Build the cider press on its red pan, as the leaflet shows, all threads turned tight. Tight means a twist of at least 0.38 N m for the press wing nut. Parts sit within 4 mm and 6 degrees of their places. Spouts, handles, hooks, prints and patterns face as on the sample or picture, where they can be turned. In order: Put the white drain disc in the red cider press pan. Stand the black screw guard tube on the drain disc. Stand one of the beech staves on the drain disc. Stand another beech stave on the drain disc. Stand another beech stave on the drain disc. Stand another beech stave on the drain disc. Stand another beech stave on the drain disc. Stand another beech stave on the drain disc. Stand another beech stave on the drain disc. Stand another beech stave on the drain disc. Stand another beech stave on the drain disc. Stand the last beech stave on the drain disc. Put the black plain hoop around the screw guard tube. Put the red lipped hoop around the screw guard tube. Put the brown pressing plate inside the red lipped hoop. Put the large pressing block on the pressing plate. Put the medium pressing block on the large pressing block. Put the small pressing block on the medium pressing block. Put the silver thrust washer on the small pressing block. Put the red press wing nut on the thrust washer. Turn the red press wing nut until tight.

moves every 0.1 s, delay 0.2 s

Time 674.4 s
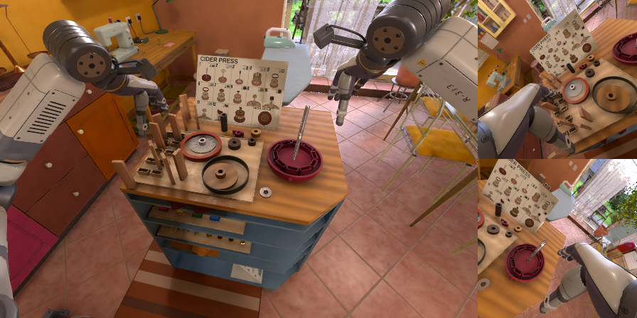C545 R557568360500600500519500598096t515488623i521606624m504606625r487607622l472604602e611554286 L442579362500600500481500402096t515512623i521394624m504394625r487393622l472396602e382578298 E511545

hold
B500497494
B500490480
B500480462
B501472447
B502468440
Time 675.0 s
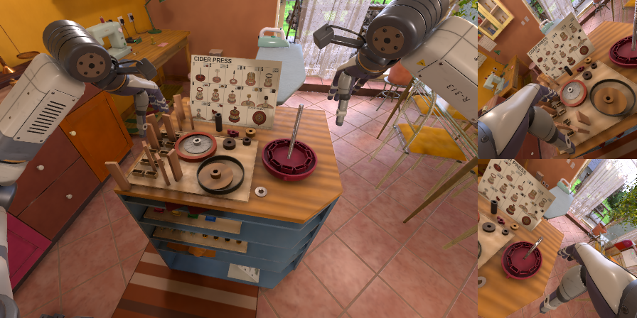C545 R557568360501600500519500598096t515488623i521606624m504606625r487607622l472604602e613554286 L442580362501600500481500402096t515512623i521394624m504394625r487393622l472396602e384578297 E511545

B503468440
B504473449
B503481464
B502492483
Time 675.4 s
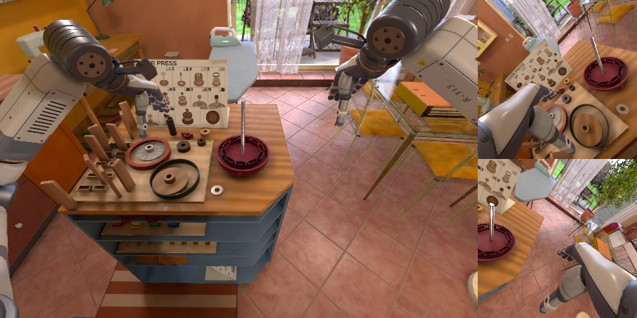C545 R557568360499600500519500598096t515488623i521606624m504606625r487607622l472604602e609554286 L441579362500600500481500402096t515512623i521394624m504394625r487393622l472396602e380578298 E511545

hold
hold
hold
hold
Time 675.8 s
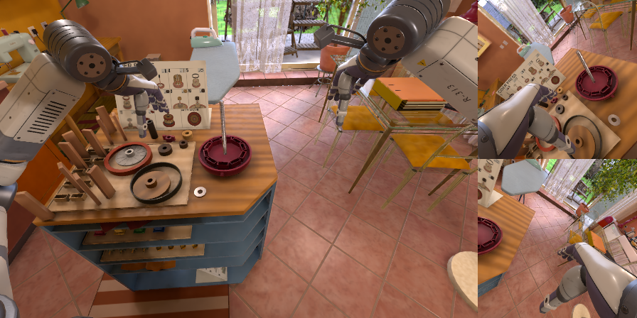C545 R557568360500600500519500598096t515488623i521606624m504606625r487607622l472604602e611554286 L442580362500600500481500402096t515512623i521394624m504394625r487393622l472396602e382578297 E511545

hold
hold
hold
hold
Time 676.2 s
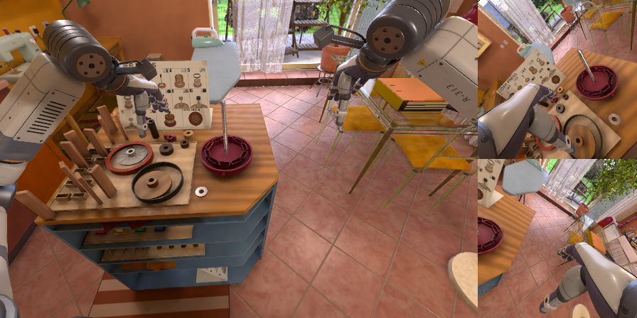C545 R557568360500600500519500598096t515488623i521606624m504606625r487607622l472604602e610554286 L442579362500600500481500402096t515512623i521394624m504394625r487393622l472396602e381578298 E511545

hold
hold
E505499
E526495
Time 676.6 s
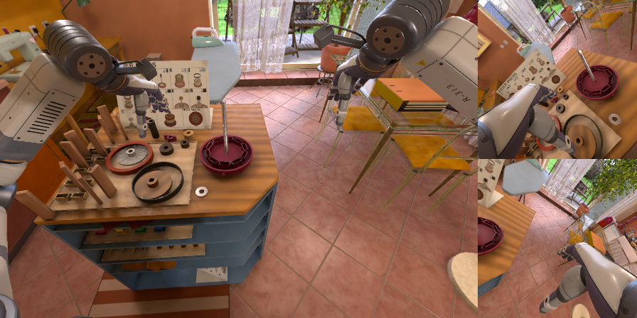C545 R557568360500600500519500598096t515488623i521606624m504606625r487607622l472604602e611554286 L442579362500600500481500402096t515512623i521394624m504394625r487393622l472396602e382578298 E511545

E557490
E586485
E599482
E591483
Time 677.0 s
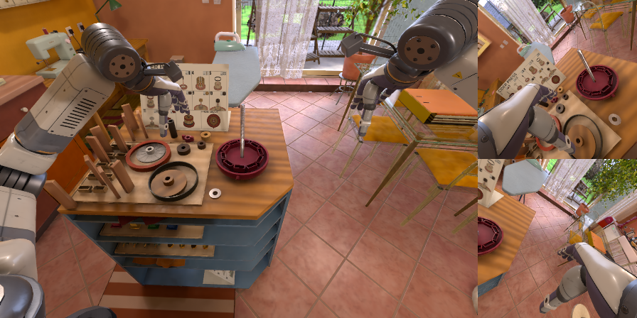C543 R581569346500600500537500593096t515488623i521606624m504606625r487607622l472604602e620555264 L468580370500600500463500407096t515512623i521394624m504394625r487393622l472396602e397578318 E522543

E563488
hold
hold
hold
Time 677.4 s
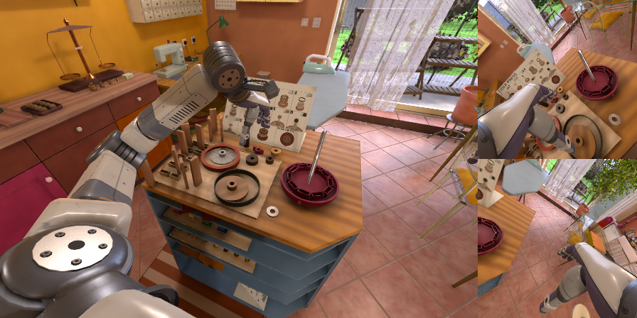C539 R614570314500600500564500577096t515488623i521606624m504606625r487607622l472604602e625556224 L514581372500600500436500423096t515512623i521394624m504394625r487393622l472396602e430580345 E540539

hold
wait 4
Li501500500r500516501l500505502
Li502500500m501500500r500543492l502529507
Li502500500m502500500r502562465l506558491
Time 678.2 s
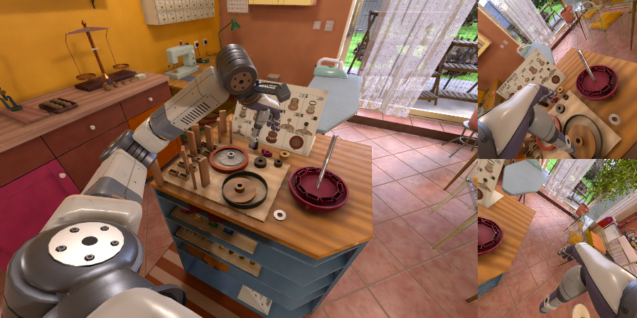C539 R615570312500600500565500576096t515488623i521606624m504606625r487607622l472604602e625556222 L516582372500600500435500424096t515512623i521394624m504394625r488394622l472396602e432580346 E541539

Lr503548448l507559463
Ll505533455
Lr501504480l501506468
Ll500499489
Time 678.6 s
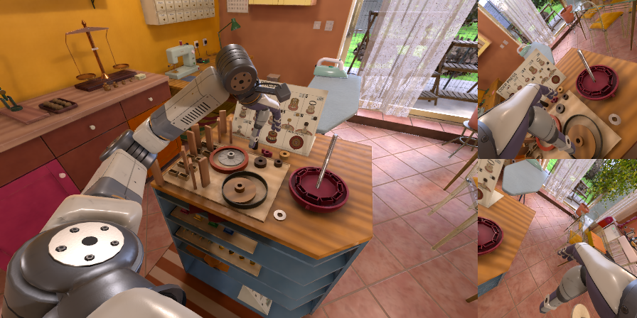C539 R615570312500600500565500576096t515488623i521606624m504606625r487607622l472604602e625556222 L516582372500600500435500424096t515512623i523394624m506394625r490459580l479461583e432580346 E541539

L500500501t500497501i501504501m500504500r500499495l500500495
R503504497500499500500 L499502503500498500500t500488501i501515501m500512500r500499496
R506509492500498500500 L497505506499495499500m500512500
R511518483500497500500 L495509510498490498500t500487500i500511500m500512500
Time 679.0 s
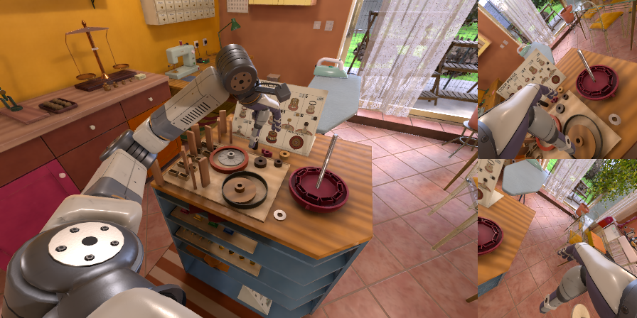C539 R615570312500600500565500576096t515488623i521606624m504606625r487607622l472604602e625557221 L516582372500600500435500424096t515511624i524397625m506396625r490460568l479461561e432580346 E541539

R515525475500495500500 L492513515498486497500t500489500m500512500
R518530470500494500500 L490516519498483496500t500494500i500505500m500505500
R520533467500494500500 L489517520498481496500t500494500i500504500m500505500
R521535466500493500500 L489517521498481496500i500504500m500503500
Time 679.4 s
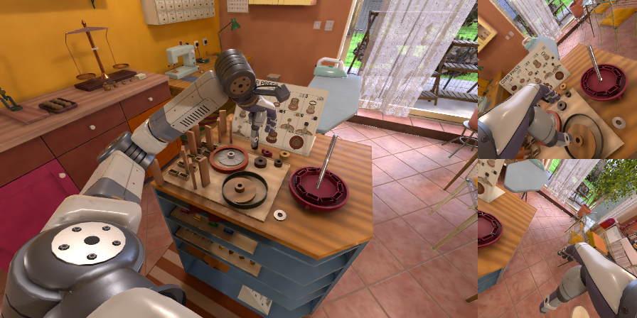C539 R620578305500600500561500579096t515488623i521606624m504606625r487607622l472604602e628563209 L514586377504600497447500415068t515494624i524411626m506412625r490460566l478461560e429581344 E541539

R521535466500493500500 L490517521499481496500t500494500i500501500m500504500l500500499
R521535466500493500500 L490517520499481495500t500499500i500502500m500502500
R521535466500494501500 L489518520499481495500
R520533468500494501500 L489518520499481495500
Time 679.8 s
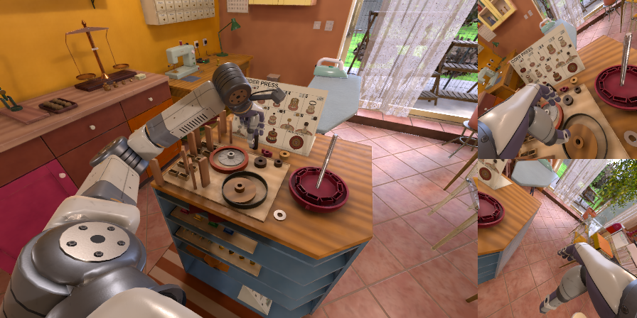C539 R629593291500600500553500585096t515488623i521606624m504606625r487607622l472604602e629569188 L510593386511599497473500404058t515489624i524415626m506416625r490460566l478461560e426584342 E541539

R519530470500494500500 L489518520500481495500
R515524477500495500500 L489518520500481495500
R510517484500497500500 L489518520501481496500
R505509492 L490518521501481496500
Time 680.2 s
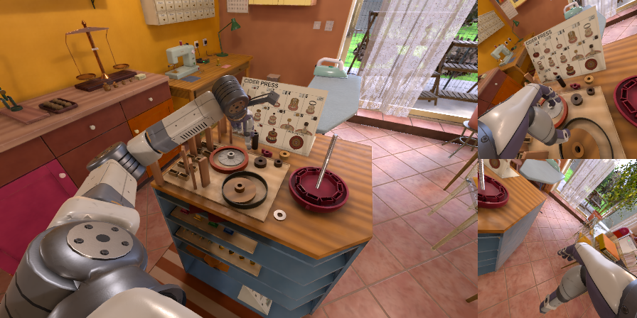C539 R637606278500600500545500589096t515488623i521606624m504606625r487607622l472604602e626571173 L505600394519598500500500400059t515490624i524416626m506417625r490460566l478461559e424587341 E541539

L490518520501481495500
L490518520501481495500
R500500500 L489518519502481496500
L490517519502481496500
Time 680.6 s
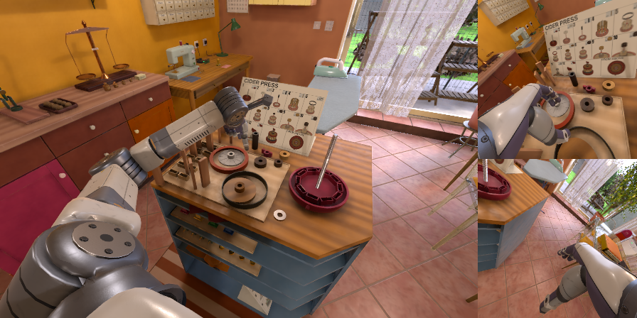C539 R639609275500600500544500590096t515488623i521606624m504606625r487607622l472604602e625571170 L501608403525597507527500404059t515490624i524416626m506417625r490460566l478461559e426590340 E541539

L490518519502481496500
L490517520503481496500e509508500
L490518519503481496500e510508500
L490517519503481496500e512508501
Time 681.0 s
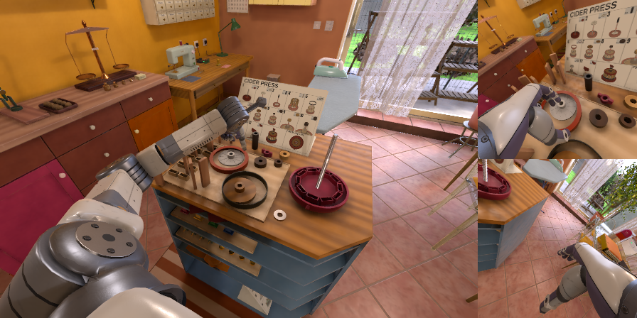C539 R639609275500600500544500590096t515488623i521606624m504606625r487607622l472604602e625571170 L497615411527595516552500414059t515490624i524416626m506417625r490460566l478461559e429594340 E541539

L491518519503481497500e514509501
L491518520504480497500
L491518519504480497500
L491518518504482497500
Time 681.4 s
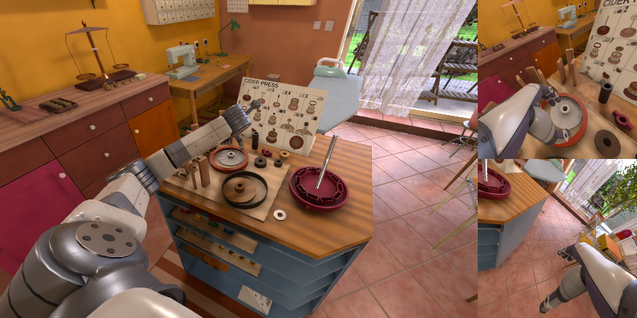C539 R639609275500600500544500590096t515488623i521606624m504606625r487607622l472604602e625571170 L493622420526592528573500432059t515490624i524416626m506417625r490460566l478461559e435598340 E541539

L491517517504483498500
L494517513503487499500
L497517507502493499500
L499512502
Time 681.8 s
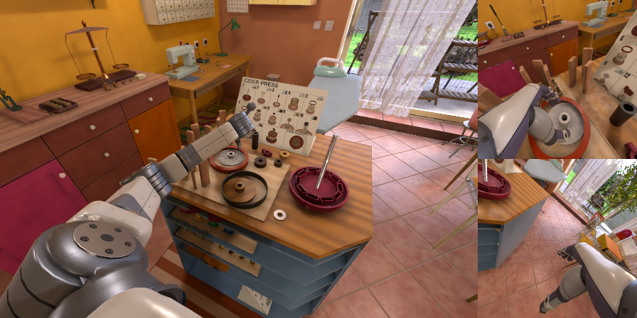C539 R639609275500600500544500590096t515488623i521606624m504606625r487607622l472604602e625571170 L489629427521590539588500453059t515490624i524416626m506417625r490460566l478461559e442601340 E541539

L499506501
hold
hold
hold
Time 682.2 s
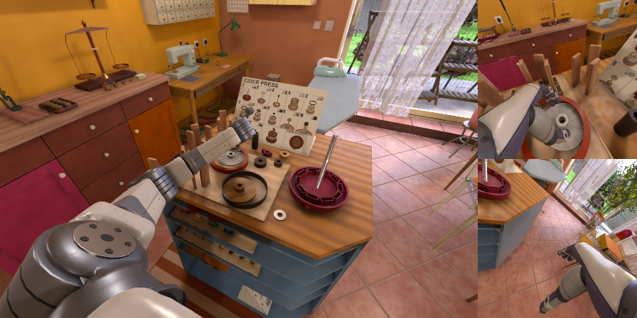C539 R639609275500600500544500590096t515488623i521606624m504606625r487607622l472604602e625571170 L488634429520589541590500456059t515490624i524416626m506417625r490460566l478461559e443602340 E541539

L500511501t500491500i500509500m500510500
L501521502t500488500i500512500m500512500
L501524502t500489500i500512500m500512500
L501520501t500490500i500513500m501512500
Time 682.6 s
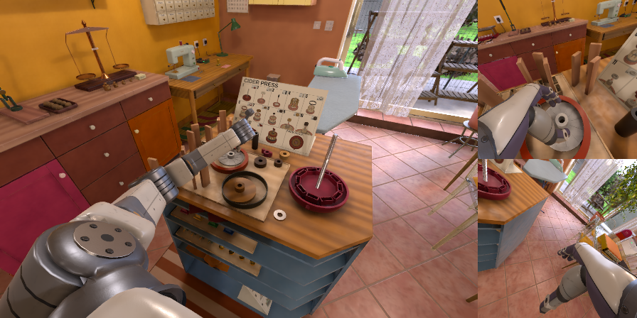C539 R639609275500600500544500590096t515488623i521606624m504606625r487607622l472604602e625571170 L488638429520589541590500456045t515484624i524424626m506424625r490460566l478461559e443603339 E541539

L500513500t500490500i500506500m501505500
L500507500i500506500m500502500
Lt500493498i499504499m499504498r500500499
Lt502478492i498512496m499512495r500500497l501499498
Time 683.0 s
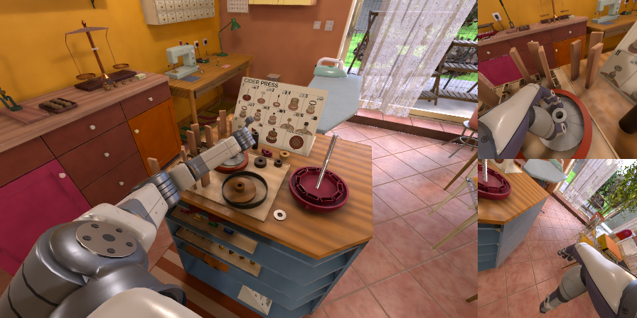C539 R639609275500600500544500590096t515488623i521606624m504606625r487607622l472604602e625571170 L489643430520589541590500456027t516475625i524434626m507432626r490460566l478461559e444605338 E541539

Lt503468486i497517493m499518492
Lt502470488i498515494m499516494r500500497l501499497
Lt503466486i498518494m499518493r500500497
L500502499500499500500t503465486r500500497l500500498
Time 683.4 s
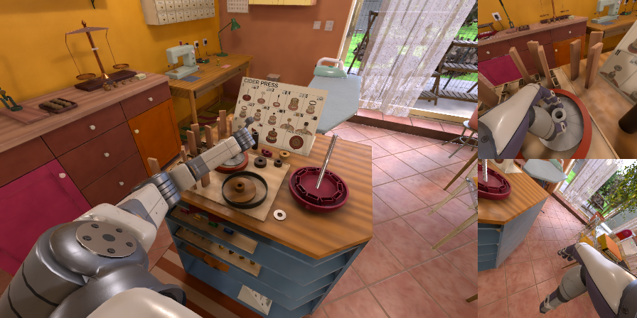C539 R639609275500600500544500590096t515488623i521606624m504606625r487607622l472604602e625571170 L489643430520589541590500456023t516473624i523436625m506434624r490460563l479460557e444605338 E541539

Lt503466486r500500497l500500498
L500502500t502469488i497515495m500516494r500500497l500500498
L500497500t501474491i497512496m500513496l500499498
L500489500t501477492i498511496m500512496r500499497l500499498
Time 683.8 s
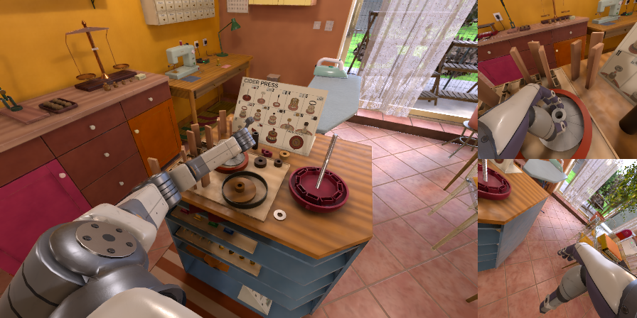C539 R639609275500600500544500590096t515488623i521606624m504606625r487607622l472604602e625571170 L489643430520589541590500456023t516474624i524437625m506435624r490460560l479460554e445605338 E541539

L501474500t501481495i499509497m500510497l500499498e496489506
L501459499500501500500t501487497i499507498m500508497l500499498
L507450495500503500500r499499499
L517448489500506500500t501485496
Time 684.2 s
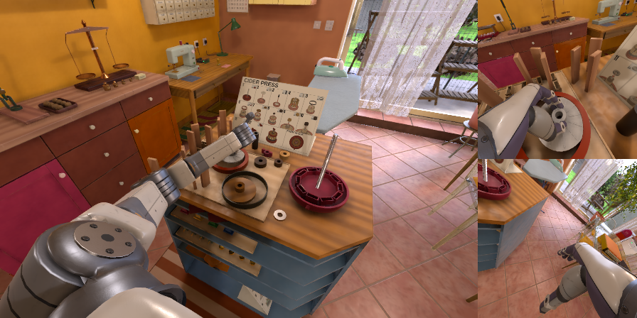C539 R639609275500600500544500590096t515488623i521606624m504606625r487607622l472604602e625571170 L489634429520589541590500456024t515475624i524436625m506434625r490459557l478459552e443602340 E541539

L527453484500510500500t502480494i499509497m500510497r499499499
L535462479500514500500t502474492i498511497m499512496r500499499
L541468475500515500500t503472491i498513496m499514495e508493505
L542471474500516500500m499514494e511493505
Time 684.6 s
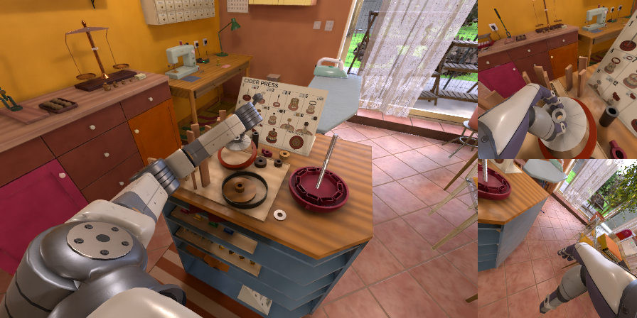C539 R639609275500600500544500590096t515488623i521606624m504606625r487607622l472604602e625571170 L499615423525589538583500444024t515474624i524437625m506434625r490458556l478458551e445598342 E541539

L542471475500516500500t502474491e514493505
L542471475500516500500t502475492i498512496m500513495e517494505
L542471475500516500500t502477492i498511496m500512495e520493506
L542471474499516500500t502478493m500512496e522491506
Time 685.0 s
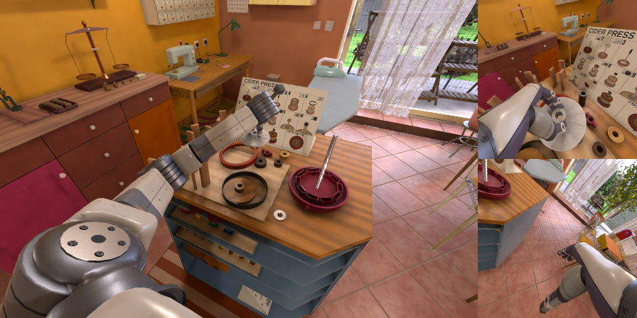C539 R639609275500600500544500590096t515488623i521606624m504606625r487607622l472604602e625571170 L517603412533589532568500427024t515474624i524437625m506434625r490457556l478458551e451595345 E541539

L542470474499516500500t502479494i499510497m500511496
L542469474500516500500t501480494i499509497
L542470475500516500500
L542470475500516500500
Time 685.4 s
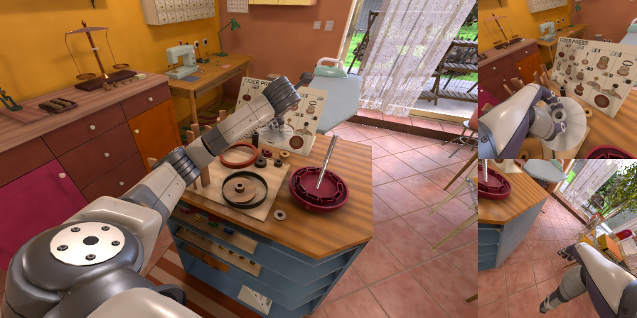C539 R639609275500600500544500590096t515488623i521606624m504606625r487607622l472604602e625571170 L534591401539589523550500414024t515474624i524437625m507434625r490457556l478458551e460591347 E541539

L542470475500516500500
L542471475500516500500e528482502
L543470475500516499500t502479494i499510497
L541471476500515499500
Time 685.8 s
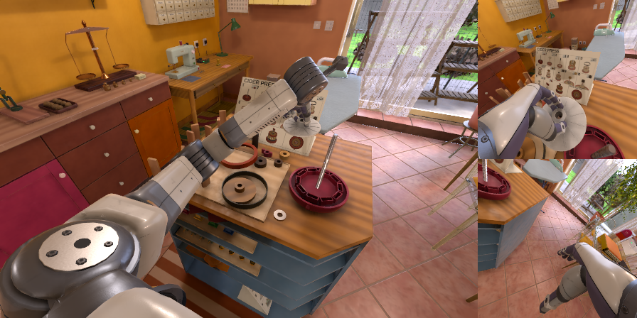C539 R639609275500600500544500590096t515488623i521606624m504606625r487607622l472604602e625571170 L552578391543589513529500404024t515474624i524437625m507434625r490457556l478458551e473585348 E541539

L537480478500514500500
L529497482500511500500
L518511489500507500500
L508517496
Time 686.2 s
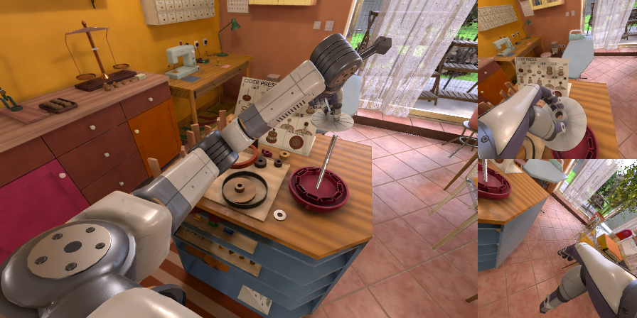C539 R639609275500600500544500590096t515488623i521606624m504606625r487607622l472604602e625571170 L568571381545589505510500400024t515474624i524437625m507434625r490457556l478458551e484580347 E541539

L501515500
L499510500
L499503500500500499500
hold
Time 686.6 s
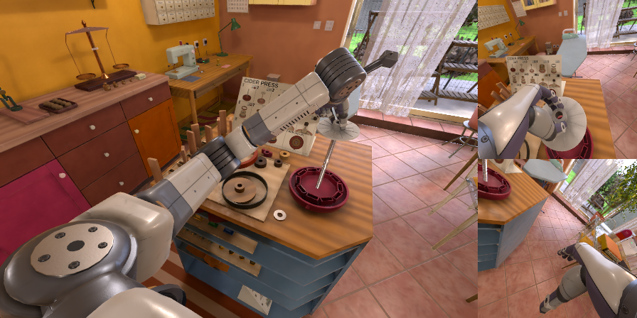C539 R639609275500600500544500590096t515488623i521606624m504606625r487607622l472604602e625571170 L570576380545589503507500400024t515474624i524437625m507434625r490457556l478458551e484584346 E541539

L500500500
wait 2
L503500501499500505500
L505501502498500509500
L505504502499500507500
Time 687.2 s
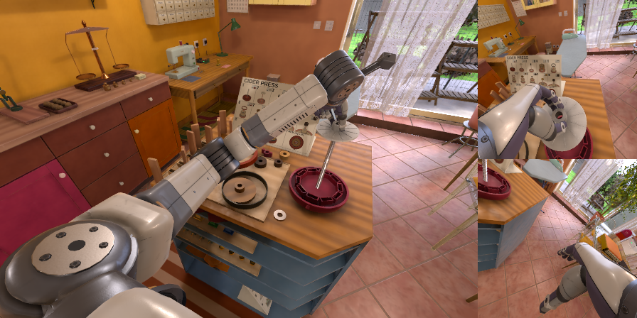C539 R639609275500600500544500590096t515488623i521606624m504606625r487607622l472604602e625571170 L570577380545589503507500400024t515474624i524437625m507434625r490457556l478458551e484583346 E541539

L502508500
L500510500
L499511501
L499513501
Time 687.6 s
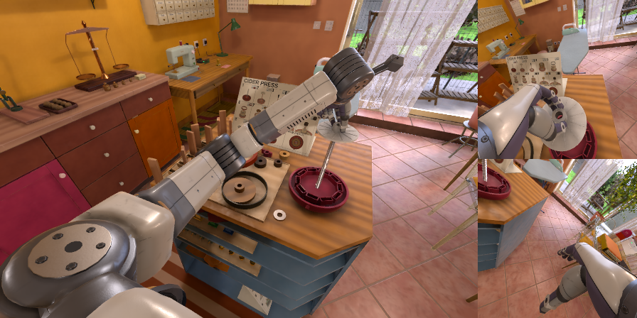C539 R639609275500600500544500590096t515488623i521606624m504606625r487607622l472604602e625571170 L571579381538593502507499400024t515474624i524437625m507434625r490457556l478458551e486582345 E541539

L500517500
L500527499e491512499
L500538499
L500546500
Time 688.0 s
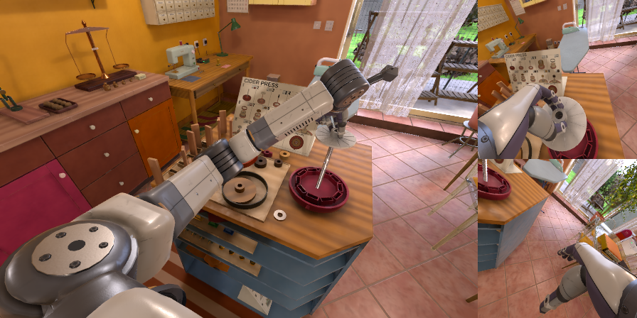C539 R639609275500600500544500590096t515488623i521606624m504606625r487607622l472604602e625571170 L571586381538593502507499400024t515474624i524437625m507434625r490457556l478458551e484587345 E541539

L500550501t503479494i498509498
L500553500t503486496i498506498m499508497r500499500
L500552500
L500551500t501486496e489520492
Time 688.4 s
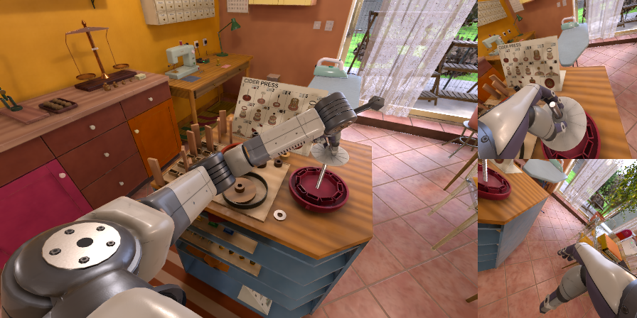C539 R639609275500600500544500590096t515488623i521606624m504606625r487607622l472604602e625571170 L571605381538593502507499400024t516474624i524436625m507434625r490457556l478458551e479597342 E541539

L500550500t500484496i499508498m500509497
L499547500t501481494i499509497m500510496
L500542499t501479494
L500530499t501480494
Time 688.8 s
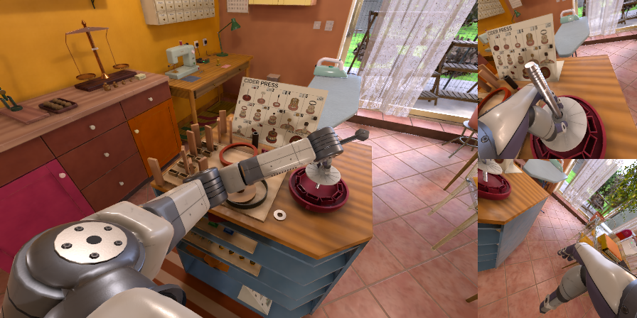C539 R639609275500600500544500590096t515488623i521606624m504606625r487607622l472604602e625571170 L571626381538593502507499400024t517475624i524436625m506435625r490457556l478458551e475605338 E541539

L500520499
L500509500t501478493i498510497m499511495
L500503500t500480494i499509497m499511496
hold
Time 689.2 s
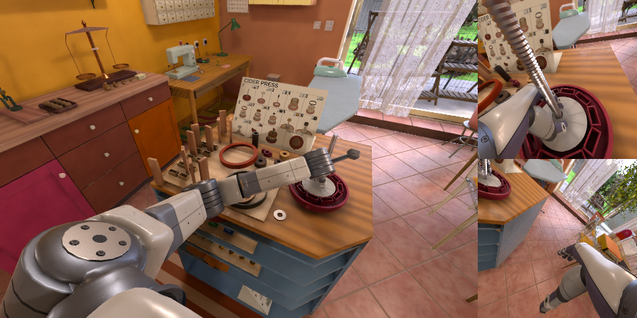C539 R639609275500600500544500590096t515488623i521606624m504606625r487607622l472604602e625571170 L571638381538593502507499400024t517474624i524436625m506435625r490457556l478458551e474609335 E541539

Lt500479494
hold
L500500500t500489498i499504499m500506498
L500501500t501500500i499500500m500501500
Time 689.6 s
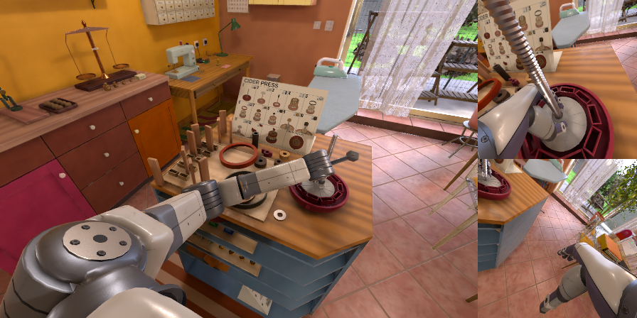C539 R639609275500600500544500590096t515488623i521606624m504606625r487607622l472604602e625571170 L571638381538593502507499400024t516474624i524437625m506435625r490457556l478458551e474609335 E541539

Lt500502500i500498500m500498500
L500500500t500504500i500496500m500496500
L500495500t500509500i500487500m500488500r500501502l500501501
L500488500t500515500i500482500m500481499r500500504l500500503
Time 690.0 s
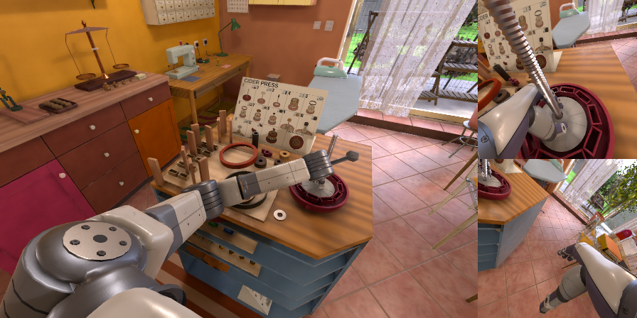C539 R639609275500600500544500590096t515488623i521606624m504606625r487607622l472604602e625571170 L571638381538593502507500400028t516477624i524435625m506433625r490457556l478458551e474609336 E541539

L496480500t500510500i500486500m500486500r500501504l500501503
L488477499m500494500r500503504l501502506e490491508
L480475499r500503504
L476477499r500501504l500500503
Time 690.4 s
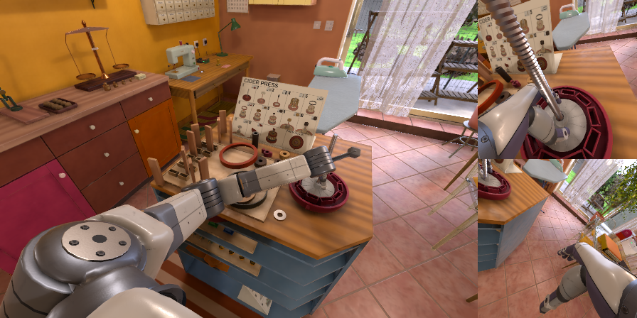C539 R639609275500600500544500590096t515488623i521606624m504606625r487607622l472604602e625571170 L570632381538593502507499400058t516490624i524418625m506416625r490458560l478459554e473607337 E541539

L476479504r500499503l500500502
L479483513499499499500r500500502
L479488526500498497500r500500502
L476494537500498495500
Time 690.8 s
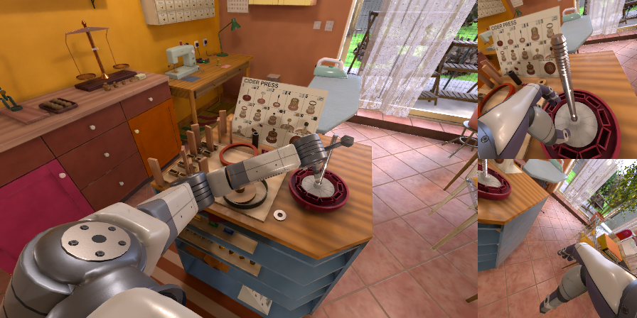C539 R639609275500600500544500590096t515488623i521606624m504606625r487607622l472604602e625571170 L561623382538592502507500400058t516490624i524417625m506417625r490459564l478460558e465604340 E541539

L472498545501497494500e475493505
L470499547501497494500
L470499547501496494500
L471499545501496494500
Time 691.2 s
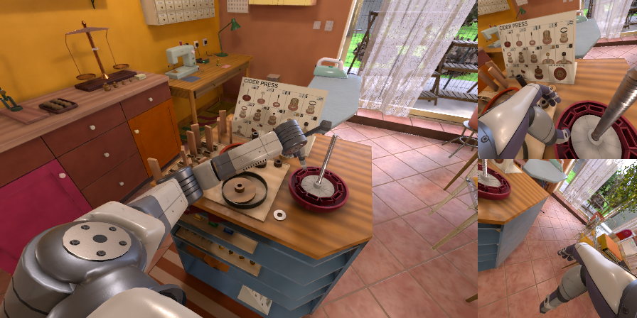C539 R639609275500600500544500590096t515488623i521606624m504606625r487607622l472604602e625571170 L551621397544590504511499401058t516490624i524417625m506417625r490460566l478461559e455602342 E541539

L471499545501497494500
L470499546501497495500
L470500546502496495500e491491504
L470499546502496494500
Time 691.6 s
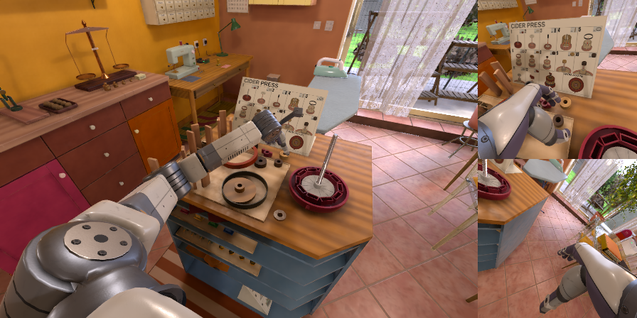C539 R639609275500600500544500590096t515488623i521606624m504606625r487607622l472604602e625571170 L538620416551586507515499401058t516490624i524417625m506417625r490460566l478461559e450599343 E541539

L470499546502497494500
L471498546502497494500
L472499545502496495500
L473500542501496495500
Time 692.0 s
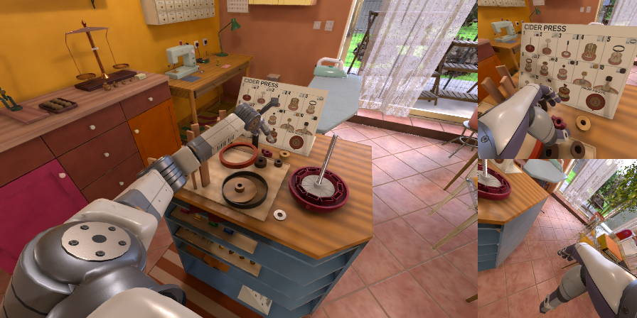C539 R639609275500600500544500590096t515488623i521606624m504606625r487607622l472604602e625571170 L526620435558581511520500402058t516490624i524417625m506417625r490460566l478461559e449595344 E541539

L479503533501497496500
L489509518
L497511506
L499507501
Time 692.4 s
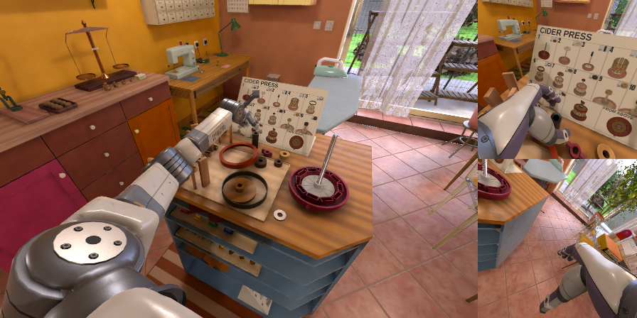C539 R639609275500600500544500590096t515488623i521606624m504606625r487607622l472604602e625571170 L517620451562577515524499403058t516490624i524417625m506417625r490460566l478461559e454592346 E541539

L500503500
hold
hold
hold
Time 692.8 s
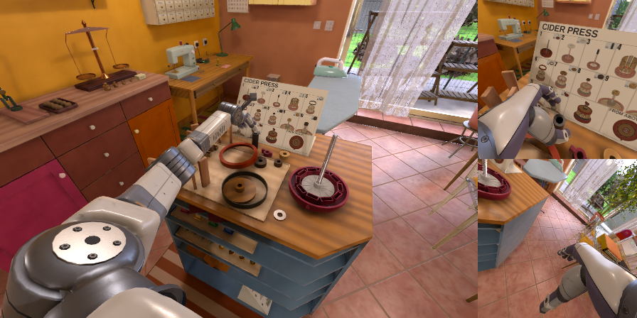C539 R639609275500600500544500590096t515488623i521606624m504606625r487607622l472604602e625571170 L516623452562577515524500403058t516490624i524417625m506417625r490460566l478461559e454592346 E541539

L500510500t499488500i500512500m500512500
L500521500
L500524500t500488500i500512500m500512500
L500520500t500490500i500512500m500512500
L499513500t500490500i500504500m500505500
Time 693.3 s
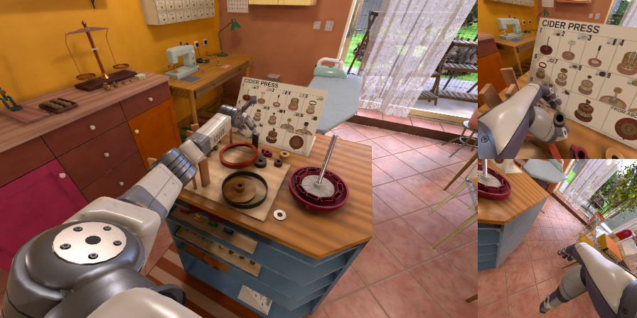C539 R639609275500600500544500590096t515488623i521606624m504606625r487607622l472604602e625571170 L516628452562577515524500403038t515480624i524428625m506427625r490460566l478461559e456594346 E541539

L499507500t500497500i500505500m500506500
Lt500494498i499503499m500504498
Lt501479493i498512497m500512495r500500498l501500498
L501503500t503466486i497517494m499517492r500500497
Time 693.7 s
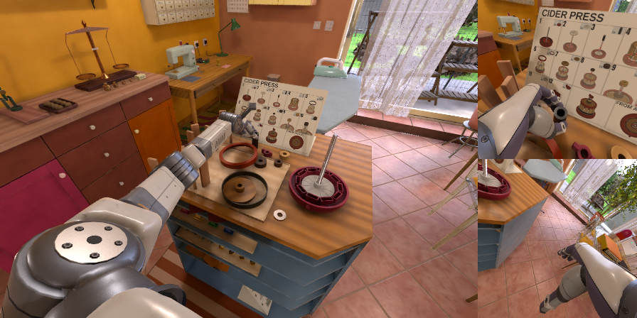C539 R639609275500600500544500590096t515488623i521606624m504606625r487607622l472604602e625571171 L516632452562577516524500403026t516474625i524434626m506434626r490460566l478461559e456595346 E541539

Lt503465485i497518494m499517492l501500497
Lt503465485i497519493m499518492r500500497
Lr500500497l500500498
Lt502467487i498518494m500518493l500500498
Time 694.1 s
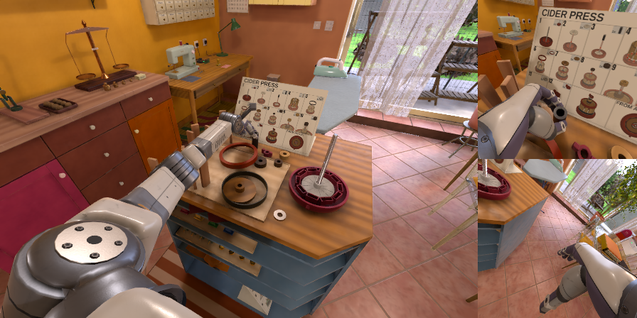C539 R639609275500600500544500590096t515488623i521606624m504606625r487607622l472604602e625571170 L516632452562577516524500403022t516472624i523435625m506435625r490460563l479460556e456595345 E541539

L500499500t502471489i498516495m500516494r500500497l500499498
L500491499t501473490i498515495m500515494l500499498
L500481499t501475491i498513496m499514495r500499497l500499498
R500500500 L501471498t501477492i498512496m499513495l500499498
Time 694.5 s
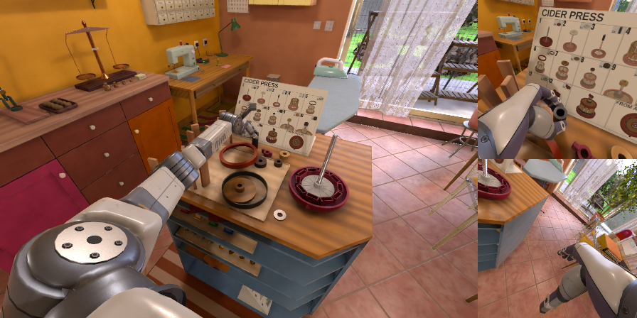C539 R639609275500600500544500590096t515488623i521606624m504606625r487607622l472604602e625571170 L516632452562577515524500403022t516472624i524436625m507435625r490460560l479460554e456595345 E541539

L504466495t501479493i498511496m499512495l500499498e490490503
L508465489t501480494i498511497r499499498
L514465482t501481494i498510497m500511495
L519464475t502479494m500511496r499499499
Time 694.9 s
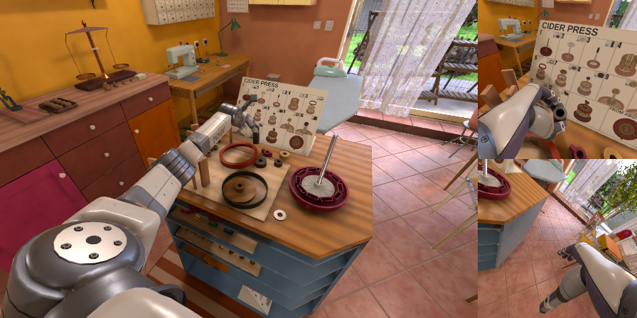C539 R639609275500600500544500590096t515488623i521606624m504606625r487607622l472604602e625571170 L517620450562577515524500403023t515473624i524436625m506435625r490459557l478459551e452592346 E541539

L523464470
L524464467t502476492i499512496m499513495r500498500
L525464467
L524464468
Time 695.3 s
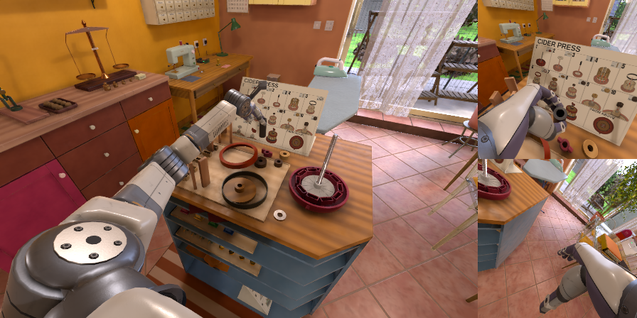C539 R639609275500600500544500590096t515488623i521606624m504606625r487607622l472604602e625571170 L525605440562577516524500403023t515473624i523436625m507435625r490458556l478458551e449591346 E541539

L525465467t502475492
L526466466e510492504
L527467465e512491504
L527469465
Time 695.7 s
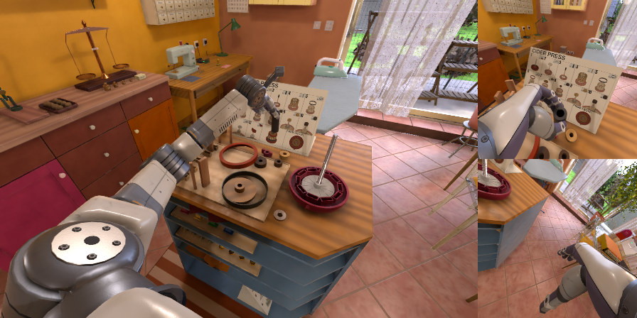C539 R639609275500600500544500590096t515488623i521606624m504606625r487607622l472604602e625571170 L535590426562577516524500403022t515473624i525436625m506435625r490457556l478458551e452589347 E541539

L528471464
L528473463t503476492
L529475461
L530478460
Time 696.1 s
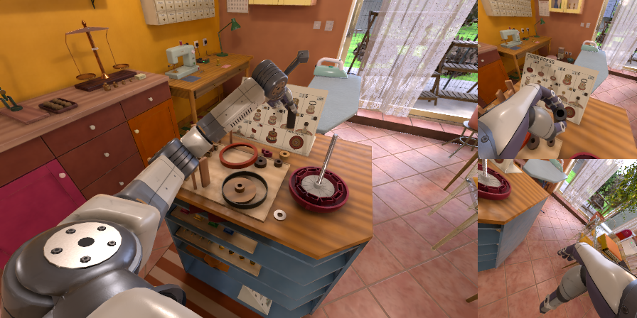C539 R639609275500600500544500590096t515488623i521606624m504606625r487607622l472604602e625571170 L547578411562577516524500403022t514473624i525436625m506435625r490457556l478458551e460586349 E541539

L530480460e527491500
L531481459e529490499
L530482460e530490498
L528484463e530492496
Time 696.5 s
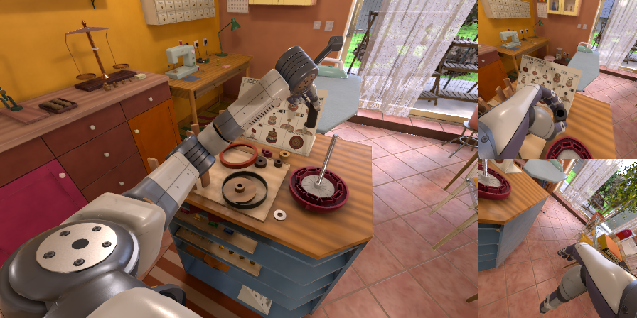C539 R639609275500600500544500590096t515488623i521606624m504606625r487607622l472604602e625571170 L559569395562577516524500403022t515473624i525436625m506435625r490457556l478458551e472583349 E541539

L522489471e524493496
L513499482
L505506493
L502506498
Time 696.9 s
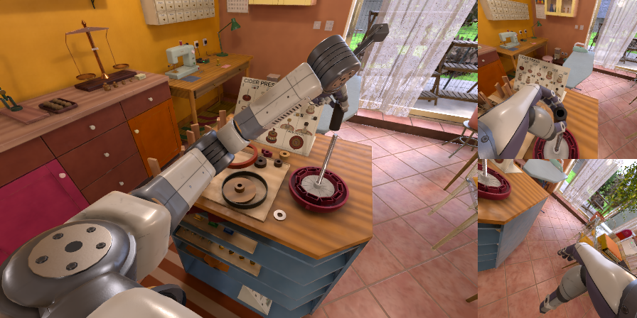C539 R639609275500600500544500590096t515488623i521606624m504606625r487607622l472604602e625571170 L569563381562577516524500403022t515473624i525436625m506435625r490457556l478458551e481581348 E541539

hold
hold
hold
L500501501499500503500
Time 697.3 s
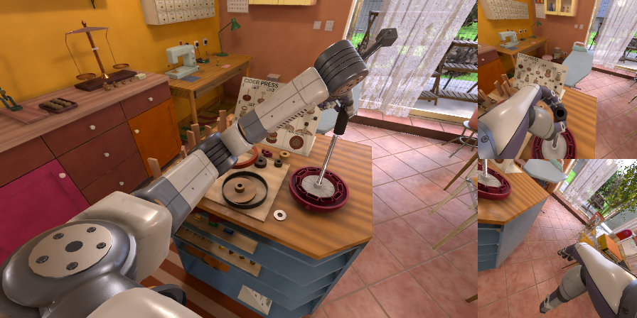C539 R639609275500600500544500590096t515488623i521606624m504606625r487607622l472604602e625571170 L570565380562577515524500403022t515473624i525436625m506435625r490457556l478458551e482581347 E541539

L500502502498500505500
L500505502498500504500
L500508500
L500511500500500501500
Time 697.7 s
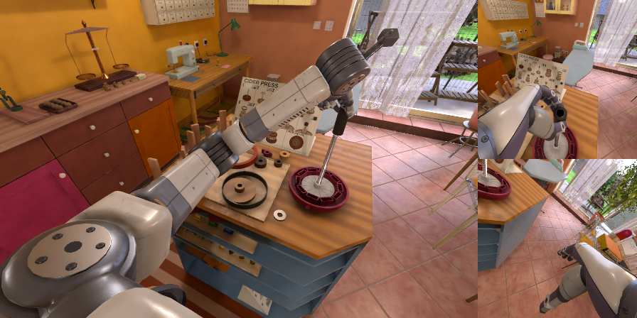C539 R639609275500600500544500590096t515488623i521606624m504606625r487607622l472604602e625571170 L570566380559580514524499403022t515473624i525436625m506435625r490457556l478458551e483580347 E541539

L500513500
L500521500
L500530500
L500540500e486522496
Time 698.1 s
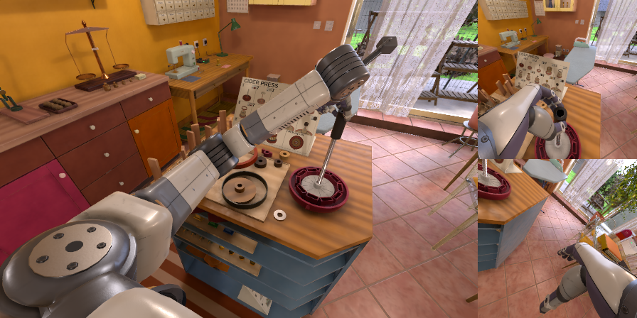C539 R639609275500600500544500590096t515488623i521606624m504606625r487607622l472604602e625571170 L570571380558581514524499403022t515473624i525436625m506435625r490457556l478458551e482584346 E541539

L500546500e484523495
L500549500e485524494
L500550500e486525492
L499550500t504477492i497511496m500512495e486524491
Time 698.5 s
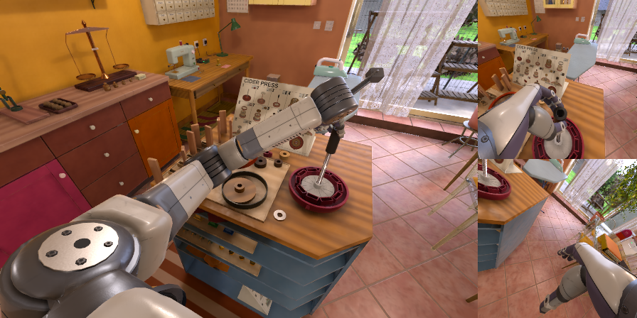C539 R639609275500600500544500590096t515488623i521606624m504606625r487607622l472604602e625571170 L570588380558580514524500403022t515473624i525436625m506435625r490457556l478458551e476593344 E541539

L499549500e487522491
L500544500e489519491
L500538500t502475492i498513496m499513495e492515492
L500527500t502474491
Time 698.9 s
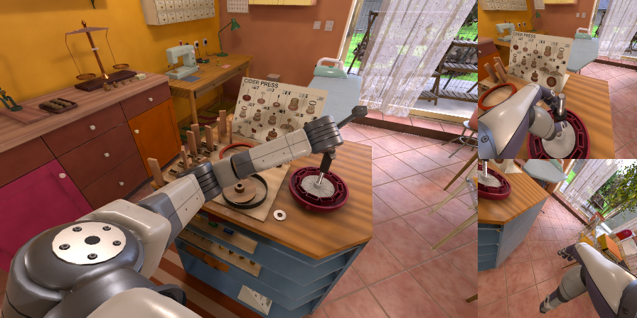C539 R639609275500600500544500590096t515488623i521606624m504606625r487607622l472604602e625571170 L570608380558581514524499403023t516473624i523436625m506435625r490457556l478458551e471602341 E541539

L500518500t502473491i498514496
L500509499
Lt502474491
Lt502475492i499513496
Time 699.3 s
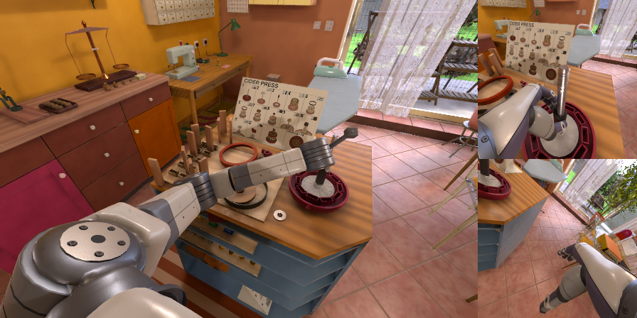C539 R639610275500600500544500590096t515488623i521606624m504606625r487607622l472604602e625571170 L570619380558580514524500403022t516473624i523436625m505435625r490457556l478458551e469606339 E541539

hold
Lt502477492i498512496m500512495
Lt501488497i499506498m500506498
L500501500t500499500i499500500m500501500
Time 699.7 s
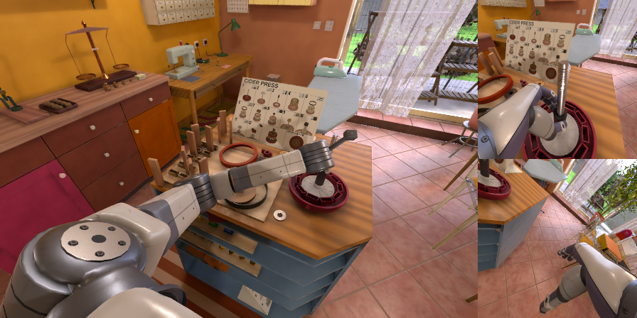C539 R639610275500600500544500590096t515488623i521606624m504606625r487607622l472604602e625571170 L570619380558580514524500403022t516473624i524436625m506435625r490457556l478458551e469606339 E541539

Lt500502500i500498500m500498500
Lt500504500i500496500m500496500
L499496500t500509500i500489500m500489500r500501502l500501501
L497489500t500511500i500487500m500487500r500503504l500501503
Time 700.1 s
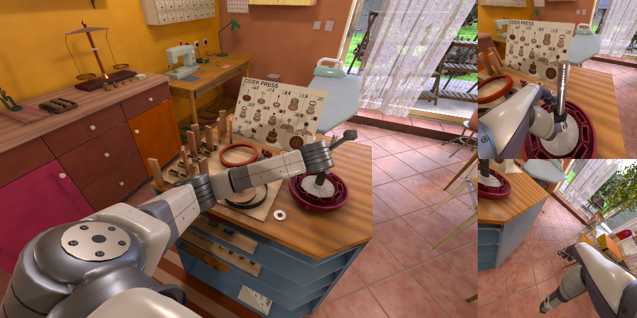C539 R639610275500600500544500590096t515488623i521606624m504606625r487607622l472604602e625571170 L570619380558580514524500403027t516476624i524434625m506434626r490457556l478458551e469606339 E541539

L490482498t500507500i500491500m500491500r500501503l500501503
L482481495t500502500m500497500r500503504l501502506
L478482495r500502504l500500503
L480485496l500500503
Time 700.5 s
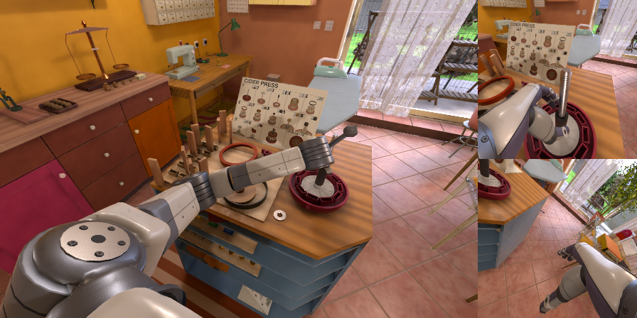C539 R639610275500600500544500590096t515488623i521606624m504606625r487607622l472604602e625571170 L567614379558580514524500403049t515485624i524422625m506421626r490459560l478460554e466604340 E541539

L487491497r500500502l500500502
L495496498r500500502l501501503
Lm501500500
Lr500499502
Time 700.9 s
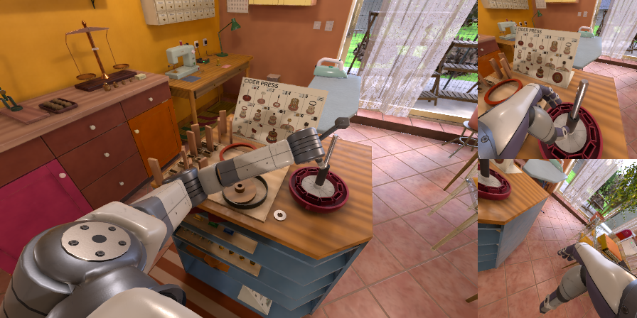C539 R639609275500600500544500590096t515488623i521606624m504606625r487607622l472604602e625571170 L560609378558580514524500403048t515484624i524422625m506422626r490461564l478460558e462604341 E541539

hold
L499500501t500495500i500505500m500505500
L493500505500500501500t500490499m500505499r500500499l500500499e493496503
L485500510500499502500t500496500m500504500r500500501l501500500e486494504
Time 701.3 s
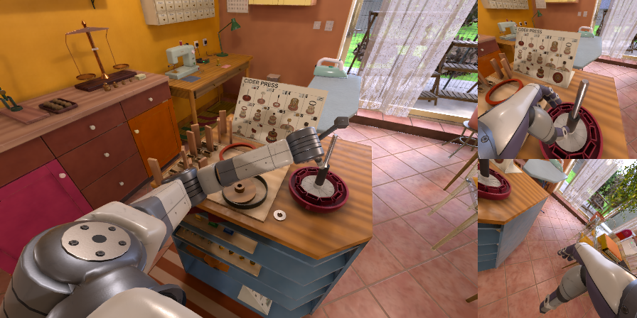C539 R639610275500600500544500590096t515488623i521606624m504606625r487607622l472604602e625571170 L560609378558580514524500403046t515484624i524423625m507423626r490460566l479461560e462604341 E541539

L473499517499499503500t500489498i499506499m500506498r500500499l500500499e478492505
L463498523499498504500t499502500i500501500m499500500r500500501l501500500e471491504
L456498528499498505500i500499500m500499500e466489504
L454498530498498505500e465487502
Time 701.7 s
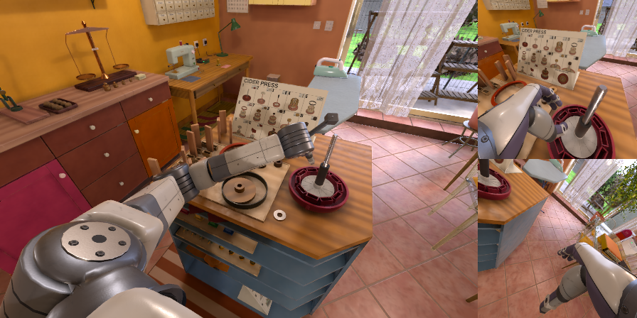C539 R639609275500600500544500590096t515488623i521606624m504606625r487607622l472604602e625571170 L550608384554583514526500403030t515474623i523429625m506429624r490460566l479461559e454600342 E541539

L453498531498498505500e465486501
L453498531499498506500e467485500
L453499530499498506500e469485499
L452498531498497506500e471484498
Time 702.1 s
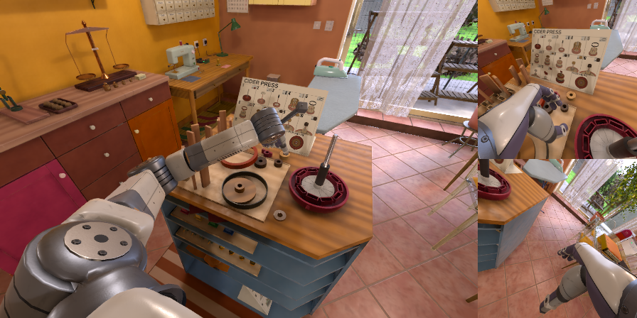C539 R639609275500600500544500590096t515488623i521606624m504606625r487607622l472604602e625571170 L531608396547587514528500404038t515479624i524427625m507427625r490460566l479461560e440595343 E541539

L453498530498498506500
L453498530499498506500
L453499530499498505500
L453499530498497505500
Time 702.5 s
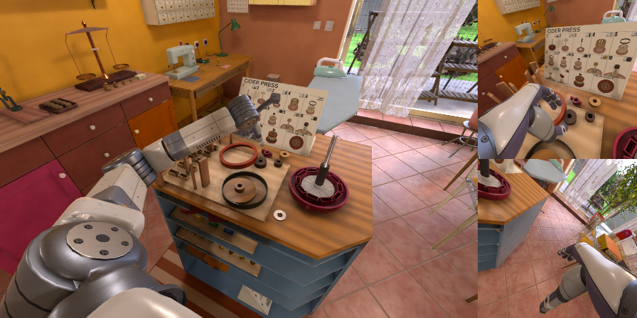C539 R639610275500600500544500590096t515488623i521606624m504606625r487607622l472604602e625571170 L511607409539591513531500405038t515479624i524427625m507427625r490460566l479461560e428589342 E541539

L452498531498497506500
L452498531498498506500
L453498531499498505500
L453498530499498505500
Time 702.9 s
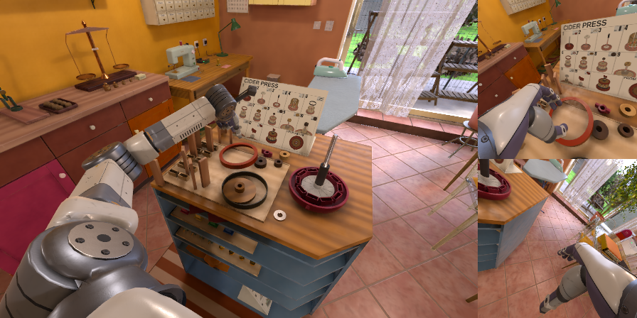C539 R639610275500600500544500590096t515488623i521606624m504606625r487607622l472604602e625571170 L491607421532594511534499406038t515479624i524427625m507427625r490460566l479461560e422583340 E541539

L453498530498498506500e495489501
L453498530498497506500e499489503
L453498531498497506500
L453499531499498505500
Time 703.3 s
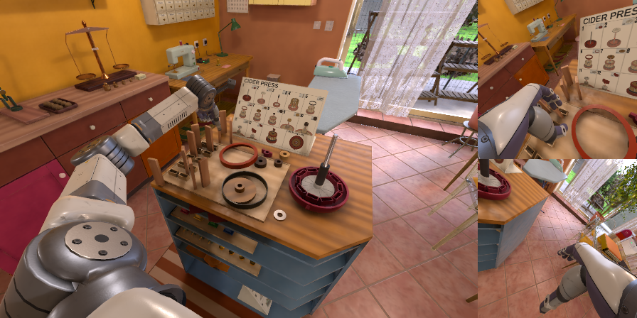C539 R639609275500600500544500590096t515488623i521606624m504606625r487607622l472604602e625571170 L471606434525597509537499407038t515479624i524427625m507427625r490460566l479461560e419579341 E541539

L455499529499498505500
L460500525499498505500
L474506517499498504500
L488511509
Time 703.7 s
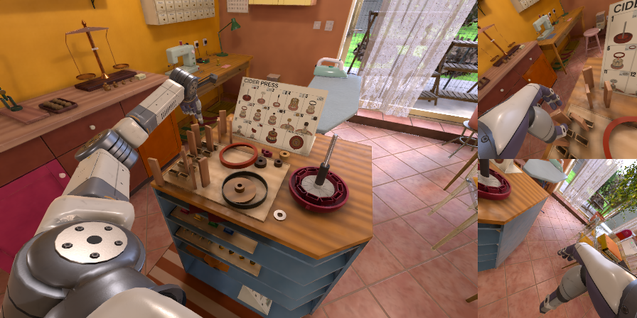C539 R639609275500600500544500590096t515488623i521606624m504606625r487607622l472604602e625571170 L452606445518598507540500408038t515479624i524427625m507427625r490460566l479461560e423577343 E541539

L497510503
L499505501
hold
hold
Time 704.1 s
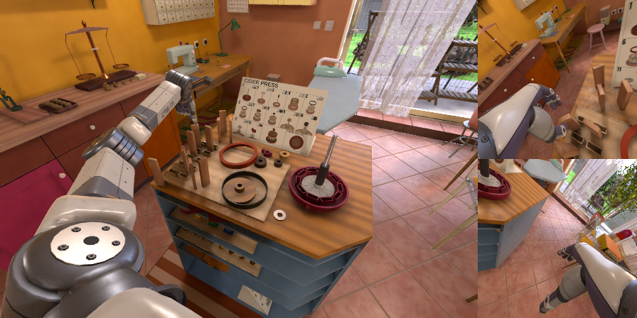C539 R639609275500600500544500590096t515488623i521606624m504606625r487607622l472604602e625571170 L449609448516598507540500409038t515479624i524427625m507427625r490460566l479461560e425577344 E541539

L500511500t500496500i500505500m500504500
L500521500
L500525500i500505500m500504500
L500519500t500497500i500505500m500504500
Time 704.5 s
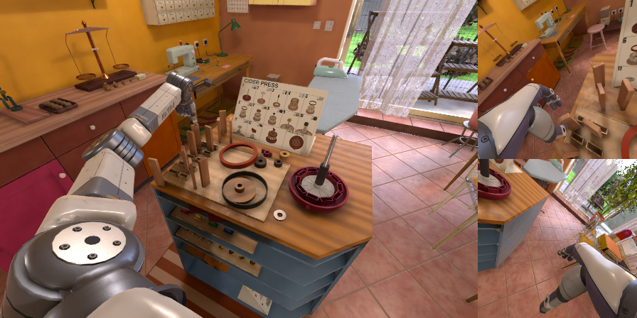C539 R639609275500600500544500590096t515488623i521606624m504606625r487607622l472604602e625571170 L449614448516598507540500409032t515477624i524430625m507430625r490460566l479461560e424579343 E541539

L500512500t500497500i500505500m500504500
L499506499i500505500m500504500
Lt500497500i500505500m500504500
L500501500t500497500i500505500m500504500
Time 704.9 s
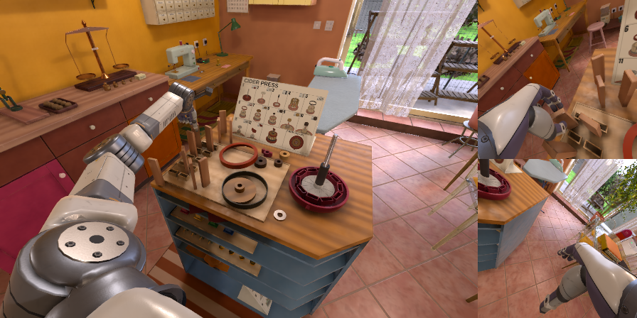C539 R639609275500600500544500590096t515488623i521606624m504606625r487607622l472604602e625571170 L449619448516598507541500409023t515473624i524436625m507434625r490460566l479461560e424581343 E541539

Lt500497500i500505500m500504500
Lt500496500i500505500m500504500
Lt500496500i500504500m500504500
Lt500496500m500504500
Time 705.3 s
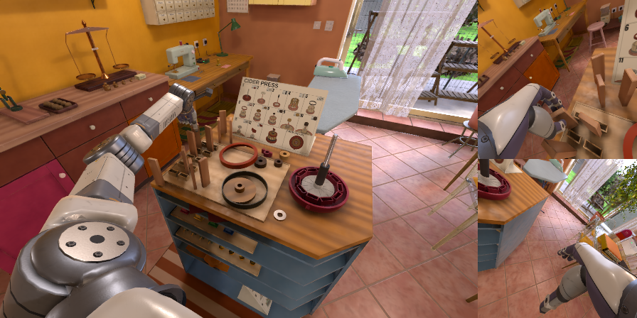C539 R639609275500600500544500590096t515488623i521606624m504606625r487607622l472604602e625571170 L449620448516598507541500409015t515470624i524442626m507439625r490460566l479461560e424581343 E541539

Lt500496500m500504500
L500495500t500501500m500501500
L500487500t501495499i499504499m500502499r500500499l500500499
L500474500t501488496i498507497m499504497r500500497l500500498
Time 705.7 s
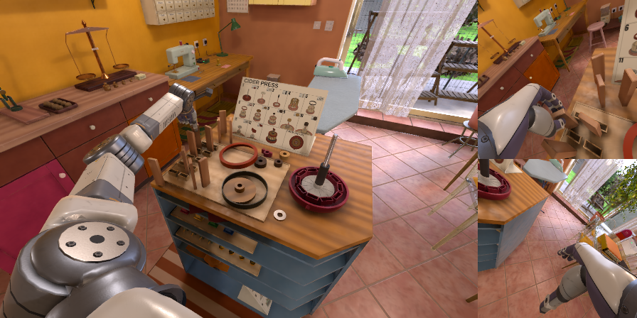C539 R639609275500600500544500590096t515488623i521606624m504606625r487607622l472604602e625571170 L449619448516598507541500409010t515468624i524444626m507443625r490460566l479461560e424581343 E541539

L500460500t502483494i498509496m499507496l500500497
L500449500i498508497r500500497
L500444499i499509497r500500497l501500497
L501443499t502485495r500500497
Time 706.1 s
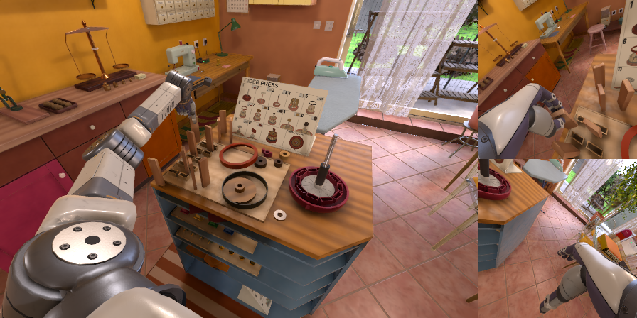C539 R639609275500600500544500590096t515488623i521606624m504606625r487607622l472604602e625571170 L448604448516598507541500409007t515466624i523445625m506443624r490460563l479461557e425576344 E541539

L503443498500501500500r500500497l501499498e510475508
L513453491500503500500r500500497l500500498
L527469480500507500500
L539488471500510500500r500499498l500500498
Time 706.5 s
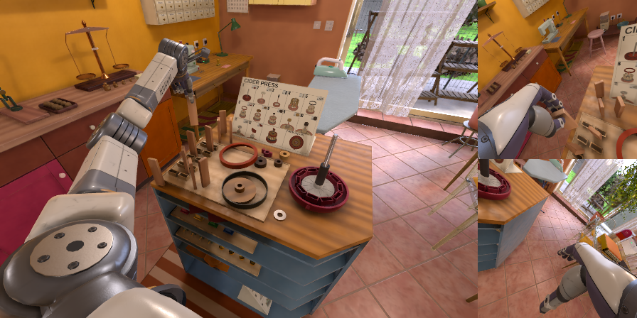C539 R639609275500600500544500590096t515488623i521606624m504606625r487607622l472604602e625571170 L451582446516598507539500408006t515466624i524445625m506443624r490460560l479460554e428567347 E541539

L543502468499511500500
L545509467499511500500
L547511466499512500500i497509497m500507498r499499499l500499499
L546511466500512500500
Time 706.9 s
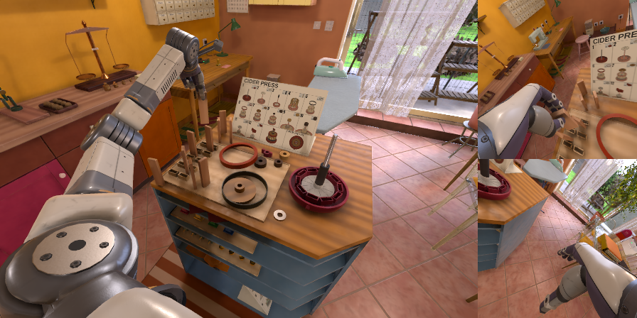C539 R639609275500600500544500590096t515488623i521606624m504606625r487607622l472604602e625571170 L468580434516599505525500403006t515466624i524445625m506443624r491460558l479460552e425571345 E541539

L546511466500512499500
L546511466499512499500i498509496r500499499l500499499
L546511466499512500500e506508501
L547511466499512500500e509508502
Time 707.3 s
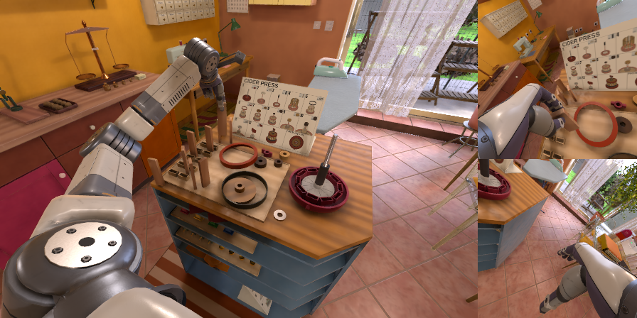C539 R639609275500600500544500590096t515488623i521606624m504606625r487607622l472604602e625571170 L486584420517598502509501400006t515466624i523445626m506444625r490459557l478459551e425575344 E541539

L546510467499512500500r500498499e512508503
L546510467499511500500e516509504
L546510467500511500500
L546510466500512499500
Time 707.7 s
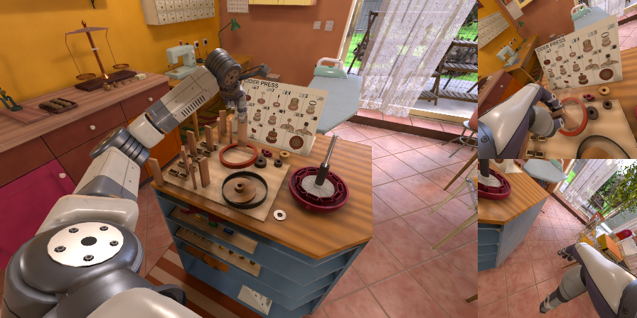C539 R639609275500600500544500590096t515488623i521606624m504606625r487607622l472604602e625571170 L506589406517599499492500400006t515466624i523445625m507444625r490457556l478459551e430578346 E541539

L545511466500512499500
L545510467499512500500
L546510467499511500500
L547510466500511500500
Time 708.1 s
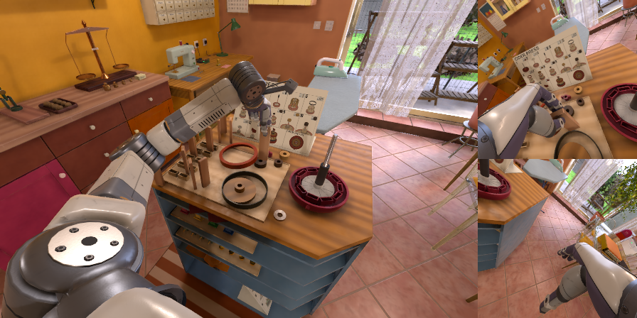C539 R639609275500600500544500590096t515488623i521606624m504606625r487607622l472604602e625571170 L524593392517599496475500403006t515466624i523445625m507444625r490457556l478459551e439583347 E541539

L546510466500512500500e529508502
L545510467500512500500e530507501
L545509467500511499500e532507500
L544511467500511499500
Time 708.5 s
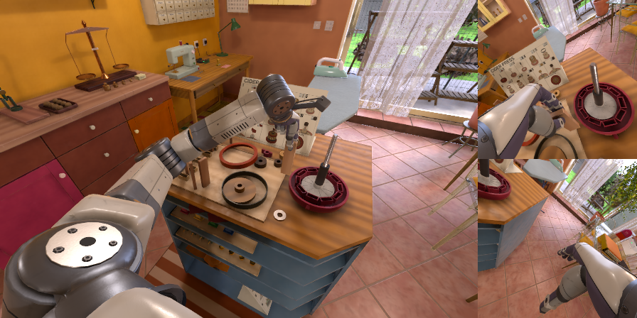C539 R639609275500600500544500590096t515488623i521606624m504606625r487607622l472604602e625571170 L543597378515599493460500408006t515466624i523445625m507444625r490457556l478459551e452587348 E541539

L541511470500511500500
L531513478500508500500
L517516488
L504515496
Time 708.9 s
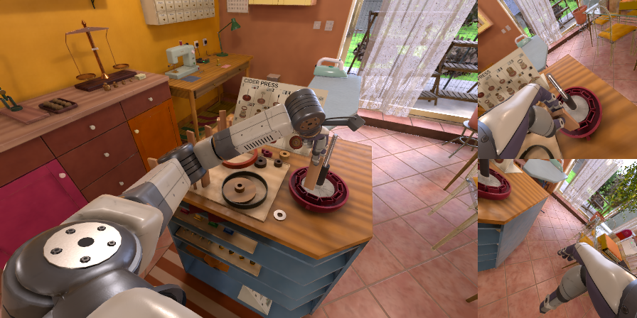C539 R639609275500600500544500590096t515488623i521606624m504606625r487607622l472604602e625571170 L560602366514599491447500415006t515466624i523445625m507444625r490457556l478459551e464590347 E541539

L500509499
hold
L500501500500501500500
L500500500
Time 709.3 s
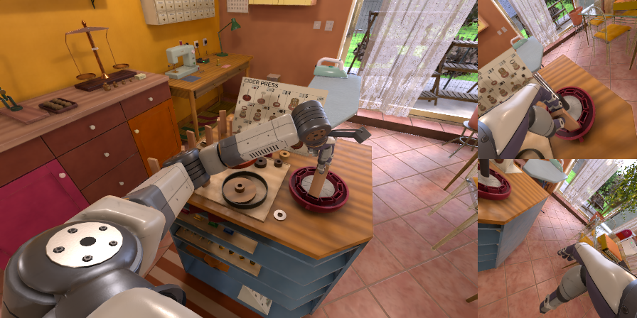C539 R639609275500600500544500590096t515488623i521606624m504606625r487607622l472604602e625571170 L562606365515598491447500415006t515466624i523445625m507444625r490457556l478459551e465592346 E541539

hold
hold
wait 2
L500500500501497500500
L500501501502495499500
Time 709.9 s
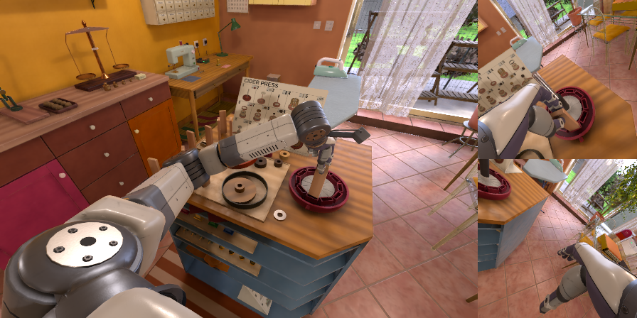C539 R639609275500600500544500590096t515488623i521606624m504606625r487607622l472604602e625571170 L561606365515599491446500416006t515466624i523445625m507444625r490457556l478459551e464592346 E541539

L501501501503494499500
L500501501502494499500
L500503501502496500500
L500506501
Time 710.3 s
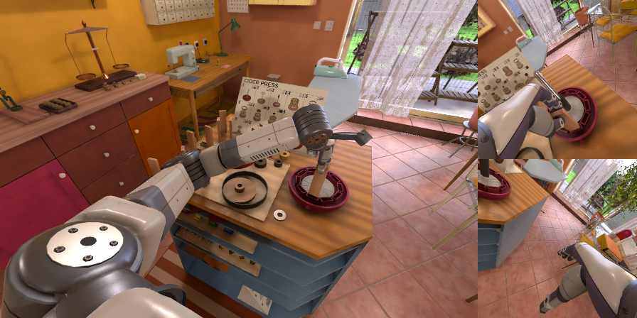C539 R639609275500600500544500590096t515488623i521606624m504606625r487607622l472604602e625571170 L562606365516599495453504412006t515466624i523445625m507444625r490457556l478459551e465593346 E541539

L500508500
L500509500
L500510500
L500511500
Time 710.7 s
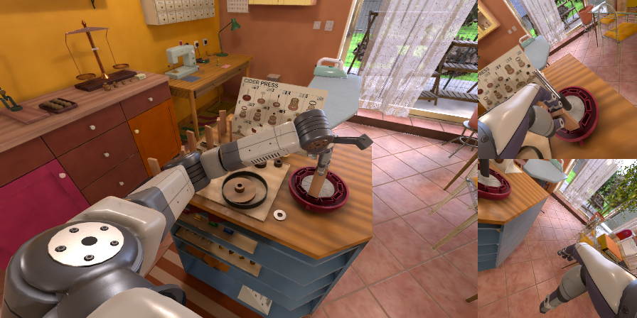C539 R639609275500600500544500590096t515488623i521606624m504606625r487607622l472604602e625571170 L561609365516599496454504411006t515466624i523445625m507444625r490457556l478459551e465594345 E541539

L500511500
L499510500t501485495m499507496
hold
L500502500
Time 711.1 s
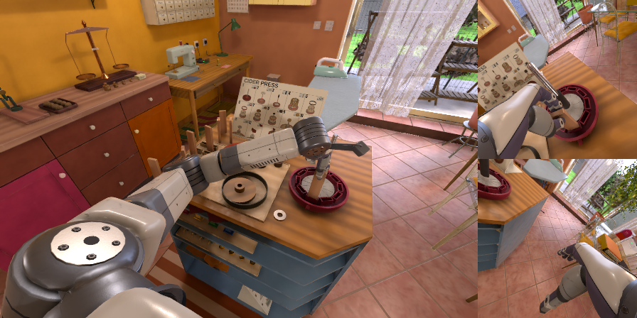C539 R639609275500600500544500590096t515488623i521606624m504606625r487607622l472604602e625571170 L561613365516599496454504411006t515466624i523445625m506444625r490457556l478459551e464596345 E541539

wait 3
L500501500t500492498i499504499m500503499
Lt501500500i500501500m500501500
Lt500502500i500498500m500498500
L500498500t500504500i500496500m500496500
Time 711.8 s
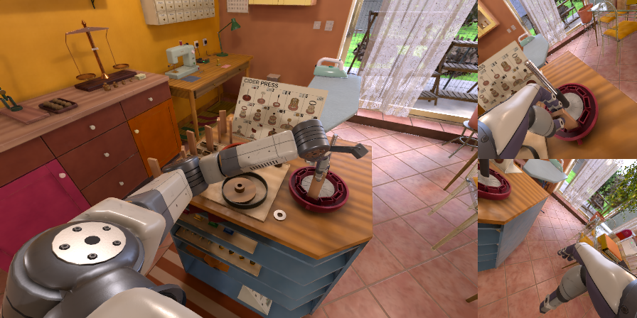C539 R639609275500600500544500590096t515488623i521606624m504606625r487607622l472604602e625571170 L561614365516599496454504411008t514467624i523445626m506443625r490457556l478459551e463597344 E541539

L500492500t500509500i500487500m500489500r500501502l500501501
L500485500t500509500i500487500m500490500r500504504l501502505e502491504
L500482500t501504500i500491500r500501505l500501504
L500483500i500497500r500501503l500501503
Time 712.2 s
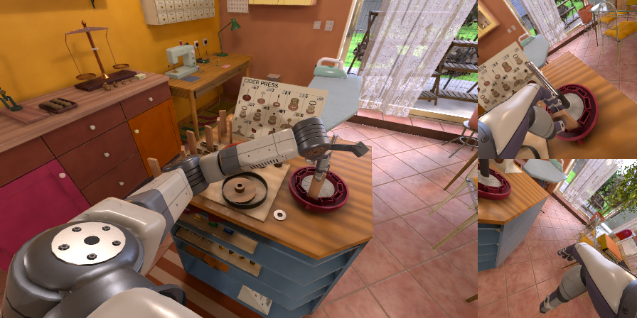C539 R639609275500600500544500590096t515488623i521606624m504606625r487607622l472604602e625571170 L561611365516599496454504411026t514475624i524434626m506434625r490458558l478460552e464595345 E541539

L500489500r500499504l500501504
Ll501501504
Lr500499503l501500504
L500500500r500500502
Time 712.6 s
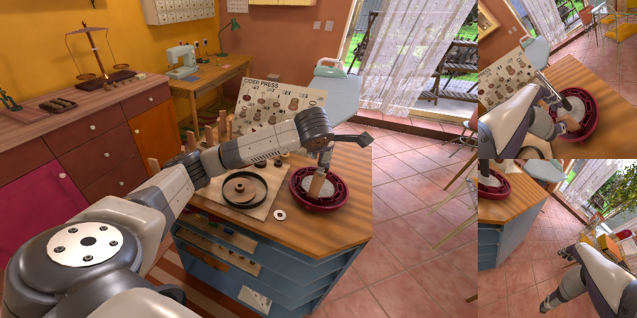C539 R639609275500600500544500590096t515488623i521606624m504606625r487607622l472604602e625571170 L561607365516599496454504411029t515475624i523431626m506432625r490459563l478461558e465593346 E541539

hold
Le502502499
Lr500501501e508516492
L501500500e516528484
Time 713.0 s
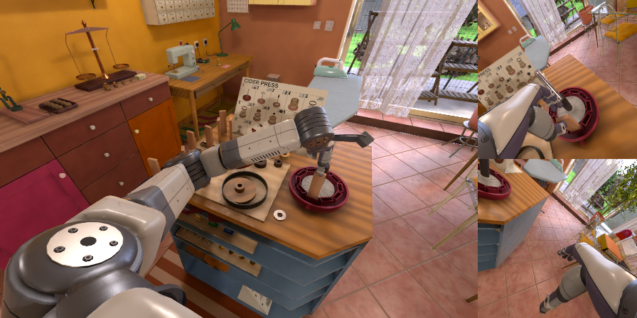C539 R639609275500600500544500590096t515488623i521606624m504606625r487607622l472604602e625571170 L561607365516599496454504411029t515475624i523431626m506432625r490459565l479461560e465593346 E541539

Le520533479
Le522532477
L500500500e524530475
Le526527474
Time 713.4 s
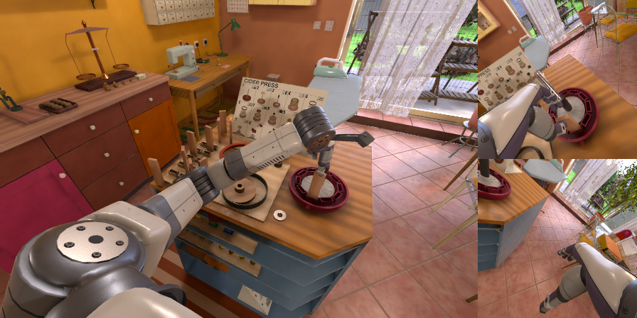C539 R639609275500600500544500590096t515488623i521606624m504606625r487607622l472604602e625571170 L562607365516599496454504411029t515475624i523431626m506432625r490459566l479461560e473605338 E541539

Le527524472
Le529522470
Le530518469
Le524512475
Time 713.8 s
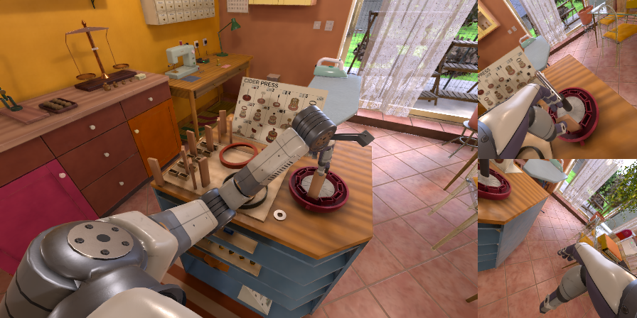C539 R639609275500600500544500590096t515488623i521606624m504606625r487607622l472604602e625571170 L561606365516599496454504411029t515475624i523431626m506432625r490459566l479461560e484616327 E541539

hold
hold
hold
hold
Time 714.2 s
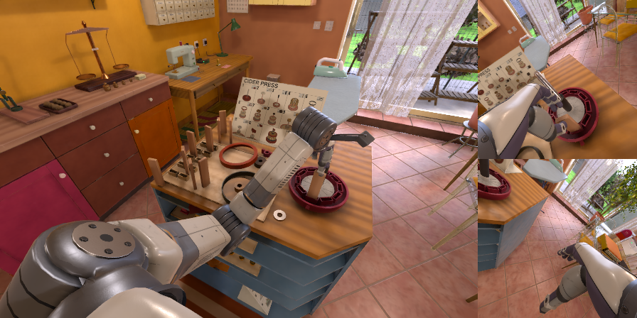C539 R639609275500600500544500590096t515488623i521606624m504606625r487607622l472604602e625571170 L561607365516599496454504411029t515475624i523431626m506432625r490459566l479461560e490619321 E541539

hold
hold
L500492500t500505501i500495500m500495501e499495507
L497485500e496488515
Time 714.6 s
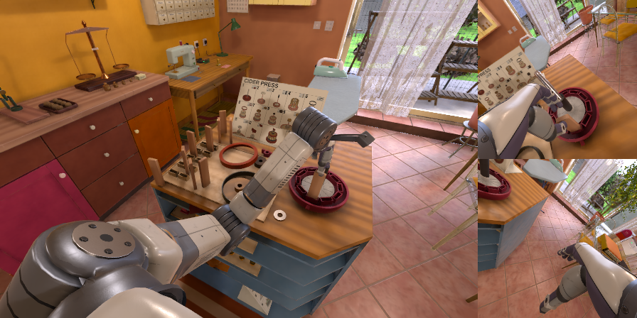C539 R639609275500600500544500590096t515488623i521606624m504606625r487607622l472604602e625571170 L561607365516599496454504411029t515475624i523431626m506432625r490459566l479461560e490619321 E541539

L487482502501499502500t500504500m500496500e485485523
L475485504501499504500i500499500e478487523
L461492507502498505500
L451499509503498507500
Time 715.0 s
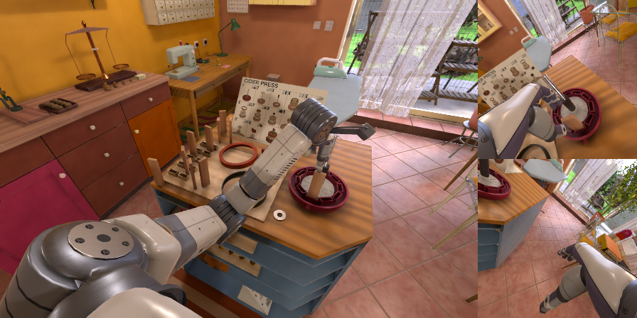C539 R639609275500600500544500590096t515488623i521606624m504606625r487607622l472604602e625571170 L556600366513599498455504411038t515479624i524426626m506427625r490459566l479461560e485614328 E541539

L448503509503498508500
L447503509503498508500
L447503509503498509500
L447503509503498509500
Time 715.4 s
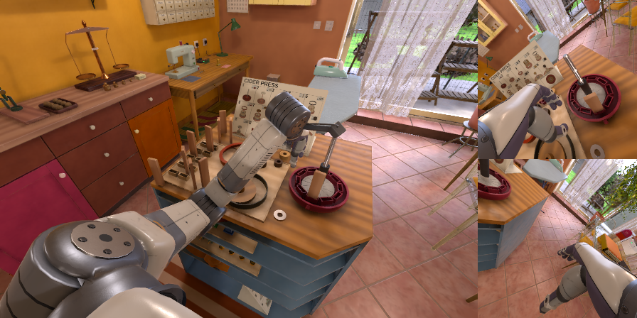C539 R639609275500600500544500590096t515488623i521606624m504606625r487607622l472604602e625571170 L535601370503600502457503410038t515480624i524427626m506427625r490459566l479461560e471615331 E541539

L448503509503497508500
L448504509503497508500
L447504509503498509500
L447503510503498509500e447490500
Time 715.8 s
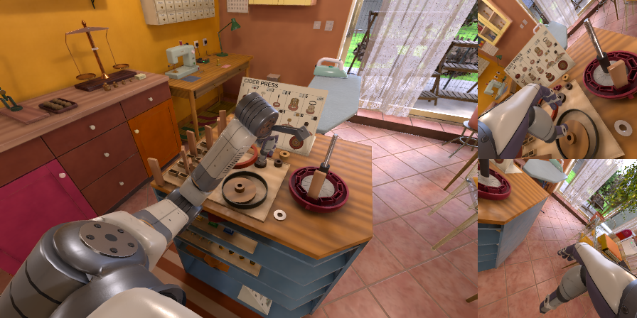C539 R639609275500600500544500590096t515488623i521606624m504606625r487607622l472604602e625571170 L513602374491599507460503408038t515480624i524427626m506427625r490459566l479461560e454615332 E541539

L447503510503498509500e435478501
L447504509503497509500e427467499
L447504509503498508500e426459493
L447503509503498508500e434460487
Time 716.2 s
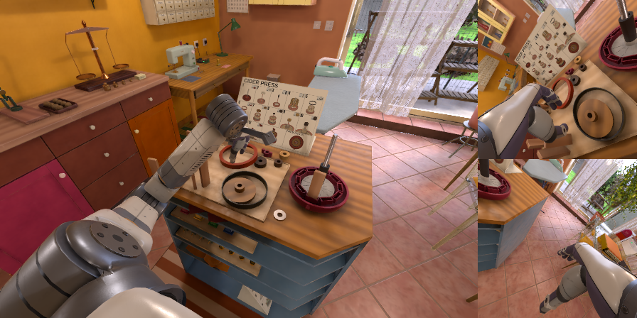C539 R639609275500600500544500590096t515488623i521606624m504606625r487607622l472604602e625571170 L490603378479597511463502407038t515480624i524427626m506427625r490459566l479461560e429607331 E541539

L448503509502498508500e449473481
L448504509502498508500e462488476
L448504510503498508500e472500473
L447504510503497509500
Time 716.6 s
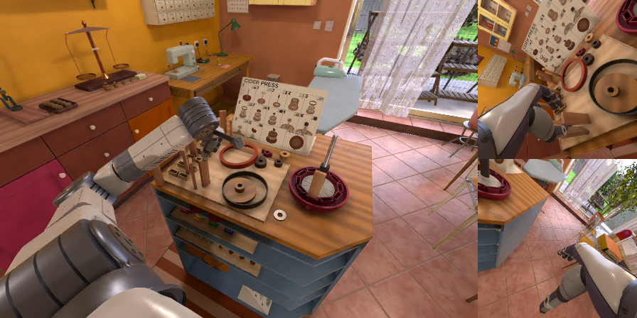C539 R639609275500600500544500590096t515488623i521606624m504606625r487607622l472604602e625571170 L468605381468594513465501406038t515480624i524427626m506427625r490459566l479461560e406596324 E541539

L447504509503497509500
L446504509502497509500
L447504509502498509500
L447504510503498509500
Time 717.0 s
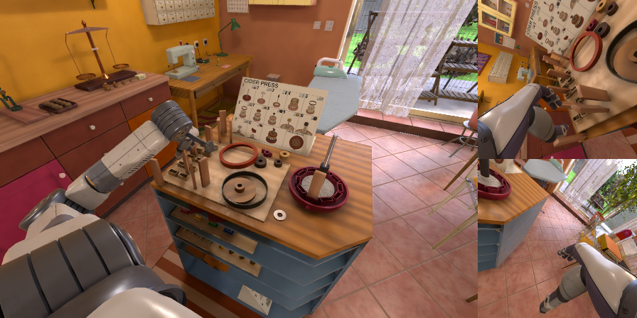C539 R639609275500600500544500590096t515488623i521606624m504606625r487607622l472604602e625571170 L446606385456589515468501405038t515480624i524427626m506427625r490459566l479461560e399600312 E541539

L450505509503498509500
L456505508502498508500
L471509505501499505500
L487512503
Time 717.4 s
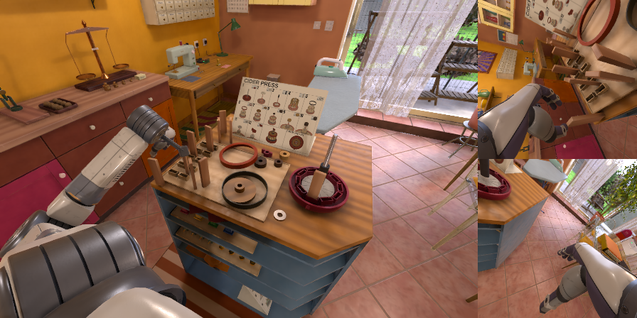C539 R639609275500600500544500590096t515488623i521606624m504606625r487607622l472604602e625571170 L424608389446582517471500404038t515480624i524427626m506427625r490459566l479461560e396604303 E541539

L496510501501500501500
L500505500
hold
hold
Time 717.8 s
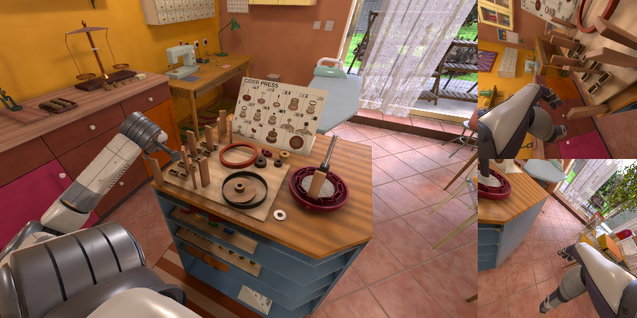C539 R639609275500600500544500590096t515488623i521606624m504606625r487607622l472604602e625571170 L421611390444581517471500404038t515480624i524427626m506427625r490459566l479461560e395606299 E541539

L500500500
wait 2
L500511500t500495500i500506500m500505500
L500521500
L499524500i500506500m500505500e500505491
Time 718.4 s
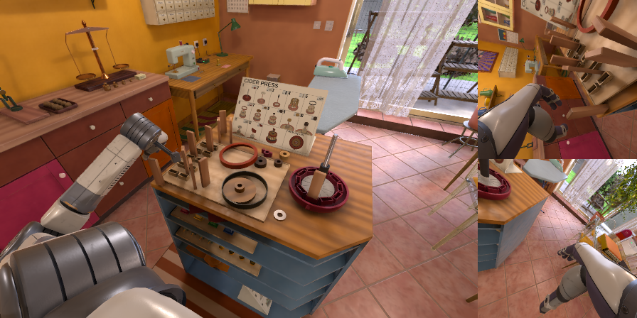C539 R639609275500600500544500590096t515488623i521606624m504606625r487607622l472604602e625571170 L421613390444581517471501404036t515479624i524428626m506428625r490459566l479461560e395606299 E541539

L499519500t500496500i500506500m500505500
L500513500i500506500m500505500
L500506500t500496500i500506500m500505500
L500502500t500496500i500506500m500505500
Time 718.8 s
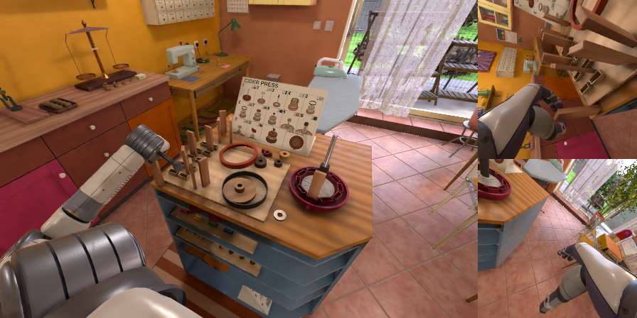C539 R639609275500600500544500590096t515488623i521606624m504606625r487607622l472604602e625571170 L421621390444581517471500404023t515473624i524436626m506435625r490459566l479461560e395609295 E541539

Lt500496500i500506500m500505500
Lt500496500i500505500m500505500
Lt500496500m500505500
Lt500496500
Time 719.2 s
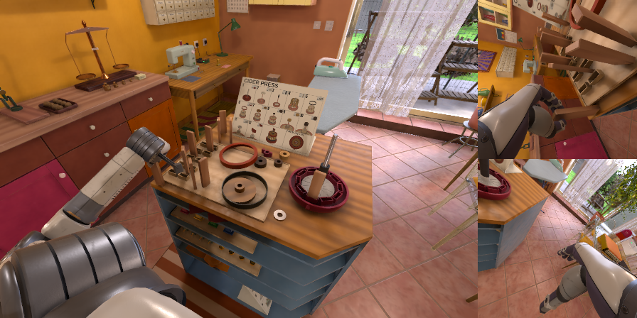C539 R639609275500600500544500590096t515488623i521606624m504606625r487607622l472604602e625571170 L421621390444581517471500404012t515469624i524443626m506441625r490459566l479461560e395609295 E541539

Lt500499500i500503499m500500499
Lt500493498i499506498m500502498r500500499l500500499
L500496500t501487496i498508497m500505497r500500497l500500497
L500488500t502483494i498509497m500508497l501500497
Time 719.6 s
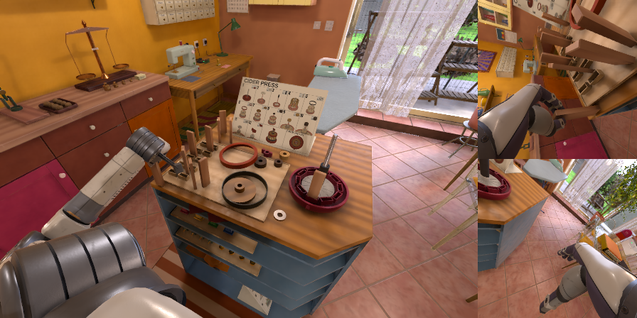C539 R639609275500600500544500590096t515488623i521606624m504606625r487607622l472604602e625571170 L421621390444581517471500404009t515468625i524445626m506443625r490459565l479461560e395609295 E541539

L501478499r500500497
L504471497i498510496r500500497l501499497
L512471491500502500500m499508497
L524478483500505500500r500500497
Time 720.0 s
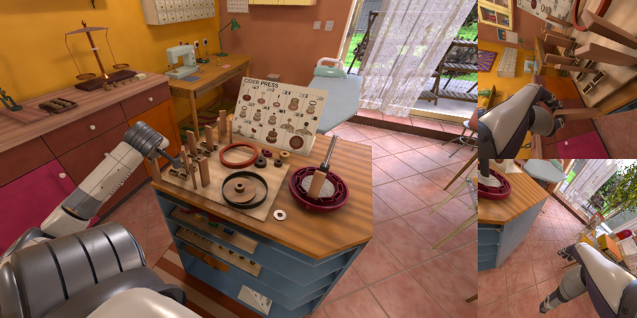C539 R639609275500600500544500590096t515488623i521606624m504606625r487607622l472604602e625571170 L421614389444581517471500404006t515466624i524445626m507444625r490459562l479461556e395607298 E541539

L535486475499507500500r500500497l500500498
L543493470499509500500e499495505
L547496470500510500500t502484495i498509497r499499498l500500498
L549498473500510500500
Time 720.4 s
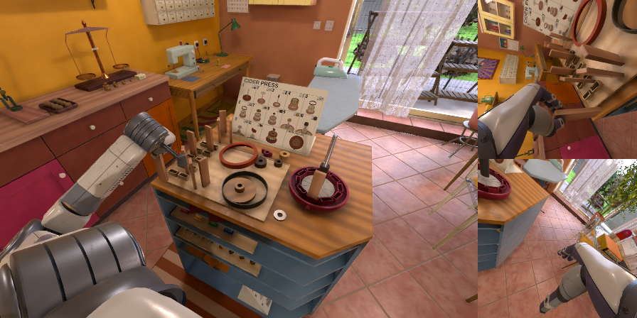C539 R639609275500600500544500590096t515488623i521606624m504606625r487607622l472604602e625571170 L434607380446581523462500408006t515466624i523446625m506444625r491460558l479460553e395605301 E541539

L552498479499510500500
L555498484499511500500r500499499l500499499
L555497489500511500500
L553497493500510499500
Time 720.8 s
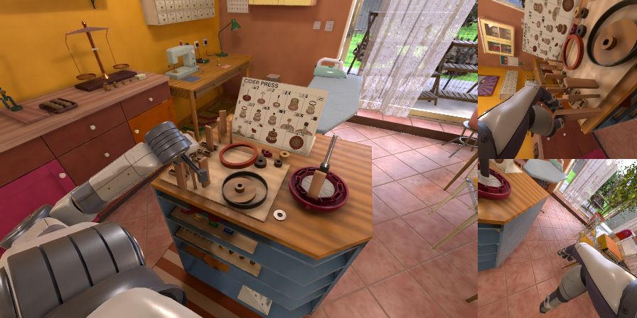C539 R639609275500600500544500590096t515488623i521606624m504606625r487607622l472604602e625571170 L456606371449581531448500414006t515466624i523445626m506444625r490459557l479460552e397599310 E541539

L549497496499510499500t502485495m500506497r500499499l500499499
L545498499499509499500e527492532
L544498501500508499500i499508497e536512526
L549498502500509499500m499506497e546524523
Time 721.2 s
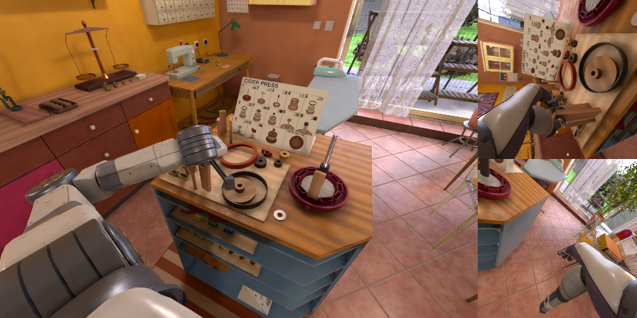C539 R639609275500600500544500590096t515488623i521606624m504606625r487607622l472604602e625571170 L476605369454581537437500422006t515466624i523445626m507444625r490458556l478458551e405590326 E541539

L554497502500511500500
L556497502500511500500
L557497502500511500500
L556497502500511500500
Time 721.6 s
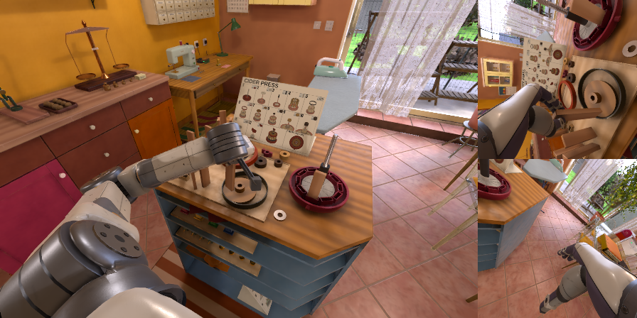C539 R639609275500600500544500590096t515488623i521606624m504606625r487607622l472604602e625571170 L498604370460581543427500432006t515466624i524446626m506444625r490457556l478458551e426600335 E541539

L555497502500511499500
L555497502500511499500
L556497502500511499500
L556497502500511500500
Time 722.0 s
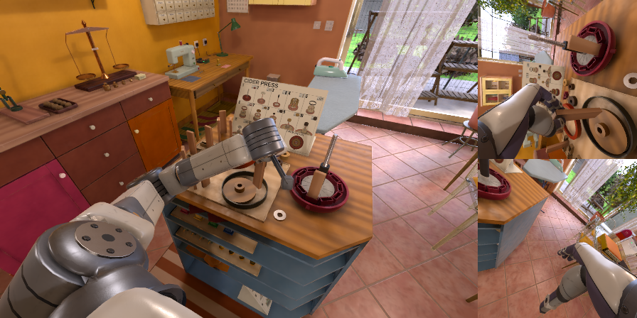C539 R639609275500600500544500590096t515488623i521606624m504606625r487607622l472604602e625571170 L522603372467581548417500444006t515466624i524446626m506444625r490457556l478458551e447603340 E541539

L556497502501511500500
L554498502501511499500
L549501501500510499500
L534506501500507499500
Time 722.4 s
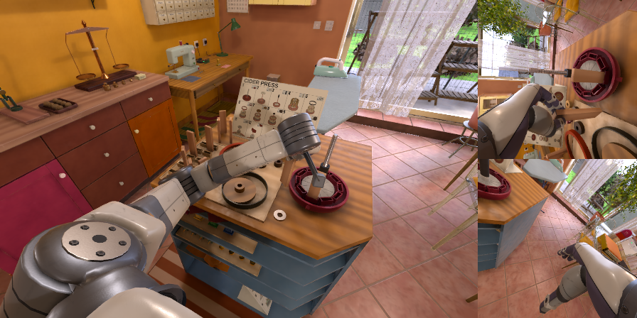C539 R639609275500600500544500590096t515488623i521606624m504606625r487607622l472604602e625571170 L545601373474581553410500457006t515466624i524446626m506444625r490457556l478458551e465603341 E541539

L516512501
L503513501500501500500
L499508500
hold
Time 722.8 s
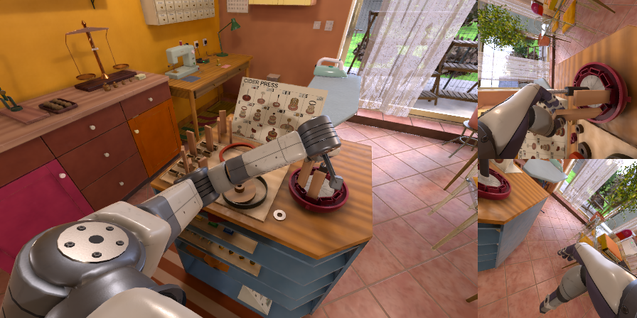C539 R639609275500600500544500590096t515488623i521606624m504606625r487607622l472604602e625571170 L555605373478581555407500463006t515466624i524446626m506444625r490457556l478458551e470603340 E541539

hold
L500500500
hold
hold
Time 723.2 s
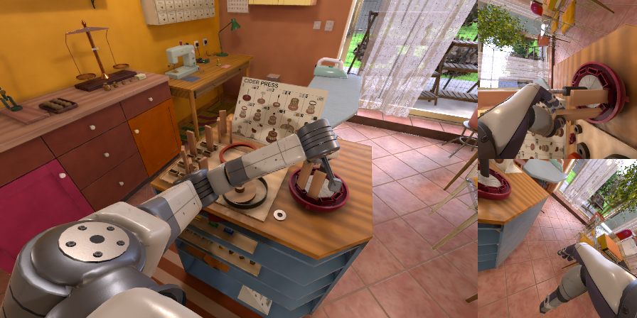C539 R639609275500600500544500590096t515488623i521606624m504606625r487607622l472604602e625571170 L554606373478581555407500463006t515466624i524446626m506444625r490457556l478458551e470604340 E541539

hold
L500501501500499497500
L501502501500498494500
L500504501
L500506501500500498500
L500508500
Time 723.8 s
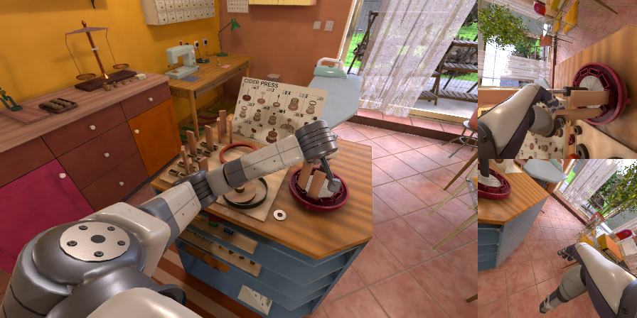C539 R639609275500600500544500590096t515488623i521606624m504606625r487607622l472604602e625571170 L555607373481582554408504462006t515466624i524446626m506444625r490457556l478458551e468605339 E541539

L500509500
L500510500
L500510500
L500510500t503485495i498509496
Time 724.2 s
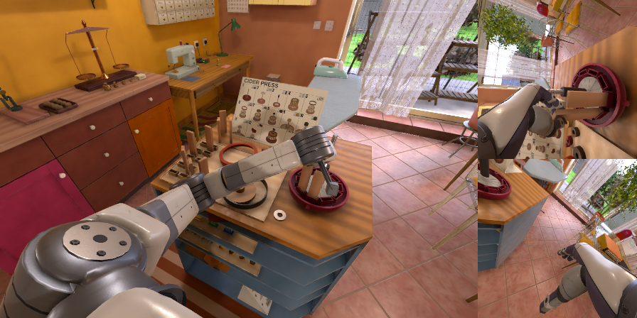C539 R639609275500600500544500590096t515488623i521606624m504606625r487607622l472604602e625571170 L555610374482582554408505462006t515466624i524446626m506444625r490457556l478458551e467607338 E541539

L500510500
L500506500
hold
Lt502483494
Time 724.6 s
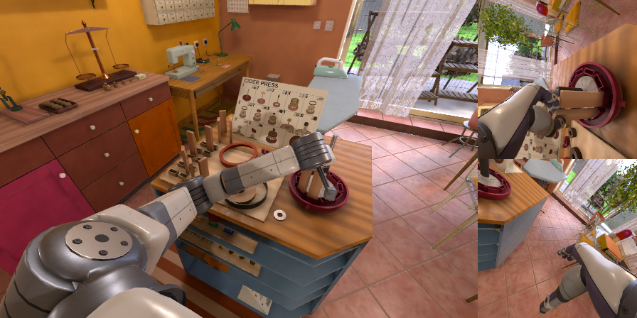C539 R639609275500600500544500590096t515488623i521606624m504606625r487607622l472604602e625571170 L555614374482582554408505462006t516466624i525446625m506444625r490457556l478458551e466608337 E541539

Li497510496
hold
L500500500t501492497i498505498m500503498
L500501500t500501500i501500500m500501500
Lt500502500i501498500m500498500
L500500500t500504500i501496500m500496500
L500495500t500510500i500487500m500488500r500501502l500501501
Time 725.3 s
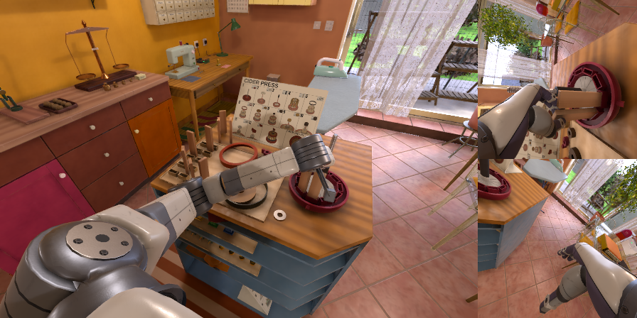C539 R639609275500600500544500590096t515488623i521606624m504606625r487607622l472604602e625571170 L555614374482582555408505462009t515468624i525444626m506444625r490457556l478458551e466609337 E541539

L500488500t500514500i500482500m500484500r500503503l501503503
L500478500t500509500i499486500r500502506l500501504
L500470500t500503500r500501504l500501503
L498461500r500500503l500499504
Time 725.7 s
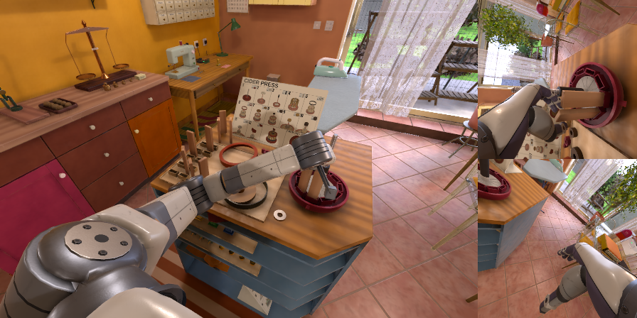C539 R639609275500600500544500590096t515488623i521606624m504606625r487607622l472604602e625571170 L555610374482582555408505462037t515480624i525428626m506428625r490460559l478460553e467607338 E541539

L494454500500502500500r500500502l501501504
L482460502500506500500r500500502l501501504
L465478506500512501500r500500502
L451494509500517501500r500500502
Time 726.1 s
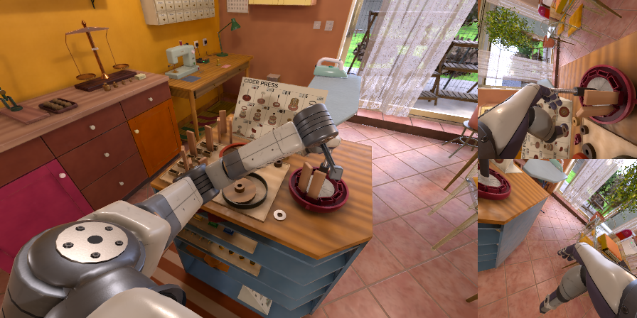C539 R639610275500600500544500590096t515488623i521606624m504606625r487607622l472604602e625571170 L552593374484582555406505466038t515480624i524426626m506426625r490460563l479461558e469600342 E541539

L446504509500518501500r500500502
L445509509500519501500r500500502
L446510508500519501500
L446510508500519501500
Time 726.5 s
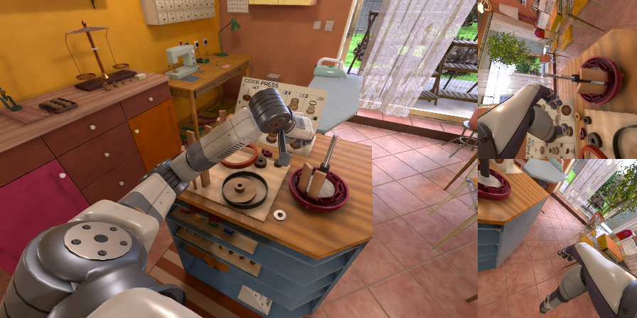C539 R639609275500600500544500590096t515488623i521606624m504606625r487607622l472604602e625571170 L532593377497581558401504490039t515480624i524426626m506426625r490460565l479461559e442599341 E541539

L447510508499518501500
L447510509499518501500e437473474
L450509509500518501500e455490473
L451509508501518501500e472508473
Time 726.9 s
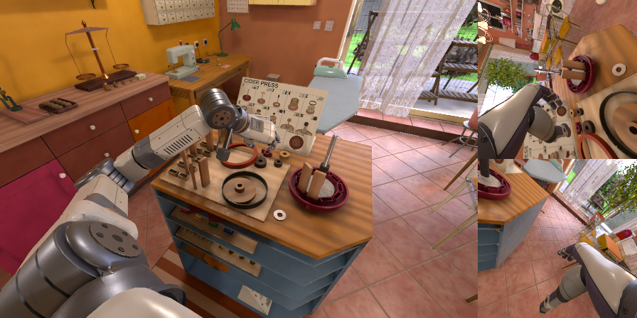C539 R639609275500600500544500590096t515488623i521606624m504606625r487607622l472604602e625571170 L510597381512581557401502517038t515480624i524426626m506426625r490460566l479461559e412590332 E541539

L449511509500518501500e482517474
L447511510500518501500e489517478
L446511510500518501500
L448511509500518502500
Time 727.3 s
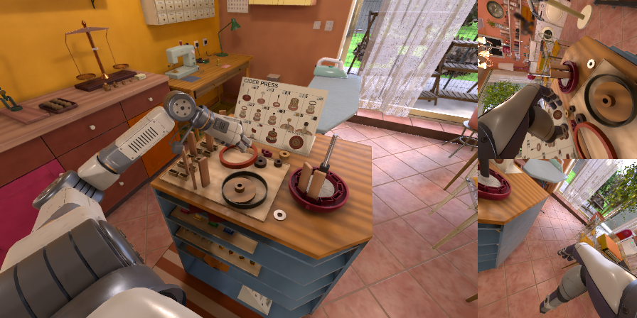C539 R639609275500600500544500590096t515488623i521606624m504606625r487607622l472604602e625571170 L489600384526581553409502542038t515480624i524426626m506426625r490460566l479461559e403595321 E541539

L451512508500518502500
L461513506500514502500
L478515503499508501500
L491515501499503501500
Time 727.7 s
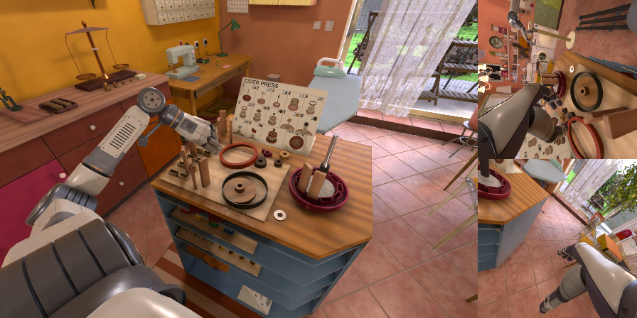C539 R639609275500600500544500590096t515488623i521606624m504606625r487607622l472604602e625571170 L470604387537580547421500562038t515480624i524426626m506426625r490460566l479461559e402597318 E541539

L498510500
L499505500
hold
hold
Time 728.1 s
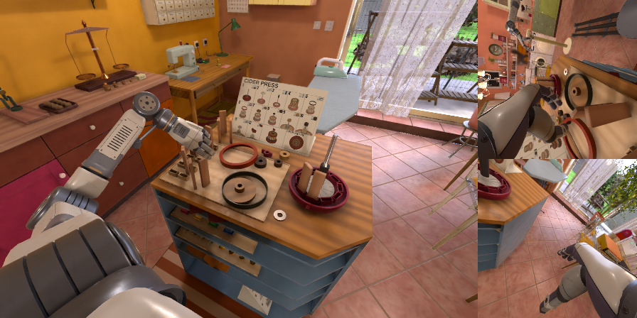C539 R639610275500600500544500590096t515488623i521606624m504606625r487607622l472604602e625571170 L468608388538581546423500564038t515480624i524426626m506426625r490460566l479461559e402599317 E541539

hold
L500511500t500496500i500506500m500504500
L500521500
L500524500t500496500i500506500m500504500
L499520500t499496500i500506500m500504500
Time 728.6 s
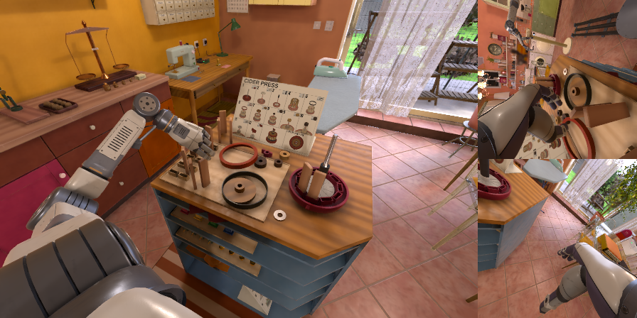C539 R639609275500600500544500590096t515488623i521606624m504606625r487607622l472604602e625571170 L467611388537581545423500564034t516478624i524429626m506428625r490460566l479461559e402600316 E541539

L499512500i500506500m500504500
L500507500t500496500i500506500m500504500
Lt500496500i500506499m500504500
Lt500496500i500506499m500504500
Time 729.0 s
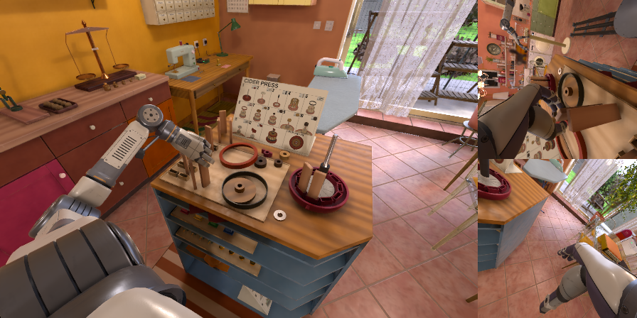C539 R639609275500600500544500590096t515488623i521606624m504606625r487607622l472604602e625571170 L467618388538581545423500564024t515474624i524437626m506433625r490460566l479461559e403603314 E541539

Lt500496500i500505500m500504500
Lt500496500m500504500
Lt500496500m500504500
Lt500496500m500505500
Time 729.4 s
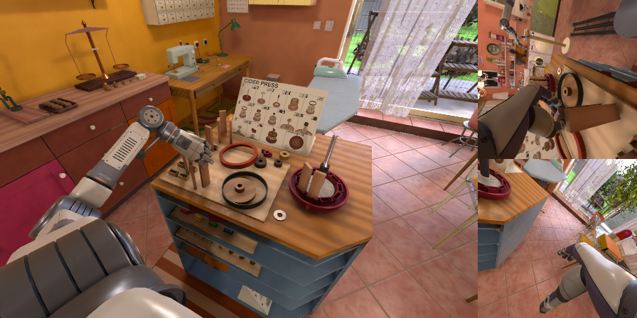C539 R639609275500600500544500590096t515488623i521606624m504606625r487607622l472604602e625571170 L467619388537581545423500564013t515469624i524443625m506438625r490460566l479461559e403603314 E541539

Lt500499500m500502500
L500495500t501494498i499505498m500501499r500500499
L500487500t501487495i498508497m500504497r500500497l500500498
L502478500t502483494i498510497m500506497l501500497
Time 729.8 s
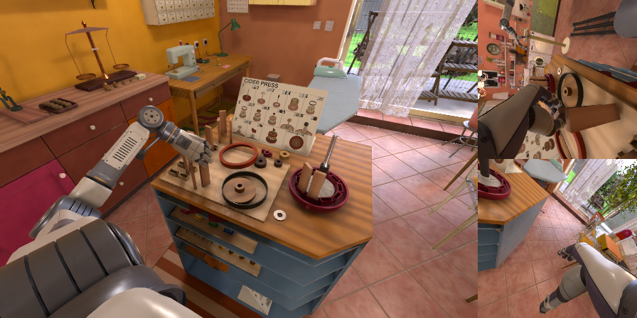C539 R639609275500600500544500590096t515488623i521606624m504606625r487607622l472604602e625571170 L467619388537581545423500564010t515467625i524443626m506442625r490460566l479461559e403603314 E541539

L505471500500501500500t502485495i498509497r500500497e497485510
L515471501t502485495m499507497r500500497l501499497e499481515
L531478502500502500500r500500497
L545486503500503500500m499506497r500500497l500500498
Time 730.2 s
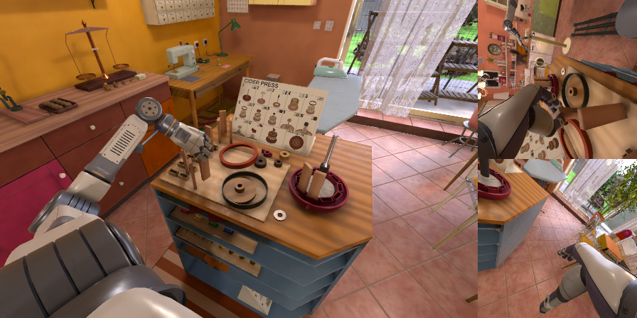C539 R639609275500600500544500590096t515488623i521606624m504606625r487607622l472604602e625571170 L469609388538581545423500564007t515465624i524445626m507442624r490460563l479461557e402597319 E541539

L553493504500503500500r500500497l500500498
L556496504500503499500
L557497504500503499500r500499498l500499498
L558497504500503499500
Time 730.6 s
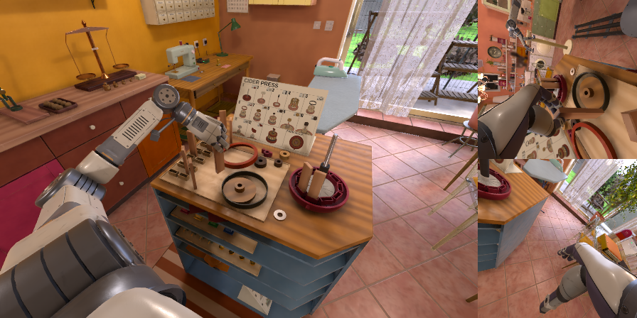C539 R639609275500600500544500590096t515488623i521606624m504606625r487607622l472604602e625571170 L487604389539581544426499567007t515465624i524445626m506442624r491460559l479460554e408590329 E541539

L559497505500504500500
L560497504500504500500i498509496r499499499l500499499
L559496504501503499500
L558496503501503499500
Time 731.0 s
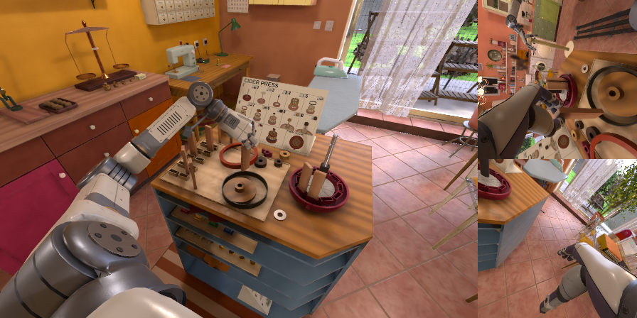C539 R639609275500600500544500590096t515488623i521606624m504606625r487607622l472604602e625571170 L511602391541581541429500571007t515465624i524445626m506442624r491459558l479459552e428594339 E541539

L557496504500503500500r500499499l500499499
L558497504500504500500
L558497504
L556498504501503499500
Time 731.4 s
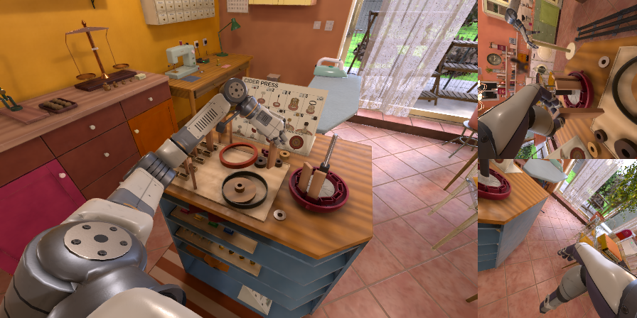C539 R639609275500600500544500590096t515488623i521606624m504606625r487607622l472604602e625571170 L536601393543581539433500574006t515465624i524445625m506442624r490458556l478458551e450594346 E541539

L552498504501503499500
L540503502
L521511501500501500500
L506514501
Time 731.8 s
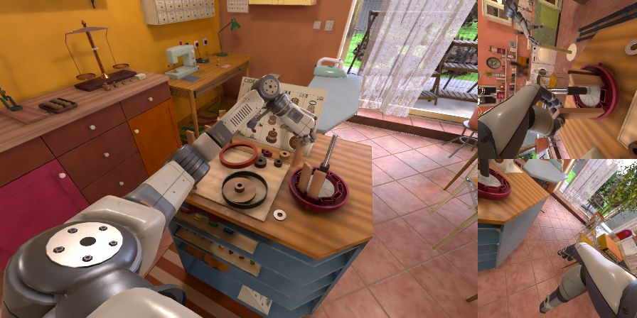C539 R639609275500600500544500590096t515488623i521606624m504606625r487607622l472604602e625571170 L558600394545581537436500577006t515465624i524445625m506442624r490458556l478458551e469589347 E541539

L499509501
L499503500
hold
hold
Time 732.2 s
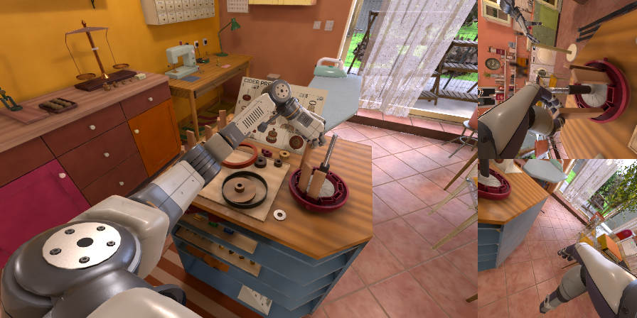C539 R639609275500600500544500590096t515488623i521606624m504606625r487607622l472604602e625571170 L561604394546581537437500577006t515465624i524445625m506442624r490458556l478458551e471591346 E541539

hold
L499500501497497500500
L499501502495494500500
L499501502493493500500
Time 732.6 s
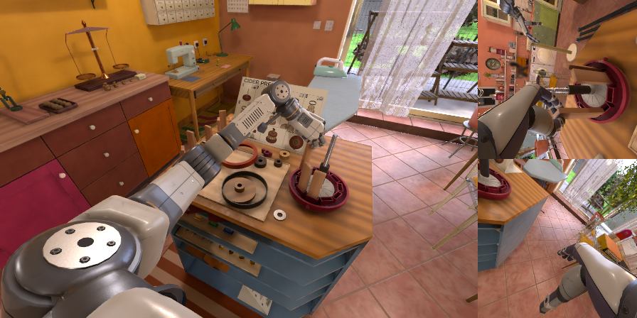C539 R639609275500600500544500590096t515488623i521606624m504606625r487607622l472604602e625571170 L561604394545581537436500577006t515465624i524445625m506442624r490458556l478458551e471591346 E541539

L500501502493493500500
L500503501
L500506500
L500508500
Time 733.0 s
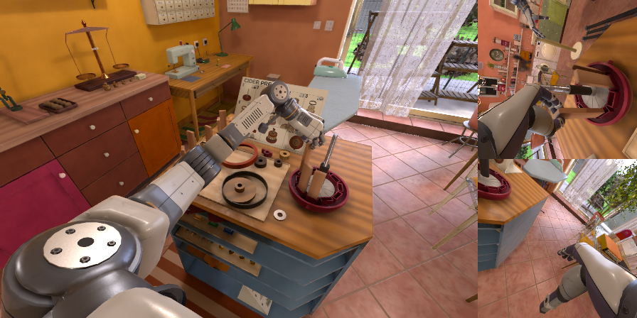C539 R639609275500600500544500590096t515488623i521606624m504606625r487607622l472604602e625571170 L561605395542584533429507570006t515465624i524445625m506442624r490458556l478458551e471591346 E541539

L500508500
L500510500
L500511500
L500511500
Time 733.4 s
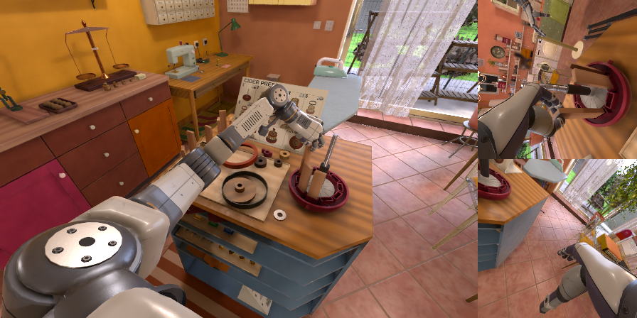C539 R639609275500600500544500590096t515488623i521606624m504606625r487607622l472604602e625571170 L561608395542584534429507570006t515465624i524445625m506442624r490458556l478458551e471593345 E541539

L500510500t503484495i497510496m500505498r500499499
L500506500
hold
hold
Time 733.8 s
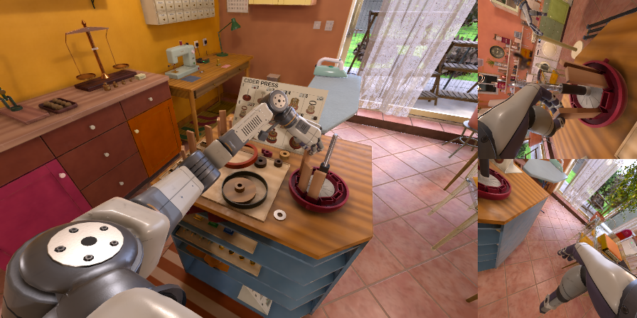C539 R639609275500600500544500590096t515488623i521606624m504606625r487607622l472604602e625571170 L561613395542584534429507570006t515465624i524445625m506442624r490458556l478458551e470595345 E541539

L500501500t502488496i498507497m500504498
L500502500t501496499i499503499m500501499
L500501500t500501500i500499500m500499500
L500498500t500503500i500497500m500497500
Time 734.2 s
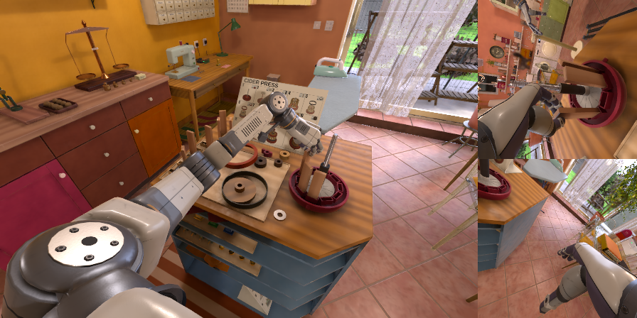C539 R639609275500600500544500590096t515488623i521606624m504606625r487607622l472604602e625571170 L561613395542584534429507570007t515465624i523444625m506442624r490457555l478458551e470595345 E541539

L500492500t500505500i500495500m500495500
L500485500t500510500i500487500m500490501r500502504l500502503
L500481500t500507500i500490500m500493501r500501504l500501503
L500482500r500502507l501502506
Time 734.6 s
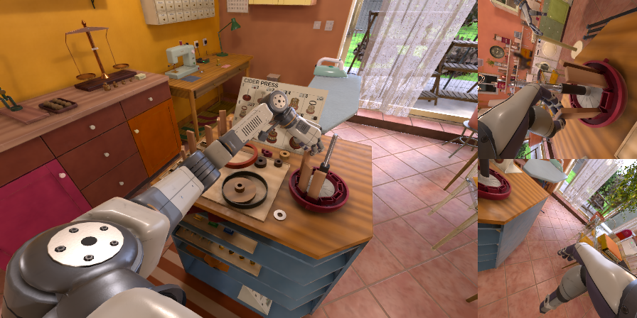C539 R639609275500600500544500590096t515488623i521606624m504606625r487607622l472604602e625571170 L561610395542584534429507570019t514471624i523438625m506436625r490458556l478458551e471593345 E541539

L500489500m500499500r500501504l500501503
Lt501500500
L500500500r500500502l500500502
hold
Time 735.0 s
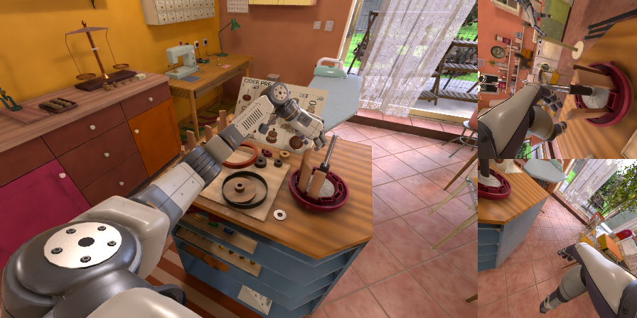C539 R639609275500600500544500590096t515488623i521606624m504606625r487607622l472604602e625571170 L561606395542584534429507570028t514475624i523432625m506432625r490460562l478460556e471591346 E541539

Lr500500502
Lr500500502l500500502
Lr500500502e505504497
Ll501500501e511509494
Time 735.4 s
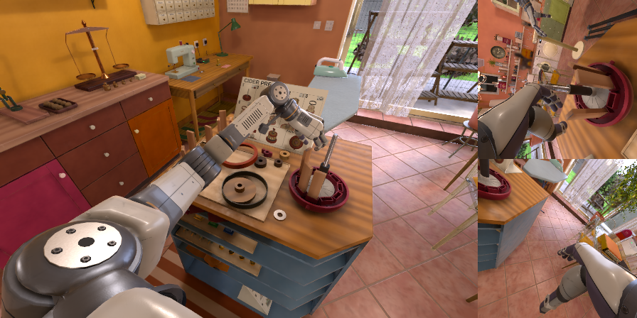C539 R639609275500600500544500590096t515488623i521606624m504606625r487607622l472604602e625571170 L561606395542584534429507570028t515475624i523432625m506432625r490460565l478460558e471591346 E541539

Ll501501501e515511492
Le515510492
hold
hold
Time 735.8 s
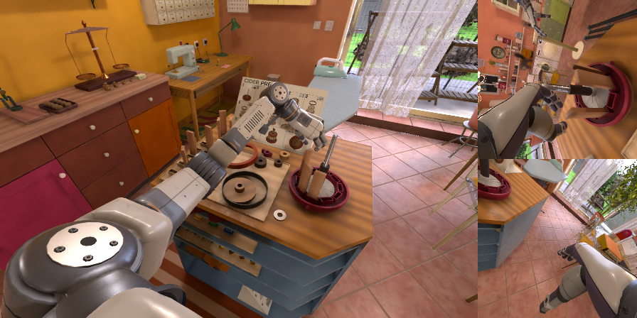C539 R639609275500600500544500590096t515488623i521606624m504606625r487607622l472604602e625571170 L561606395542584533429508570028t515475624i523432625m506432625r490460566l479461560e476595343 E541539

hold
hold
L500491500t500505500i500495500m500495500
L497483500500499500500
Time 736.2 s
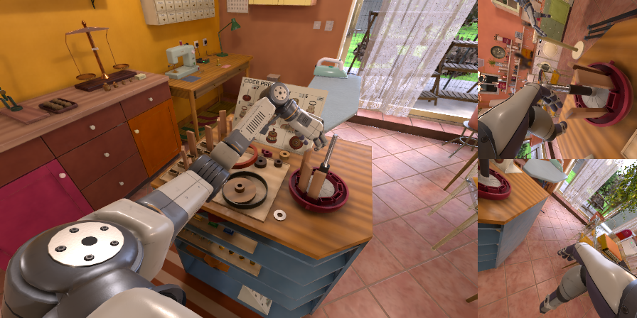C539 R639609275500600500544500590096t515488623i521606624m504606625r487607622l472604602e625571170 L561606395542584534429507570028t515475624i523432625m506432625r490460566l479461560e477596343 E541539

L485481500500496500500e492501502
L470486502500492500500
L455494503501489500500
L447500504501488500500
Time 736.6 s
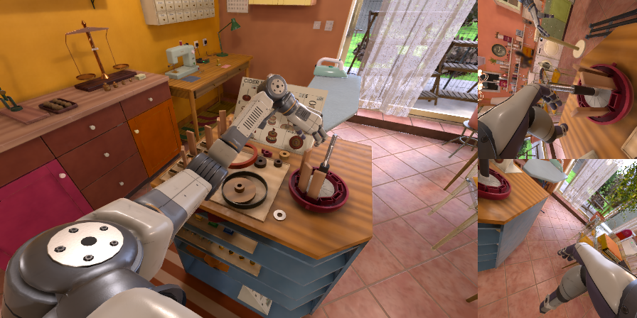C539 R639609275500600500544500590096t515488623i521606624m504606625r487607622l472604602e625571170 L555599396540584536425507566038t515480624i523427625m506427625r490460566l479461560e473596344 E541539

L443504504501487500500
L444504503501486500500
L444504503501486501500
L443504504501486501500
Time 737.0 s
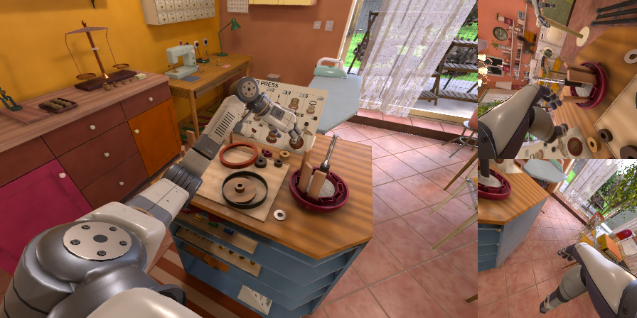C539 R639609275500600500544500590096t515488623i521606624m504606625r487607622l472604602e625571170 L532600397533583544414506551038t515480624i523427625m506427625r490460566l479461560e454604340 E541539

L443504504501487501500
L444504504501487501500e460508482
L444504504501486501500e463508480
L444504504501486501500e465507479
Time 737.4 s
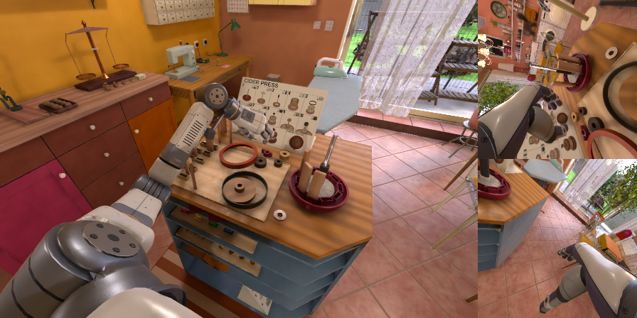C539 R639609275500600500544500590096t515488623i521606624m504606625r487607622l472604602e625571170 L508601399522583551406505533038t515480624i523427625m506427625r490460566l479461560e435608334 E541539

L444504504501486501500e467505479
L443504504501486502500e471505479
L443504504501486502500
L445504504501487501500
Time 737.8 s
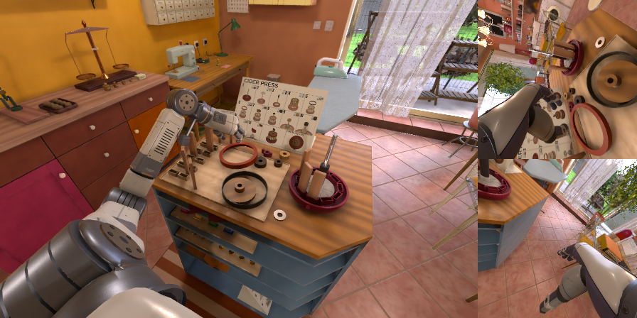C539 R639609275500600500544500590096t515488623i521606624m504606625r487607622l472604602e625571170 L484603401510582556401503514038t515480624i523427625m506427625r490460566l479461560e421610325 E541539

L444504505501486501500
L444504505501486502500
L446504504501487502500
L451505504501488502500
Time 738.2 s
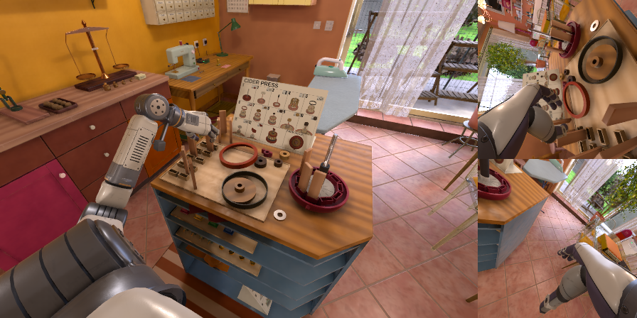C539 R639609275500600500544500590096t515488623i521606624m504606625r487607622l472604602e625571170 L460604402498581558400502494038t515480624i523427625m506427625r490460566l479461560e414613316 E541539

L468509503500492501500
L485512502500496501500
L496510501
L499505500500499501500
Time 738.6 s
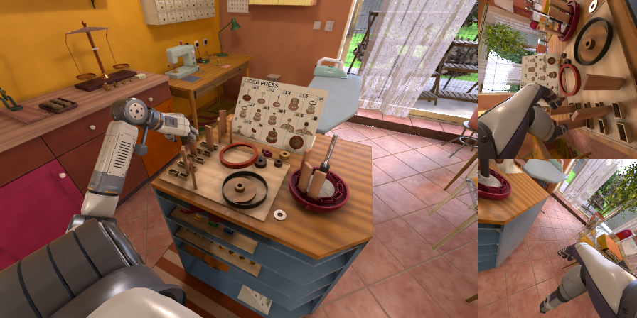C539 R639609275500600500544500590096t515488623i521606624m504606625r487607622l472604602e625571170 L446608403490581558402501483038t515480624i523427625m506427625r490460566l479461560e411615311 E541539

hold
hold
L500500500
hold
hold
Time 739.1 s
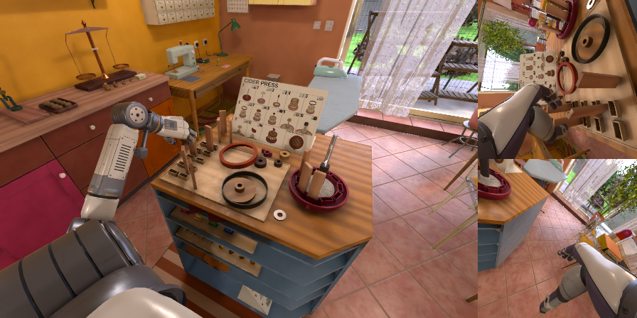C539 R639609275500600500544500590096t515488623i521606624m504606625r487607622l472604602e625571170 L445609403489581558402500482038t515480624i523427625m506427625r490460566l479461560e411615311 E541539

L500511500t500496500i500505500m500505500
L499521500
L499524500t500496500i500505500m500505500
L500520500t500496500i500505500m500505500
L500512500i500505500m500505500e506507495
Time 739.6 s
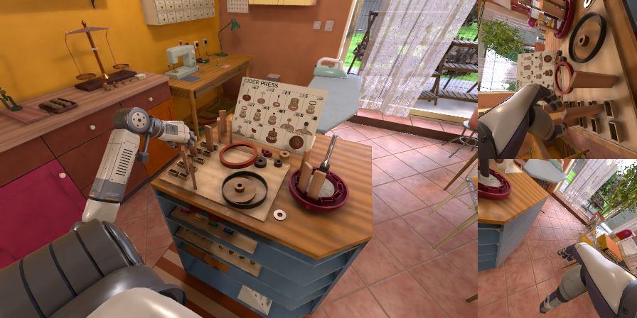C539 R639609275500600500544500590096t515488623i521606624m504606625r487607622l472604602e625571170 L445616403489581558402500482030t515476624i523431625m506432625r490460566l479461560e412618308 E541539

L500507500t500497500i500505500m500505500
Lt500497500i500505500m500505500
Lt500496500i500505500m500505500
L500500500i500505500m500505500
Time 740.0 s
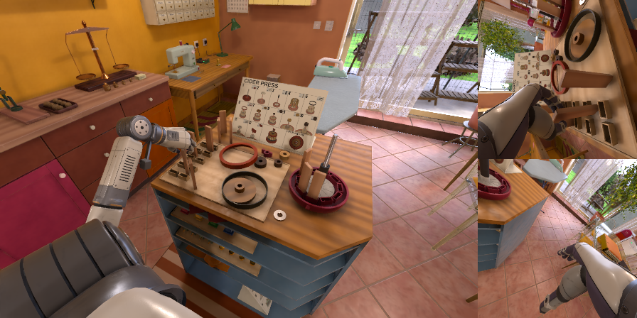C539 R639609275500600500544500590096t515488623i521606624m504606625r487607622l472604602e625571170 L445619403489581558402500482020t515473624i524437625m506438625r490460566l479461560e414620306 E541539

Lt500496500i500505500m500505500
Lt500496500i500504500
Lt500496500
Lt499500500
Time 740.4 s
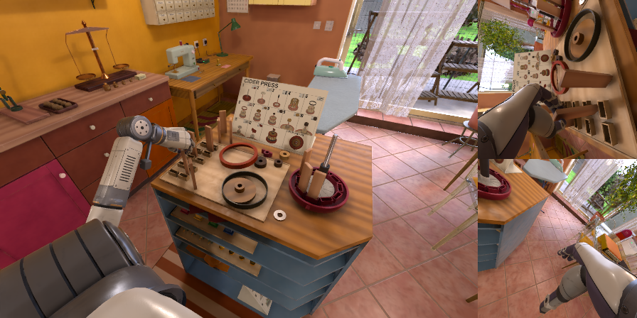C539 R639609275500600500544500590096t515488623i521606624m504606625r487607622l472604602e625571170 L445619403489581558402500482010t515469624i524443626m506443626r490460566l479461560e414620306 E541539

L500496500t500494498i499504498m500504498r500500499l500500499
L500489500t501488496i499507497m500507496r500500497l500500497
L502479500t502483494i498508497m499508496l501500497
L504472499r500500497
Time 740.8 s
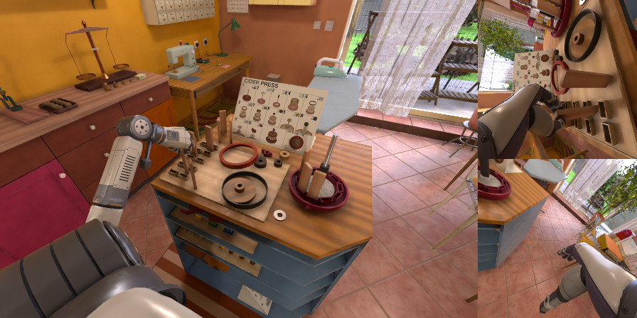C539 R639609275500600500544500590096t515488623i521606624m504606625r487607622l472604602e625571170 L445618403489581558402500482008t515467624i523445625m507445625r490460565l479461559e413619307 E541539

L513471497500502500500r500500497l501499497
L525477495500503500500i499509497m500508497
L538485493500504500500r500500497l500500498
L548492492500506500500r500500497l500500498
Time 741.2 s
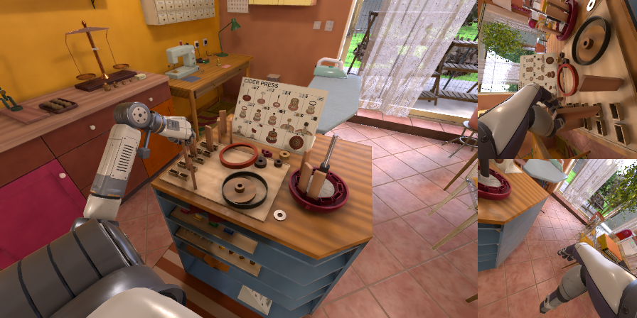C539 R639609275500600500544500590096t515488623i521606624m504606625r487607622l472604602e625571170 L450607402490581558401500484006t515466623i523444625m506445625r491460561l479460555e412615312 E541539

L553496491500507499500
L553498490500506499500
L553498490500506500500t501485495i498508497m499508496r499499498l500499498e516499515
L553497490500507500500e519499517
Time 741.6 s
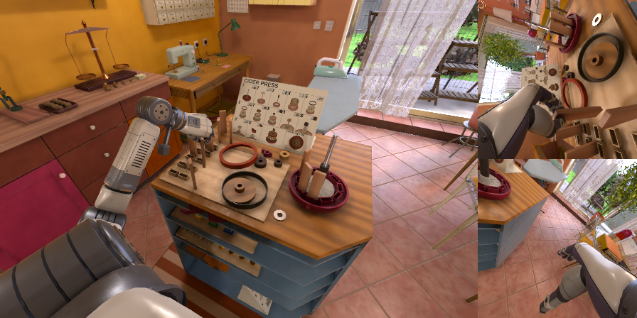C539 R639609275500600500544500590096t515488623i521606624m504606625r487607622l472604602e625571170 L471605399495581559400500492006t516466624i524445625m507445625r491460559l479460553e416613318 E541539

L554497490500507499500e522499517
L554497490500506499500e523498517
L553498490500506500500r500498499l500499499e527498517
L553498490500507500500e530499516
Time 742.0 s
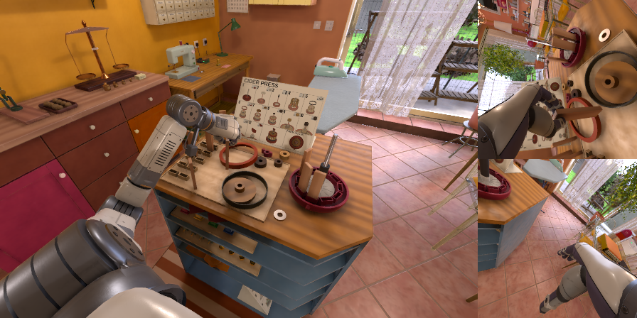C539 R639609275500600500544500590096t515488623i521606624m504606625r487607622l472604602e625571170 L494603395500581559400500501006t515466624i524445625m506445625r490459557l479459552e425612325 E541539

L553498490500507499500e533500515
L553497491500506499500e536500514
L553497490500506500500e538499512
L554497490500507500500e540499510
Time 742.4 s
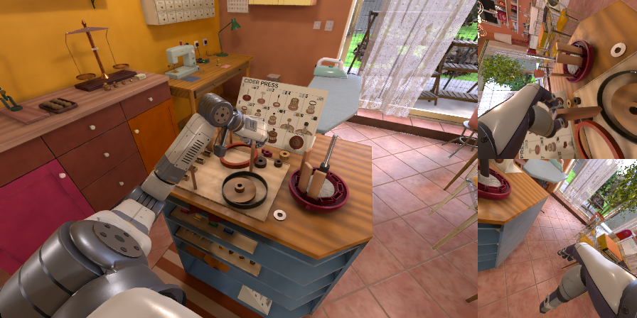C539 R639609275500600500544500590096t515488623i521606624m504606625r487607622l472604602e625571170 L516602391506581559401500510006t515466624i524445625m506445625r490457556l478458551e438612332 E541539

L554498490500507499500
L553498490500507499500
L551498491500506500500
L548500491500505500500
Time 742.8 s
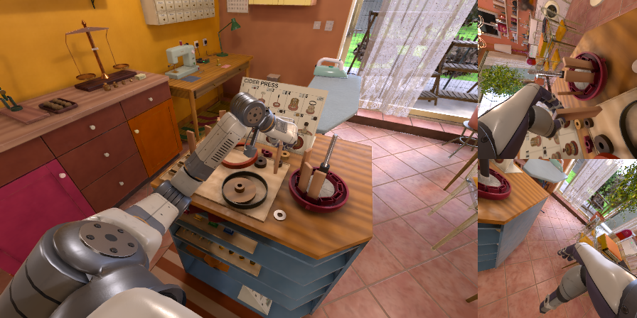C539 R639609275500600500544500590096t515488623i521606624m504606625r487607622l472604602e625571170 L538601387511581557402500520006t515466624i524445625m506445625r490457556l478458551e455611336 E541539

L536505493500504499500
L518511496
L505512499
L500509500500501500500
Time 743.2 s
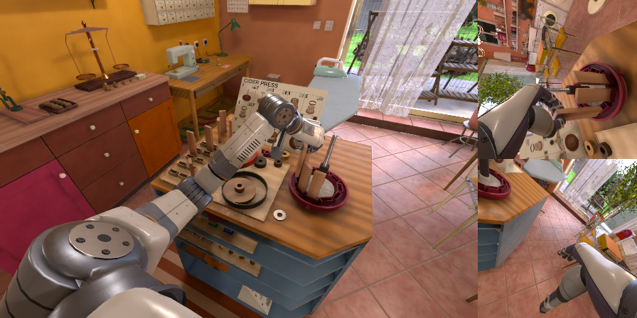C539 R639610275500600500544500590096t515488623i521606624m504606625r487607622l472604602e625571170 L553603384515581557403500525006t515466624i524445625m506445625r490457556l478458551e465610336 E541539

hold
hold
hold
hold
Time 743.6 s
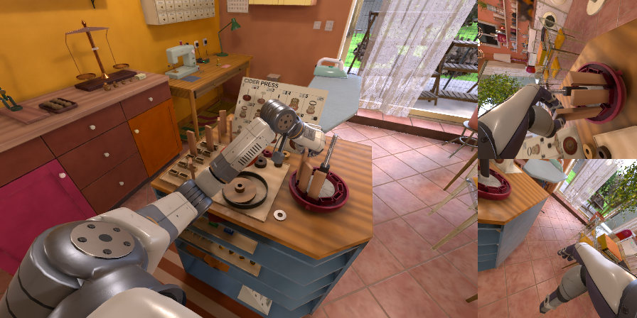C539 R639609275500600500544500590096t515488623i521606624m504606625r487607622l472604602e625571170 L554606384515581557403500526006t515466624i524445625m506445625r490457556l478458551e465611335 E541539

hold
hold
hold
L500501501499502498500
L499502502498504497500
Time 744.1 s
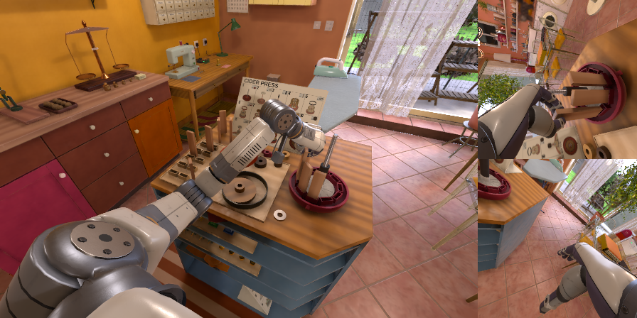C539 R639609275500600500544500590096t515488623i521606624m504606625r487607622l472604602e625571170 L554606384515581557403500526006t515466624i524445625m506445625r490457556l478458551e465611335 E541539

L499505502
L500506501
L500508500
L500509499
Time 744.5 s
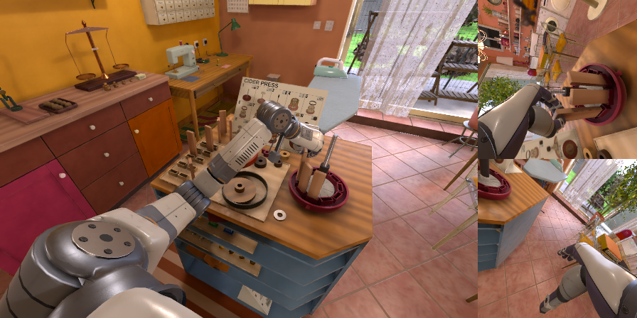C539 R639609275500600500544500590096t515488623i521606624m504606625r487607622l472604602e625571170 L554607385519582555404503529006t515466624i524445625m506445625r490457556l478458551e464612335 E541539

L500510499
L500509500
L500510500
L500510500
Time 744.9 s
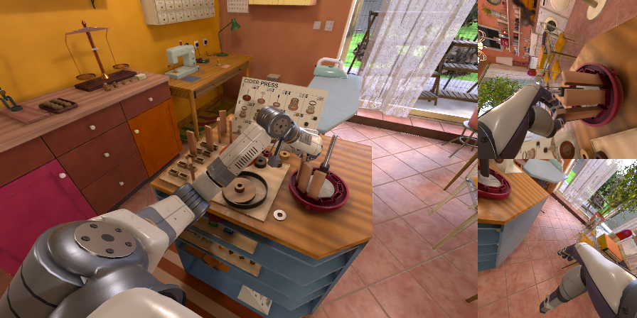C539 R639609275500600500544500590096t515488623i521606624m504606625r487607622l472604602e625571170 L554611385519582555404503529006t515466624i524445625m506445625r490457556l478458551e463613334 E541539

L500506500
hold
L500500500
hold
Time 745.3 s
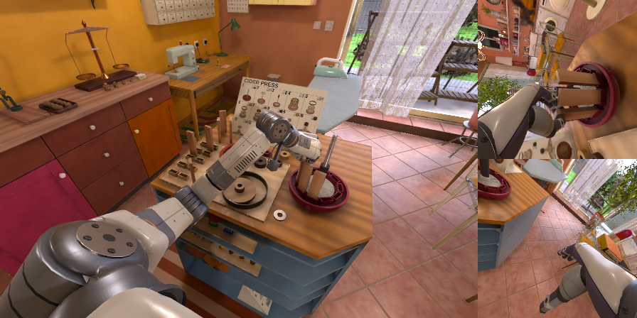C539 R639609275500600500544500590096t515488623i521606624m504606625r487607622l472604602e625571170 L554614385519582555404503529006t515466624i524445625m506445625r490457556l478458551e462614333 E541539

hold
L500501500t501493498i499504498m500504498
Lt499500500i500501500m500501500
Lt500502500i500498500m500498500
L500498500t500504500i500496500m500495500
L500491500t500510500i500486500m500486500r500501502l500501501
L500482500t500515500i500482500m500483500r500503503l501503503
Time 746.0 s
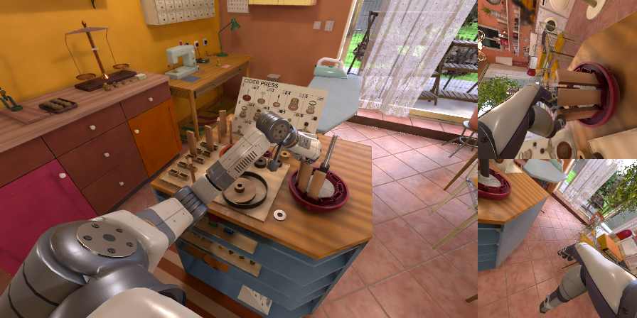C539 R639609275500600500544500590096t515488623i521606624m504606625r487607622l472604602e625571170 L554614385519582555404503529010t515469624i524444626m507444625r490457556l478458551e462615333 E541539

L497475500t500508500i500487500r500502506l501502505e505492506
L490474500500498500500m500494500r500501504e502492506
L474481500499495500500r500500503l500500502
L457491500498492501500r500500502l500499503
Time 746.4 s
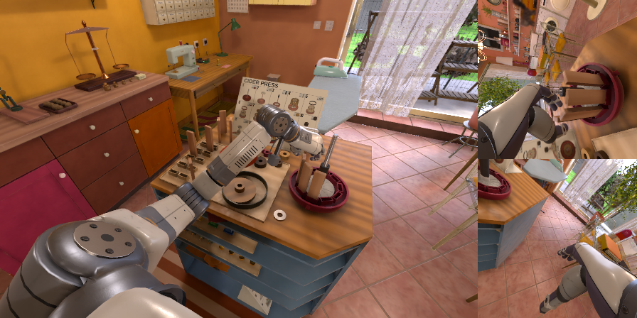C539 R639609275500600500544500590096t515488623i521606624m504606625r487607622l472604602e625571170 L553606385519582555404503529039t515481624i524427625m507427625r490460561l479461555e464612335 E541539

L446496501497491501500r500500502
L444497501497490501500r500500502l500500503
L443497501497490501500r500500502
L445497500497490501500r500500502e462502490
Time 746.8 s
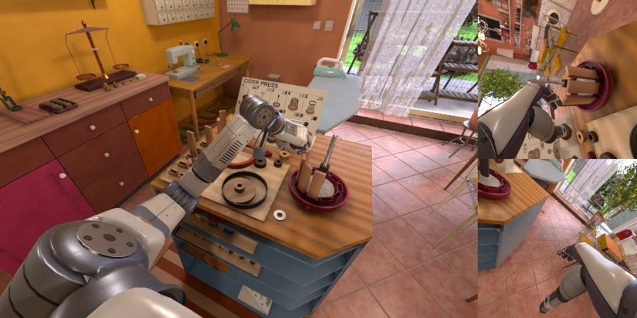C539 R639609275500600500544500590096t515488623i521606624m504606625r487607622l472604602e625571170 L535602385513583554402503518038t515480624i524427625m507426625r490460563l478460558e449612334 E541539

L444497500497490502500e464501489
L445497500497490501500r500500501e465500488
L444497501497490501500e465499486
L444497501497490501500e467499484
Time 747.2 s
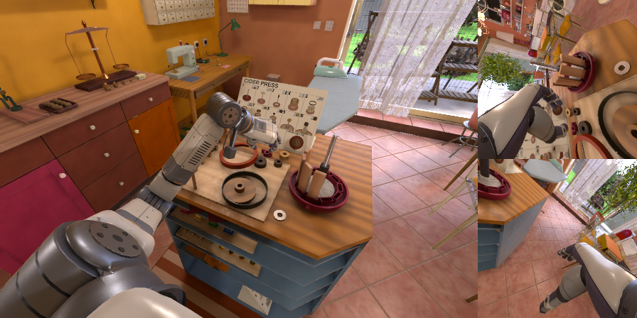C539 R639609275500600500544500590096t515488623i521606624m504606625r487607622l472604602e625571170 L511601385504585552400502504038t515480624i524427625m507426625r490460565l478461559e433613329 E541539

L444497501497489501500e471500483
L444497500497489501500e475501483
L444497500497490501500e478502483
L445497501497490501500e482502484
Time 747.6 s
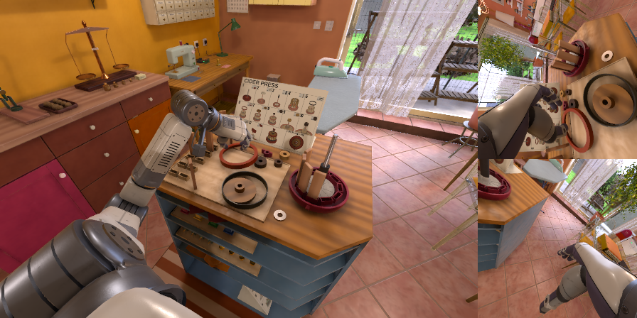C539 R639609275500600500544500590096t515488623i521606624m504606625r487607622l472604602e625571170 L488600385496587549401502488038t515480624i524427625m507426625r490460566l478461559e421613322 E541539

L445498501497490501500e485503484
L449501501497490500500
L462512501498493500500
L478523501499496501500
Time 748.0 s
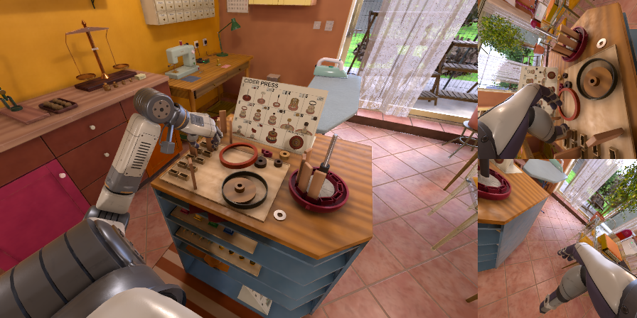C539 R639609275500600500544500590096t515488623i521606624m504606625r487607622l472604602e625571170 L464599384489589544403501475038t515480624i524427625m507426625r490460566l478461559e415615315 E541539

L490525501499498501500
L497520501
L500513500
L501506500
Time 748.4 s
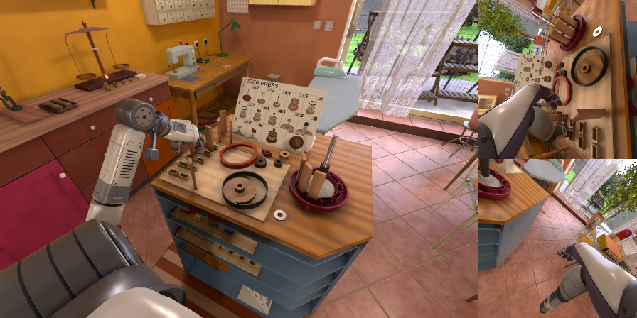C539 R639609275500600500544500590096t515488623i521606624m504606625r487607622l472604602e625571170 L455607385487590542405500469038t515480624i524427625m507426625r490460566l478461559e414619308 E541539

hold
hold
L500500500
hold
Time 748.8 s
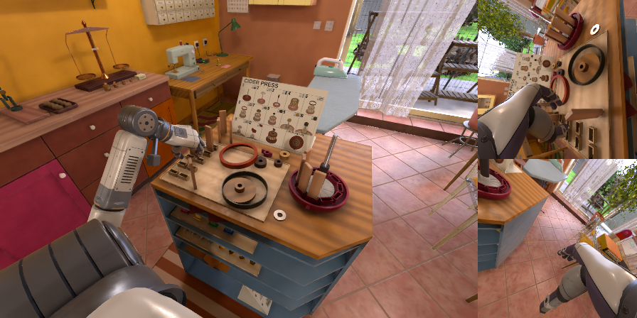C539 R639609275500600500544500590096t515488623i521606624m504606625r487607622l472604602e625571170 L456609385486590542405500469038t515480624i524427625m507426625r490460566l478461559e414620307 E541539

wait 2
L500511500t500496501i500505500m500505500
L499521500
L499524500t500496500i500505500m500505500
L500518500t500495500i500505500m500505500
L500512500t500495500i500505500m500505500
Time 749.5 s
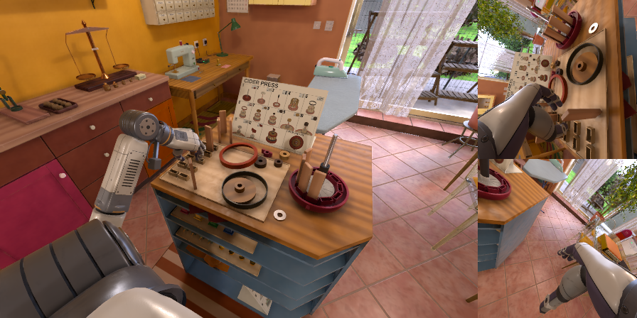C539 R639609275500600500544500590096t515488623i521606624m504606625r487607622l472604602e625571170 L455615385486590541405500469031t515477625i524431625m507431625r490460566l478461559e415623303 E541539

L500507500t500496500i500505500m500505500
Lt500495500i500505500m500506500
Lt499495500i500505500m500506500
Lt499495500i500506500m500506500
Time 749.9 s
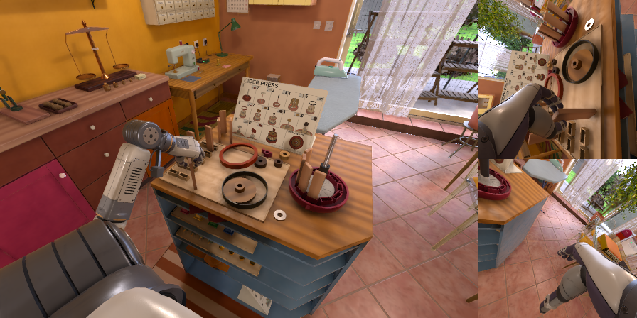C539 R639609275500600500544500590096t515488623i521606624m504606625r487607622l472604602e625571170 L455619385486590542405500469020t516472625i524437625m507436626r490460566l478461559e415624301 E541539

Lt500495500i500505500m500505500
Lt500495500
Lt501495499i499502499m499502499
Lt501489496i499505498m499505497r500499498l501500498
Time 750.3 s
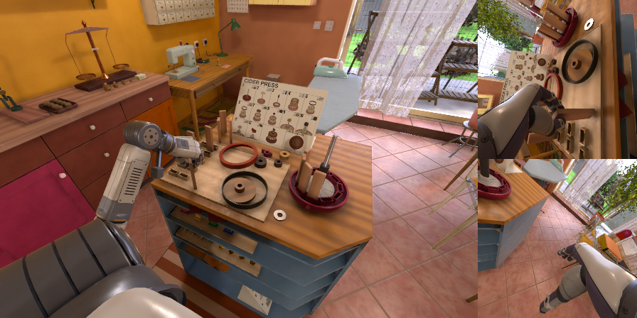C539 R639609275500600500544500590096t515488623i521606624m504606625r487607622l472604602e625571170 L455619385486590542405500469009t515467625i524443626m507443626r490460566l478461559e415624301 E541539

L500496500t501486495i498506497m499506496r500500497
L500488500t501488496i499506498l501499497
L502478501t501486495i499507497m500507497r500500497
L504471502t502485494i499508497m500507497r500500497l501500498e500489520
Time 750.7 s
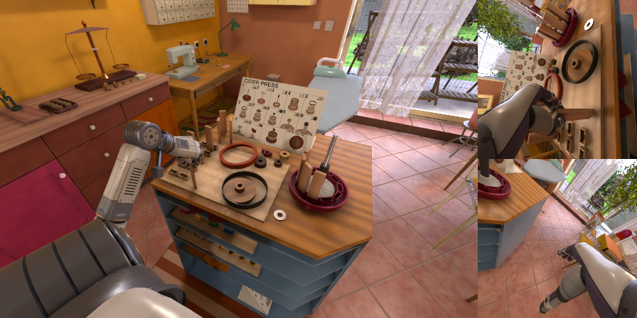C539 R639609275500600500544500590096t515488623i521606624m504606625r487607622l472604602e625571170 L455618385486590541405500469007t515465624i523443625m506443625r490460564l479461557e415624302 E541539

L513470505t501484494i498509497m500508497r500500497l500500498
L526474510r500500497l500500498
L539482515500499500500
L547488518m499509496r500499497l500499498
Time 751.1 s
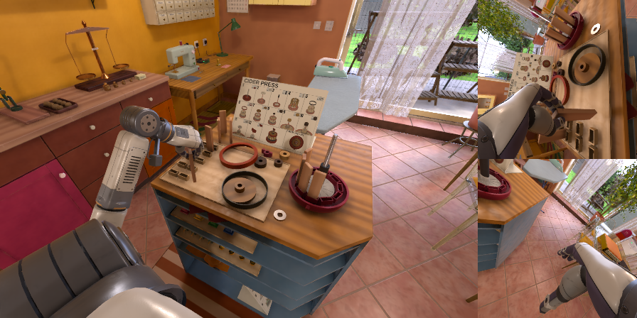C539 R639609275500600500544500590096t515488623i521606624m504606625r487607622l472604602e625571170 L459607386486590542405500469006t515465624i524443625m507443625r490460560l479460555e416618312 E541539

L553491520e521484533
L553492521e528486532
L554492521501499499500r499499499l500499498
L554492520
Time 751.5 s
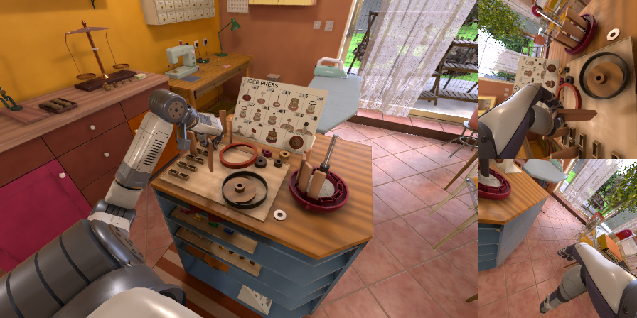C539 R639609275500600500544500590096t515488623i521606624m504606625r487607622l472604602e625571170 L479602394486590541405499468006t515465624i523443625m507444625r490459557l479459552e424610326 E541539

L554492520
L554492520r500499499
L554492520500500500500
L554492520500499500500
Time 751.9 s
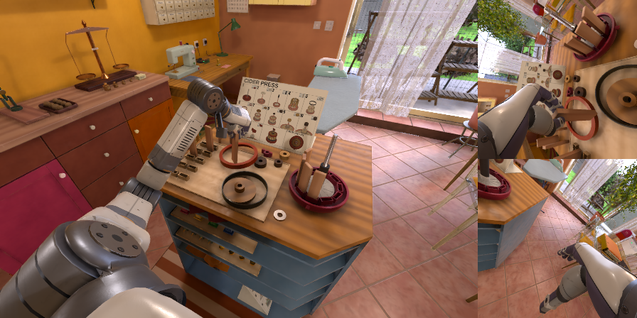C539 R639609275500600500544500590096t515488623i521606624m504606625r487607622l472604602e625571170 L500599402485590541406500467006t515465624i523443625m506444625r490458557l478458551e439605337 E541539

L554492520
L554492520
L555492518501500499500
L557492515
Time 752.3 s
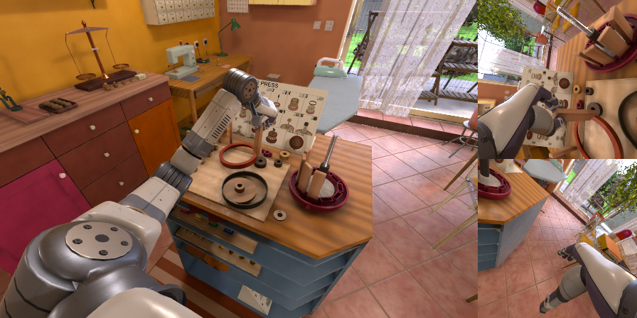C539 R639609275500600500544500590096t515488623i521606624m504606625r487607622l472604602e625571170 L522595411484590540406499466006t515465624i523443625m506444625r490458556l478458551e459598344 E541539

L558492509
L558491503501500499500
L557492494
L555492484501499500500
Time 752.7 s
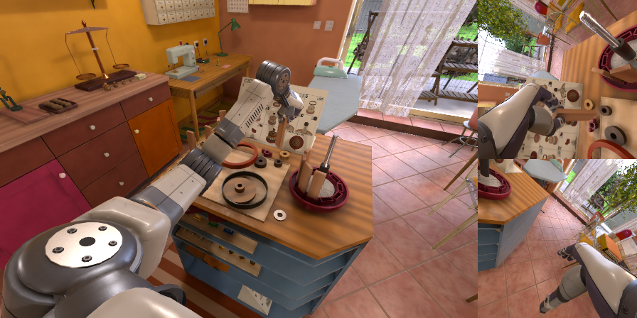C539 R639609275500600500544500590096t515488623i521606624m504606625r487607622l472604602e625571170 L544592416484590541406499465006t515465624i523443625m506444625r490458556l478458551e479589345 E541539

L553493475
L547493467
L543494462
L541494459500500499500
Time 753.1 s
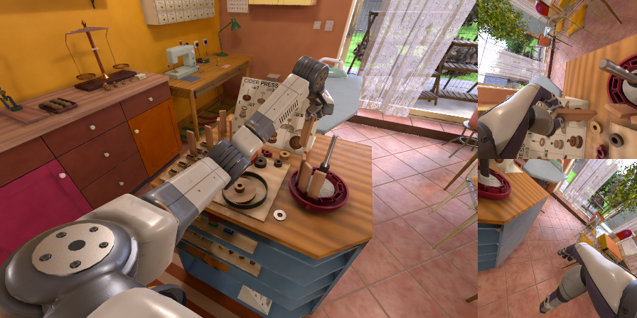C539 R639609275500600500544500590096t515488623i521606624m504606625r487607622l472604602e625571170 L566589410484590541407500464006t515465624i523443625m506444625r490458556l478458551e494584342 E541539

L538500459
L535510460
L527524470
L516539483
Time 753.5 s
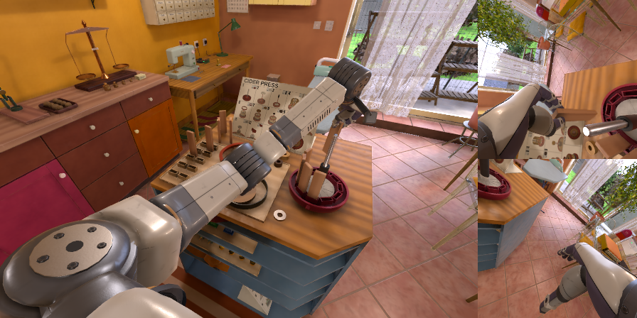C539 R639609275500600500544500590096t515488623i521606624m504606625r487607622l472604602e625571170 L583588393484590541407500464006t515465624i523443625m506444625r490458556l478458551e504585336 E541539

L505541494
L500531499
L499517501
L500508500
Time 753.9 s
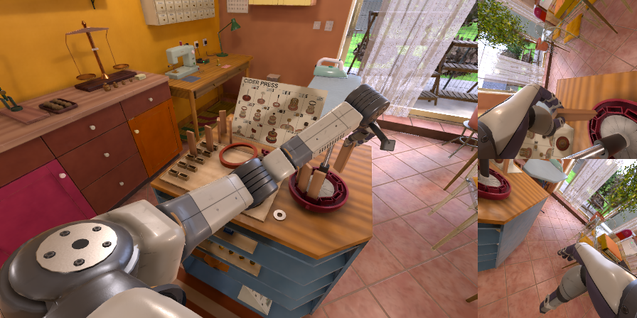C539 R639609275500600500544500590096t515488623i521606624m504606625r487607622l472604602e625571170 L589602386484590541407500464006t515465624i523443625m506444625r490458556l478458551e504593332 E541539

L500504500
hold
hold
hold
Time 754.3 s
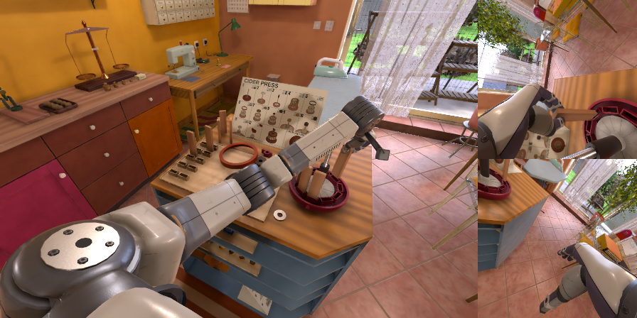C539 R639609275500600500544500590096t515488623i521606624m504606625r487607622l472604602e625571170 L589606387485590541407500464006t515465624i523443625m506444625r490458556l478458551e504594332 E541539

hold
hold
hold
L500500500500501499500
L499502500499503497500
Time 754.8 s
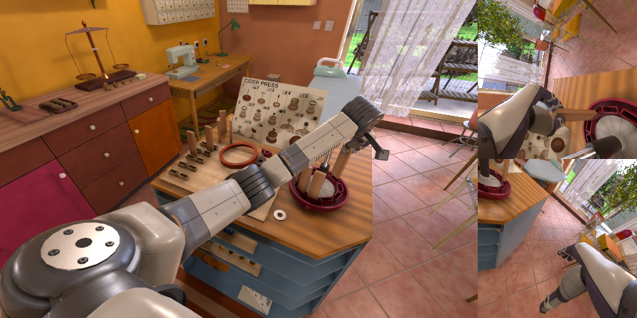C539 R639609275500600500544500590096t515488623i521606624m504606625r487607622l472604602e625571170 L589606387485590541407500464006t515465624i523443625m506444625r490458556l478458551e504594332 E541539

L499504500
L499506500
L500508500
L500510500
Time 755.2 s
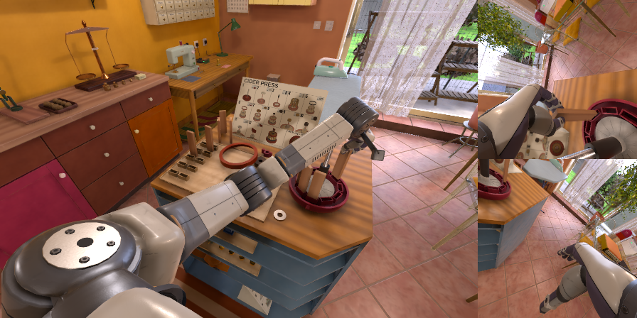C539 R639609275500600500544500590096t515488623i521606624m504606625r487607622l472604602e625571170 L589607387488591541406503467006t515465624i523443625m506444625r490458556l478458551e502596332 E541539

L500510500
L500510500
L500510500
L500510500
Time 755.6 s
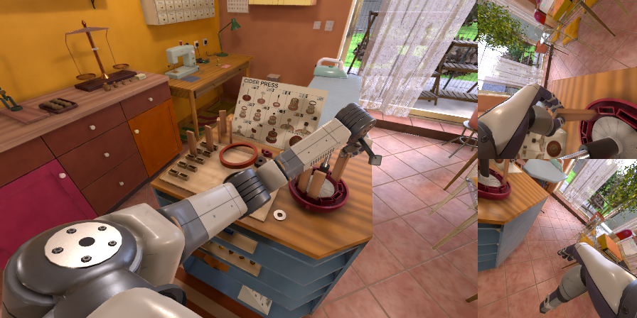C539 R639609275500600500544500590096t515488623i521606624m504606625r487607622l472604602e625571170 L589611387488591541406502467006t515465624i523443625m506444625r490458556l478458551e502598331 E541539

L500506500
hold
hold
hold
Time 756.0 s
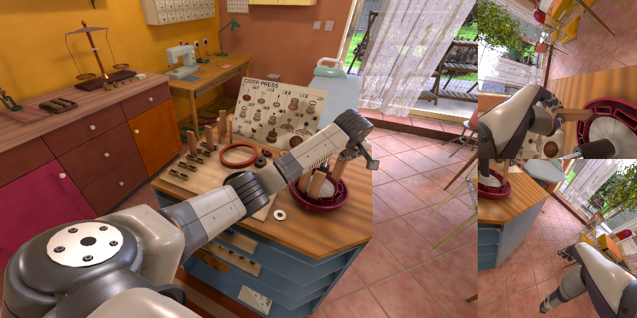C539 R639609275500600500544500590096t515488623i521606624m504606625r487607622l472604602e625571170 L589614387488591541406502467006t515465624i523443625m506444625r490458556l478458551e501599331 E541539

Lt500485495i499508497m499509495r500499500
L500500500t500492498i500504499m499505498
L500502500t501500500i499500500m500500501r500501500
Lt500502500i499498500m500498500r500501500
L500500500t500504500i500496500m501496500
L500494500t500510500i500488500m500487499r500501502l500501501
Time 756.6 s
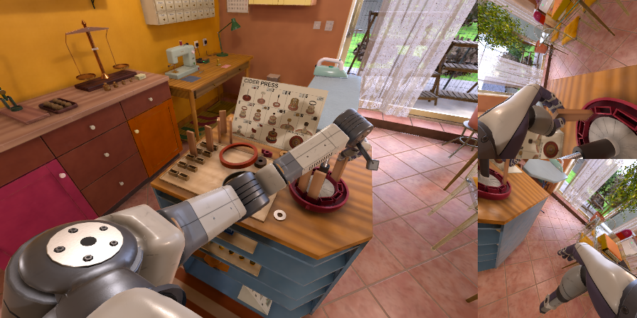C539 R639609275500600500544500590096t515488623i521606624m504606625r487607622l472604602e625571170 L589614387488591541406502467009t515467624i523442626m506443626r490458556l478458551e501599331 E541539

L500486500t500514500i500485500m500484500r500503503l501502505
L500476500t500510500i500488500m500488500r500501506l500501504
L500467499l501502504
L500457500m500499500r500500503l500501504
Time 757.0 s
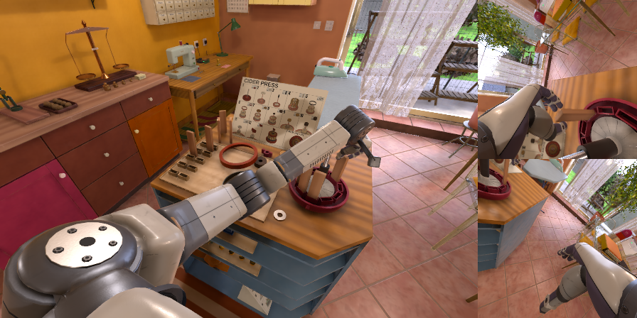C539 R639609275500600500544500590096t515488623i521606624m504606625r487607622l472604602e625571170 L588609387488591541406502467036t514479624i523428625m506428625r490460560l478460554e502597331 E541539

L500449500r500500502l501501504
L492450504500499500500t501500500r500500502l500500503
L478458510500497500500r500500502
L464474517500495500500r500500502
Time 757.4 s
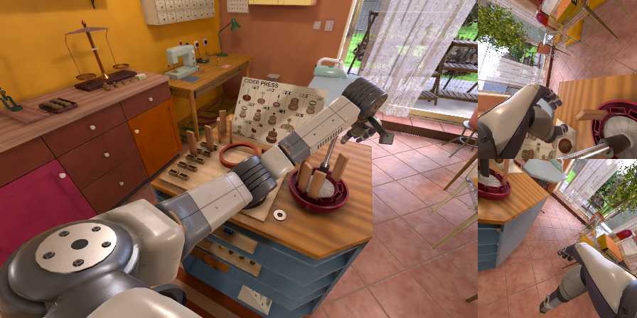C539 R639609275500600500544500590096t515488623i521606624m504606625r487607622l472604602e625571170 L588590387488591541406503466039t514480624i523426626m506427625r490460563l479461559e505587334 E541539

L455493522500493500500r500500502
L450507524500493501500
L449511525500493501500
L450511524500493501500
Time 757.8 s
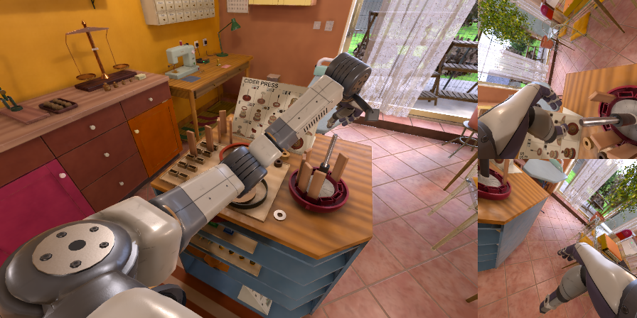C539 R639609275500600500544500590096t515488623i521606624m504606625r487607622l472604602e625571170 L570584395484590540409503458039t515480624i523426626m506427625r490460566l478461559e496588339 E541539

L449510524500492500500
L449510524500493500500
L450510524500493501500
L450510524500493501500
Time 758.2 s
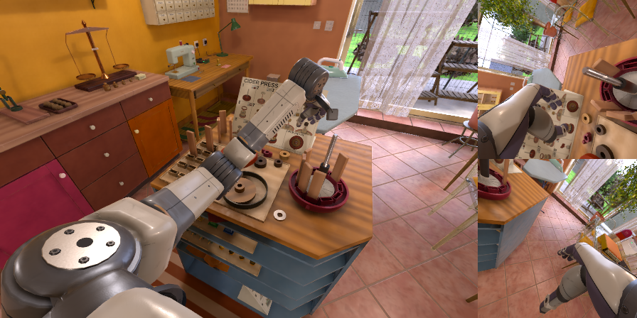C539 R639609275500600500544500590096t515488623i521606624m504606625r487607622l472604602e625571170 L549589405480590538414503449039t515480624i523426626m506427625r490460566l478461559e481594343 E541539

L450510524500492501500
L450510524500493501500
L449510524500493501500
L449511524500493500500
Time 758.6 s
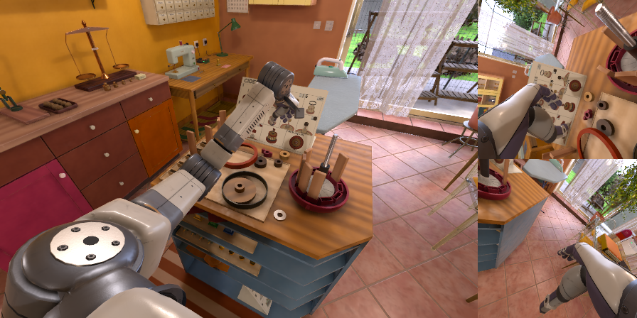C539 R639609275500600500544500590096t515488623i521606624m504606625r487607622l472604602e625571170 L528593415475590536420502441039t515480624i523426626m506427625r490460566l478461559e468597344 E541539

L449510524500492500500
L449510525500493501500
L450510524500493501500
L450510524500493500500
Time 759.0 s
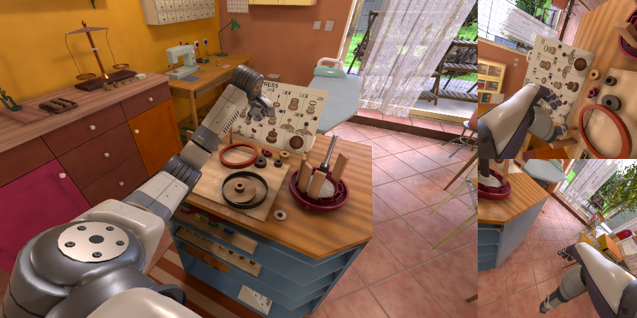C539 R639609275500600500544500590096t515488623i521606624m504606625r487607622l472604602e625571170 L506597425471590533426501433039t515480624i523426626m506427625r490460566l478461559e456598344 E541539

L449510524500492500500
L449510524500493501500
L450510524500493501500
L451510524500493500500
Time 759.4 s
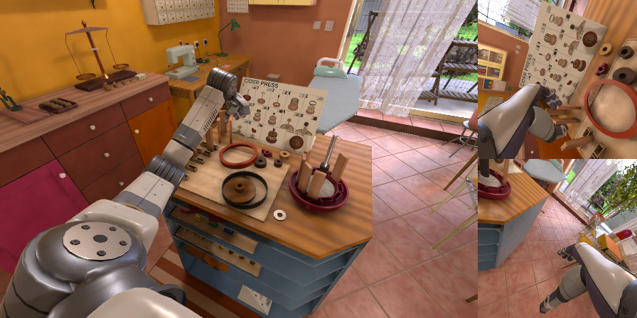C539 R639609275500600500544500590096t515488623i521606624m504606625r487607622l472604602e625571170 L485601434468590529434500425039t515480624i523426626m506427625r490460566l478461559e446597343 E541539

L452510523500493500500
L463511517500495501500
L479513510500497501500
L493513504
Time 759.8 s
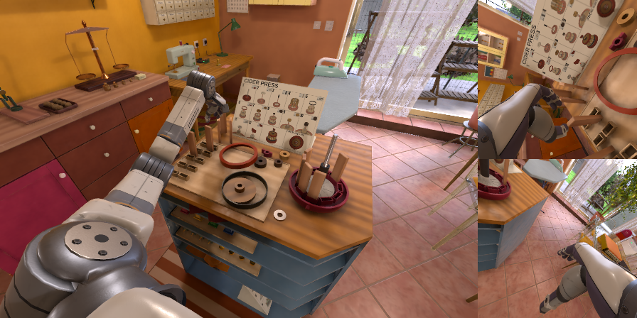C539 R639609275500600500544500590096t515488623i521606624m504606625r487607622l472604602e625571170 L466606443465590526441500420039t515480624i523426626m506427625r490460566l478461559e440594343 E541539

L498508501
L500503500
hold
hold
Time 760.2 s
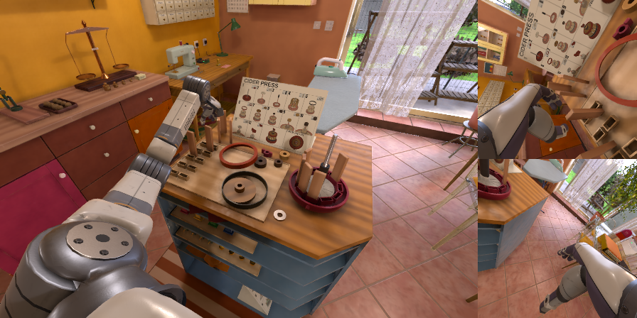C539 R639609275500600500544500590096t515488623i521606624m504606625r487607622l472604602e625571170 L464609444464590525441500419039t515480624i523426626m506427625r490460566l478461559e439595343 E541539

L500511500t500495500i500505500m500505500
L500521500
L500524500t500495500i500505500m500505500
L500519500t500496500i500505500m500505500
L500512500t500496500i500505500m500505500
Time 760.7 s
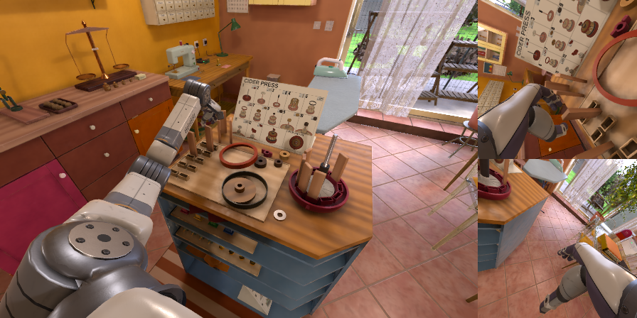C539 R639609275500600500544500590096t515488623i521606624m504606625r487607622l472604602e625571170 L464615444464590525441500419030t515476624i523431626m506431625r490460566l478461559e439597341 E541539

L500506500t500496500i500506500m500505500
L500502500t500496500i500506500m500506500
Lt500496500i500506500m500506500
Lt500496500i500506500m500506500
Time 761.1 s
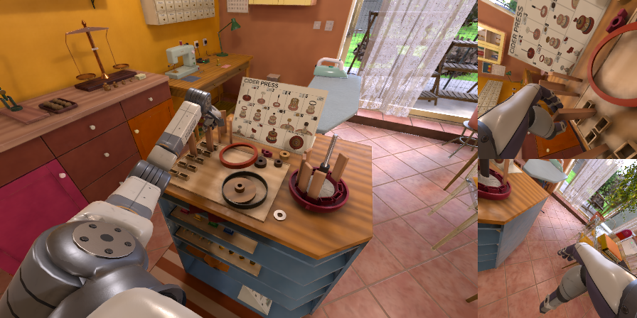C539 R639609275500600500544500590096t515488623i521606624m504606625r487607622l472604602e625571170 L464619444464590525441500419020t515472624i523437626m506437626r490460566l478461559e439599341 E541539

Lt499496500i500505500m500505500
Lt499496500
Lt500499499m500501499
Lt501493498i500504499m500504498r500500499
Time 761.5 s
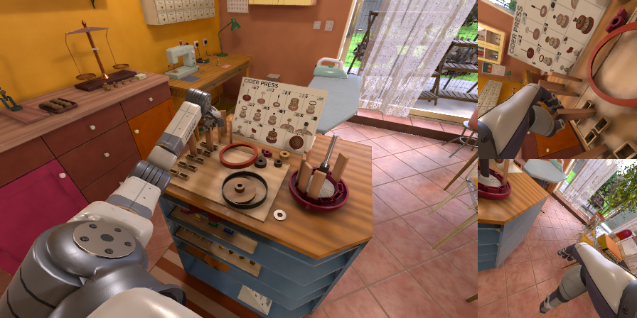C539 R639609275500600500544500590096t515488623i521606624m504606625r487607622l472604602e625571170 L464619444464590525441500419010t515468625i523443626m506443626r490460566l478461559e439599341 E541539

L500495500t502487495i499507497m499507496r500500497l501500497
L500487500t502483494i498508496m499508496
L502478499r500500497
L505471498i498509497m500508497r500500497l501500498
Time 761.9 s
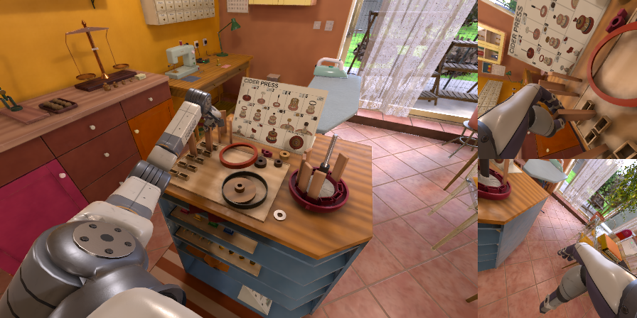C539 R639609275500600500544500590096t515488623i521606624m504606625r487607622l472604602e625571170 L464618444464590525441500419007t515466624i524445625m506444625r490460564l479461558e439598341 E541539

L516471497r500500497l501500498
L531478494500499500500r500500497l500500498
L545488490m499508496r500500497l500500498
L553494488
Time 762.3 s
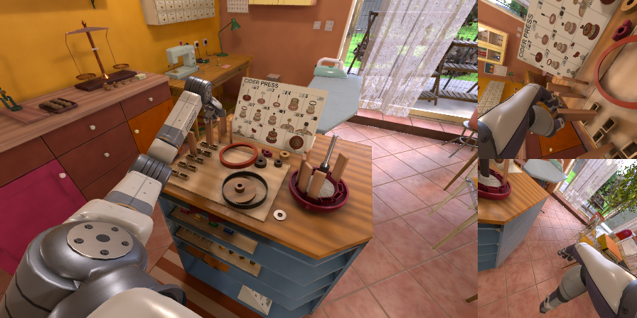C539 R639609275500600500544500590096t515488623i521606624m504606625r487607622l472604602e625571170 L469607443464590526441500419006t516466624i523444626m507445625r490460561l480461555e443594344 E541539

L557497488t501484495r500499498l500499498
L557498488500499500500
L558498487
L557498487r499499499l500499499
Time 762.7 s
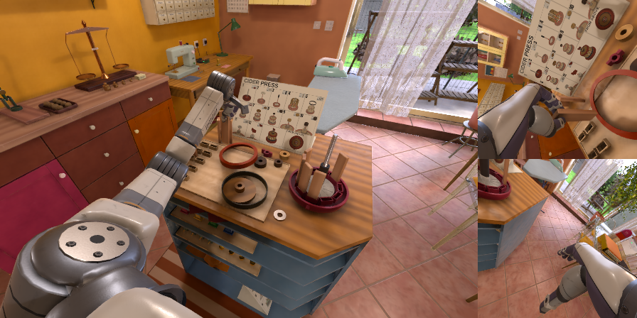C539 R639609275500600500544500590096t515488623i521606624m504606625r487607622l472604602e625571170 L490604439464590525442500418006t516466624i523445626m506445625r491460558l479460553e456595345 E541539

L557498488
L558497488500499500500
L557497487r500499499l500499499
L557498487
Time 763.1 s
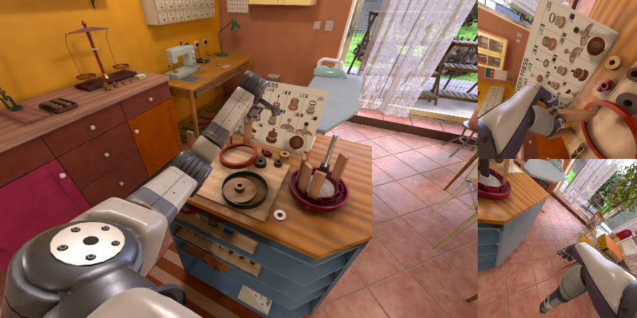C539 R639609275500600500544500590096t515488623i521606624m504606625r487607622l472604602e625571170 L514604434464590525443500418006t515466624i523445626m506445625r490459557l478459552e472593345 E541539

L557498486501500499500
L555497485501499499500
L555497482
L554497478
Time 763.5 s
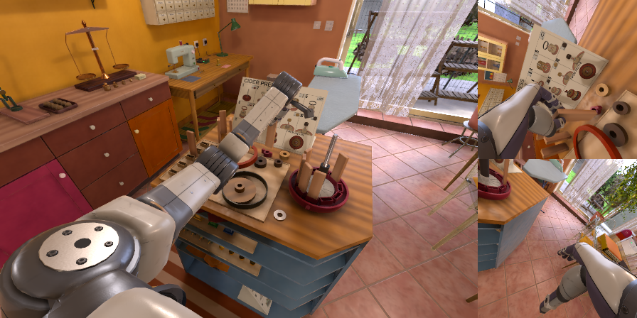C539 R639609275500600500544500590096t515488623i521606624m504606625r487607622l472604602e625571170 L537603428464590525444500417006t515466624i523445626m506445625r490458556l478458551e488588343 E541539

L552498474
L549498470500499500500
L546498464
L542498459
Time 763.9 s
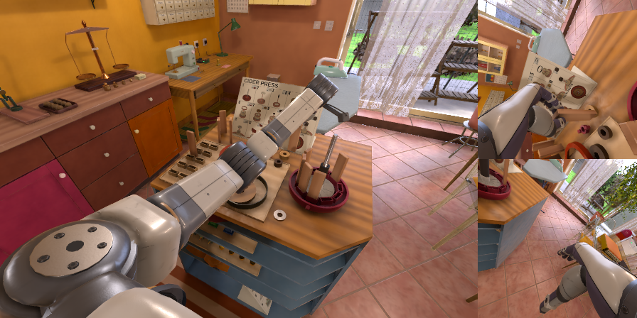C539 R639609275500600500544500590096t515488623i521606624m504606625r487607622l472604602e625571170 L559602419464590525445500417006t515466624i523445626m506445625r490458556l478458551e504582337 E541539

L537499458
L534500458
L525505468
L514511482
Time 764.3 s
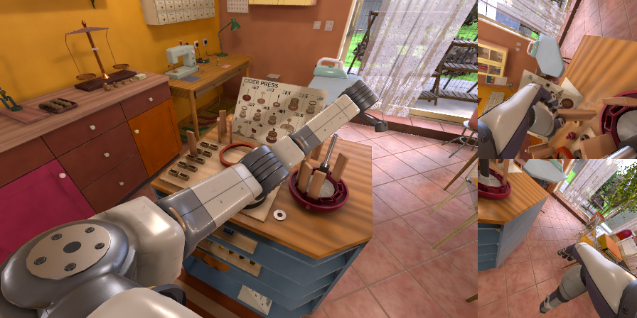C539 R639609275500600500544500590096t515488623i521606624m504606625r487607622l472604602e625571170 L576601402463590524445500416006t515466624i523445626m506445625r490458556l478458551e513582330 E541539

L504513495
L500509500
L500504500
L500501500500499500500
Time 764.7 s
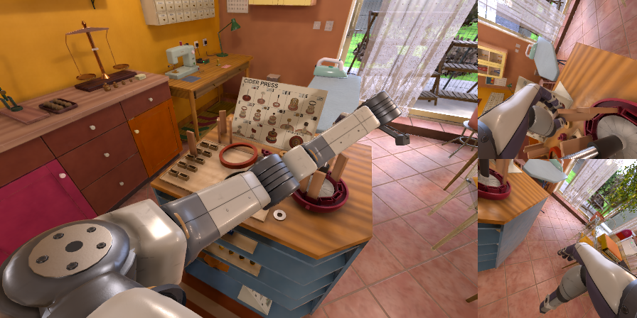C539 R639609275500600500544500590096t515488623i521606624m504606625r487607622l472604602e625571170 L582605396463590524445500416006t515466624i523445626m506445625r490458556l478458551e515584327 E541539

hold
hold
hold
hold
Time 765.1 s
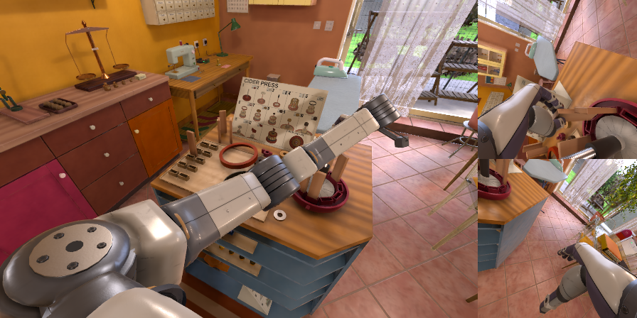C539 R639609275500600500544500590096t515488623i521606624m504606625r487607622l472604602e625571170 L582606396463590524446500416006t515466624i523445626m506445625r490458556l478458551e515584327 E541539

hold
L500501500501502499500
L500502501502503499500
L499505501
L499506501500501500500
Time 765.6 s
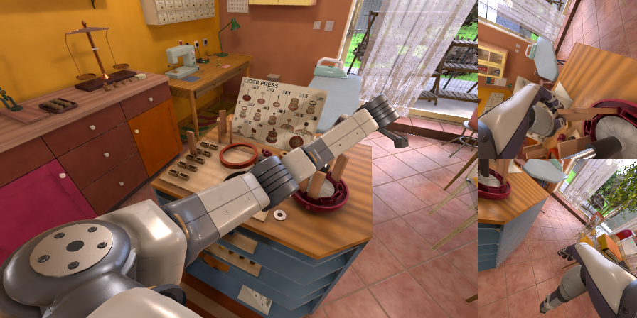C539 R639609275500600500544500590096t515488623i521606624m504606625r487607622l472604602e625571170 L582606396464590526444502417006t515466624i523445626m506445625r490458556l478458551e514585328 E541539

L500508500
L501509500
L501510499
L500510500
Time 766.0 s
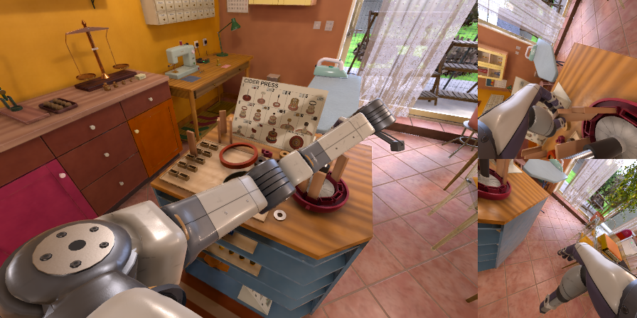C539 R639609275500600500544500590096t515488623i521606624m504606625r487607622l472604602e625571170 L582609396465590526444502417006t515466624i523445626m506445625r490458556l478458551e514587327 E541539

L500510500
L500510500
L500507500
hold
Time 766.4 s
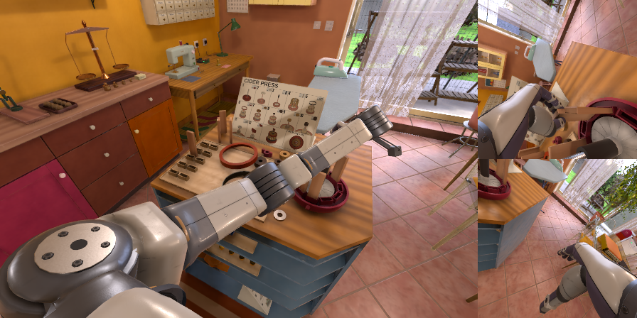C539 R639609275500600500544500590096t515488623i521606624m504606625r487607622l472604602e625571170 L582613396465590526444502417006t515466624i523445626m506445625r490458556l478458551e513589327 E541539

hold
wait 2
L500501500t501488496i499507497m499505497r500499500
Lt500496499i500502499m500502499
Lt500501500i500499500m500499500r500501500
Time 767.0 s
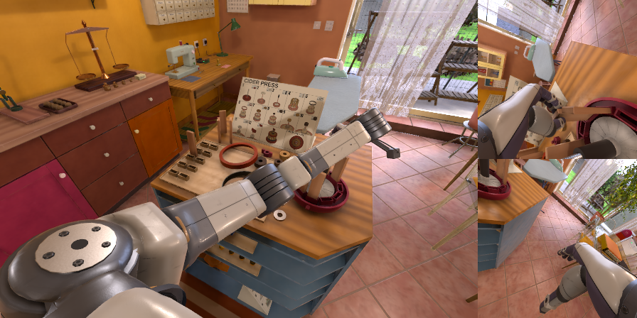C539 R639609275500600500544500590096t515488623i521606624m504606625r487607622l472604602e625571170 L582614396465590526444502417006t515466624i524445626m506445625r490458556l478458551e513589327 E541539

L500498500t500503500i500497500m500497500r500501500
L500492500t500505500i500495500m500495500
L500484500t500511500i500487500m500487500r500500503l500502504
L500476500t500507500i500489500m500490500r500501504l500501503
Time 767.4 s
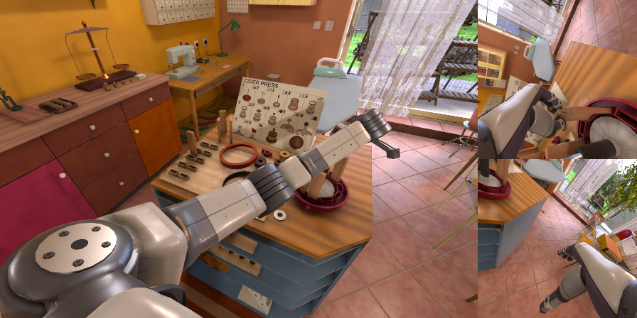C539 R639609275500600500544500590096t515488623i521606624m504606625r487607622l472604602e625571170 L582613396465590526444502417013t515469624i524442625m506441625r490458556l478458551e513589327 E541539

L500470499t500503500i500493500r500501508l501502506
L500467500t500499500
L498468501500499500500l500500503
L489472506499496498500r500500502l500500502
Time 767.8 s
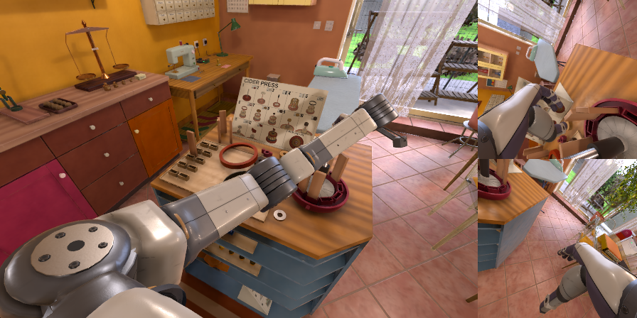C539 R639609275500600500544500590096t515488623i521606624m504606625r487607622l472604602e625571170 L582602396465590526443502418029t515476624i524431625m506432625r490460564l479461557e515584328 E541539

L479478511498493497500l500500502
L467490518497489495500r500500501
L458499522496486494500
L453506524496484493500e473511517
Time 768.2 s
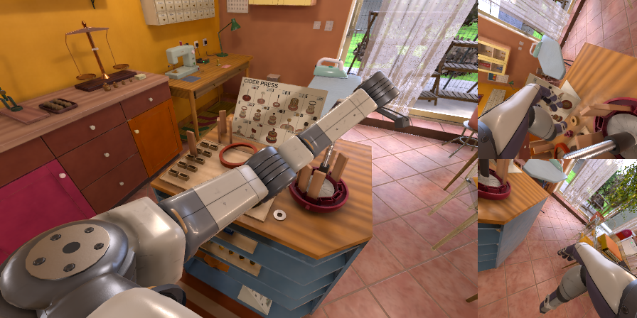C539 R639609275500600500544500590096t515488623i521606624m504606625r487607622l472604602e625571170 L574593400467592521451502413029t515475624i524431625m506432625r490460565l479461559e512581332 E541539

L454506524497484493500e473511515
L455506523497484493500
L459505520498486493500
L469504515499490495500
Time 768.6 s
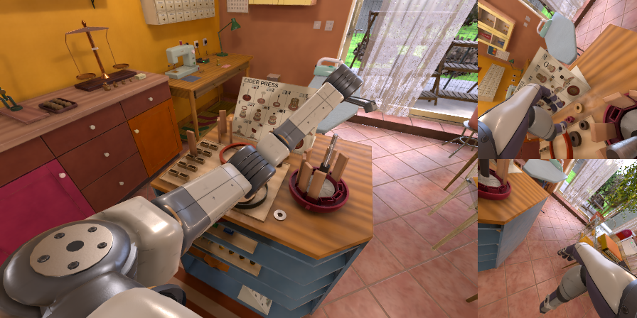C539 R639609275500600500544500590096t515488623i521606624m504606625r487607622l472604602e625571170 L555595409473596509473501404029t515475624i524431625m506432625r490460566l479461559e501585337 E541539

L480503510499493497500
L490501505
hold
L500500500500500500500
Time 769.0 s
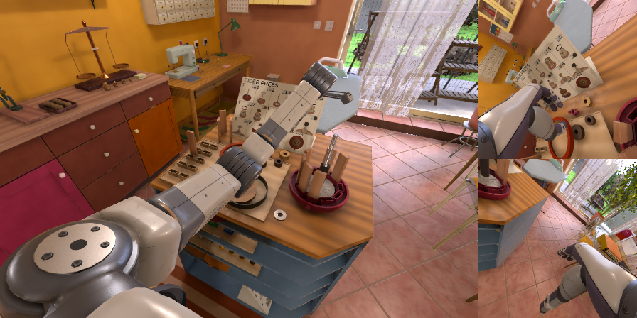C539 R639609275500600500544500590096t515488623i521606624m504606625r487607622l472604602e625571170 L546596413478597505484501401029t515475624i524431625m506432625r490460566l478461559e496587339 E541539

hold
hold
B499503498
B497510491
B494521480
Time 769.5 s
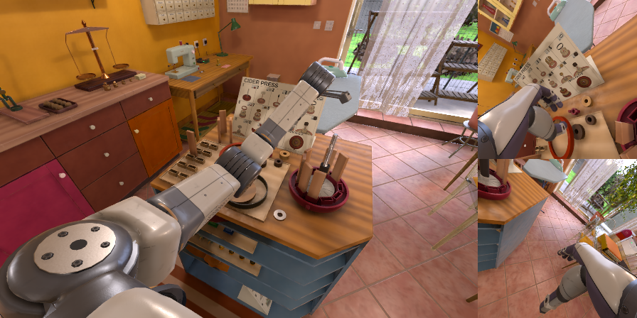C539 R639609275500600500544500590096t515488623i521606624m504606625r487607622l472604602e625571170 L546596414478597505484501401029t515475624i524431625m506432625r490460566l478461559e496587340 E541539

B491533470
R497498500 B488543461
B484551454
B480556448
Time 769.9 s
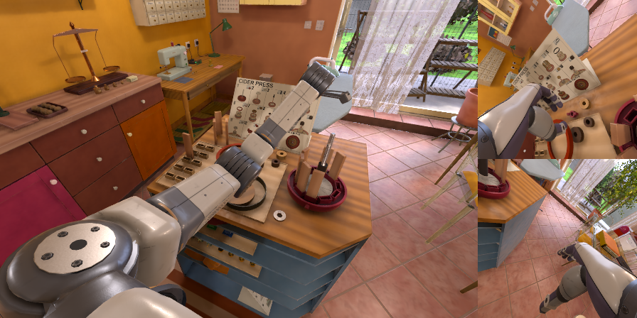C539 R638609275499600500544500590096t515488623i521606624m504606625r487607622l472604602e621571169 L545596414477597505484501401029t515475624i524431625m506432625r490460566l479461559e495587341 E541539

L499500499 B476559445
B473559444
B471558444
B471554446
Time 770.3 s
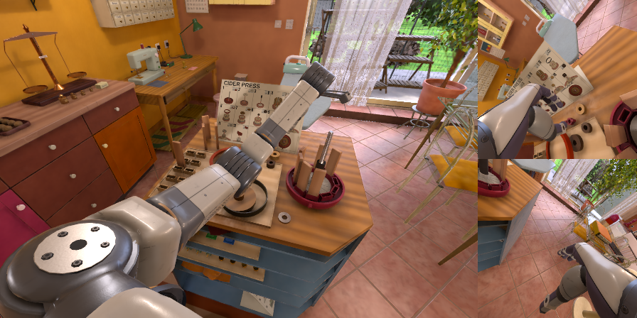C539 R639609275500600500544500590096t515488623i521606624m504606625r487607622l472604602e620571168 L545596413477597505484501401029t515475624i524431625m506432625r490460566l479461559e495587340 E541539

B472547452
B473540458
B478531467
B484522476
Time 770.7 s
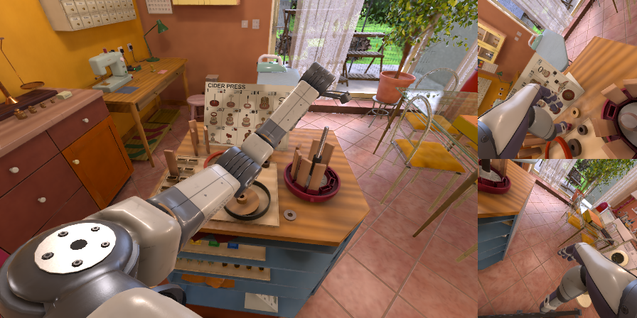C539 R639609275500600500544500590096t515488623i521606624m504606625r487607622l472604602e622571168 L546596413478597505484501401029t515475624i524431625m506432625r490460566l479461559e496587339 E541539

B490512486
hold
hold
hold
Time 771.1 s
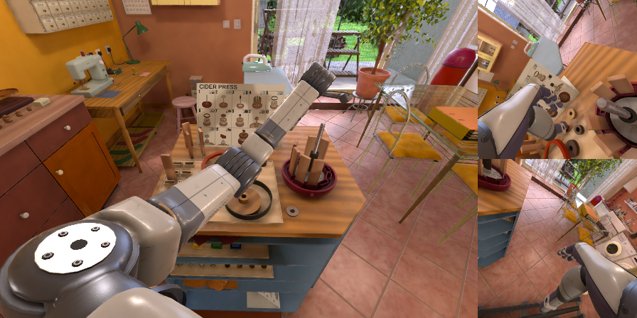C539 R639609275500600500544500590096t515488623i521606624m504606625r487607622l472604602e626571170 L546596413478597505484501401029t515475624i524431625m506432625r490460566l479461559e497587339 E541539

hold
hold
L491499503500498499500t500504500i500496500m500496500
L483499506500497498500t500505500i500495500m500495500
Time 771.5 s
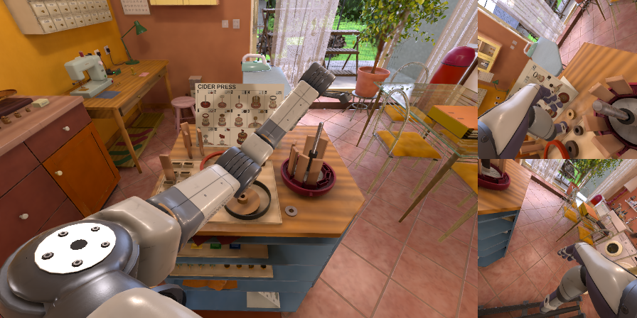C539 R639609275500600500544500590096t515488623i521606624m504606625r487607622l472604602e625571170 L545596413478597505484501401029t515475624i524431625m506432625r490460566l479461559e496587339 E541539

L470499511499494497500
L460499516499492496500
L451498519499490495500
L448499519500489495500
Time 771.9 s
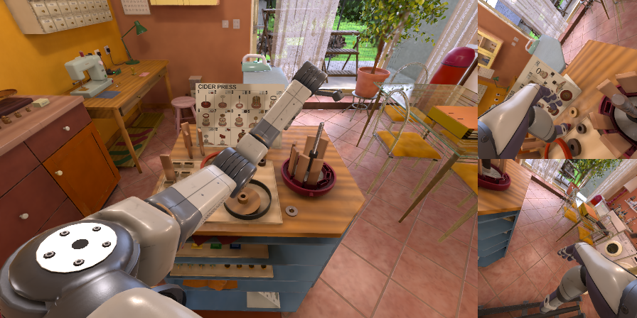C539 R639609275500600500544500590096t515488623i521606624m504606625r487607622l472604602e625571170 L537596417480598503490501401038t515480624i524427626m506427625r490460566l479461559e490589342 E541539

L447498519500489495500
L448498519500489495500
L447497520500489494500
L447498520501489494500
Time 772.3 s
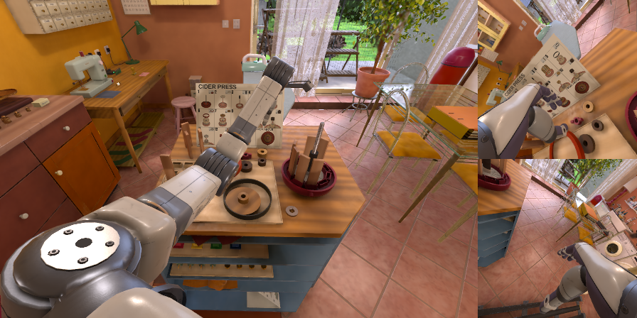C539 R639609275500600500544500590096t515488623i521606624m504606625r487607622l472604602e625571170 L516595424488599500505501400038t515480624i524426626m506427625r490460566l479461559e479591345 E541539

L446499520501489495500
L447498519501489495500
L448498519501490495500
L447498519501489495500
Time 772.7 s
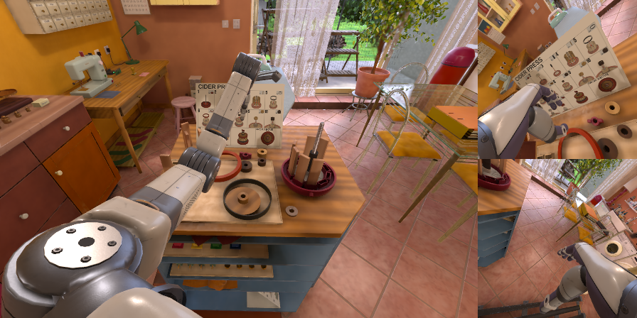C539 R639609275500600500544500590096t515488623i521606624m504606625r487607622l472604602e625571170 L494594432496600500521501402038t515480624i524426626m506427625r490460566l479461559e468591347 E541539

L447498519502489495500
L447498519502489495500
L448498519502489495500
L448498519502489495500
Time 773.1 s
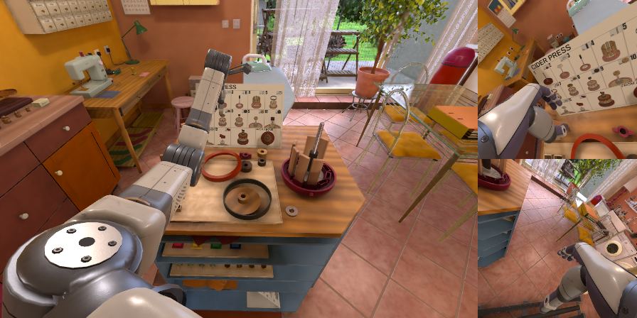C539 R639609275500600500544500590096t515488623i521606624m504606625r487607622l472604602e625571170 L472594440504600502536500407038t515480624i524426626m506427625r490460566l479461559e459588348 E541539

L448498518503489495500
L448500518503490496500
L450507518503490496500
L456518516503491496500
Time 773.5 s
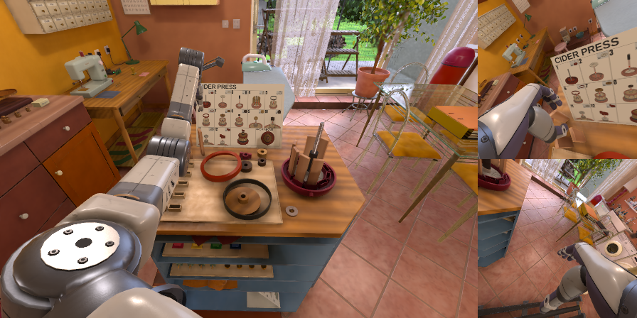C539 R639609275500600500544500590096t515488623i521606624m504606625r487607622l472604602e625571170 L451593448511599506550500413038t515480624i524426626m506427625r490460566l479461559e451581350 E541539

L471532511502493498500
L485540505
L497535502501499500500
L500524501
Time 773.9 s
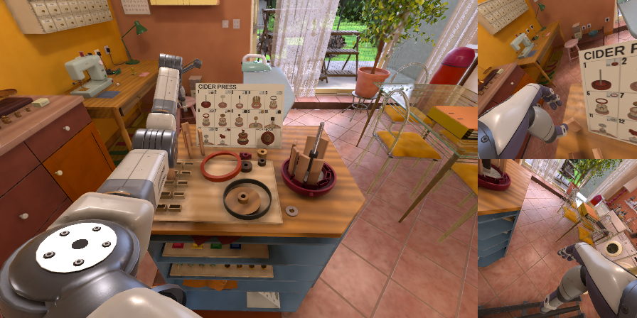C539 R639609275500600500544500590096t515488623i521606624m504606625r487607622l472604602e625571170 L436602454514598510559499419038t515480624i524426626m506427625r490460566l479461559e447580350 E541539

L501512500
L500505499
L500502500
hold
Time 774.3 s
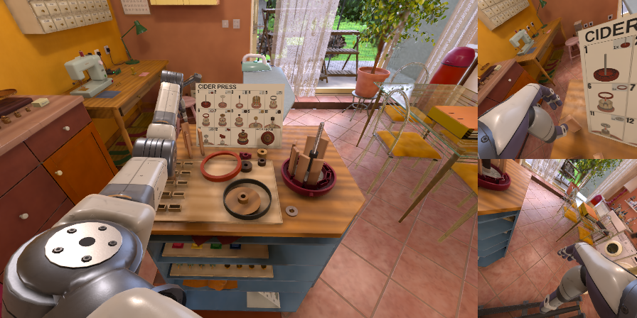C539 R639609275500600500544500590096t515488623i521606624m504606625r487607622l472604602e625571170 L435611454514598511559500420038t515480624i524426626m506427625r490460566l479461559e446584348 E541539

hold
hold
L501510499t500495500i500505500m500505500
L501520499
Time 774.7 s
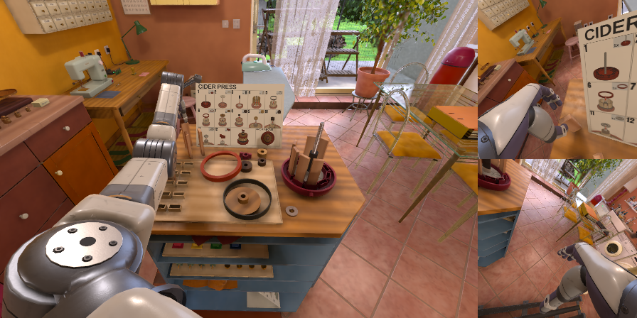C539 R639609275500600500544500590096t515488623i521606624m504606625r487607622l472604602e625571170 L435611454514598511559500420038t515480624i524426626m506427625r490460566l479461559e446584348 E541539

L501524500t500495500i500506500m500505500
L500519501t500496500i500506500m500505500
L500513500t500496500i500506500m500505500
L500507499i500506500m500505500
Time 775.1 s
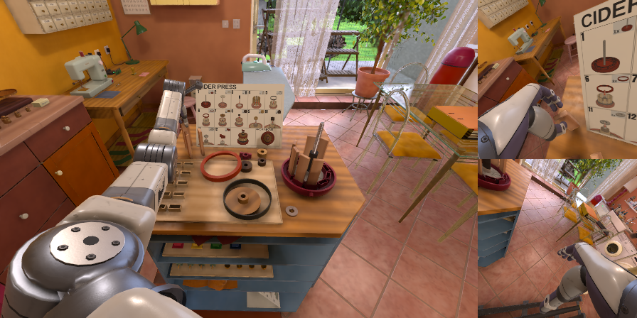C539 R639609275500600500544500590096t515488623i521606624m504606625r487607622l472604602e625571170 L435619454514598510559500420027t515474624i524433626m506433625r490460566l479461559e446588347 E541539

Lt500496500i500506500m500505500
Lt500496500i500506500m500505500
Lt500496500i500506500m500505500
Lt500496500m500505500
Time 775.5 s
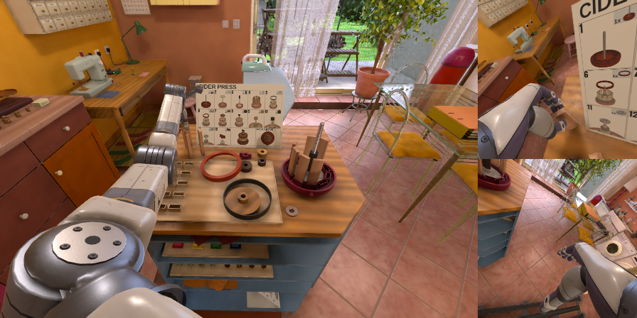C539 R639609275500600500544500590096t515488623i521606624m504606625r487607622l472604602e625571170 L435621454514598511559500420015t515470624i524441626m506439625r490460566l479461559e446589347 E541539

Lt500496500
Lt500499500m500501500
Lt500494498i499505498m500502498
L500496501t501488496i498508497m500505497r500500497l500500498
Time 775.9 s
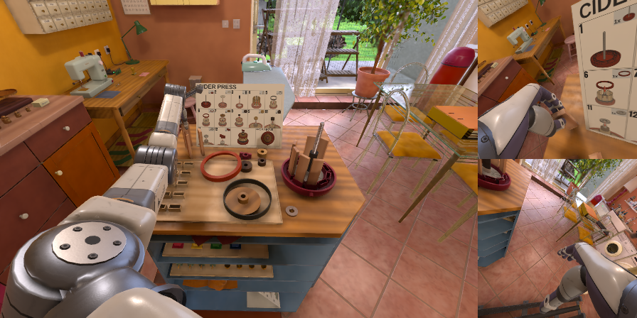C539 R639609275500600500544500590096t515488623i521606624m504606625r487607622l472604602e625571170 L435621454514598511559500420009t515468625i524444626m506443626r490460566l479461559e446589347 E541539

L500487500t502483494i498509496m499508496l501500497
L500474500r500500497
L500460500i498509497r500500497l501499498
L499450500m500507497r500500497l501500498
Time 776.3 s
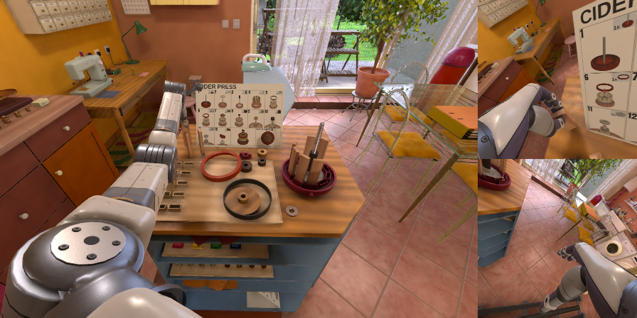C539 R639609275500600500544500590096t515488623i521606624m504606625r487607622l472604602e625571170 L436616454514598511559500420006t515466624i524445625m506444625r490460563l479461557e446587347 E541539

L499444499l500500498
L501442499r500500497l500500498
L504442499
L515453495r500499497l500499498
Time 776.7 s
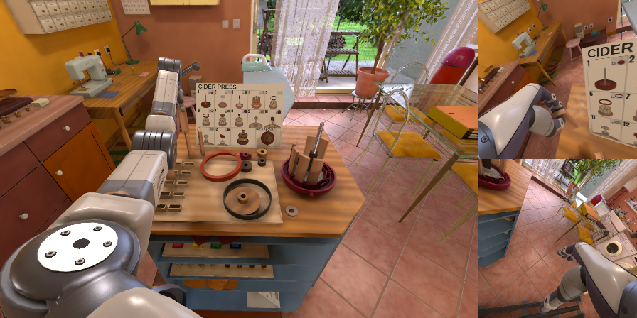C539 R639609275500600500544500590096t515488623i521606624m504606625r487607622l472604602e625571170 L435594454514598511559500420006t515466624i524445626m506444625r490460560l479460554e447575351 E541539

L532469489500501500500
L547488485
L553501484499502500500r499499499l500499499
L555509483499502500500e519525496
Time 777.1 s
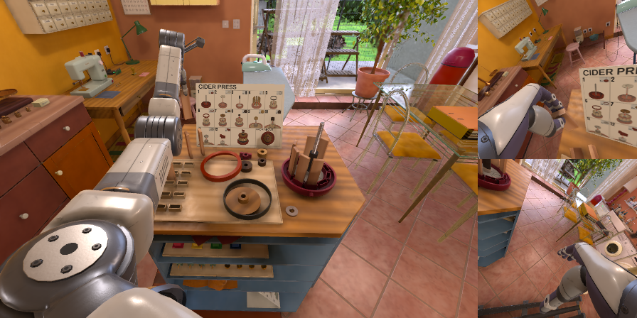C539 R639609275500600500544500590096t515488623i521606624m504606625r487607622l472604602e625571170 L447580450514598511559500419006t515466624i524445626m506444625r491459557l479459552e453572352 E541539

L554511482500502500500e519525495
L554511482500502500500r500499499l500500499e520522494
L555510482
L555510482499502500500
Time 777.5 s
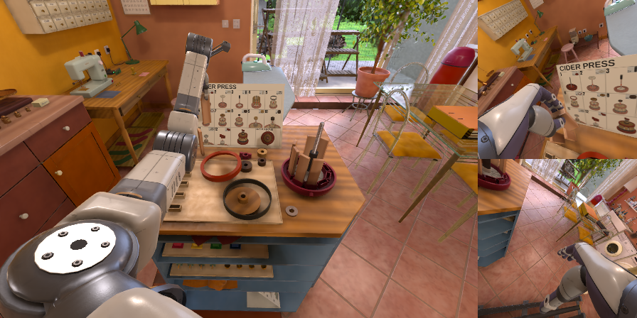C539 R639609275500600500544500590096t515488623i521606624m504606625r487607622l472604602e625571170 L469583443514598510557501418006t515466624i524445626m506444625r490458556l478458551e461582350 E541539

L555511482
L553510483500502500500
L553510483500502499500
L554510482500503499500
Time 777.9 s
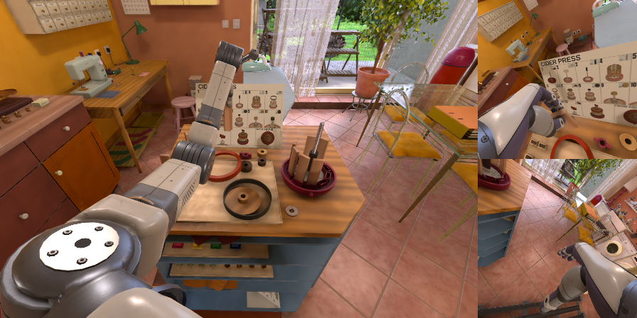C539 R639609275500600500544500590096t515488623i521606624m504606625r487607622l472604602e625571170 L491588436514598510555500416006t515466624i524445626m506444625r490458556l478459551e472588347 E541539

L554510482
L555510482499502500500
L554510483499502500500
L554510483500502500500
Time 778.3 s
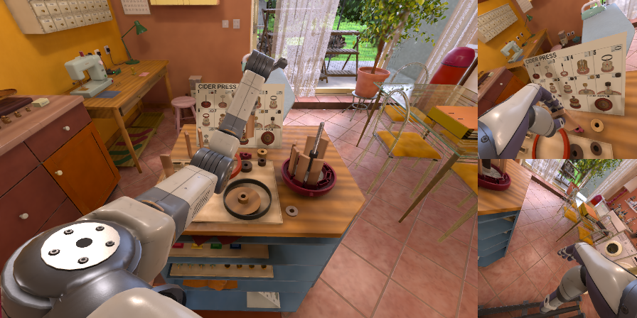C539 R639609275500600500544500590096t515488623i521606624m504606625r487607622l472604602e625571170 L514592428515598509552500415006t515466624i524445626m506444625r490458556l478459551e484591343 E541539

L553510482500502500500
L553510482500502500500
L554510482500502500500
L552510483
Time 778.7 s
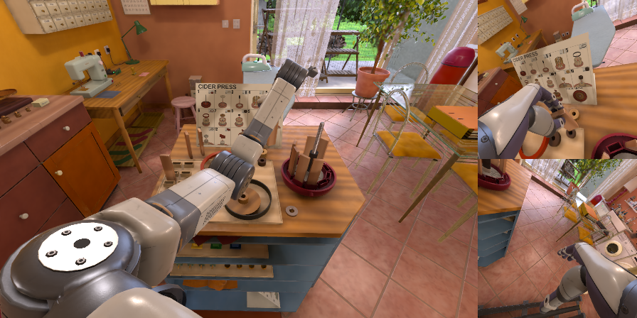C539 R639609275500600500544500590096t515488623i521606624m504606625r487607622l472604602e625571170 L536596421515598508550500413006t515466624i524445626m506444625r490458556l478459551e496590339 E541539

L548511485500502500500
L537513488
L519516493
L505514498
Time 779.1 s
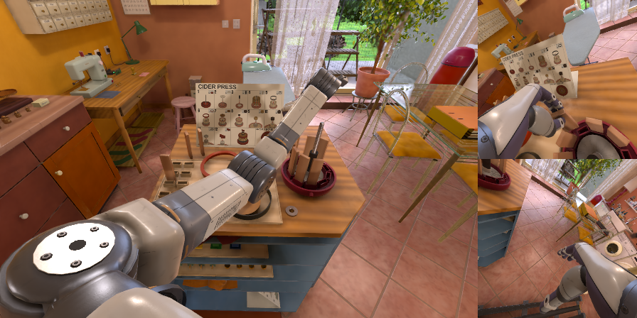C539 R639609275500600500544500590096t515488623i521606624m504606625r487607622l472604602e625571170 L556601415515599508548500412006t515466624i524445626m506444625r490458556l478459551e506586334 E541539

L500509501500500499500
L500503501
hold
hold
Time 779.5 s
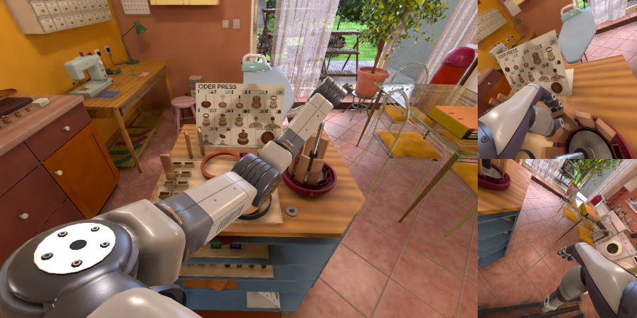C539 R639609275500600500544500590096t515488623i521606624m504606625r487607622l472604602e625571170 L558605414516598508548500412006t515466624i524445626m506444625r490458556l478459551e507587333 E541539

hold
hold
L499501500502496499500
L498502500503494498500
L499505500503495499500
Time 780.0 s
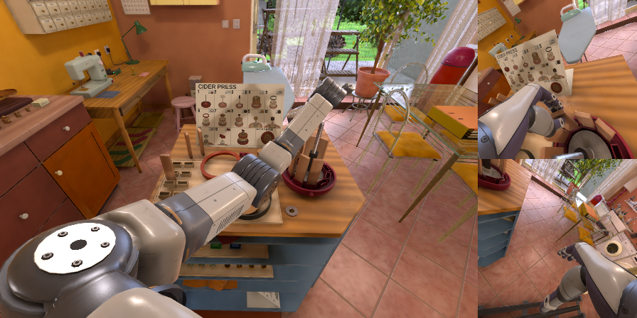C539 R639609275500600500544500590096t515488623i521606624m504606625r487607622l472604602e625571170 L557605414516598508548500412006t515466624i524445626m506444625r490458556l478459551e507588332 E541539

L499506500
L500508500
L500509500
L500510500
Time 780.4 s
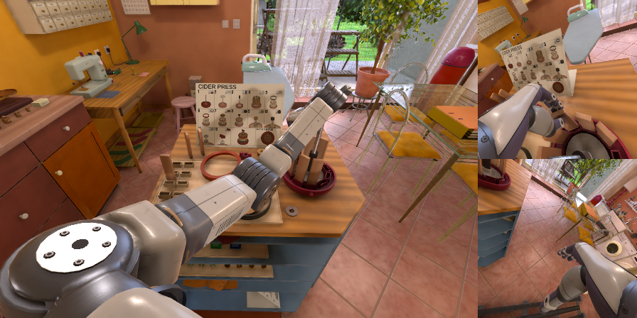C539 R639609275500600500544500590096t515488623i521606624m504606625r487607622l472604602e625571170 L557607415516598513553502415006t515466624i524445626m506444625r490458556l478459551e507590332 E541539

L500511500
L500511500
L500510500
L500506500
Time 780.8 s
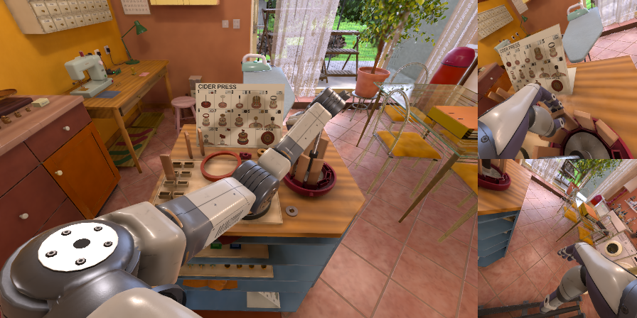C539 R639609275500600500544500590096t515488623i521606624m504606625r487607622l472604602e625571170 L557611415516598513553502415006t515466624i524445626m506444625r490458556l478459551e506592331 E541539

hold
hold
L500501500t501488496i499507497m500505498
L500502500t500496499i500502499m500502499
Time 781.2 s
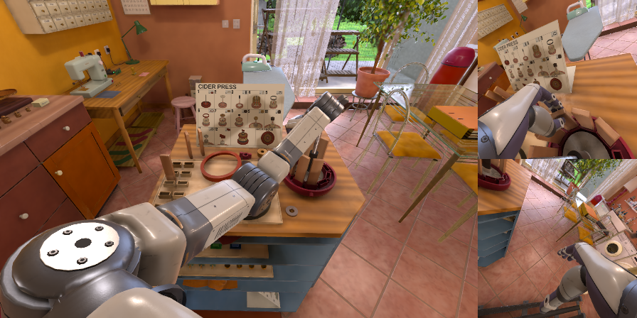C539 R639609275500600500544500590096t515488623i521606624m504606625r487607622l472604602e625571170 L557614415516598513553502415006t515466624i524445626m506444625r490458556l478459551e506593331 E541539

L500501500t500501500i500499500m500499500
L500498500t500503500i500497500m500497500
L500492500t500505500i500495500m500495500
L500485500t500510500i499486500m500489500r500500503l500501504
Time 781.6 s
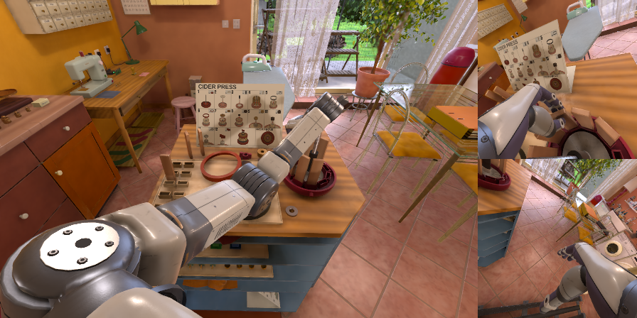C539 R639609275500600500544500590096t515488623i521606624m504606625r487607622l472604602e625571170 L557614415516598513553502415010t515468624i524443626m507442625r490458556l478459551e506593331 E541539

L500481500t500507500i499489500r500501504l500501503
L500482500t500503500i500493500m500494500r500502507l501502506
L500489500r500500504l500500503
Lr500500504l500500503
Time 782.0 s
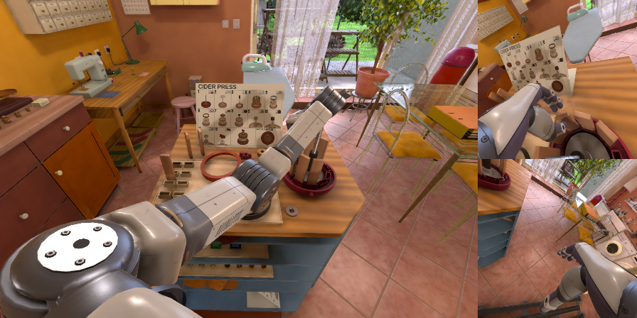C539 R639609275500600500544500590096t515488623i521606624m504606625r487607622l472604602e625571170 L557607415516598513553502415029t515476624i523432626m507432625r490459560l478460555e507590332 E541539

Lr500500502l500500502
Lr500500502
Lr500500502
Ll501500501
Lr500501501
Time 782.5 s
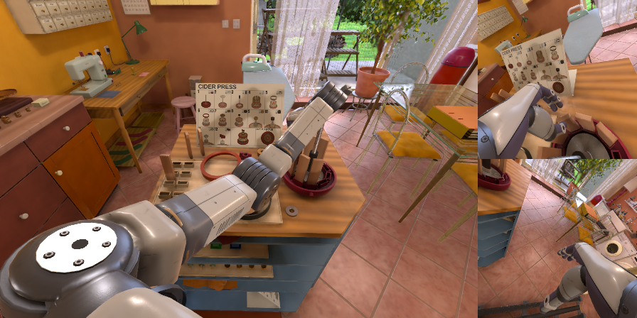C539 R639609275500600500544500590096t515488623i521606624m504606625r487607622l472604602e625571170 L557606415516598513553502415028t515475624i524432626m507432625r490460566l479460559e507589332 E541539

Lr500501501
Ll500501501
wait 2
L500491500t500505500i500495500m500495500e498494504
L497483499
L485481498499502502500
L471487495497504504500
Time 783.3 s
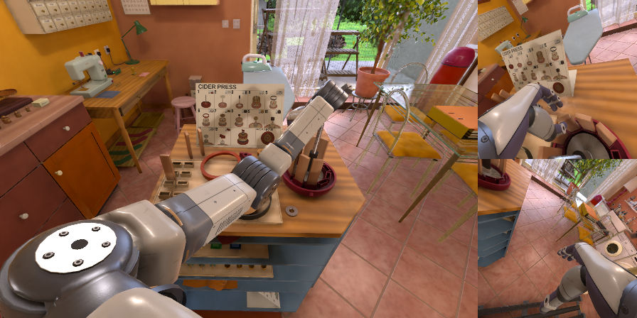C539 R639609275500600500544500590096t515488623i521606624m504606625r487607622l472604602e625571170 L556603415516598513553502415035t515478624i524428626m507428625r490460566l478461560e506588333 E541539

L456494493496506506500
L447499492496508507500
L443503492496508507500
L443503491495508508500
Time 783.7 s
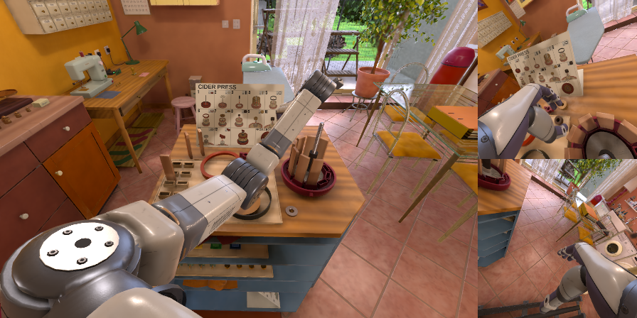C539 R639609275500600500544500590096t515488623i521606624m504606625r487607622l472604602e625571170 L540600412510599508546502411038t515480624i524427626m507427625r490460566l478461560e496595335 E541539

L444503490495508508500
L444503491496508508500
L443504491497508509500
L443504491497508509500
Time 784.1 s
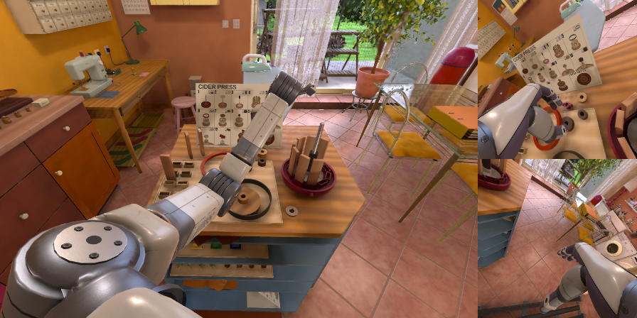C539 R639609275500600500544500590096t515488623i521606624m504606625r487607622l472604602e625571170 L517601408500600501535501406038t515480624i524427626m507427625r490460566l478461560e480604337 E541539

L444503491497508508500e461514498
L445503491497508508500e475517491
L445503490497508509500e483519487
L445504490497508509500e481517487
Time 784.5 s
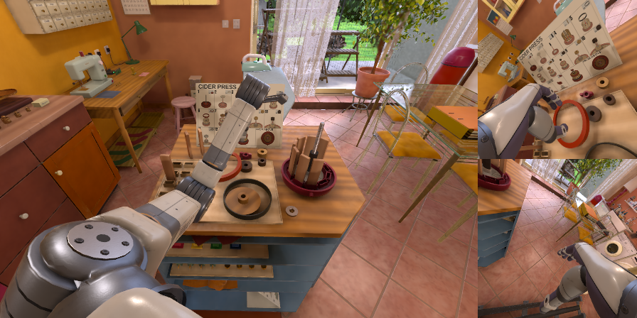C539 R639609275500600500544500590096t515488623i521606624m504606625r487607622l472604602e625571170 L493602404488599498524501403038t515480624i524427626m507427625r490460566l478461560e465611335 E541539

L445504490498508509500e470513489
L443503491499508509500
L444503491499508509500
L444503490499508509500
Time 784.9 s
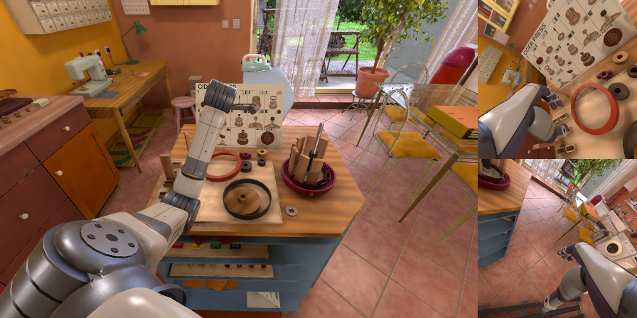C539 R639609275500600500544500590096t515488623i521606624m504606625r487607622l472604602e625571170 L469604399476597498512501401038t515480624i524427626m507427625r490460566l478461560e453617330 E541539

L445504490499508509500
L445503490499508509500
L447503490499507508500
L452504491500507507500
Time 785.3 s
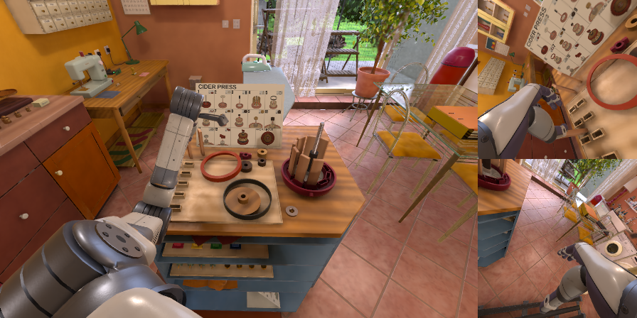C539 R639609275500600500544500590096t515488623i521606624m504606625r487607622l472604602e625571170 L445605395464593500500500400038t515480624i524427626m507427625r490460566l478461560e436620323 E541539

L468509494500505505500
L485512497500502503500
L496511500
hold
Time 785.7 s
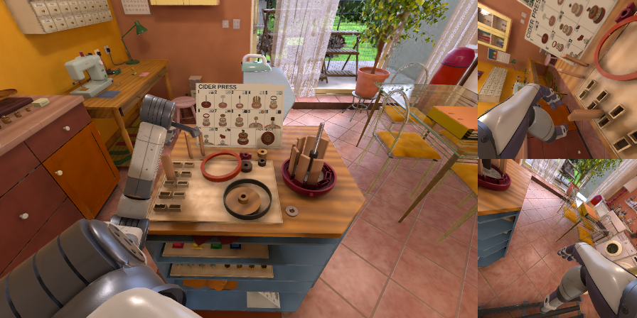C539 R639609275500600500544500590096t515488623i521606624m504606625r487607622l472604602e625571170 L431608393457590503493500400038t515480624i524427626m507427625r490460566l478461560e428622316 E541539

L500502500
hold
hold
hold
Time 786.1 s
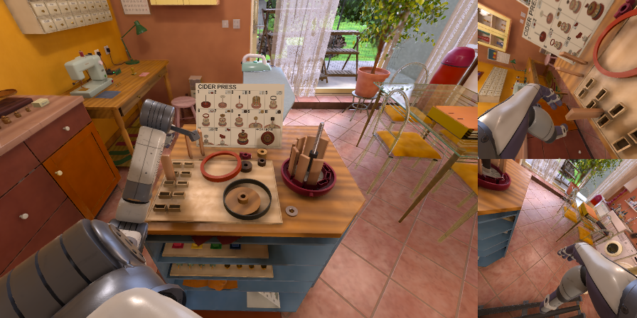C539 R639609275500600500544500590096t515488623i521606624m504606625r487607622l472604602e625571170 L431609393457590503493500400038t515480624i524427626m507427625r490460566l478461560e427623315 E541539

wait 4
L501500500
hold
hold
hold
L500511500t500495500i500506500m500505500
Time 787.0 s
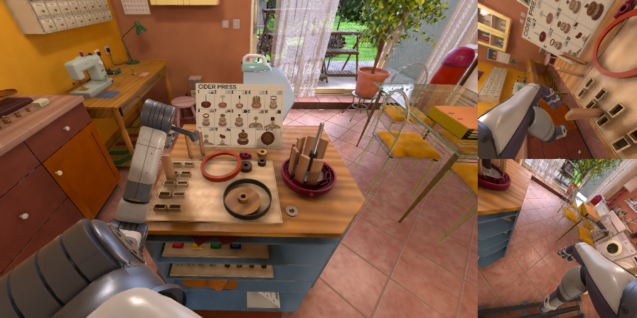C539 R639609275500600500544500590096t515488623i521606624m504606625r487607622l472604602e625571170 L431609392457590503493500400038t515480624i524427626m507427625r490460566l478461560e427623315 E541539

L500521500
L500524500i500506500
L500519501t500496500i500506500m500505500
L500512501i500506500
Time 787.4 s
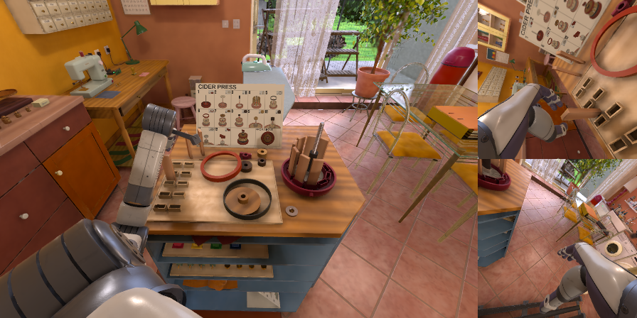C539 R639609275500600500544500590096t515488623i521606624m504606625r487607622l472604602e625571170 L431615392457590503493500400029t515476624i524432626m507431625r490460566l478461560e428626311 E541539

L500507500t500497500i500506499m500505500
Lt500496500i500506499m500505500
Li500505500m500505500
Lt500496500m500505500
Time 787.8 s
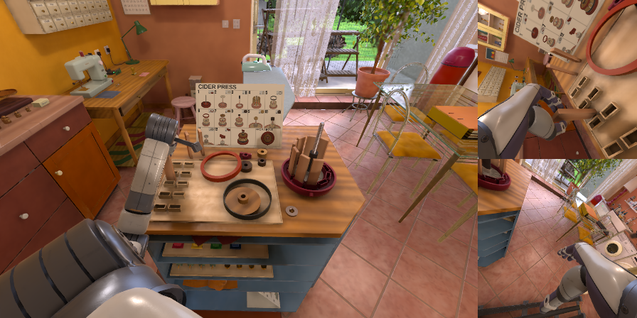C539 R639609275500600500544500590096t515488623i521606624m504606625r487607622l472604602e625571170 L431619393457590503493500400020t515473624i524439625m507436625r490460566l478461560e428627309 E541539

Lt500496500i500503500m500505500
Lt500496500m500504500
Lt500496500
Lt500497499
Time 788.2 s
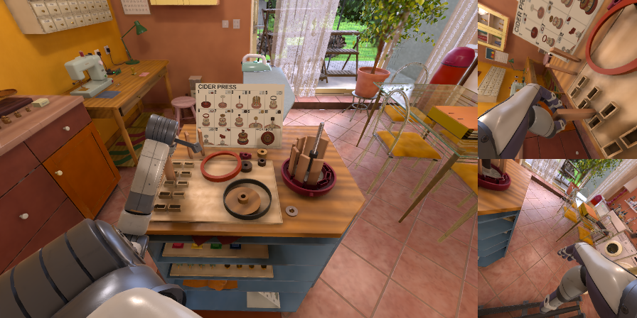C539 R639609275500600500544500590096t515488623i521606624m504606625r487607622l472604602e625571170 L431619393457590503493500400010t515468624i524443625m507442625r490460566l478461560e428627309 E541539

L500496500t501491497i499505498m499504498r500500498l501499498
L500488500t501485495i498508497m499507496r500500497
L501474500t501485495i498508497m499508496l501500497
L502460500t501485495i498509497r500500497l501500497
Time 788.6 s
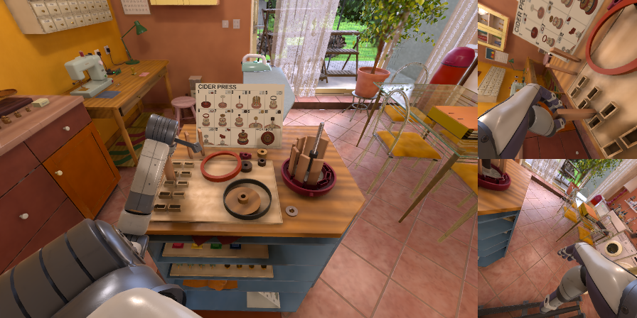C539 R639609275500600500544500590096t515488623i521606624m504606625r487607622l472604602e625571170 L431618393457590503493500400008t515466624i524444625m506443625r490460565l479461559e428626310 E541539

L510454502500503500500t502485495r500500497
L524457505500506500500r500500497l500500498
L538467507500510500500i498508497r500500497l500500498
L548478509500512500500
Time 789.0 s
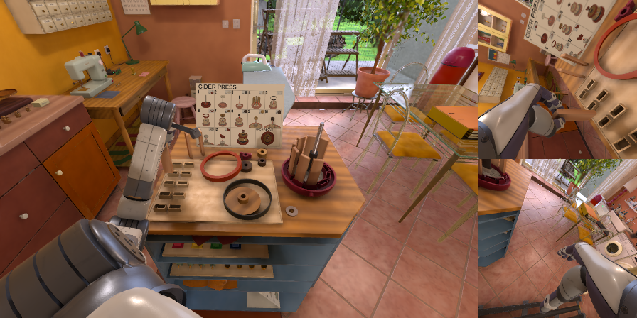C539 R639609275500600500544500590096t515488623i521606624m504606625r487607622l472604602e625571170 L434603393457590504490500400006t515466624i524445625m506444625r490460562l479461555e429618321 E541539

L554487510500513500500r500499497l500499498
L556490511500513500500
L555490511500514500500
L555490510500514500500r499499498l500499498
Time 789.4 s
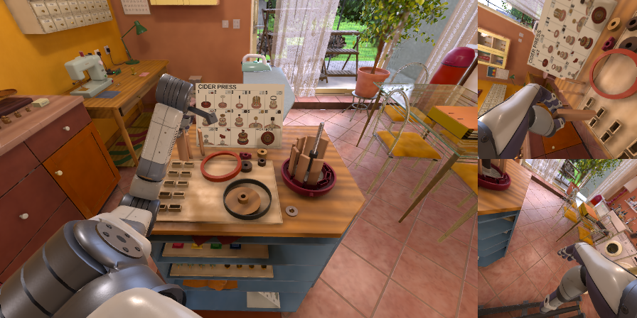C539 R639609275500600500544500590096t515488623i521606624m504606625r487607622l472604602e625571170 L454594397458590511474500403006t515466624i524445625m506444625r491460558l479460553e437612331 E541539

L555490510500514499500
L555490511500514499500
L555490511501514499500r500498499l500499499
L554490510501514500500
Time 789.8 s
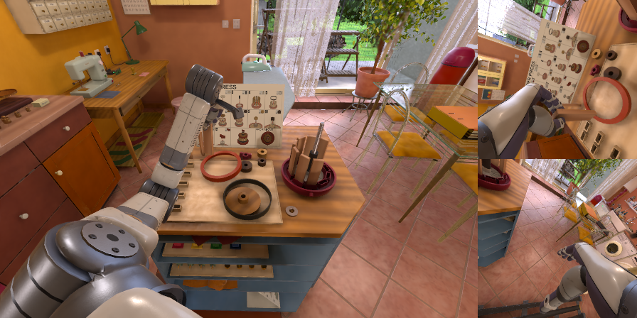C539 R639609275500600500544500590096t515488623i521606624m504606625r487607622l472604602e625571170 L477590402461590519455500410006t515466624i524445625m506444625r490459556l478459551e449607338 E541539

L555490510500514500500
L554490510500514499500
L555490511500514499500
L554490511501514499500
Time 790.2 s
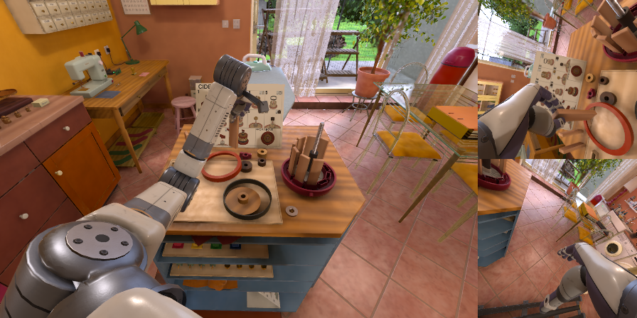C539 R639609275500600500544500590096t515488623i521606624m504606625r487607622l472604602e625571170 L500585407465590526439499421006t515466624i524445625m506444625r490457556l478458550e462601342 E541539

L554490510501514500500
L555490508500514500500
L555490506500514499500
L555490503501514499500
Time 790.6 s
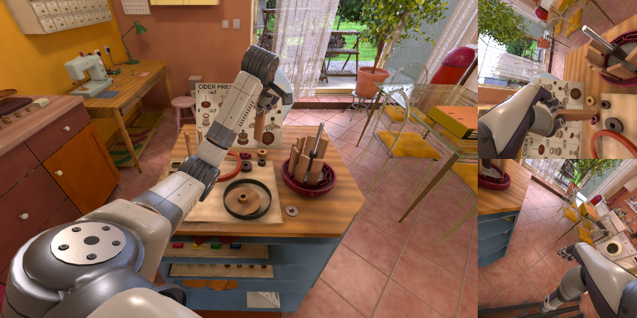C539 R639609275500600500544500590096t515488623i521606624m504606625r487607622l472604602e625571170 L523581412471590533424499435006t515466624i524445625m506444625r490457556l478458550e476593344 E541539

L555490500501514499500
L555489496500514499500
L554490492500513499500
L554490487501513500500
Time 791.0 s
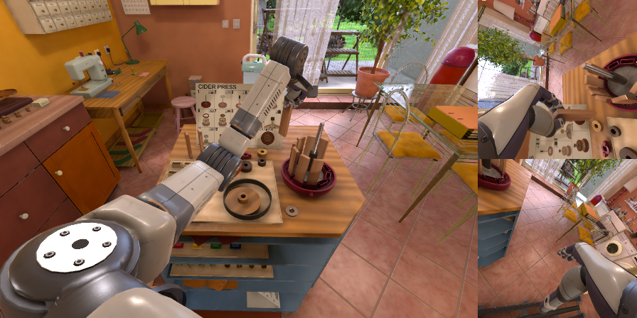C539 R639609275500600500544500590096t515488623i521606624m504606625r487607622l472604602e625571170 L546577413479590538413500451006t515466624i524445625m506444625r490457556l478458550e490584344 E541539

L553491483501513500500
L552491481500513499500
L547500481500512499500
L543515483500511500500
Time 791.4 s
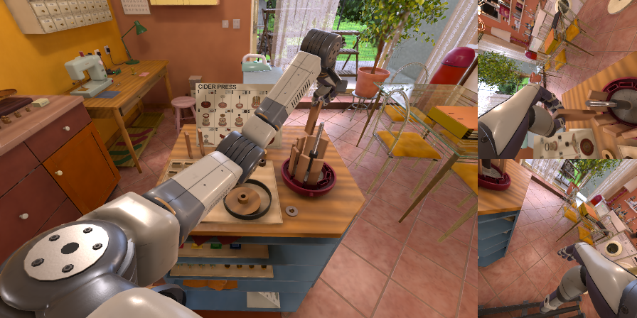C539 R639609275500600500544500590096t515488623i521606624m504606625r487607622l472604602e625571170 L569573407486590542405500468006t515466624i524445625m506444625r490457556l478458550e502575340 E541539

L531534488500508500500
L515548495
L503554499
L499554501
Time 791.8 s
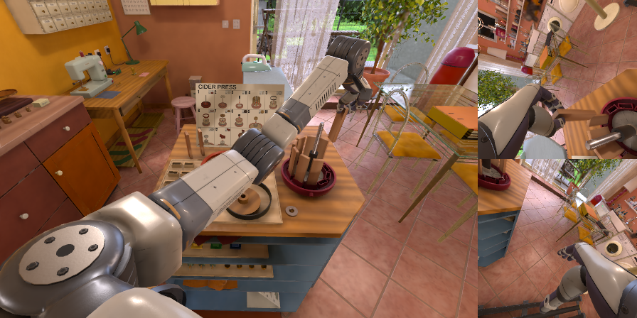C539 R639609275500600500544500590096t515488623i521606624m504606625r487607622l472604602e625571170 L584582401492590543402500481006t515466624i524445625m506444625r490457556l478458550e507578336 E541539

L499545500t501485495
L500531499
L501517499
L500508500
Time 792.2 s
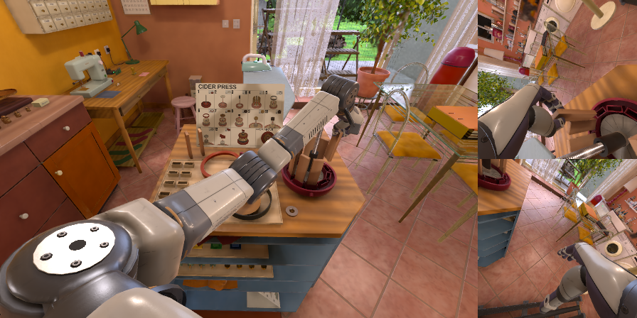C539 R639609275500600500544500590096t515488623i521606624m504606625r487607622l472604602e625571170 L585602401492590543402500481006t515466624i524445625m506444625r490457556l478458550e504589334 E541539

L500503500
hold
hold
L500500500
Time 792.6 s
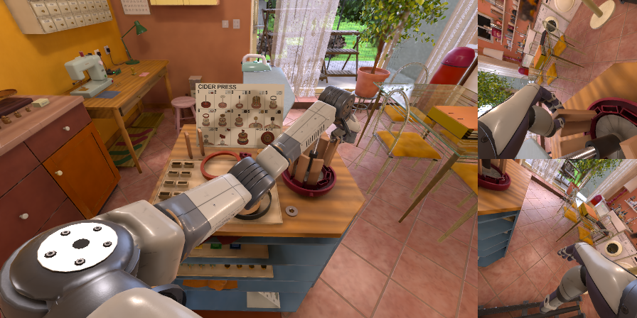C539 R639609275500600500544500590096t515488623i521606624m504606625r487607622l472604602e625571170 L585605401492590543402500481006t515466624i524445625m506444625r490457556l478458550e504591333 E541539

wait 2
L500500501498499499500
L501502501496497498500
L501504501
L501506500499499499500
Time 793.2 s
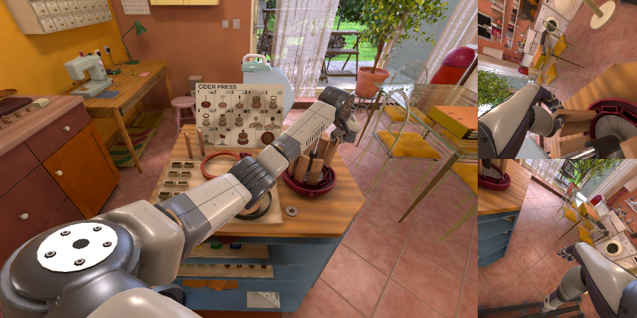C539 R639609275500600500544500590096t515488623i521606624m504606625r487607622l472604602e625571170 L585606402493591540402501480006t515466624i524445625m506444625r490457556l478458550e504590333 E541539

L500508500
L500509500
L500510501
L500510500
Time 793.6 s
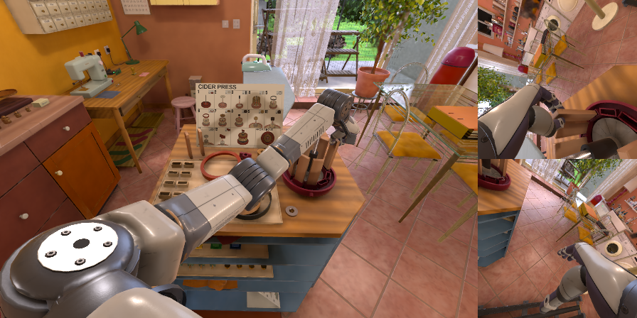C539 R639609275500600500544500590096t515488623i521606624m504606625r487607622l472604602e625571170 L585609402493592539402502479006t515466624i524445625m506444625r490457556l478458550e504591333 E541539

L500511500
L500510500
hold
L500502500
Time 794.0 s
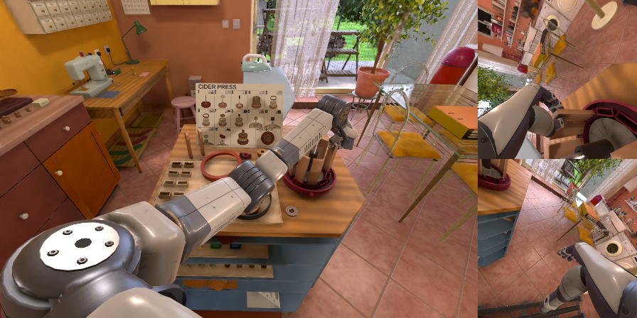C539 R639609275500600500544500590096t515488623i521606624m504606625r487607622l472604602e625571170 L585613402493592540402502479006t515466624i524445625m506444625r490457556l478458550e503593332 E541539

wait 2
L500501500t500492498i499504499m500503499
L500502500t500499500i500501500m500501500
L500501500t500502500i500498500m500498500
L500497500t500504500i500496500m500496500
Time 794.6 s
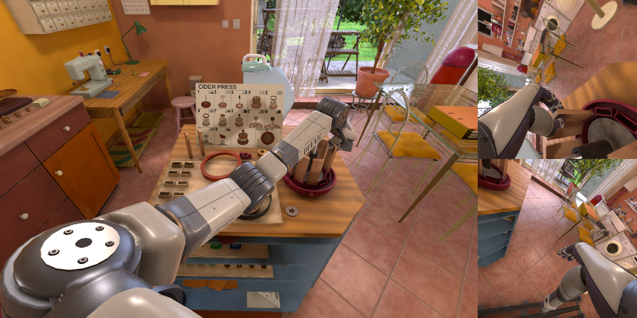C539 R639609275500600500544500590096t515488623i521606624m504606625r487607622l472604602e625571170 L585614402493592540402502479008t514467624i524444625m506444625r490457556l478458550e503594332 E541539

L500490500t500510500i500486500m500487500r500501502l500501501
L500482500t500514500i500483500m500484500r500503503l501502505
L500472500t501509500i500487500m500488500r500502506l500502504
L499464499r500501504l501502506
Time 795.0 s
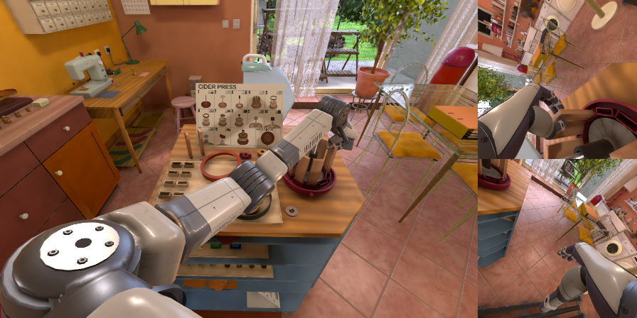C539 R639609275500600500544500590096t515488623i521606624m504606625r487607622l472604602e625571170 L585610402493592540402502479029t514476624i524432625m506432625r490458557l478459552e504592333 E541539

L500454500i500499500
L499448500r500500502l501500504
L498444500r500500502l500500502
L493448502r500500502l500500502
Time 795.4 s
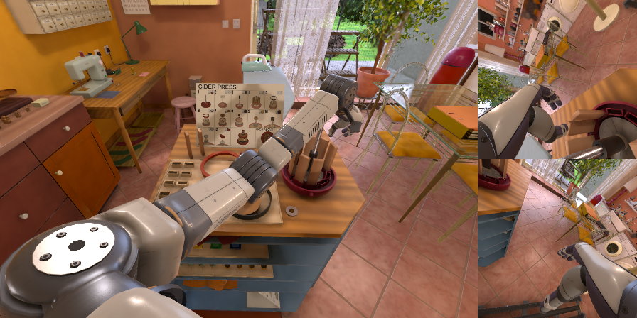C539 R639609275500600500544500590096t515488623i521606624m504606625r487607622l472604602e625571170 L585593402493592540402502479039t515480624i524426625m506427625r490459562l479461558e506583335 E541539

L477462507500499500500r500500502
L460481512500498500500r500500502
L450499515500497500500r500500502
L448509516500497500500
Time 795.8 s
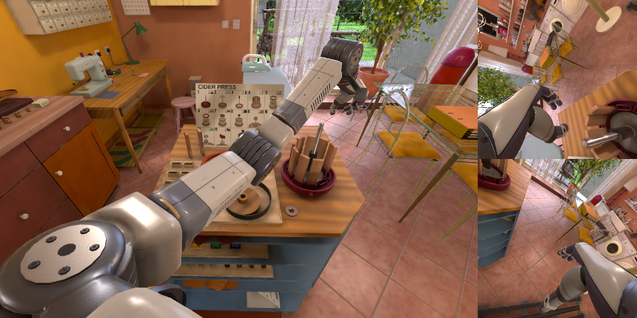C539 R639609275500600500544500590096t515488623i521606624m504606625r487607622l472604602e625571171 L576577404493591540403502478038t515480624i524427625m506427625r490459564l478461560e503576339 E541539

L448515516500498501500
L449514515500498501500
L448514515500497501500
L448514515
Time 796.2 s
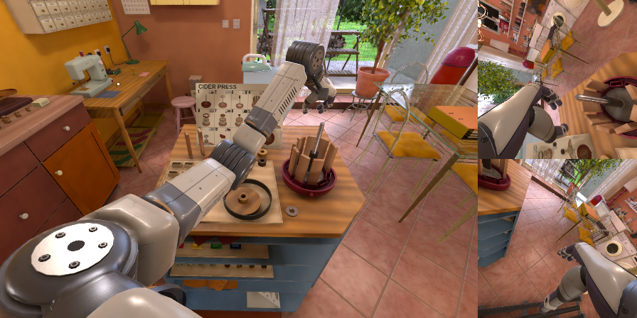C539 R639609275500600500544500590096t515488623i521606624m504606625r487607622l472604602e625571170 L555581410491591540403502474039t515480624i524427625m506427625r490459566l478461560e489586343 E541539

L448514515500498501500
L447514515501497501500
L448514515501497500500e469515500
L449514516500497500500
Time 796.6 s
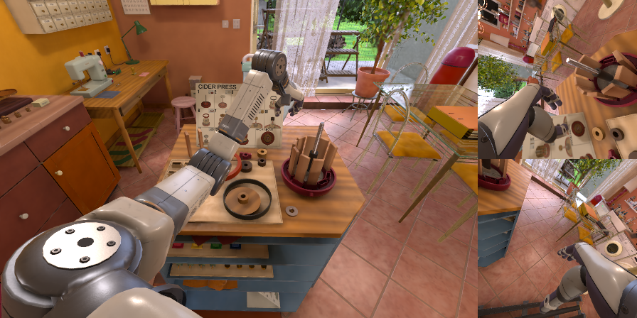C539 R639609275500600500544500590096t515488623i521606624m504606625r487607622l472604602e625571170 L533587416489591540404501471039t515480624i524427625m506427625r490459566l478461560e475593344 E541539

L448514516500498501500
L448514515500498501500
L448514515500497500500
L448514515500497500500
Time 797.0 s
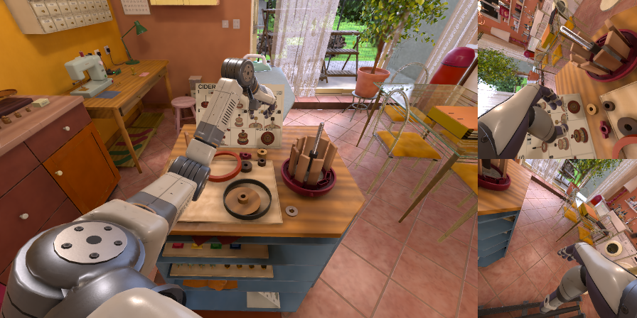C539 R639609275500600500544500590096t515488623i521606624m504606625r487607622l472604602e625571170 L511593423487591540405501468039t515480624i524427625m506427625r490459566l478461560e461598344 E541539

L449513515501497501500
L448513515
L448514515500498501500
L448514516500497500500
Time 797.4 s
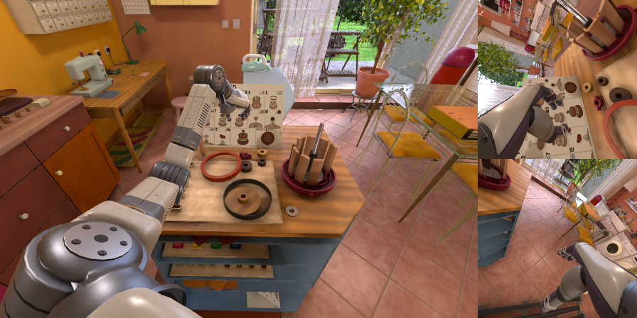C539 R639609275500600500544500590096t515488623i521606624m504606625r487607622l472604602e625571170 L490598429485590540407501464039t515480624i524427625m506427625r490459566l478461560e449600342 E541539

L448514515500497500500e479500496
L449513515501497501500
L451513514
L455513513500498501500
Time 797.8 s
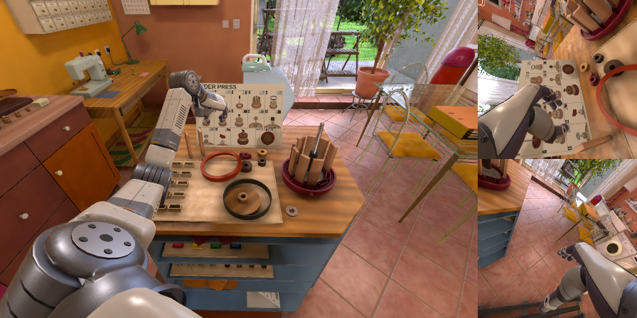C539 R639609275500600500544500590096t515488623i521606624m504606625r487607622l472604602e625571170 L468604435484590540408501461039t515480624i524427625m506427625r490459566l478461560e439599340 E541539

L471514508
L487515504
L497511501
L500505501
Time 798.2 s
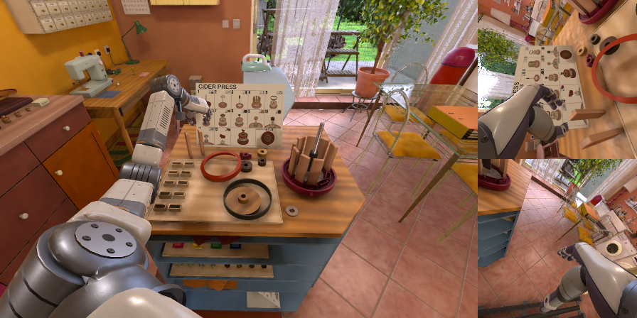C539 R639609275500600500544500590096t515488623i521606624m504606625r487607622l472604602e625571170 L455610439483590540409500459038t515480624i524427625m506427625r490459566l478461560e435598339 E541539

hold
hold
hold
L501511500t500495500i500505500m500505500
L501521500
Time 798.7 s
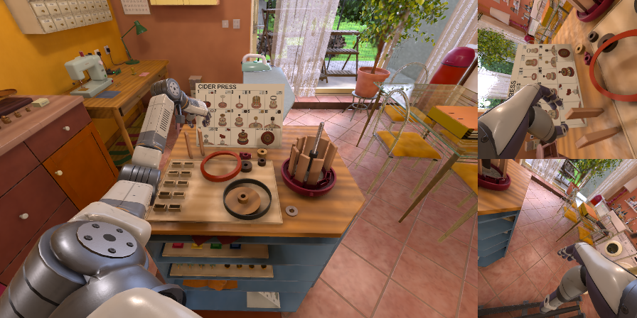C539 R639609275500600500544500590096t515488623i521606624m504606625r487607622l472604602e625571170 L455611439482590540409500459038t515480624i524427625m506427625r490459566l478461560e434599339 E541539

L500525500i500505500m500505500
L500519500t500496500i500505500m500505500
L500513500i500505500m500505500
L500506500t500496500i500505500m500505500
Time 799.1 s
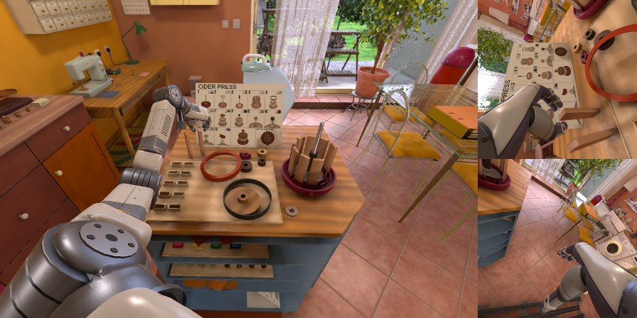C539 R639609275500600500544500590096t515488623i521606624m504606625r487607622l472604602e625571170 L455619439482590540409500459029t515475624i524432625m506432625r490459566l478461560e434602337 E541539

Lt500496500i500506500m500505500
Lt500496500i500505500m500505500
Lt500496500i500506500m500505500
Lt499496500i500505500m500505500
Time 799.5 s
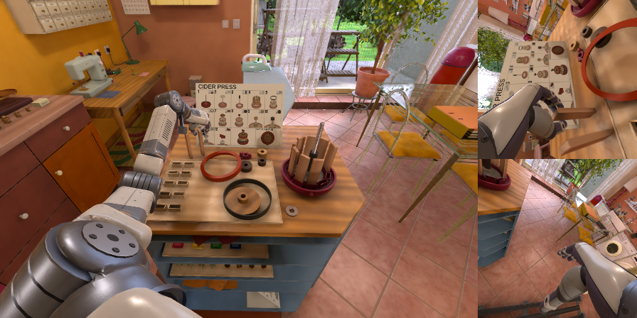C539 R639609275500600500544500590096t515488623i521606624m504606625r487607622l472604602e625571170 L455621439482590540409500459017t516471624i524439626m506438625r490459566l478461560e434603337 E541539

Lt499496500
Lt500496500
Lt501496499i499503499m500502499
L500496500t501490497i499506498m500505498r500500498l501499498
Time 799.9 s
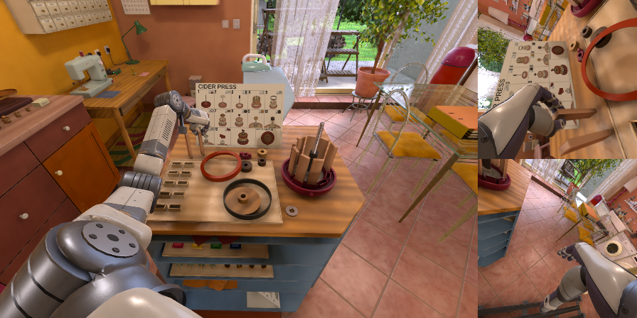C539 R639609275500600500544500590096t515488623i521606624m504606625r487607622l472604602e625571170 L455621439482590540409500459009t515468625i524443626m506443626r490459566l478461560e434603337 E541539

L500488500t502484494i498509496m500508496r500500497
L500473500l501500497
L500459500t501483494i498510496m499509496r500500497l500500497
L502449497i498510497r500500497
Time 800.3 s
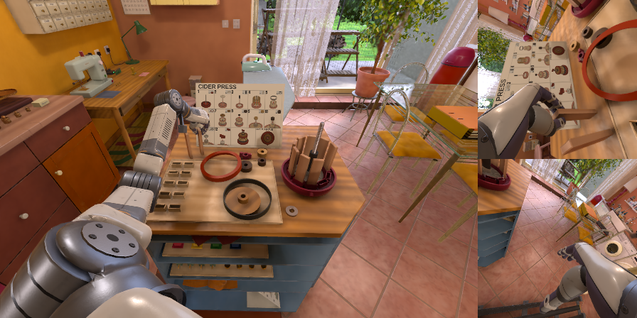C539 R639609275500600500544500590096t515488623i521606624m504606625r487607622l472604602e625571170 L455618439482590539409500459007t515466624i524444625m507444625r490459564l479460558e434601338 E541539

L506446494500501500500l500500498
L515452486500503500500r500500497l501499498
L528466475500507500500e508499503
L538479467500509500500m500508496r500499497l500499498
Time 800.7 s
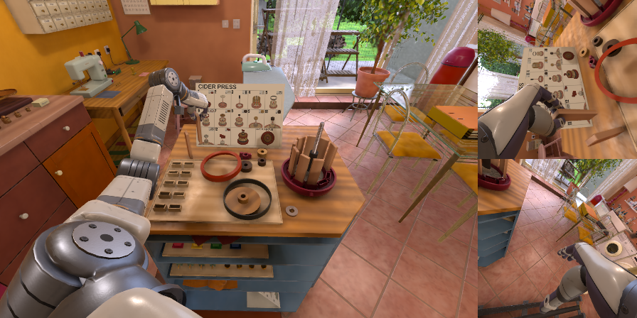C539 R639609275500600500544500590096t515488623i521606624m504606625r487607622l472604602e625571170 L457597437482590540408500460006t515466624i524445626m506444625r490460560l479460555e434593342 E541539

L543487463500510499500
L543491462500510500500t502484495i498509497l500500498
L543493462499510500500r499499498l500499498
L542492462499510500500
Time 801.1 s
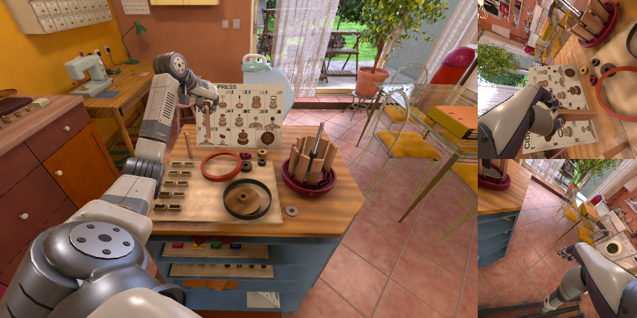C539 R639609275500600500544500590096t515488623i521606624m504606625r487607622l472604602e625571170 L472588424488590543404500472006t515466624i524445626m507444625r490459558l479459553e438598341 E541539

L544492461499510499500t502485495i498508497m499507497r499499499
L543492462500510499500t502486496i498507497r500499500
L544492462500510500500m499506497e510502501
L543492463499510500500t502487496e502495503
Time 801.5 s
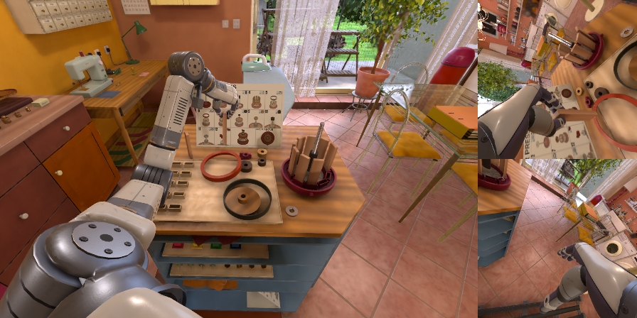C539 R639609275500600500544500590096t515488623i521606624m504606625r487607622l472604602e625571170 L490585408494590544401500485006t515466624i524445626m506444625r490458556l478458551e444601340 E541539

L543492462499510500500e502492505
L543491462499510499500e510494505
L543491463499510499500e512492506
L545491465499511499500e518492507
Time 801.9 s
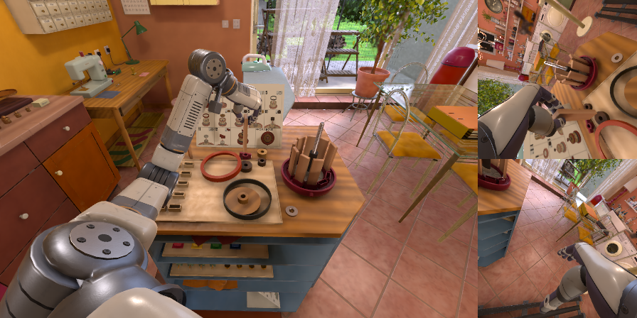C539 R639609275500600500544500590096t515488623i521606624m504606625r487607622l472604602e625571170 L508582392499590544400499499007t515466624i523445626m506445625r490457556l478458551e446599342 E541539

L547492468500511500500
L550491474500510500500
L552490481500510500500
L555491490500510499500
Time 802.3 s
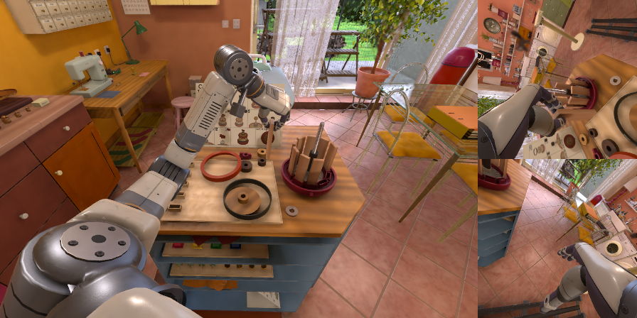C539 R639609275500600500544500590096t515488623i521606624m504606625r487607622l472604602e625571170 L528578379506590544401500514007t515466624i523445626m506445625r490457556l478458551e457595345 E541539

L556492499500510499500
L555492508500509499500t501486495
L554492517500508500500
L552493523500508500500
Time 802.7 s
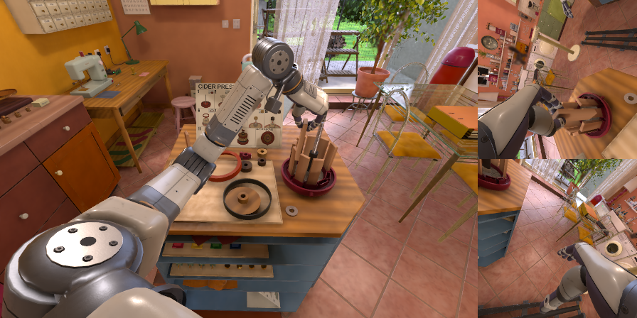C539 R639609275500600500544500590096t515488623i521606624m504606625r487607622l472604602e625571170 L550574376512590542404500528007t515466624i523445626m506445625r490457556l478458551e475589346 E541539

L551494525500507499500t501485495i499508497
L548502525501507499500t502484495i499509497m500507497
L542516523501506499500t502483494
L530534517501504499500
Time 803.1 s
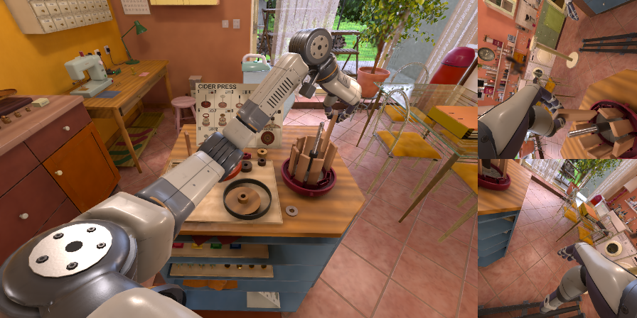C539 R639609275500600500544500590096t515488623i521606624m504606625r487607622l472604602e625571170 L572572384516590540408500538006t515466624i524445626m506444625r490457556l478458551e491576345 E541539

L515549510t502484495
L504556504
L499555502
L499546501t502486496i498507497
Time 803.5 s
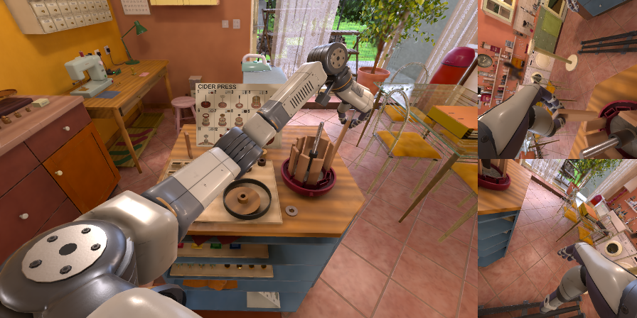C539 R639609275500600500544500590096t515488623i521606624m504606625r487607622l472604602e625571170 L583587390518590539410500543006t515466624i525445626m506444625r490457556l478458551e495581342 E541539

L500532500m499507497
L500518499t502487496m499506497
L500509499
hold
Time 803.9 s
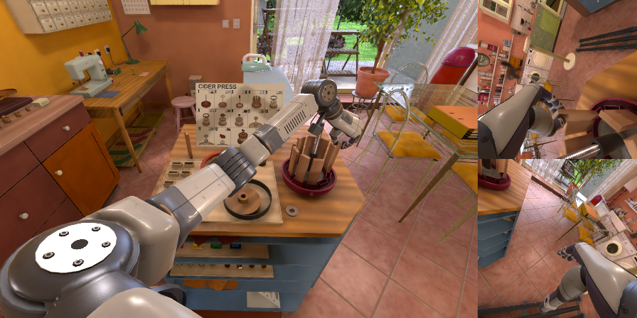C539 R639609275500600500544500590096t515488623i521606624m504606625r487607622l472604602e625571170 L583604390519590540409500542007t515466624i524445626m506444625r490457556l478458551e493590340 E541539

hold
hold
L501501501498500499500
L502502501497499498500
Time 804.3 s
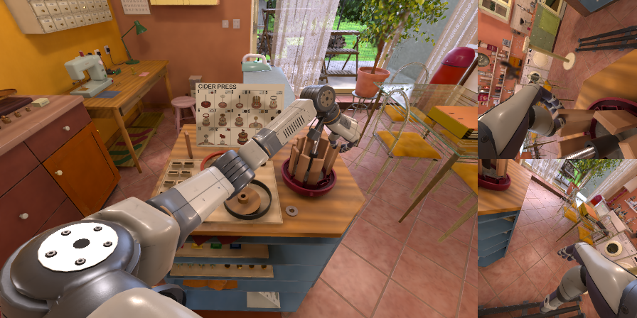C539 R639609275500600500544500590096t515488623i521606624m504606625r487607622l472604602e625571170 L583605390519590540409500542007t515466624i524445626m506444625r490457556l478458551e493590340 E541539

L502504501
L501506500
L500508500
L500509500
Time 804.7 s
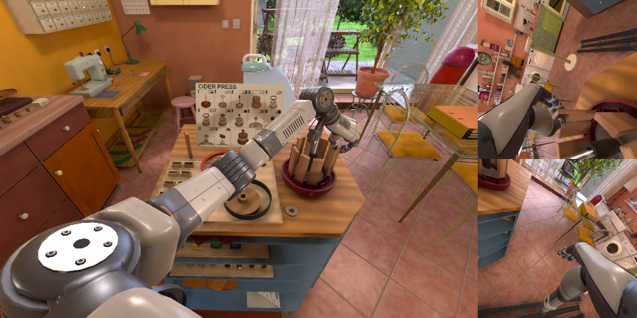C539 R639609275500600500544500590096t515488623i521606624m504606625r487607622l472604602e625571170 L584607390520590538409503542007t515466624i524445626m506444625r490457556l478458551e493591340 E541539

L500510500
L500510500
L500511500
L500510500
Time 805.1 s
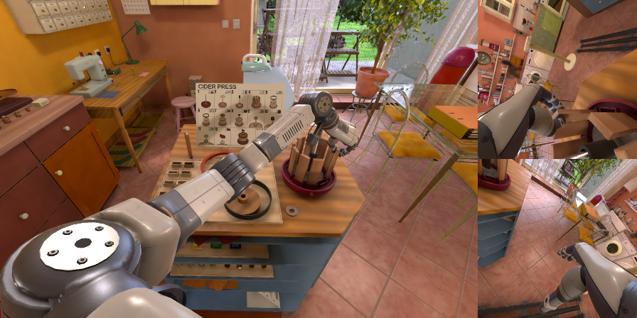C539 R639609275500600500544500590096t515488623i521606624m504606625r487607622l472604602e625571170 L584611390520590538409503542007t515466624i524445626m506444625r490457556l478458551e492593339 E541539

hold
hold
L500500500
hold
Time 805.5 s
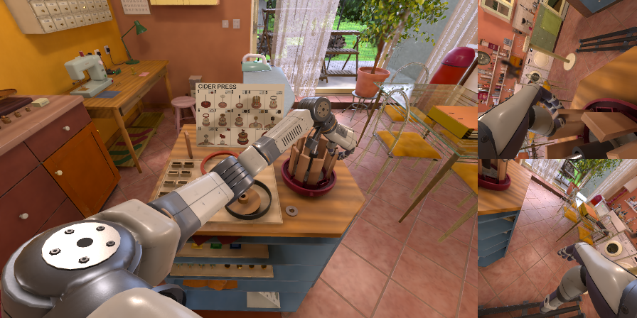C539 R639609275500600500544500590096t515488623i521606624m504606625r487607622l472604602e625571170 L584613390520590538409503542007t515466624i524445626m506444625r490457556l478458551e492594339 E541539

hold
L500501500t501493498i499504499m500503499
Lt499500500i500501500m500501500
Lt500502500i500498500m500498500
L500498500t500504500i500496500m500496500
L500492500t500509499i501486499m500488499r500501502l500501501
L500485500t500509500i500487500m500489500r500501504l500501503
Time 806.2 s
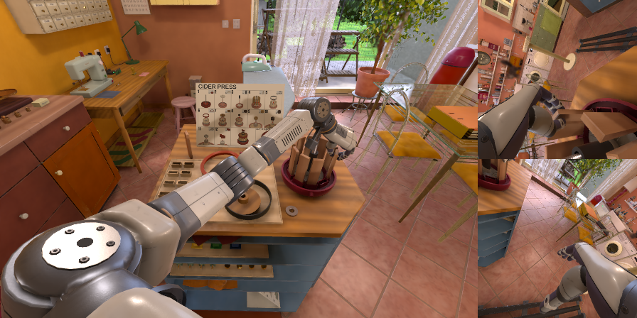C539 R639609275500600500544500590096t515488623i521606624m504606625r487607622l472604602e625571170 L584613390520590538409503542011t515469625i524443626m506442626r490457556l478458551e492594339 E541539

L500482500t500504500i499491500l500501503
L500483500i499498500r500501507l501502506
L500489500r500501505l500501503
Lr500501505l500500503
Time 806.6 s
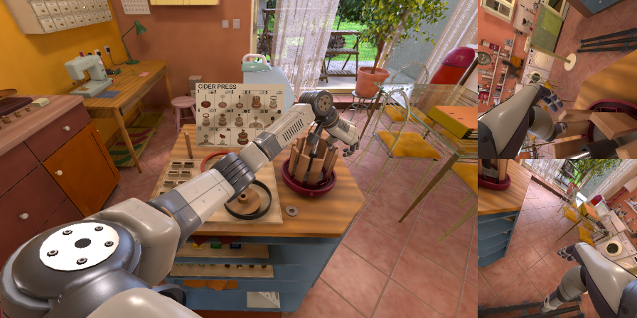C539 R639609275500600500544500590096t515488623i521606624m504606625r487607622l472604602e625571170 L584607390520590538409503542030t515476624i524431626m506432625r490459561l478460555e493591340 E541539

Lr500500502l500500502
hold
hold
Ll501500501
hold
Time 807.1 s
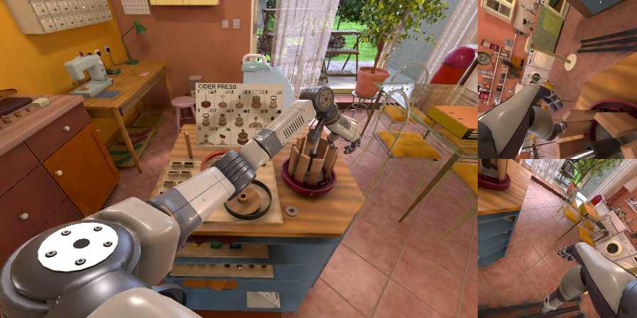C539 R639609275500600500544500590096t515488623i521606624m504606625r487607622l472604602e625571170 L584606390520590538409503542029t515475624i524432625m506431626r490459566l478461559e493590340 E541539

hold
hold
hold
hold
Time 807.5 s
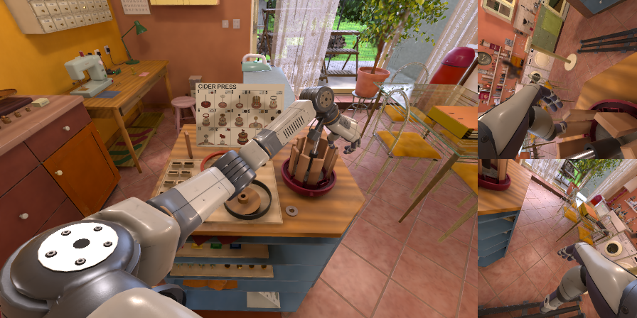C539 R639609275500600500544500590096t515488623i521606624m504606625r487607622l472604602e625571170 L584606390520590538409503542029t515475624i524432625m506431626r490459566l479461559e493590340 E541539

hold
L499491500t500503500i500496500m500496500
L497483498t500505500i500495500m500495500
L486481492500498500500
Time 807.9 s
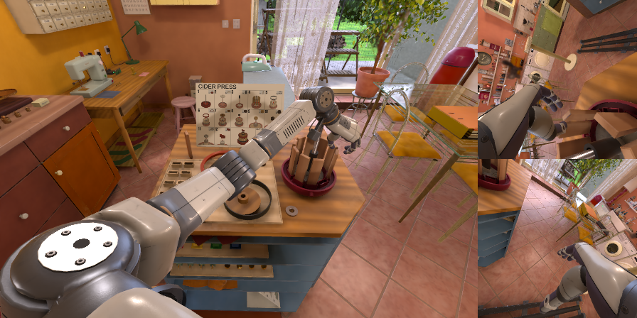C539 R639609275500600500544500590096t515488623i521606624m504606625r487607622l472604602e625571170 L584605390520590538409503542030t515476624i524431625m506431626r490459566l479461559e493590340 E541539

L474486485500496500500
L461494479500495500500
L453499475500494500500
L449503473499493501500
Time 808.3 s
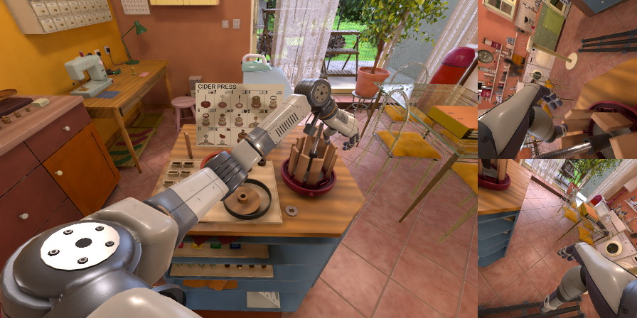C539 R639609275500600500544500590096t515488623i521606624m504606625r487607622l472604602e625571170 L574599385519590539407503537038t515480624i524427625m506427626r490459566l479461559e484595341 E541539

L448503474499492501500
L447504479500492501500
L445504485500492500500e453517492
L444504494499491500500e454513491
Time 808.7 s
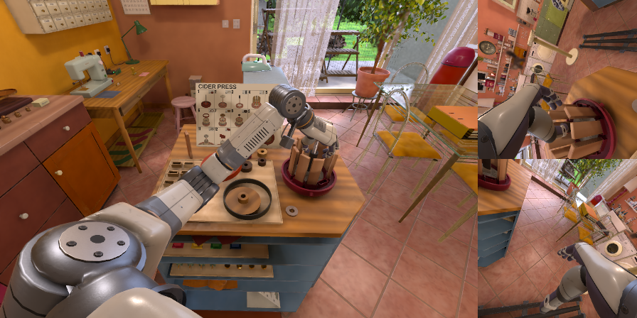C539 R639609275500600500544500590096t515488623i521606624m504606625r487607622l472604602e625571170 L552600375514590541404503527039t515480624i524427625m506427626r490459566l479461559e464605340 E541539

L443504502499490501500e453508491
L443504511500490501500e454503491
L446504518500490501500
L449504525500490501500
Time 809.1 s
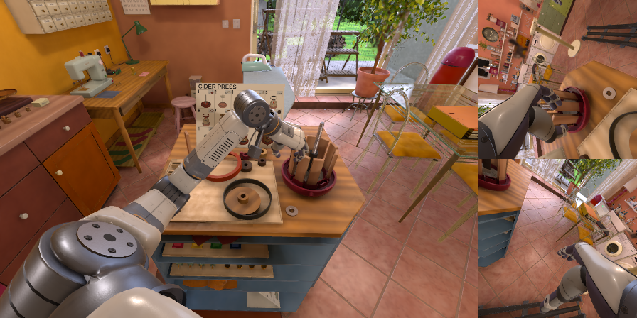C539 R639609275500600500544500590096t515488623i521606624m504606625r487607622l472604602e625571170 L529601374508590543401503514039t515480624i524427625m506427626r490459566l479461559e445609335 E541539

L451503529500490501500
L452503533500490501500
L454503534500490500500e476495492
L454504534500490501500e480496492
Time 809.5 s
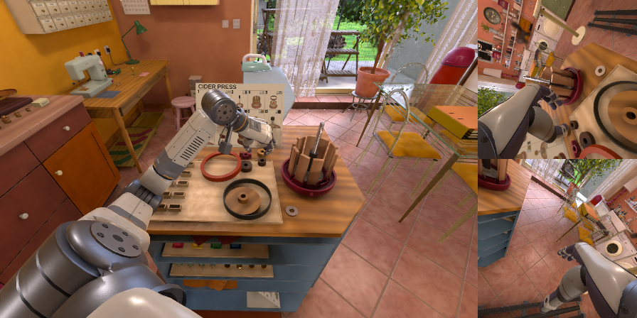C539 R639609275500600500544500590096t515488623i521606624m504606625r487607622l472604602e625571170 L508603386502590543400502500039t515480624i524427625m506427626r490459566l479461559e430607332 E541539

L453504534500490501500e482495494
L453503534500490501500
L454503534501490500500
L454503534501490501500
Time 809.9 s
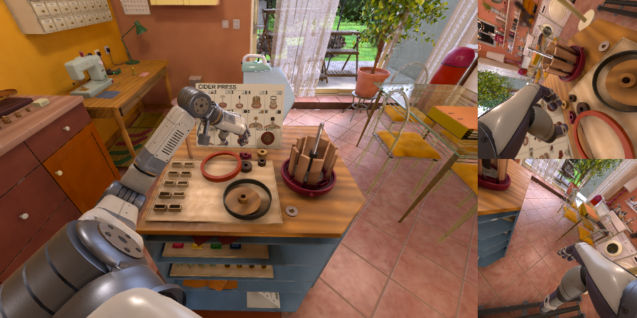C539 R639609275500600500544500590096t515488623i521606624m504606625r487607622l472604602e625571170 L488604400495590542401501486039t515480624i524427625m506427626r490459566l479461559e422605329 E541539

L454503534500490501500
L454503534500490501500
L454503534501490500500
L453503533501490501500
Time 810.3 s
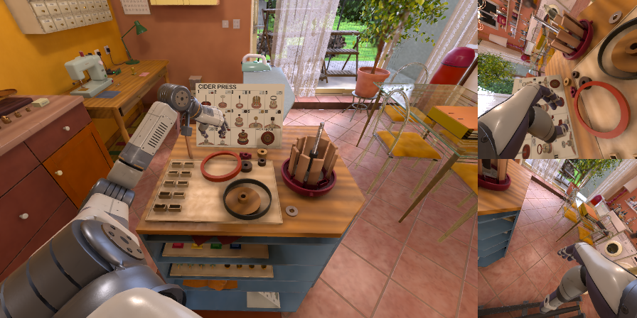C539 R639609275500600500544500590096t515488623i521606624m504606625r487607622l472604602e625571170 L469606414489590541404501472039t515480624i524427625m506427626r490459566l479461559e417602329 E541539

L454503533500490501500
L455503533500491501500
L460504530501492501500
L474508519501494501500
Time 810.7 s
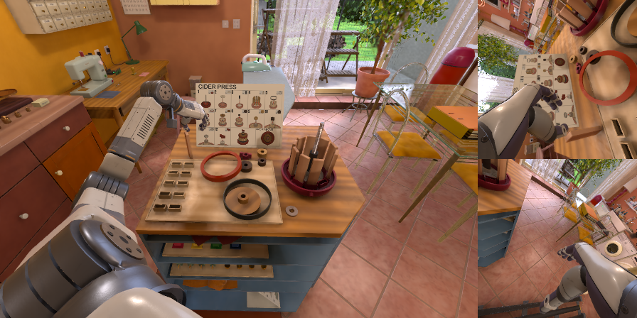C539 R639609275500600500544500590096t515488623i521606624m504606625r487607622l472604602e625571170 L449607428483590539409500459039t515480624i524427625m506427626r490459566l479461559e415597331 E541539

L487512509
L496510503500499500500
L499505501
hold
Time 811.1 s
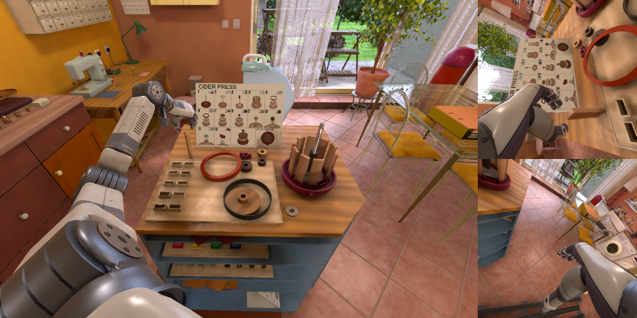C539 R639609275500600500544500590096t515488623i521606624m504606625r487607622l472604602e625571170 L442611433480590539411500454039t515480624i524427625m506427626r490459566l479461559e416595332 E541539

hold
hold
L501511500t500494500i500505500m500505500
L501521501
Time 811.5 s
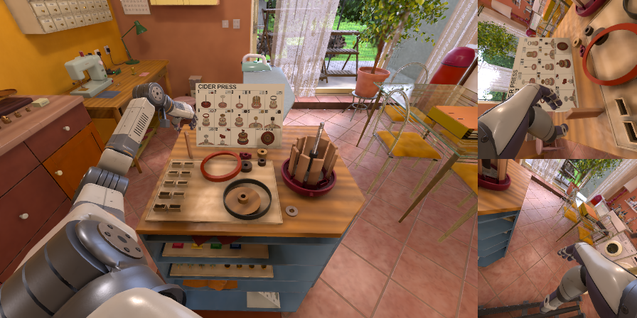C539 R639609275500600500544500590096t515488623i521606624m504606625r487607622l472604602e625571170 L442611433480590539411500454039t515480624i524427625m506427626r490459566l479461559e416596331 E541539

L501524501i500505500m500505500
L500519500t500496500i500505500m500506500
L500512500t500496500i500505500m500505500
L501506500t500496500i500505500m500506500
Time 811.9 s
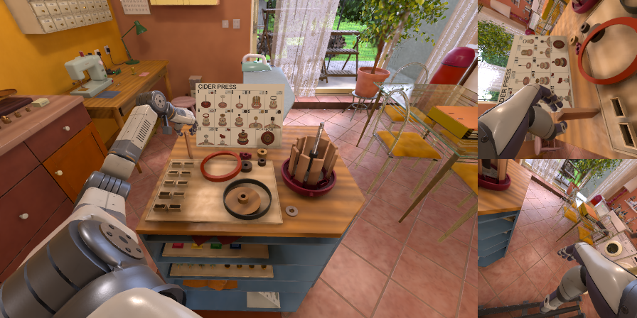C539 R639609275500600500544500590096t515488623i521606624m504606625r487607622l472604602e625571170 L442620433480590539411500454026t515474624i524433625m506433626r490459566l479461559e416599330 E541539

Lt500496500i500505500m500506500
L500501500t500496500i500505500m501506500
Lt500496500i500506500m501506500
Lt500496500i500506500
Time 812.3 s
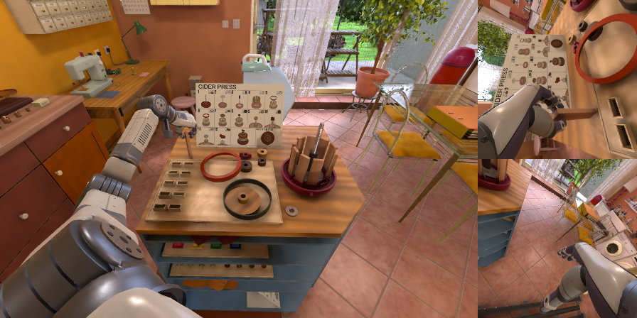C539 R639609275500600500544500590096t515488623i521606624m504606625r487607622l472604602e625571170 L442621433480590539411500454015t515469624i524439626m506440626r490459566l479461559e417600330 E541539

Lt500495500
Lt500497499i499502499m499502499
Lt501491497i499504498m499505497r500500498l500500499
L500496500t501485495i498507497m499508496r500500497l500500497
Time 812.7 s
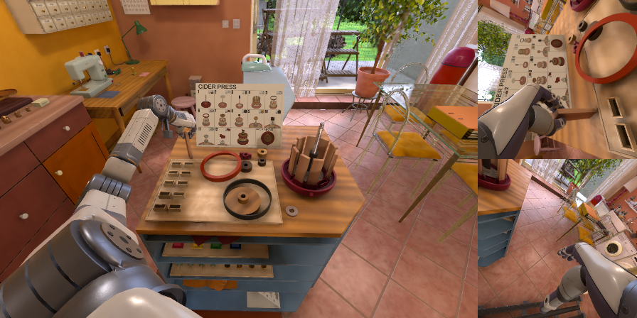C539 R639609275500600500544500590096t515488623i521606624m504606625r487607622l472604602e625571170 L442621433480590539411500454009t515467625i524443626m507443626r490459566l479461559e417600330 E541539

L500487500t501484494
L502477499i498508497m500508496r500500497l501500497e501493505
L504470498500501500500t501484494i498509497m500509496r500500497l501499498
L511467495500504500500l501499498
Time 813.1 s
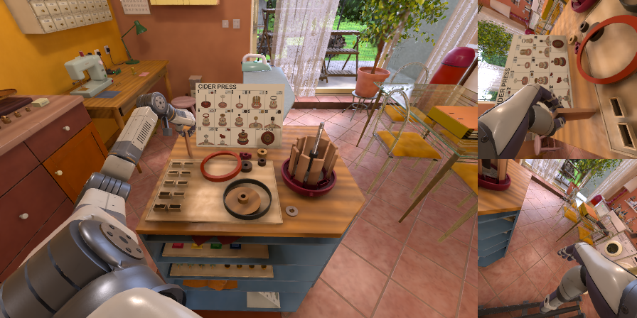C539 R639609275500600500544500590096t515488623i521606624m504606625r487607622l472604602e625571170 L442617433480590539411500454006t515465624i523443625m506444625r490460563l479461556e417598330 E541539

L521468491500507500500t501484495r500500497l500500498
L533472487500511500500
L542475483500514500500i499508497r500499497l500500498
L547476481500516500500
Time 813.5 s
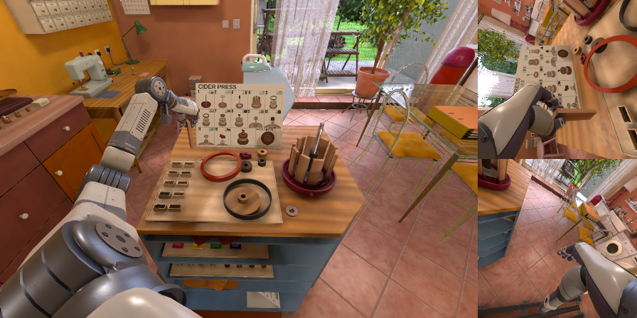C539 R639609275500600500544500590096t515488623i521606624m504606625r487607622l472604602e625571170 L450604430484590541407500463006t515466624i523444625m507445625r490460559l479460554e417594333 E541539

L549477480500517500500
L548477481500517500500r499499498l500499499
L548477481500517499500
L548478481499516499500
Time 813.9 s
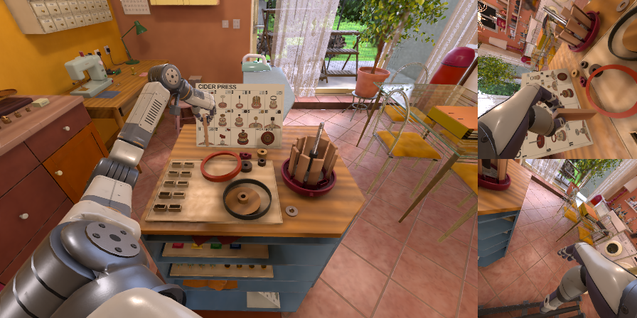C539 R639609275500600500544500590096t515488623i521606624m504606625r487607622l472604602e625571170 L471594422493590544401500485006t515466624i524444625m507445625r490459557l479460552e423592338 E541539

L548478481499516500500
L549479481500517500500
L549480481500517500500
L550482480500517499500
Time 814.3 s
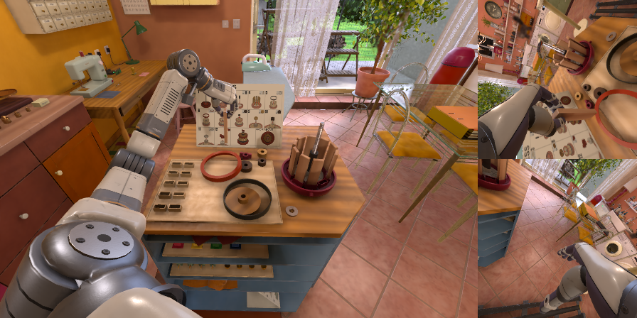C539 R639609275500600500544500590096t515488623i521606624m504606625r487607622l472604602e625571170 L491585414504590544400500509006t515466624i524444625m507445625r490458556l478459552e433589343 E541539

L549484480500517499500
L550486480500518500500
L551487480500518500500
L551489480500517500500
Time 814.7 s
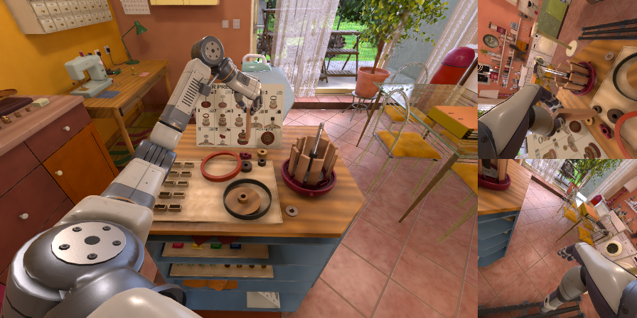C539 R639609275500600500544500590096t515488623i521606624m504606625r487607622l472604602e625571170 L512578406515590542406500533006t515466624i524444625m507445625r490458556l478459552e447586348 E541539

L552491480500517500500
L552493480500518500500
L552494480500518499500
L552495480499518499500
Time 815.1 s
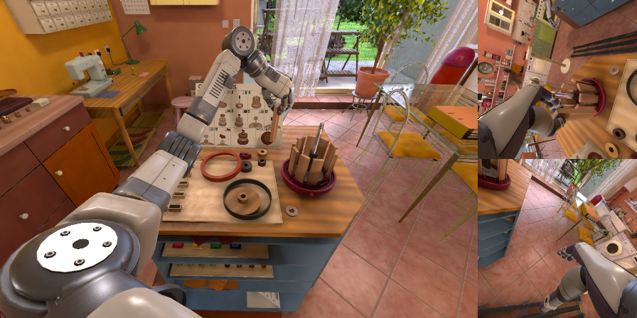C539 R639609275500600500544500590096t515488623i521606624m504606625r487607622l472604602e625571170 L534574398524590537417500556006t515466624i524444625m507445625r490458556l478459552e464581350 E541539

L552495481500518500500
L552495481500518500500
L552495480500517500500
L549504481500516500500
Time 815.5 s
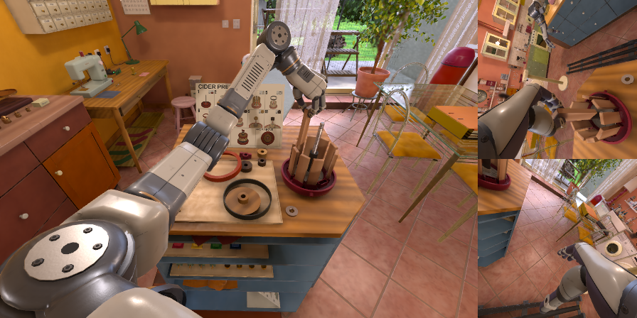C539 R639609275500600500544500590096t515488623i521606624m504606625r487607622l472604602e625571170 L556572389533590529434500575006t515466624i524444625m507445625r490458556l478459552e481573349 E541539

L543519484501514500500
L530536489500510499500
L515549495500505499500
L503555500
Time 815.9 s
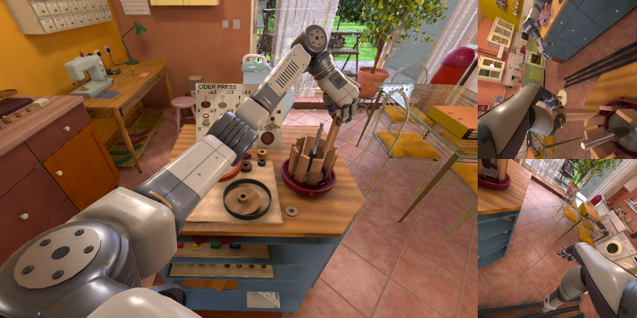C539 R639609275500600500544500590096t515488623i521606624m504606625r487607622l472604602e625571170 L574579382538590521451500587006t515466624i524444625m507445625r490458556l478459552e495569345 E541539

L499554501
L499544500
L500531500
L500517500
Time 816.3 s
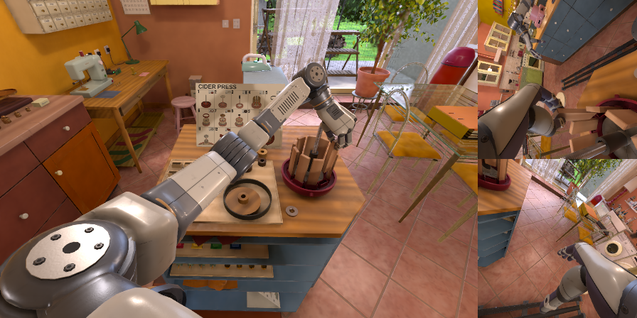C539 R639609275500600500544500590096t515488623i521606624m504606625r487607622l472604602e625571170 L575600382539590521452501588006t515466624i524444625m507445625r490458556l478459552e493582343 E541539

L500508500
L499503500
hold
hold
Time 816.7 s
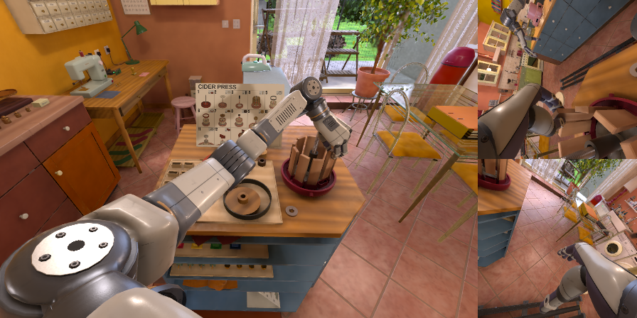C539 R639609275500600500544500590096t515488623i521606624m504606625r487607622l472604602e625571170 L575605382539590521452500588006t515466624i524444625m507445625r490458556l478459552e492585342 E541539

Lt502484495i499507498m498508497r500499500l500499499
hold
hold
L501501500499501500500
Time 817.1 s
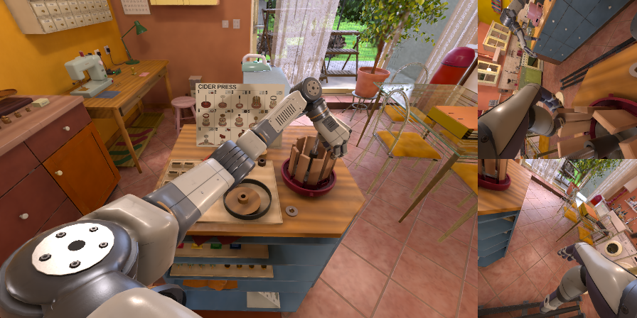C539 R639609275500600500544500590096t515488623i521606624m504606625r487607622l472604602e625571170 L575605382539590521452500588006t516465624i525444626m506444626r490458556l478458551e492585342 E541539

L502502499498502500500t501486495i498506497m500507496
L502504499498502500500t501488496m500506497
L501506500i498505498
L500508500t501487496i499506498
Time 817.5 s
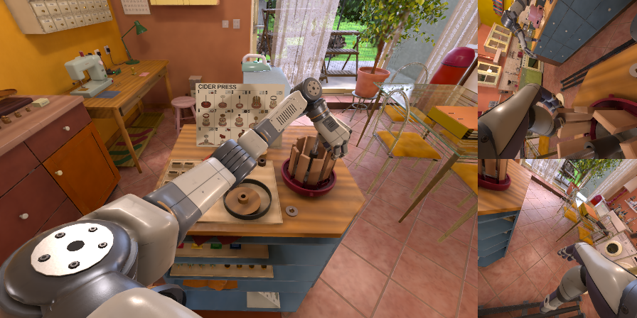C539 R639609275500600500544500590096t515488623i521606624m504606625r487607622l472604602e625571170 L576606382540590518453502588007t516466624i524444625m506444626r490457556l478458551e494584342 E541539

L500509500t501484494i499508497m499508496
L500510500
L500510500
L500511500m500508496
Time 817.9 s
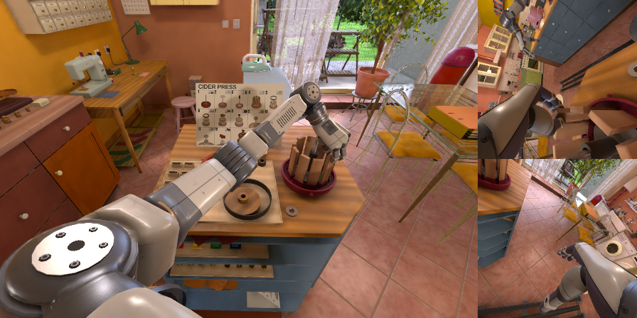C539 R639609275500600500544500590096t515488623i521606624m504606625r487607622l472604602e625571170 L576610382540590518454502589006t515465624i525444625m506444626r490457556l478458551e494585342 E541539

L500510500
Lt502483494
L500502499
hold
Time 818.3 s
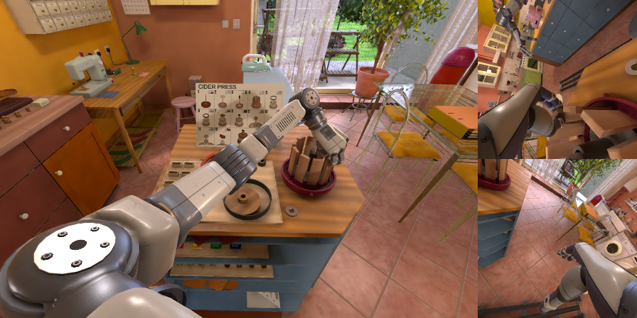C539 R639609275500600500544500590096t515488623i521606624m504606625r487607622l472604602e625571170 L576614382540590518454502589006t515466624i525444625m506445625r490457556l478458551e493587341 E541539

L500500500
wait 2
L500501500t501492498i499504499m500504498
Lt499500500i500501500m500501500
Lt500502500i500498500m500498500
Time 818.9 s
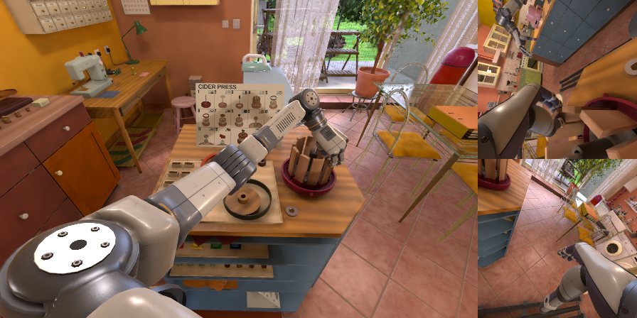C539 R639609275500600500544500590096t515488623i521606624m504606625r487607622l472604602e625571170 L576614382540590518454502589006t516466624i525444625m506445625r490457556l478458551e493587341 E541539

L500498500t500504500i500496500m500496500
L500493500t500509499i501488499m500487499r500501502l500501501
L499486500t500509500i500489500r500501504l501503503
L496480500500499501500t500504500i499492500m500492500l500501504
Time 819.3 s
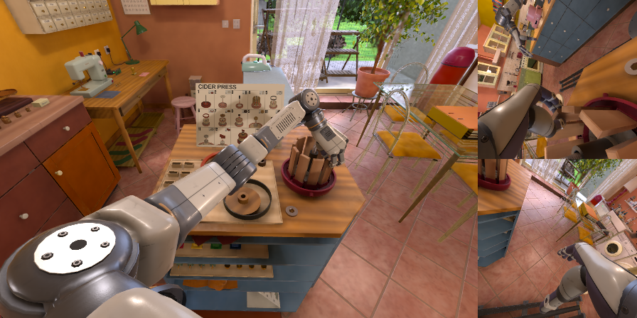C539 R639609275500600500544500590096t515488623i521606624m504606625r487607622l472604602e625571170 L576614382539590518454502589013t515469624i525441625m506441626r490457556l478458551e493586341 E541539

L492477500499497501500r500501506l501502504
L480477500498493503500i499500500r500501505l501501505
L468479500497489504500r500501505l501501504
L463481501497487505500r500500502
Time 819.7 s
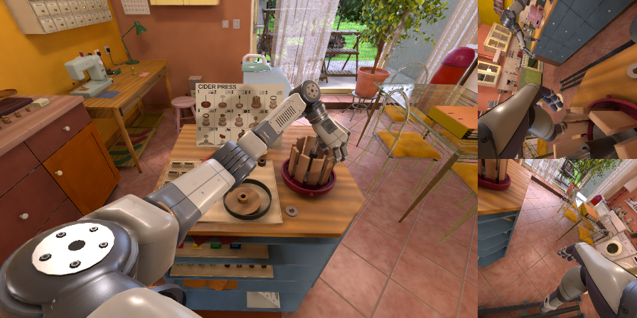C539 R639609275500600500544500590096t515488623i521606624m504606625r487607622l472604602e625571170 L573605382538591519451503587029t515475624i524431625m506431625r490459562l478461555e490586343 E541539

L466484500497488504500r500500502l500500502
L475487500497491503500
L484492500498494503500
L492496500
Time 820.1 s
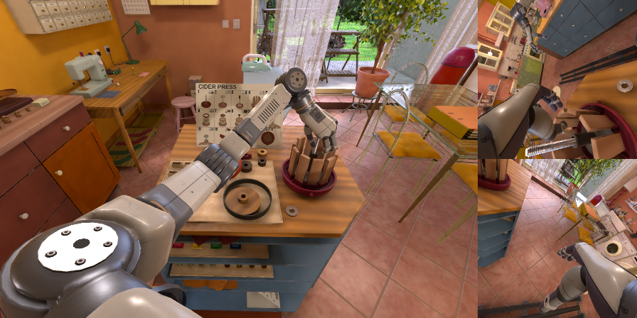C539 R639609275500600500544500590096t515488623i521606624m504606625r487607622l472604602e625571170 L559598382529593521437502577028t515475624i524432625m506431625r490459566l479461559e480590345 E541539

hold
hold
hold
B501499502
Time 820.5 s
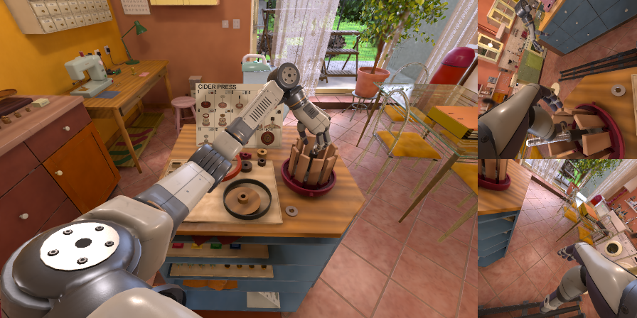C539 R639609275500600500544500590096t515488623i521606624m504606625r487607622l472604602e625571170 L555596382526594521434502575028t515475624i524432625m506431625r490459566l478461560e478590345 E541539

B505494510
L501500501 B511486524
B518478540
B524471553
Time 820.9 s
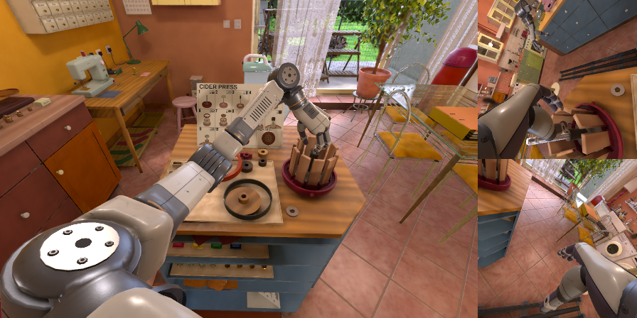C539 R639609275500600500544500590096t515488623i521606624m504606625r487607622l472604602e628571172 L556596382526594521434502575028t515475624i524432625m506431625r490459566l478461560e479590345 E541539

B527464563
B527458569
B526455573
B524455571
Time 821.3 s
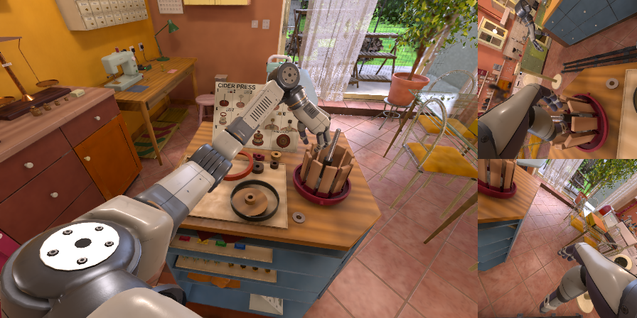C539 R639609274500600500544500590096t515488623i521606624m504606625r487607622l472604602e629571173 L556596382526594521434502575028t515475624i524432625m506431625r490459566l478461560e478589344 E541539

B520457567
B515462559
B511468549
B507477535
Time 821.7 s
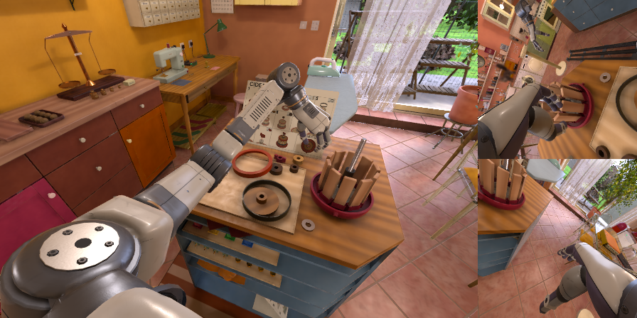C539 R639609275499600500544500590096t515488623i521606624m504606625r487607622l472604602e627571172 L555596382526594521434502575028t515475624i524432625m506431625r490459566l478461560e477589344 E541539

B503487519
hold
hold
hold
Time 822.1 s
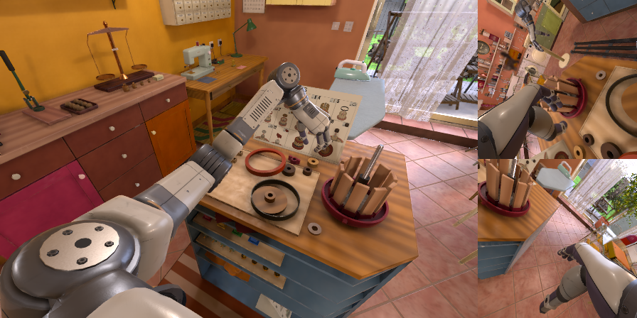C539 R639609275500600500544500590096t515488623i521606624m504606625r487607622l472604602e624571170 L555596382526594521434502575028t515475624i524432625m506431625r490459566l478461560e478589346 E541539

hold
hold
E498501
E483501
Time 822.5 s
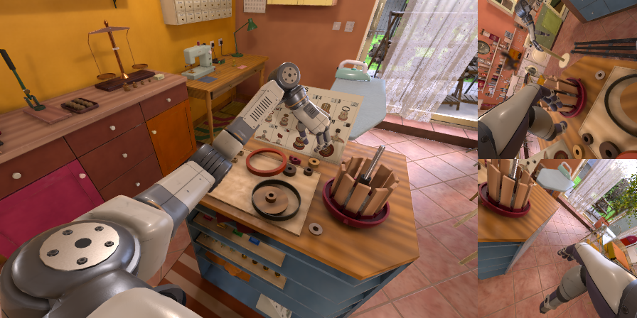C539 R639609275500600500544500590096t515488623i521606624m504606625r487607622l472604602e625571170 L556596382526594521434502575028t515475624i524432625m506431625r490459566l478461560e479589345 E541539

E456501
E429501
E414501
E423501
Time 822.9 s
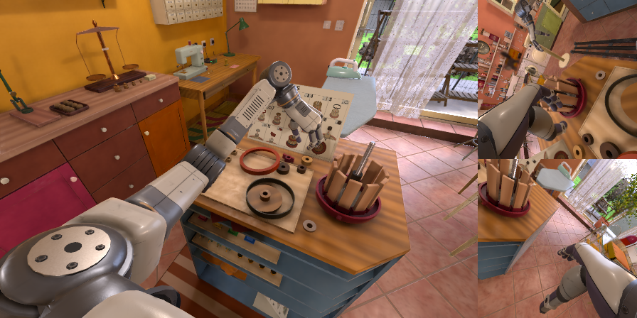C539 R633609288500600500535500594096t515488623i521606624m504606625r487607622l472604602e630571183 L540596387524594523427502568028t515475624i524432625m506431625r490459566l478461560e467589343 E535539

E449500
hold
hold
hold
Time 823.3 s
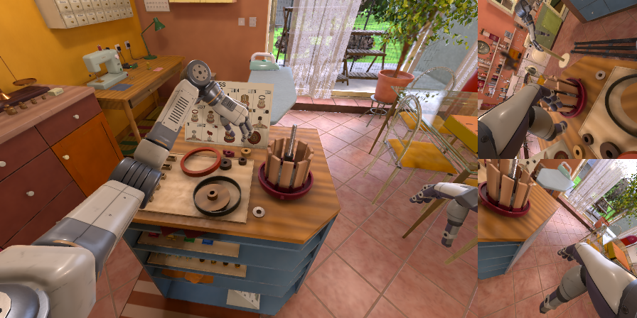C539 R609609326500600500506500600096t515488623i521606624m504606625r487607622l472604602e637571224 L491596392516594529410502543028t515475624i524432625m506431625r490459566l478461560e434589328 E518539

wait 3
Li500499500
Lt499505501i499493502m499505497
Lt499517502i497481502m499517485
Lt499529501i496470500m499525465
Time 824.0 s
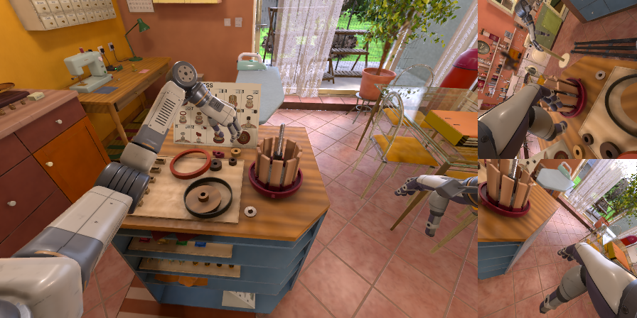C539 R607609328500600500504500600096t515488623i521606624m504606625r487607622l472604602e637571227 L488596392515594530409502542030t515475624i524430626m506432625r490459566l478461560e432589327 E517539

Lt500531498i495472497m500518461
Lt501522496i494482496m501507467
Lt501511497m501501483
Lm501500492
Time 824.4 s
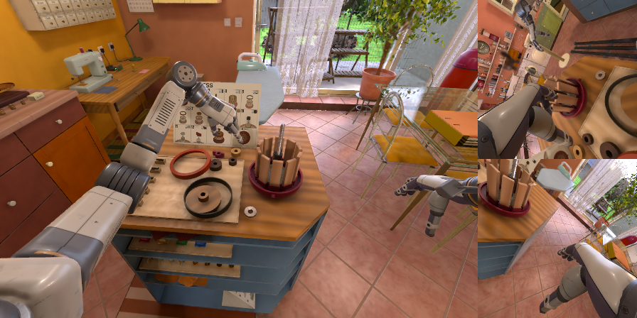C539 R607609328500600500504500600096t515488623i521606624m504606625r487607622l472604602e637571227 L488596392515594530409502542066t515508624i518397625m506456582r490459566l478461560e432589327 E517539

Li499499500m500500497
hold
Ri499500500m500496500
Ri498500500m500476497r500484501l500495502
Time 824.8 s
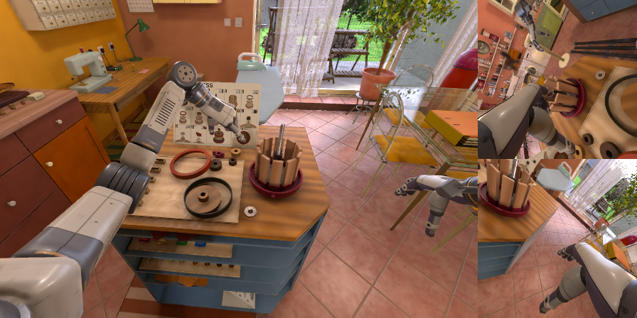C539 R607609328500600500504500600096t515488623i521606624m504606625r487607622l472604602e637571227 L488596392515594530409502542072t515512623i515394624m506456574r490459566l478461560e432589327 E517539

Ri496500500m501449480r500456492l502471507
Ri495500500m502445456r502438465l506442491
Rm502466456r503452448l507441463
Rm501488473r502478457l505467455
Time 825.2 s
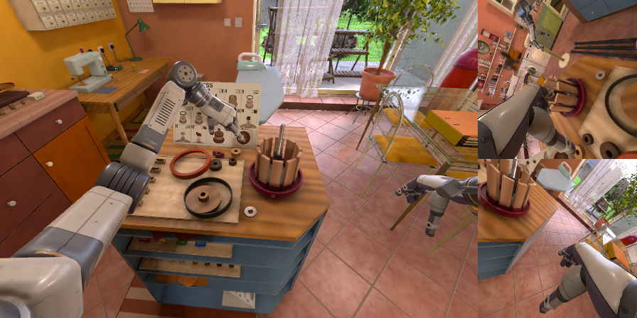C539 R607609328500600500504500600078t515488623i517606624m505556605r488561612l474572608e637571227 L488596392515594530409502542072t515512623i515394624m506456574r490459566l478461560e432589327 E517539

Rl501493467
Rm500499495r500500495l500500489
Rt500503501i500497501m500499496r500501496l500500495 Lt500494501i500503501
R495501499t500505501i500495501 L499501499499498500500t500491502i500504502
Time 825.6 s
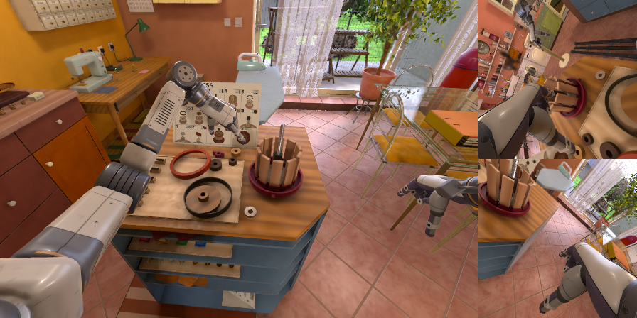C539 R607609328500600500504500600071t515488623i515604624m506544577r490539569l478539562e637571227 L488596392515594530409502542072t515512623i515394624m506456574r490459566l478461560e432589327 E517539

R489502498500500501500t500504501i500495501 L497503498498495501500i500504501
R481503497500500502500t500506501i500497500 L494506497496491502500i500505501
R475504495500500503500t500508502i500498501m500500499r500500499l501500499 L492508496495487502500i500501500
R469505494500500504500t500502500i500506498m501500500l501500500 L490509495494485502500t500490501i500506501m500500498r500500498l500499499
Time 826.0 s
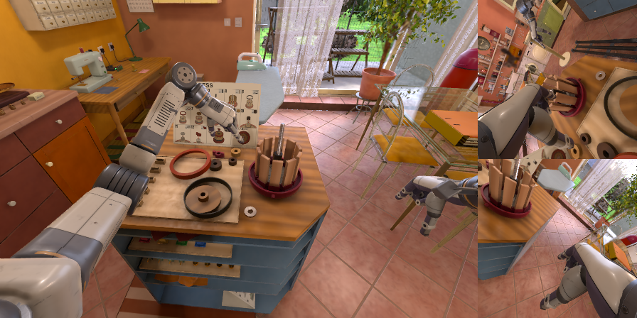C539 R603610327498600500504500600061t515493624i515594627m506543574r490540566l478539560e637572227 L487597391512595528406502535060t515504625i515403626m506456574r490459566l478461560e431591326 E517539

R464506494500500504500t500507501i499500500l501500499 L489510494493483502500t500501500i500498499m500501500r500501500l501500500
R461506495500501504500t500520501i500484502m500500497r500500498l500501498 L488510494492482501500t500490501i500504501m500500499r500500499l501500499
R460506497500501505500t500499500i499500500m499500500r500500501l500501500 L488511495492483501500t500505499i500491498m500500501r500500501l500500501
R460507500500500505500t500506501i500493501m500500499r500500499l500500499 L488511495492483501500t500498500i500495499l500499500
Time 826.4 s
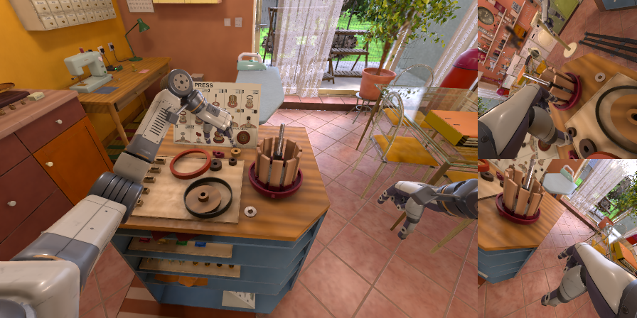C539 R589612325493600500504500600050t515503626i515592627m507543573r490540565l479539559e636574230 L482601389504598520401502512052t515500625i515409628m506457574r490460566l479461559e427595323 E517539

R460508504500500505500t500488498i500512497m500500502r500500501l500500501 L489511495492482500500t500489501i500507501m500500498r500500498l500499498
R460508508500501505500t500499499i500503499m500500501 L489511495492482499500t501476500i501521502m500500497r500500497
R461507510501501505500t500508500i501494501m500500498r500501498l500500499 L488511494492483499500t501480499m500500497r500500497l501500497
R461507513501500505500t500495499i500503499m500500501r500500501l500500501 L487511494493483499500t499515498i499485497m500500502r500500502l500501502
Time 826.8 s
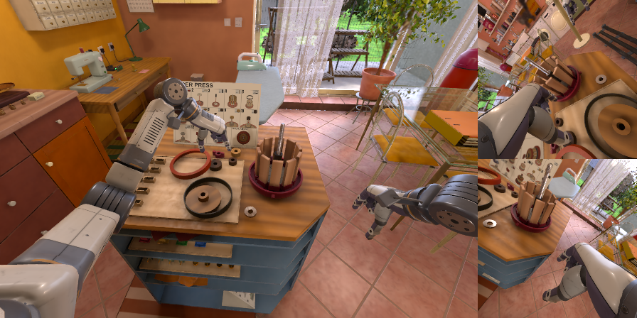C539 R572615326486599500505500600053t515501625i515595626m506543574r490540565l478539559e633579239 L477606386500600509401502487038t515488626i516415629m506456572r490460564l479460558e423600320 E517539

R462508515500500505500m500500501r500500501 L487511495493483498500t499514500i498487498m500500503r500500502
R462508517500500505500 L488511495493483497500t499501499i499499497r500500502l500500502
R463508518500501505500 L488511495492483497500t500502499i500498497r500500501
R464507519501501505500 L487511494493483497500t500511499i500488497
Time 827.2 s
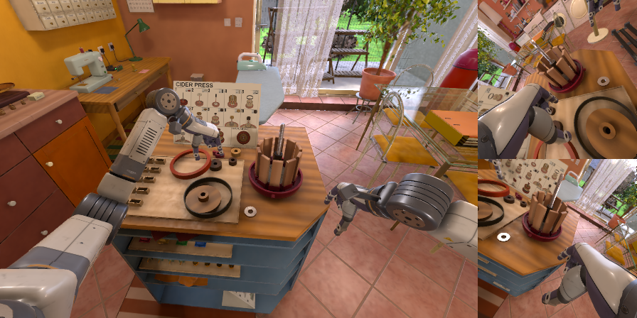C539 R556618332479598501506500600058t515497625i515597626m506543574r490540566l478539560e627585252 L472611383502600499407502463042t515493625i515415628m506456574r490460565l478461559e418604315 E517539

R465508520501501505500 L487511494493482497500
R466507521501500505500 L487511494493482496500
R465507521501500506500 L487511494494482495500
R464508521500501505500 L486511494494483495500
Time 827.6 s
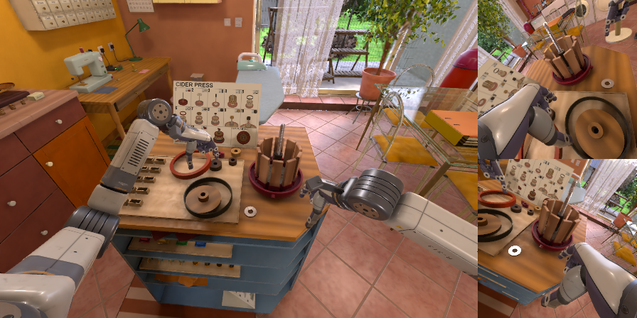C539 R541621340472596502506500600059t515496624i515597625m506543574r490540566l478539560e618591263 L467615380509599489420501440058t515503625i515403626m506456574r490460566l479461559e414609309 E517539

R465508520500501505500 L486511494494483495500
R465508521501500505500 L487512494495483494500
R465508521501501505500 L487512493495483494500
R465507520501501505500 L487511493495483494500
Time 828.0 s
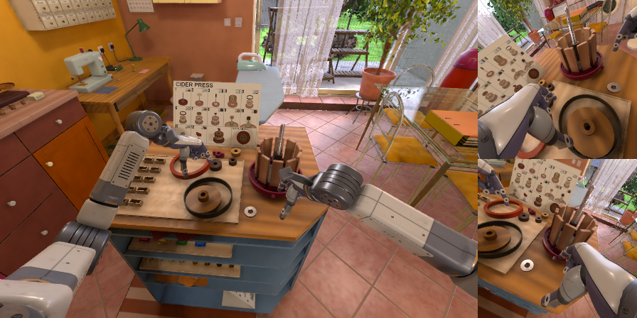C539 R526624348465594502507500600059t515496624i515597625m506543574r490540566l478539560e607595272 L462620378520597485437501422059t515504624i515403625m506456574r490460566l479461559e410615302 E517539

R464507521501501505500 L486511493496482494500
R465508521501501505500 L486512493496483493500
R465508520501500505500 L487511493497483493500e499516477
R466507520501500505500 L487511493497483493500
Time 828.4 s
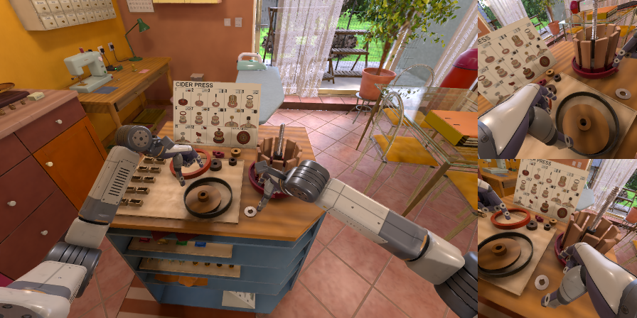C539 R511627357458591503508500600059t515496624i515598625m506543574r490540566l478539560e594598280 L456624375532594486459500409059t515504624i515403625m506456574r490460566l479461559e407620293 E517539

R468507519501501505500 L488512493498483493500
R472508517501501504500 L487512493498483493500
R476509514501501504500 L488512493499484493500
R484510510 L491513495499489495500
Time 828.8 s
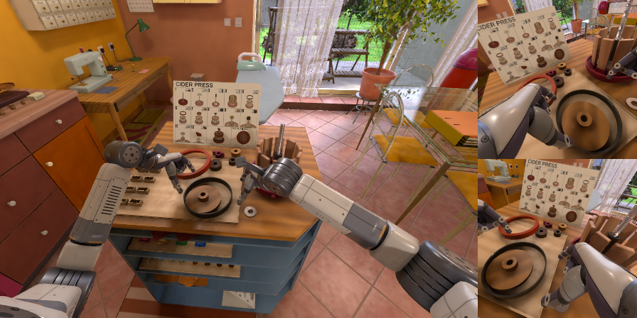C539 R497630365452588504508500600059t515496624i515598625m506543574r490540566l478539560e582600285 L452629372545589492483500402059t515504624i515403625m506456574r490460566l479461559e407627283 E517539

R492511505500500501500 L496515497499494498500
R497509502 L499511499500498499500
L500506499
R500501500 L500502500500500500500
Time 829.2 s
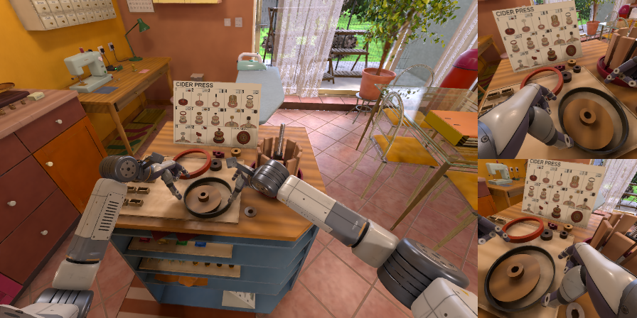C539 R492634368450587504509500600059t515496624i515598625m506543574r490540566l478539560e577601286 L449634371550587497494500400059t515504624i515403625m506456574r490460566l479461559e408630276 E517539

hold
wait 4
L499499500
hold
hold
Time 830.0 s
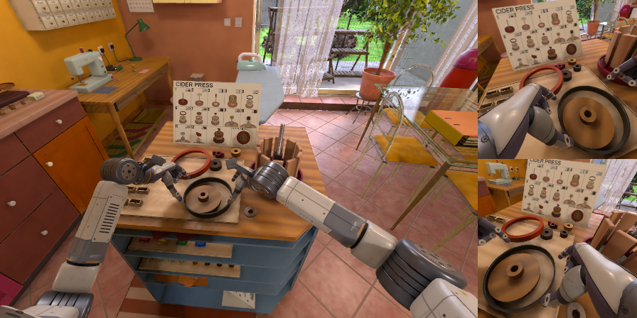C539 R492635368450587504509500600059t515496624i515598625m506543574r490540566l478539560e577601286 L449635371550587497494500400059t515504624i515403625m506456574r490460566l479461559e408630276 E517539

hold
R500507500 L499506500
R499513500 L499513500
R499519499 L500519500
R499520500 L501521500
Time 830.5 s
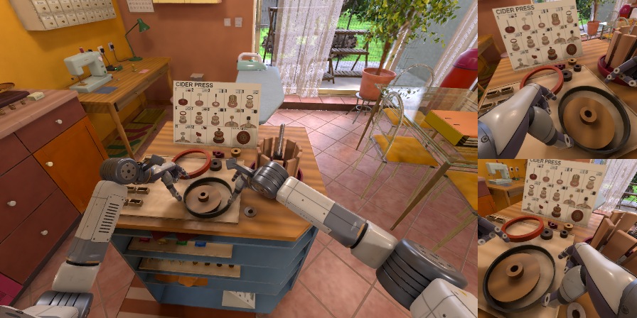C539 R492637368450587504509500600059t515496624i515598625m506543574r490540566l478539560e577602286 L449636371550587497494500400059t515504624i515403625m506456574r490460566l479461559e408631275 E517539

R497517500 L503517500
R495512500 L505512499
R493506501 L507507499
R491502501e491504500 L508503499
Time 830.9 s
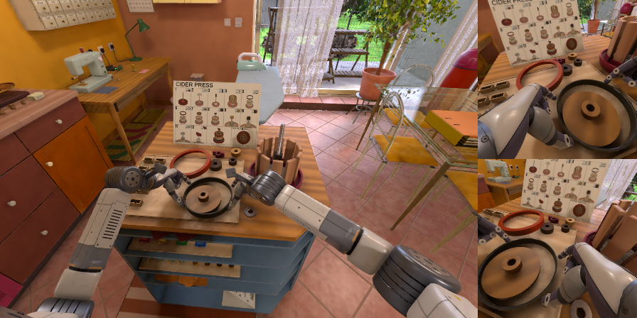C539 R491644368450587504509500600059t515496624i515598625m506543574r490540566l478539560e575605285 L449643371550587497494500400059t515504624i515403625m506456574r490460566l479461559e410632273 E517539

L506500500
Li501500500
Ri502499500 Lt503499500
R496501499t504501500 Lt504499500i503500500
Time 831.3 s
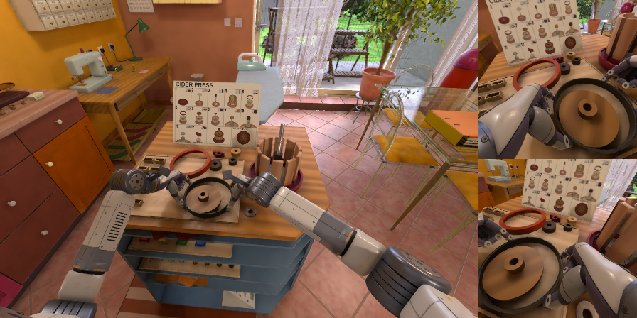C539 R490645368451587504509500600060t512495624i514598625m506543574r490540566l478539560e573605285 L451644371549587497494500400060t512505624i513402625m506456574r490460566l479461559e411633273 E517539

hold
R497496499t505502501 L503497500t505498501i503501501
R497488499i503499501 L503489499i503501501
R496479500 L503479499t506499501
R496470500t506502501 L503470499
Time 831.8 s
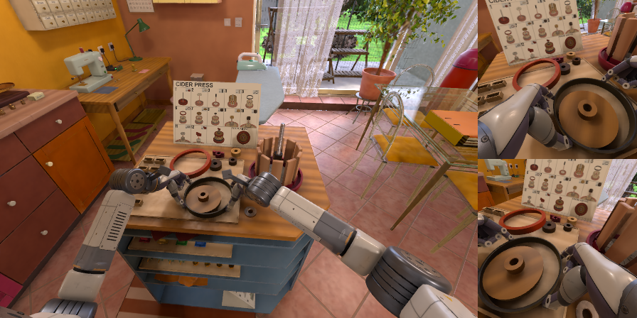C539 R490643368451587504509500600060t513495624i514598625m506543574r490540566l478539560e573605285 L451643371549587497494500400060t512504624i514402625m506456574r490460566l479461559e411632273 E517539

R498464500i503498501 L506465500t507499501i503502501
R502463501t507502501 L509464502
R509461504 L516461505t507499501i503503501
R516456507t508503501i503497501 L524457507t505499501i502502501e511489532
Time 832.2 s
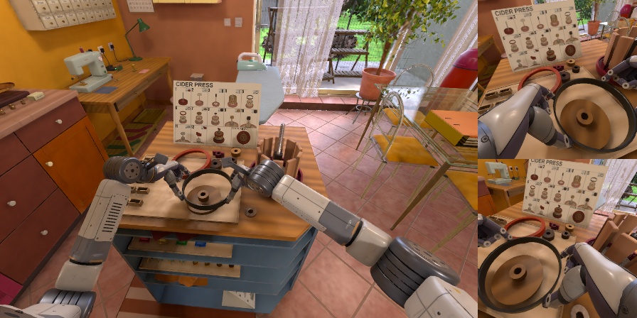C539 R491630369451587505509500600060t513496624i515598625m506543574r490540566l478539560e576599288 L452630371549587497494500400060t513504625i515402625m506456574r490460566l479461559e409629279 E517539

R521452509t504503501i501496501e513478506 L529454509t503495501i501506501m500500499r500500499
R523451509t503508501i501491501m500500498r500500498l501500498e512479505 L531452509t502489502i501511502m500500497r500500497l500500498
R523451509t502512502i500488502m500500497r500500497e512476505 L531452510t502483501i501517502
R523451510m500500497l501500497e511473506 L530452510t504482502i502518502m500500497r500500497l501500497
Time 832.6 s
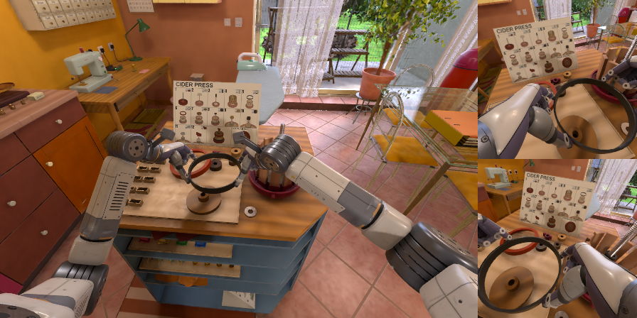C539 R500612372451587504509500600059t512496625i514597625m506543574r490540566l478539559e581591290 L461612375549587497494500400059t512503625i514403625m506456573r490460565l479460559e413624293 E517539

R524450510t504509502i502491502m500500497r500500497 L530451510i502517502m500500497r500500497
R524450510m500500497r500500497l501500497 L530451510t505486502i502516502m500500497l501499498
R526451511t505512502i503487502m500500497 L532452510t505487501i502514502m500500497r500500497l500499498
R528454511t505514502i503485502m500500497r500500497l500500498 L534456511m500500497l500500498
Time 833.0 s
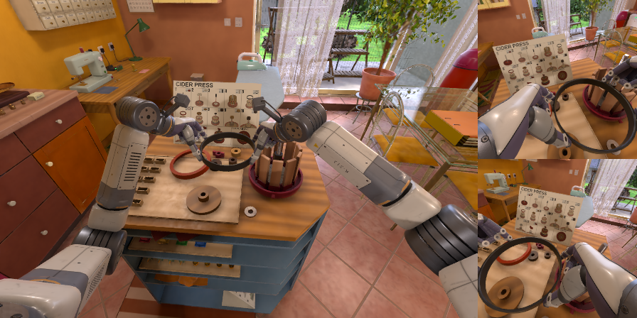C539 R511593377451587504509500600058t511497625i513597625m506543570r490540562l479539556e586579292 L473592379549587497494500400057t511502625i513404626m506456569r490460561l479460556e421613309 E517539

R533460513t505515502i503484502m500500497l500500498 L539461513i503514502m500500497r500499497l500500498
R539469516m500500497r500501497l500500498 L545470516t505488502i503513502m500500497l500499498
R544480518m500500497l500501498 L551480518t505489502i503512502m500500497r500499498l500499498
R548489519i503486502r500501498l500501498 L554489519t505491502i502510502m500499498r500499498l500499498
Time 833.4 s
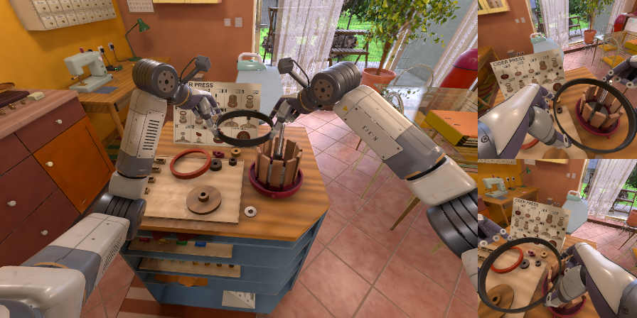C539 R525577382451587504509500600057t512497625i513596626m506543566r490540559l479540553e590569293 L487577385549587497494500400057t511502625i513404626m506456565r490459558l479459553e433601321 E517539

R548500519m500501498e505499497 L554500519
R546509519t504514502r500501499l500501499 L552510519t505488502i502512502m500499499r499499499
R536524515 L543524515t505486502i503515502r499499499
R521538510 L528538509t505483502i503516502r499498499
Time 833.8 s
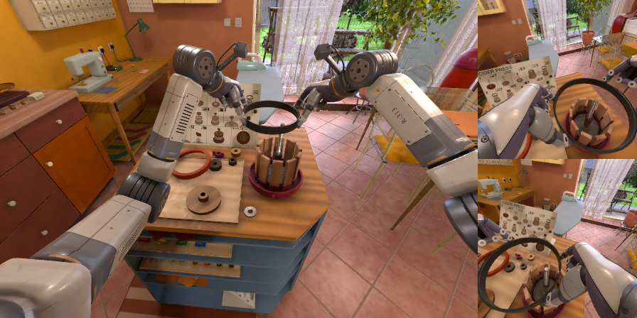C539 R546577390450587504509501600058t512498625i513596626m506544563r490541557l478541552e592567292 L507576393549587496494499400058t511503625i513404626m506455563r490458556l478459551e446595326 E517539

R508548505t503514501m500501499r499501499 L515549504i503517502
R500550501 L507551501r500499500
R497542500 L504542499
R496530499 L503530498
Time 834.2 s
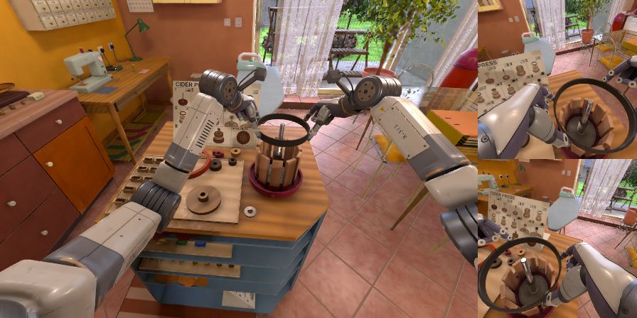C539 R553594393451587504509500600058t512498625i513596626m506545562r490542556l478541551e594575289 L514594396549587496494499400057t511502625i513404626m506455563r490457556l478458551e449603321 E517539

R496516499t504512502i503487502 L503517499
R496508499t504510502i502488502 L503508499
Ri503489502 L502503499
hold
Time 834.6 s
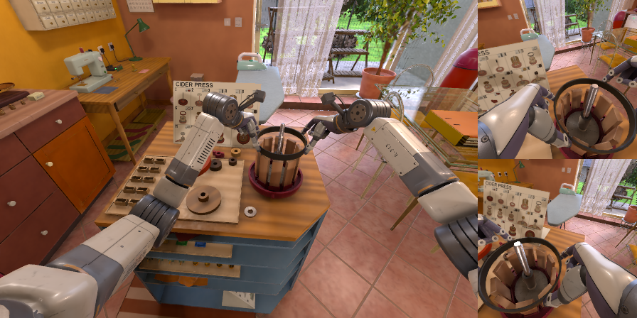C539 R553603393451587505510500600058t511498625i513597626m506545562r490542556l478541551e594580288 L515603396549587497494500400057t511502625i513405626m506455563r490457556l478458551e447608318 E517539

Rt504513502i503486502
Rt503514502i502484502 L503499499
hold
R495499500t503515501i502483502
R495502500499499501500t504516501i503483502 L502503499
R494506499i503482502 L501506499499500500500
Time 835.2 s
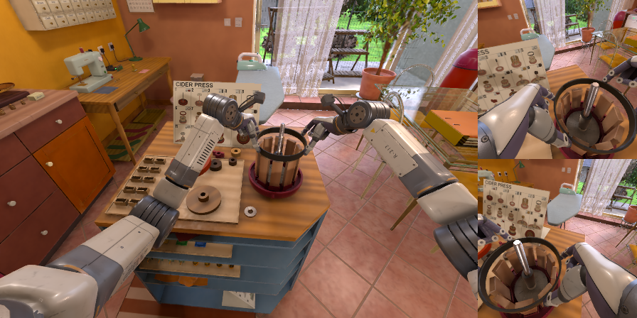C539 R553603393451587505509500600058t511498625i513596626m506545562r490542556l478541551e594580288 L515603396549587497494500400057t512502625i513404626m506455563r490457556l478458551e447608318 E517539

R494508499t504515502i503483502 L501508499
R495508500t504513502i503485502 L502508499
R496508500t504512502i503486502 L503508499
R496507499i503487502 L503507499
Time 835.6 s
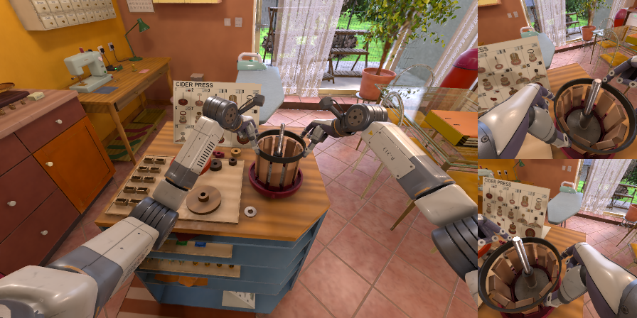C539 R553607393450587504509501600058t511498625i513596626m506545562r490542556l478541551e593581288 L514606396549587496494499400057t512502625i513405626m506455563r490457556l478458551e447609317 E517539

R495504499i502486502
Rt504513502i503485502 L502502499
Rt504514501i503484502
hold
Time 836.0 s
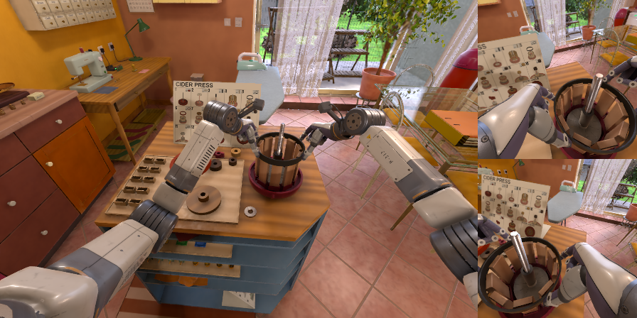C539 R553609393450587504509501600058t511498625i513596626m506545562r490542556l478541551e593582288 L514608396549587496494499400057t512502625i513405626m506455563r490457556l478458551e447610316 E517539

Rt504515501i503483502
R496503500t504514502i503484502 L503502499
R496510500t504512502i503486502 L503508499
R496521499t504511502i502487502 L503517499
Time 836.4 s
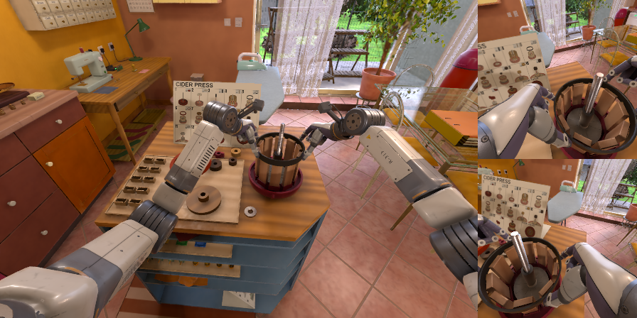C539 R553609393450587504509501600058t511498625i513596626m506545562r490542556l478541551e593583288 L514609396549587496494499400057t512502625i513405626m506455563r490457556l478458551e446611316 E517539

R495530499t504511501 L503526499
R495536500t504512502i502486502 L503533499
R495538500t504513502i503485502 L503535499
R496535500 L503534499
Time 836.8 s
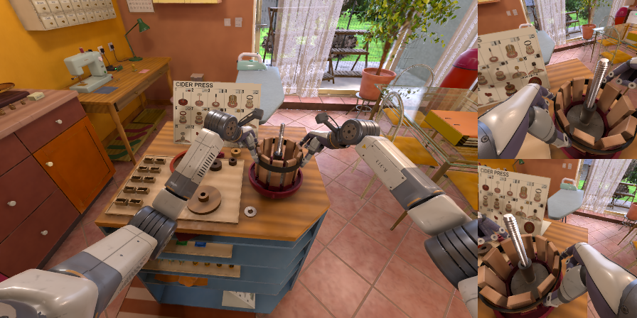C539 R552620393450587504509501600058t511498625i513596626m506545562r490542556l478541551e592587287 L514619396549587496494499400057t512502625i513405626m506455563r490457556l478458551e446615313 E517539

R496527500500500501500 L503529499t506483501i502516501
R496518499t504515501i503484501 L503522499
R497511499t504516501i503483501 L503517499
R499506499 L501510499t506485502i502514502
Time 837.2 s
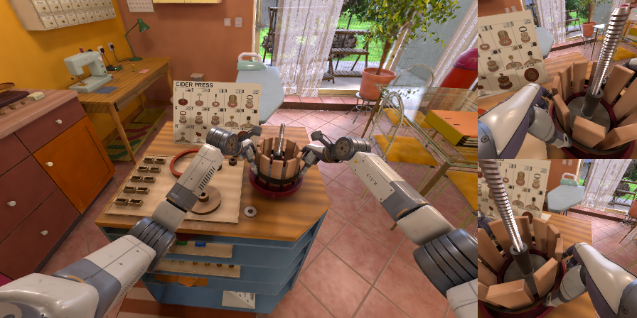C539 R553632393450587503510502600058t511498625i514596626m506545562r490542556l478541551e590592286 L514631396549587496494499400057t512502625i513405626m506455563r490457556l478458551e445619309 E517539

R502502500t504513502i502486502 L498505500t505489502i501510502
R504500500t503509502i502490502 L496501500t505492501i501507501
R505499500t502505501i501495501 L495500501t504493501
R504500499t502501500i500499500m500499501 L496499500t501494501i501505501
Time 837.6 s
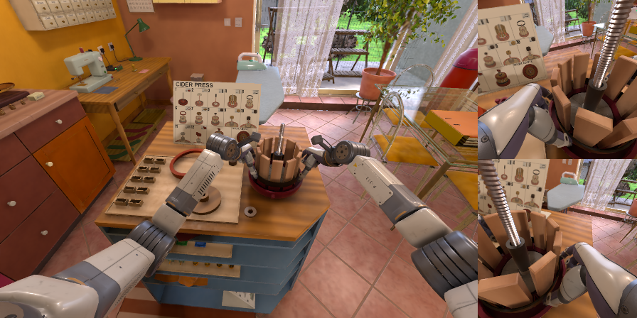C539 R554634393450586503509501600051t513502626i515591626m506545562r490542556l478541551e590592286 L513634396549587496494499400051t514498626i514409627m506455563r490457556l478458551e444620308 E517539

Rm500499502r500500501l501500501 L497499500499500500500t501498500i501501500
L499500500t500501500m500500501
R500499500t500493499i500507499m500499508r500498507l501498506 Lt500503499i500497499m500501502r500501501l501500501
Rt500493499 Lt500504499i500496499m500501503r500501502l501501502
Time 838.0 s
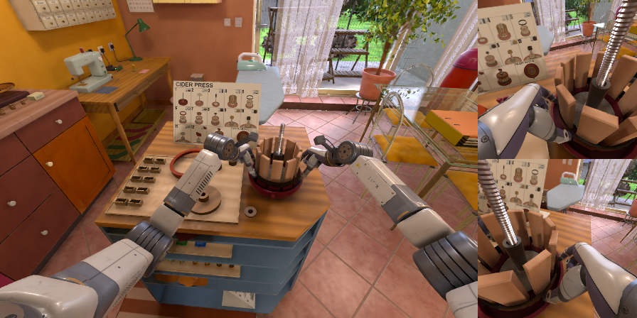C539 R555634393450586503509501600049t515503626i515590626m506544564r490542557l479541552e590592285 L512634396549587495494498400046t515494626i515412627m506455563r490457556l478458551e443620308 E517539

R501499500t500490499i500510499m500500506 L499499500t500512498i500487498m500501511r500503510l501502508
R506496500m500500505r500500502 L496497500t500511499i500489499l501502508
R512491499r500500502l500500502e504499499 L491494501m500500507
R516483498r500500502 L487488501l500500502
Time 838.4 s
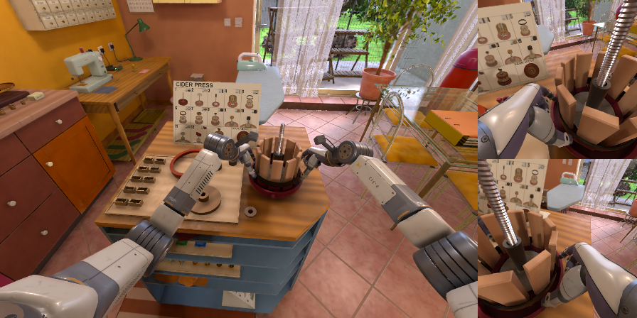C539 R556633393450586503509501600064t515493625i515601625m506544572r490541563l479539557e591592285 L511633396549587495494498400061t515505625i515400625m506457572r490460564l479461558e443620308 E517539

R516476498r500500502l500500502 L485484501
R512465499 L487484501
R505458500 L491488501
R500452500 L495494500
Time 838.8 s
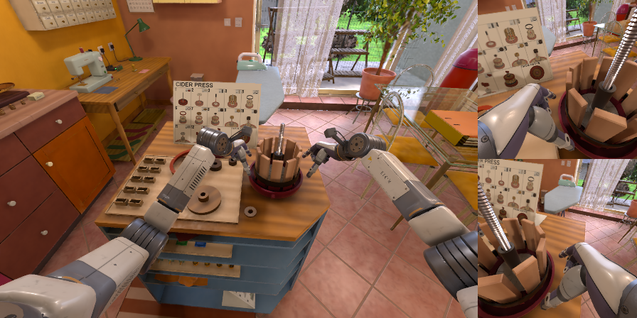C539 R562624392450586504509501600065t515492624i515602625m506543574r490541566l478539559e594589285 L506628396549587496494498400065t515508624i515399625m506456574r490460566l479461560e440618309 E517539

R495448500500502500500 L498498500
R488449500500505500500
R481452501500508500500
R474454501500511500500e495482508
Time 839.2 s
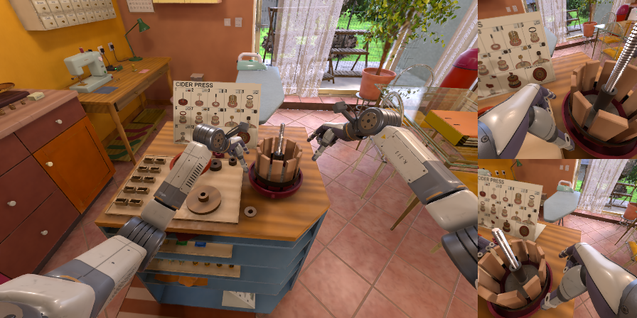C539 R560603392450586505512501599065t515492624i515602625m506543574r490541566l478539560e597580286 L505626396549587495494498400065t515508624i515399625m506456574r490460566l479461560e439618310 E517539

R470457502500512499500
R470460502501512499500
R473463502501511500500
R480472501500508500500
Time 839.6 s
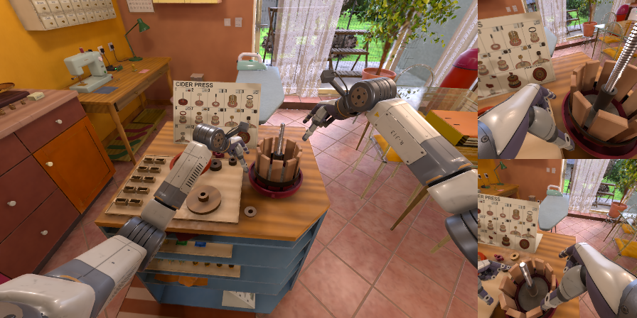C539 R549585393452587514528500596065t515492624i515602625m506543574r490541566l478539560e594572290 L505626396549587495494498400065t515508624i515399625m506456574r490460566l479461560e439618310 E517539

R486481500500505500500 L500500500
R493492500500503500500
hold
hold
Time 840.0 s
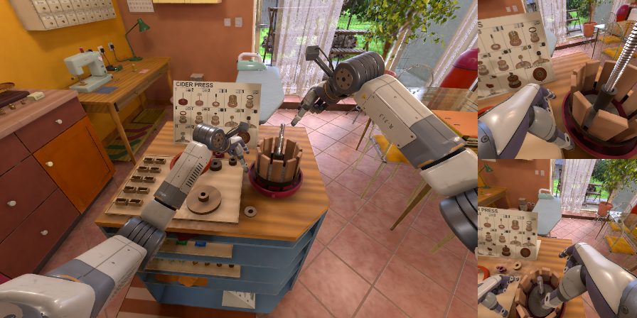C539 R543576394454587518537500593065t515492624i515602625m506543574r490541566l478539560e591566292 L505626397549587495494498400065t515508624i515399625m506456574r490460566l479461560e439618310 E517539

R501500500
hold
B499504505
B497514518
B495527536
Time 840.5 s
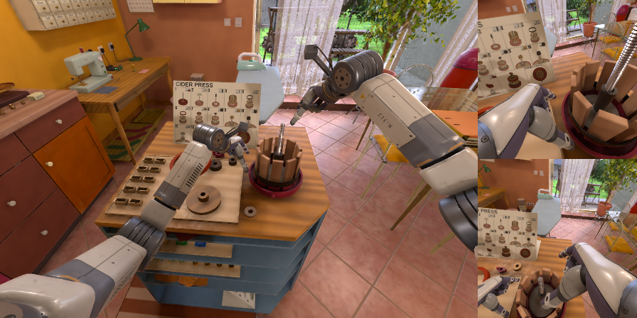C539 R543576394453587518537500593065t515492624i515602625m506543574r490541566l478539560e590566293 L505626397549587495494498400065t515508624i515399625m506456574r490460566l479461560e438618310 E517539

B493538551
B492543557
B495541554
B498532542
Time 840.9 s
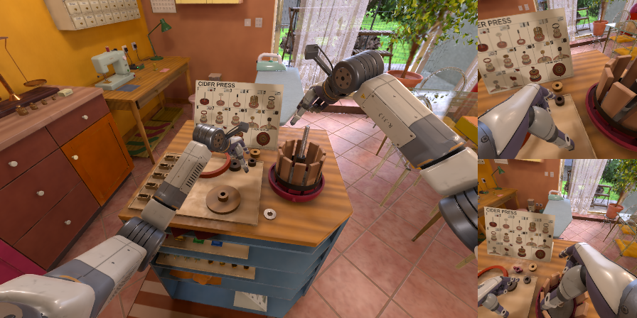C539 R542576394453586518537500593065t515492624i515602625m506543574r490541566l478539560e586566295 L504626396549587496494498400065t515508624i515399625m506456574r490460566l479461560e434618309 E517539

B499518524
hold
hold
hold
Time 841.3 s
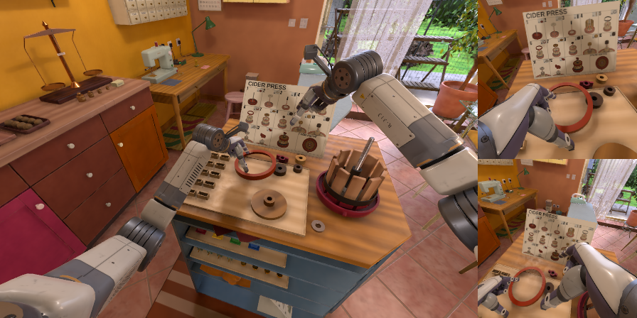C539 R543576393454587518537500593065t515492624i515602625m506543574r490541566l478539560e593566292 L505626396550587495494498400065t515508624i515399625m506456574r490460566l479461560e441618309 E517539

hold
hold
hold
hold
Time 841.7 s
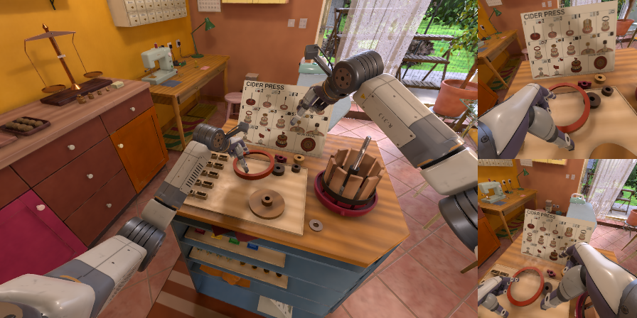C539 R543576394453587518537500593065t515492624i515602625m506543574r490541566l478539560e591566292 L505626397549587495494498400065t515508624i515399625m506456574r490460566l479461560e439618310 E517539

hold
hold
hold
R497506503t500501500i500498500 L497501504500501500500
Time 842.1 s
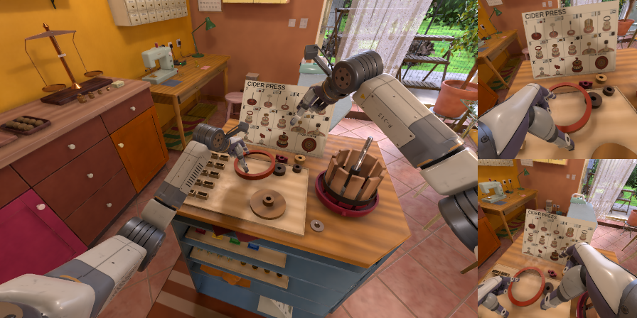C539 R543576394453587518537500593065t515492624i515602625m506543574r490541566l478539560e590566292 L505626397549587495494498400065t515508624i515399625m506456574r490460566l479461560e439618310 E517539

R494514506i500499500 L496501508500502500500t500495501i500504501m500500499r500500499l500500499
R490526511 L494501512500503500500t499500500i500499500m500500501r501500500l501500500
R486534515 L493501513501504500500t500496501i500503501m500500499r500500499l500500499
R484542518 L491502517501505500500t500502499i500498499m500500501r500500501l500500501
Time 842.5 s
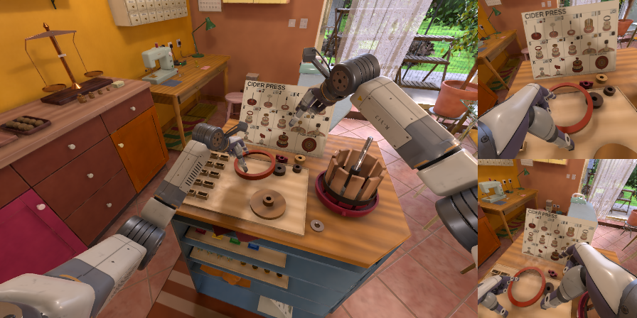C539 R541580395453587518537500593064t515493624i515600625m506543574r490541566l478539560e589568293 L504626399549587494492498400062t515505625i515401626m506456574r490460566l479461559e439616311 E517539

R485546517 L489502521501506499500
R489549513 L488502523500507499500
R493552508 L488503524500507500500
R496553504 L488503524501507500500t500501500i500496499
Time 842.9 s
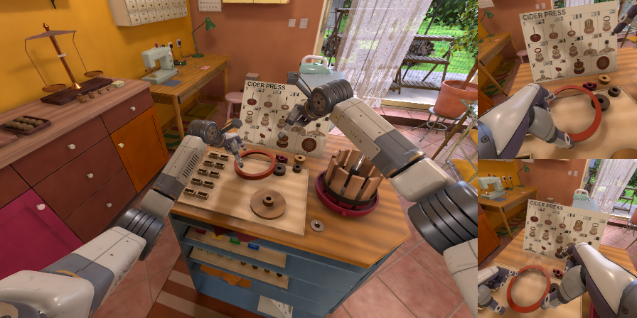C539 R535597402453587518537500593064t515493624i515600625m506543574r490541566l478539560e581575295 L500627406549587491484499401061t515506624i515403626m506456574r490460566l478461560e439611316 E517539

R499552501 L488504522501506500500l500500499
R500548500e492524495 L491505516501505500500
R500544500e491522496 L495506510
R500533500 L497508505500501500500
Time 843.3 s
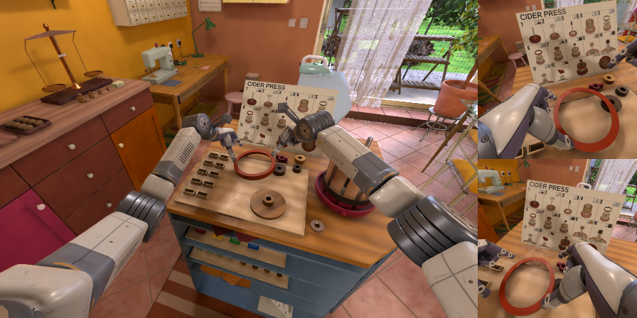C539 R534619403453587518537500593064t515493624i515600625m506543574r490541566l478539560e577584294 L495629415548587487475500403064t515507624i515400626m506456575r490460567l478461560e441603321 E517539

R501522500 L498509503500501500500
R500510500
R499505499 L500502501
hold
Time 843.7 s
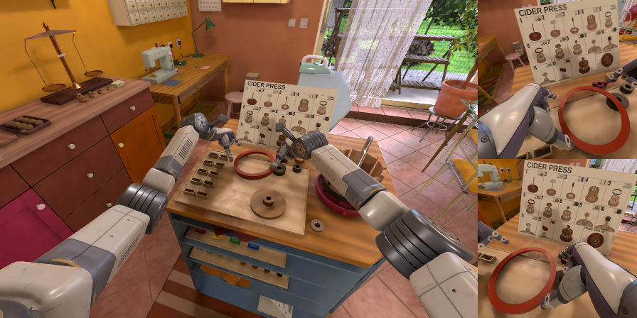C539 R534631403453587518537500593064t515493624i515600625m506543574r490541566l478539560e575589293 L494632417548587486472500404065t515507624i515399625m506456575r490460567l478461559e442601322 E517539

hold
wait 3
L501501499
hold
hold
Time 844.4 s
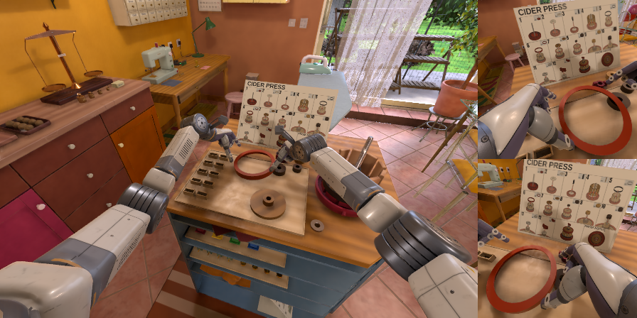C539 R534632403453587518537500593064t515493624i515600625m506543574r490541566l478539560e575589293 L494632417548587486472500404065t515507624i515399625m506456575r490460567l478461559e442601322 E517539

hold
R499500501500500498500 L499504500
R498500501499500496500 L498509500501500500500
R497499501499500494500 L497513500
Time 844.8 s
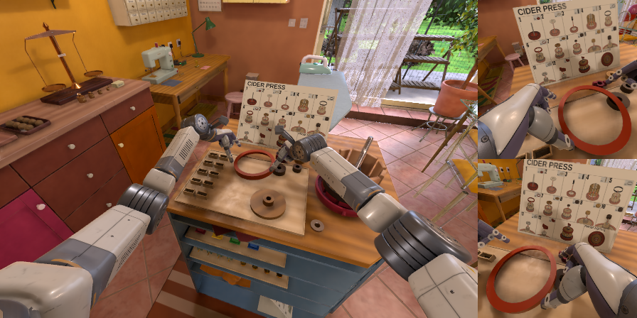C539 R534632403454587518537500593064t515493624i515600625m506543574r490541566l478539560e575589293 L494632417548587486472500404065t515507624i515399625m506456575r490460567l478461559e442602322 E517539

R497500500499500493500 L497516500501500499500
R497503500499500493500 L499516500
R498506500499500495500 L501517500
R500512500500500497500 L502515500
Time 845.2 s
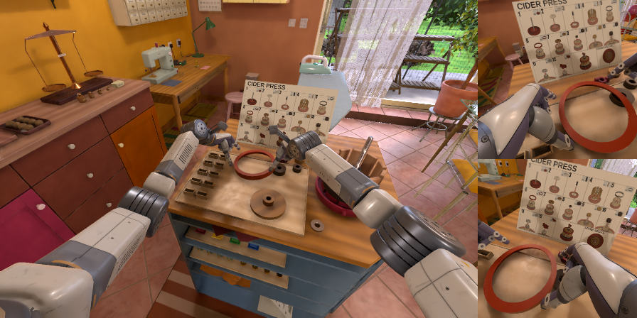C539 R533632404462591517537498593064t515493624i515600625m506543574r490541566l478539560e572587294 L493638417549586487472502404065t515507624i515399625m506456575r490460567l478461559e442604321 E517539

R502517500 L503515500
R499516501 L505509499
R496511502 L507504498
R493506502 L507500497
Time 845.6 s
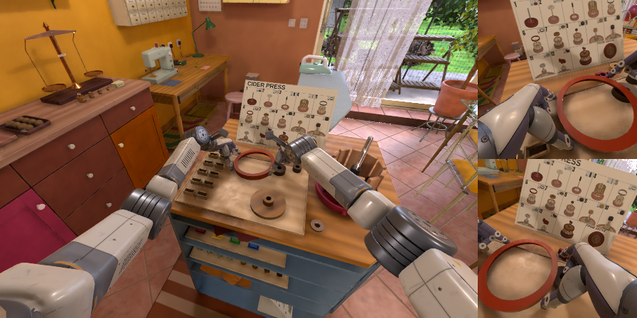C539 R533638404465592517537497593064t515493624i515600625m506543574r490541566l478539560e569588294 L494644417549586487472502404065t515507624i515399625m506456575r490460567l478461559e444604321 E517539

R492503502e492494503 L507500497
R494501502t501500500
hold
Rt505500501i502500501 Lt504500500
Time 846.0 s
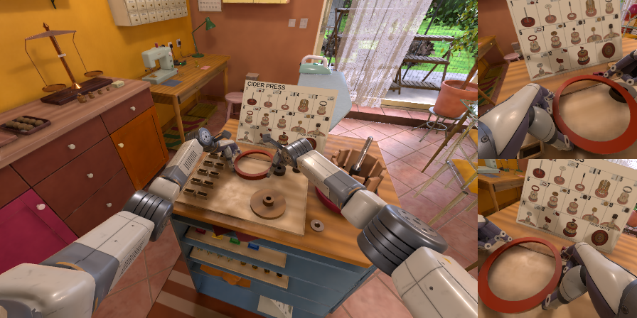C539 R531640405465592517537497593065t512493624i514601625m506543574r490541566l478539560e567587296 L496644416548587488472502404065t512507624i514399625m506456575r490460567l478461559e444605320 E517539

hold
Rt505501501 Lt505499501
R496496500t506501501 L503496499500500500500i502502501
R496488501t506502501e504491502 L503488499t506499501
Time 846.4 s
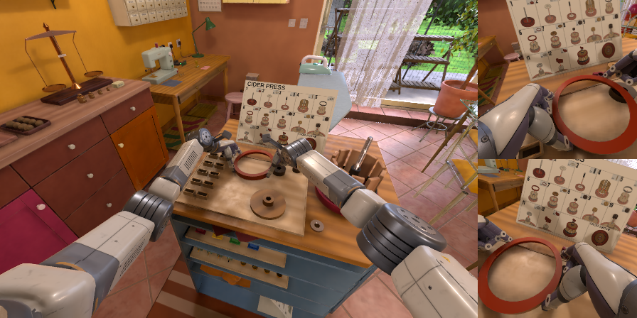C539 R531640405465592517537497593066t512492624i514602625m506543574r490541566l478539560e567587296 L496644416548587488472502404065t512508624i514398625m506456575r490460567l478461559e444605320 E517539

R497479501i502498501e509484503 L503478500t505498501i502501501
R497470500501500502500t507502501e513479504 L503468499500500501500t503494502i501505502m500500499r500500499
R500466498501500503500t508502501 L506463497501500502500t503489502i501510502m500500497r500500497l501500497
R505465496501499504500t504504501i501496501 L512461495501500503500t503485503i501514503
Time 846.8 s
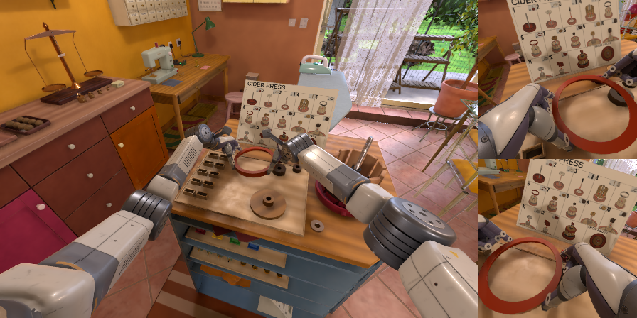C539 R531633404465592517537497593066t512492624i515601625m506543574r490541566l478539560e571582296 L496637416548587488472502404065t512507624i514399625m506456574r490460566l478461559e443604320 E517539

R515464492500499505500t502509502i500491502m500500498r500500498l501500498 L521458492500500504500t505487503m500500497r500500497
R524462489500500507500t502514503i501486503m500500497r500500497 L530453488500500505500t505490502i502510503m500500497r500500497l501499498
R530460486501500507500t502511503i501489503m500500497l501500497 L536452484501500505500t506493502i502507502m500500497r500500497l501499498
R532458484501500506500t504507502i502492502m500500497r500500497 L538451483501501505500t505492502i502508502m500500497r500500497l500500498
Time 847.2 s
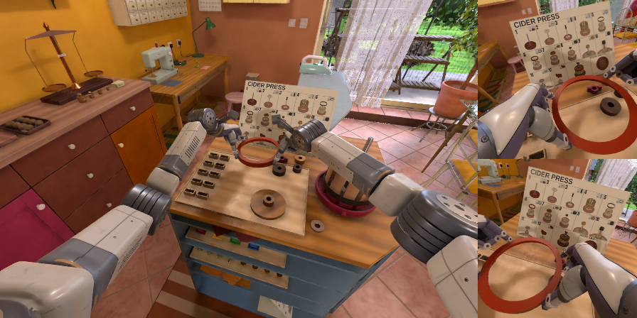C539 R537619402459590518537499593063t511494624i514600625m506543573r490541564l479539558e583577294 L503621413542590488473501404062t511505625i513400625m506456571r490460563l479460556e445601323 E517539

R531456483t504505502i501494502m500500497r500500497l501500497 L538452483t505490502i502511503m500500497r500500497l500500498
R530455484500499502500t504510502i501490502m500500497 L537453484500500502500m500500497l500500498
R530455485t504512503i502488503m500500497r500500497l500500498 L536454483m500500497r500499497l500499498
R530455485t504511503m500500497l500500498 L536455483i501510502m500500497l500499498
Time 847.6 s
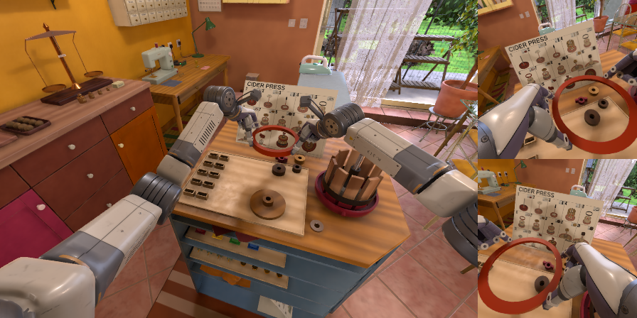C539 R551602396455587519538500593063t511494624i513600625m506544569r490540561l479539555e598571288 L516602408537592489473500404062t511506625i514400625m506456567r490460559l479460553e452594326 E517539

R531455484t504509502i502490502m500500497r500501497l500500498 L537456483
R532456483t504511502i502489502m500500497l500501498 L539457482t505491502i501508502m500499498r500499499l500499499
R535461482t504513503i502487503r500501498 L542462480t506492502i502506502
R539469480m500501498r500501499l500501499 L546468479t506494501i502504501m500499500r499498500
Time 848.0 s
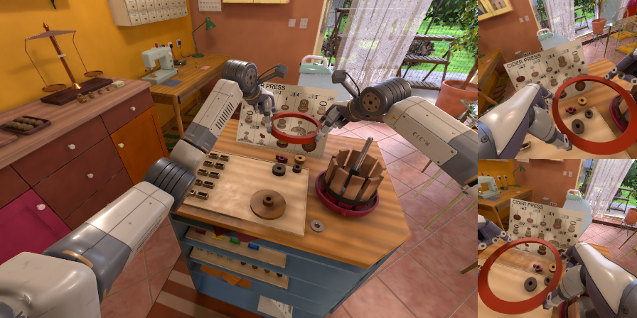C539 R565584390454587519538500593062t511494624i513598626m506544565r490541558l479540553e607563282 L530585401537592489473500404063t511506624i513401625m506456564r490459557l478459551e462585328 E517539

R543478478500499501500t504512503i502490502r500501499l500501499 L550478477t506493502m500500502l500500501
R547486477t504513503l500501499 L554487475i501505501e526482496
R548494477i502489502m500501499r499501499l500501499 L555494475i501503501r500500501e519480497
R547497477 L555497475500501499500l501501501e518478497
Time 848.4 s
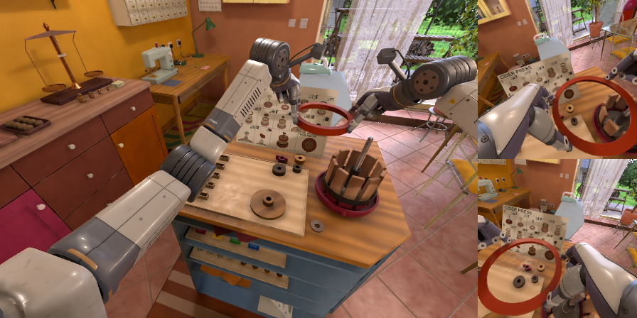C539 R584575381454587518538500593062t510493624i513596626m506545563r490542557l478541551e617560273 L549575393537592489473500404064t511508624i513402626m506455565r490457557l478458552e473577327 E517539

R546502477 L553502475t506490503e518478496
R545508477 L552509475t507489502i502505501m500500499r500500499l501500500e519479495
R537522481 L544522480l500499499e512487495
R524538488 L530538486t507486503i502509502m500500498r500499498e504499499
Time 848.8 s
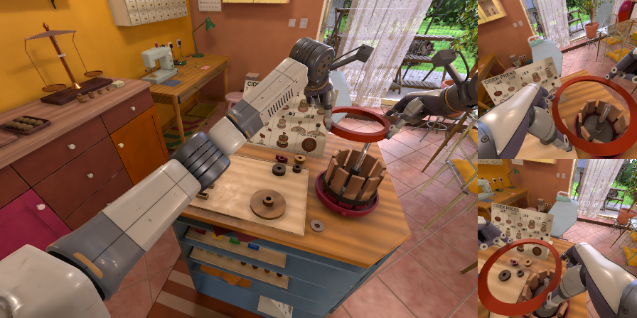C539 R605576372454587519538500593062t510493624i512595626m506545563r489543556l478542551e626562262 L570576383537592489472500404064t511507624i513401626m506455565r490458558l479459553e480568326 E517539

R509549495 L516548493t506487503i502507502e495507502
R500552499 L507552497t506489503i502504501l500500499e490508504
R496543501 L503543499i502502501e491504504
R495531500 L502530498t507490503e494501503
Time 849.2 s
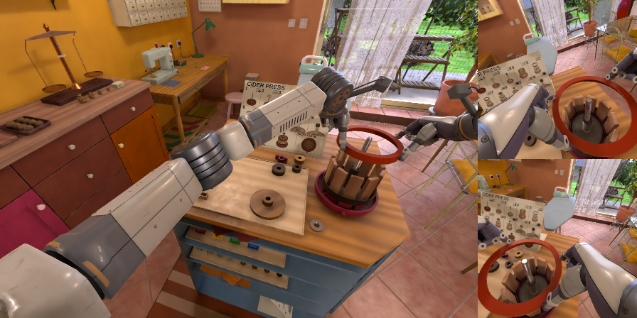C539 R612594368454587518538500593062t510493624i512595626m506545563r489543556l478542551e628570255 L577594380537592489472500404063t511508624i513403626m506455563r490457556l478458551e479569327 E517539

R496517499 L503517497t506489502e497500501
R496508499 L503507497t506488502i501506501
R495503500 L502502498t507485503i501509502
L502500499t507487503
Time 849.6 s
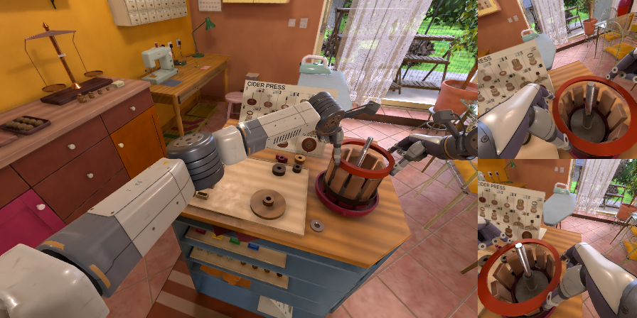C539 R612603368454587519538500593062t511494624i512595626m506545563r489543556l478542551e628574254 L577603380537592489472500404063t511506624i513401626m506455563r490457556l478458551e476569328 E517539

Lt507491502i501506501
Lt507493502i501504501
Lt508493502m500500501r500500501l501500501
R496500500 L503499498t507495501i501501500m500500502r500501502l501501502
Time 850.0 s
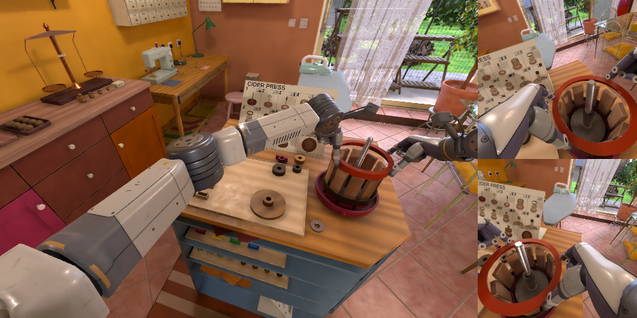C539 R612603368454587519538500593061t511494624i512595626m506545563r489543556l478542551e628574254 L577604380537592489472500404063t511506624i513401625m506455563r490457556l478458551e476570327 E517539

R496504501 L503503499t507496501i502500500m500501504r500501503l501501503
R496508501500499501500 L503507500500500500500t506497501m500501504r500501503l500501503
R496511501 L503510500t506498501m500501504r500501503l500501503
R496511500 L503510499i501500500m500500503r500501503l500501503
R496511500 L502510498t505498501m500500503r500501503
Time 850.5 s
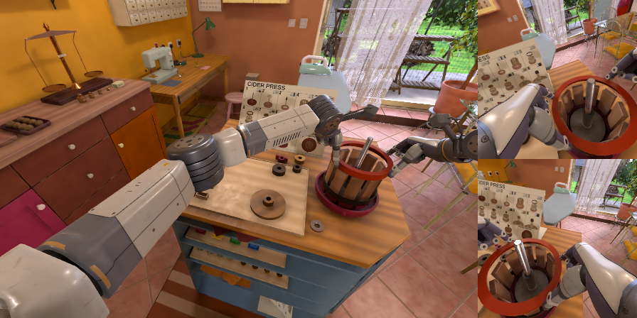C539 R612605369454587519538500593061t511494624i512595626m506545563r489543556l478542551e628575254 L577606380536592489472500404064t511507624i513400625m506456567r490458560l478459554e477571327 E517539

R496510500 L502509498m500500503l501500502
R498507499 L500507499r500500502
R501504498 L498504501t505498501
R503502497 L497501501m500500501
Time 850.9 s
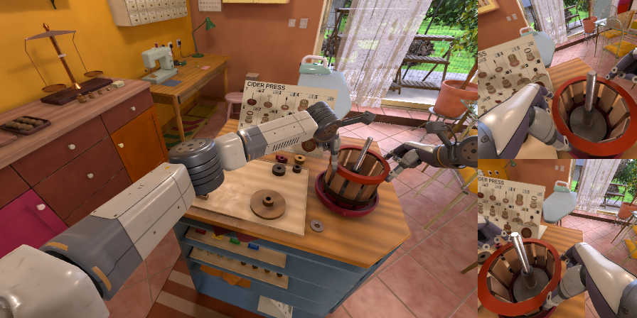C539 R612610369454587519537500593061t511494624i512594626m506545563r489543556l478542551e628577254 L577610380536592489472500404064t510507624i513400625m506457571r490459563l479460557e476573327 E517539

R503500497t503511502i502494501r500501500 L496500501l500501501
R503500498 L496499501i501500501
R503500498 L496500502
R502500499 Lt503501500i501499500m500500502r500500502l500500501
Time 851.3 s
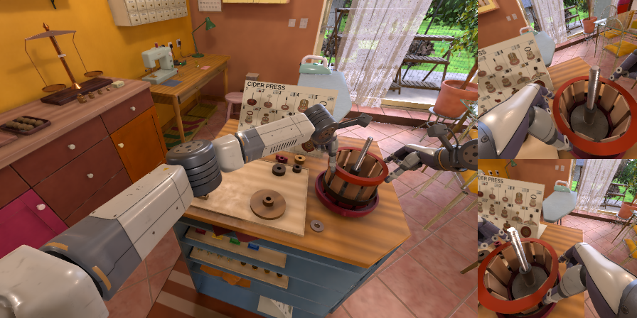C539 R614610368453586518537500593047t514503627i514585628m506545563r490543556l478542551e628577253 L576611381537592489471500404063t513507624i514400625m506457572r490459564l479461558e475574327 E517539

Rt501501500i500503500
Rt501499500i501505500 Ll500500501
R500500500t500498500i500506499
Rt500497499i500504499 Lr500501500
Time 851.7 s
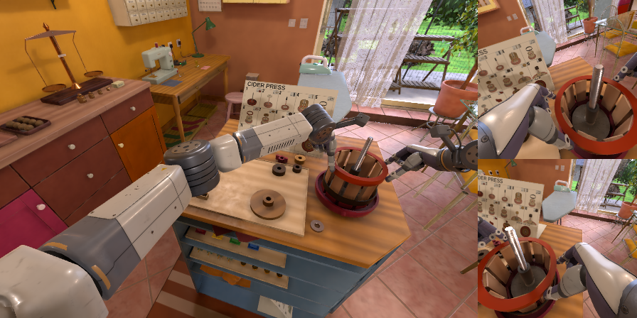C539 R614611367453586518537500593043t515507627i515584629m506545563r490543556l478542551e628577253 L575611381537592489472500404064t515507624i515399625m506457574r490459566l479461559e474574328 E517539

Rt501482496i500519496m500498512r500497510l501497509 Lt500506499i500495499
Ri500518496
hold
hold
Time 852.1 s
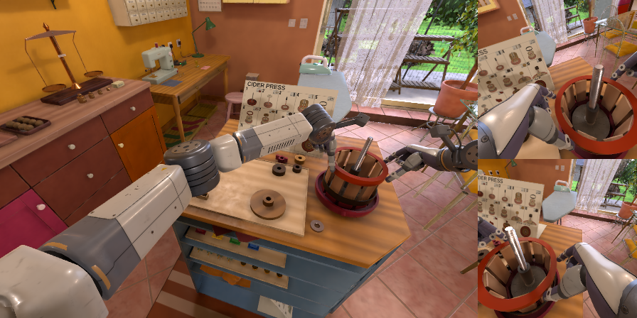C539 R614611367453586518537500593059t515497625i515598626m506543569r490541561l478539555e628577253 L575611381537592489472500404069t515511624i515396624m506457574r490460566l479461559e474574328 E517539

Lt500499500
hold
hold
hold
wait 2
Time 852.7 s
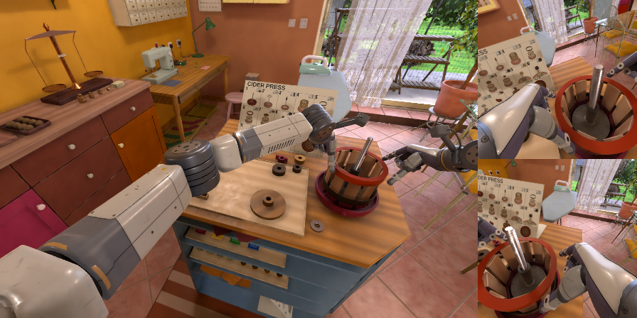C539 R614611367453586518537500593071t516488623i515606624m506543574r490540566l479539560e628577253 L575611381537592489472500404071t515512623i515396624m506457574r490460566l479461559e474574328 E517539

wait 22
R504497498 L494495501
R508494496 L488490503
R513488495 L482483506
R514483495 L479479505499499500500
R513483495 L469480501499497500500e468492509
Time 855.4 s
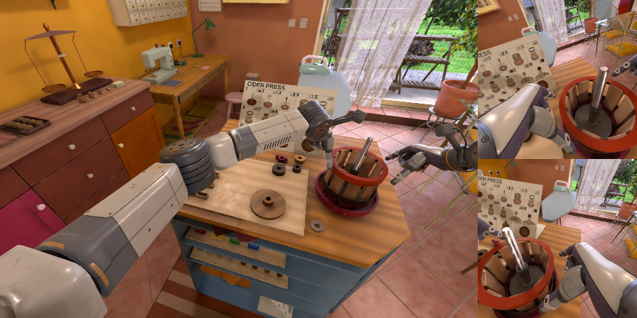C539 R617608366453586518537500593071t516488623i515606624m506543574r490540566l479539560e629576252 L571607382537592489472500404071t515512623i515396624m506457574r490460566l479461559e470573329 E517539

R509488496 L460486494500494500500
R504494498 L452489492500492499500
L448489491500492499500
L447489491499492499500
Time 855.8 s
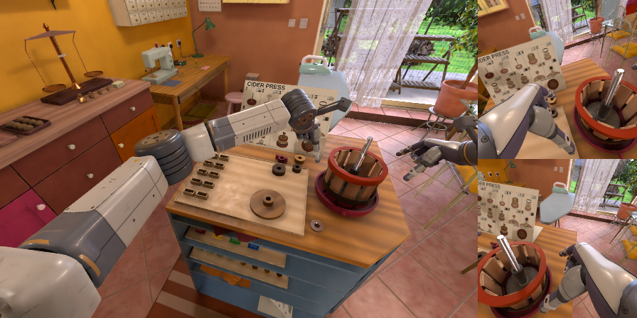C539 R621603365453586518537500593071t516488623i515606624m506543574r490540566l479539560e630574251 L556600381538592492479500402071t515512623i515396624m506457574r490460566l479461559e454571333 E517539

L448489490499492500500e452497499
L451489491499492500500e453495496
L455490492500493499500
L465493494500494499500
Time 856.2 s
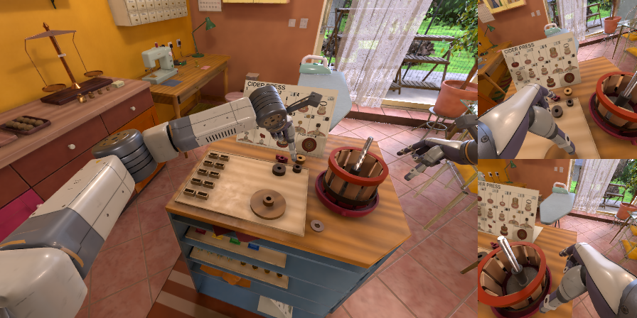C539 R621603365453586518537500593071t516488623i515606624m506543574r490540566l479539560e630574251 L534595377540592496491500400071t515512623i515396624m506457574r490460566l479461559e434571332 E517539

L477496496499496500500
L490498498
L497499499
hold
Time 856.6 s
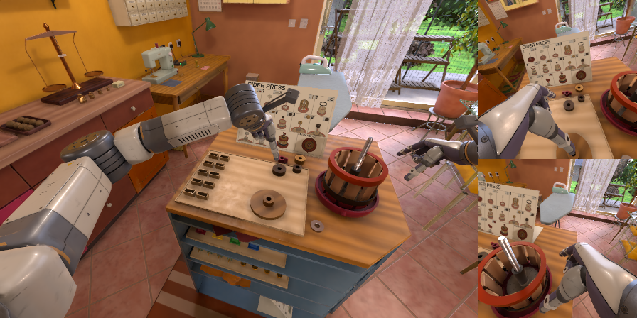C539 R621603365453586518537500593071t516488623i515606624m506543574r490540566l479539560e630574251 L524593376541591499497500400071t515512623i515396624m506457574r490460566l479461559e425571330 E517539

hold
hold
B500498495
B500491482
B500483464
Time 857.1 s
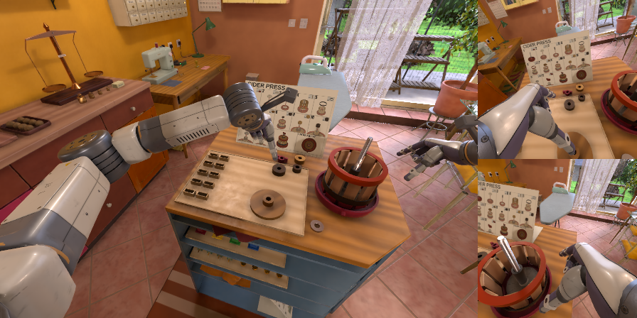C539 R621603365453586518537500593071t516488623i515606624m506543574r490540566l479539560e630574251 L524593375541591498497500400071t515512623i515396624m506457574r490460566l479461559e425571330 E517539

B501476449
R507502498500500501500 B502472441
B502471441
B503475448
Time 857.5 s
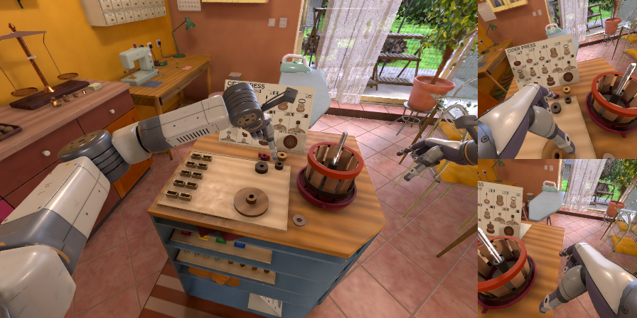C539 R622603364453587518537500593071t516488623i515606624m506543574r490540566l479539560e633574247 L524593375541591498497500400071t515512623i515396624m506457574r490460566l479461559e429571331 E517539

B504482461
B502491478
hold
hold
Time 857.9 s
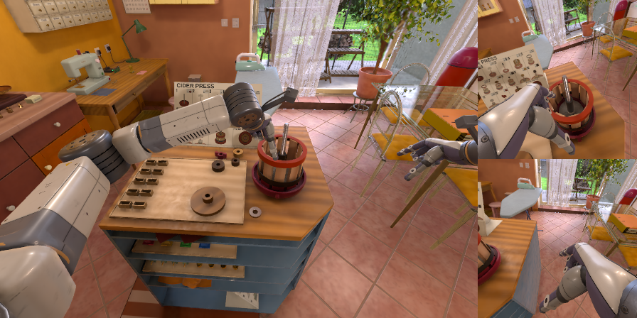C539 R621603365453586518537500593071t516488623i515606624m506543574r490540566l479539560e629574251 L523593375540592499497500400071t515512623i515396624m506457574r490460566l479461559e424571331 E517539

hold
hold
hold
R502501499
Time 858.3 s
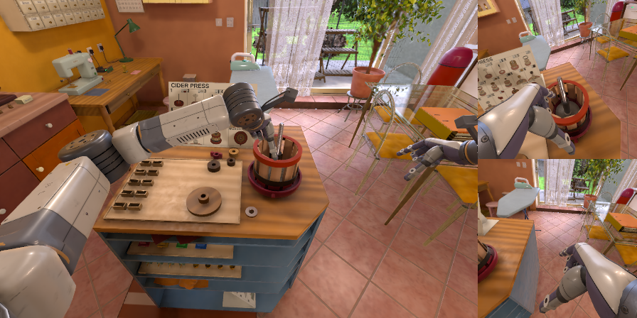C539 R622603365453586518537500593071t516488623i515606624m506543574r490540566l479539560e631574251 L524593375541591498497500400071t515512623i515396624m506457574r490460566l479461559e425571330 E517539

hold
hold
hold
hold
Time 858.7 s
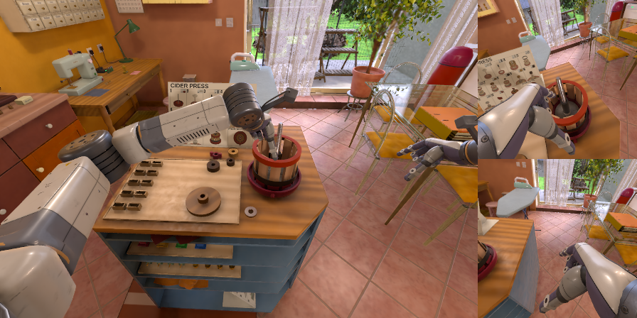C539 R621603364453586518537501593071t516488623i515606624m506543574r490540566l479539560e630574251 L524593375541591498497500400071t515512623i515396624m506457574r490460566l479461559e425571330 E517539

hold
Li502498499m500500505
Li504498500m499497523
Li507498500m499475544
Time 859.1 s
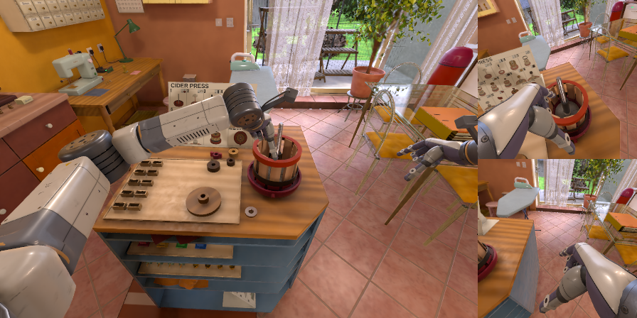C539 R621603364453586518537501593071t516488623i515606624m506543574r490540566l479539560e630574251 L524593375541591498497500400071t515512623i515396624m506457574r490460566l479461559e424571330 E517539

Li507497500m500443544
Lm501441526
Lm501466506
Lm501485499
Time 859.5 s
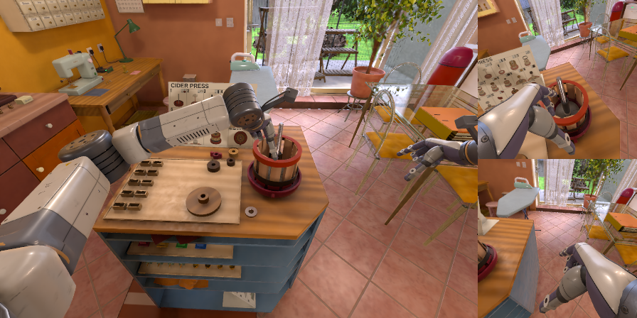C539 R621603364453586518537501593071t516488623i515606624m506543574r490540566l479539560e630574251 L524593375541591498497500400090t515512623i523395625m505420624r490460566l479461559e425571330 E517539

Lt500501500
Lt500497501i500502501m500503500
L496503499t500483501i500512500m500512500
L489507498t500484501m500512500
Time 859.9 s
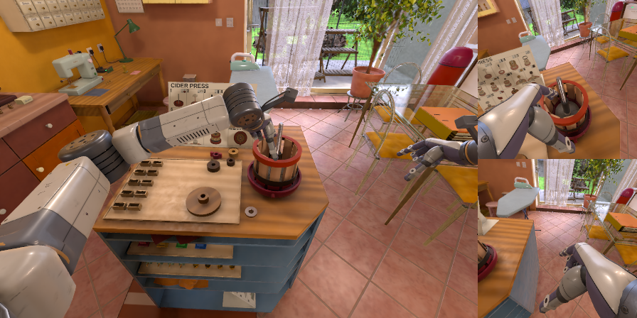C539 R621603364453586518537501593071t516488623i515606624m506543574r490540566l479539560e630574251 L524593375541591498497500400096t515512623i524396625m506395625r490460566l479461559e425571330 E517539

L478514496t500488500i500510499m500512500
L467520495i500504500m500505500
L459525493t500497500i500505500m500505500
L456527492t500494500i500503500m500501500
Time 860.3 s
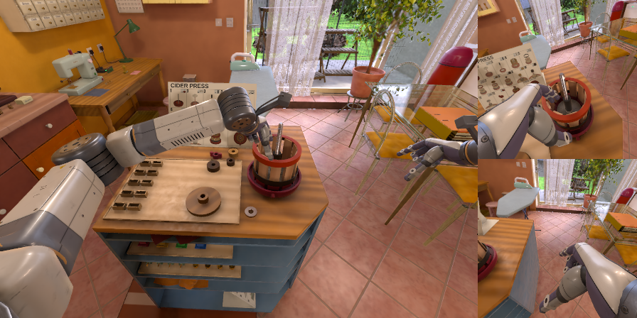C539 R621603364453586518537501593071t516488623i515606624m506543574r490540566l479539560e630574251 L517597374541591499497500400071t515495624i524409625m506410625r490460566l479461559e416574327 E517539

L454528491t500499500m500501500
L454528492i500501500m500501500e457502473
L454529492
L454529492
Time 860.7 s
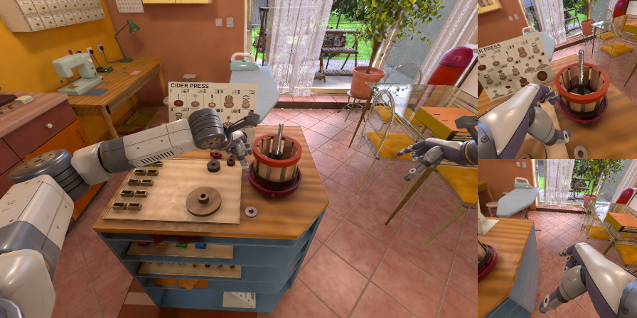C539 R621603364453586518537501593071t516488623i515606624m506543574r490540566l479539560e630574251 L499608371541591499497500400065t515492624i524413625m506412625r490460566l479461559e399577317 E517539

L454529492m500501500
L455528492
L457527492
L460526493
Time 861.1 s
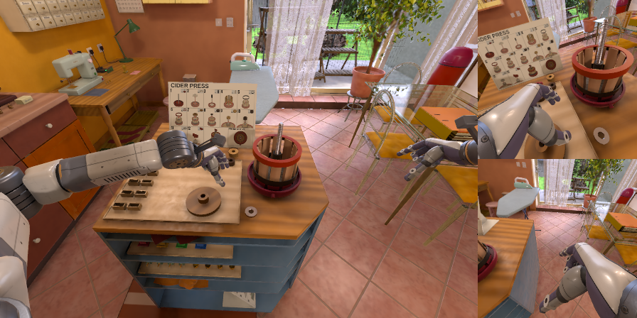C539 R621603364453586518537501593071t516488623i515606624m506543574r490540566l479539560e630574251 L480620368541591499497500400065t515493624i524413625m506413625r490460566l479461559e383576304 E517539

L472523495
L486520498
L496513500
L500506500
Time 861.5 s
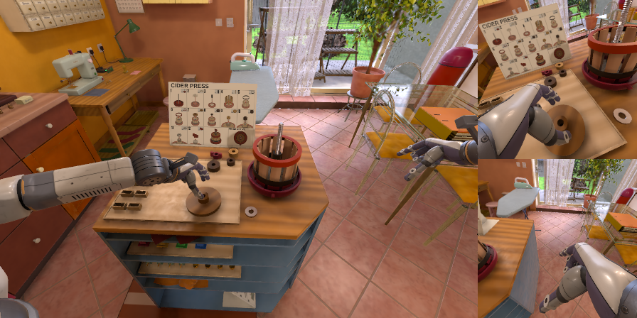C539 R621603365453586518537500593071t516488623i515606624m506543574r490540566l479539560e630574251 L467630365541591499497500400065t515493624i524413625m506413625r490460566l479461559e377574296 E517539

L500502500
hold
L500500500
hold
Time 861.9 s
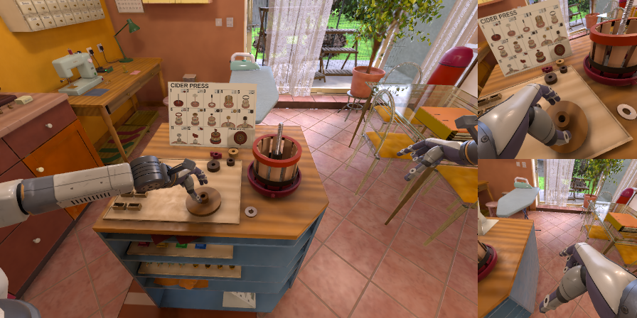C539 R621603364453586518537501593071t516488623i515606624m506543574r490540566l479539560e630574251 L466633365541591499497500400065t515493624i524413625m506413625r490460566l479461559e377575295 E517539

hold
L500509500t500492500i500509500m500508500
L500518500t500488500i500513500m500512500
L500521500t500488500i500513500m500512500
L500517500t500490500i500512500m500512500
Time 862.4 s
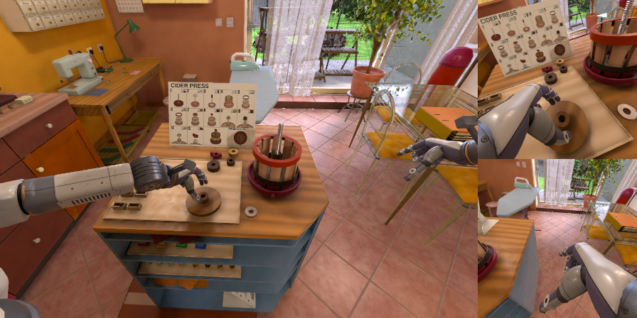C539 R621603364453586518537501593071t516488623i515606624m506543574r490540566l479539560e630574251 L466635365541591499497500400057t515490624i524418625m506417625r490460566l479461559e377576296 E517539

L500511500t500490500i500511500m500512500
L500506500t499491500i500505500m500505500
Lt500495499m500502499
L499503499t501479494i498509497m500508496r500499498l500499498
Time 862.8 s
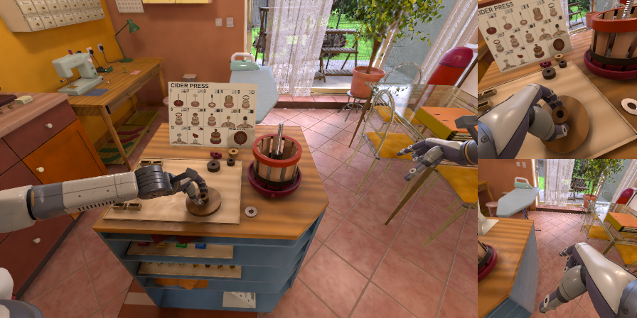C539 R621603364453586518537501593071t516488623i515606624m506543574r490540566l479539560e630574251 L466641365541591499497500400032t516479625i524432626m506431626r490460566l479461559e378578296 E517539

L499503500t503465486i497517494m499517492r500500497l501500497
Lt504462484i497520493m499519492r500500497l501499497
Lt504461483i497522493m499521492r500500497l501499497
Lr500500497
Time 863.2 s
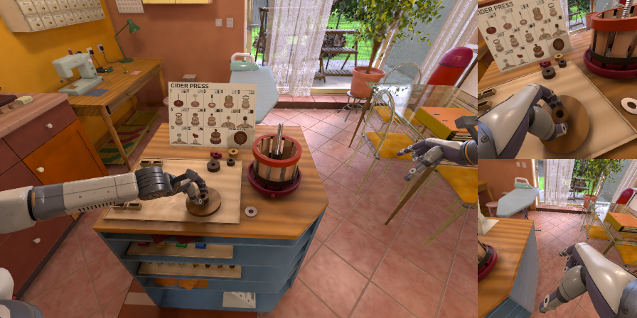C539 R621603365453586518537500593071t516488623i515606624m506543574r490540566l479539560e630574251 L466641365541591499497500400029t516476624i523432625m506432624r490460564l479461557e378578296 E517539

Lr500500497l500500498
Lt503462484m500519493r500500497l500500498
Lt503463485i498521493m500518493l500500498
L500498500t502467487i498519494m501516494r500499497l500499498
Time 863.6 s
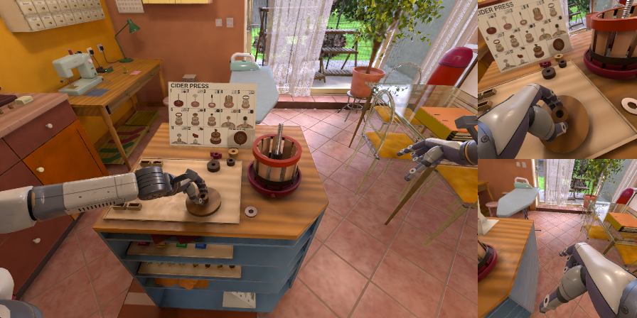C539 R621603365453586518537500593071t516488623i515606624m506543574r490540566l479539560e630574251 L466641365541591499497500400029t516476624i523432625m505432625r490460560l479460554e378578296 E517539

L499491500t502469489i498517495m501515495l500499498e499492501
L500477500t501470490
L500462500t502472490i498516495m500515494r499499499l500499499
L501451499t502473491i498515495m499514494
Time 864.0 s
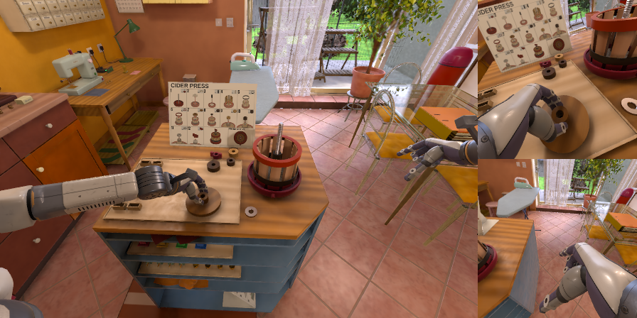C539 R621603364453586518537501593071t516488623i515606624m506543574r490540566l479539560e630574251 L466639365540591499497500400029t515476624i524432625m506432625r491459557l479459552e377576295 E517539

L500446500t503474492i498514496m499514495r499499499
L503446501t503473491i497515495r500498499
L507446504t504470490i497516495m500515494
L516449508t504469489m500516494
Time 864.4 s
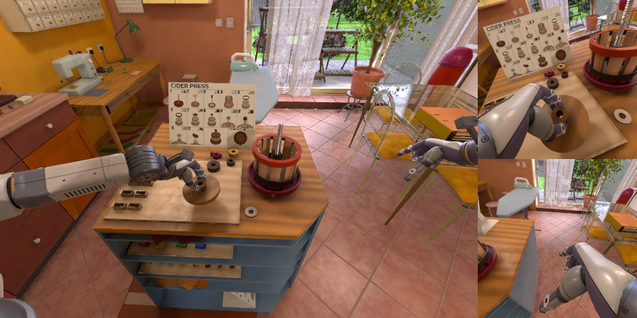C539 R621603365453586518537501593071t516488623i515606624m506543574r490540566l479539560e630574251 L466620365541591499497500400029t514476624i525433625m506432625r490458556l478458551e376570295 E517539

L525455512t504467488i497517494
L534459515m500517493e528499534
L537463518t505467488e534496537
L540465519e536494536
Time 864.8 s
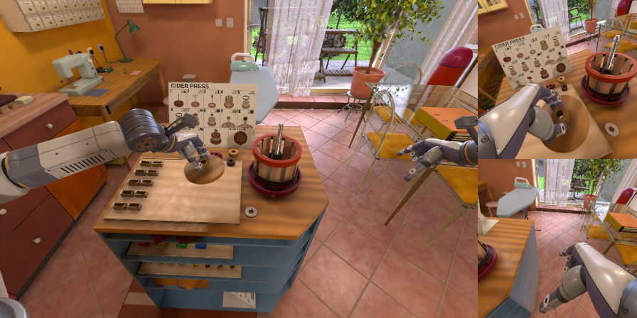C539 R621603364453586518537501593071t516488623i515606624m506543574r490540566l479539560e630574251 L473600369541591498497500400029t514476624i524433625m506432625r490457556l478458551e383569305 E517539

L541468519
L542471519
L543473520
L545477520
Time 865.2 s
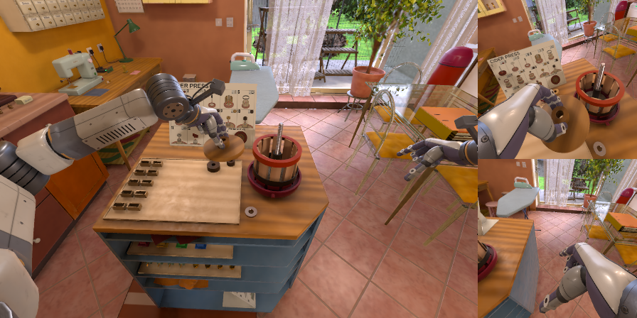C539 R621603364453586518537501593071t516488623i515606624m506543574r490540566l479539560e630574251 L490585376541591498497499400029t515476624i524433625m507432625r490457556l478458551e399566319 E517539

L546481521
L548485522
L549489523e550488516
L548492522e548488512
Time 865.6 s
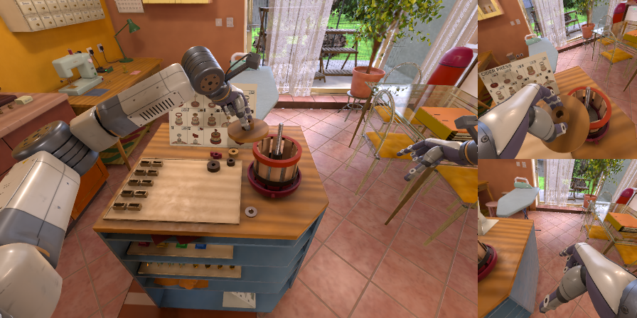C539 R621603364453586518537501593071t516488623i515606624m506543574r490540566l479539560e630574251 L508576385540591498497499400029t515476624i524433625m507432625r490457556l478458551e420562329 E517539

L545493521
L535498516
L521505510
L508508505
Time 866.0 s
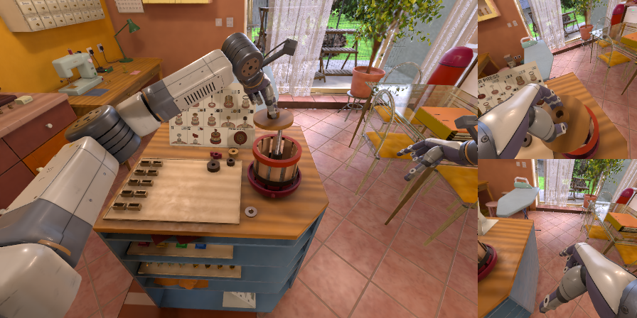C539 R621603364453586518537501593071t516488623i515606624m506543574r490540566l479539560e630574251 L528573394540591498496499400029t515476624i524433625m507432625r490457556l478458551e439558333 E517539

L501506502
hold
hold
hold
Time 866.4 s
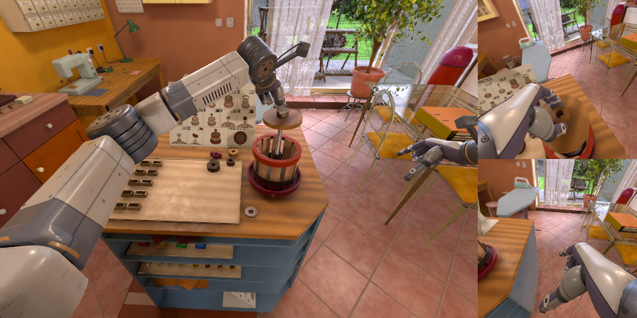C539 R621603364453586518537501593071t516488623i515606624m506543574r490540566l479539560e630574251 L532576396541591498497499400029t515476624i524433625m507432625r490457556l478458551e442559334 E517539

L502501500501500503500
L502502500501500506500
L502504499501500505500
L500507499
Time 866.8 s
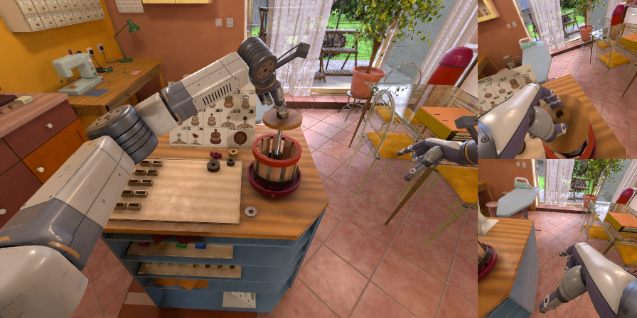C539 R621603364453586518537501593071t516488623i515606624m506543574r490540566l479539560e630574251 L532576396538592499497500400029t515476624i524433625m507432625r490457556l478458551e443558334 E517539

L500510500
L499512501
L499519500
L500527499
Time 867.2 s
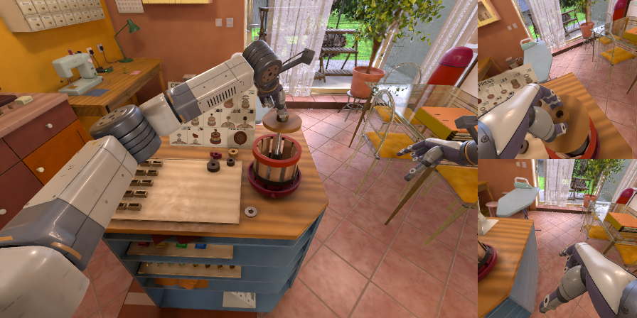C539 R621603364453586518537501593071t516488623i515606624m506543574r490540566l479539560e630574251 L532579396535594500497501400029t515476624i524433625m507432625r490457556l478458551e443560334 E517539

L500538500e494516499
L500545500t505467488i497518494m499517493
L500545500
L500540500
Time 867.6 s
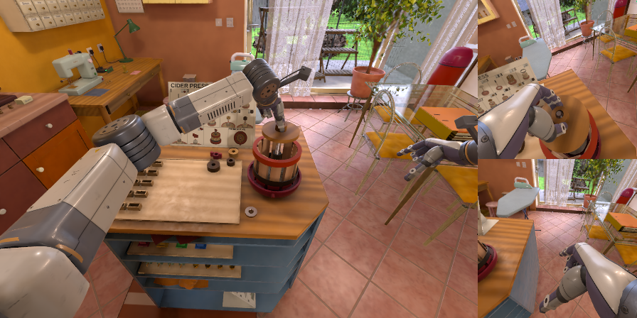C539 R621603364453586518537501593071t516488623i515606624m506543574r490540566l479539560e630574251 L532592396535594500497501400029t515476624i524433625m507432625r490457556l478458551e441567333 E517539

L500528500
L500519499
L500508499
hold
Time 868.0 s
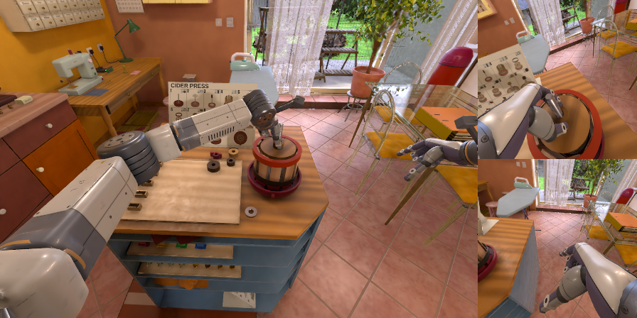C539 R621603364453586518537501593071t516488623i515606624m506543574r490540566l479539560e630574251 L532607396535594499497501400029t517477624i523433625m506433625r490457556l478458551e440574332 E517539

hold
L500500500
hold
Lt501482495i499509497m500508497
L500501500t499500500i500501500m500501500
Lt500502500i500498500m500498500
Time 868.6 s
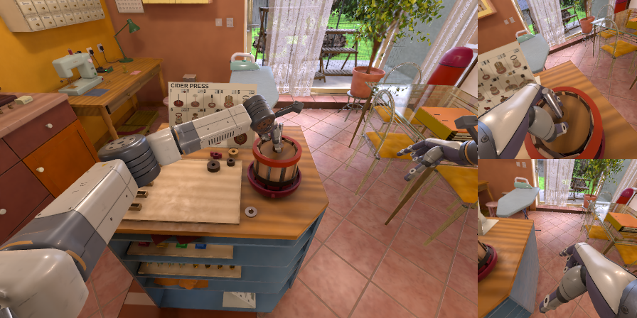C539 R621603364453586518537501593071t516488623i515606624m506543574r490540566l479539560e630574251 L532609396535594500497501400029t517477624i524433625m506433625r490457556l478458551e440574332 E517539

L500500500t500504500i500496500m500496500
L498496500t500508500i500489500m500489500r500501502l500501501
L496488500t499521500i500477500m500476500r500504503l501502505
L489482500t499521500i500477500m500477500r500501505l500501503
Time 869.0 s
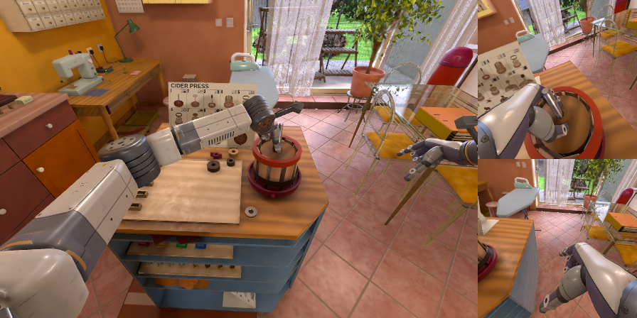C539 R621603364453586518537501593071t516488623i515606624m506543574r490540566l479539560e630574251 L532609396535594500497501400036t516480624i524429625m506429625r490457556l478458551e440574332 E517539

L480480500t499514500i500485500r500501503l501502504
L474479502500499500500r500499505l501502503e480488500
L475480503500498500500m500499500l501502503e481489499
L471489505500495499500r500499503l500500502e478494497
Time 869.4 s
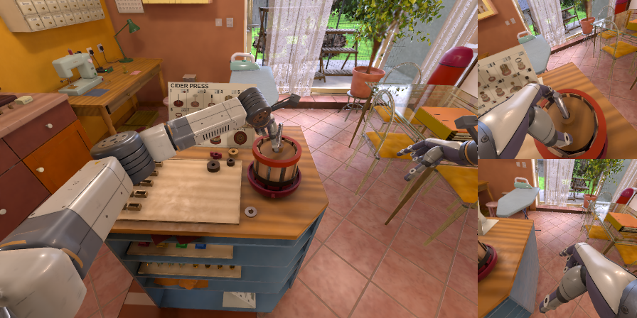C539 R621603364453586518537501593071t516488623i515606624m506543574r490540566l479539560e630574251 L526602396535594500497501400081t515501625i524405626m506405625r490459561l479460556e434571332 E517539

L463504508499491498500r500500502e473503494
L454517511499488497500l500500501e468510491
L450521513500486497500l500500502e467511489
L449522514501485497500r500501501e468510488
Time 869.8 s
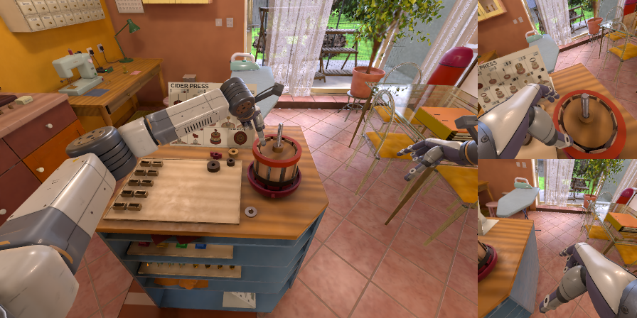C539 R621603365453586518537500593071t516488623i515606624m506543574r490540566l479539560e630574251 L512600399537593503506500400082t515502625i524405626m506405625r490459565l479461558e423571330 E517539

L451521513501486497500
L451522512500486497500
L451521512500485497500
L452526512501486497500
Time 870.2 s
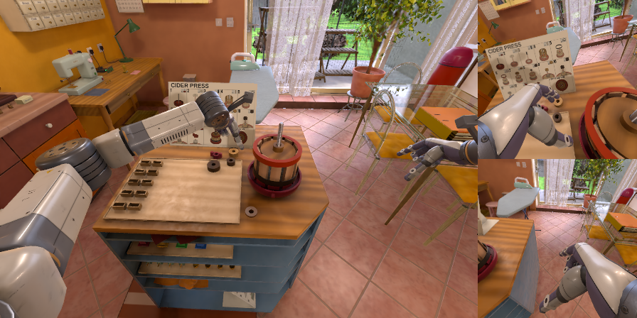C539 R621603364453586518537501593071t516488623i515606624m506543574r490540566l479539560e630574251 L492608404540591512527501404082t515502625i524405626m506405625r490460566l478461560e411575325 E517539

L457532511501488498500e482509488
L469540509501491498500e488510490
L482545505501494499500
L493542501
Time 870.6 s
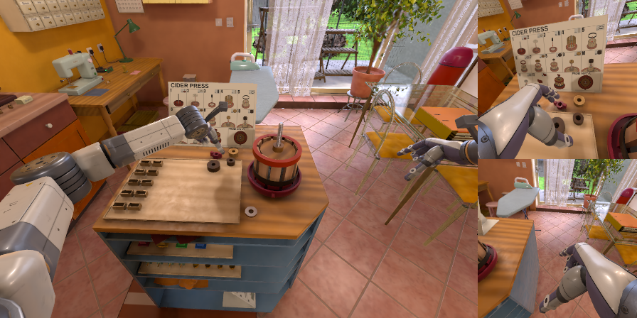C539 R621603364453586518537500593071t516488623i515606624m506543574r490540566l479539560e630574251 L473620409540589520544500410082t515502625i524405626m506405625r490460566l478461560e404579319 E517539

L499530500
L500517500
L501508500
L500503500
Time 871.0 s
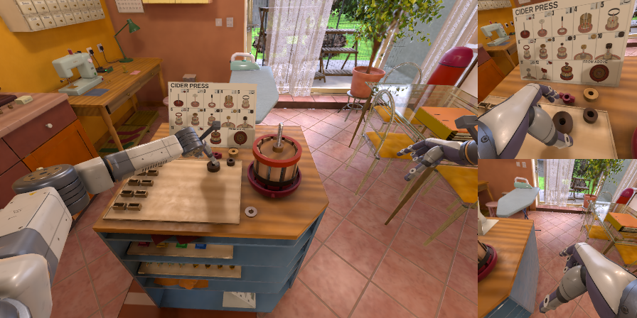C539 R621603364453586518537501593071t516488623i515606624m506543574r490540566l479539560e630574251 L470635410540589522547500412082t515502625i524405626m506405625r490460566l478461560e404585318 E517539

hold
hold
L500500500
hold
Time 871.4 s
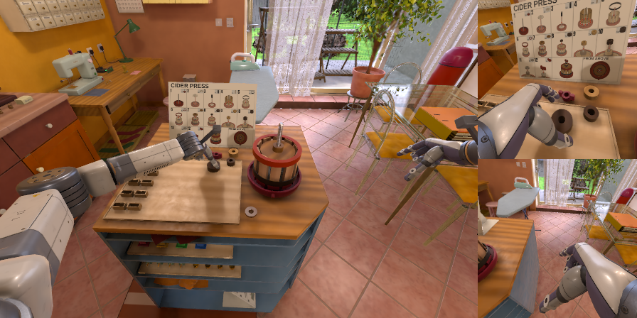C539 R621603364453586518537501593071t516488623i515606624m506543574r490540566l479539560e630574251 L470636410540589522547500412082t515502625i524405626m506405625r490460566l478461560e404585318 E517539

L500501500t500495500i500505500m500506500
L500509500t500489500i500511500m500512500
L500518500t500489500i500511500m500512500
L500520500t500490500i500511500m500512500
L500517500t500490500i500511500m500510500
L500511500t500491500i500505500m500505500
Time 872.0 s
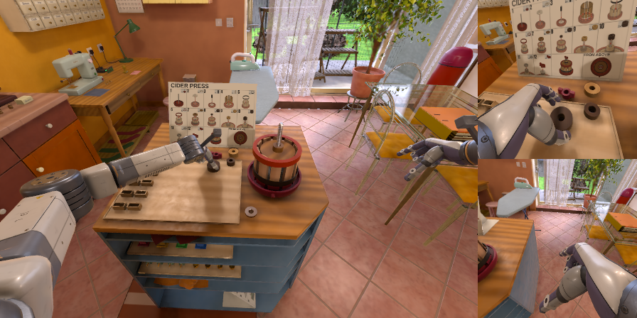C539 R621603364453586518537501593071t516488623i515606624m506543574r490540566l479539560e630574251 L470642410540589522547500412058t515490625i524417626m506418625r490460566l478461560e405587318 E517539

L500506500t500498500i500505500m500501500
Lt500488498i499507499m500507498r500500499l501500499
Lt501472494i498515497m500515496r500500497l501500497
Lt503460488i498521495m499520493
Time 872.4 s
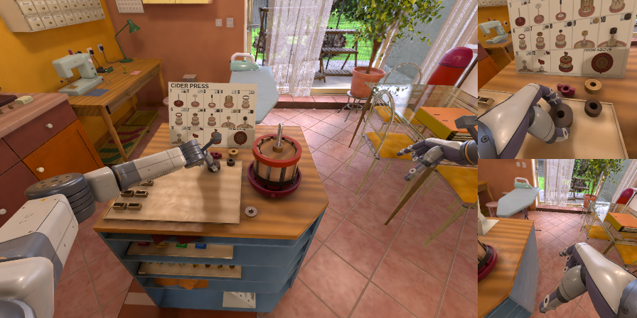C539 R621603365453586518537500593071t516488623i515606624m506543574r490540566l479539560e630574251 L470644410540589522547501412049t516486625i524423626m506423625r490460566l479461560e406589318 E517539

Lt502464490i498518496m500517495r500500497l501500497
Lt502465490i498519496m500518495r500500497l501500497
Lt501470493i498517497m500516496
Lt501475495i498515498m500514497r500500497l500500498
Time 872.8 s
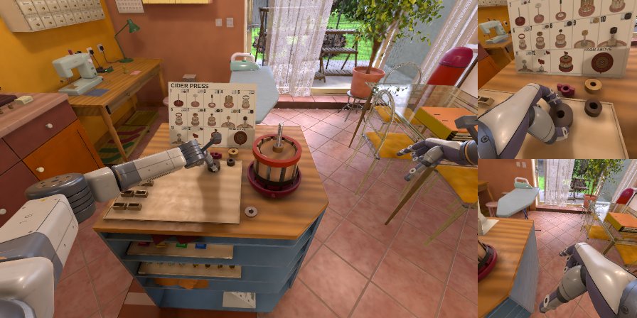C539 R621603365453586518537500593071t516488623i515606624m506543574r490540566l479539560e630574251 L470644410540589522547501412046t516485624i524424625m506424625r490460562l479461556e406589318 E517539

L500498500t500482497i499511498m500510498r500500497l500500498
L500490500t499486498i499509499m500508499l500500498
L501475500t499489499i499507499m500506499r499499498l500499498
L502460499t500491499i499505499m500505499e494481504
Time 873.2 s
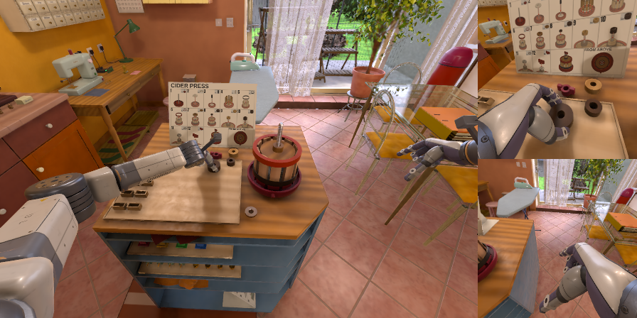C539 R621603364453586518537501593071t516488623i515606624m506543574r490540566l479539560e630574251 L470643410540589522547500412047t515486625i524424626m506425626r491460558l479461553e405588317 E517539

L507451498t501490499
L514448496t502485498i499506499m500507498r500499499l500499499
L525451494t502482498i499508499m500508498
L534457492t502479496i499510498m500510497r500499499l500499499
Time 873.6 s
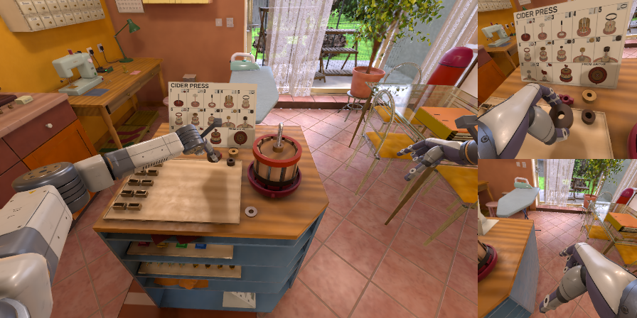C539 R621603365453586518537500593071t516488623i515606624m506543574r490540566l479539560e630574251 L473624409540589522547501412047t515487625i524424625m506425626r490459557l479460552e404581320 E517539

L540460491t501478496r500499499l500499499e523486515
L542462490t501479496r500498499e527485516
L542463490t501481497e528484515
L543462490
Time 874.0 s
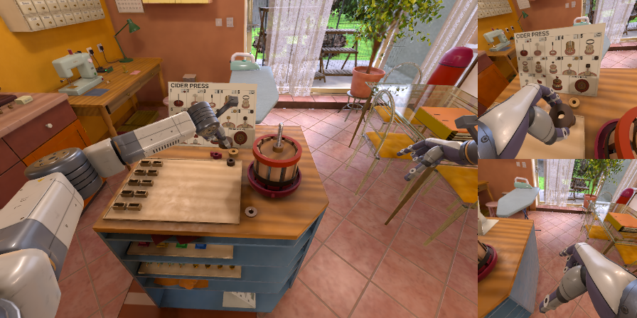C539 R621603364453586518537501593071t516488623i515606624m506543574r490540566l479539560e630574251 L488608406540589522547500412047t515486624i524424625m507425625r490458556l478459551e412576325 E517539

L542462490
L542462490
L542462490
L542462490
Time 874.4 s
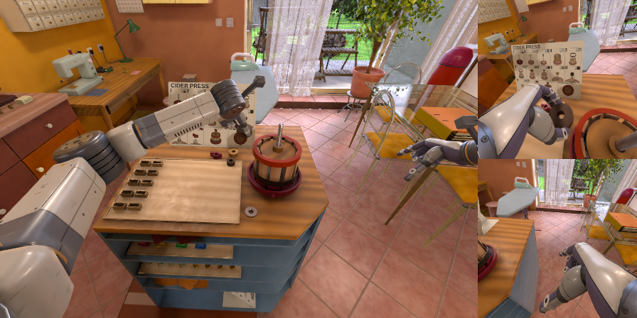C539 R621603364453586518537501593071t516488623i515606624m506543574r490540566l479539560e630574251 L506592402540589522547500412047t515486624i524424625m507425625r490457556l478458551e426569331 E517539

L542462490e540475507
L542463490
L537473490
L529492492
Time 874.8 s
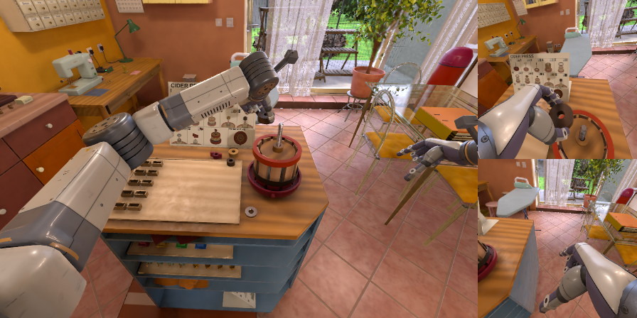C539 R621603364453586518537501593071t516488623i515606624m506543574r490540566l479539560e630574251 L523576398540589522547500412047t515486624i524424625m507425625r490457556l478458551e442560334 E517539

L518507496
L508515499
L501515500t502481497i498509499
L499510500
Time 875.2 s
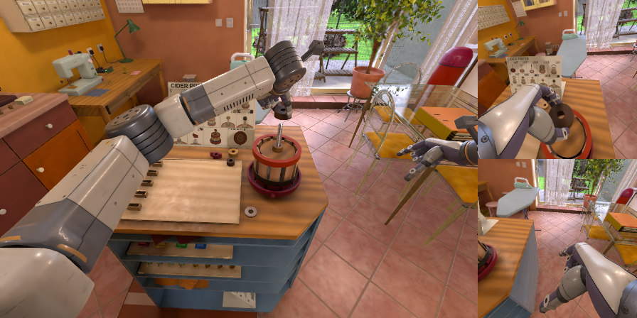C539 R621603364453586518537501593071t516488623i515606624m506543574r490540566l479539560e630574251 L532576395540589522547500412047t515486624i524424625m507425625r490457556l478458551e450560334 E517539

hold
hold
hold
hold
hold
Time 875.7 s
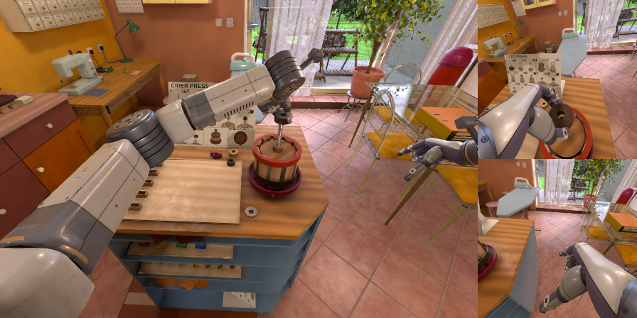C539 R621603364453586518537501593071t516488623i515606624m506543574r490540566l479539560e630574251 L532579395540589522547500412047t516486624i524424626m506425625r490457556l478458551e450561334 E517539

L500500500
L500501500
L499502501499500501500
L498504501499500502500
L499507501
L500510500
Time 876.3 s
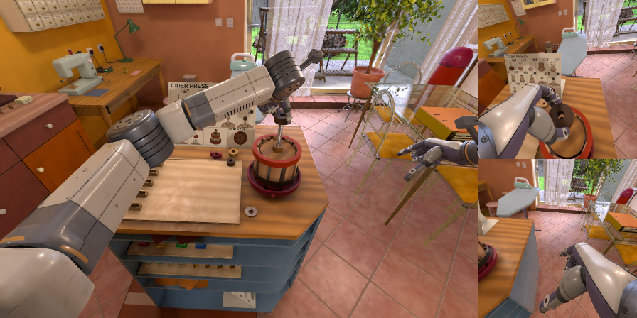C539 R621603364453586518537501593071t516488623i515606624m506543574r490540566l479539560e630574251 L531580396539590521547500412047t516486624i524424626m506425625r490457556l478458551e450561334 E517539

L500512500
L500517500
L500525500t501482498m499509498e497509500
L500534500
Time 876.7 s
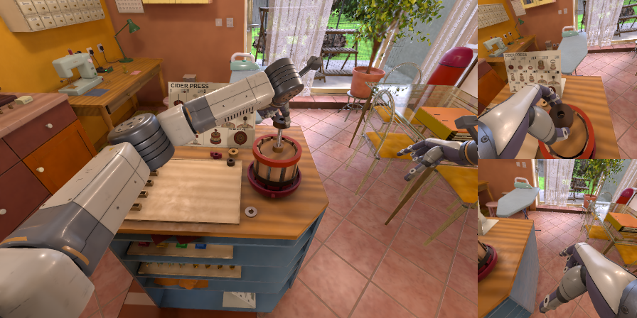C539 R621603364453586518537501593071t516488623i515606624m506543574r490540566l479539560e630574251 L531585396538590521547500412047t516486624i524424626m506425625r490457556l478458551e449564334 E517539

L500539500
L500536500
L500526500i500509499
L500514500t500483497m501508498
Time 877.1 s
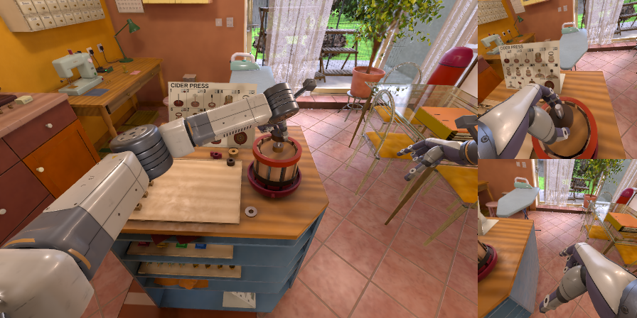C539 R621603364453586518537501593071t516488623i515606624m506543574r490540566l479539560e630574251 L531599396538590521547500412047t516486625i524424626m505425625r490457556l478458551e448571333 E517539

L500505500i499508499
hold
hold
L500501500t501488499i499506499m500506499
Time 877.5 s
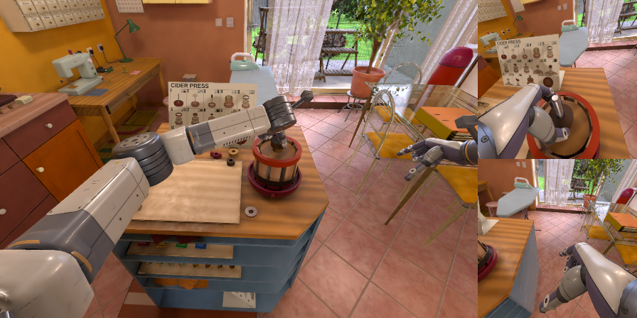C539 R621603364453586518537501593071t516488623i515606624m506543574r490540566l479539560e630574251 L531603396538590521547500412047t515487624i524424626m506425625r490457556l478458551e448573333 E517539

Lt500496500i500502500m500502500
Lt500501500i500499500m500499500
L499499500t500503500i500497500m500497500
L497493499t500505500i500495500m500495500
L494485497t500512499i500485499m500484499r500502504l500501504
L487481493t500508500i500488500m500487500l500501503
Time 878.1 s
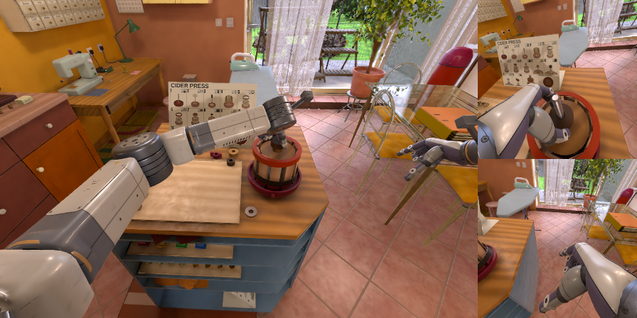C539 R621603364453586518537501593071t516488623i515606624m506543574r490540566l479539560e630574251 L531602395538590521547500412053t515490625i524421626m506422626r490457556l478458551e447573333 E517539

L480481489t500504500m500492500r500502507l501502506e479490501
L474483490499497501500r500500504l500500503
L469487493499494501500r500500504l500500503
L461494497498490502500t500499500i500501500l500500502
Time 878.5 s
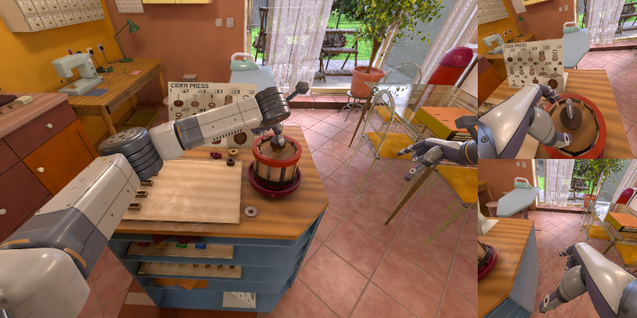C539 R621603365453586518537500593071t516488623i515606624m506543574r490540566l479539560e630574251 L523595392538590521549501413073t515498624i524409626m506410626r490459562l478460556e440569333 E517539

L453498500497485503500r500500502
L447500501497482504500r500500502e477496497
L447500502497482504500l501500501e476495496
L449500502497483504500r500501501e479495496
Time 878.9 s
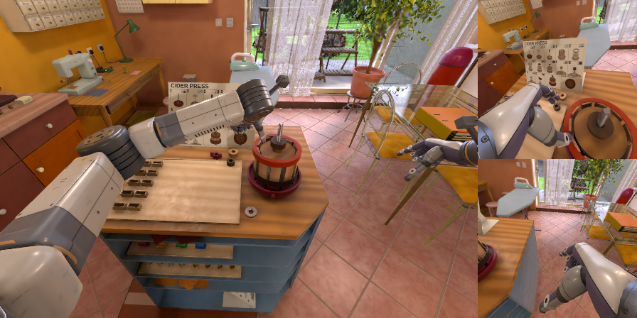C539 R621603364453586518537501593071t516488623i515606624m506543574r490540566l479539560e630574251 L505593391530592525564500423072t515497624i524410626m506410626r490459565l478460558e430568332 E517539

L455500502496484503500
L465500501497488502500l500501501
L477500501498492502500
L489500501
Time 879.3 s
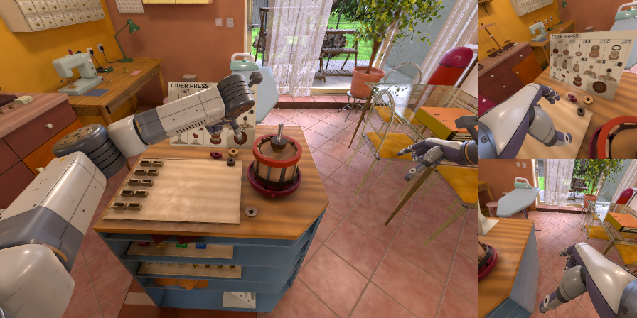C539 R621603364453586518537500593071t516488623i515606624m506543574r490540566l479539560e630574251 L486593392521594527579500439072t515497624i524410626m506410626r490460566l479461559e422567330 E517539

hold
L500500500
hold
hold
B500502497
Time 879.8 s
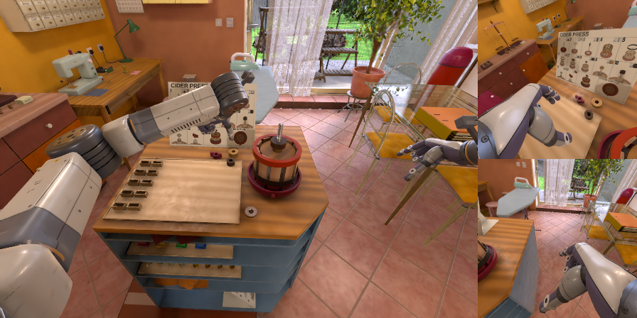C539 R621603364453586518537501593071t516488623i515606624m506543574r490540566l479539560e630574251 L483593392519595526581500442072t515497624i524410626m506410626r490460566l479461560e421567330 E517539

B498506488
B496513475
L499499499 B495520462
B493526451
B490531441
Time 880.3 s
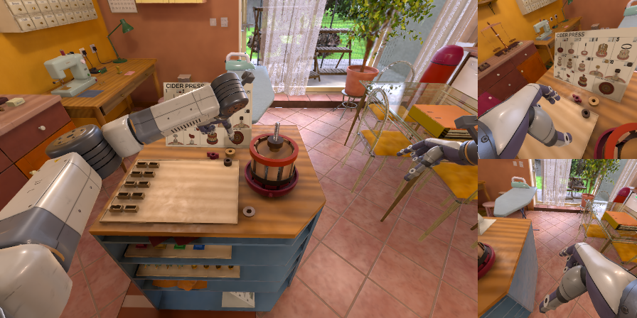C539 R621603364453586518537501593071t516488623i515606624m506543574r490540566l479539560e629574249 L482593392519595526581500442072t515497624i524410626m506410626r490460566l479461560e421567331 E517539

B486534433
B483536428
B482538424
B480537424
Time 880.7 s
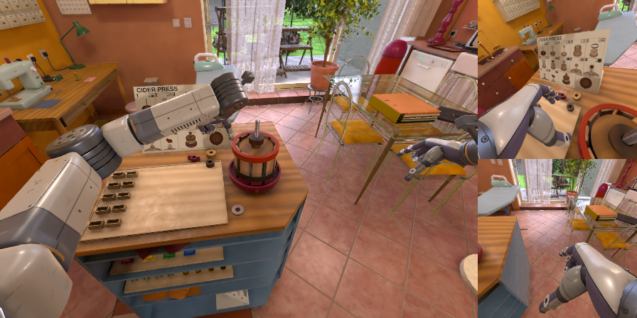C539 R621603364453586518537501593071t516488623i515606624m506543574r490540566l479539560e629574246 L482593392519595526581500442072t515497624i524410626m506410626r490460566l479461560e422567331 E517539

B477534426
B476531429
B478527435
B480522445
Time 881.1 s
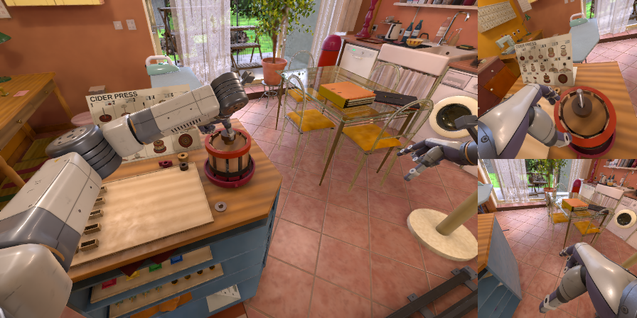C539 R621603364453586518537501593072t516488623i515606624m506543574r490540566l479539560e629574246 L482593392519595526581500442072t515497624i524410626m506410626r490460566l479461560e423567330 E517539

B483517455
B487512466
B492507479
hold
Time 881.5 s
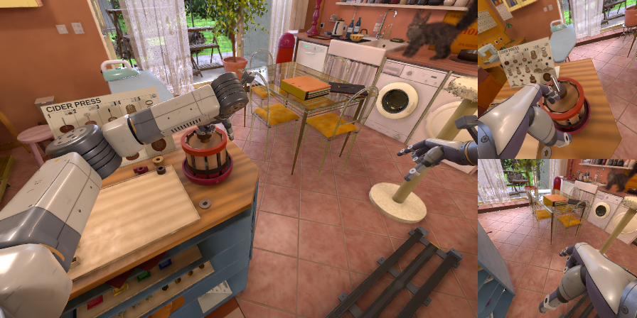C539 R621603365453586518537500593072t516488623i515606624m506543574r490540566l479539560e630574249 L483593392519595526581500442072t515497624i524410626m506410626r490460566l479461560e422567330 E517539

hold
hold
hold
hold
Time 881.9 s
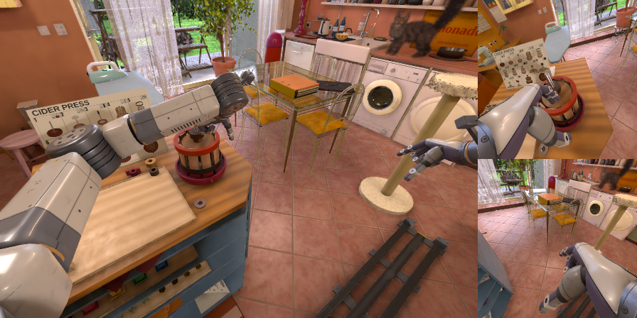C539 R621603364453586518537500593072t516488623i515606624m506543574r490540566l479539560e630574251 L482593392519595526581500442072t515497624i524410626m506410626r490460566l479461560e421567330 E517539

L500498499
L500492500
L498486501
L487487501500499500500
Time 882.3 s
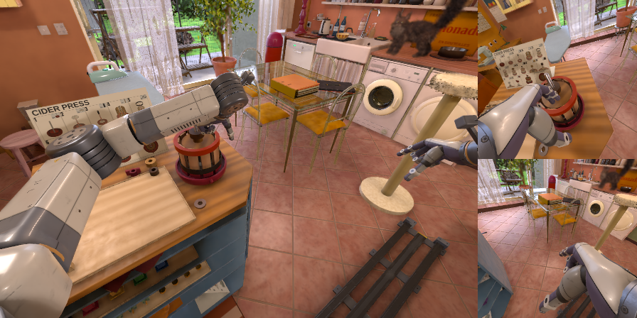C539 R621603365453586518537500593072t516488623i515606624m506543574r490540566l479539560e630574251 L482593392519595526581500442072t515497624i524410626m506410626r490460566l479461560e421567330 E517539

L473494501
L459506501499498500500
L451515502499497500500e463505484
L448519503499496501500e461505481
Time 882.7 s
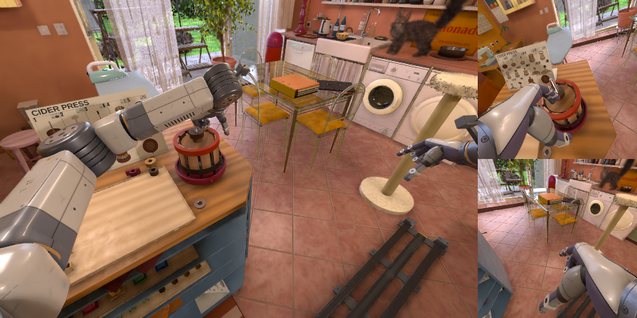C539 R621603364453586518537501593072t516488623i515606624m506543574r490540566l479539560e630574251 L475589393518595527582500443072t515497624i524410626m506410626r490460566l479461560e414566327 E517539

L448520502499497501500e464506480
L449520502499497501500e466505479
L449519502500497500500e468504478
L449519503500497500500e471503478
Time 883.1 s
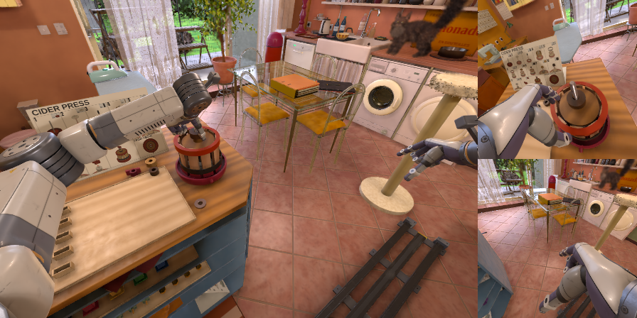C539 R621603364453586518537501593072t516488623i515606624m506543574r490540566l479539560e630574251 L454596393516595526584500446072t515497624i524410626m506410626r490460566l479461560e399569319 E517539

L448520505499497500500e473501478
L449520508499497501500
L450520511499496501500
L453519516
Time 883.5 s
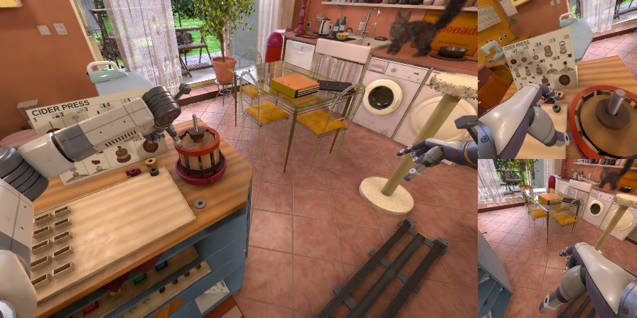C539 R621603364453586518537500593072t516488623i515606624m506543574r490540566l479539560e630574251 L432605395515595526587500450072t515497624i524410626m506410626r490460566l479461560e388569310 E517539

L455519521500497500500
L460519530500497501500
L466519537500497501500
L473526538499497501500e521506518
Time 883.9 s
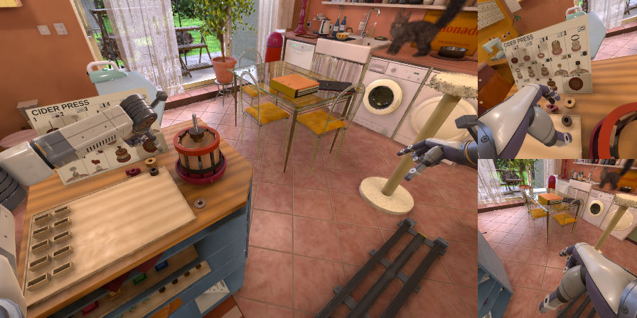C539 R621603364453586518537500593072t516488623i515606624m506543574r490540566l479539560e630574251 L413612402513596525589500454072t515497624i524410626m506410626r490460566l479461560e386571308 E517539

L478533533
L487540522
L494543511501499500500
L499536504
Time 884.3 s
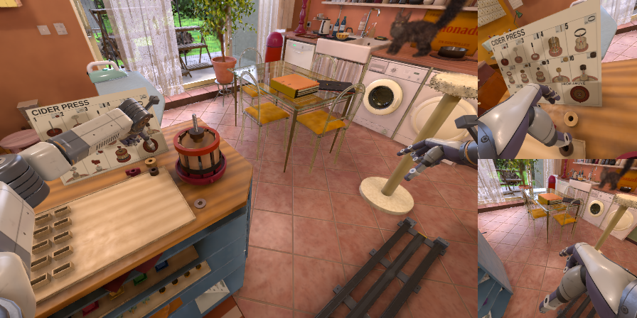C539 R621603364453586518537501593072t516488623i515606624m506543574r490540566l479539560e630574251 L402624416512596524590500457072t515497624i524410626m506410626r490460566l479461560e394575314 E517539

L501523501
L501512500
L501505500
hold
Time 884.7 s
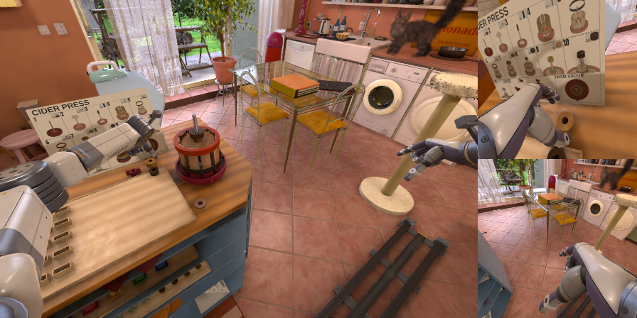C539 R621603364453586518537501593072t516488623i515606624m506543574r490540566l479539560e630574251 L401637418512596525591500458072t515497624i524410626m506410626r490460566l479461560e397579315 E517539

hold
hold
L501509500t500488500i500510500m500512500
L501518500i500511500
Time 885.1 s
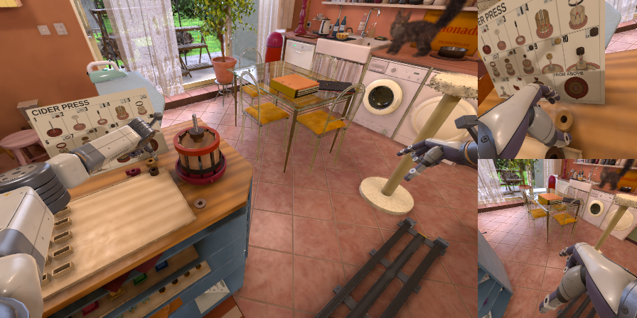C539 R621603364453586518537501593072t516488623i515606624m506543574r490540566l479539560e630574251 L401638418512596525591500458072t515497624i524410626m506410626r490460566l479461560e397580315 E517539

L500521500t500489500i500510500m500512500
L500517500t500490500i500511500m500511500
L500511500t500491500i500506500m500506500
L500506500t500496500i500507500m500506500
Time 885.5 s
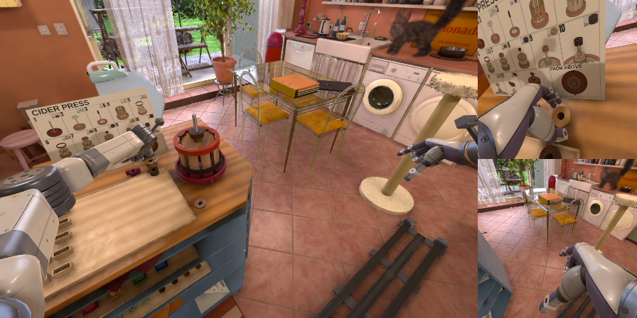C539 R621603364453586518537501593072t516488623i515606624m506543574r490540566l479539560e630574251 L401645418512596525591500458045t515484625i524423626m506424626r490460566l479461560e399582315 E517539

Lt500495499i499505499m500505498
Lt501479495i498512497m499512496r500500498l501499498
Lt503465488i498518495m499517493r500500497
Ll501500497
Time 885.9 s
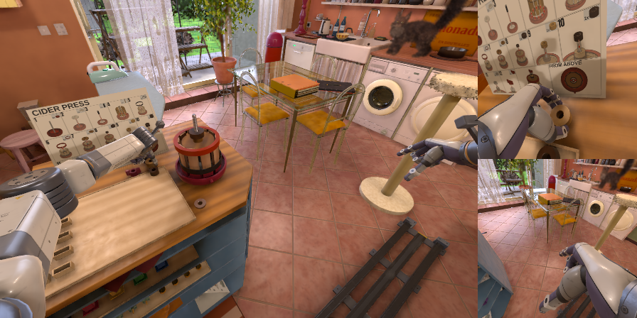C539 R621603365453586518537500593072t516488623i515606624m506543574r490540566l479539560e630574251 L401646418512596525591500458038t515481624i524428625m506429625r490460566l479461559e399583316 E517539

Lt503466489i498518495m500517494r500500497l500500497
Lt502469491i498517496m500516495r500500497
L500501500t502472492i498516496m500514495r500500497l500500498
L500497500t501477494i498513497m500512496r500500497l501499498
L500489500t501481496i498511498m500510498l501499498
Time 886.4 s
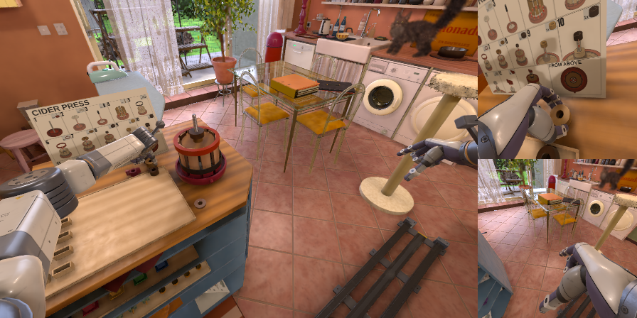C539 R621603365453586518537501593072t516488623i515606624m506543574r490540566l479539560e630574251 L401646418512596525591500458037t515480624i524428625m506429625r490460561l479461555e399583316 E517539

L500476501t501483497i498509498m500509498r500499497l500499498e494487500
L501462500t501485497m500508498l500500498
L505452499500501500500t501486498i499508499m500507498l500499498
L513449498500503500500t501485497r499499499
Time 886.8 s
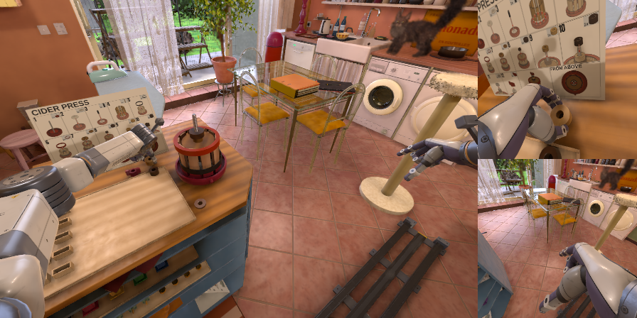C539 R621603364453586518537501593072t516488623i515606624m506543574r490540566l479539560e630574251 L401640418512596525591500458038t515481624i524428625m506429626r491459558l479459553e397579315 E517539

L521451497500506500500t501482496i499509498m500508497l500499499
L530455496500508500500t501481496r499499499
L536458495499510500500t501482496r500499499
L539460495499511500500t502480496m499509497r500498499e502485504
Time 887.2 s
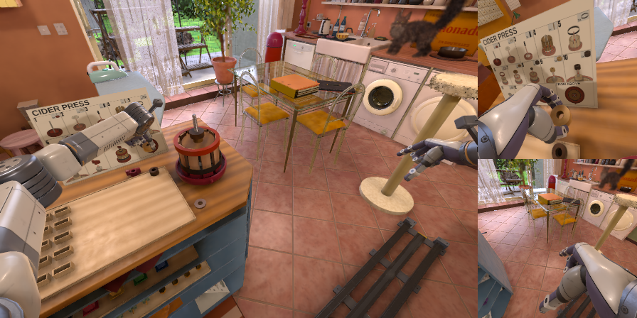C539 R621603364453586518537501593072t516488623i515606624m506543574r490540566l479539560e630574251 L408620417513596525588500452038t515481624i524428626m507429625r490459557l479459551e394573314 E517539

L539461495500511500500t502478495i499510498m499510497
L539461495500510500500i499511498
L540460495500510500500
L539461495500510500500
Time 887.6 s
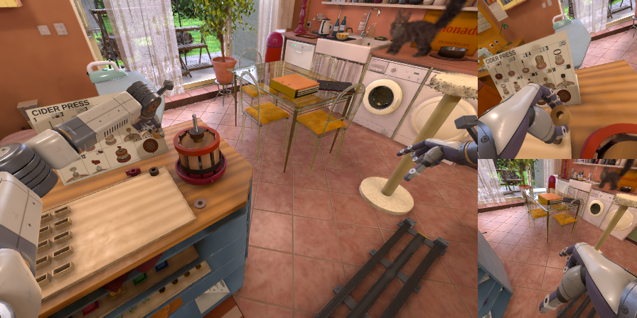C539 R621603364453586518537501593072t516488623i515606624m506543574r490540566l479539560e630574251 L423603415516596522580500440037t515481624i524428625m506429625r490457556l478458551e395567317 E517539

L539462495500511500500
L539461495500511500500
L538461495500510500500t502480496i499510498e516483511
L538461495499510500500e519481511
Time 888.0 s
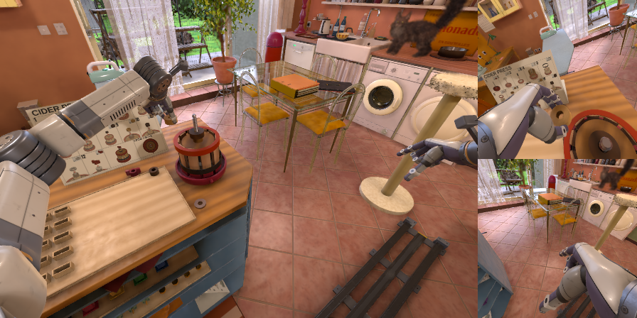C539 R621603364453586518537501593072t516488623i515606624m506543574r490540566l479539560e630574251 L440587413519596520570501428037t515481624i524428626m506429625r490457556l478458551e401563321 E517539

L535471495499509500500e517487509
L528491496500507499500e510497505
L517508498500505499500t502481496m500509498
L507516500
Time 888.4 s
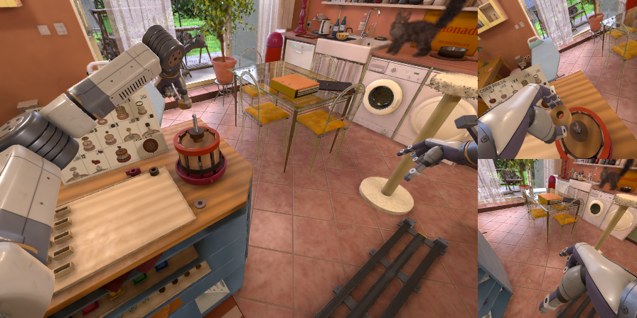C539 R621603365453586518537501593072t516488623i515606624m506543574r490540566l479539560e630574251 L455573411522596516560500420037t515481624i524428626m506429625r490457556l478458551e407557325 E517539

L501514501
L499509500m500509497
L500503500
Lt502483497i498509498m500508497
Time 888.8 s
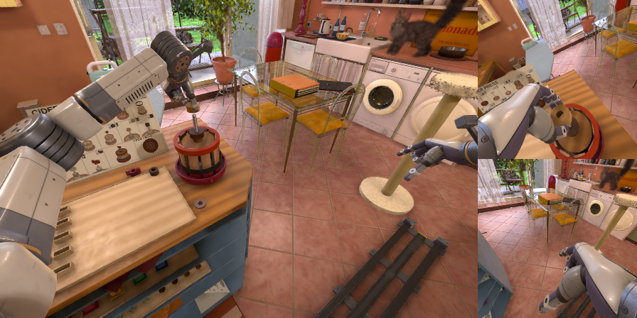C539 R621603364453586518537501593072t516488623i515606624m506543574r490540566l479539560e630574251 L458578410523596516557500418037t515481624i524428626m506429626r490457556l478458551e407560324 E517539

hold
hold
Lt501481496
Lt501480496i499510498m500509498
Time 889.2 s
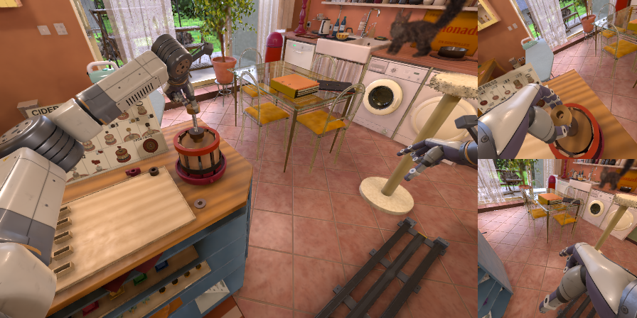C539 R621603364453586518537501593072t516488623i515606624m506543574r490540566l479539560e630574251 L458579410523596516557500418038t515481624i524428626m506429625r490457556l478458551e407560324 E517539

L500501500500500501500
L499502501500500502500m500509497
L499505501
L500508500t502482496
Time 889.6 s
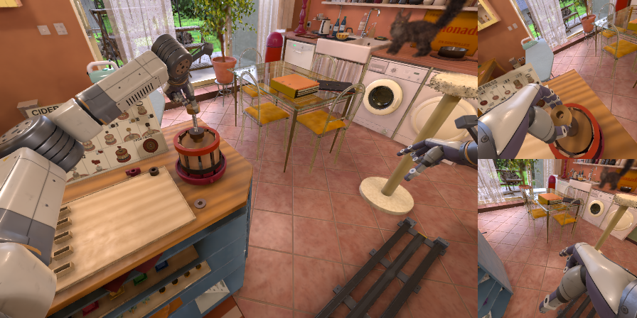C539 R621603364453586518537501593072t516488623i515606624m506543574r490540566l479539560e630574251 L458579411522596516557500418038t515481624i524428626m506429626r490457556l478458551e407560324 E517539

L500510499
L500511500
L500516500t501481496i499509498m500508497
L500521500
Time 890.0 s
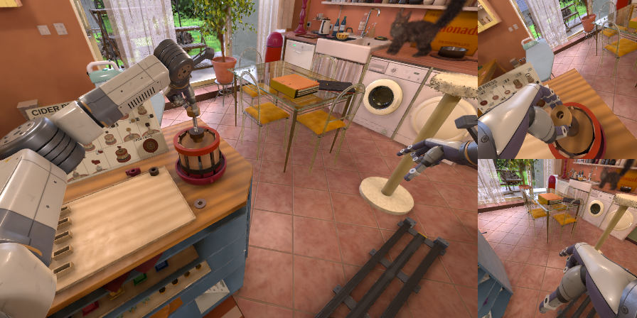C539 R621603364453586518537501593072t516488623i515606624m506543574r490540566l479539560e630574251 L458582410521596516557501418038t515482624i524429626m506430626r490457556l478458551e407562324 E517539

L500527500
L500530500t501480496i499510498
L499526500e496508497
L500517500e497503498
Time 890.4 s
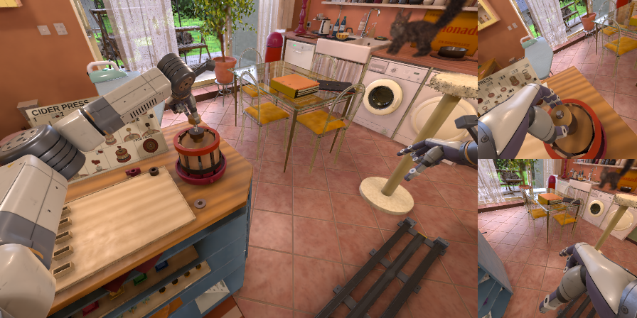C539 R621603364453586518537501593072t516488623i515606624m506543574r490540566l479539560e630574251 L458592411521596516557501418038t515481624i524428626m507429625r490457556l478458551e405566323 E517539

L500507500
hold
L500500500
hold
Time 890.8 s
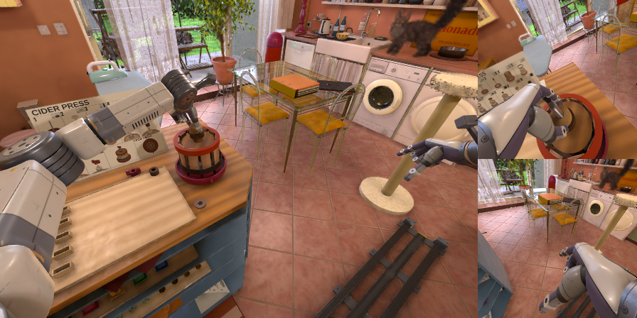C539 R621603364453586518537501593072t516488623i515606624m506543574r490540566l479539560e630574251 L458598411521596516557501418037t514481624i524429626m507429625r490457556l478458551e405567323 E517539

hold
L500501500t501490499i499505499m500505499
L500502500t500501500i500501500m500501500
L500501500t500502500i500498500m500498500
L500498500t500504500i500496500m500496500
L500491500t500509500i500488500m500488500r500501502l500501501
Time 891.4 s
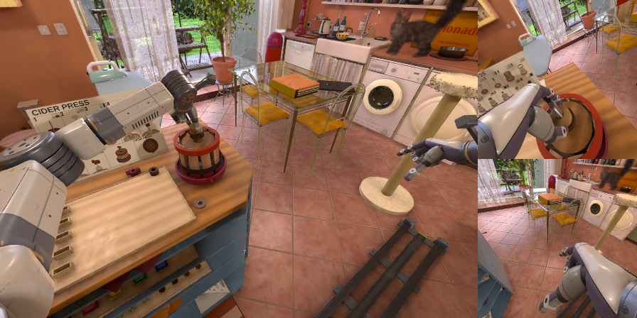C539 R621603365453586518537500593072t516488623i515606624m506543574r490540566l479539560e630574251 L458598411521596516557501418040t514483624i524428626m507429626r490457556l478458551e405567323 E517539

L500482500t500511500i500486500m500486500r500504503l501503503
L501472500t501506500i499490500m500490500r500501505l500502505
L501467500i499497500r500501503l500501503
L500464500r500499505l500500502
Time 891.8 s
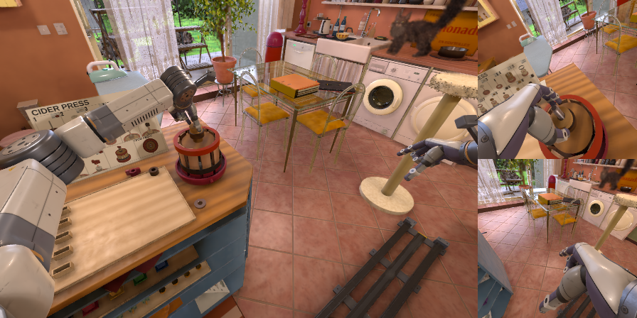C539 R621603364453586518537501593072t516488623i515606624m506543574r490540566l479539560e630574251 L458593411521596516557501418062t514492624i524415626m507416626r490459558l479461553e405565323 E517539

L497468500l500499503
L489485498500501500500r500499503
L479506496500502501500r500500502l500500503
L467526495499503501500e472509483
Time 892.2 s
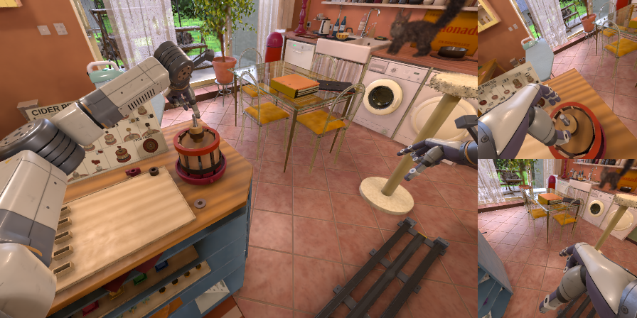C539 R621603364453586518537501593072t516488623i515606624m506543574r490540566l479539560e630574251 L457579411521596516557501418063t515493624i524414626m507414626r490459564l478460557e406561324 E517539

L461536494499504501500e467511478
L459541493499505501500r500501501l501500501e467511476
L459542493499505501500
L460541493499504501500
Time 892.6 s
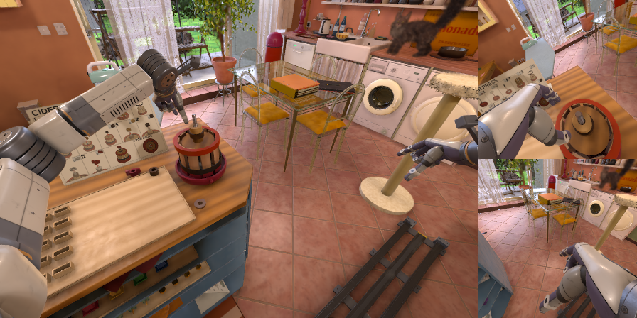C539 R621603364453586518537501593072t516488623i515606624m506543574r490540566l479539560e630574251 L444590408520597514553501415063t515493624i524414626m507414626r490459565l478461559e394565316 E517539

L460542493499504501500
L460542493499504501500
L459542493499504501500
L462540493500504501500
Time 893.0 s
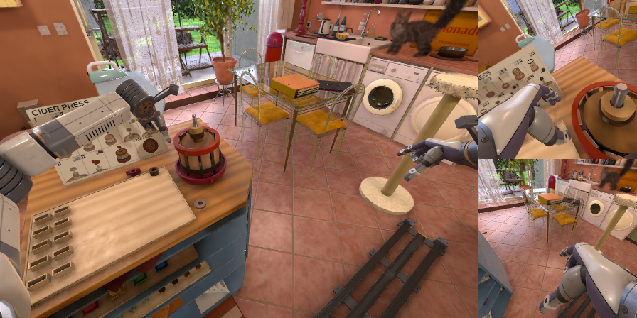C539 R621603364453586518537501593072t516488623i515606624m506543574r490540566l479539560e630574251 L427608405520597511547500412063t515493624i524414626m507414626r490460566l479461560e384569306 E517539

L466540494500503501500
L477538496500502501500
L488534498
L495528499500501500500
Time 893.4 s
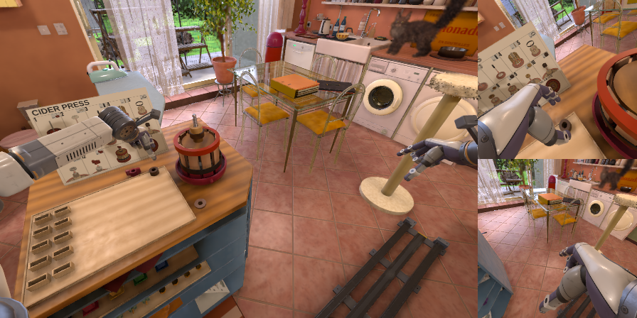C539 R621603365453586518537500593072t516488623i515606624m506543574r490540566l479539560e630574251 L412625403519598509543500410063t515493624i524414626m507414626r490460566l479461560e379571299 E517539

L499521500
L500513500
L500505500
hold
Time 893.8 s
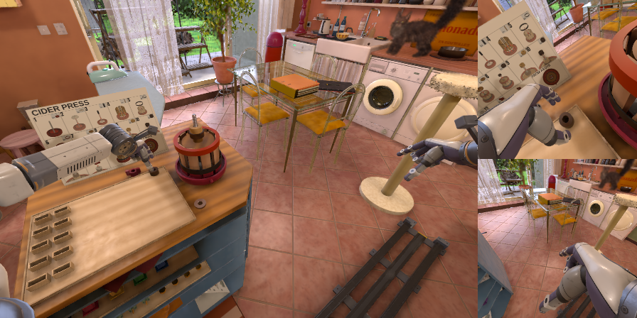C539 R621603364453586518537501593072t516488623i515606624m506543574r490540566l479539560e630574251 L410635402519598509542500409063t515493624i524414626m507414626r490460566l479461560e379574299 E517539

hold
L501510500t500494500i500504500m500506500
L501519500t500488500i500510500m500512500e503503503
L501521500t500488500i500510500m500512500
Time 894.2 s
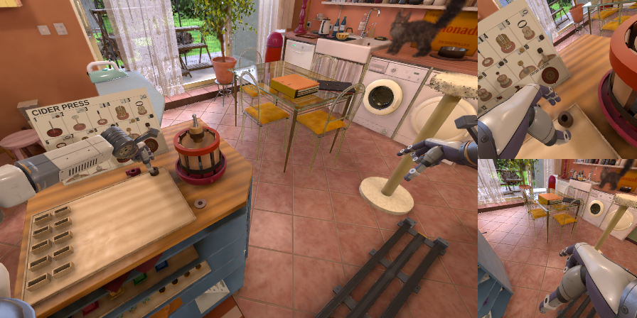C539 R621603364453586518537501593072t516488623i515606624m506543574r490540566l479539560e630574251 L410636402519598509542500409063t515492624i524414626m507414626r490460566l479461560e379574299 E517539

L500516501t500489500i500512500m500513500
L499511500t500490500i500512500m500506500
L500505500t500491500i500507500m500506500
L500503500t500501500i500505500m500501500
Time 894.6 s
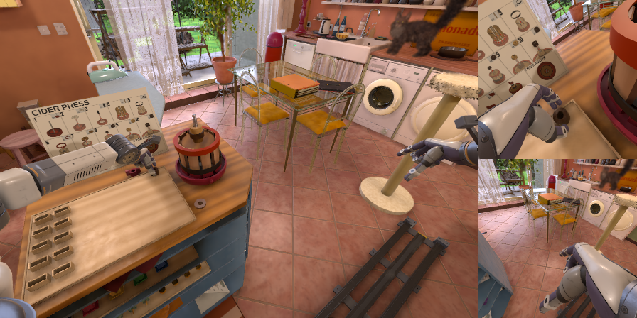C539 R621603364453586518537501593072t516488623i515606624m506543574r490540566l479539560e630574251 L410644402519598509542500409036t515479625i524428626m507429626r490460566l479461560e381576300 E517539

Lt500494498i499505498m499506498r500500499l500500499
Lt501492498i499506498r500500498l500500498
Lt501487497i499507498m499508498r500500497l500500497
L500502499t501486497m500508498
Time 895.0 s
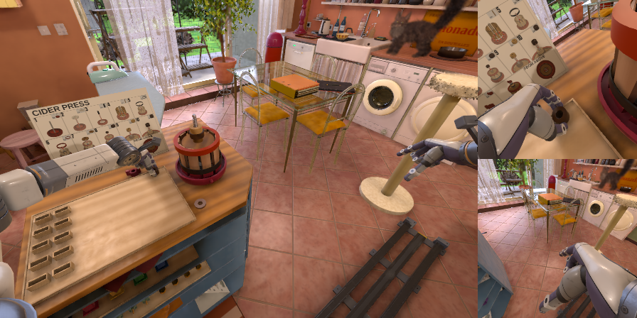C539 R621603365453586518537500593072t516488623i515606624m506543574r490540566l479539560e630574251 L410644403519598510542501409030t515477624i523433626m506431625r490460565l479461559e381576301 E517539

Lt501485497i500507499m500509498r500499498l500500498
Lm500510497r500499498
L500498500t503484496i499508498l500499498
L500489500t503483496m499511497r500500498
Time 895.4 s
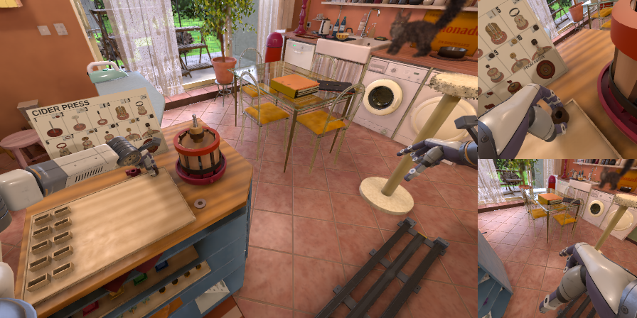C539 R621603365453586518537500593072t516488623i515606624m506543574r490540566l479539560e630574251 L410644402519598510542501409029t514476624i524434626m507431626r490459562l479461556e381576301 E517539

L500475500t504481496i498509498
L500459500t503480495i498510497r500499498l500499498
L500449499t502481495r500499497
L501444499t501484496i499510497m500508497l500499498
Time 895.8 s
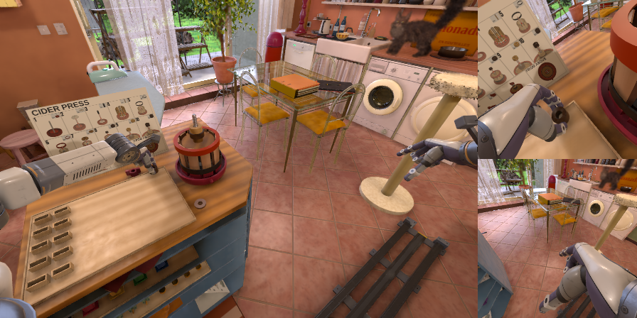C539 R621603364453586518537501593072t516488623i515606624m506543574r490540566l479539560e630574251 L410638402519598509542500409027t515476624i524434626m506433626r490459560l478460555e379573299 E517539

L500442500t501486497i499509498m500507498r499499498l500499498
L500443501i499508498m500506498r499499498
L504444501t501487497i499507498e502485506
L510444502t501488497
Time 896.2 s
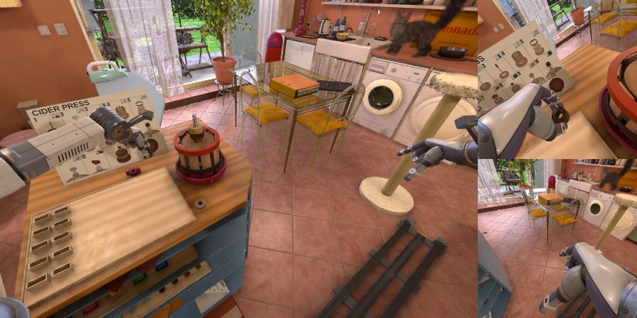C539 R621603364453586518537501593072t516488623i515606624m506543574r490540566l479539560e630574251 L410615402519598509542501409027t515476624i524434626m506433626r490458557l478458552e378568298 E517539

L522450504m500505498
L536461506i499506498
L547472509t502486497i499507498
L553477510m500506498
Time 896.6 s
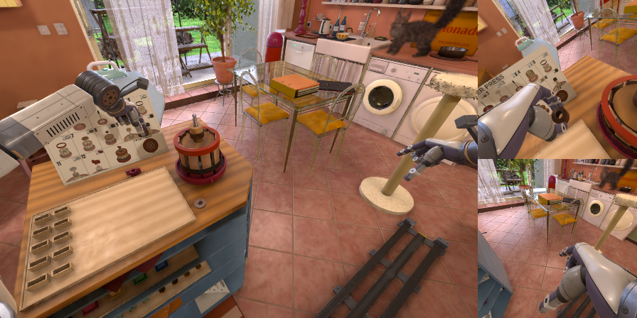C539 R621603365453586518537500593072t516488623i515606624m506543574r490540566l479539560e630574251 L416593403519598509542500409028t515476624i524434626m506433625r490457556l478458551e382563304 E517539

L553480510t502485496i499508498
L554480509t502484496e534491529
L552481508e535488527
L550482508m500507498
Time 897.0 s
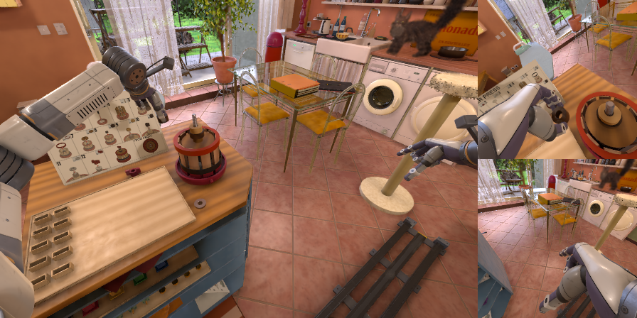C539 R621603364453586518537501593072t516488623i515606624m506543574r490540566l479539560e630574251 L438583407519598509542500409027t515476624i524434626m506433625r490457556l478458551e394561316 E517539

L540488507
L525499505
L511505502
L503505500
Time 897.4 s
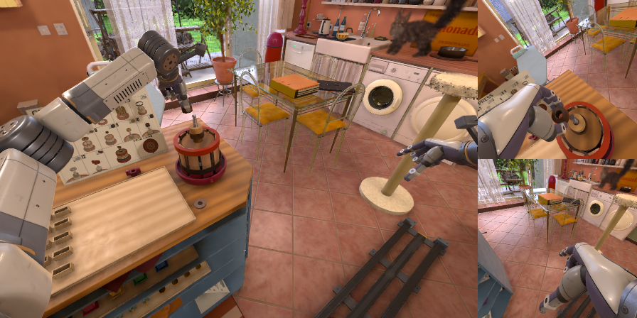C539 R621603364453586518537501593072t516488623i515606624m506543574r490540566l479539560e630574251 L456577410519598509542500409027t515476624i524434626m507433626r490457556l478458551e406559324 E517539

L500502500
hold
hold
hold
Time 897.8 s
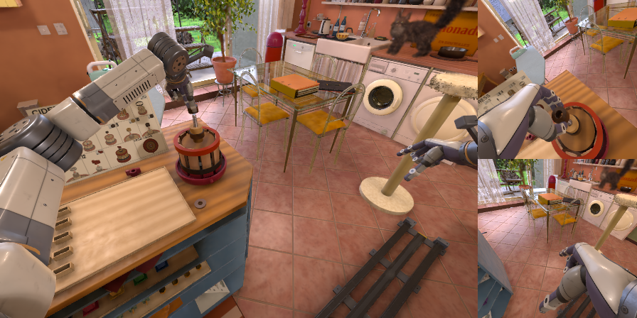C539 R621603364453586518537500593072t516488623i515606624m506543574r490540566l479539560e630574251 L458579410519598509542500409027t515476624i524434626m507433626r490457556l478458551e407559324 E517539

Lt502486497i498508498
hold
hold
L501500500499500503500
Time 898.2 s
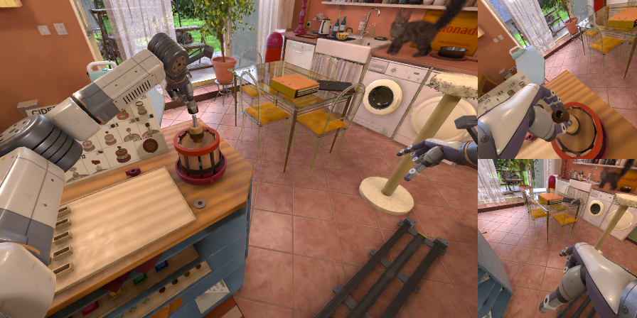C539 R621603364453586518537501593072t516488623i515606624m506543574r490540566l479539560e630574251 L458579410519598509542500409027t516476624i524434626m507433626r490457556l478458551e407559324 E517539

L501502501499500505500
L502505501499500504500
L501509500
L500511500
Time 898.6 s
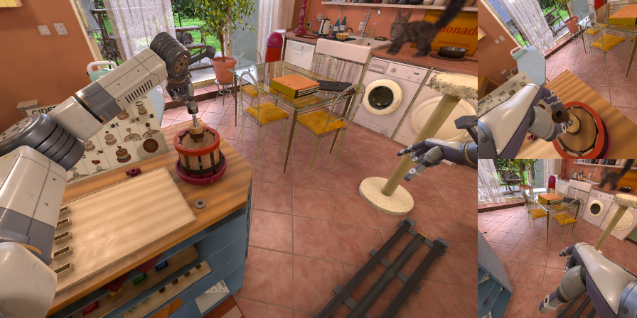C539 R621603364453586518537501593072t516488623i515606624m506543574r490540566l479539560e630574251 L458580411515599508542501409028t516476624i524434626m507433626r490457556l478458551e408559325 E517539

L499513500
L500518500
L500524500
L500523500
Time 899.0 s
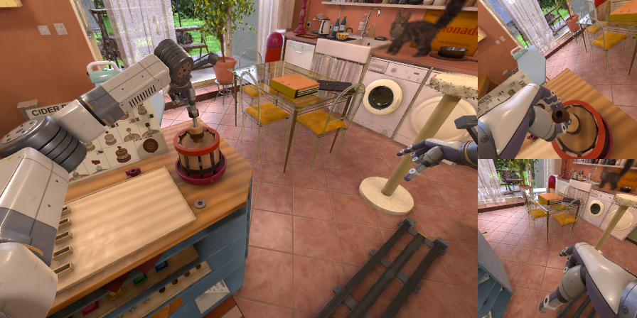C539 R621603364453586518537501593072t516488623i515606624m506543574r490540566l479539560e630574251 L458584411514599508542501409028t516476624i524434626m507433626r490457556l478458551e408562324 E517539

L500517500
L500508500
L500503499
hold
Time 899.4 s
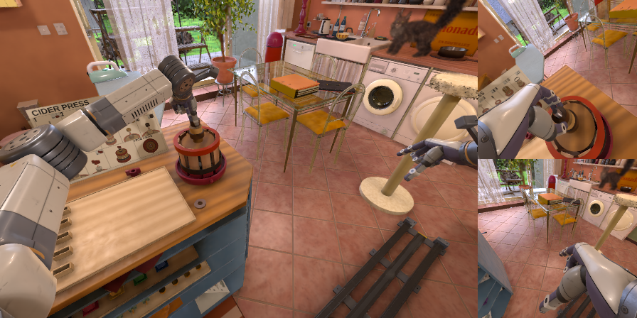C539 R621603364453586518537501593072t516488623i515606624m506543574r490540566l479539560e630574251 L458593411514599508542501409028t516476624i524434626m507433626r490457556l478458551e407565324 E517539

L500500500
hold
Lt500493499i499504499m500503499
L500501500t500499500i500499500m500500501
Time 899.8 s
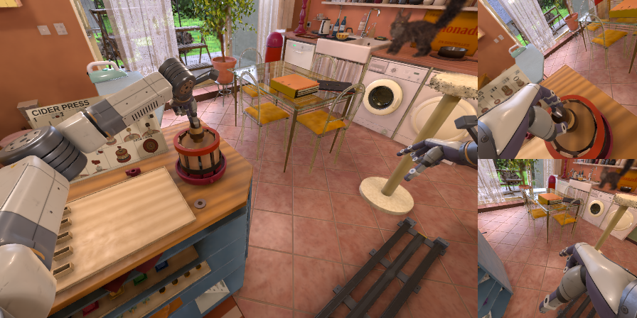C539 R621603364453586518537501593072t516488623i515606624m506543574r490540566l479539560e630574251 L458593411514599508542501409028t516476624i524434626m507433626r490457556l478458551e406565324 E517539

Lt500502500i500498500m500498500
L500500500t500504500i500496500m500496500
L500496500t500510500i500488500m500488499r500501502l500501501
L500489500t500511500i500487500m500486500r500502504l501503503
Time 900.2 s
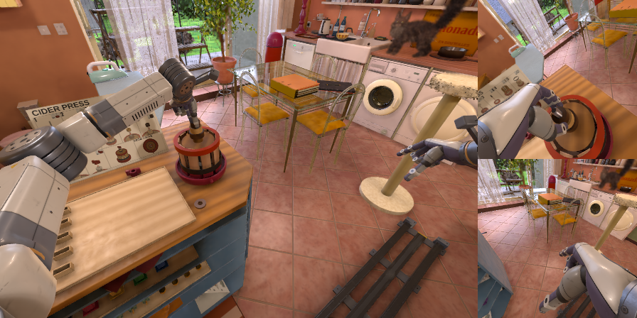C539 R621603364453586518537501593072t516488623i515606624m506543574r490540566l479539560e630574251 L458593411514599508542501409031t516478625i524432626m507432626r490457556l478458551e406565324 E517539

L500481500t500506500m500491500r500501503l500501503
L500474500i500497500r501503504l501501506e503487502
L500472500r500501505e504485503
L501476500t499500500r500500505l501501504e503488502
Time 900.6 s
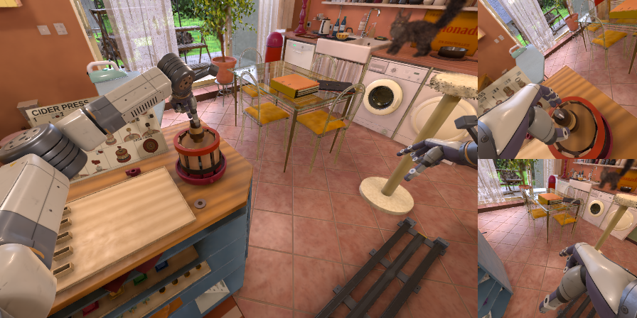C539 R621603364453586518537501593072t516488623i515606624m506543574r490540566l479539560e630574251 L458588410514599508542501409054t516488625i524419626m507419626r490459560l478460554e407562324 E517539

L500486500
L500493500r500500502
Lr500500501
hold
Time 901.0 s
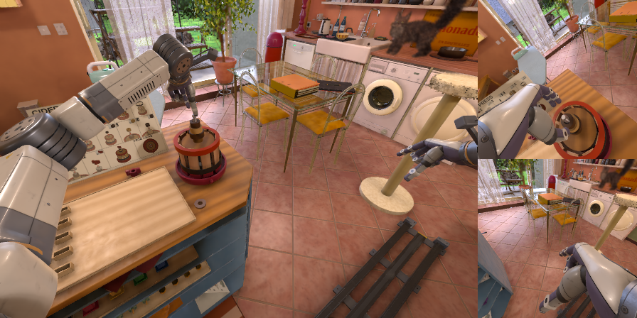C539 R621603364453586518537501593072t516488623i515606624m506543574r490540566l479539560e630574251 L458579411514599508542501409054t515488625i524419626m507419626r490460565l479461559e408559325 E517539

hold
Li499499500m499501499
Lt500506501i498492501m499511495
Lt500514500i495484500m498527481
Lt500521499i494479498m499533463
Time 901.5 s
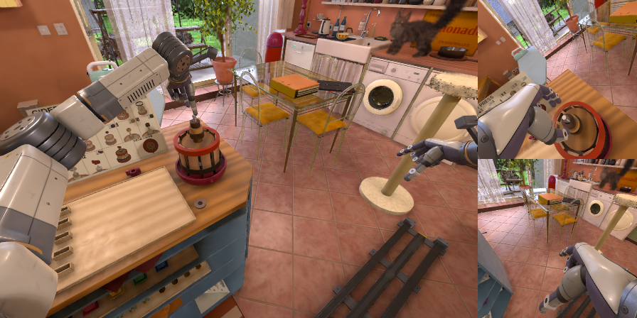C539 R621603364453586518537501593072t516488623i515606624m506543574r490540566l479539560e630574251 L458579410514599508542501409054t515489625i523417626m506422624r490460566l479461559e408559325 E517539

Lt501519498i494483497m501524458
Lt500512498m501511470
Li498497499
Lm500501495
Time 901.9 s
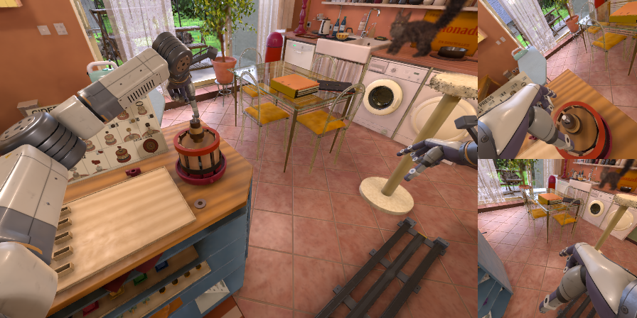C539 R621603364453586518537501593072t516488623i515606624m506543574r490540566l479539560e630574251 L458579410514599508542501409071t515511623i516394624m506456580r490460566l479461559e408559325 E517539

hold
L501499497t500488502i499512502
L501498490499501501500
L502496478499502502500t500486500i500513501
L504493466499504503500t500492497i500504500
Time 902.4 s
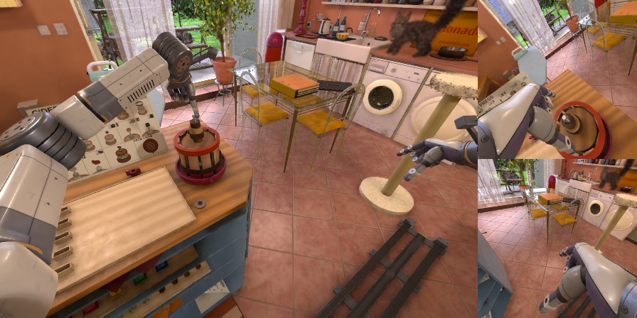C539 R621603364453586518537501593072t516488623i515606624m506543574r490540566l479539560e630574251 L458579409514599508542501409062t515506624i515401625m506457575r490460566l479461559e408559324 E517539

L505497458498505504500t500497499i500503499
L505507453497505504500t500498498i500503497
L505522456497505504500t500494501i500506500m500500499e479505487
L504533462498504503500t500499499i500501498
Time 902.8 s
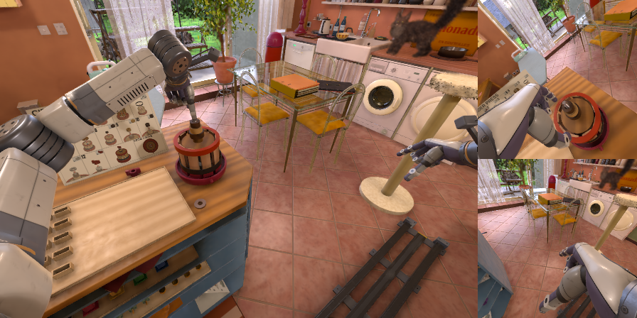C539 R621603365453586518537501593072t516488623i515606624m506543574r490540566l479539560e630574251 L460578395510599505537501407048t515496623i515410625m506457575r490460566l479461559e401560321 E517539

L503542467498503503500
L503545472498503503500t499502499
L503547475498503502500
L503548477499503502500
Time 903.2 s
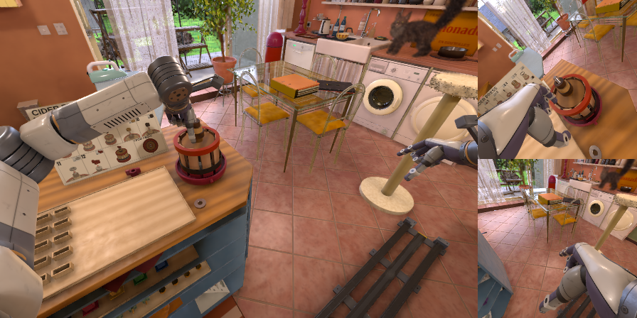C539 R621603364453586518537501593072t516488623i515606624m506543574r490540566l479539560e630574251 L461592379505600503532501405045t515494622i515412623m506457574r490460566l479461559e394564316 E517539

L502548478499503502500
L503548478499502502500
L502549481499502502500e496513494
L502551485e497513495
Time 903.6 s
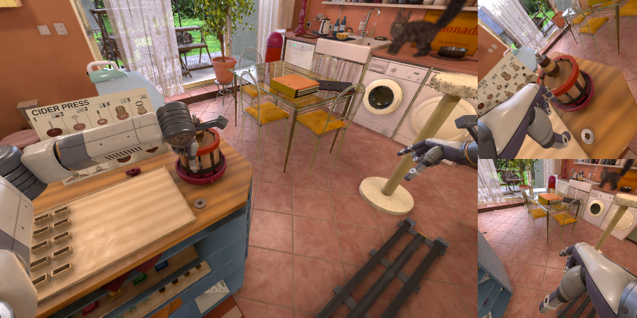C539 R621603364453586518537501593072t516488623i515606624m506543574r490540566l479539560e630574251 L462611370502600501528501404045t514495622i515412623m506457574r490460566l479461559e391571312 E517539

L501551490499501501500m500500501
L501548494
L500540498
L500528499
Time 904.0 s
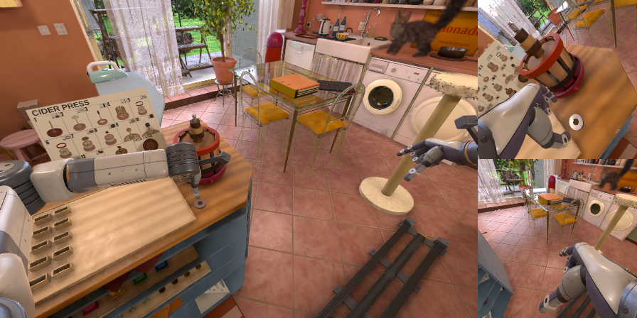C539 R621603364453586518537501593072t516488623i515606624m506543574r490540566l479539560e630574251 L463632364500600500526500403045t514495622i515412623m506457574r490460566l479461559e391578311 E517539

L500516500
L500507500
L500502500
hold
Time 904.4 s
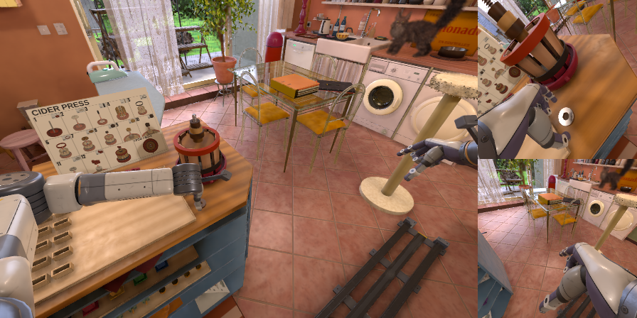C539 R621603364453586518537501593072t516488623i515606624m506543574r490540566l479539560e630574251 L463643364500600500526500403045t514495622i515412623m506457575r490460566l479461559e392581310 E517539

hold
hold
L499510501t501497495i500505492
L499521502t501496493
L499524501t500496492i500504492
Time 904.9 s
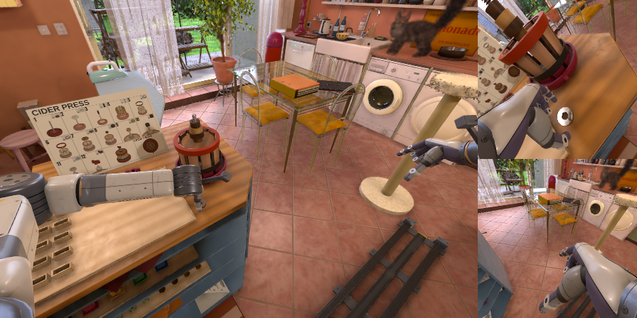C539 R621603364453586518537501593072t516488623i515606624m506543574r490540566l479539560e630574251 L463643364500600500526500403045t514494622i515412622m506457575r490460566l479461559e392582310 E517539

L500519501t500495492i500504493
L500513500t501495492i501505493
L499511500t502493494i501505495e501501501
L499508502i501504498
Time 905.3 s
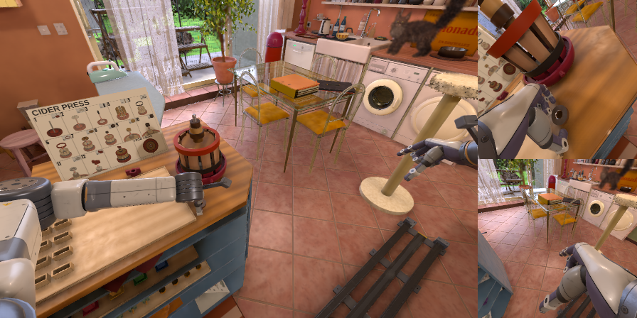C539 R621603365453586518537500593072t516488623i515606624m506543574r490540566l479539560e630574252 L463651365500600500526500403036t514489611i515420611m506457575r490460566l479461559e393585311 E517539

Lt502495499i501504500
Lt501495499i500505500
Lt501495500
Li501505500
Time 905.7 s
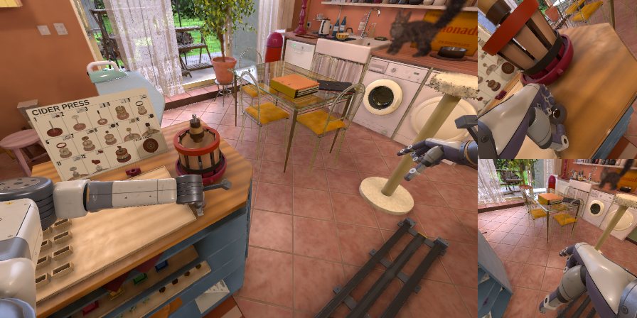C539 R621603365453586518537500593072t516488623i515606624m506543574r490540566l479539560e630574251 L463652365500600500526500403027t516483607i516425607m506457575r490460566l479461559e393584311 E517539

Lt500501500i500501500
Lt500498500i500503500m500500498r500500499l500500499
Lt500495499i500505499m500500497r500500497l501500497
Lt501494499i501506499m500500497
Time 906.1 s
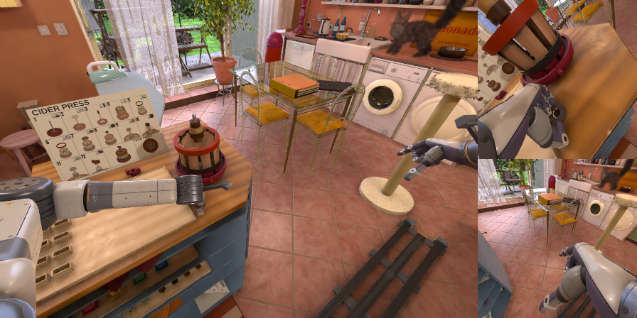C539 R621603365453586518537500593072t516488623i515606624m506543574r490540566l479539560e630574251 L463652365500600500526500403023t516480606i517427607m506457575r490460566l479461559e393584311 E517539

L499499499t501493499i501506499m500500497r500500497
L499491499t501493499i501507499m500500497r500500497l501500498
L500476500m500500497l500500498
L500460500t501492498i501507498m501500497r500500497l500500498
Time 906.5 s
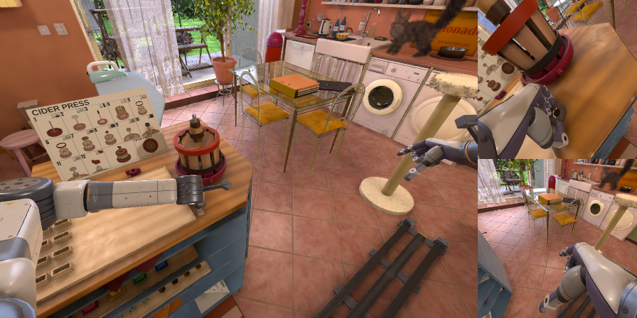C539 R621603364453586518537501593072t516488623i515606624m506543574r490540566l479539560e630574251 L463652364500600500526500403022t516479606i517428607m506457571r490460562l479461556e393584310 E517539

L501448500m501500497r500499497l500500498
L500443499e495478502
L500442501m500500497r500499498l500499498e496477503
L500443503e498478504
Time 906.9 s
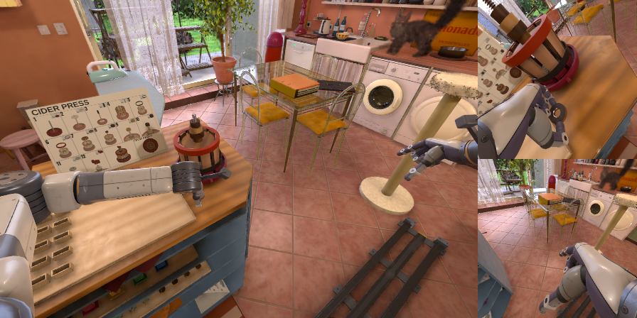C539 R621603364453586518537501593072t516488623i515606624m506543574r490540566l479539560e630574251 L463635364500600500526500403021t517479606i517428607m507457567r490460559l479461554e391577311 E517539

L499444507
L499445515t500493498m500499498r499499499l500499499
L498449525
L497453533
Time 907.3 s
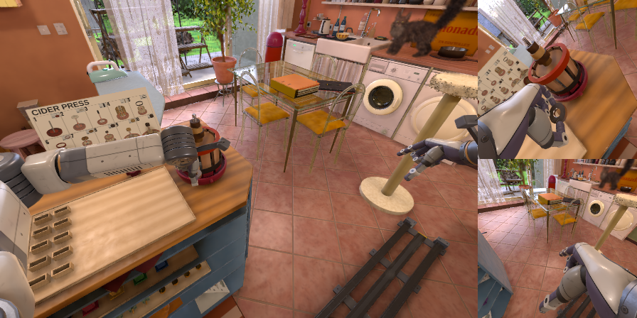C539 R621603364453586518537501593072t516488623i515606624m506543574r490540566l479539560e630574251 L462611366500600500526500403021t517479607i517428607m507457564r490459557l479460552e391569313 E517539

L496458538m500499499r500499499l500499499
L496461542e516484513
L496467547e519484514
L495474550
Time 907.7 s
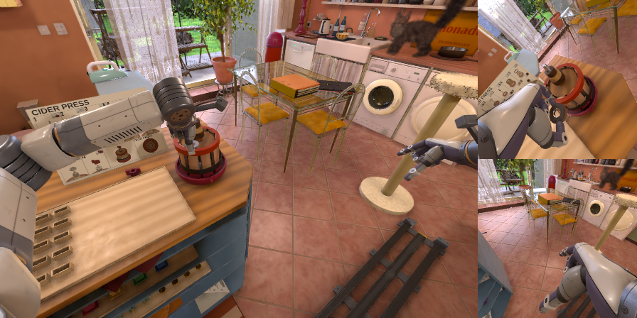C539 R621603364453586518537501593072t516488623i515606624m506543574r490540566l479539560e630574251 L461592380500600499526499403022t517479607i517428607m507455563r490458556l478458551e397562318 E517539

L495483553
L495491553
L496500543
L497508526
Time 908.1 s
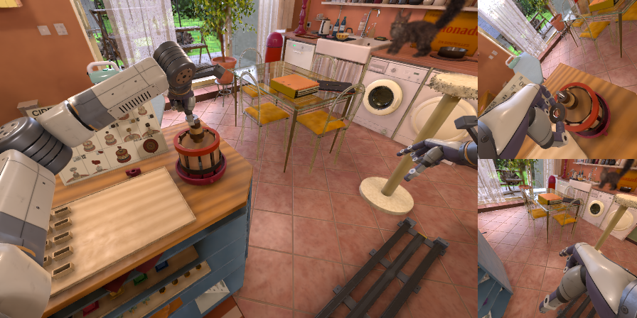C539 R621603364453586518537500593072t516488623i515606624m506543574r490540566l479539560e630574251 L459583401500600499526499403022t516479607i517428607m507455562r490458556l478458551e407559324 E517539

L498510511
L499507504
L499503501501500500500
hold
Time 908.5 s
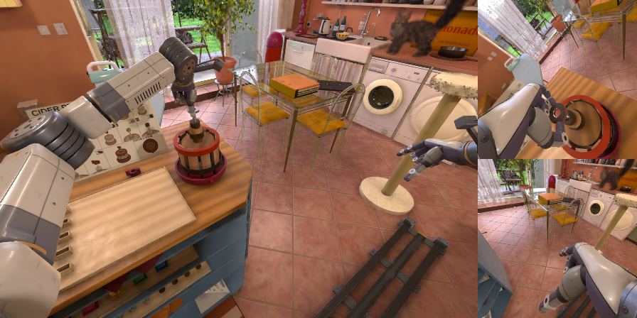C539 R621603364453586518537501593072t516488623i515606624m506543574r490540566l479539560e630574251 L458585410500600499526499403022t516479607i517428607m507455562r490458556l478458551e411559326 E517539

L501500500501500500500
hold
L500500500
hold
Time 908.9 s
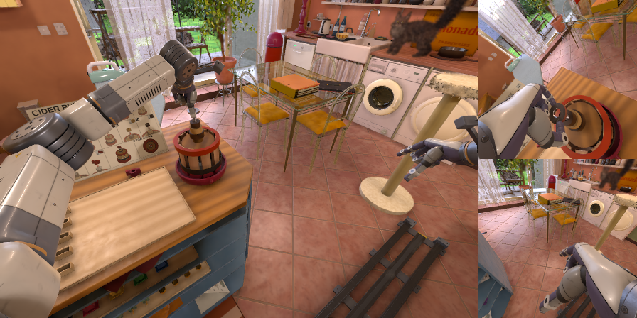C539 R621603364453586518537501593072t516488623i515606624m506543574r490540566l479539560e630574251 L458585411500600500526500403022t516479607i517428607m507455562r490458556l478458551e411560326 E517539

hold
L499501500500500499500
L499502500499500498500
L499505499
L500507499
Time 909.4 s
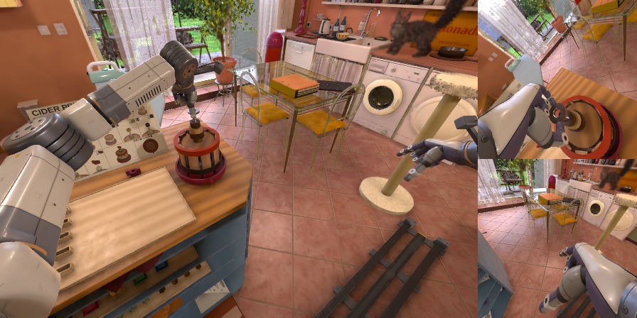C539 R621603364453586518537501593072t516488623i515606624m506543574r490540566l479539560e630574251 L458586411501600500526500403022t516479607i517428607m507455562r490458556l478458551e410560326 E517539

L500509500
L501509500
L500506500
hold
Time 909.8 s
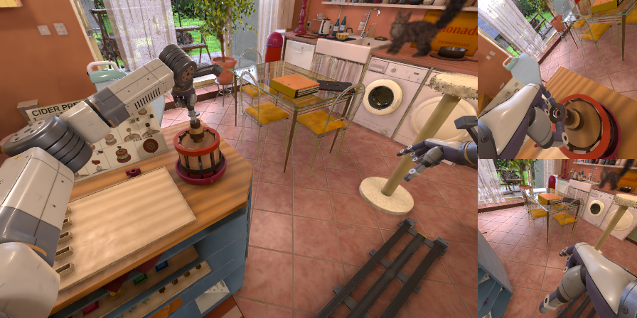C539 R621603364453586518537501593072t516488623i515606624m506543574r490540566l479539560e630574251 L458589411502600499526499403022t516479607i517428607m507455562r490458556l478458551e410562326 E517539

hold
hold
L501504500
L501508500
L500510500
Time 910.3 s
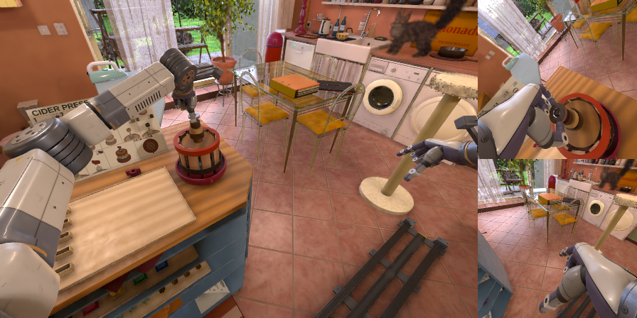C539 R621603364453586518537501593072t516488623i515606624m506543574r490540566l479539560e630574251 L458590411502600499526499403022t516479607i517428607m507455562r490458556l478458551e410562326 E517539

L499509500e498501499
Le498500499
hold
hold
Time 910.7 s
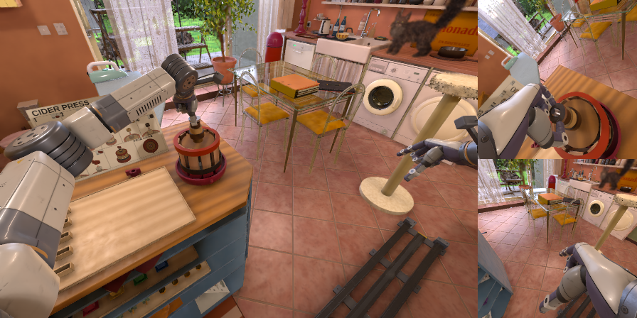C539 R621604364453586518537501593072t516488623i515606624m506543574r490540566l479539560e630574251 L458594411502600499526499403022t516479607i517428607m507455562r490458556l478458551e409564325 E517539

hold
hold
L500502500t500496499i500504499
Lt501500500i500501500
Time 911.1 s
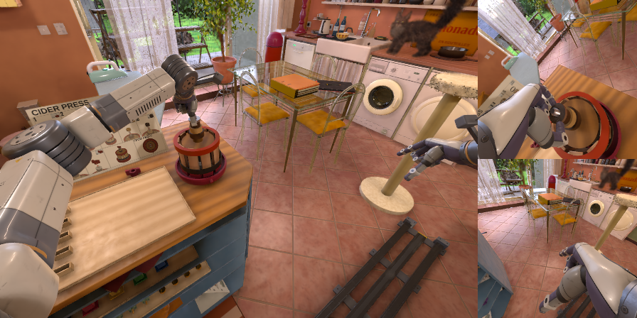C539 R621603364453586518537501593072t516488623i515606624m506543574r490540566l479539560e630574251 L458593411502600500526499403022t516479607i517428607m507455562r490458556l478458551e409563325 E517539

Lt500502500i500498500
L500498500t499504500i500496500
L500492500t497507502i499493501m500501503r500501502l500501501
L500484500t499506502m500501506r500503503l501503503
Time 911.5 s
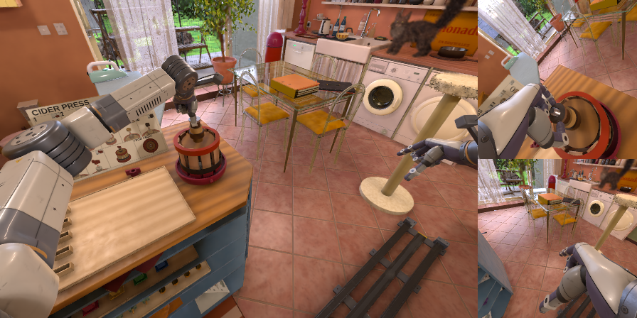C539 R621603364453586518537501593072t516488623i515606624m506543574r490540566l479539560e630574251 L458593411502600499526499403026t517481607i517426608m507455562r490458556l478458551e409563325 E517539

L501479500t500503501i499497501m500500507r500501506l500501504
L501480500t501500500m500500506r500501504l501501503
L500488500m500500505r500500503l501501506
Lm500501504r500500502
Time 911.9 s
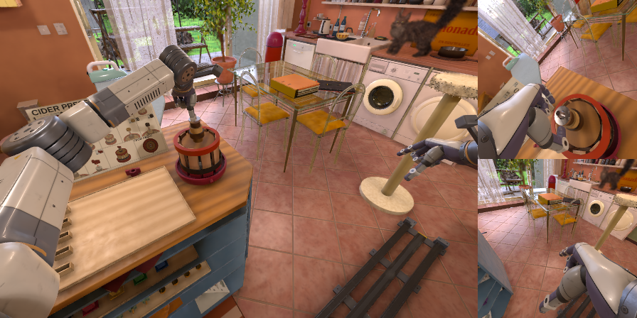C539 R621603364453586518537501593072t516488623i515606624m506543574r490540566l479539560e630574251 L458586411502600500526499403033t516486608i516421609m507456570r490460561l478460554e410560326 E517539

L500500500r500500502
Lr500500502
Lm500500501r500500502
Lt500500501i500499502
L500500500t501504507i499494509
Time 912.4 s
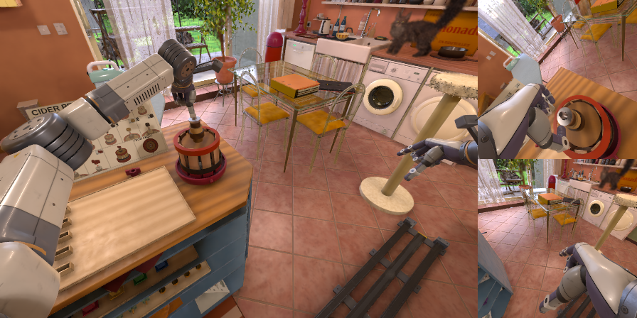C539 R621603364453586518537501593072t516488623i515606624m506543574r490540566l479539560e630574251 L458585411502600499526499403032t516486608i516421609m507457574r490460565l479461559e410560326 E517539

Lt501513514i499484515
Lt500521514i500480513r500500501
Lt498521507i501485506
Lt500514501i501491500
Lt499506499
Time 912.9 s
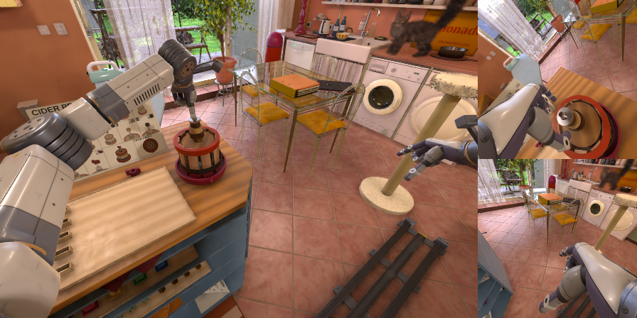C539 R621603364453586518537501593072t516488623i515606624m506543574r490540566l479539560e630574251 L458585411502600499526499403059t516502624i514400625m507456574r490460565l479461559e410560326 E517539

hold
Lt499501500
L500498500t500489501i500507501
L500491500t500484501i500512501
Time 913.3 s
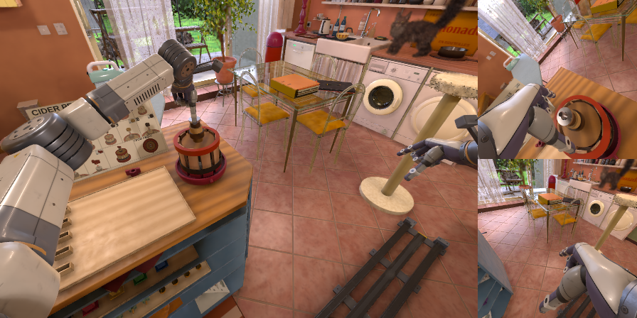C539 R621603364453586518537501593072t516488623i515606624m506543574r490540566l479539560e630574251 L458585411502600499526499403071t515512623i515396624m507456574r490460566l479461559e410560326 E517539

L497487500500501500500t500486501i500512500
L486493498500505500500i500507499
L473506497500509500500i500509499e474503487
L462521496500512500500t500498498i500512500e465507481
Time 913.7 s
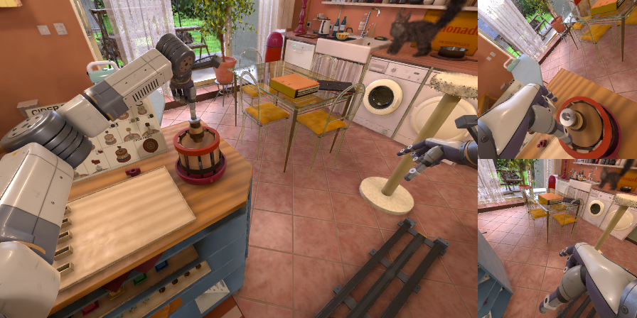C539 R621603364453586518537501593072t516488623i515606624m506543574r490540566l479539560e630574251 L455582410502600499523499403048t515496626i515410625m507456574r490460566l479461559e409558325 E517539

L456531495500514500500t500492499i500512500e462514476
L455536495500515500500t500489500i500505500e465516476
L457535495500515500500t500499500e469513476
L458535495501515501500t500497500i500506499m500500499r500500499e472510476
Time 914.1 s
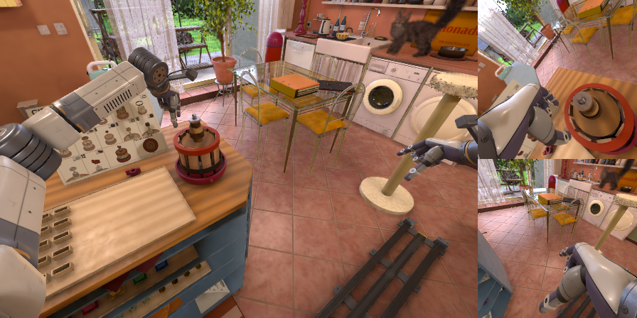C539 R621603364453586518537500593072t516488623i515606624m506543574r490540566l479539560e630574251 L439593408501600499504499400035t515489624i515422625m507456574r490460566l479461559e395563316 E517539

L457535495501514500500t500497500i500501500m499500500r500500501
L456535495500514500500t500496500
L456535495500515500500t501500500i500498501r500500501
L457535495500515500500t500496500i500505500r500500499
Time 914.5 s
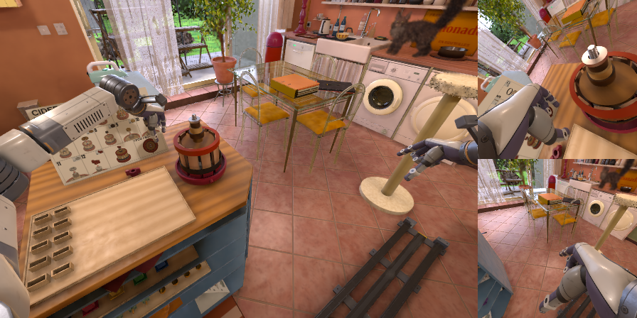C539 R621603364453586518537501593072t516488623i515606624m506543574r490540566l479539560e630574251 L421607406501600499483499401031t515486624i515424625m506457574r490460566l479461559e384567307 E517539

L456535495501515500500t500499500i500501500r500500499
L456535495501515501500t500494499i500504499m500500499
L457535495501514501500t500499500i500497500m501500500
L460534496500514501500
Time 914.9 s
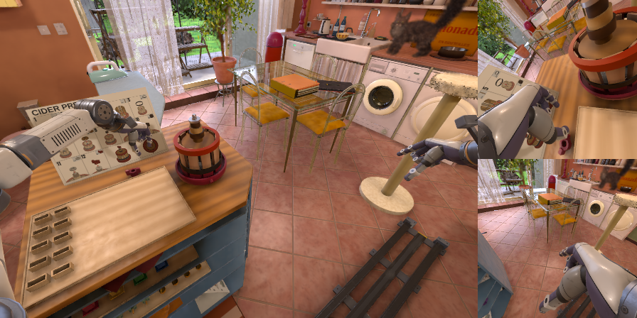C539 R621603364453586518537501593072t516488623i515606624m506543574r490540566l479539560e630574251 L403622404500600500463500407028t515484624i515426625m506457574r490460566l479461559e381571302 E517539

L465531497500512500500m500500501
L479525498500508500500
L491519499
L498510499
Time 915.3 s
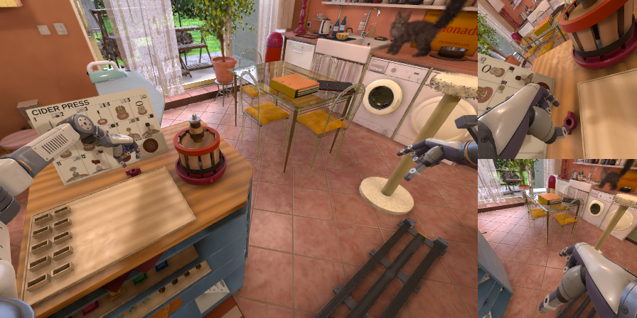C539 R621603364453586518537501593072t516488623i515606624m506543574r490540566l479539560e630574251 L389635403501600500448500414028t515483624i515423625m506457574r490460566l479461559e383576303 E517539

L499504499
hold
hold
L500508501
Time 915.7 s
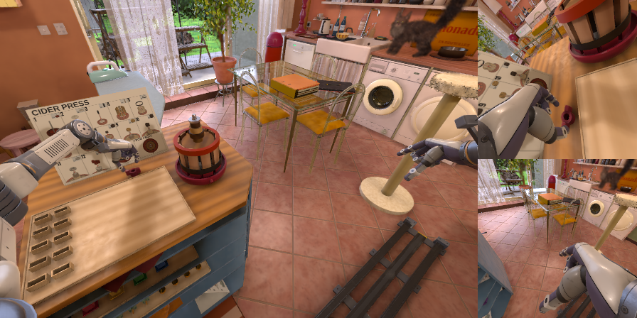C539 R621603364453586518537501593072t516488623i515606624m506543574r490540566l479539560e630574251 L389637402500600500448500415029t515483624i515423625m506457574r490460566l479461559e384577304 E517539

L500515501
L501519501500501500500
L500517500
L500511500
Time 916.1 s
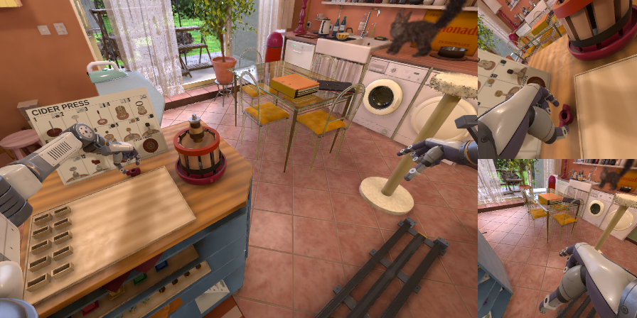C539 R621603364453586518537501593072t516488623i515606624m506543574r490540566l479539560e630574251 L389642403500600500447500415029t515483624i515423625m506457574r490460566l479461559e385579305 E517539

hold
hold
hold
L500501500t500487500i500512500
L500502500
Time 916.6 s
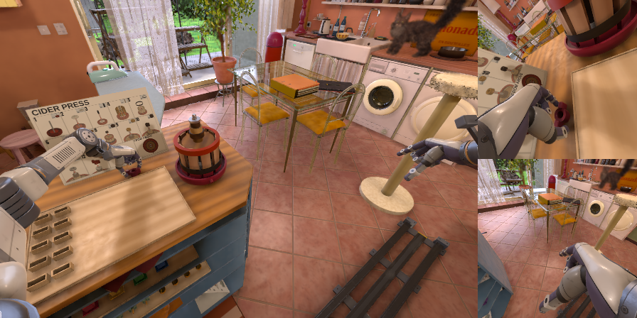C539 R621603364453586518537501593072t516488623i515606624m506543574r490540566l479539560e630574251 L389645403500600500447500415029t515483624i515423625m506457574r490460566l479461559e386581305 E517539

L500503500t500488500i500512500
L500503500t501491498i501509498m500500499
Lt502477492i503523492m500500497r500499498l500499498
Lt504465485i506534484r500500497l501500497
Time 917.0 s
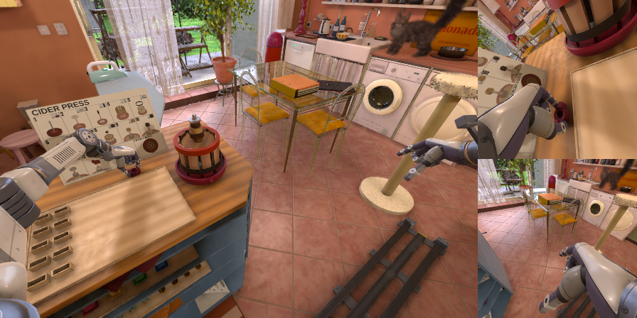C539 R621603365453586518537501593072t516488623i515606624m506543574r490540566l479539560e630574251 L389646403500600500447500415014t515474625i515432626m506457574r490460566l479461559e386581305 E517539

Lt503469487i505531486m500500497r500500497l501500497
Lt503467487i506532486m500500497r500500497l501500497
Lt503468487m500500497r500500497
L500497500t504469488i504531487m500500497r500500497l500500498
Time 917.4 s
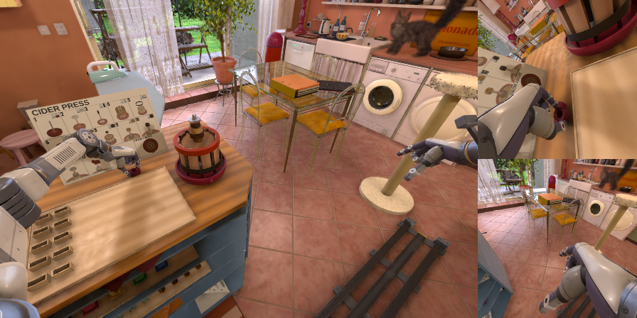C539 R621603364453586518537501593072t516488623i515606624m506543574r490540566l479539560e630574251 L389646403500600500447500415011t515472624i517434625m506456571r490460563l479461556e387581305 E517539

L500490500t504470488i504529488m500500497r500500497l500500498
L499478501t504474491i505525491m500500497l500500498e493485497
L500466500t503482495i503517495m500500497r500499497l500499498e491482496
L500465499t502488497i499513497m500500497l500499498
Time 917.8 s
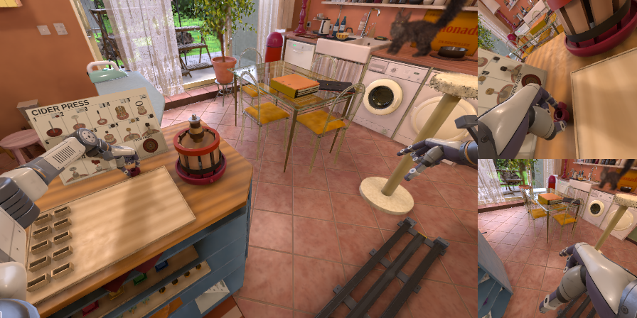C539 R621603364453586518537501593072t516488623i515606624m506543574r490540566l479539560e630574251 L389643403500600500447500415012t514472624i516434625m506456567r490460559l479461554e385579304 E517539

L501479499t504484496i499516495
L500491501t504481495i502519494m500499498r499499499l500499499
L500498501t503480494i502520493
Lt503477493i503522492m500499499r499498499l500499500
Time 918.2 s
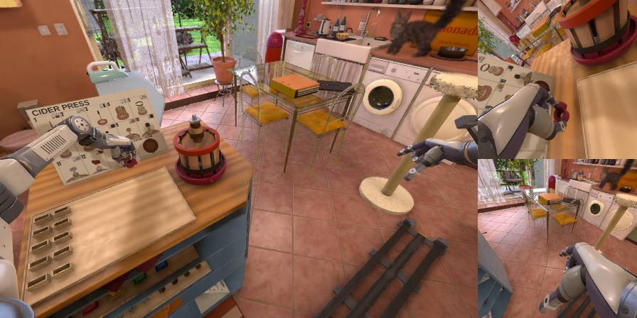C539 R621603365453586518537500593072t516488623i515606624m506543574r490540566l479539560e630574251 L389633403500600500447500415013t515473624i516434626m506456564r490459557l479460551e383575304 E517539

Lt503476492i503524492l500499500
Li504523492
L500496500t503477492i503522492
L500478500t503478493i504522493
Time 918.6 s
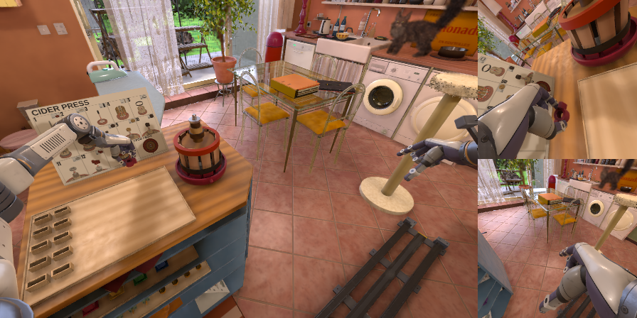C539 R621603364453586518537501593072t516488623i515606624m506543574r490540566l479539560e630574251 L389632403500600500447500415013t516472625i515434625m506455563r490457556l478458551e383575304 E517539

L501457500
L501445499
L503445499500499500500
L513448501500495500500t502479494i502521493
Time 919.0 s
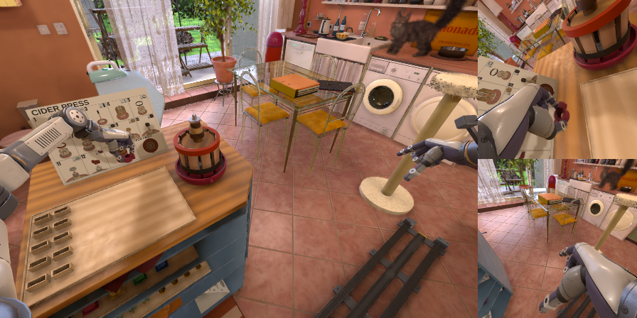C539 R621603364453586518537501593072t516488623i515606624m506543574r490540566l479539560e630574251 L389621403500600500447500415013t516472624i516434626m506455562r490457556l478458551e381570302 E517539

L525454503500491500500t502480494i502520493
L537465505500488500500
L546473505500485500500i503519494e503490506
L551478505500484500500
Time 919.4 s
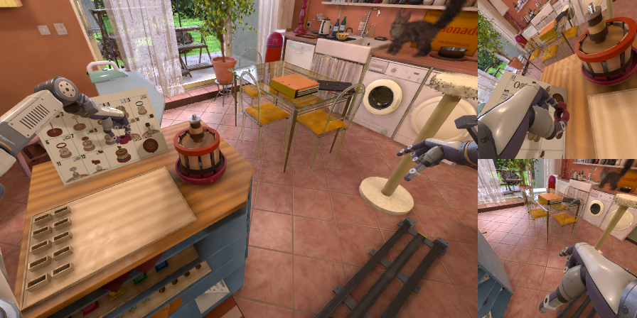C539 R621603364453586518537501593072t516488623i515606624m506543574r490540566l479539560e630574251 L396601403500600500455500411013t516472625i515434626m506455562r490457556l478458551e381565303 E517539

L551479505500483500500
L551480506500483499500
L552480506500483499500t501481494
L551480506500483499500
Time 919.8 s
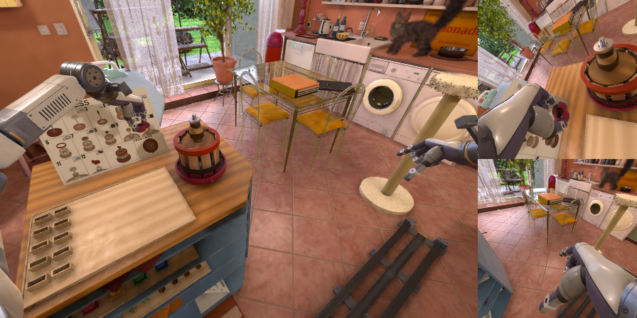C539 R621603364453586518537501593072t516488623i515606624m506543574r490540566l479539560e630574251 L416592406499600500476500403013t516472625i515434626m506455562r490457556l478458551e385562308 E517539

L551480506500483500500
Re500500500 L551480505500483500500e533488526
L551480505500483500500e537485526
L548480505500484500500t502479494i503520494e539486524
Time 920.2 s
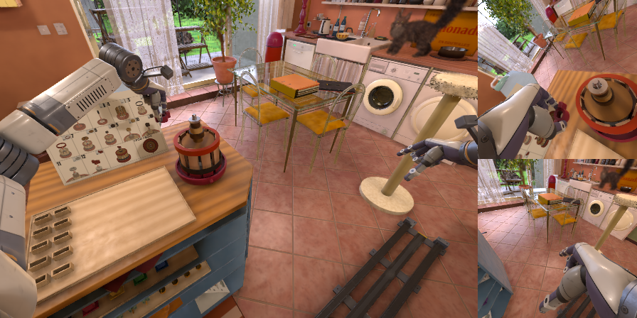C539 R621603364453586518537501593072t516488623i515606624m506543574r490540566l479539560e630574251 L437584408500600500501500400013t515473624i515434626m506455562r490457556l478458551e396559318 E517539

L543484505500485500500e539487521
L529494503500490500500
L515503502500495500500
L505505501t501482495i503519494
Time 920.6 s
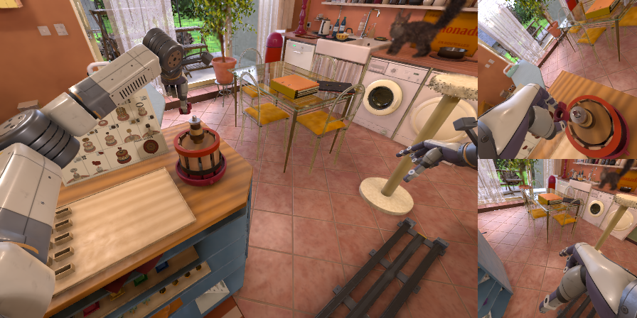C539 R621604364453586518537501593072t516488623i515606624m506543574r490540566l479539560e630574251 L456578410500600500523500403013t515472624i515434626m506455562r490457556l478458551e411555326 E517539

L501504500500499500500
Lt501483495i503518494
Lt502483495
hold
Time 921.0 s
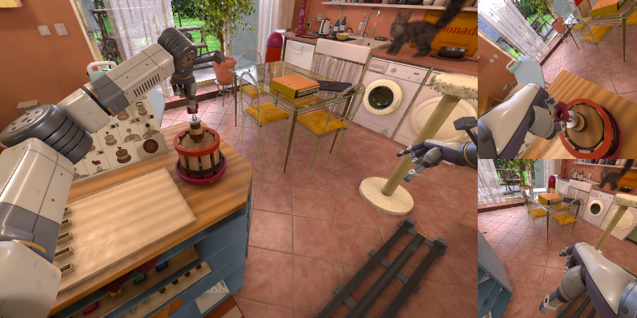C539 R621604364453586518537501593072t516488623i515606624m506543574r490540566l479539560e630574251 L459579411500600500526500403013t515472625i515434626m506455562r490457556l478458551e412556327 E517539

Lt502481494i503519494
Lt502479494i503520494
Lt502478493i503521493
hold
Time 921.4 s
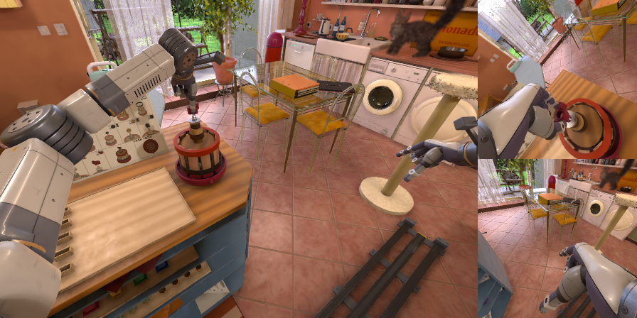C539 R621604364453586518537501593072t516488623i515606624m506543574r490540566l479539560e630574251 L459579411500600500526500403013t515473625i515434626m506455562r490457556l478458551e412556326 E517539

L499501500500500498500t503479494i504520493
L499504500500500497500
L498506500
L499507500500500499500
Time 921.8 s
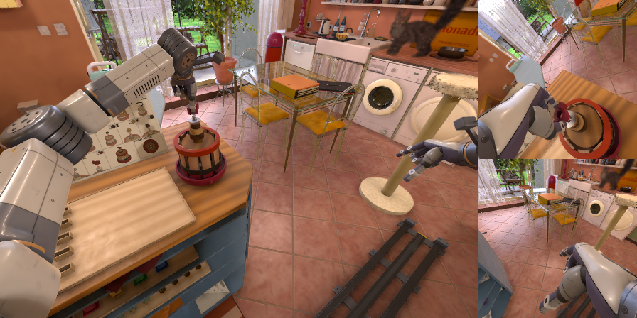C539 R621604364453586518537501593072t516488623i515606624m506543574r490540566l479539560e630574251 L458580411502600500526500403013t515473625i516434626m506455562r490457556l478458551e411557326 E517539

L500507500t503477493i502522493
L501506499500502500500t503476492i502522492
L500504499500512500500
L500502500501525500500t503477493
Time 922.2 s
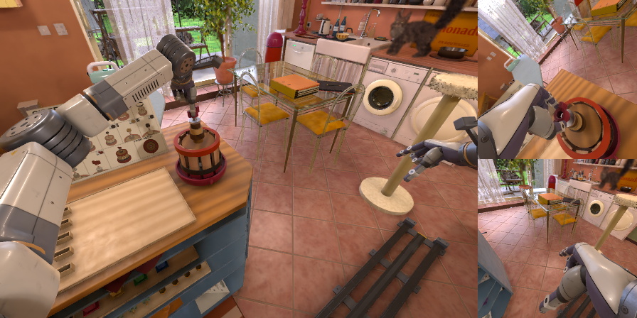C539 R621604364453586518537501593072t516488623i515606624m506543574r490540566l479539560e630574251 L458583411503600500525500403013t515472625i516434626m506455562r490457556l478458551e410558326 E517539

L500502500501539500500t502478493i503521493
L500502500501548500500
L500502500501546500500t502480494
L500502500501538500500
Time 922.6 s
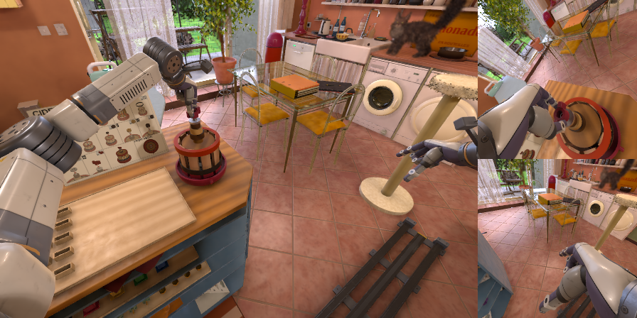C539 R621604365453586518537500593072t516488623i515606624m506543574r490540566l479539560e630574251 L458583411502600500476501403013t516472624i515434626m506455562r490457556l478458551e405561323 E517539

L500502500501524499500
hold
L500501499500502500500
Lt500480494
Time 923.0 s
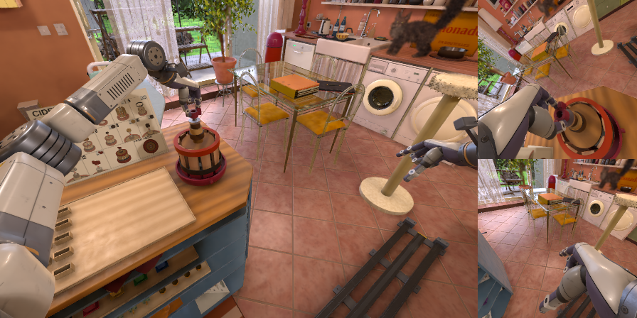C539 R621604364453586518537501593072t516488623i515606624m506543574r490540566l479539560e630574251 L458583411503600501442503418013t516472624i515434626m506455562r490457556l478458551e405562323 E517539

hold
L500502500t500488497i502512497
L500503500t500499500i500501500
Lt501502500i500498500
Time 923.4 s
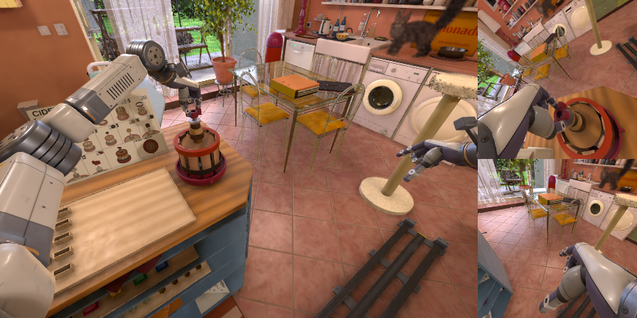C539 R621604364453586518537501593072t516488623i515606624m506543574r490540566l479539560e630574251 L458583411503600501442502418013t516472624i515433626m506455562r490457556l478458551e405562323 E517539

Lt501504500i500496500
L500501501500500501500t500509500i500492500m500500502r500501502l500501501
L501498503500499502500t499516499i500484499m500501506r500500504l501502503
L501495504500499503500t499513500i501489500r500501503l501502506
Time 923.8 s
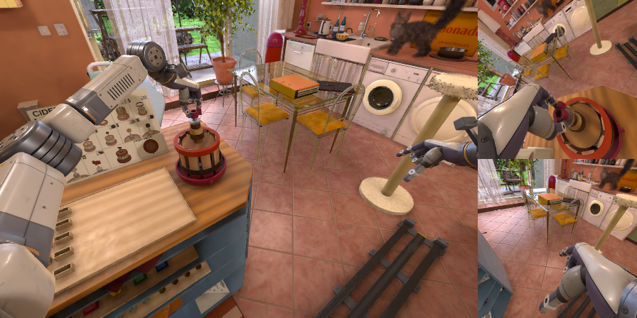C539 R621604364453586518537501593072t516488623i515606624m506543574r490540566l479539560e630574251 L458584411502600500442502418020t516476625i515428626m506455563r490458556l478458551e405562323 E517539

L499495505500498502500t499508500m500500506r500501506l500500504
L498496508500498501500m500500506l500501503
L496498511500497500500r500501505l500500502
L496500515500496500500m500500503
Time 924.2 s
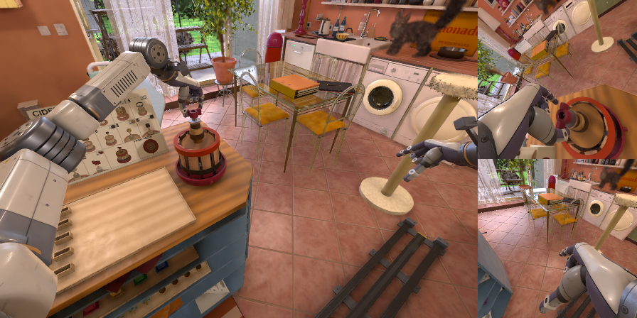C539 R621604365453586518537501593072t516488623i515606624m506543574r490540566l479539560e630574251 L458582413500600500444500417038t515489624i515417626m506456571r490459563l478460556e408560325 E517539

L498500519500495500500t499498500l501500502
L503501521500494500500t498497500m500500501r500500501
L509501522500492500500t498495500
L515501518500492500500
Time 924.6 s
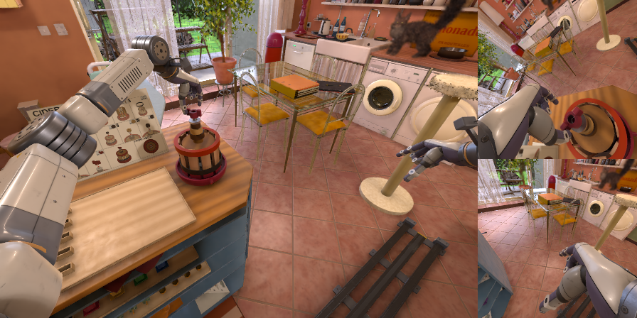C539 R621604365453586518537500593072t516488623i515606624m506543574r490540566l479539560e630574251 L457582420500600500450500413041t516492625i515417626m506456574r490460566l479461559e415559328 E517539

L521500510501492500500t499493500l500500501
L522500501501492500500e507497502
L520501491500492500500t503493500e495500497
L515501483500491500500t506495500e486503495
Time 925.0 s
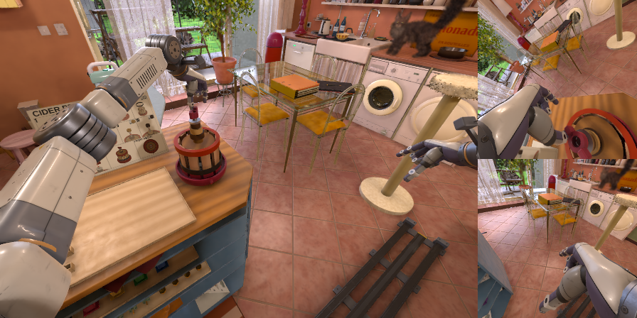C539 R621604364453586518537501593072t516488623i515606624m506543574r490540566l479539560e630574251 L464582424500600500461500408037t510489624i515417626m506456574r490460566l478461560e422556330 E517539

L507500477500491500500t507498500e478505492
L496501475500491500500t507502500e474505491
L486502479500492500500t505505500e473504489
L478502486500492500500t503507500e477500491
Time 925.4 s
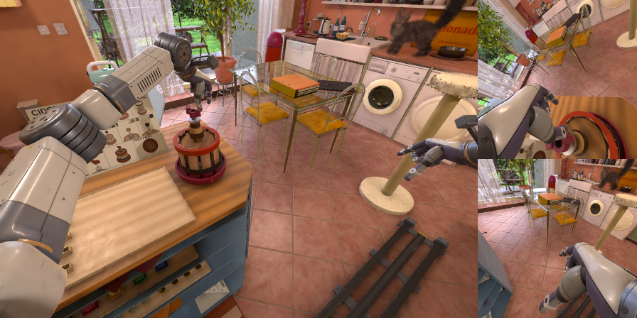C539 R621603364453586518537501593072t516488623i515606624m506543574r490540566l479539560e630574251 L466581417500600500472500404029t516481624i515417626m506456574r490460566l478461560e414557328 E517539

L473502495499492500500t500508500
L474501505499492500500t498508500
L477501514500492500500t495507500
L484500521500492500500t494506500
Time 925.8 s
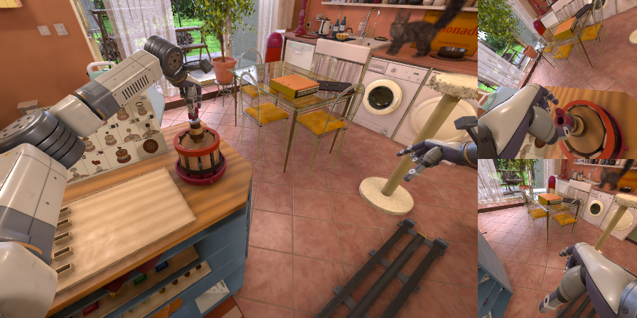C539 R621604365453586518537500593072t516488623i515606624m506543574r490540566l479539560e630574251 L457583414500600500483500401035t521487624i515417626m506456574r490460566l478461560e408558325 E517539

L493500524500492500500t493502500
L503500523501492500500t492498500
L512501520501492500500t493494501
L518501513501492500500t497492501
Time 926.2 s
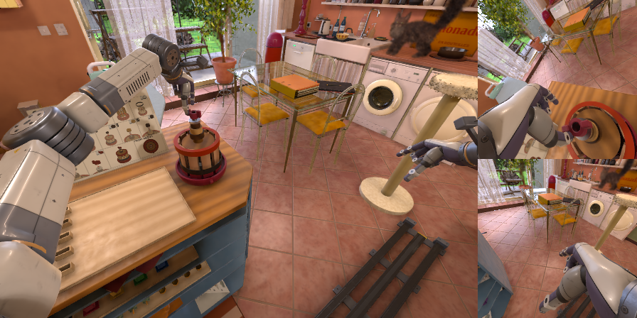C539 R621604365453586518537500593072t516488623i515606624m506543574r490540566l479539560e630574251 L454583423500600500495500400045t515497624i515417626m506456574r490460566l478461560e415557328 E517539

L522501503500492500500t501490501
L523501493500493500500t506491501
L521500483500495500500t509495501
L513500477t509500501
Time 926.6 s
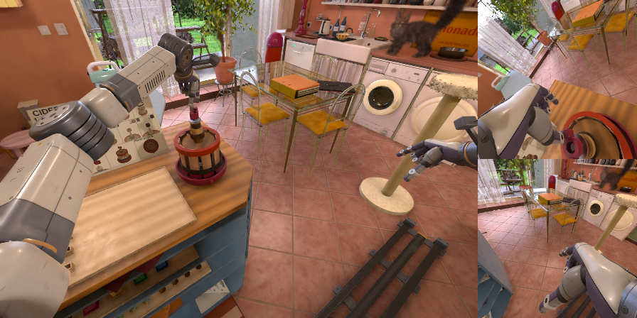C539 R622604364453586518537501593072t516488623i515606624m506543574r490540566l479539560e630574251 L461583424500600500506500400033t506485624i515417626m506456574r490460566l478461560e422556330 E517539

L502501474t509506500
L492501476t506508500e474503490
L482501483t504510500e475500490
L477501492t500509500
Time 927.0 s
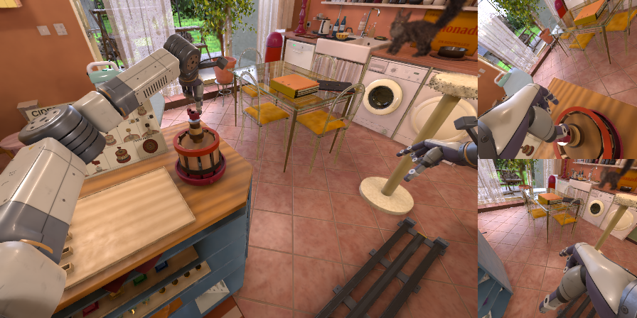C539 R621604364453586518537501593072t516488623i515606624m506543574r490540566l479539560e630574251 L462583416500600500509500400031t519482624i515417626m506456574r490460566l478461560e414557327 E517539

L476501502t497508500
L479501510t495507500
L484501518t493505500
L492501522t492501500
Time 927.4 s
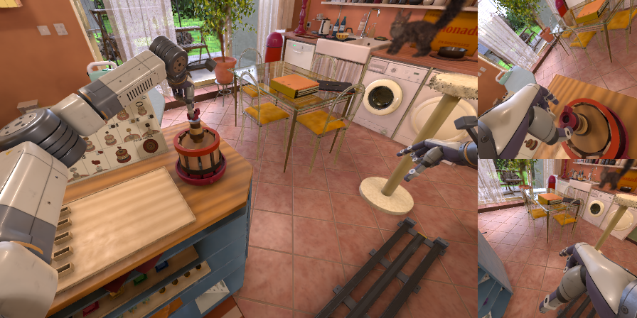C539 R621604365453586518537501593072t516488623i515606624m506543574r490540566l479539560e630574251 L454583415500600500509500400040t522492624i515417626m506456574r490460566l478461560e409557325 E517539

L499501521t492497500
L505501517t493493500
L506500511t496490500
L505500507t499489500
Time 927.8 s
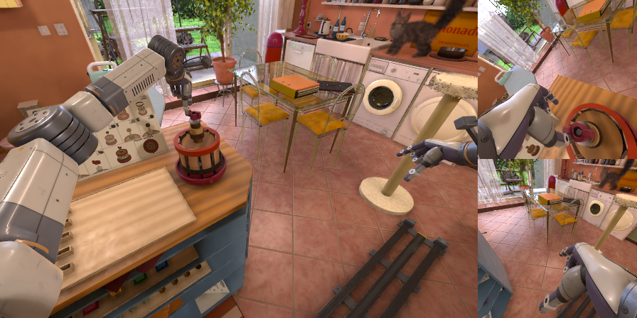C539 R621604365453586518537500593072t516488623i515606624m506543574r490540566l479539560e630574251 L453584423500600499509499400046t513498624i515417626m506456574r490460566l478461560e416556328 E517539

Lt501489500
L502500502t503490500
Lt504491500
Lt504492500
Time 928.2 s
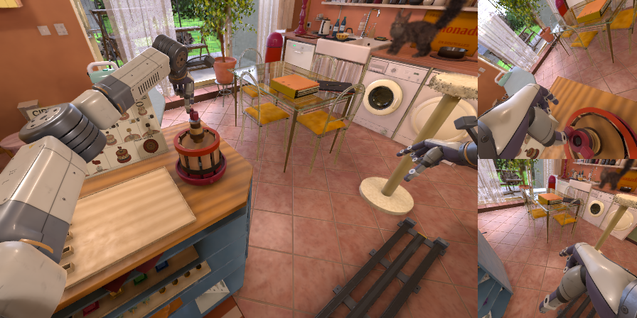C539 R621604365453586518537500593072t516488623i515606624m506543574r490540566l479539560e630574251 L454584424500600500508500400039t511491624i515417626m506456574r490460566l478461560e418556329 E517539

Lt504493500
Lt504494500
Lt504495500
Lt504496500
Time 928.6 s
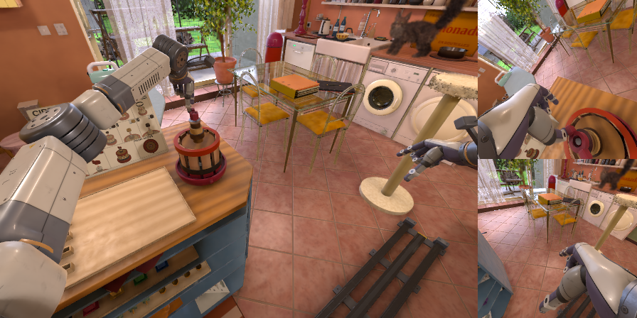C539 R621604365453586518537500593072t516488623i515606624m506543574r490540566l479539560e630574251 L454584424500600500508500400035t513487624i515417626m506456574r490460566l478461560e418556329 E517539

Lt503497500
Lt503498500
hold
L501494500t503499500
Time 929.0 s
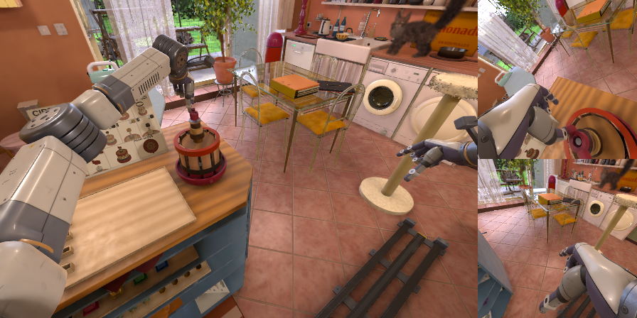C539 R621604365453586518537500593072t516488623i515606624m506543574r490540566l479539560e630574251 L454584425500600500508500400035t515486624i515417626m506456574r490460566l478461560e418556329 E517539

L501486500
L498486494
L494493487t502500500
L492505487t499502500
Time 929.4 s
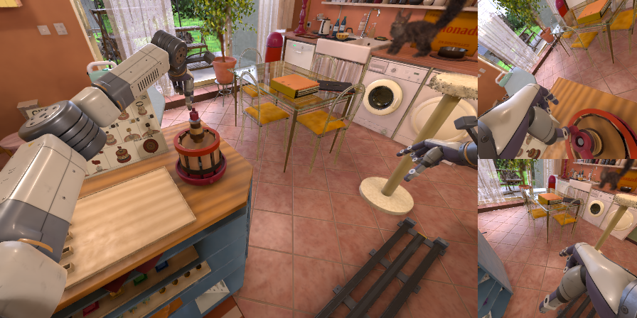C539 R621604364453586518537501593072t516488623i515606624m506543574r490540566l479539560e630574251 L454580424500600500508500400034t517486624i515417626m506456574r490460566l478461560e418554329 E517539

L495514494t498503500
L499514501
L502507506
L506502509t499501500
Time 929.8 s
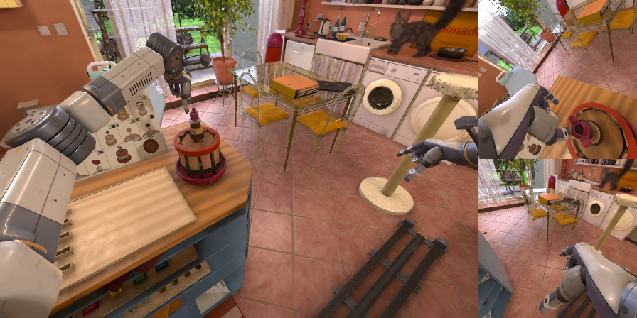C539 R622604364453586518537500593072t516488623i515606624m506543574r490540566l479539560e630574251 L452583421500600500509500400036t516488624i515417626m506456574r490460566l478461560e413557327 E517539

L508499511
L514499510
L519500508
L524501501e513496503
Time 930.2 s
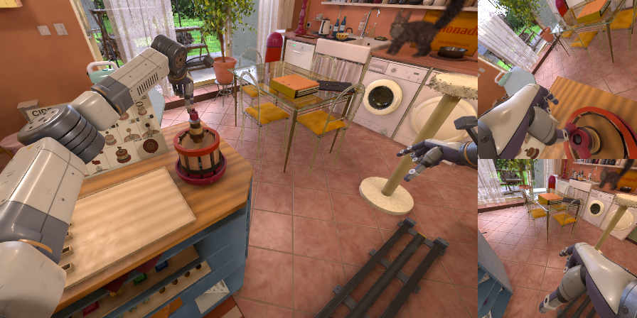C539 R621604365453586518537501593072t516488623i515606624m506543574r490540566l479539560e630574251 L455584425500600500509500400038t513490624i515417626m506456574r490460566l478461560e419556329 E517539

L525501492t505499501
L519501482t507501501
L511501476t507504501
L498501475t506505500
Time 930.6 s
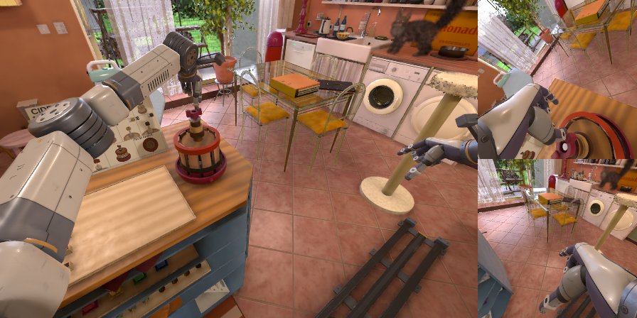C539 R621602364453586518537501593072t516488623i515606624m506543574r490540566l479539560e630573251 L463583422500600500508500400033t513484624i515417626m506456574r490460566l478461560e421554329 E517539

L488501477t503506500
L480501485t500506500
L477501494t498505500
L477500505t496505500
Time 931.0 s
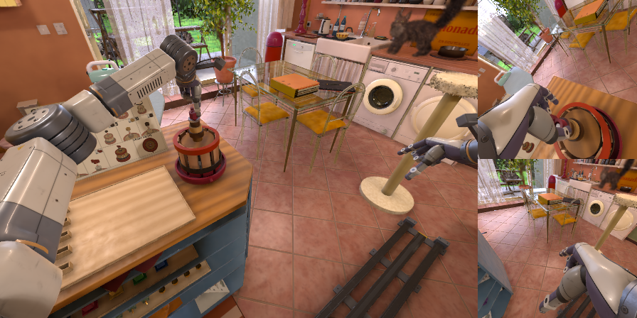C539 R621602364453586518537501593072t516488623i515606624m506543574r490540566l479539560e630573251 L460583414500600500509500400036t520487625i515417626m506456574r490460566l478461560e411556326 E517539

L479500513t494504500
L486500518t493503500
L493501519t492499499
L499501516t493496499
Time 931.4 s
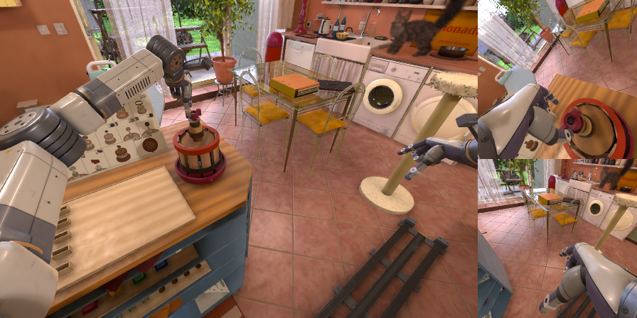C539 R621602365453586518537501593072t516488623i515606624m506543574r490540566l479539560e630573251 L452583418500600500509500400043t519495625i515417626m506456574r490460566l478461560e410557326 E517539

L501500512t494493499
L502494507t496492500
L501487503t498491500
L501487501t501491500
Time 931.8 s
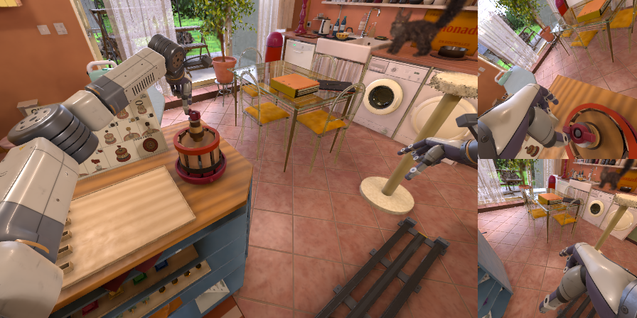C539 R621602364453586518537501593072t516488623i515606624m506543574r490540566l479539560e630573251 L452583422500600500509500400043t511494624i515417626m506456574r490460566l478461560e415556328 E517539

L501493500t503492500
Lt504496500
Lt503501501
Lt503502501
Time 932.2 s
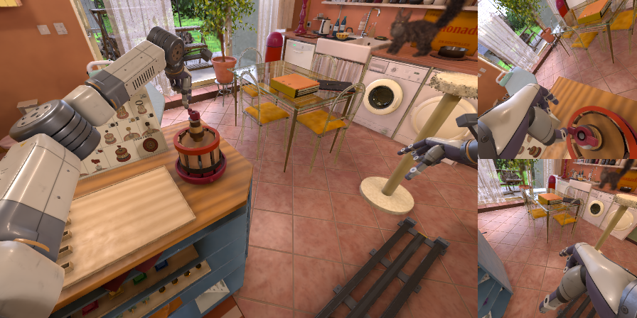C539 R621602365453586518537500593072t516488623i515606624m506543574r490540566l479539560e630573251 L452579423500600500508500400034t512486624i515417626m506456574r490460566l478461560e416554328 E517539

L500500500500498499500t503502501e498496499
L501498498501492498500t503502500
L502496495501487497500t503502500
L503498494501484496500
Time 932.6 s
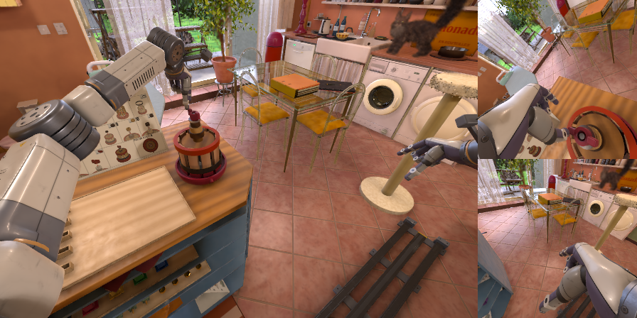C539 R621603364453586518537500593072t516488623i515606624m506543574r490540566l479539560e630574251 L452580422501600500513500401037t515488625i515417626m506456574r490460566l478461560e415554328 E517539

L503499494501483495500t499500500
L502500494501482495500
L502500494502482495500
L503500494502482495500
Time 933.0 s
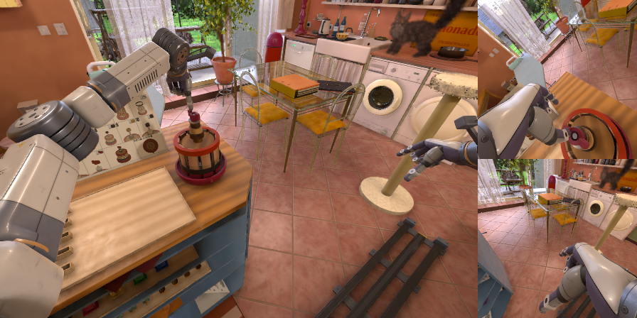C539 R621603364453586518537501593072t516488623i515606624m506543574r490540566l479539560e630574251 L454579420507600503536500407037t515489625i515417626m506456574r490460566l478461560e415555328 E517539

L503501494502482496500
L503500494502482496500
L502501493503483496500
L502500493503482496500
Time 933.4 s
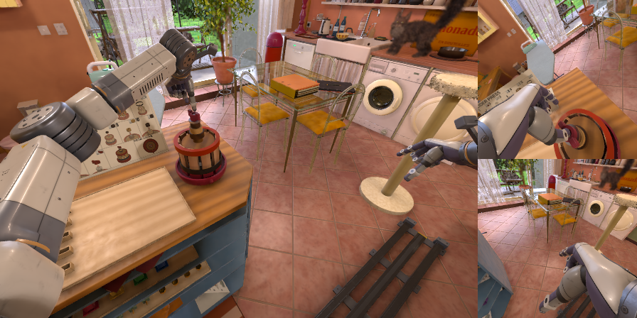C539 R621603364453586518537501593072t516488623i515606624m506543574r490540566l479539560e630574251 L455579418512599509559500419037t515489625i515417626m506456574r490460566l478461560e416555328 E517539

L502500493503482497500e504498501
L503500494503482497500
L504500494504483497500
L504501494504483497500
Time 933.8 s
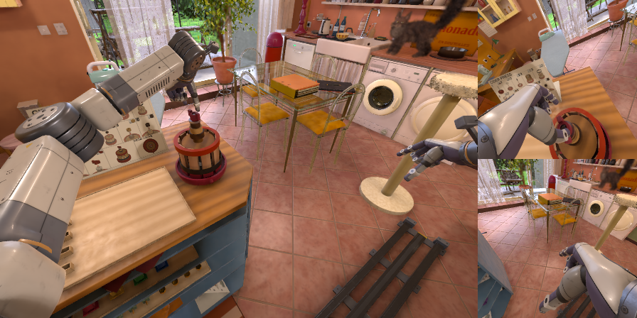C539 R621603364453586518537501593072t516488623i515606624m506543574r490540566l479539560e630574251 L456579415514597518578500437037t515489625i515417626m506456574r490460566l478461560e417555329 E517539

L503501493504482497500
L503500493504482498500
L504500493504482498500
L504500494504483499500
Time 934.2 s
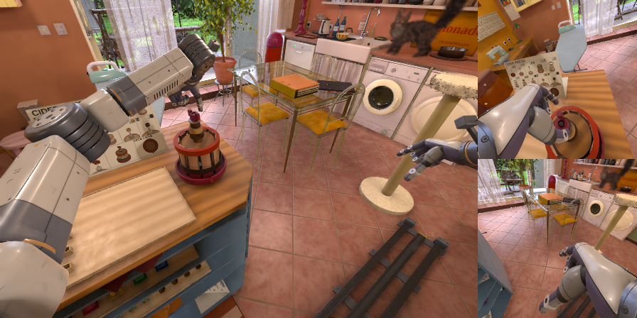C539 R621603364453586518537501593072t516488623i515606624m506543574r490540566l479539560e630574251 L457580413512596527591500459037t515489625i515417626m506456574r490460566l478461560e420556330 E517539

L503500495504485499500
L502500496503489499500
L501502497502493499500
L500507499
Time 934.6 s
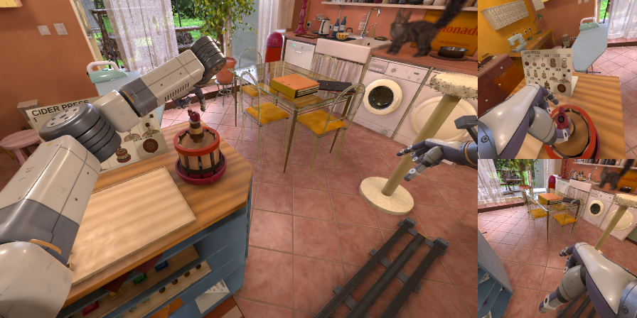C539 R621603364453586518537501593072t516488623i515606624m506543574r490540566l479539560e630574251 L458579411507594534598500479037t515489625i515417626m506456574r490460566l478461560e424557331 E517539

L500510500e498502499
L500512500
L500510500
L500507500
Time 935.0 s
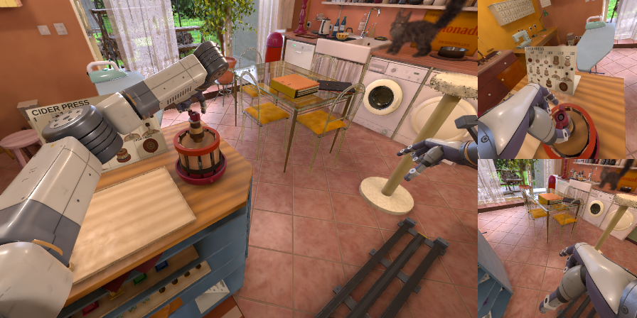C539 R621603364453586518537501593072t516488623i515606624m506543574r490540566l479539560e630574251 L458582410507593535598500482037t515489625i515417626m506456574r490460566l478461560e424558331 E517539

hold
L500501500
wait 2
L500500500500499500500t500498500i500501500
L500500500501498500500t500488500i500511500
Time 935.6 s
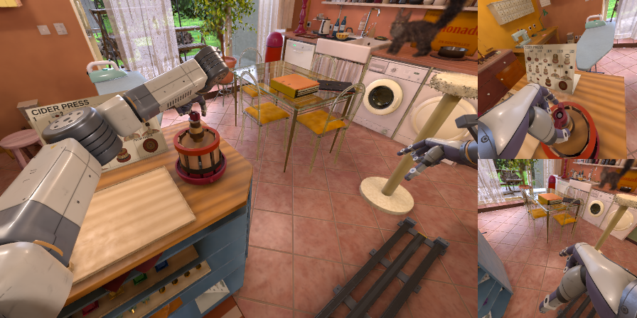C539 R621603364453586518537501593072t516488623i515606624m506543574r490540566l479539560e630574251 L458584410507593535598500481037t515489625i515417626m506456574r490460566l478461560e424559331 E517539

L500500500502498500500
L500500500502498500500t500494500i500507500
L500500500501498500500t501490498i501511498m500500499r500500499l501500499
L501500500501498500500t501479495i502522494m500500497r500500497l501500497
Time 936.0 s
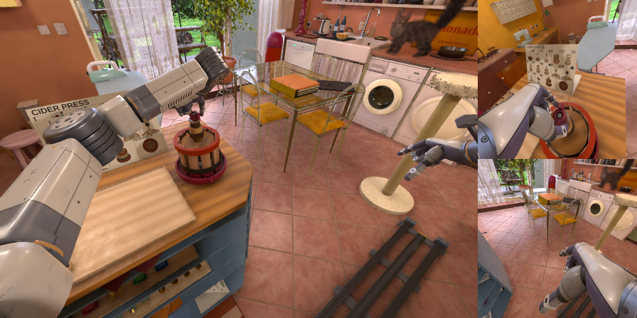C539 R621603364453586518537501593072t516488623i515606624m506543574r490540566l479539560e630574251 L458584411506593537599500484023t515479625i515426626m506456574r490460566l478461560e424559331 E517539

L501500500501498500500t501485497i501516496
L501500500500500500500t500491498i501510498m500500497r500500497l501500497
L500499500496506500500t501493499i501507499m500500497r500500497l501500498
L499499501492513501500t500498500i500503500m500500497l500500498
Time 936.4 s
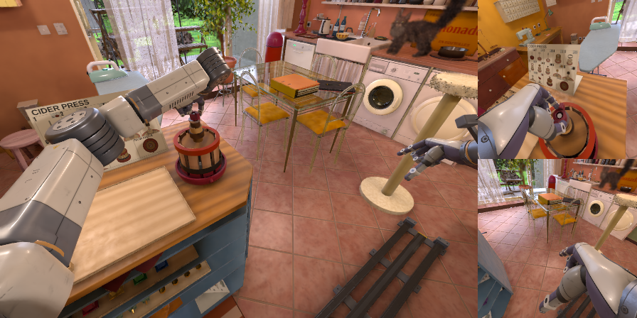C539 R621603364453586518537501593072t516488623i515606624m506543574r490540566l479539560e630574251 L458584411505592538599500486014t515473624i515432625m506456571r490460563l479461557e425559331 E517539

L499499502489516503500t500499500m500500497r500500497l500500498
L499499502489517504500i501503499m500500497r500499498l500499498
L500500502489517504500t499498499i501502499m500500499
L500500502489517505500l500499500
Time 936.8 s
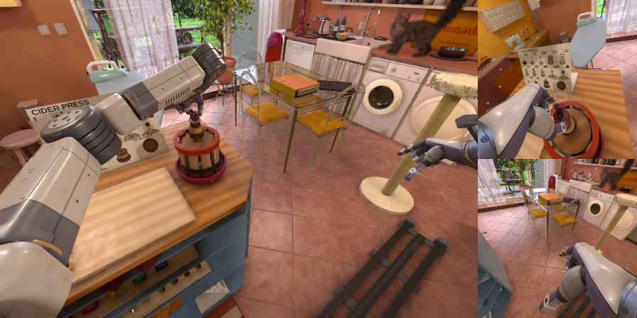C539 R621603364453586518537501593072t516488623i515606624m506543574r490540566l479539560e630574251 L458584411508597524594500466016t516475624i515432625m506456567r490460560l479460554e424558331 E517539

L501500502489517505500t499499500i500501500m500500501r500499501l500500501
L501500502490516506500t499500500i500500501m500500502r500500502l500501502e503492500
L501500501492516506500t498499500i500501500m500500502
L501500501493517505500t498499500i500501500m500500502
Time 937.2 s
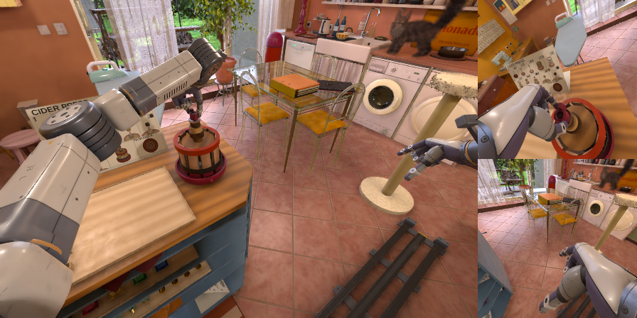C539 R621603364453586518537501593072t516488623i515606624m506543574r490540566l479539560e630574251 L458584411505600507584500445017t516475624i515431625m506456568r490459560l478460555e425555331 E517539

L501500500496519503500t498500500m500500502r500500501l501500501
L500500500499520501500i500501500m500500502r500500502
L499500500500520500500i501500500m500500502l500500502
L500500500500520500500t499501500
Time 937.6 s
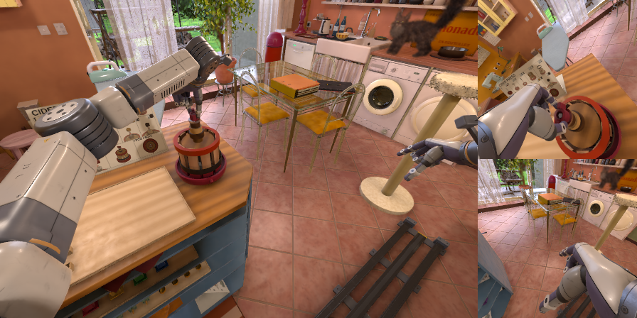C539 R621603364453586518537501593072t516488623i515606624m506543574r490540566l479539560e630574251 L458584411500600500566500425017t516475624i515430625m507456570r490459562l479460556e421555330 E517539

L500501500500520500500r500500501
L500501500500521500500m500500501
L500500500500521500500r500500501e484500494
L500500500500520500500m500500501l501500501
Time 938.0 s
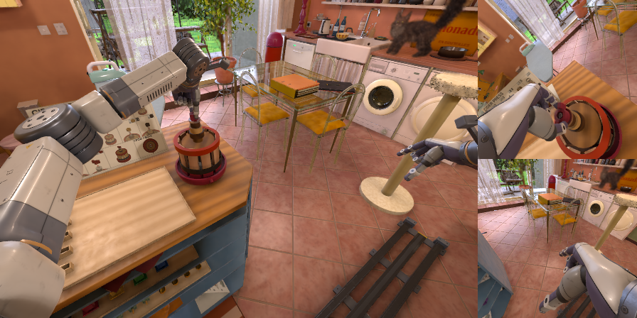C539 R621603364453586518537501593072t516488623i515606624m506543574r490540566l479539560e630574251 L458584411500600500542500409018t516476624i516430625m507456571r490459564l478460558e414557328 E517539

L499500500500520499500i500501500
L499500500500520499500t498499500
L499500500500520500500l500500499
L499500500500521500500r500500499
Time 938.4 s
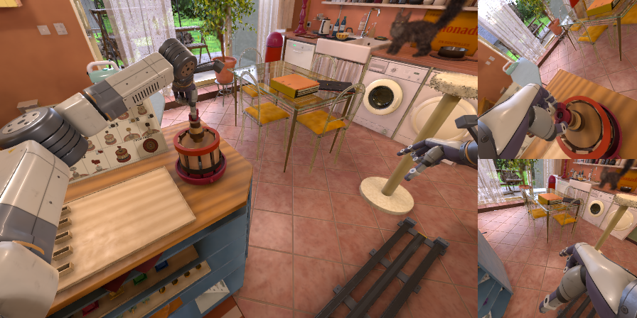C539 R621603364453586518537501593072t516488623i515606624m506543574r490540566l479539560e630574251 L458584411500600500514500401018t516476624i516430625m507457572r490459564l479460558e409557325 E517539

L499500500500521500500t498500500
L498500500500520500500
L498500501500520500500
L498500501500520500500r500500501l500500501
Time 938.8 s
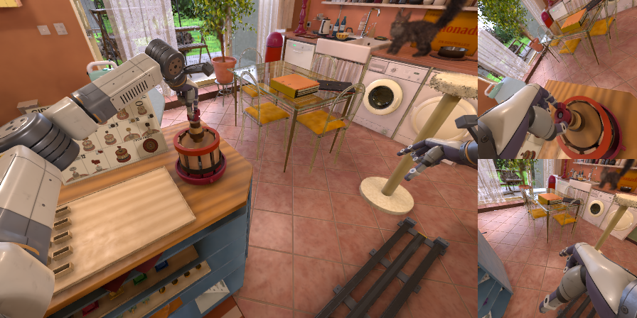C539 R621603364453586518537501593072t516488623i515606624m506543574r490540566l479539560e630574251 L458584411500600500485500401018t516476625i515430625m507457572r490459564l479460557e405559323 E517539

L498500501500519500500t498499500e497500499
L498500501500516500500
L498500501500510500500
hold
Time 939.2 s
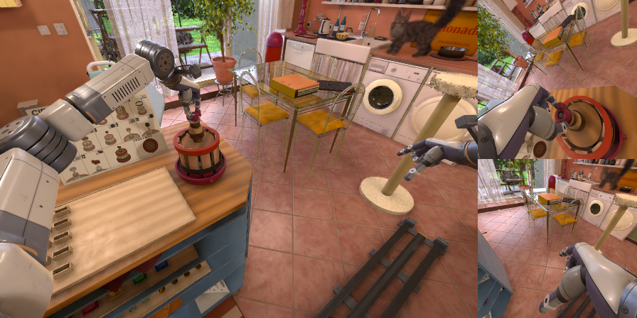C539 R621603365453586518537500593072t516488623i515606624m506543574r490540566l479539560e630574251 L458584411500600500460500409018t518476625i515430625m507457572r490459564l478460558e404559323 E517539

Lm500500501
hold
hold
L499500501500508500500
L499501501500516500500
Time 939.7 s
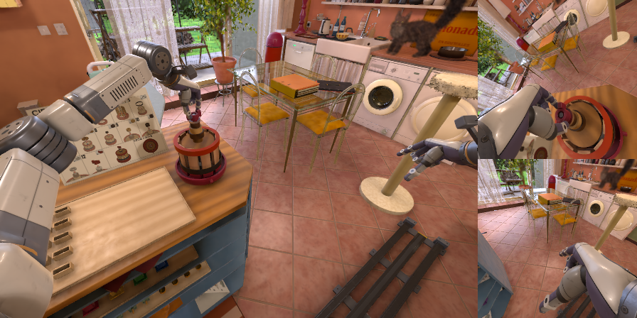C539 R621603364453586518537501593072t516488623i515606624m506543574r490540566l479539560e630574251 L458584411500600500456500410018t519476625i515430625m507457573r490459564l478460558e404559323 E517539

L499501501500520500500
L499500501500520500500
L499501501499520500500
L499501501499521500500
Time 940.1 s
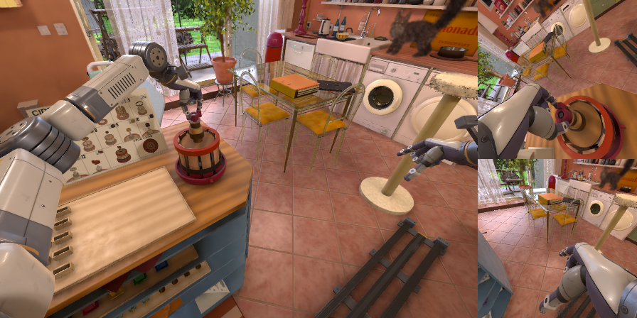C539 R621603365453586518537501593072t516488623i515606624m506543574r490540566l479539560e630574251 L458584411500600501436501423018t520476625i515429625m507457573r490459564l478460558e406560324 E517539

L500501501500521500500
L500500501500521500500
L500500501500521501500
L500501501500520501500
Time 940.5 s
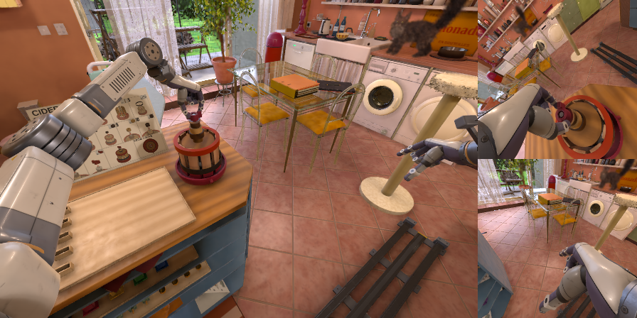C539 R621603365453586518537500593072t516488623i515606624m506543574r490540566l479539560e630574251 L458584411500600500417501445018t523476625i514429625m507457573r490459564l478460558e412560327 E517539

L501500500500514500500
L500500500500508500500
hold
hold
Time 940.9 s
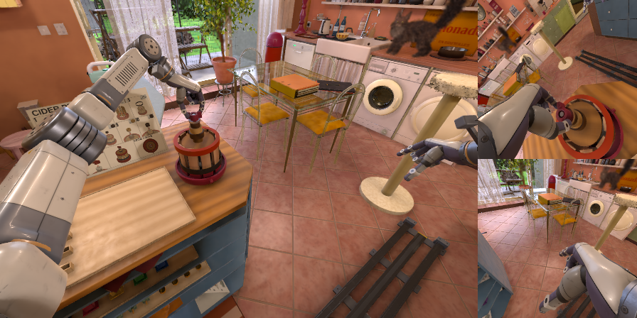C539 R621603364453586518537501593072t516488623i515606624m506543574r490540566l479539560e630574251 L458584412500600501408500461018t525476625i514428625m507457573r490459564l478460558e418558329 E517539

Lt489500500
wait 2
L501501499499499500500t492503500i501500500
L501501499500496500500t491512501i501491501r500500501l500500501
L501500498500492500500t490521500i501481500m500500501e487502496
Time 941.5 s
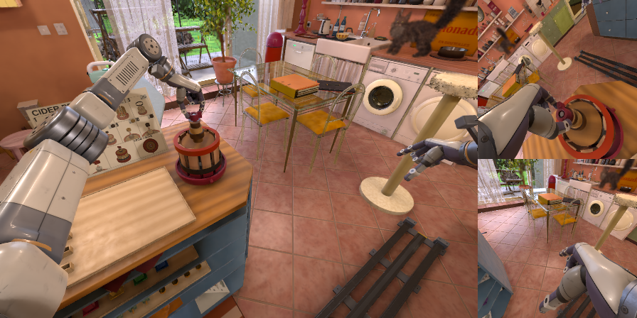C539 R621603364453586518537501593072t516488623i515606624m506543574r490540566l479539560e630574251 L458584412500600501408500461018t525476625i514428625m507457573r490459564l478460558e418558329 E517539

L500500498500488500500t490524500i500478500r500500501
L499497498500485500500t492521498i501482499
L500491497500484500500t497509498i500493499
L500476492500487500500t500502500
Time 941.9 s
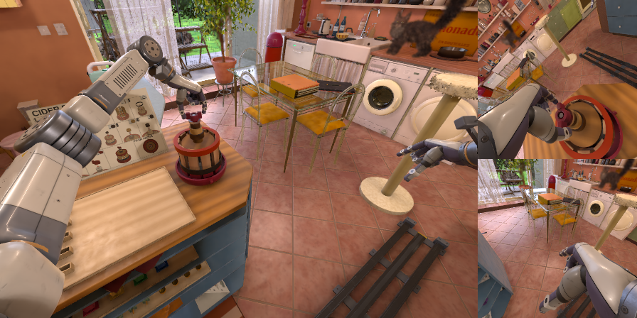C539 R621604365453586518537500593072t516488623i515606624m506543574r490540566l479539560e630574251 L458585411500600500415500448049t516497625i515409626m507457574r490459565l478461559e412560327 E517539

L499465485500490500500t501499500i500501500
L499469476500488499500e477488488
L498482469500484499500
L497492467500482500500
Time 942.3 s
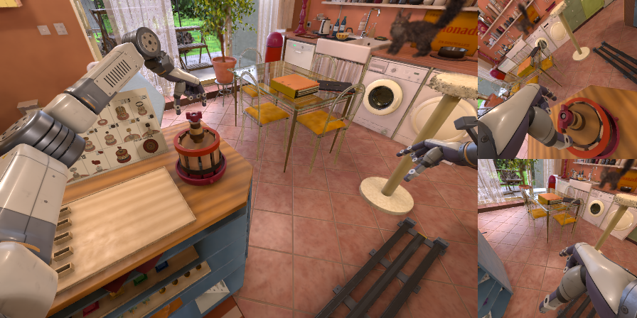C539 R621604364453586518537501593072t516488623i515606624m506543574r490540566l479539560e630574251 L458575407500600500426500433055t515501624i515405625m507457574r490459566l478461559e405556323 E517539

L496493467500482500500
L497494468499482500500
L499494468499482499500
L499494469499483499500
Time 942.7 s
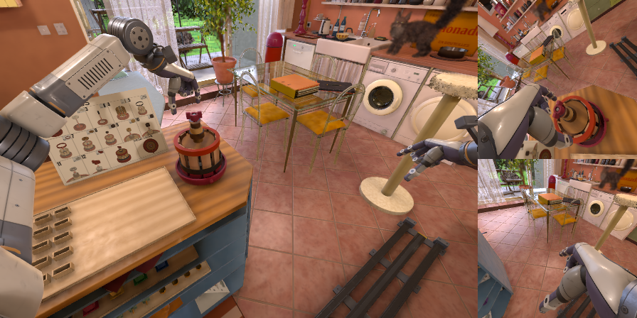C539 R621603364453586518537501593072t516488623i515606624m506543574r490540566l479539560e630574251 L457570393500600501445501417055t515501624i515406625m507457574r490459566l478461559e393555315 E517539

L498494472500484500500
L498496479500488500500
L499498486499492500500
L499499493
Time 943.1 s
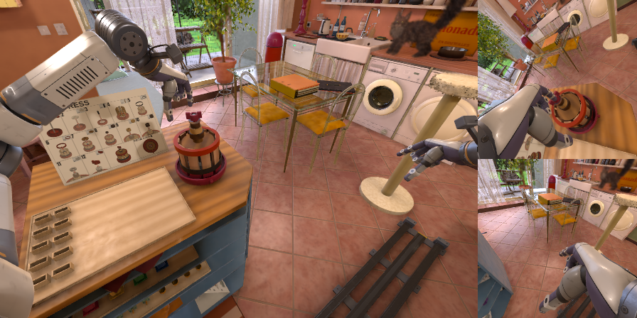C539 R621603365453586518537501593072t516488623i515606624m506543574r490540566l479539560e630574251 L456568381500600501466501406055t515501624i515406625m507457574r490459566l478461559e388555311 E517539

hold
hold
L500500501500500500500
hold
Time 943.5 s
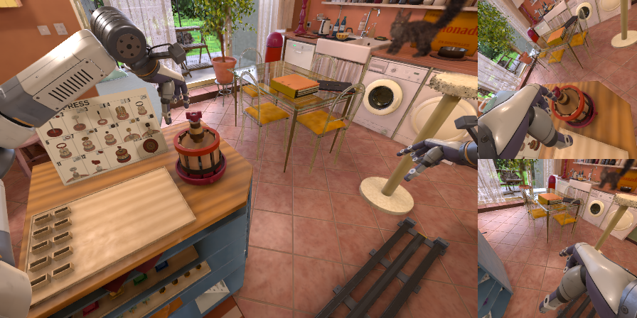C539 R621603364453586518537501593072t516488623i515606624m506543574r490540566l479539560e630574251 L456567378500600500471500404055t515501624i515406625m507457574r490459566l478461559e388554310 E517539

hold
hold
hold
hold
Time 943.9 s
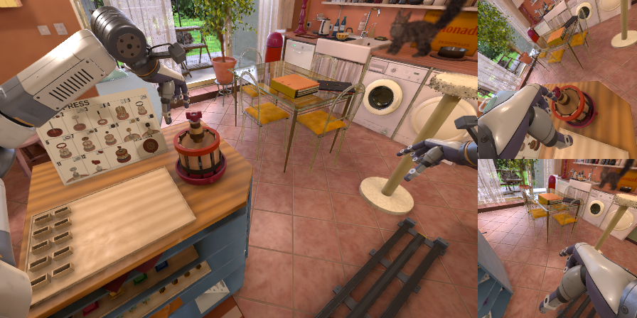C539 R621603364453586518537501593072t516488623i515606624m506543574r490540566l479539560e630574251 L456567378500600500471500404055t515501624i515406625m507457574r490459566l478461559e388554310 E517539

hold
hold
hold
hold
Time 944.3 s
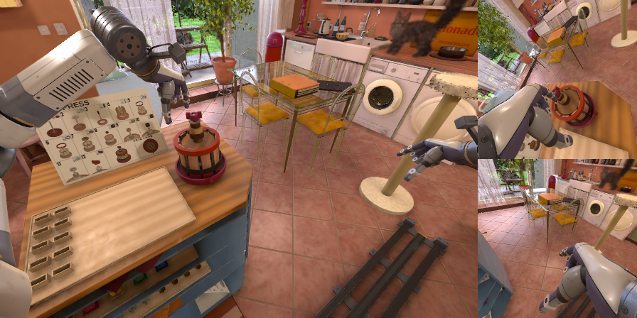C539 R621603364453586518537501593072t516488623i515606624m506543574r490540566l479539560e630574251 L456567378500600500471500404055t515501624i515406625m507457574r490459566l478461559e388554310 E517539

done
